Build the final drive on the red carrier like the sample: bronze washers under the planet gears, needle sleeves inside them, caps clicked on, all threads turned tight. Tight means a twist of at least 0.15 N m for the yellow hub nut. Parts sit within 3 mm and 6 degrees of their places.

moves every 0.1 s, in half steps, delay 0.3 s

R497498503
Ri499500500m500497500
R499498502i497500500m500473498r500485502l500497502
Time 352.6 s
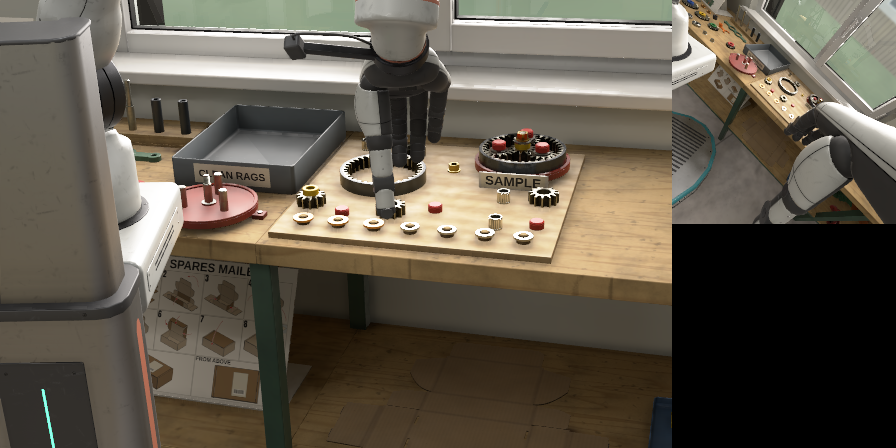C524 R508630572500600500505500600136t521485675i530648677m506649678r482650673l460647646e434533597

Ri494500500m501438479r501441491l502469509
Ri493500499m502423446r502416458l509424494
Rm503445439r503430424l510414454
Rm502477457r502468435l506445436
Rl501486451
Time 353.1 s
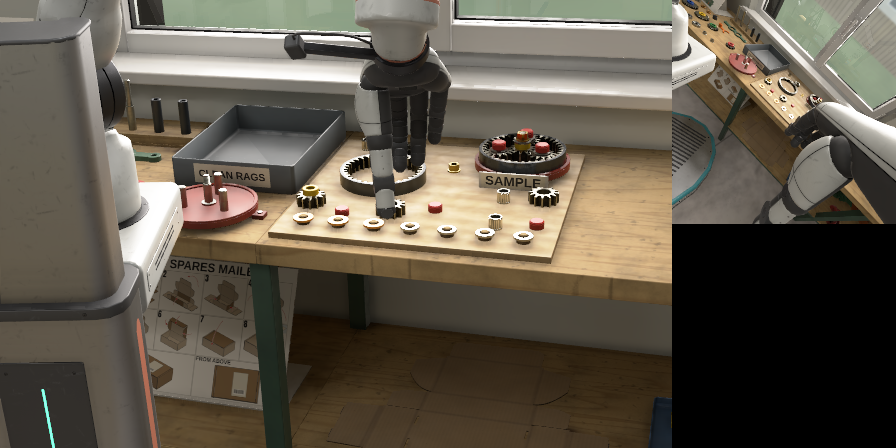C524 R508630572500600500505500600118t521485675i525648677m506600666r483608670l462626654e434533597

Rm500498491r501500492l501501482
Rm500500493r501500497l501500496
Rm500500495l501500497 B500497494
Rl501500497 B499491480
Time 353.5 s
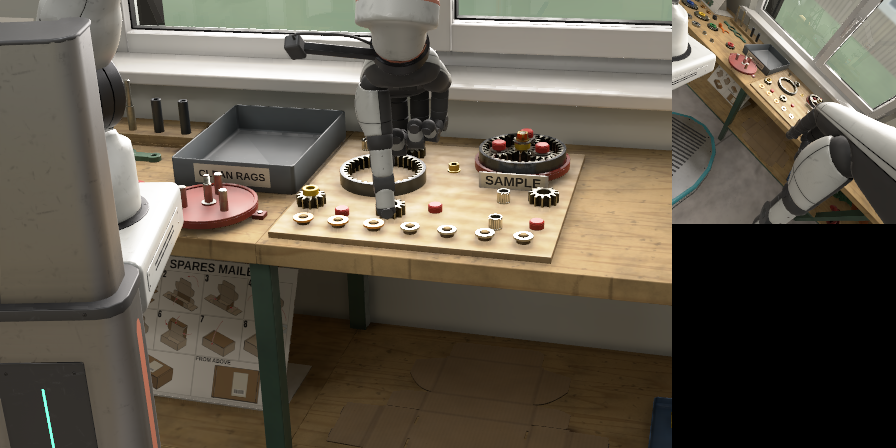C524 R508630572500600500505500600097t521484675i522643678m509562612r485557597l469555591e434533597

Rl501500497 B497482462
Rl500500498 B496475448
B496472442
R499500502l500501499 B496474444
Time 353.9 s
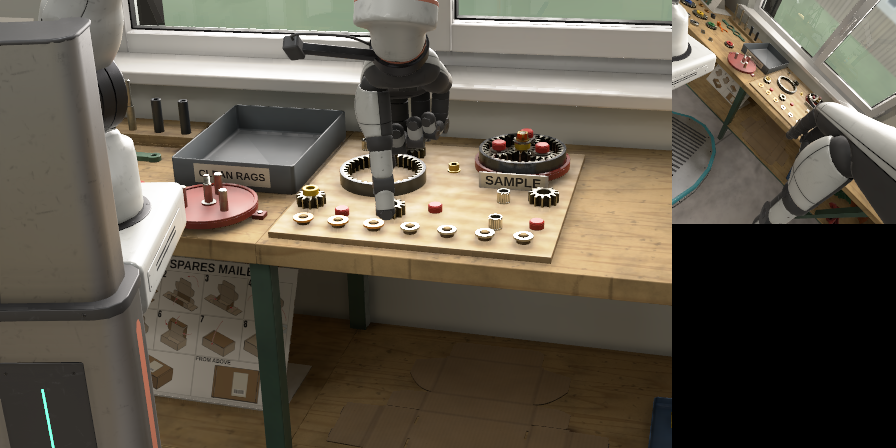C524 R509629567500600500509500600097t521484675i522643678m509562605r486557594l470555587e437533595

Rl500501499 B497478453
B498486468
B499494486
hold
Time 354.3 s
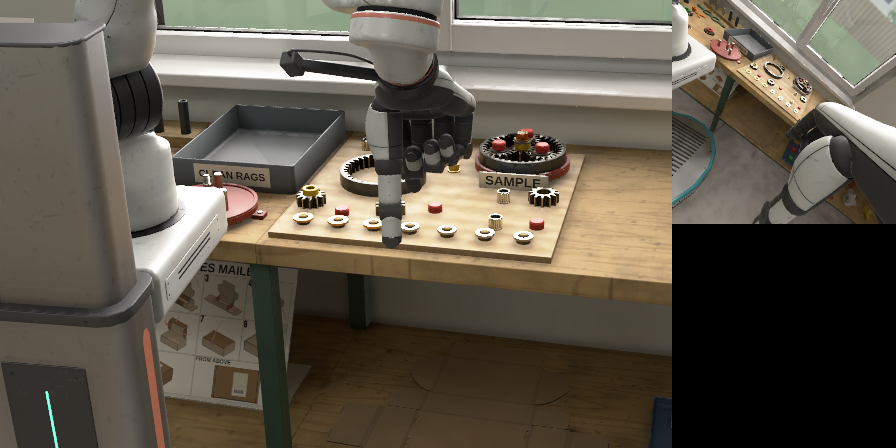C524 R513630547499600500526500597097t521484675i522643678m509562605r486557594l470555586e446533587

hold
hold
hold
hold
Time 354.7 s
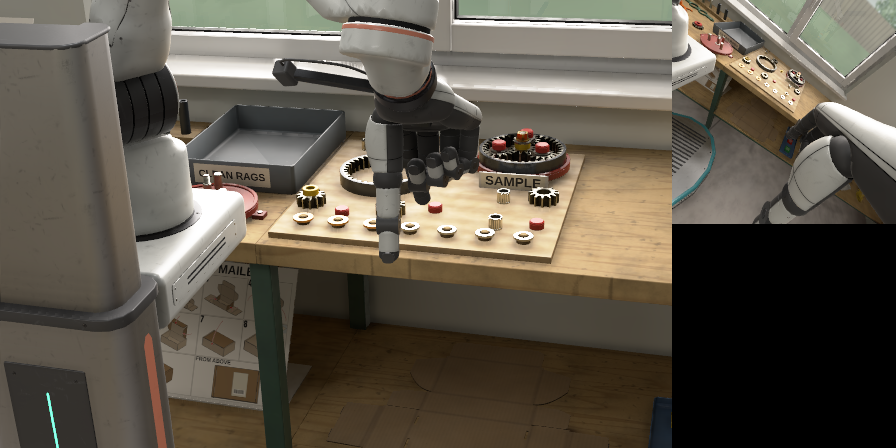C524 R513630542500600500529500596097t521484675i522643678m509562605r486557594l469555585e447533585

R499504504
R499512504e500514500
R499522504e499526502
R497530503e499536502
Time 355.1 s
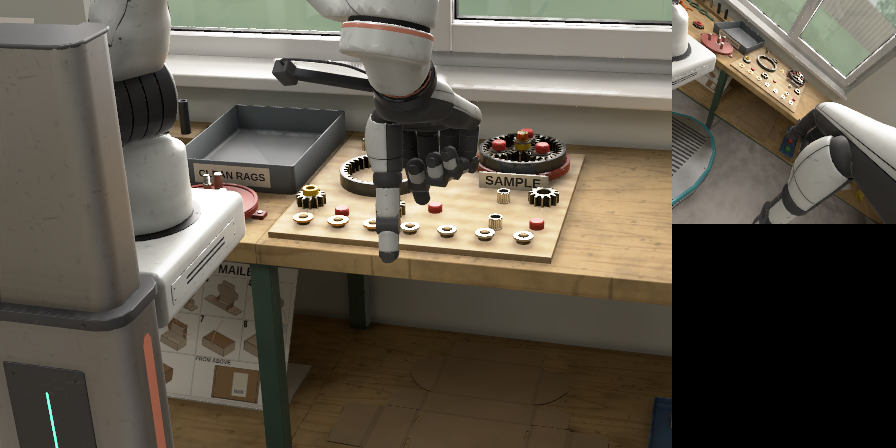C524 R513630542500600500529500596097t521484675i522643678m509562605r486557594l469555585e447533585

R499538502e500540500
R499548502e501544498
R499550504e502544499
R497548503e501542498
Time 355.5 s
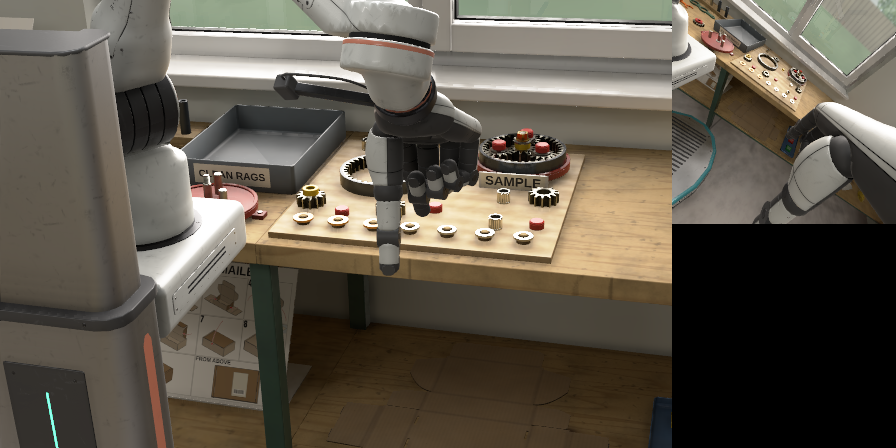C524 R513636542500600500529500596097t521484675i522643678m509562605r486557594l469555585e447540585

R499540504e500540500
R499536502e500540500
R499538502e500540500
R498538501e500540500
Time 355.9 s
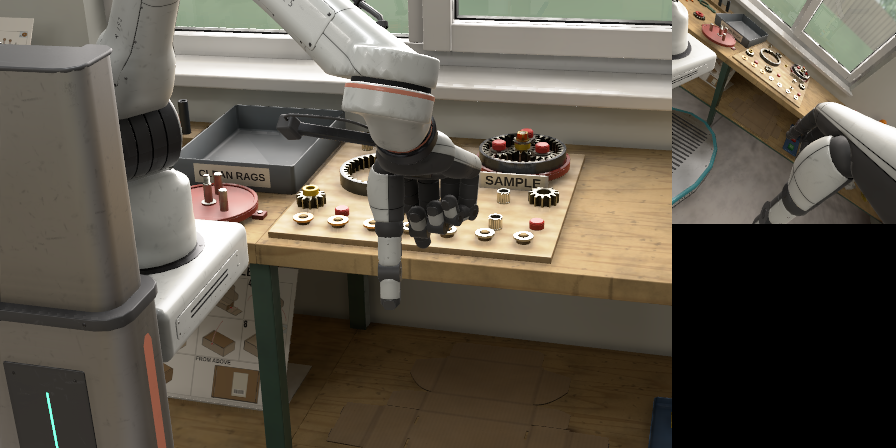C524 R513647542500600500529500596097t521484675i522643678m509562605r486557594l469555585e447549585

R499540504e500540500
R499538504e500540500
R499536504e500540500
R499538502e500540500
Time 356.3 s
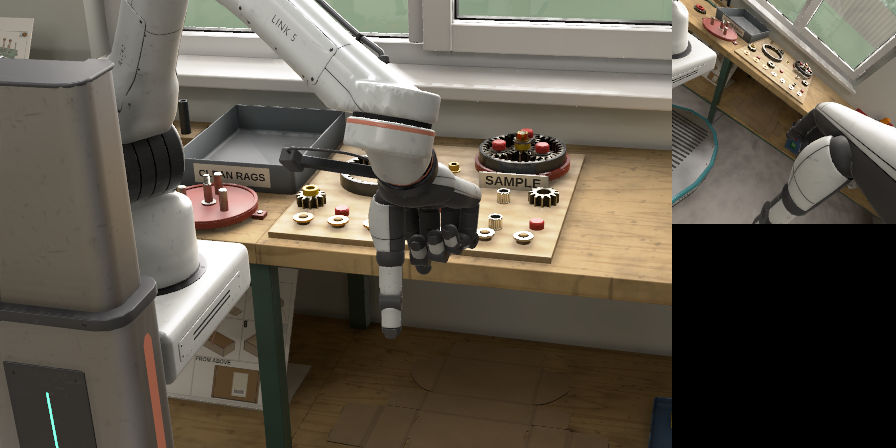C524 R513655542500600500529500596097t521484675i522643678m509562605r486557594l469555585e447558585

R499538502e500540500
R499536502e500540500
R499538504e500540500
R499538504e500540500
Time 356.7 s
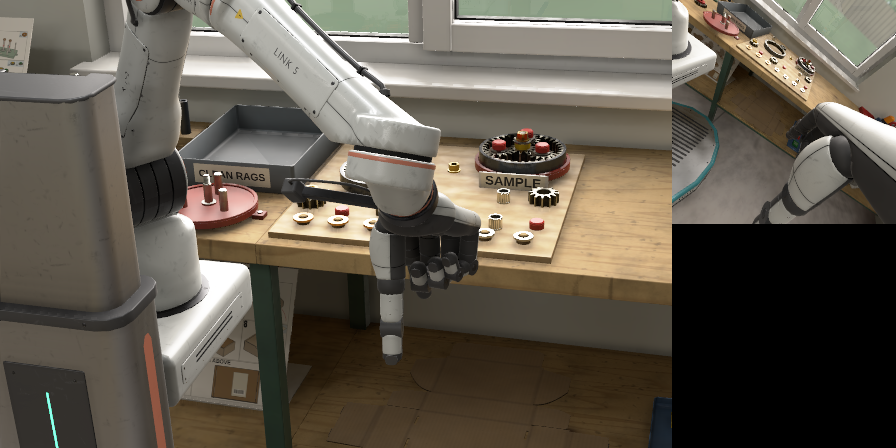C524 R513664542500600500529500596097t521484675i522643678m509562605r486557594l469555585e447567585

R499540504e500542500
R499540502e500542500
R498538501e500540500
R498538501e500540500
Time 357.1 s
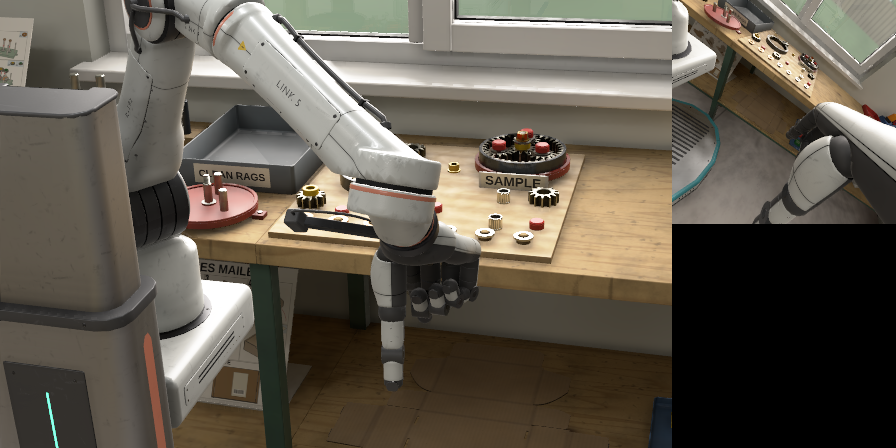C524 R513673543500600500529500596097t521484675i522643678m509562605r486557594l469555585e447576585

R499536504e500540500
R499538504e500540500
R499540502e500540500
R499538502e500540500
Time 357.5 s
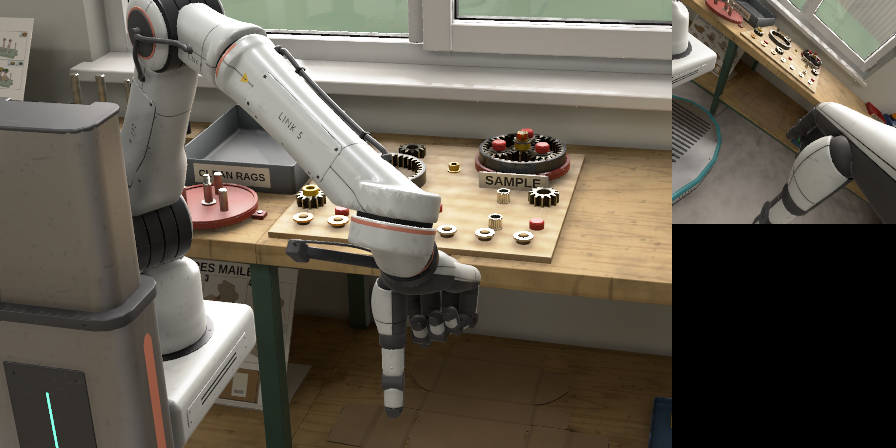C524 R513682542500600500529500596097t521484675i522643678m509562605r486557594l469555585e447584585

R499530502e499540502
R499520502e497534503
R499512502e498520501
hold
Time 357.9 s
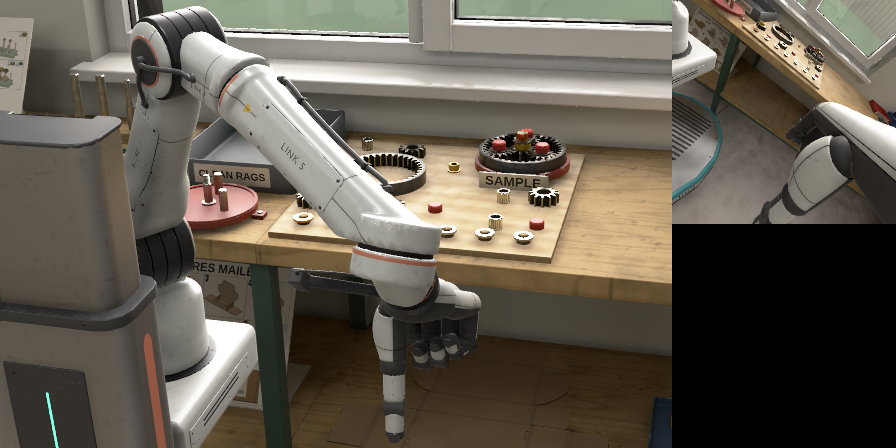C524 R513690542500600500529500596097t521484675i522643678m509562605r486557594l469555585e447593585

hold
R499500504
hold
hold
R519496541503510497500t500504501i500497500
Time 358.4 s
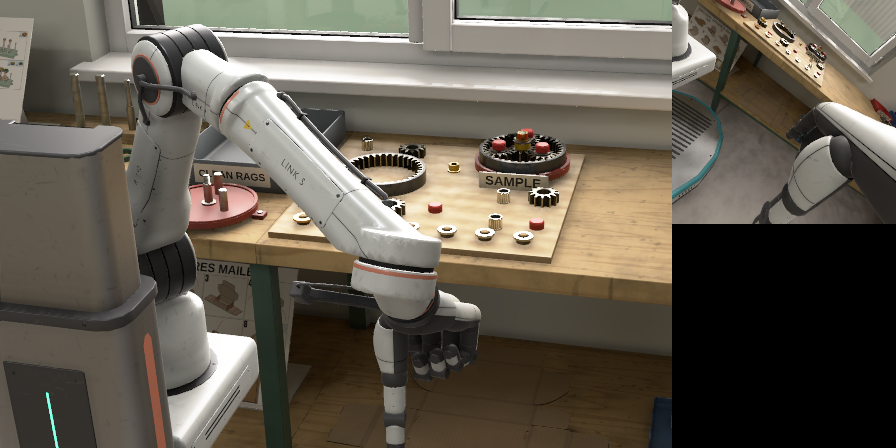C524 R513692542500600500529500596097t521484675i522643678m509562605r486557594l469555585e447596585

R539494580507522492500t500510501i500492500
R546490599507526490500t500514501i500492499
R547488597509526490500t500513500i500493498
R547486595509526490500t500512500i500493499
R550486594509526490500t499513500i499489500
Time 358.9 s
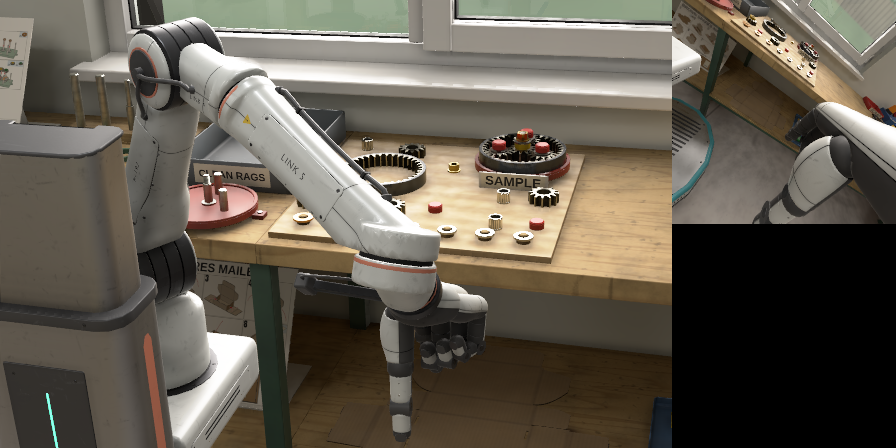C524 R519692553503600503539496592085t522492677i522635680m509562605r486557594l469555585e443592593

R550486594511526491500t500513500i500486500
R552486594511526491500t500512500i500487500
R552486594511528491500t501510499i500487492
R550486592513526491500t500509494i500488485
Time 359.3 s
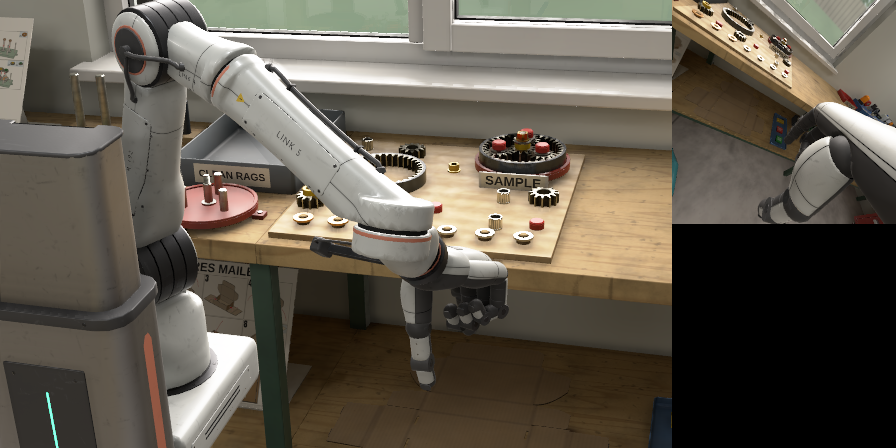C524 R530689574510599507556488582063t521508677i521624678m509562605r486557594l469555585e437589603

R550486592513526491500t500510487i502488480
R552486592513526491500t500508486i501497491
R550488594512526493500t500503492i501497494
R547488595512526493500t501505490
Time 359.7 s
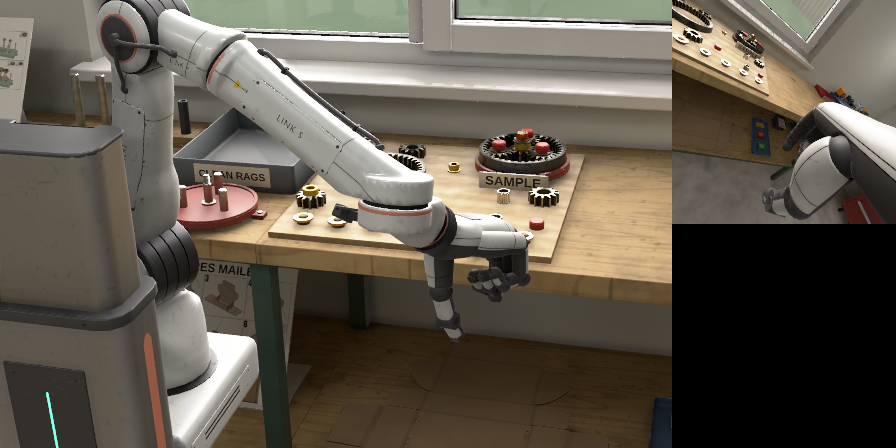C524 R541686594516598513570480568039t522522673i522605666m509562605r486557594l469555585e431587610

R544488598514526494500t502508492i499502512r500501499l501500499
R541488597514526494500t502513491i499501517m500500497r500501497l501500497
R537490600514528496500t500501498i500499497m500501500r499500500l501500500
R533490603513528498500t499499504i501494492m500500499r499500500l500500499
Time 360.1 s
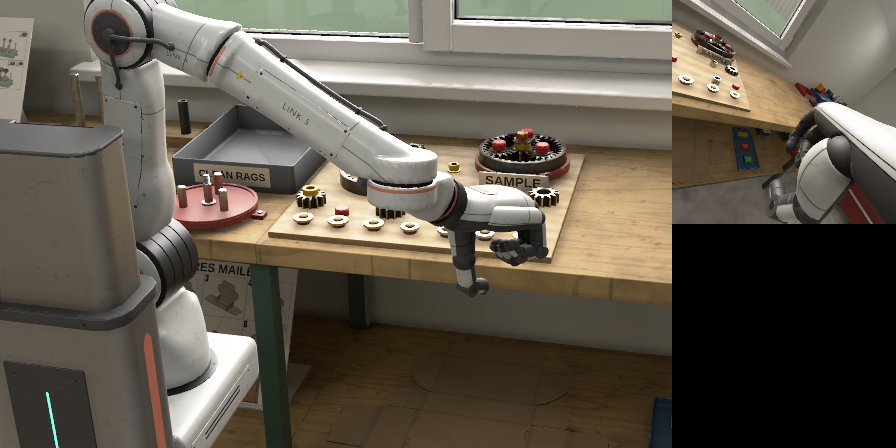C524 R552684614522596517581472552029t523531658i523601657m509562605r486557594l470555585e427587614

R525492607513528498500t500507500i503485484m500500497r500501497l500501498
R518492609513530498500t500498500i499504498m500500501r500500501l500500501
R507492610515530500500t500496501i499505501m500500502r500500501
R496494607514530502500t500493500i499507499
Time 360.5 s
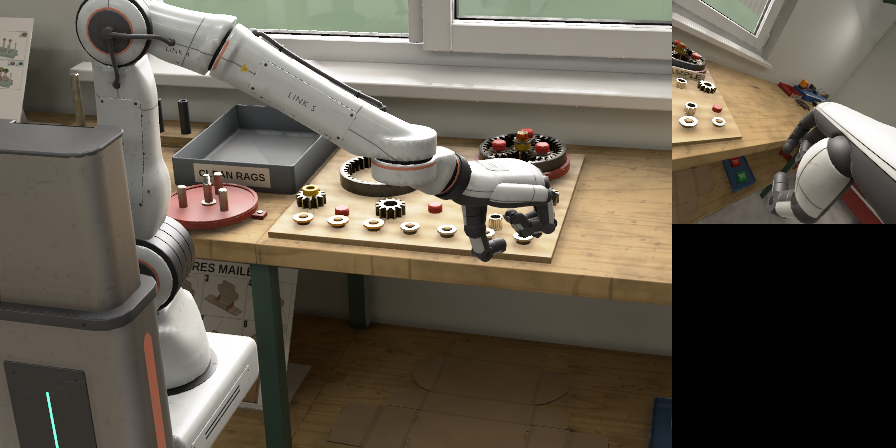C524 R560682632526594521588468534023t523536655i523599662m509562604r486557593l470555584e424587615

R481496607512532503500r500500501
R467498605511532505500
R455498599510532507500
R442502591510530509500
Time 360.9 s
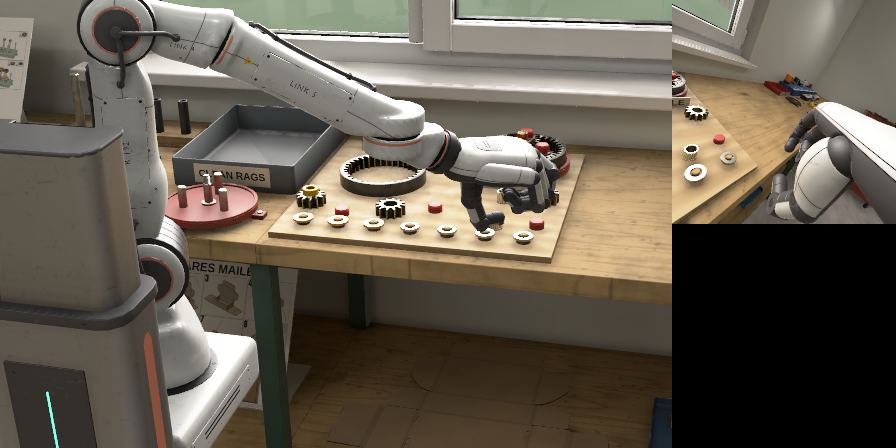C524 R562682658530592523594467507025t523534656i523600658m509562605r486557593l470555585e423587615

R426510583509530511500
R416514574509530511500
R411518562509528513500
R406522552508526515500
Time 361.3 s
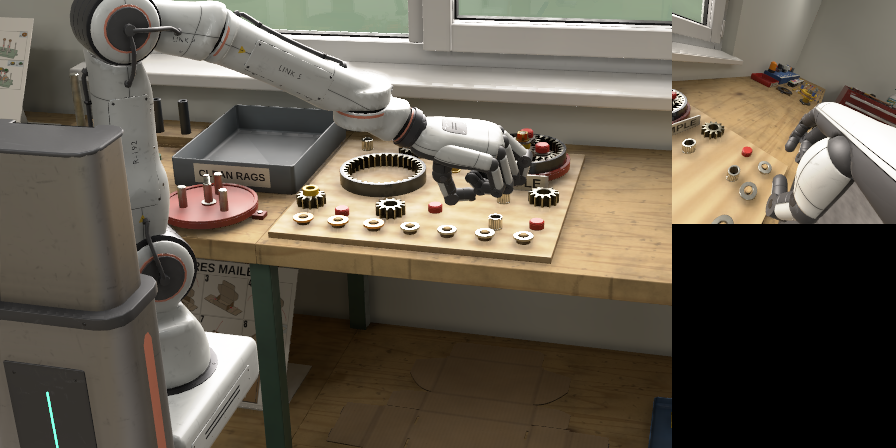C524 R551682679531592523594473481026t523533655i523600656m509562605r486557594l470555585e422587615

R402524544510526517500
R402528536509526519500
R404532528507524521500
R405536525507522521500
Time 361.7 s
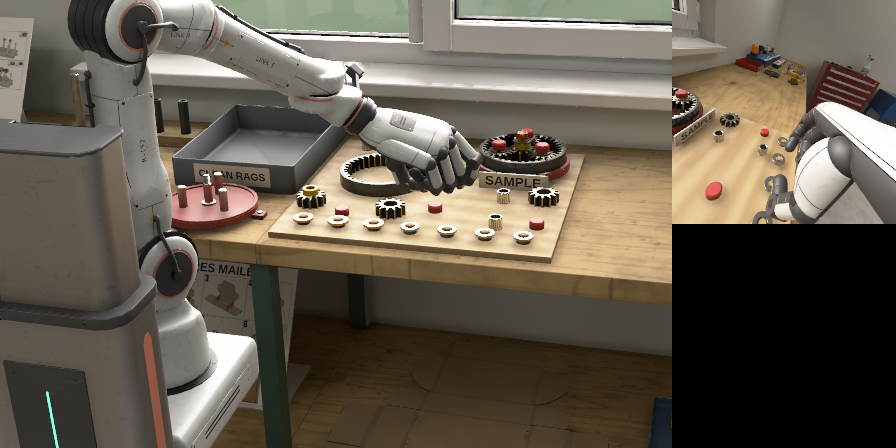C524 R531686692529593522589482459026t523533655i523600656m509562605r486557594l470555585e422587616

R415534519507518519500
R436530513506514516500
R465518505503508511500
hold
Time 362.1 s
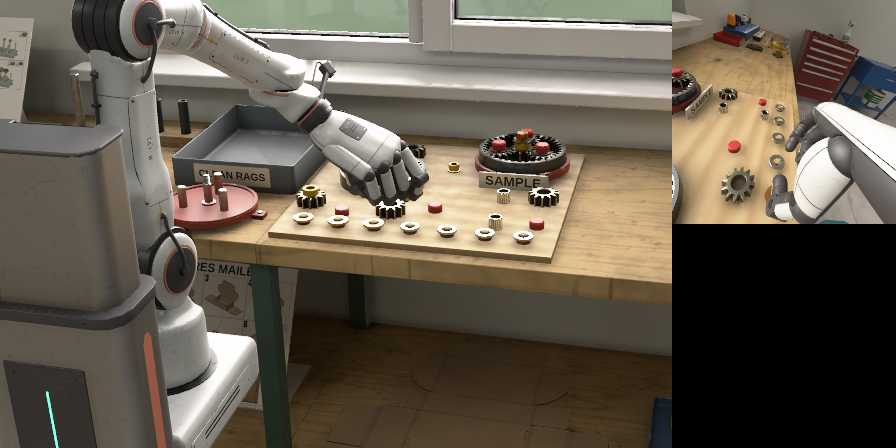C524 R509693698522595523581496442026t523533655i523600656m509562605r486557594l470555585e423587618

R502500499
hold
hold
hold
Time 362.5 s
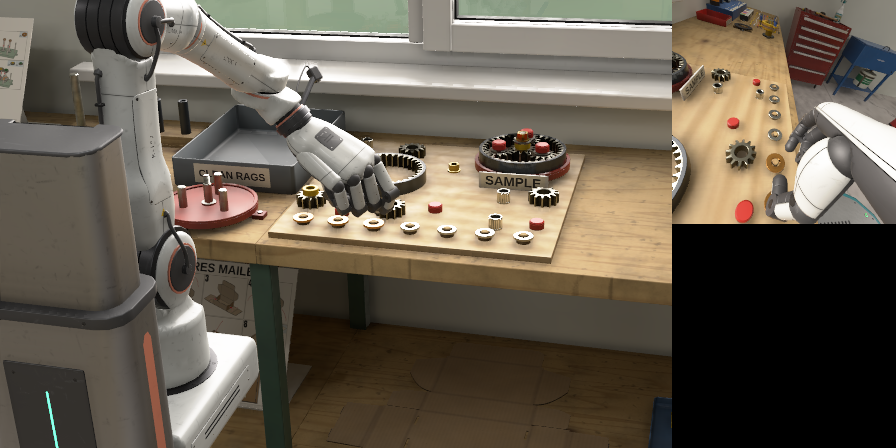C524 R502696699518595524578501437026t523533655i523600656m509562605r486557594l470555585e424587618

hold
R502498499
hold
hold
hold
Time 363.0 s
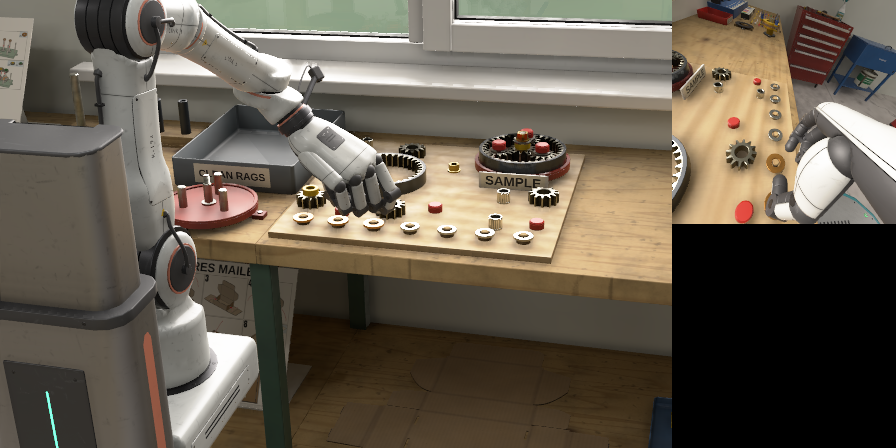C524 R502696699517596524578502438026t523533655i523600656m509562605r486557594l470555585e424587618

R512518501
R524536503
R522540502
R513528500
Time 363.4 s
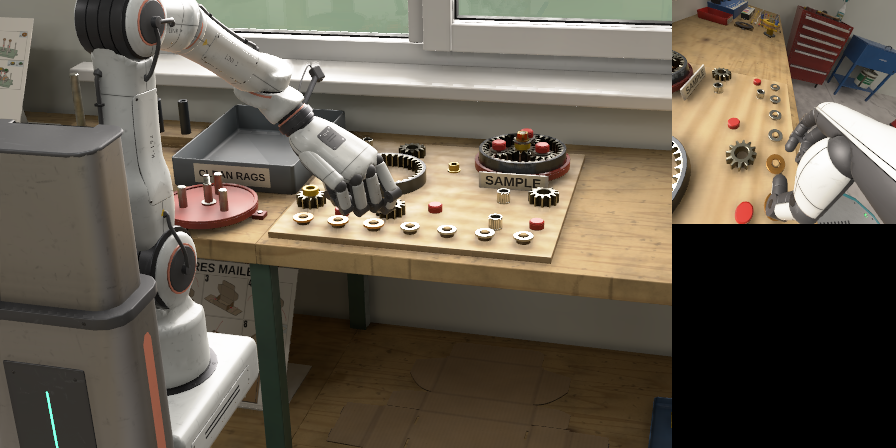C524 R504697699517596524578502438026t523533655i523600656m509562605r486557594l470555585e424587620

R504514499
R501504498
hold
hold
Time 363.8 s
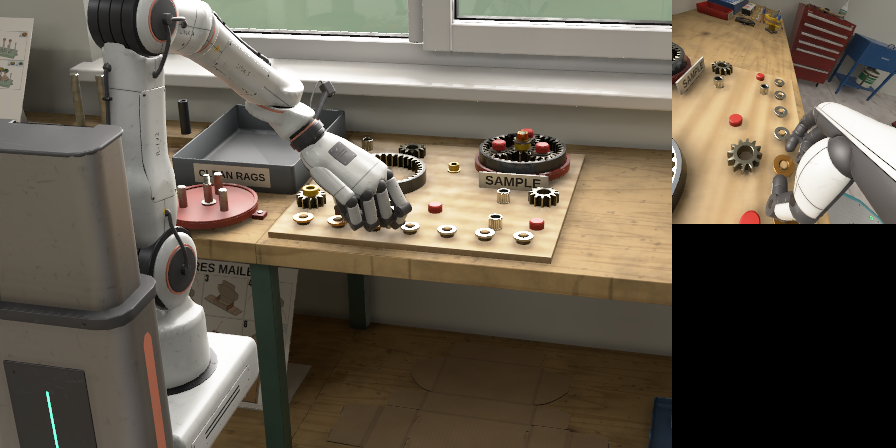C524 R507704700517596524578502438026t523533655i523600656m509562605r486557594l470555585e427587624

hold
R500500500498500499500
Rt501507500i500495500
hold
Ri501495500
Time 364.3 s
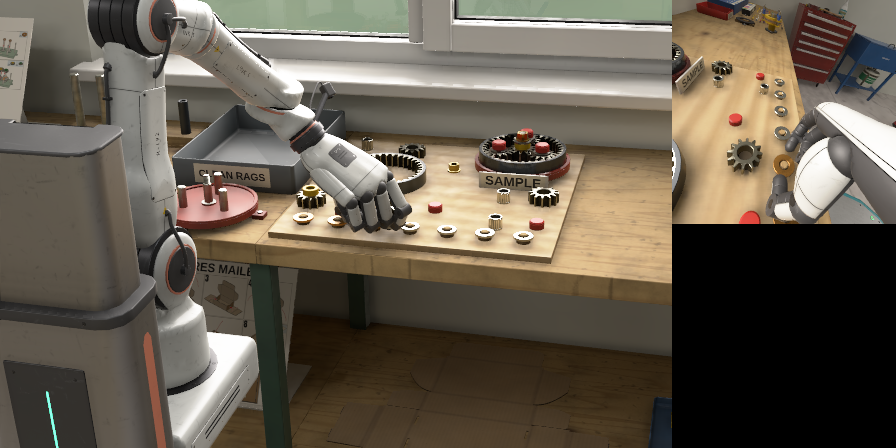C524 R507704699517596524578502438026t523533655i523600656m509562605r486557594l470555585e427587624

Ri500495500
Ri500495500
Rt500501500i500495500
Rt500501499i501496499r500500499l500500499
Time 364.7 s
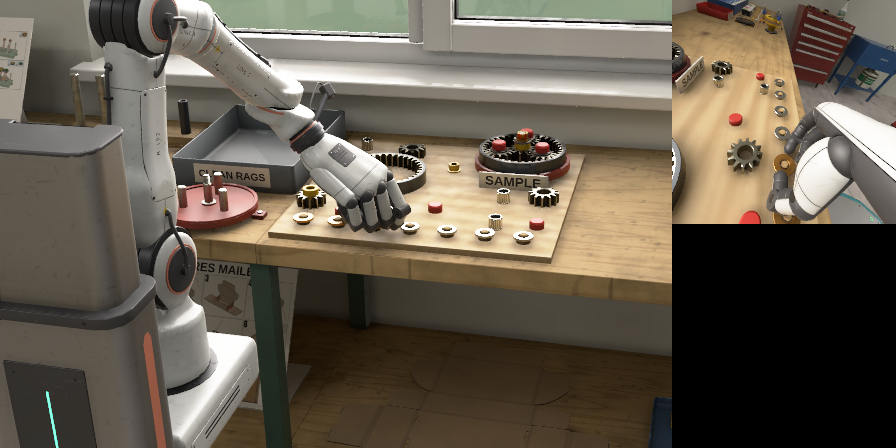C524 R507704700517596523578501438017t524540655i524595656m509562605r486557594l470555585e427587625

Rt501511495i502488494m500500497r500500496l501501497
Rt502520491i504481490m500500495l501501496
Rt503523490i504479489r500500496l501501496
R499490498t502519492i503482491m500500495r500500496l501501496
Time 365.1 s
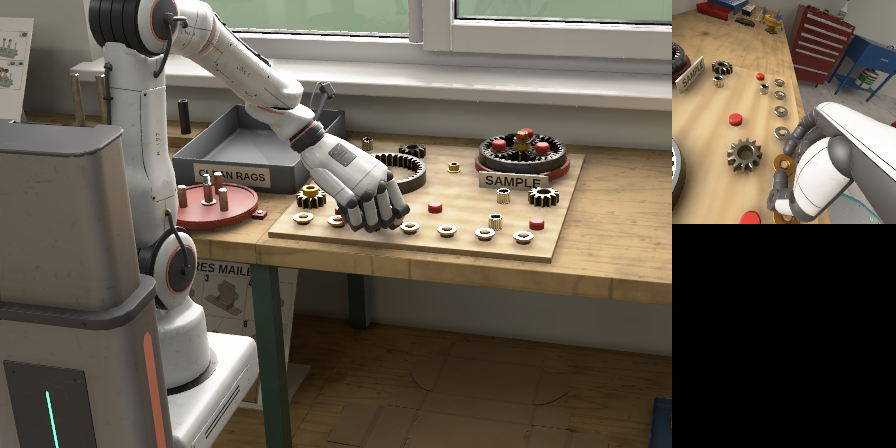C524 R507704700517596523578501438016t524539655i525591657m509562605r486557594l469555584e427587625

R499478498t501515494i502486494m500500496r500500496
R496458501t501510496i502491496m500500496r500501496l500501497
R488438505i502491496m500500496r500501496l500501497
R468432511500498500500t501511495i502490495m500500496r500501496l500501497
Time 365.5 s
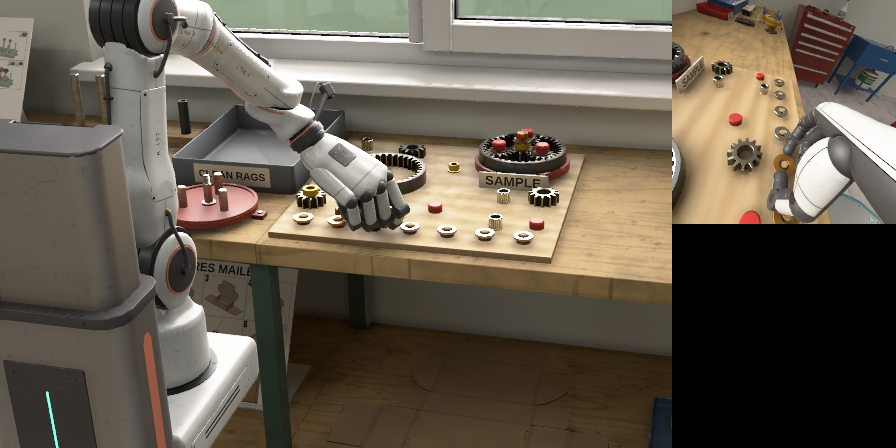C524 R507703699517596523578501438015t524540655i525591656m509562598r486557588l470557579e426587623

R438444521500496500500t501514494i501488494m500500496r500501496l500501497
R416464530t501516493i502486493m500501496r499501497l500501497
R403484534500496500500t502519492i503483492r499501497
R398496535t502521491i504481491m500502498r499502498
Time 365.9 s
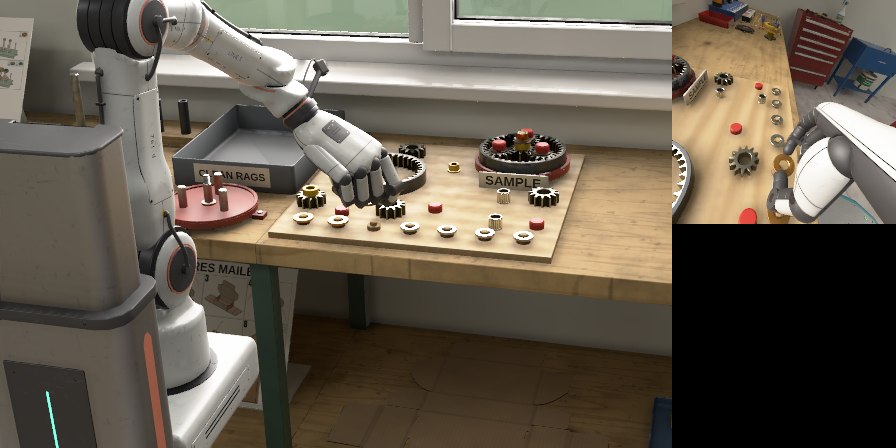C524 R502690701517596524579501438015t524540655i525591656m509562593r486558583l470558575e423587616

R400500536499496502500t502523489i504479489l500500499
R400500536r500502499
R400500536501496504500
R398500535501494504500
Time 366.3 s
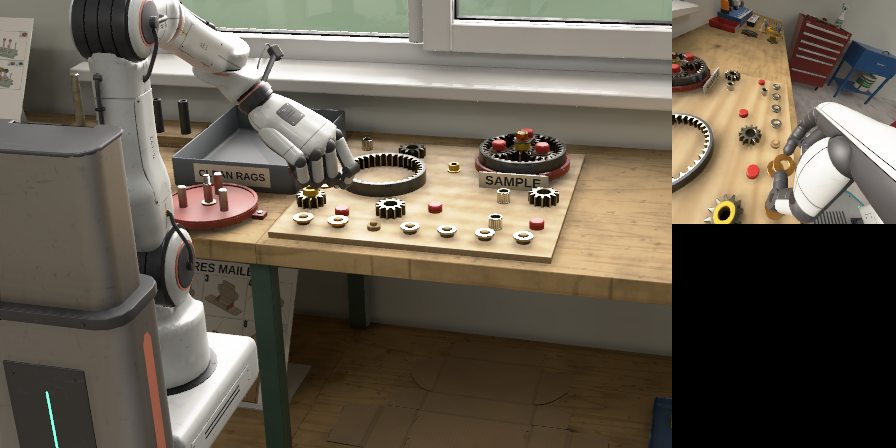C524 R481687708518595524580500440016t524540655i525591656m509564590r486560580l469559573e422587616

R399500533
R401500534501496502500
R400500536501494502500
R400498536
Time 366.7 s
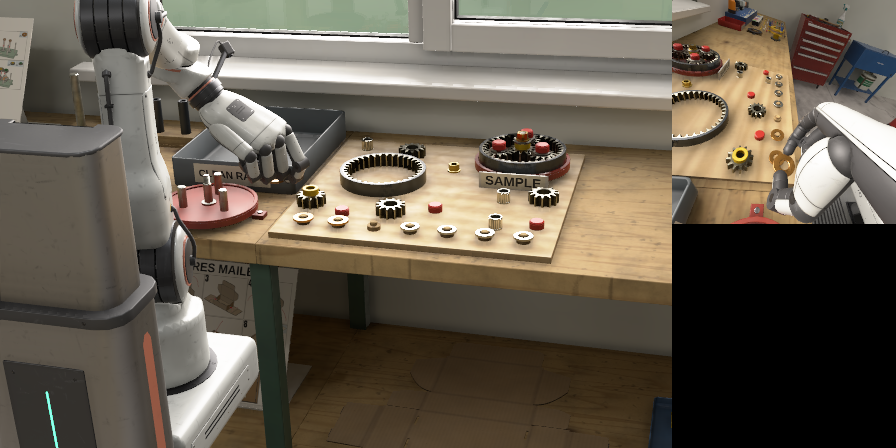C524 R459686716518595524581500442016t524540655i525591656m509564589r486561579l469559572e422587621

R400498536499496504500
R403502534499494504500
R407504533
R428514525501496502500
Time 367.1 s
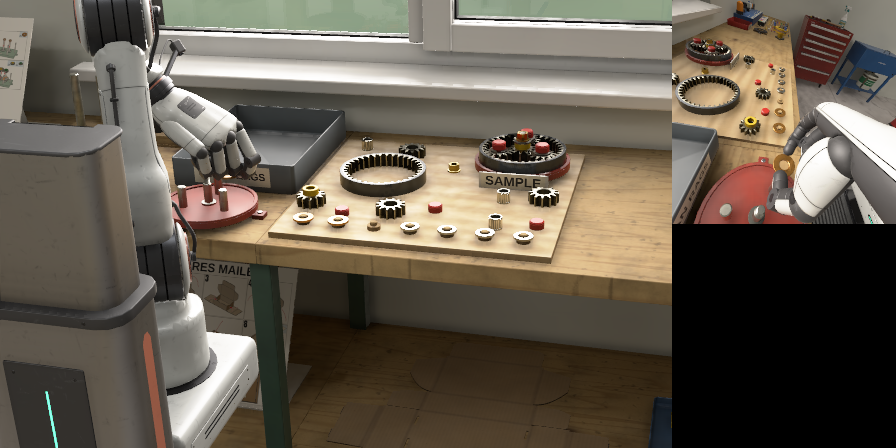C524 R438686723517595525583500444016t524540655i525591656m509564589r486561579l469559572e418588630

R459526513
R484528504
R498514499
hold
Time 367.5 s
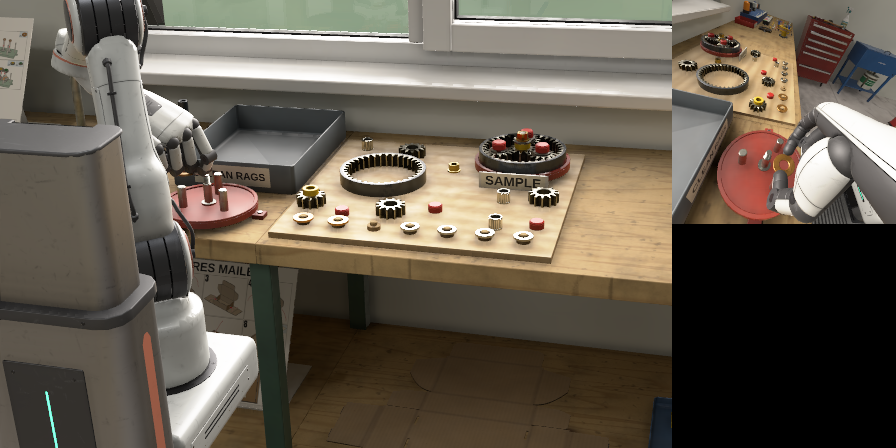C524 R420688730516595525584500446016t524540655i525591656m509564589r486561579l469559572e413590638

Rt502522490i504481491m500500499
Rt502518492i503485493m500501498r499501498l500501499
R502504501t501513494i502489495m500501497l500501498
R501510502t501510495i501492496m500500498l500501499
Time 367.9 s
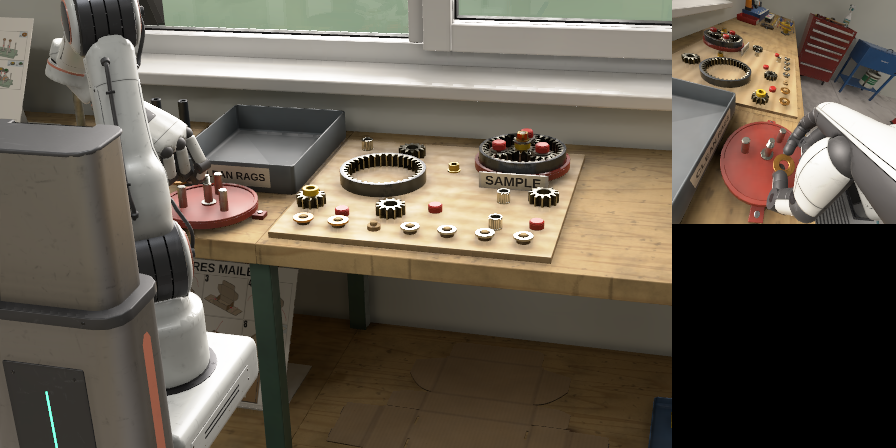C524 R419691730515595526584501446016t524540655i525591656m509564589r486561579l469559572e413590639

R501514502i501492497m500499500r500501500l501500500
R502514501m500499501l501499501
R501512498
hold
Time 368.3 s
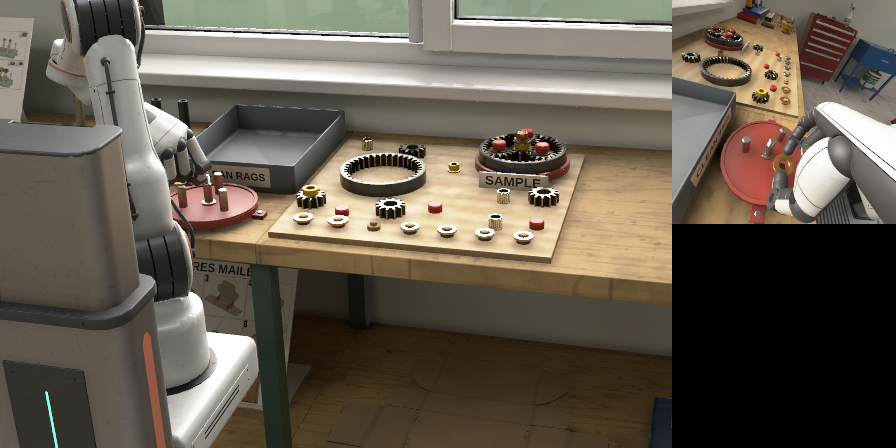C524 R419693731515595526584501446017t525540655i525591656m509565587r485561578l468560571e412591640

hold
hold
R502518499i501491496m500500501r500500501
R502538499
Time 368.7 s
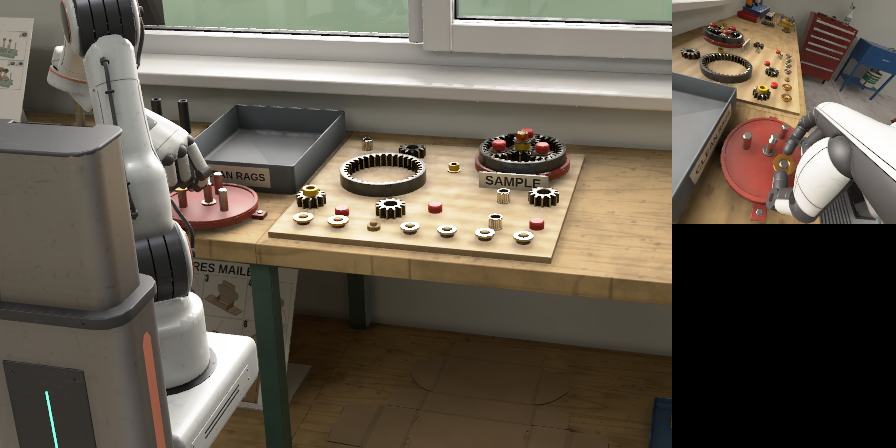C524 R419695731515595526584501446016t525540654i525592657m509564588r485562578l468560571e412591641

R502544499
R501532498t501512496i502489495
R501516498t501514495i503486494
Rt501517493i503484492
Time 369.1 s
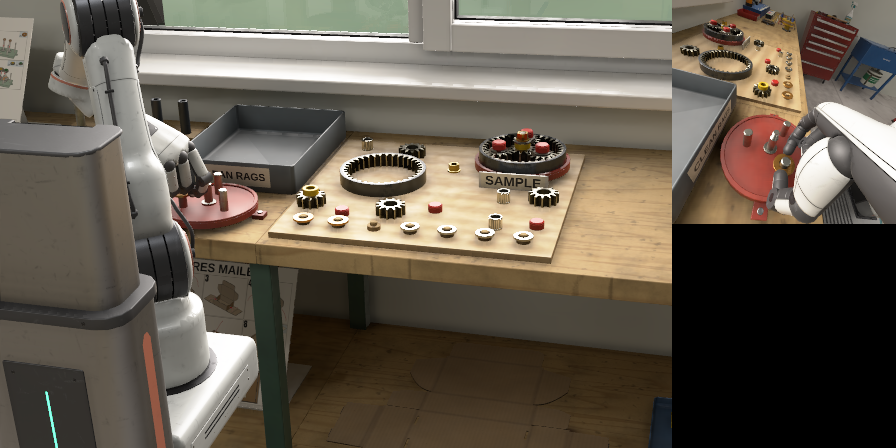C524 R419700731515595525584501446016t525540654i524592656m509564588r486562579l468559572e411592643

Rt501518492i503483492
R502498499t501516493i502485493
Rt501511496i502490496r500500499
Rt501504499i501496499
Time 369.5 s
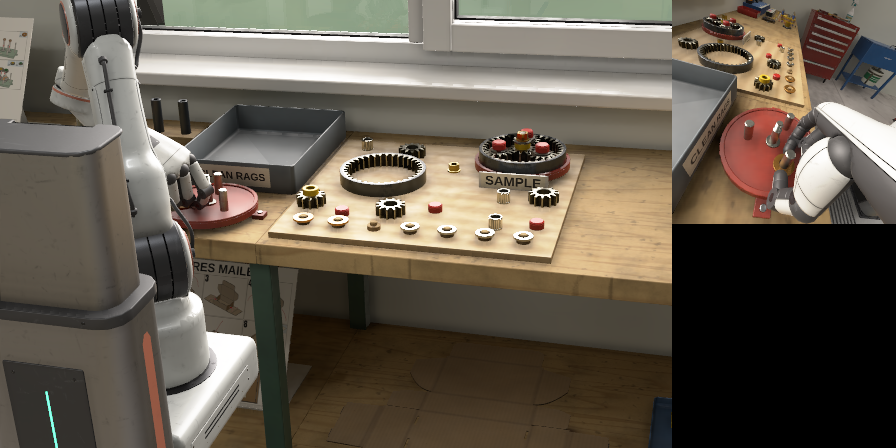C524 R419704731515595526584501446016t525540654i525591656m509564588r486562579l468559572e411592644

R501496498t500499500i500501500r500500501
Rt500498500r500500501
Rt500497500i500502500
Ri500503500
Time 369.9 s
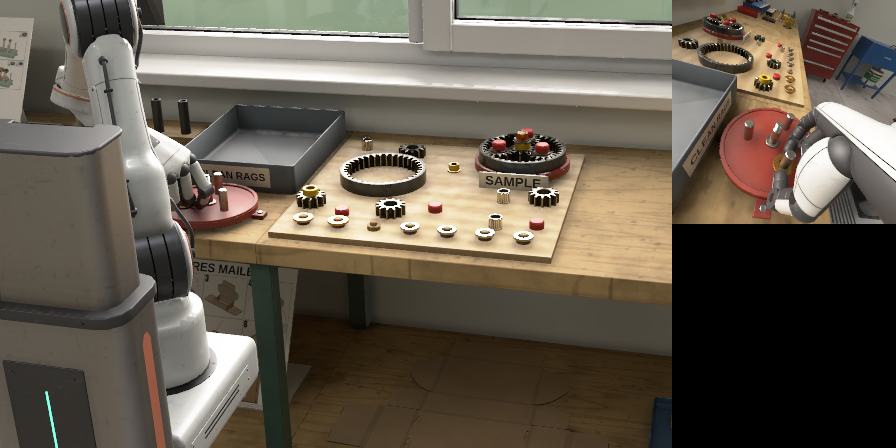C524 R419703731515595526584501447016t525540654i525592657m509564588r486562579l468559572e411592644

R502494499t499494500i499507500m500499505r500498503l500499502
R502474499t499496500m500499508r500498504l501497507
R503450497500498500500m500499508r500497509l501498505
R517428492499492502500m500500509r500499506l502498508
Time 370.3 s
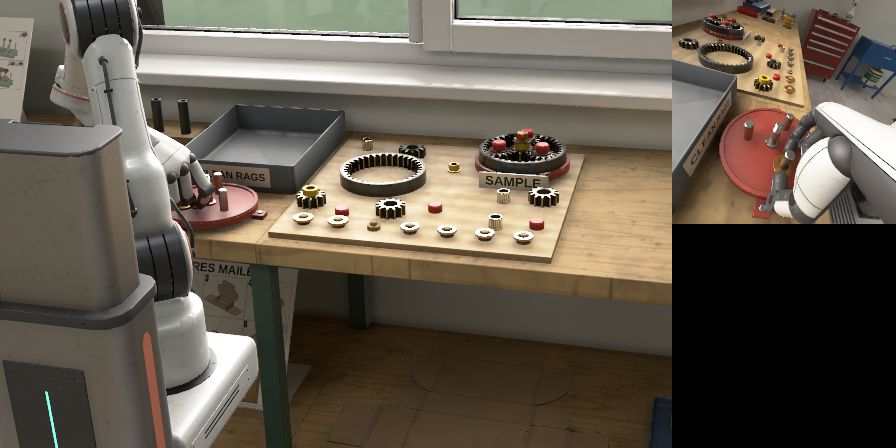C524 R419703731515595526585501447022t524536654i524596657m509564590r486561580l468559572e411592644

R534420485500484500500m500500508r500500505
R555442476500474500500m500499507r500500503l501499506
R567472471500466500500r500500503l500500503
R575494472500464500500r500500503l500500502
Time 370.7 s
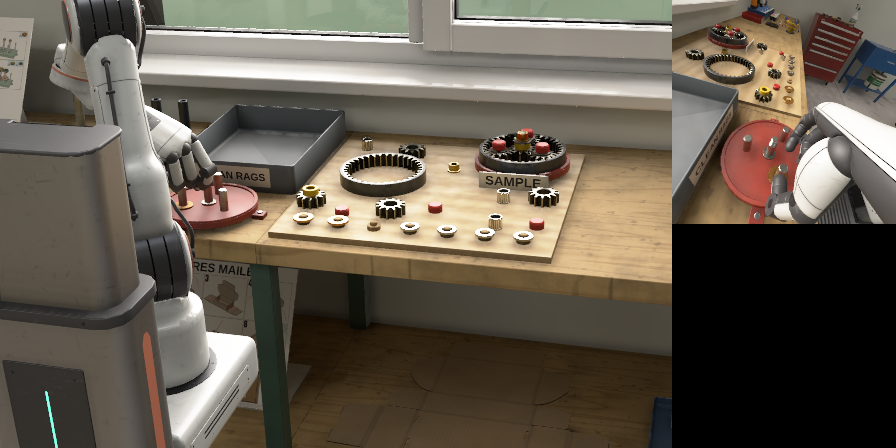C524 R422689729513596526588501452026t524533654i524599657m509563601r486559589l470556581e415589634

R573502471501464498500r500499502
R571504471501464498500
R573504471501464498500r500499501
R575504472501464498500
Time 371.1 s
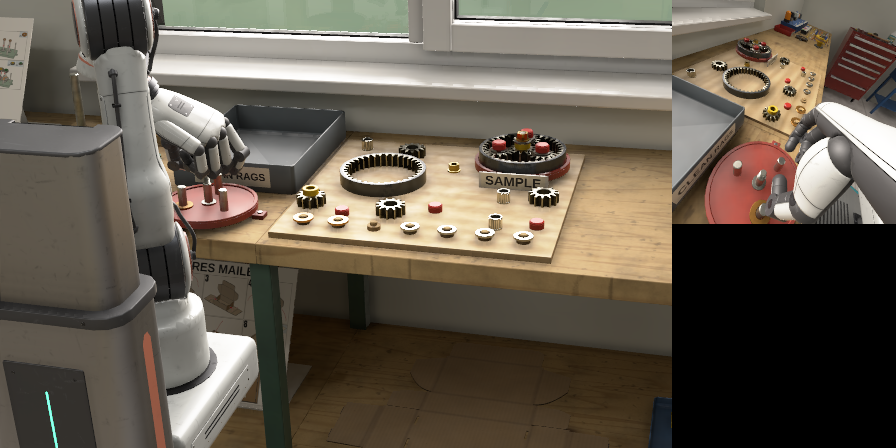C524 R437686724504596528597502477026t524533654i524600657m509562605r486558592l470556584e422587615

R575506472501464498500
R573506471501464498500
R573506471501466498500
R570504473501466498500
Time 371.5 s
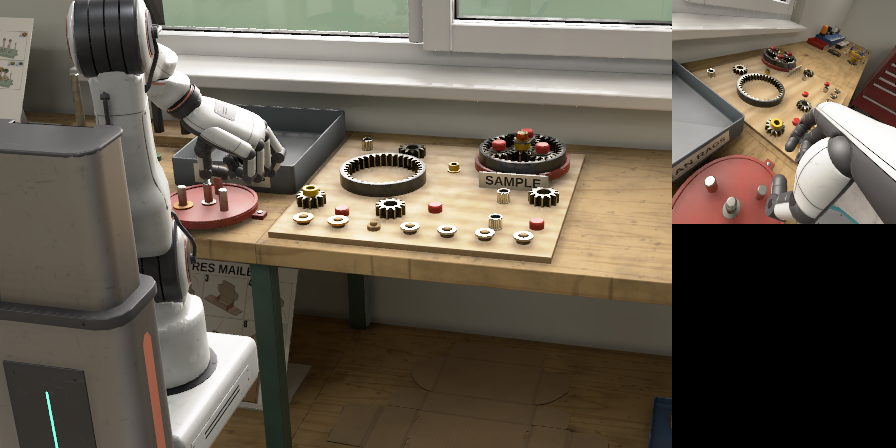C524 R452687718496596528600503505026t524533654i524600657m509562605r486557593l470556584e422588597

R570504474502466499500
R561504476502470499500
R552502480501476498500
R546502484501480498500
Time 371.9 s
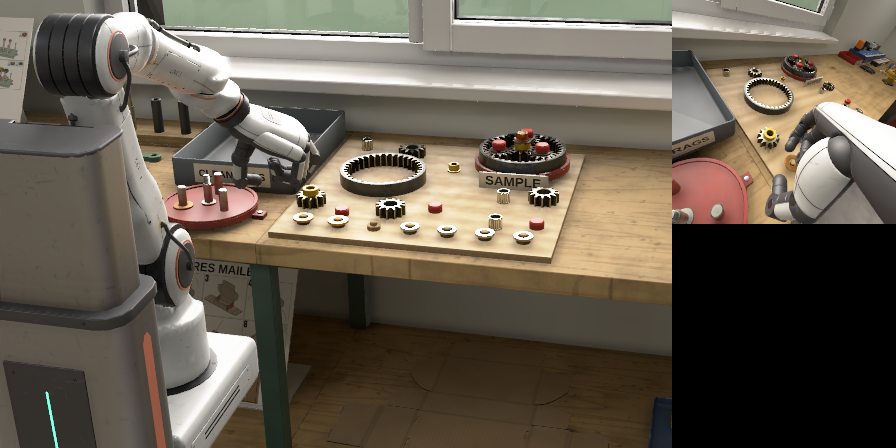C524 R467689712488596526595503532026t524533654i524600657m509562605r486557593l470556584e413591589

R544502486501480498500
R542502485501480498500
R542502485501482498500
R540502485501482498500
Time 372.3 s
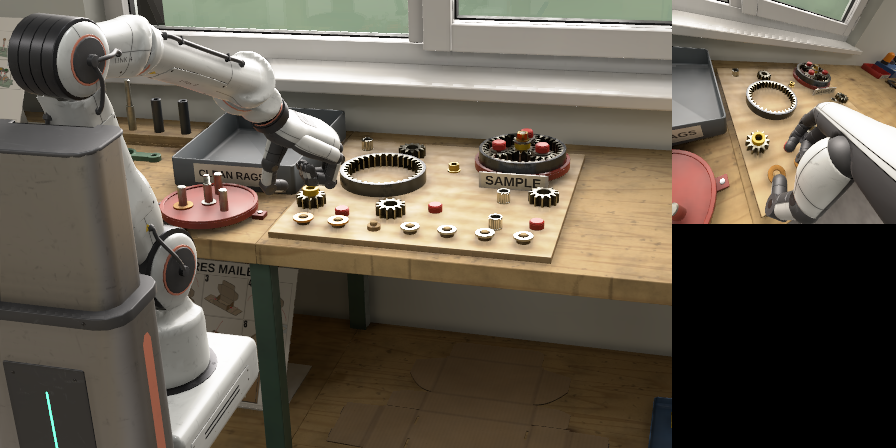C524 R476690709483596524588503548026t524533654i524600657m509562605r486557593l470556584e408591593

R540504485501480498500
R542506485501480498500
R544508486501480498500
R537514488501482498500
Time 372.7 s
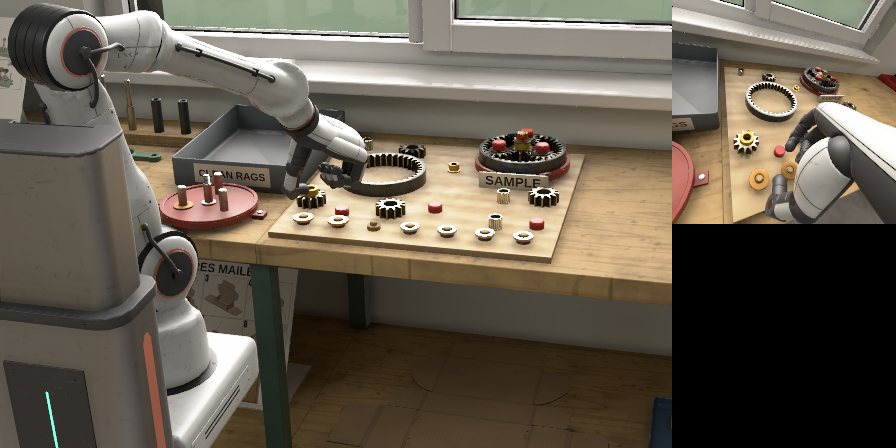C524 R485690705481596521579503561026t524533654i524600657m509562605r486557593l470556584e407589600

R524526490500486500500
R512528493
R505516497
R501504498501500498500
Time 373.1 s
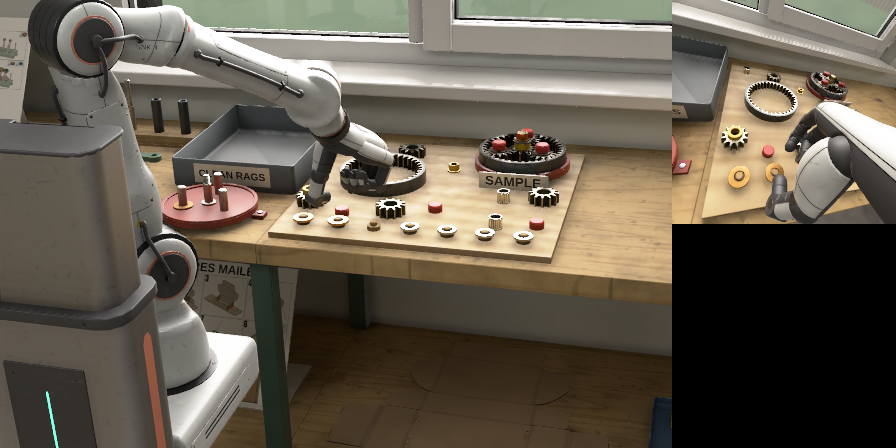C524 R492694703478596518571503571026t524533654i524600657m509562605r486557593l470556584e413587608

hold
hold
hold
hold
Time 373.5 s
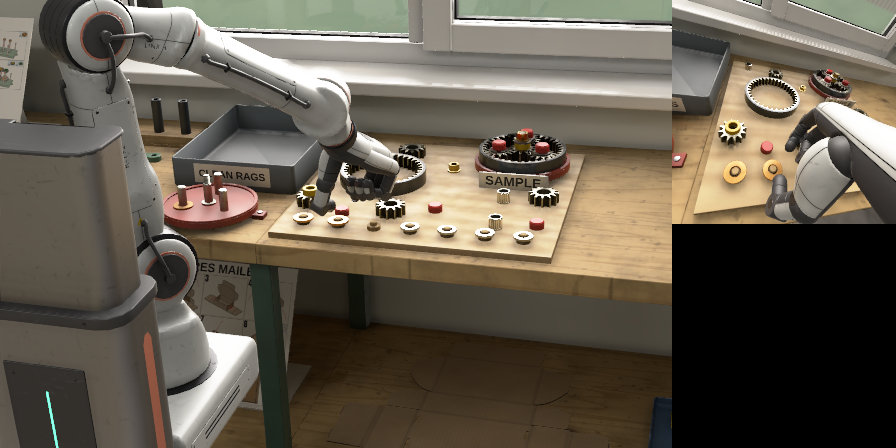C524 R493696702478596518570502571026t524533654i524600657m509562605r486557593l470556584e414587609

hold
R498498501
hold
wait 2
R492520506
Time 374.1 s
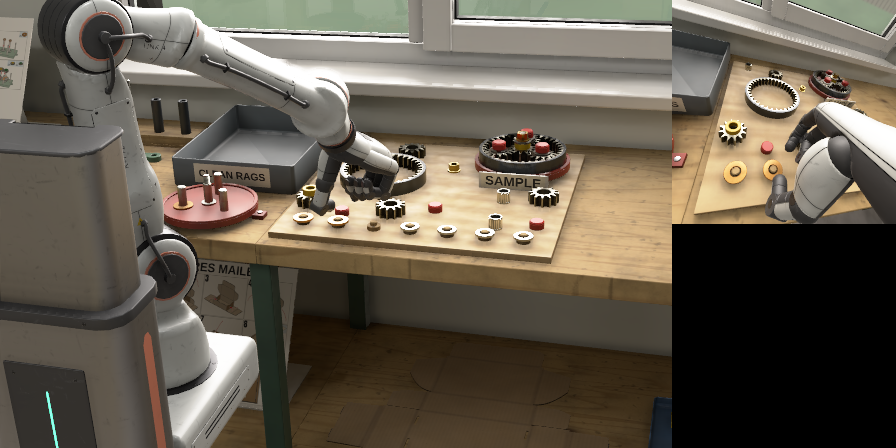C524 R493696703479596518570502571026t524533654i524600657m509562605r486557593l470556584e413587609

R486540511
R489542509
R494532505
R498516501
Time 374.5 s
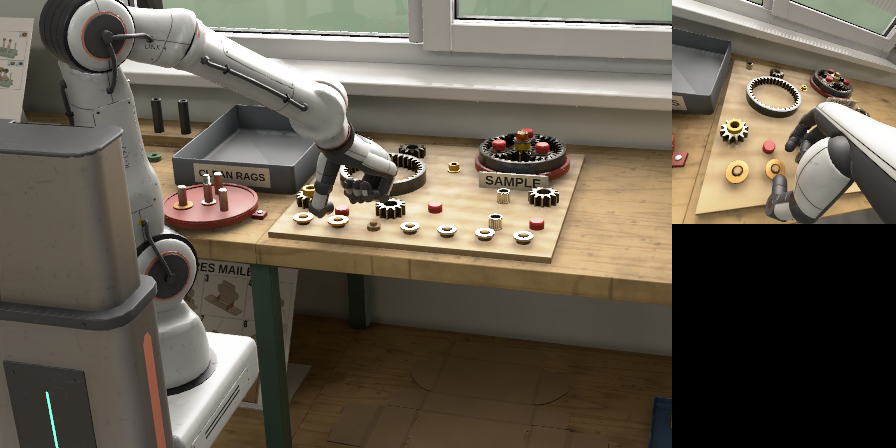C524 R491700704479596518570502571026t524533654i524600657m509562605r486557593l470556584e415587610

hold
hold
hold
Rt500504500i500497500
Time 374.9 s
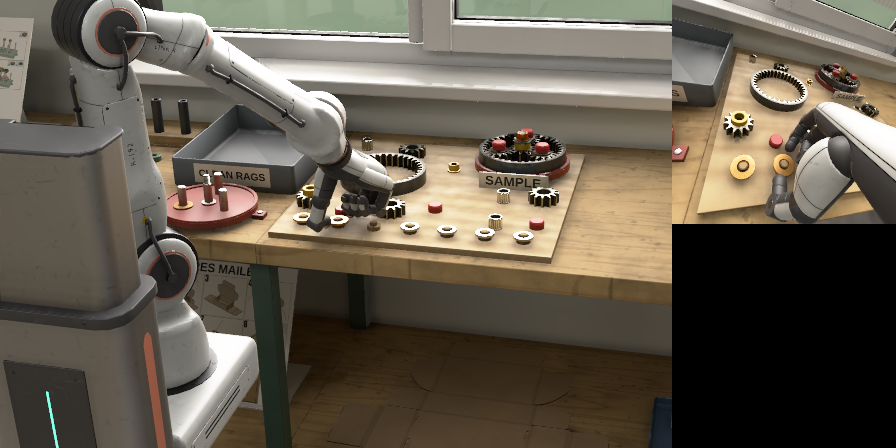C524 R491704705478596518570502571026t524533654i524600657m509562605r486557593l470556584e417587611

Rt501506500i501495500
Ri501495500
R500500500t500504500i500495500
Rt500502500i500495500
Ri500495500
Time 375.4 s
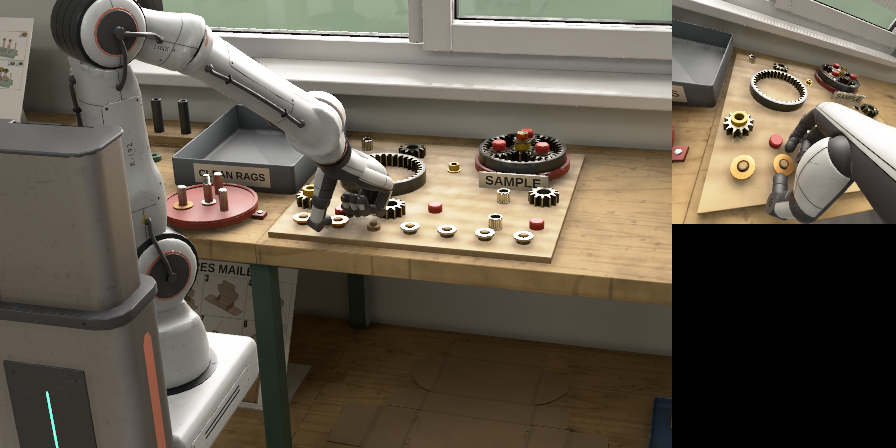C524 R491704705479596518570502571020t524538654i524596657m509562605r486557593l470556584e417587611

Rt500498500i500499500
Rt501507497i502492496m500500498r500500498l501500498
Rt501517493i503484491m500500495r500500496l501501496
Rt502523490i504478488r500500496
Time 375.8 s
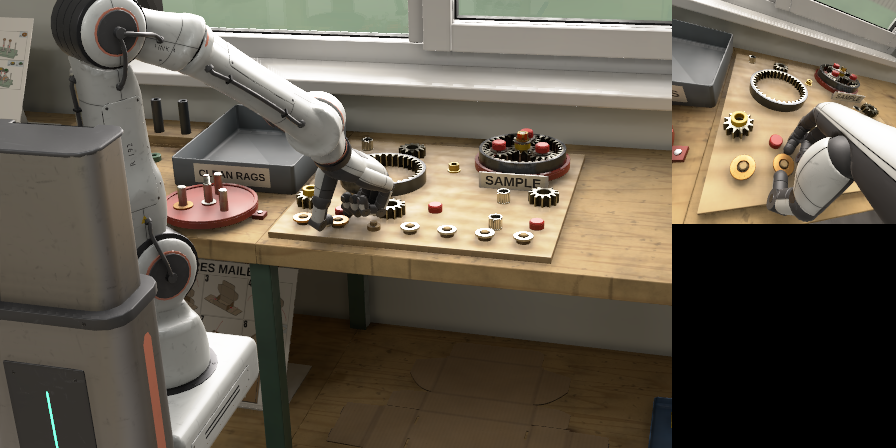C524 R491704705479596518570502571016t524539655i524592657m509561605r486557593l470556584e417587611

R501498498i504478489m500500495r500500496l501501496
R501488498t503525490i505476489m500500496r500500496l501501497
R498474499t503525489m500500496r500501496l500501497
R491452504500498500500m500500496r500501496l500501497
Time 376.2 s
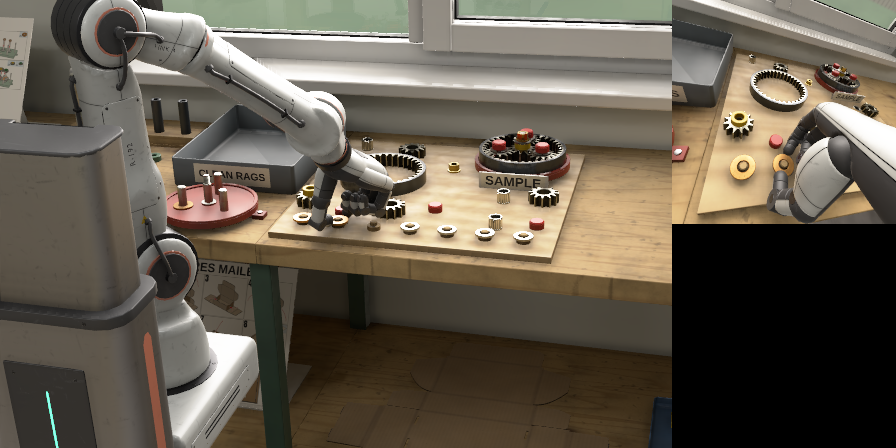C524 R491704705479596518570502571016t524539655i525591656m509561600r486557589l470556581e417587611

R479438508500492500500t504526488m500500496r499501496l500501497
R453444520500482500500m500500496r499501496l500501497
R427460529499474502500m500501496r499501496l500501497
R410476536499468502500
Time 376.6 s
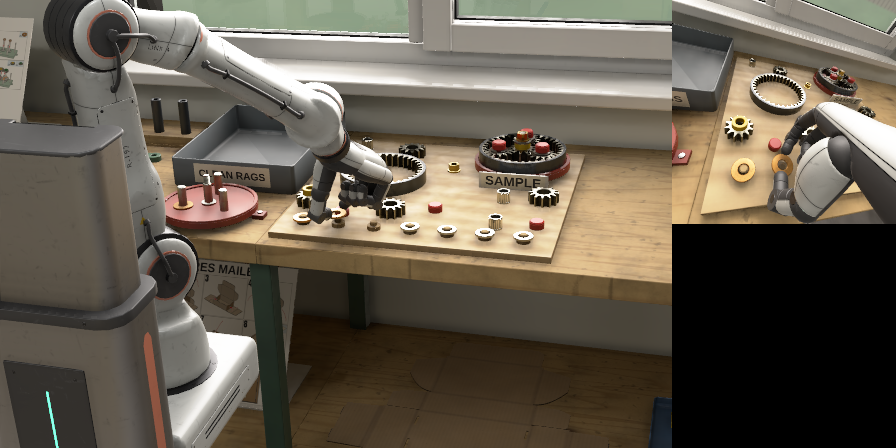C524 R489697705478596518569502572015t523539655i529590657m509562595r486558584l470558576e413588607

R408486538501466502500m500502498r500502498l500501498
R406490537501466502500
R406490537501468502500
R404490537501466502500
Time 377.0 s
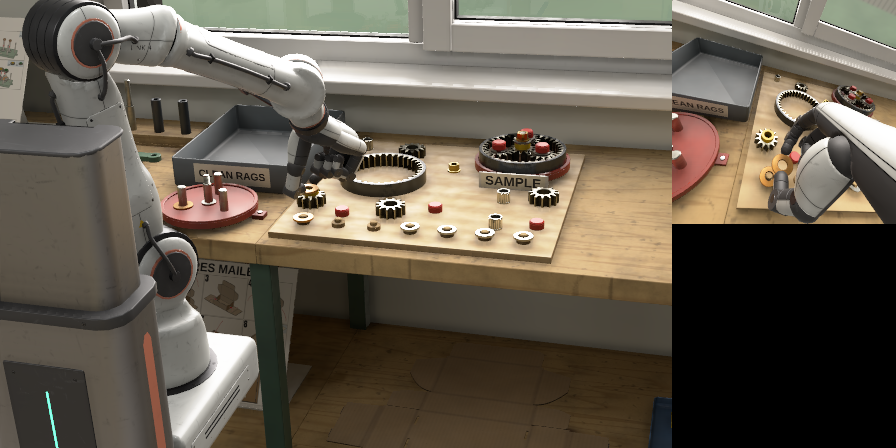C524 R473689711476596513554502584015t523539655i529590657m509563590r486559580l469559573e410588602

R404492537501466502500t506525488m500500499
R411496534501470502500
R422502532501474502500
R450516521501482504500
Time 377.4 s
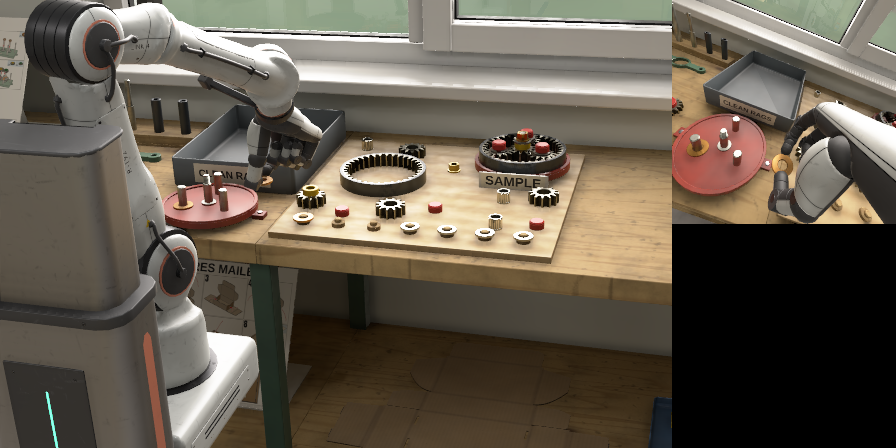C524 R453688718474596506531502595016t523539655i529590657m509564590r486560580l469560572e413588600

R477526508503492505500
R493520502
R498508499
hold
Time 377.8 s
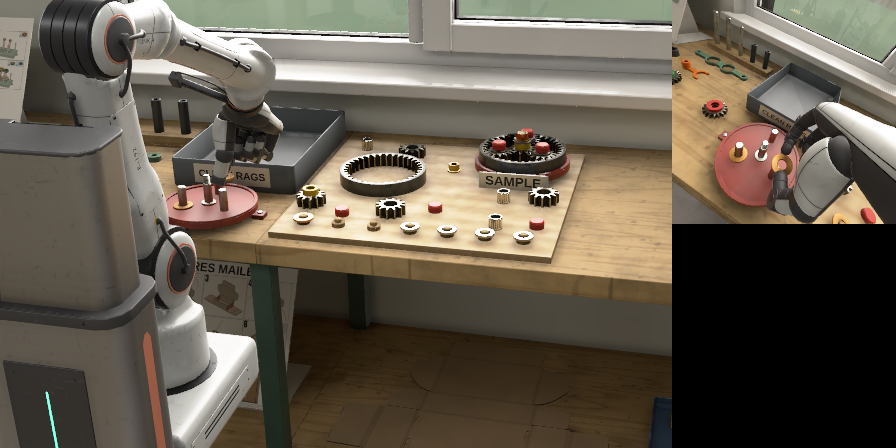C524 R439689724472596501515503599016t524539655i529590657m509564589r486560580l469560572e417588603

R501498498500500500500
Rt506526488
hold
R502502501
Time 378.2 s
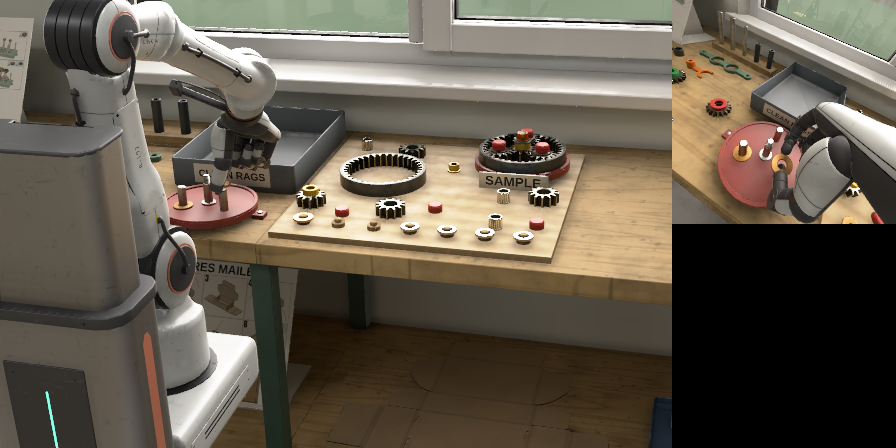C524 R438691724471596502515502599016t524539655i529590657m509564589r486560580l469560572e417588604

R504508501
R504512501
R502514501
R502514499
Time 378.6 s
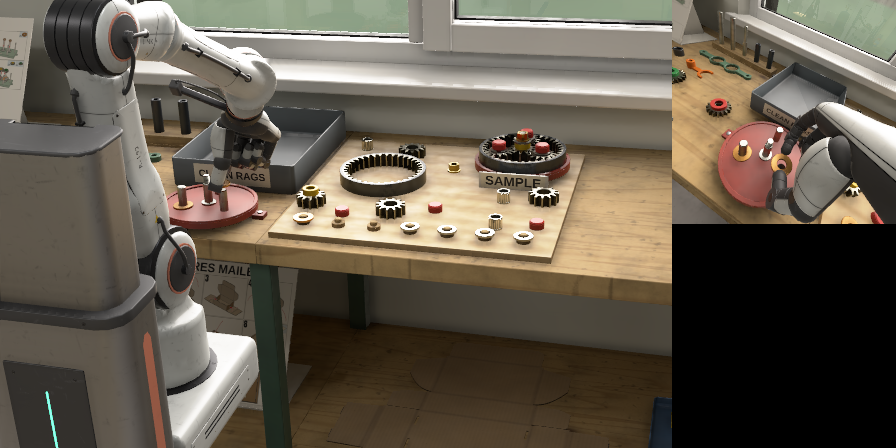C524 R438692724471596502515502599016t526539655i529590658m509564589r486560580l469560572e417587604

R501510498
Rt504527488i501475487
hold
hold
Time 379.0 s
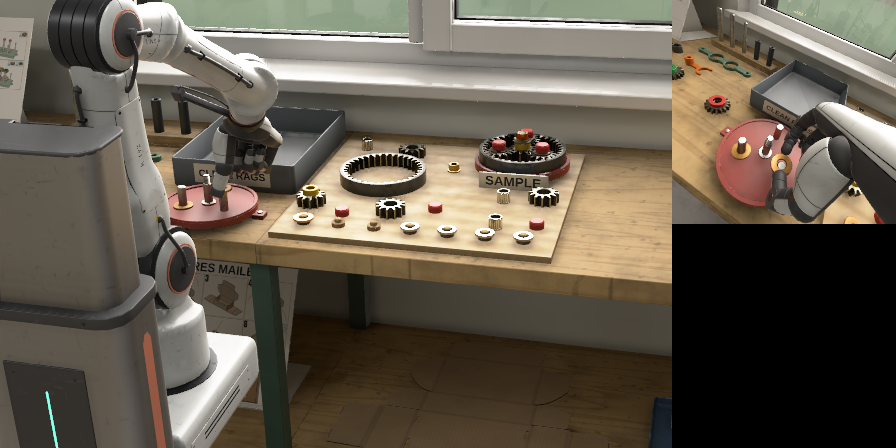C524 R439695724471596502515502599016t527540655i528590658m509564589r486560580l469560572e418587606

R500524500
R500544500
R498550499t498526488i503475485
R498534499
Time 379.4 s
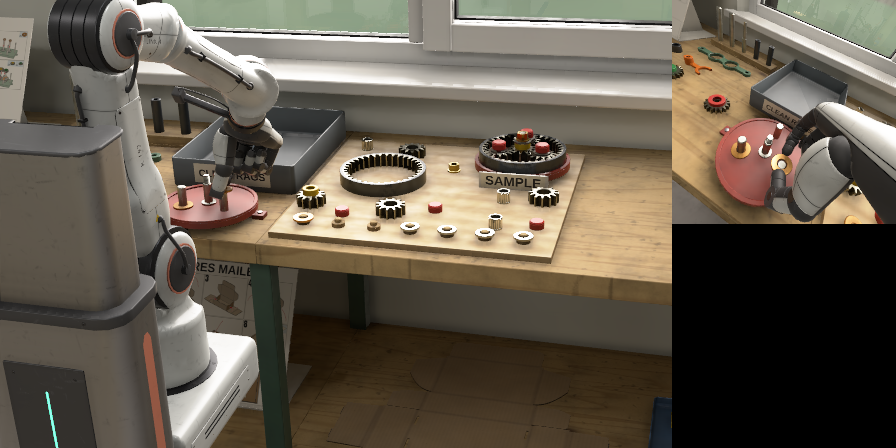C524 R439695724471596502515502599015t528540655i526590658m509564589r486560580l469560572e418587607

R500518500
hold
hold
Rt501520491i504481490
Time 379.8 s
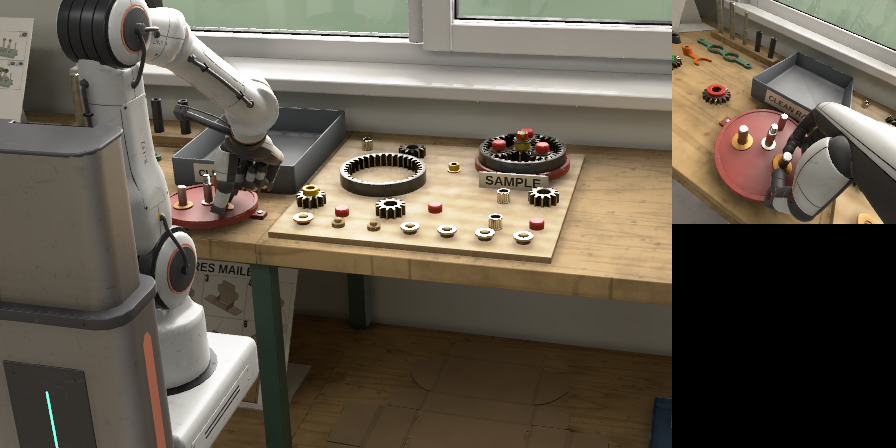C524 R439704724471596502515502599015t527540655i524590658m509564589r486560580l469560572e420587611

Rt500507497i501493497
Rt500499500i500501500
R500500500t500499500
Rt500498500i500503500
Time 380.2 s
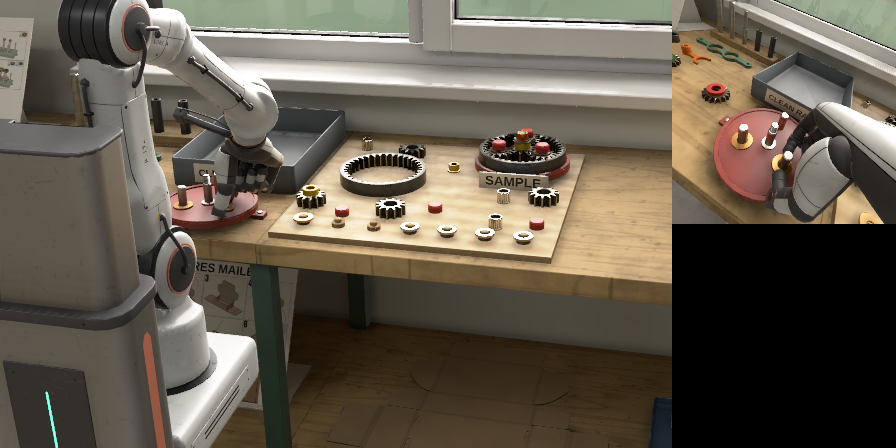C524 R439704724472596502515502599016t527539655i525590658m509564589r486560580l469560572e420587611

R501494498t499497500i499504500
R503476497t499494500i499508500m500499503r500499502l500499502
R507454496500504500500t498494500i499509499m500499508r500496504l500500504
R527444487499514498500t498497499i499506499m500497510r500498508l500498505
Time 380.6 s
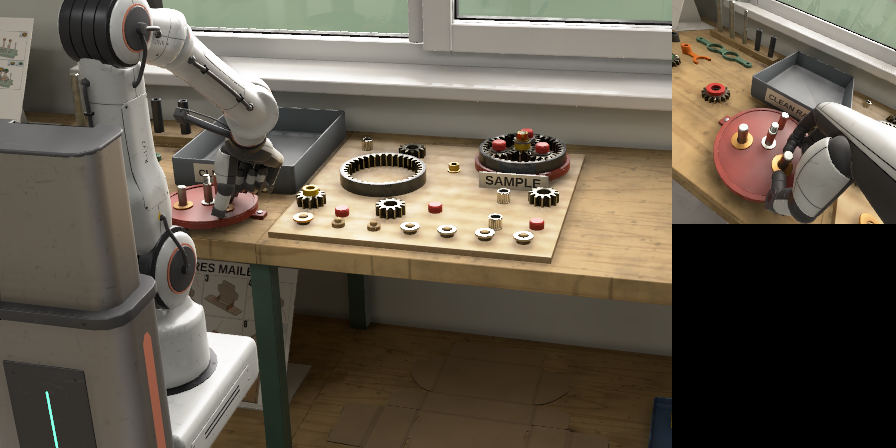C524 R439704724471596502515502599019t526537655i524592657m509564589r486560580l469560572e420587611

R548444479498524493500i500502499m500499510r500499506l501497508
R562460472498530493500m500500508r500500504l501498505
R569478470496532493500t499501500m500501506r500500503
R572490469496534493500r500500503l501500502
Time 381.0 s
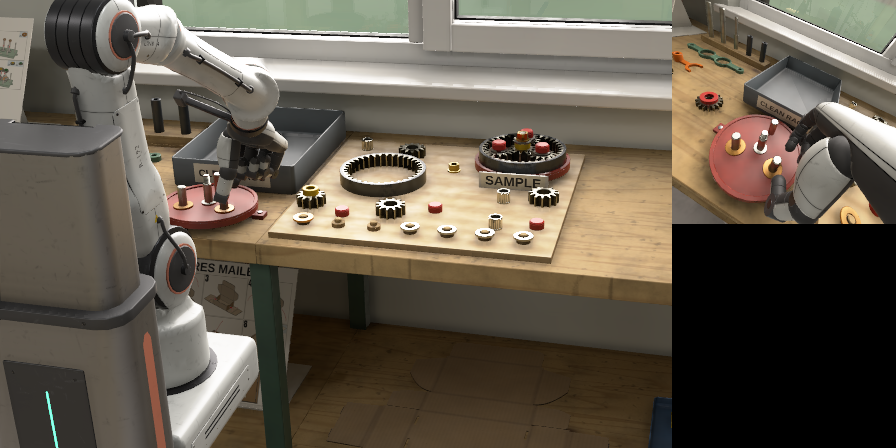C524 R444693721474596505525502597026t524533655i523600656m509561599r486558587l469557578e415588602

R572490469495534490500r500500503
R572490469495534490500r500500503l500500502
R571492471495534490500r500500503l500499502
R567508471492532491500
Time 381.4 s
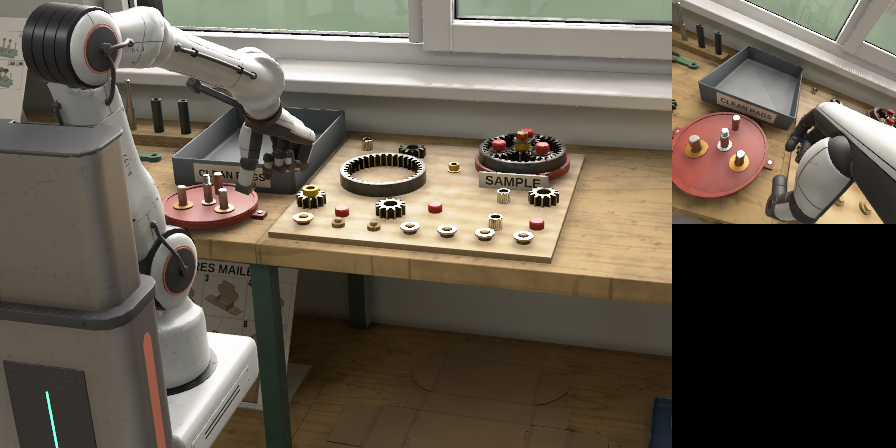C524 R460689715480598509548502588026t523533655i524600656m509562605r486557590l470556582e411589596

R561522476492528491500l501499501
R540536485495518494500r500500501
R517538492
R503526497499502498500
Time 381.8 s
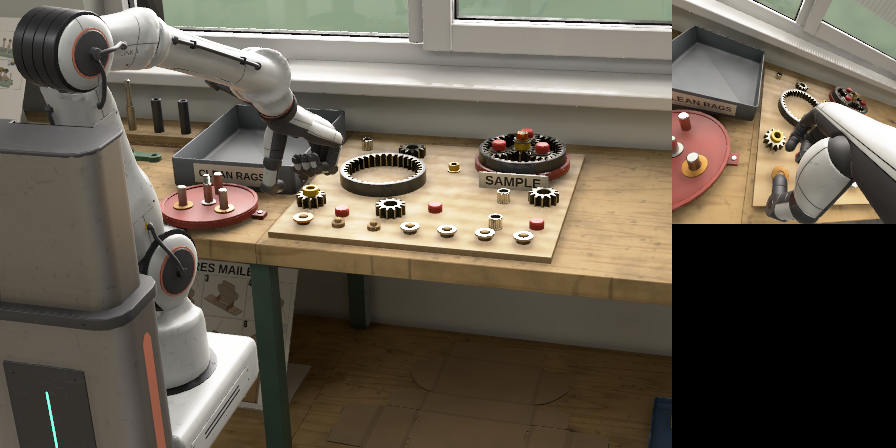C524 R474690710487599509568502573026t523533655i524600656m509562605r486557593l469556584e409590597

hold
hold
hold
hold
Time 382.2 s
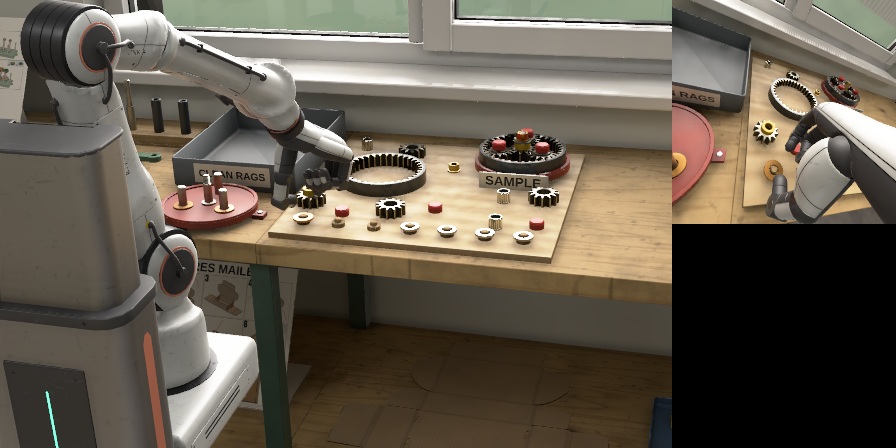C524 R476695709488599509570502571026t523533655i524600656m509562605r486557594l470555585e411589599

R499522502
R496542505
R496542505
R498530501
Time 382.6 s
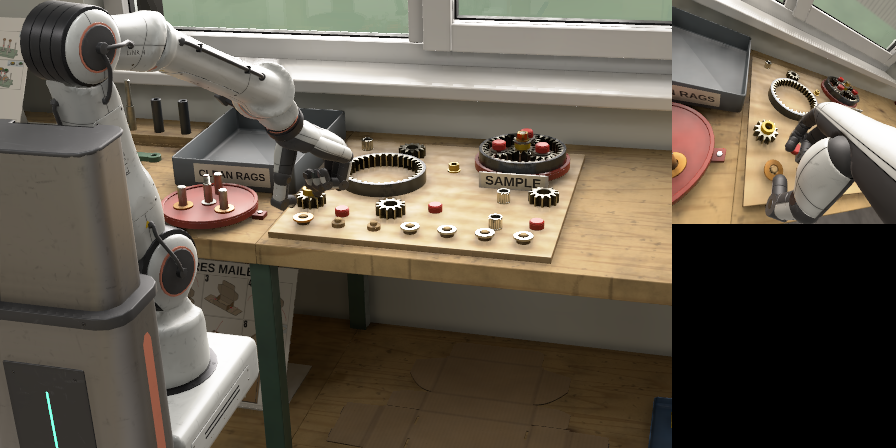C524 R476697709489599509570502571026t523533655i524600656m509562605r486557594l470555585e411589600

R498516499
hold
hold
R501500498
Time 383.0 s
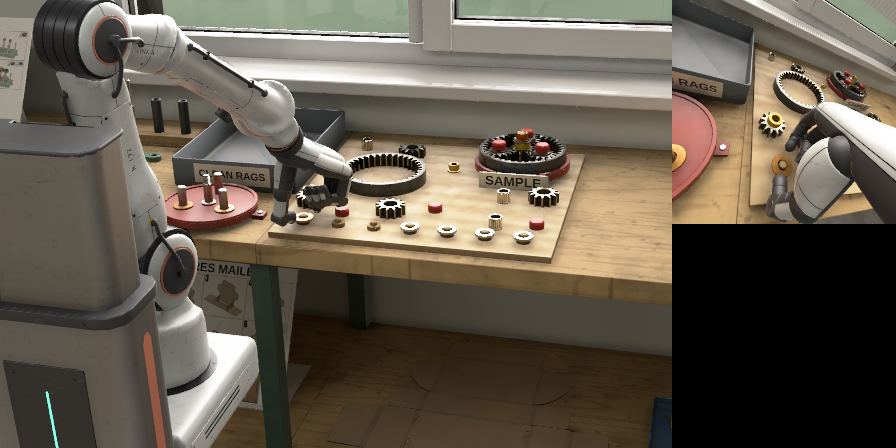C524 R475704710488599509570502571026t523533655i524600656m509562605r486557594l470555585e414588603

hold
Rt501504500i500497500
Rt501506500i500495500
hold
Rt500504500i500495500
Rt500502500i501495500
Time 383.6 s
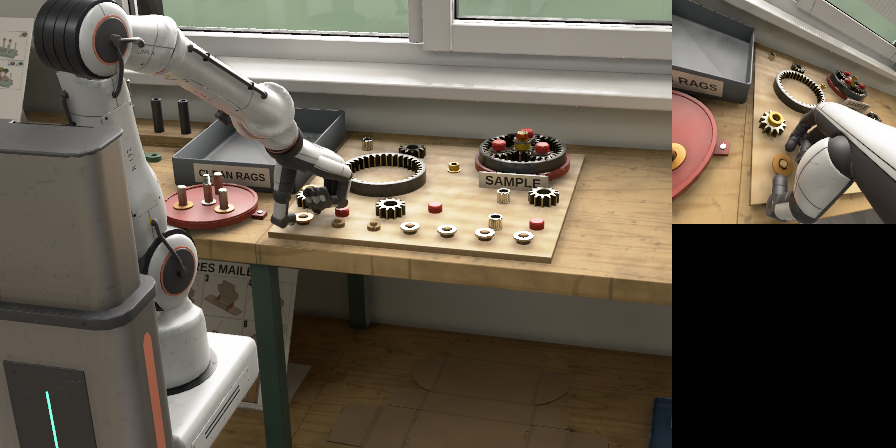C524 R475704709488599509570502571023t524535655i524598656m509562605r486557594l470555585e414588603

Ri501495500
Rt500499500i500499500
Rt501506497i501493497m500500498r500500498l500500498
Rt502516493i503485492m500500495r500500496l501500496
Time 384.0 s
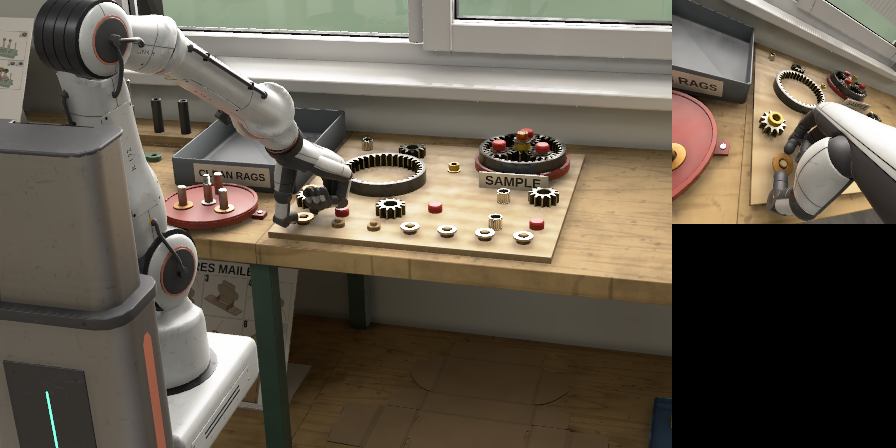C524 R475704709488599509570502571016t524540655i524593657m509562605r486557594l470555585e414588603

Rt502523490i504478489r500500496
R500498500m500500495r500500496l501501496
R500488500t502525490i504477489m500500496r500500496l501501496
R500474500t502525489m500500496r500500496
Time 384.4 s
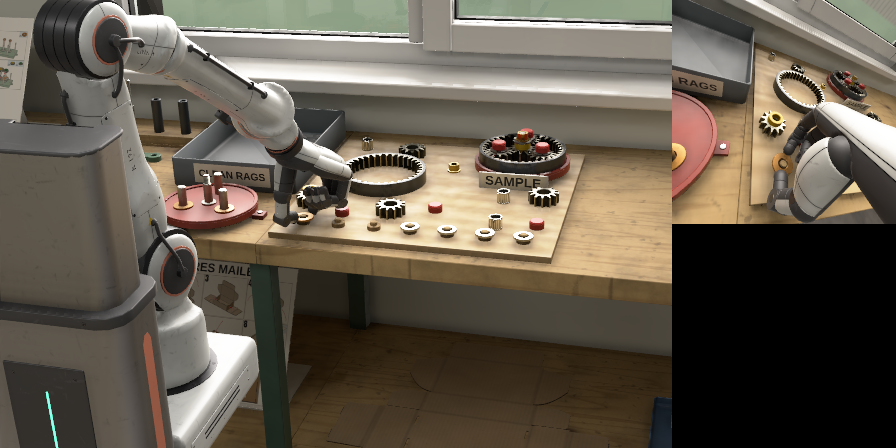C524 R475704709488599509570502571015t525540654i525592656m509562602r486557591l470555582e414588603

R497452503500502500500m500500496r500501496l500501497
R489438509498504499500m500500496r500501496l500501497
R471444523498510499500i504477488m500500496r499501496l500501497
R456458535499516502500m500500496r499501496l500501497
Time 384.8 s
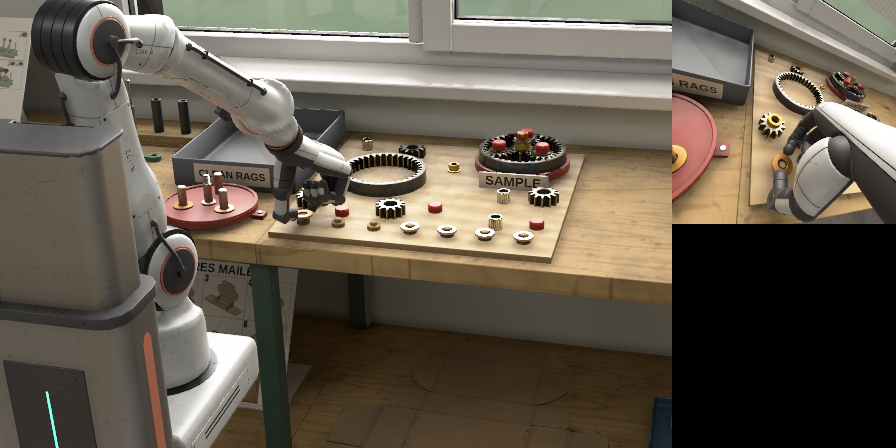C524 R475700710488599509570502571014t525540655i525591657m509562596r486557586l471557577e412589600

R447470545499518502500
R441484552500520500500m500501497r500502498l500501498
R434494556500524500500
R426496560500526500500
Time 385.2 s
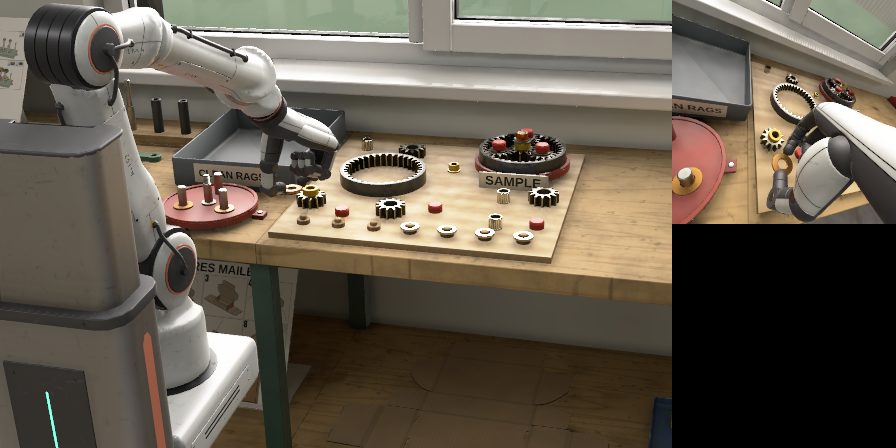C524 R468689715489599510577502564015t525540655i524591657m509562591r486558581l470558574e414589596

R426494562500526500500m500501500r499502499
R425494564499528502500
R425496564501528502500
R429502558501524502500
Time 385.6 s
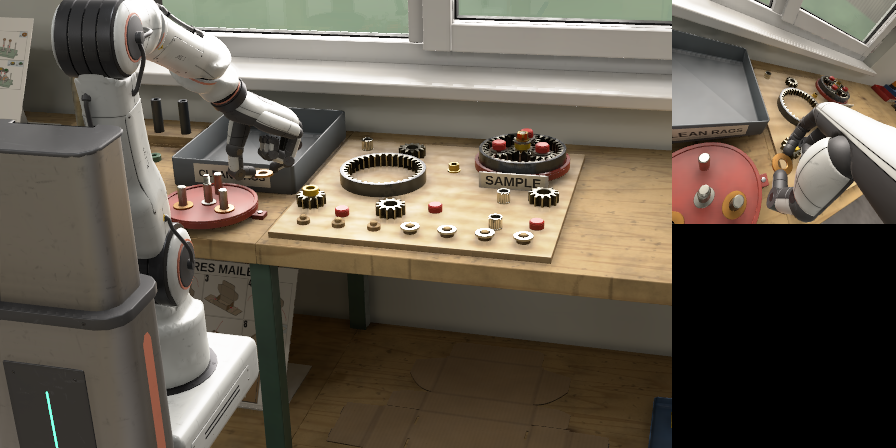C524 R454687728493599511587501549015t525540655i524591657m509563589r486560580l469559572e421587606

R440508549499520502500
R464520529499512502500
R486526513
R498516501501500502500
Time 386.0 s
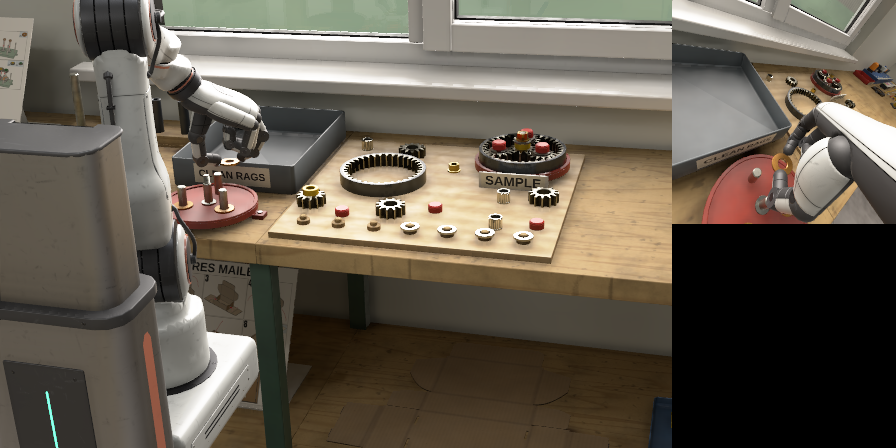C524 R438687741495599513595501530015t525540655i524591657m509564589r485561579l469559572e421587624

R501504498
hold
hold
hold
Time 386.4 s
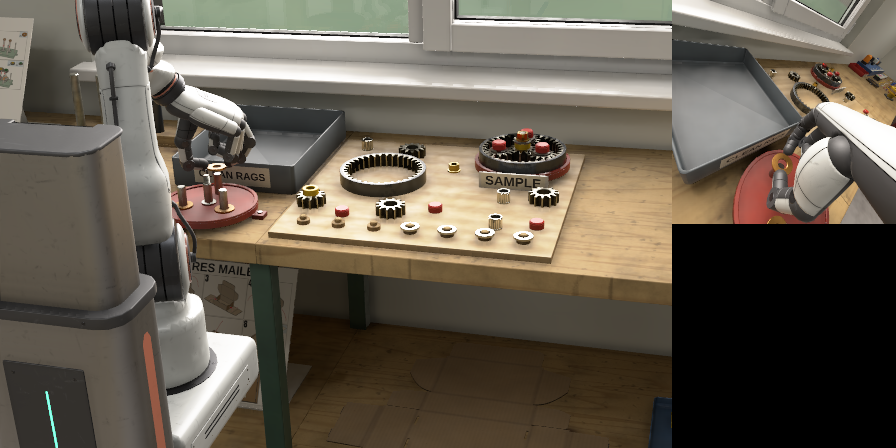C524 R434691744495599513596501526015t525540655i524591657m509564589r485561579l469559572e420588628

hold
R503498497
hold
hold
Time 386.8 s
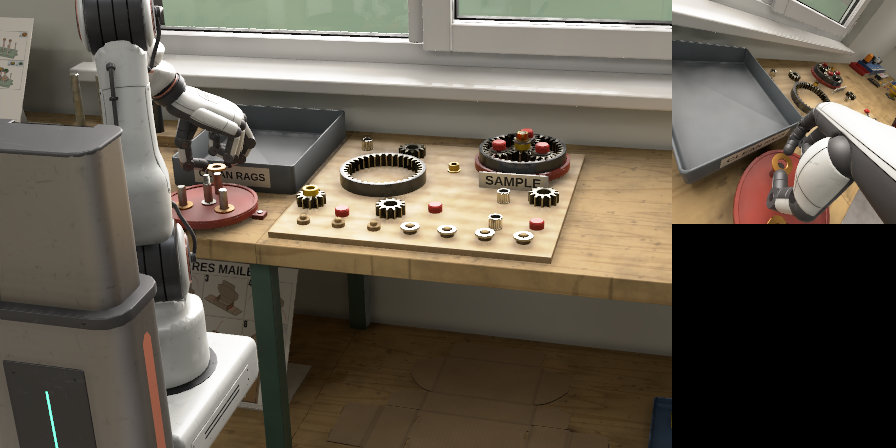C524 R434691744495599513596501527015t525540655i524591657m509564589r485561579l469559572e420588628

hold
R501506498
R501512496
R501516496
R501514498
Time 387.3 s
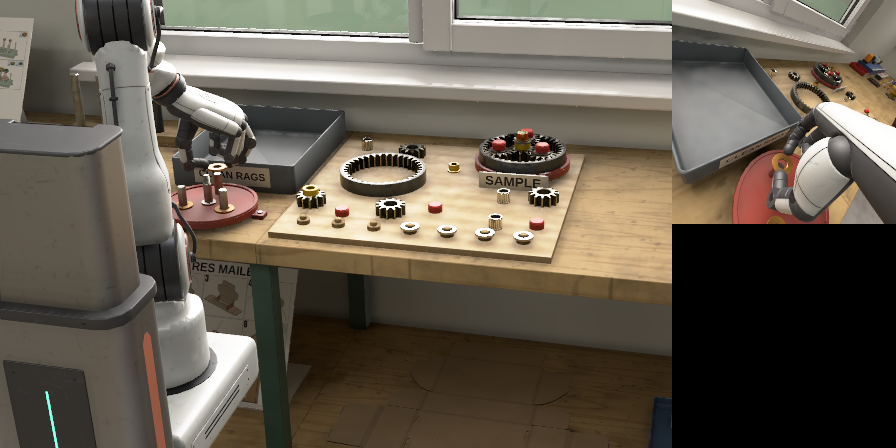C524 R435691744495599513596501527015t525540655i524591657m509564589r485561579l469559572e420588627

R501508498
hold
hold
hold
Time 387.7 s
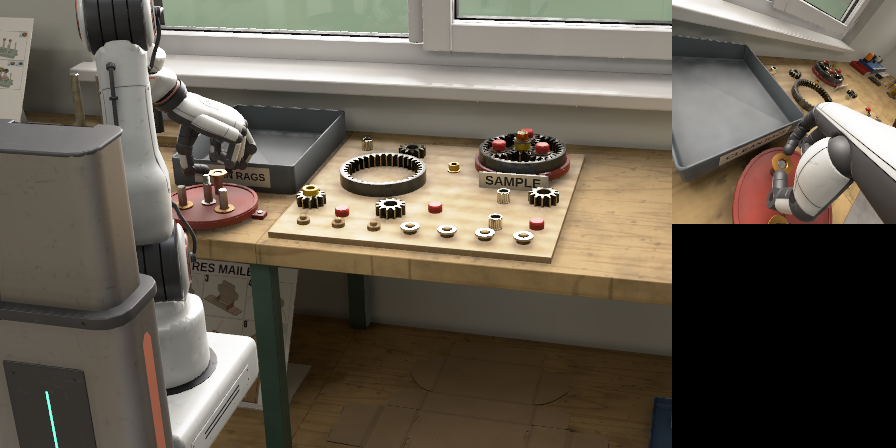C524 R435694744495599513596501527015t525540655i524591657m509564589r485561579l469559572e420588628

R501520498
R501540498
R501544498
R502532499
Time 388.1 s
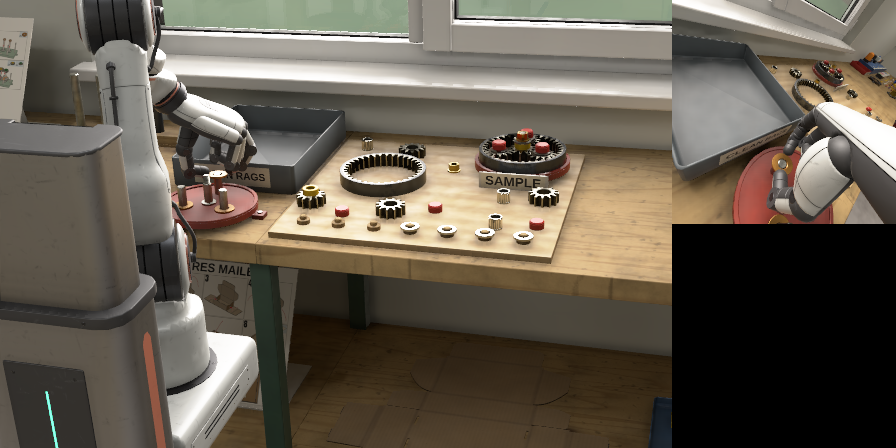C524 R435696744495599513596501527015t525540655i524591657m509564589r485561579l469559572e420588629

R502516499
R501504498
hold
hold
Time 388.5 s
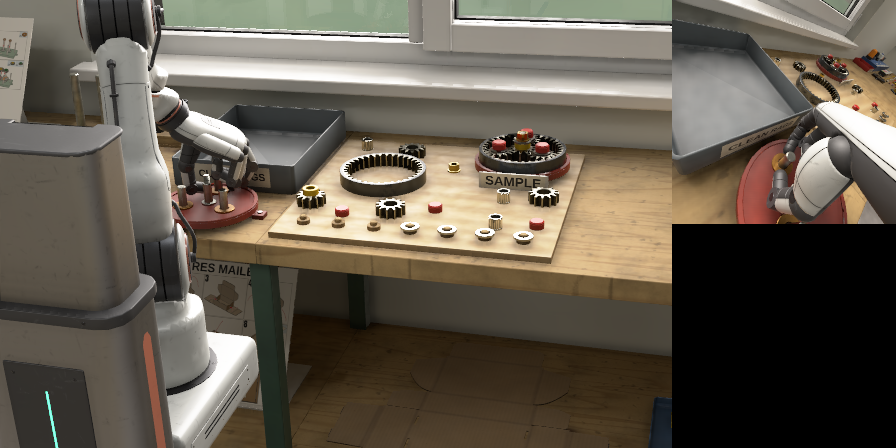C524 R435704744495599513596501527015t525540655i524591657m509564589r485561579l469559572e420588633

Rt501519492i504482492
R502496499t500506498i501494498
Rt500499500i500501500
Rt500498500
Rt500498500i499503500
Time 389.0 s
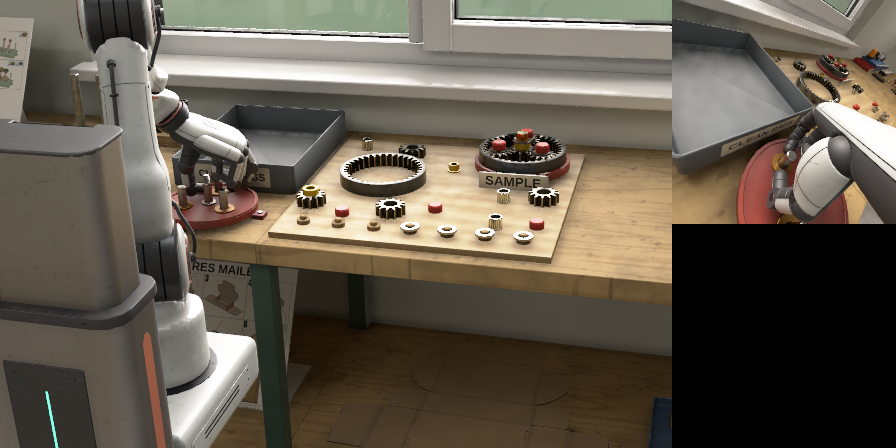C524 R435704743495599513596501527015t525540655i525591657m509564589r485561579l469559572e420588633

R501496498t500497500i500503500
R501478498i500504500m500499506r500498505l501498505
R500458500m500499508l500498505
R500438500t499500500m500500508r500498510l501498508
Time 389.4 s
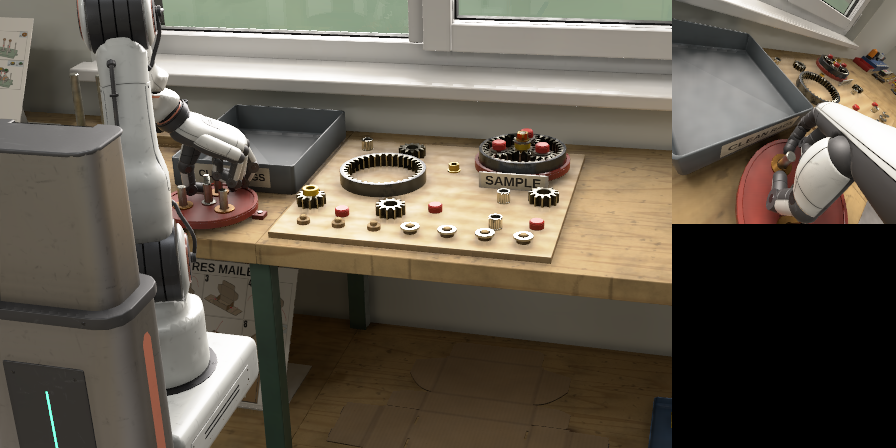C524 R435703743495599513596501527019t525538655i524593657m509564589r485561579l469559572e420588632

R501428498t499501499m500500508r500498507l501499506
R501438498m500499507r500500505l500500504
R501458498m500499506r500500503l500500502
R500480500r500500503l501500502
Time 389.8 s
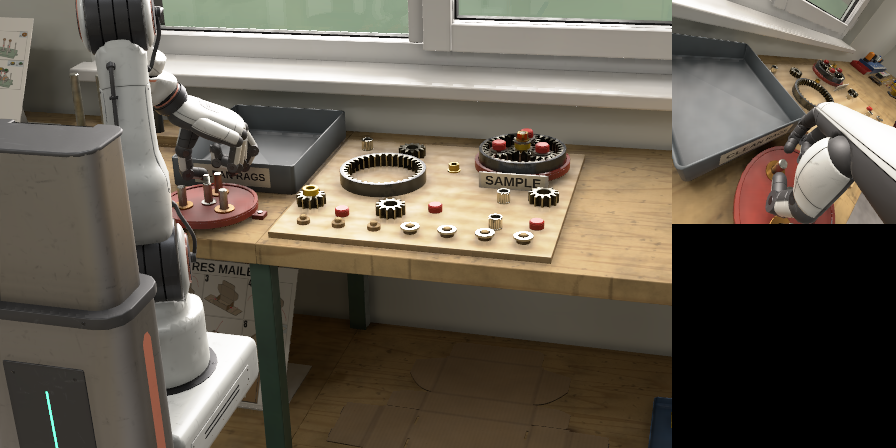C524 R435691744495599514596501527021t524537655i524596657m509563599r486558589l469556580e420587627

Rm500500502l501500502
Rr500499502l501500502
Rl500499501
hold
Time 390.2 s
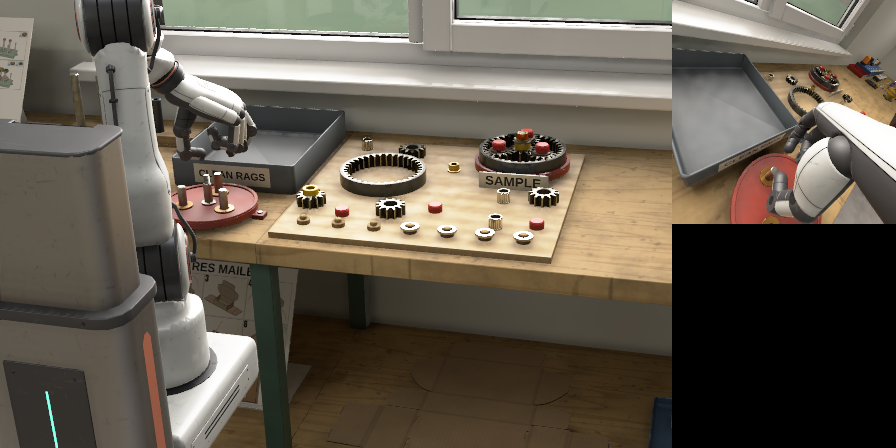C524 R434686744495599513596501527020t524537654i524596657m509562605r486558593l470556583e421587625

Rt500496505i498505507
Rt500483517i496521518
Rt501467522i497540520
Rt500459515i500539511
Rt498464504i501528501
Ri501512498
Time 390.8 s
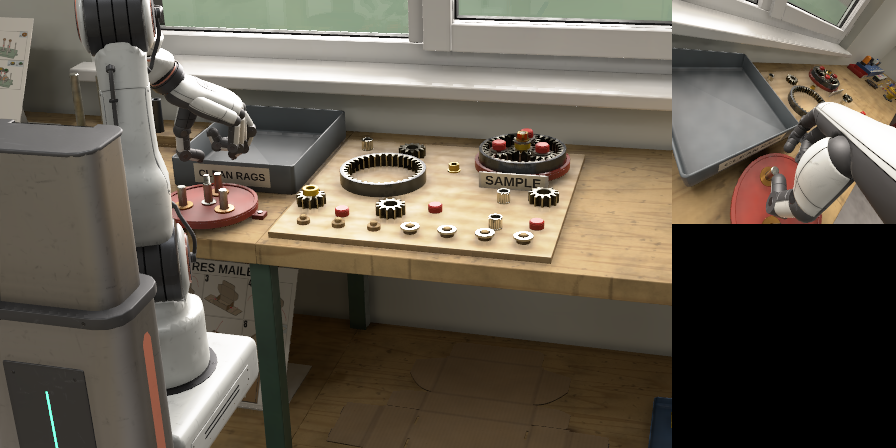C524 R434686744495599513596501527038t524527667i521611671m509562605r486557594l469555584e421587625

Rt498491498
hold
hold
R505478497t500508502i500498501
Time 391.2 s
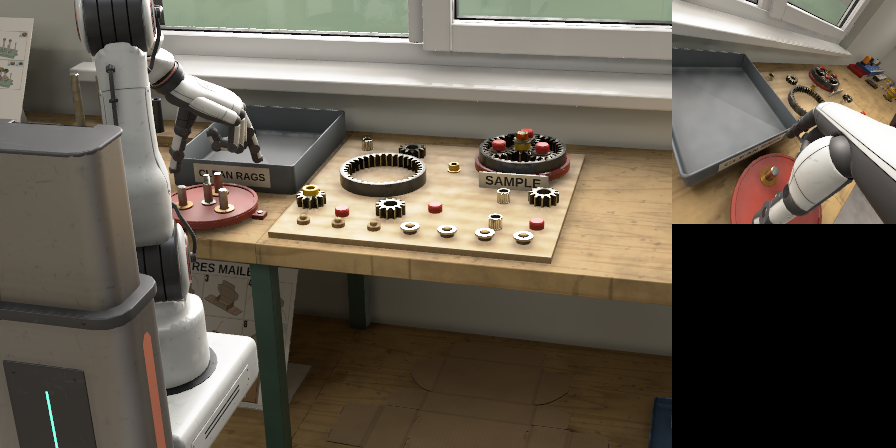C524 R434686744495599513596501527098t522485675i521648676m509562605r486557594l469555584e421587625

R512458495500498500500t500513502i500493502
R535452487500490500500t500516501i500489502
R561462478500482500500t500511500i500489501
R581482472500478500500t500509500i500493499
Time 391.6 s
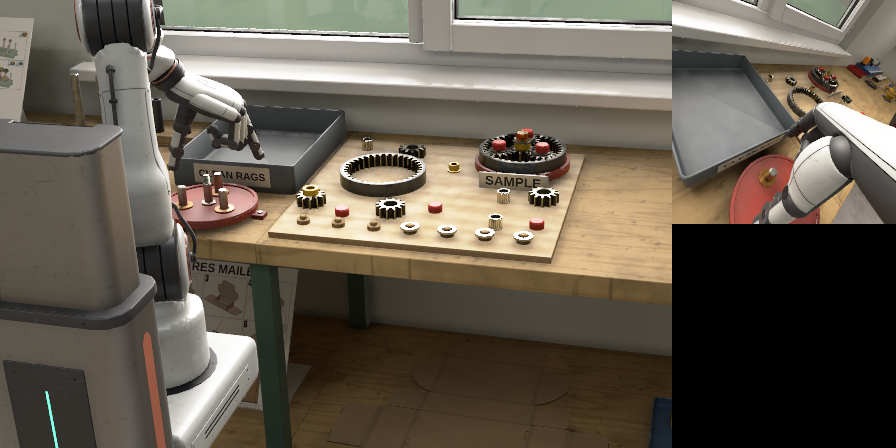C524 R436682743495599513596501527090t522491677i522644678m509562605r486557594l469555584e421587623

R591500468500474500500t500511500i500497498
R595510467502474499500t500512500i500495499
R595510467502474499500t499510499i499491499
R595510467503474497500t500509500i500490500
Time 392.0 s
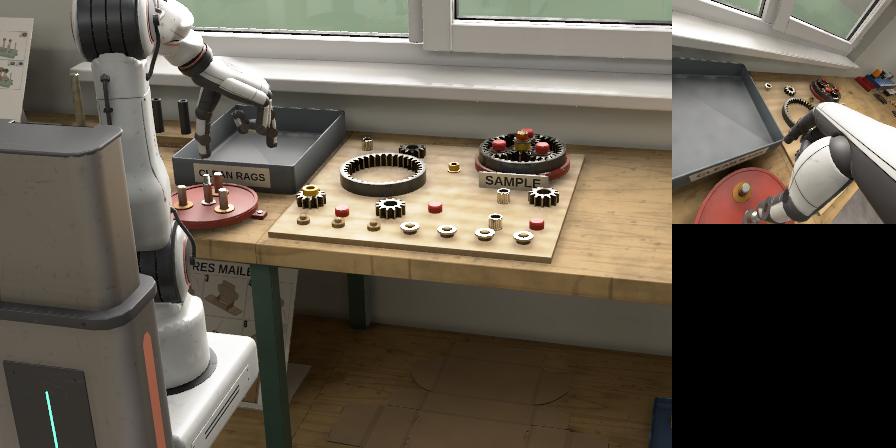C524 R449677739493599512592502540071t522504677i522631679m509562605r486557594l469555584e422587615

R592512469503476497500t500510500i500490500
R581526472501480496500t500508500i500488500
R563542477501484498500t500502500i500489500
R536546485501490498500t500501500i500495500
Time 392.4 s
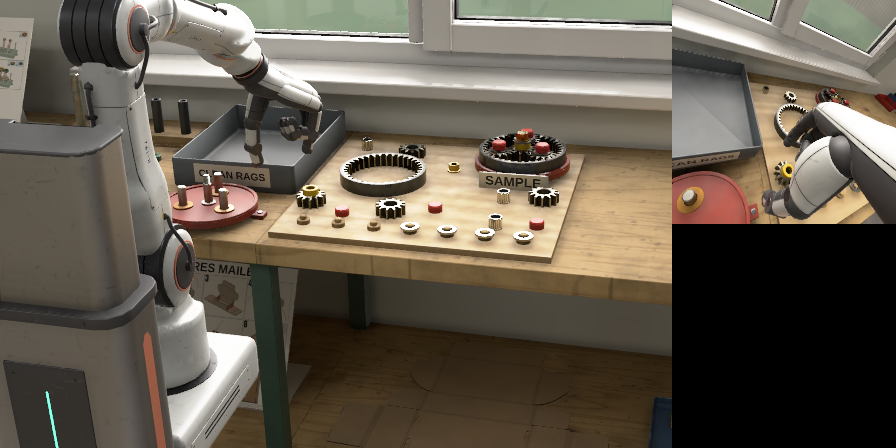C524 R471680731490599511580501560050t522519677i521620678m509562605r486557594l469555584e419587608

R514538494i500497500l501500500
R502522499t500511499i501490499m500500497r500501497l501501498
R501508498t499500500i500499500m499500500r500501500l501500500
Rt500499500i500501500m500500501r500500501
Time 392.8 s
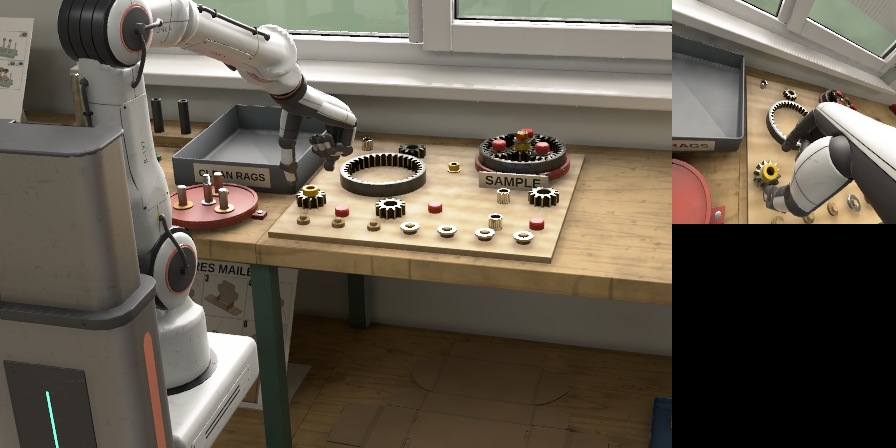C524 R480688728490599510574501567042t522523677i521610678m509562605r486557594l469555584e420587611

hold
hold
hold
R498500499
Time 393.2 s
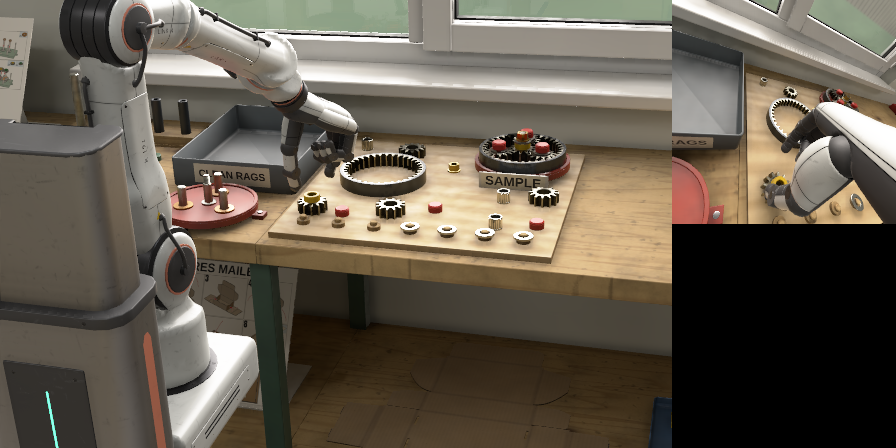C524 R480690728491599510575500566039t521524677i522608678m509562606r486557594l470555584e420587612

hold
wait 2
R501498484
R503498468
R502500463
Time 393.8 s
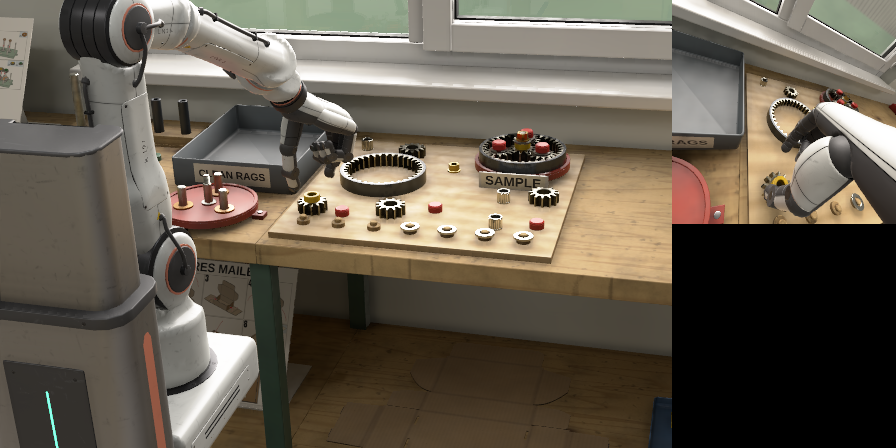C524 R480690728491599510575500566039t521524677i522608678m509562606r486557594l470555584e420587612

R503500470
R501500482
hold
R501500498
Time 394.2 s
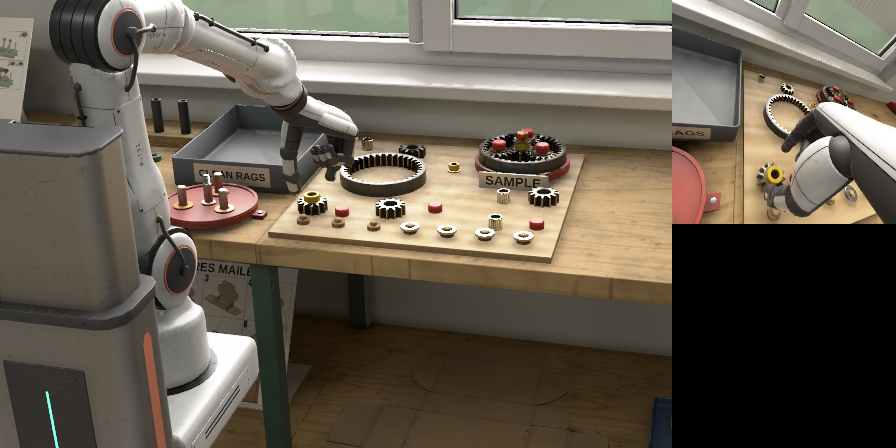C524 R480690722491599511575500566039t521524677i522608678m509562606r486557594l470555584e417587607

hold
R500502500
R497512503
R494526507
R494536505
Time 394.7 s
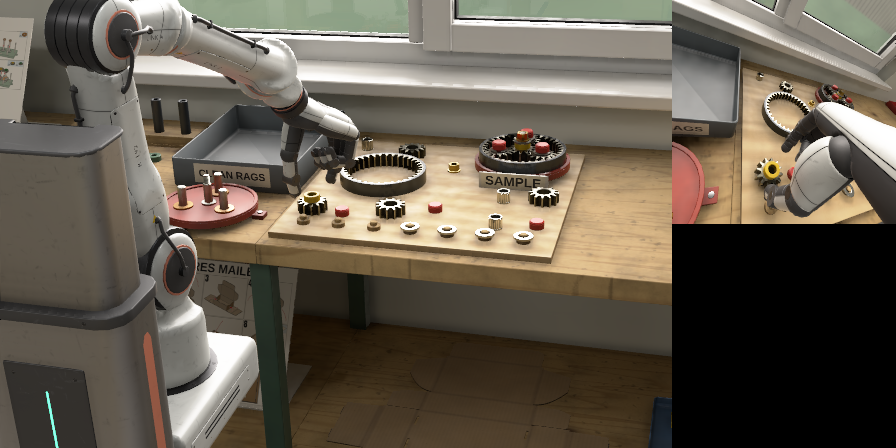C524 R480690721491599510575500566039t521524677i522608678m509562606r486557594l470555584e417587606

R498538501
R498530499
R501518498
R501510498
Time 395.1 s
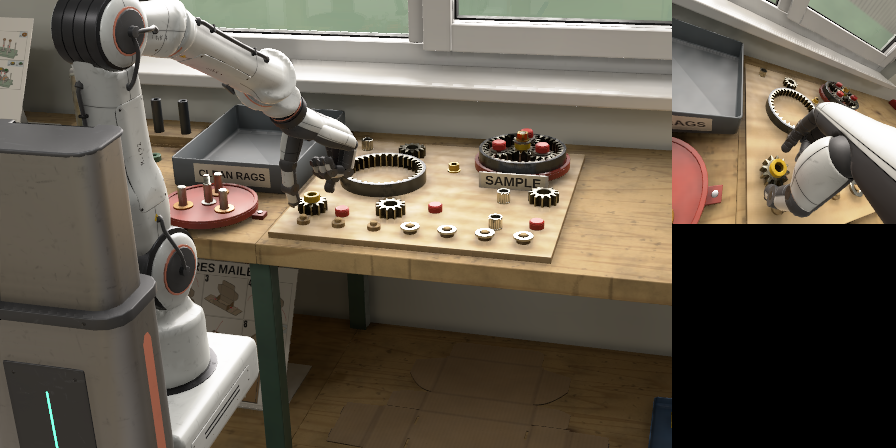C524 R479697722491599510575500566039t521524677i522608678m509562606r486557594l470555584e419587610

hold
hold
hold
Rt500506500i500495500
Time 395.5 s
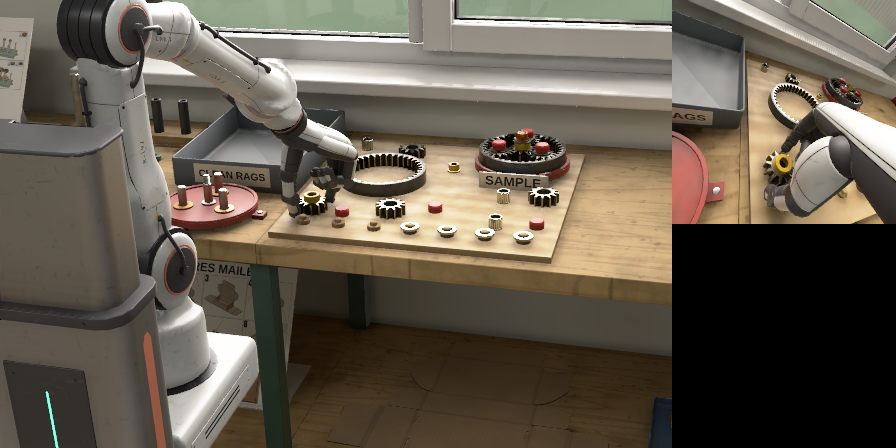C524 R479700722491599510575500566039t521524677i522608678m509562606r486557594l470555584e420587611

hold
Ri500495500
Rt500504500i500495500
Rt500504500i500495500
Rt500504500i500495500
Rt500500499i500499500
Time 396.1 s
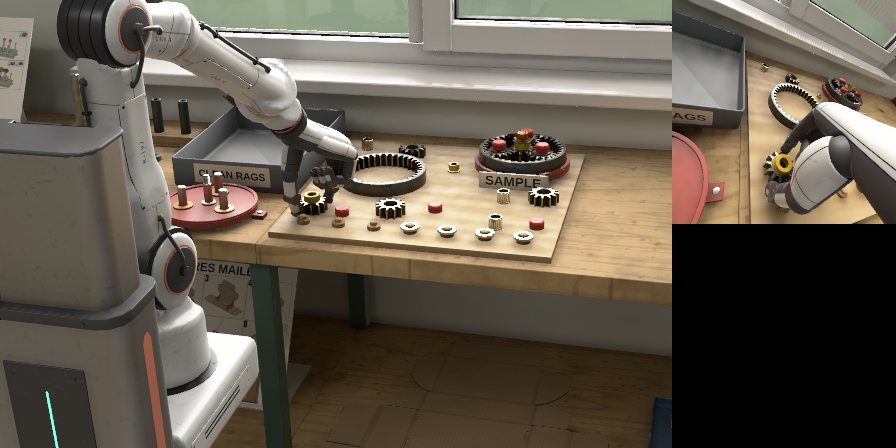C524 R479700722491599510575500566031t522530677i522603678m509562606r486557594l470555584e420587611

Rt501514497i501486497m500500498r500500498l500501499
Rt502530493i503471492m500499495r500500496l500500496
Rt504541488i506461486r500500496l501501496
R500490500m500500495r500500496l501501496
R500478500t504540487i506460486m500500495r500500496l501501496
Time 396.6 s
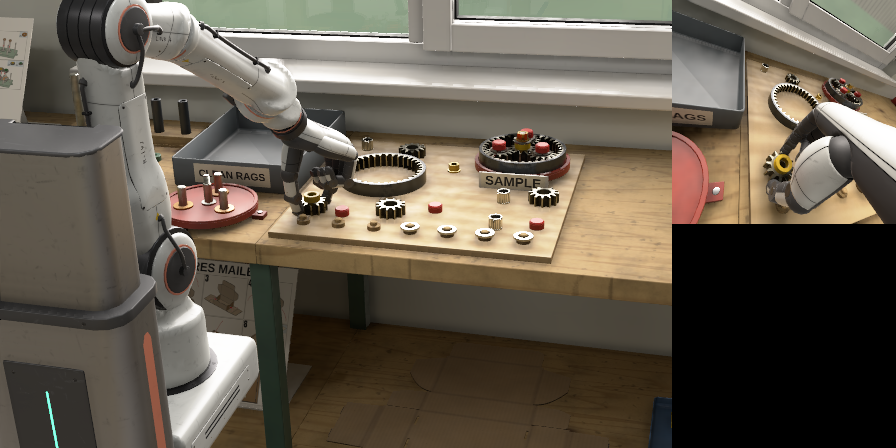C524 R479700722491599510575500566026t521533676i522598678m509562603r486557592l470556583e420587611

R496452501i503461486r500500496
R489428501m500500496r500501496l500501497
R467418507m500500496r500501496l500501497
R433432514
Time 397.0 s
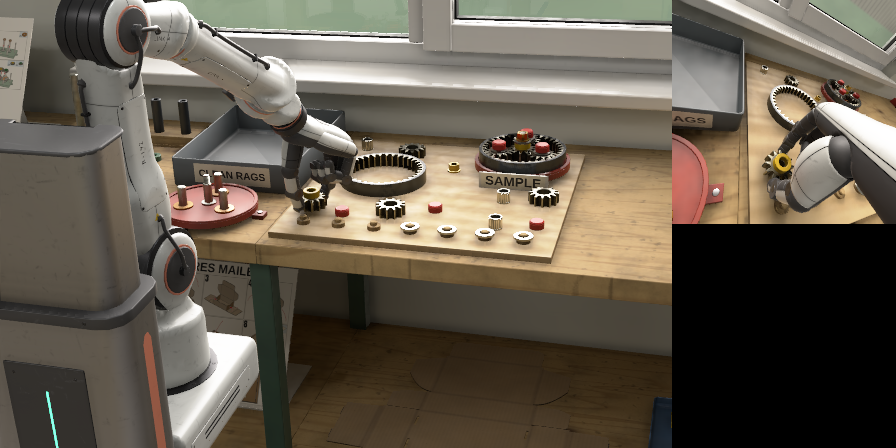C524 R479695722491599510575500566023t520534676i526598678m509561597r486557587l470557578e418587608

R407454521500498500500t506540487m500500496r500501496l500501497
R393472523
R389480524499498502500m500501497r499501497l500501498
R389482524m500502498r499502498l500501499
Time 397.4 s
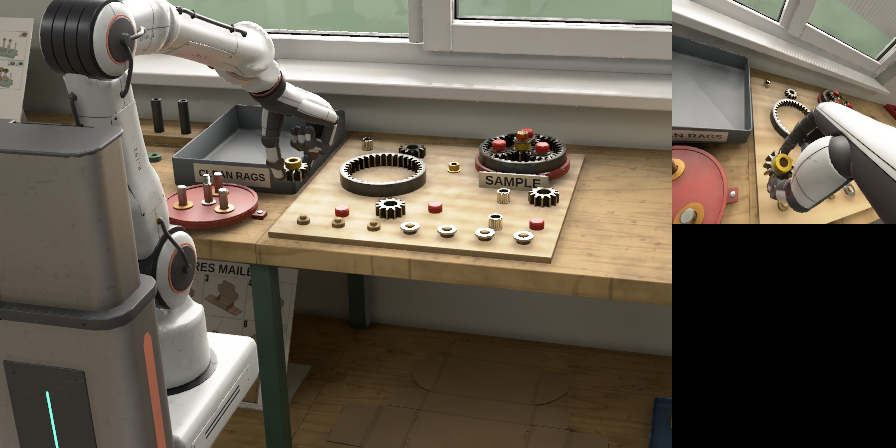C524 R467681725492599511575499566023t521534676i524598678m509561593r486558583l470558574e416588599

R391484525
R396486522
R416498517
R451520511
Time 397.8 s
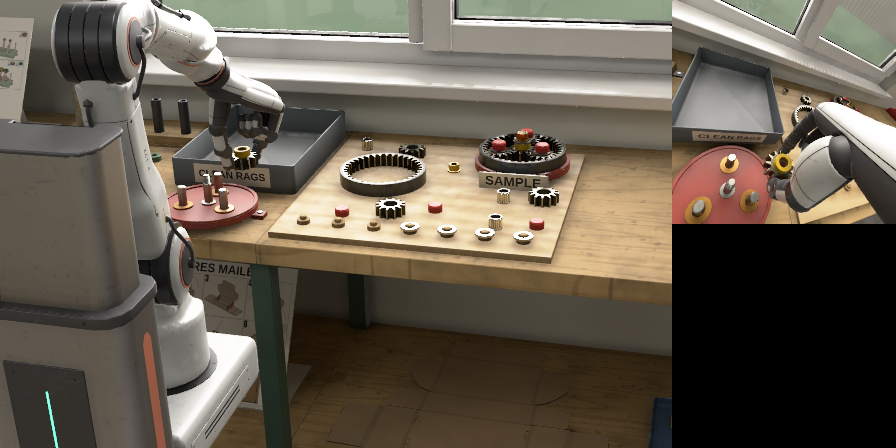C524 R443678730492599511575499566024t521534676i523598678m509563589r486560580l469560572e421588597

R480526505
R496514501
R501500498501498502500
hold
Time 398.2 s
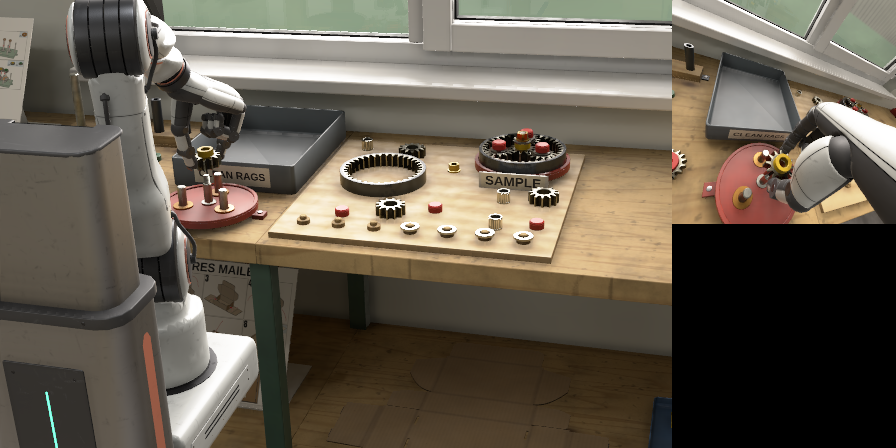C524 R431681733492599510575499567025t521534676i523598678m509563589r486560580l469560572e423588601

hold
R501504498t506540487r500502499
R501512498
R501520498
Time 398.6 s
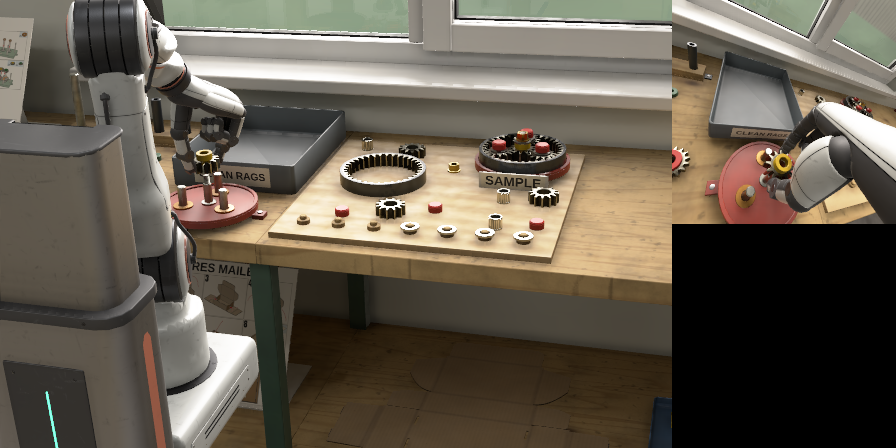C524 R431681732491599511574500567025t521534676i523598678m509563589r486560580l469560572e423588601

R501522498
R501524498
R501526498
R501534498
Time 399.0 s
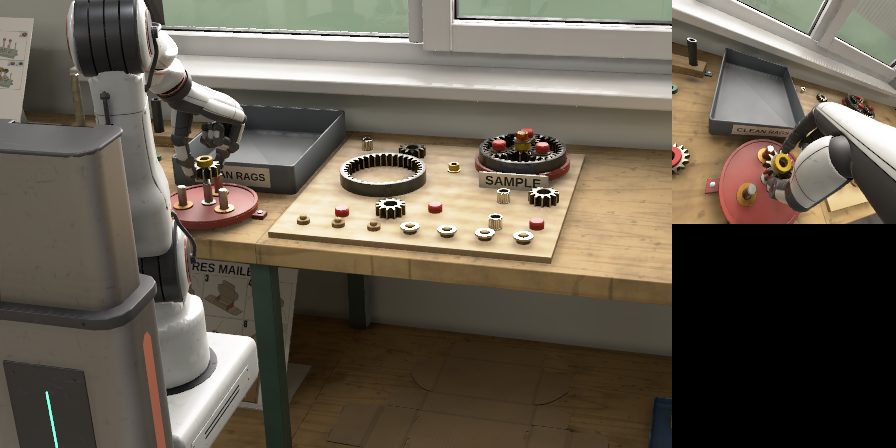C524 R431685732491599511574500567025t522534676i523598678m509563589r486561579l469560572e423588602

R501538498
R500536500
R500524500
R501512498
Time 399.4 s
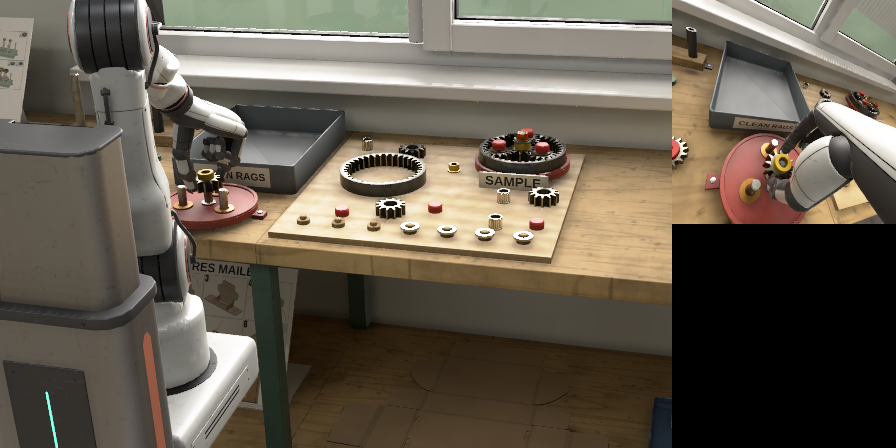C524 R431693732491599511574500567025t523534676i523597678m509563589r486561579l469560572e423587605

hold
hold
R500500500t504531491i502470491
Rt501511498i500490498
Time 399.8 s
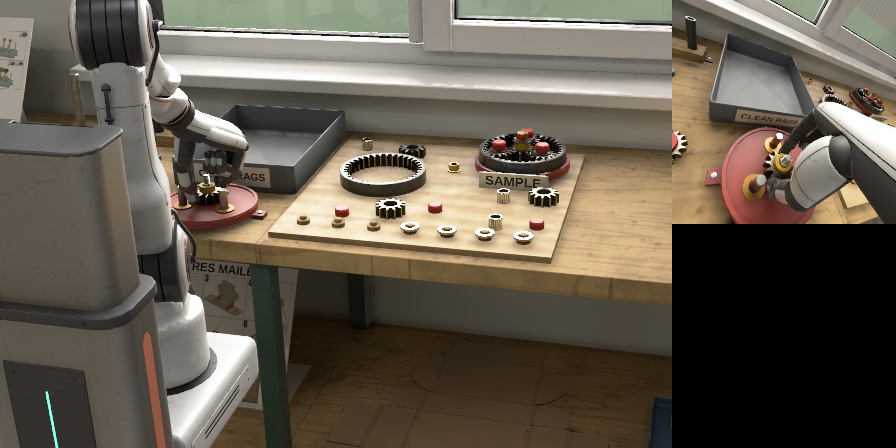C524 R431697732491599511574500567025t522534676i523598678m509563589r486561579l469560572e423587607

Rt500499500i501500500
Ri502501500
Rt500498500i502501500
Rt500498500i501501500
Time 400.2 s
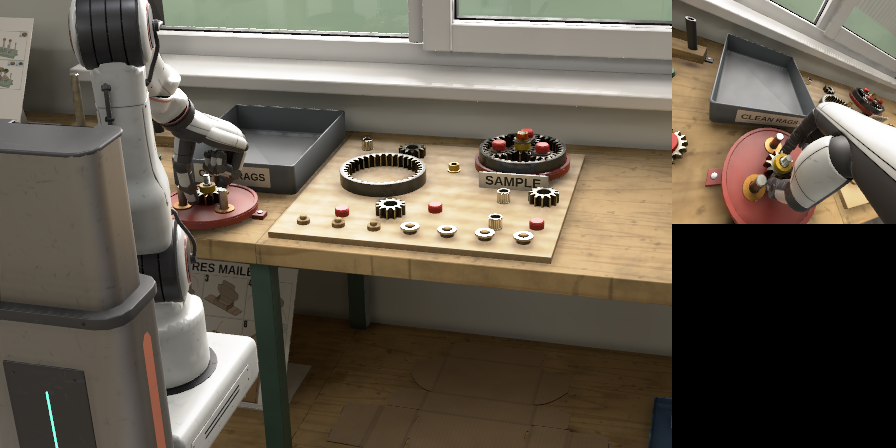C524 R431697732491599511574500567027t523533677i522599678m509563589r486561579l469560572e423587607

Rt500494500i500504500m500499502r500499502l500499502
Ri499506500m500499508l500500504
Rt499497500i498505500m500499508r500497508l500498505
Rt499500500i498501500m500500509r500498505l501497508
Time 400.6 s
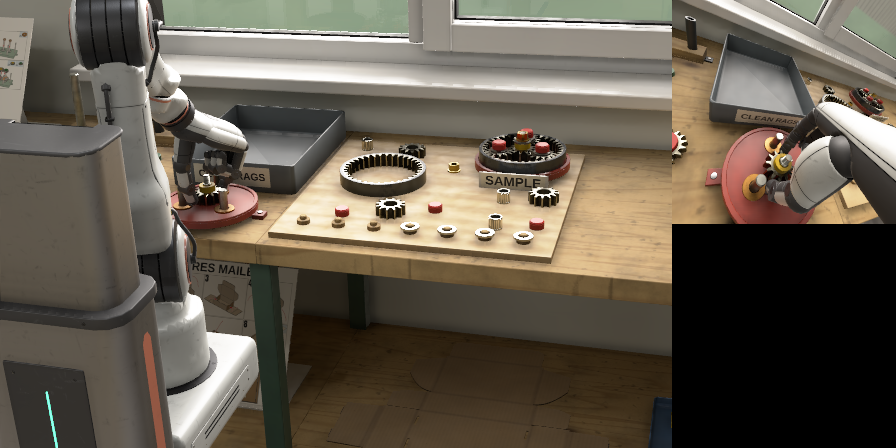C524 R431697732491599511574500567031t522530677i523602678m509563590r486561579l469559573e423587607

Ri499499500m500500508r500498509l501498505
Rm500500507r500499507l501500504
Rt500501500r500499506l501500502
Rl501500502
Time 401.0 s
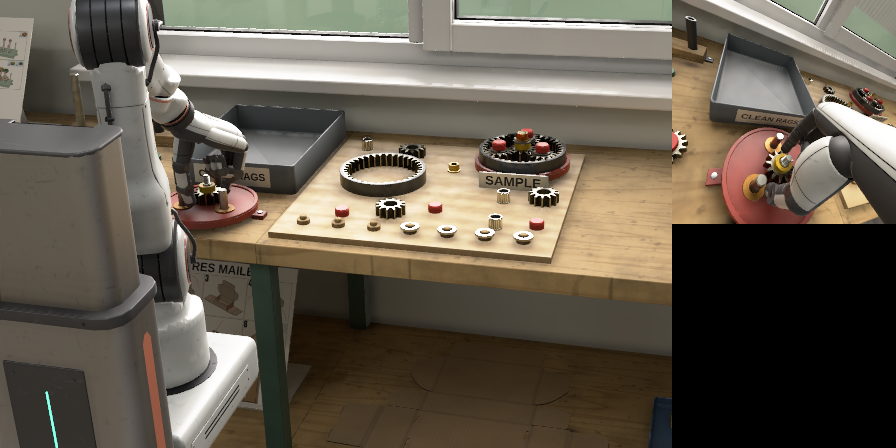C524 R431697732491599511574500567035t521527677i521606678m509562601r486558587l469556581e423587607

hold
R502494499t500503500i500496500r500500501l501499502
R502476499t500505500i500494500
R502454501t500505500i500494500l500499501
R505428504t500504500i500494500
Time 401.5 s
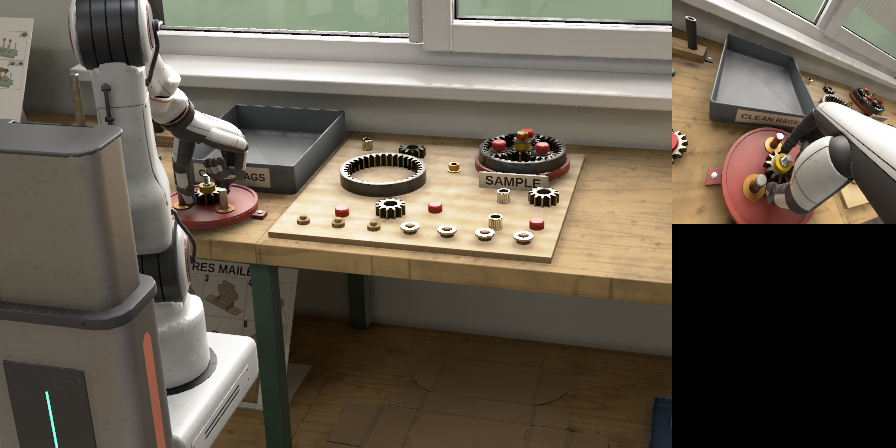C524 R431697732491599511574500567034t521528677i521606678m509562605r486557593l470557583e423587607

R513414512498500499500t500504500i500495500
R535430531t500504500
R558454552496500499500t500502499i500497499
R575482564497502497500t500508498i501491498m500500498r500500497l501501498
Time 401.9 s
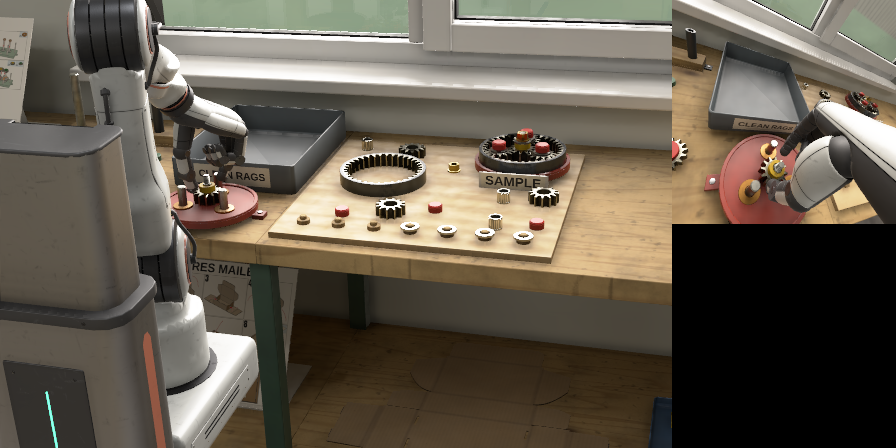C524 R432685733491599511574499567025t522533677i522598678m509562605r486557594l470555584e423588602

R579500567497502497500t500501500i500498500m499500501r499500500l501500500
R578510568497502495500t500505499i500495499m500500499r500500498l500500499
R580510569499502496500t500497501i499505501m500500502r500500501l500500501
R580510569499502496500t500498501m500500501l500500501
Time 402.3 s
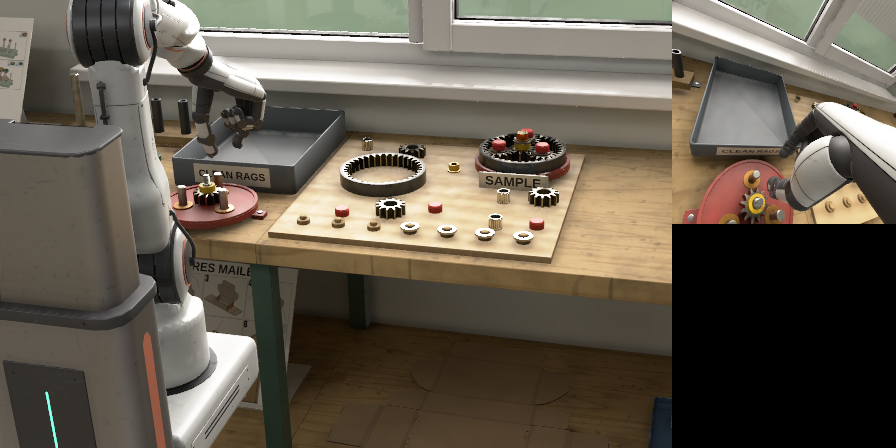C524 R444677744492599508574501567016t522539675i522591677m509562604r486557593l470556583e422587616

R580508567499502496500
R579508567500502494500
R579508567500504494500
R578510568
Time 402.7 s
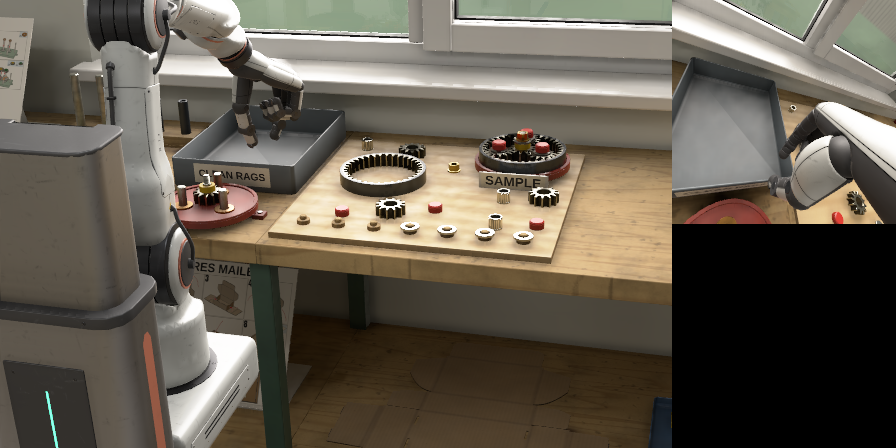C524 R461679759494600505575502566019t521537676i522595678m509562605r486557593l470556584e426589634

R576510568499502496500
R579508567499502496500
R578508568499502496500
R579510567500502494500
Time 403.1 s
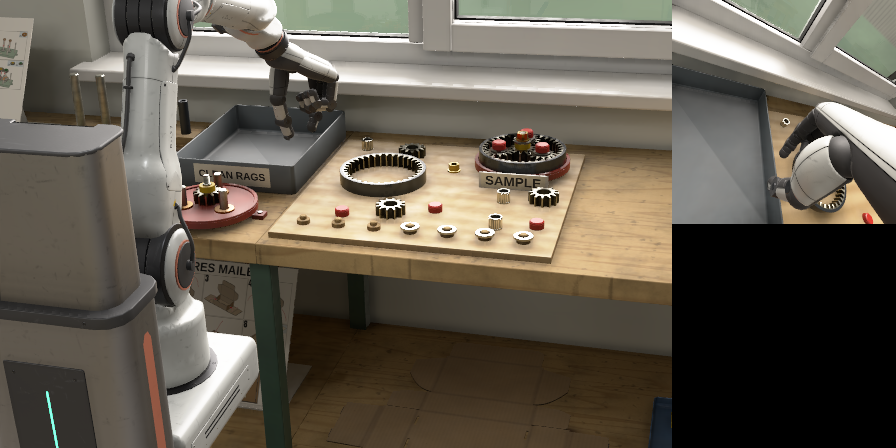C524 R478681774496600502576502565020t521537677i522595678m509562606r486557594l470556584e432595652

R578510568500502494500
R573512563
R565516556501502496500
R543526538501502496500
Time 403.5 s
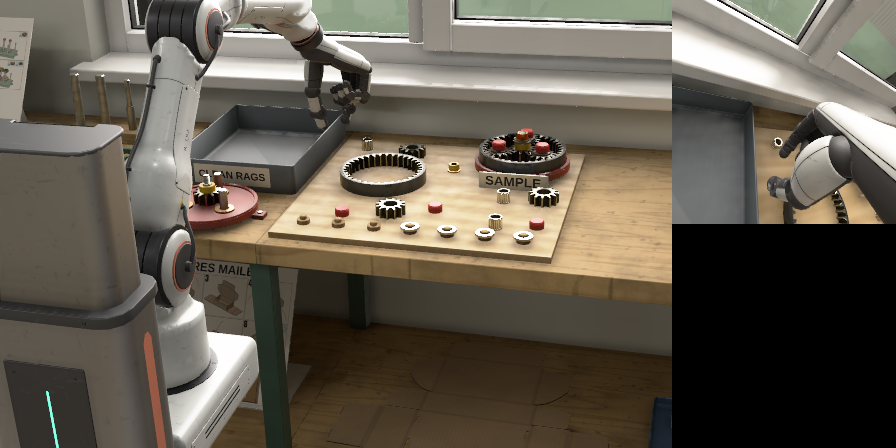C524 R495683789498600499577502564020t521537677i522595678m509562606r486557594l470556584e441607669

R520530518
R505520506
hold
hold
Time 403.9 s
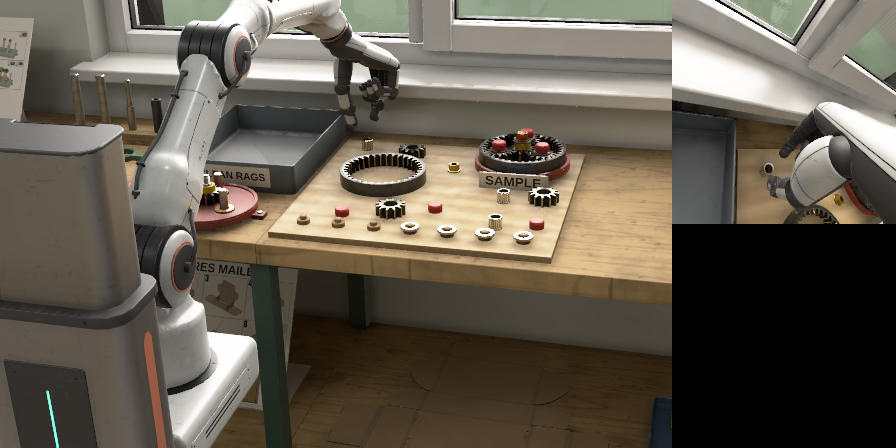C524 R507688799500600498577502563020t521537677i522595678m509562606r486557594l470556584e447619679

hold
R499512498
R499526498
R499536498
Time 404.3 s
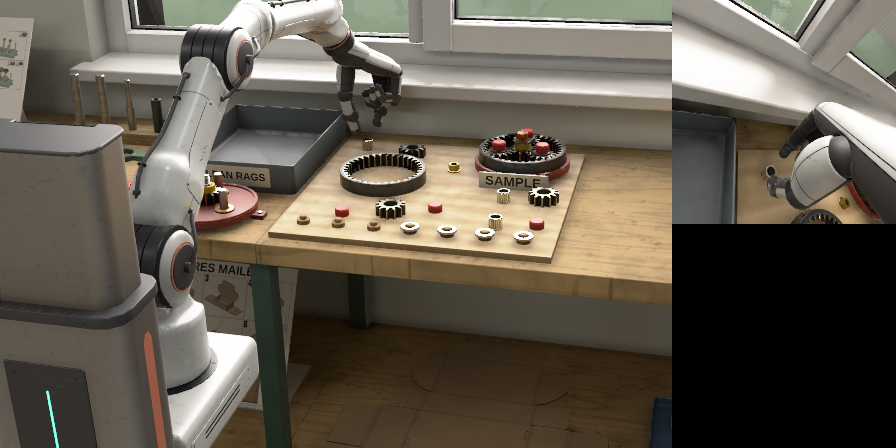C524 R507690799500600499577500563020t521537677i522595678m509562606r486557594l470556584e446618679

R499536498
R499528498
R501518498
R501508498
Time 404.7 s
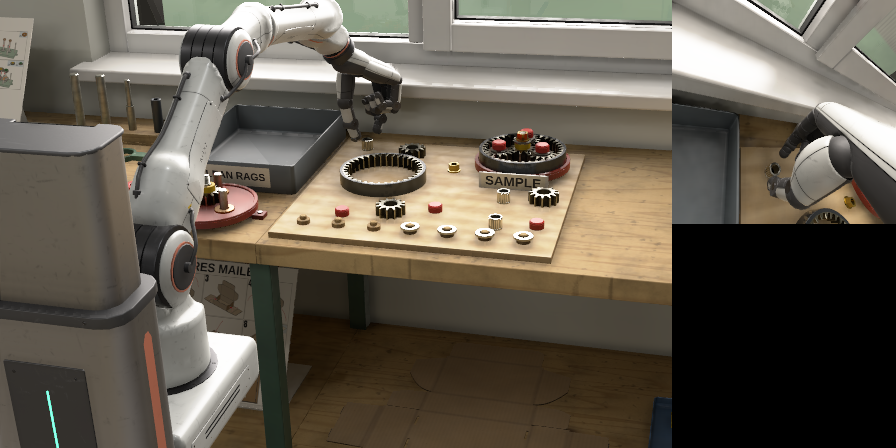C524 R507696799500600499577500563020t521537677i522595678m509562606r486557594l470556584e446619679

hold
hold
hold
hold
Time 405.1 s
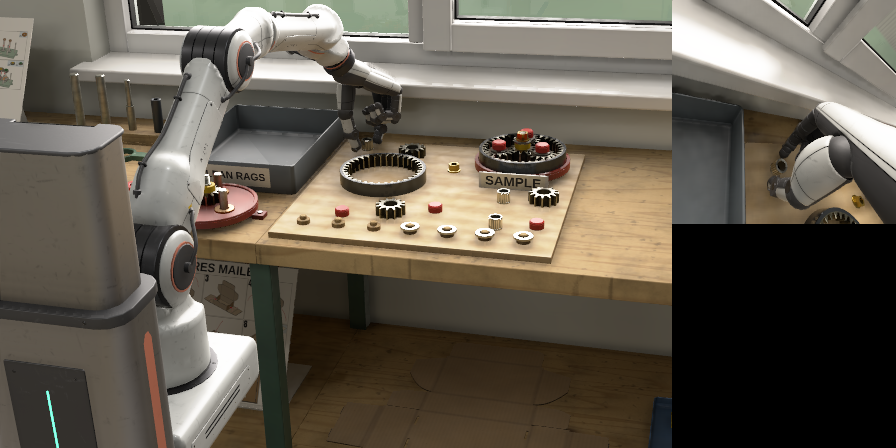C524 R507700799500600499577500563020t521537677i522595678m509562606r486557594l470556584e447619679

hold
R501496498
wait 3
R499498498t500506500i500495500
hold
Rt500506500i500495500
Rt500505500i500495500
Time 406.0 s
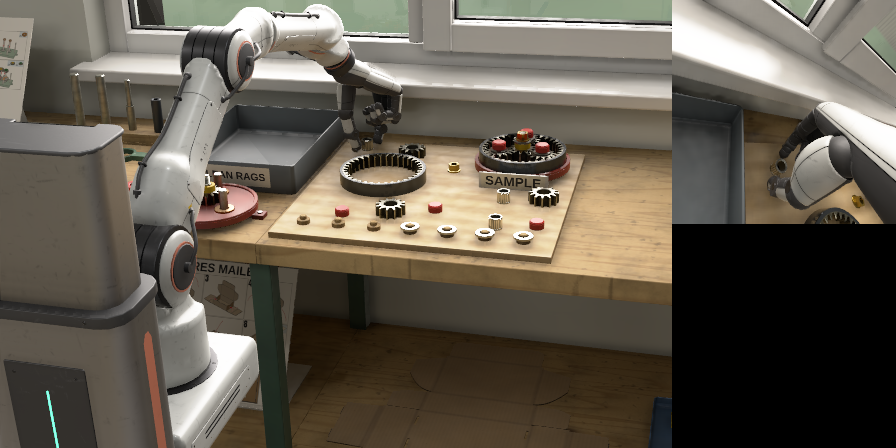C524 R507699799500600499577500563020t521537677i522595678m509562606r486557594l470556584e447619679

Rt500504500i500495500
Rt499504500i500494500
Rt500506498i501493498
Rt502521493i504479492m500500496r500501497l501500497
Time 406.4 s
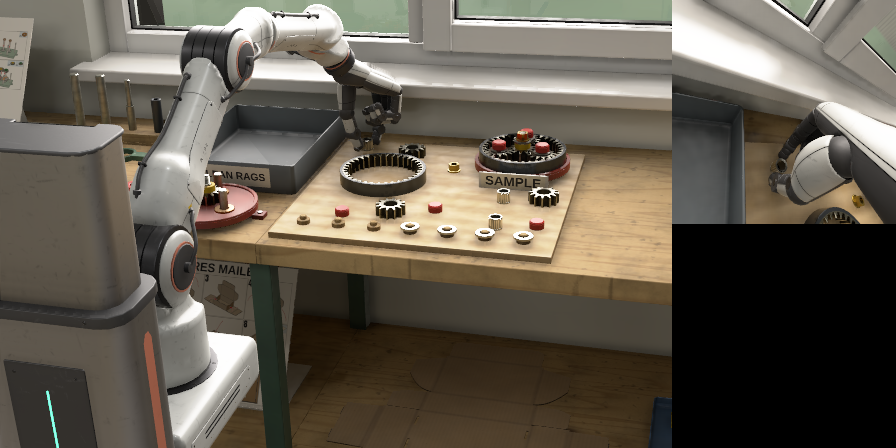C524 R507699799500600499577500563009t522545677i522589678m509562605r486557594l470556584e447619679

Rt504535486i506466485m500499495r500500496l501501496
Rt505540483i507463483m500500495r500500496
R501490498i503463483m500500495r500500496l501501496
R501478498t509537485i500462482m500500496r500500496
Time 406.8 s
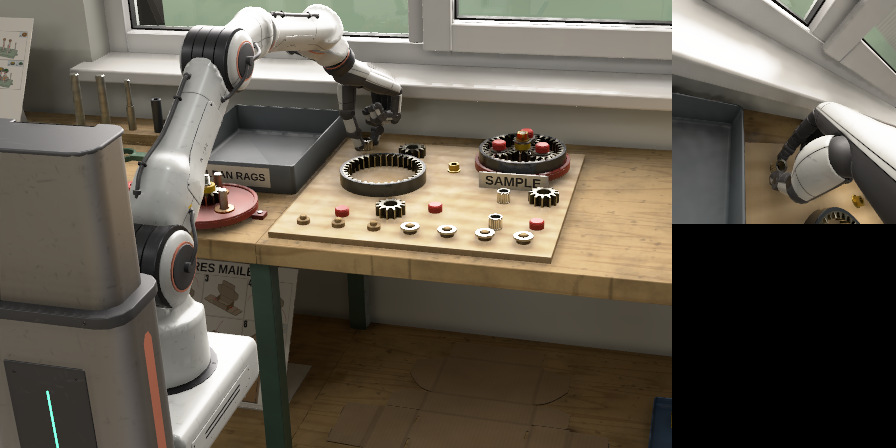C524 R507699799500600499577500563006t521547676i523586678m509562603r486557592l470556583e447619679

R497458495t512538485i506462483m500500496r500501496l501501497
R493438490t511538484i506463483m500500496r500501496l500501497
R478428475
R458438452m500500496r499501496l500501497
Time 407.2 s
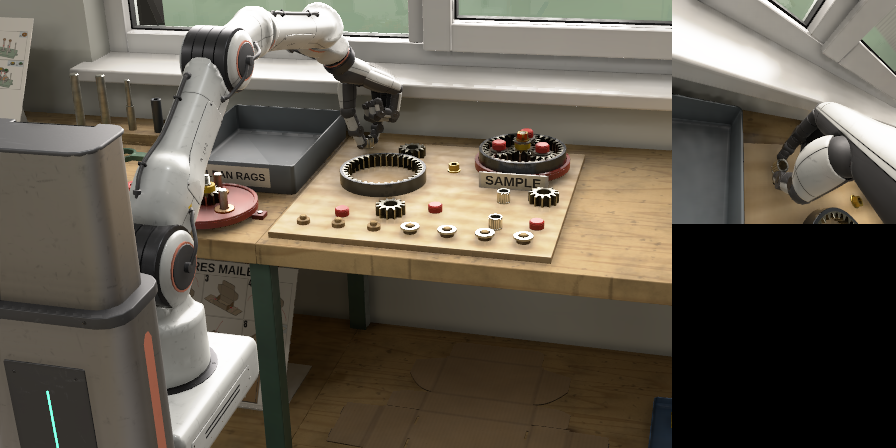C524 R507697799500600499577500563004t518548676i523585678m509562597r486557587l470557578e446618679

R440458435m500500496r499501496l500501497
R432478424
R431492422m500501497r500502498l500501498
R431498422
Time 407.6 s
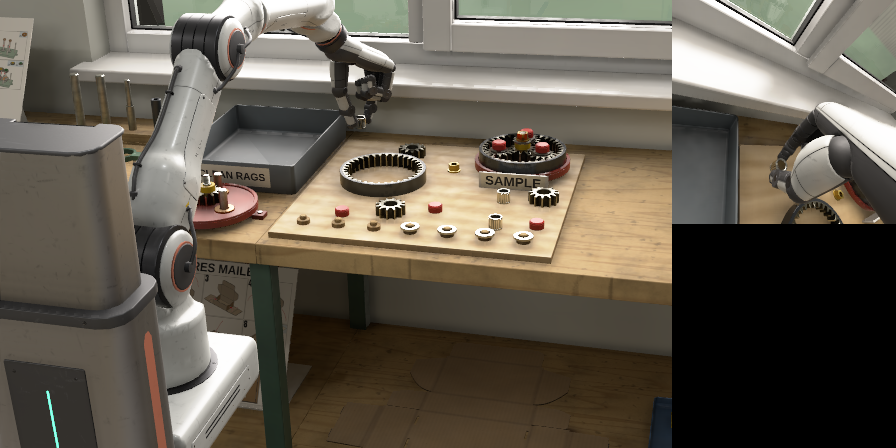C524 R500684792501600500577499563005t523548676i522585678m509562593r486558582l470558575e441607668

R431496422
R428496419
R430496419
R429496421
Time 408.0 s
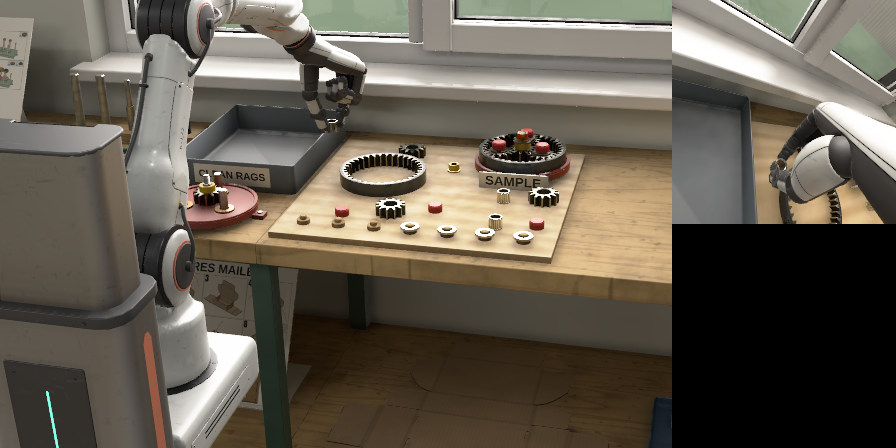C524 R485682776501600501577499563005t523548676i522585678m509563589r486560580l469560572e432595651

R429496421
R430496419
R429496421t504539484m500501500r499501499
R429496421
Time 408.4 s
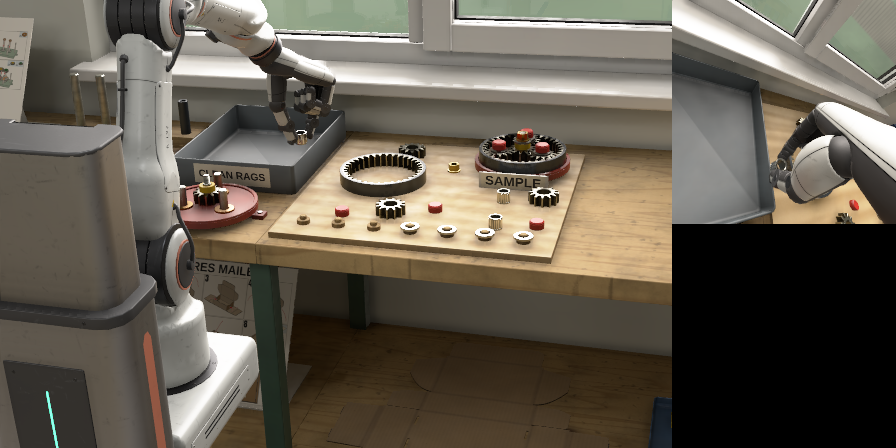C524 R470681759501600501577498563005t523548676i522585678m509563589r486560580l469560572e426589633

R429496421
R429496421
R432498424
R436502427
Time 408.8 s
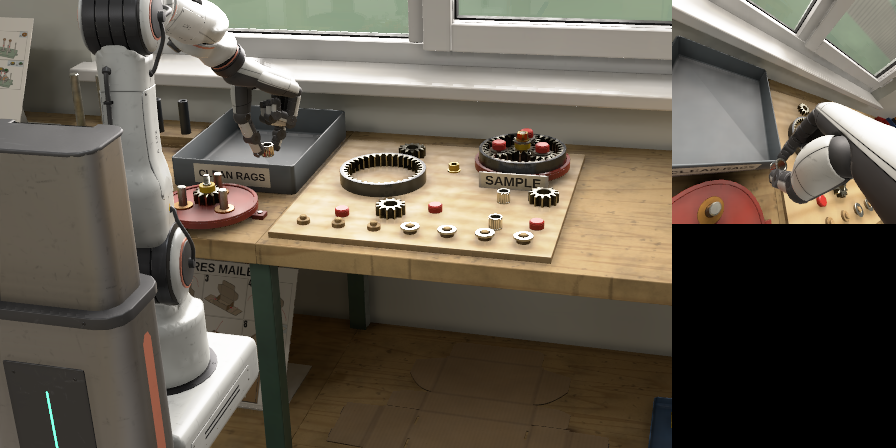C524 R455680742501600501577498563005t523548676i522585678m509564589r485561579l469560572e422587615

R450512444
R473526469
R489528488
R497516497
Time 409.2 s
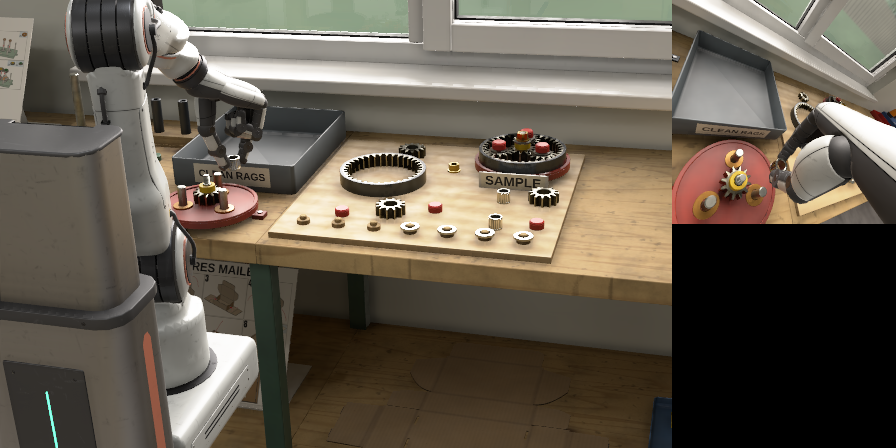C524 R441680726502600501577498563005t523548676i522585678m509564589r485561579l469560572e423588600

hold
hold
hold
hold
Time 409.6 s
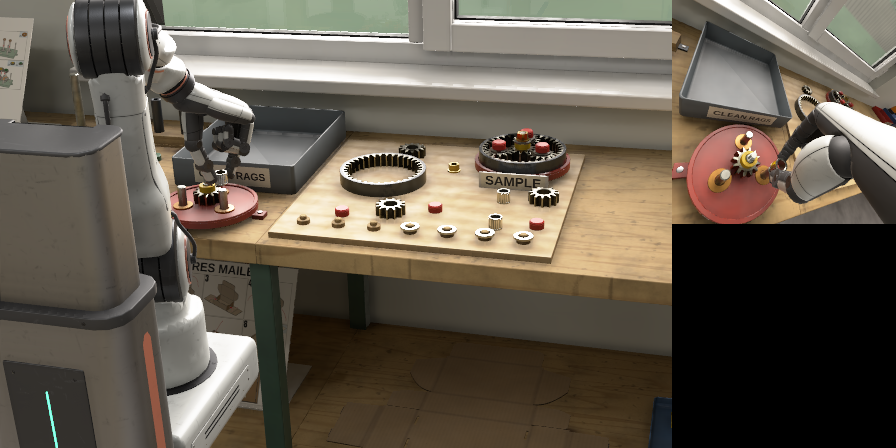C524 R438684723501600500577499563005t523548676i522585678m509564589r485561579l469560572e423588601

hold
R502500501
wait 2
Rt503538484
hold
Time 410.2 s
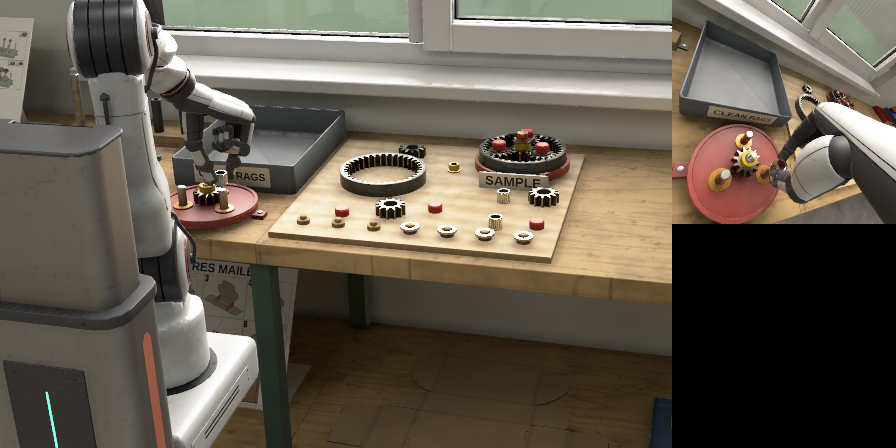C524 R439685724501600499577500563005t523548676i522585678m509564589r485561579l469560572e423588601

hold
R500506500
R500514500
R501520498
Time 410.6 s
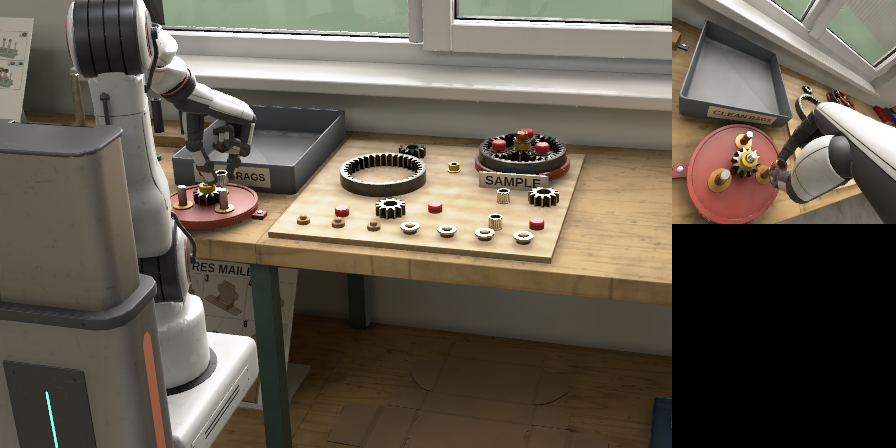C524 R439685724501600500577500563005t522548676i522585678m509564589r485561579l469560572e423588601

R501524498
R502532499
R502538501
R500534500
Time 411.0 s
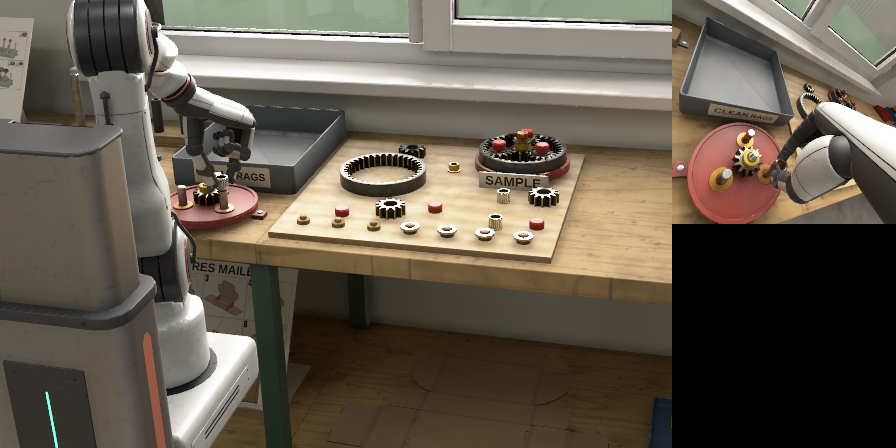C524 R439688724501600499577500564005t522548676i522585678m509564589r485561579l469560572e423588603

R501526498
hold
hold
hold
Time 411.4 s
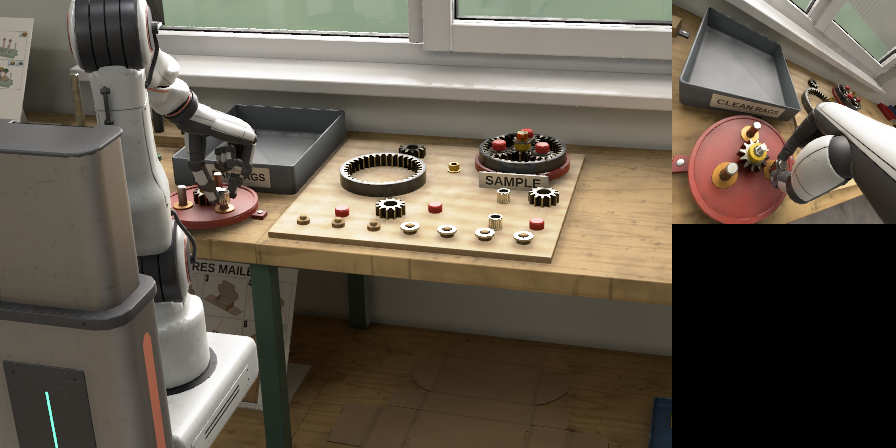C524 R438695724500600499577500564005t522548676i522585678m509564589r485561579l469560572e423587606

hold
Rt503530489i505471489
Rt501510497i502490497
R502498501t500499500i500501500
Rt500499500i500501500
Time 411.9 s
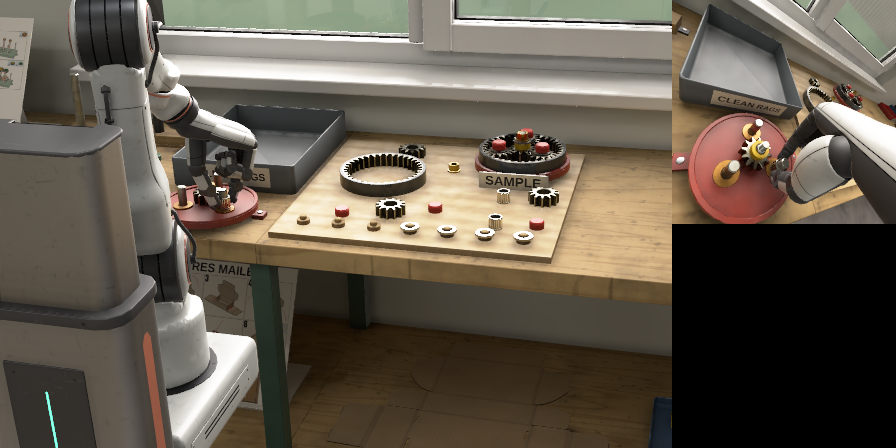C524 R438696723500600500577500564005t522548676i522585678m509564589r485561579l469560572e423587606

Rt500499500i499502500
R501494498t500499500
R501476498t500494500i499505500m500499502r500499502l500499502
R505452497t500491500i500508500m500501505
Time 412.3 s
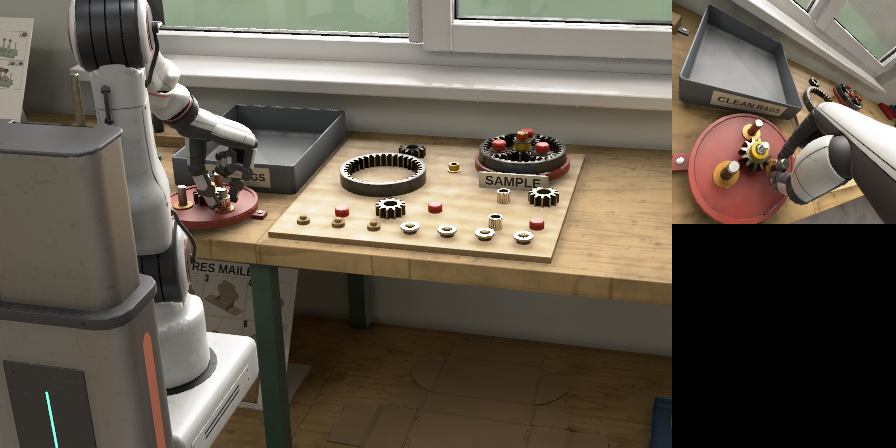C524 R439696724500600499577500564009t522545677i522588678m509564589r485561579l469560572e423587606

R523434494500504500500t500493500i500506500m500500507r500497509l501497507
R547430489500506500500t500498500m500496508r500498506l502496506
R574454482500508500500m499498509l501498507
R595482475500512500500m499499507r500500503l501499506
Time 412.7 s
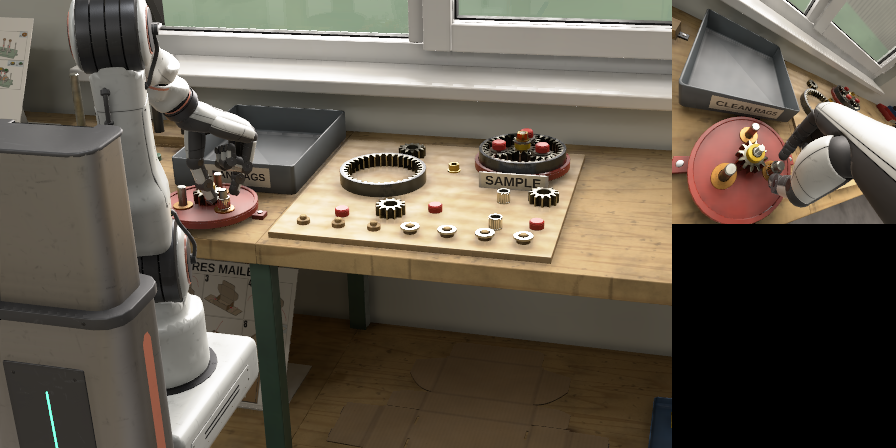C524 R439689723501600500577500563020t521538677i522594678m509564593r486559581l468559574e423588601

R603502474498514499500m499502505l500501504
R603508474499514498500m500500503r500500503l501500503
R603508474501512498500m500500503r500500503
R606508472501512498500m500500502r500500503
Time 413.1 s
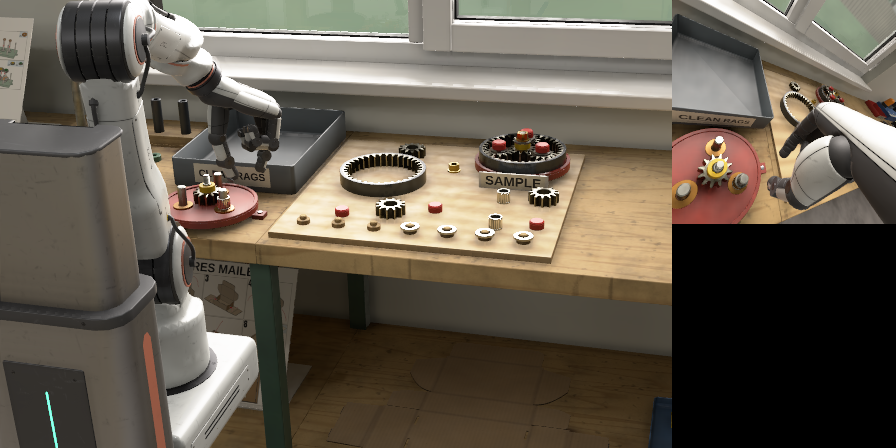C524 R456681719500600500582500557020t521537677i522596678m509561602r486558589l469555583e419588598

R605508474499514496500r500500503
R603510474499514496500
R606510472501514496500
R606508472501514496500
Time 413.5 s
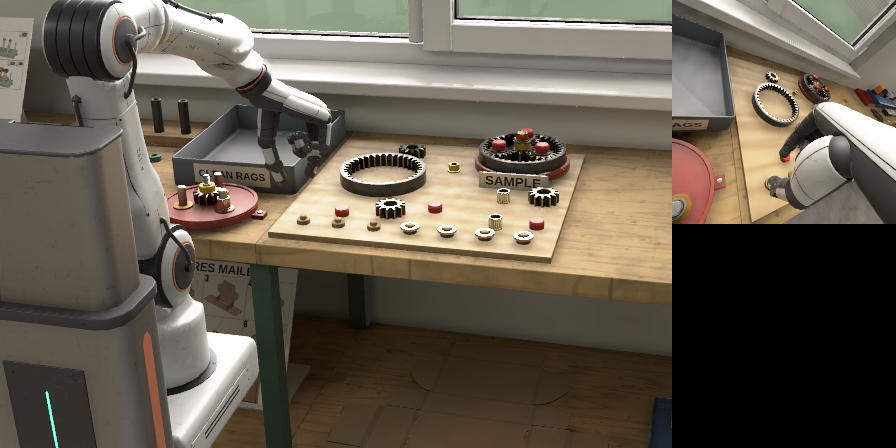C524 R478683714499600500587501550020t521537677i522596678m509561605r486557592l470555585e417588602

R604508472499514498500
R606510472499514498500
R605510474499514496500
R603508474499514496500
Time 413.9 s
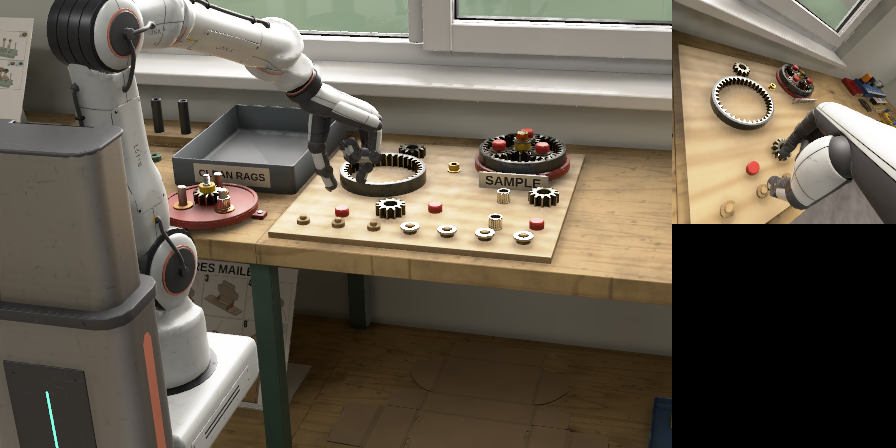C524 R501685708499600500591501541020t521537677i522596678m509561605r486557594l470555585e419587611

R603508474501514496500
R606510472501514496500
R606510472499514498500
R601508473499514498500
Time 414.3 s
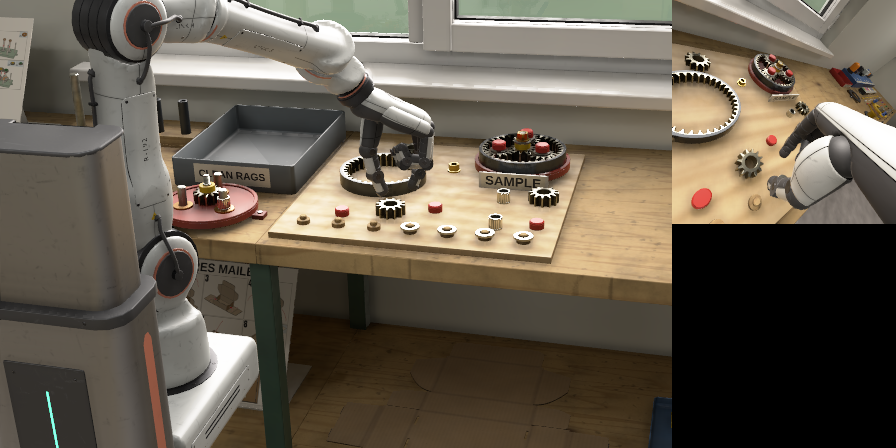C524 R523686703499600499595501532020t521537677i522596678m509561605r486557594l470555585e427587620

R597508474499514496500
R590508476501512496500
R570506483501508498500
R548504487499506498500
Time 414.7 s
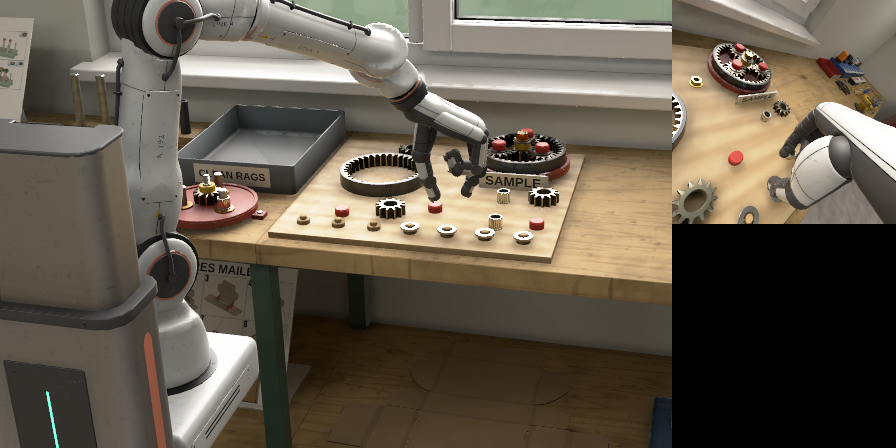C524 R546688697499600499597501522020t521537677i522596678m509561605r486557594l470555585e439589628

R523502492
hold
hold
hold
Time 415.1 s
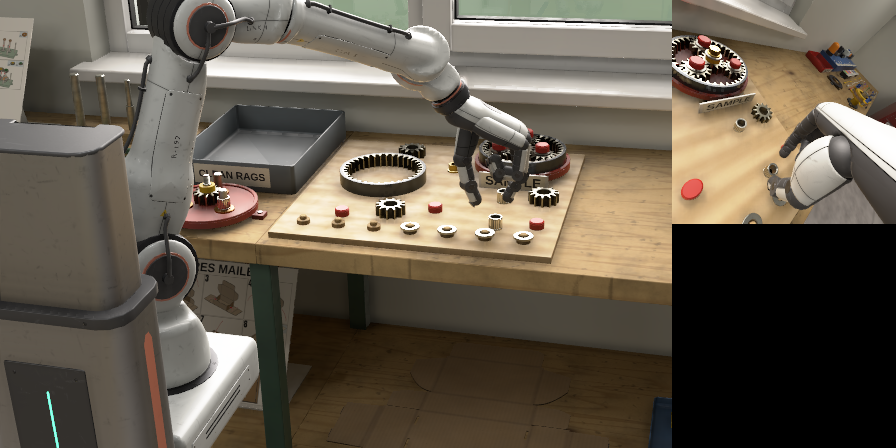C524 R559689694499600499599501517020t521537677i522596678m509561605r486557594l470555585e446591631

hold
hold
R498498501
hold
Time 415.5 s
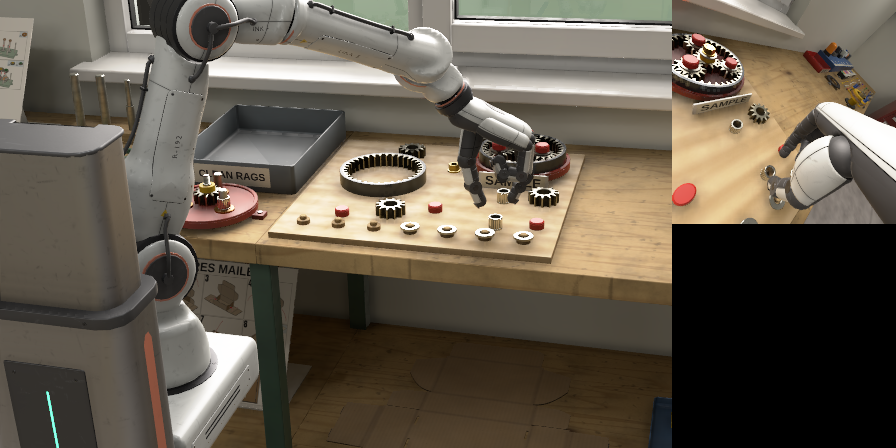C524 R560690694500600499599500517020t521537677i522596678m509561605r486557594l470555585e446591631

R498498499
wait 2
R498512499
R496528499
R496538499
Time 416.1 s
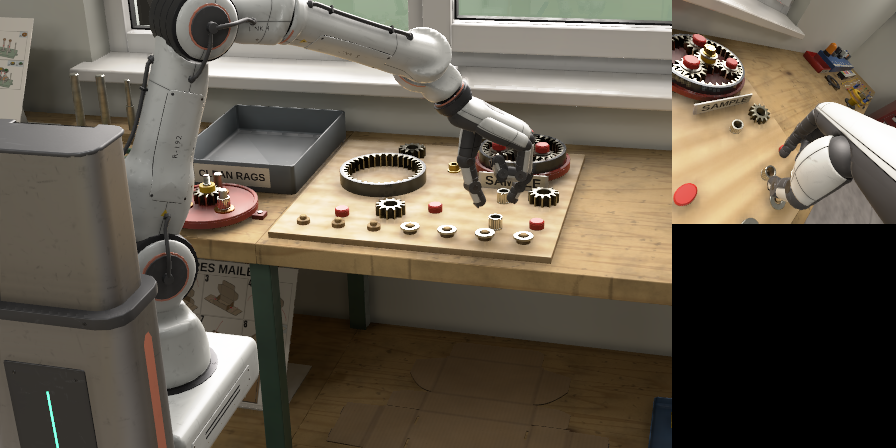C524 R560689694500600499599500517020t521537677i522596678m509561605r486557594l470555585e446591631

R499536498
R499530498
R498520499
R498508499
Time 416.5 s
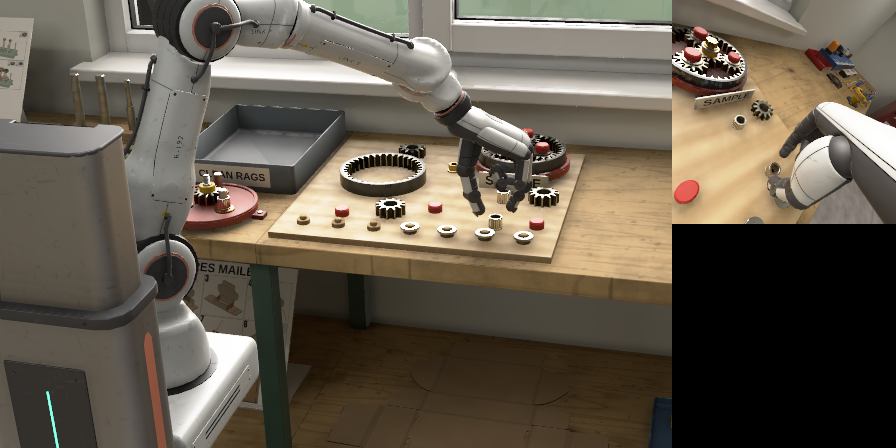C524 R559696694500600499599500517020t521537677i522596678m509561605r486557594l470555585e448592632

hold
hold
hold
hold
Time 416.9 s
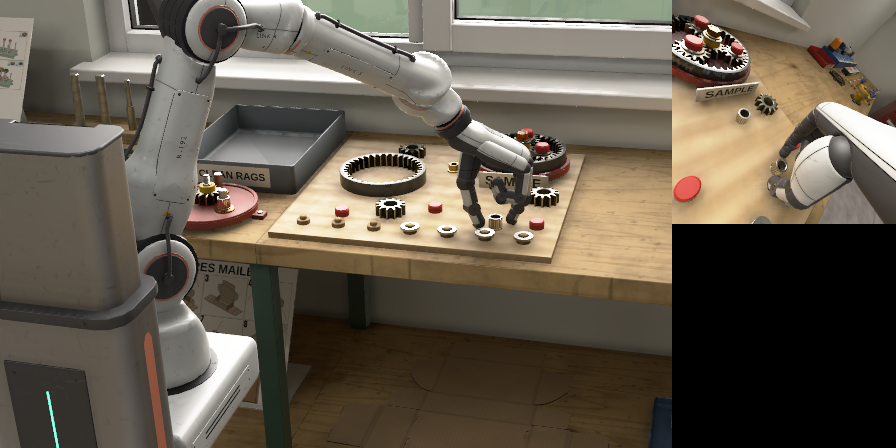C524 R559700694500600499599500517020t521537677i522596678m509561605r486557594l470555585e448592633

hold
Rt500505500i500495500
hold
Rt500505500i500495500
Rt500504500i500494500
Rt500504500i500494500
Rt500504500i500494500
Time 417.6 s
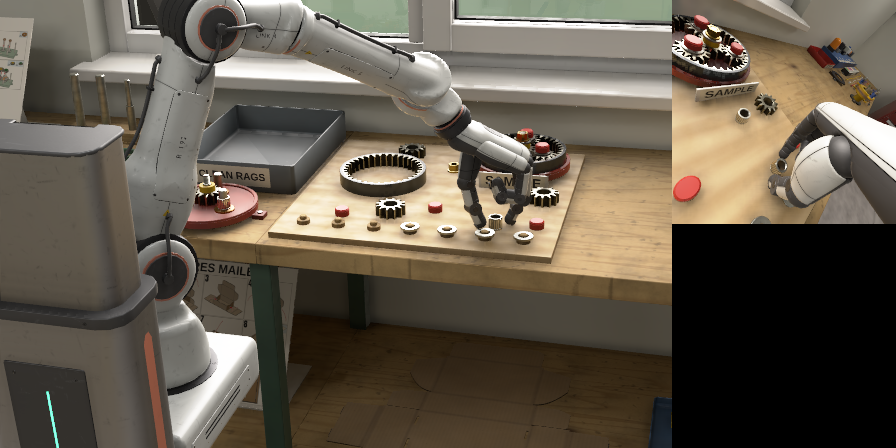C524 R559700694500600499599500517013t522542677i522592678m509561605r486557594l470555585e448592633

Rt500501500i500499500
Rt501514496i502485495m500500498r500500498l500500498
Rt503528490i505471489m500499495r500500496l501500496
Rt504539483i507461482r500500496
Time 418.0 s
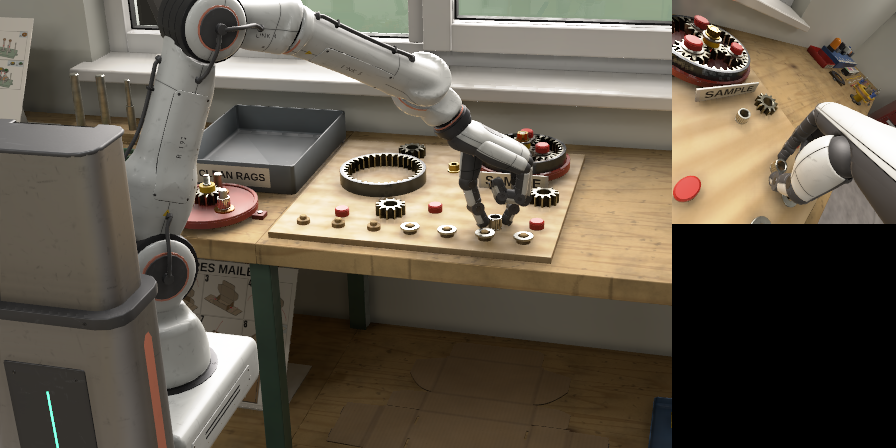C524 R559699694500600499599500517008t522545677i522587679m509562606r486557594l470555585e448592633

R500490500t504538484m500500495r500500496l501501496
R500478500t504538484i507461482m500500495r500500496l501501496
R491456502r500501496
R479434507m500500496r500501496l500501497
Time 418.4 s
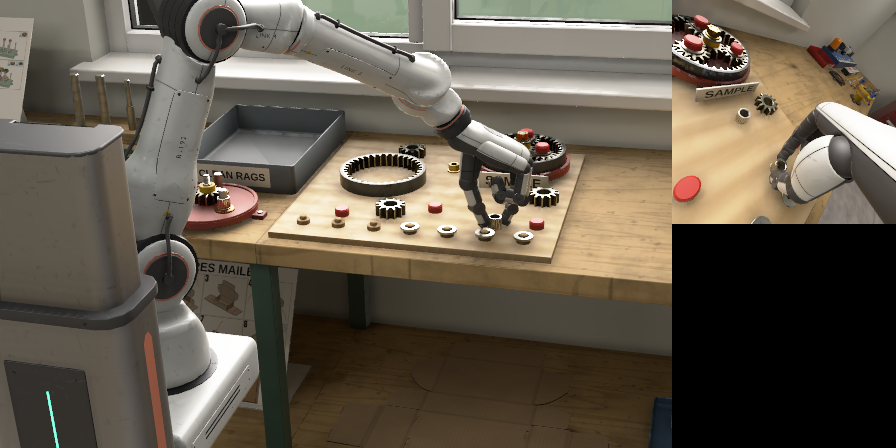C524 R559699694500600499599500517004t522547676i523585678m509561601r486557590l470556581e448592632

R456434516500502500500m500500496r500501496l500501497
R427454529
R405476539500502500500m500500496r500501496l500501497
R398488541
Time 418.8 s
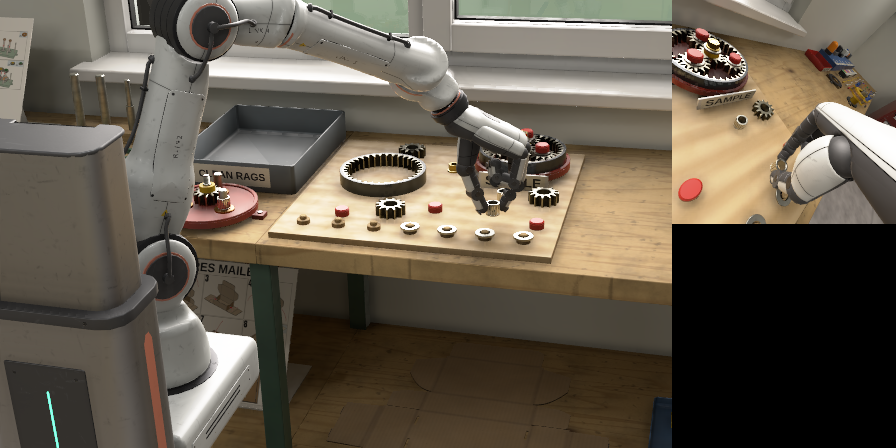C524 R556689695501600499599500516004t521547676i522585678m509562596r486558585l470557577e442590630

R397494541499502502500m500501497r499502498l500501498
R397496541
R395496540499504504500m500502498r499502499l500501499
R394496542
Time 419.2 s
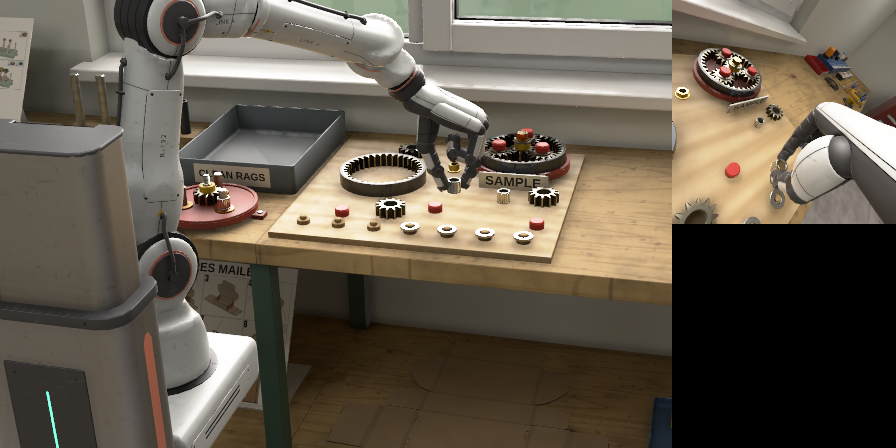C524 R537684703502600499599499515004t521547676i522585678m509562592r486559581l469558573e432588625

R396496543499502502500
R397498541
R397496541501502504500
R397496541501502504500
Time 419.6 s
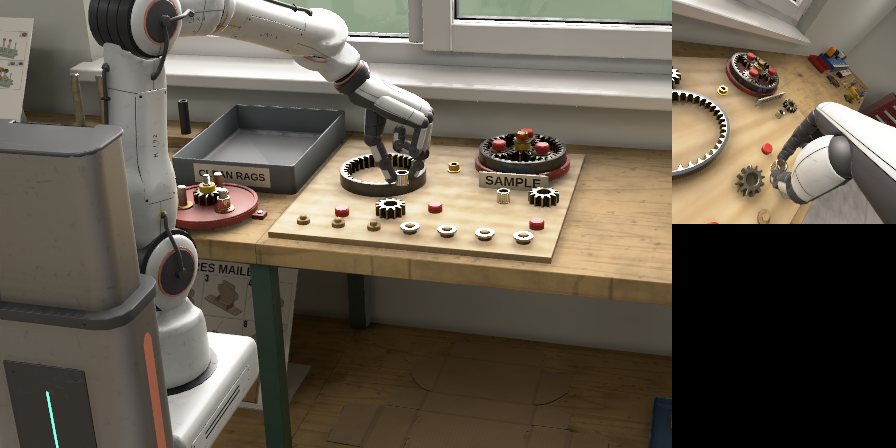C524 R514683712502600499599499512006t521548676i522585678m509564590r485561580l469560572e426587621

R397496541
R397498541499502504500
R397498541
R396498543499502504500
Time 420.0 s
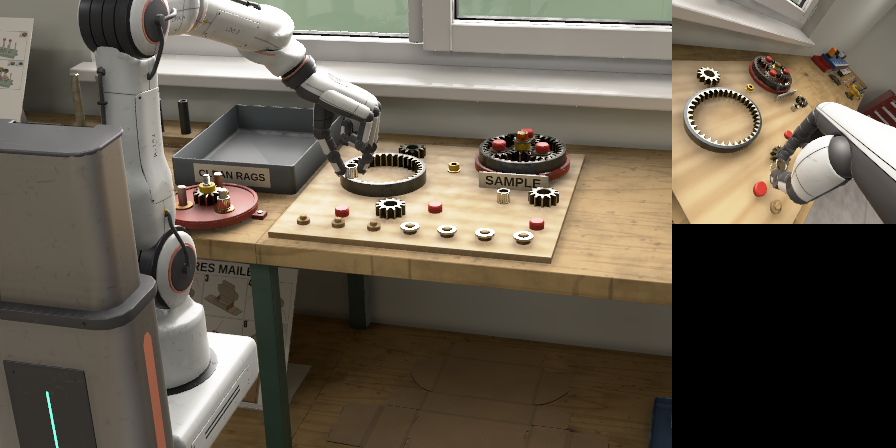C524 R492682721502600500599498510006t521548676i522585678m509564590r485561580l469560572e424587620

R396496543
R398496541499502502500
R397496541
R397496541
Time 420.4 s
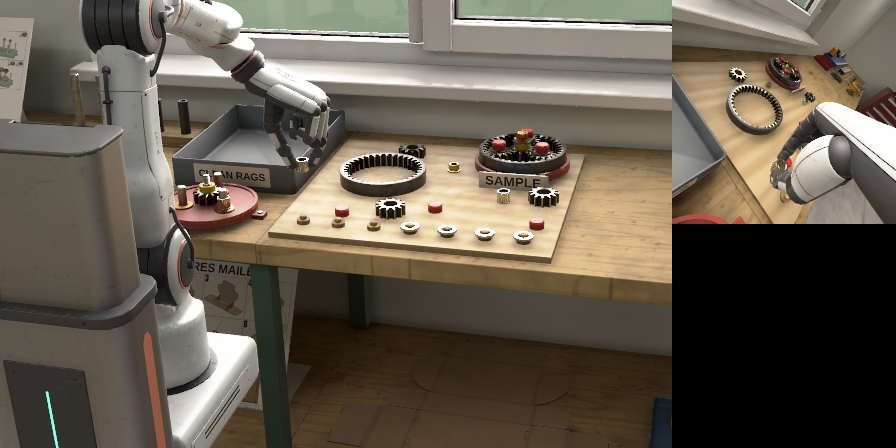C524 R470681730502600500600498508006t521548676i522585678m509564590r485561580l469560572e423587625

R399498539501502504500
R403500539
R425512530
R457526519499500502500
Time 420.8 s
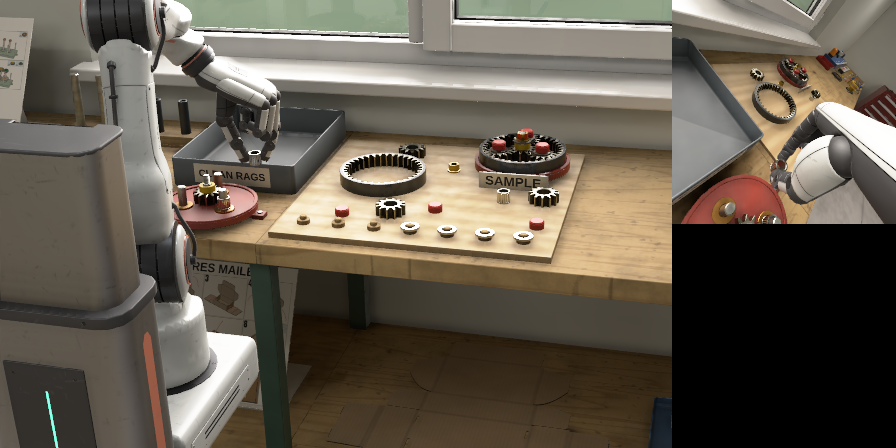C524 R448680738502600500600498507006t521548676i522585678m509564590r485561580l469560572e420589633

R484528506
R496514501
hold
hold
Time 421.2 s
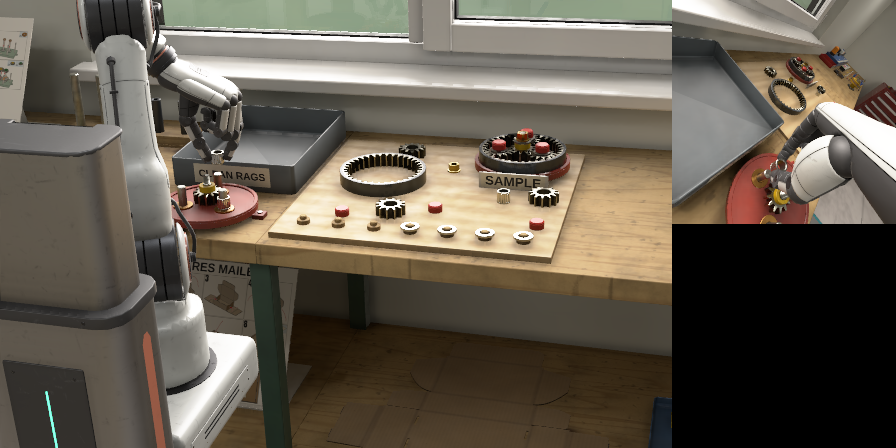C524 R434684744502600499600498506006t521548676i522585678m509564590r485561580l469560572e418590640

hold
hold
R502498499
R503498497
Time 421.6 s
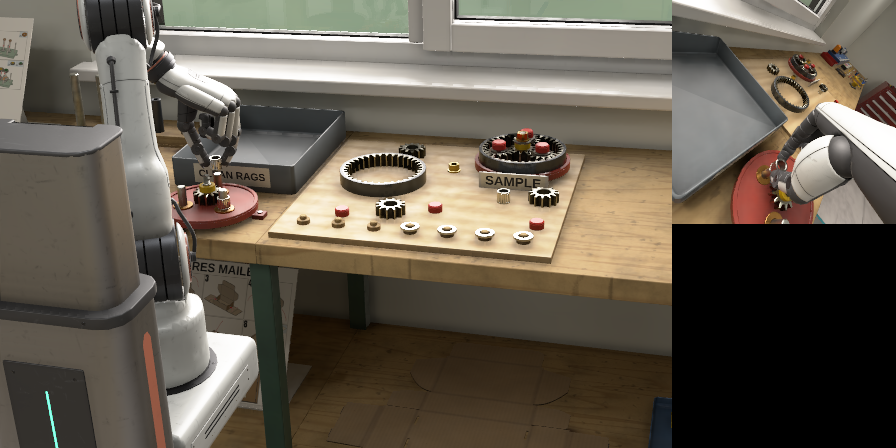C524 R434685744501600500600499506006t521548676i522585678m509564590r485561580l469560572e418590640

hold
hold
hold
R501506498
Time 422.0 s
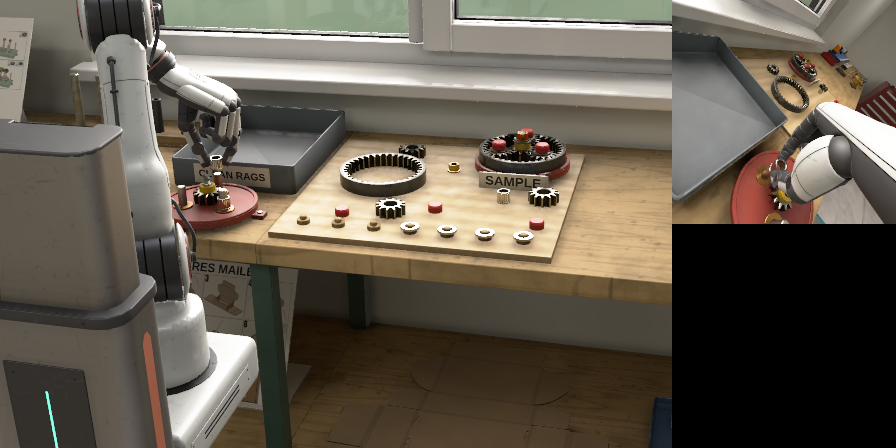C524 R434685744501600500600499506006t521548676i522585678m509564590r485561580l469560572e418590640

R501514496
R501520496
R501522498
R501530498
R501536498
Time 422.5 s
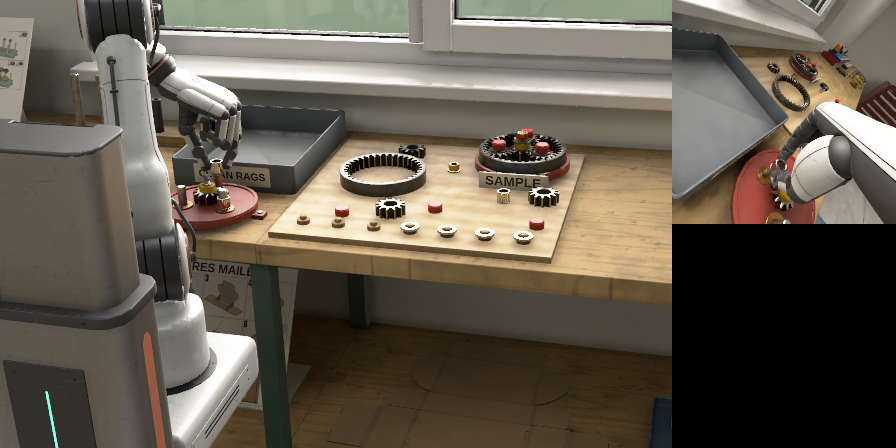C524 R434687744501600500600499506006t521548676i522585678m509564590r485561580l469560572e418590640

R502532499
R502524499
R501510498
R501502496
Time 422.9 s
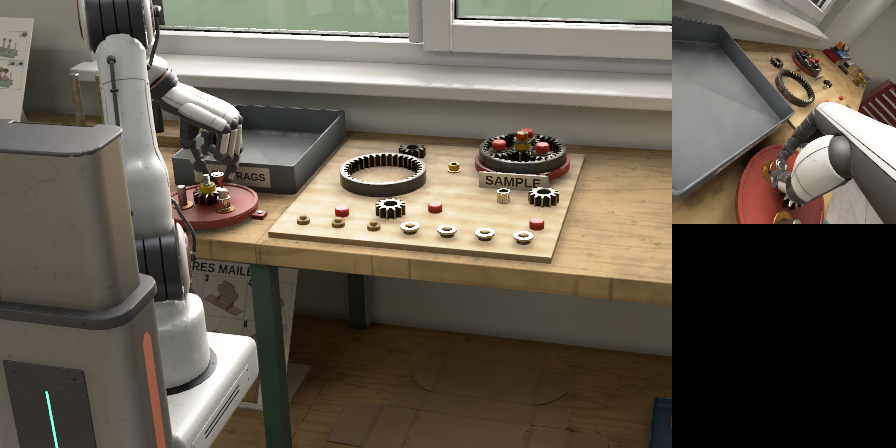C524 R434695744501600499600499506006t521547676i522585678m509564590r485561580l469560572e417591643

hold
hold
Rt504529489i506470488
R502496499t501510497i502489497
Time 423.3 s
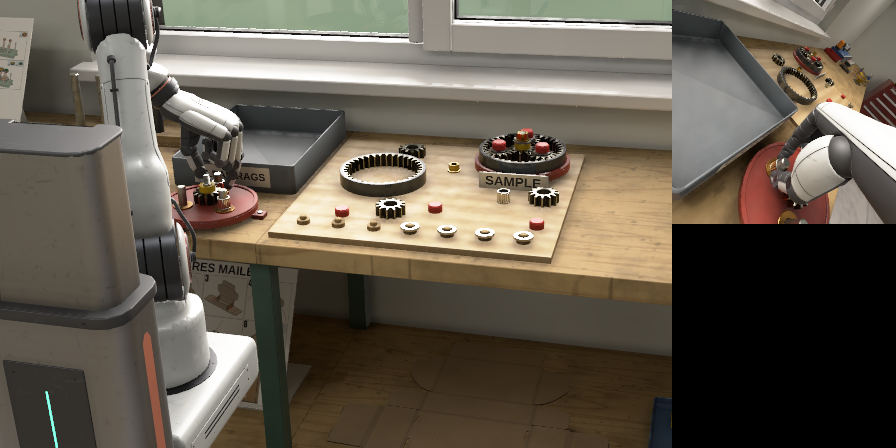C524 R434696744501600500600499506006t521547676i522585678m509564590r485561580l469560572e417591643

Rt500499500i499500500
Rt500499500i496501500
R501498498t500499500i498502500
R501494498t500499499i499502499
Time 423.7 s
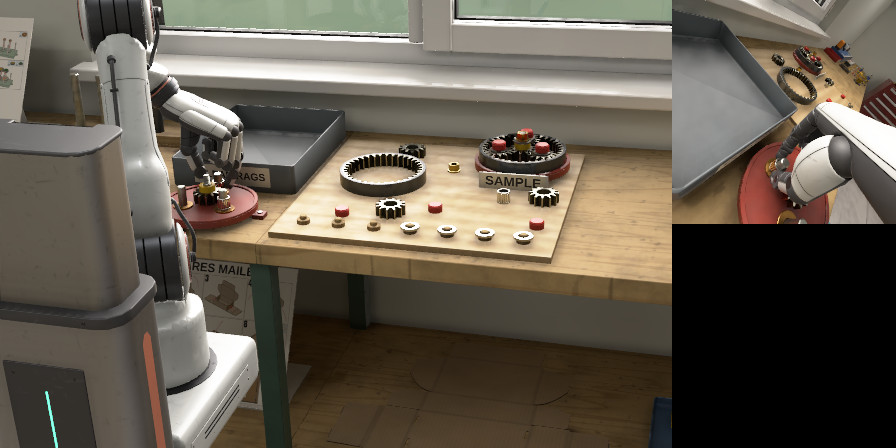C524 R434696744501600500600499506008t521546676i523586678m509564589r485561580l469560572e417591643

R501474498t500495500i499505499m500499502r500499502l500499502
R502452499t500492500i499508499m500501505r500498506l500500504
R516428496m500500507r500498505l500498505
R536420492500498500500t500497500i500503500m500496508r500498509l502497508
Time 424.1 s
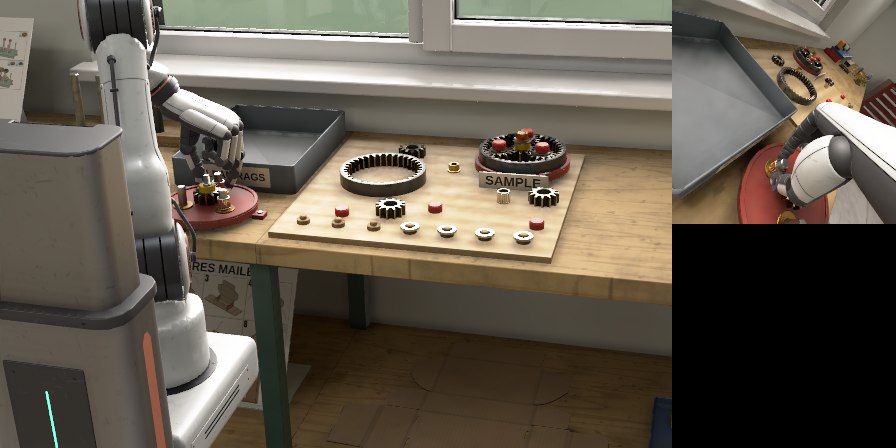C524 R434694744501600500600499506012t521543676i522589678m509564590r485560580l468559573e417591642

R567442486499496502500m500498509
R592474483499494502500r500499506l501500504
R606498481500494500500m499502505r500500503l500500503
R606504481501492498500m499500503r500500503
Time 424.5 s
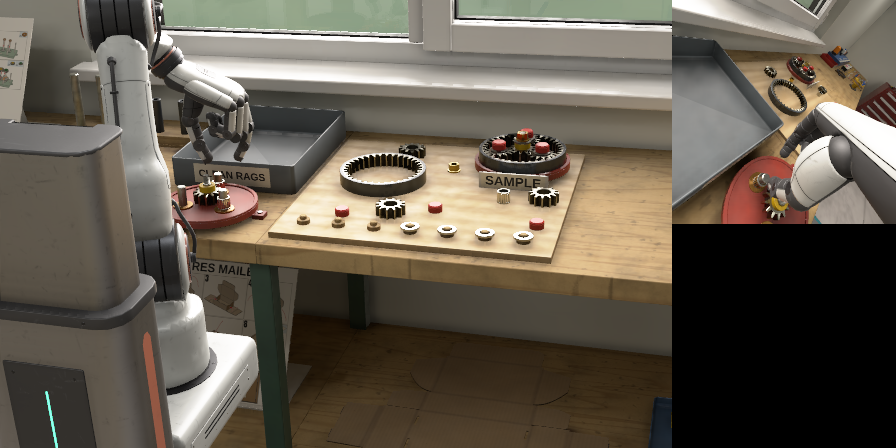C524 R442680743500600500600500508020t521537676i521596678m509561599r486557590l470556581e420589636

R606508481501492498500
R606508481501494498500m500500502
R606510479501494498500
R608508479501494496500
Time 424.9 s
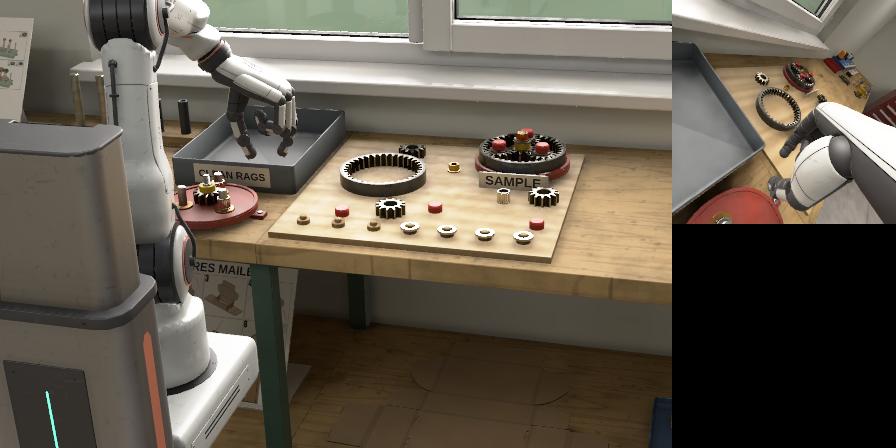C524 R464680739499600499599501514020t521537676i522596678m509561604r486557594l469556584e423588631

R606508481501494496500
R606510481501494498500
R606510481502494499500
R608510481503494497500
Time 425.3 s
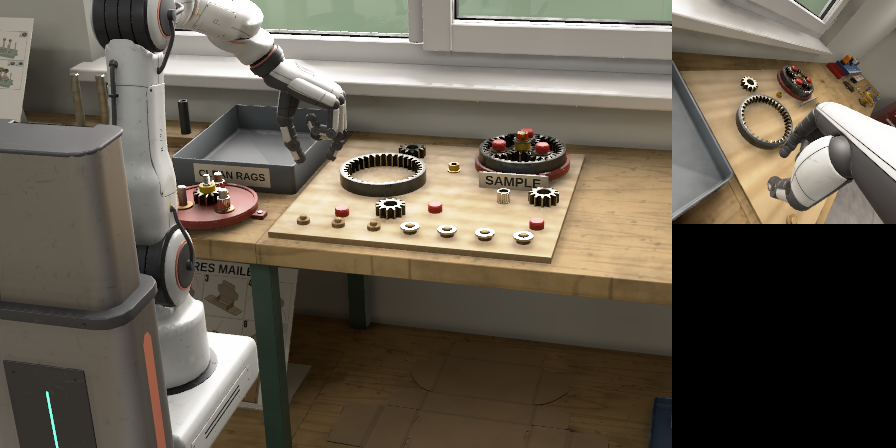C524 R487682735499600499598501518020t521537676i522596678m509562605r486557594l469556584e427588630

R606508481501494496500
R606508481501492496500
R606510481501492498500
R608510481501494498500
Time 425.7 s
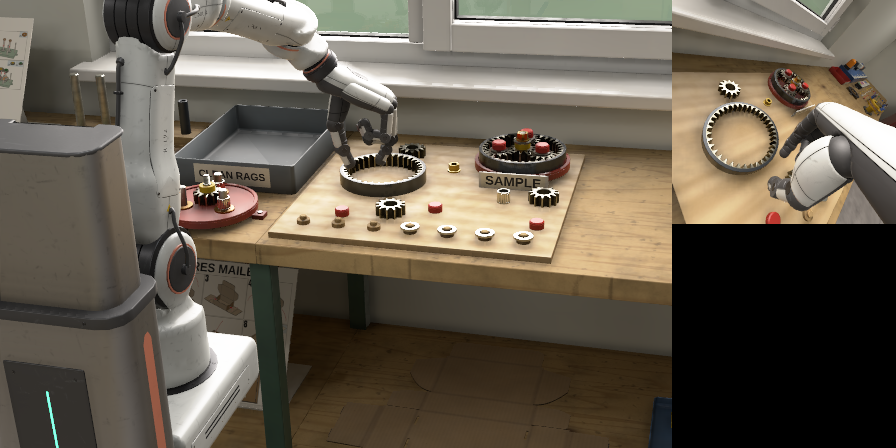C524 R510684731499600499597501523020t521537676i522596678m509562605r486557594l469556584e432589633

R608510481501494496500
R606508481503494497500
R606508481503494497500
R606508481501494496500
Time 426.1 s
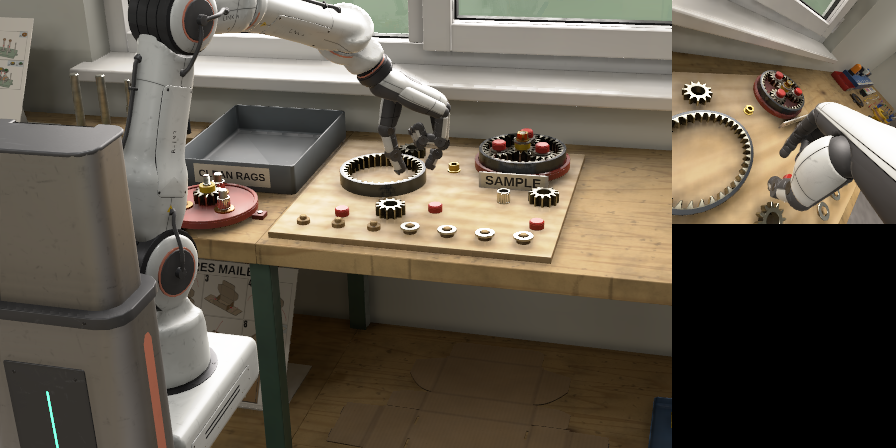C524 R530686728499600498596502528020t521537676i522596678m509562605r486557594l469556584e438591636

R601510481501494498500
R592508485501494498500
R572506488501496496500
R548504491503498497500
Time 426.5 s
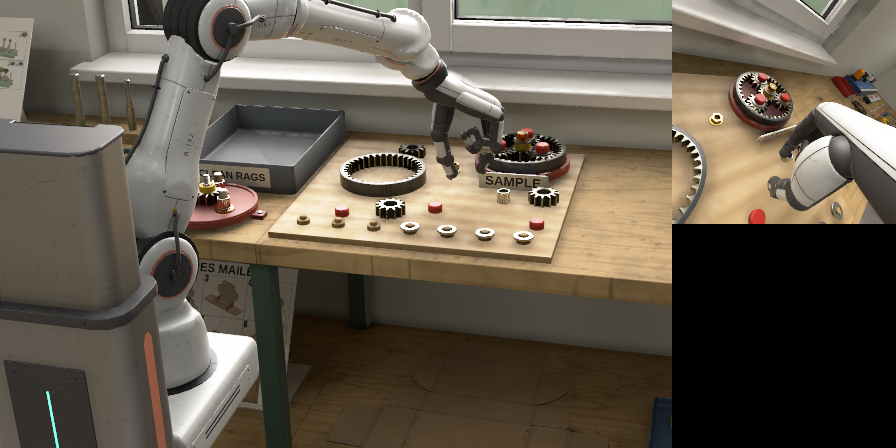C524 R556688724499600498594501534020t521537676i522596678m509562605r486557594l469556584e452596642

R523500494
R505500497501500498500
hold
hold
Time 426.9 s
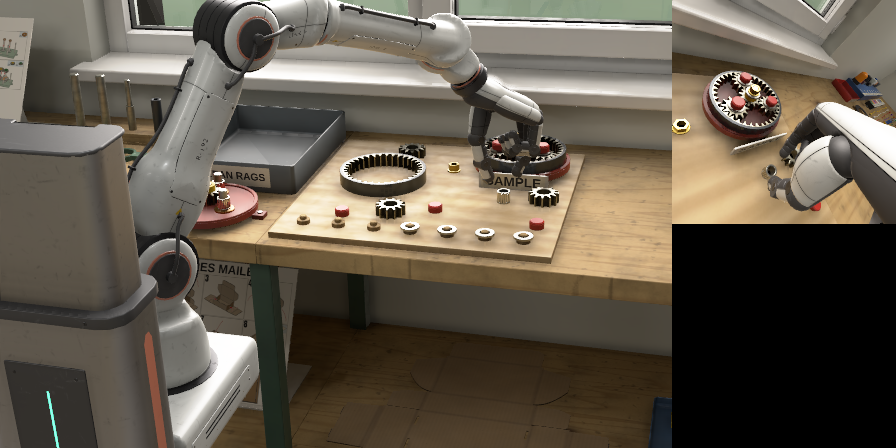C524 R567690722499600499593501536020t521537676i522596678m509562605r486557594l469556584e459600644

hold
hold
R496496501
hold
hold
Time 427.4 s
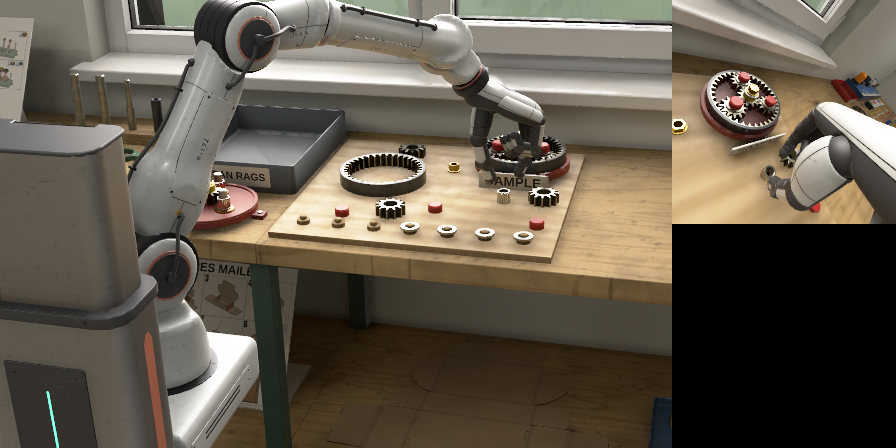C524 R567690722500600499593500536020t521537676i522596678m509562605r486557594l469556584e459600644

hold
R498512499
R496526499
R496536499
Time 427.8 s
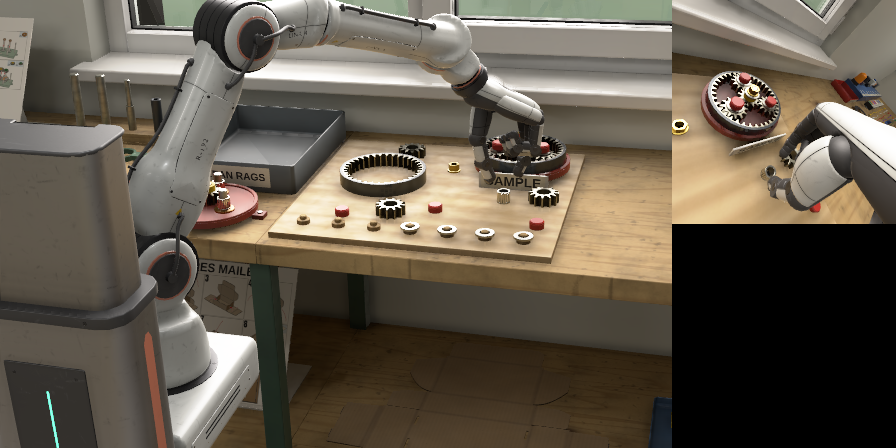C524 R567690722500600499593500536020t521537676i522596678m509562605r486557594l469556584e459600644

R498536499
R498530499
R499518498
R499506498
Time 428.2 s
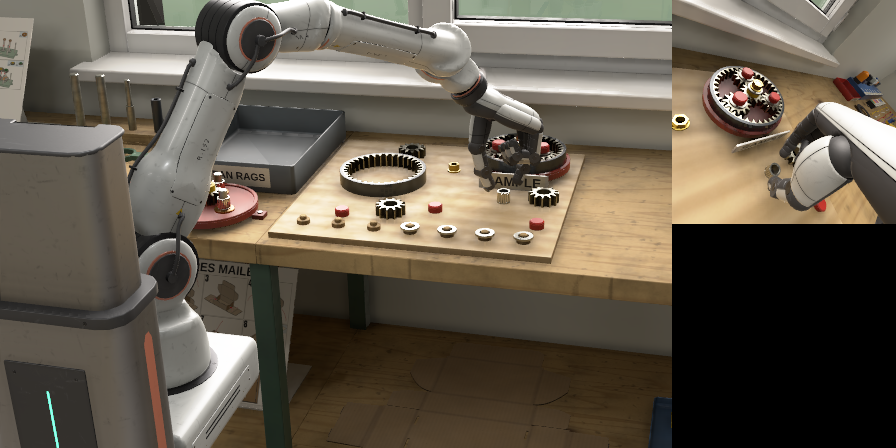C524 R567696722500600499593500536020t521537676i522596678m509562605r486557594l469556584e460601645

hold
hold
Rt501501500i500499500
Rt501504500i500497500
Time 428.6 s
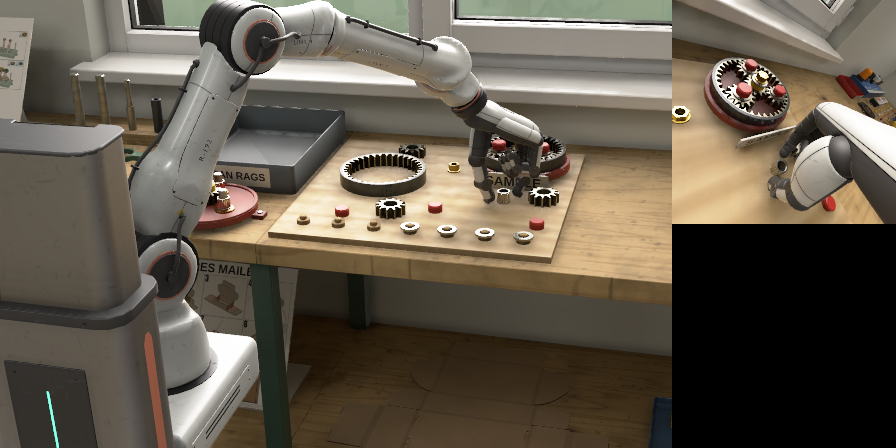C524 R567700722500600499593500536020t521537676i522596678m509562605r486557594l469556584e461601646

hold
Ri500496500
Rt500503500i500496500
hold
Ri500496500
Rt500502500i500496500
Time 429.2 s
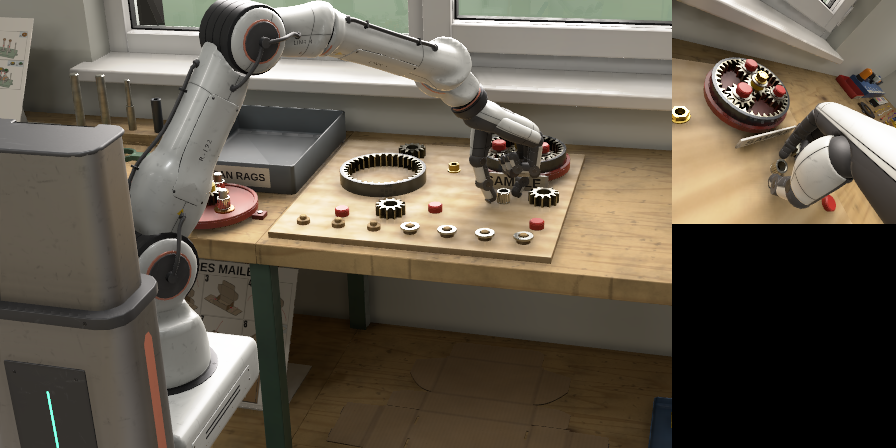C524 R567699722500600499593500536015t522541676i522593678m509562606r486557594l469556584e460601646

Rt500502500i500496500
Rt499503500i500496500
Ri500495500
Rt501512497i502487496m500500498r500500498l501500499
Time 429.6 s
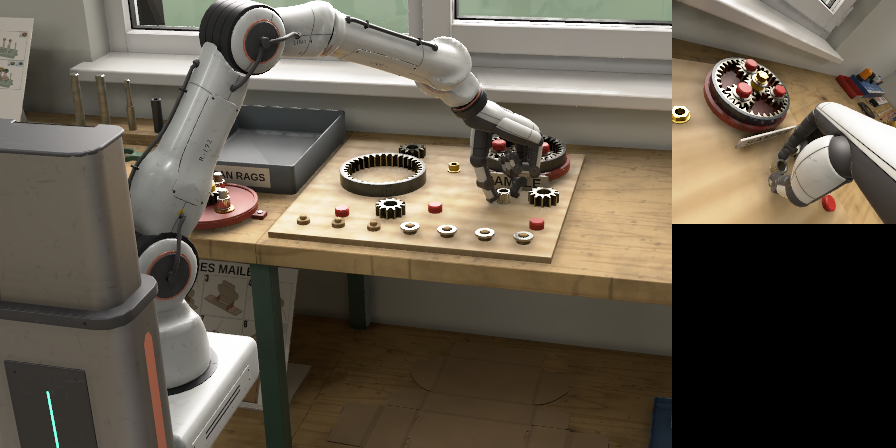C524 R567699722500600499593500536010t522543676i522588678m509562606r486557594l469556584e460601646

Rt503527491i504474490m500499495r500500496l501501496
Rt505539484i507464483r500500496
R498496499m500500495r500500496l501501496
R498484499t505539484i507463483m500500495r500500496l501501497
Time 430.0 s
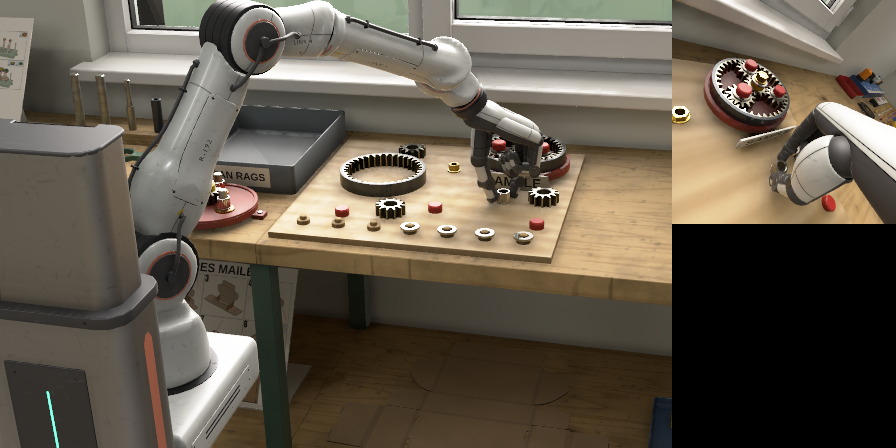C524 R567699722500600499593500536007t521545676i522585678m509562605r486557593l470556584e460601646

R496466499t504536486i506466485r500501496l501501497
R484442499500496500500t503529490i505472489m500500496r500501496l500501497
R465428500500492500500t502521493i502479492m500500496r500501496l500500497
R432438503500486500500t503519494i501481493m500500496r500501496l500501497
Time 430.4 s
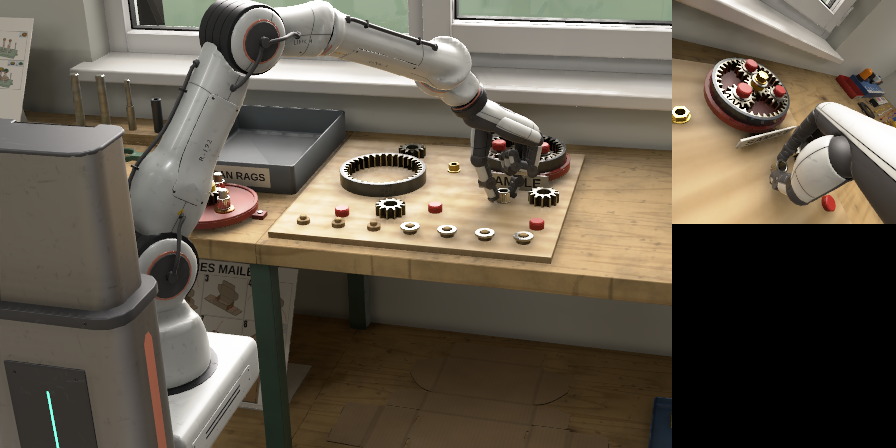C524 R567698722500600499593500536005t521546676i523584678m509562598r486557587l470558578e460601645

R403464503500482500500m500500496r500501496l500501497
R390482506500478500500t504524493i504477492m500500496r500501497l500501497
R386488506499476502500t504528491i504473490m500501497r499501497
R386492504499478504500t504532488i505470487m500502498r499502498
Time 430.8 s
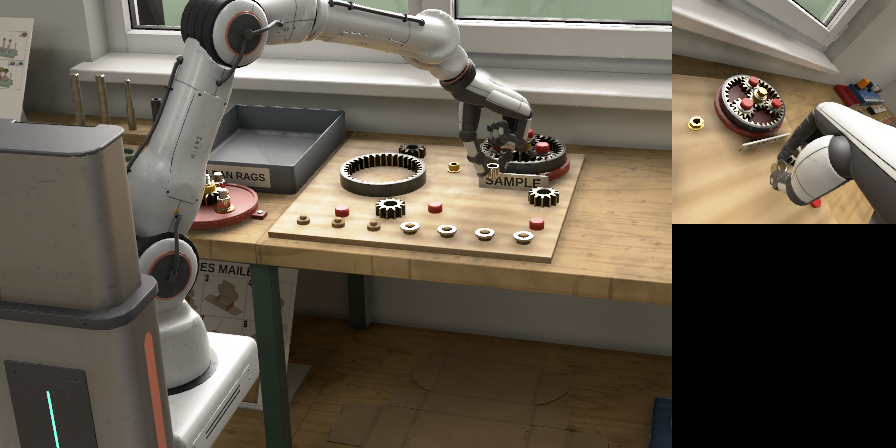C524 R557685723501600499590499543006t521546676i522585678m509562593r486558583l470559575e449594639

R386492504499478502500t504535487i506466485m500502498
R384492506501476502500t505538484i508462482m500501499r500502499
R386492506501476504500
R386492506499478504500i506462482
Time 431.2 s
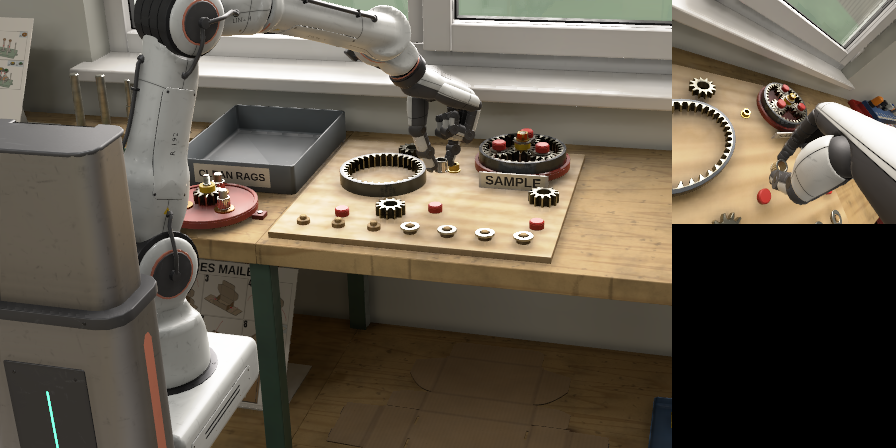C524 R532683724502600499582499557006t522547676i522585678m509563590r486560579l469559572e436589629

R386492506499478504500
R388494507499476504500
R386494506501476504500
R386492506501476504500
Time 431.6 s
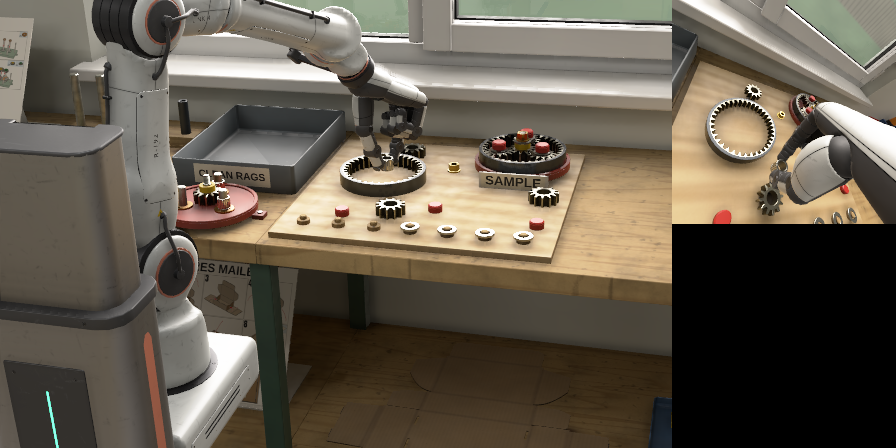C524 R508681725502600499571499571006t522547676i522585678m509564589r486561579l469559572e425587619

R386492506499476504500
R388494507499478504500
R386494506499478504500
R386492506499476504500
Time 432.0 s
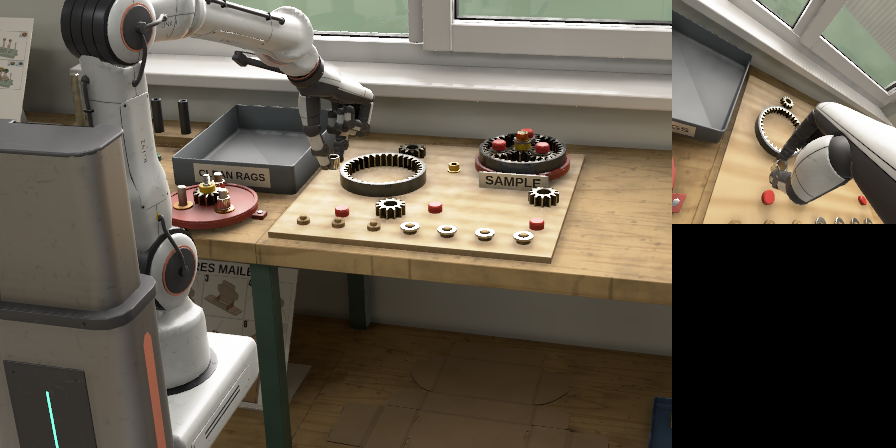C524 R483680727502600500557499582006t522547676i522585678m509564589r486561579l469559572e419587609

R388492507501476504500
R388492507501476504500
R386492506499476504500
R386492506499476504500
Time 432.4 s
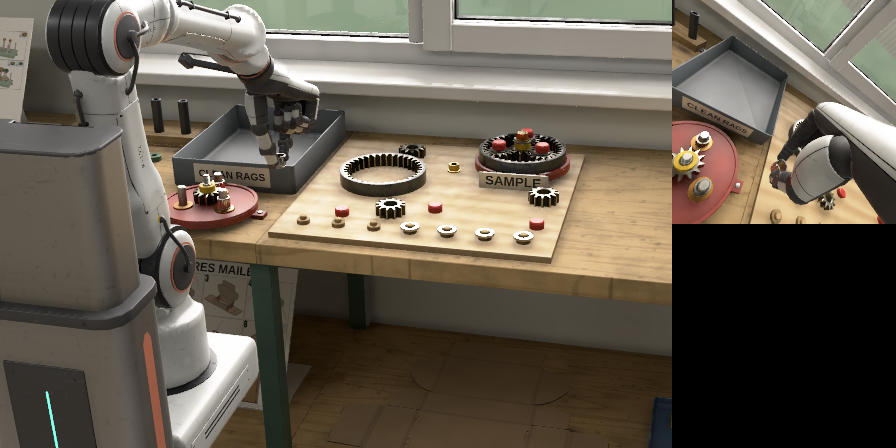C524 R459678728502600499542500591006t522547676i522585678m509564589r486561579l469559572e418588600

R390496507501478504500
R396508507501480504500
R411524505499482504500
R443536502499488504500
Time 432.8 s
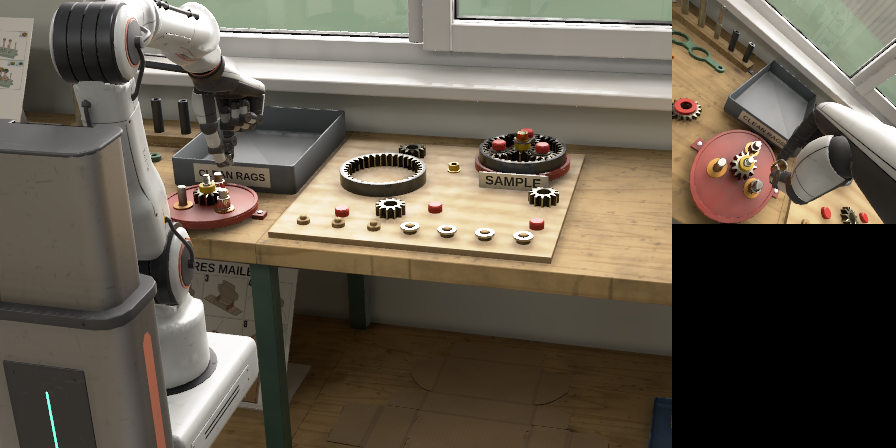C524 R435677729502600500526500597006t522547676i522585678m509564589r486561579l469559572e421589596

R477540502
R494526500501498504500
hold
hold
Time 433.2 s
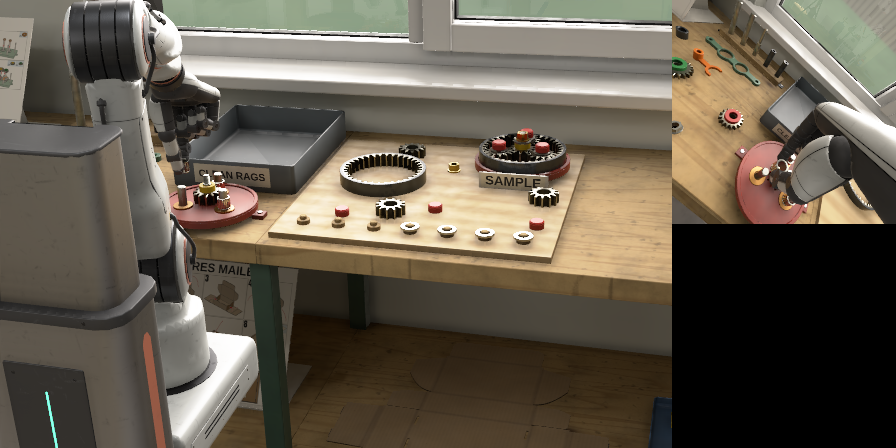C524 R419682730502600499516500599006t522547676i522585678m509564589r486561579l469559572e423588598

Rt503531488i506468486m500500499
Rt502524492i504475490m500501498r499502498l500501498
Rt501517495i503482494
R502500499t502516495r500501499l500500499
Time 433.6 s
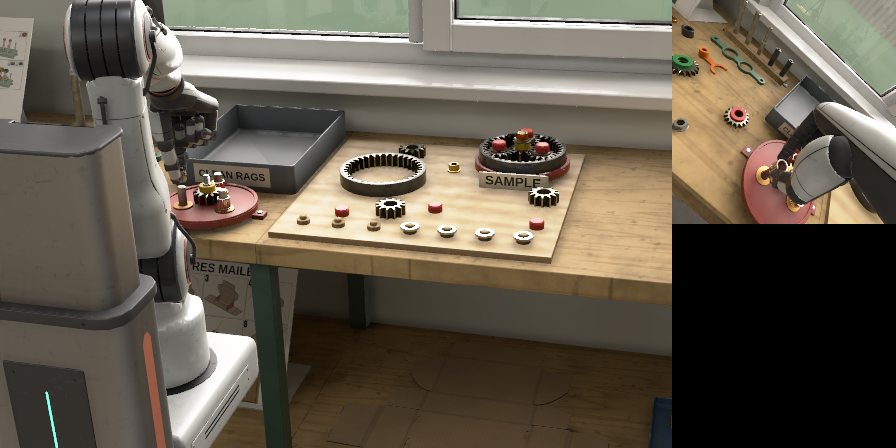C524 R418685730501600500515500599006t522547676i522585678m509564589r486561579l469559572e423588599

R504502499m500500501r500499501l501499501
hold
hold
hold
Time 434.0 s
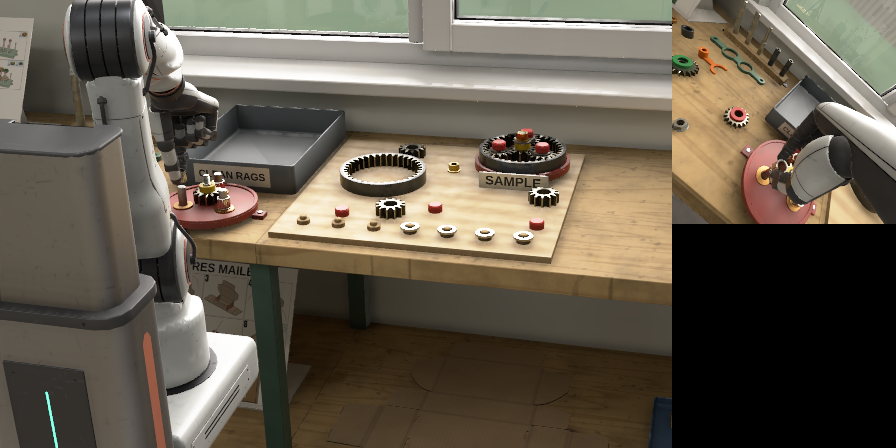C524 R419685730500600500515500599007t522546676i522585678m509565587r486562578l468560571e423588599

R500504500
R500512500
R500520500
R500524500
R501532498
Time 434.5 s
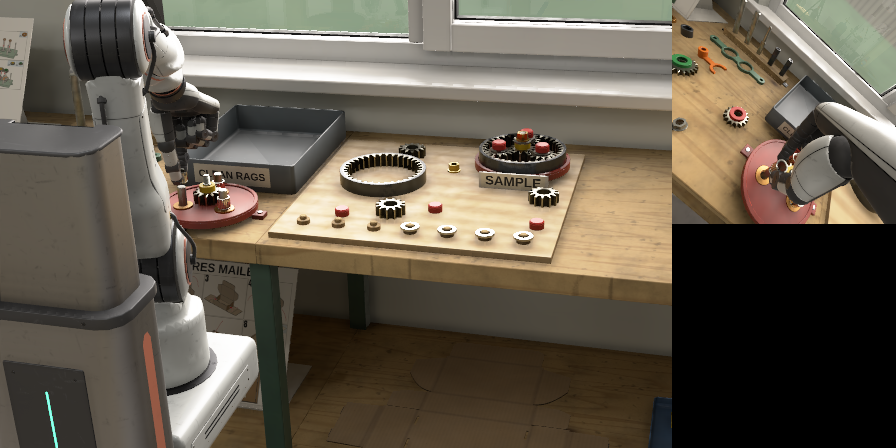C524 R419686730500600500515500599007t522546676i522585678m510565588r486561579l469559571e423588599

R501538498
R500534500
R501524498t501517495m500499501l500500501
R501510498t500519494i503481493
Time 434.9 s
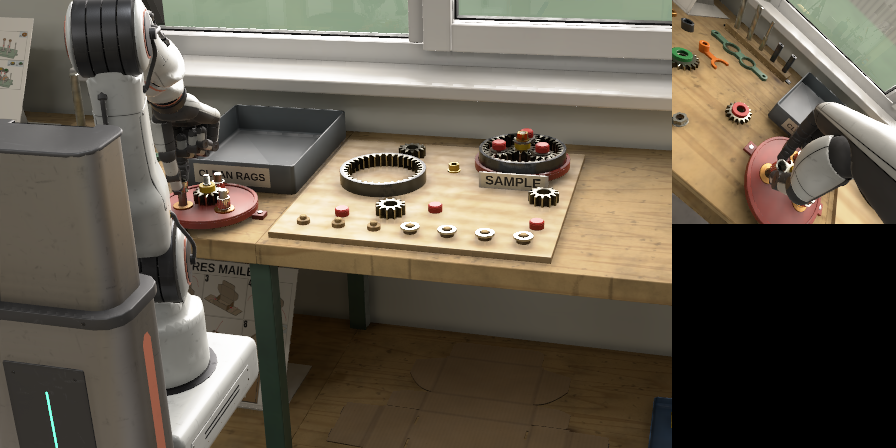C524 R419692730500600500515500599007t523546676i522585678m510565588r486561579l469559571e423588602

Rt501517495i503483494
Rt501517495l501500500
hold
Rt501513497i502487496
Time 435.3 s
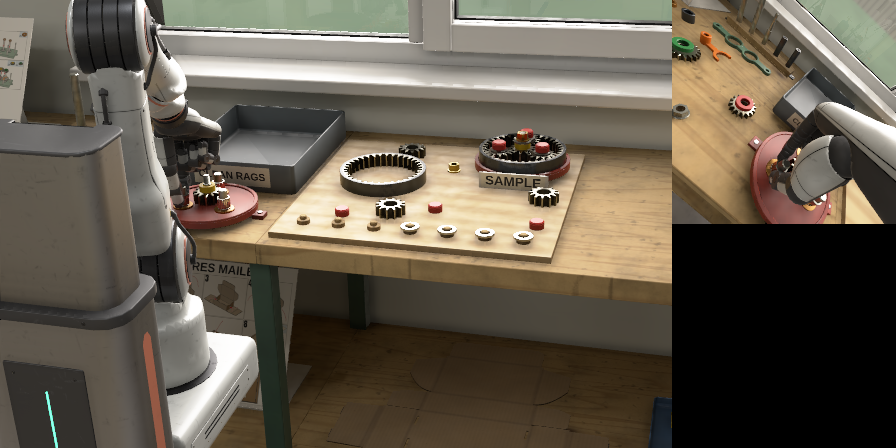C524 R418696730500600500515500599007t522546676i522585678m510564588r486561579l468559572e423587604

Rt500504499i500495499l500500501
R502498501t500499500i500501500l499500500
Ri500501500
Rt500499500i500502500
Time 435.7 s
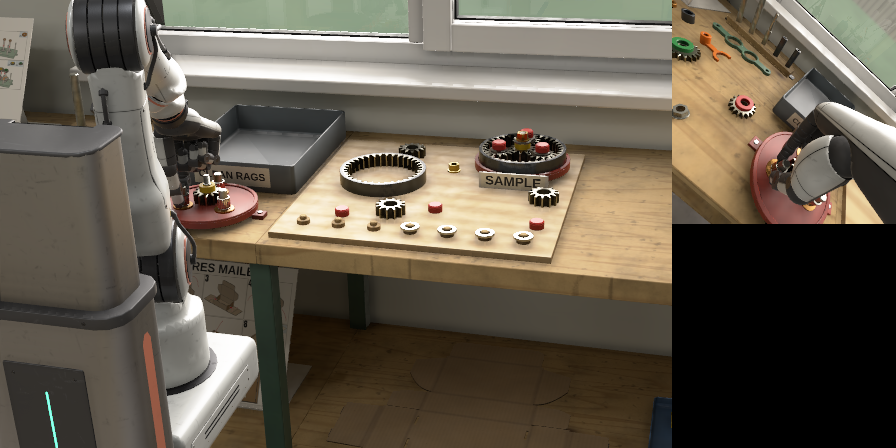C524 R418696730500600500515500599007t522545676i523585678m510564589r486561579l468559572e423587604

R501498498t500498500i499502500l501500500
R501494498t500495500i499507500m500499502r500499502l501500502
R501476498t500489500i499512500m500500503l501499503
R504452499t500485500i500516500m499498510r500497509l502497508
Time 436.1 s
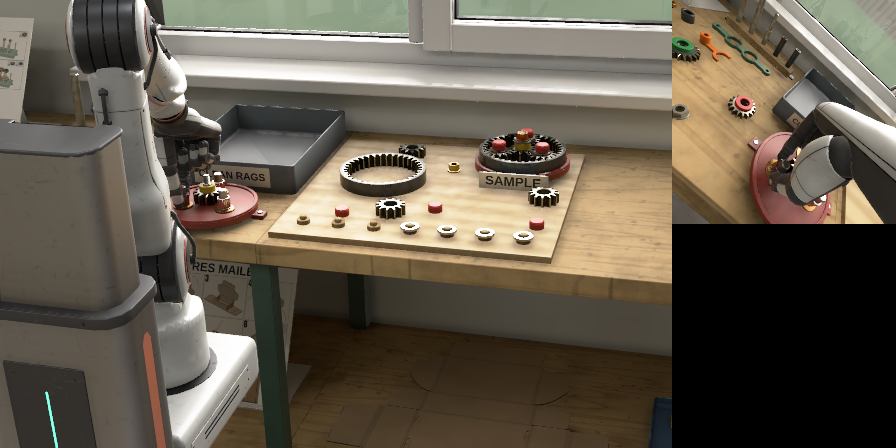C524 R419696730500600500515500599011t522543677i522587678m510564589r486561579l467559572e423587604

R516428496t500485500i500515500m499499506r500498505l501498505
R533424493t500491500m500499511r500498509l502498507
R564444489500498500500m500500508r500499507l501499506
R590476484498496499500l501498504
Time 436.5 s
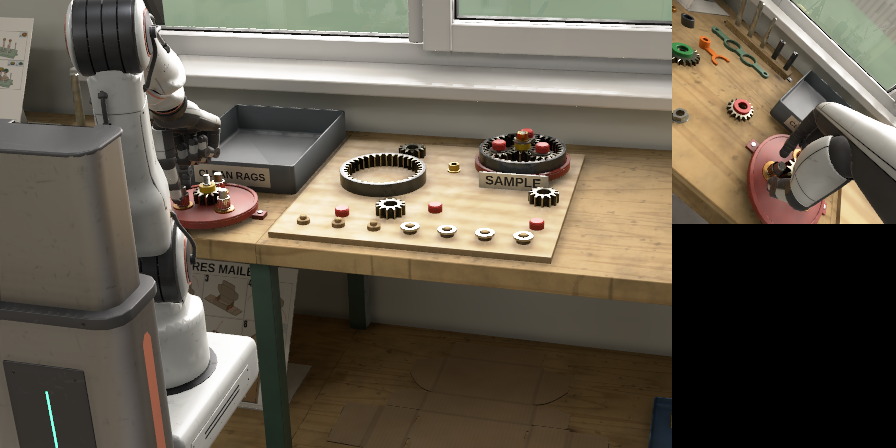C524 R419689730501600500515500599030t522531677i522602678m509562596r486559585l469557577e423588599

R603500482498496499500r500500503l501500502
R603508482500496500500m500500501
R606512481501496498500r500500501
R608514481501496498500
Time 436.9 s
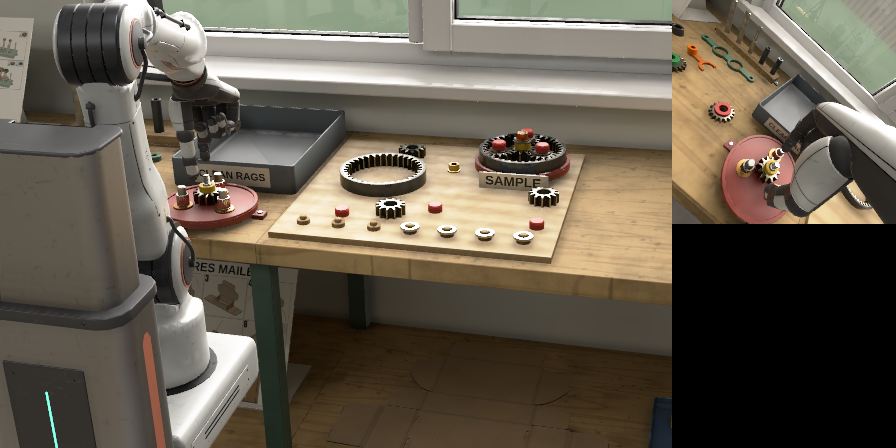C524 R434680728500600500513500599039t522524677i522609678m509562605r486557593l469555584e418589596

R606514481499496498500
R604514480499496498500
R603512482
R603512482499498498500
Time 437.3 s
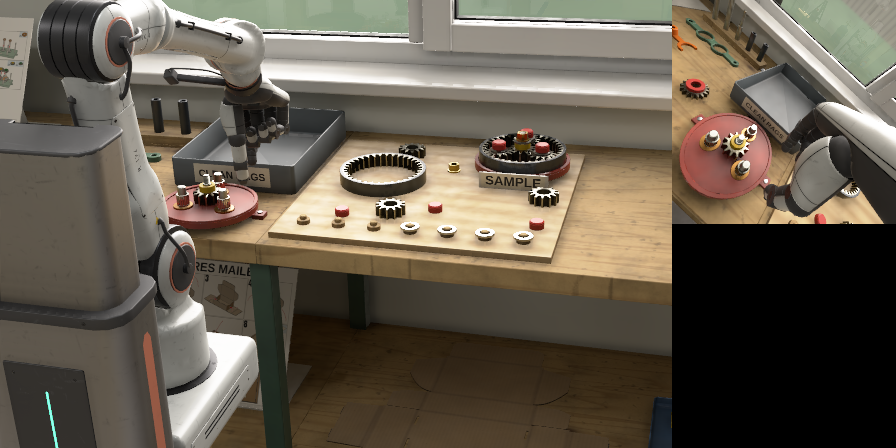C524 R457683724499600500510500599040t522524677i522609678m509562605r486557594l470556584e416588603

R601514481499496498500
R604514480
R604514480501496498500
R603512482499496498500
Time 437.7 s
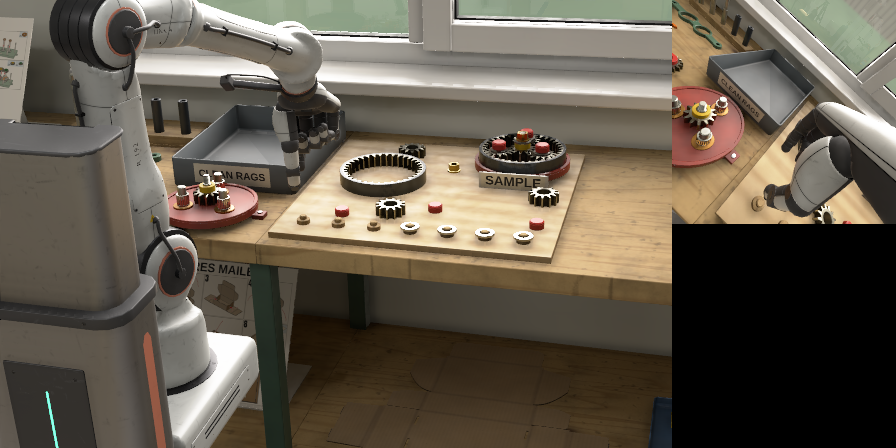C524 R479685720500600500508500600040t522524677i522609678m509562605r486557594l470556584e421587614

R599512483499496498500
R588510484
R568508487
R546506491501498498500
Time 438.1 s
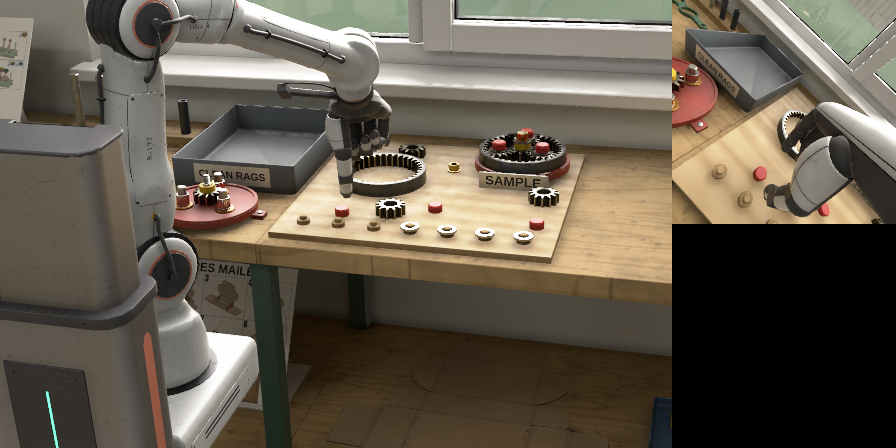C524 R501688716500600500504500600040t522524677i522609678m509562605r486557594l470556584e432588623

R523502494
hold
hold
R498498499
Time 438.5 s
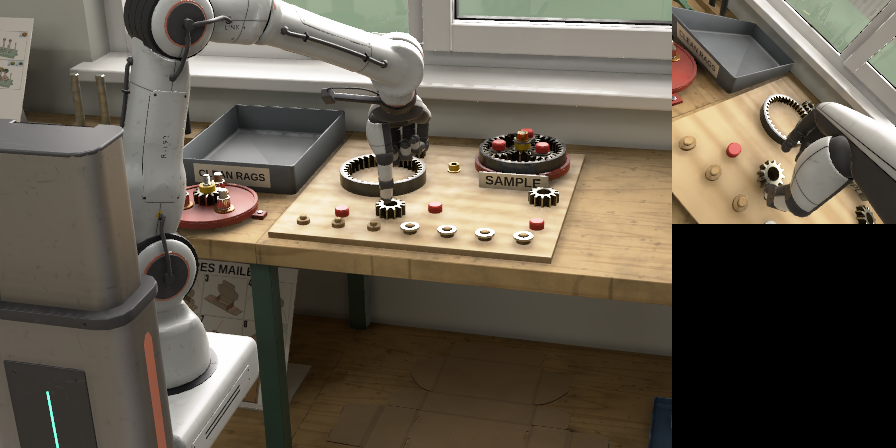C524 R515690714499600500503500600039t522524677i522609678m509562605r486557594l470556584e440589627

hold
hold
R498498499
R496498499
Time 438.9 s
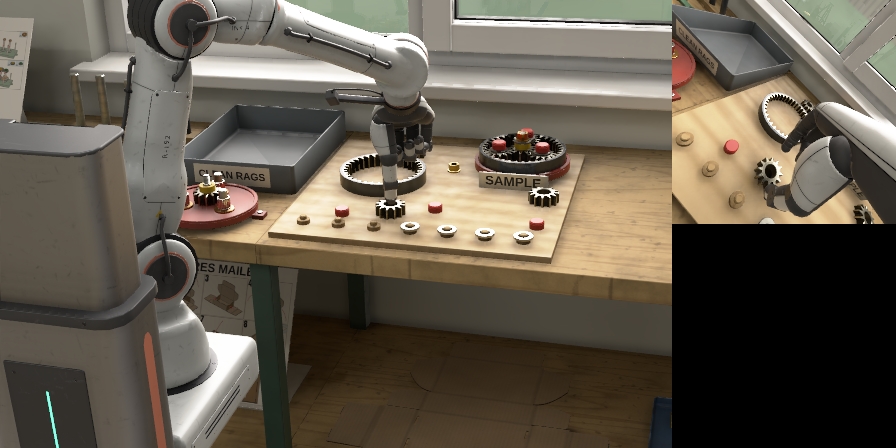C524 R515690714500600500503500600039t522524677i522609678m509562605r486557594l470556584e439589627

hold
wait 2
R500512500
R500528500
R498538499
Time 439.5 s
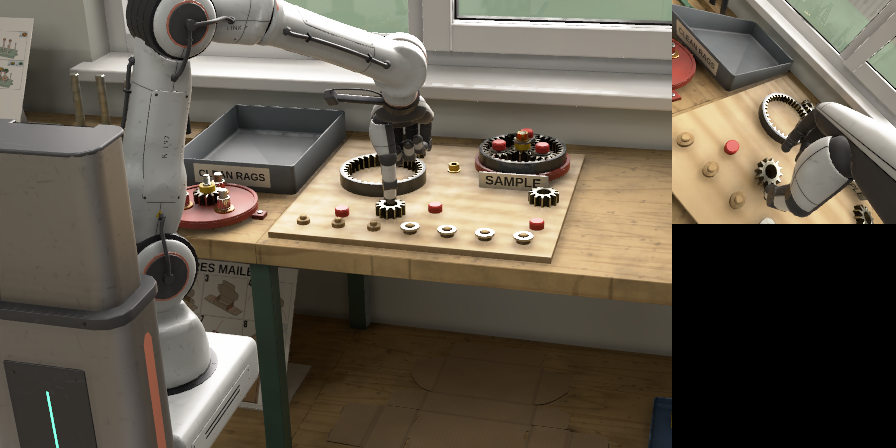C524 R515690714500600500503500600039t522524677i522609678m509562605r486557594l470556584e439589627

R499538498
R499530498
R500518500
R498508499
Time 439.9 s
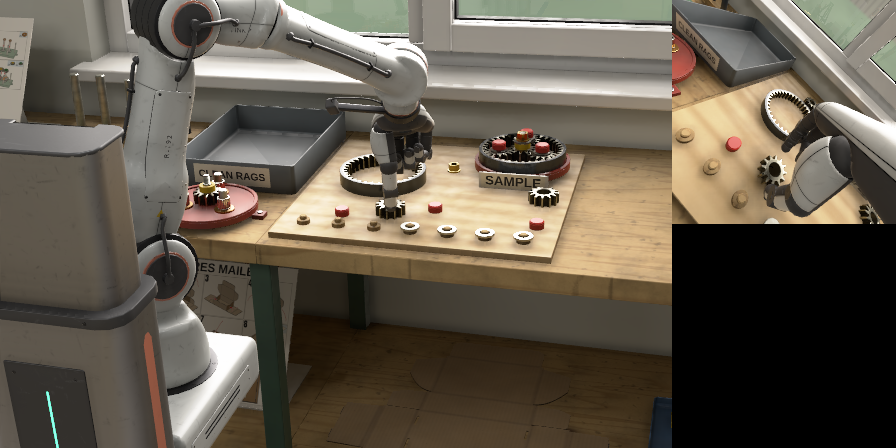C524 R515696714500600500503500600039t522524677i522609678m509562605r486557594l470556584e441590628

hold
hold
hold
Rt500506500i500494500
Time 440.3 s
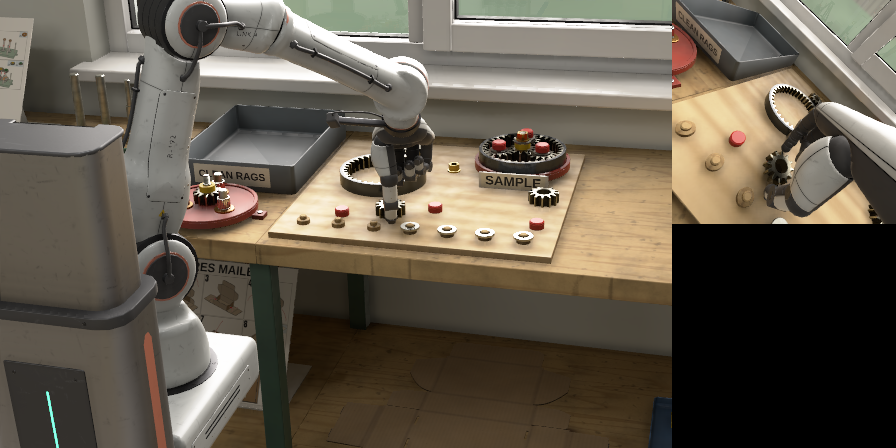C524 R515700714500600500503500600039t522524677i522609678m509562605r486557594l470556584e442590629

hold
Ri500494500
Rt500504500i500494500
Rt499504500i499494500
Rt500504500i500494500
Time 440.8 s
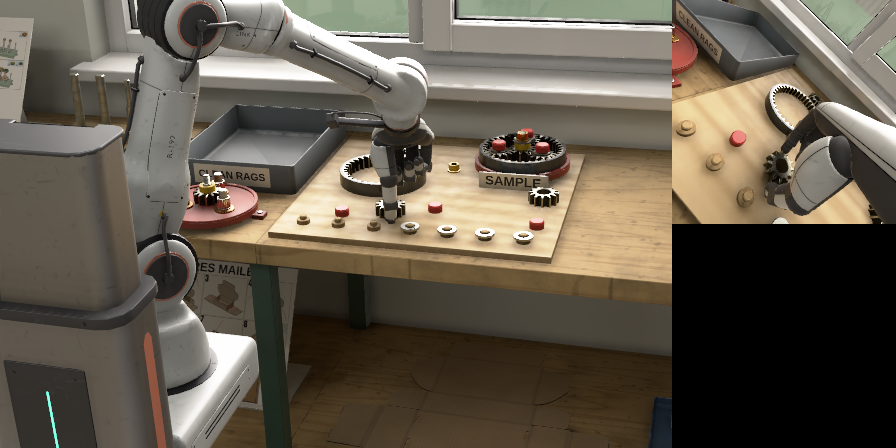C524 R515700714500600500503500600032t522529677i522604678m509562605r486557594l470556584e442590629

Rt500506499i500492498r500500499
Rt502522495i503478494m500500496r500500496l500500497
Rt503536489i505464488l501500496
Rt504540487i506461486m500500495r500500496l501501496
R500490500t503540487i506460486m500500495r500500496l501501496
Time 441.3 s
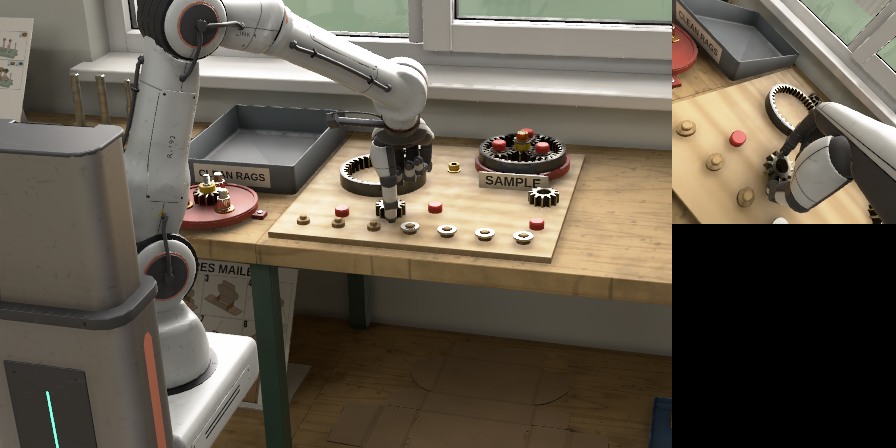C524 R515700714500600500503500600027t521531677i521599678m509561605r486557593l470556584e442590629

R500476500r500500496
R492454500m500500496r500501496l500501497
R479432502m500500496r500501496l500501497
R454428507
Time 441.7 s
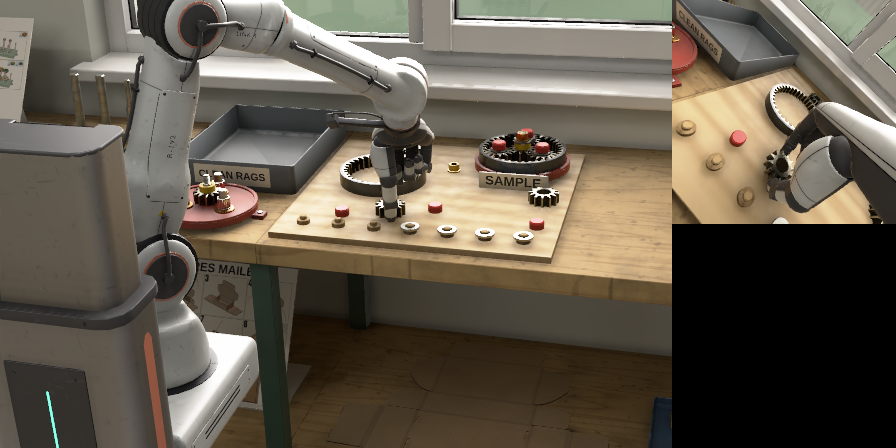C524 R515699714500600500503500600024t522534676i521598678m509562598r486557588l470557579e442590629

R421448513m500500496r500501496l500501497
R399468517
R393480517m500501497r499501497l500501498
R391486518
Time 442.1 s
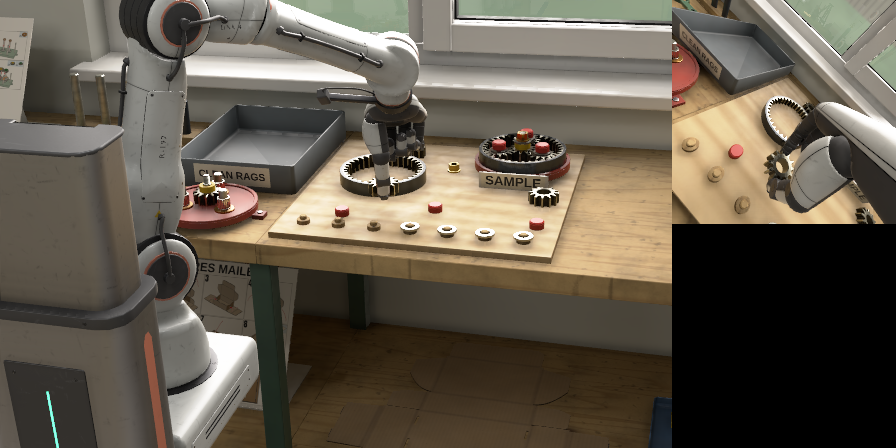C524 R508687715501600500503500600024t521534676i521597678m509562594r486558583l470558575e432587623

R391488518m500502498r499502498l500501499
R391488518
R391486518
R393486517499500502500
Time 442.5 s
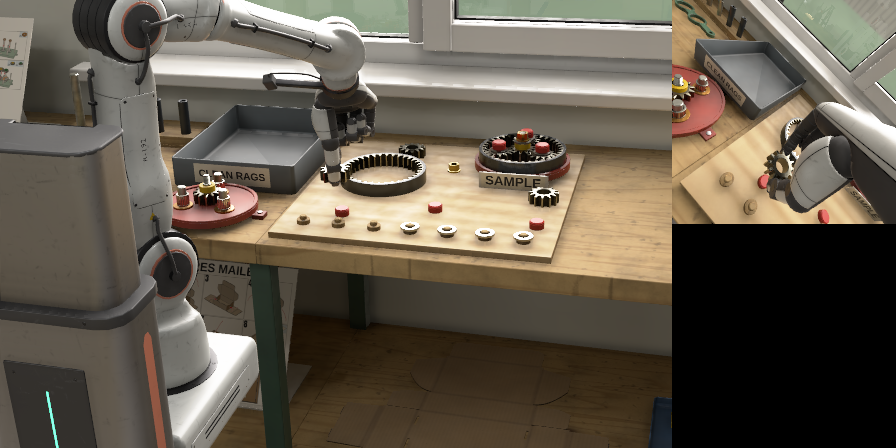C524 R484683719501600500503500600024t521534676i521597678m509563590r486559580l469559573e420587613

R391488518
R392488519
R393488517
R391486518
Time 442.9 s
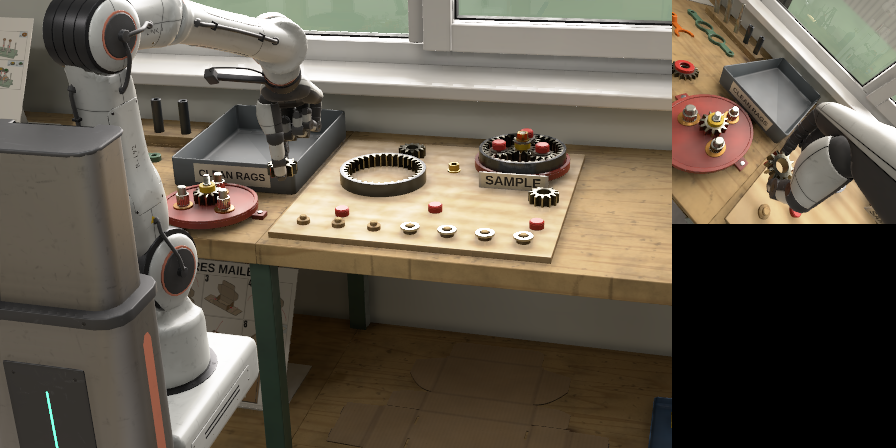C524 R461680723501600499503501600025t521534676i521597678m509564589r485560579l469560572e416588602

R392488519
R395496517501500502500
R404510516
R430526511
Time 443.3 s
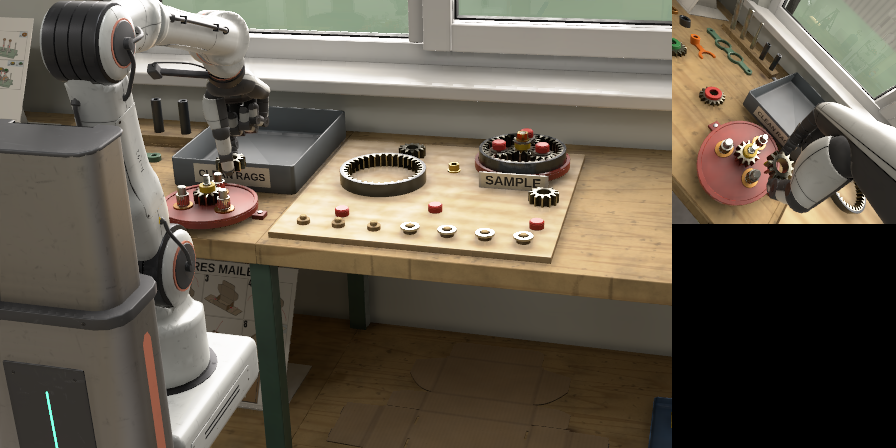C524 R437678727502600499503501600025t521534676i521597678m509564589r485560579l469560572e419589596

R467538505
R491532502
R500516500
hold
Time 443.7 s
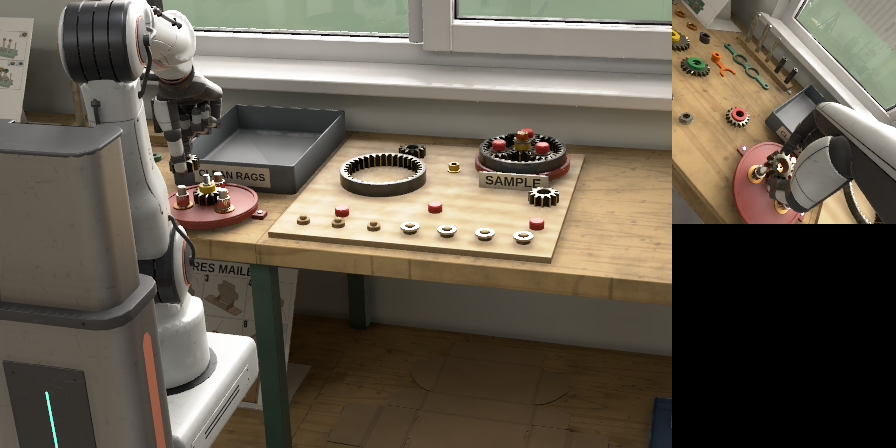C524 R419682730502600500503500600025t521534676i521597678m509564589r485560579l469560572e422588598

hold
hold
hold
R502498499500502500500
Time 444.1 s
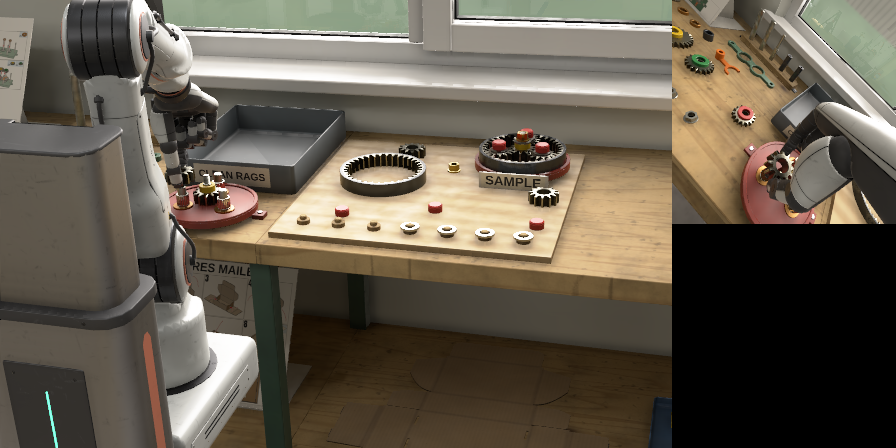C524 R419685730501600500503500600025t521534676i521597678m509564589r485560579l469560572e422588599

hold
R502498499
hold
hold
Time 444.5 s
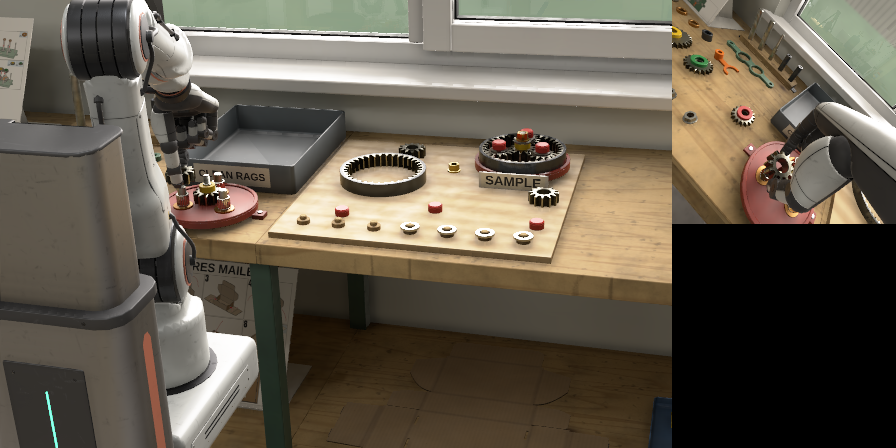C524 R419685730501600500504500600025t521534676i521597678m509564589r485560579l469560572e422588599

hold
R501504498500498500500
R499512498
R501522498
R500526500
R500528500t502539487r500501500
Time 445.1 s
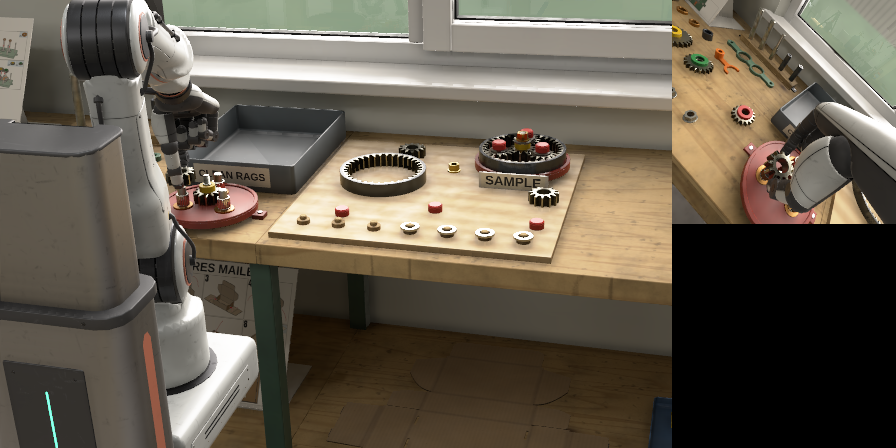C524 R419687730501600500503500600025t521534676i521597678m509564589r485560579l469560572e422588600

R501528498
R501528498500494500500
R502524499500490500500
R502512499502482501500
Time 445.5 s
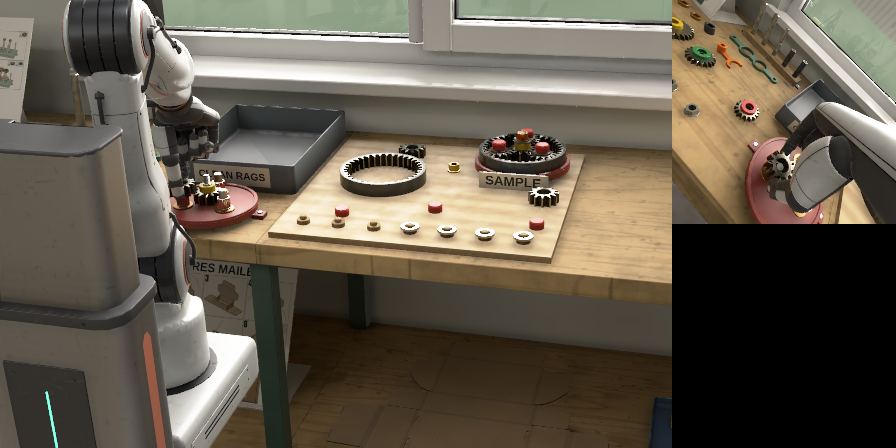C524 R419692730501600500503500600025t521534676i521597678m509564589r486561580l469560572e422588602

R501504498502474501500
R502498499500468500500
R502498501500466500500
hold
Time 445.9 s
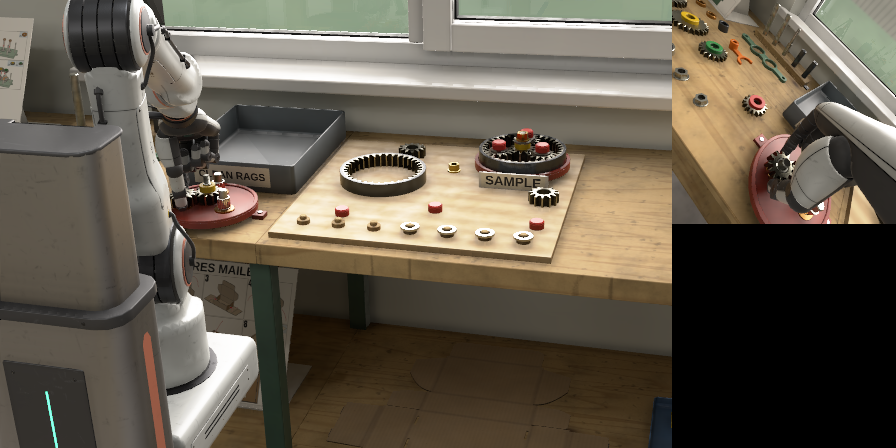C524 R419697730501600500490500599025t521534676i521597678m509564589r486561580l469560572e422587605

R502498499501500502500
R502498499499506502500
R502498501500504500500
hold
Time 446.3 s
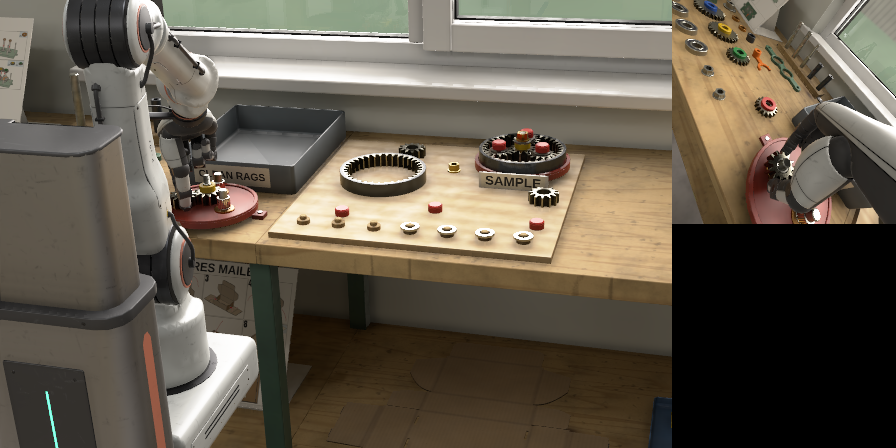C524 R419697730501600500476500597025t521534676i521597678m509564589r486561580l469560572e421587607

hold
hold
hold
Rt502526493i505473492
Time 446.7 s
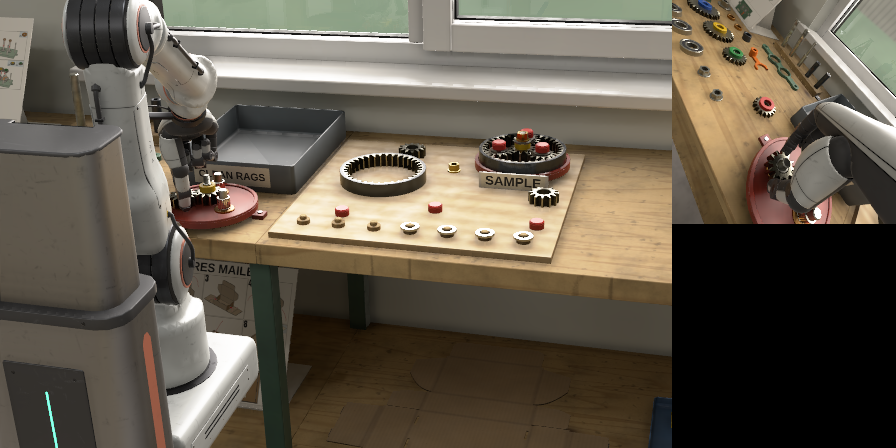C524 R419697730501600500478500598025t521534676i521597678m509564589r486561580l469560572e421587607

R502496499t500506499i501494499
Rt500499500i500501500
Rt500499500i499501500
Rt500499500i500501500
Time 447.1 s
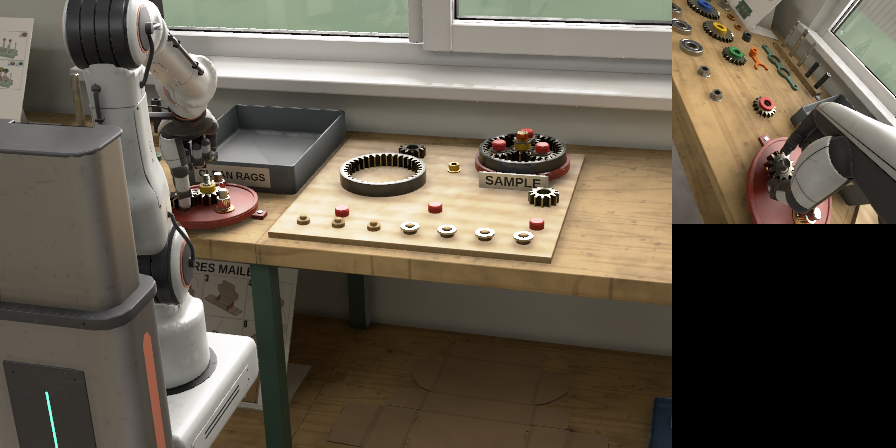C524 R419697730501600500478500598026t521533676i522598678m509564589r486561580l469560572e421587607

R500494500t500498500i500501500
R502474501t500494500i500506500m500499504r500499502l500499502
R508452502500502500500t500491500i500510500m500498509r500498506l501497507
R528436512500512500500t500494500i500508500m500497511r500498505l501498505
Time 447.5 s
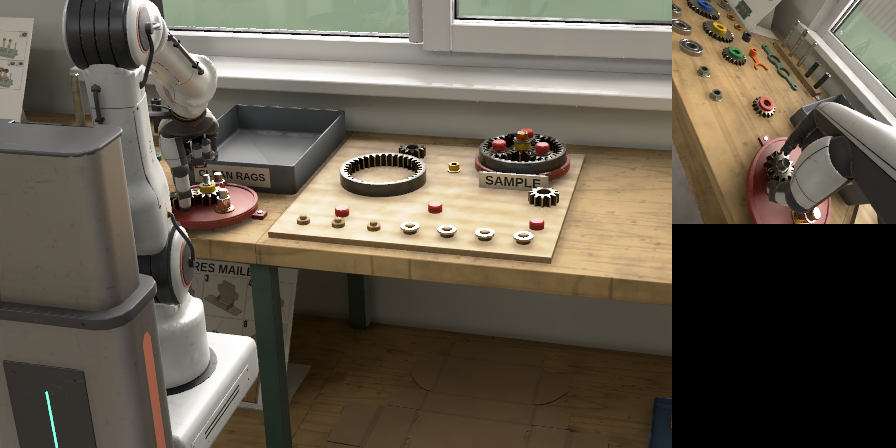C524 R419697730501600500478500598030t521530677i521601678m509564589r486561580l469560572e421587607

R552438523500522500500t500498500i500503500m500499510r500498509l501498507
R572458533498530499500m500500507l501499506
R584484539498534499500r500499507
R588500542500534500500r500500503
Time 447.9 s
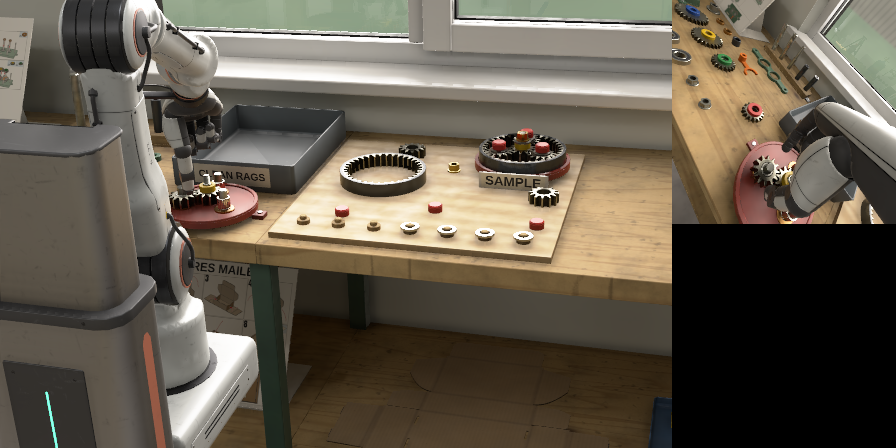C524 R423686732501600501484500599041t521523677i521610678m509561599r486559585l469557578e421587604

R590502543501536498500r500500502l501500502
R590504543501538498500m499500501
R588502542501536498500
R588502542501536496500
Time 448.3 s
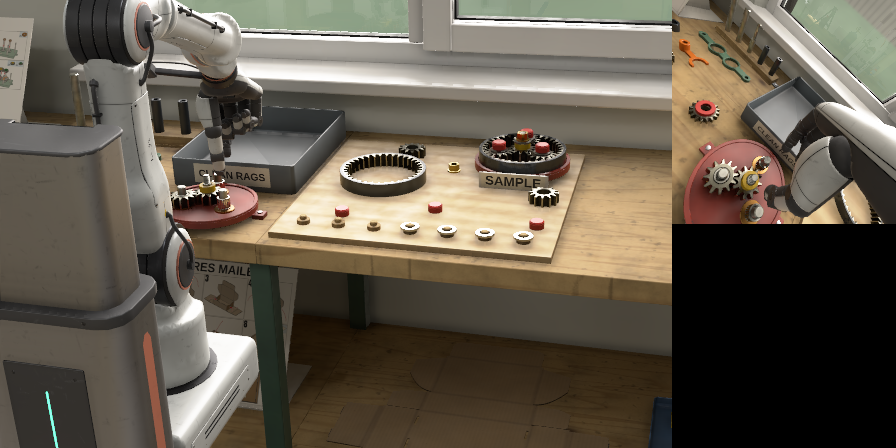C524 R443683742500600499512501599040t521524677i521609678m509561605r486557593l470556584e422587613

R588502542501536496500
R588502542501536496500
R588502542501538496500
R588502542501538496500
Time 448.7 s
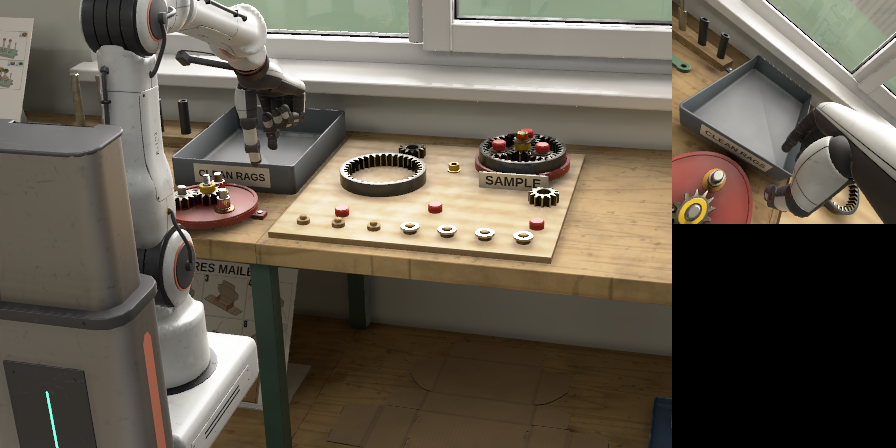C524 R461683751499600499538501592040t521524677i521609678m508561605r486557594l470556585e425587625

R586502542501536496500
R586502542501536496500
R588502542501536498500
R588504542501536498500
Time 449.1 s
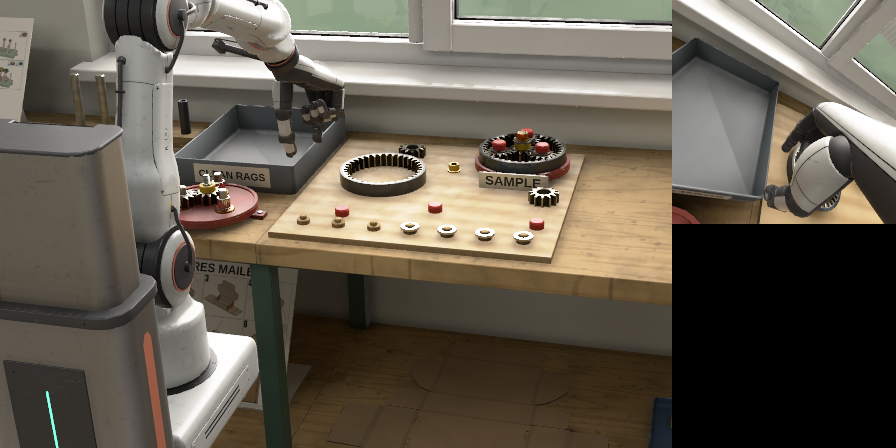C524 R480684761499600499562501578040t521524677i521609678m508561605r486557594l470556585e430590639

R588504542501536496500
R588502542501536496500
R586502542501536496500
R586502542501536498500
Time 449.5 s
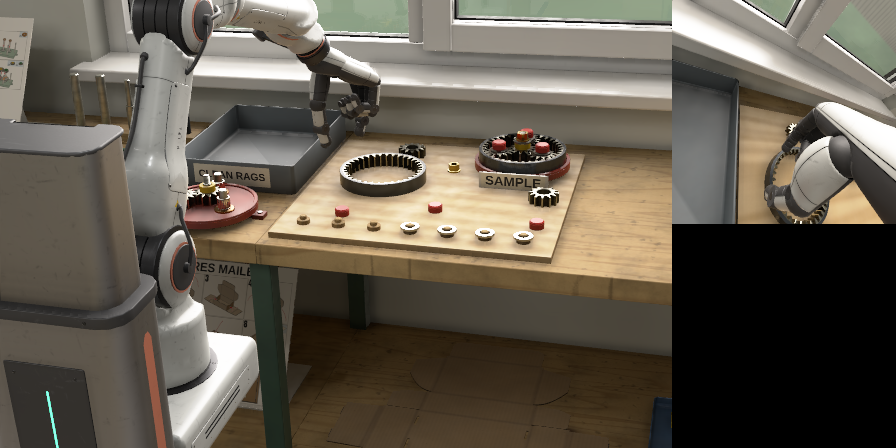C524 R499684770499600499581501559040t521524677i521609678m508561605r486557594l470556585e438597654

R584504541501536498500
R579506537501532498500
R569508535499530496500
R551516525499522496500
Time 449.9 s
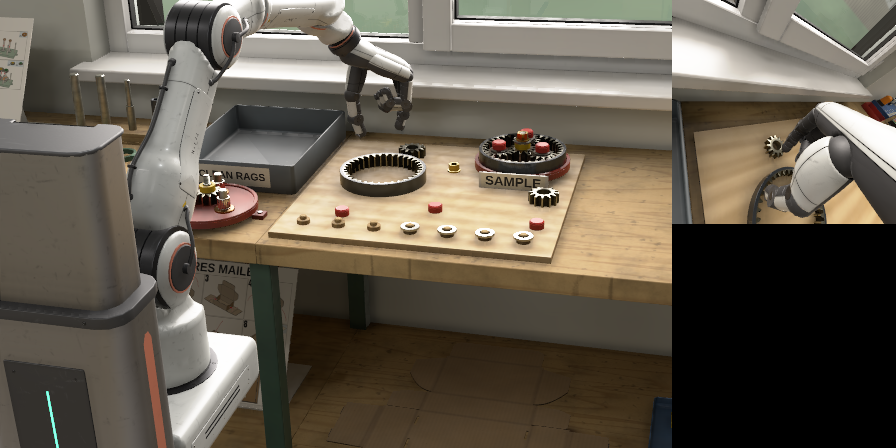C524 R518684779499600499594501535040t521524677i521609678m508561605r486557594l470556585e446610670

R527530514501512498500
R511526505
hold
hold
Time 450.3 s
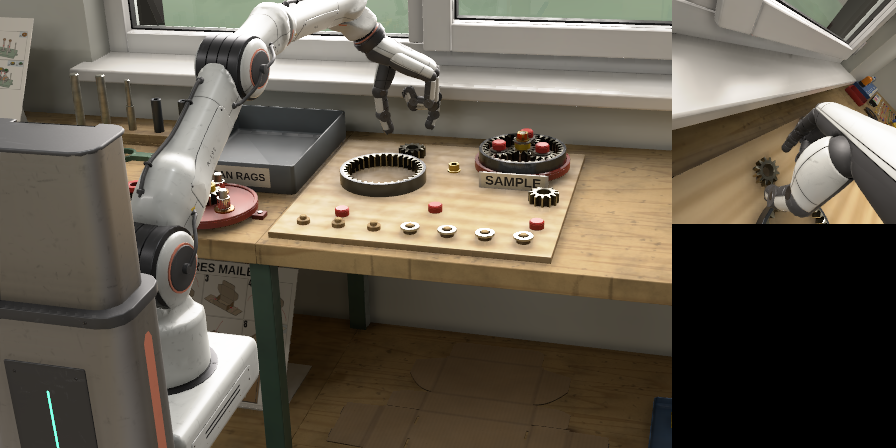C524 R529688785500600499598500519040t521524677i521609678m508561605r486557594l470556585e453624681

hold
hold
hold
hold
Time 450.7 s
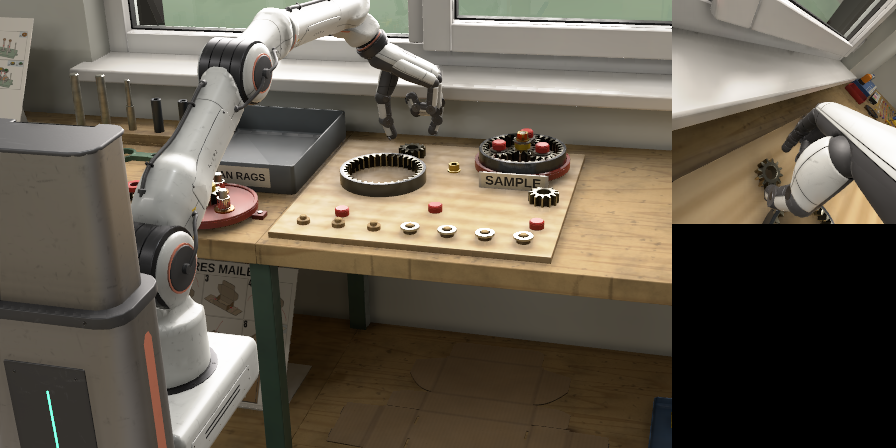C524 R530690785500600499598500518040t521524677i521609678m508561605r486557594l470556585e453625681

R499498498
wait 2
R499512498
R497526495
R497536495
R499534498
R501528498
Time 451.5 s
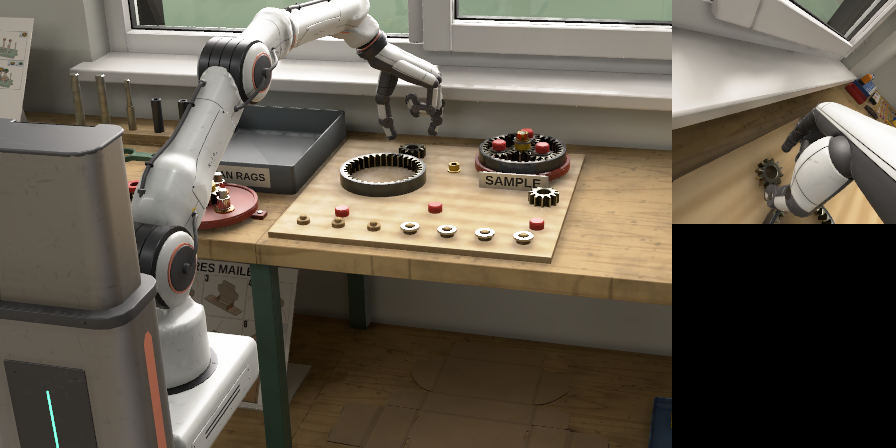C524 R529692785500600499598500519040t521524677i521609678m508561605r486557594l470556585e453624681

R501518498
R499506498
hold
R498498499
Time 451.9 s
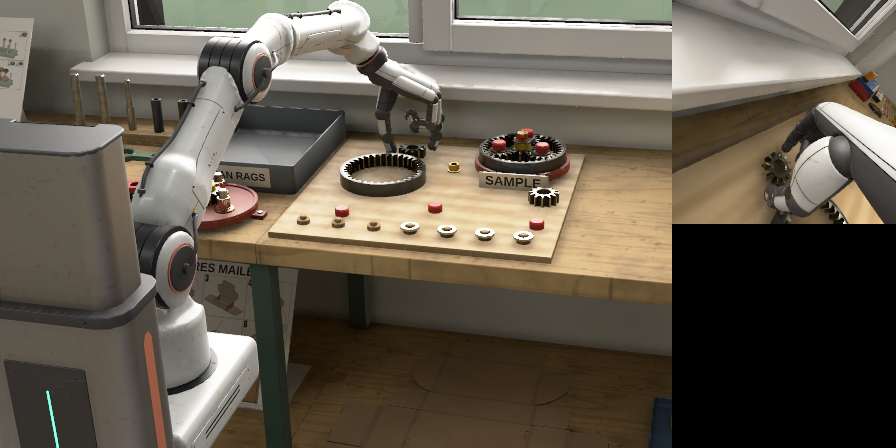C524 R529699785500600499598500519040t521524677i521609678m508561605r486557594l470556585e453625681

hold
Rt500504500i500496500
R501498498t500506500i500494500
Ri500494500
Rt500505500i500494500
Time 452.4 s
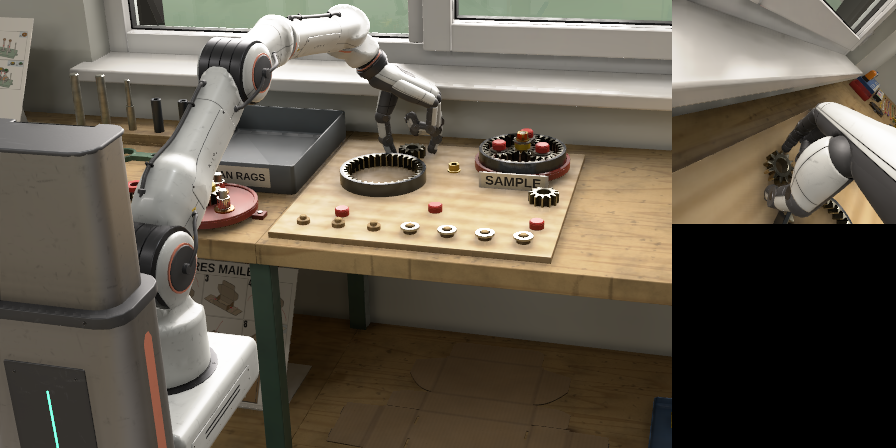C524 R529700785500600499598500519040t521524677i521609678m508561605r486557594l470556585e453625681

Rt500504500i500494500
Rt500504500i500494500
Rt501499500i500494500
Rt501507499i501491498m500501499l500500499
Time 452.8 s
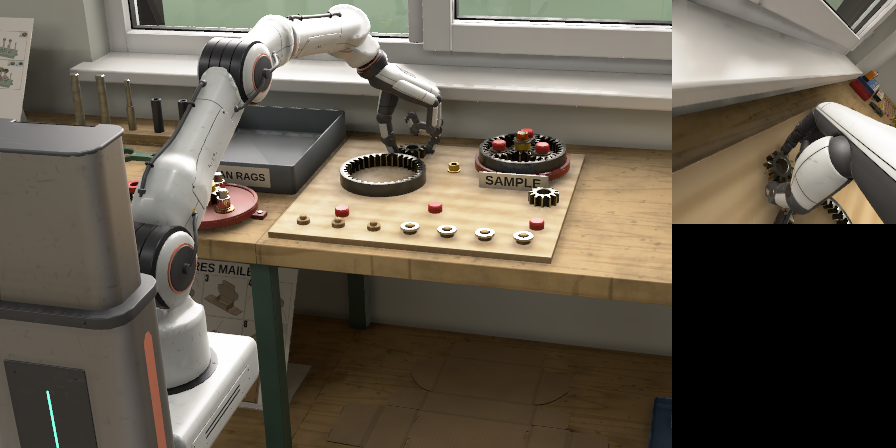C524 R529700785500600499598500519030t521530677i521603678m508561605r486557594l470556585e453625681

Rt502523495i503477494m501500496r500500496l500500497
Rt503538489i505465488m501500495l501500496
R499496498t503541487i505462486m500500495r500500496
R499484498t503541487i505461486m500500495r500500496l501501496
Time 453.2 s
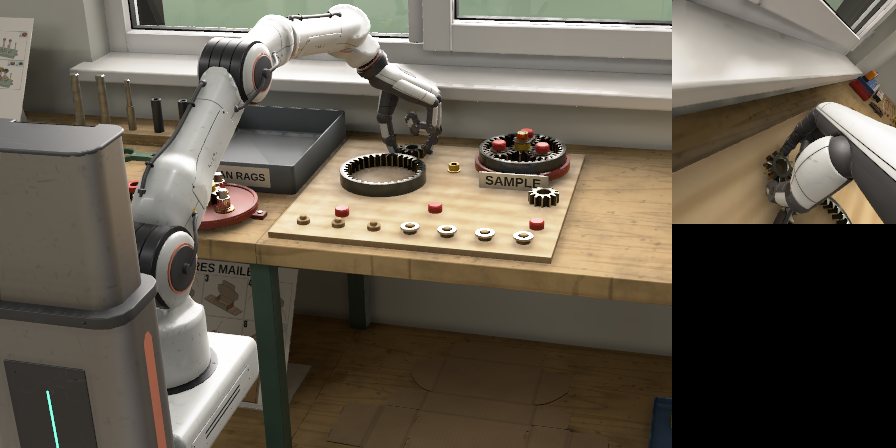C524 R529700785500600499598500519028t521531677i522599678m508562604r486557593l470556584e453625681

R497466497t504540487m500500496r500500496
R490442493500498500500m500500496r500501496l501501497
R476428483500494500500m500500496r500501496l500501497
R452438465500490500500m500500496r500501496l500501497
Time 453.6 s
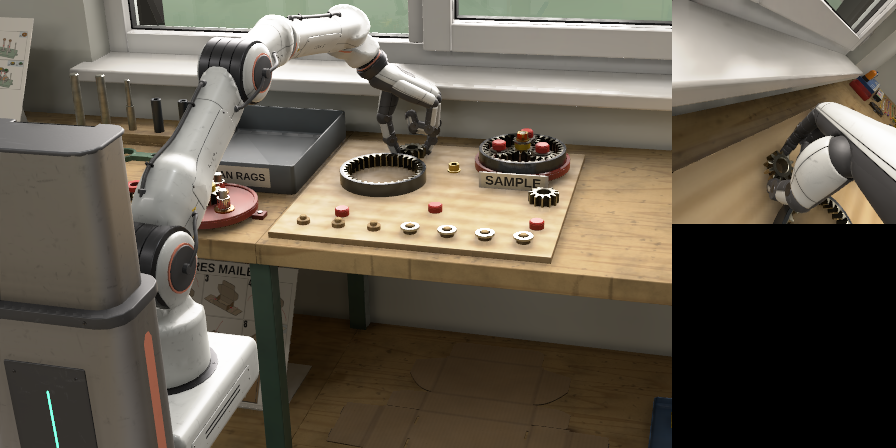C524 R529698785500600499598500519024t521534676i521597678m509562598r486557588l470557579e453624681

R427458450500488500500m500500496r499501496l500501497
R413478441500486500500m500501497r499501497l500501497
R412488439500486500500
R410492438498486501500t503540487m500502498r500502498l500501498
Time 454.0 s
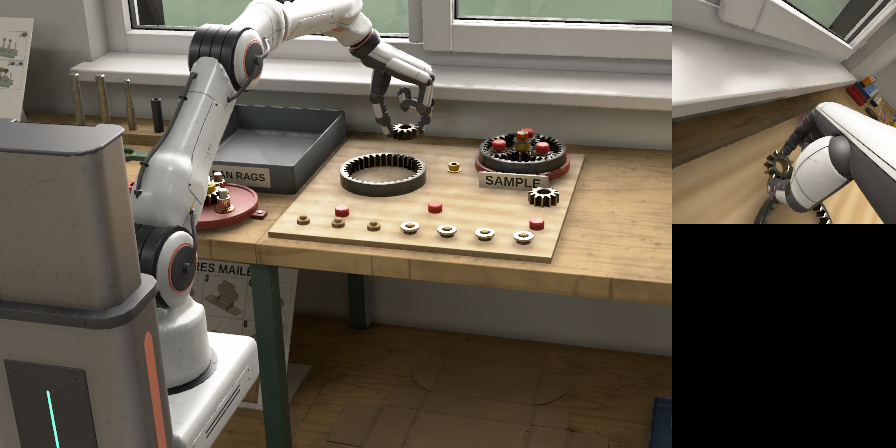C524 R524687781500600499597500523024t521534676i521597678m509562593r486558584l470558576e449616675

R410492438498486501500
R410492438499484502500
R410492436499484502500
R410490436497484503500
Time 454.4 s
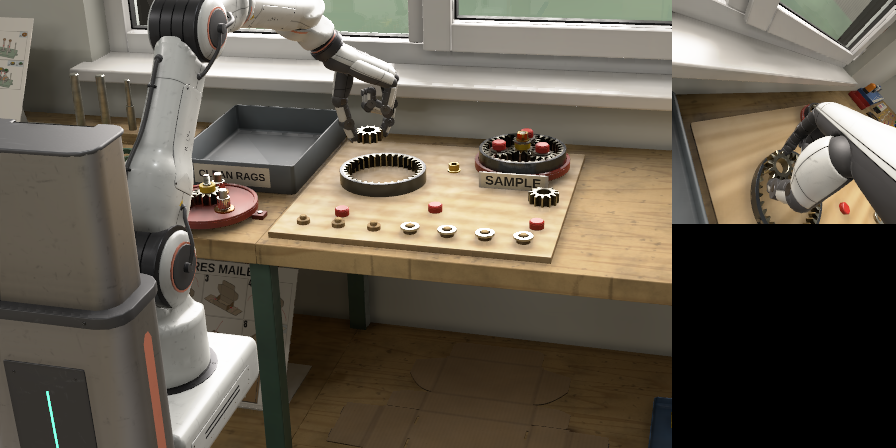C524 R502684767501600500594499534025t521534676i521597678m509563590r486560580l469559573e436597654

R410492438497484503500
R410490438498484501500
R412492439498486501500
R412490439497486503500
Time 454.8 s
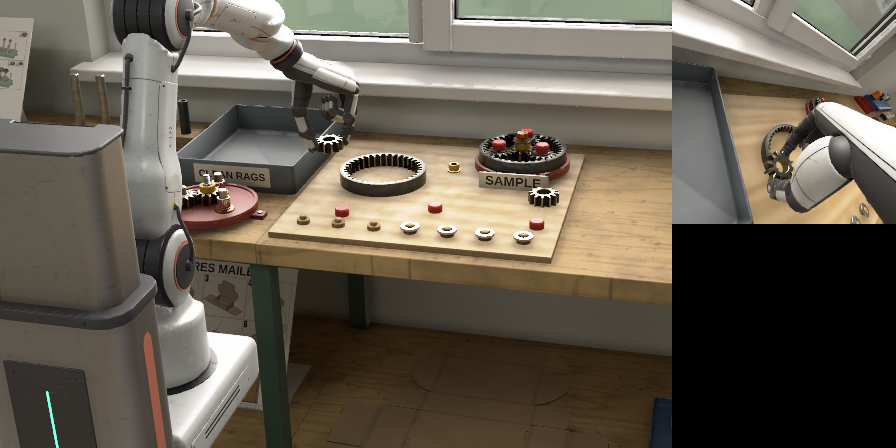C524 R483683753501600500589499545025t521534676i521597678m509564589r486560580l469560572e427589636

R410492438497484503500
R408490438499484504500
R410492438499484504500
R415494442497486503500
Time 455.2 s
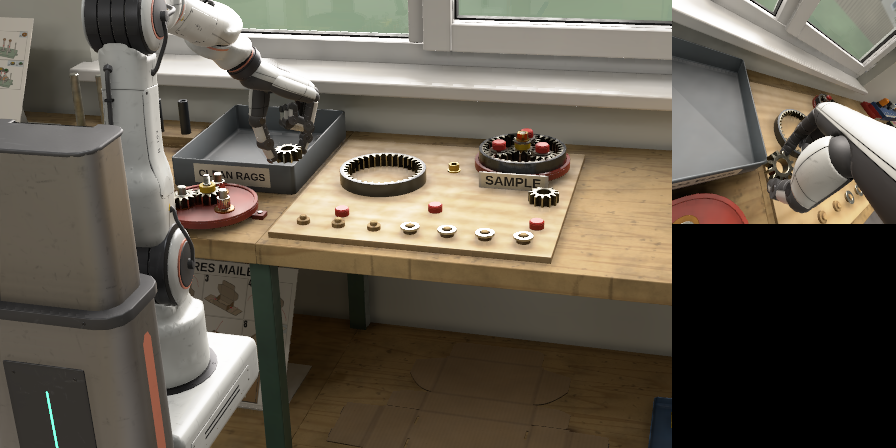C524 R463681740502600500584498555025t521534676i521597678m509564589r486560580l469560572e422587618

R419500447497486503500
R445512465497490503500
R474526482
R493520496
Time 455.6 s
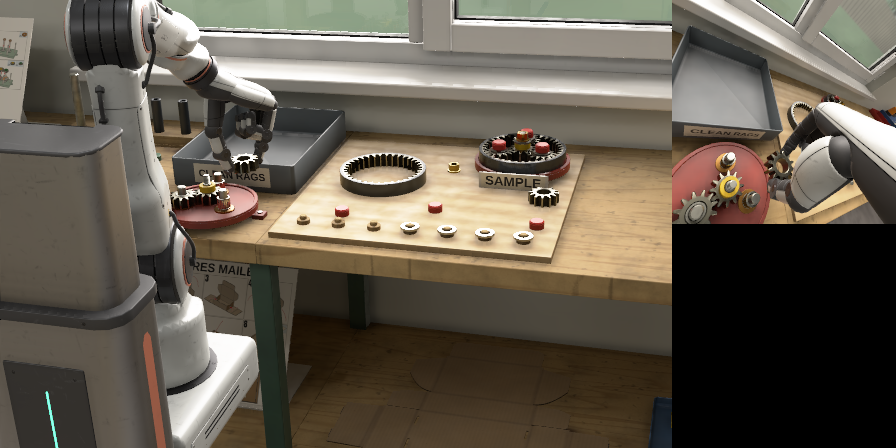C524 R444681727502600501577498564025t521534676i521597678m509564589r486560580l469560572e423588601

R498506499
hold
hold
hold
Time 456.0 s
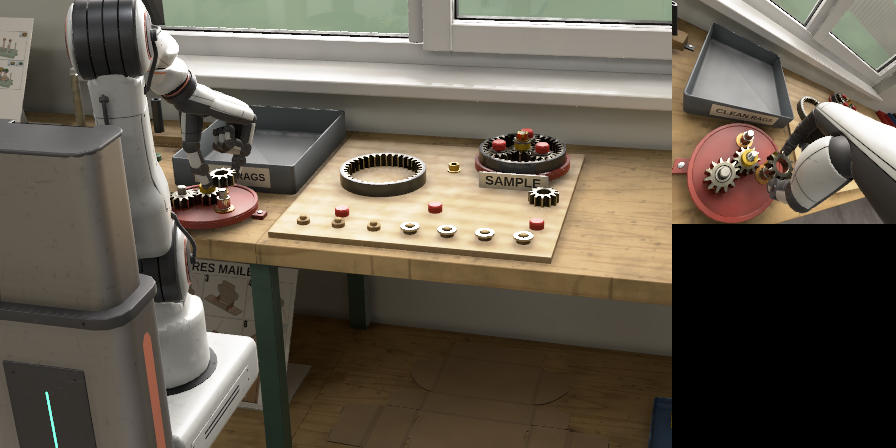C524 R439685723501600500575500567025t521534676i521597678m509564589r486560580l469560572e423588600

hold
R502498501
R502500501
hold
hold
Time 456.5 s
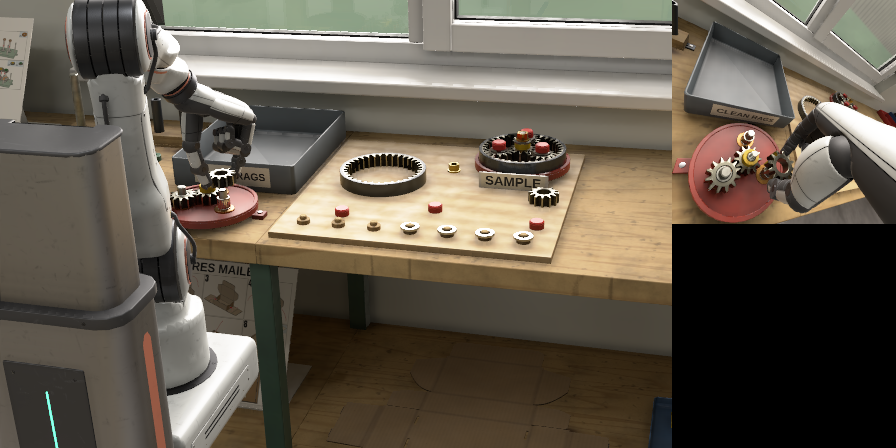C524 R438685723500600499575500566025t521534676i521597678m509564589r486560580l469560572e423588600

hold
R500506500501498498500
R499514502
R500522500500498500500
R502526501
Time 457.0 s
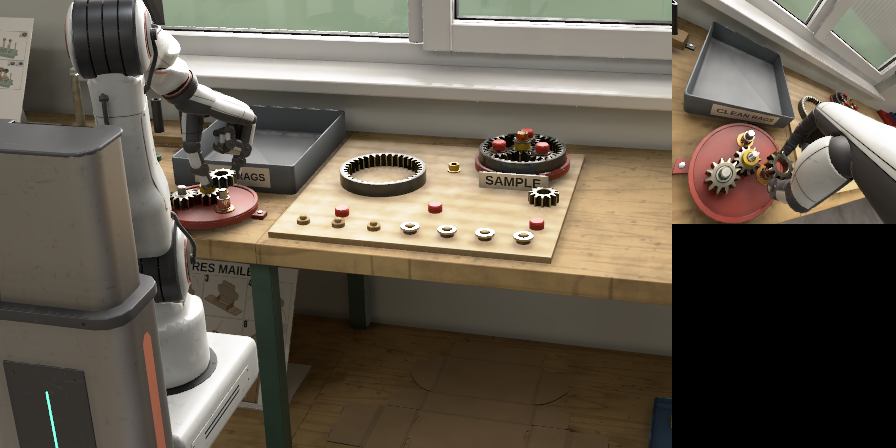C524 R439685724500600499575500567025t521534676i521597678m509564589r486560580l469560572e423588601

R502528499
R501528498
R501528498
R500526500
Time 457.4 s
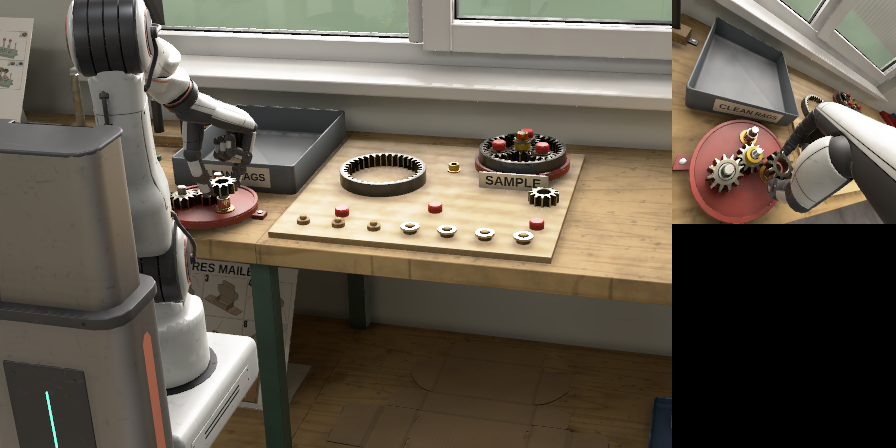C524 R439691724501600499574500568025t521534676i521597678m509564589r486560580l469560572e423588603

R500514500
R501502498t502540487i507461486r499501499
hold
hold
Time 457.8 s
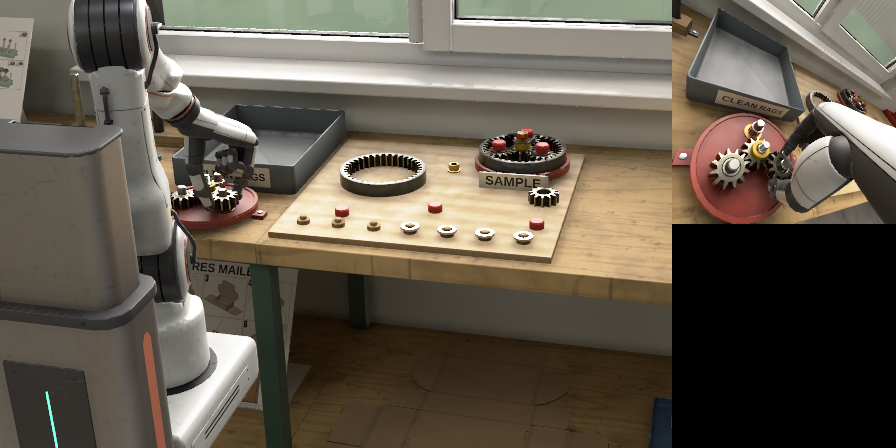C524 R438697724501600499574500568025t521534676i521597678m509564589r486560580l469560572e423587606

Rt503530492i504470491
Rt502510498i501489498
Rt501499500i499500500
Rt501499500i500501500
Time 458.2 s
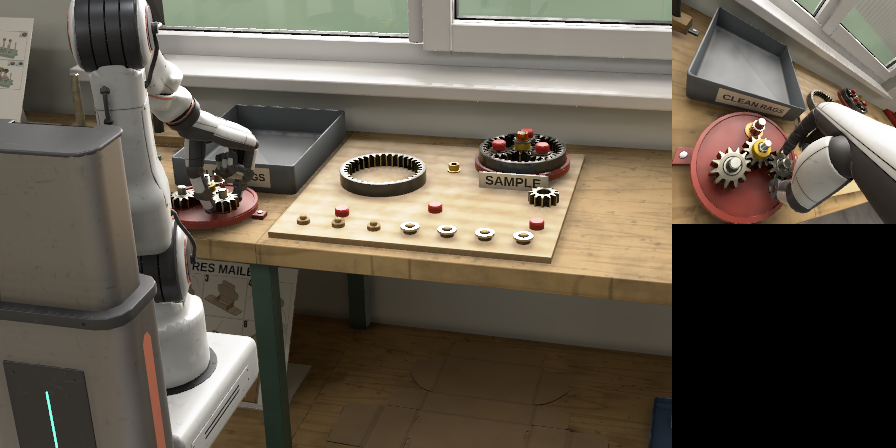C524 R438697724501600499574500568025t519534676i522598678m509564589r485561579l469560572e423587605

Rt500499500i499502500
R502494501t500499500i500502500
R502476501t501495500i500505500m500499502r500499502l500499502
R504454499t501491500i500510500m500499508
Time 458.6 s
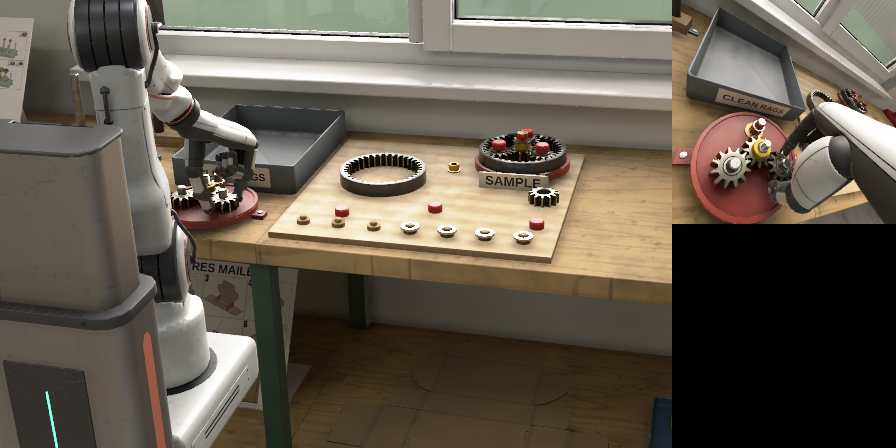C524 R438697724501600499574500568029t519532676i522600678m509564589r485561579l469560572e423587605

R524434497t502492500i500507500m500497511r500497509l501497507
R547428497498502499500t501497500i500503500m500498510r500498506l502496506
R574452496497504497500m499500508l501498507
R594480498495504496500r500500503l501499505
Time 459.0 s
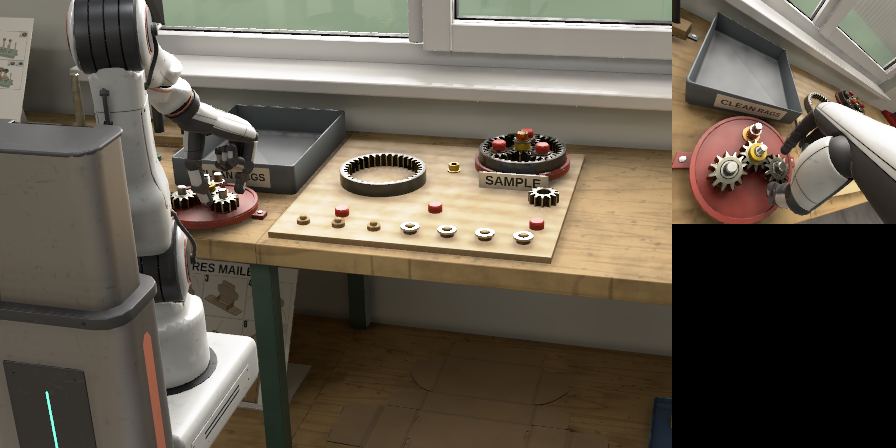C524 R439690724501600500574500568039t520525676i521608678m509563594r486559581l468559574e423588601

R605500497495504496500t500501500m500501503l500501504
R607506498495504494500r500500503l501500503
R606508495496506493500m500500501r500500503
R607508496496506493500r500500503
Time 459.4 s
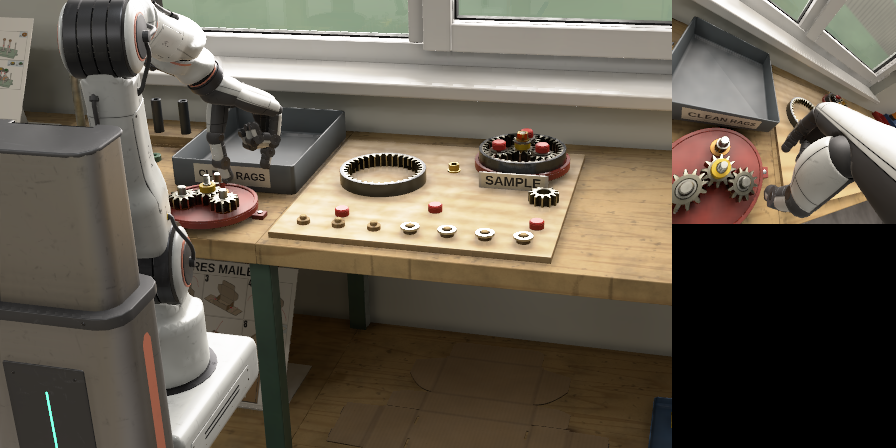C524 R456681723502600497575501566040t521524676i521609678m508562604r486558589l469555582e420588602

R607508496496506493500r500500503
R605508497496504493500
R605508497496504493500
R606508495496506493500
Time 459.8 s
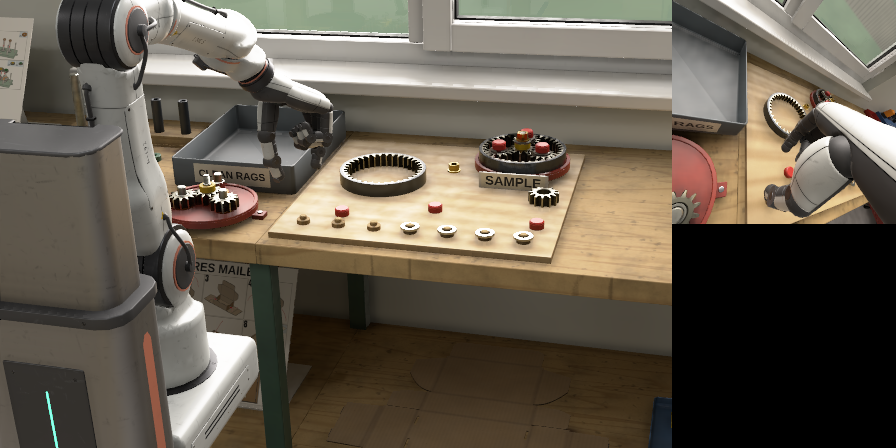C524 R479683723504600493577501563040t521524676i521609678m509562605r486557592l470555584e420587611

R606508495496506493500
R605508497495504494500
R607508498495504494500
R607508496496506493500
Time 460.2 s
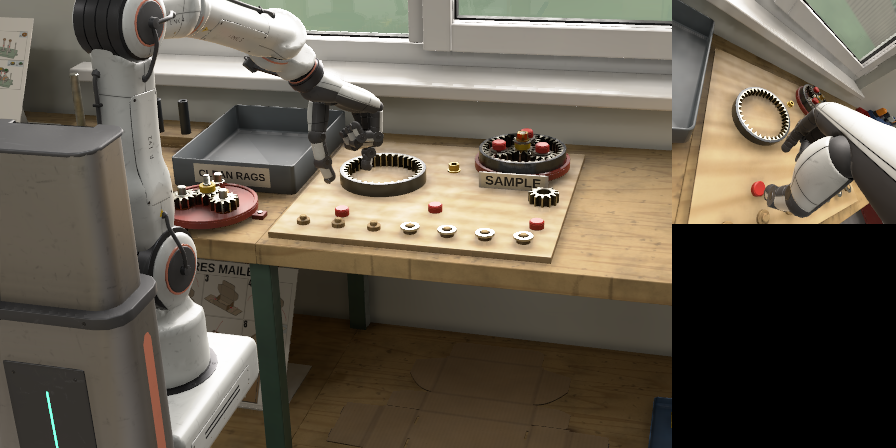C524 R502684722507599489580501560040t521524676i521609678m509562605r486557594l470555585e426587621

R606508495496506493500
R605508497494504492500
R605508497494504492500
R605508497496506493500
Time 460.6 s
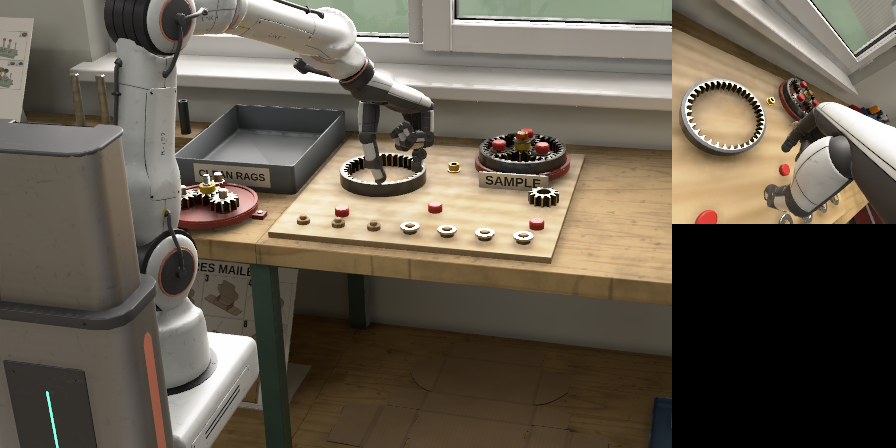C524 R525686721509598485582501558040t521524676i521609678m509562605r486557594l470555585e435589632

R605508497495506494500
R605508497495504494500
R605508497496504493500
R606508495496504493500
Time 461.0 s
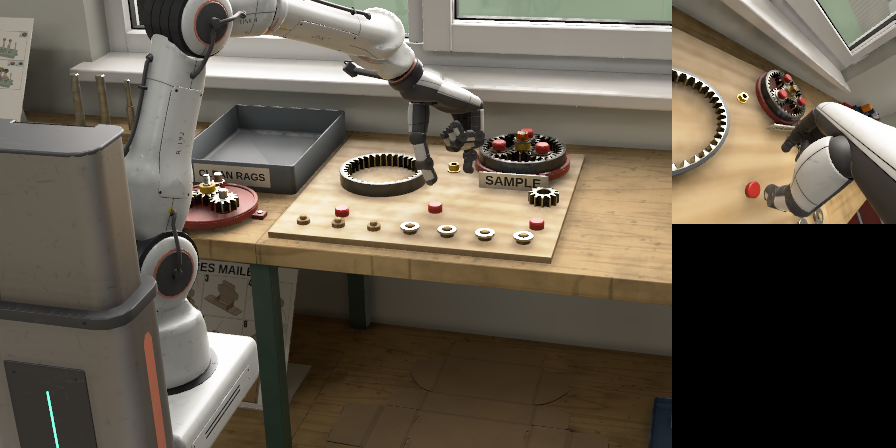C524 R548687721511597480584501555040t521524676i521609678m509562605r486557594l470555585e448595641

R599508495495504494500
R590506497495504494500
R571504498
R546504499499502496500
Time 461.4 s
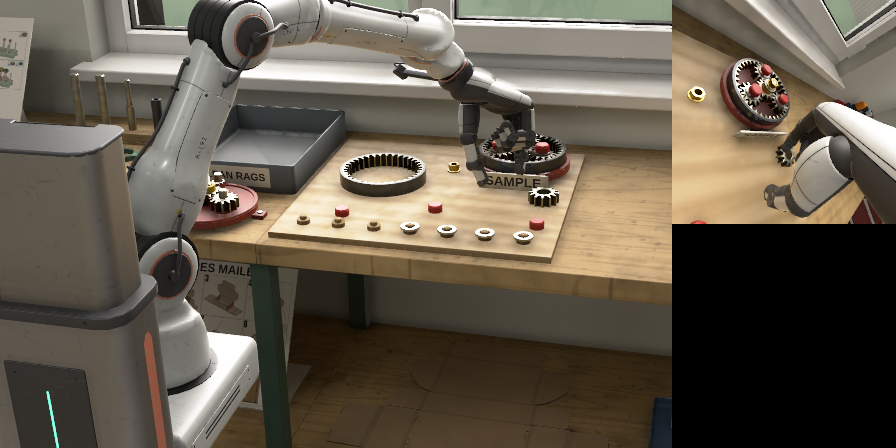C524 R571689720513596476585502552040t521524676i521609678m509562605r486557594l470555585e462604649

R523500498
hold
R498498501
hold
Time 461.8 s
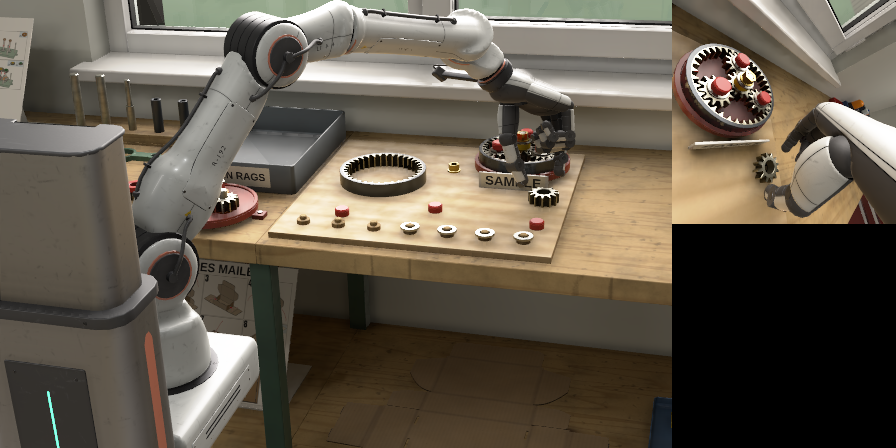C524 R585690719513596474587502550040t521524676i521609678m509562605r486557594l470555585e469610653

hold
hold
R496496499
hold
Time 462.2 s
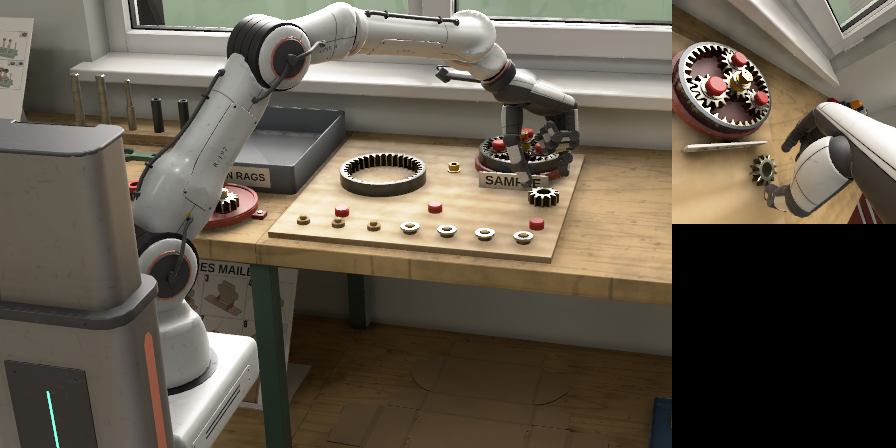C524 R585690720514595474587501550040t521524676i521609678m509562605r486557594l470555585e469610653

hold
hold
R496512499
R496526499
R496536499
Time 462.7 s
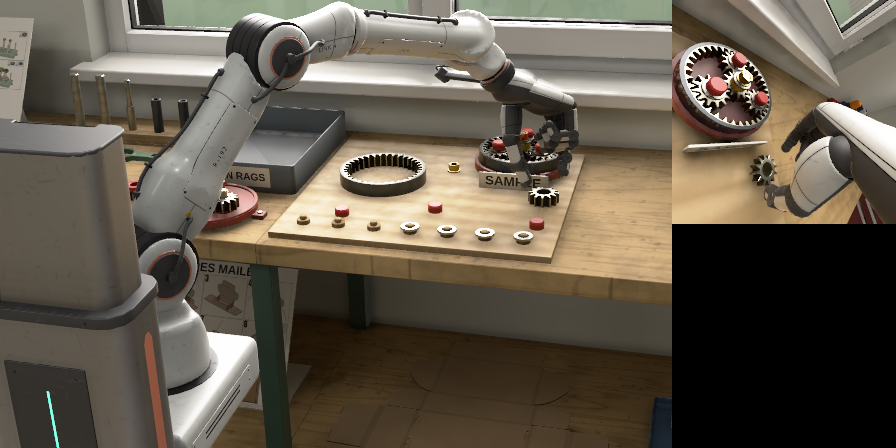C524 R585690720515595474587501550040t521524676i521609678m509562605r486557594l470555585e469610652

R497536497
R499530498
R499518498
R498508499
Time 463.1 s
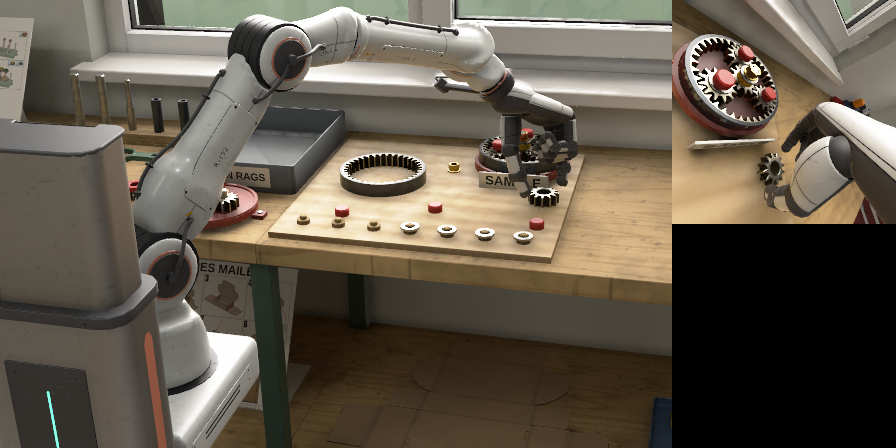C524 R584697720514595474587501550040t521524676i521609678m509562605r486557594l470555585e469611653

hold
hold
Rt500505500i500494500
hold
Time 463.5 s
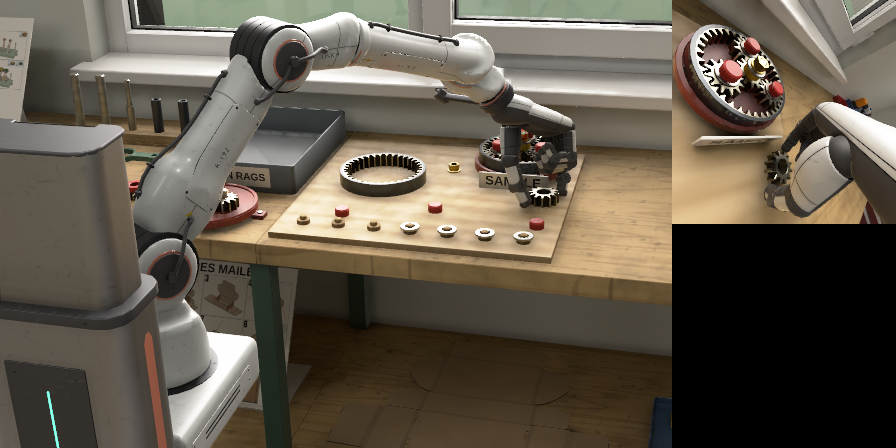C524 R584700720515595474587500550039t521524676i521608678m509562605r486557594l470555585e470611653

Rt500505500
Rt500504500i500494500
Rt500504500i500494500
Rt500504500i500493499
Rt500499500i500492499
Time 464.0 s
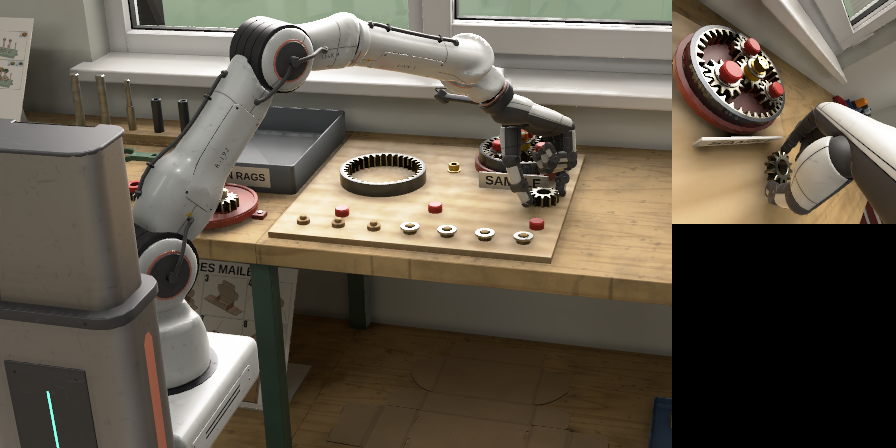C524 R584700720515595474587500550032t521529677i521605678m509562605r486557594l470555585e470611654

Rt500499500i500498500
Rt501515497i502485497m500500498r500500498l500500498
Rt503531493i505471492m500500495r500500496l501500496
Rt504541487i506460485r500500496
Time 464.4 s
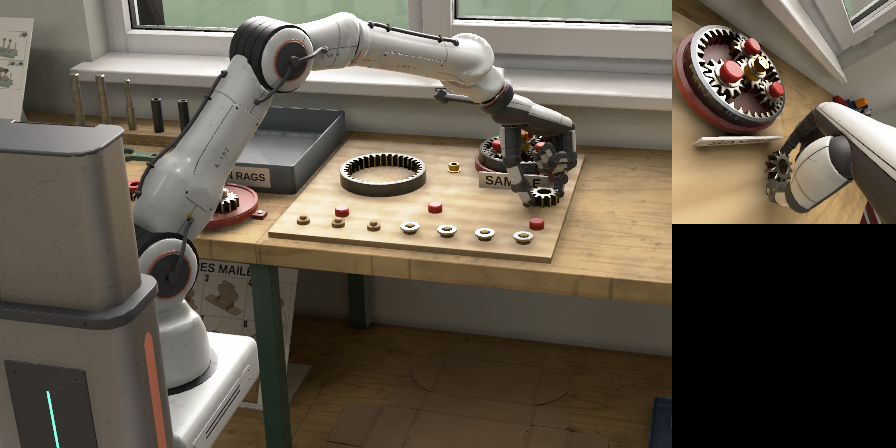C524 R584700720515595474587500550030t521530677i521600678m509562605r486557594l470555585e470611654

Ri506460486m500500495r500500496l501501496
R497492497i506459486m500500496r500500496l501501496
R499478498i506460486m500500496r500501496
R492456500m500500496r500501496l500501497
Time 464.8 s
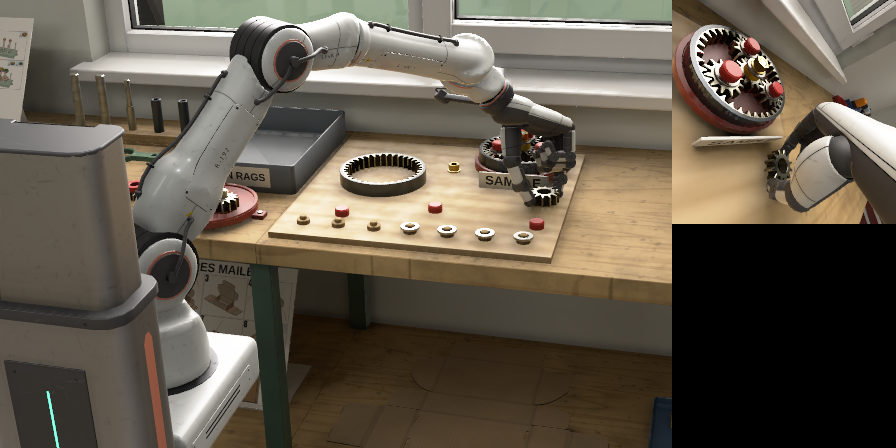C524 R584700720515595474587500550023t521535676i521598678m509562600r486557589l470556580e470611653

R482432503501502498500t504538488m500500496r500501496l500501497
R458428507501506498500m500500496r500501496l500501497
R428446512500512500500i507461486m500501496r500501496l500501497
R406470516498516501500
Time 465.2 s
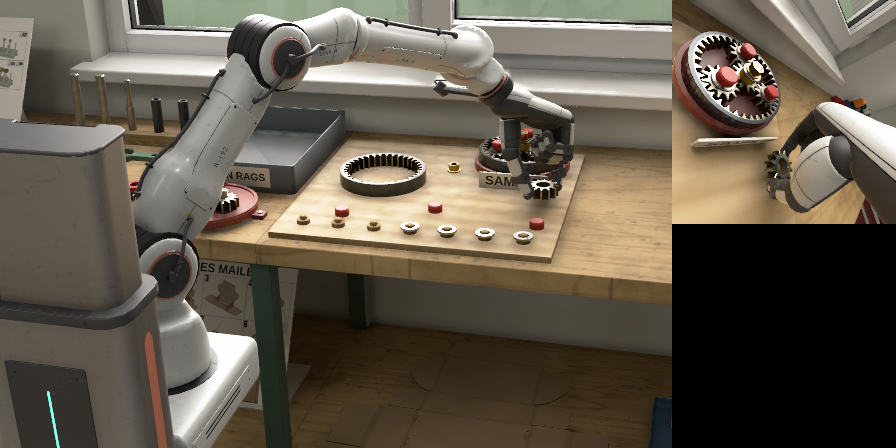C524 R583692720515595474587500550024t522535676i521598678m509562594r486558584l470557576e468609652

R397484518498516501500m500502498r499502498l500501498
R395492517498516499500
R393494517499518502500
R393494517499518502500
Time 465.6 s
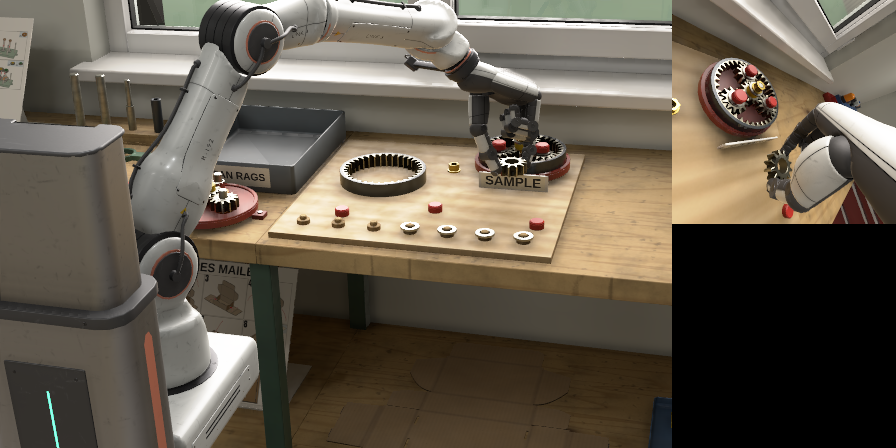C524 R565685723512595473591500540024t522535676i522598678m509563590r486559580l469559573e457602650

R392494519498516501500
R394494519498516501500
R395494517499518504500
R395494517499518504500
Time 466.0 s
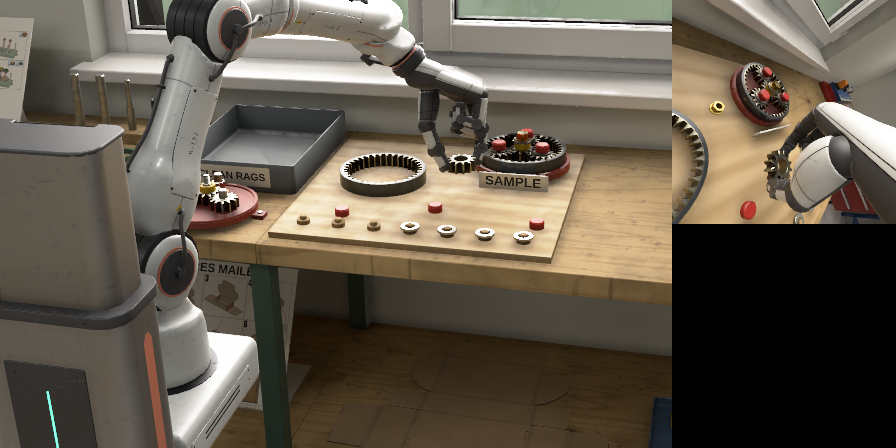C524 R542684727510595472596499529025t522535676i522598678m509564590r486560580l469559572e446597649

R392494519497518503500
R393496517498516501500
R395496517499516502500
R395494517499518504500
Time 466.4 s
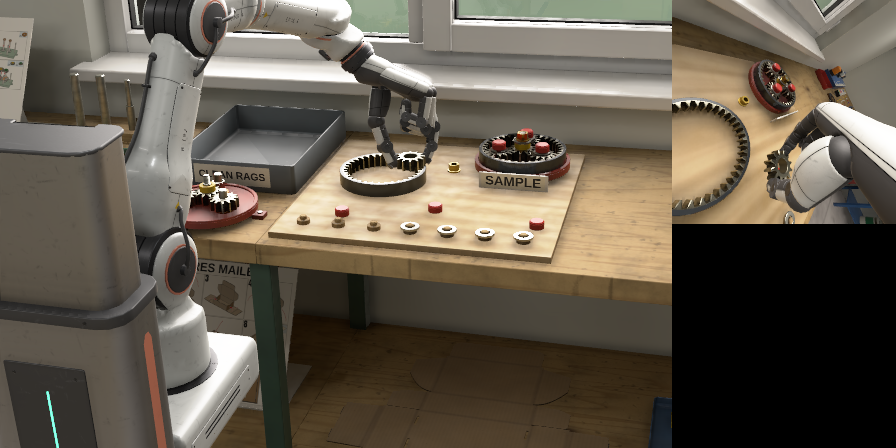C524 R519683731506596471599499516025t522535676i522598678m509564590r486560580l469559572e439595649

R395494517499518504500
R393496517497518503500
R395494517498516501500
R395496517499516502500
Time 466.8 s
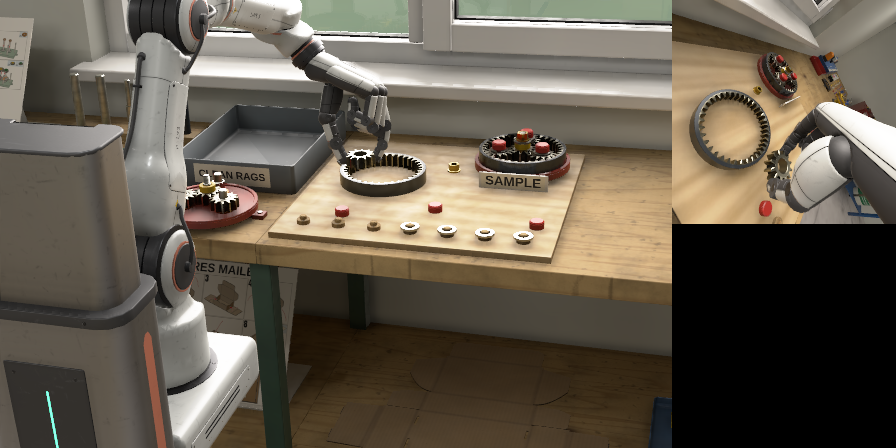C524 R496682734502596471600499504025t522535676i522598678m509564590r486560580l469559572e433595651

R395496517499518504500
R395494517499518504500
R395494517499518504500
R396496515497516503500
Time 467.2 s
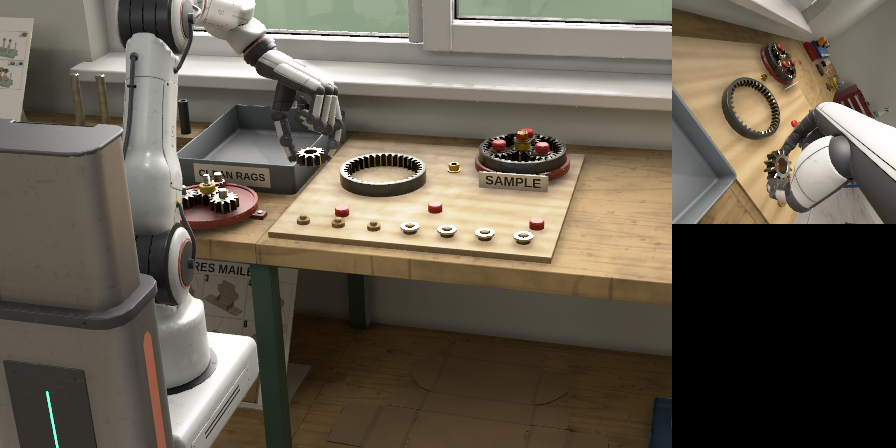C524 R474681738499596471600499491025t522535676i522598678m509564590r486560580l469559572e427596655

R397496518498516501500
R399498517499516502500
R404500514499516504500
R426510512499512504500
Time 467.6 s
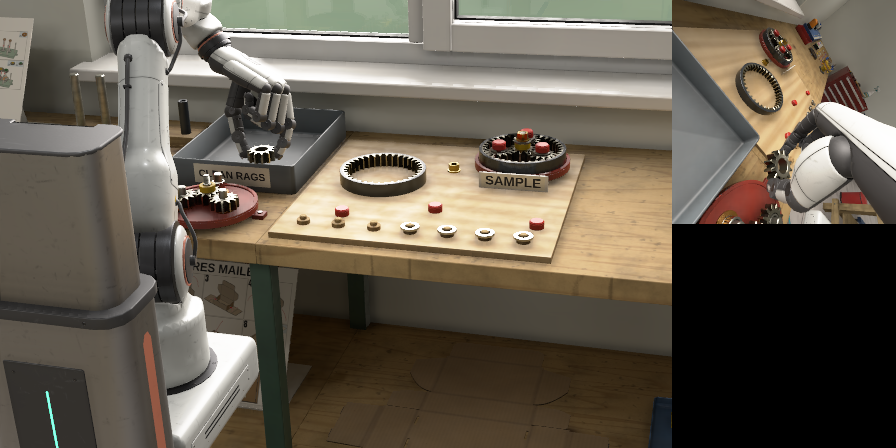C524 R451680742495596471598498479025t522535676i522598678m509564590r486560580l469559572e421599661

R456526508499508502500
R485526502
R498512499
R501500496
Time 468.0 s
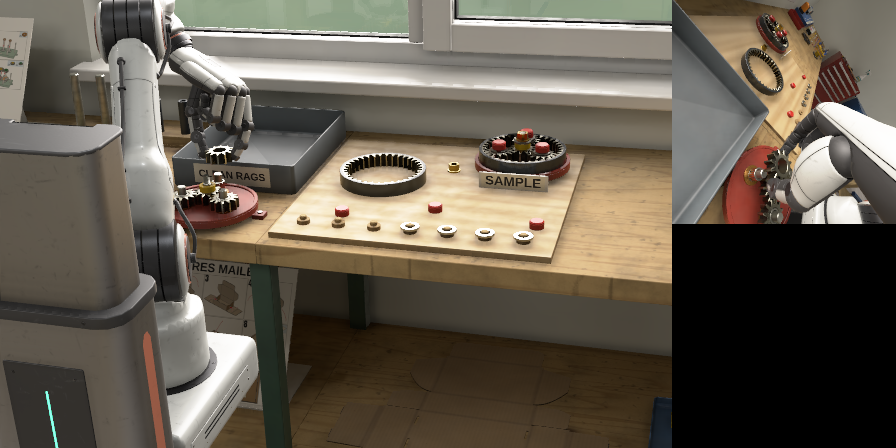C524 R435682745493596471596499470025t522535676i522598678m509564590r486560580l469559572e417603666

R501498496
hold
hold
hold
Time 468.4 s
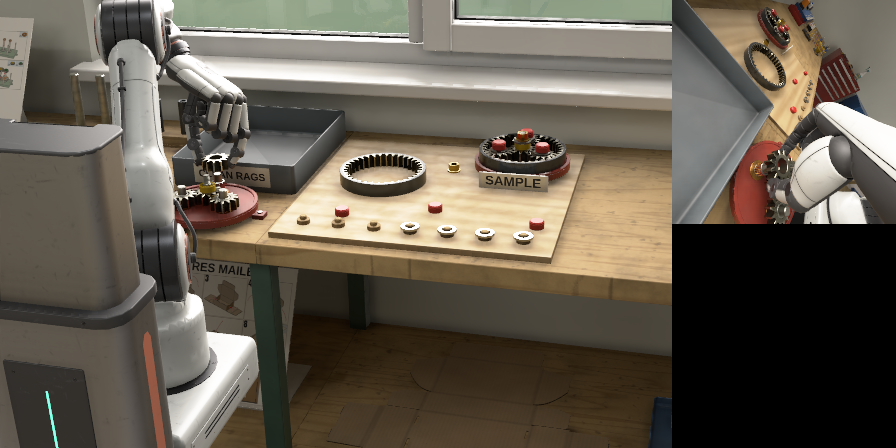C524 R434685745492595471595499469025t522535676i522598678m509564590r486560580l469559572e416604667

R503498497
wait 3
R503504497
R501512496t505539488m500500499r500501499
R501522496
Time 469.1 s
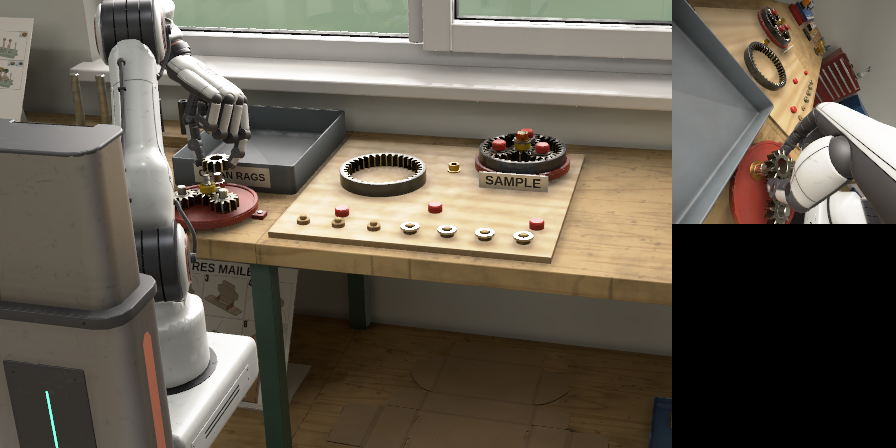C524 R434685745492595471595499469025t522535676i522598678m509564590r486560580l469559572e417604667

R501526498
R501528498
R501526498
R501526498
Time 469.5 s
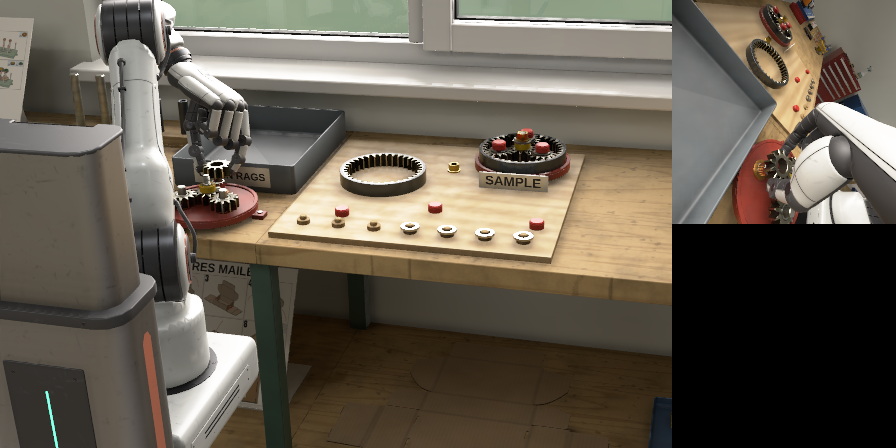C524 R435690744491595471595499470025t522535676i522598678m509564589r486561579l469559572e416604668

R502524499
R503514497
hold
hold
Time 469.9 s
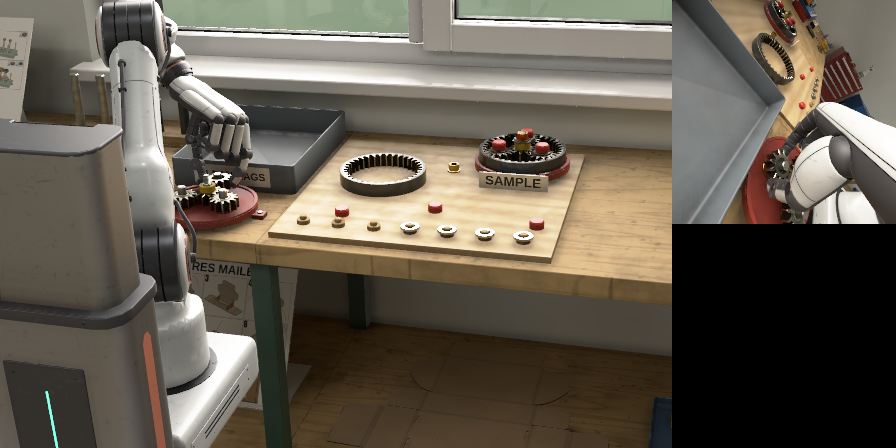C524 R435696745492595471595499469025t522535676i522598678m509564589r486561579l469559572e416605669

R501498498t503530492i503470491
Rt501510498i501489498
Rt500499500i501500500
Rt500499500i501501500
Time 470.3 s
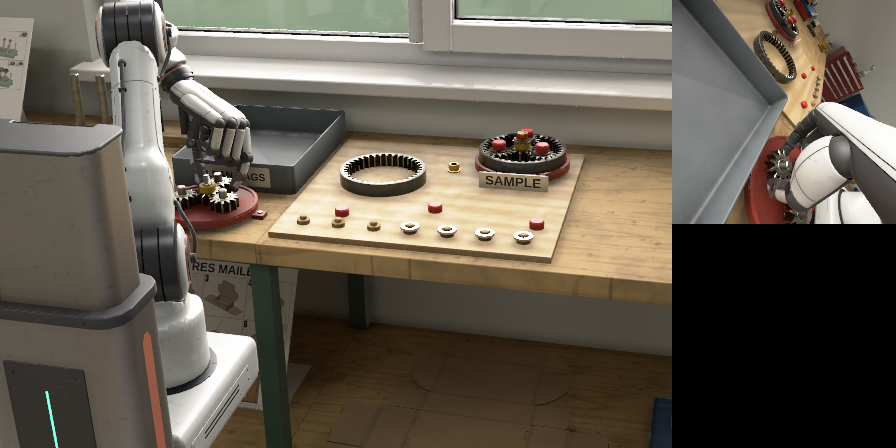C524 R435697744491595471595499470025t522535676i522598678m509564589r486561579l469559572e416605669

Rt500499500i500501500
R501494498t500499500i500502500
R501472498t500494500i500505500m500499503r500499502l500499502
R501450498i500506500m500499508
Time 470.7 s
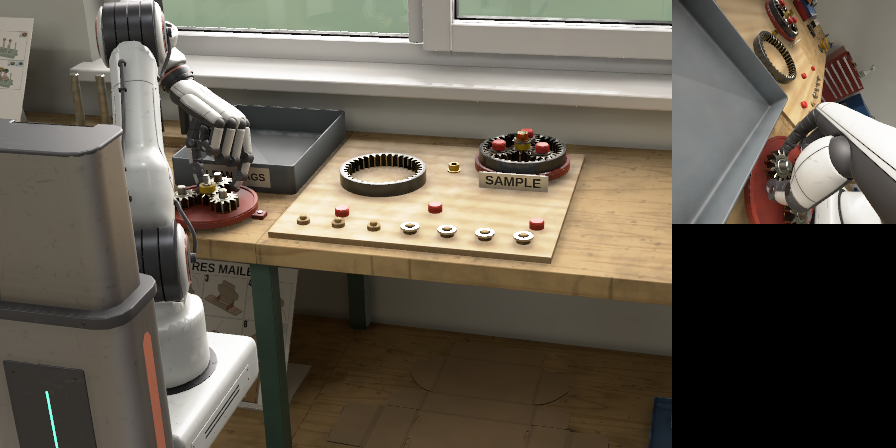C524 R435697744491595471595499470029t522532677i522600678m509564589r486561579l469559572e416605669

R501444496i499504500m500499508r500497509l500499506
R501454496t499500500i499500500m500500509r500498506l502496506
R502474499m500500508l501498507
Rm500499507r500500503l500501504
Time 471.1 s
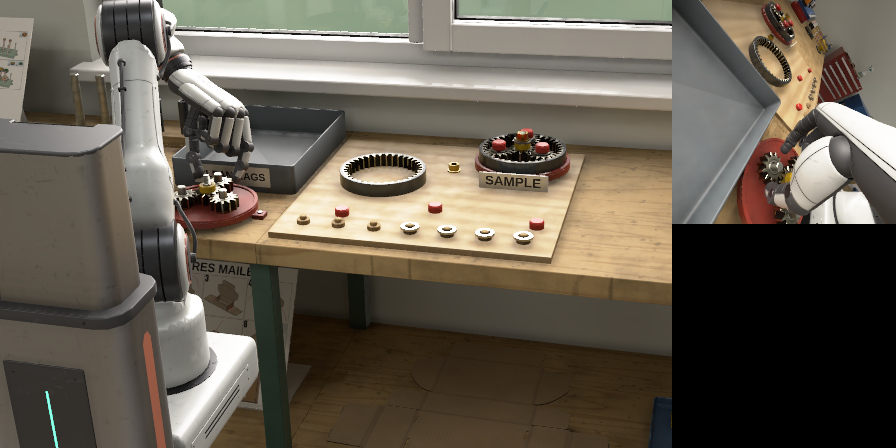C524 R434688744491596472595499469037t522526677i522606678m509563596r486559583l468558575e417604667

R501498498t500501500l500501504
Rm500500502r500500503
Ri500501500r500499503
Rt500491501i500513499m499501506r500499504
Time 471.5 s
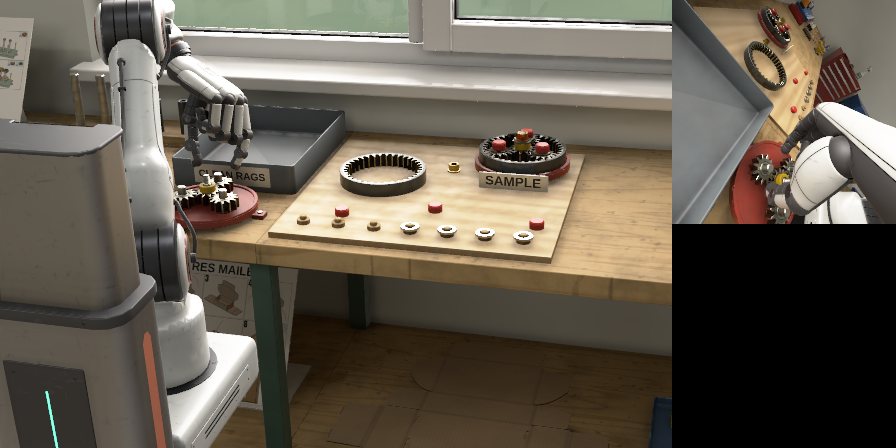C524 R434685745491595471595499469034t521527677i521605678m509562604r486558589l469556582e417603667

Rt498465500i501541492m498517530r499500519l501499506
Rt500441490i502561481m496562553r496531555l499509542
Rt498438478i508560473m498607539r494592561l492557564
Rt502456476i504535480m499596513r496617532l486614532
Rt499478482i506518486m500557492r501588499l487607494
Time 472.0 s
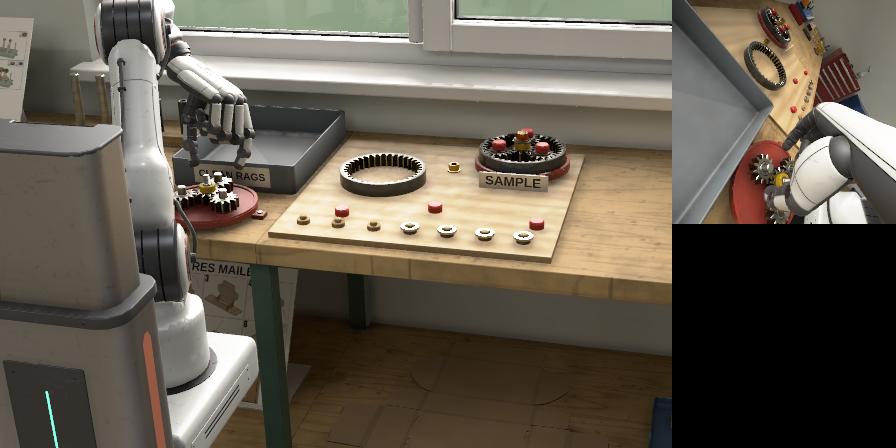C524 R434685744492595471595499469074t520505678i522633674m507570626r486556604l470555588e417604667

Rt502492491m500523491r502538488l494565467
Rt501496495m500511495r501518490l499521480
Rr500511494l500508491
R505498497t500502501i500498503m500499503r500502501l501500500
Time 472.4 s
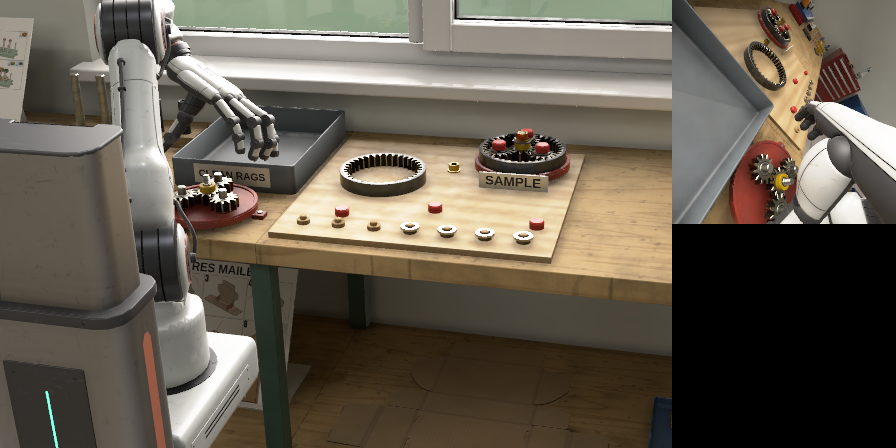C524 R435685744492595471595499470136t520450652i529682649m506676653r482673650l456667629e417603667

R525498501502496501500t500509506i500492509m500491510r500491510l503493509
R551498504506490500500t500511511i500489512m500488512r500488512l504489513
R577496508509484498500t500512511i500488512m500487512r500488511l502493508
R597494509511480497500t500510508i500494505m500495505r500495505l502494506
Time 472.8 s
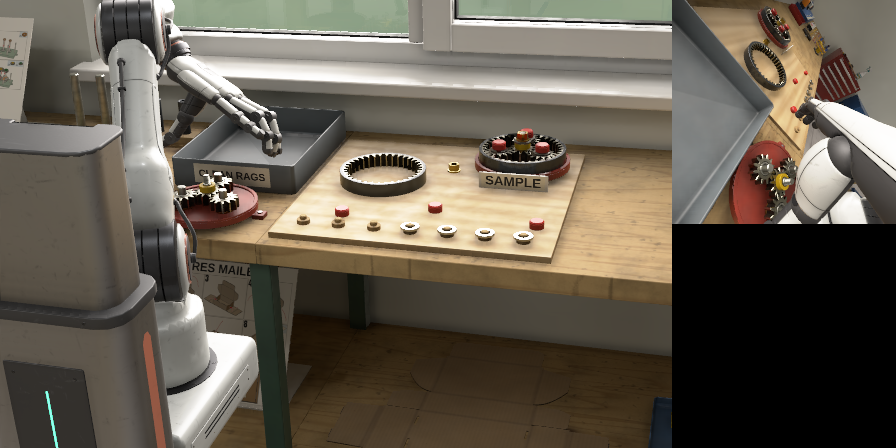C524 R435685745492595471595499470136t521449650i530683649m505683651r482683646l456677619e417603667

R607496510514478496500t500503503i500494505m500496504r500496504l501496503
R609496511514478496500t500501500
R611496513514476496500t500499499
R611496513516476496500t500501500m500499500
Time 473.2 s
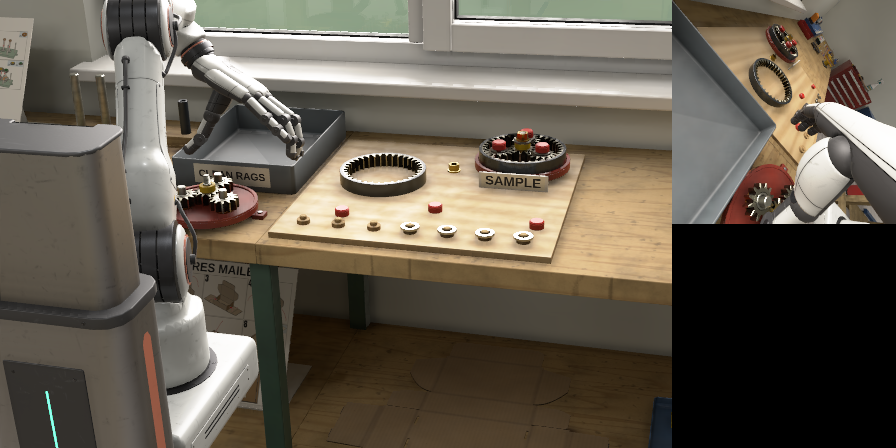C524 R453685747496597476598500483136t521463663i530671661m506670664r482671658l460667631e423599661

R611494511515478498500
R611494511515478498500
R611496511516478496500t500501500
R611496511516478496500t499498499i500499500m500499500
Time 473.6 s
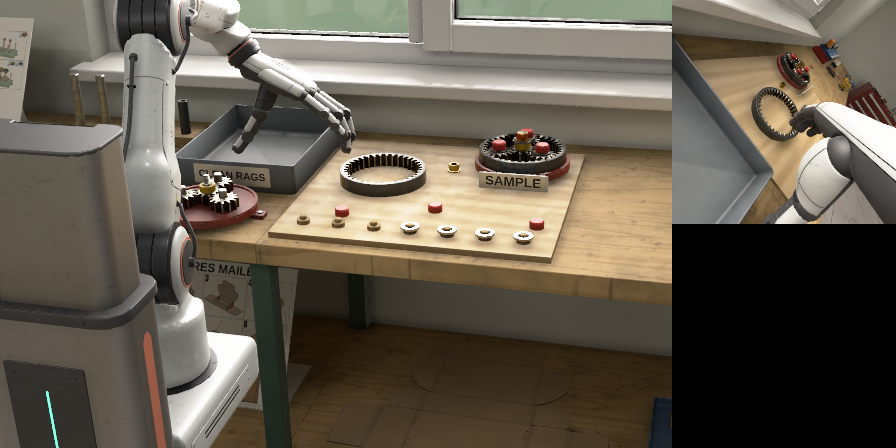C524 R477685751500599485600501501136t522463663i530668664m506668665r482669660l460665632e429597656

R607498510515478498500t500501500i499500500m501500500
R597502509513480500500i500501500m500501500
R567516505511486499500t500501500i500501500m500501500
R533528501
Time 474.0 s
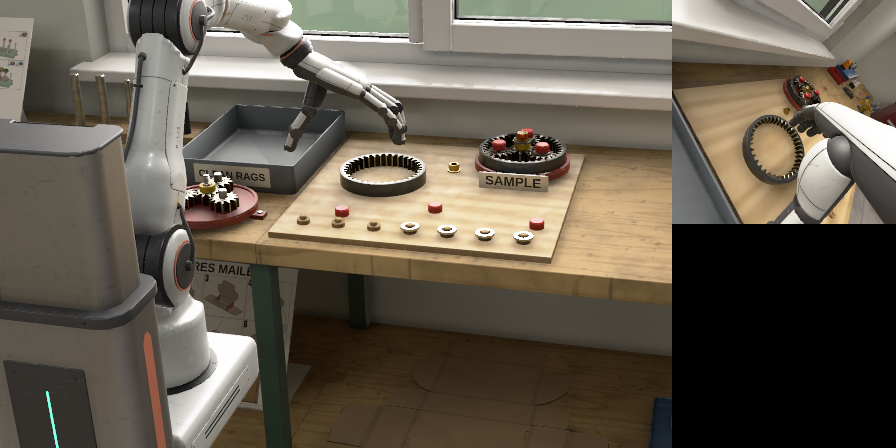C524 R501685755501600494598500518136t521464663i530667664m506668665r482669660l460665632e436596653

R508520500i500499500
R500506500
hold
hold
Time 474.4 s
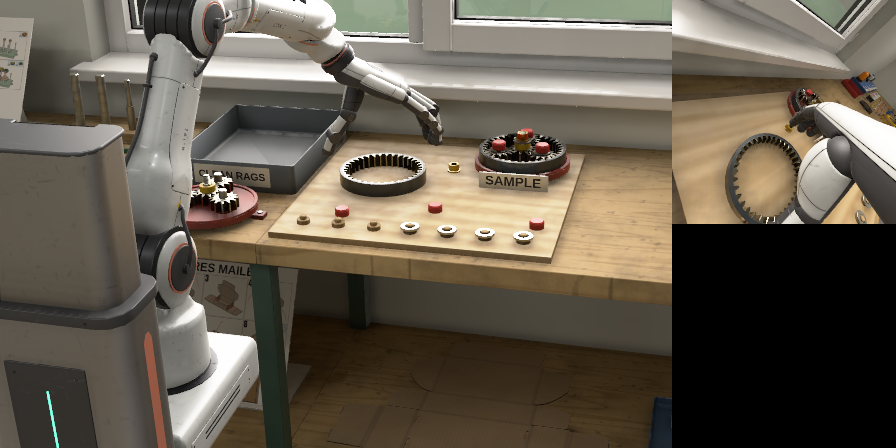C524 R512689756500600499596500526136t521465663i530668664m506669665r482669660l460665632e439597653

R501498498
hold
R501506498
R499522498
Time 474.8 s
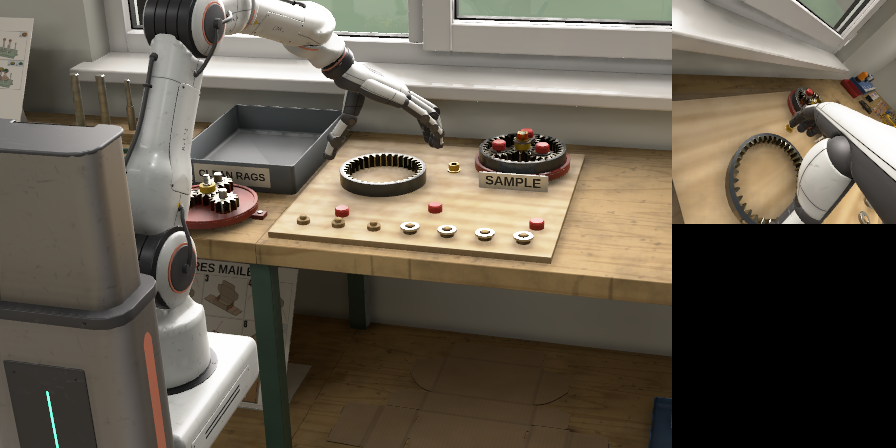C524 R513690757501600499597499526136t521465663i530667664m506669665r482669660l460665632e439597653

R499536498
R498542499
R498536499
R499528498
R501514498
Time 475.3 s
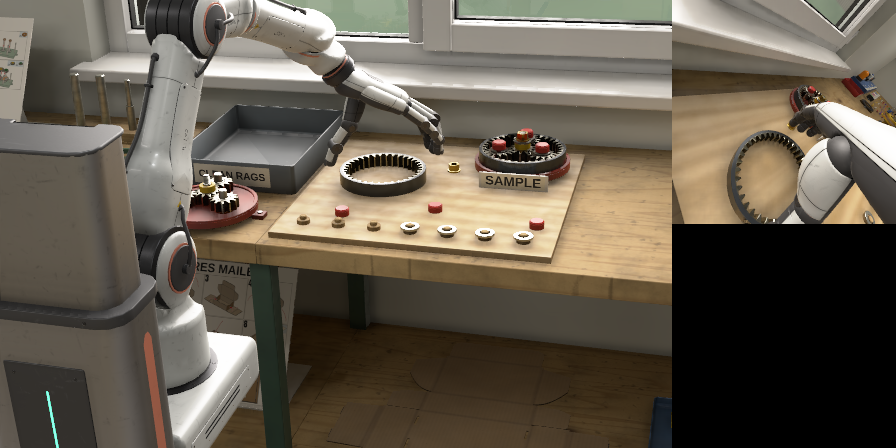C524 R513695757501600499597499526136t521465663i530667664m506669665r482669660l460665632e440598655

R501504498
hold
hold
hold
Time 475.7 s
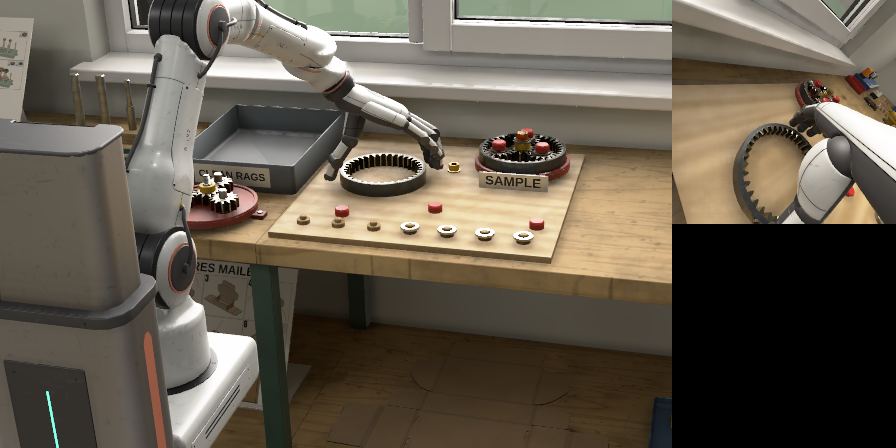C524 R513701757501600499597499526136t521465663i530667664m506669665r482669660l460665632e441599656

hold
R498498499
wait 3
Rt501505503i500496504m500495504r500494504l500499501
hold
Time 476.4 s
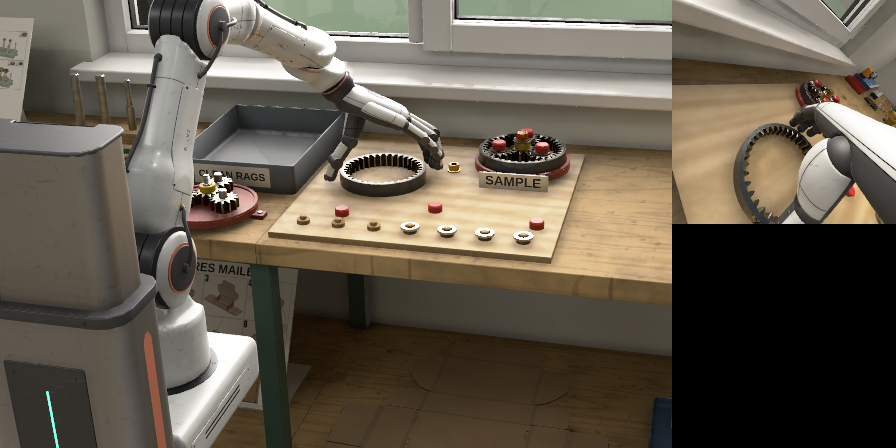C524 R512701757501600499597499526136t521465663i530667664m506669665r482669660l460665632e440599656

Ri500495504m500494504r500494504
Ri500493504m500494504r500495503l500499501
Ri500493504r500496503l500499501
Rt500501501i500494504m500495504r500496503l500499501
Rt500503502i500501499m500495503r500496503l500499501
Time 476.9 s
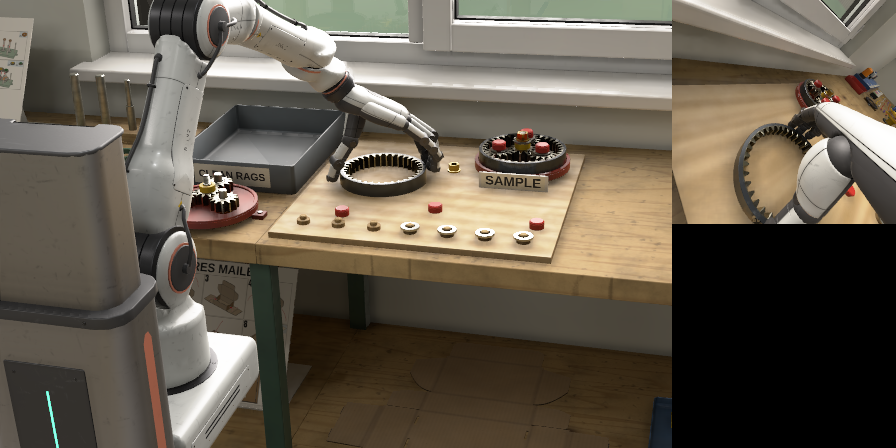C524 R512701757501600499597499526136t521470666i530662669m506662670r482662665l460664633e440599656

Rt500504503i500501499m500498501r500496503
Rt500506502i500495502m500497500r500494504l500497503
Rt500518505i500486506m500493501l500492507
Rt501532507i499479507m500487502l500487510
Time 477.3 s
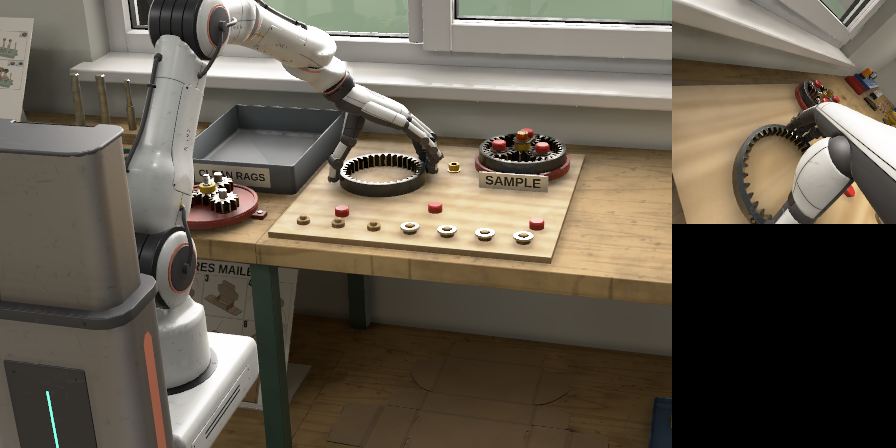C524 R512701757501600499597499526136t521472668i530660670m506658673r482657669l460662634e440599656

Rt501537508i499477507m500486503
Ri499476507m500485503r500492502
Rt500537508l500497502
Rm500484503
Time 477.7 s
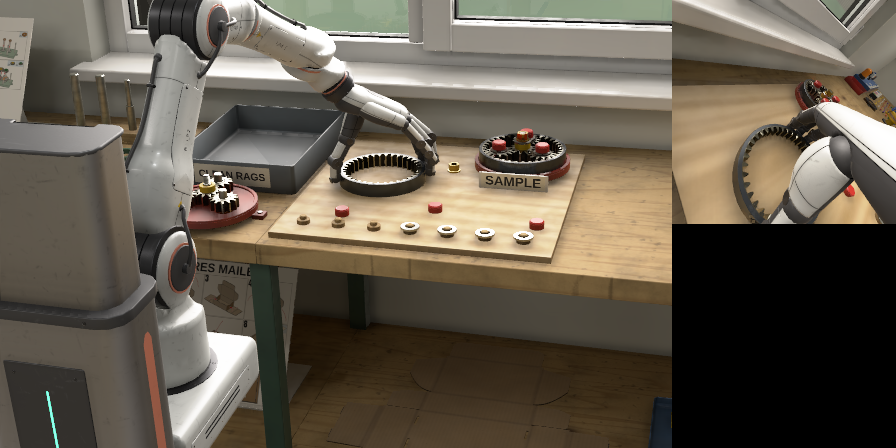C524 R512701757502600500597498526136t522475669i530657672m506658673r482653671l460651644e440599656

hold
hold
R501488498
R499472498t497536506
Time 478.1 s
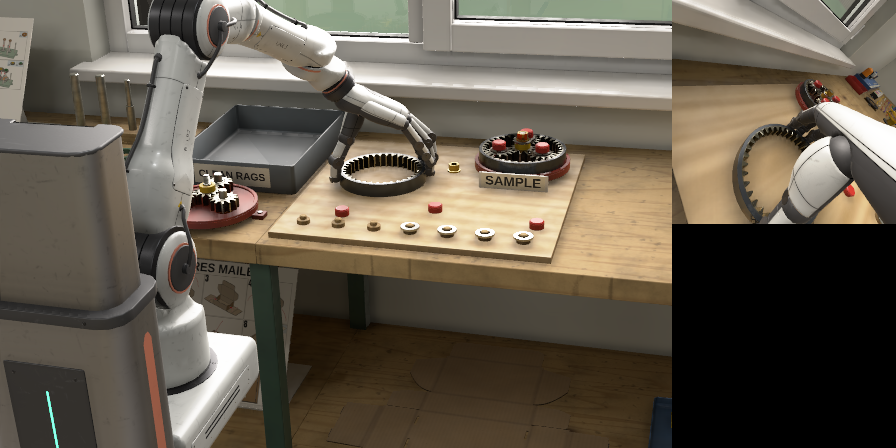C524 R512700757501600500597499526136t523476670i530658672m505658674r482652672l460648645e440599656

R499442498
R492412498
R471398492t495534505i500473507r501492502
R442410485
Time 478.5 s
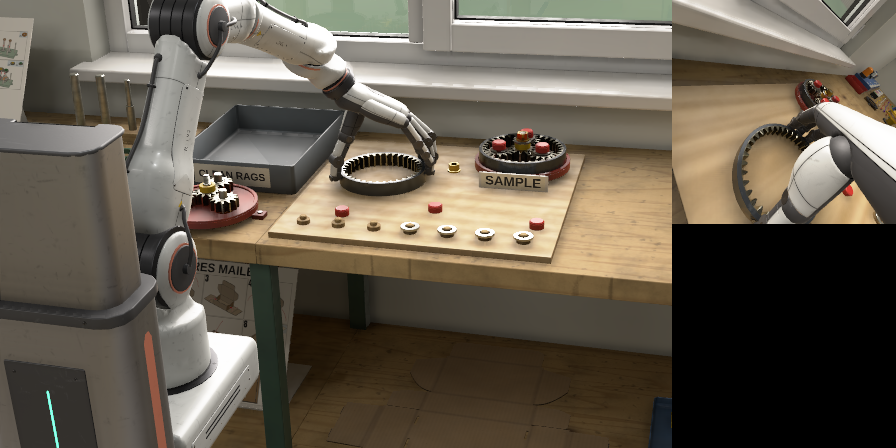C524 R512697757501600499597500526136t524476671i529659672m505659674r482653672l460648646e440598655

R419442478500502500500t494533505m501482503
R403474474
R400492471498502499500
R398492470498502501500t493533505r502491502
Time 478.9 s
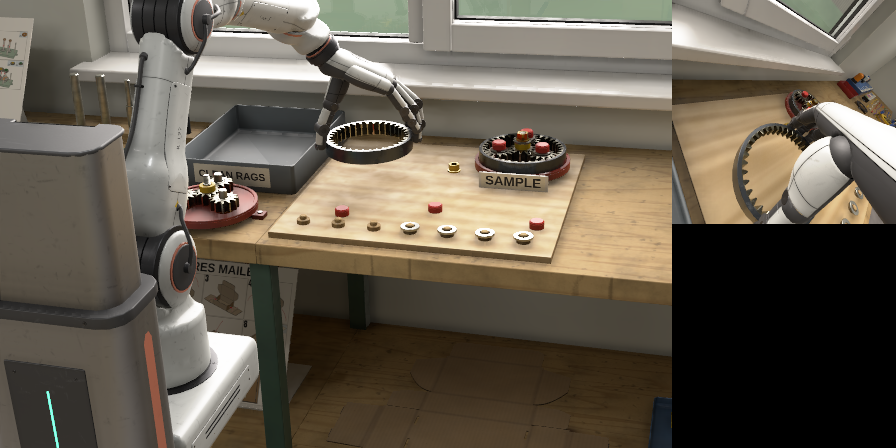C524 R504681755502600500597498526136t524477671i530659671m505659674r482653672l460648646e436594648

R396492472499502502500
R396492472499502502500
R396492470498504501500
R398492470
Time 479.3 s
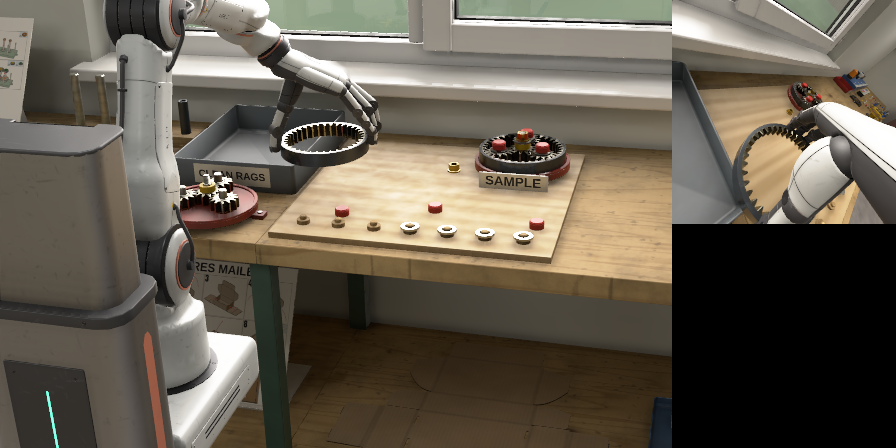C524 R479680748502600501597498523136t522476671i530659671m506659674r482653671l460648646e426589637

R396494472497502503500
R398494472497502503500
R398494470t495532505m501481503
R400496471499502504500
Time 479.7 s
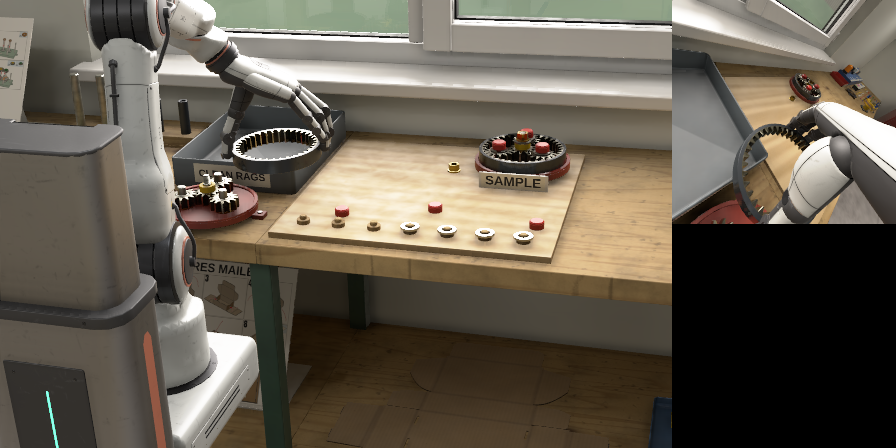C524 R457680742503600501598497521136t521476671i530659672m506659674r483653671l460648646e422588630

R410510474499502504500
R425526478497502503500
R456534487
R483532493
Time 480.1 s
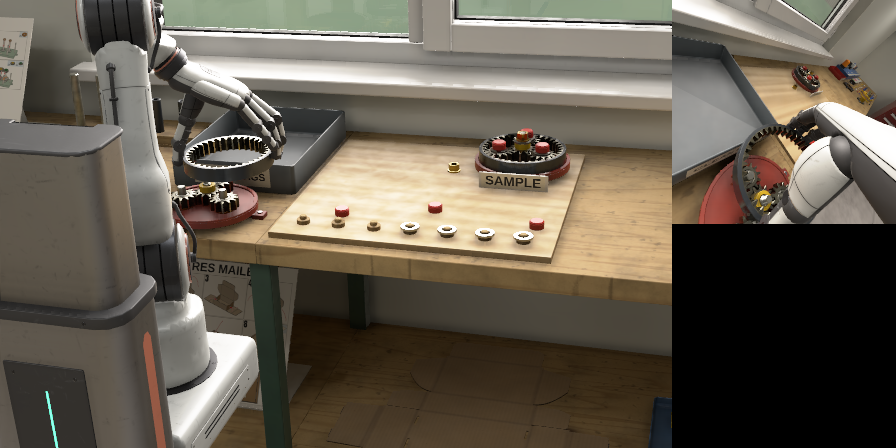C524 R436681736502600501598497519136t521476671i531658672m506659674r483653671l460648646e420587627

R499516498499500502500
Rt495531505r501490503
hold
hold
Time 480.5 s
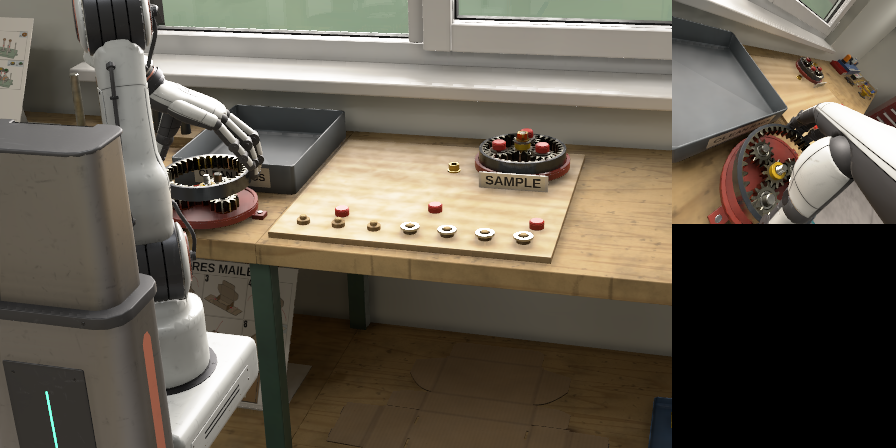C524 R430689734502600500598498518136t521476671i531658672m506659674r483653671l460648646e419588629

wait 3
R503492497
Rt495530504i498474507m500481503
hold
hold
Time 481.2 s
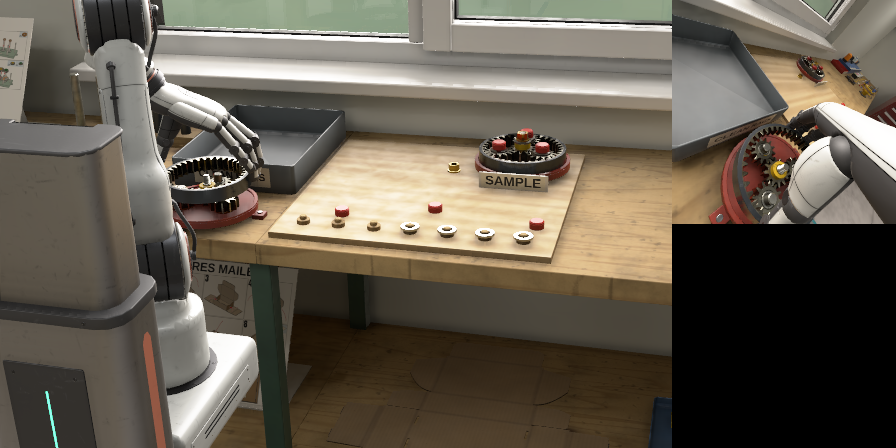C524 R430689735501600500598499519136t521476671i531658672m506659674r483653672l460648646e419588629

R501498498500490500500
R499504496500482500500
R501514496
R501520498500496500500
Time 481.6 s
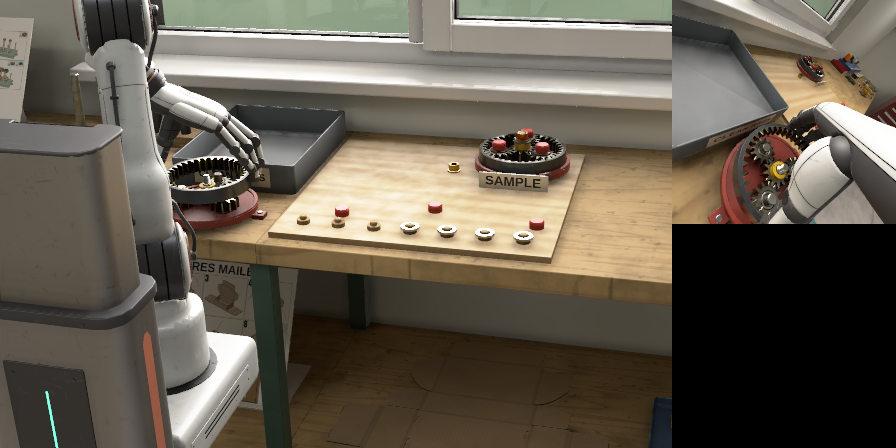C524 R430690735501600500598499521136t522476671i530659672m506659674r483653672l460648646e419588628

R501526498t495528504i499473507
R501522498
R501510496
hold
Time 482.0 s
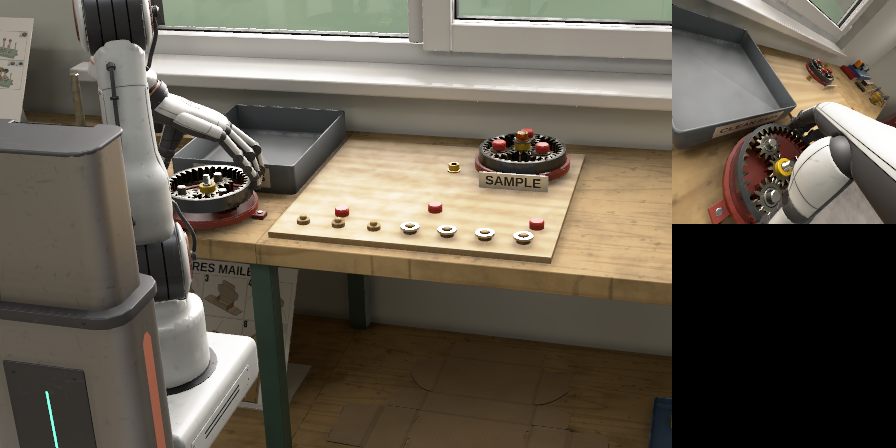C524 R430696734501600500596499527136t522476671i530658672m506659674r483653672l460648646e419588629

hold
hold
R501498498t497514503i499487505m500490502r501495501
Rt500500501i500500501m500500501r500501500
R501496498t500499499i500501499m500501499l500501499
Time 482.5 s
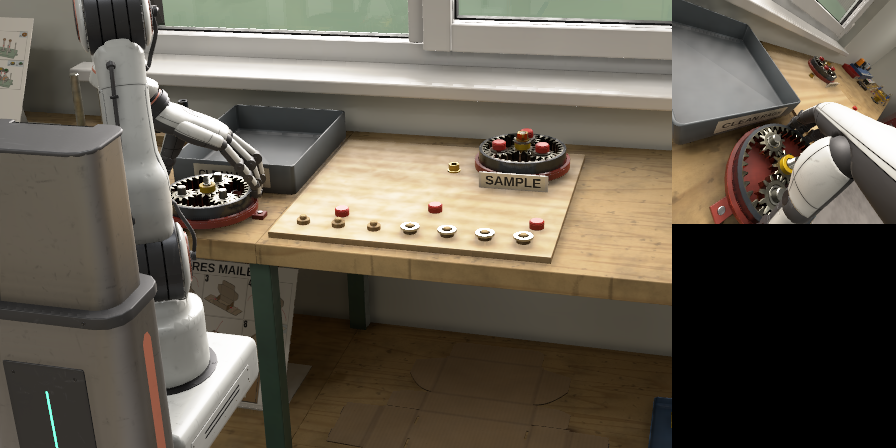C524 R430698734501600500596499527136t521476671i530658672m506659674r483653672l460648646e419588630

Rt500499499i500501499m500501499r500502499l500502499
Rt500500499i500501498m500502498r500502498l500503498
R501494498t500498498i500503498m500503498r500503498l500503498
R501474498t500494495i500506495m500507494r500509493l501509493
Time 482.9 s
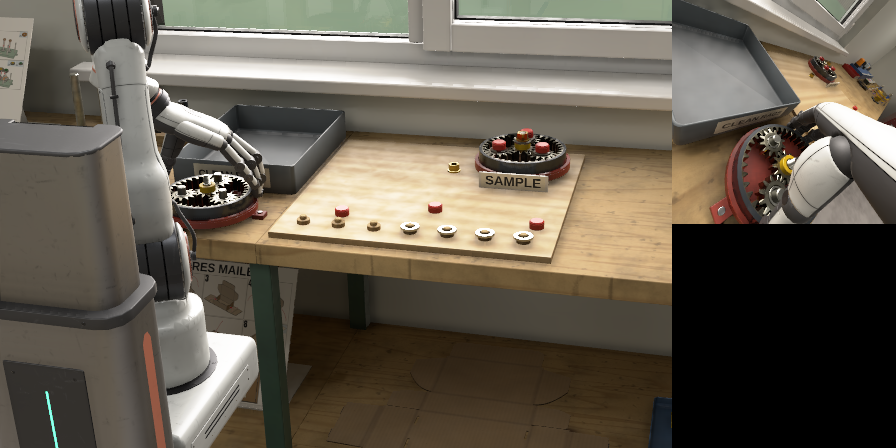C524 R430698734501600500596499527136t521473670i530660671m506660673r482655671l460648645e419588630

R502452499t500494496i500505496m500505495l500511492
R503444497t497497498i500502498r500508493l500510492
R501454496t500500499m500500499
R501474498m500499500l500502498
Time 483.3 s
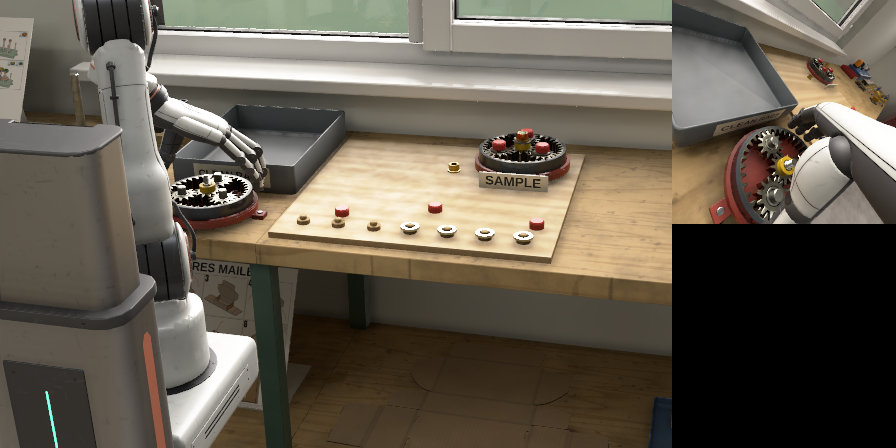C524 R430692734501600500596499527136t522468666i530665666m506666668r482663665l461658638e419588628

R501492498
hold
hold
hold
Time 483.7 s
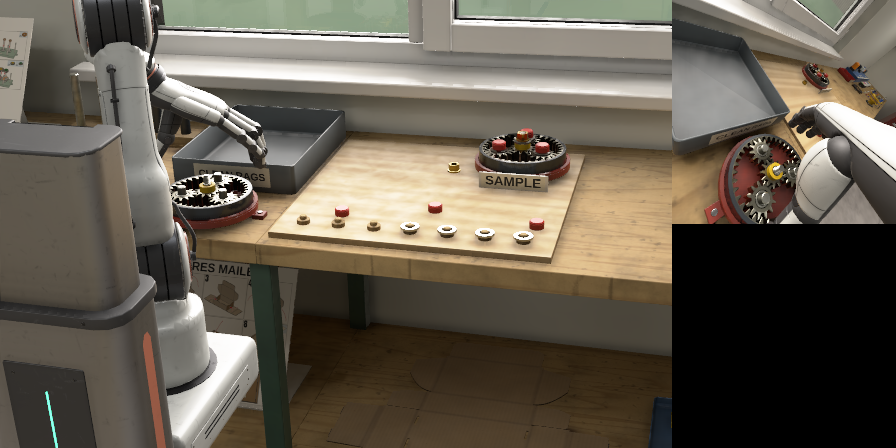C524 R430686734501600500596499527136t522468665i530665666m506666667r482667662l460663634e420587625

hold
Rt500501502i498498502m500490502r500498501
Rt503506505i495493506m499453500r499475504l501489508
Rt503512508i493487508m501411471r501415488l504448518
Rt503514508i493485507m503414443r503399451l508404493
Rt500512506m503449444r503427432l509408449
Rt497507503i498495502m502485472r503474448l507451435
Rt497502501m501497490r501496482l502489461
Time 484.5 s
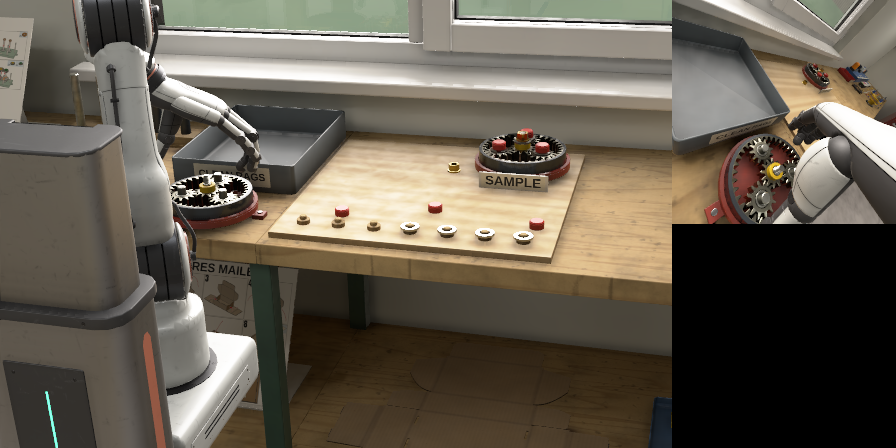C524 R430686734501600500596499527127t524476671i524656673m506592654r482605661l462627651e420587625

Rm500499495r501500497l501500490
Rr500500497l501500497
R502494499t500507502i500497501r500500495l500501496
R502476499t500512502i500492502m500500499
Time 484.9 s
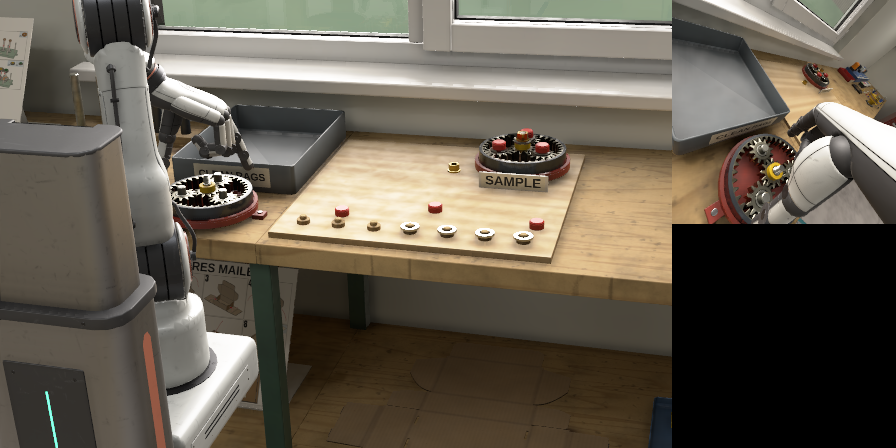C524 R430686734501600500596499527100t522484675i521649676m509562609r486557599l470555589e420587625

R509456496i500489502
R536446485502500501500t500511500i500489501
R562452472t500509499i500489500
R584474462501500502500t500509499i500490499
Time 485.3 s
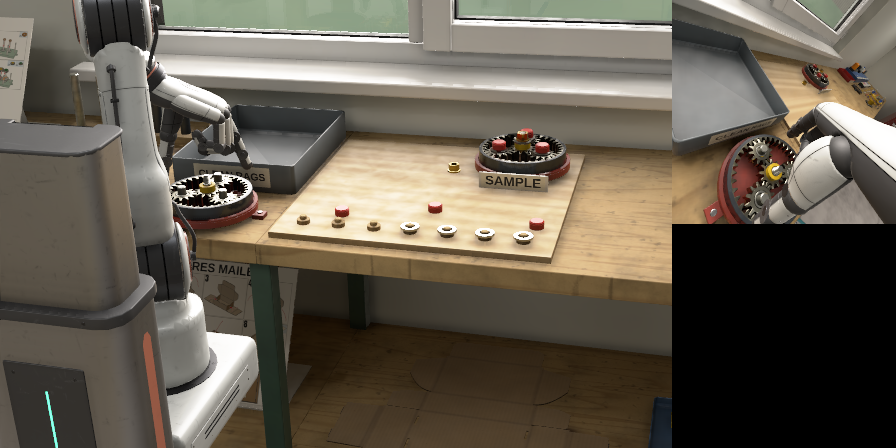C524 R430683734501600500596499527087t522493677i521642678m508562606r486557594l470555585e420587624

R593498458504500501500t500510500i500490500
R598512456t500512500i500489500
R598514456502502499500t500512500i500487500
R600512456504502499500t500510499i500489497
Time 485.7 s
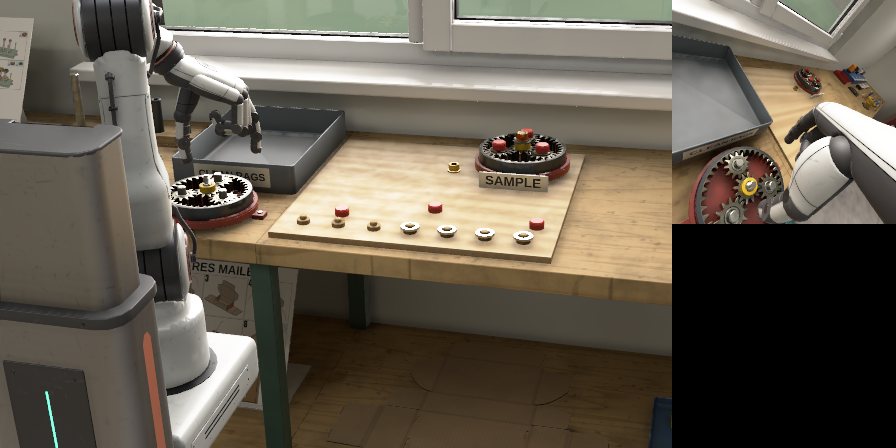C524 R444675728500600501596500527068t522505676i521627678m509562606r486557594l470555585e422587612

R598512458t500508495i500488488
R596512457502500499500t500509488i502488479
R598514458502500499500t501509483i502490482
R600512456504502499500t500504490i501497491
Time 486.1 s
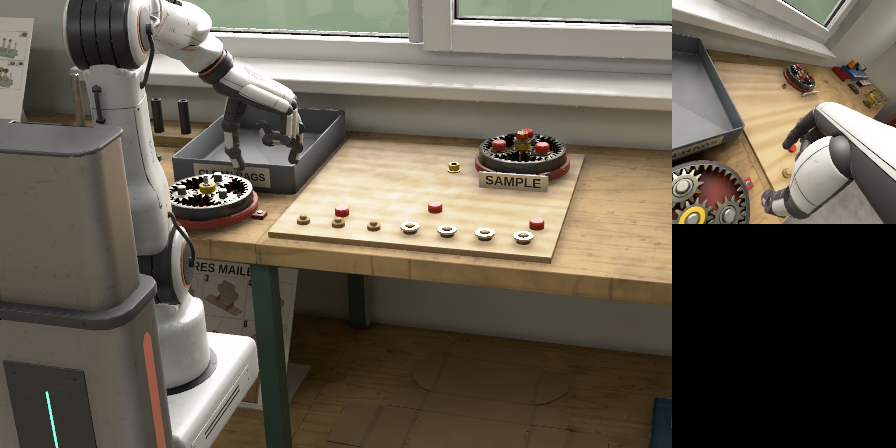C524 R466678719498600504596500527046t522519676i522612676m509562606r486557594l470555585e420587604

R598512458t501505489i500498498
R598514458502502499500t501506495i500498500
R598514458502500499500t501504496i500499500
R598512458504500499500t501502499
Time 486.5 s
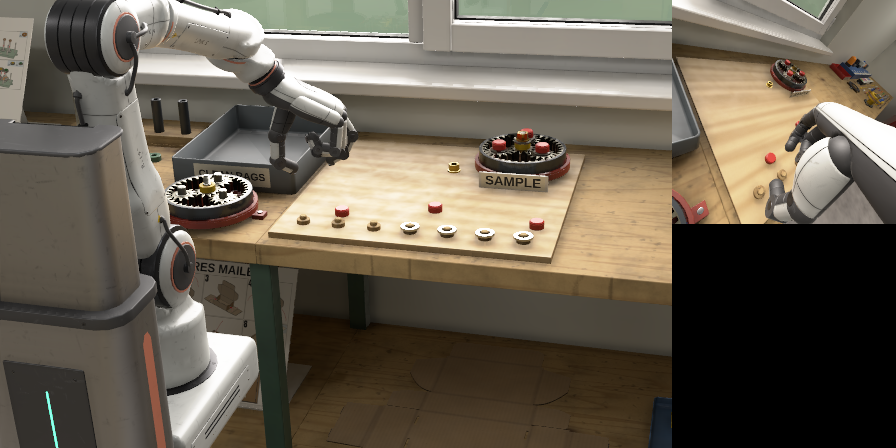C524 R486681710497600506596502527031t523529661i523600656m509562606r486557594l470555585e416588603

R600512458t500500499
R600514458503502497500
R600514456503502497500
R598512456502502499500
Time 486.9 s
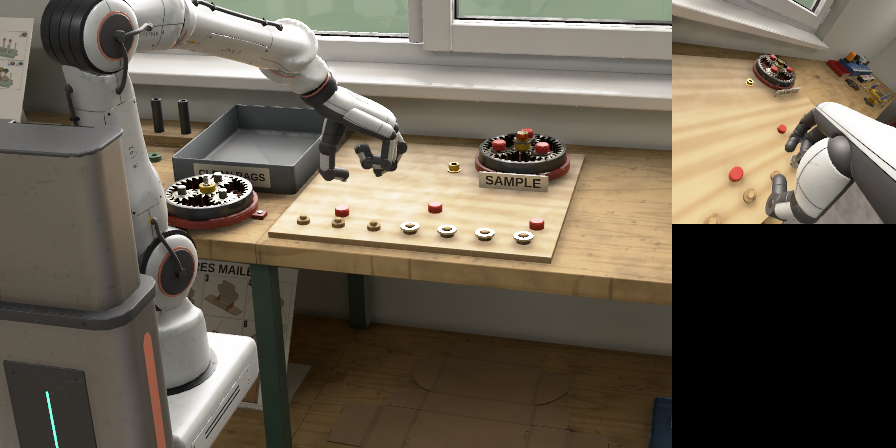C524 R507684702495600508596502527025t524534655i523599656m509562606r486557594l470555585e417587609

R598514458502502499500
R600514458504502499500
R598514458
R593516460502502499500
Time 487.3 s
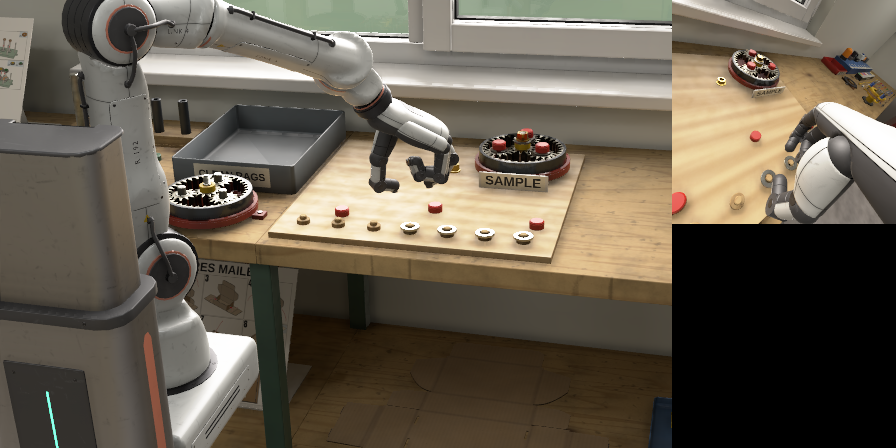C524 R528687693494599510596503527025t524534655i523599656m509562606r486557594l470555585e424587617

R581520465
R553528476
R524532488
R507524498501500498500
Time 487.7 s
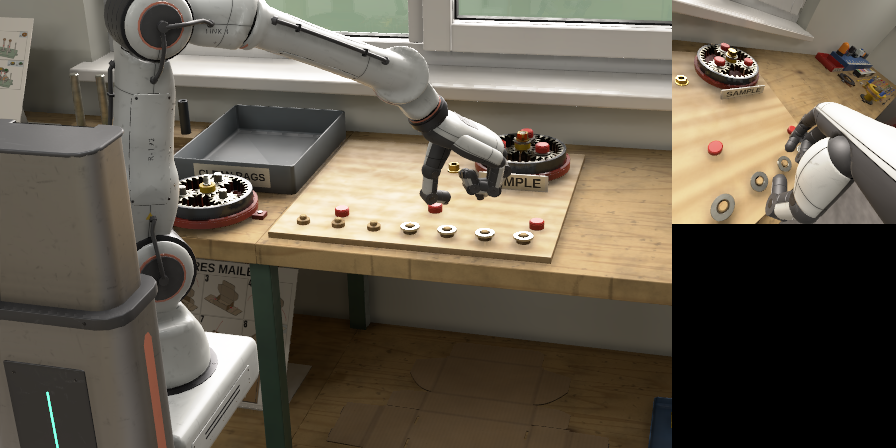C524 R549690684493599512596503527025t524534655i523599656m509562606r486557594l469555585e437588622

hold
hold
hold
hold
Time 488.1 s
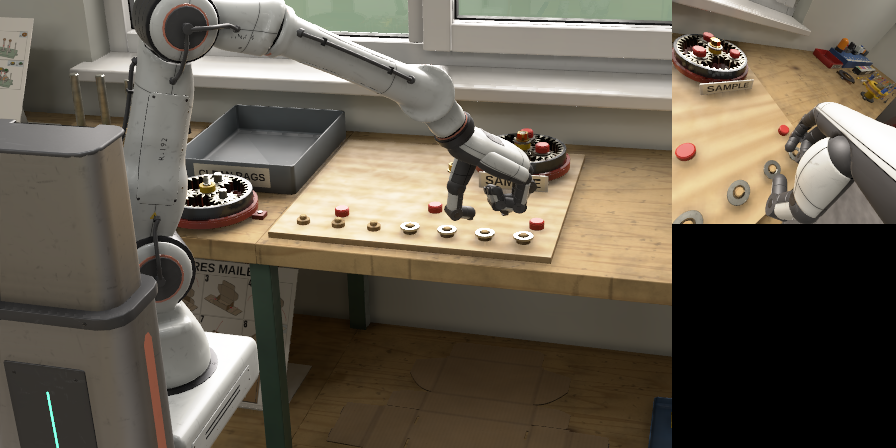C524 R554696682494599513596503527025t524534655i523599656m509562606r486557594l470555585e441589623

hold
R497498503
hold
hold
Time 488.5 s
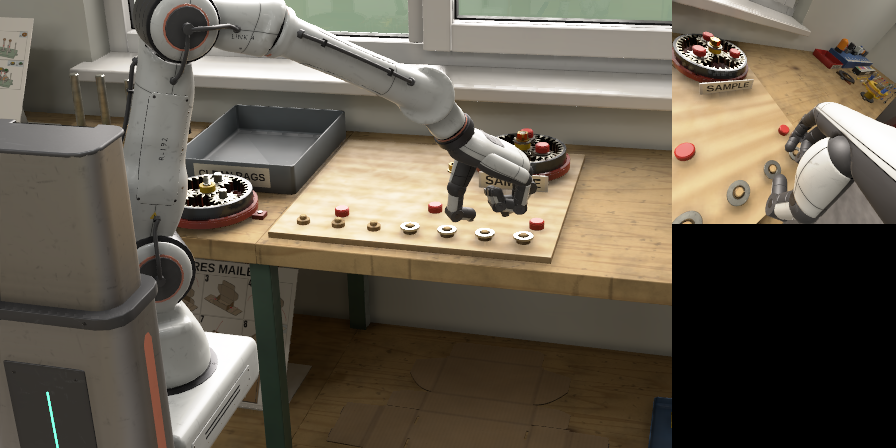C524 R554696682494599513596502526025t524534655i523599656m509562606r486557594l470555585e441589623

R498500499
hold
R498502499
R497520503
R496538507
R496540505
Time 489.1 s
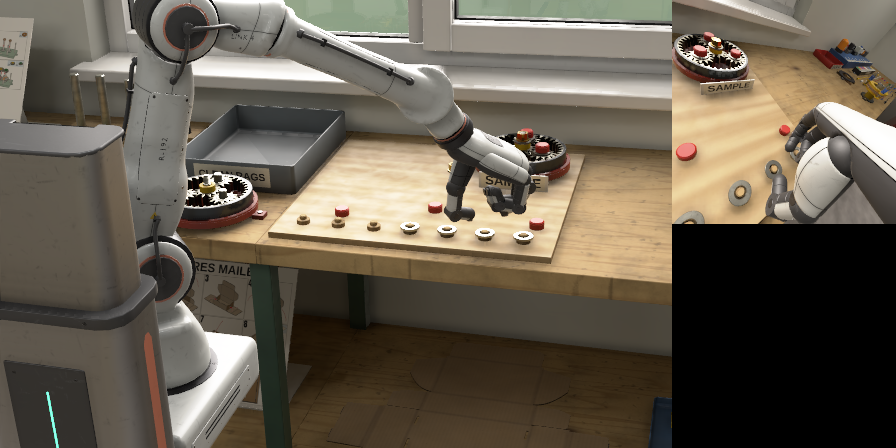C524 R554696682494599513596502527025t524534655i523599656m509562606r486557594l470555585e441589623

R497530503
R499514502
R498504499
hold
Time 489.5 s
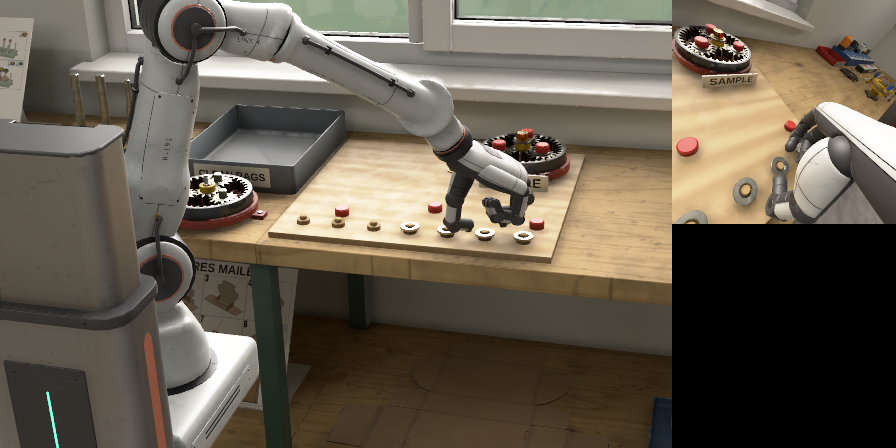C524 R554703683494599513596503527025t524534655i523599656m509562606r486557594l470555585e444590625

hold
Rt500504500i500497500
Rt501506500i501495500
hold
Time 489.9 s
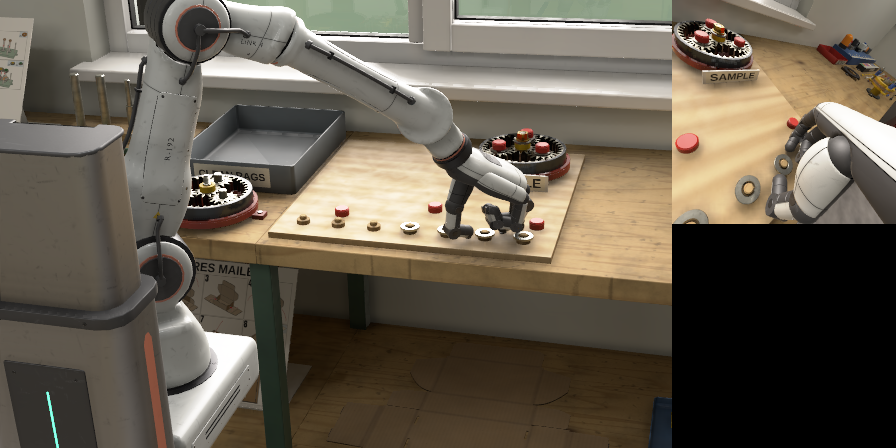C524 R553704684494599513596502527025t524534655i523599656m509562606r486557594l470555585e444590625

Ri501495500
R500498500t500502500i500495500
Ri500495500
Rt500502500i500495500
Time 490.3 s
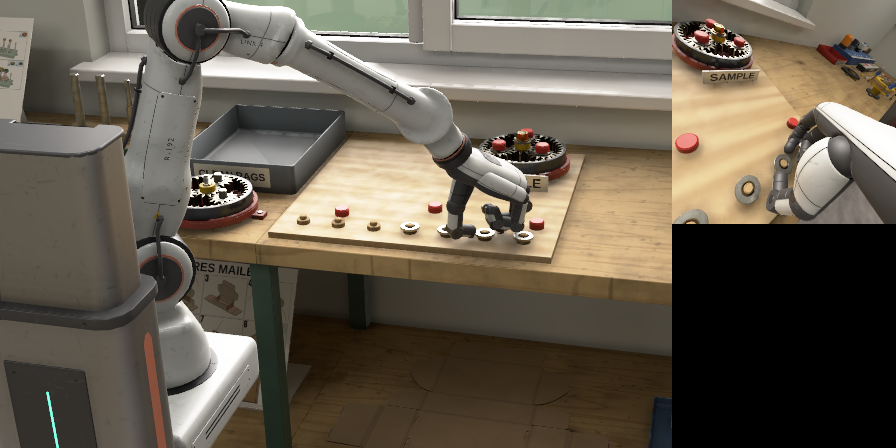C524 R553704684494599513596502527017t524539655i524594657m509562606r486557594l470555585e444590625

Rt500503500i501495500
Rt500503500i501495500
Rt500507497i501492496m500500498r500501498l501500498
R498500499t502516492i503484491m500499495r500500496l501501496
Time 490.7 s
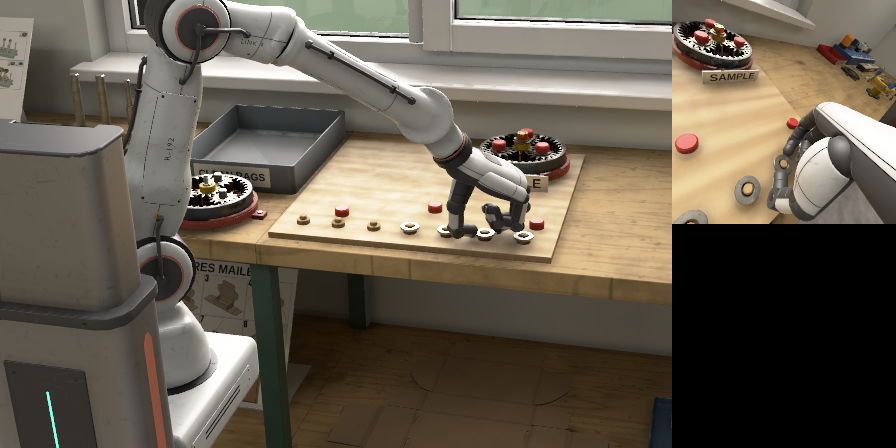C524 R554704684494599513596502527013t524541655i525590657m509562605r486557594l470555585e444590625

Rt502524488i504478487r500500496
R498498499m500500495r500500496l501501496
R498484499t503526488i505477488m500500495r500500496l501501496
R498468501r500500496
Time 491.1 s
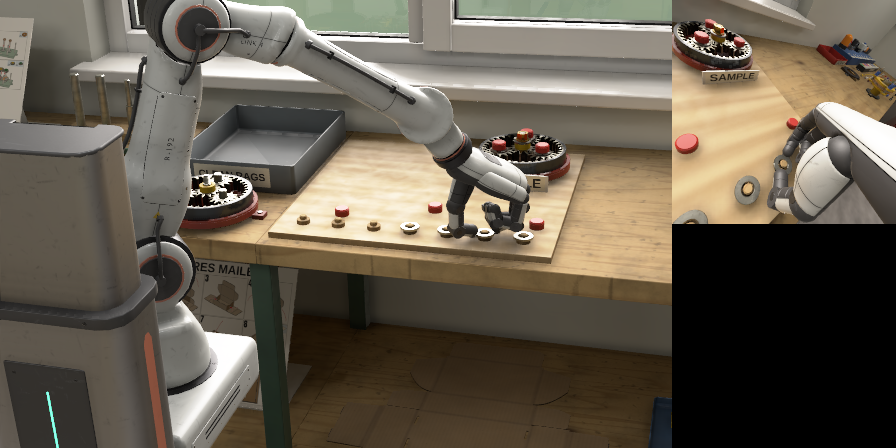C524 R554704684494599513596502527011t525541655i525588656m509561601r486557591l470556582e444590625

R488444505t503525488m500500496r500501496l500501497
R470432510m500500496r500501496l500501497
R440442520
R413464529500500500500t507525488m500501496r500501496l500501497
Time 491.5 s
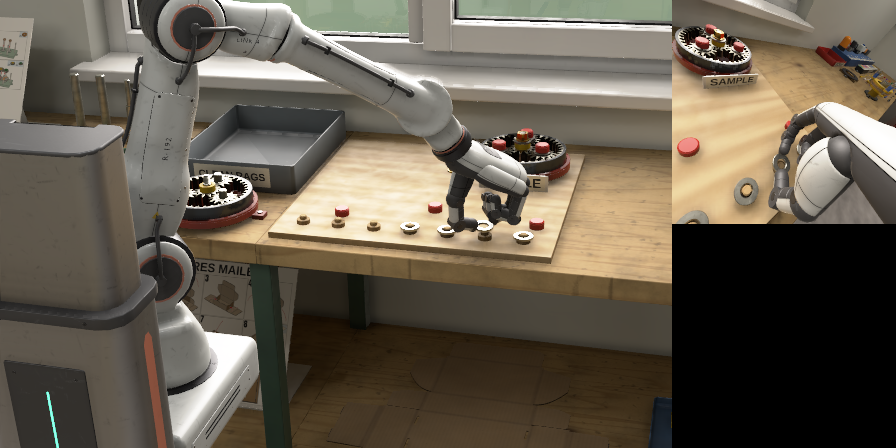C524 R553698684494599513596502527010t522542655i535587657m509561596r486557586l470557577e441589624

R401484534
R396492536t509525487i495478487r499501497l500501498
R395498538m500502498r499502498
R395498538
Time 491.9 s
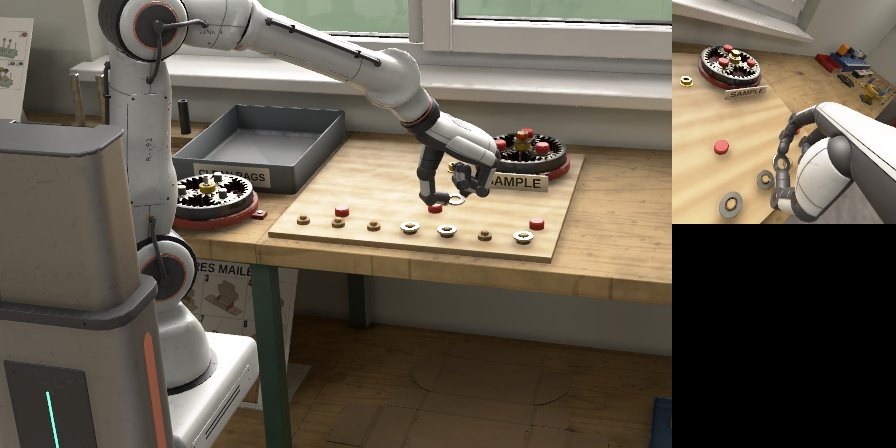C524 R536689690496599513597501526010t521543655i535587657m509562591r486558581l469559574e427587618

R394498536t510524488i488479487r500502499l500500499
R396498536
R393498538t511524487
R396498536i500477488
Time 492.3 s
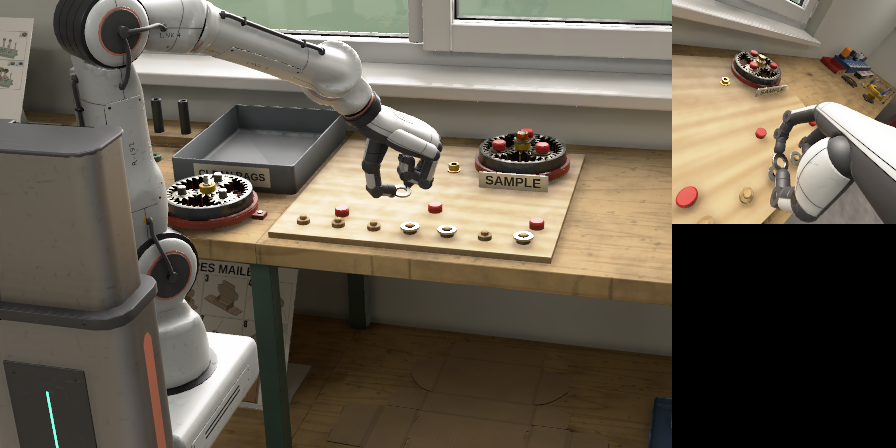C524 R514688697496599513597500526009t522544655i539585656m509564589r486560580l469559573e416587610

R393498538t504523488i501481490
R395500538t502521490i500482491m500500501l501500501
R396500536t502519491i499483491r500500501
R396498536t501516493i502488495m500499502r500500502l501499502
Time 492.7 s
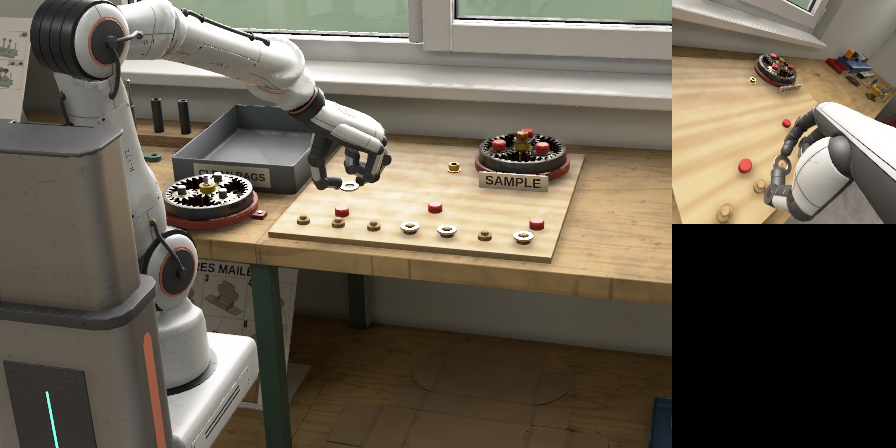C524 R492687705497599513597500526012t530542655i529587657m509564589r486561579l469559572e413588600

R395498538t500513494i502490496m500499503r500499503l501499502
R395500538t498510496i501493497m500499504r500499503l501499503
R396500536t496506497i501495498m500499504r500499503l501499503
R396498536t495503498i500497498m500499504r500499504l501499503
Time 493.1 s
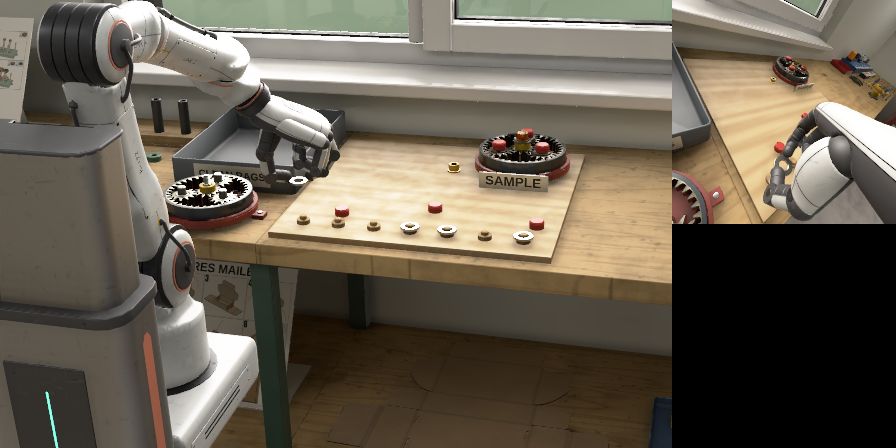C524 R469687713497599514597500526011t531543655i525587657m509563591r486560581l469558574e418589597

R400500536m500499505r500499504l501499503
R409508532t499504498l501499503
R439522522t500505498i501495498
R470532510l500500501
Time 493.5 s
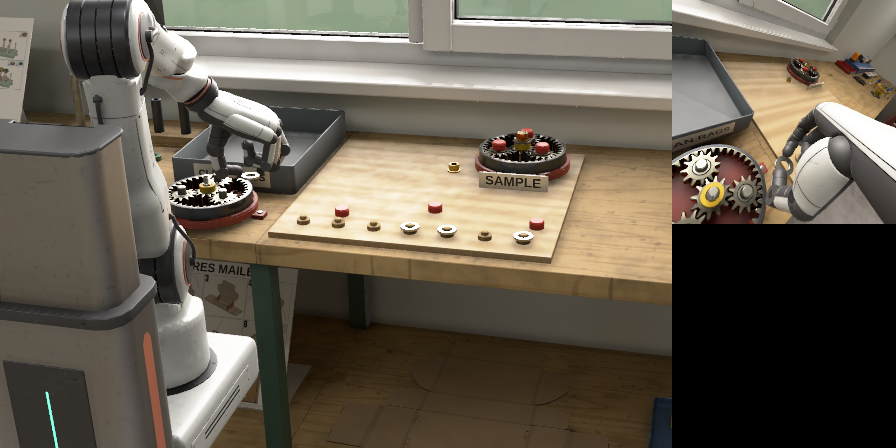C524 R447686721497599514597500526011t526542655i525588657m509562597r486559586l470557578e423588602

R491524502t500506498i501494498
hold
Rt500507497i501493497
Rt500508497m500501499r500500499l501500499
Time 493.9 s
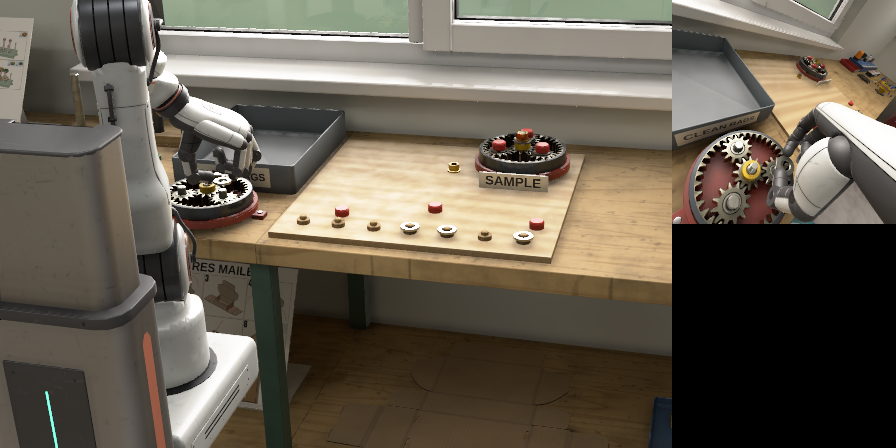C524 R439691724496599513597501526011t526542655i525588657m509561599r486558588l470556580e423587608

Ri501492496m500501497r499500497l500501497
Rt501509497i502491496m500500496r499501496
Rm500500496r500501496l500501497
Rt501510496i502490496m500501496r500501497l501501497
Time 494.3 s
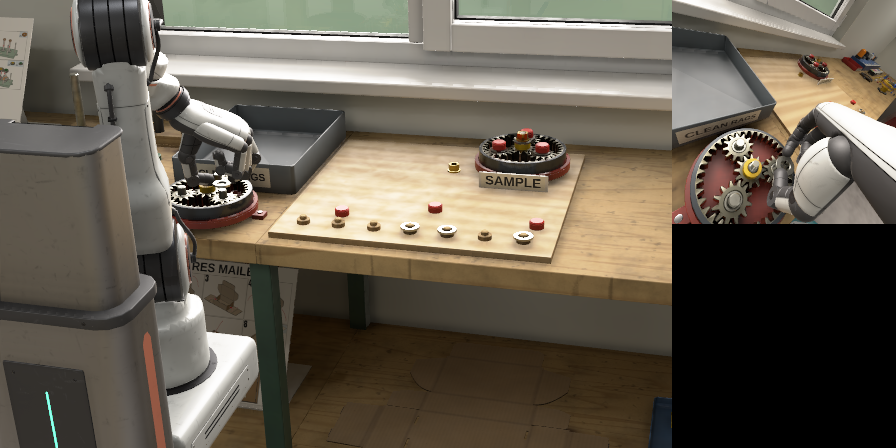C524 R439691724495599513596501526011t525542655i525588657m509562597r486558587l470557578e423587607

Rt501511495i502490495m500501497r500501497l501501497
Rm500501497r500501497
hold
Ri501489495m500501498r499501498l500501499
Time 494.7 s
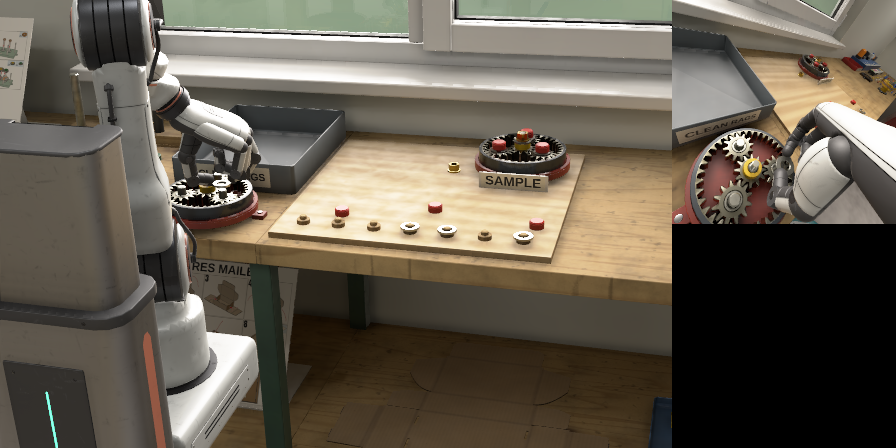C524 R439691724495599513596502526011t525542655i525588657m509563592r486560582l469558574e423587607

R502504501
R501510504
R501516504
R499516502
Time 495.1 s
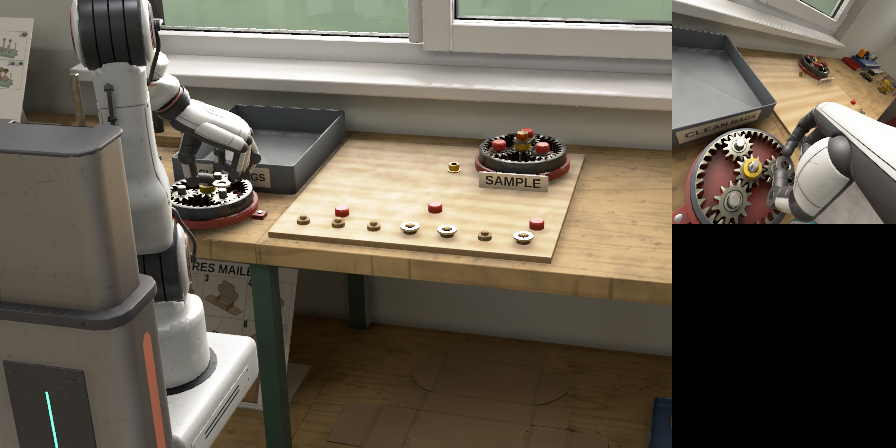C524 R439691724495599513596502526012t525542655i525587657m509564590r485561580l469559573e423587608

R500512500
hold
hold
R501498498
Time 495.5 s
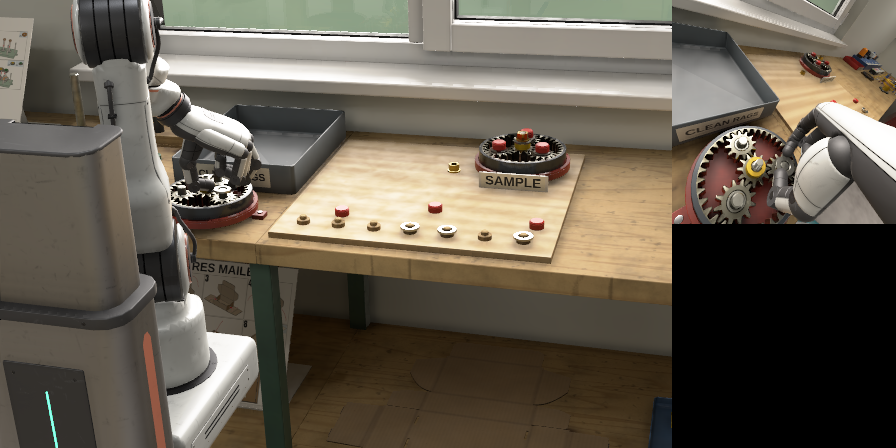C524 R438695725495599513596502526012t525542655i525587657m509564590r485561580l469560573e423587610

hold
R501504498
R500514500
R500516500
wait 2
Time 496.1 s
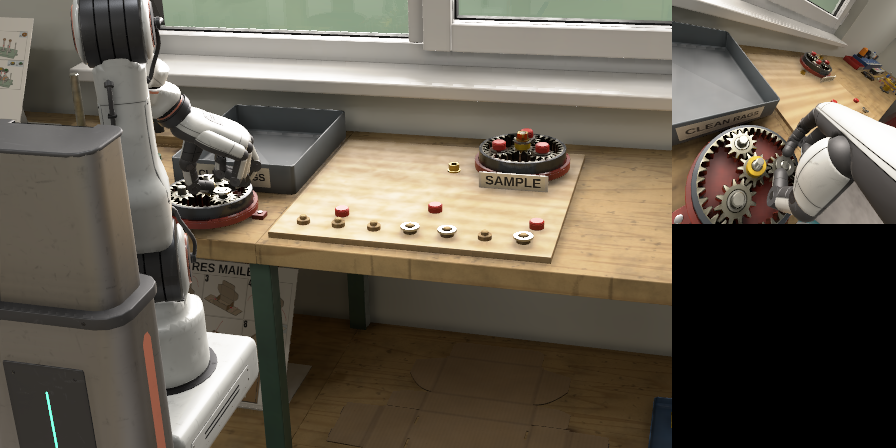C524 R438696724495599513596502526012t525542655i525587657m509564590r485561580l469560573e423587611

Rt501511496m500500499r500501499
Rt500509497i501492496
R502498499t500503499i500497499m501500500r500500499
Rt500499500i500501500m500500501r500499500
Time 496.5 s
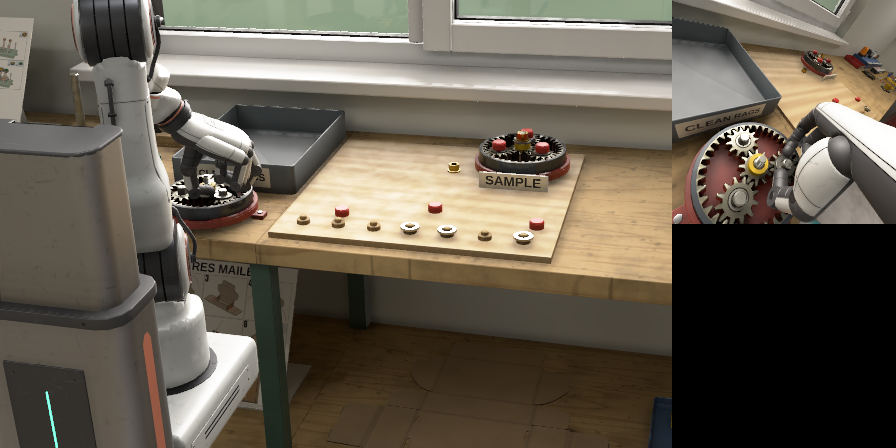C524 R438697725495599513596502527012t525542655i525588657m509564589r485561580l469560573e423587611

Rt500498500
R500498500t500497500i500502500
Rt500497500i500503500
R501494498t500495500i499507500m500499502r500500502l500499502
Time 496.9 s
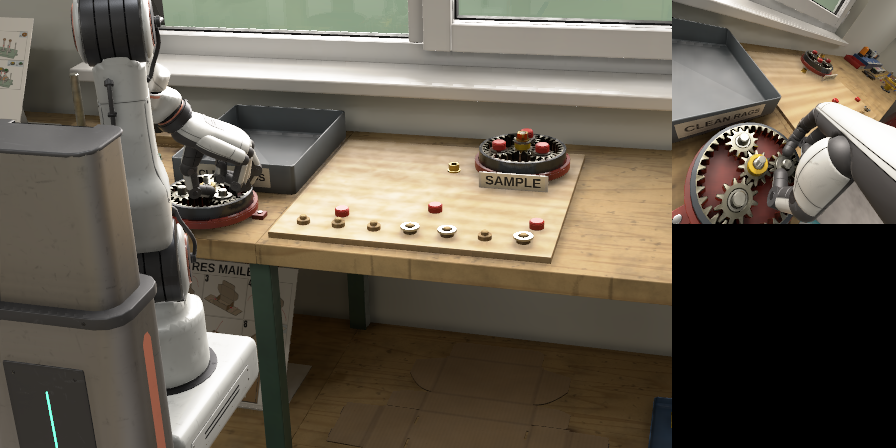C524 R438697725495599513596502527013t525541655i525588657m509564590r486560580l469560573e423587611

R503476497t499493501i499510500m500499507r500499502l500500504
R510454495t499495500m500497510r500498508l501497507
R537448486m500498510r500498506l502496506
R567454476m500500508l501498506
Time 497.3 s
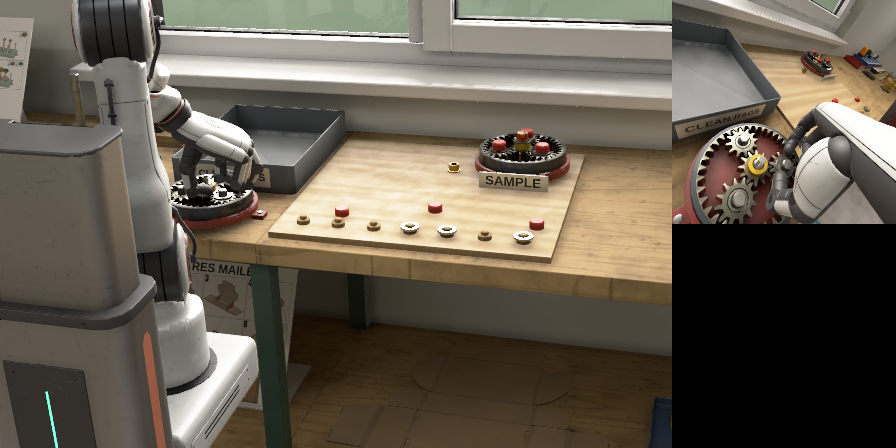C524 R439695724495599513596501527022t525536655i524595657m509563592r486560581l468559574e423587610

R589476467m500501505r500500503l501499504
R599498462r500500503
R601510461r500500503l501500502
R601512461m500500501r500500503
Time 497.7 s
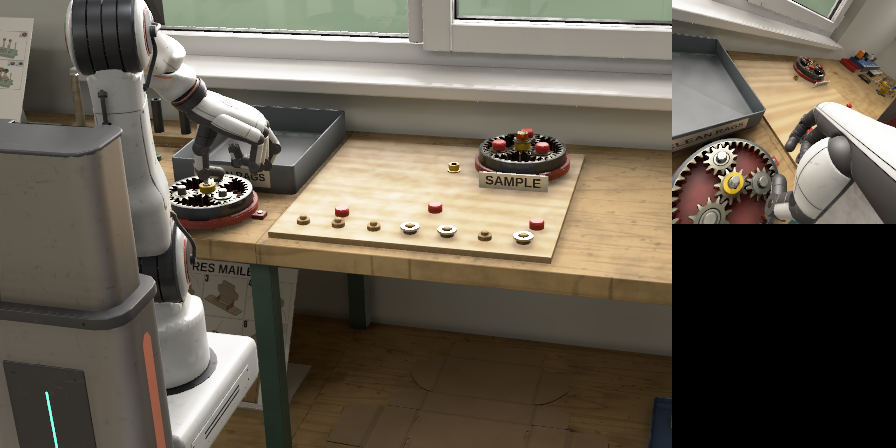C524 R451686720494599513596502527026t524533655i524600657m509562604r486558588l469556582e422588600

R603512461r500500503l500500501
R603512461
R601510461r500500502
R602510459
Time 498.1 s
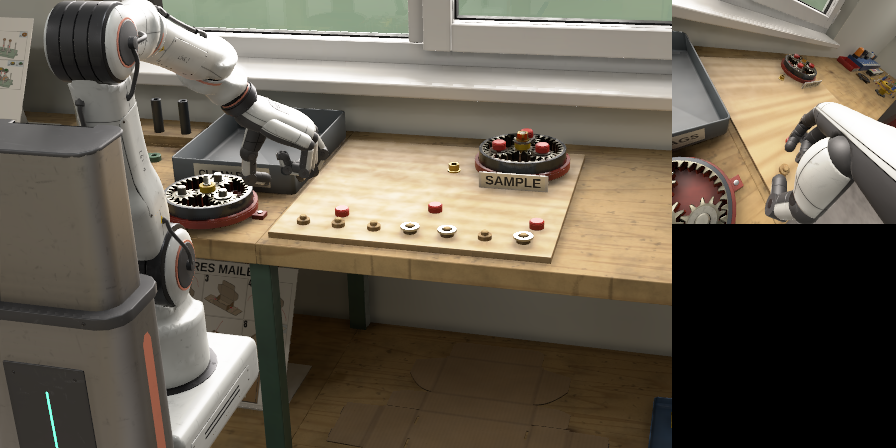C524 R473689712493599513596503527026t524533655i524600657m509562605r486557592l470556584e416589598

R603510459
R603512461
R601512461
R603512461
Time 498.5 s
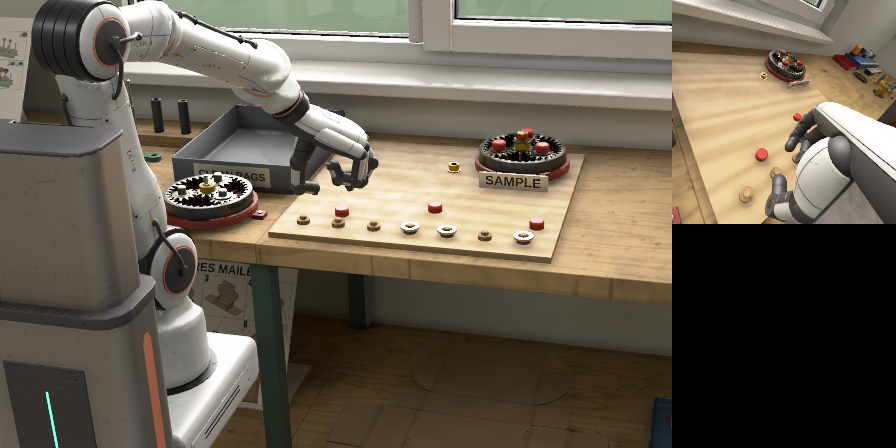C524 R495691704493599513596503527026t524533655i524600657m509562605r486557594l469555584e414588603

R603510461
R603510461
R599510462
R590510464
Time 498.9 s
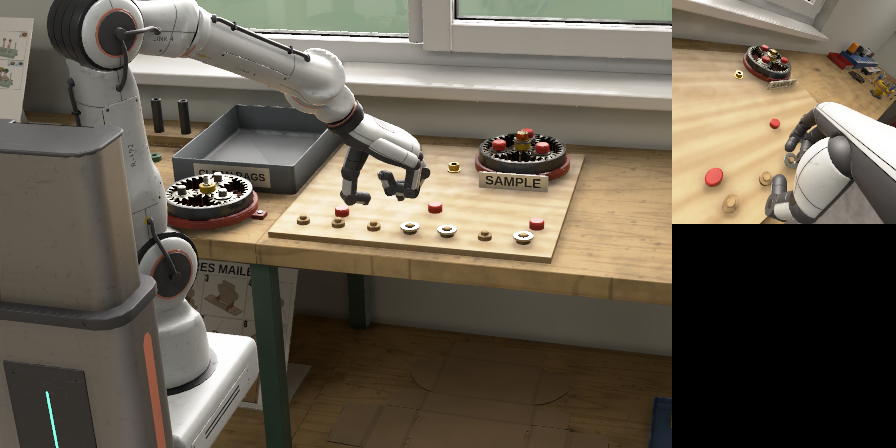C524 R516693696493599513596503527026t524533655i524600657m509562605r486557594l469555584e419587612

R571510471
R547506480
R524502490
R507500496
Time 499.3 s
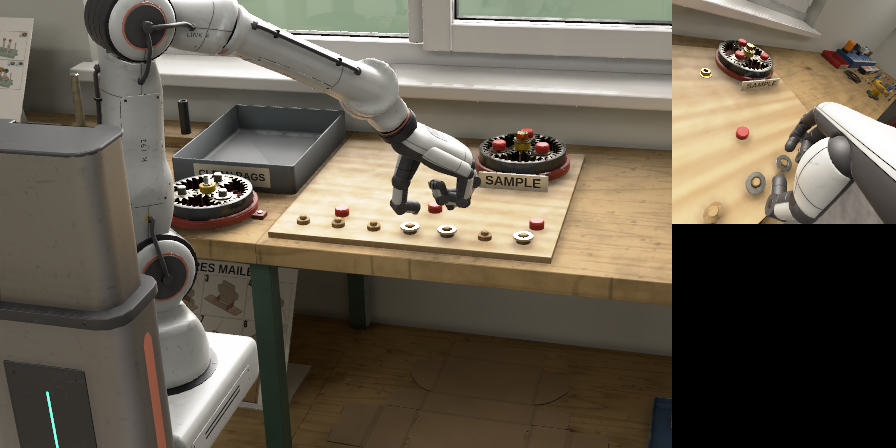C524 R535695689493599513596503527026t524533655i524600657m509562605r486557594l469555584e429587619

hold
hold
hold
hold
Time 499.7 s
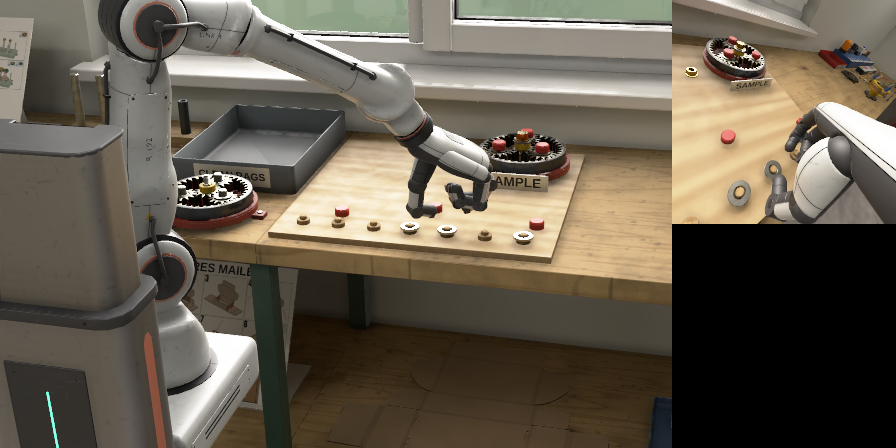C524 R538696687494599513596502527026t524533655i524600657m509562605r486557594l469555584e430587620

hold
R498498501
hold
hold
hold
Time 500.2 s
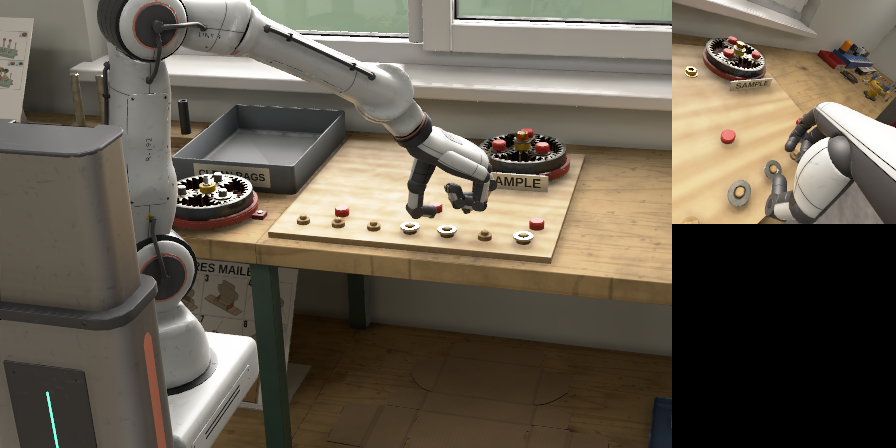C524 R538696687494599513596502526026t524533655i524600657m509562605r486557594l469555584e430587620

R499520504
R498540508
R496542505
R498532501
R498516499
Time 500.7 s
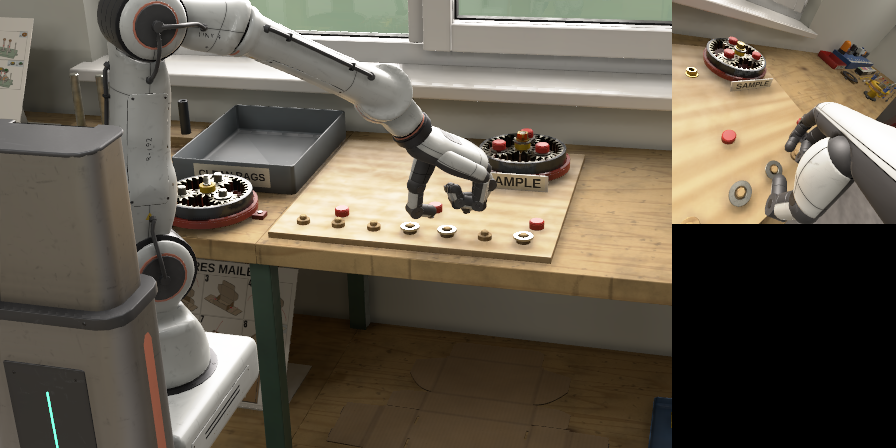C524 R538699688494599513596502526026t524533655i524600657m509562605r486557594l469555584e432587621

hold
hold
hold
hold
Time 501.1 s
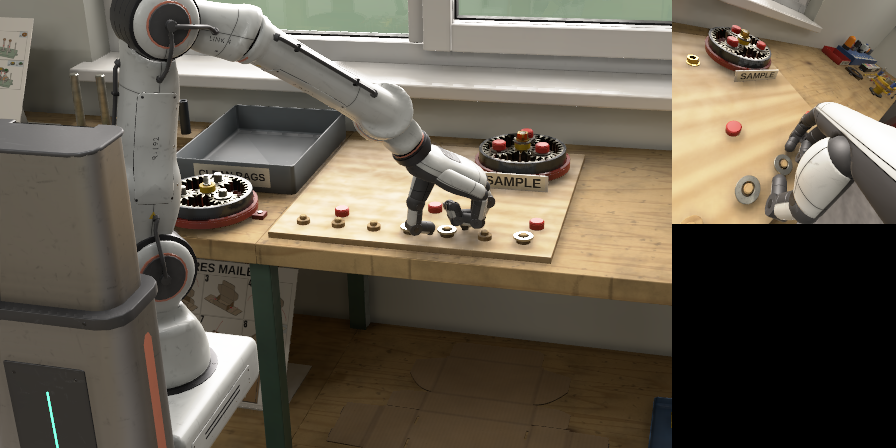C524 R538704689494599513596502527026t524533655i524600657m509562605r486557594l469555584e434588622

Rt500507500i500494500
hold
Ri500494500
Ri501494500
Ri501494500
Rt501501500i501494500
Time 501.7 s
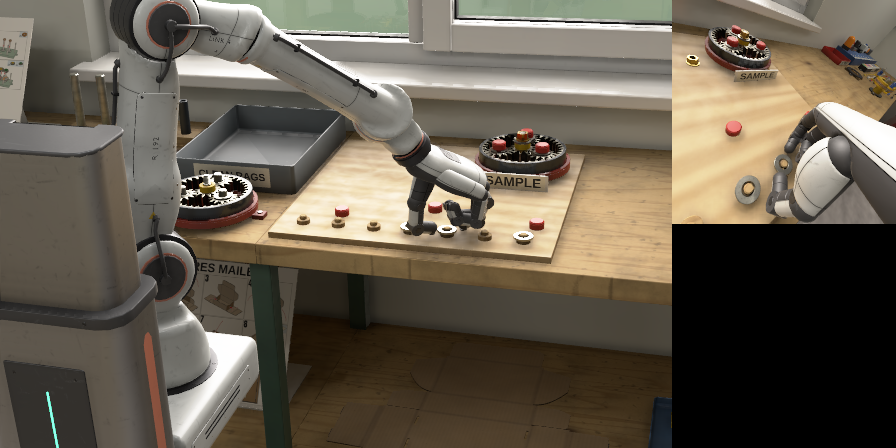C524 R538704689494599513596502526018t524539655i524595657m509562605r486557594l469555584e434588622

Rt500503500i500494500
Rt500499500i500499499
R500500500t501508496i502491495m500500498r500500498l501500498
Rt502518492i504483490m500499495r500500496l501501496
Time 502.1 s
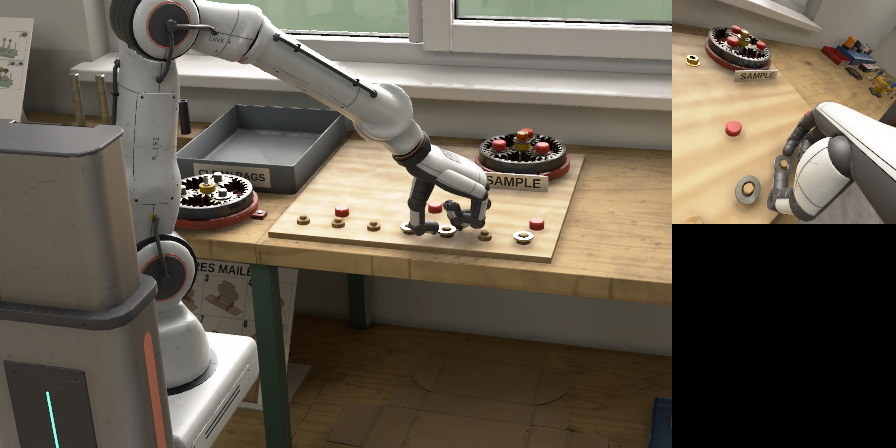C524 R538704689494599513596502526013t524540655i525589657m509562605r486557594l469555584e434588622

Rt502525489i504478488r500500496
Rt502524489m500500495r500500496l501501496
R498492499t503526488i504477488m500500495r500500496l501501497
R498480499r500500496l501501497
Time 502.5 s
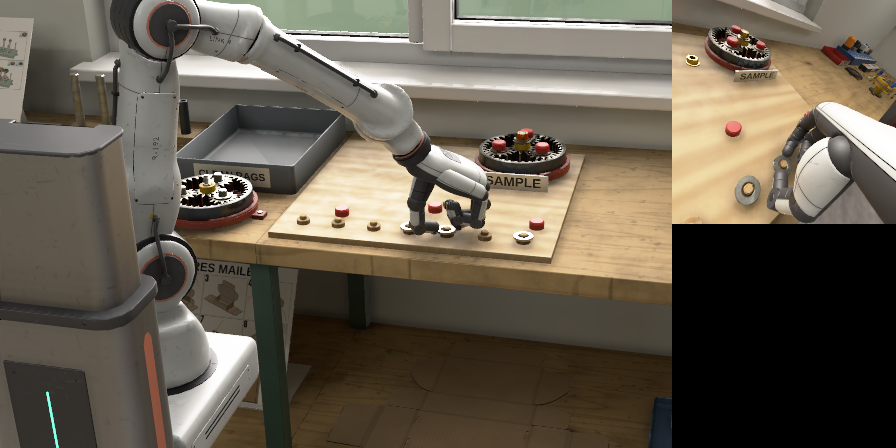C524 R538704689494599513596502526013t524540655i526587656m509562603r486557592l470556583e434588622

R495458503m500500496r500501496l500501497
R486438506m500500496r500501496l500501497
R463436519
R434452535m500501496r499501496l500501497
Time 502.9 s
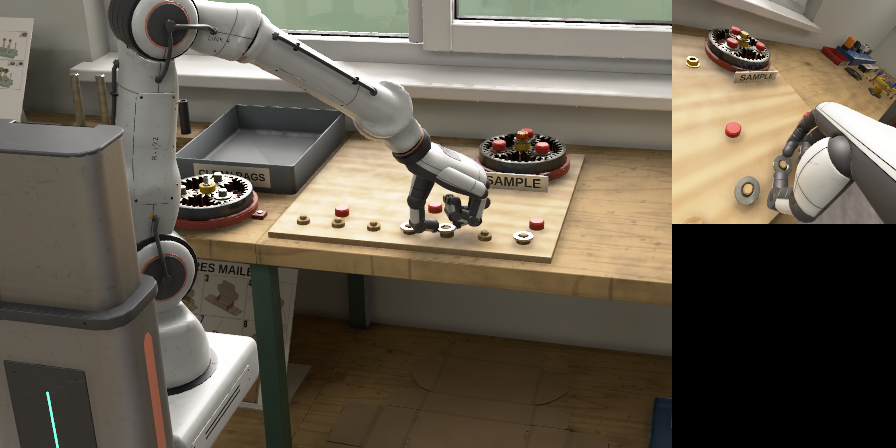C524 R538702689494599513596502526012t524541655i525587656m509561596r486557586l470557578e432587621

R414472546
R406488550
R406496550m500502498r500502498l500501499
R404498551
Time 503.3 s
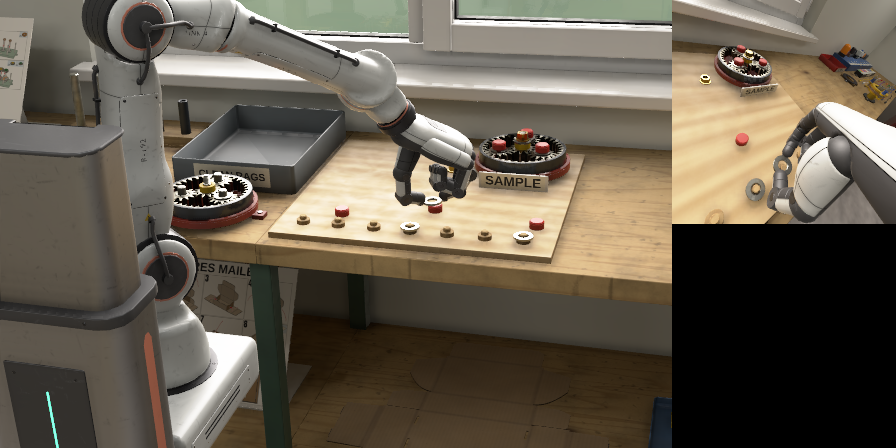C524 R528690694495599513597501526012t524541656i525587656m509562591r486559582l469559574e422587615

R404498551
R406498552
R404498551
R404498551
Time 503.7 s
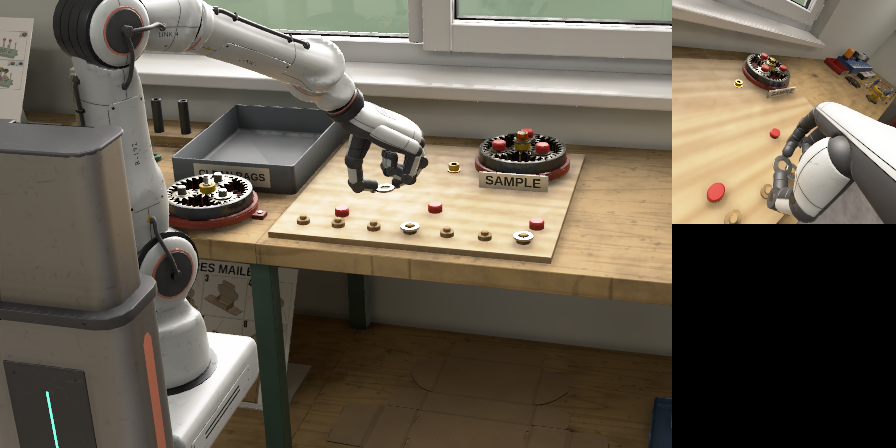C524 R508689705496599513597500526013t524540656i525587656m509564589r486560580l469560573e417587609

R406498552
R406498550
R404498551
R406498552
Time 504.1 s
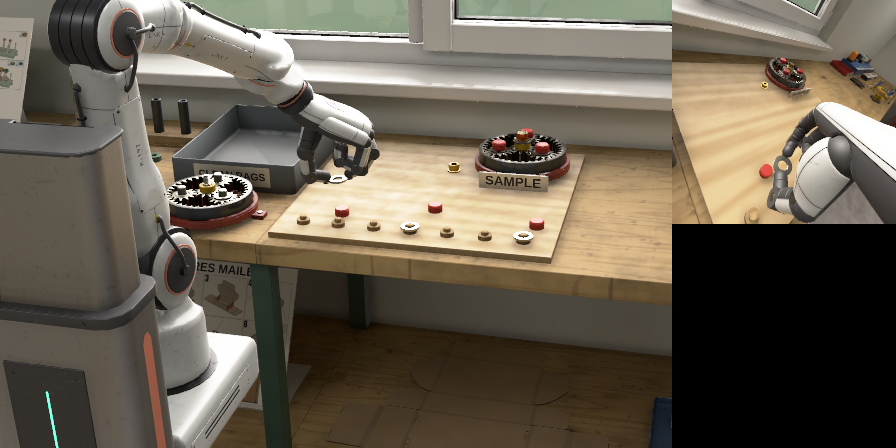C524 R487688716496599513597500526013t524540656i525587656m509564589r486560580l469560572e419587607

R406500552
R406498550
R406498550
R404498551
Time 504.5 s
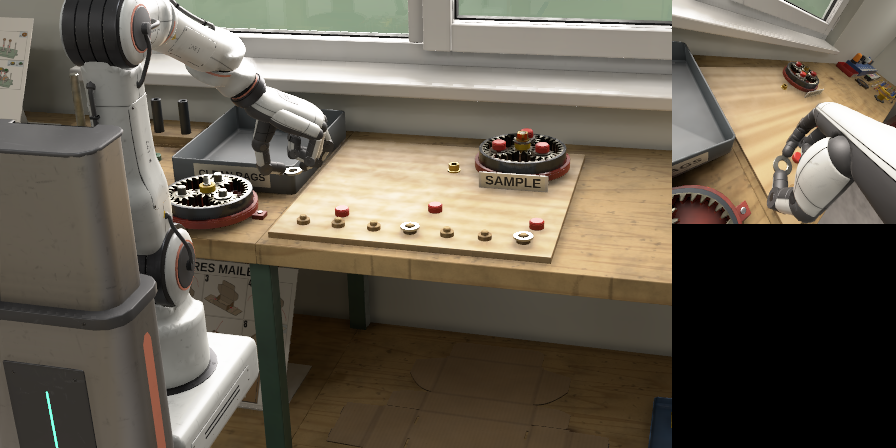C524 R467687727496599513597500526013t524540656i525587656m509564589r486560580l469560572e421587611

R409500548t502527487i504478489r499501499
R414502546
R433512537
R460528522
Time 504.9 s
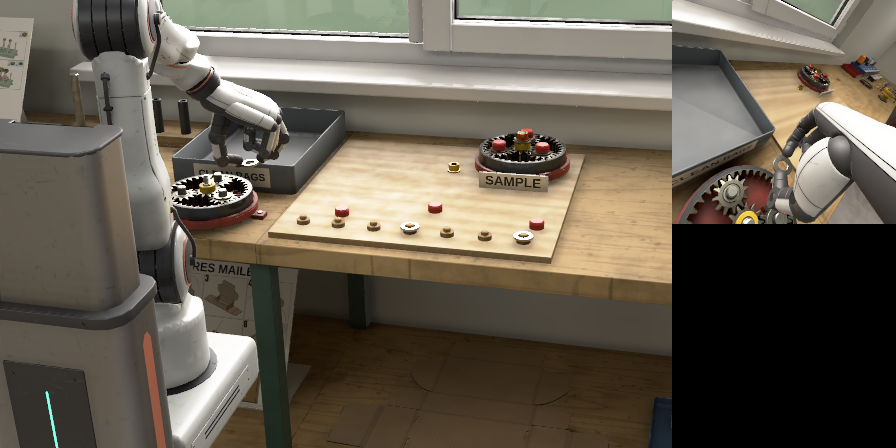C524 R449686736496599513597500526013t524540656i525587656m509564589r486560580l469560572e422587618

R485528508
R498514499
hold
hold
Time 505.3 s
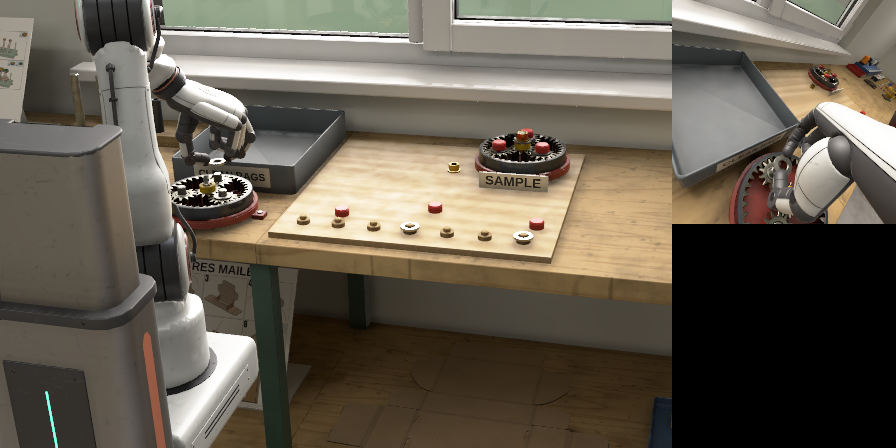C524 R434690744496599513597501526013t524541656i525587657m509564589r485561579l469560572e420588628

hold
hold
hold
R502498499
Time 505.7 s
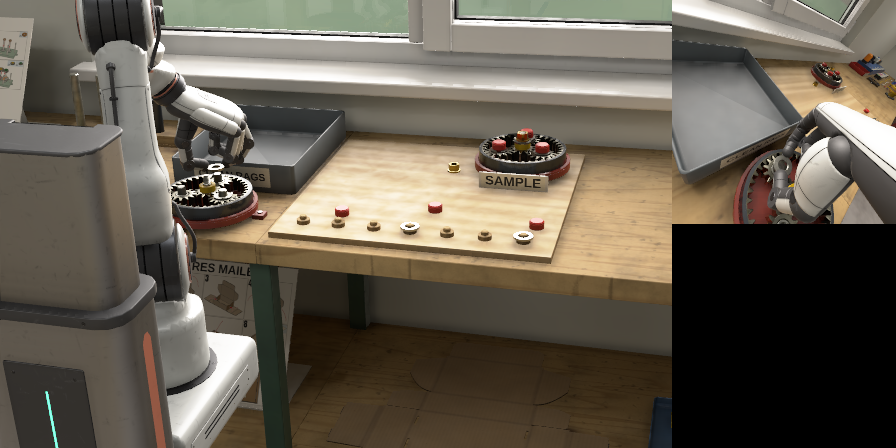C524 R434691744495599513596501526013t524541656i525587657m509564589r485561579l469560572e420588628

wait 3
R501506498
R501512498
R501516498
R501514498
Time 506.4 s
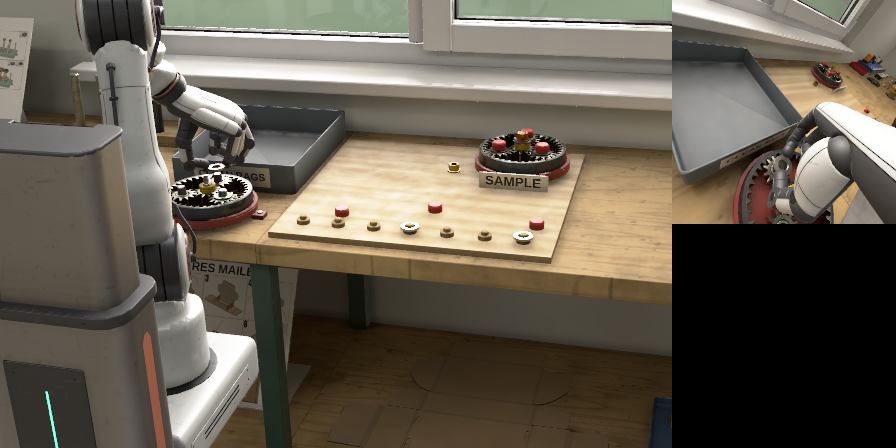C524 R435691744495599513596501526013t524541656i525587657m509564589r485561579l469560572e420588628

R502508499
hold
R501502498
hold
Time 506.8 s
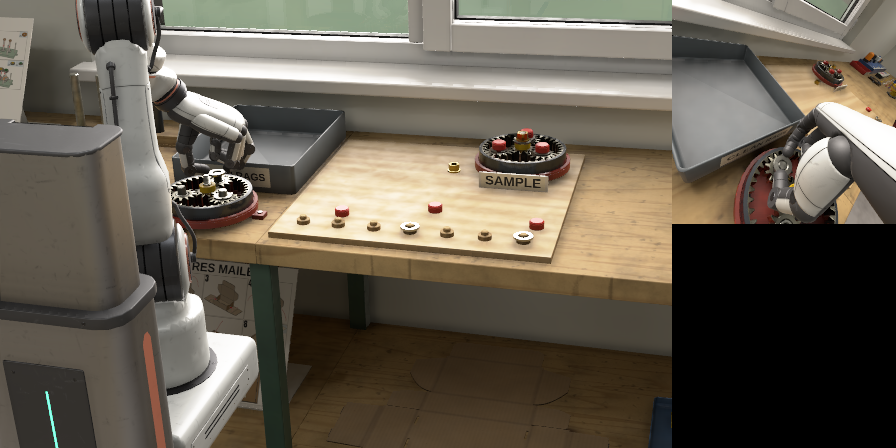C524 R435694744495599513596501526013t524541656i525587657m509564589r485561579l469560572e420588629

R501500498
R501508498t503526486
R501516498
R501514498
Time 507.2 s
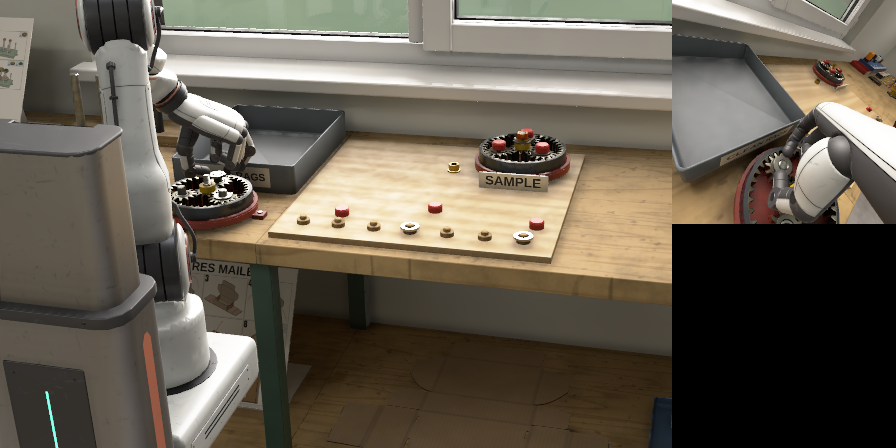C524 R435695744495599513596502527013t524541656i525587657m509564589r485561579l469560572e420588629

hold
hold
hold
R501498498t502514494i502488495
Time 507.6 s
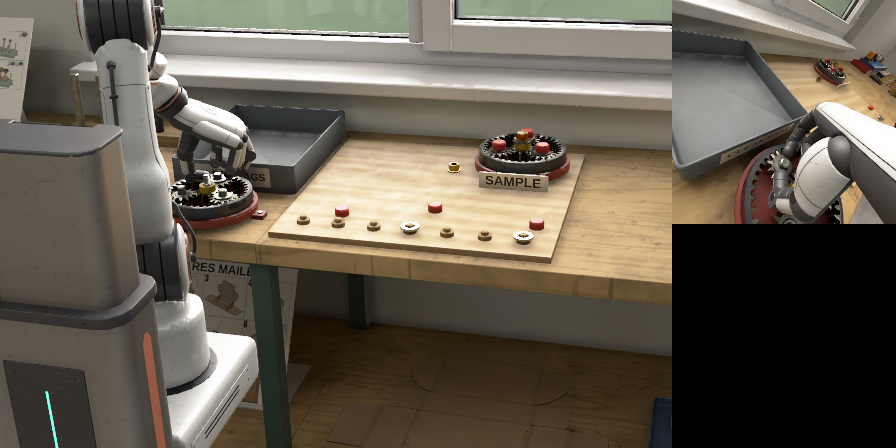C524 R435697744495599513596502526013t524541655i525587657m509564589r485561579l469560572e420588630

R501496498t500500501i500499500
Rt500499500i500501500
Rt500498500i500502500
Rt500497499i500502499
R502494499t500496500i500504500m500499502r500499501l500499501
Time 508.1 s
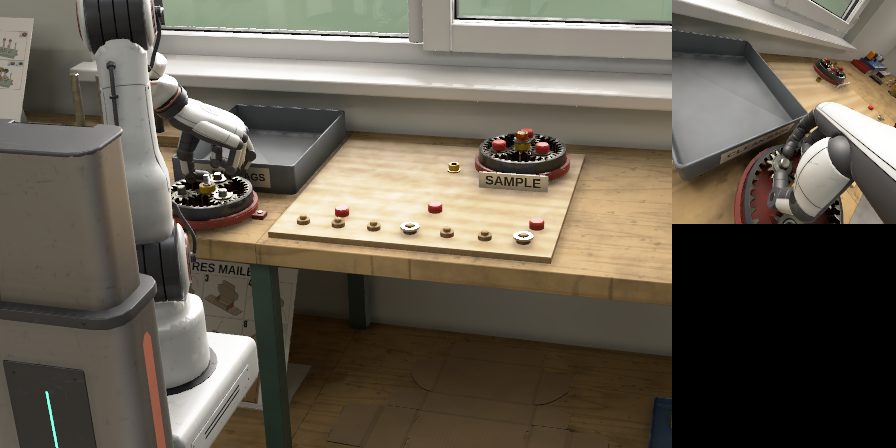C524 R435697744495599513596502527014t524541656i525588657m509564589r485561579l469560572e420588630

R502476499t499492500i499510499m500499507r500498506l501497504
R508456494t500495500m500497511r500498505l502495506
R531448480500498500500m500498511r500498509l501498505
R558452467500496500500t500500499m500500508r500500506
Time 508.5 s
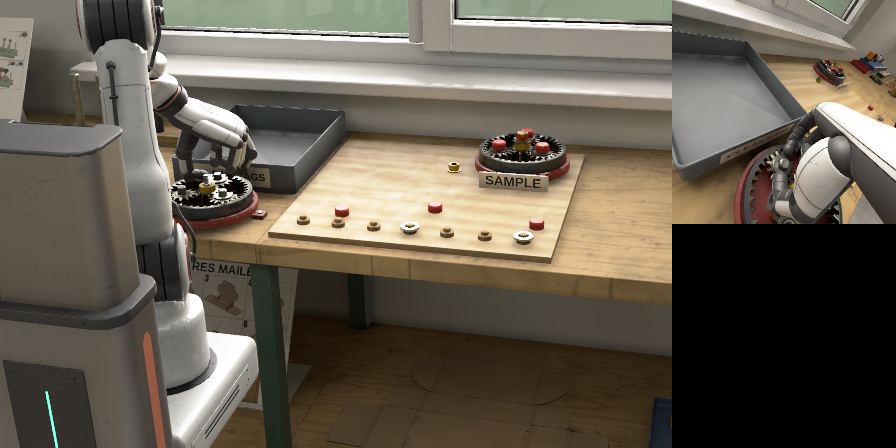C524 R435695744495599513596501527021t524536655i525593657m509563592r485559581l468559574e420588629

R578476454500494500500m500501505r500500505l501500502
R588496448500494500500r500500503l501500502
R591510445500494500500t500501500m500500502r500500503l501500502
R590510447r500500503l500500502
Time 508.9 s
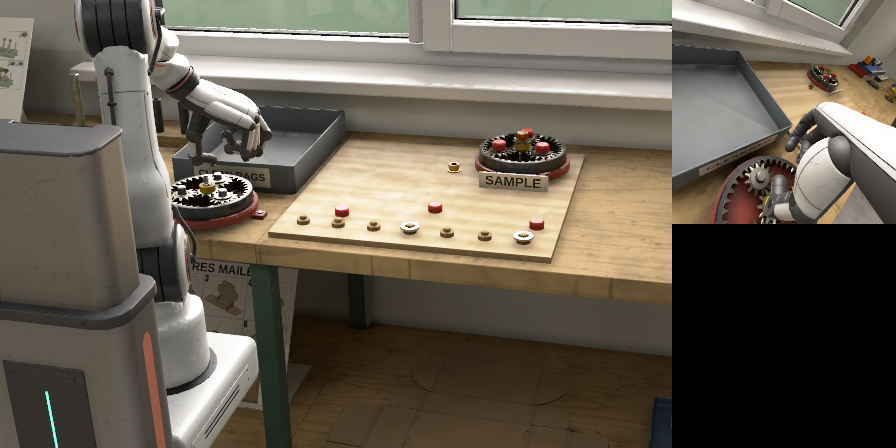C524 R445686738494599513596502529026t524533655i524599656m509562603r486558590l469556579e422587618

R590510447501496498500r500499502l500500502
R591510445501494498500l500500503
R591510445501494498500l501500502
R590510447501496498500l501500502
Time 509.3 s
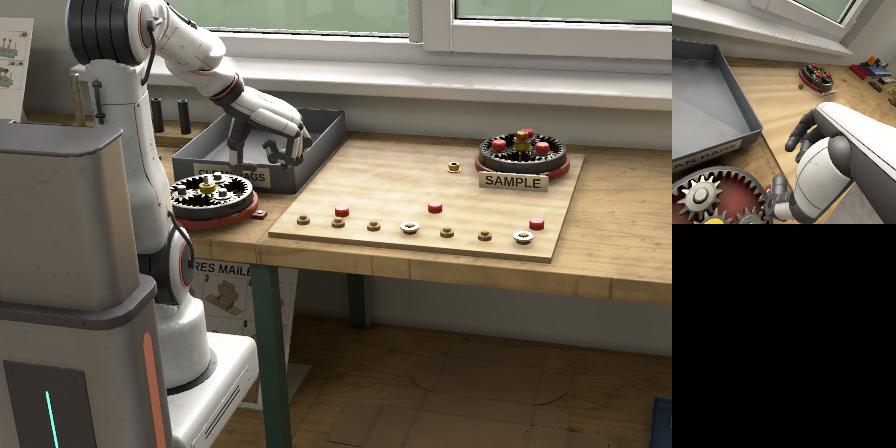C524 R465689727493599513594503534025t524534655i524599656m509562605r486558593l469556582e421587608

R590510447499496498500
R591510445499496498500
R588512447499496498500
R590512447501496496500
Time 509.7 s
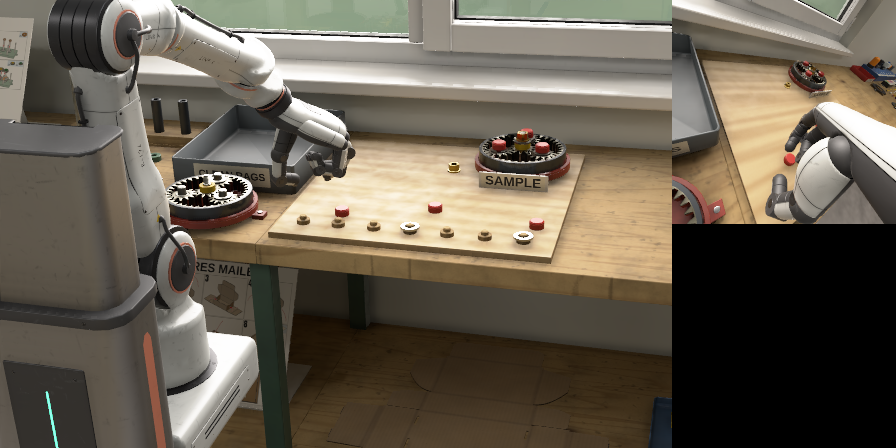C524 R484691715491599513592503538025t524534655i524599656m509562605r486557594l470556584e417587605

R593512446501494496500
R591510445499494498500
R588510448499496498500
R580508453499496498500
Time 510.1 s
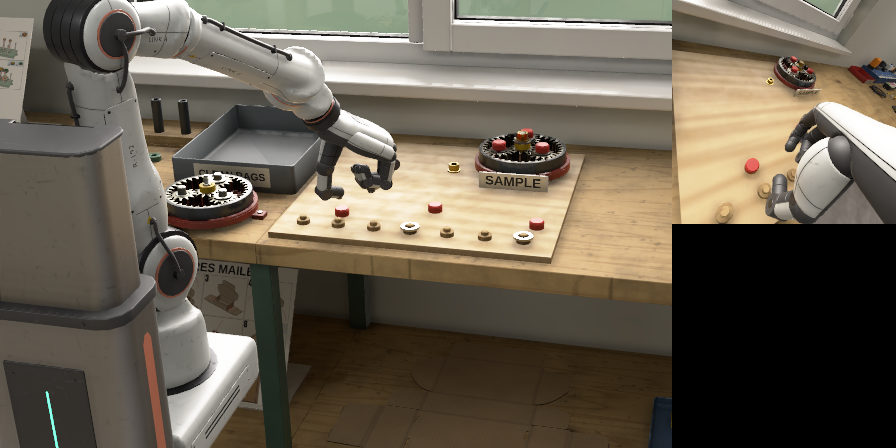C524 R504693704491599513590502543025t524534655i524599656m509562605r486557594l470556585e416587609

R561508462
R541506474501498498500
R520504487
hold
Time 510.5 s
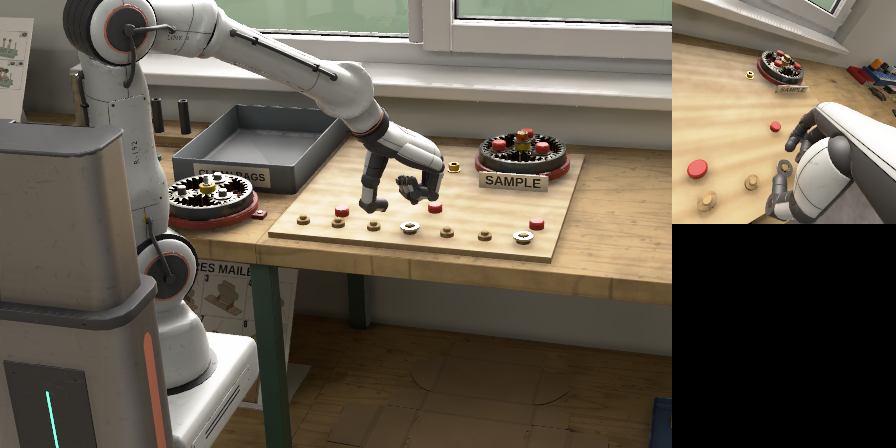C524 R520695694491599512589503546025t524534655i524599656m509562605r486557594l470556585e422587615

hold
hold
hold
hold
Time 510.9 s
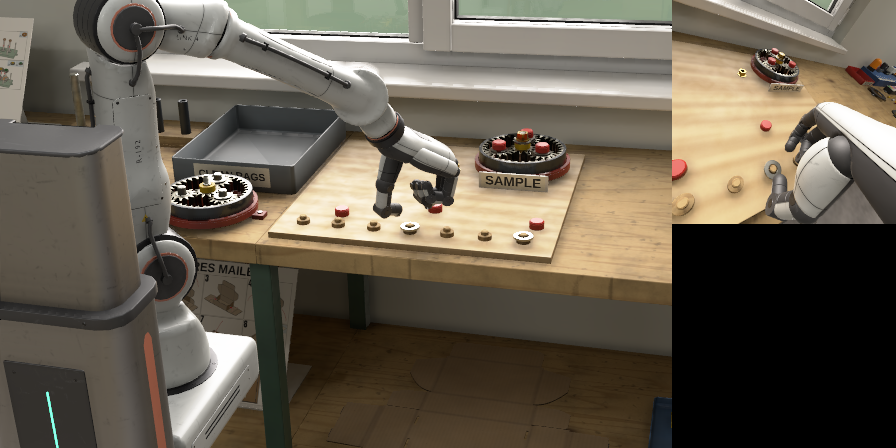C524 R523696693491599512589502546025t524534655i524599656m509562605r486557594l470556585e423587616

R498498501
hold
hold
hold
R497520503
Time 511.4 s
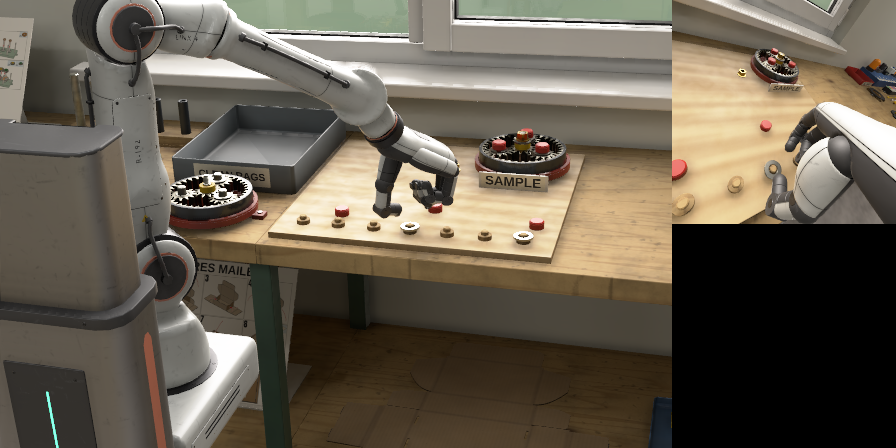C524 R523696693492599512589502546025t524534655i524599656m509562605r486557594l470556585e423587616

R496540507
R496544505
R498532501
R498516499
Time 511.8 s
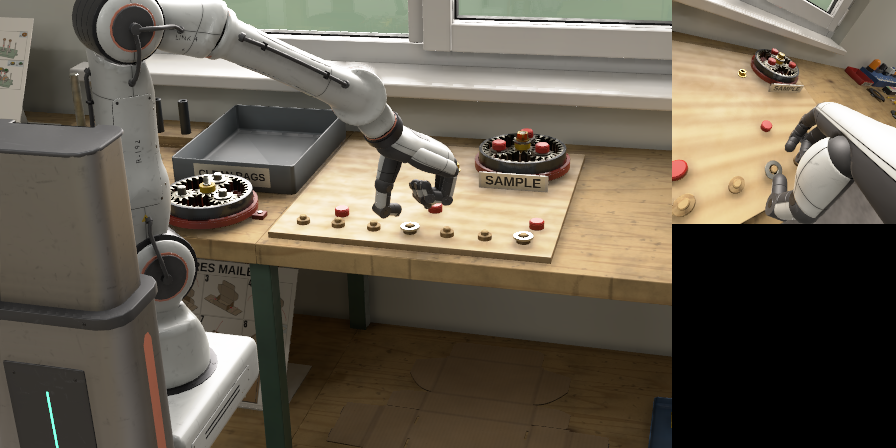C524 R523699693492599512589502546025t524534655i524599656m509562605r486557594l470556585e425587617

hold
hold
hold
Rt500506500i500495500
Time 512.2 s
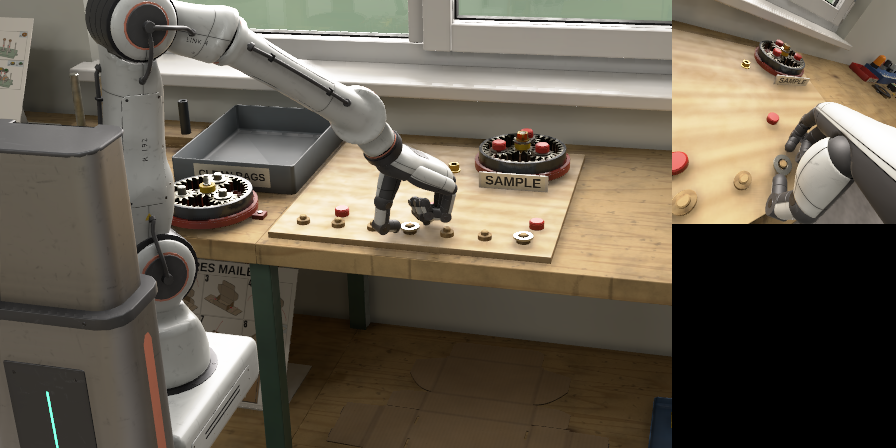C524 R522704694492599512589502546025t524534655i524599656m509562605r486557594l470556585e427587618

hold
Ri500495500
Rt501502500i501495500
Ri501495500
Rt501502500i501495500
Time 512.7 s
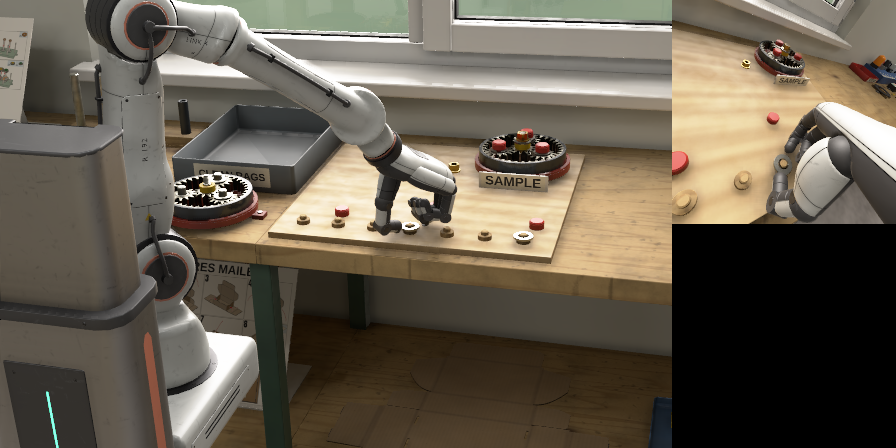C524 R522704694492599512589502546018t524539655i524595656m509562605r486557594l470556585e427587618

Rt500503500i500495500
Rt499500500i500499500
Rt500502498i500497498m500500499r500500499l500500499
Rt500504498i501495498m500500497r500500498l500500498
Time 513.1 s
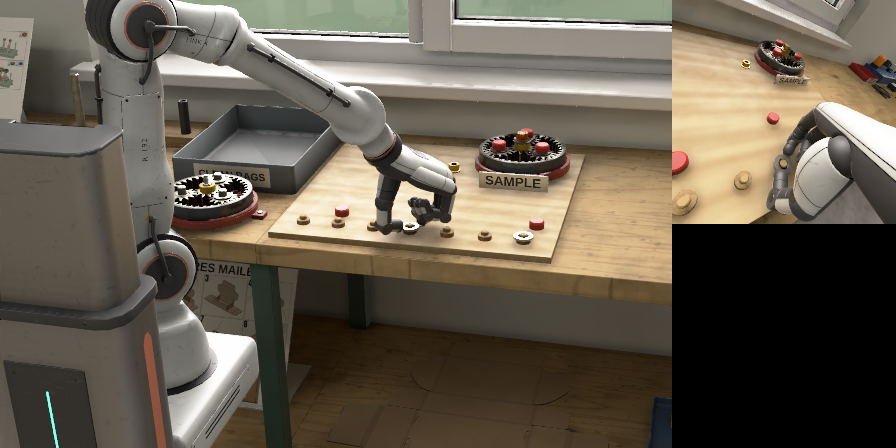C524 R522704694492599512589502546013t525541655i525590657m509562605r486557594l470556585e427587618

R498492499r500501497l501500497
R498478499t501505499m500500497r500501497
R493456504t501506498i501495498m500500497r500501497l501500498
R483436508t501507498i501494498m500500497r500501497l500501498
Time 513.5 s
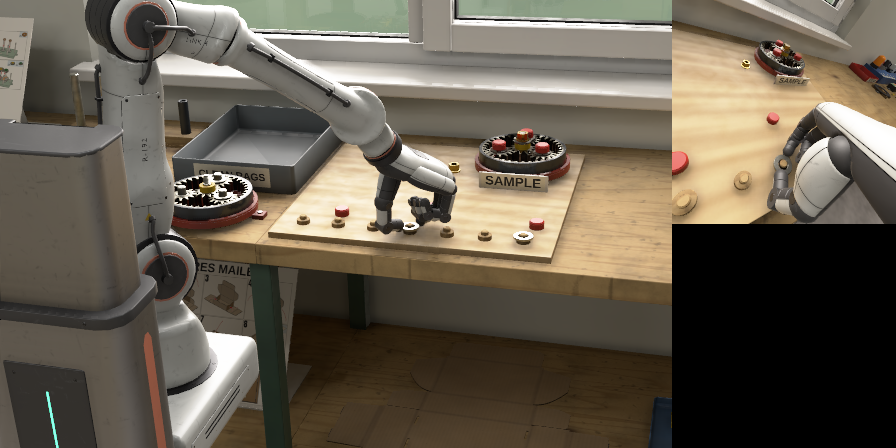C524 R522704694492599512589502546013t524541654i525589656m509562603r486557592l469556583e427587618

R458432517m500500496r500501496l500501497
R427452531500498500500t501508497i501493497m500500496l500501497
R407472540499496502500i501492496r500500497
R400484544499496502500t500509497i501491496
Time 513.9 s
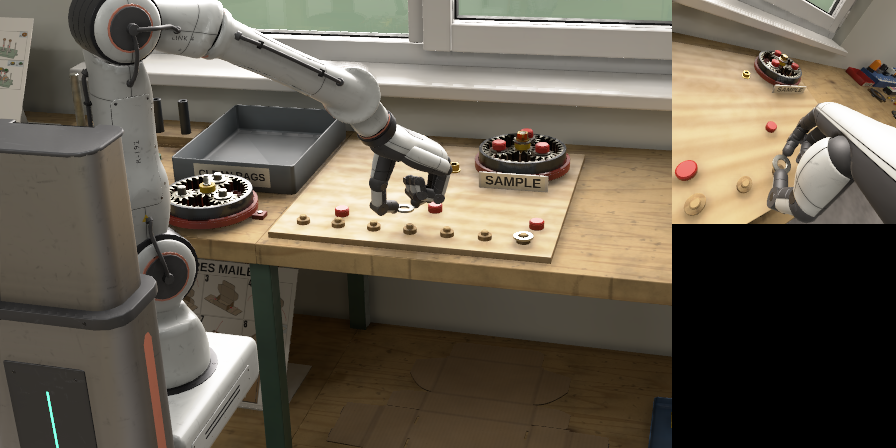C524 R518692696492599512589501546012t525541655i525589657m509562599r486558588l470557580e419587613

R398490543499496502500
R395492545499496502500t500510497i502490496
R396492543499494502500t501511496i502489495
R395492545
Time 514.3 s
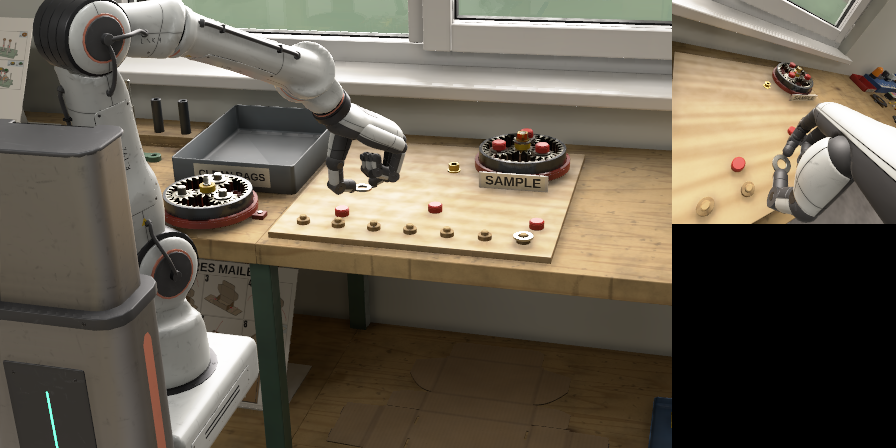C524 R497688705493599512588501548012t525541655i525589657m509562596r486558585l469557578e412588604

R398494543501496504500t501512495i502488494
R397494545501496504500
R397492545501494504500
R395492545t501514495i503486494m500500499r500501499l501500499
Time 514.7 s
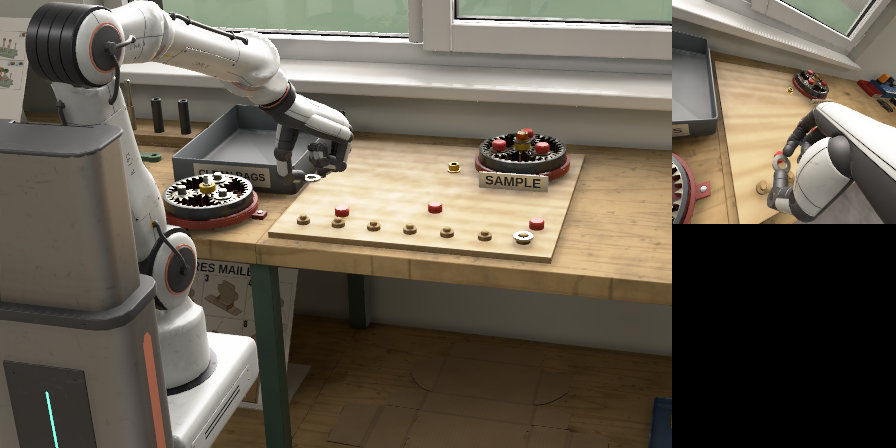C524 R475686714493599511587500550012t525542655i525589657m509562596r486558585l469557578e414589596

R398494543499494504500
R398494543t501515494i503485493
R398494543499496504500
R400498542499496504500t501516493i502484491m500501499r499501499l500500499
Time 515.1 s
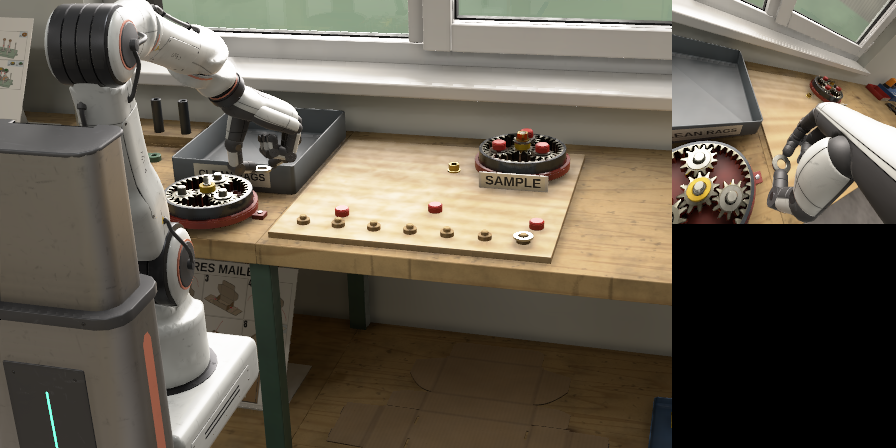C524 R453684723493599512585500552012t525542655i525589657m509562595r486559585l470557577e420589597

R422508533499496504500
R457526519
R481528507t501518493i503482491m500500499r500500499l501501499
R496516501501498502500
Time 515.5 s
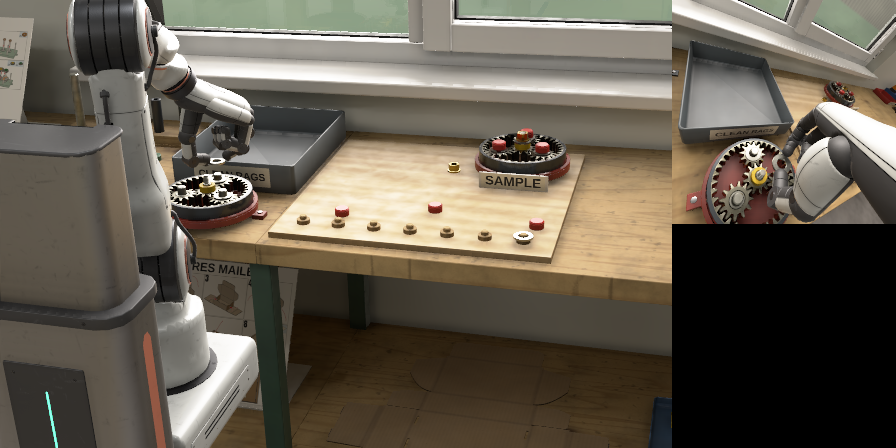C524 R433683732492599511584501554012t525542655i525589657m509563595r486559584l469557576e423587605

Rt502519492i504481490m500500498r500501498
Rt501518492i503482490m500500497r500501498l500501499
Rt501513494i503486492m500501496r500501497l500501497
Rt500511496i502488494r500501497
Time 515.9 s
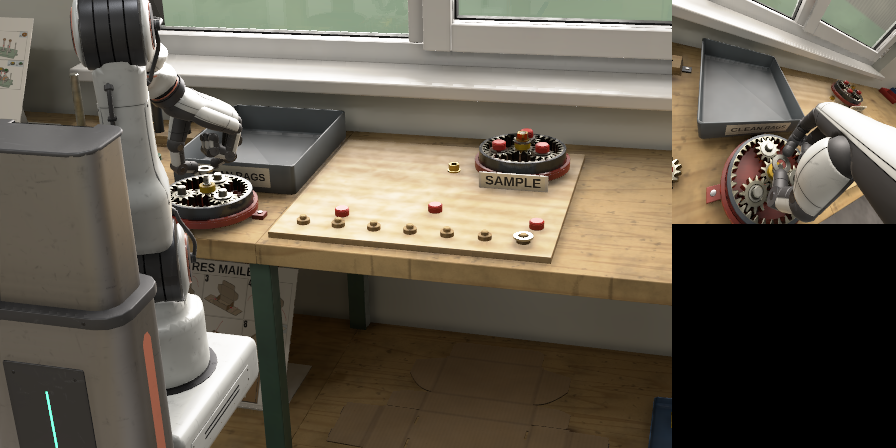C524 R431687733491599511584501555012t525542655i525589657m509563593r486560583l470558575e423587607

hold
R502500499m500500499
hold
hold
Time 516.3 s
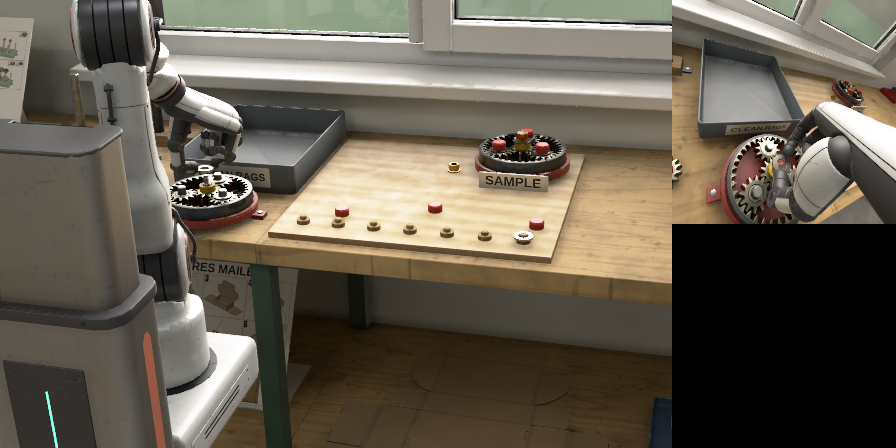C524 R431687733491599511584501555013t525542655i525588657m509564590r486561580l469559572e423587607

hold
R503504497
R505512497
R503520497
R501524498
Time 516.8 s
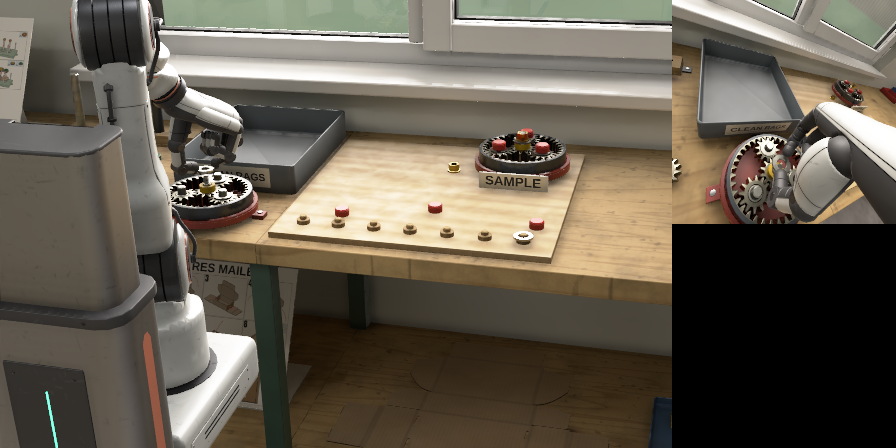C524 R431688732491599511584501555013t525542655i525588657m509564589r486561580l469559572e423587607

R501522498
R501520498
R501514498
hold
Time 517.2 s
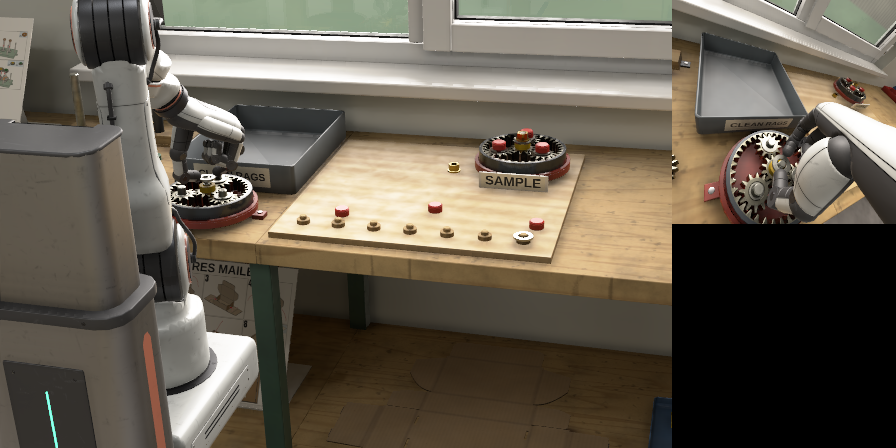C524 R431693732491599511584502555013t525542655i525588657m509564589r486561580l469559572e423587609

Rt501513495i503487494
Rt501516493i503485492
Rt500513495i502488494
Rt500504498i500496498
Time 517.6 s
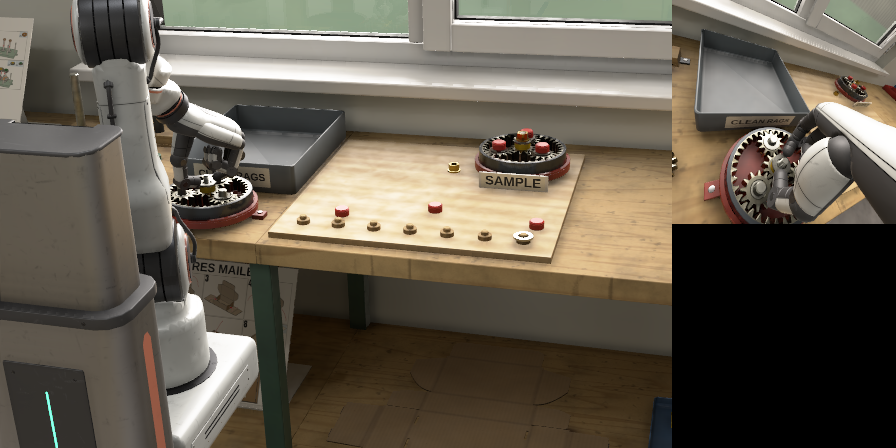C524 R431694732491599511584501555013t525541655i525588657m509564589r486561580l469559572e423587610

R502498501t500499500i500501500
Rt500498500
Rt500497500i500503500
R501498498t500496500i499506500m500499503r500499502l500499502
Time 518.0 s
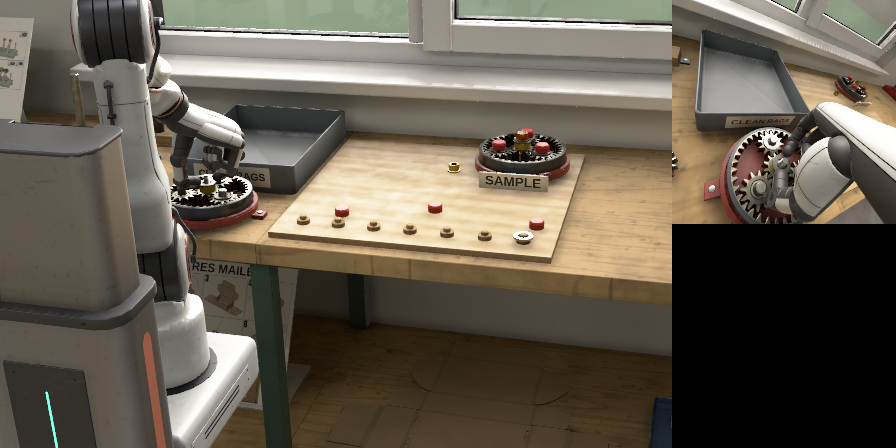C524 R431694732491599511584501555013t524541655i525588657m509564589r486561580l469559572e423587610

R501494498t499492501i499510500m500499508l500498505
R503476497t499495500i499508500m500499508r500497509l500498504
R509456496500498500500t499497499m500500509r500498506l501498507
R535448487500492500500m500500508l501500505
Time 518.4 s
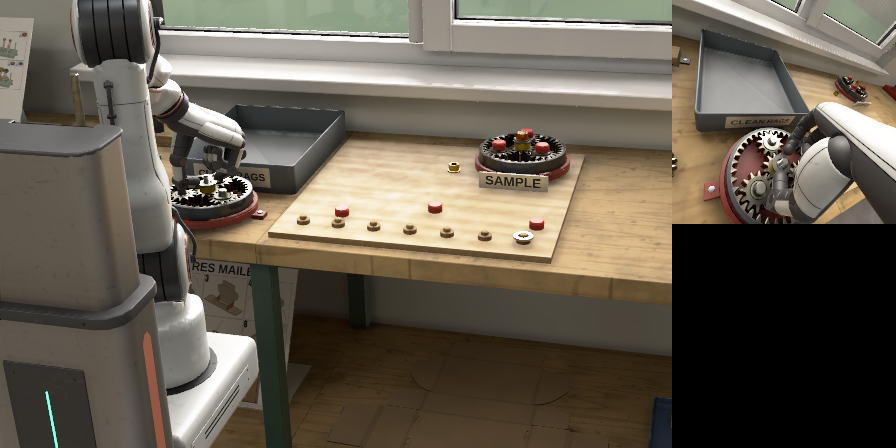C524 R431694732491599511584501555021t524536656i524595657m509563592r486560581l469558574e423587609

R561452476498488499500m499499507r500500503l501500504
R585472466498484499500l500500502
R594496463498482499500m500500502r500500503l500500502
R599510462499482498500r500500503l500500502
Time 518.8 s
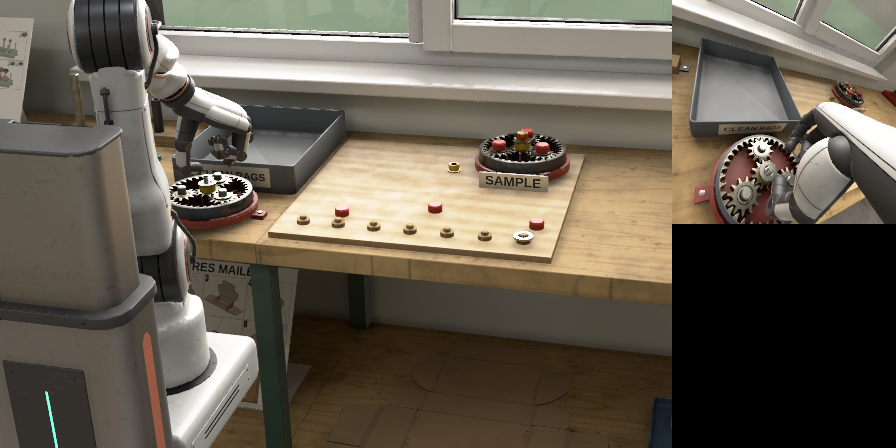C524 R438684729491599510581502559026t523533655i524599657m509562603r486558588l469557581e422588601

R599510462499482496500r500500503
R595508461497482495500r500500503l501499501
R592508464497484495500l501499501
R589508466499484496500
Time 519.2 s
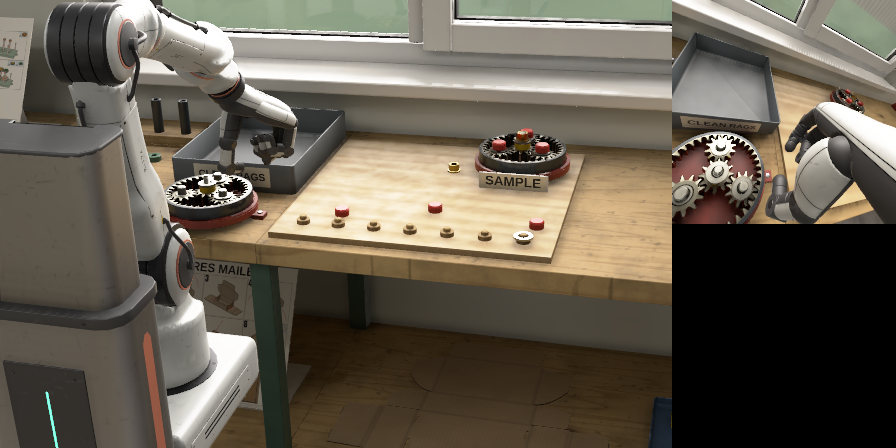C524 R459685722490599507571502570026t523533655i524599657m509562605r486558592l469557583e416589596

R590510464499484496500
R592508464497484495500
R589508466497484495500
R590510464499482496500
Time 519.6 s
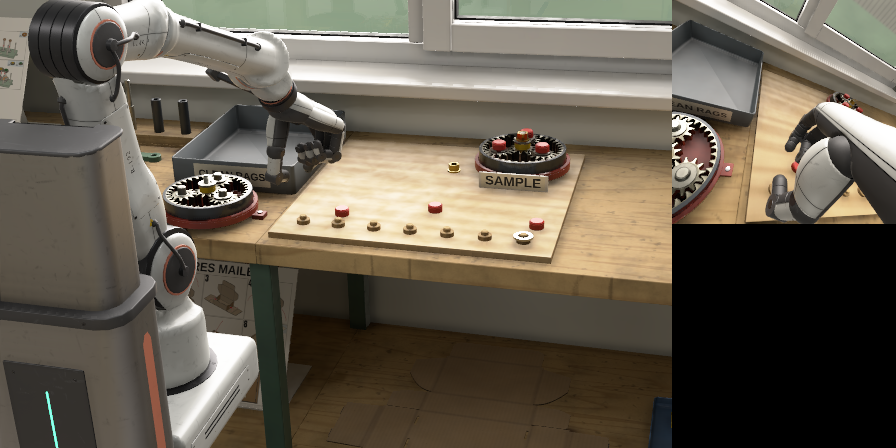C524 R478687714491599505562502579026t523533655i524599657m509562605r486558594l470556584e413588602

R594510463499482496500
R599510462497482495500
R599510462497480495500
R597510461497480495500
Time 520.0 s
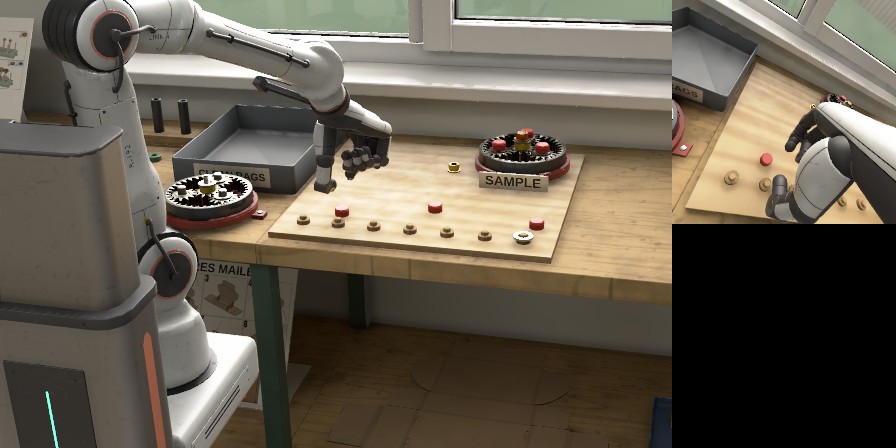C524 R498689706492600503551502586026t523533655i524599657m509562605r486558594l470556584e418587611

R597510461497482495500
R595510461499482496500
R597508461499482496500
R597508461499482496500
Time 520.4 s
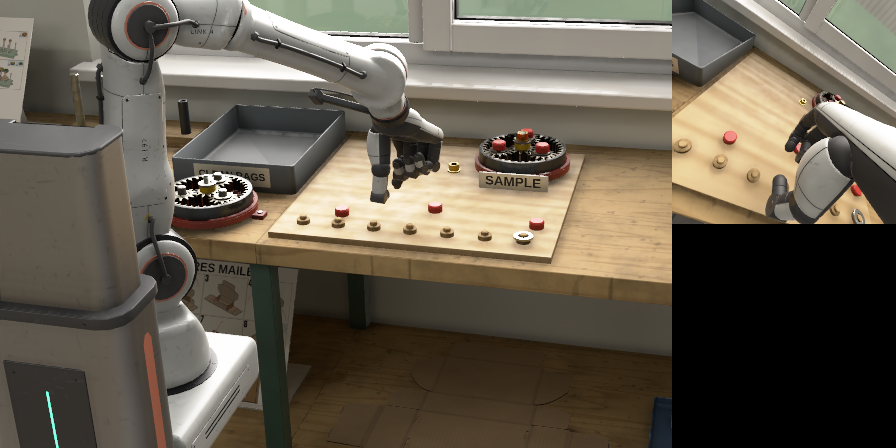C524 R520691698494600500538502593026t523533655i524599657m509562605r486558594l470556584e432587620

R595510461497482495500
R595510461497482495500
R594508463499482496500
R594508463499482496500
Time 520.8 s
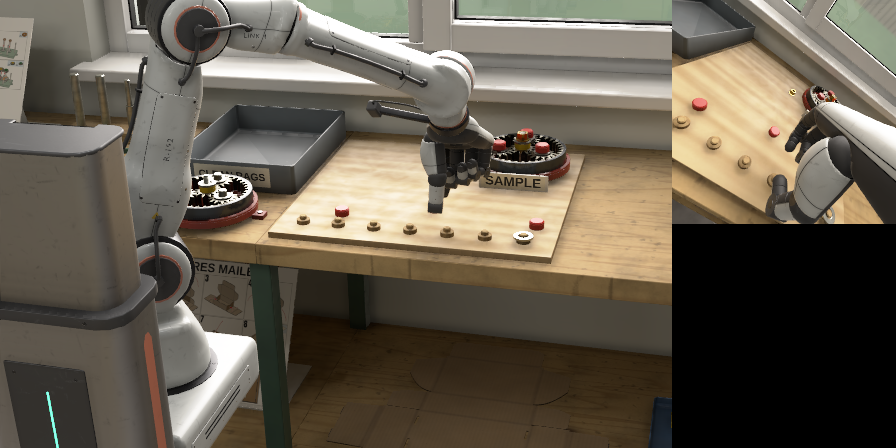C524 R541693690496600499524502597026t523533655i524599657m509562605r486558594l470556584e449592625

R588510463499482496500
R573508469499486498500
R554504478499490498500
R533500487501494496500
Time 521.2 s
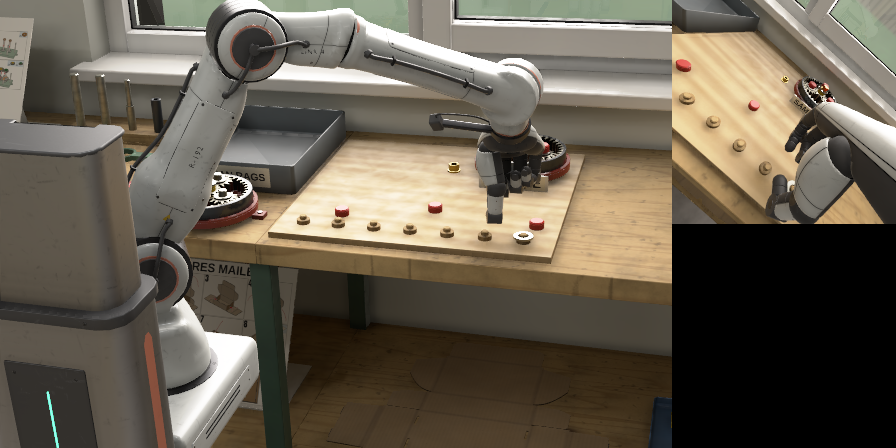C524 R562695682499600498510502599026t523533655i524599657m509562605r486558594l470556584e468600627

R512500493
R501498498
R496498501498500499500
hold
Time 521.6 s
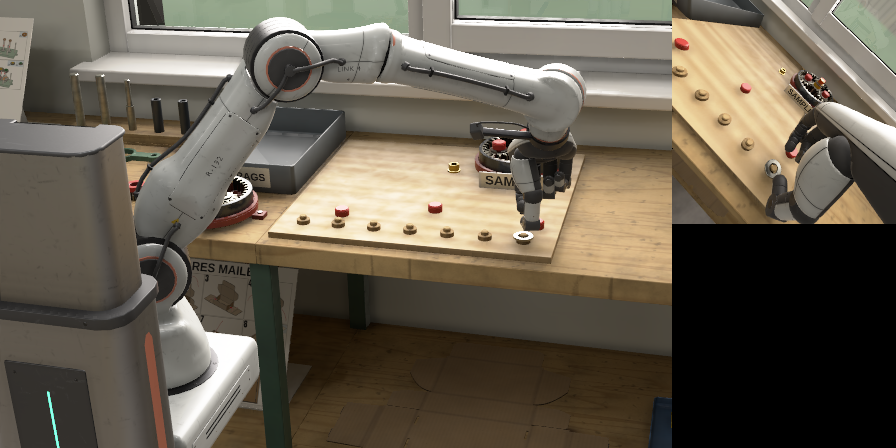C524 R570696678500600498505502600026t523533655i524599657m509562605r486558594l470556584e476606626

hold
R498518499
R498538501
R496542501
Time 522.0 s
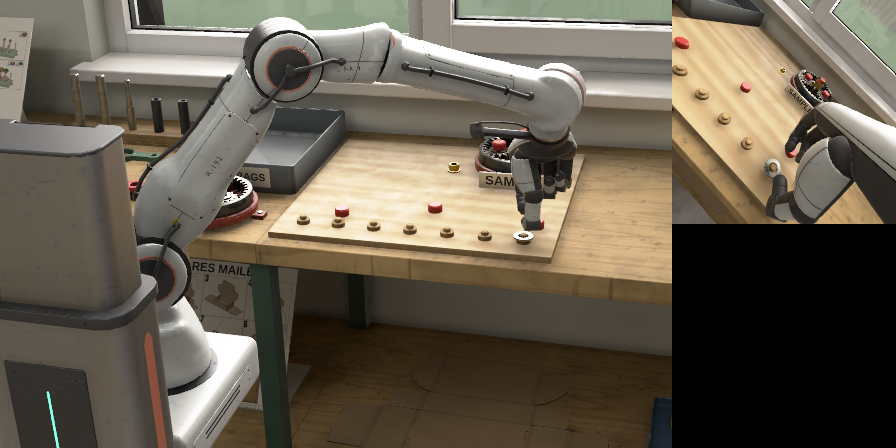C524 R570696678500600497505503600026t523533655i524599657m509562605r486558594l470556584e476606627

R498528501
R498512499
hold
R498498499
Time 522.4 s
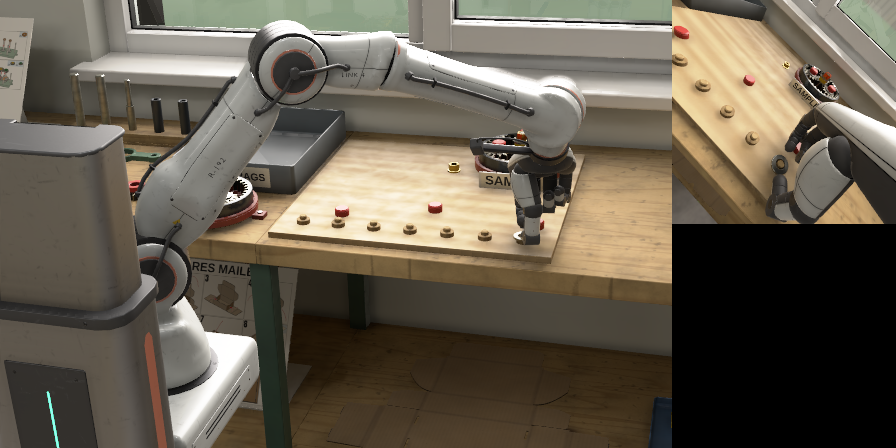C524 R570704679500600497505503600026t523533655i524599657m509562605r486558594l470556584e477607627

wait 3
R496496499
hold
R496496499
hold
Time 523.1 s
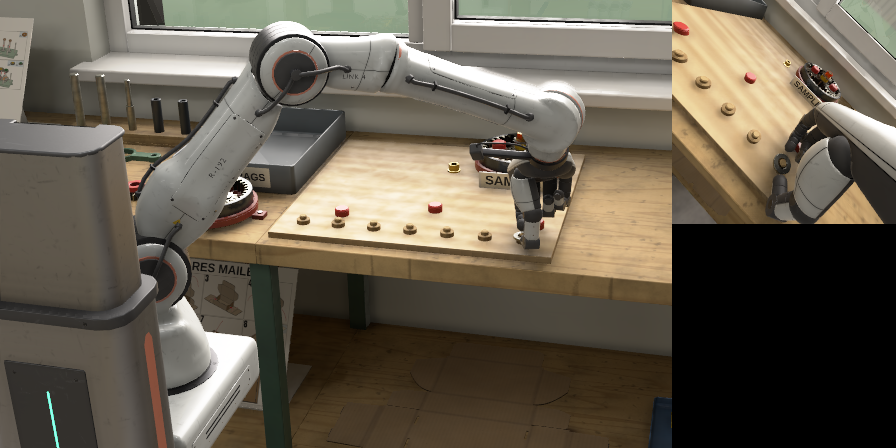C524 R570705679500600497505503600026t523533655i524599657m509562605r486558594l470556584e477607627

hold
Rt501507500i500495500
hold
Ri501495500
Ri501495500
Rt500501500i501495500
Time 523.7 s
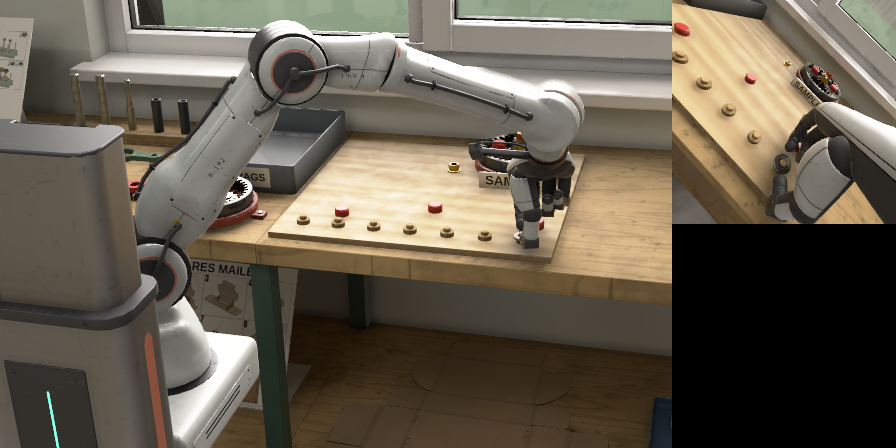C524 R570704679500600497505503600021t524536655i524597657m509562605r486558594l470556584e477607627

Rt500501500i500495500
Rt500502500i500495500
Rt500503500i500495500
Rt501503499i501495498m500500499r500500499
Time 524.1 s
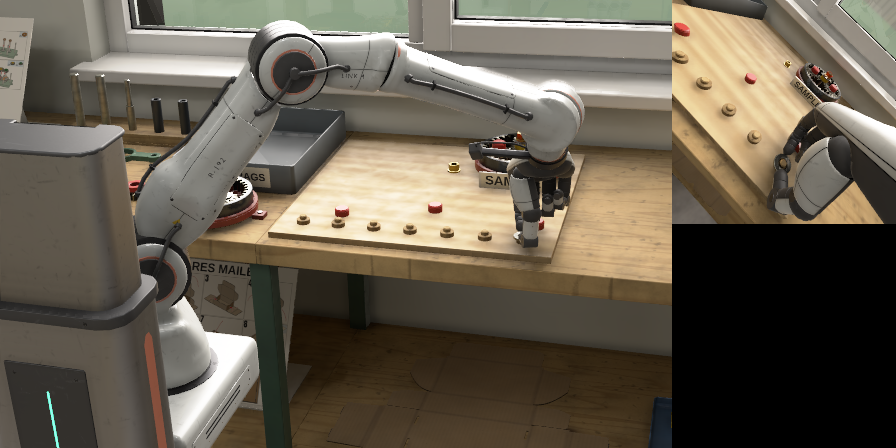C524 R570704679500600497505503600014t524541655i525591657m509562605r486558594l470556584e477607627

Rt501513494i502487493m500500496r500500496l500500497
Rt502522490i504480488m500499495l501500496
Rt502524489i504478488m500500495r500500496l501501496
R498492499t503526488i505477487m500500495r499500496l501501496
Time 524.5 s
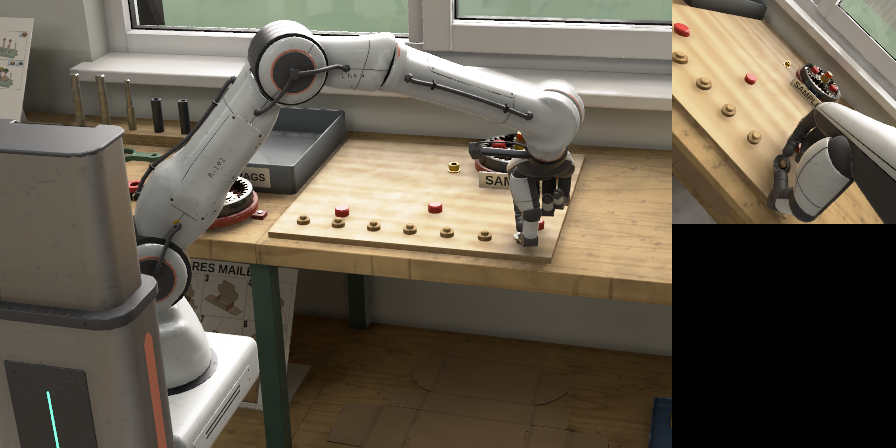C524 R570704679500600497505503600013t524541655i525588657m509562604r486558593l470556584e477607627

R498478499i504477489m500500496r499500496
R493456502m500500496r500501496l500501497
R482430505t505526487m500500496r500501496l500501497
R458426515m500500496r500501496l500501497
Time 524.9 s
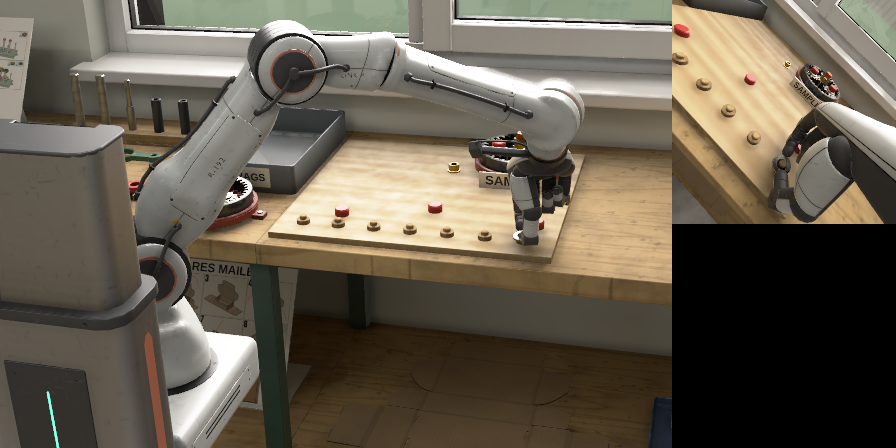C524 R570702679500600497505503600012t523541656i528587656m509562597r486557587l470557578e477606627

R429446523500498500500t504527486m500500496r500501496l500501497
R405468533
R396486534500498500500m500501497r499501497l500501498
R394494536
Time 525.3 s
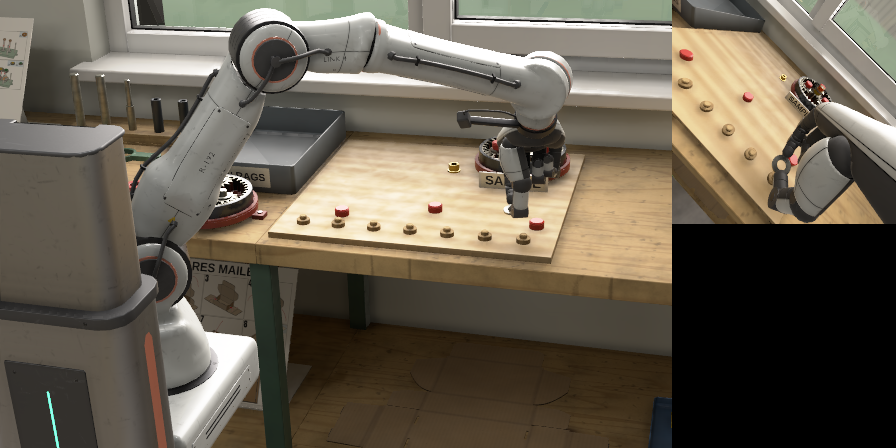C524 R561689682501600498504502600012t523541656i525587656m509562592r486558582l469558575e467600626

R393498538499498502500m500502498r499502498l500501499
R393496538499496502500
R394498536
R394496536501498502500
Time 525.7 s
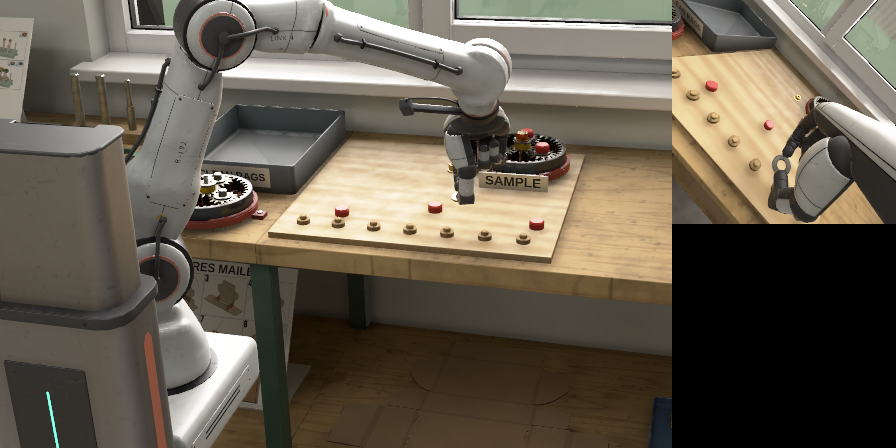C524 R539687689501600497503503600013t523541656i525587656m509563589r485559580l469559573e449591625

R394496536501498502500
R394496536501496502500
R394498536
R396498536
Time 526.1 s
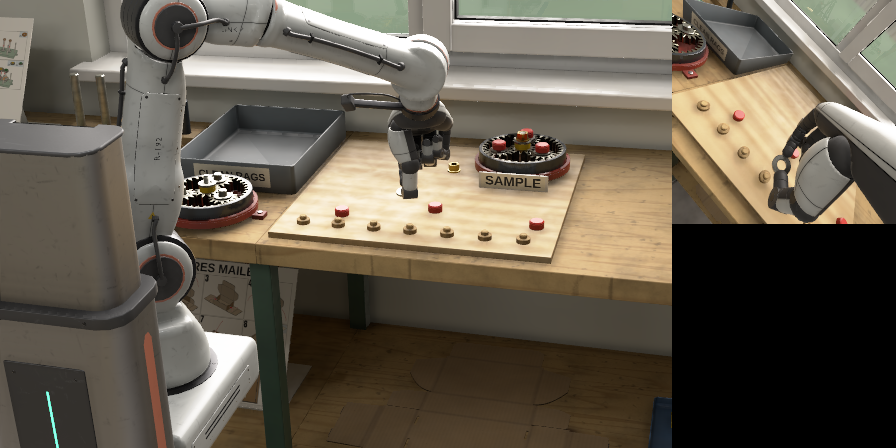C524 R516687697501600497502503600013t523541656i525587656m509564589r485560579l469560572e433588621

R396496536501498502500
R394496536
R394498536500496500500
R396498536
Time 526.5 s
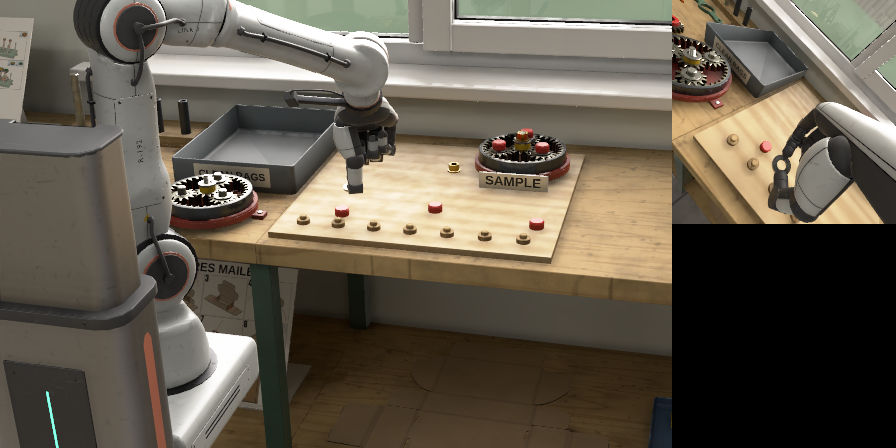C524 R493687705501600497500503600013t523541656i525587656m509564589r485560579l469560572e421587614

R396496536501498502500
R396496536503498503500
R396498534t505527485i504479489r500501500
R394498536501498502500
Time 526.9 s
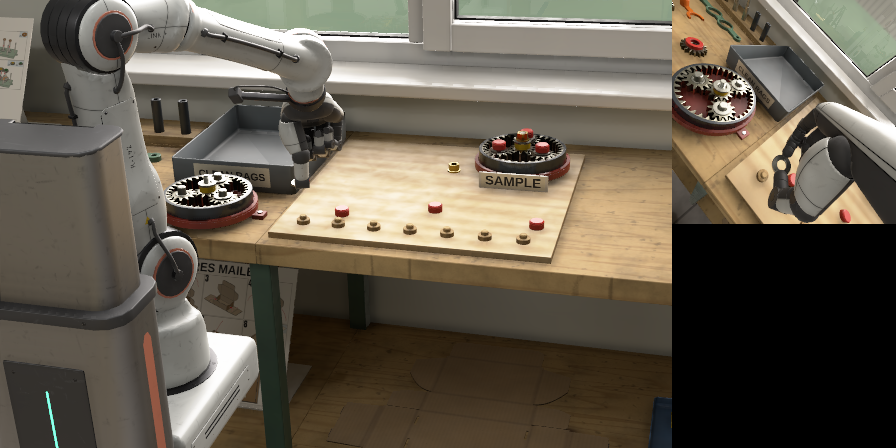C524 R470687713502600497498503600013t523541656i525587656m509564589r485560579l469560572e414588605

R396496536501496502500
R396496536
R396498536501498502500
R398498537501498502500
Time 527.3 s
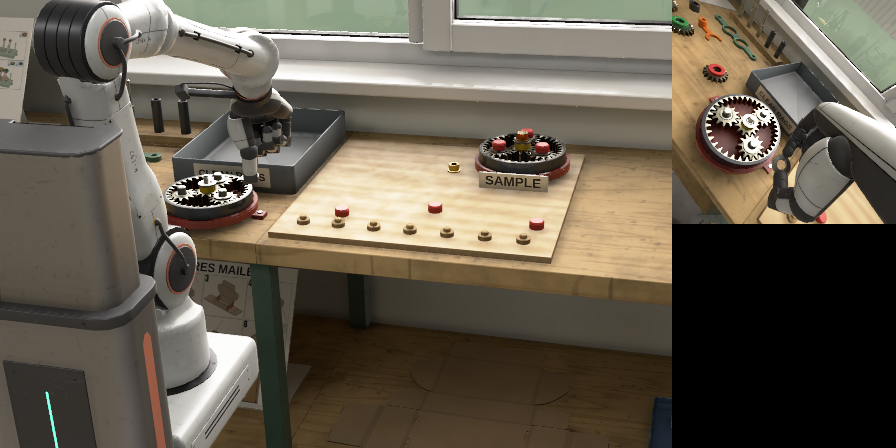C524 R447686721502600497497503600013t524541656i525587656m509564589r486561579l469560572e415588599

R403502534
R423512528501498502500
R456526516
R484526506
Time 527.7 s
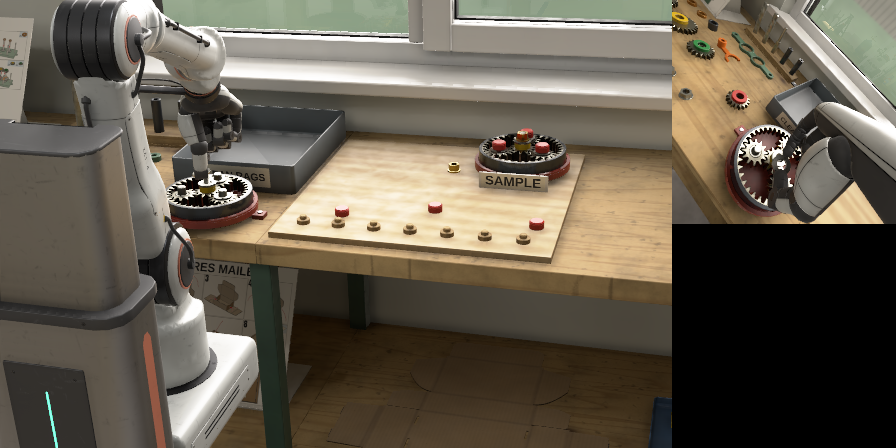C524 R425686728502600497495503600013t524541656i525587656m509564589r486561579l469560572e420588600

R498514501
hold
hold
hold
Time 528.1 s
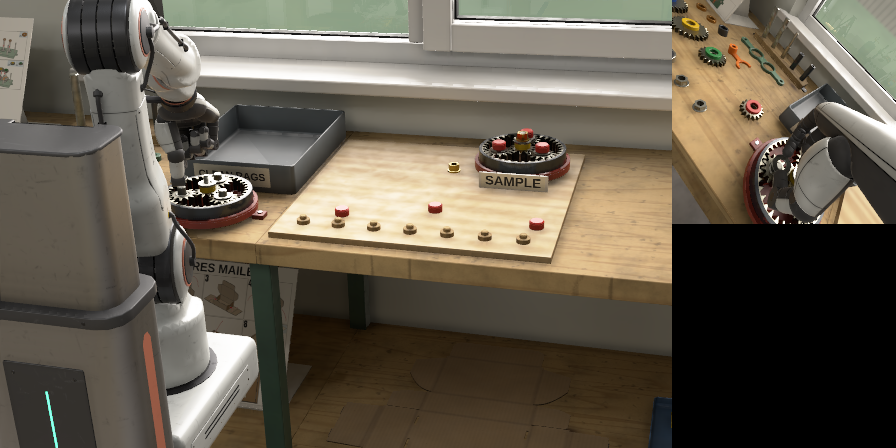C524 R419691730501600498495503600013t524541656i525587656m509564589r486561580l469560572e422587603

Rt504528485i504479490
hold
R504500499
hold
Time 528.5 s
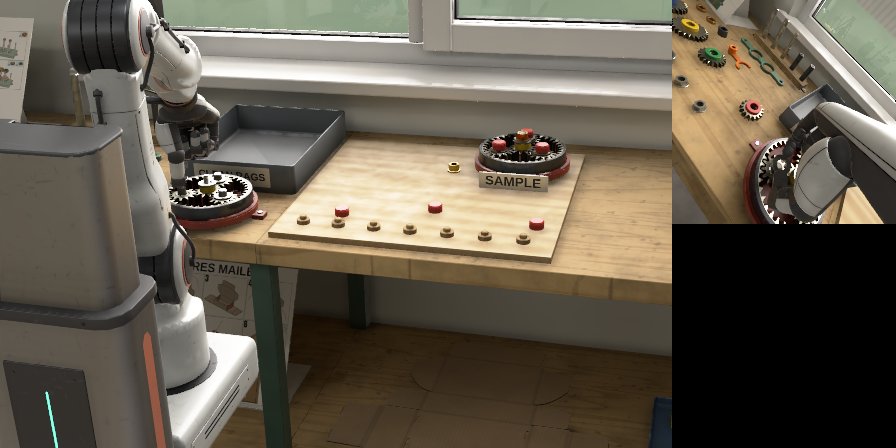C524 R419691730501600498495502600013t524541656i525587657m509564589r486561580l469560572e422587603

hold
hold
R502506499501500504500
R504514499500500508500
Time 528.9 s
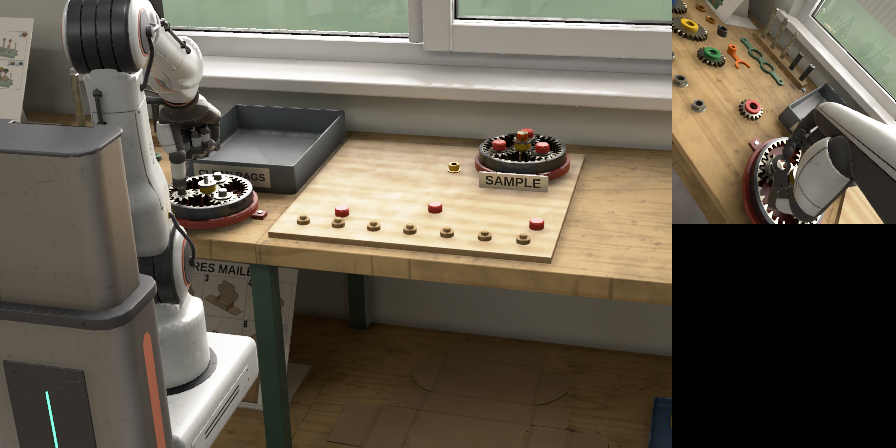C524 R419691730501600498495502600013t524541656i525587657m509564589r486561580l469560572e422587603

R504516499
R502514501
R501508498
hold
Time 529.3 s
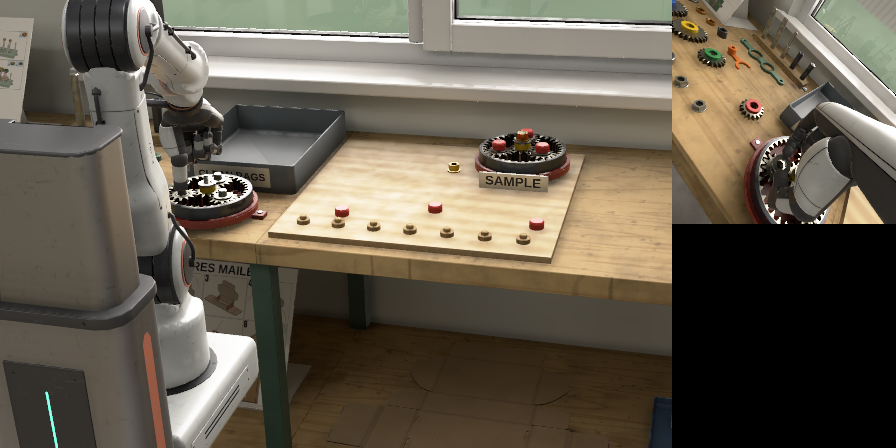C524 R420694731497600497494502600013t524541656i525587657m509564589r486561580l469560572e421587605

hold
R502508501
R502518501
R502514499
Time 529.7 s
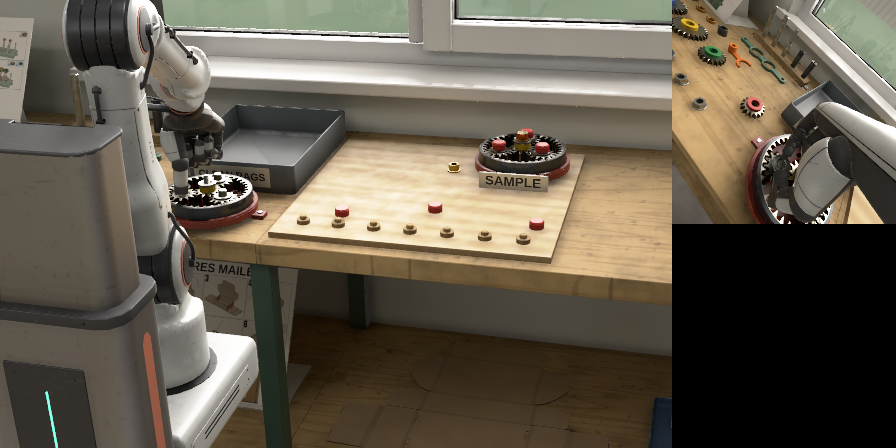C524 R420695730497600497495502600013t524541656i525588657m509564589r486561580l469560572e421587605

R501504498
hold
hold
Rt503521490i503484493
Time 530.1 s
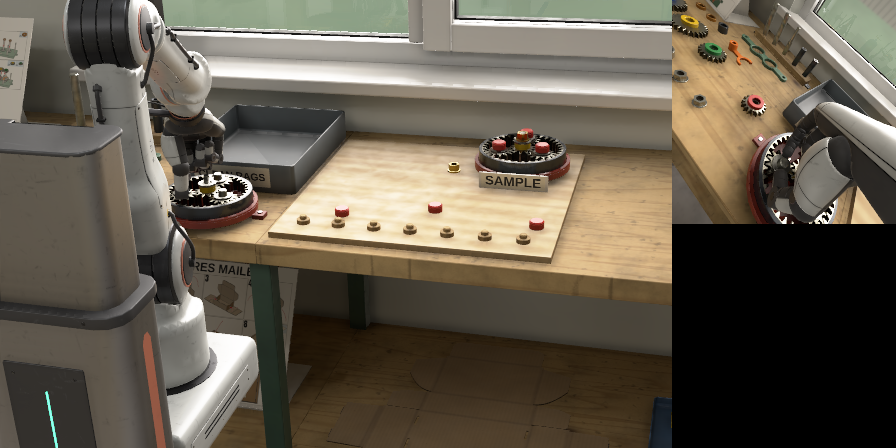C524 R420697731497600498494502600013t524541656i525587657m509564589r486561580l469560572e421587607

R502500499t501507497i501494498
Rt500499500i500501500
Rt500498500
R500500500t500498500i500502500
R500494500t500497500i500503500
R502474499t499495500i499507500m500499503r500499502l500499502
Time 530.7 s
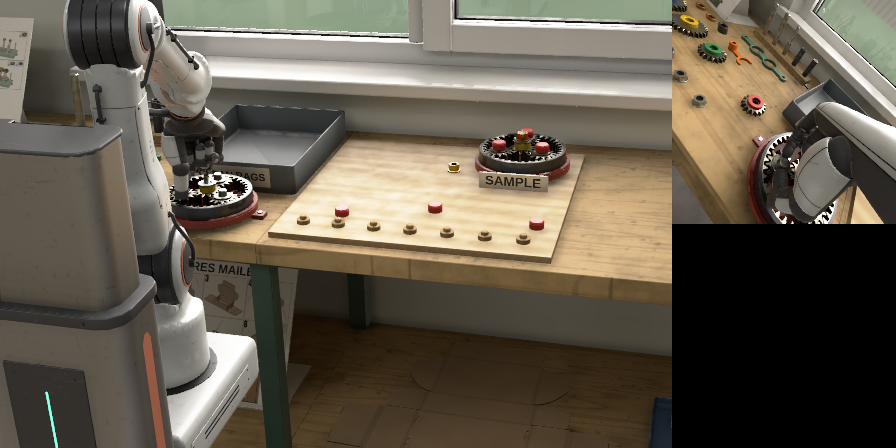C524 R420697730497600498494502600014t525541656i525588657m509564589r486561580l469560572e421587607

R509452496t499497499m500499508r500500505l500500504
R533440495t499499499i499504499m500499508r500498505l501498505
R561442491t500501499m500500509r500497509l502497508
R587466488500502500500m500500508
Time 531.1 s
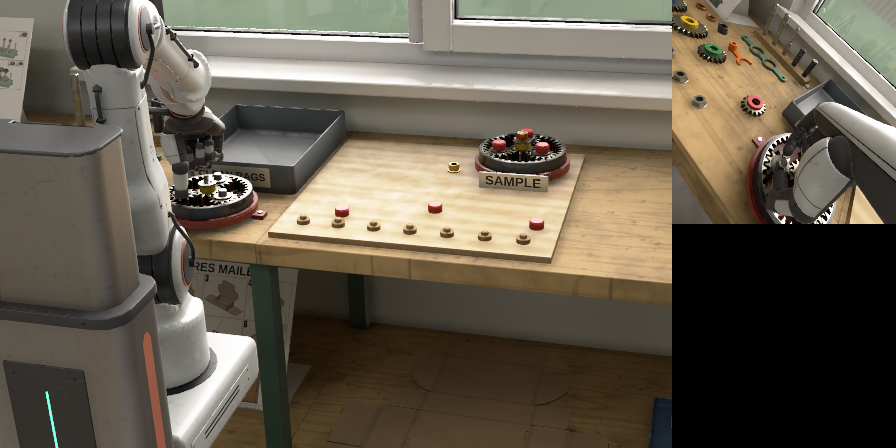C524 R420694730497600498495502600020t524537656i524593657m509563590r486560581l468559573e421587604

R602494486t500501500m500499507r500501505l500500504
R610510486498504499500r500500503l500500503
R608512486m499499502r500500503
R608512486499504498500r500499502
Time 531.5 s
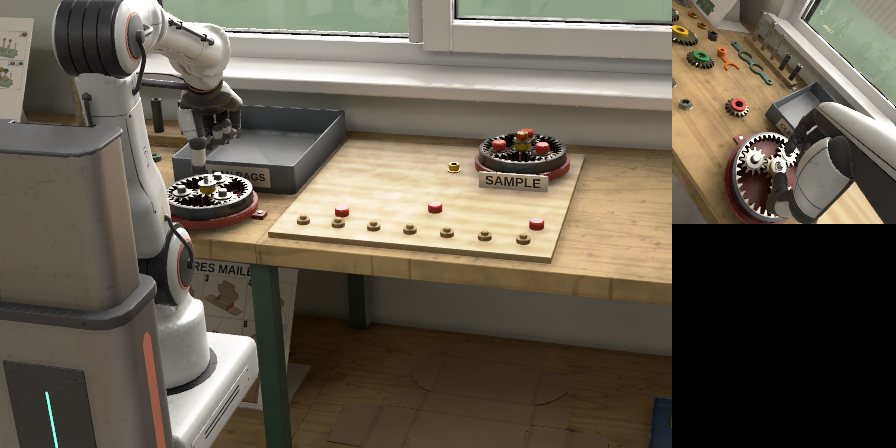C524 R434685728497600498495502600020t524537654i524596656m509563602r486557590l470556582e418588602

R608514486m500500501r500499501l501499501
R606512485499504496500
R607514483
R609512484
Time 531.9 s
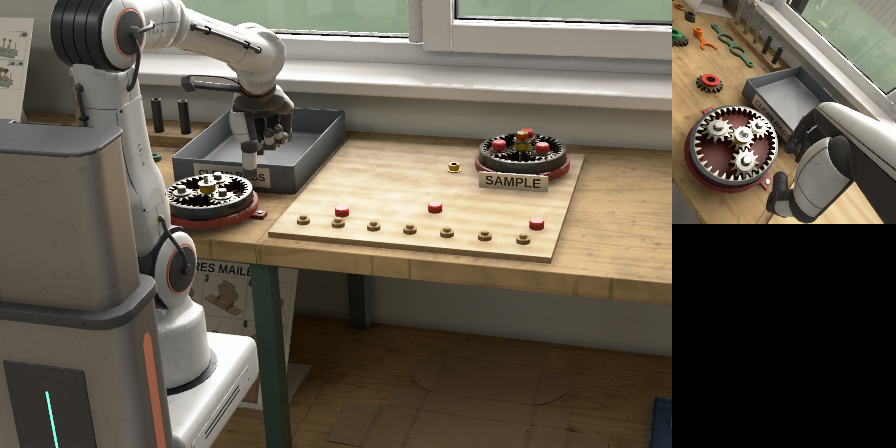C524 R458687726497600498498502600019t524537655i524596656m508561605r486558593l469556584e419587610

R608512486499504498500
R606512485
R606512485501504496500
R606512485501504496500
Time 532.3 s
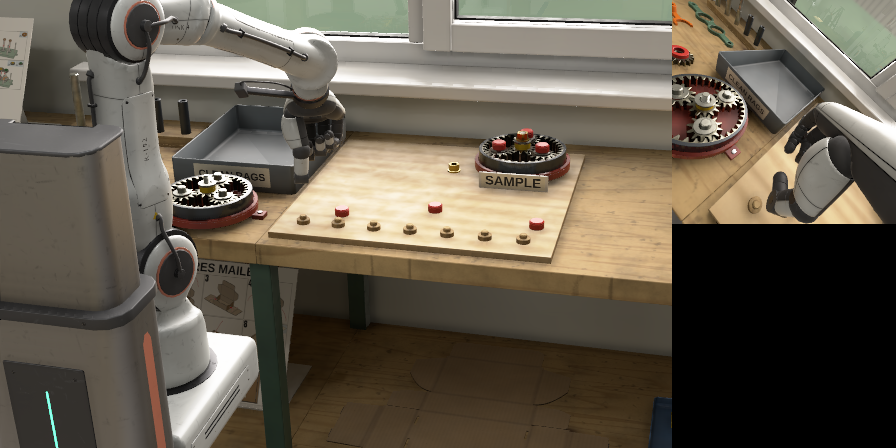C524 R481690723498600498499502600020t524537655i524596656m509562605r486557594l470555585e426587620

R606512485
R604512485499502498500
R604510485499504496500
R600510485
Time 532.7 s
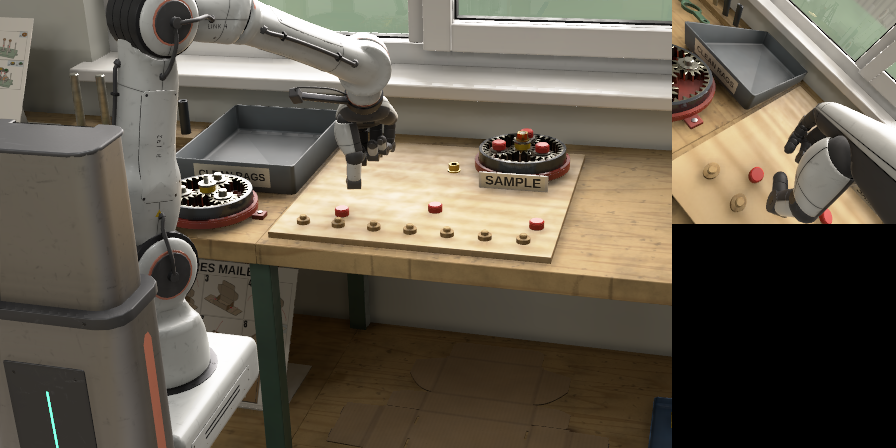C524 R504692720498600498502502600020t524537655i524596656m509562605r486557594l470555585e438589628

R593510488
R572508490499504498500
R548504491
R520500495
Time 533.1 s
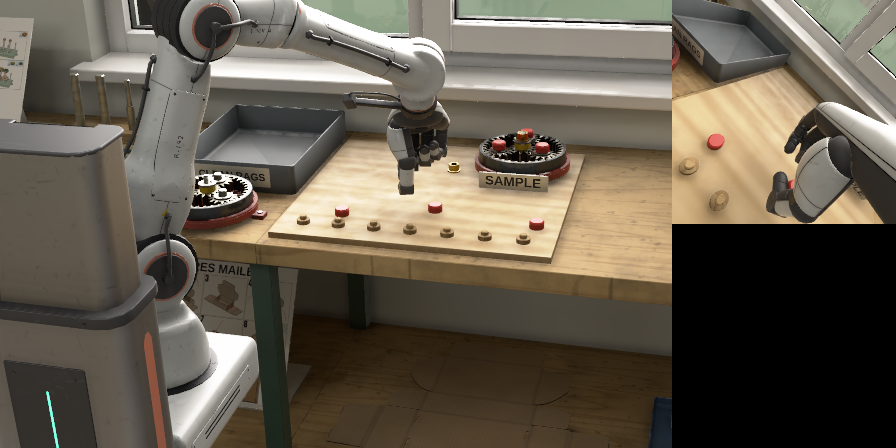C524 R527695717499600498503502600020t524537655i524596656m509562605r486557594l470555585e452594634

R504498499
hold
R498496499501500498500
R498500499
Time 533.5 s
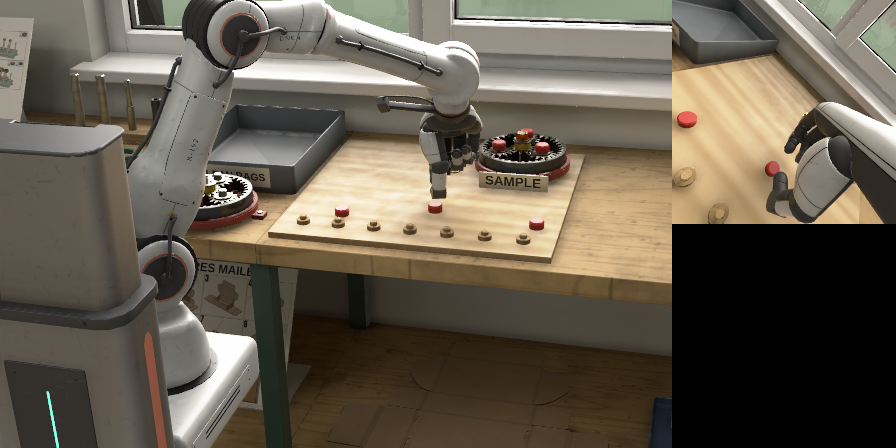C524 R536696715499600497505503600020t524537655i524596656m509562605r486557594l470555585e456596635

R496512499
R496526499
R496534499
R498536499
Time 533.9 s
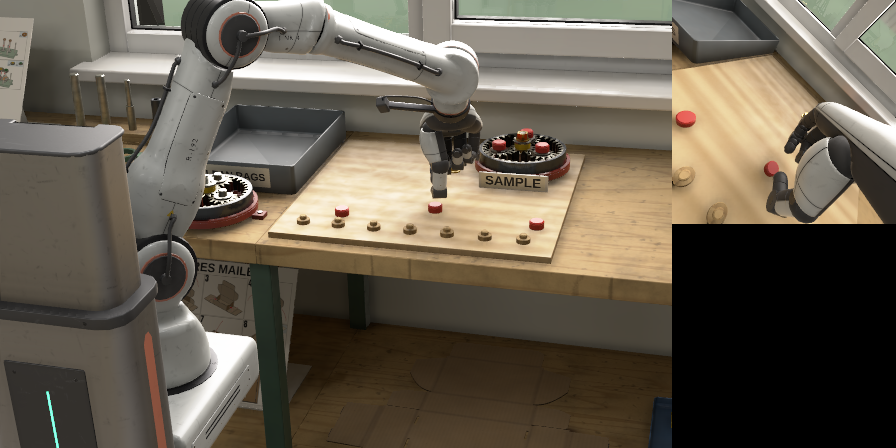C524 R536696715500600497505503600020t524537655i524596656m509562605r486557594l470555585e456596635

R498530499
R498520499
R498506499
hold
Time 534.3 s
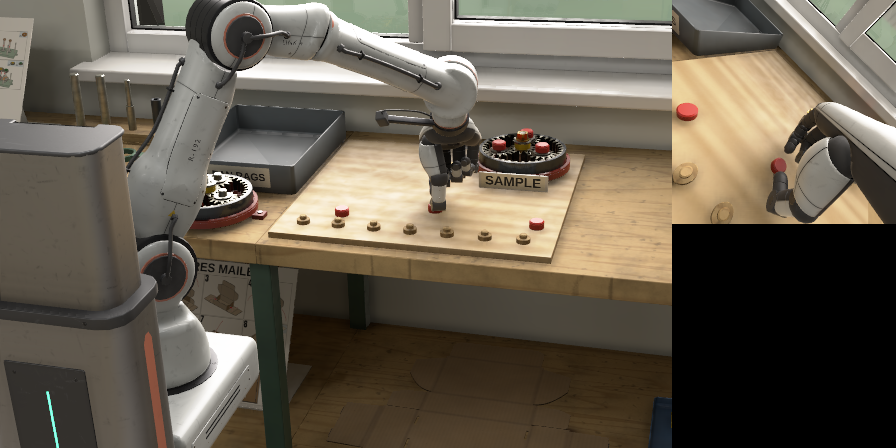C524 R536704715500600497505503600020t524537655i524596656m509562605r486557594l470555585e458597636

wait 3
R497498497
Ri500500501
hold
hold
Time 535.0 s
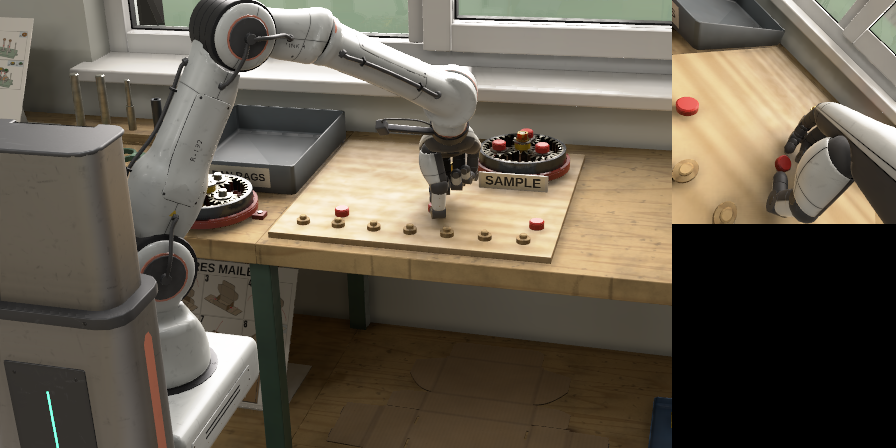C524 R536706716500600497505503600020t524537655i524596656m509562605r486557594l470555585e458597637

Rt501505500i501495500
hold
Rt500504500i500495500
Rt500502500i500495500
Ri500495500
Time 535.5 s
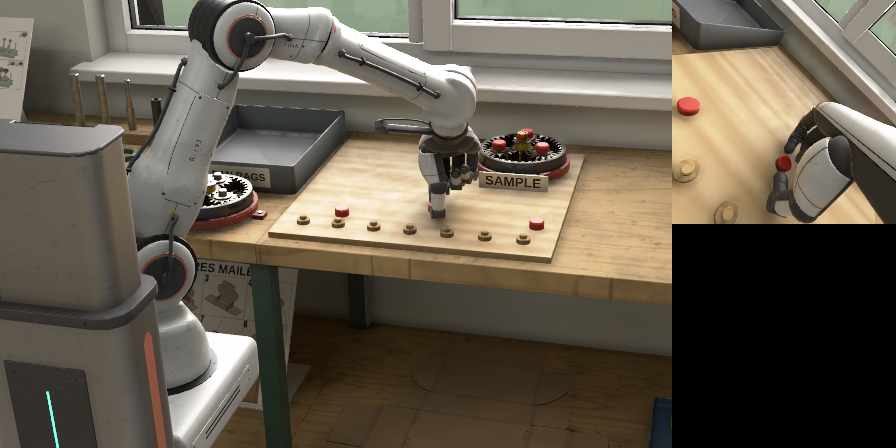C524 R535706715500600497505503600016t524540655i525593657m509562605r486557594l470555585e458597636

Rt500502500i501495500
Rt500499500i500499500
Rt501508497i502492496m500500498r500501498l500500498
Rt502517492i503484491m500499495r500500496l501500496
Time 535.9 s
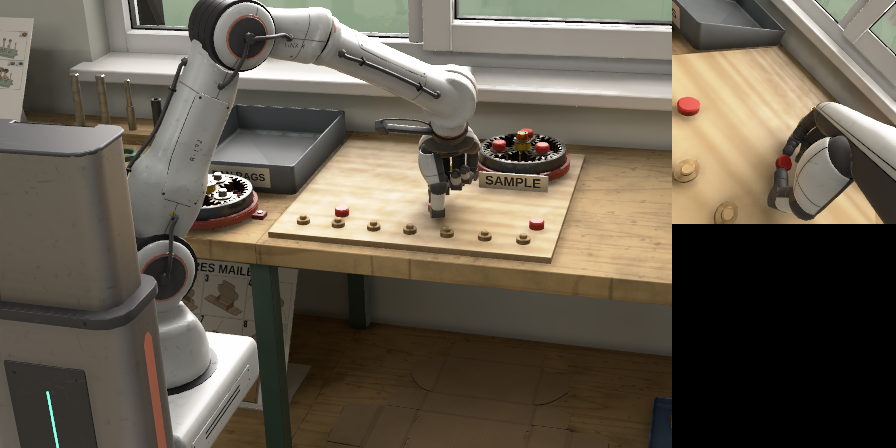C524 R535706715500600497505503600010t524543655i525588657m509562605r486557594l470555585e458597636

Rt502523489i504479488r500500496
R498490499t502518492i503483491m500500495r500500496l501501496
R498478499t502515494i503485493m500500495r500500496l501501496
R492458500t501513495i502487494r500501496
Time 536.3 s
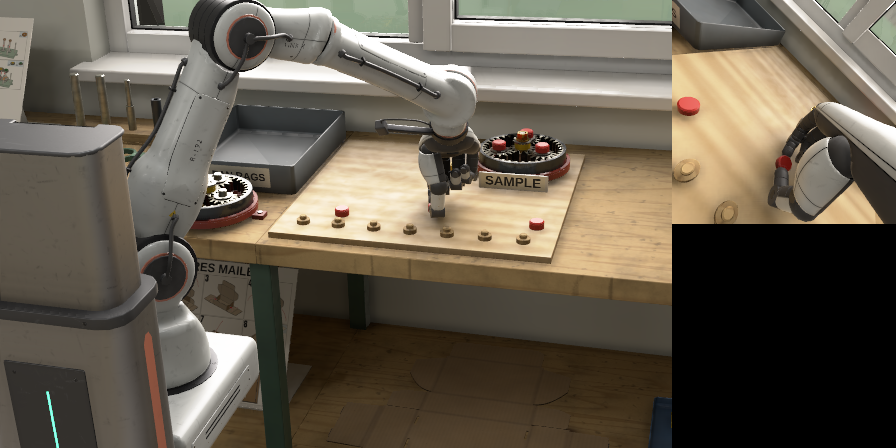C524 R535706715500600497505503600007t525545654i526586656m509561602r486557591l470555582e458597636

R481436501i502486494m500500496r500501496l500501497
R457434504m500500496r500501496l500501497
R426448510t502515494i503485493m500500496r499501496l500501497
R402470513t503517493i504483491m500501496r499501496l500501497
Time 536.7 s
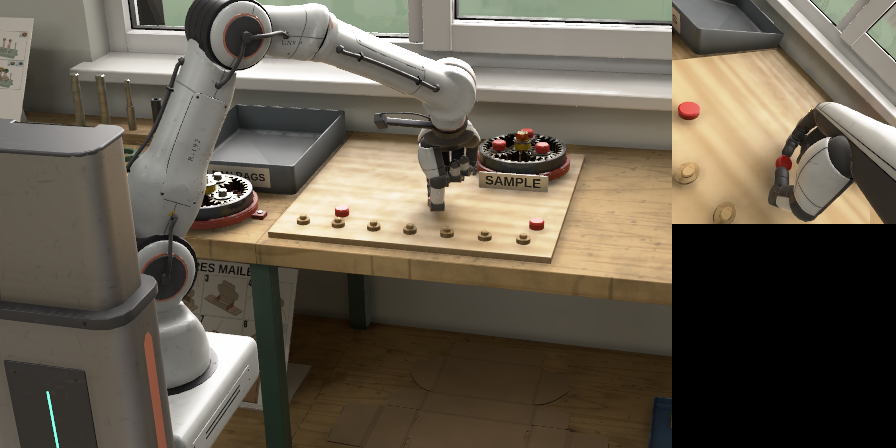C524 R534700715500600497505503600007t524545654i525586656m509561596r486557586l470556578e454595634

R392482514t503519492i504481490
R392488512t503522490i503478488m500502498r500502498l500501498
R392490512t503523490i502478487m500502498l500501499
R392490512r500502499
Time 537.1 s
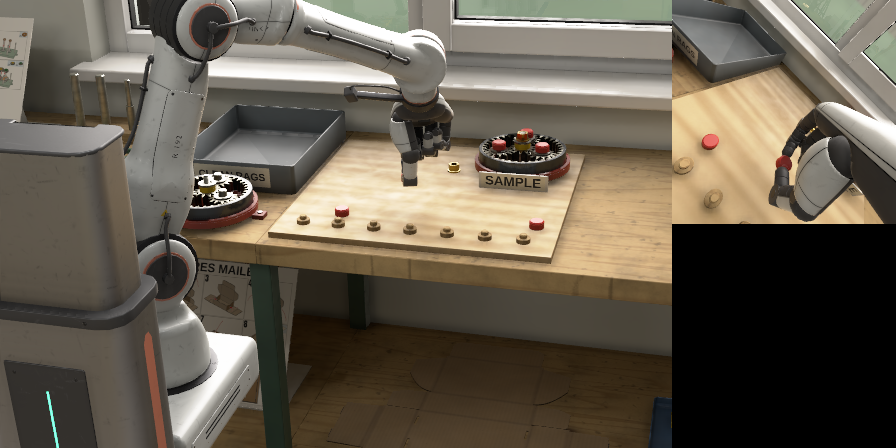C524 R518690718501600497505503600007t524545654i527586657m509562591r486558581l469558574e440589629

R392490514
R394490515
R392490512t509521489i489481487
R392490512
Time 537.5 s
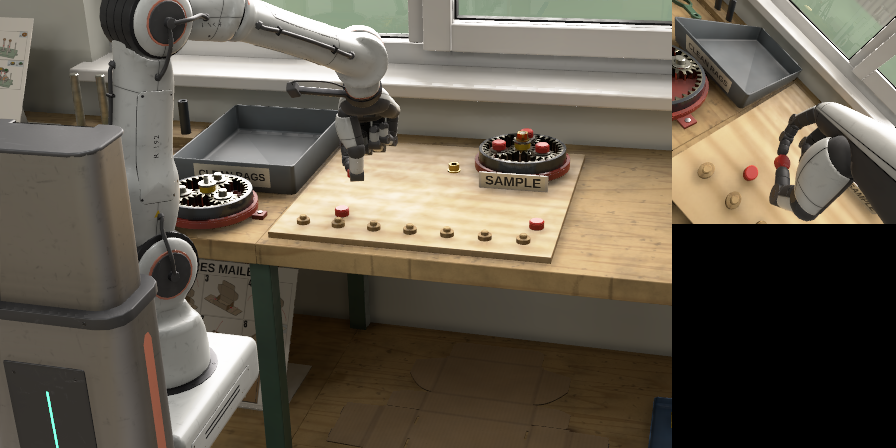C524 R494688720501600497505503600004t521547654i540582656m509564589r486560580l469559572e427587620

R392490512t510521489i492478485
R396490514i500477486
R394490513
R394490513
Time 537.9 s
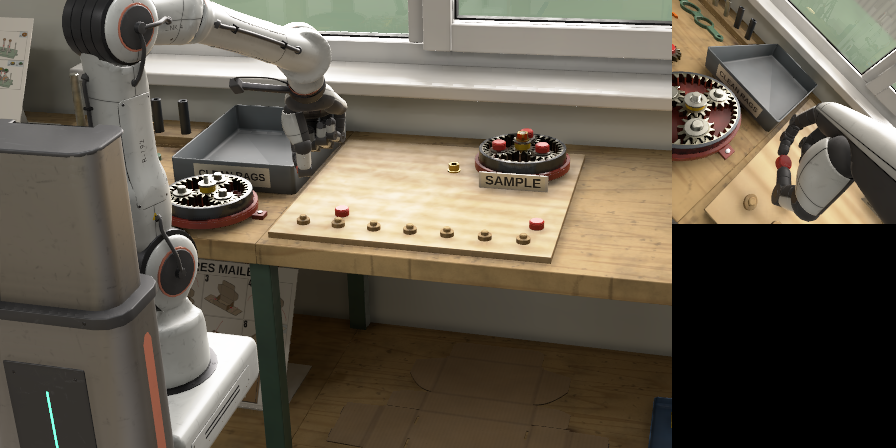C524 R471686723502600497505503600007t525546654i528585657m509564589r486560580l469559572e419587610

R394490513i504478487
R392490514
R394490513
R399500512
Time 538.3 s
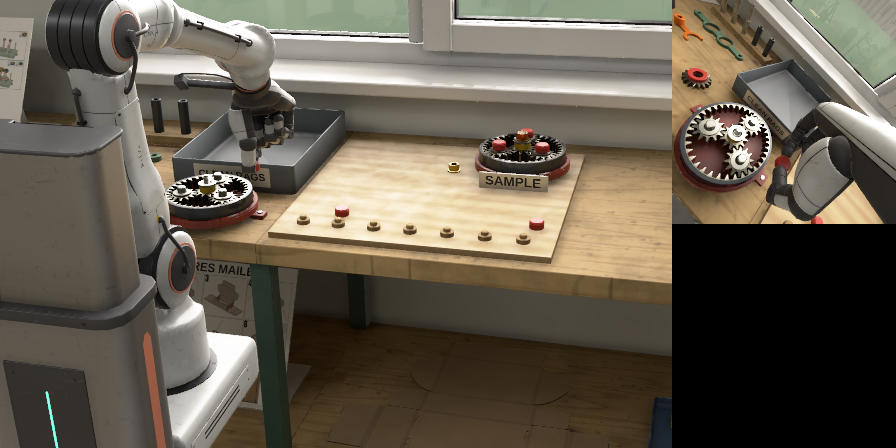C524 R448684726502600497505503600008t528545655i526585657m509564589r486560580l469559572e418588601

R409516511
R435530508
R467538505
R491532502
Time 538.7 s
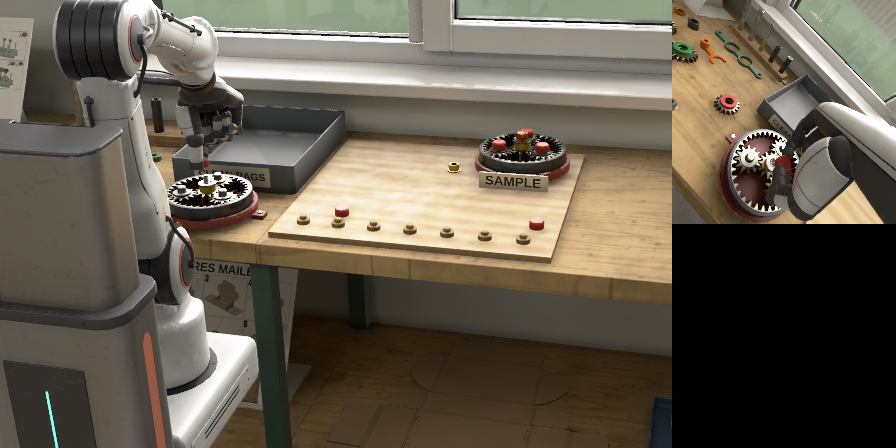C524 R426684729502600498505502600008t528545655i525585657m509564589r486560580l469559572e421588600

R501516498
hold
hold
hold
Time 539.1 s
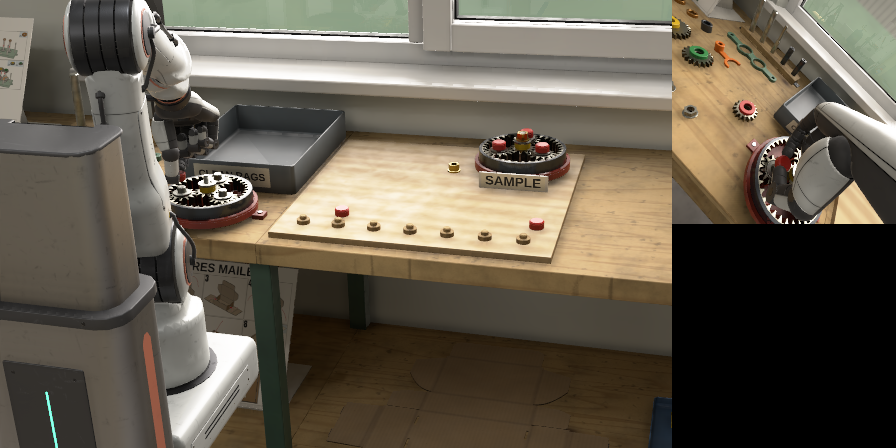C524 R419691730501600497505503600008t528545655i525585657m509564589r486560580l469559572e422588602

R500500500
Rt501523488
R504506501501500496500
R506512500502500494500
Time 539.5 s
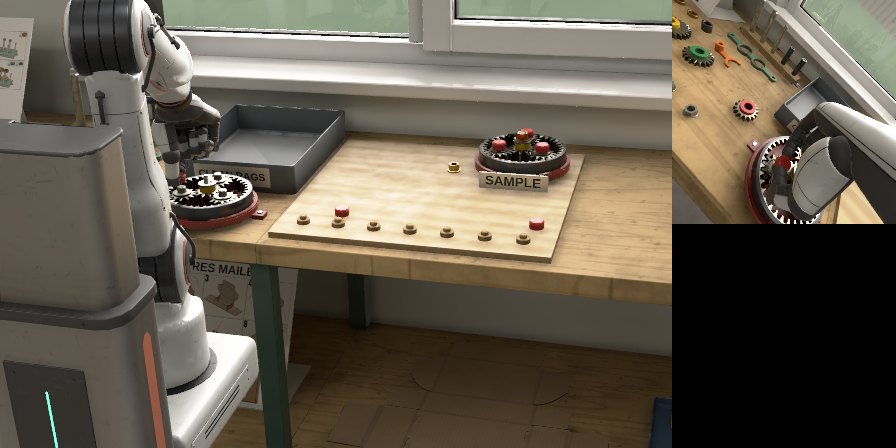C524 R419691730501600498505502600008t528545655i525585657m509564589r486560580l469559572e422588602

R502516499
R500514500501500498500
R502512501
R501512498
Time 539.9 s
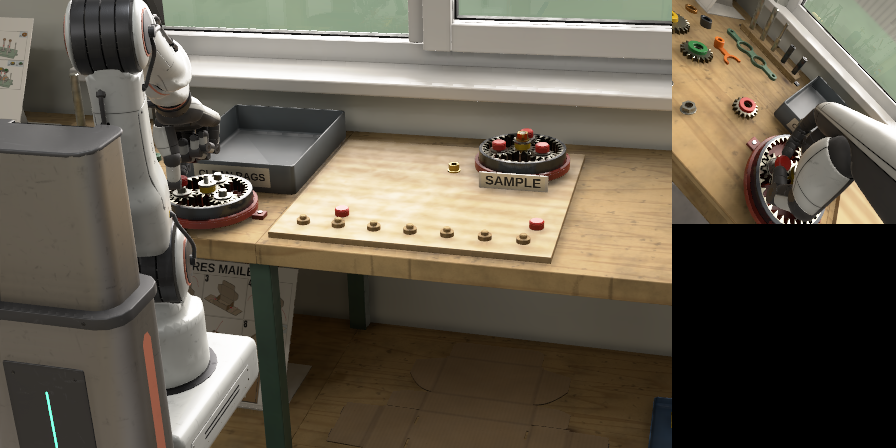C524 R419693730503600498505502600008t528545655i525585657m509564589r486560580l469559572e422587603

R501508498
hold
hold
hold
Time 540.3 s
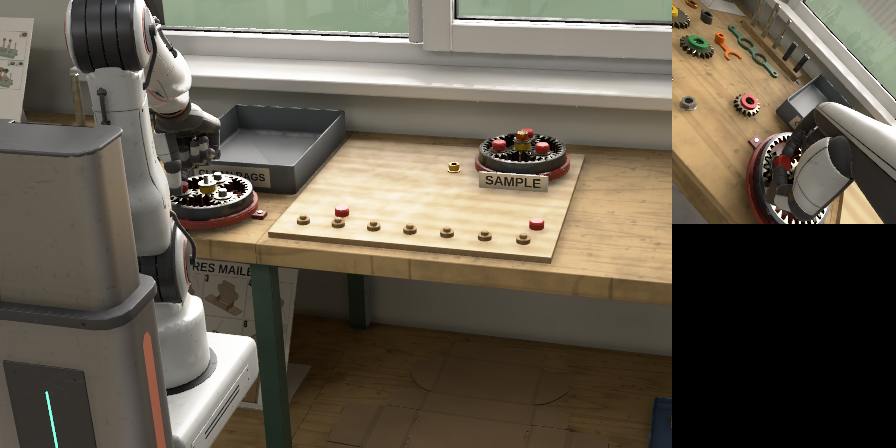C524 R419695730504600498505502600008t527545654i525585657m509564589r486560580l469559572e422587604

hold
R502500499t500523489
R502502499
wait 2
R502500499t500512495i502488494
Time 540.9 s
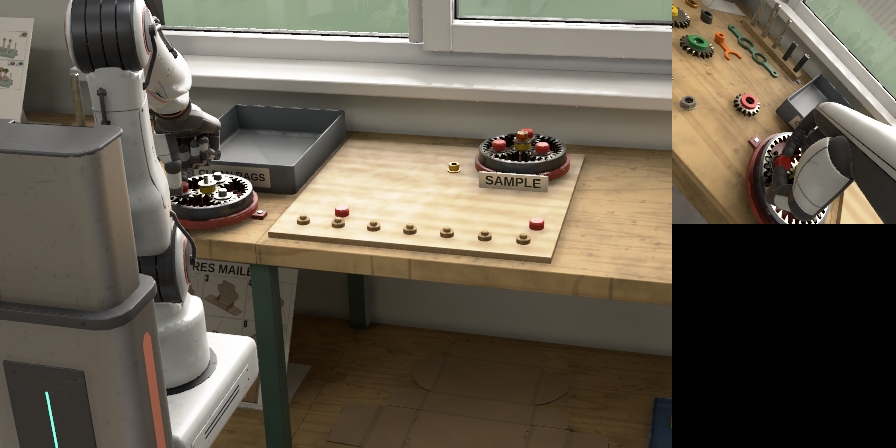C524 R419695730504600498505501600008t527545655i525585657m509564589r486560580l469559572e422587604

Rt501500500i500499500
Rt500499500i500501500
R502500499t500498500i500502500
Rt500498500i500502500
R502496501t500497500i500502500
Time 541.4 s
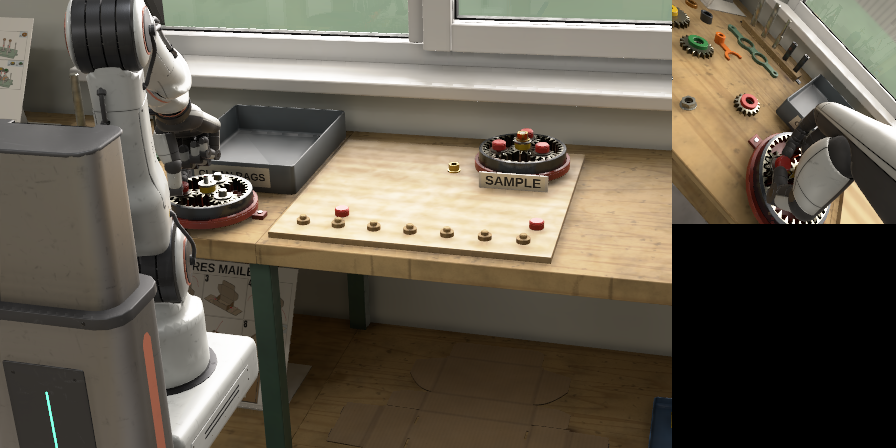C524 R420695730504600498505501600009t527544655i525586657m509564589r486560580l469559572e422587604

R502482509t498493501i499508499m500499506r500500504l501498503
R501470517499500502500t497495500m500499508r500498505l501496505
R502482528499500504500t497499500i499505500m500499508r500497510l501497507
R505502535500500506500m500500509
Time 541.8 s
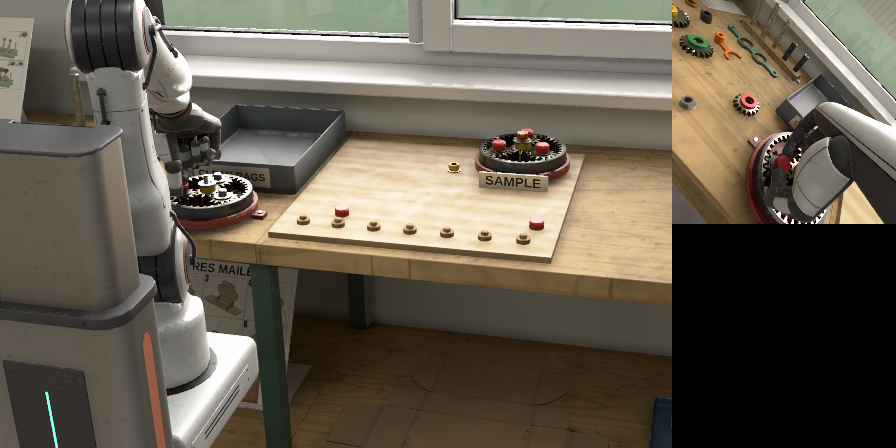C524 R420694731504600498505501600016t527540655i525590657m509563590r486560580l469559573e422587604

R503516524m500499508r500500505
R502518509i500499500r500500503l501500502
R501522498m500500503r500500503l501500502
R501528496l501500502
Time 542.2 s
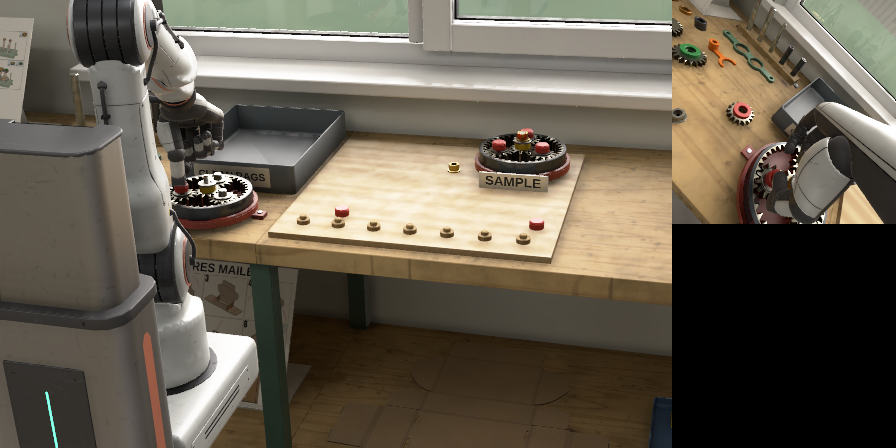C524 R420693737501600498505502600019t524538655i524595657m509562601r486557590l469556580e422587609

R501534496r500500502l500500503
R503540497t500500503
Rt500500505
R503538497
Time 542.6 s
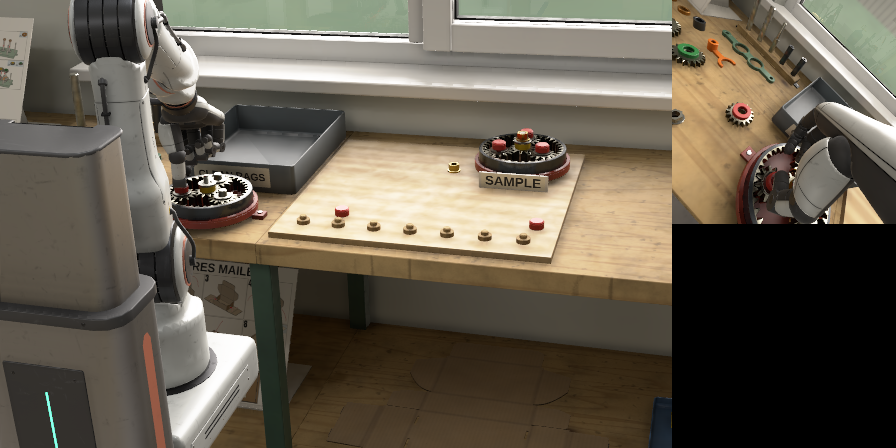C524 R420694737500600498505502600018t524539651i524594657m509562605r486557593l470555583e422587612

Rt501500507
Rt501501508
R503534497t501499509i500501500
R503514497
R505488497
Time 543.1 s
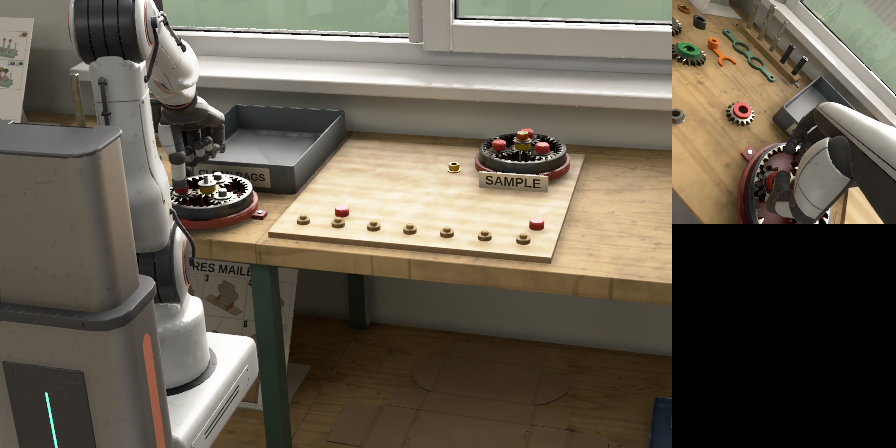C524 R420694737500600497505503600018t523539650i524594657m509562605r486557594l469555584e422587612

R514456494502502499500t501497506
R530428490502508499500t500496503
R562440480504518499500t500499498
R589478472502524501500t499500496
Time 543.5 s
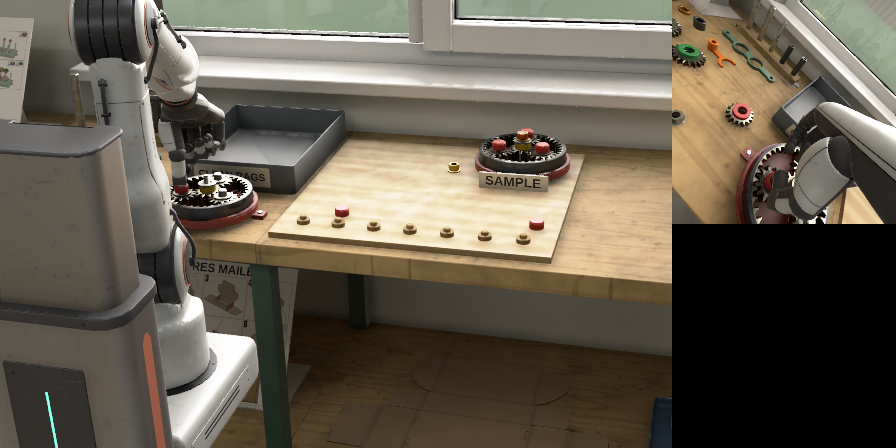C524 R420692737500600496505504600018t525539658i524595657m509562605r486557594l469555584e422587609

R603506467500528500500t499501496
R605520468499530498500
R607524469499532498500t500500499
R607524469499532498500t500500499
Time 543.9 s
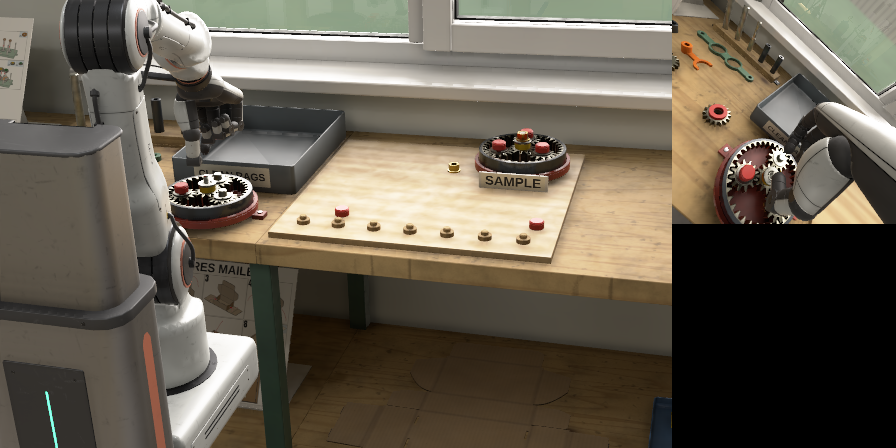C524 R435683733499600498519502598020t524537657i524595657m509562605r486557594l469555584e420588602

R608524467499530498500
R606524466499530496500
R605524468499530496500
R603524467499530496500
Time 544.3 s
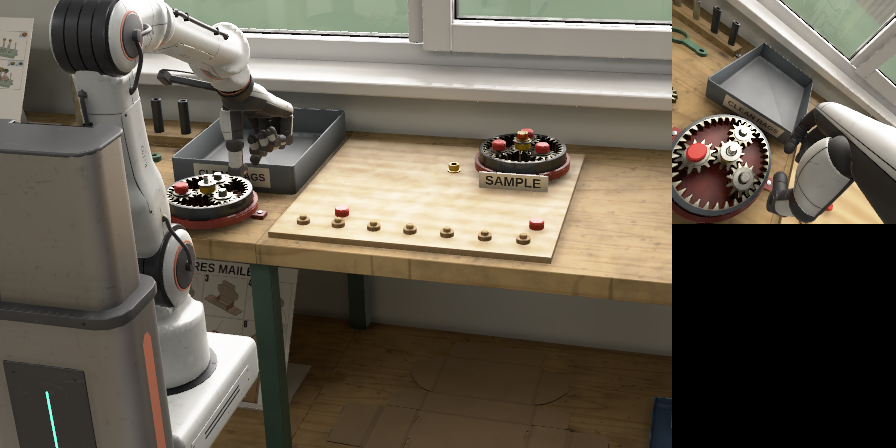C524 R457688727498600498541503591019t524538655i524595657m509562605r486557594l469555584e418587604

R601522469499530498500
R594520471499526496500
R574516476499520496500
R551510483499514496500
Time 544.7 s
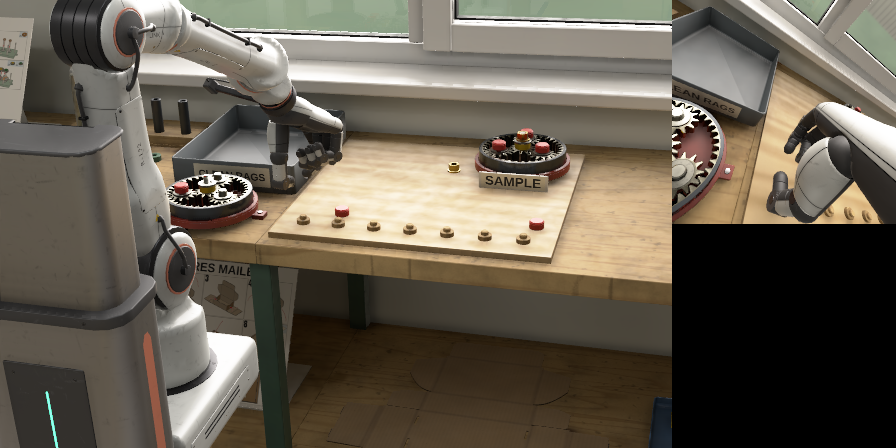C524 R479693720498600498560503580019t524538655i524595657m509562605r486557594l469555584e419587610

R526504491499508496500
hold
R501500498501502498500
hold
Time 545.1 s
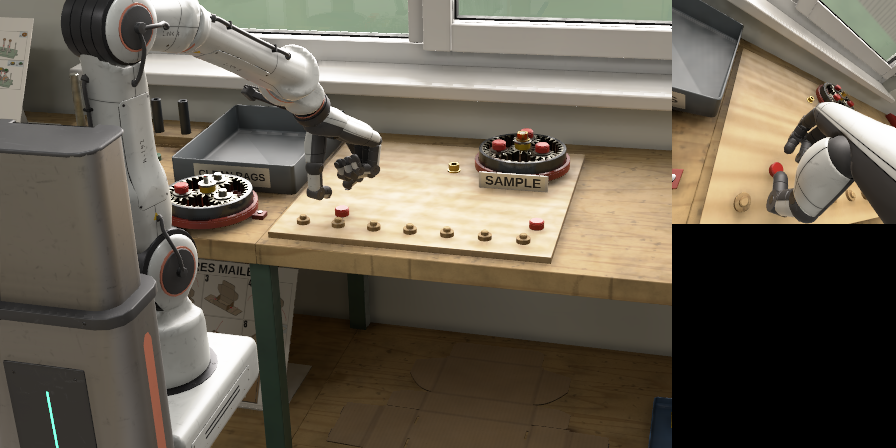C524 R493696716498600498570502572019t524538655i524595657m509562605r486557594l469555584e421587614

R501502498
R499522498
R498542499
R500548500
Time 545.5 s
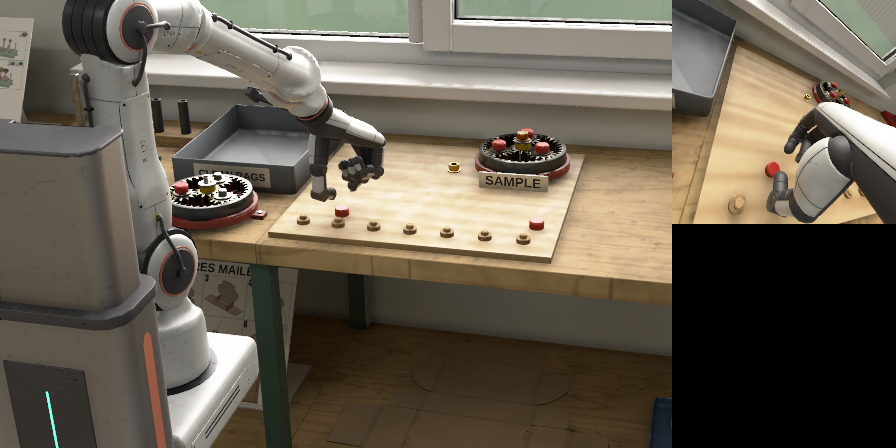C524 R493696716499600498571502571019t524538655i524595657m509562605r486557594l469555584e421587614

R501538498
R501518498500500500500
hold
hold
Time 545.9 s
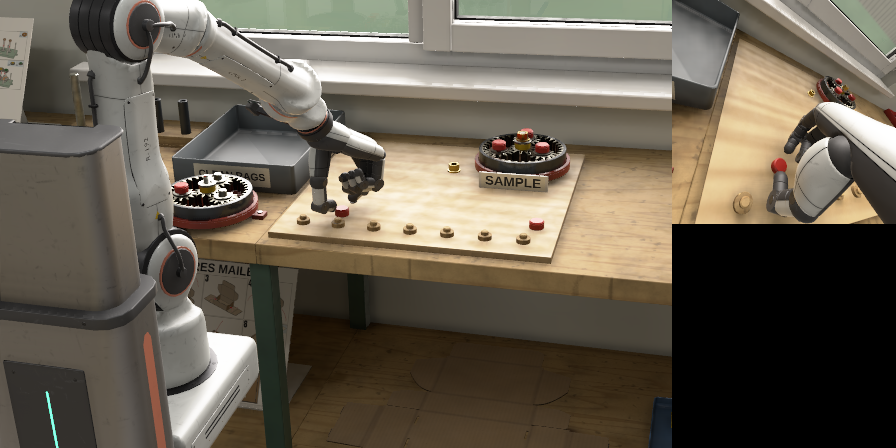C524 R493704716499600498570502571019t524538655i524595657m509562605r486557594l469555584e424587618

Rt500503500i500497500
Rt501505500i501495500
hold
Ri500495500
Rt500502500i500495500
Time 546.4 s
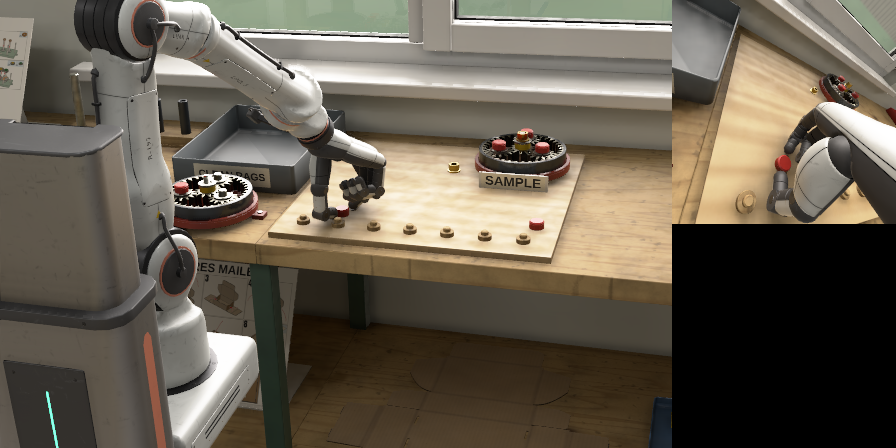C524 R493706716499600498570502571016t524540655i524593656m509562605r486557594l469555584e424587618

Ri500495500
Rt500499500i500499500
Rt500507497i501493496m500500498r500500498l501500499
Rt502516493i503485492m500499495r500500496l501501496
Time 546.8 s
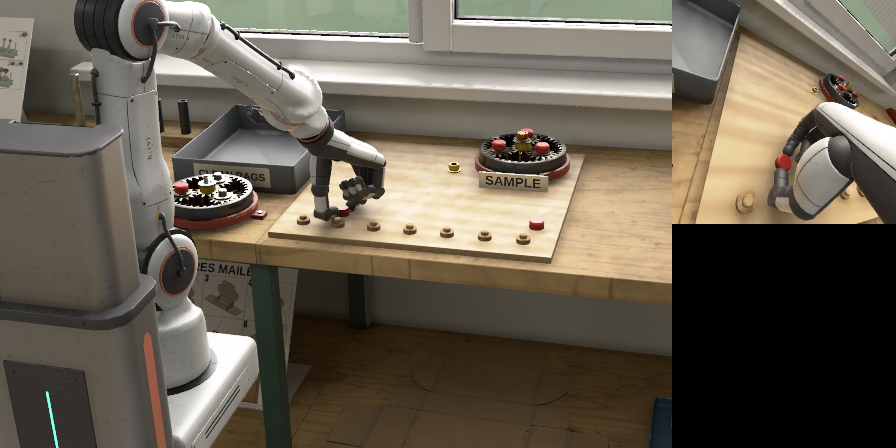C524 R493706716499600498570502571010t525543655i525588657m509562605r486557594l469555584e424587618

Rt502523489i504479488r500500496
Rt503521490m500500495r500500496l501501496
R500488500t503522490i504478489m500500495r500500496l501501497
R498472499r500500496l501501497
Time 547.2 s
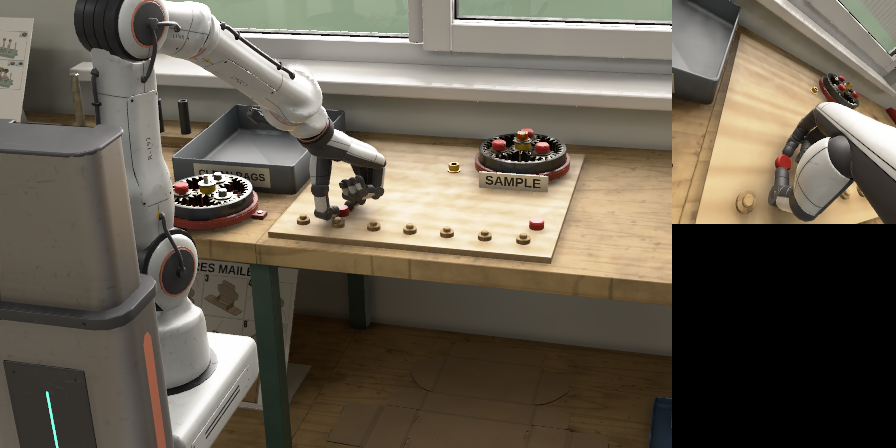C524 R493706716499600498570502571007t524545653i525586655m509561601r486557590l470556581e424587618

R494450500m500500496r499501496l500501497
R483436501m500500496r499501496l500501497
R455438506
R426450510m500501496r500501496l500501497
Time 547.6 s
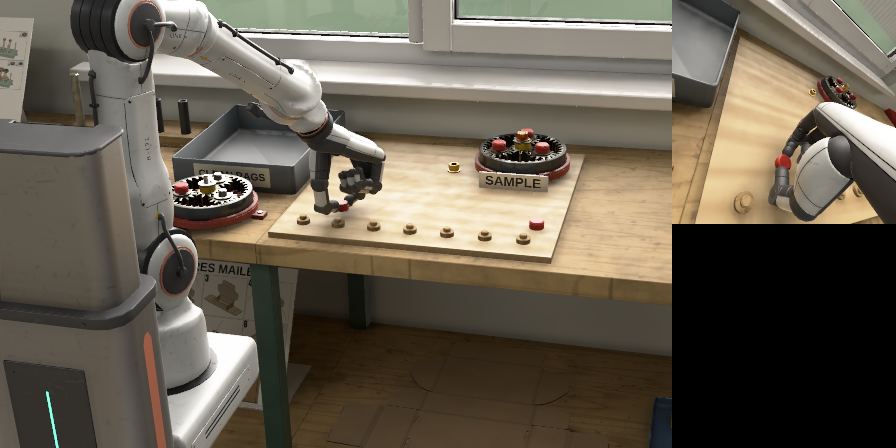C524 R493700716499600498570502571007t524545654i525586656m509562596r486558586l470558577e422587615

R409468513
R402484515
R398492514m500501498r500502498l500501499
R398492514
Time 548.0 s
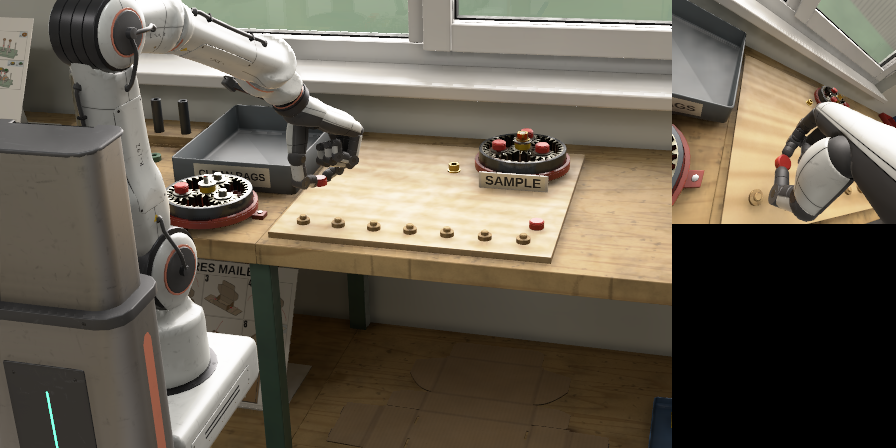C524 R479689718500600499571501571007t524545654i525586656m509563591r486559581l469559573e417587605

R398492514
R398494514
R402498513
R416504511
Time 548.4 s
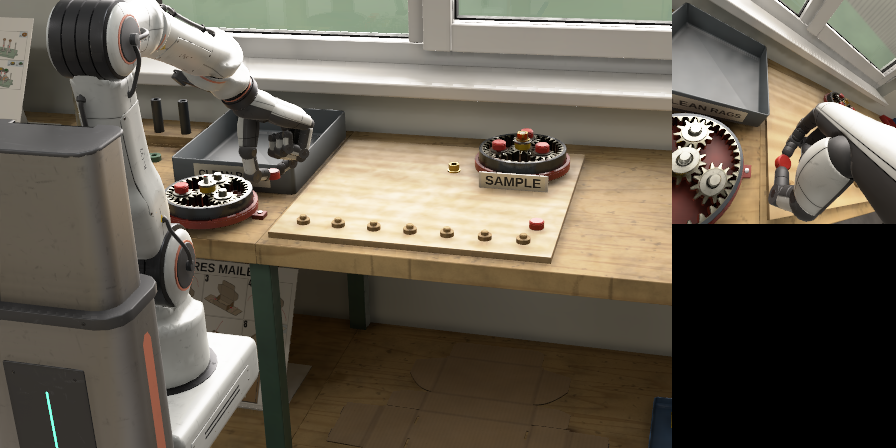C524 R458687721501600499571501571008t524545654i525586656m509564589r486560580l469560572e419588599

R443518509
R474528503
R492522500
R498508499
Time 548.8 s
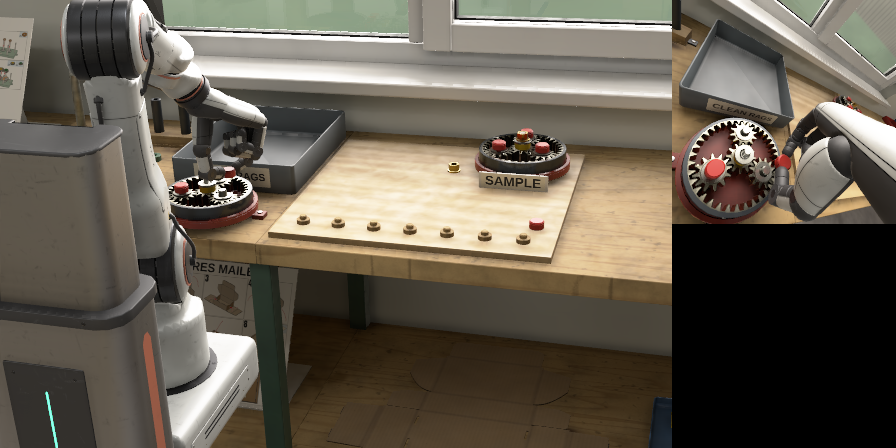C524 R440688723501600499571500571008t524545654i525586656m509564589r486560579l469560572e423588600

hold
hold
R501506498
R501514498
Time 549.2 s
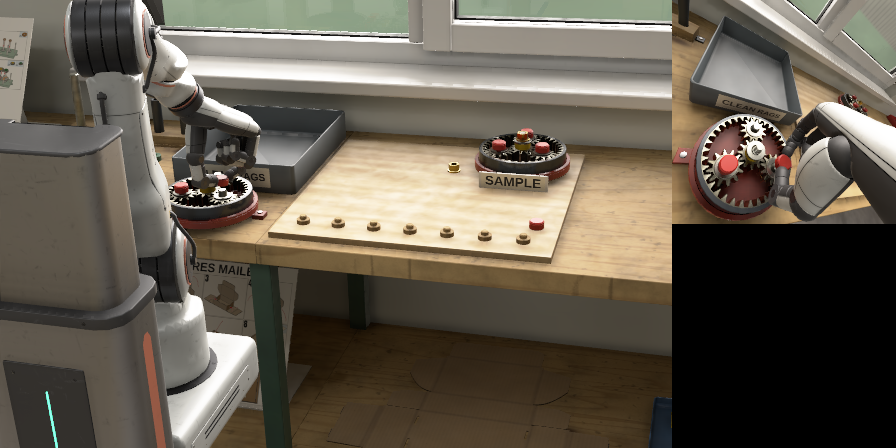C524 R439691723499600498570502571008t524545654i525586656m509564589r486560579l469560572e423588601

R501518498
R501516498
R501512498
R501510498
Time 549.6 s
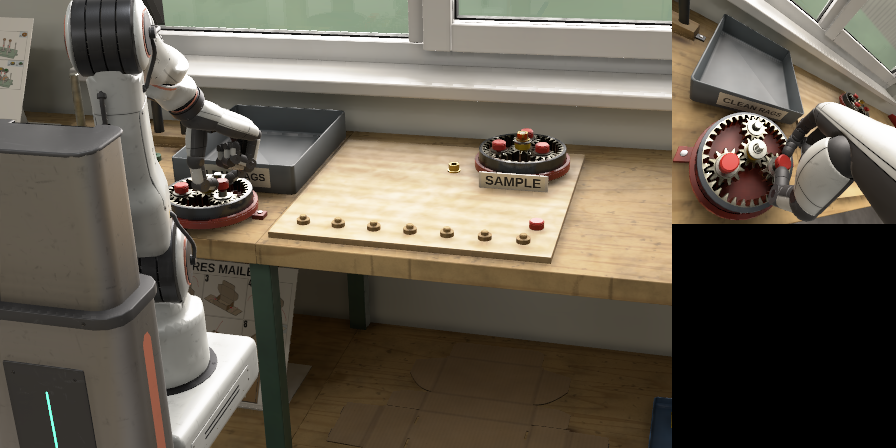C524 R439693723499600498570502571008t524545654i525586656m509564589r486560579l469560572e422588602

R500506500
hold
hold
Rt503517493i503483491
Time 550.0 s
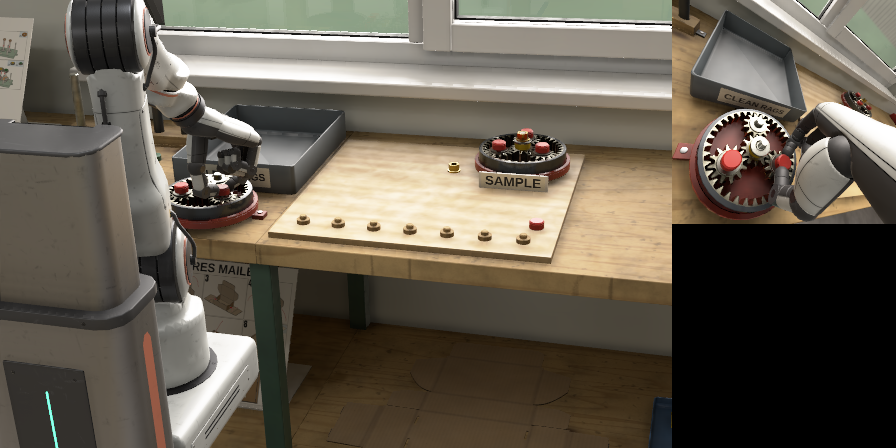C524 R439696723499600498570502571008t524545654i525586656m509564589r486560579l469560572e422587603

R502498499t501506498i501494498
Rt500499500i500501500
Rt500499500
Rt500498500i500502500
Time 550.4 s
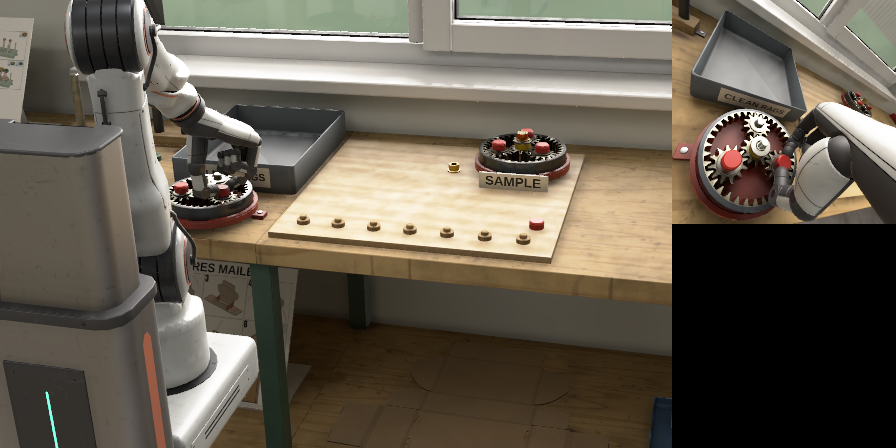C524 R439696723499600498570502571008t525545654i525586656m509564589r486560579l469560572e422587603

R500496500t500498500i500502500
R505482506t499494501i499507500m500499503r500499502l500499502
R511470512t499495500m500499508r500496504l499500504
R521480521t500497500m499498512r500498508l500498505
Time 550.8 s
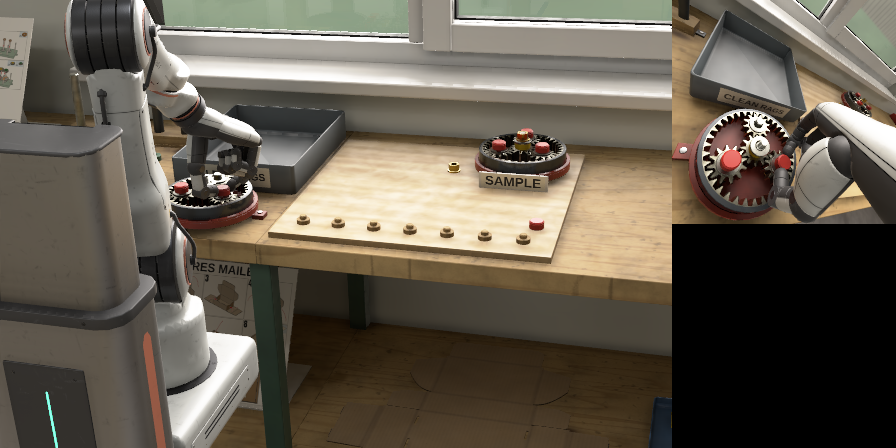C524 R439695723499600498570502571012t525542654i525588657m509564589r486560579l469560572e422587603

R528500527500498500500t500501500m499499510r500499506l502497508
R520516518t500501500m500500508r500500504l502497506
R507518504r500500503l501499503
R501520498m500500503r500500503l500500503
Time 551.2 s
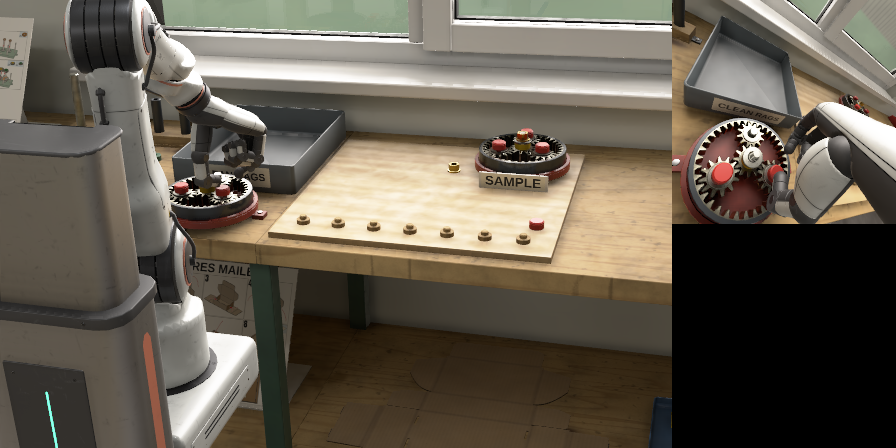C524 R443692727499600498570502571018t524538654i524595657m509561600r486558587l469557578e422587606

R501526496r500500503
R501534496t501500503r500500503
R503538497r500500503l501499501
Rt502500506
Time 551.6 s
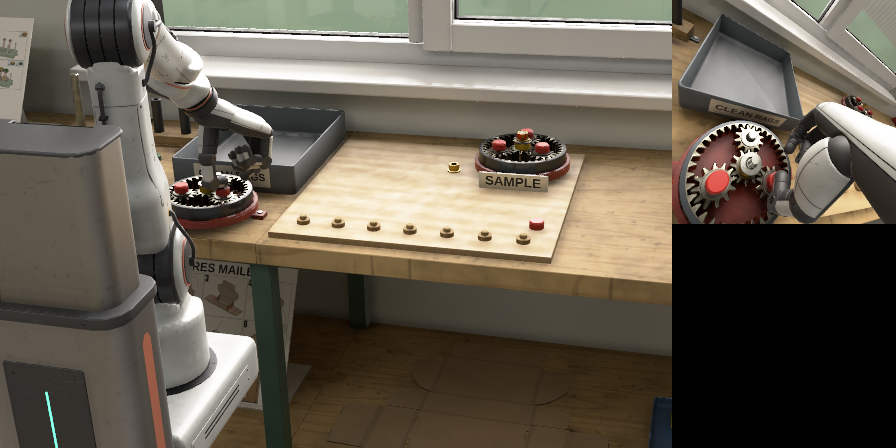C524 R444694728499600498570502572018t523539652i524595657m509561605r486557591l469556583e422587608

R503536497
Rt503500508
hold
R506532495t504498509i500501500
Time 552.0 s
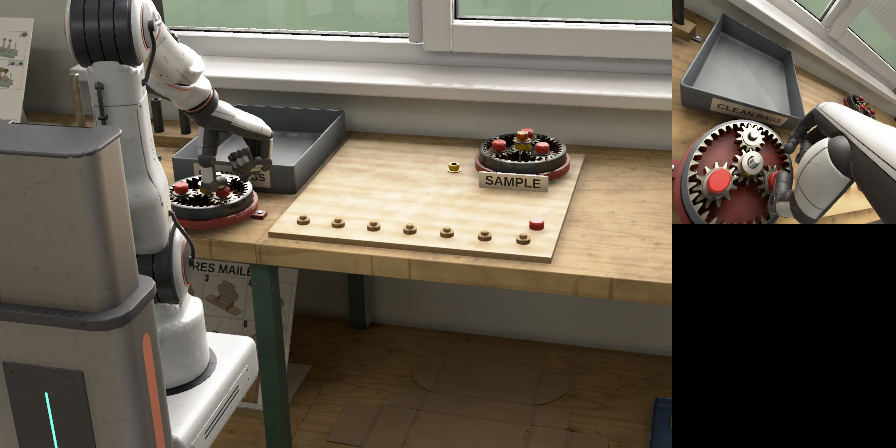C524 R443694728497600498569503572018t522539650i524595657m509561605r486557593l470555585e422587609

R506512495
R507488496t505498508
R521456493502498494500t504497507
R537432488501494496500t502496504
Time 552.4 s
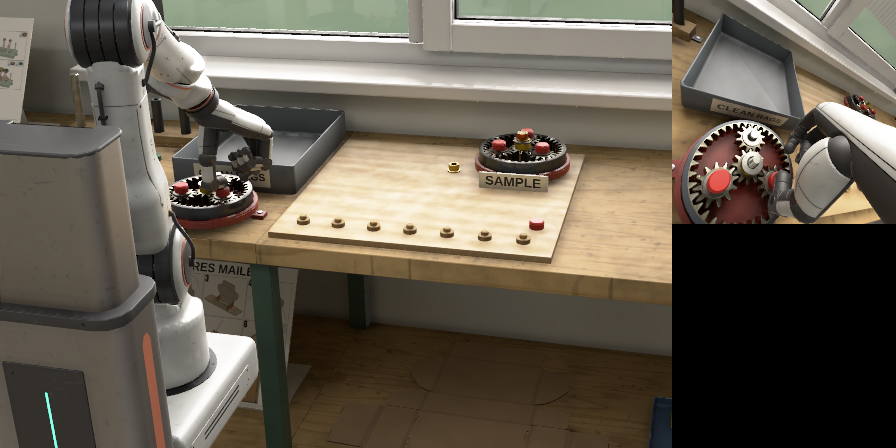C524 R444693728497600498569504572017t523540654i524595657m509561605r486557593l470555585e422587608

R566444480501490498500t498500497
R593480473499486498500t497501495
R606502471499484496500t497501495
R606508471499484496500
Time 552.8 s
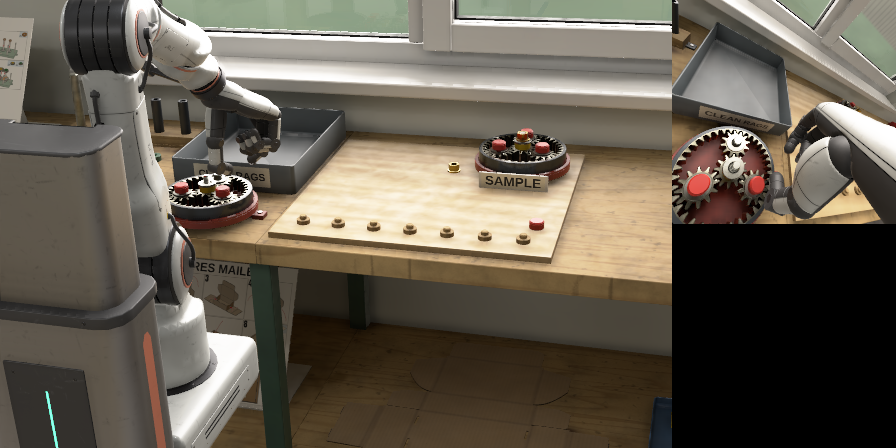C524 R452683726499600498567502575021t527536660i524596657m509561605r486557593l470555585e420588602

R606512471497484495500
R608512471497484495500
R609512469499484496500
R607510469499486496500
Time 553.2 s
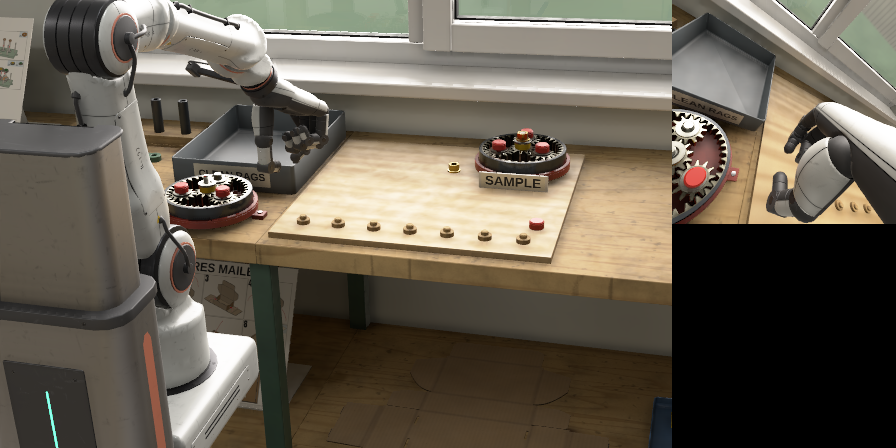C524 R475684720501600496557503582020t524537655i524596657m509561605r486557593l470555585e417588604

R605512470500486494500
R606512472500484494500
R605512470497484495500
R605512468497484495500
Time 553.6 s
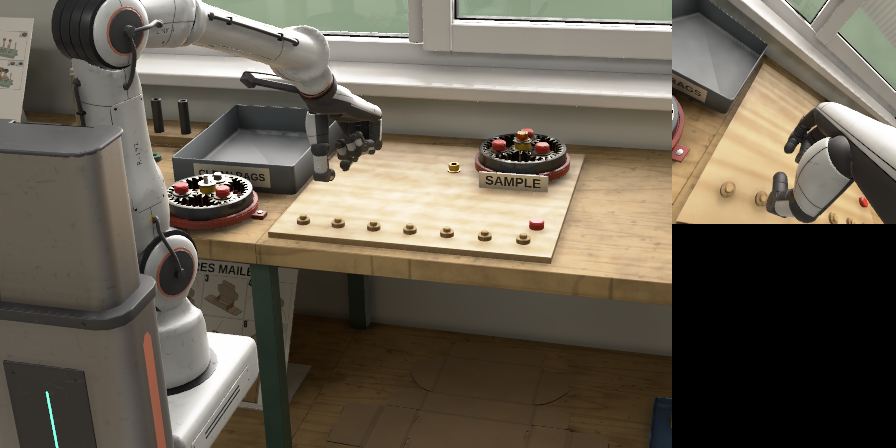C524 R498687714504600495547502588020t524537655i524596657m509561605r486557593l470555585e420587613

R605512470500484494500
R606512471500484494500
R605512470499484496500
R605512470499484496500
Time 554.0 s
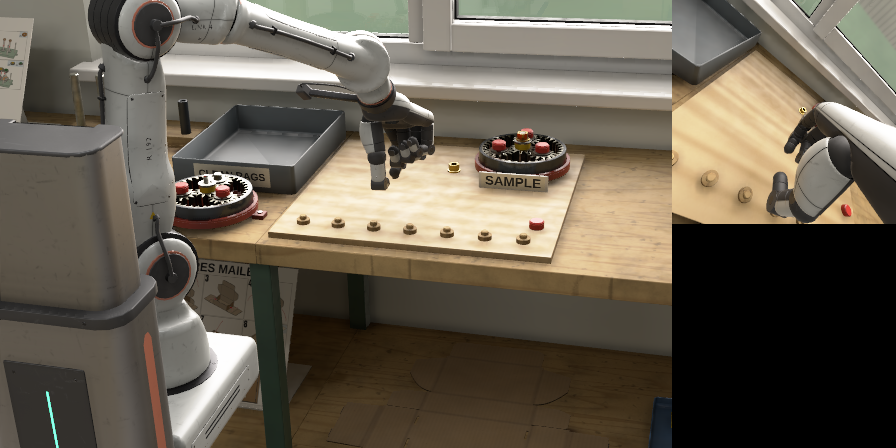C524 R521689707507600495535502594020t524537655i524596657m509561605r486557593l470555585e431587622

R605510470500484494500
R603510469500484494500
R602510471499484496500
R602512471499484496500
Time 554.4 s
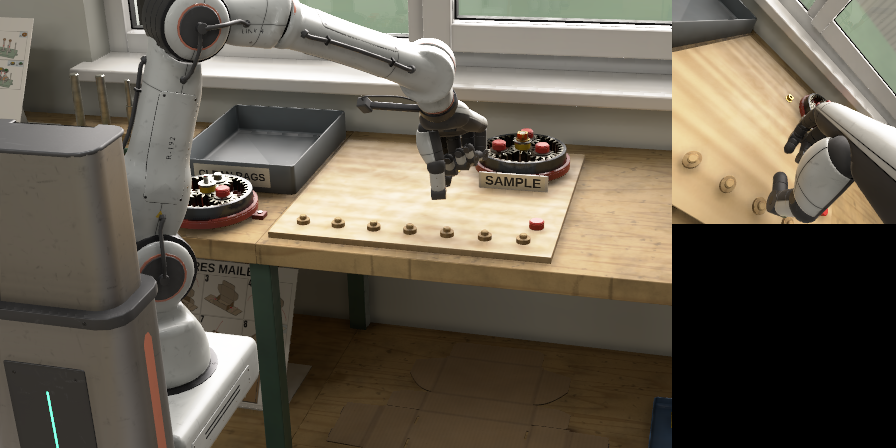C524 R544692701510599495523502597020t524537655i524596657m509561605r486557593l470555585e448592628

R598510470500486494500
R591510472500486494500
R568506480499490496500
R546504486499494498500
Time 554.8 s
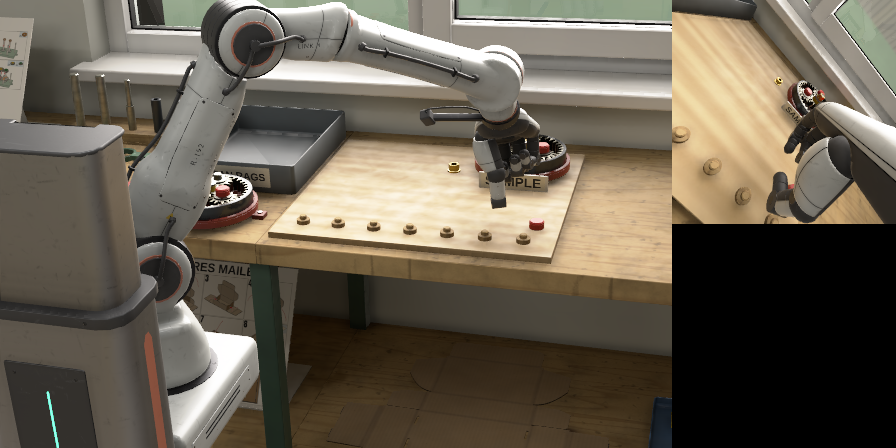C524 R567695695513599496511503599020t524537655i524596657m509561605r486557593l470555585e467600631

R521500492
R505498497
R498498499501500498500
hold
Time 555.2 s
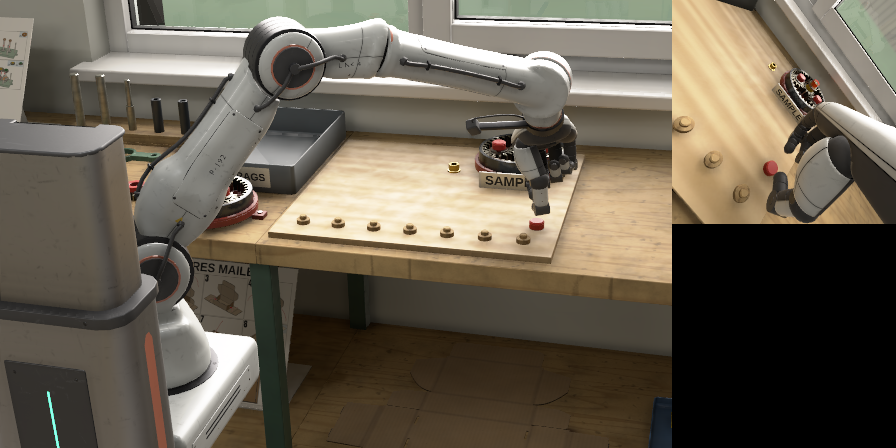C524 R579696692514599496505503600020t524537655i524596657m509561605r486557593l470555585e476607632

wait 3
R496496501
R493494502
hold
hold
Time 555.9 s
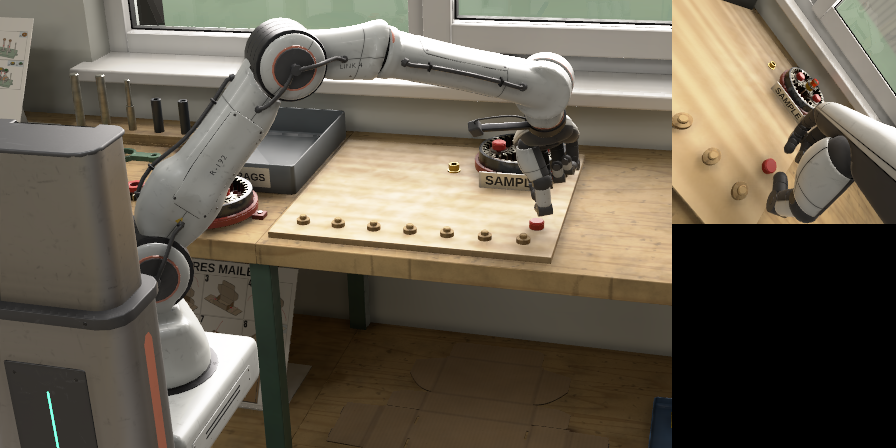C524 R579696692515599496505503600020t524537655i524596657m509561605r486557593l470555585e476607632

hold
R499512498
R499526498
R498538499
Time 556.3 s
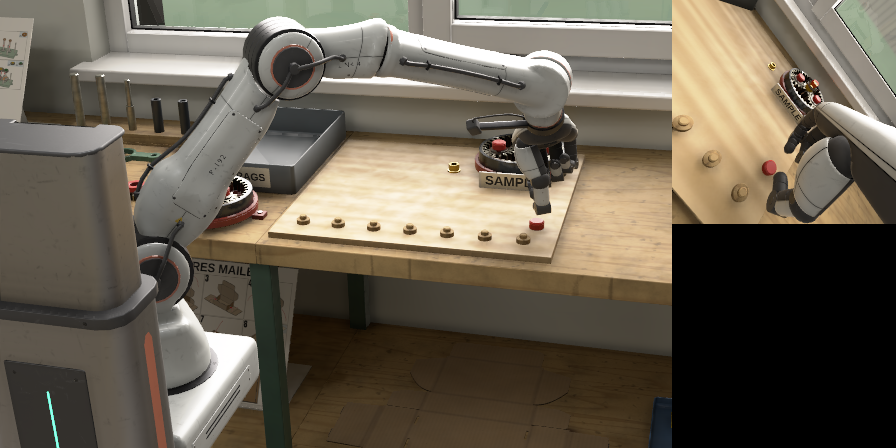C524 R578696692515599496505503600020t524537655i524596657m509561605r486557593l470555585e476607632

R498538499
R498530499
R498518499
R498506499
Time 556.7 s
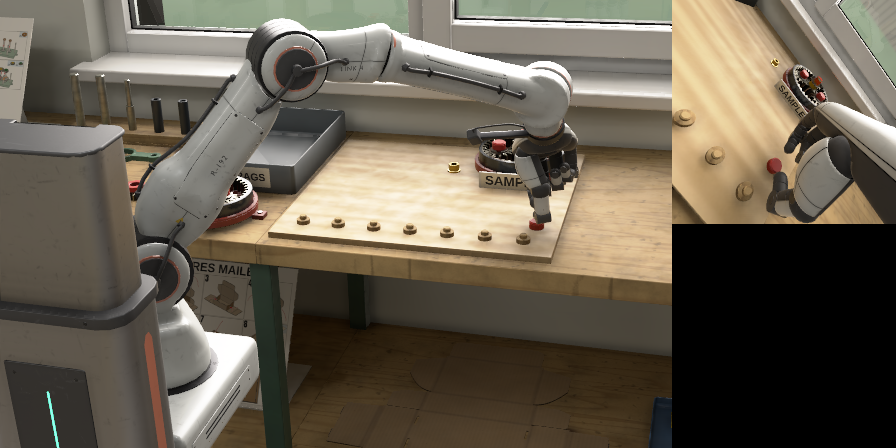C524 R578702692515599496505503600020t524537655i524596657m509561605r486557593l470555585e477608632

hold
hold
Rt500505500i500495500
hold
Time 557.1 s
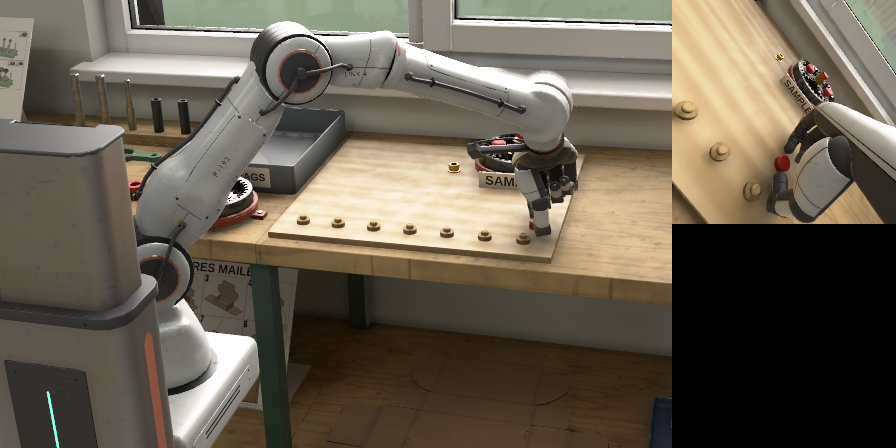C524 R578706692515599497505503600019t524537655i524595656m509561605r486557593l470555585e478609633

Rt501504500
Rt501502499i501495500
hold
Rt500502500i501495500
Rt500503500i500495500
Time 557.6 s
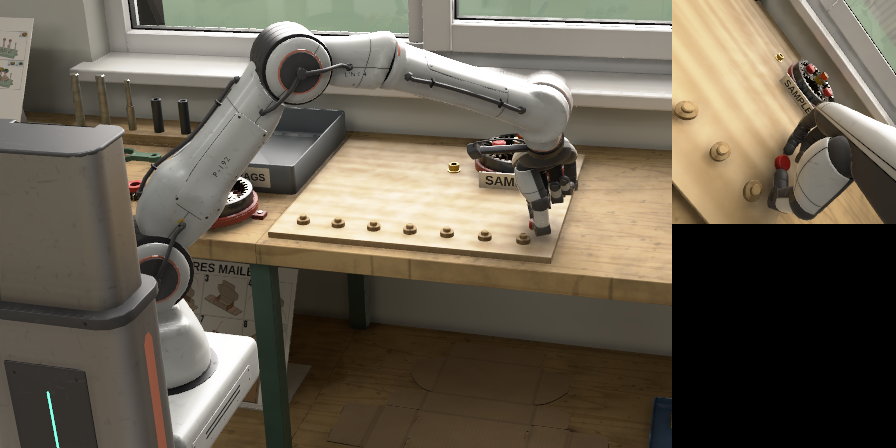C524 R578706692515599497505503600012t524542655i525591656m509561605r486557593l470555585e478609633

Rt500502499i500497499
Rt501511495i502489494m500500497r500500497l500501497
Rt502520490i504481489m500500495r500500496l501500496
R498492499t502522490i504480489r500500496l501501496
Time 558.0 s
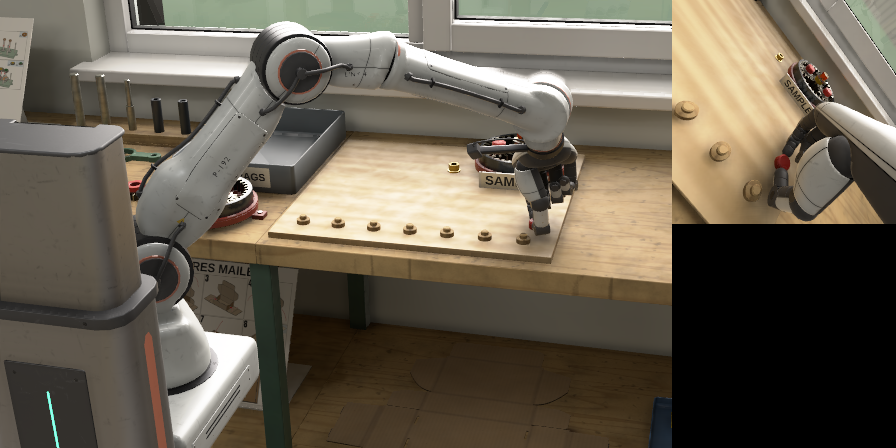C524 R578706692515599497505503600009t524543655i525587657m509561605r486557593l470555585e478609633

R498478499t503523490i504479489m500500495r499500496l501501496
R491456502t503522491m500500496r499500496
R482436505500498500500i502478489m500500496r500501496l500501497
R458434515500494500500m500500496r500501496l500501497
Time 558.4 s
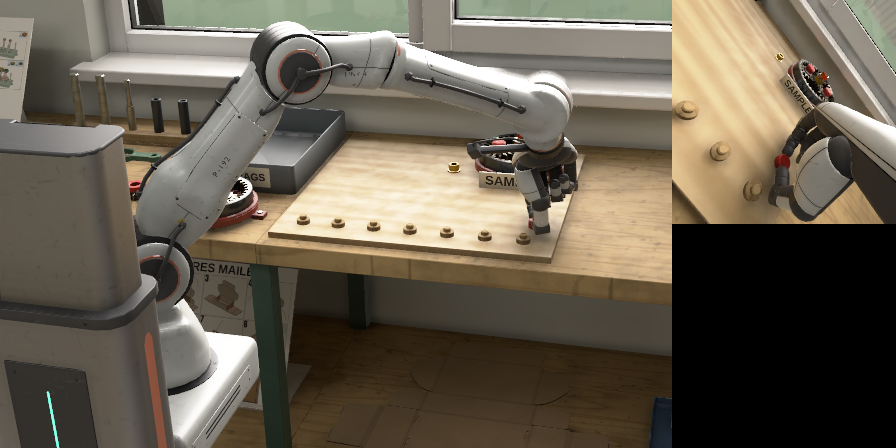C524 R578704692515599497505503600006t524546653i528586656m509561599r486557589l470556580e478608632

R431450524500490500500t505520491i494481490m500500496r500501496l500501497
R409472532500488500500t507518491i488485491m500500496r500501496l500501497
R400486536500488500500t509520490i491482489m500501496r500501497l500501497
R398494535499488502500t508523489i500478487r499501497
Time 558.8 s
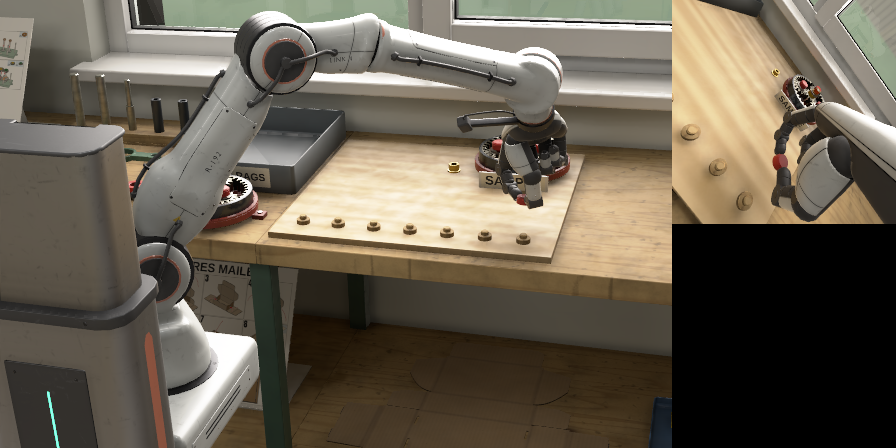C524 R570692695516599497501502600004t520546654i538583656m509561594r486558584l470558576e469602632

R398494537499488502500t504523489i504479488m500502498r499502498l500501498
R400494537499488502500
R400494536501486502500r500502499
R398494537501486502500
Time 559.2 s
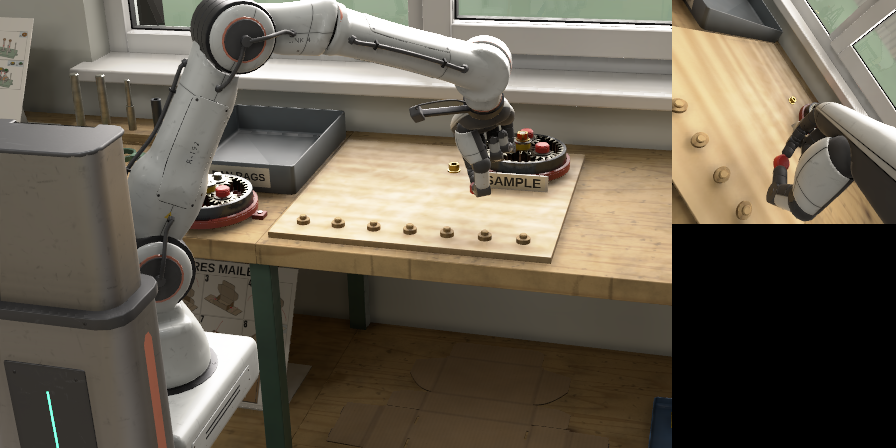C524 R548690703516599499492503600007t528545654i525585657m509563590r486559580l469559573e455595631

R398494537499488502500
R398494537499488502500
R400494536501486502500
R402494536501486502500
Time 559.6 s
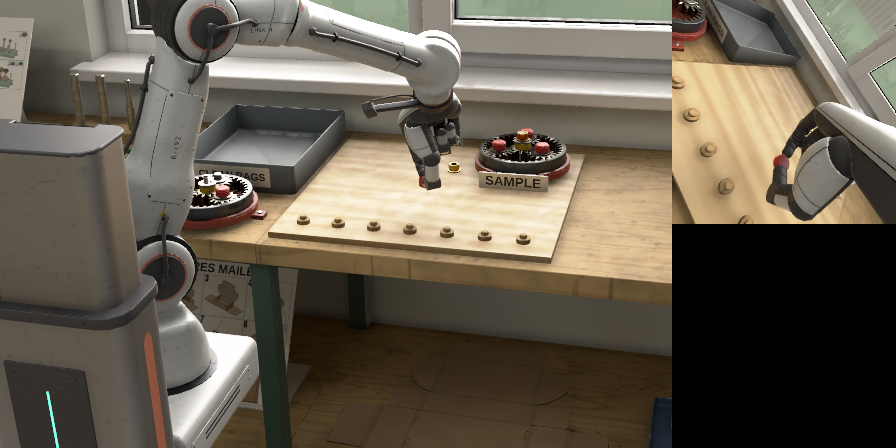C524 R526689711517599500483503599007t528545654i525585657m509564589r486561579l469560572e443590628

R400496536501486502500
R400496536499488502500
R400494537499488502500
R400494537501486502500t500522489i504479487
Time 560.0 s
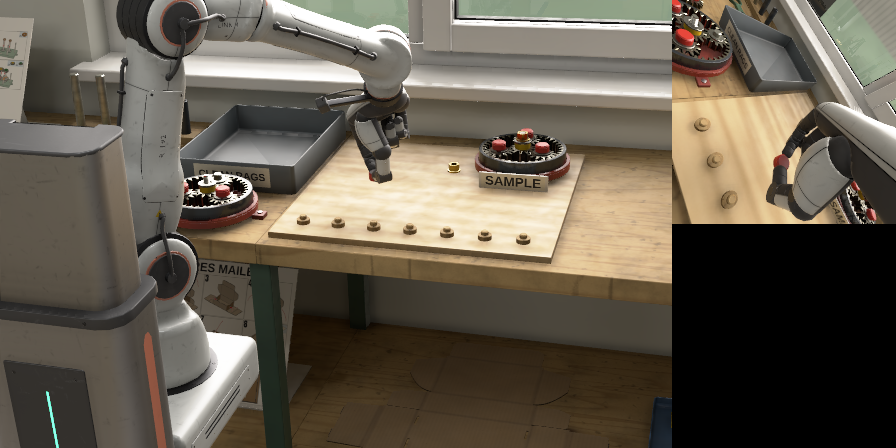C524 R505688719517599502473503596007t528545654i525585657m509564589r486561579l469560572e434588625

R400494536501486502500
R400494536501488502500
R400494536501488502500
R402494536501488502500
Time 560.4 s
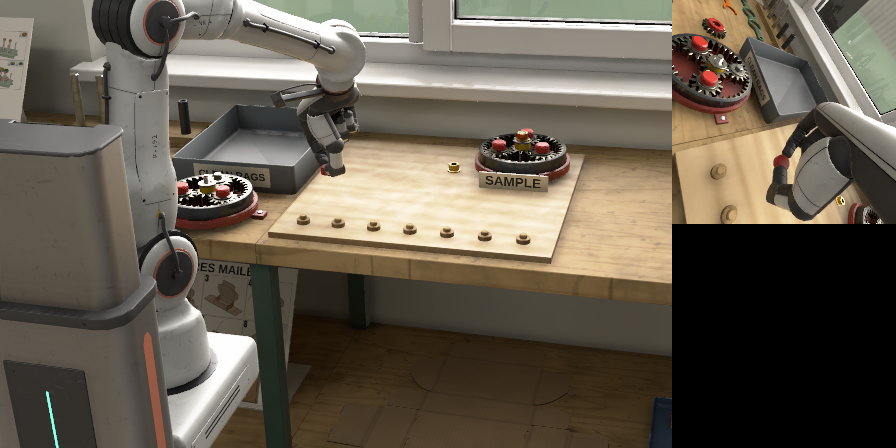C524 R483688727516599503464503593007t527545654i525585657m509564589r486561579l469560572e427587622

R400494536501486502500
R402496536501486502500
R402496536501488502500
R405496535501488502500
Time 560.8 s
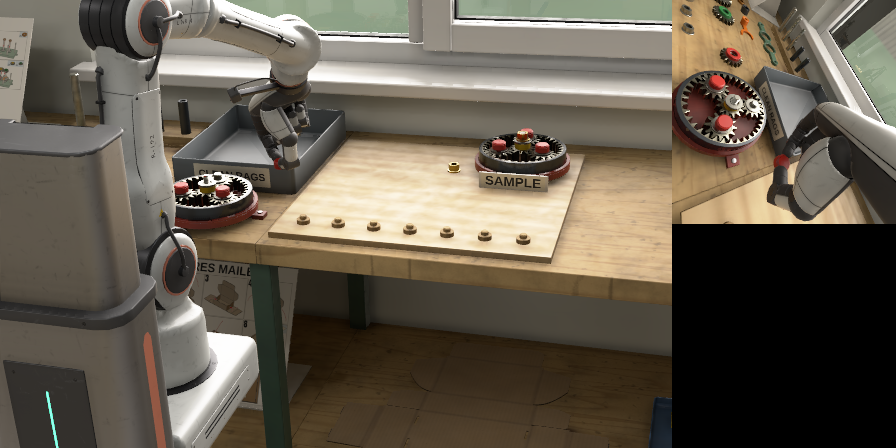C524 R461687735516599504456504590007t527545654i525585657m509564589r486561579l469560572e424587620

R409498534501488502500
R430510526503490503500
R461526514
R486526504
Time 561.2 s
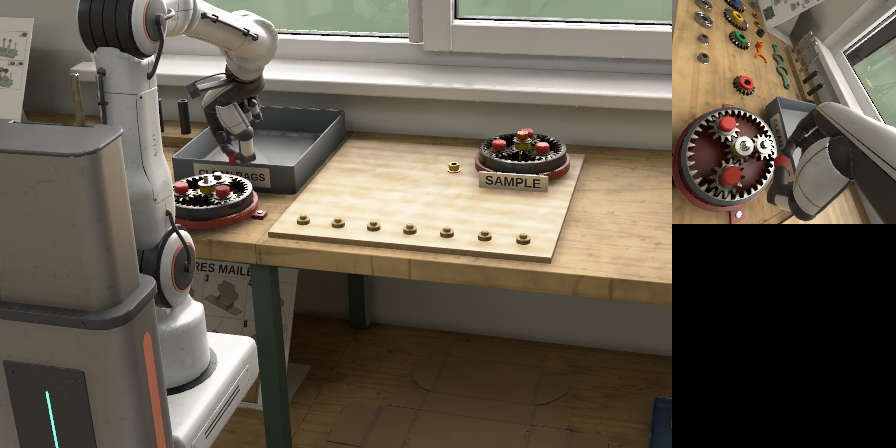C524 R440686743515599505448504585007t527545654i525585657m509564589r486561579l469560572e424587621

hold
R502500501
R501500498500500500500
R501500498
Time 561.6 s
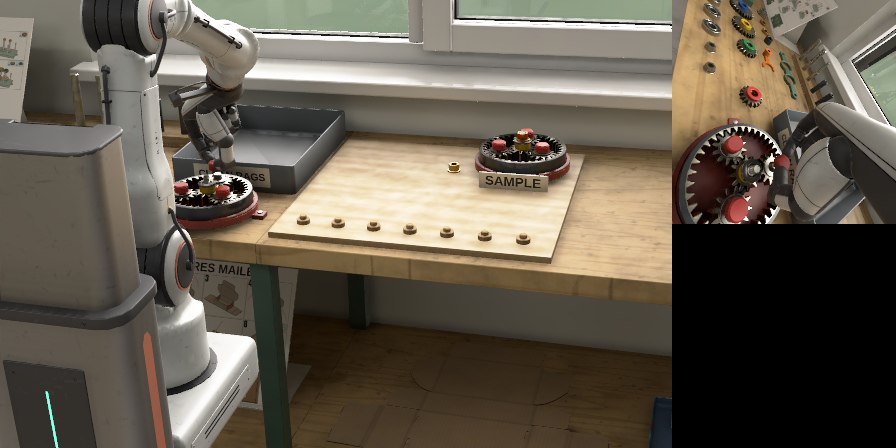C524 R435691745514599506446503584007t527545654i525585657m509564589r486561579l469560572e424587623

hold
R502502501
R504508501
R504512499
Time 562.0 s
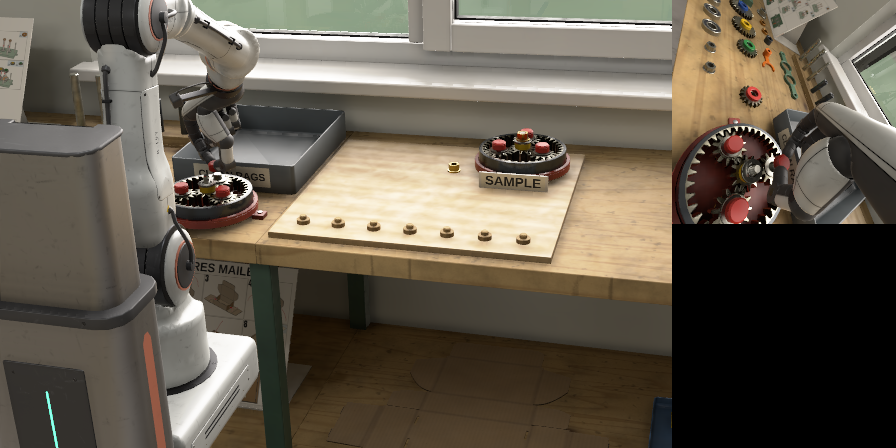C524 R435691745515599506446503584007t527545654i525585657m509564589r486561579l469560572e424587623

R502514499t500522490i505478487
R501514498
R501512498
R501510498
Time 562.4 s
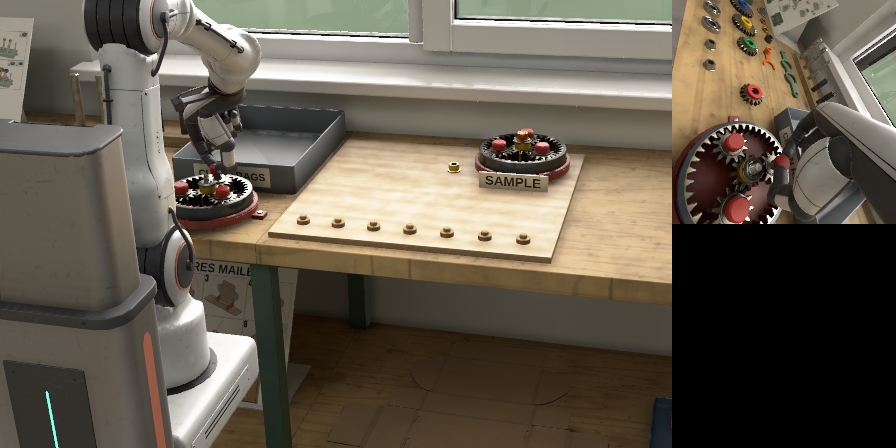C524 R435693745514599506446503584007t527545654i525585657m509564589r486561579l469560572e424587624

R500504500
hold
hold
Rt500512495i502488494
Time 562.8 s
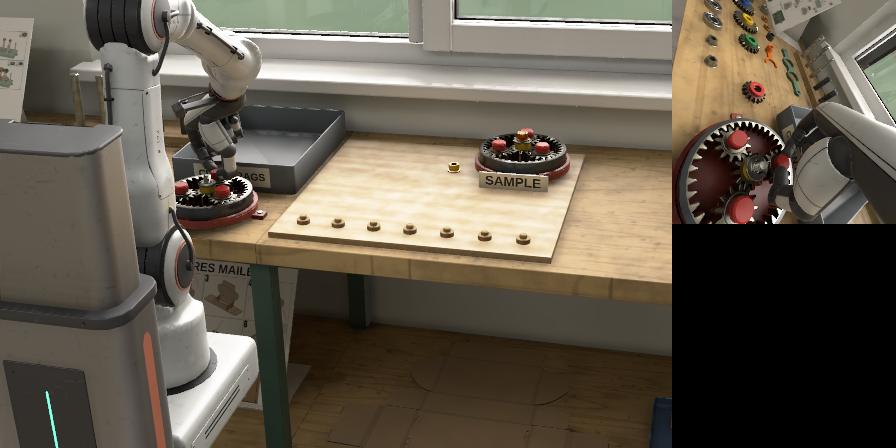C524 R435695745514599506446503584007t525545654i525585657m509564589r486561579l469560572e425587625

Rt500501500i500499500
R501496498t500499500i500501500
Rt500498500i500502500
Rt500498499i500502499
R500496500t500498499i500502499
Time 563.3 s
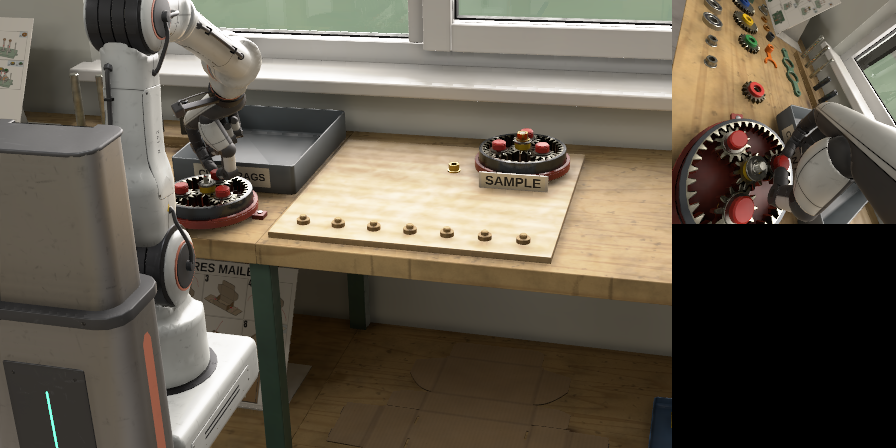C524 R435695745515599506446503584010t525544655i525586657m509564589r486561579l469560572e425587625

R496484507496500505500t499494500i499508500m500499506r500498505l501498504
R492474514493500510500t499496500i499507500m500498510l500498504
R486484525491500516500t499498501i499504500m500498511r500496506l501497508
R481500528488500519500m500500508r500499507l500499505
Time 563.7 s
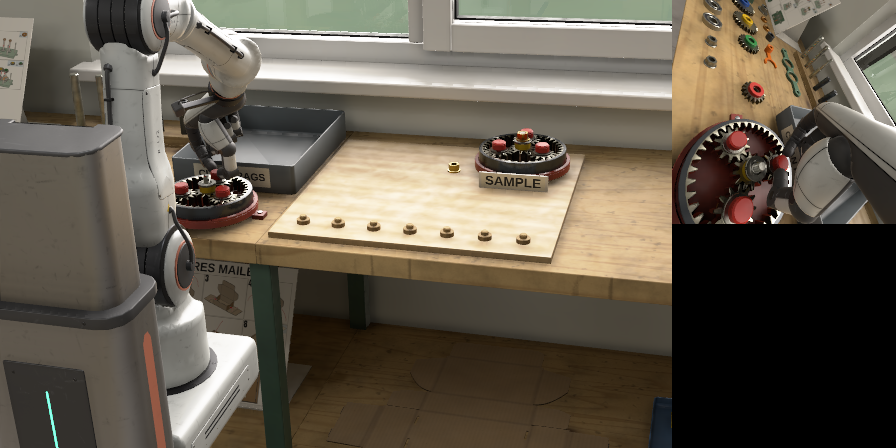C524 R435694746513599505446503584015t525540654i525590656m509563591r486560580l469559573e425587626

R488514519m500500506l500500505
R496518505498500506500r500500506l501500502
R501520498r500500503l501500502
R501526498r500500503l501500502
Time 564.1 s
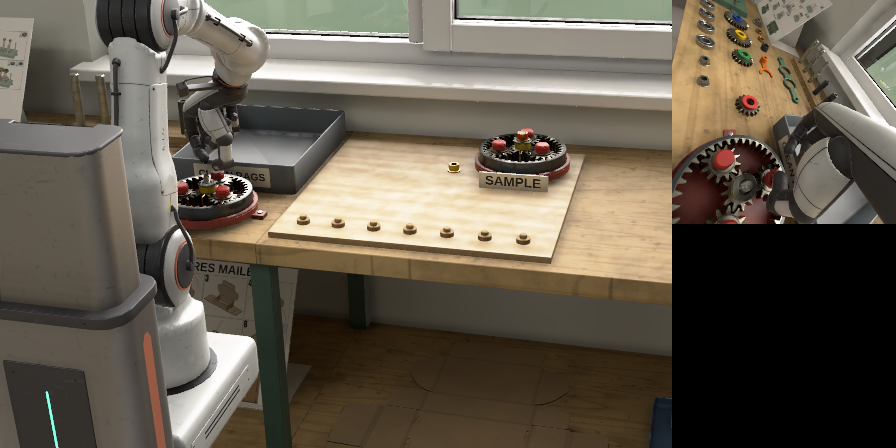C524 R431693750503600498445503584018t524538654i524594656m509562603r486558589l469557580e427589634

R499532498t500500502r500500502l500500502
R499538498m500501501l500499502
Rt500501504
R499536498t500501506l501499501
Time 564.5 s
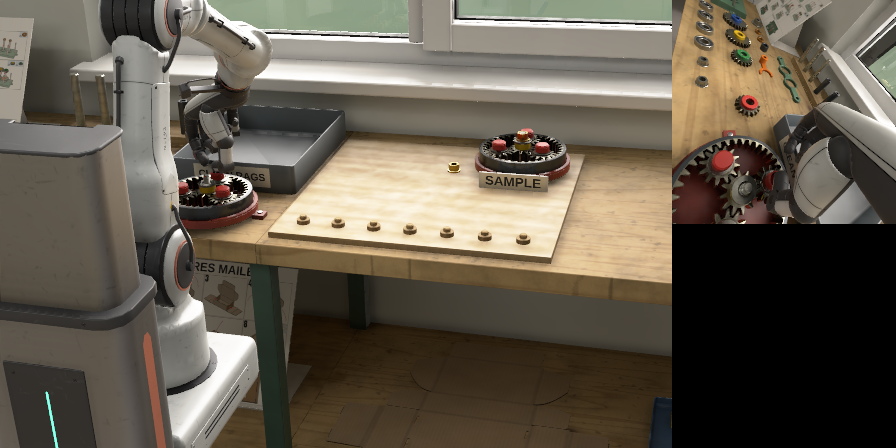C524 R431694750502600498446503584018t524538651i524594656m509561605r486557593l469557583e427589635

R498534499t500501507
Rt500500508
R498532499
R498514499t499500508
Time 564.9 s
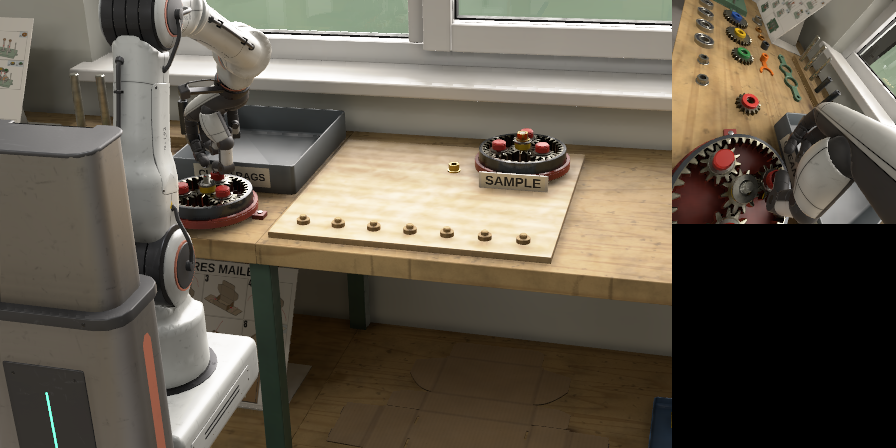C524 R431694750503600497446504584018t524539650i524594656m509562605r486557594l470555585e427589636

R501490498
R511458499504498501500t499499506
R530432503504498499500
R561442505505500497500t500500498
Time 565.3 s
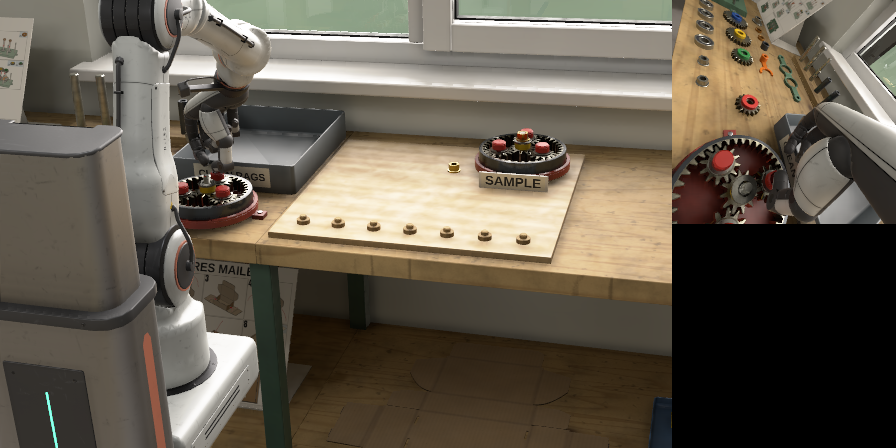C524 R431693750502600497445504584017t524540657i524594656m509562605r486557594l470555585e427589635

R588474507506500495500t500500496
R602500509504498495500
R605508510504498493500t500500498
R604514509504498493500
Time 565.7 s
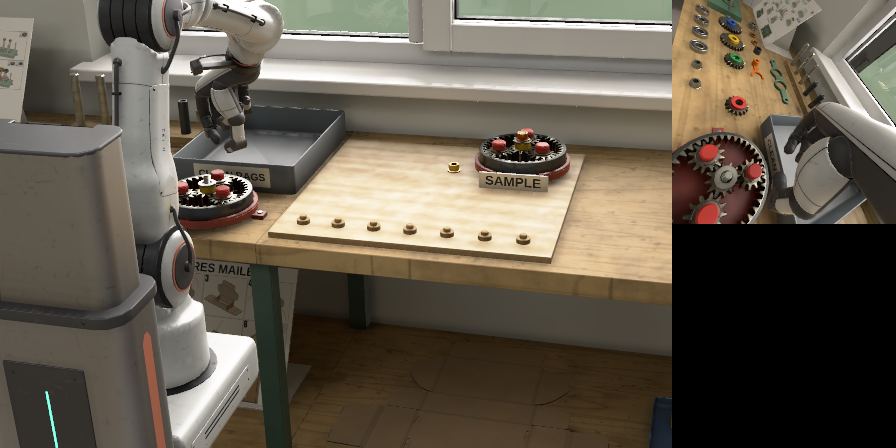C524 R443683752504600500445502583018t524539657i524594656m509562605r486557594l470555585e429589634

R604512507504498493500
R602512509504500493500
R600512508504500493500
R600512508504498493500
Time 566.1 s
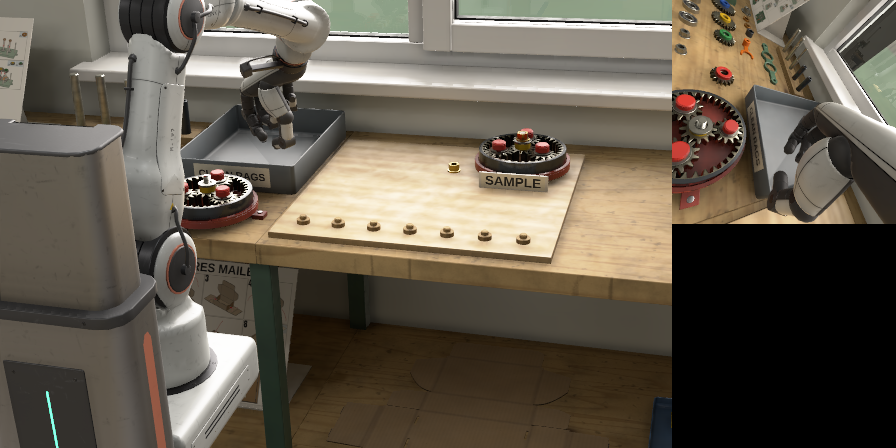C524 R466685754508600503443502582018t524539655i524594656m509562605r486557594l470555585e436592641

R602512509505498491500
R602510509505498491500
R602510509505500491500
R600512508504500493500
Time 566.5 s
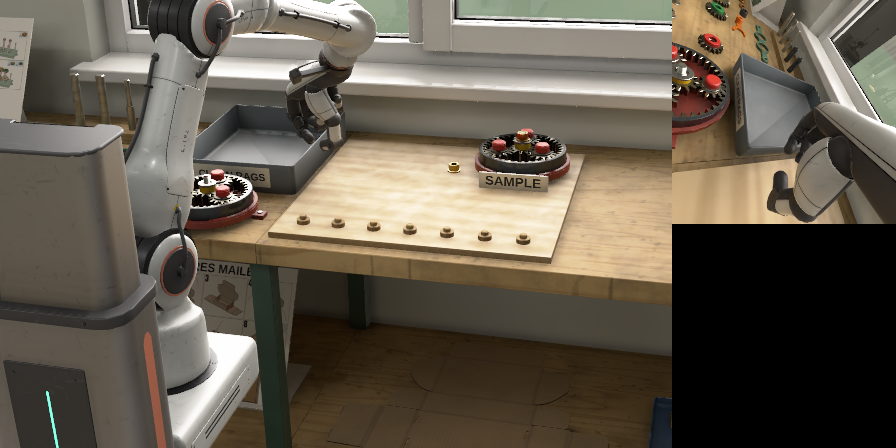C524 R488688757513599506443502582018t524539655i524594656m509562605r486557594l470555585e445596648

R602512509505498491500
R602512509507498492500
R602510509507500492500
R600512508504500493500
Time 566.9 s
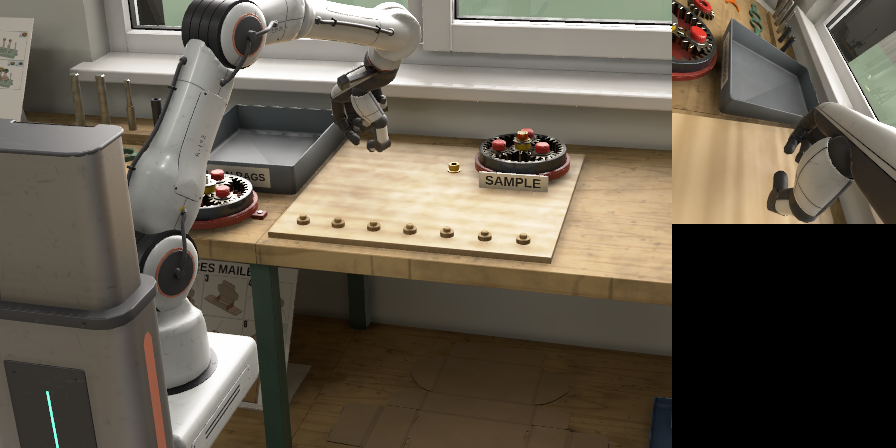C524 R511690760517598509442503581018t524539655i524594656m509562605r486557594l470555585e456603654

R599512510504498493500
R595512509506498493500
R585508508507500492500
R567506505504500493500
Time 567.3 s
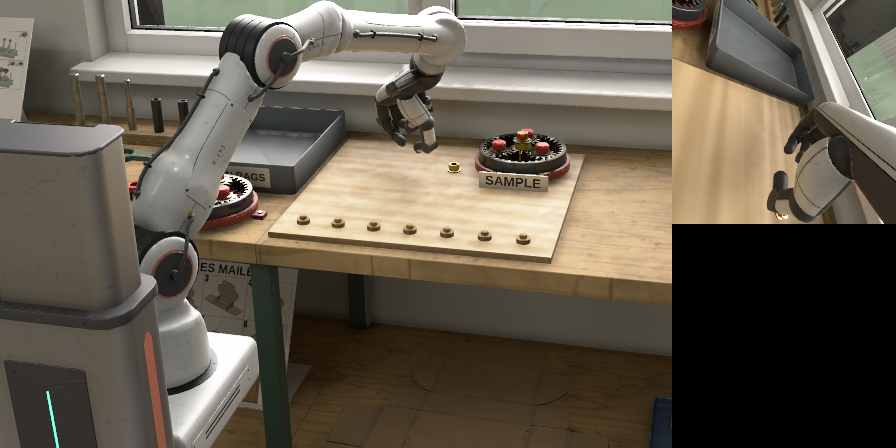C524 R533693762521597513441502581018t524539655i524594656m509562605r486557594l470555585e469615660

R544502505
R520500502501500496500
R504498501
hold
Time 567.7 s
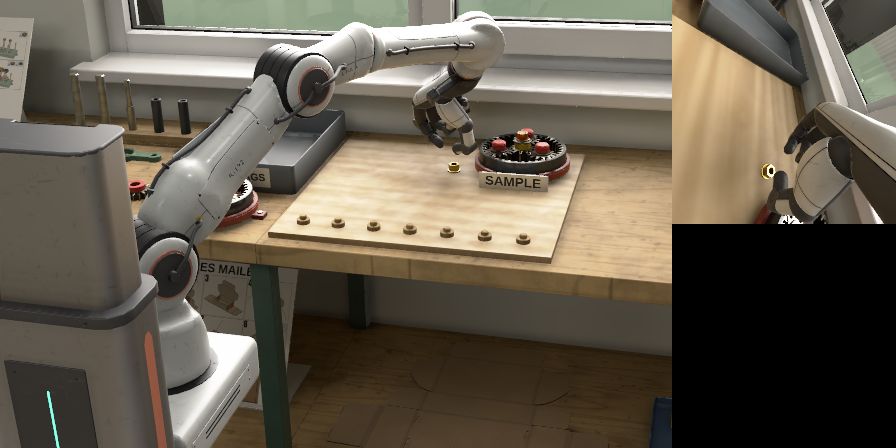C524 R549695764524596515440502580018t524539655i524594656m509562605r486557594l470555585e478627664

hold
R496512499
R496526499
R498536499
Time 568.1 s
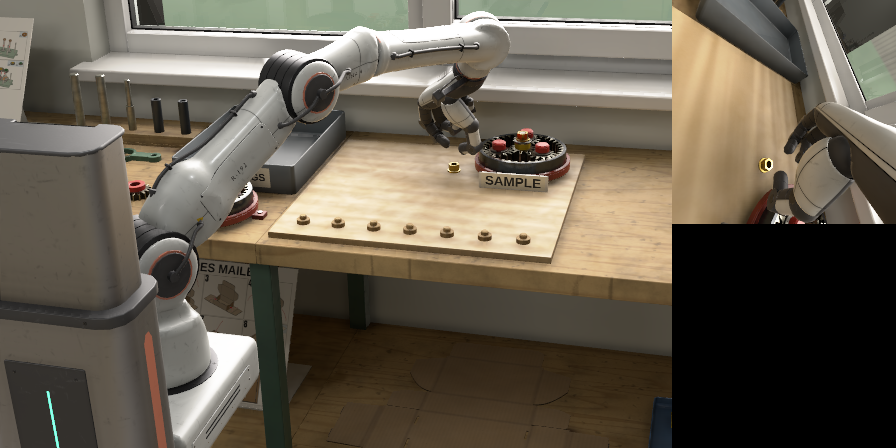C524 R550695764525595516440503580018t524539655i524594656m509562605r486557594l470555585e478627664

R499536498502498501500
R499530498
R499518498
R496508499
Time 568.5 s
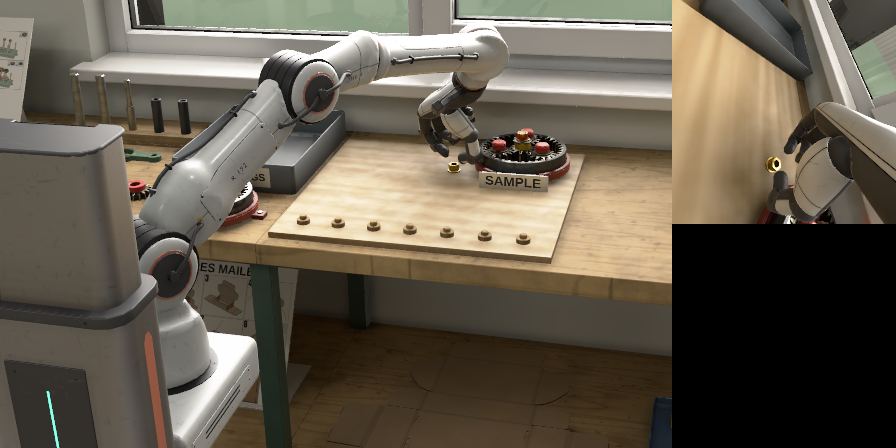C524 R549702764525595516440502580018t524539655i524594656m509562605r486557594l470555585e479628664

R498504499
R500498500500500500500t500499499
hold
hold
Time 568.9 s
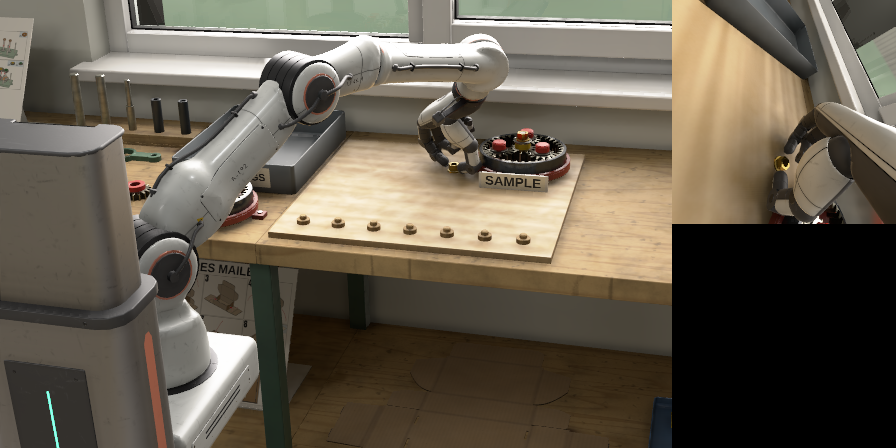C524 R549705764525595516440502580018t524539655i524594656m509562605r486557594l470555585e479628664

R499498498
hold
Rt500505500i501495500
hold
Ri501495500
Ri500495500
Rt500501501i500495500
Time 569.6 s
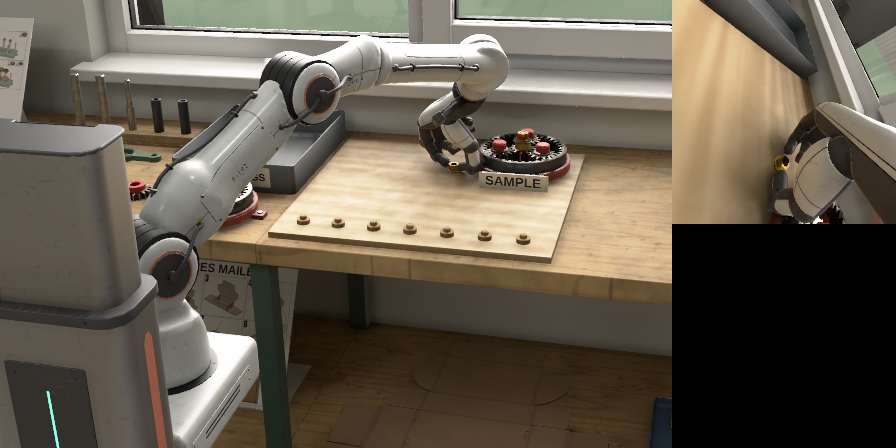C524 R549705764525595516440502580013t525542654i525591657m509562605r486557594l470555585e479628664

Rt499502501i500495500
Rt500503500i501495500
Rt500504500i501495500
Rt500499500i500499500
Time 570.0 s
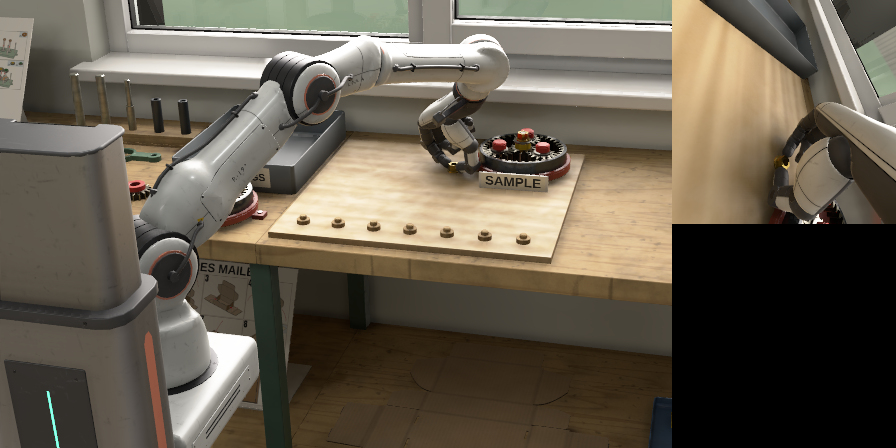C524 R549705764525595516440502580008t525544655i525586657m509562605r486557594l470555585e479628664

Rt501508496i501492495m500500498r500500498l500500498
Rt502517491i503484490m500499495r500500496l500500496
Rt503524488i505478486r500500496l501501496
R498490499m500500495r500500496l501501496
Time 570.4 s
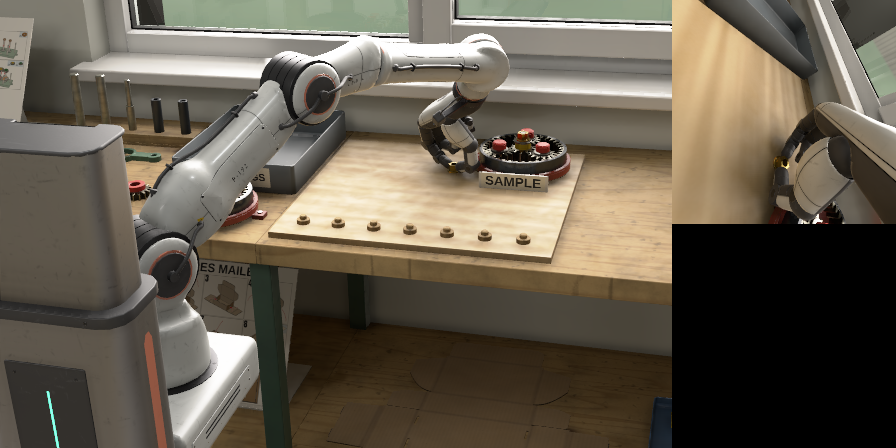C524 R549705764525595516440502580006t524545655i525584657m509562605r486557594l470555584e479628664

R498478499t503522491i505476486m500500495r500500496l501501496
R492456498r500500496
R479434494500498500500m500500496r500501496l500501497
R454432487500494500500m500500496r500501496l500501497
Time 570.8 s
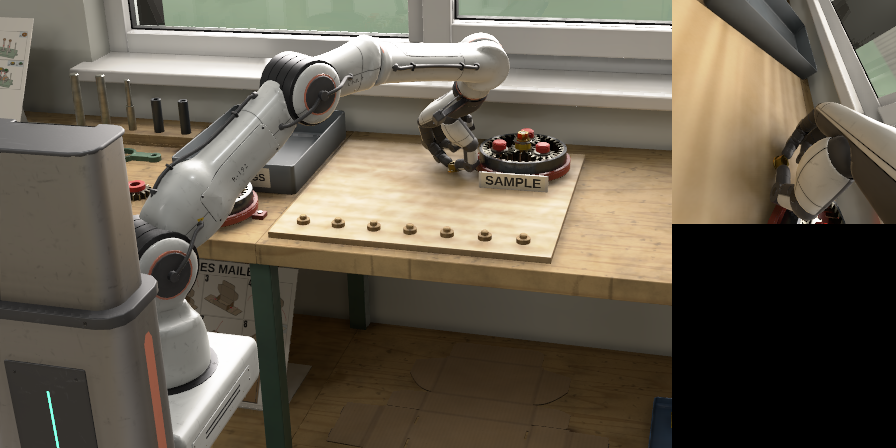C524 R549703764525595516440502580002t524548653i526582656m509562598r486557588l470557579e479628664

R425450480500488500500
R401468475500486500500m500500496r499501496l500501497
R393482473498486499500
R390488470498484501500t504522489m500501497r499502498l500501498
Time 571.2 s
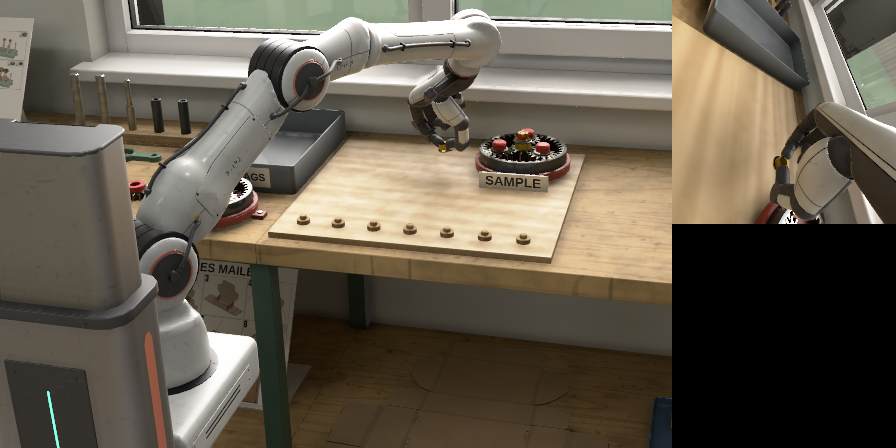C524 R540691762525595518436502577002t524548654i526582656m509562593r486558583l470558575e472617660

R392490471498484501500
R391490473499486502500m500502499r500502499l500501499
R391492473499484502500
R392490471497484503500
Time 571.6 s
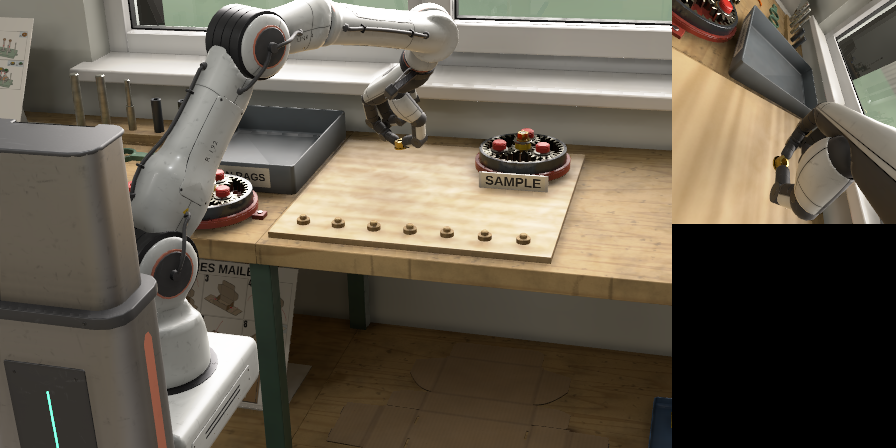C524 R517688756524595520428503570003t524548654i526582656m509562590r486559580l469559573e458603652

R392490471497484503500
R393490473499484502500
R393492473499486502500
R394490471497486503500
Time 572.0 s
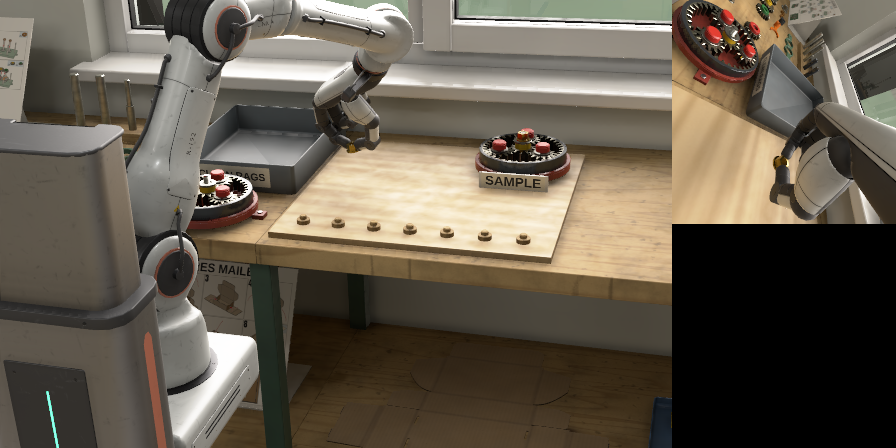C524 R494686750521595523421503561003t524548654i526582656m509564589r486560580l469560572e446595643

R394490471497484503500
R391490473499484504500
R391490473499484502500
R394490471499484502500
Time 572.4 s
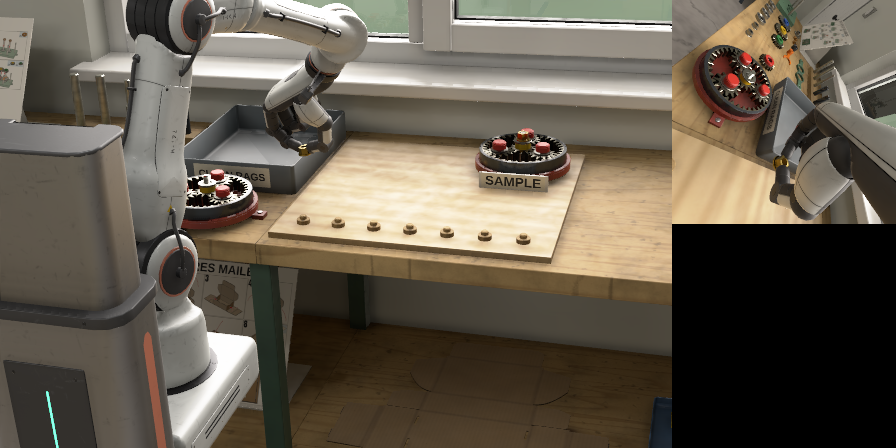C524 R471684744519595524415503552003t524548654i526582656m509564589r486560580l469560572e435590634

R392492471499484502500
R397492474499486504500
R401494475499486504500
R423506480499488502500
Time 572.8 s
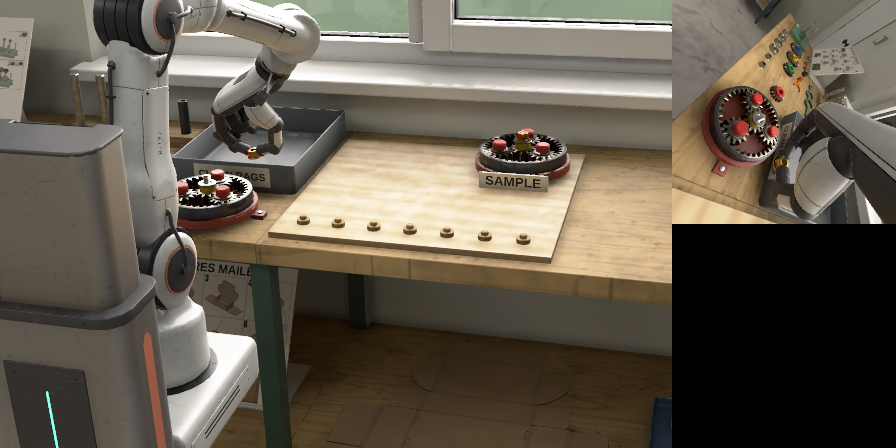C524 R448683739516595527409504542003t524548654i526582656m509564589r486560580l469560572e426587624

R456524487
R481526494499496504500
R494514498
hold
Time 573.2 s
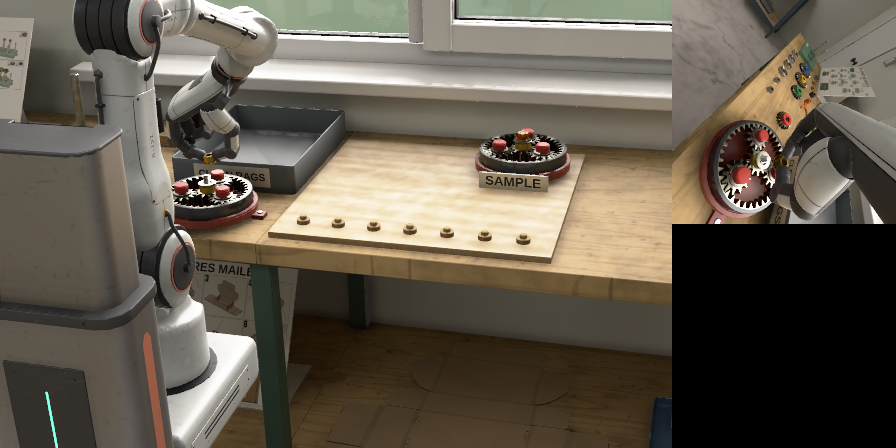C524 R431684734514595528407504535003t524548654i526582656m509564589r486560580l469560572e423587618

hold
hold
hold
R502500499
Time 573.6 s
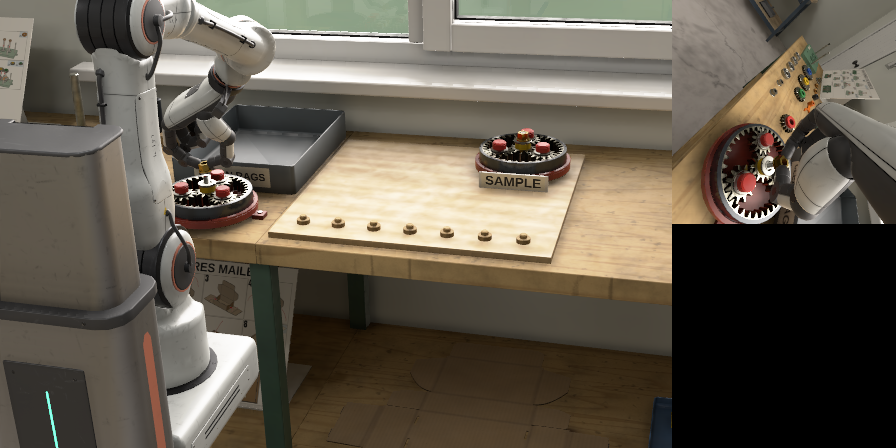C524 R431686734512595527406502534003t524548654i526582656m509564589r486560580l469560572e423587619

hold
R502500499
hold
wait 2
R501504498
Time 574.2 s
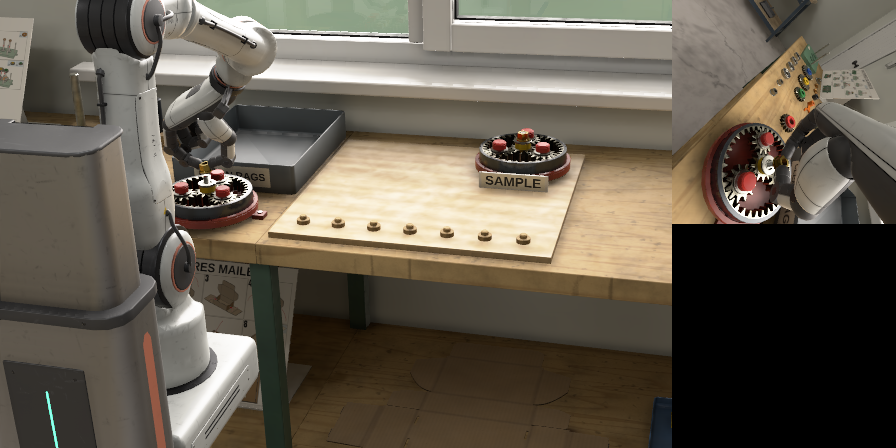C524 R431687734512595527406502534003t524548654i526582656m509564589r486560580l469560572e423587619

R500512500
R502516501
R502514501
R501514498
R502516499
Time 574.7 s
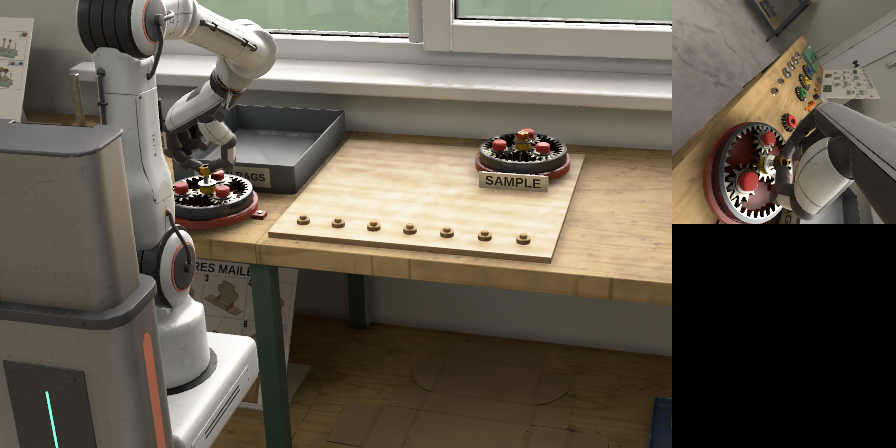C524 R431689735512595527406502534003t524548654i526582656m509564589r486560580l469560572e424587620

R502510499
hold
hold
R502504499501522498500
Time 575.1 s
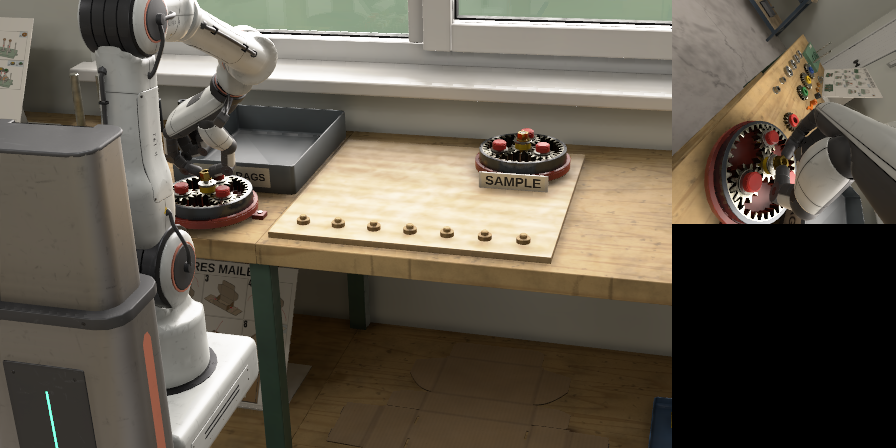C524 R431690735512595527406502534003t524548654i526582656m509564589r486560580l469560572e424587621

R502504499501544498500
R503502497500550500500
R501502496500548500500
R501504496501548498500
R501504496501548496500
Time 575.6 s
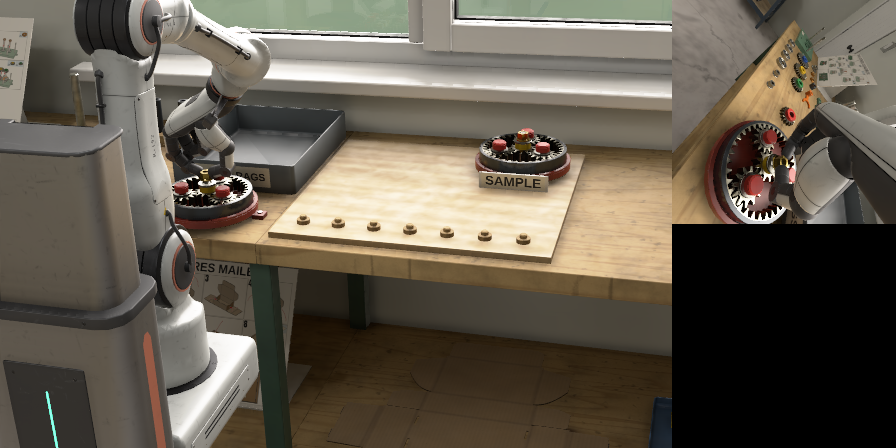C524 R431691735517596524415502553003t525548654i526582656m509564589r486560580l469560572e422587615

R501504496501542498500
R501504496501536498500
R501504496499534498500
R499504496499532498500
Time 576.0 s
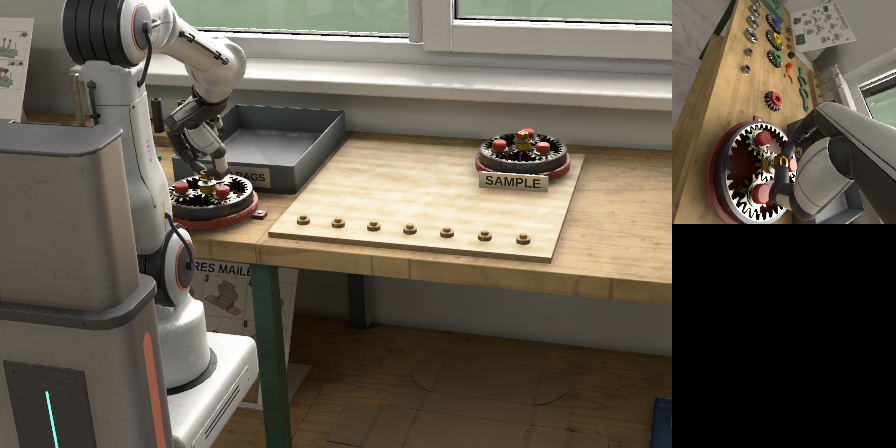C524 R432691734525595517439502579003t525548654i526582656m509564589r486560580l469560572e420587607

R499504496501530498500
R499504498501530498500
R499504498499532498500
R499504498499534498500
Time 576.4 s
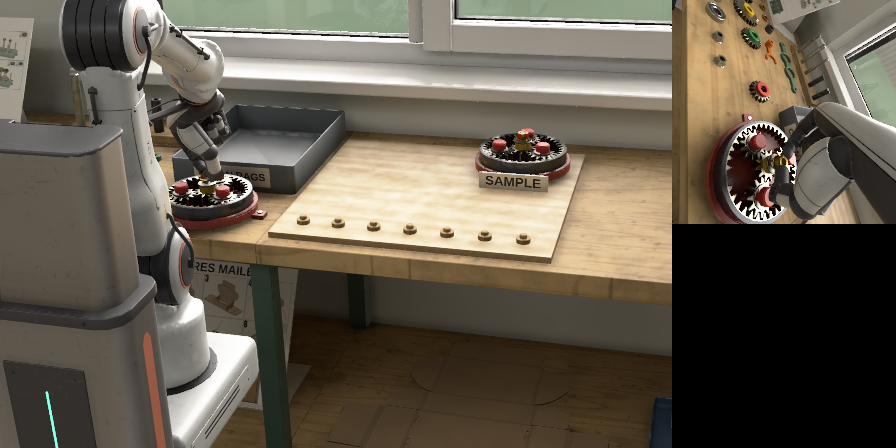C524 R432691734528596510460502592003t525548654i526582656m509564589r486560580l469560572e421587604

R499504498498534499500
R499502498498534499500
R499502498499534498500
R499502498499534498500
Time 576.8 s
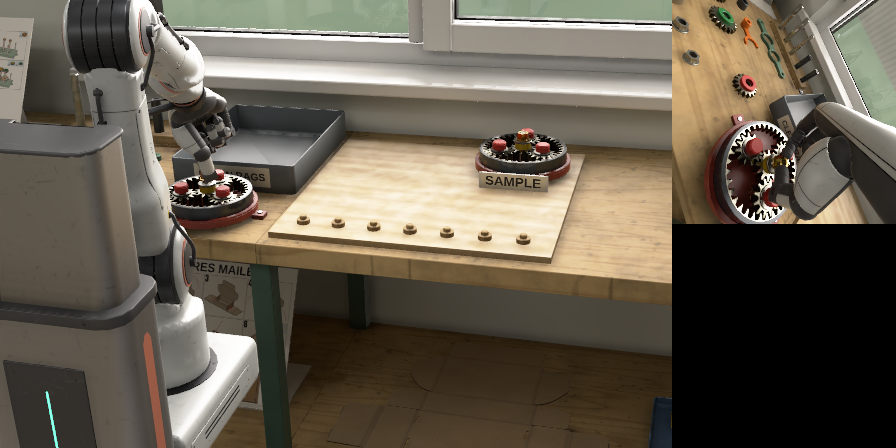C524 R433690733530595504483501599003t525548654i526582656m509564589r486560580l469560572e422587604

R498502499499536498500
R498502499499552498500
R498502499498570499500
R500502500498584499500
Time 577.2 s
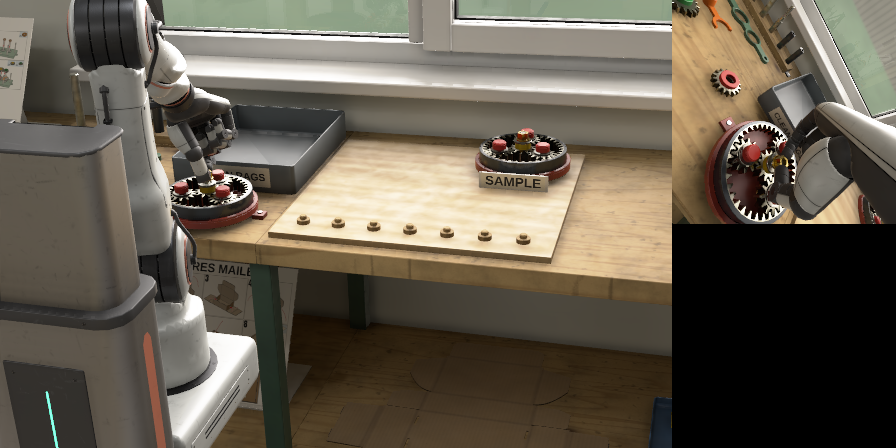C524 R433690733529596496508501600003t525548654i526582656m509564589r486560580l469560572e423587608

R500502500496592499500
R500502500496598499500
R499502502496604499500
R499502502496606499500
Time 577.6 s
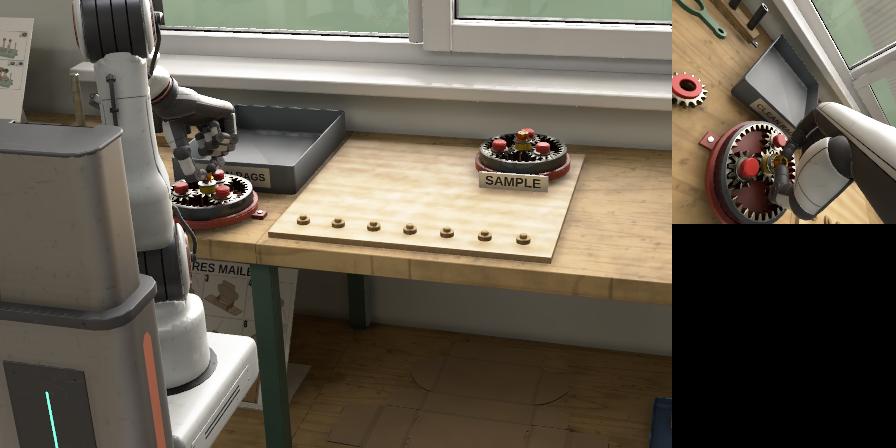C524 R433690732523596482558501581003t525548654i526581656m509564589r486560580l469560572e421587622

R499502502496606499500
R499502502496606501500
R501502502497604503500
R501502502497604503500
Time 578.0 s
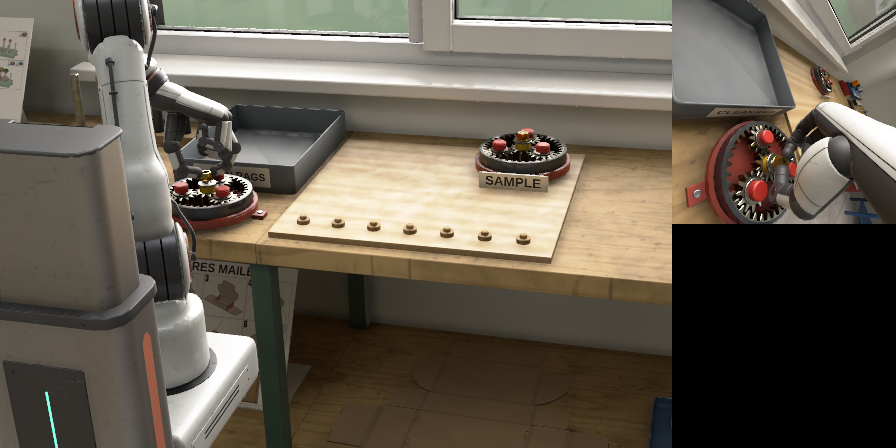C524 R431690731504596472598501518003t525548654i526582656m509564589r486560580l469560572e416592646

R501502502498604501500
R501502502498604501500
R503502503499606504500
R503502503499606504500
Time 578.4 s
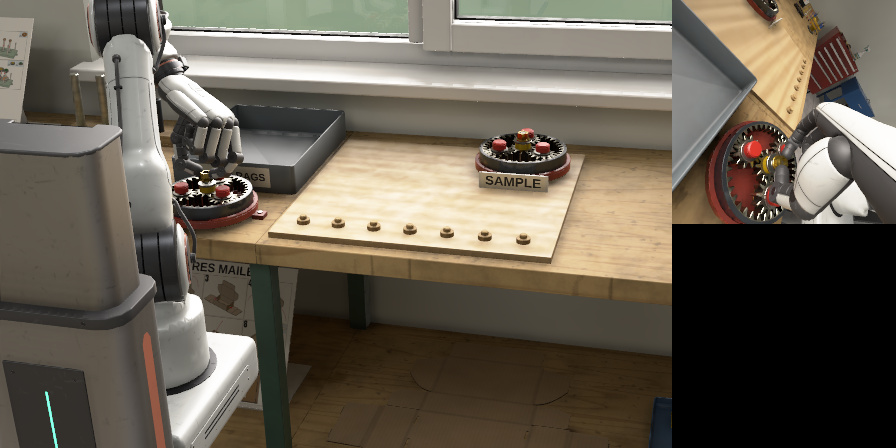C524 R430690731483596478582502443003t525548654i526582656m509564589r486560580l469560572e419600662

R504502501499600504500
R504502501501594504500
R504502501501578502500
R506502502501558502500
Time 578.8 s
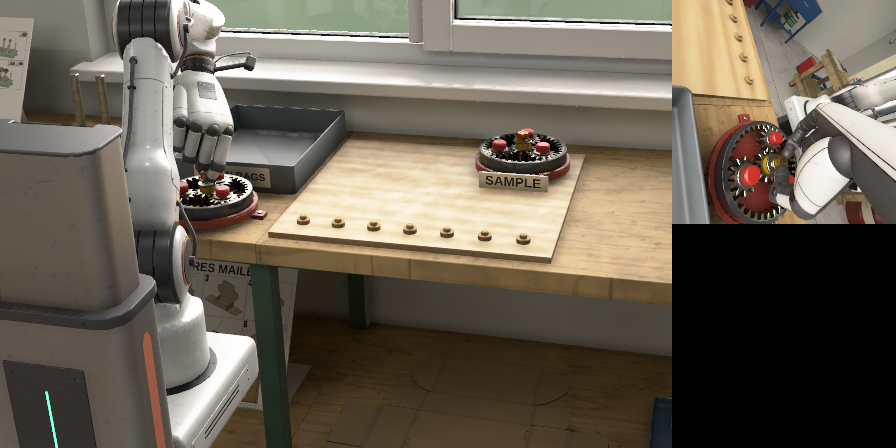C524 R428691732472596496518501402003t525548654i526582656m509564589r486560580l469560572e427603666

R506502502503532503500
hold
hold
R506500500502500501500t501517492i503483491
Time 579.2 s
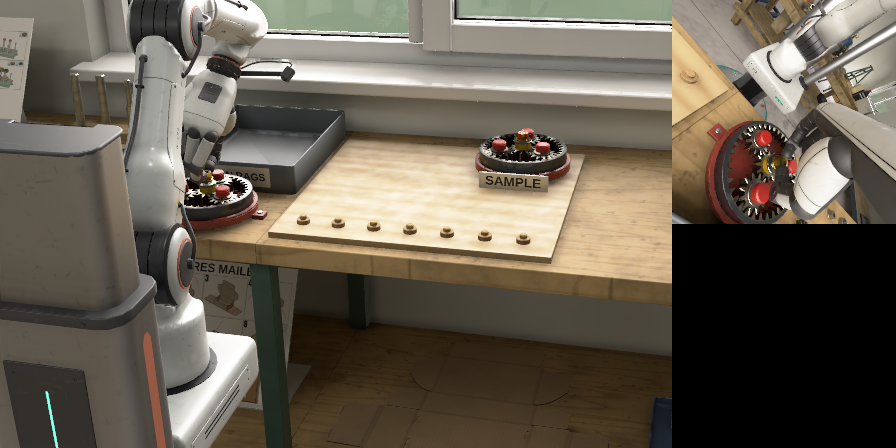C524 R428691733474596511467501406003t525548654i526582656m509564589r486560580l469560572e431600661

Rt500506498i501494498
Rt500499500i500501500
R504500499t500499500
Rt500498500i500501500
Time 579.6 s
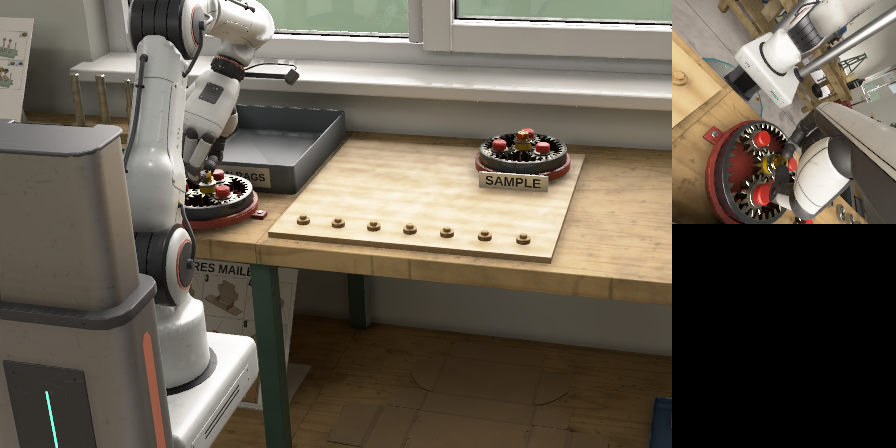C524 R428691733473596512465502406004t525548654i526582656m509564589r486560580l469560572e432600661

R504500499499496496500t500497500i500502500
R504500499488484476500t500495500i499506500m500499502r500499502l500499502
R500500500477468456500t500497500i499506500m500499508r500498506
R496500501480450455500t500499500m500497510r500498505l501497507
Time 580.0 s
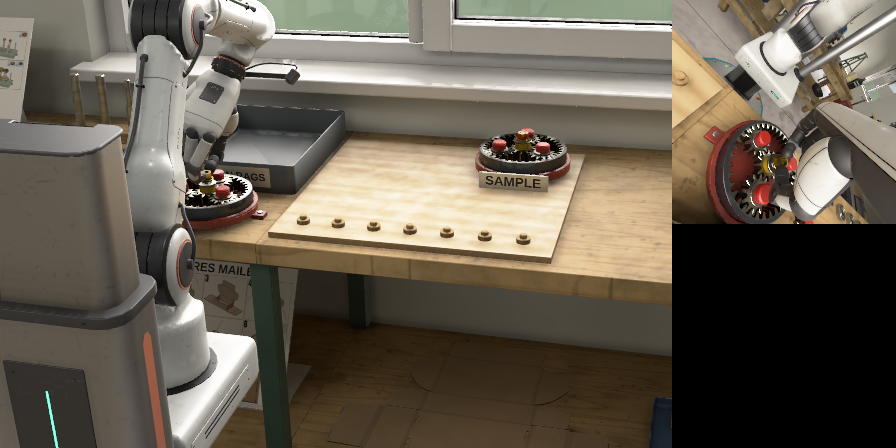C524 R429691733474596511466502406007t525546654i525585656m509564589r486560580l469560572e431600661

R498500499491426474500i500501500m500498510r500498509l502496506
R501498496498408491500m500500508l501498507
R503498497501402498500r500499506l501499505
R503496497501400498500l500501504
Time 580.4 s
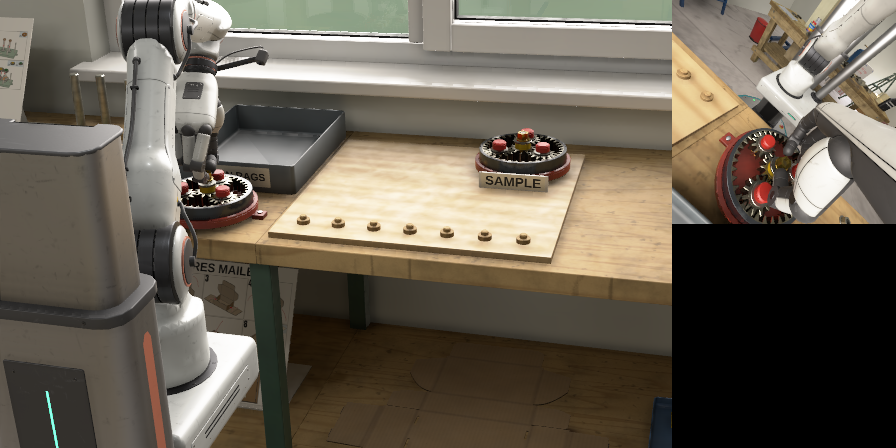C524 R430691733499600496503496400011t525543654i525591656m509561600r486558587l469556578e423604667

R503496497499398498500m499500502r500500502l500500503
R501496498501398498500
R501498498501400498500r500500501
R501496498502400499500
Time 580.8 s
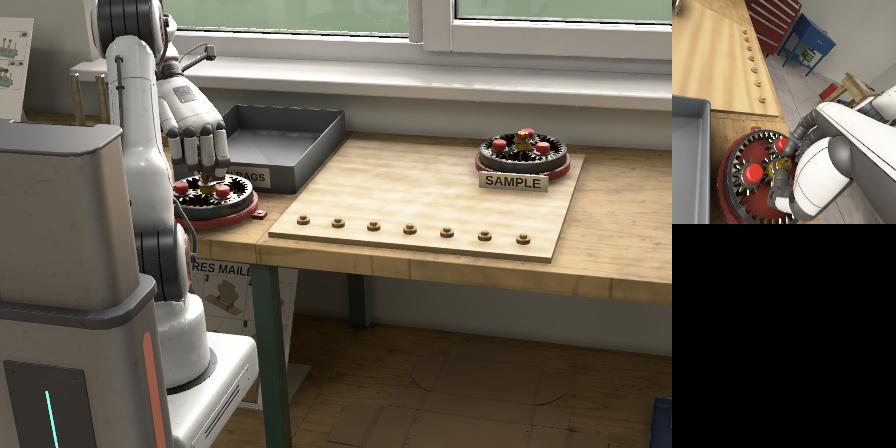C524 R431691732502600496570496429012t525543654i525591656m509562605r486557593l469556584e416597657

R502496499502402499500l501500500
R503496497502400499500
R501496498502400499500
R501496498502402501500
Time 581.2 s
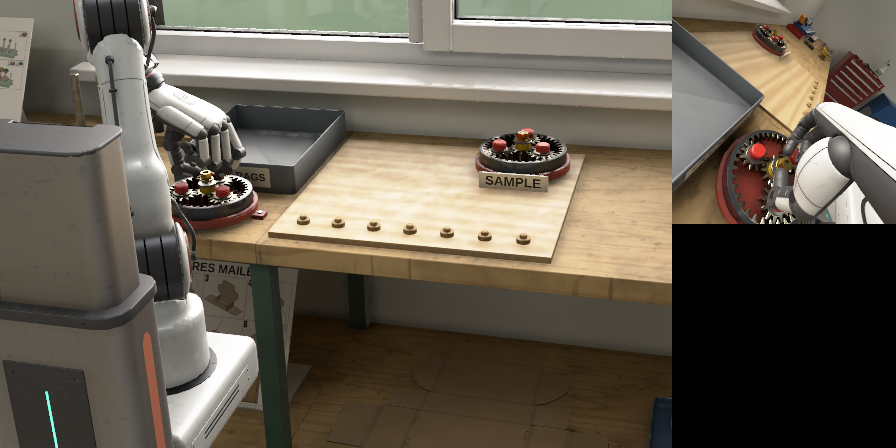C524 R431691733504600498600496496012t525543654i525591656m508561605r486557594l470555585e417589637

R501496498504406501500
R501496496504416501500
R501496496504434501500
R502498499504450501500
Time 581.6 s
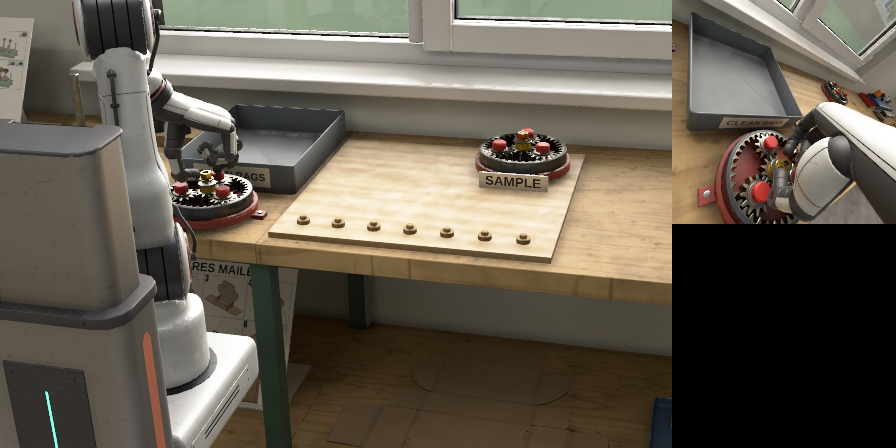C524 R431691733504600501577497564012t525543654i525591656m508561605r486557594l470556585e422587614

R502498501501456502500
R502496501501458502500
R502496499502460501500
R502498499502466501500
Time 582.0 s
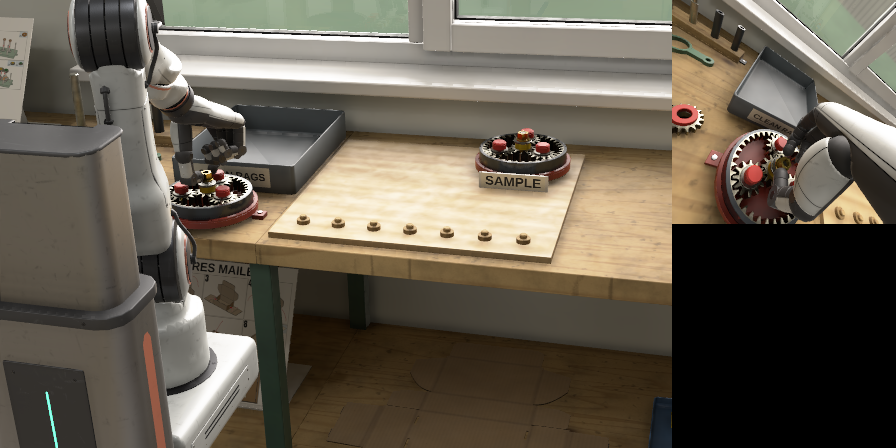C524 R431691733503600502543497590012t525543654i525591656m508561605r486557594l470556585e422587605

R502498501501470502500
R502498501501472502500
R502498501501472502500
R502498499501470502500
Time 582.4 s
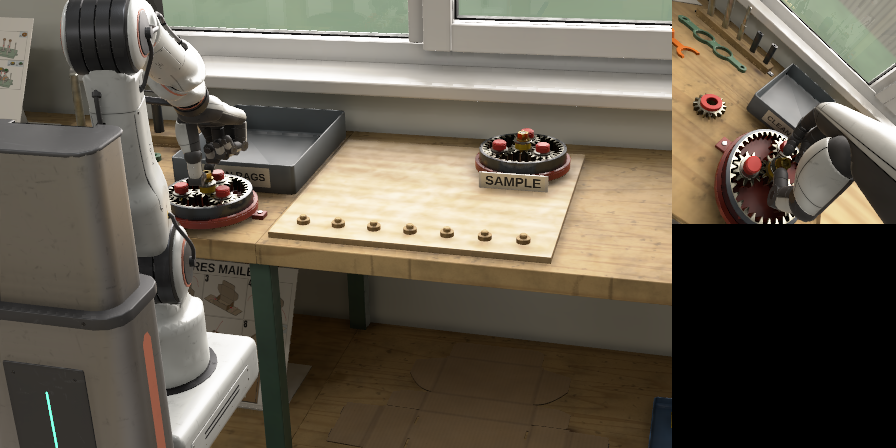C524 R431691733502600503517497598012t525543654i525591656m508561605r486557594l470556585e421588603

R502498499502470501500
R500498500502468501500
R500500500499464502500
R500500500499462502500
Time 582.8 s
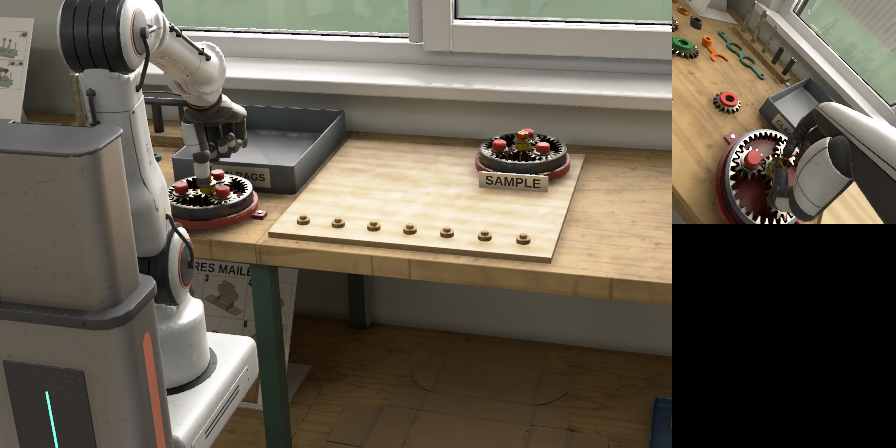C524 R431691733501600504495496600012t525543654i525591656m508561605r486557594l470556585e420587604

R500498500499462502500
R500498500500462500500
R502500501500454500500
R502500499499440502500
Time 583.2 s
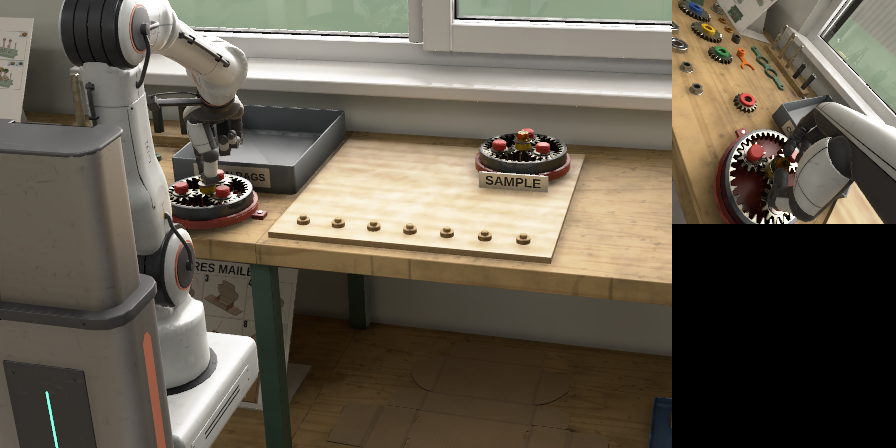C524 R431691733500600504468497595012t525543654i525591656m508561605r486557594l470556585e421587610

R502500499499432502500
R501500498498420501500
R501502498498408501500
R500502500498400501500
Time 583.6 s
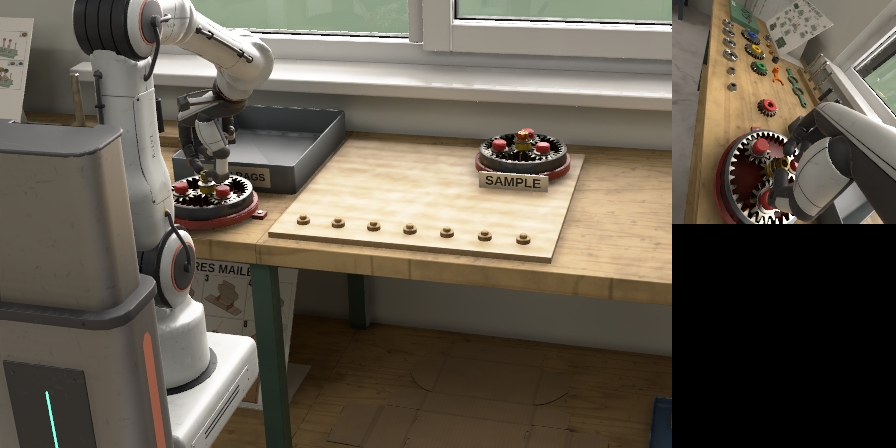C524 R431691733499600504432496573012t525543654i525591656m508561605r486557594l470556585e424587621

R501502498496402501500
R501502498496416501500
R501502498496438501500
R501500498496464499500
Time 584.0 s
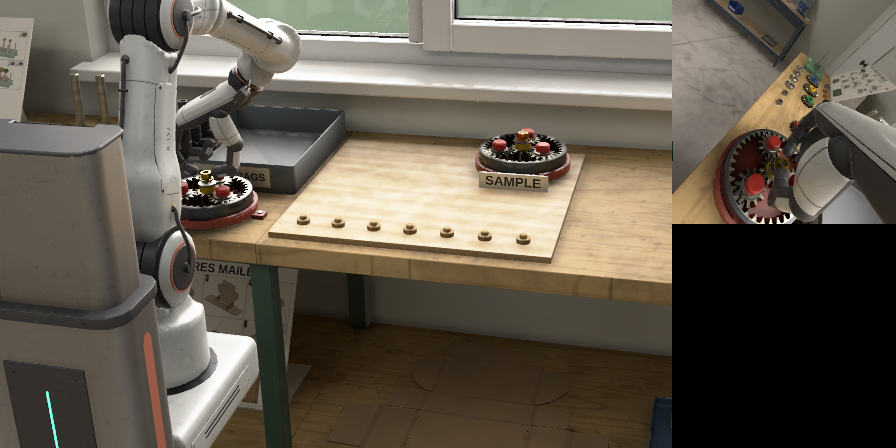C524 R430691733497600503401497511012t525543654i525591656m508561605r486557594l470556585e432591642

hold
hold
hold
hold
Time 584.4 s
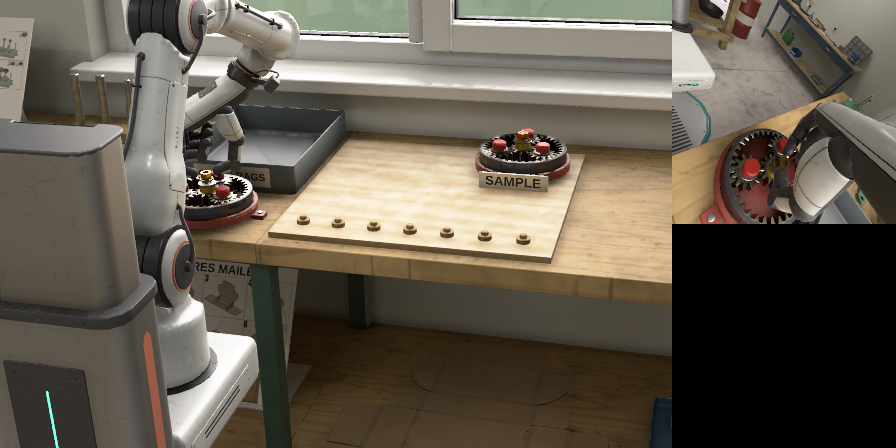C524 R430691733496600501402497481012t525543654i525591656m508561605r486557594l470556585e434595651

hold
R499498496
hold
R501498496
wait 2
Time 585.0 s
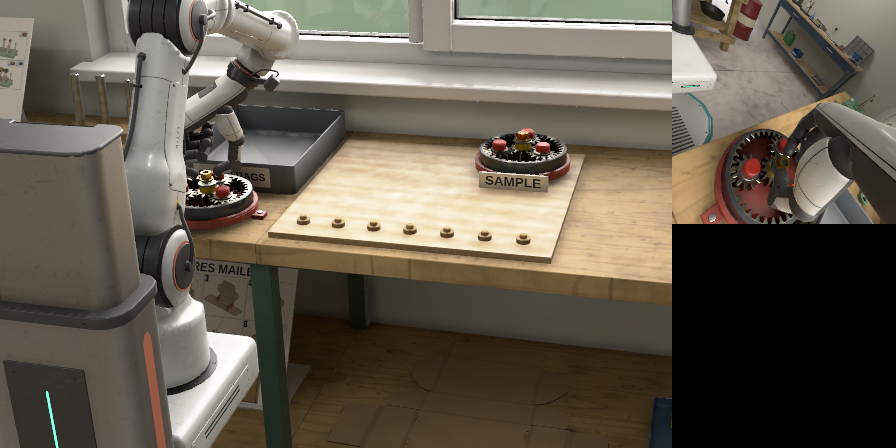C524 R430691733497600500402497481011t525543654i525591656m508561605r486557594l470556585e434595651

R501500498500504500500t499504500i500496500
R501502498500506500500t499505500i500495500
R501500498500504500500
Rt500503500i500495500
Rt501497500i501495500
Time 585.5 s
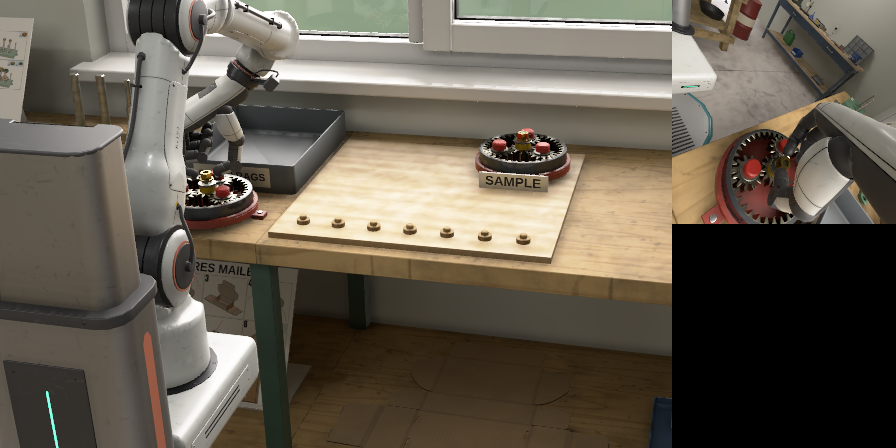C524 R430691733497600500402497483009t524545654i525589657m508561605r486557594l470556585e434595651

R499500498500504500500i501495500
R501500498500520500500t501503499i501496498m500501500
R503498497500542500500t501514494i502488493m500500496r500501497l500500497
R503498497502570501500t502522490i503481488r500500496l501500496
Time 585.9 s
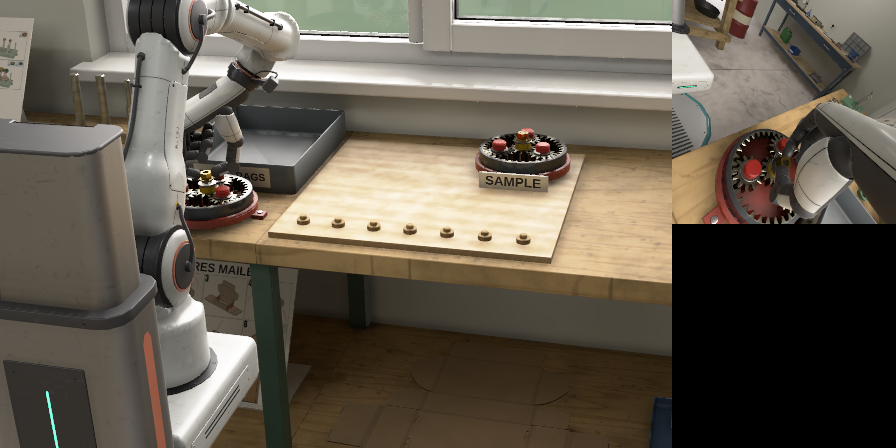C524 R430691733497600500401497485005t524546655i525585657m508561605r486557594l470556585e434595651

R502498499502590501500t503522489i504479487m500500495r500500496
R503496497502598499500t503523489i505478487m500500495r500500496l501501496
R503496497502598499500r500500496
R501498496504588499500m500500496r500500496l501501497
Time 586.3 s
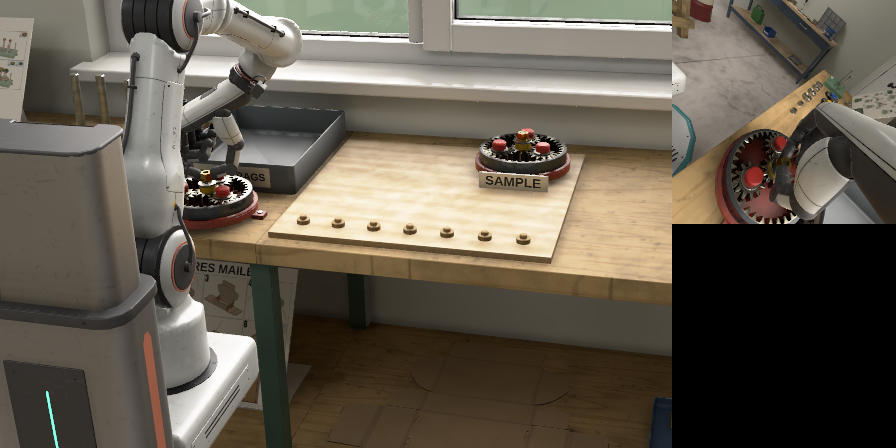C524 R430692733497600500403497523003t525548654i525583656m509561602r486557590l470556582e431590638

R501498496504576499500m500500496r499501496l500501497
R501498498502566499500
R501498498502552499500m500500496r500501496l500501497
R501498498502542499500m500501496l500501497
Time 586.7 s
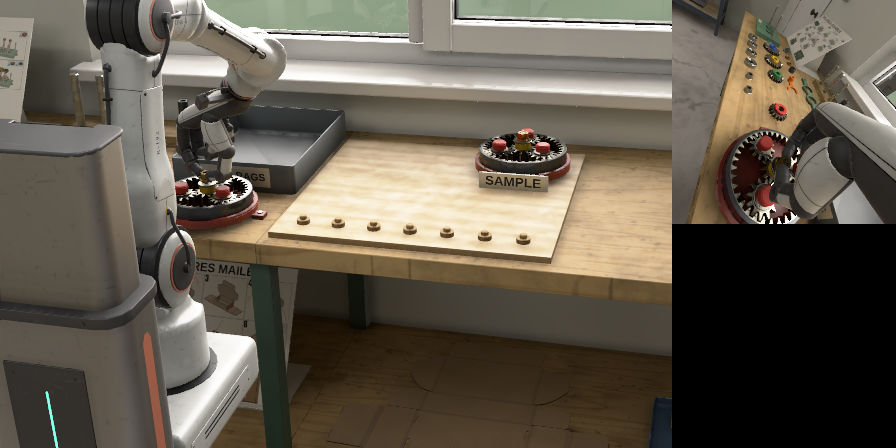C524 R431692733498600502439497579002t525549654i525583656m509562596r486557586l471557578e423587618

R501498498501536498500r500501497l500501497
R501498498501534498500m500502498r499502498
R501498498501534498500
R501498498501534498500
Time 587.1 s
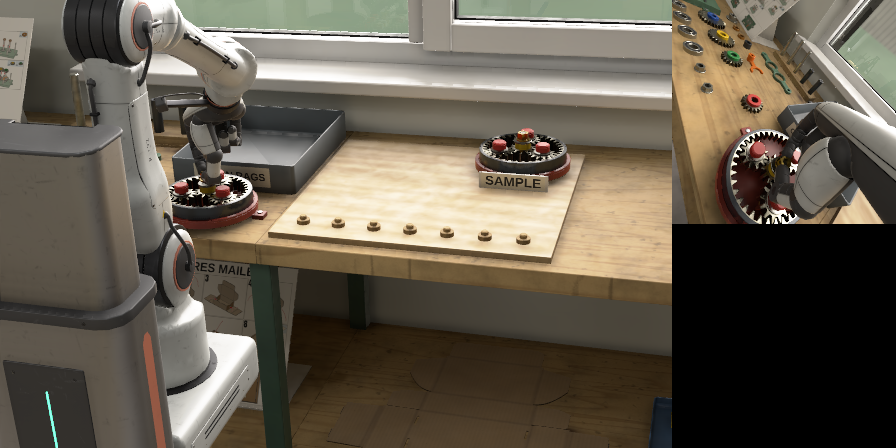C524 R431692733499600503473496596003t525549654i525583656m509562591r486558582l470558574e420587608

R501498498501532498500m500500499r500502499l500501499
R501498498500530500500
R501498498500530500500
R501498498500530500500
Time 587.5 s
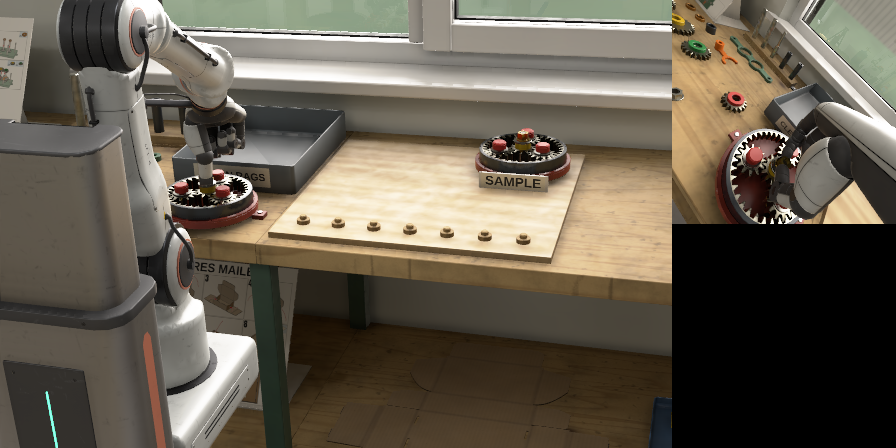C524 R431692733501600504499496600003t525549654i525583656m509564590r486559580l469559573e420587604

R501498498500530500500
R501498498500530500500
R501498498500536500500
R501498498498540499500
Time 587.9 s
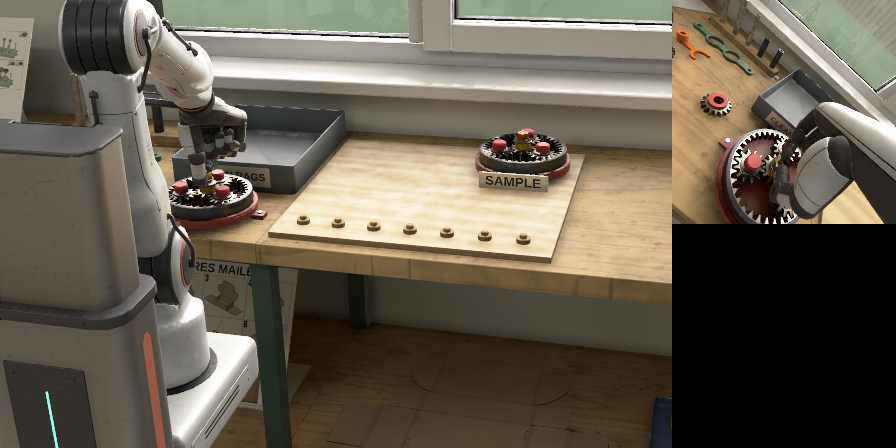C524 R431692733501600504521496598003t525549654i525583656m509564589r486561579l469560572e421588602

R501498498498544499500
R502498499500546500500
R502498499501552498500
R502498499498570499500
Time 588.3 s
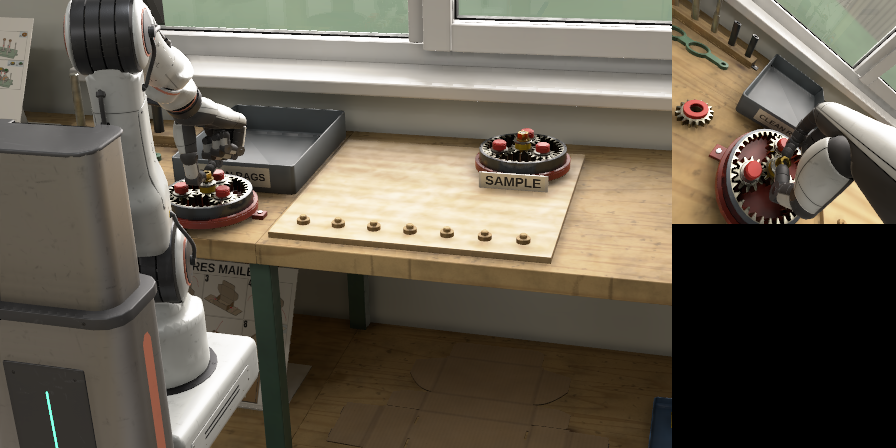C524 R431692733502600503547496588003t525549654i525583656m509564589r486561579l469560572e423587605

R502498499498586499500
R501498498498596499500
R501498498498598499500
R502500499498600501500
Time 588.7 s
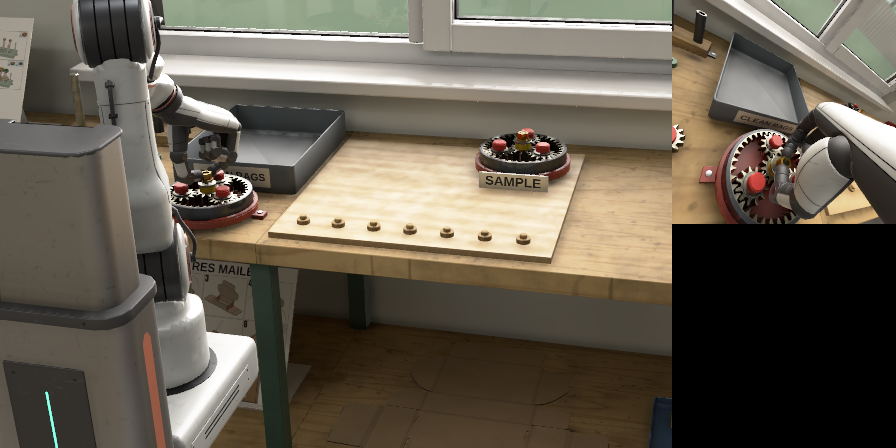C524 R431691732503600503576496565003t525548654i525583656m509564589r486561579l469560572e423587612

R502500499498598501500
R502500499498600501500
R502500499499600502500
R502500499499600504500
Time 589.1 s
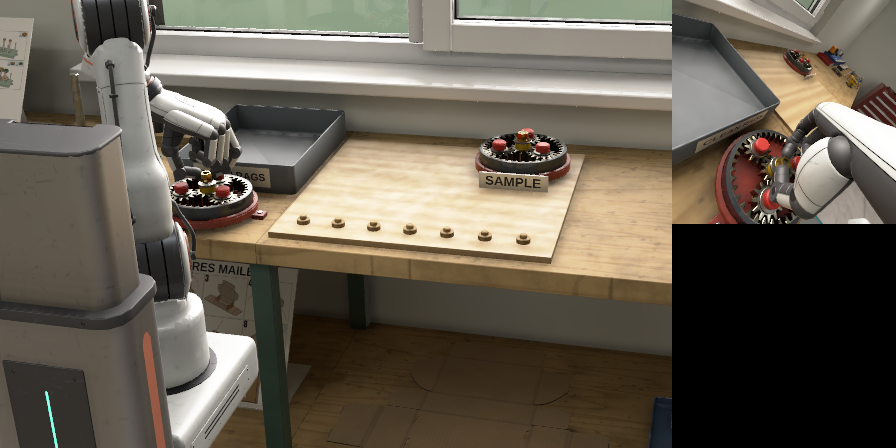C524 R431691732505600500599495488003t525548654i525583657m509564589r486561579l469560572e416591640

R502500499499598504500
R502500499499600504500
R502500499499600504500
R502500499499600504500
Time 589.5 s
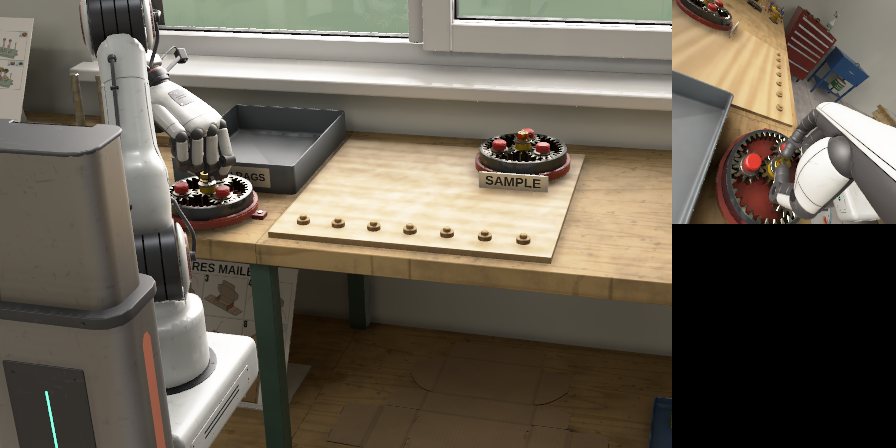C524 R430691732504600497565496424003t525548654i525583657m509564589r486561579l469560572e416599660

R502500499501592502500
R502500499501574502500
R502498499501552504500
R503498497503526505500
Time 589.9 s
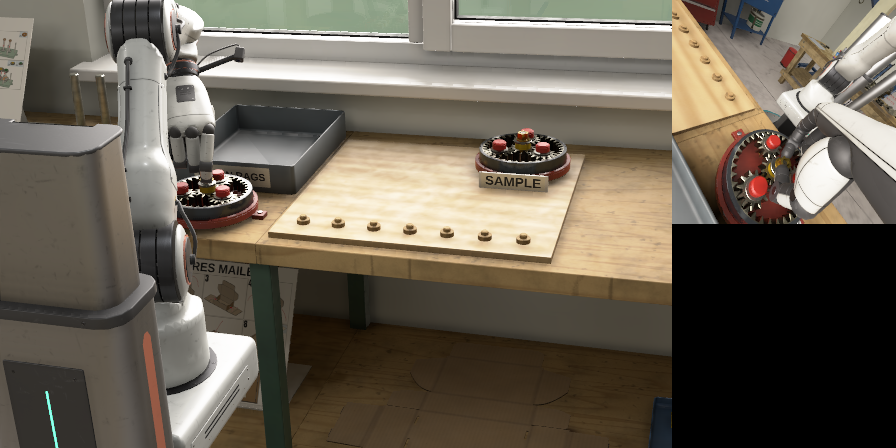C524 R430692732501600495497495400003t525548654i525583657m509564589r486561579l469560572e424604668

hold
hold
Rt502521489i504480488
R503496497t501510496i502490495
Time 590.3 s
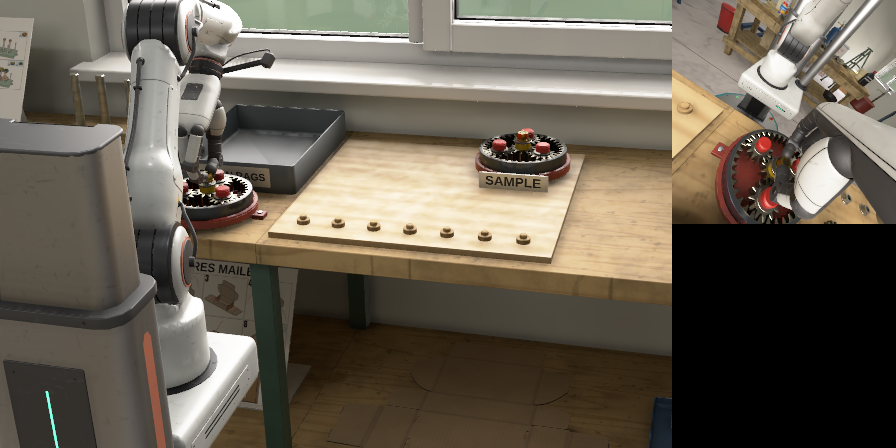C524 R430692732500600495465495406003t524548654i525583657m509564589r486561579l469560572e427604668

Rt500499500i499500500
Ri497502500
Rt501498500i499502500
R501498498502496501500t501498500i499502500
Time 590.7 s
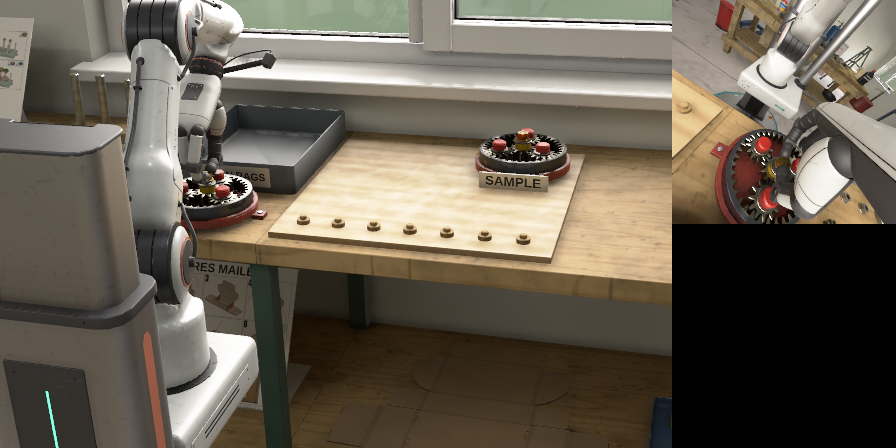C524 R430692732499600496465496406003t523548654i528583657m509564589r486561579l469560572e427604668

R501498498500478500500t501497499i499504499
R501498498500456500500t501496500i499505500m500498507r500498506l501498505
R501500498500430500500t500498500m500499508r500498505l500498504
R501498498500410500500m500500508r500497510l501497508
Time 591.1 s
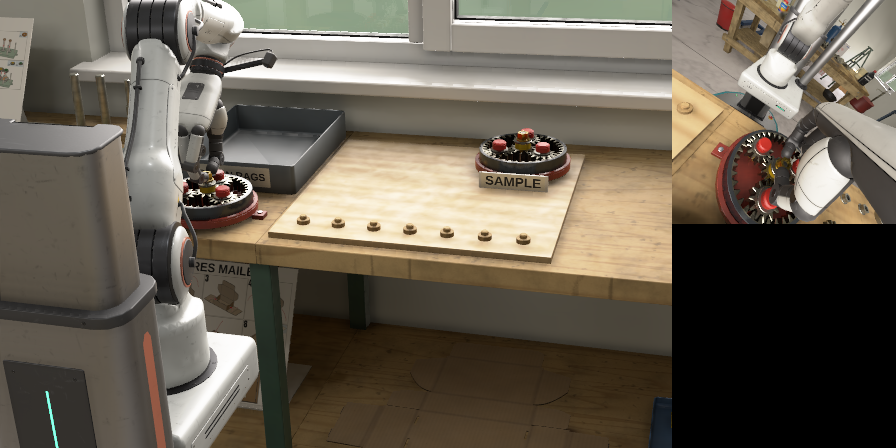C524 R430691732499600496468496405008t524545655i525585657m509564589r486561579l469560572e426604668

R499498498500404500500t500501500i500501500m500500509l500499505
R501498498500402500500m500500508r500500505l500500504
R501498496499400498500m500500503r500500503l500500502
R501498496501398498500m500500503r500500503l501500502
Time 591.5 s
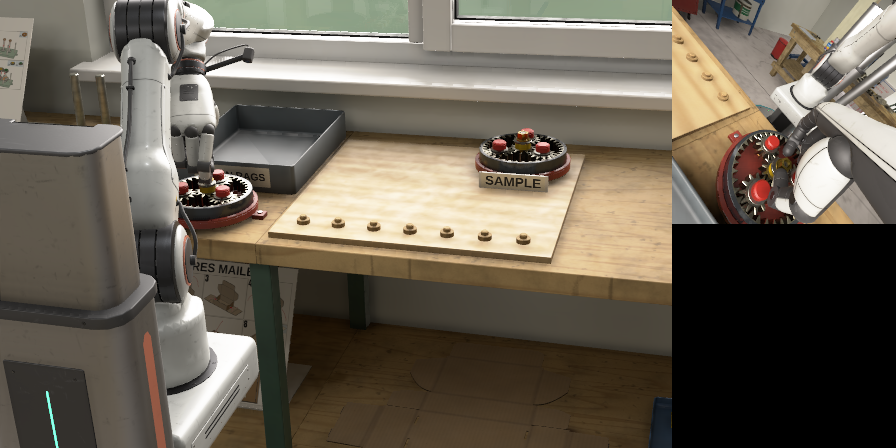C524 R431691732500600496523496403012t524542655i525590657m509563597r486558588l469557579e419602664

R501498498501400498500l501500502
R501496498501400498500r500500502l501500502
R501496498501400498500l500499502
R501498498502400501500
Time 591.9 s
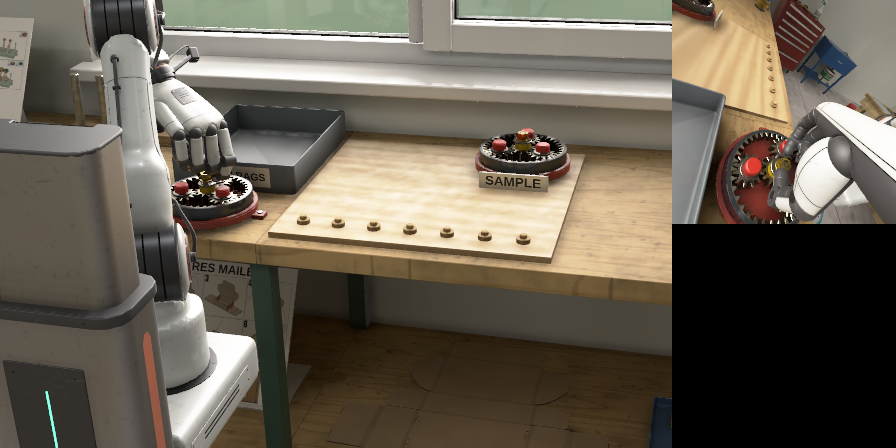C524 R431691732503600497583496444011t525543655i525591657m509562604r486557592l469557582e415594649

R501498498502402501500l500499501
R501498498502402501500
R501498496502402501500
R501498496502404501500l501500500
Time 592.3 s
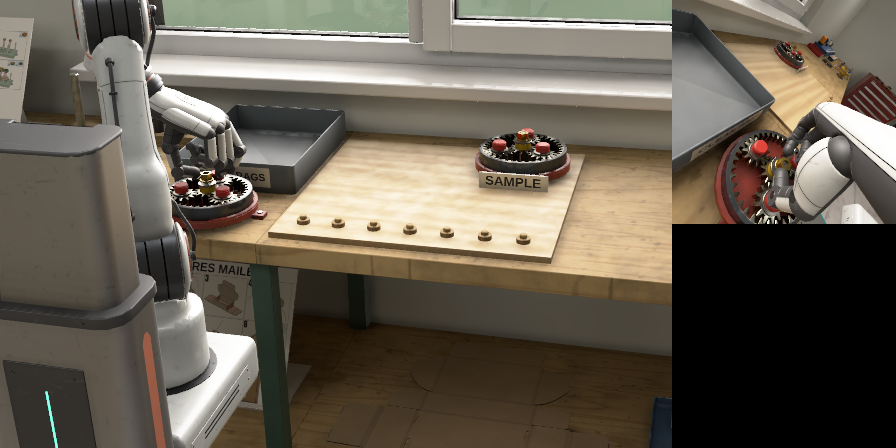C524 R431691733504600499599496515011t525543655i525591657m509562605r486557594l469556584e419588627

R501496498504424501500
R501496498503444503500
R501498498503454503500
R500498500504458501500
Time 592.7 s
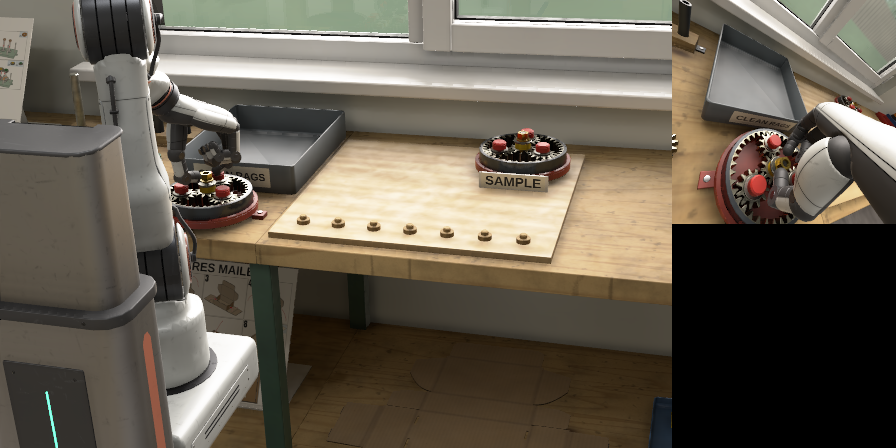C524 R431692732504600501565497576011t525543655i525591657m509562605r486557594l470555585e423587608

R502498501502460501500
R502498501501464502500
R502498501501468502500
R502498499501470502500
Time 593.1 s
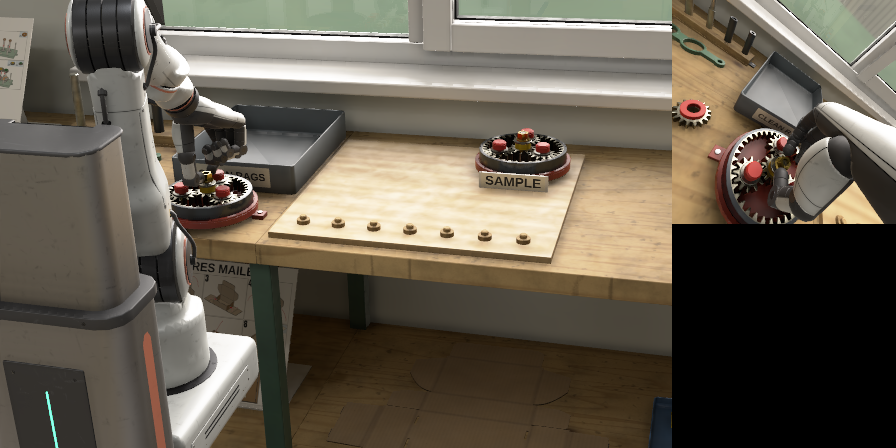C524 R431692732503600503535496594011t525543655i525591657m509562605r486557594l470556584e422588603

R502498499502472501500
R502498501502472501500
R502498501501470502500
R502498501499468502500
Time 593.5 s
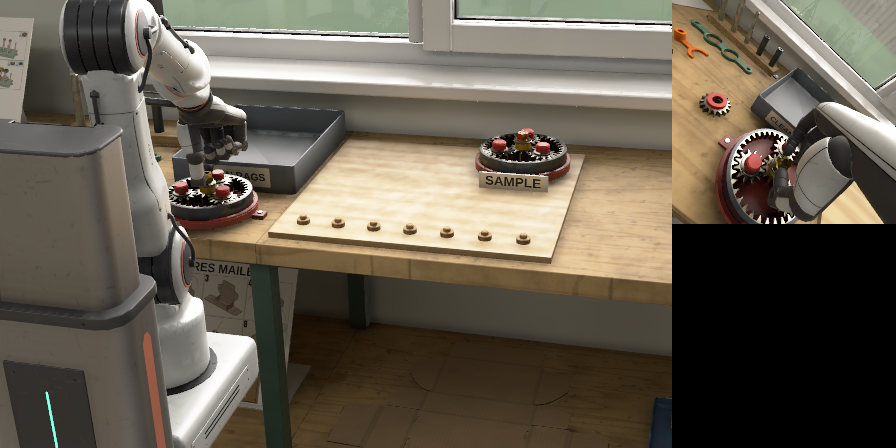C524 R431692732502600503512497599011t525543655i525591657m509562605r486557594l470556584e421588603

R500498500499466502500
R500500500499464502500
R500500500501464502500
R502500501501464502500
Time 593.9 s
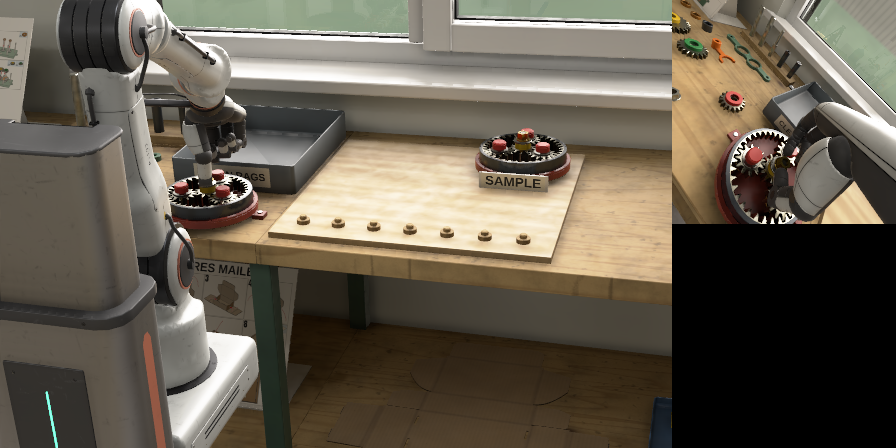C524 R431691733501600503488497599011t525543655i525591657m509562605r486557594l470556584e420587606

R502500499500460500500
R500498500500450500500
R500500500499440502500
R502500501498430501500
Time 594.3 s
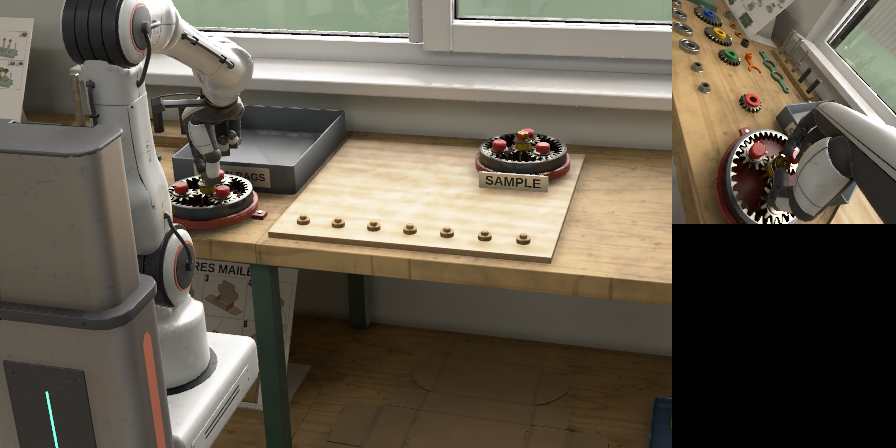C524 R431691733499600504462496592011t525543655i525591657m509562605r486557594l470556584e421587613

R501500498498416501500
R501500498498406501500
R501502498498402501500
R501502498496408501500
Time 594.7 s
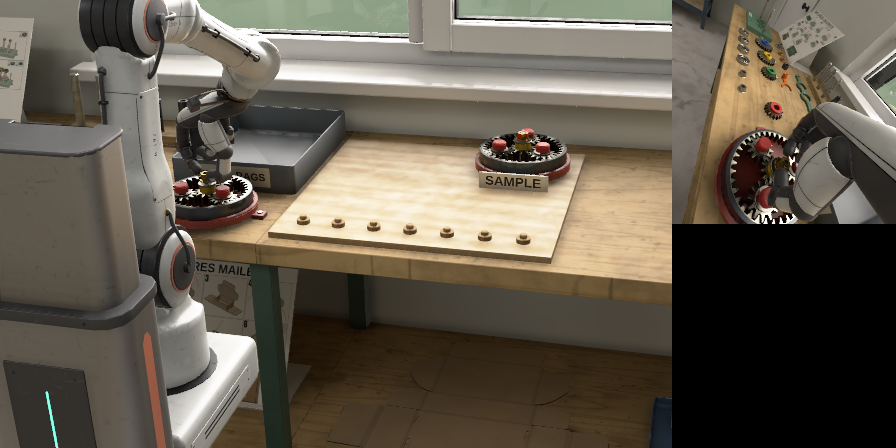C524 R430691733498600503423497564011t525543655i525591657m509562605r486557594l470556584e427588628

R501502498496424501500
R501502498496450501500
R501502498496476499500
hold
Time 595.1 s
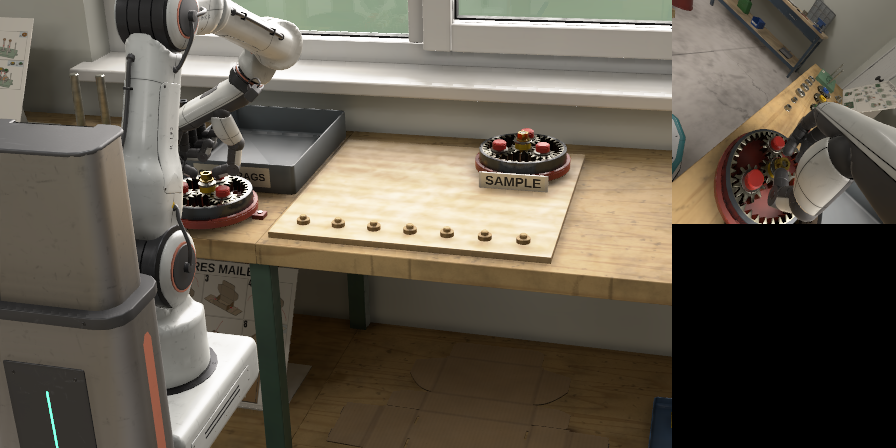C524 R430691733496600502400496499011t525543655i525591657m509562605r486557594l470556584e433593647

hold
R501500496498484499500t500501500i500498500
R501502496498472499500t500505500i501495500
R501502498500480500500
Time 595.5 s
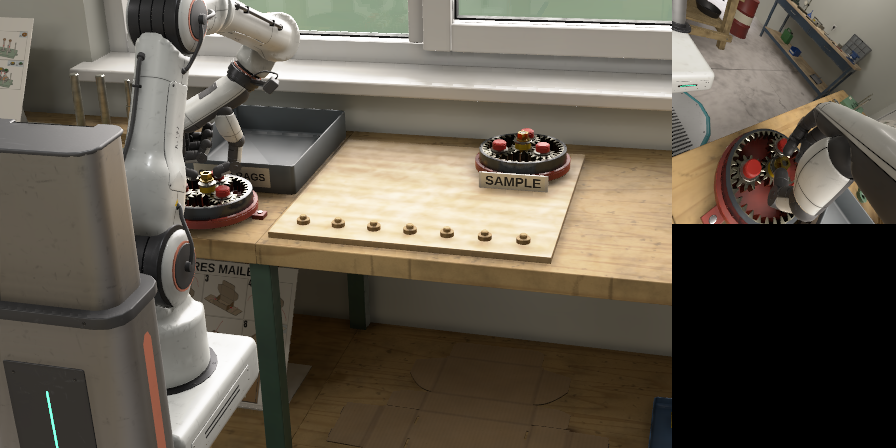C524 R430691733496600500401496483011t525543655i525591657m509562605r486557594l470556584e434595651

Ri501494500
R499498498t500498500i500495500
R499498498498504499500t500498500i500499499
R501498498498520499500t501507496i501492495m500500498r500500498l500500498
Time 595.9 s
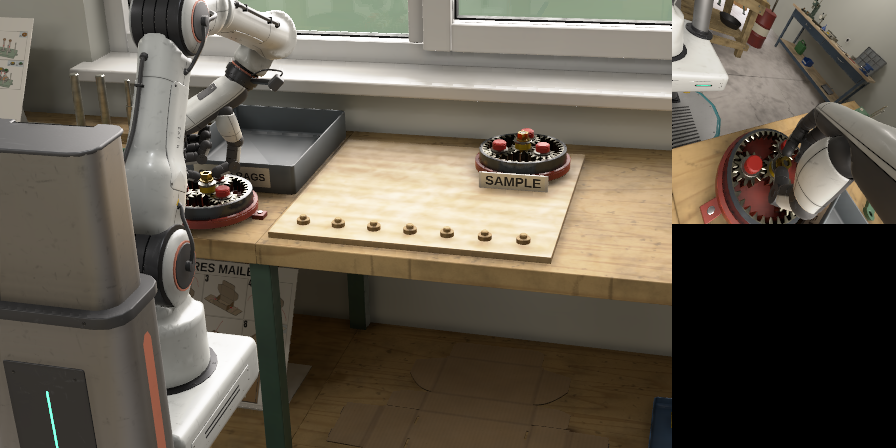C524 R430692733496600500405496470006t525547655i526586657m509562605r486557594l470556584e434597654

R502500499500544500500t502517492i503484490m500499495r500500496l500500496
R502498499502570501500t503523489i504479488r500500496l501500496
R502496499502592499500m500500495r500500496l501501496
R503496497502602499500t502522490i504478488m500500495r500500496l501501496
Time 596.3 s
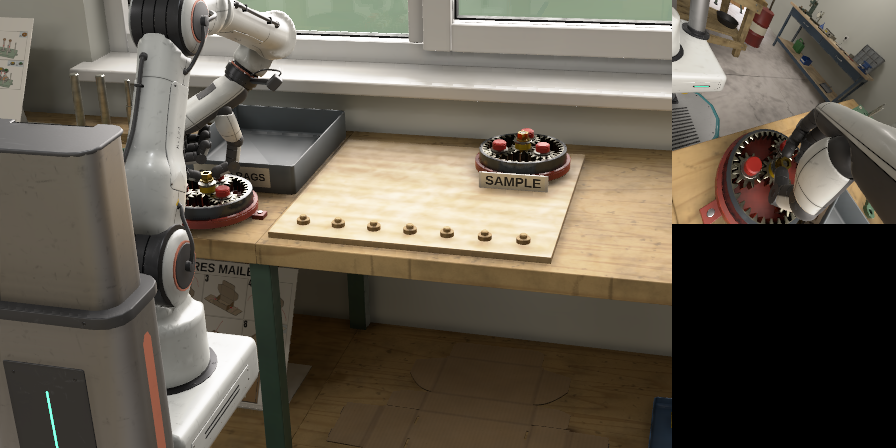C524 R430692733497600499402496480003t525547654i526583656m509562604r486557593l470556583e434595651

R503496497504602499500r499500496
R503498497504594501500t502522489m500500496r499501496l500501497
R501498496502584499500m500500496r500501496l500501497
R501498496502572499500
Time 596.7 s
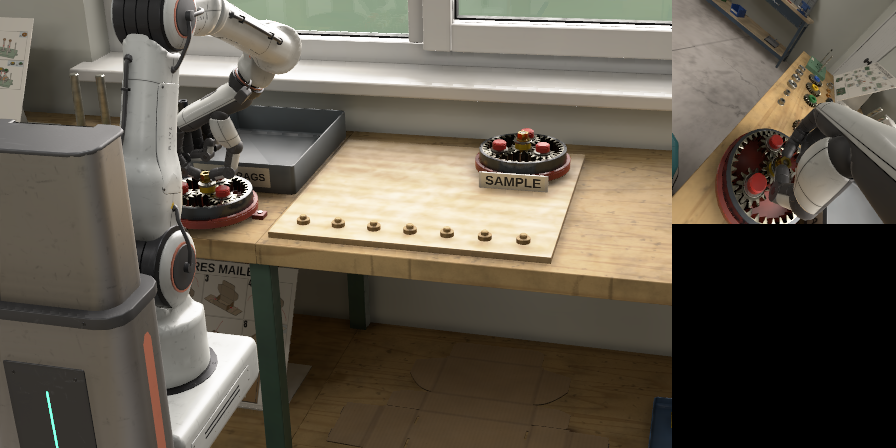C524 R430692733497600501411497546002t525548654i527583656m509561597r486557587l470557578e428588631

R501498496502556499500m500501496r500501496l500501497
R499498496502546499500
R499498496501544496500
R501498498501544498500t503522489i502478487m500502498r499502498l500501499
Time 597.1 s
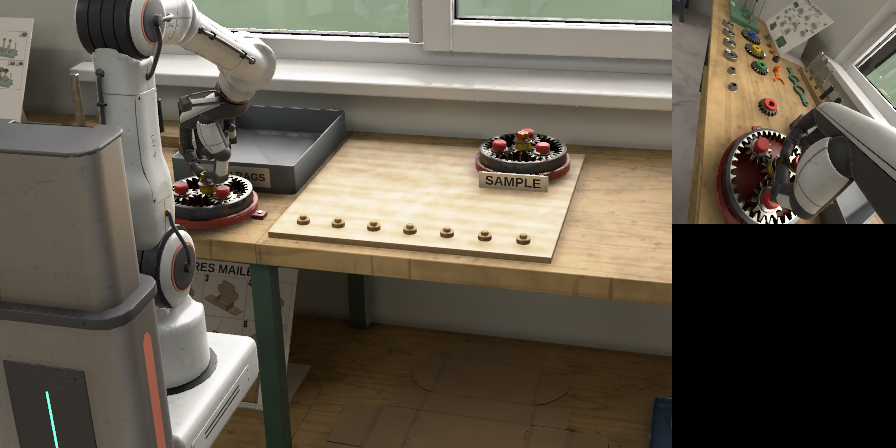C524 R431692733498600503452497588002t525549654i528583656m509561593r486558583l470558575e422587615

R501498498501538498500
R501498498501534498500
R501498498501530498500
R501498498501528498500
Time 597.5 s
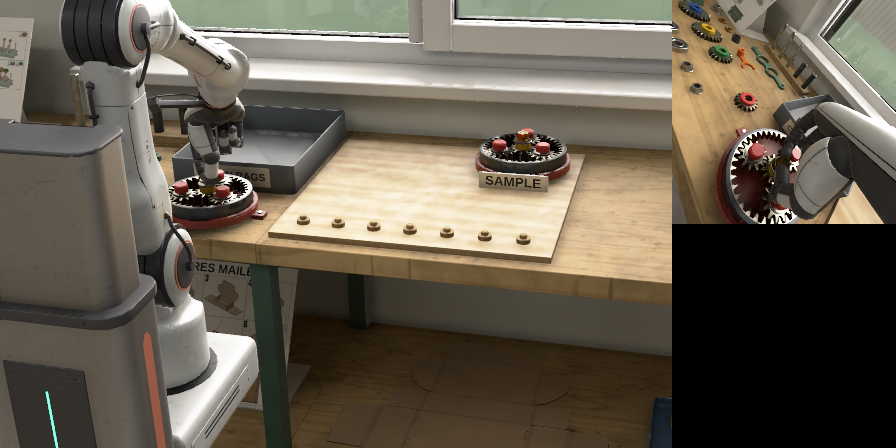C524 R431692733499600503479497598003t525549654i528583656m509563590r486559580l469559573e420587608

R501500498500530500500
R501500498500530500500
R501498498500530500500
R501500498500532500500
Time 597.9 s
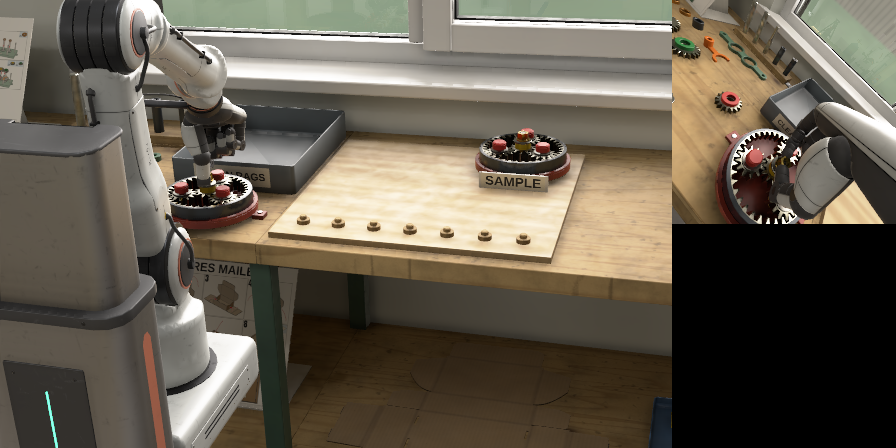C524 R431692733501600504506496600004t525548654i525583657m509564589r486560580l469559572e421588603

R501500498500534500500
R501500498500536500500
R502500499500536500500
R502500499499536498500
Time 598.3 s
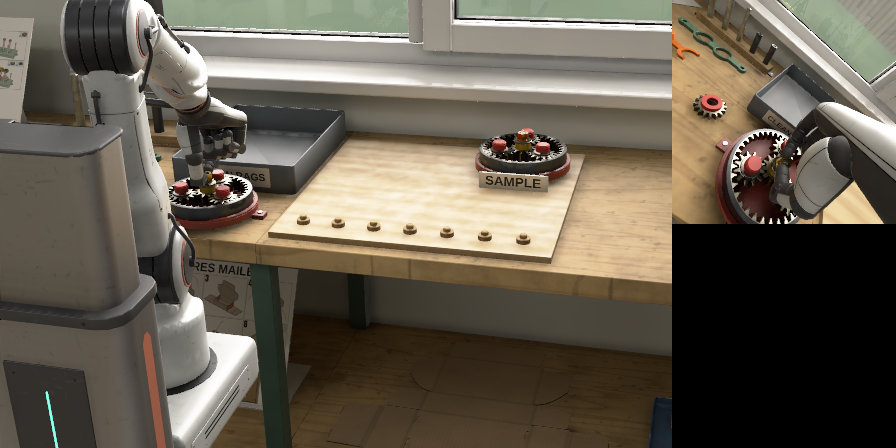C524 R431692733501600504529496596003t525548654i525583657m509564589r486560580l469559572e422588603

R502500499498542499500
R501500498500562500500
R501500498500582500500
R501500498498592499500
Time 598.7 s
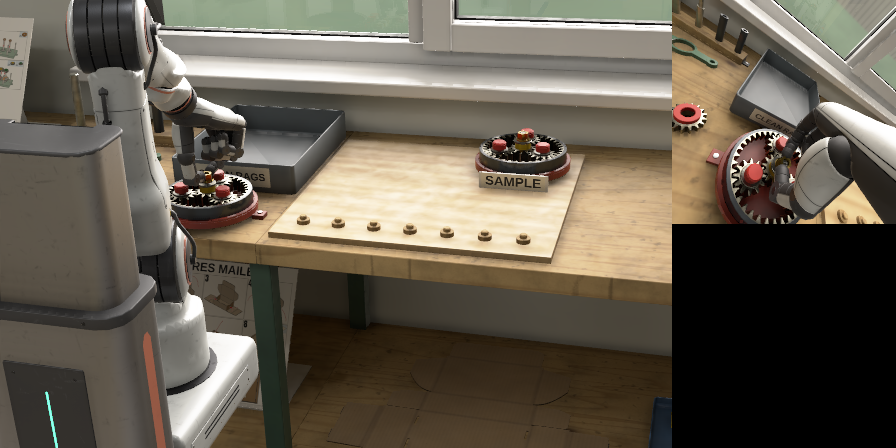C524 R431692733503600503554496584004t525548654i525583657m509564589r486560580l469559572e423587607

R502498499498594499500
R502500499498598499500
R501500498498600499500
R501500498498602501500
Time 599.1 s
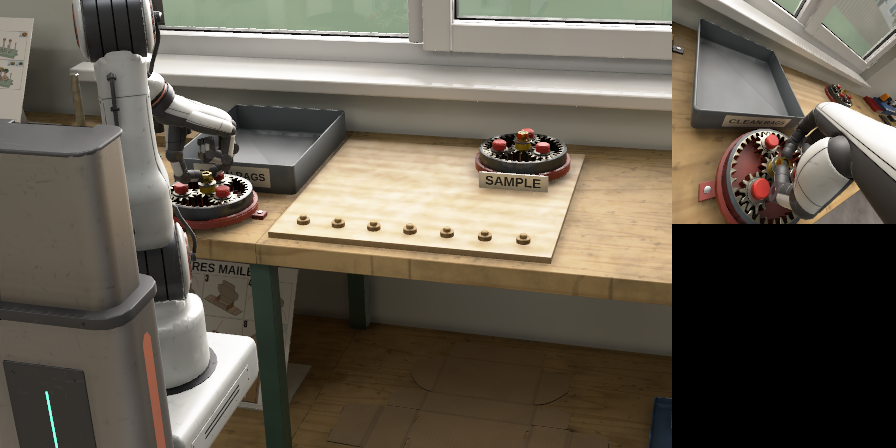C524 R431692732504600502593496537004t525548654i525582657m509564589r486560580l469559572e420587625

R502500499499602502500
R502500499499600502500
R502500499499600504500
R502500501499602504500
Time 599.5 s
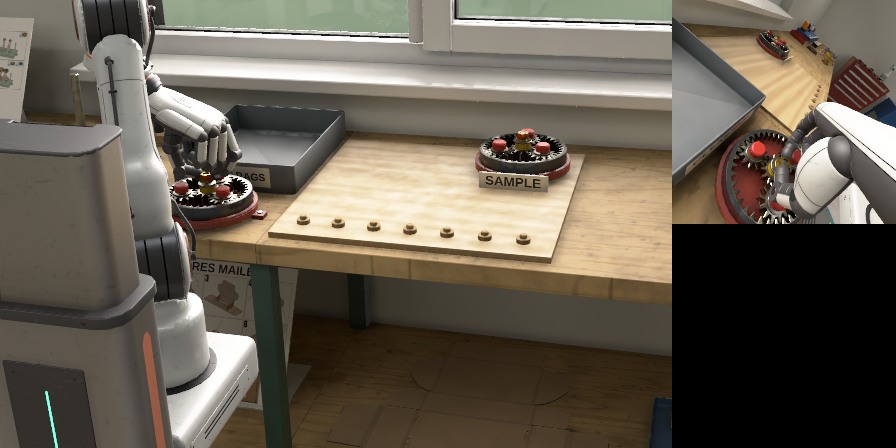C524 R431692732505600499593495463004t525548655i526582657m509564589r486560580l469559572e415593648

R502500501499602504500
R502500499499602502500
R502500499501600502500
R502500499501584504500
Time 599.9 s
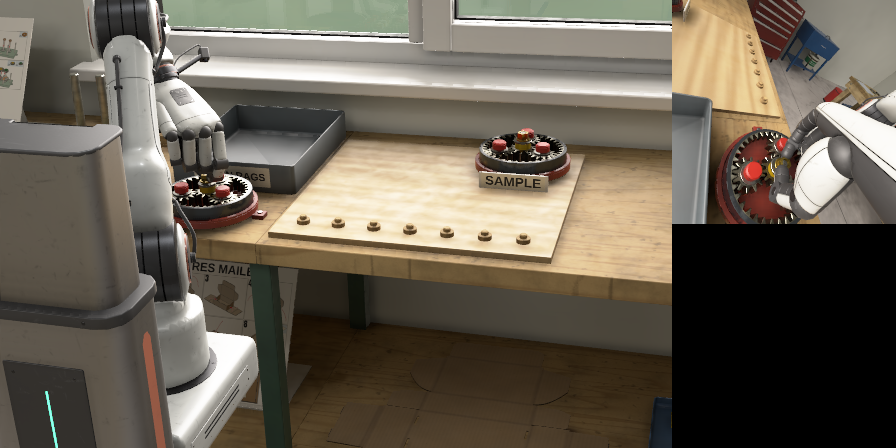C524 R430692732503600496541495409004t525548655i525582657m509564589r486560580l469559572e419602665

R502500499501562504500
R502500499501536502500
R502500499503512503500
hold
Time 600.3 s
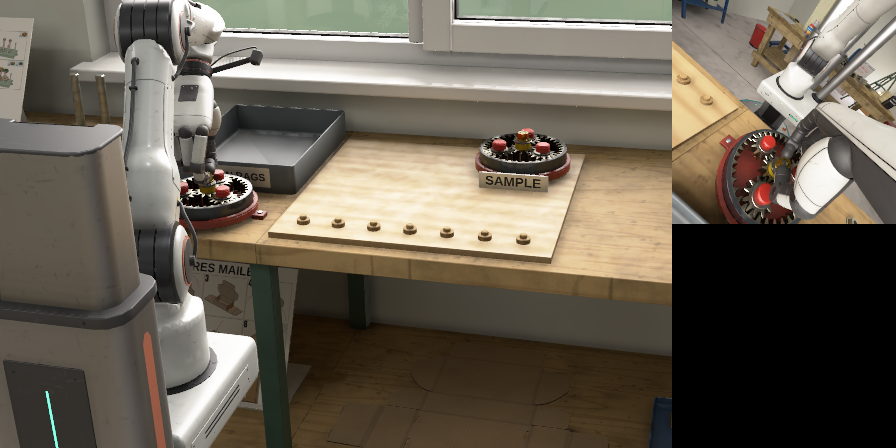C524 R430692732500600495475495403004t525548654i525582657m509564589r486560580l469559572e426605669

hold
R502498499t502514493i503486492
Rt500502499i500497499
Rt500499500i500501500
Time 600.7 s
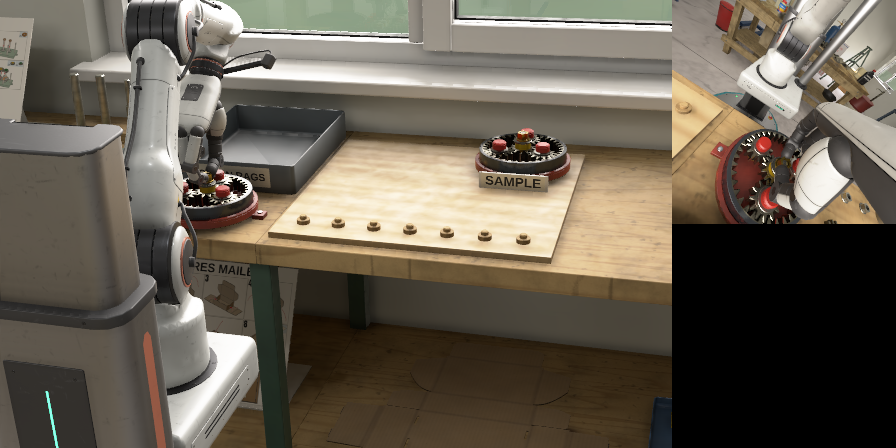C524 R430692732499600496465496406004t525548654i525582657m509564589r486560580l469559572e427604668

R503496497t500498500i500502500
Rt500498500i500502500
R501498498500498500500t500498500i500502500
R501498498500480500500t500495500i499506499m500499505r500499502l501498503
R501498498500456500500t500497500i499505499m500498510r500499505l500498505
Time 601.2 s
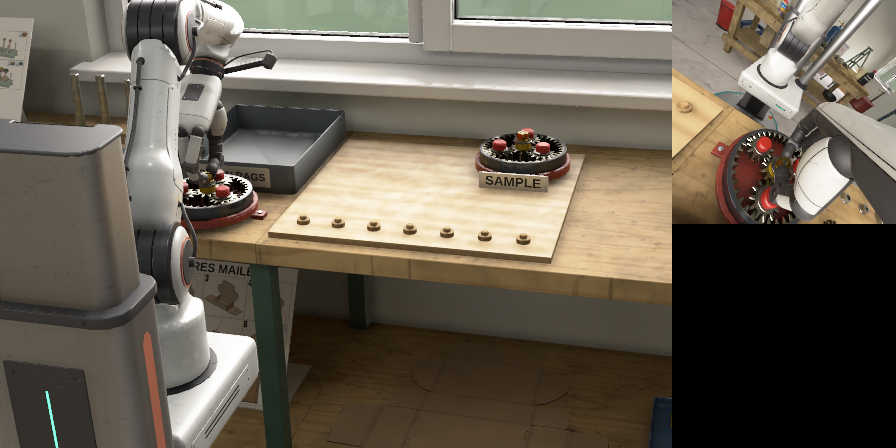C524 R430692732499600496466496406007t525546655i525585657m509564589r486560580l469559572e427604668

R499498498500428500500t500499500m500497511r500499505l501497508
R499498498500408500500m500499510r500498509l501498507
R499498496501400498500m500500506l501500504
R501498496501398498500r500499507l501500502
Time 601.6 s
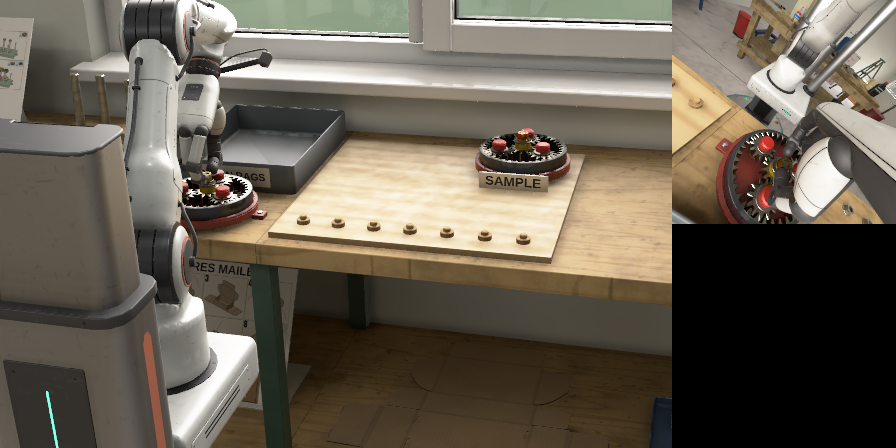C524 R431692732499600496488496401012t525542655i525590656m509562596r486559583l469557576e423604668

R502498499501398498500i500499500m500500502r500500503l501500503
R502498499501398498500m500500502r500500503l500500502
R501498496501398498500r500500501l500500502
R501496496501400498500
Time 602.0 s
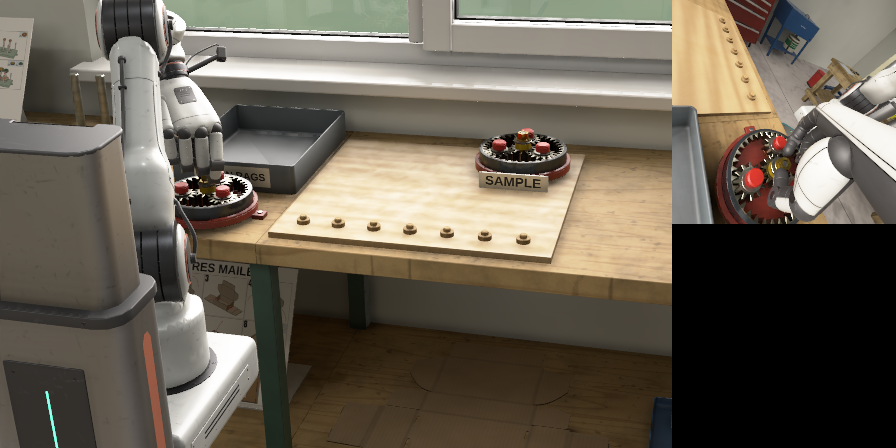C524 R431692732501600497558497419012t525543655i525591656m509561604r486557592l470556582e416598658

R501496498501398498500l501499501
R501496498502398499500
R501498498502402501500
R501498498502402501500
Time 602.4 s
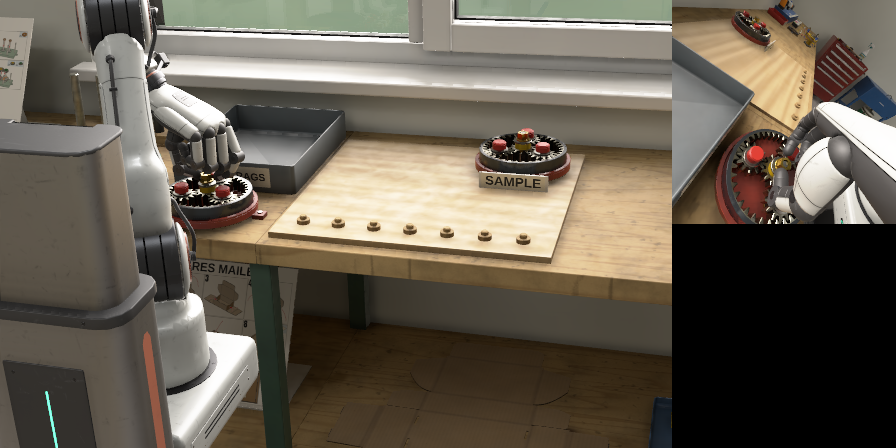C524 R431692732504600498598496482011t525543655i525590656m509561605r486557594l469556584e417590638

R501498498504404501500
R501498498504408501500
R501496498504424501500
R501496498504446501500
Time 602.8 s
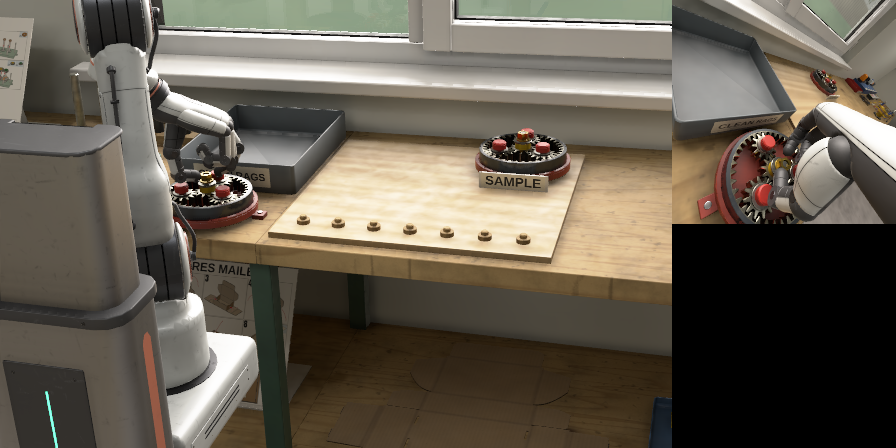C524 R431692733504600500585496553011t525543655i525590656m509561605r486557594l470555585e422587615

R501498498504460501500
R501498498501462502500
R501498498501462502500
R502498501501464502500
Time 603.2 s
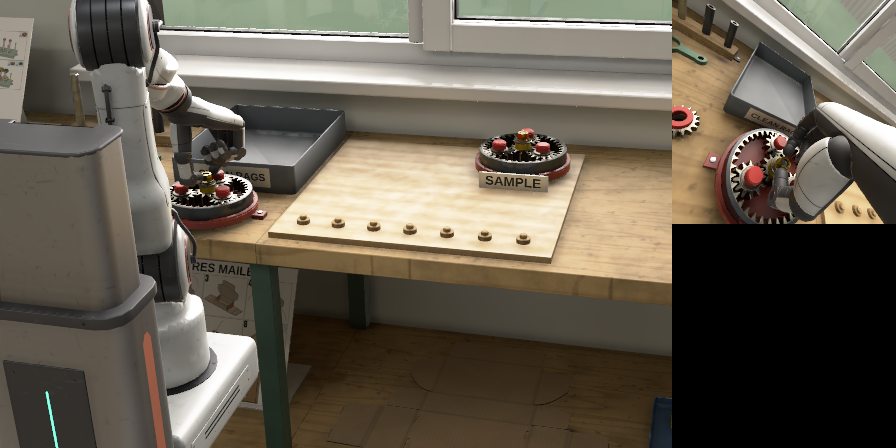C524 R431692733503600502548496587011t525543655i525590656m509561605r486557594l470555585e423587605

R502498501502468501500
R502498501502470501500
R502498499501472502500
R502498501501472502500
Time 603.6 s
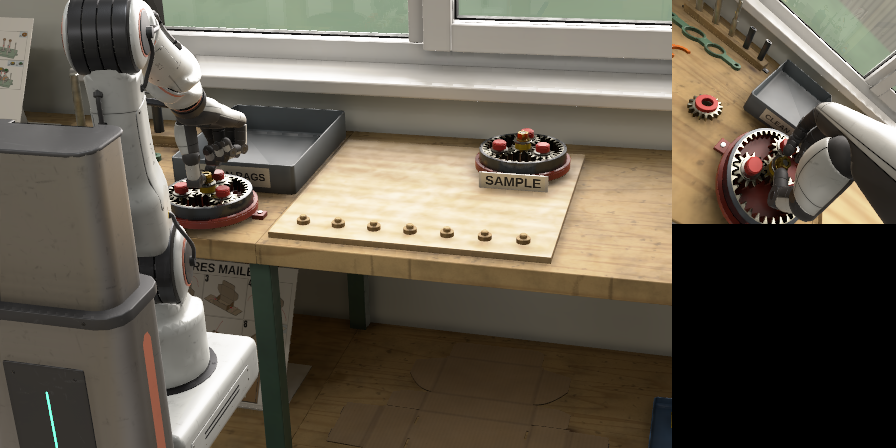C524 R431692733502600503523497597011t525543655i525590656m509561605r486557594l470555585e421588603

R500498500499472502500
R500500500500470500500
R502500501502468501500
R502500499499464502500
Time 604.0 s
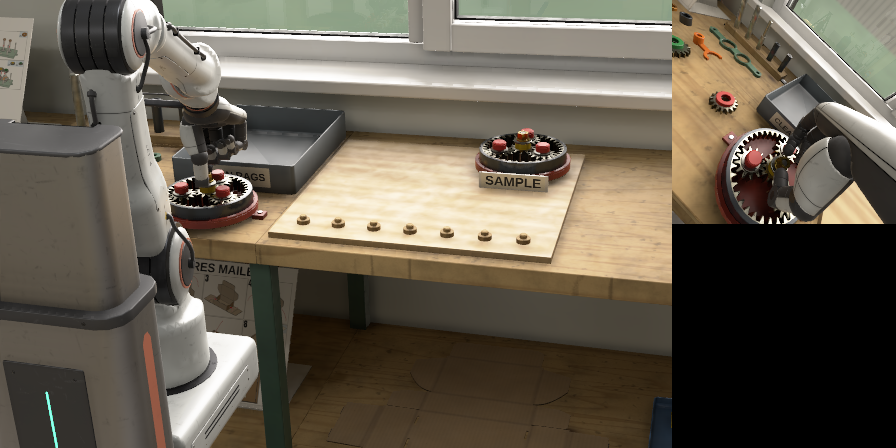C524 R431692733501600504501496600011t525543655i525590656m509561605r486557594l470555585e420587604

R501498498499462502500
R500500500499460502500
R500500500500458500500
R500500500499456502500
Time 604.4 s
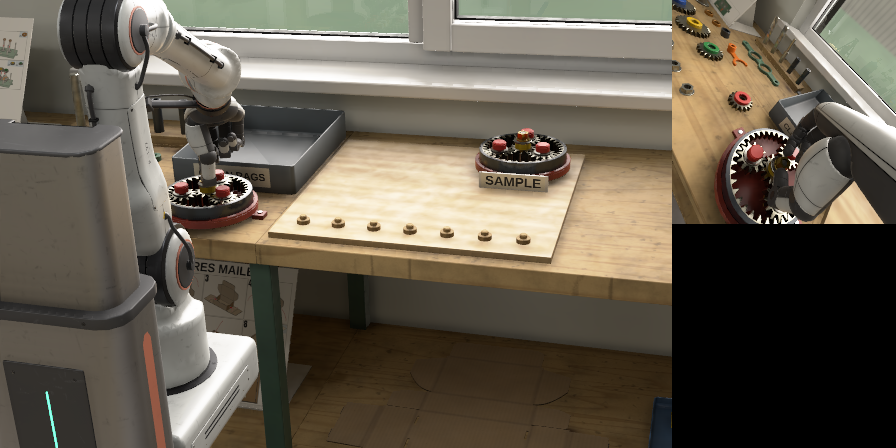C524 R431692733500600503476497597011t525543655i525590656m509561605r486557594l470555585e420587609

R501500498499454502500
R502500499499462502500
hold
hold
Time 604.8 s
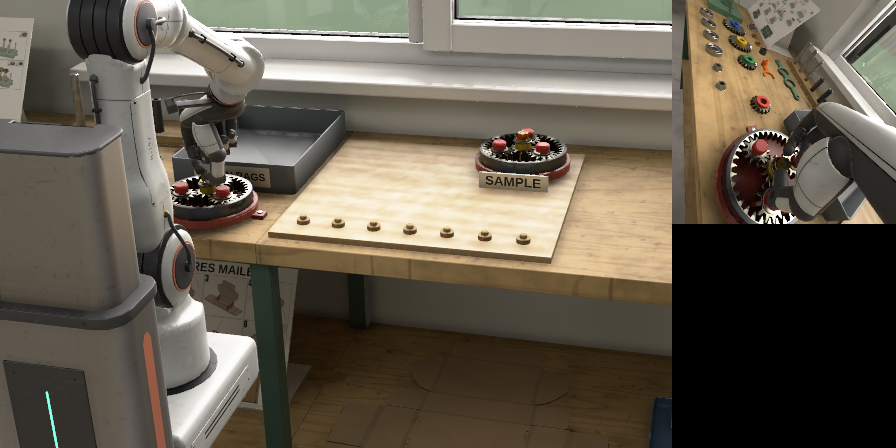C524 R430692733499600504447496584011t525543655i525590656m509561605r486557594l470555585e423587618

R501500498500500500500
hold
hold
R501500498500496500500t500505500i501495500
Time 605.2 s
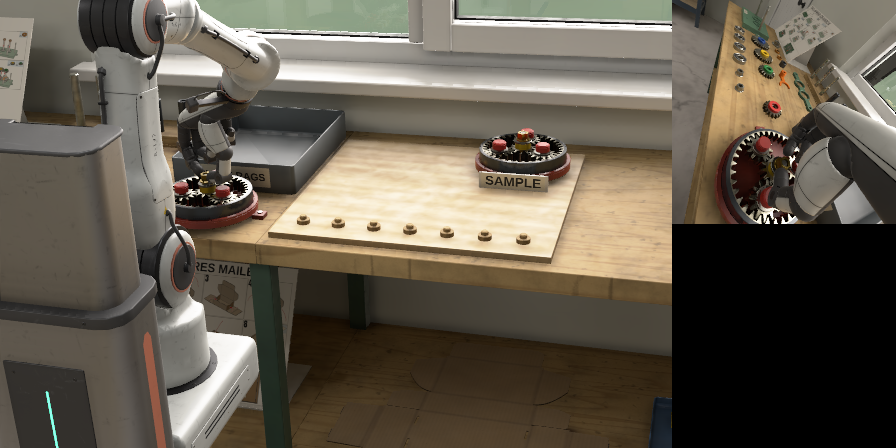C524 R431692733498600504436496577011t525543655i525590656m509561605r486557594l470555585e424587620

R501502498500492500500
Ri501495500
Rt500503500i500495500
Rt500497500i499500500
R500498500500504500500t500506497i501492496m500500498r500500498l500501498
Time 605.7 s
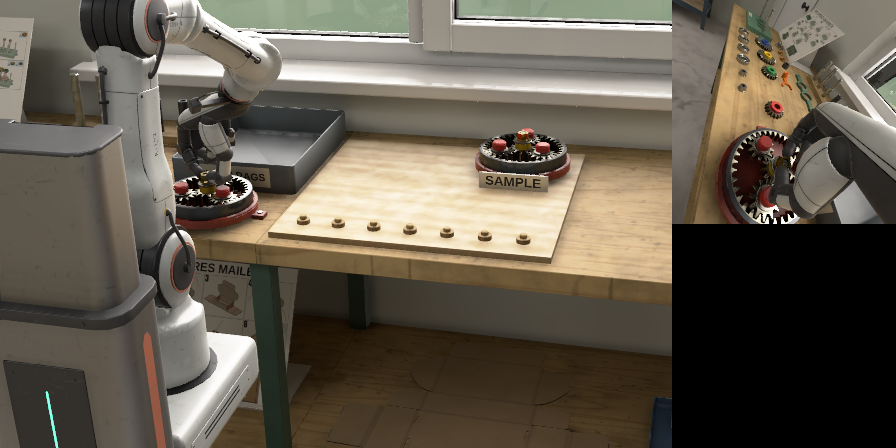C524 R431692733498600503433496575005t525547655i526586657m509561605r486557594l470555585e424587622

R501500498500520500500t501515492i503484491m500500495r500500496l501500496
R501498498500540500500t503522489i505479488r500500496l501501496
R501498498500546500500m500500495r500500496l501501496
R501498498500546500500t503523489i504478488m500500495r500500496l501501496
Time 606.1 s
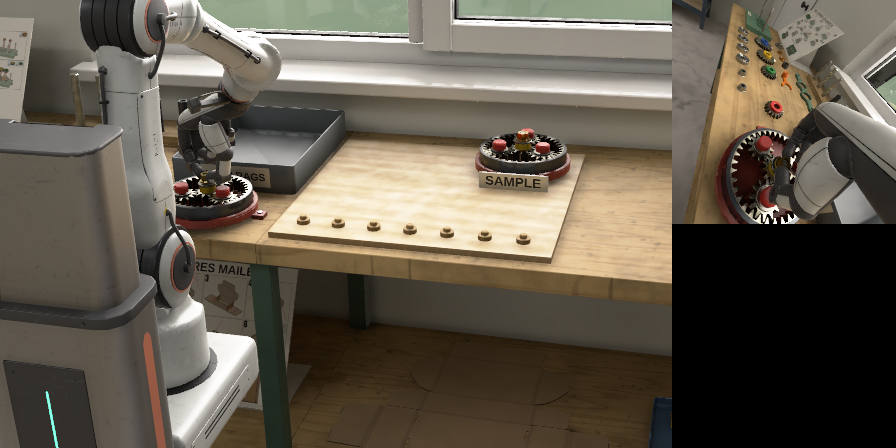C524 R431692733498600503436496576003t525548654i526583656m509561604r486557593l470556583e424587621

R501498496500544500500r500501496
R501498496501544498500i504478488m500500496r500501496l500501497
R499498498501542498500m500500496r500501496l500501497
R499500498501536498500
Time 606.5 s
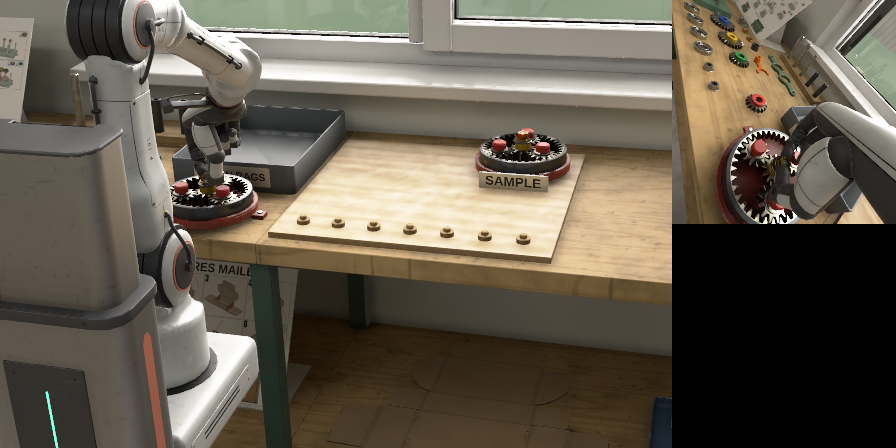C524 R431692733499600503468497595002t524549654i529583656m509562597r486557587l470557578e421587611

R501500498501530498500m500501496r499501496l500501497
R501500498500528500500
R501500498500528500500
R501500498500530500500t505522489m500502498r500502499l500501499
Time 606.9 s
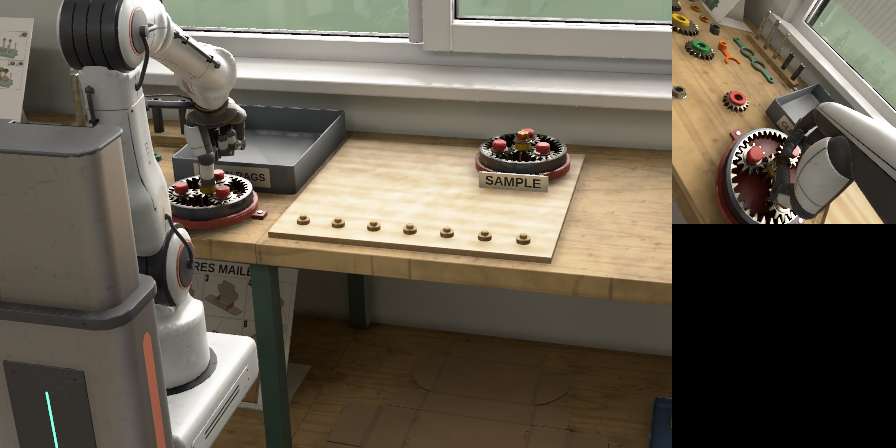C524 R431692733501600504496496600002t524549654i527583657m509562592r486558582l470558574e420587605

R501500498498530499500
R501500498498530499500
R501500498500532500500r499502499
R500500500500536500500
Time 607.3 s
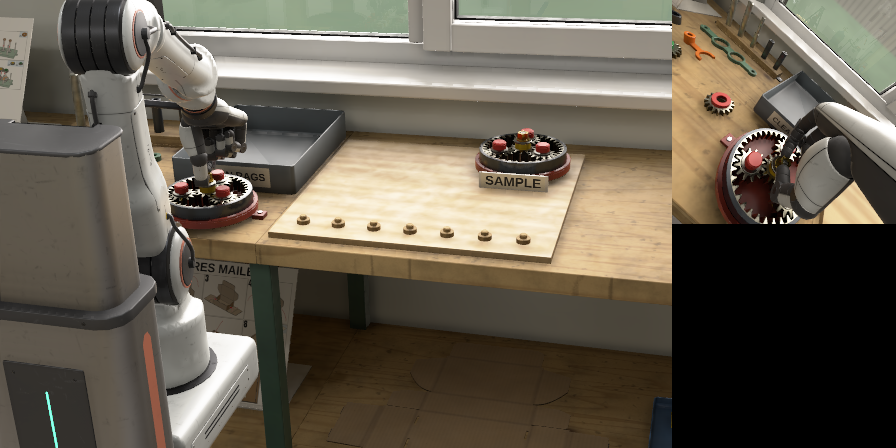C524 R431692733501600504517496598003t524549654i527583657m509564589r486559580l469560573e421588603

R500500500498536499500
R500500500499534498500
R500500500501536498500
R500500500500552500500
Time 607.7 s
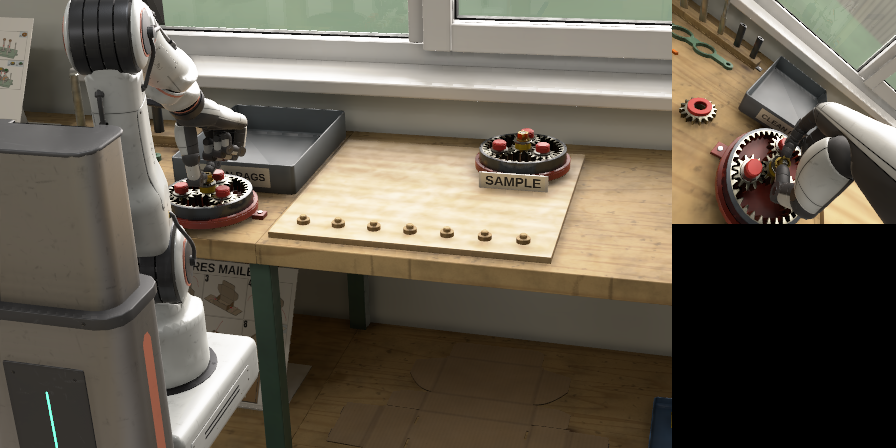C524 R431692733502600503542496591003t524549654i527583657m509564589r485561579l469560572e422587604

R500500500498574501500
R500500500498588499500
R502500501498596499500
R502500501498600499500
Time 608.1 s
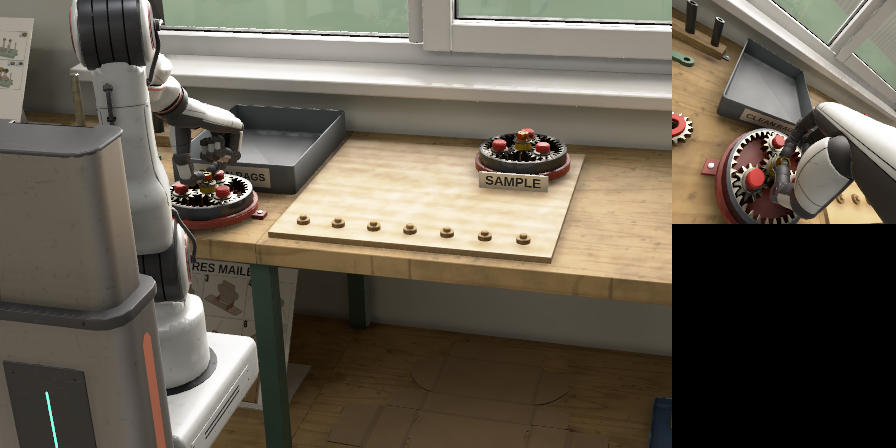C524 R431692732503600503573496568003t524549654i527583657m509564589r485561579l469560572e423587611

R502500501498600501500t505523488
R502500501498602501500
R502500501498602501500
R502500501497604503500
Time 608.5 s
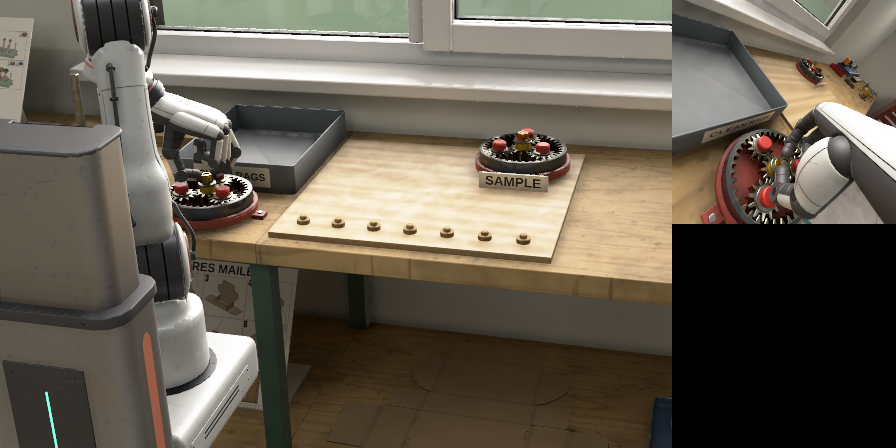C524 R431692732505600501600495502003t524548655i527582657m509564589r485561579l469560572e417589633

R502500501497604503500
R502500501497602503500
R502500501499602504500
R502500499501602504500
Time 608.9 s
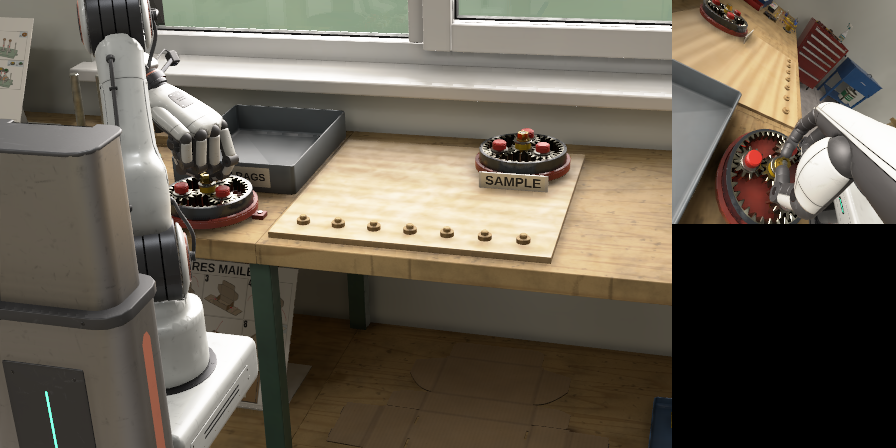C524 R430692732504600498573495432003t524548655i527582657m509564589r485561579l469560572e415597655

R504500499501602504500
R504500499501596504500
R504500499501576504500
R502500499501550504500
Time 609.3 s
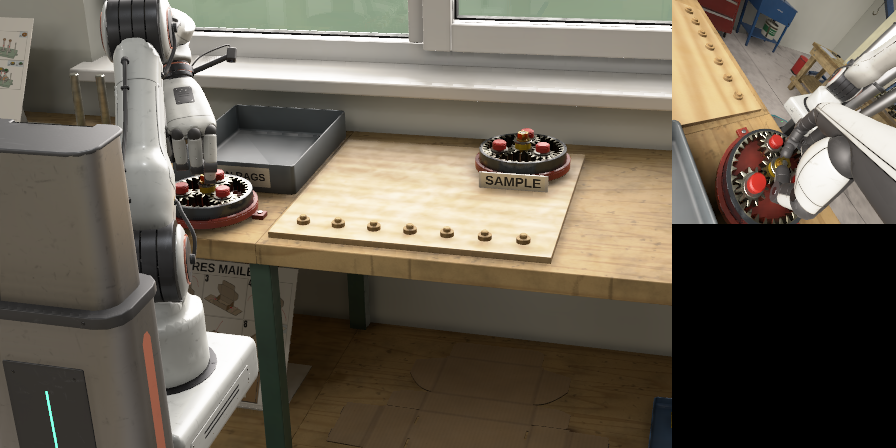C524 R430692732502600496506496400003t524548655i527582657m509564589r485561579l469560572e422604667

R503500497501526502500
Rt506523488
hold
hold
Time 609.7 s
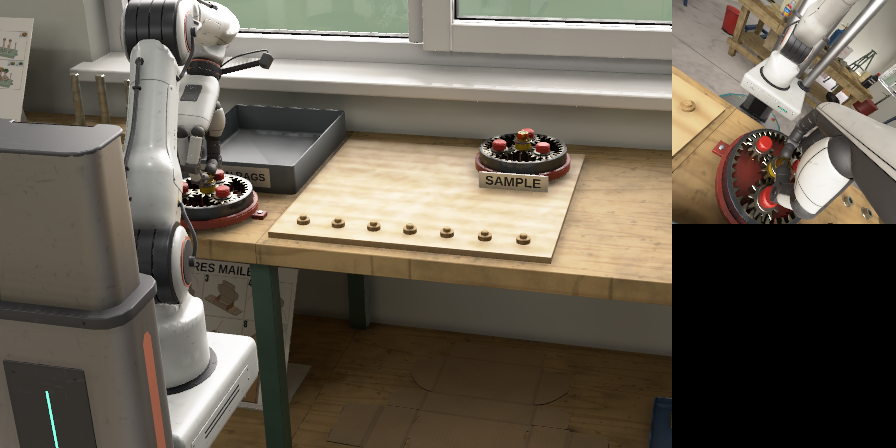C524 R430692732500600495466496406003t524548654i527582657m509564589r485561579l469560572e427605669

R505498497t504515493i502486492
Rt500503499i500497499
Rt500499500i500501500
Rt500498500i500502500
Rt501498500i500502500
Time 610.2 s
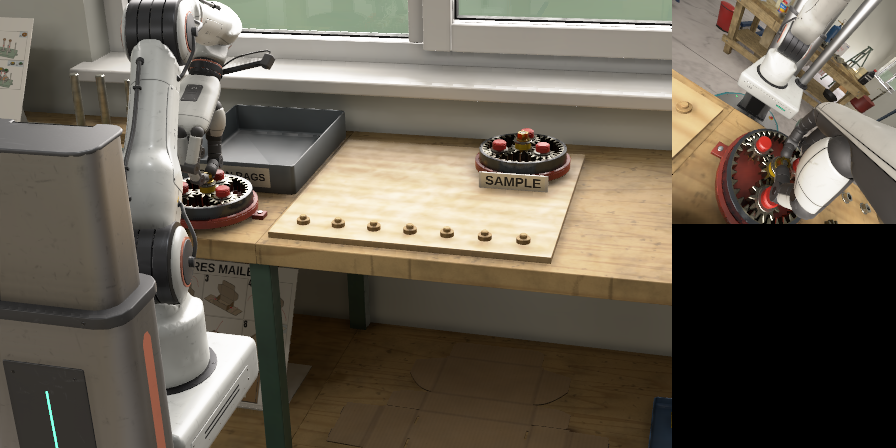C524 R430692732500600495465496406004t524548655i527583657m509564589r485561579l469560572e427604668

R499496498501496502500t501498500i500502500
R499496498501478502500t500495500i499506499m500499505r500498503l501498503
R499498498501456502500t500496500m500498510r500499505l500498504
R499500498500430500500t500498500i498503500m500497511r501495507l501497508
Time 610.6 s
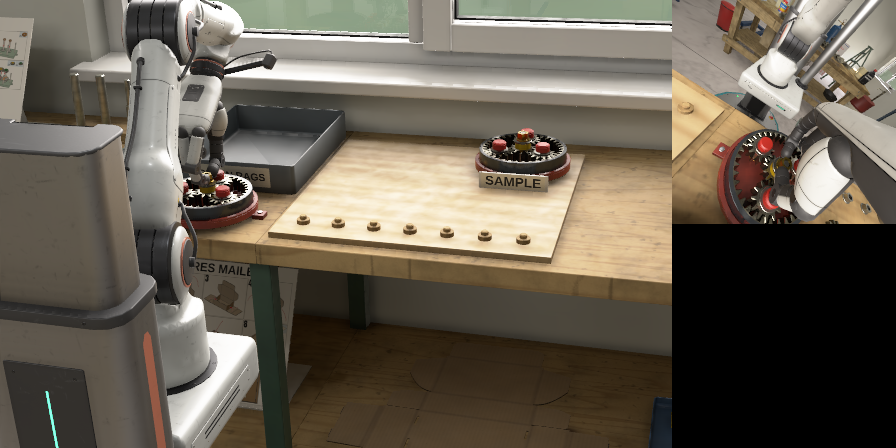C524 R431692732500600496466496406008t524545655i527585657m509564589r485561579l469560572e427604668

R501500498500408500500t500501500m500499510r500498508l500499505
R501498498498400499500r500500506l500500504
R501498498499398498500r500501505l501500502
R501498498501400498500m499500502r500500503l501500502
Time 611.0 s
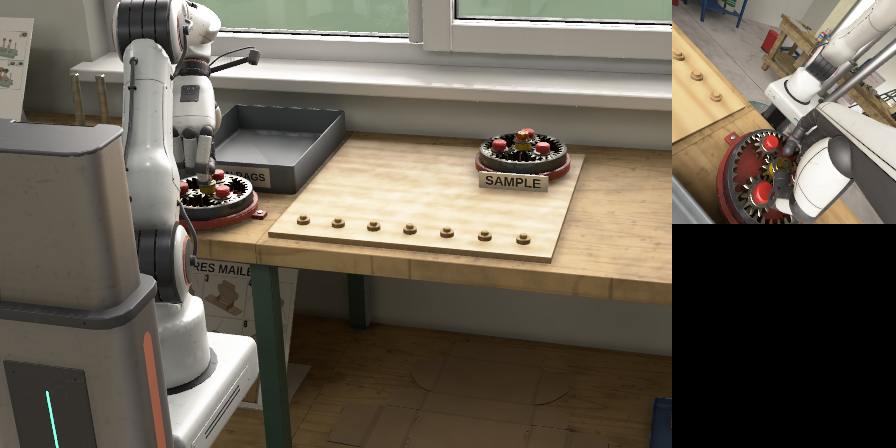C524 R431692732500600497515497401012t524542655i525590657m509561601r486556587l469556580e421603666

R501498496501398498500r500500503l501500502
R501496496501398498500r500500502l500500502
R499496498501400498500
R501496498500400500500l501499501
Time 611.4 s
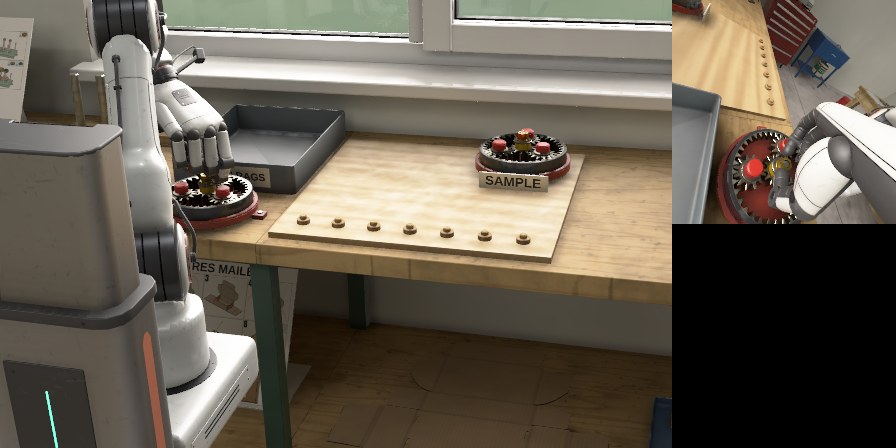C524 R431692732503600497579496439011t524543655i524590657m509561605r486557592l469557582e415596654

R501498498500400500500l501499501
R501498498502400501500
R501498498504402501500
R501498496504406501500
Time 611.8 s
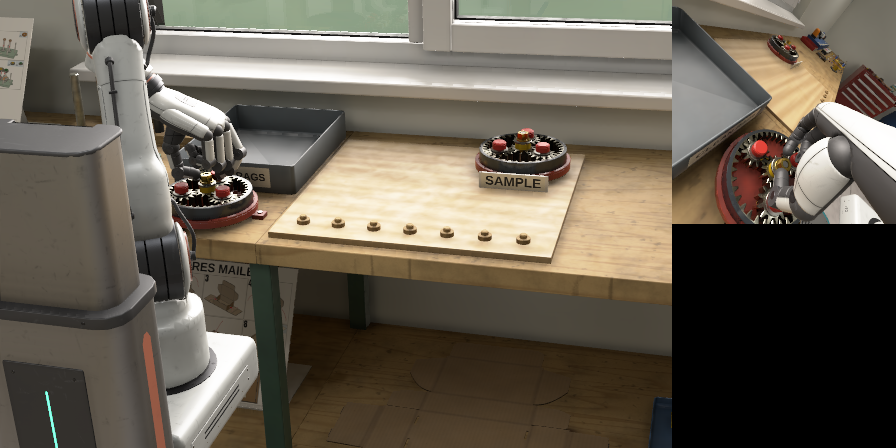C524 R431692733504600499599496509011t524543655i525590657m509561605r486557594l470556584e418588633

R501498496502406501500
R501498498502424501500
R501496498504448501500
R501498498503460503500
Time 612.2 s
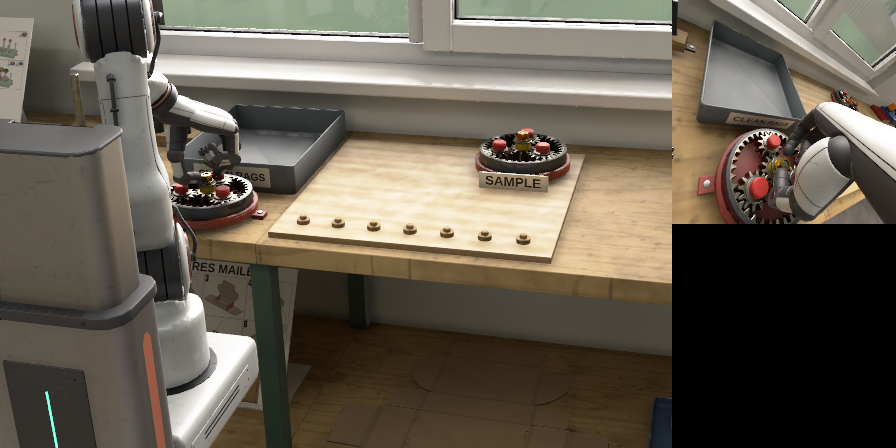C524 R431692733504600501568497573011t524543655i525590657m509561605r486557594l470556584e423587611

R501498498501464502500
R502498501502464501500
R502498501502464501500
R502498499501468502500
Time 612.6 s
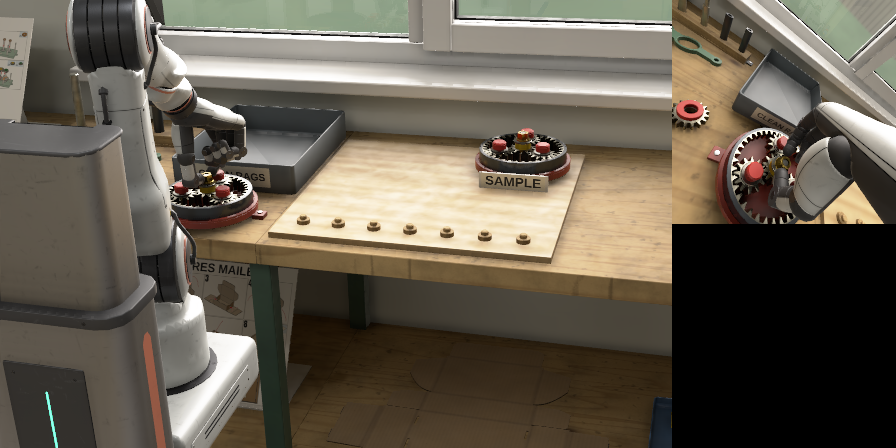C524 R431692732503600502539497592011t524543655i525590657m509561605r486557594l470556584e422587604

R502498499501470502500
R502498501501470502500
R502500501501472502500
R500500500499472502500
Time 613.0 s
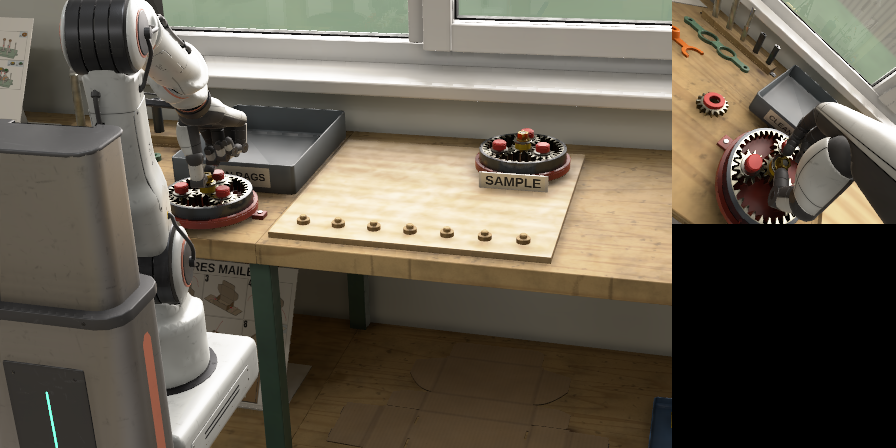C524 R431692732502600503514497599011t524543655i525590657m509561605r486557594l470556584e421588603

R500498500500472500500
R500498500500468500500
R501500498501462502500
R502500501501460502500
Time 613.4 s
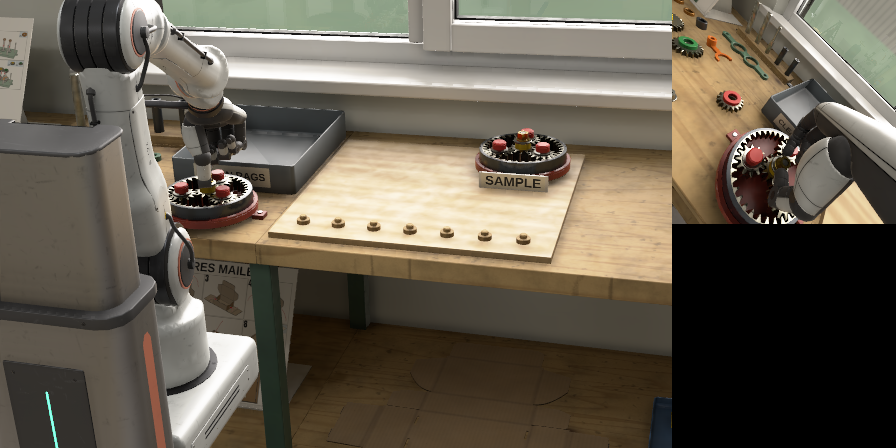C524 R431692733501600503493497600011t524543655i525590657m509561605r486557594l470556584e420587605

R502498501499460502500
R500498500499460502500
R500500500499458502500
R501500498500454500500
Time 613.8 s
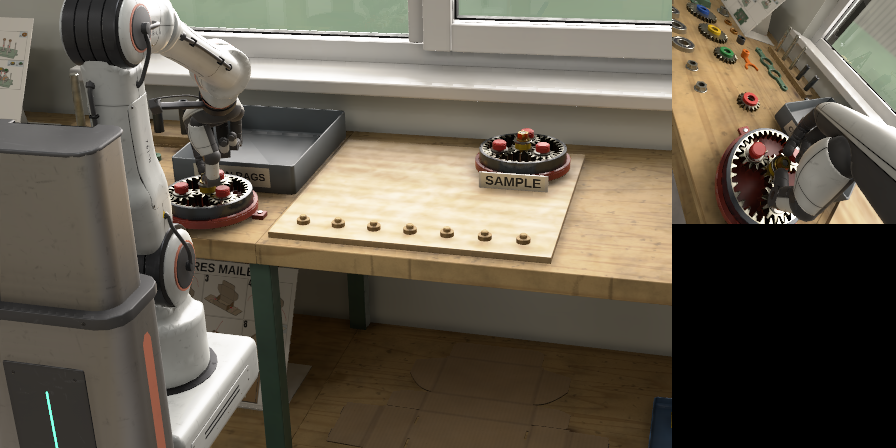C524 R431692733500600504465496593011t524543655i525590657m509561605r486557594l470556584e421587611

R502500499500462500500
hold
R501500498498496501500
hold
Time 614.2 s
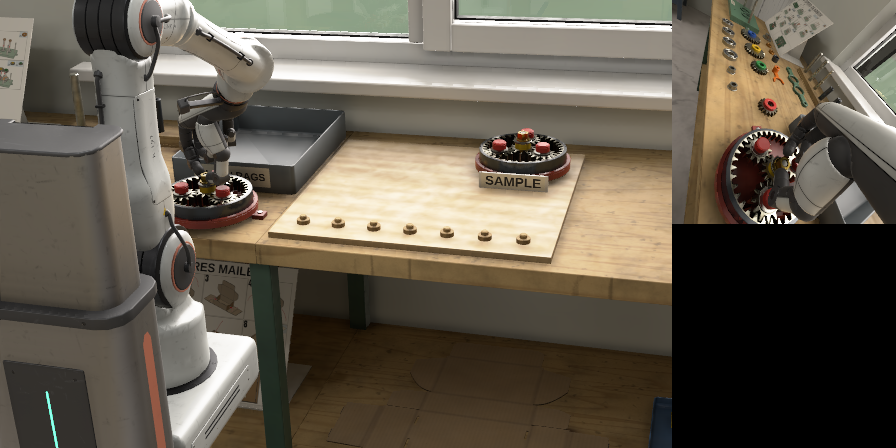C524 R431692733499600504438496578011t524543655i525590657m509561605r486557594l470556584e424587619

R501500498
hold
hold
R500500500
hold
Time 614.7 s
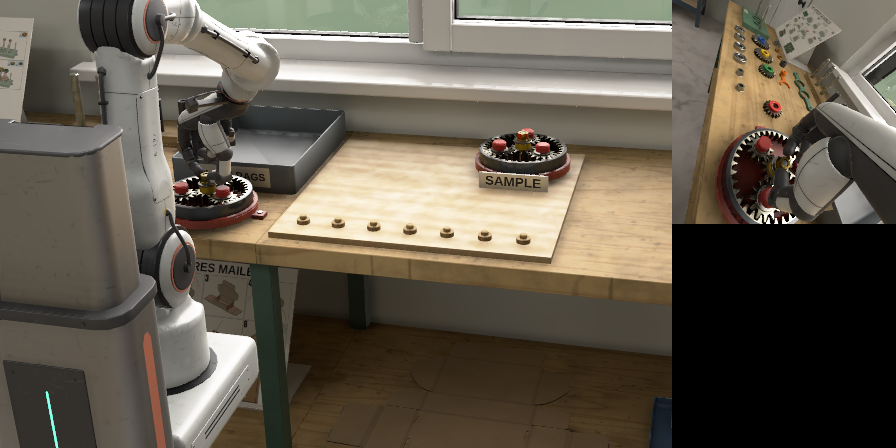C524 R431692733498600503436497577011t524543655i525590657m509561605r486557594l470556584e424587621

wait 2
R502500499500494500500t501505500i501494500
R502502499500488500500
Rt500504500i501494499
Rt499498500i500494499
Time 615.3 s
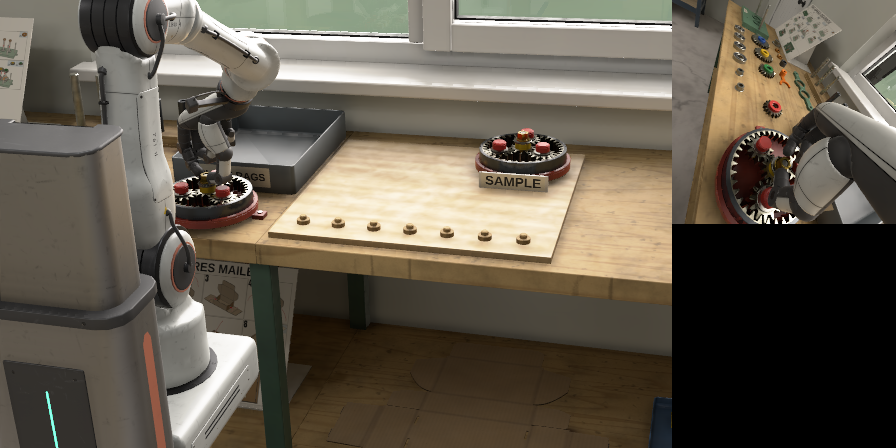C524 R431692733498600503436497577011t524543655i525590657m509561605r486557594l470556584e424587621

Rt500501499i501495498
R498500499500502500500t501511495i502487493m500500497r500500496l500500497
R501500498500520500500t502520490i504480488m500500495l501501496
R501498496502540501500t503522489i505478486r500500496
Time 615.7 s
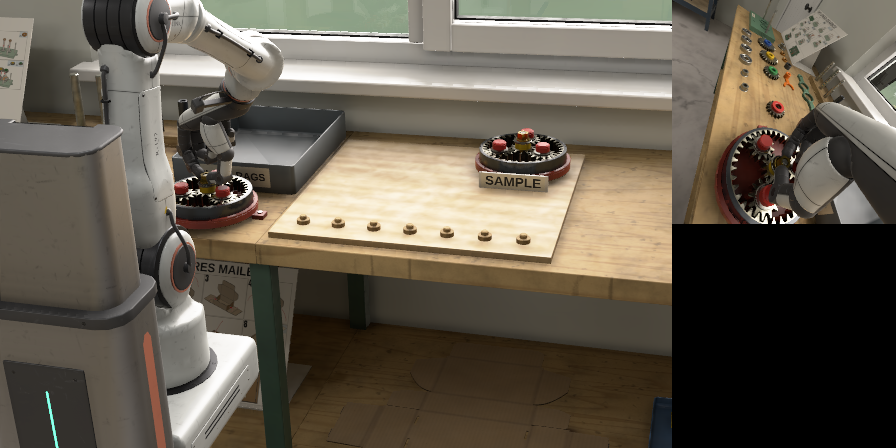C524 R431693733498600503432497574005t525547655i525585657m509561605r486557594l470556584e425587623

R501498496502548501500t503523489i504478488m500500495r500500496l501501496
R501498498500548500500m500500496r500500496
R501498496501544498500t503523489m500500496r500501496l501501497
R499500496501544498500m501500496r500501496l500501497
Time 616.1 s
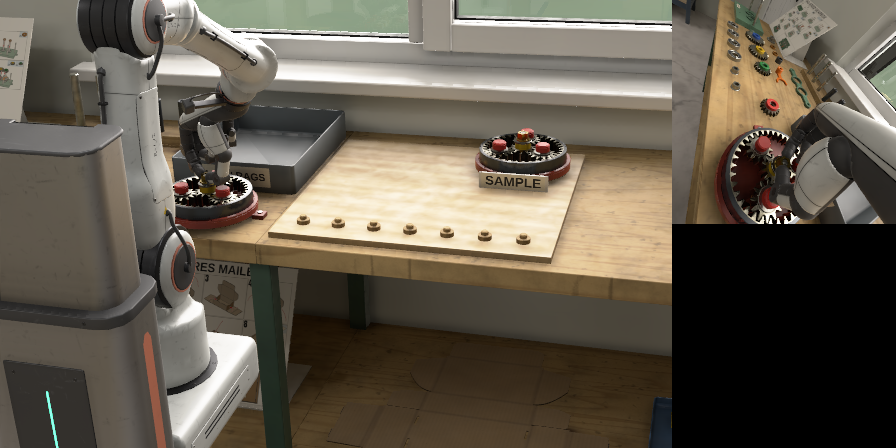C524 R431693733498600503448496585003t524548654i526583656m509561600r486557590l470557580e422587616

R499500498501542498500m501500496r500501496l500501497
R499500498501536498500m500500496r499501496l500501497
R499500498501532498500t504523488m500501496r499501497l500501497
R499500498500530500500
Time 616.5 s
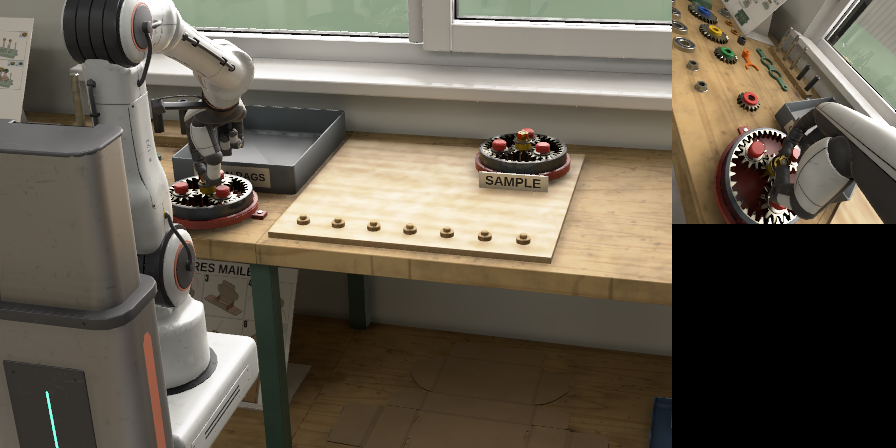C524 R431693733500600504479496598002t524548654i529582657m509562594r486558584l470558576e420587608

R498500499498530499500m500502498r500502498
R498500499498528499500
R496500499500528500500
R496500499501530498500
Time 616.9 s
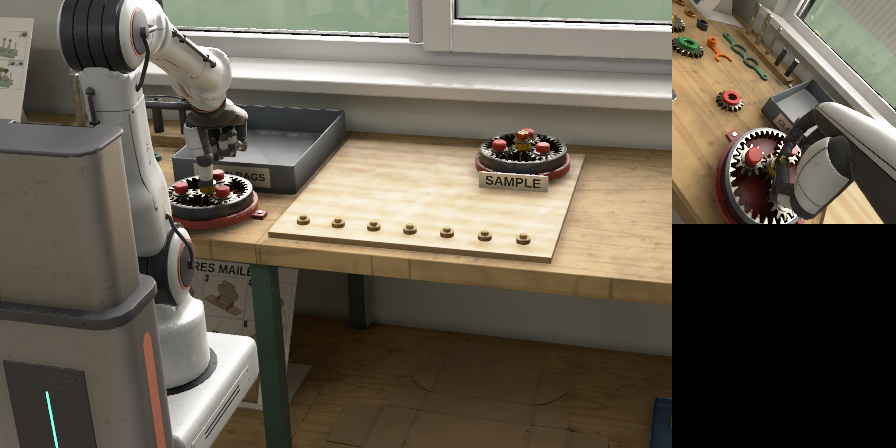C524 R431693733500600504503496600002t524548654i529582657m509563590r486559581l469559573e420587604

R498500499499532498500
R498500499498534499500
R498500499498534499500
R498500501498534499500
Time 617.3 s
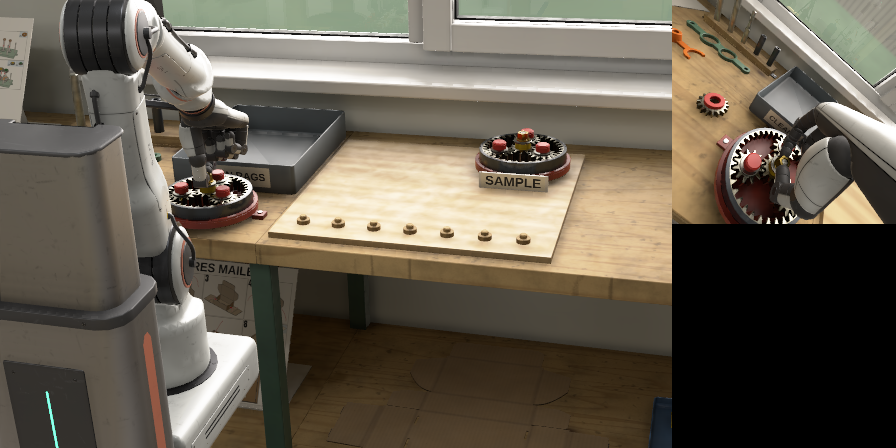C524 R431693733501600504524496597003t524549654i529582657m509564589r486560580l469559572e422588603

R498500501499534498500
R498500501499546498500t505523488r499501499
R498500501500566500500
R498500501500584500500
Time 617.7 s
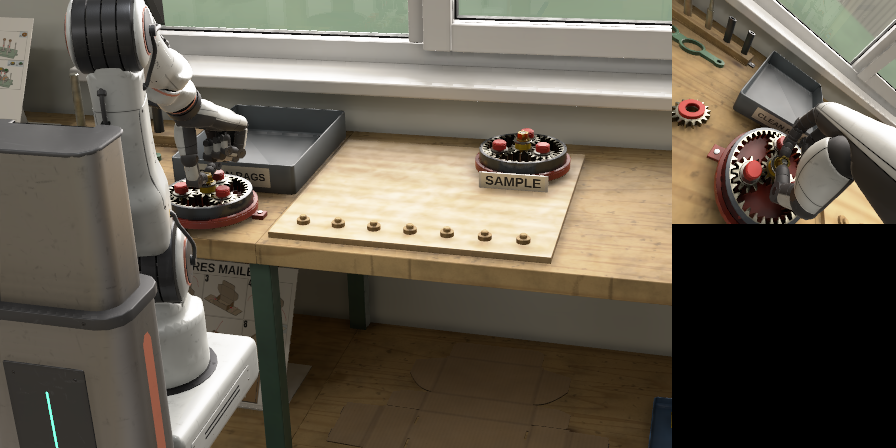C524 R431693732502600503548496588003t524548654i529582657m509564589r486560580l469559572e423587605

R499500502498592499500
R499500504498598499500
R499500504498600499500
R501500504498602501500t506524488
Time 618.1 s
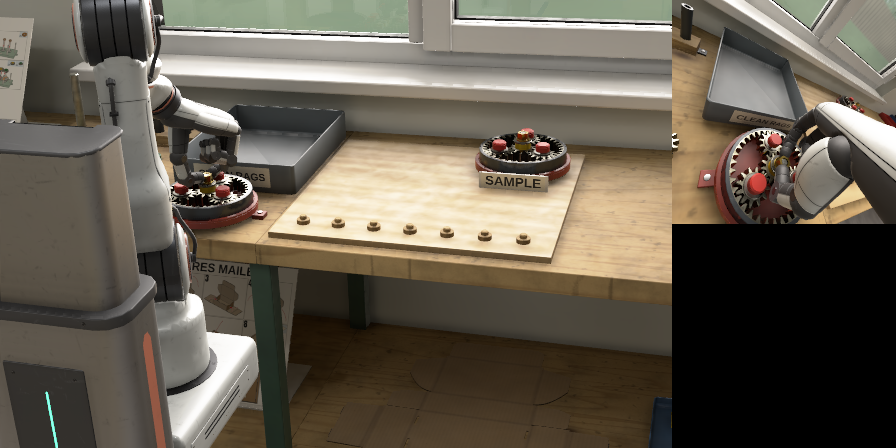C524 R431692732504600503586495551003t524548654i529582657m509564589r485561580l469559572e421587620

R501500504498604501500
R503500505498604501500
R503500505498602501500
R503500505499602502500
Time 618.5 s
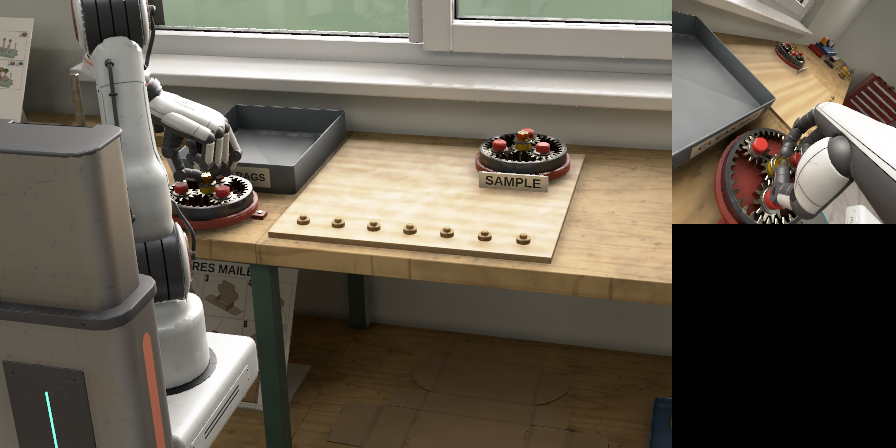C524 R431692732505600500598496479003t525548654i529582657m509564589r485561580l469559572e415592644

R505500504499602502500
R505500504499604502500
R506500502501604502500
R508500502501600502500
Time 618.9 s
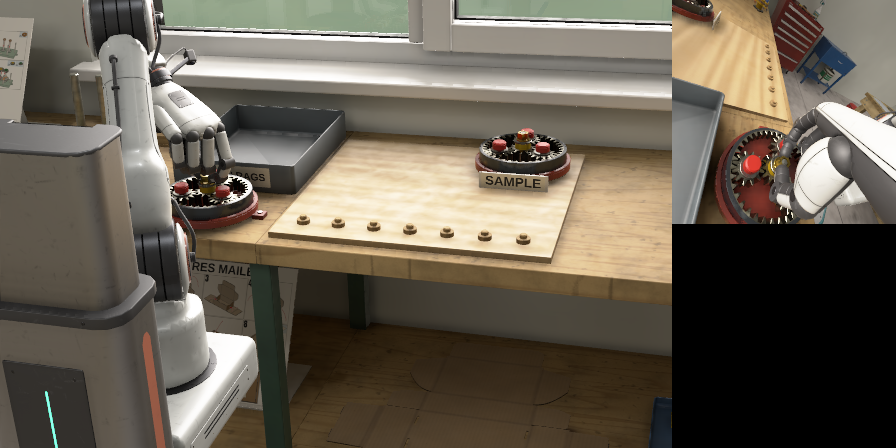C524 R430692732504600497556495417003t525549654i529582657m509564589r485561580l469559572e417600662

R508500500501582502500
R508500500501558502500
R507500498501532502500t507523487
hold
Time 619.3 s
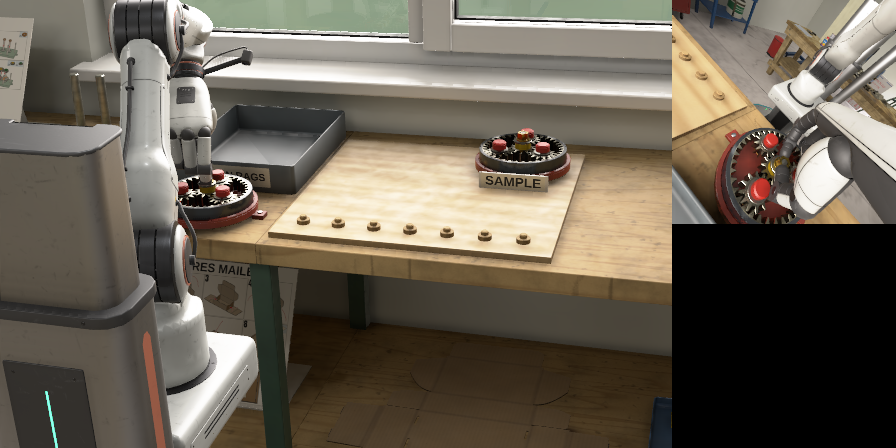C524 R430693732501600495485496401003t525549654i529582657m509564589r485561580l469559572e425605669

hold
R507498498t505518491i501482490
Rt502506497i500494497
R509496496t499499500i499500500
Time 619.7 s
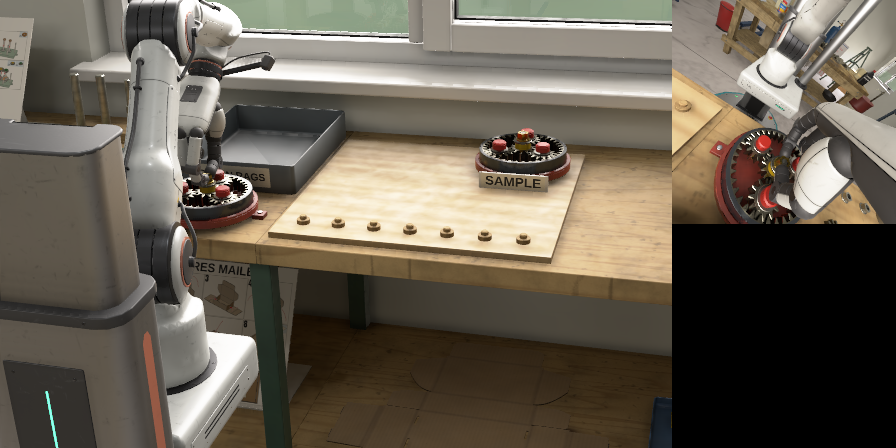C524 R429693732499600495466495406003t525548654i529582657m509564589r485561580l469559572e427605669

Ri497502500
Rt500498500i499502500
R502498499502498501500t501498500i500502500
R501498498502480501500t501495500i499506499m500499502r500499502l500499502
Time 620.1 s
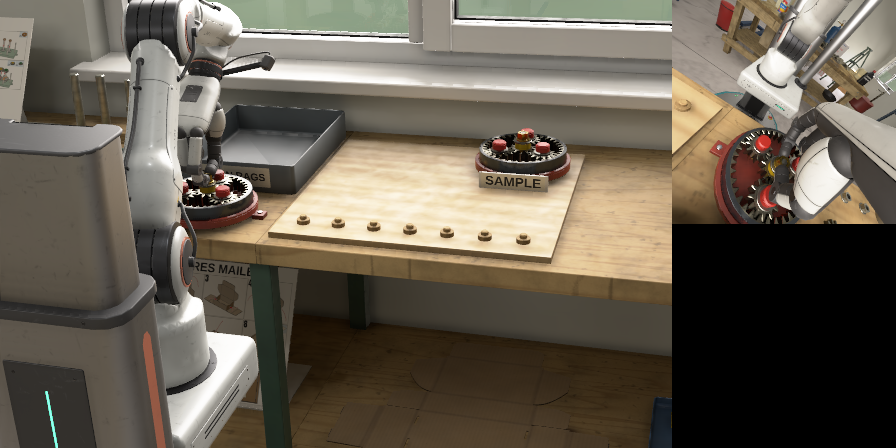C524 R430692732499600496466496406005t524547654i529583657m509564589r485561580l469559572e427605668

R501498496500456500500t500496500i498507499m500499508r500500505
R499498498500428500500t499499500i497504499m500497510r500498505l501497507
R501498498500408500500i497501500m500498510r500498509l501499504
R501498496499400498500i498499500m500500508l502497505
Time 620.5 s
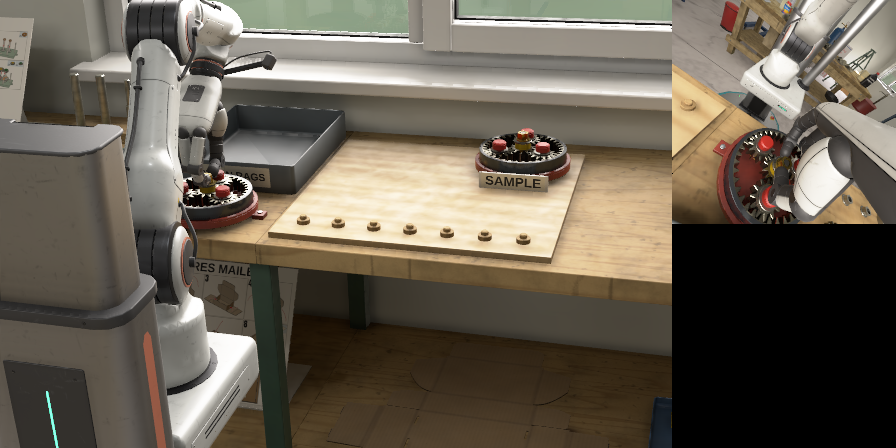C524 R431692732499600496476496403011t525543654i528588657m509563590r485560581l469559573e425604668

R501498496499400498500r500499507l501498504
R501498498501398498500m500501503r500500503l501498504
R501498498501398498500r500500503
R501496498501400498500l501501502
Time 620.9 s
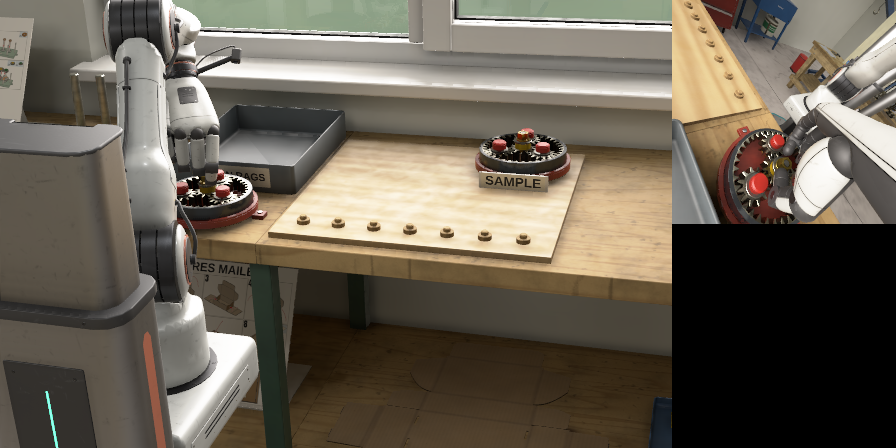C524 R431692732501600496541496409011t524543654i525590656m509561603r486558590l470555580e418600662

R501496498501398498500
R503496497502400499500m499500501l500501502
R503498497502400499500
R501498498502400501500m500500501
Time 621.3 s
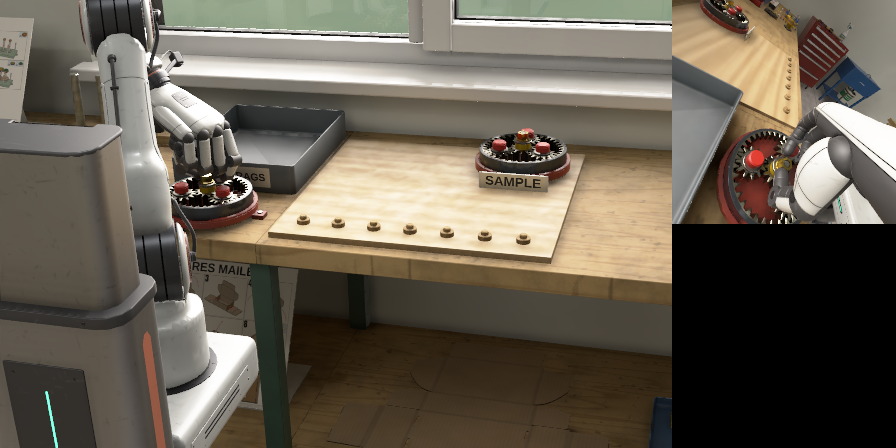C524 R431692732503600497593496463011t524543654i525590656m509562605r486558594l470555583e416592644

R501498498502402501500
R501496498504404501500
R499496498504408501500
R501498498504424501500
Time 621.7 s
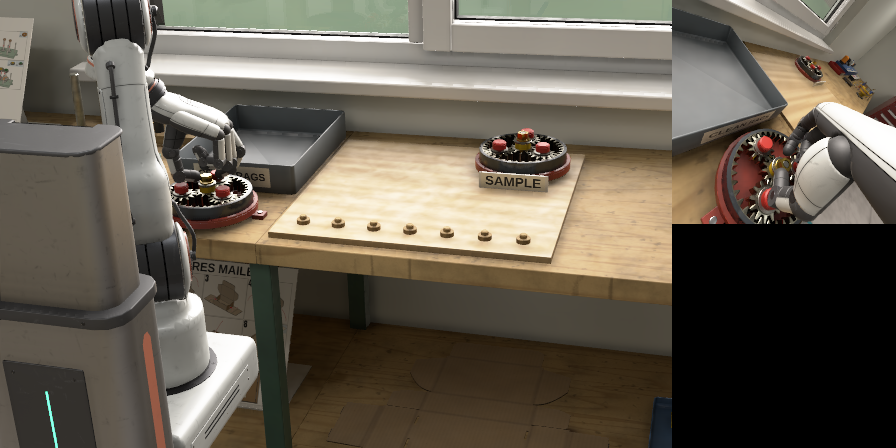C524 R431693733504600500593496537011t524543654i525590656m509561605r486558594l469555585e421587621

R501498498504446501500
R501498498502460501500
R501498498502464501500
R502498499501464502500
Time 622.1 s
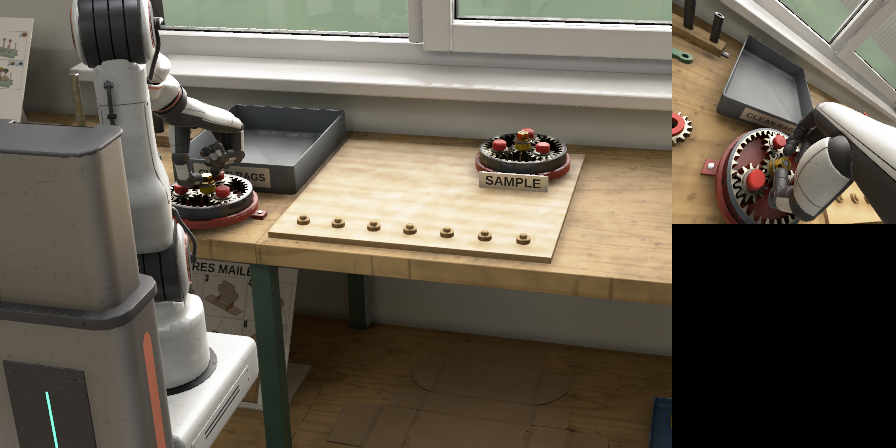C524 R431693733503600502555497584011t524543654i525590656m509561605r486558594l469555585e423587606

R502496499501464502500
R502498501501468502500
R502498501501470502500
R502500501502472501500
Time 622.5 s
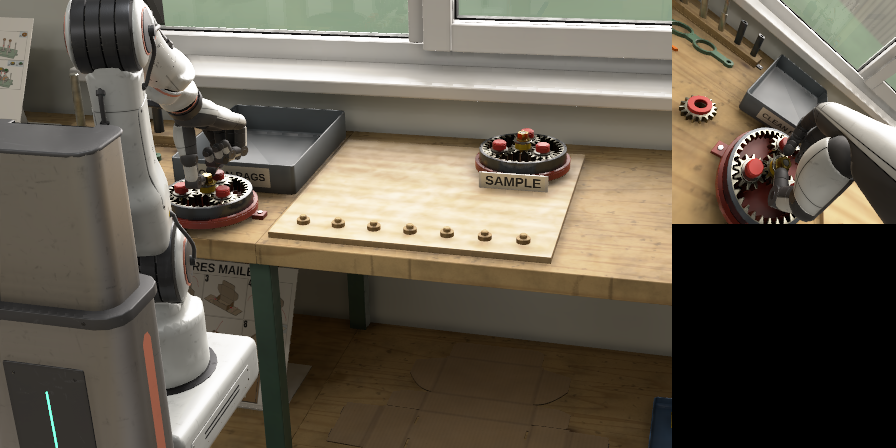C524 R431693733503600503529497596011t524543654i525590656m509561605r486558594l469555585e422587603

R500498500502472501500
R501500498499472502500
R502500499499470502500
R502500501499468502500
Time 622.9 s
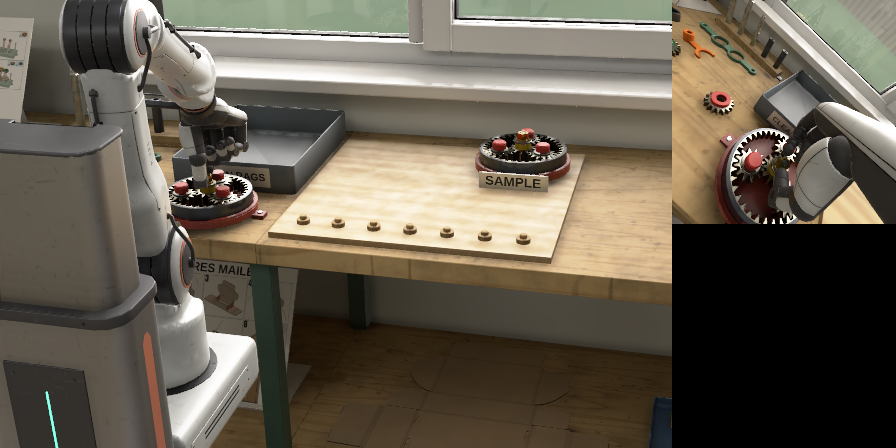C524 R431692733502600504507496600011t524543654i525590656m509561605r486558594l469555585e420587604

R500498500502464501500
R500498500502462501500
R500498500499460502500
R500498500499460502500
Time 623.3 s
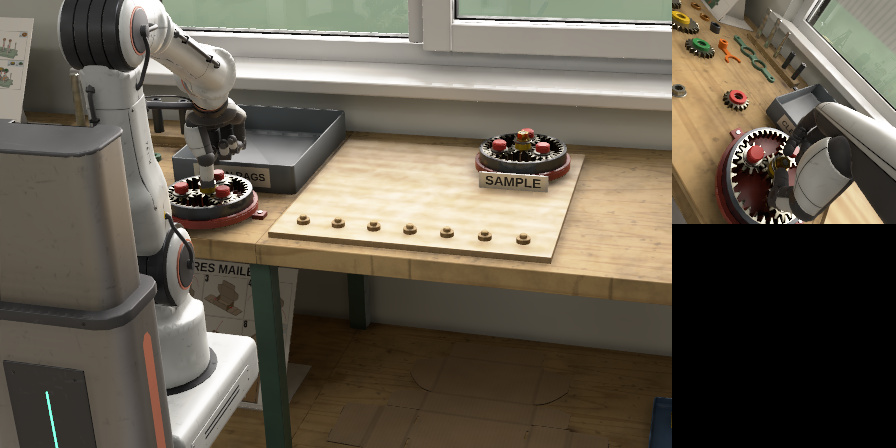C524 R431693733501600503484497599011t524543654i525590656m509561605r486558594l469555585e420587608

R500500500499458502500
R501500498499454502500
R502500499500460500500
R502500499500478500500
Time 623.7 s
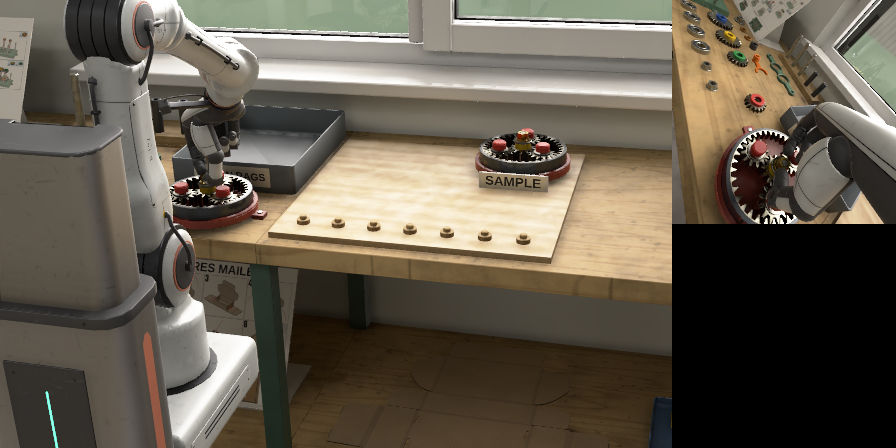C524 R431692733499600504455496589011t524543654i525590656m509561606r486558594l469555585e422587615

hold
hold
R501502498498488501500t500502500i500498500
R501502498498478499500t500505500i500495500
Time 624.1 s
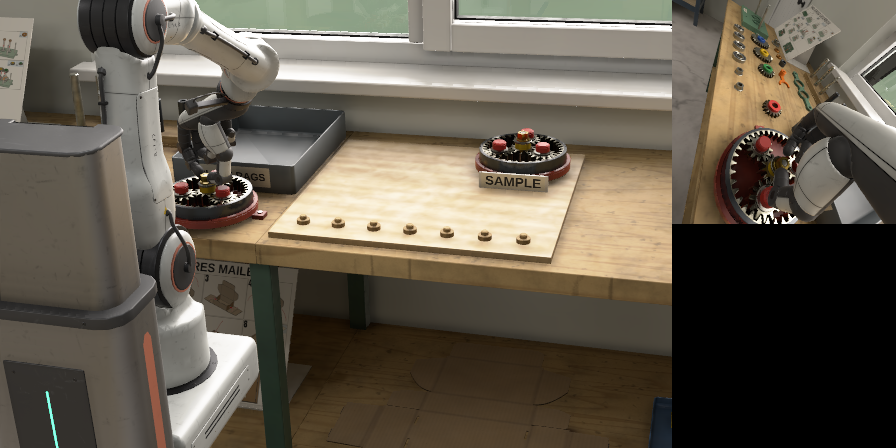C524 R431692733498600504436496577011t524543654i525590656m509561606r486558594l469555585e424587621

R500502500500484500500
Ri501495500
Rt500497500i501495500
Rt500497500i500495500
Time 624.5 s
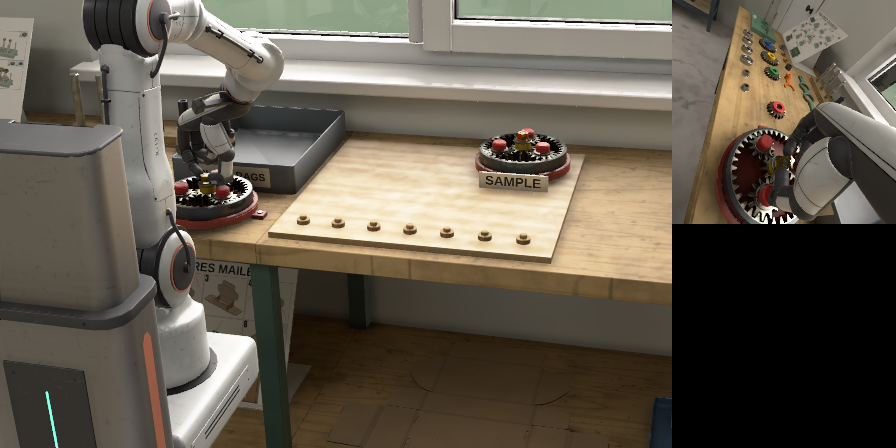C524 R431693733498600503429497570007t524546654i525588657m509561605r486558594l469555585e425587624

Rt500503499i500496498m500500499l501500499
R502500499500504500500t502513495i502489493m500500496r500500496l501501497
R503500497500528500500t503522490i504481488m500499495l501501496
R501498498500554500500t503522489i504479488m500500495r500500496l501501496
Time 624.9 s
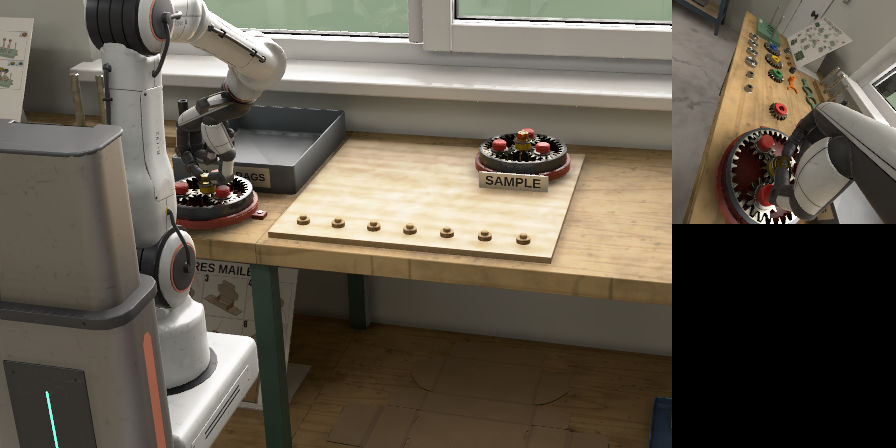C524 R430693733498600503428496570006t524545654i526584657m509561606r486558594l469555585e426587624

R501498496501564498500t503523489i505478488m500500495r500500496l501501496
R501498496502554499500m500500495r500500496
R499498496502540499500m500500496r500501496l500501497
R501498498500534500500m500500496r500501496l500501497
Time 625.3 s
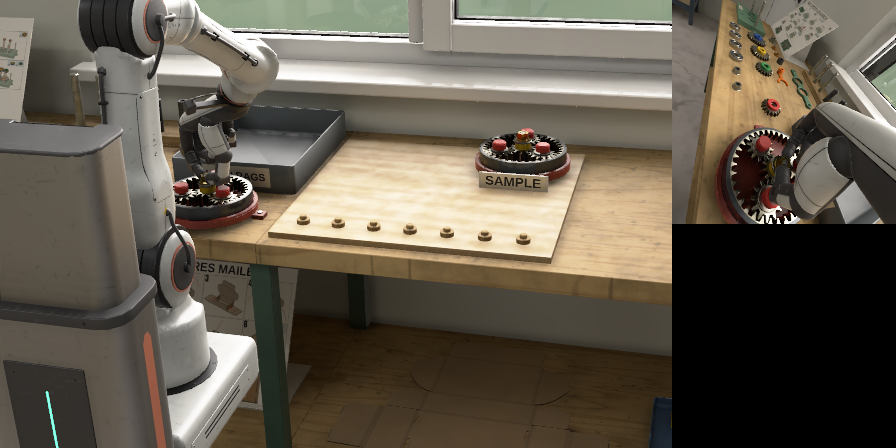C524 R431693733498600503449497586002t525548654i527582656m509561600r486558590l470557580e422587615

R501500498500534500500m500500496r500501496l500501497
R501500498501534498500m500500496r500501496l500501497
R501500498501534498500
R501500498501532498500m500502498r500501497l500501498
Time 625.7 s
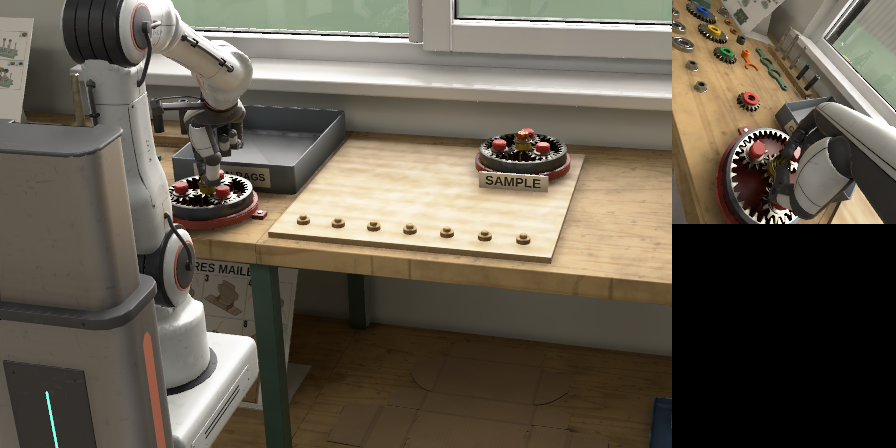C524 R431693733499600503478496597002t525548654i525582656m509561594r486558585l469558576e420587608

R501500498500530500500
R501500498500530500500m500502498r499502498
R501500498498530499500
R501500498498528499500
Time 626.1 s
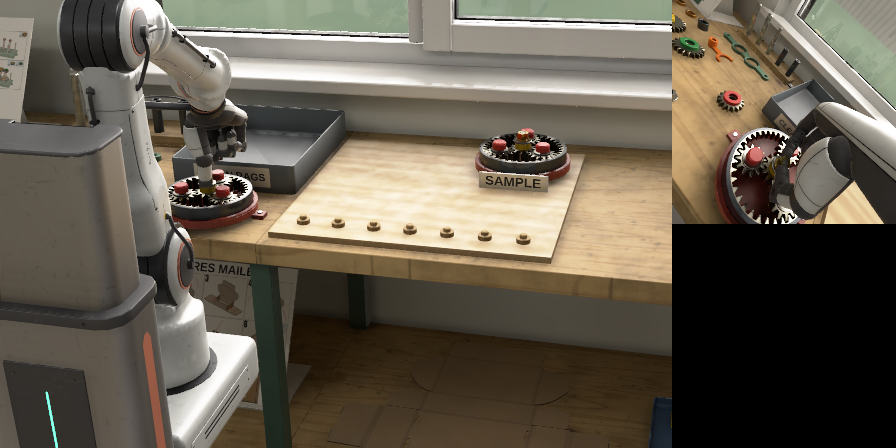C524 R431693733501600504503496600003t525548654i525582656m509562590r486559581l469559573e420587604

R500500500500528500500
R500500500501530498500
R501500498499538498500
R500500500498544499500
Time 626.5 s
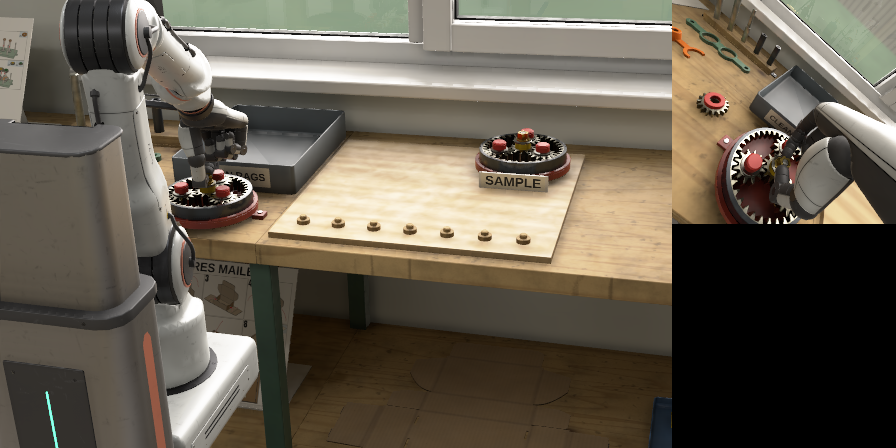C524 R431693733501600504524496597004t524548654i525582656m509564589r485561580l469560573e421587603

R500500500500546500500
R500500500500548500500
R500500500498560499500
R500500500498578499500
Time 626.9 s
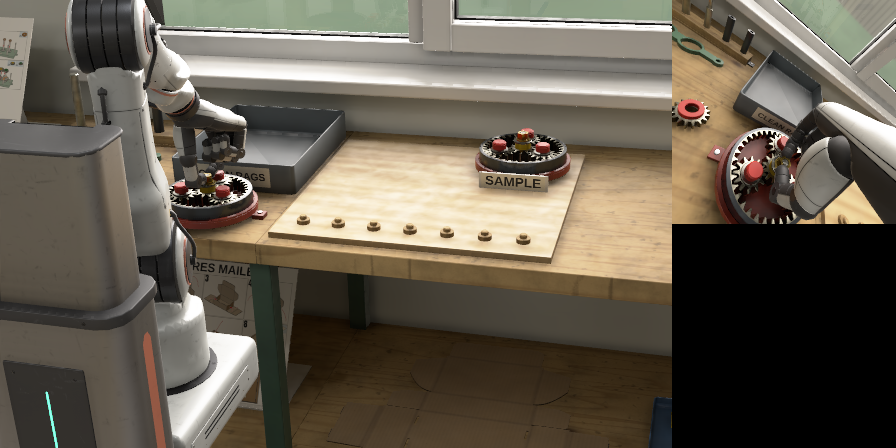C524 R431693733503600503551496586004t524548654i525582656m509564589r485561580l469560573e423587606

R500500500498584499500
R500500500498574499500
R501500498498564501500
R502500501498562501500
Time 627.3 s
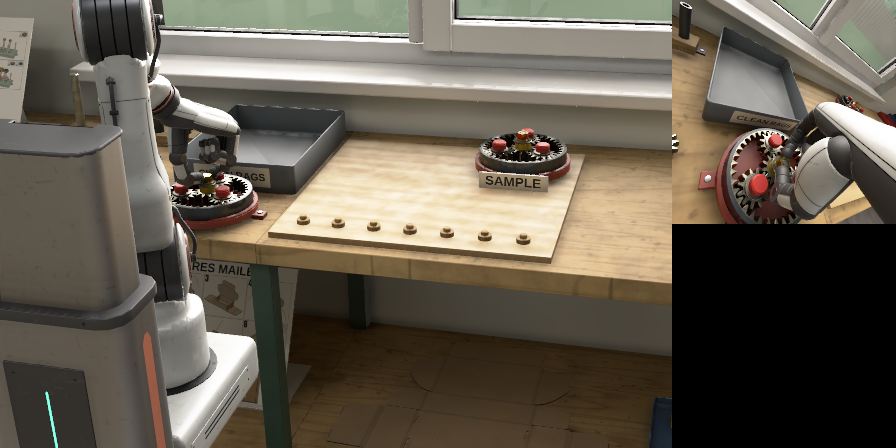C524 R431693733504600503585495552004t523548654i525582657m509564589r485561580l469560573e421587620

R502500501497560503500
R502500501497560503500
R502500501498560501500
R500500500498560501500
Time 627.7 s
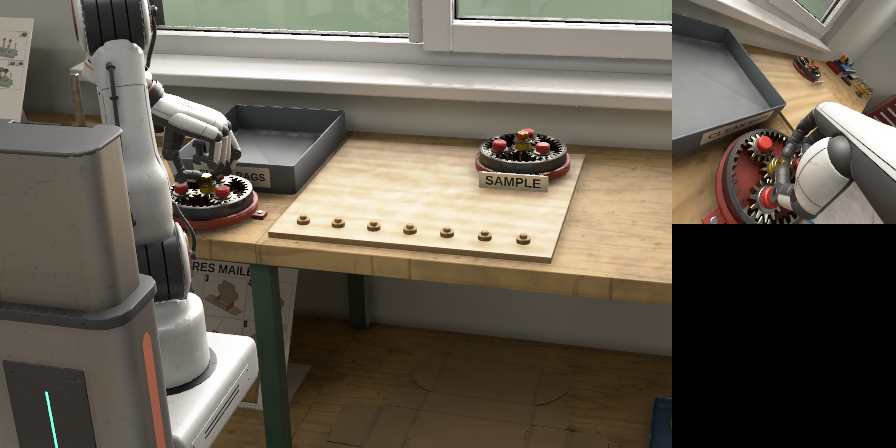C524 R431693732506600501600494506004t523548654i525582657m509564589r485561580l469560573e417589635

R500500500499562504500
R501500498499562504500
R501500498499562504500
R501500498499562504500t509524487
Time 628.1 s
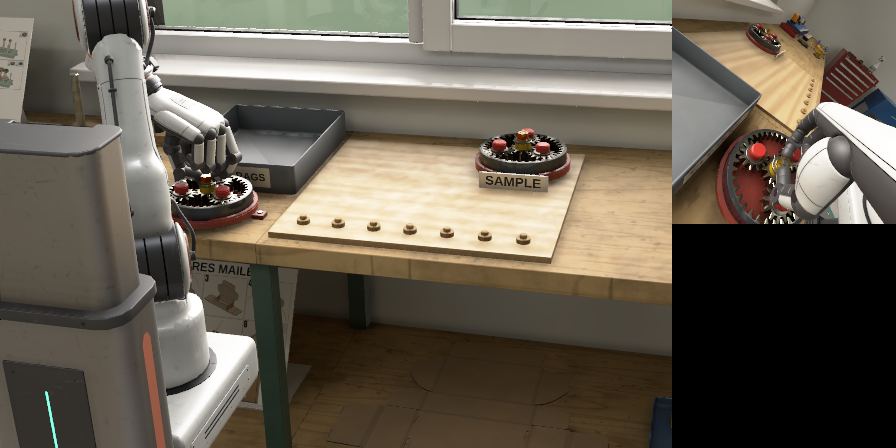C524 R431693732506600499593494463004t521548654i525583657m509564589r485561580l469560573e415593648

R499500498499548504500
R499500498499524504500
hold
R497500495501504502500t514525487
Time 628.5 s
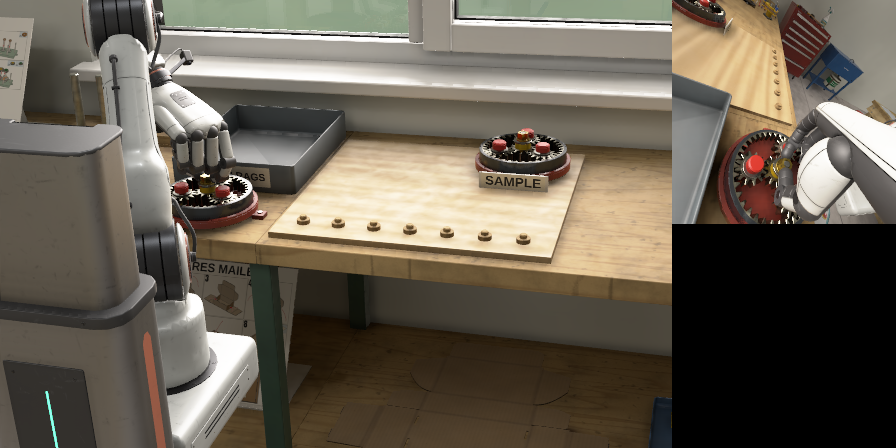C524 R431693733504600497568495427004t516547654i525583657m509564589r485561580l469560573e416598659

hold
hold
Rt507513495i502489494
Rt499500500i500499500
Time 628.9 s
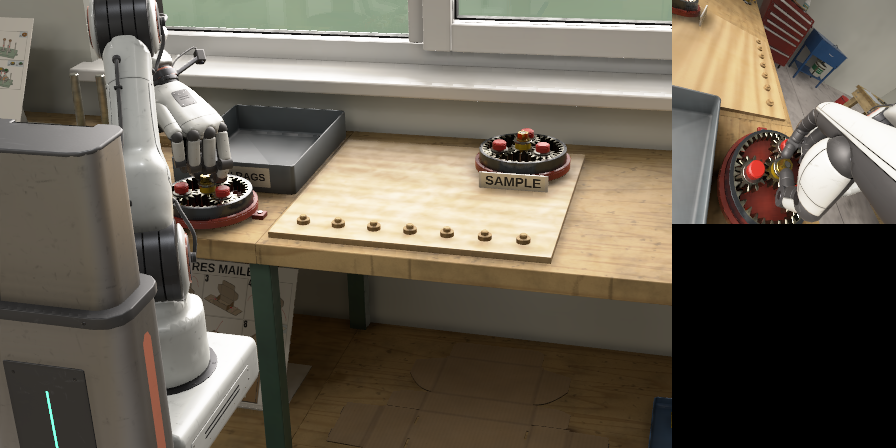C524 R431693733504600497564495423005t516547654i525582657m509564589r485561580l469560573e416598659

Rt500499500i500501500
Rt501498500i500502500
R499500498t501498500i500503500
Rt500497500i499503500
Rt503494500i498508499m500499506r500499502l501498503
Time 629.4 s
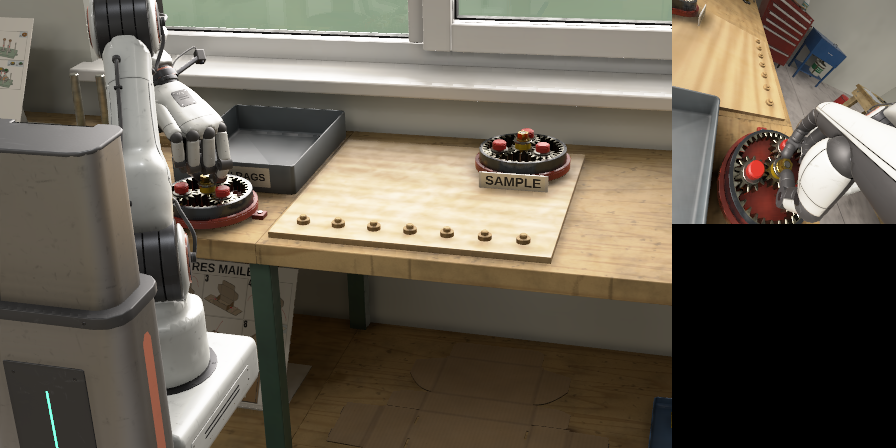C524 R431693732504600497564495423006t515546654i525583657m509564589r485561580l469560573e416598659

Rt506497500i499507499m500499508r500497509l500498504
Rt507499500i500504499m500499508r500499507l501497508
Rm499500509r500499504l501499504
Rt503501500m499500508r500500503
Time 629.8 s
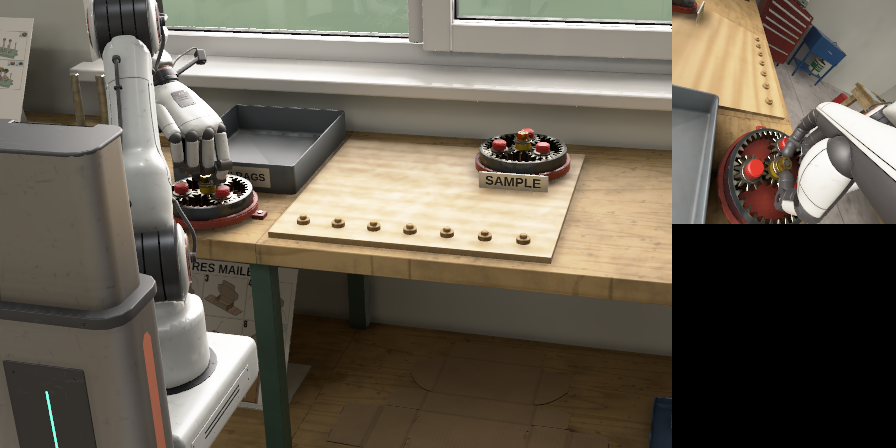C524 R431693732503600497563496423014t517541654i525590657m509563592r486560581l469558574e416599659

Rm500499506r500500503l500500502
Rm500500503r500500503
Rr500500503l500500502
Rm500500501r500500503l501500502
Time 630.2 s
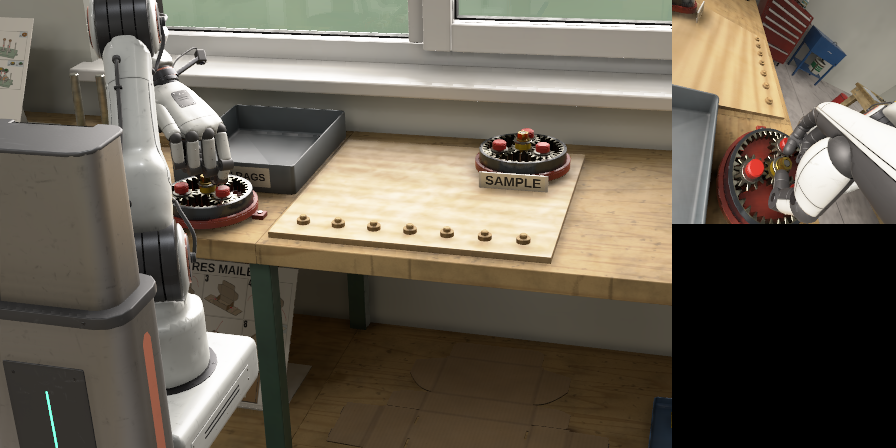C524 R431693732503600497563496423014t523541654i525592656m509562603r486558588l469557579e416599659

Rl501500502
Rr500499502
Rl501499502
R501496496
hold
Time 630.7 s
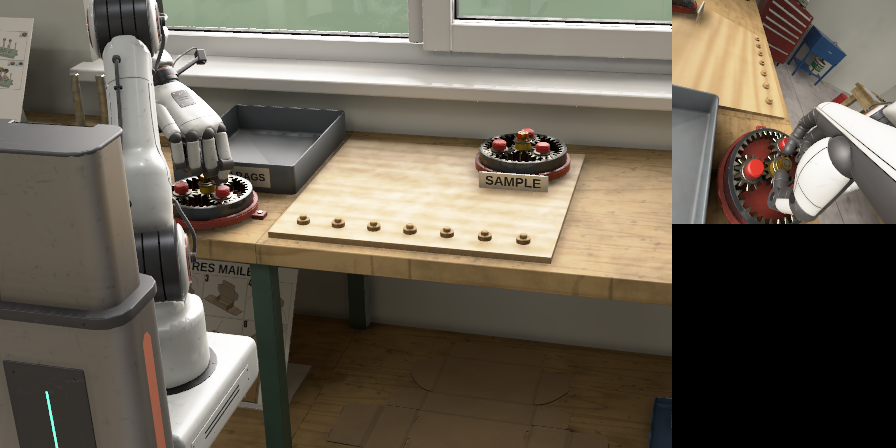C524 R431693732503600497563496423014t524542654i525592656m509562605r486558593l470556583e416598659

hold
hold
R501478498
R501452498
R492430491
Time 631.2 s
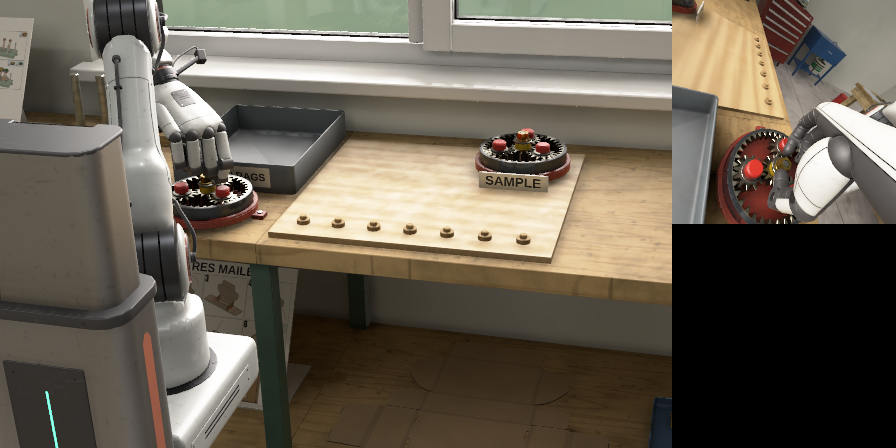C524 R431692732503600497563496423014t524542654i525592656m509562605r486557594l470555585e416598659

R481420480
R464428467
R452444457
R457464462
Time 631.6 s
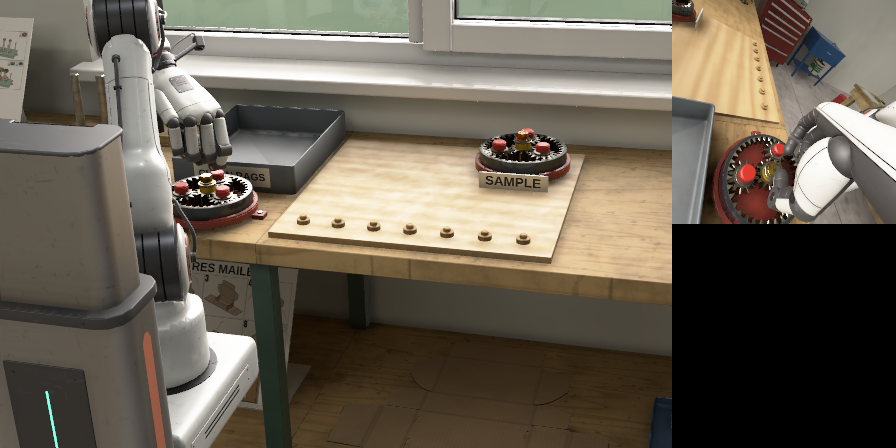C524 R430682731503600497563496423014t524542654i525592656m509562605r486557594l470555585e416596654

R469478472
R484492485
R496498493
hold
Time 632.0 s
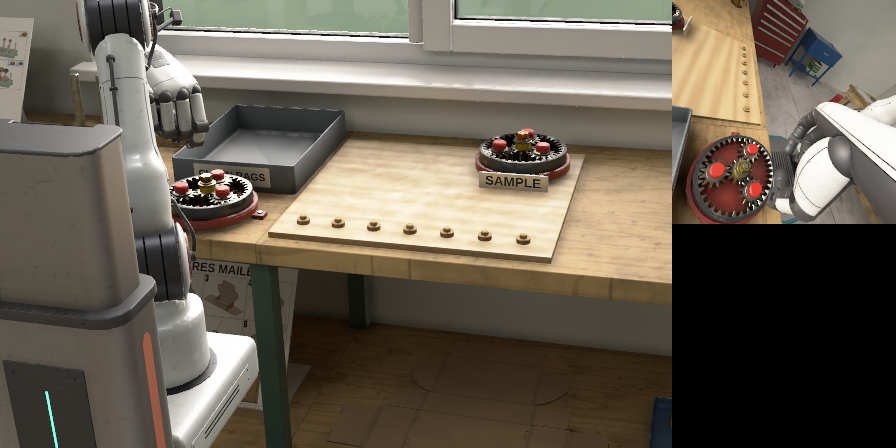C524 R421671724503600498563496423014t524542654i525592656m509562605r486557594l470555585e415593647

hold
hold
hold
hold
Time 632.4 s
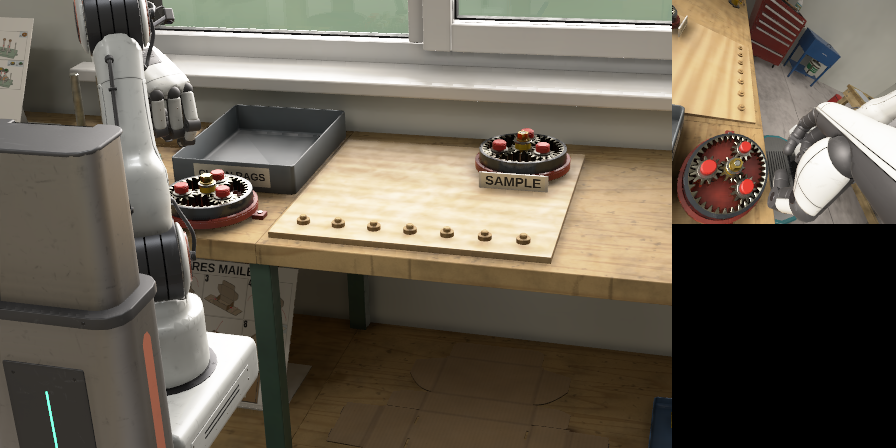C524 R419670723503600497563496423014t524542654i525592656m509562605r486557594l470555585e415593647

hold
hold
hold
hold
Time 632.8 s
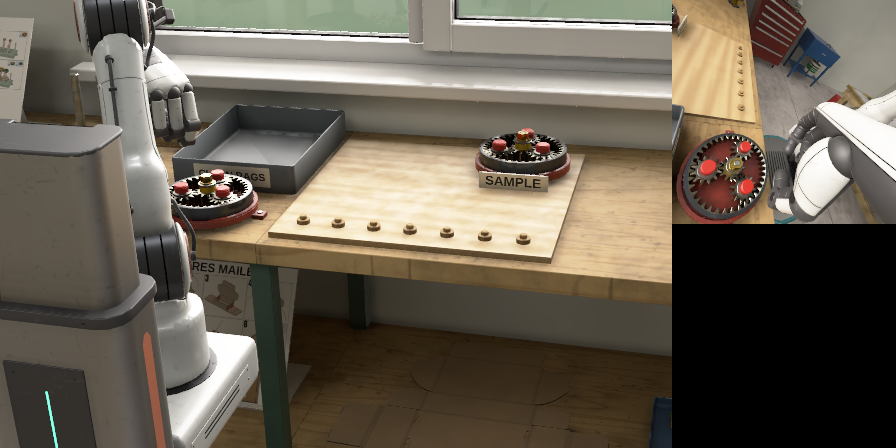C524 R419670723503600497563496423014t524542654i525592656m509562605r486557594l470555585e415593647

hold
hold
hold
hold
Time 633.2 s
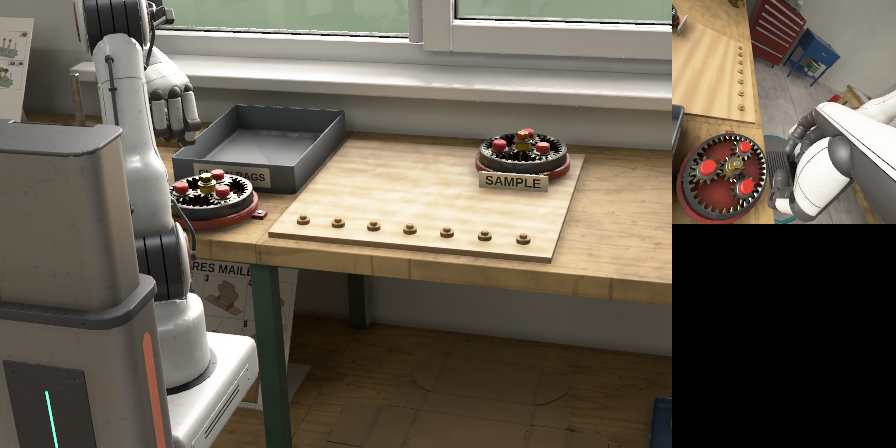C524 R419670723503600497563496423014t524542654i525592656m509562605r486557594l470555585e415593647

done
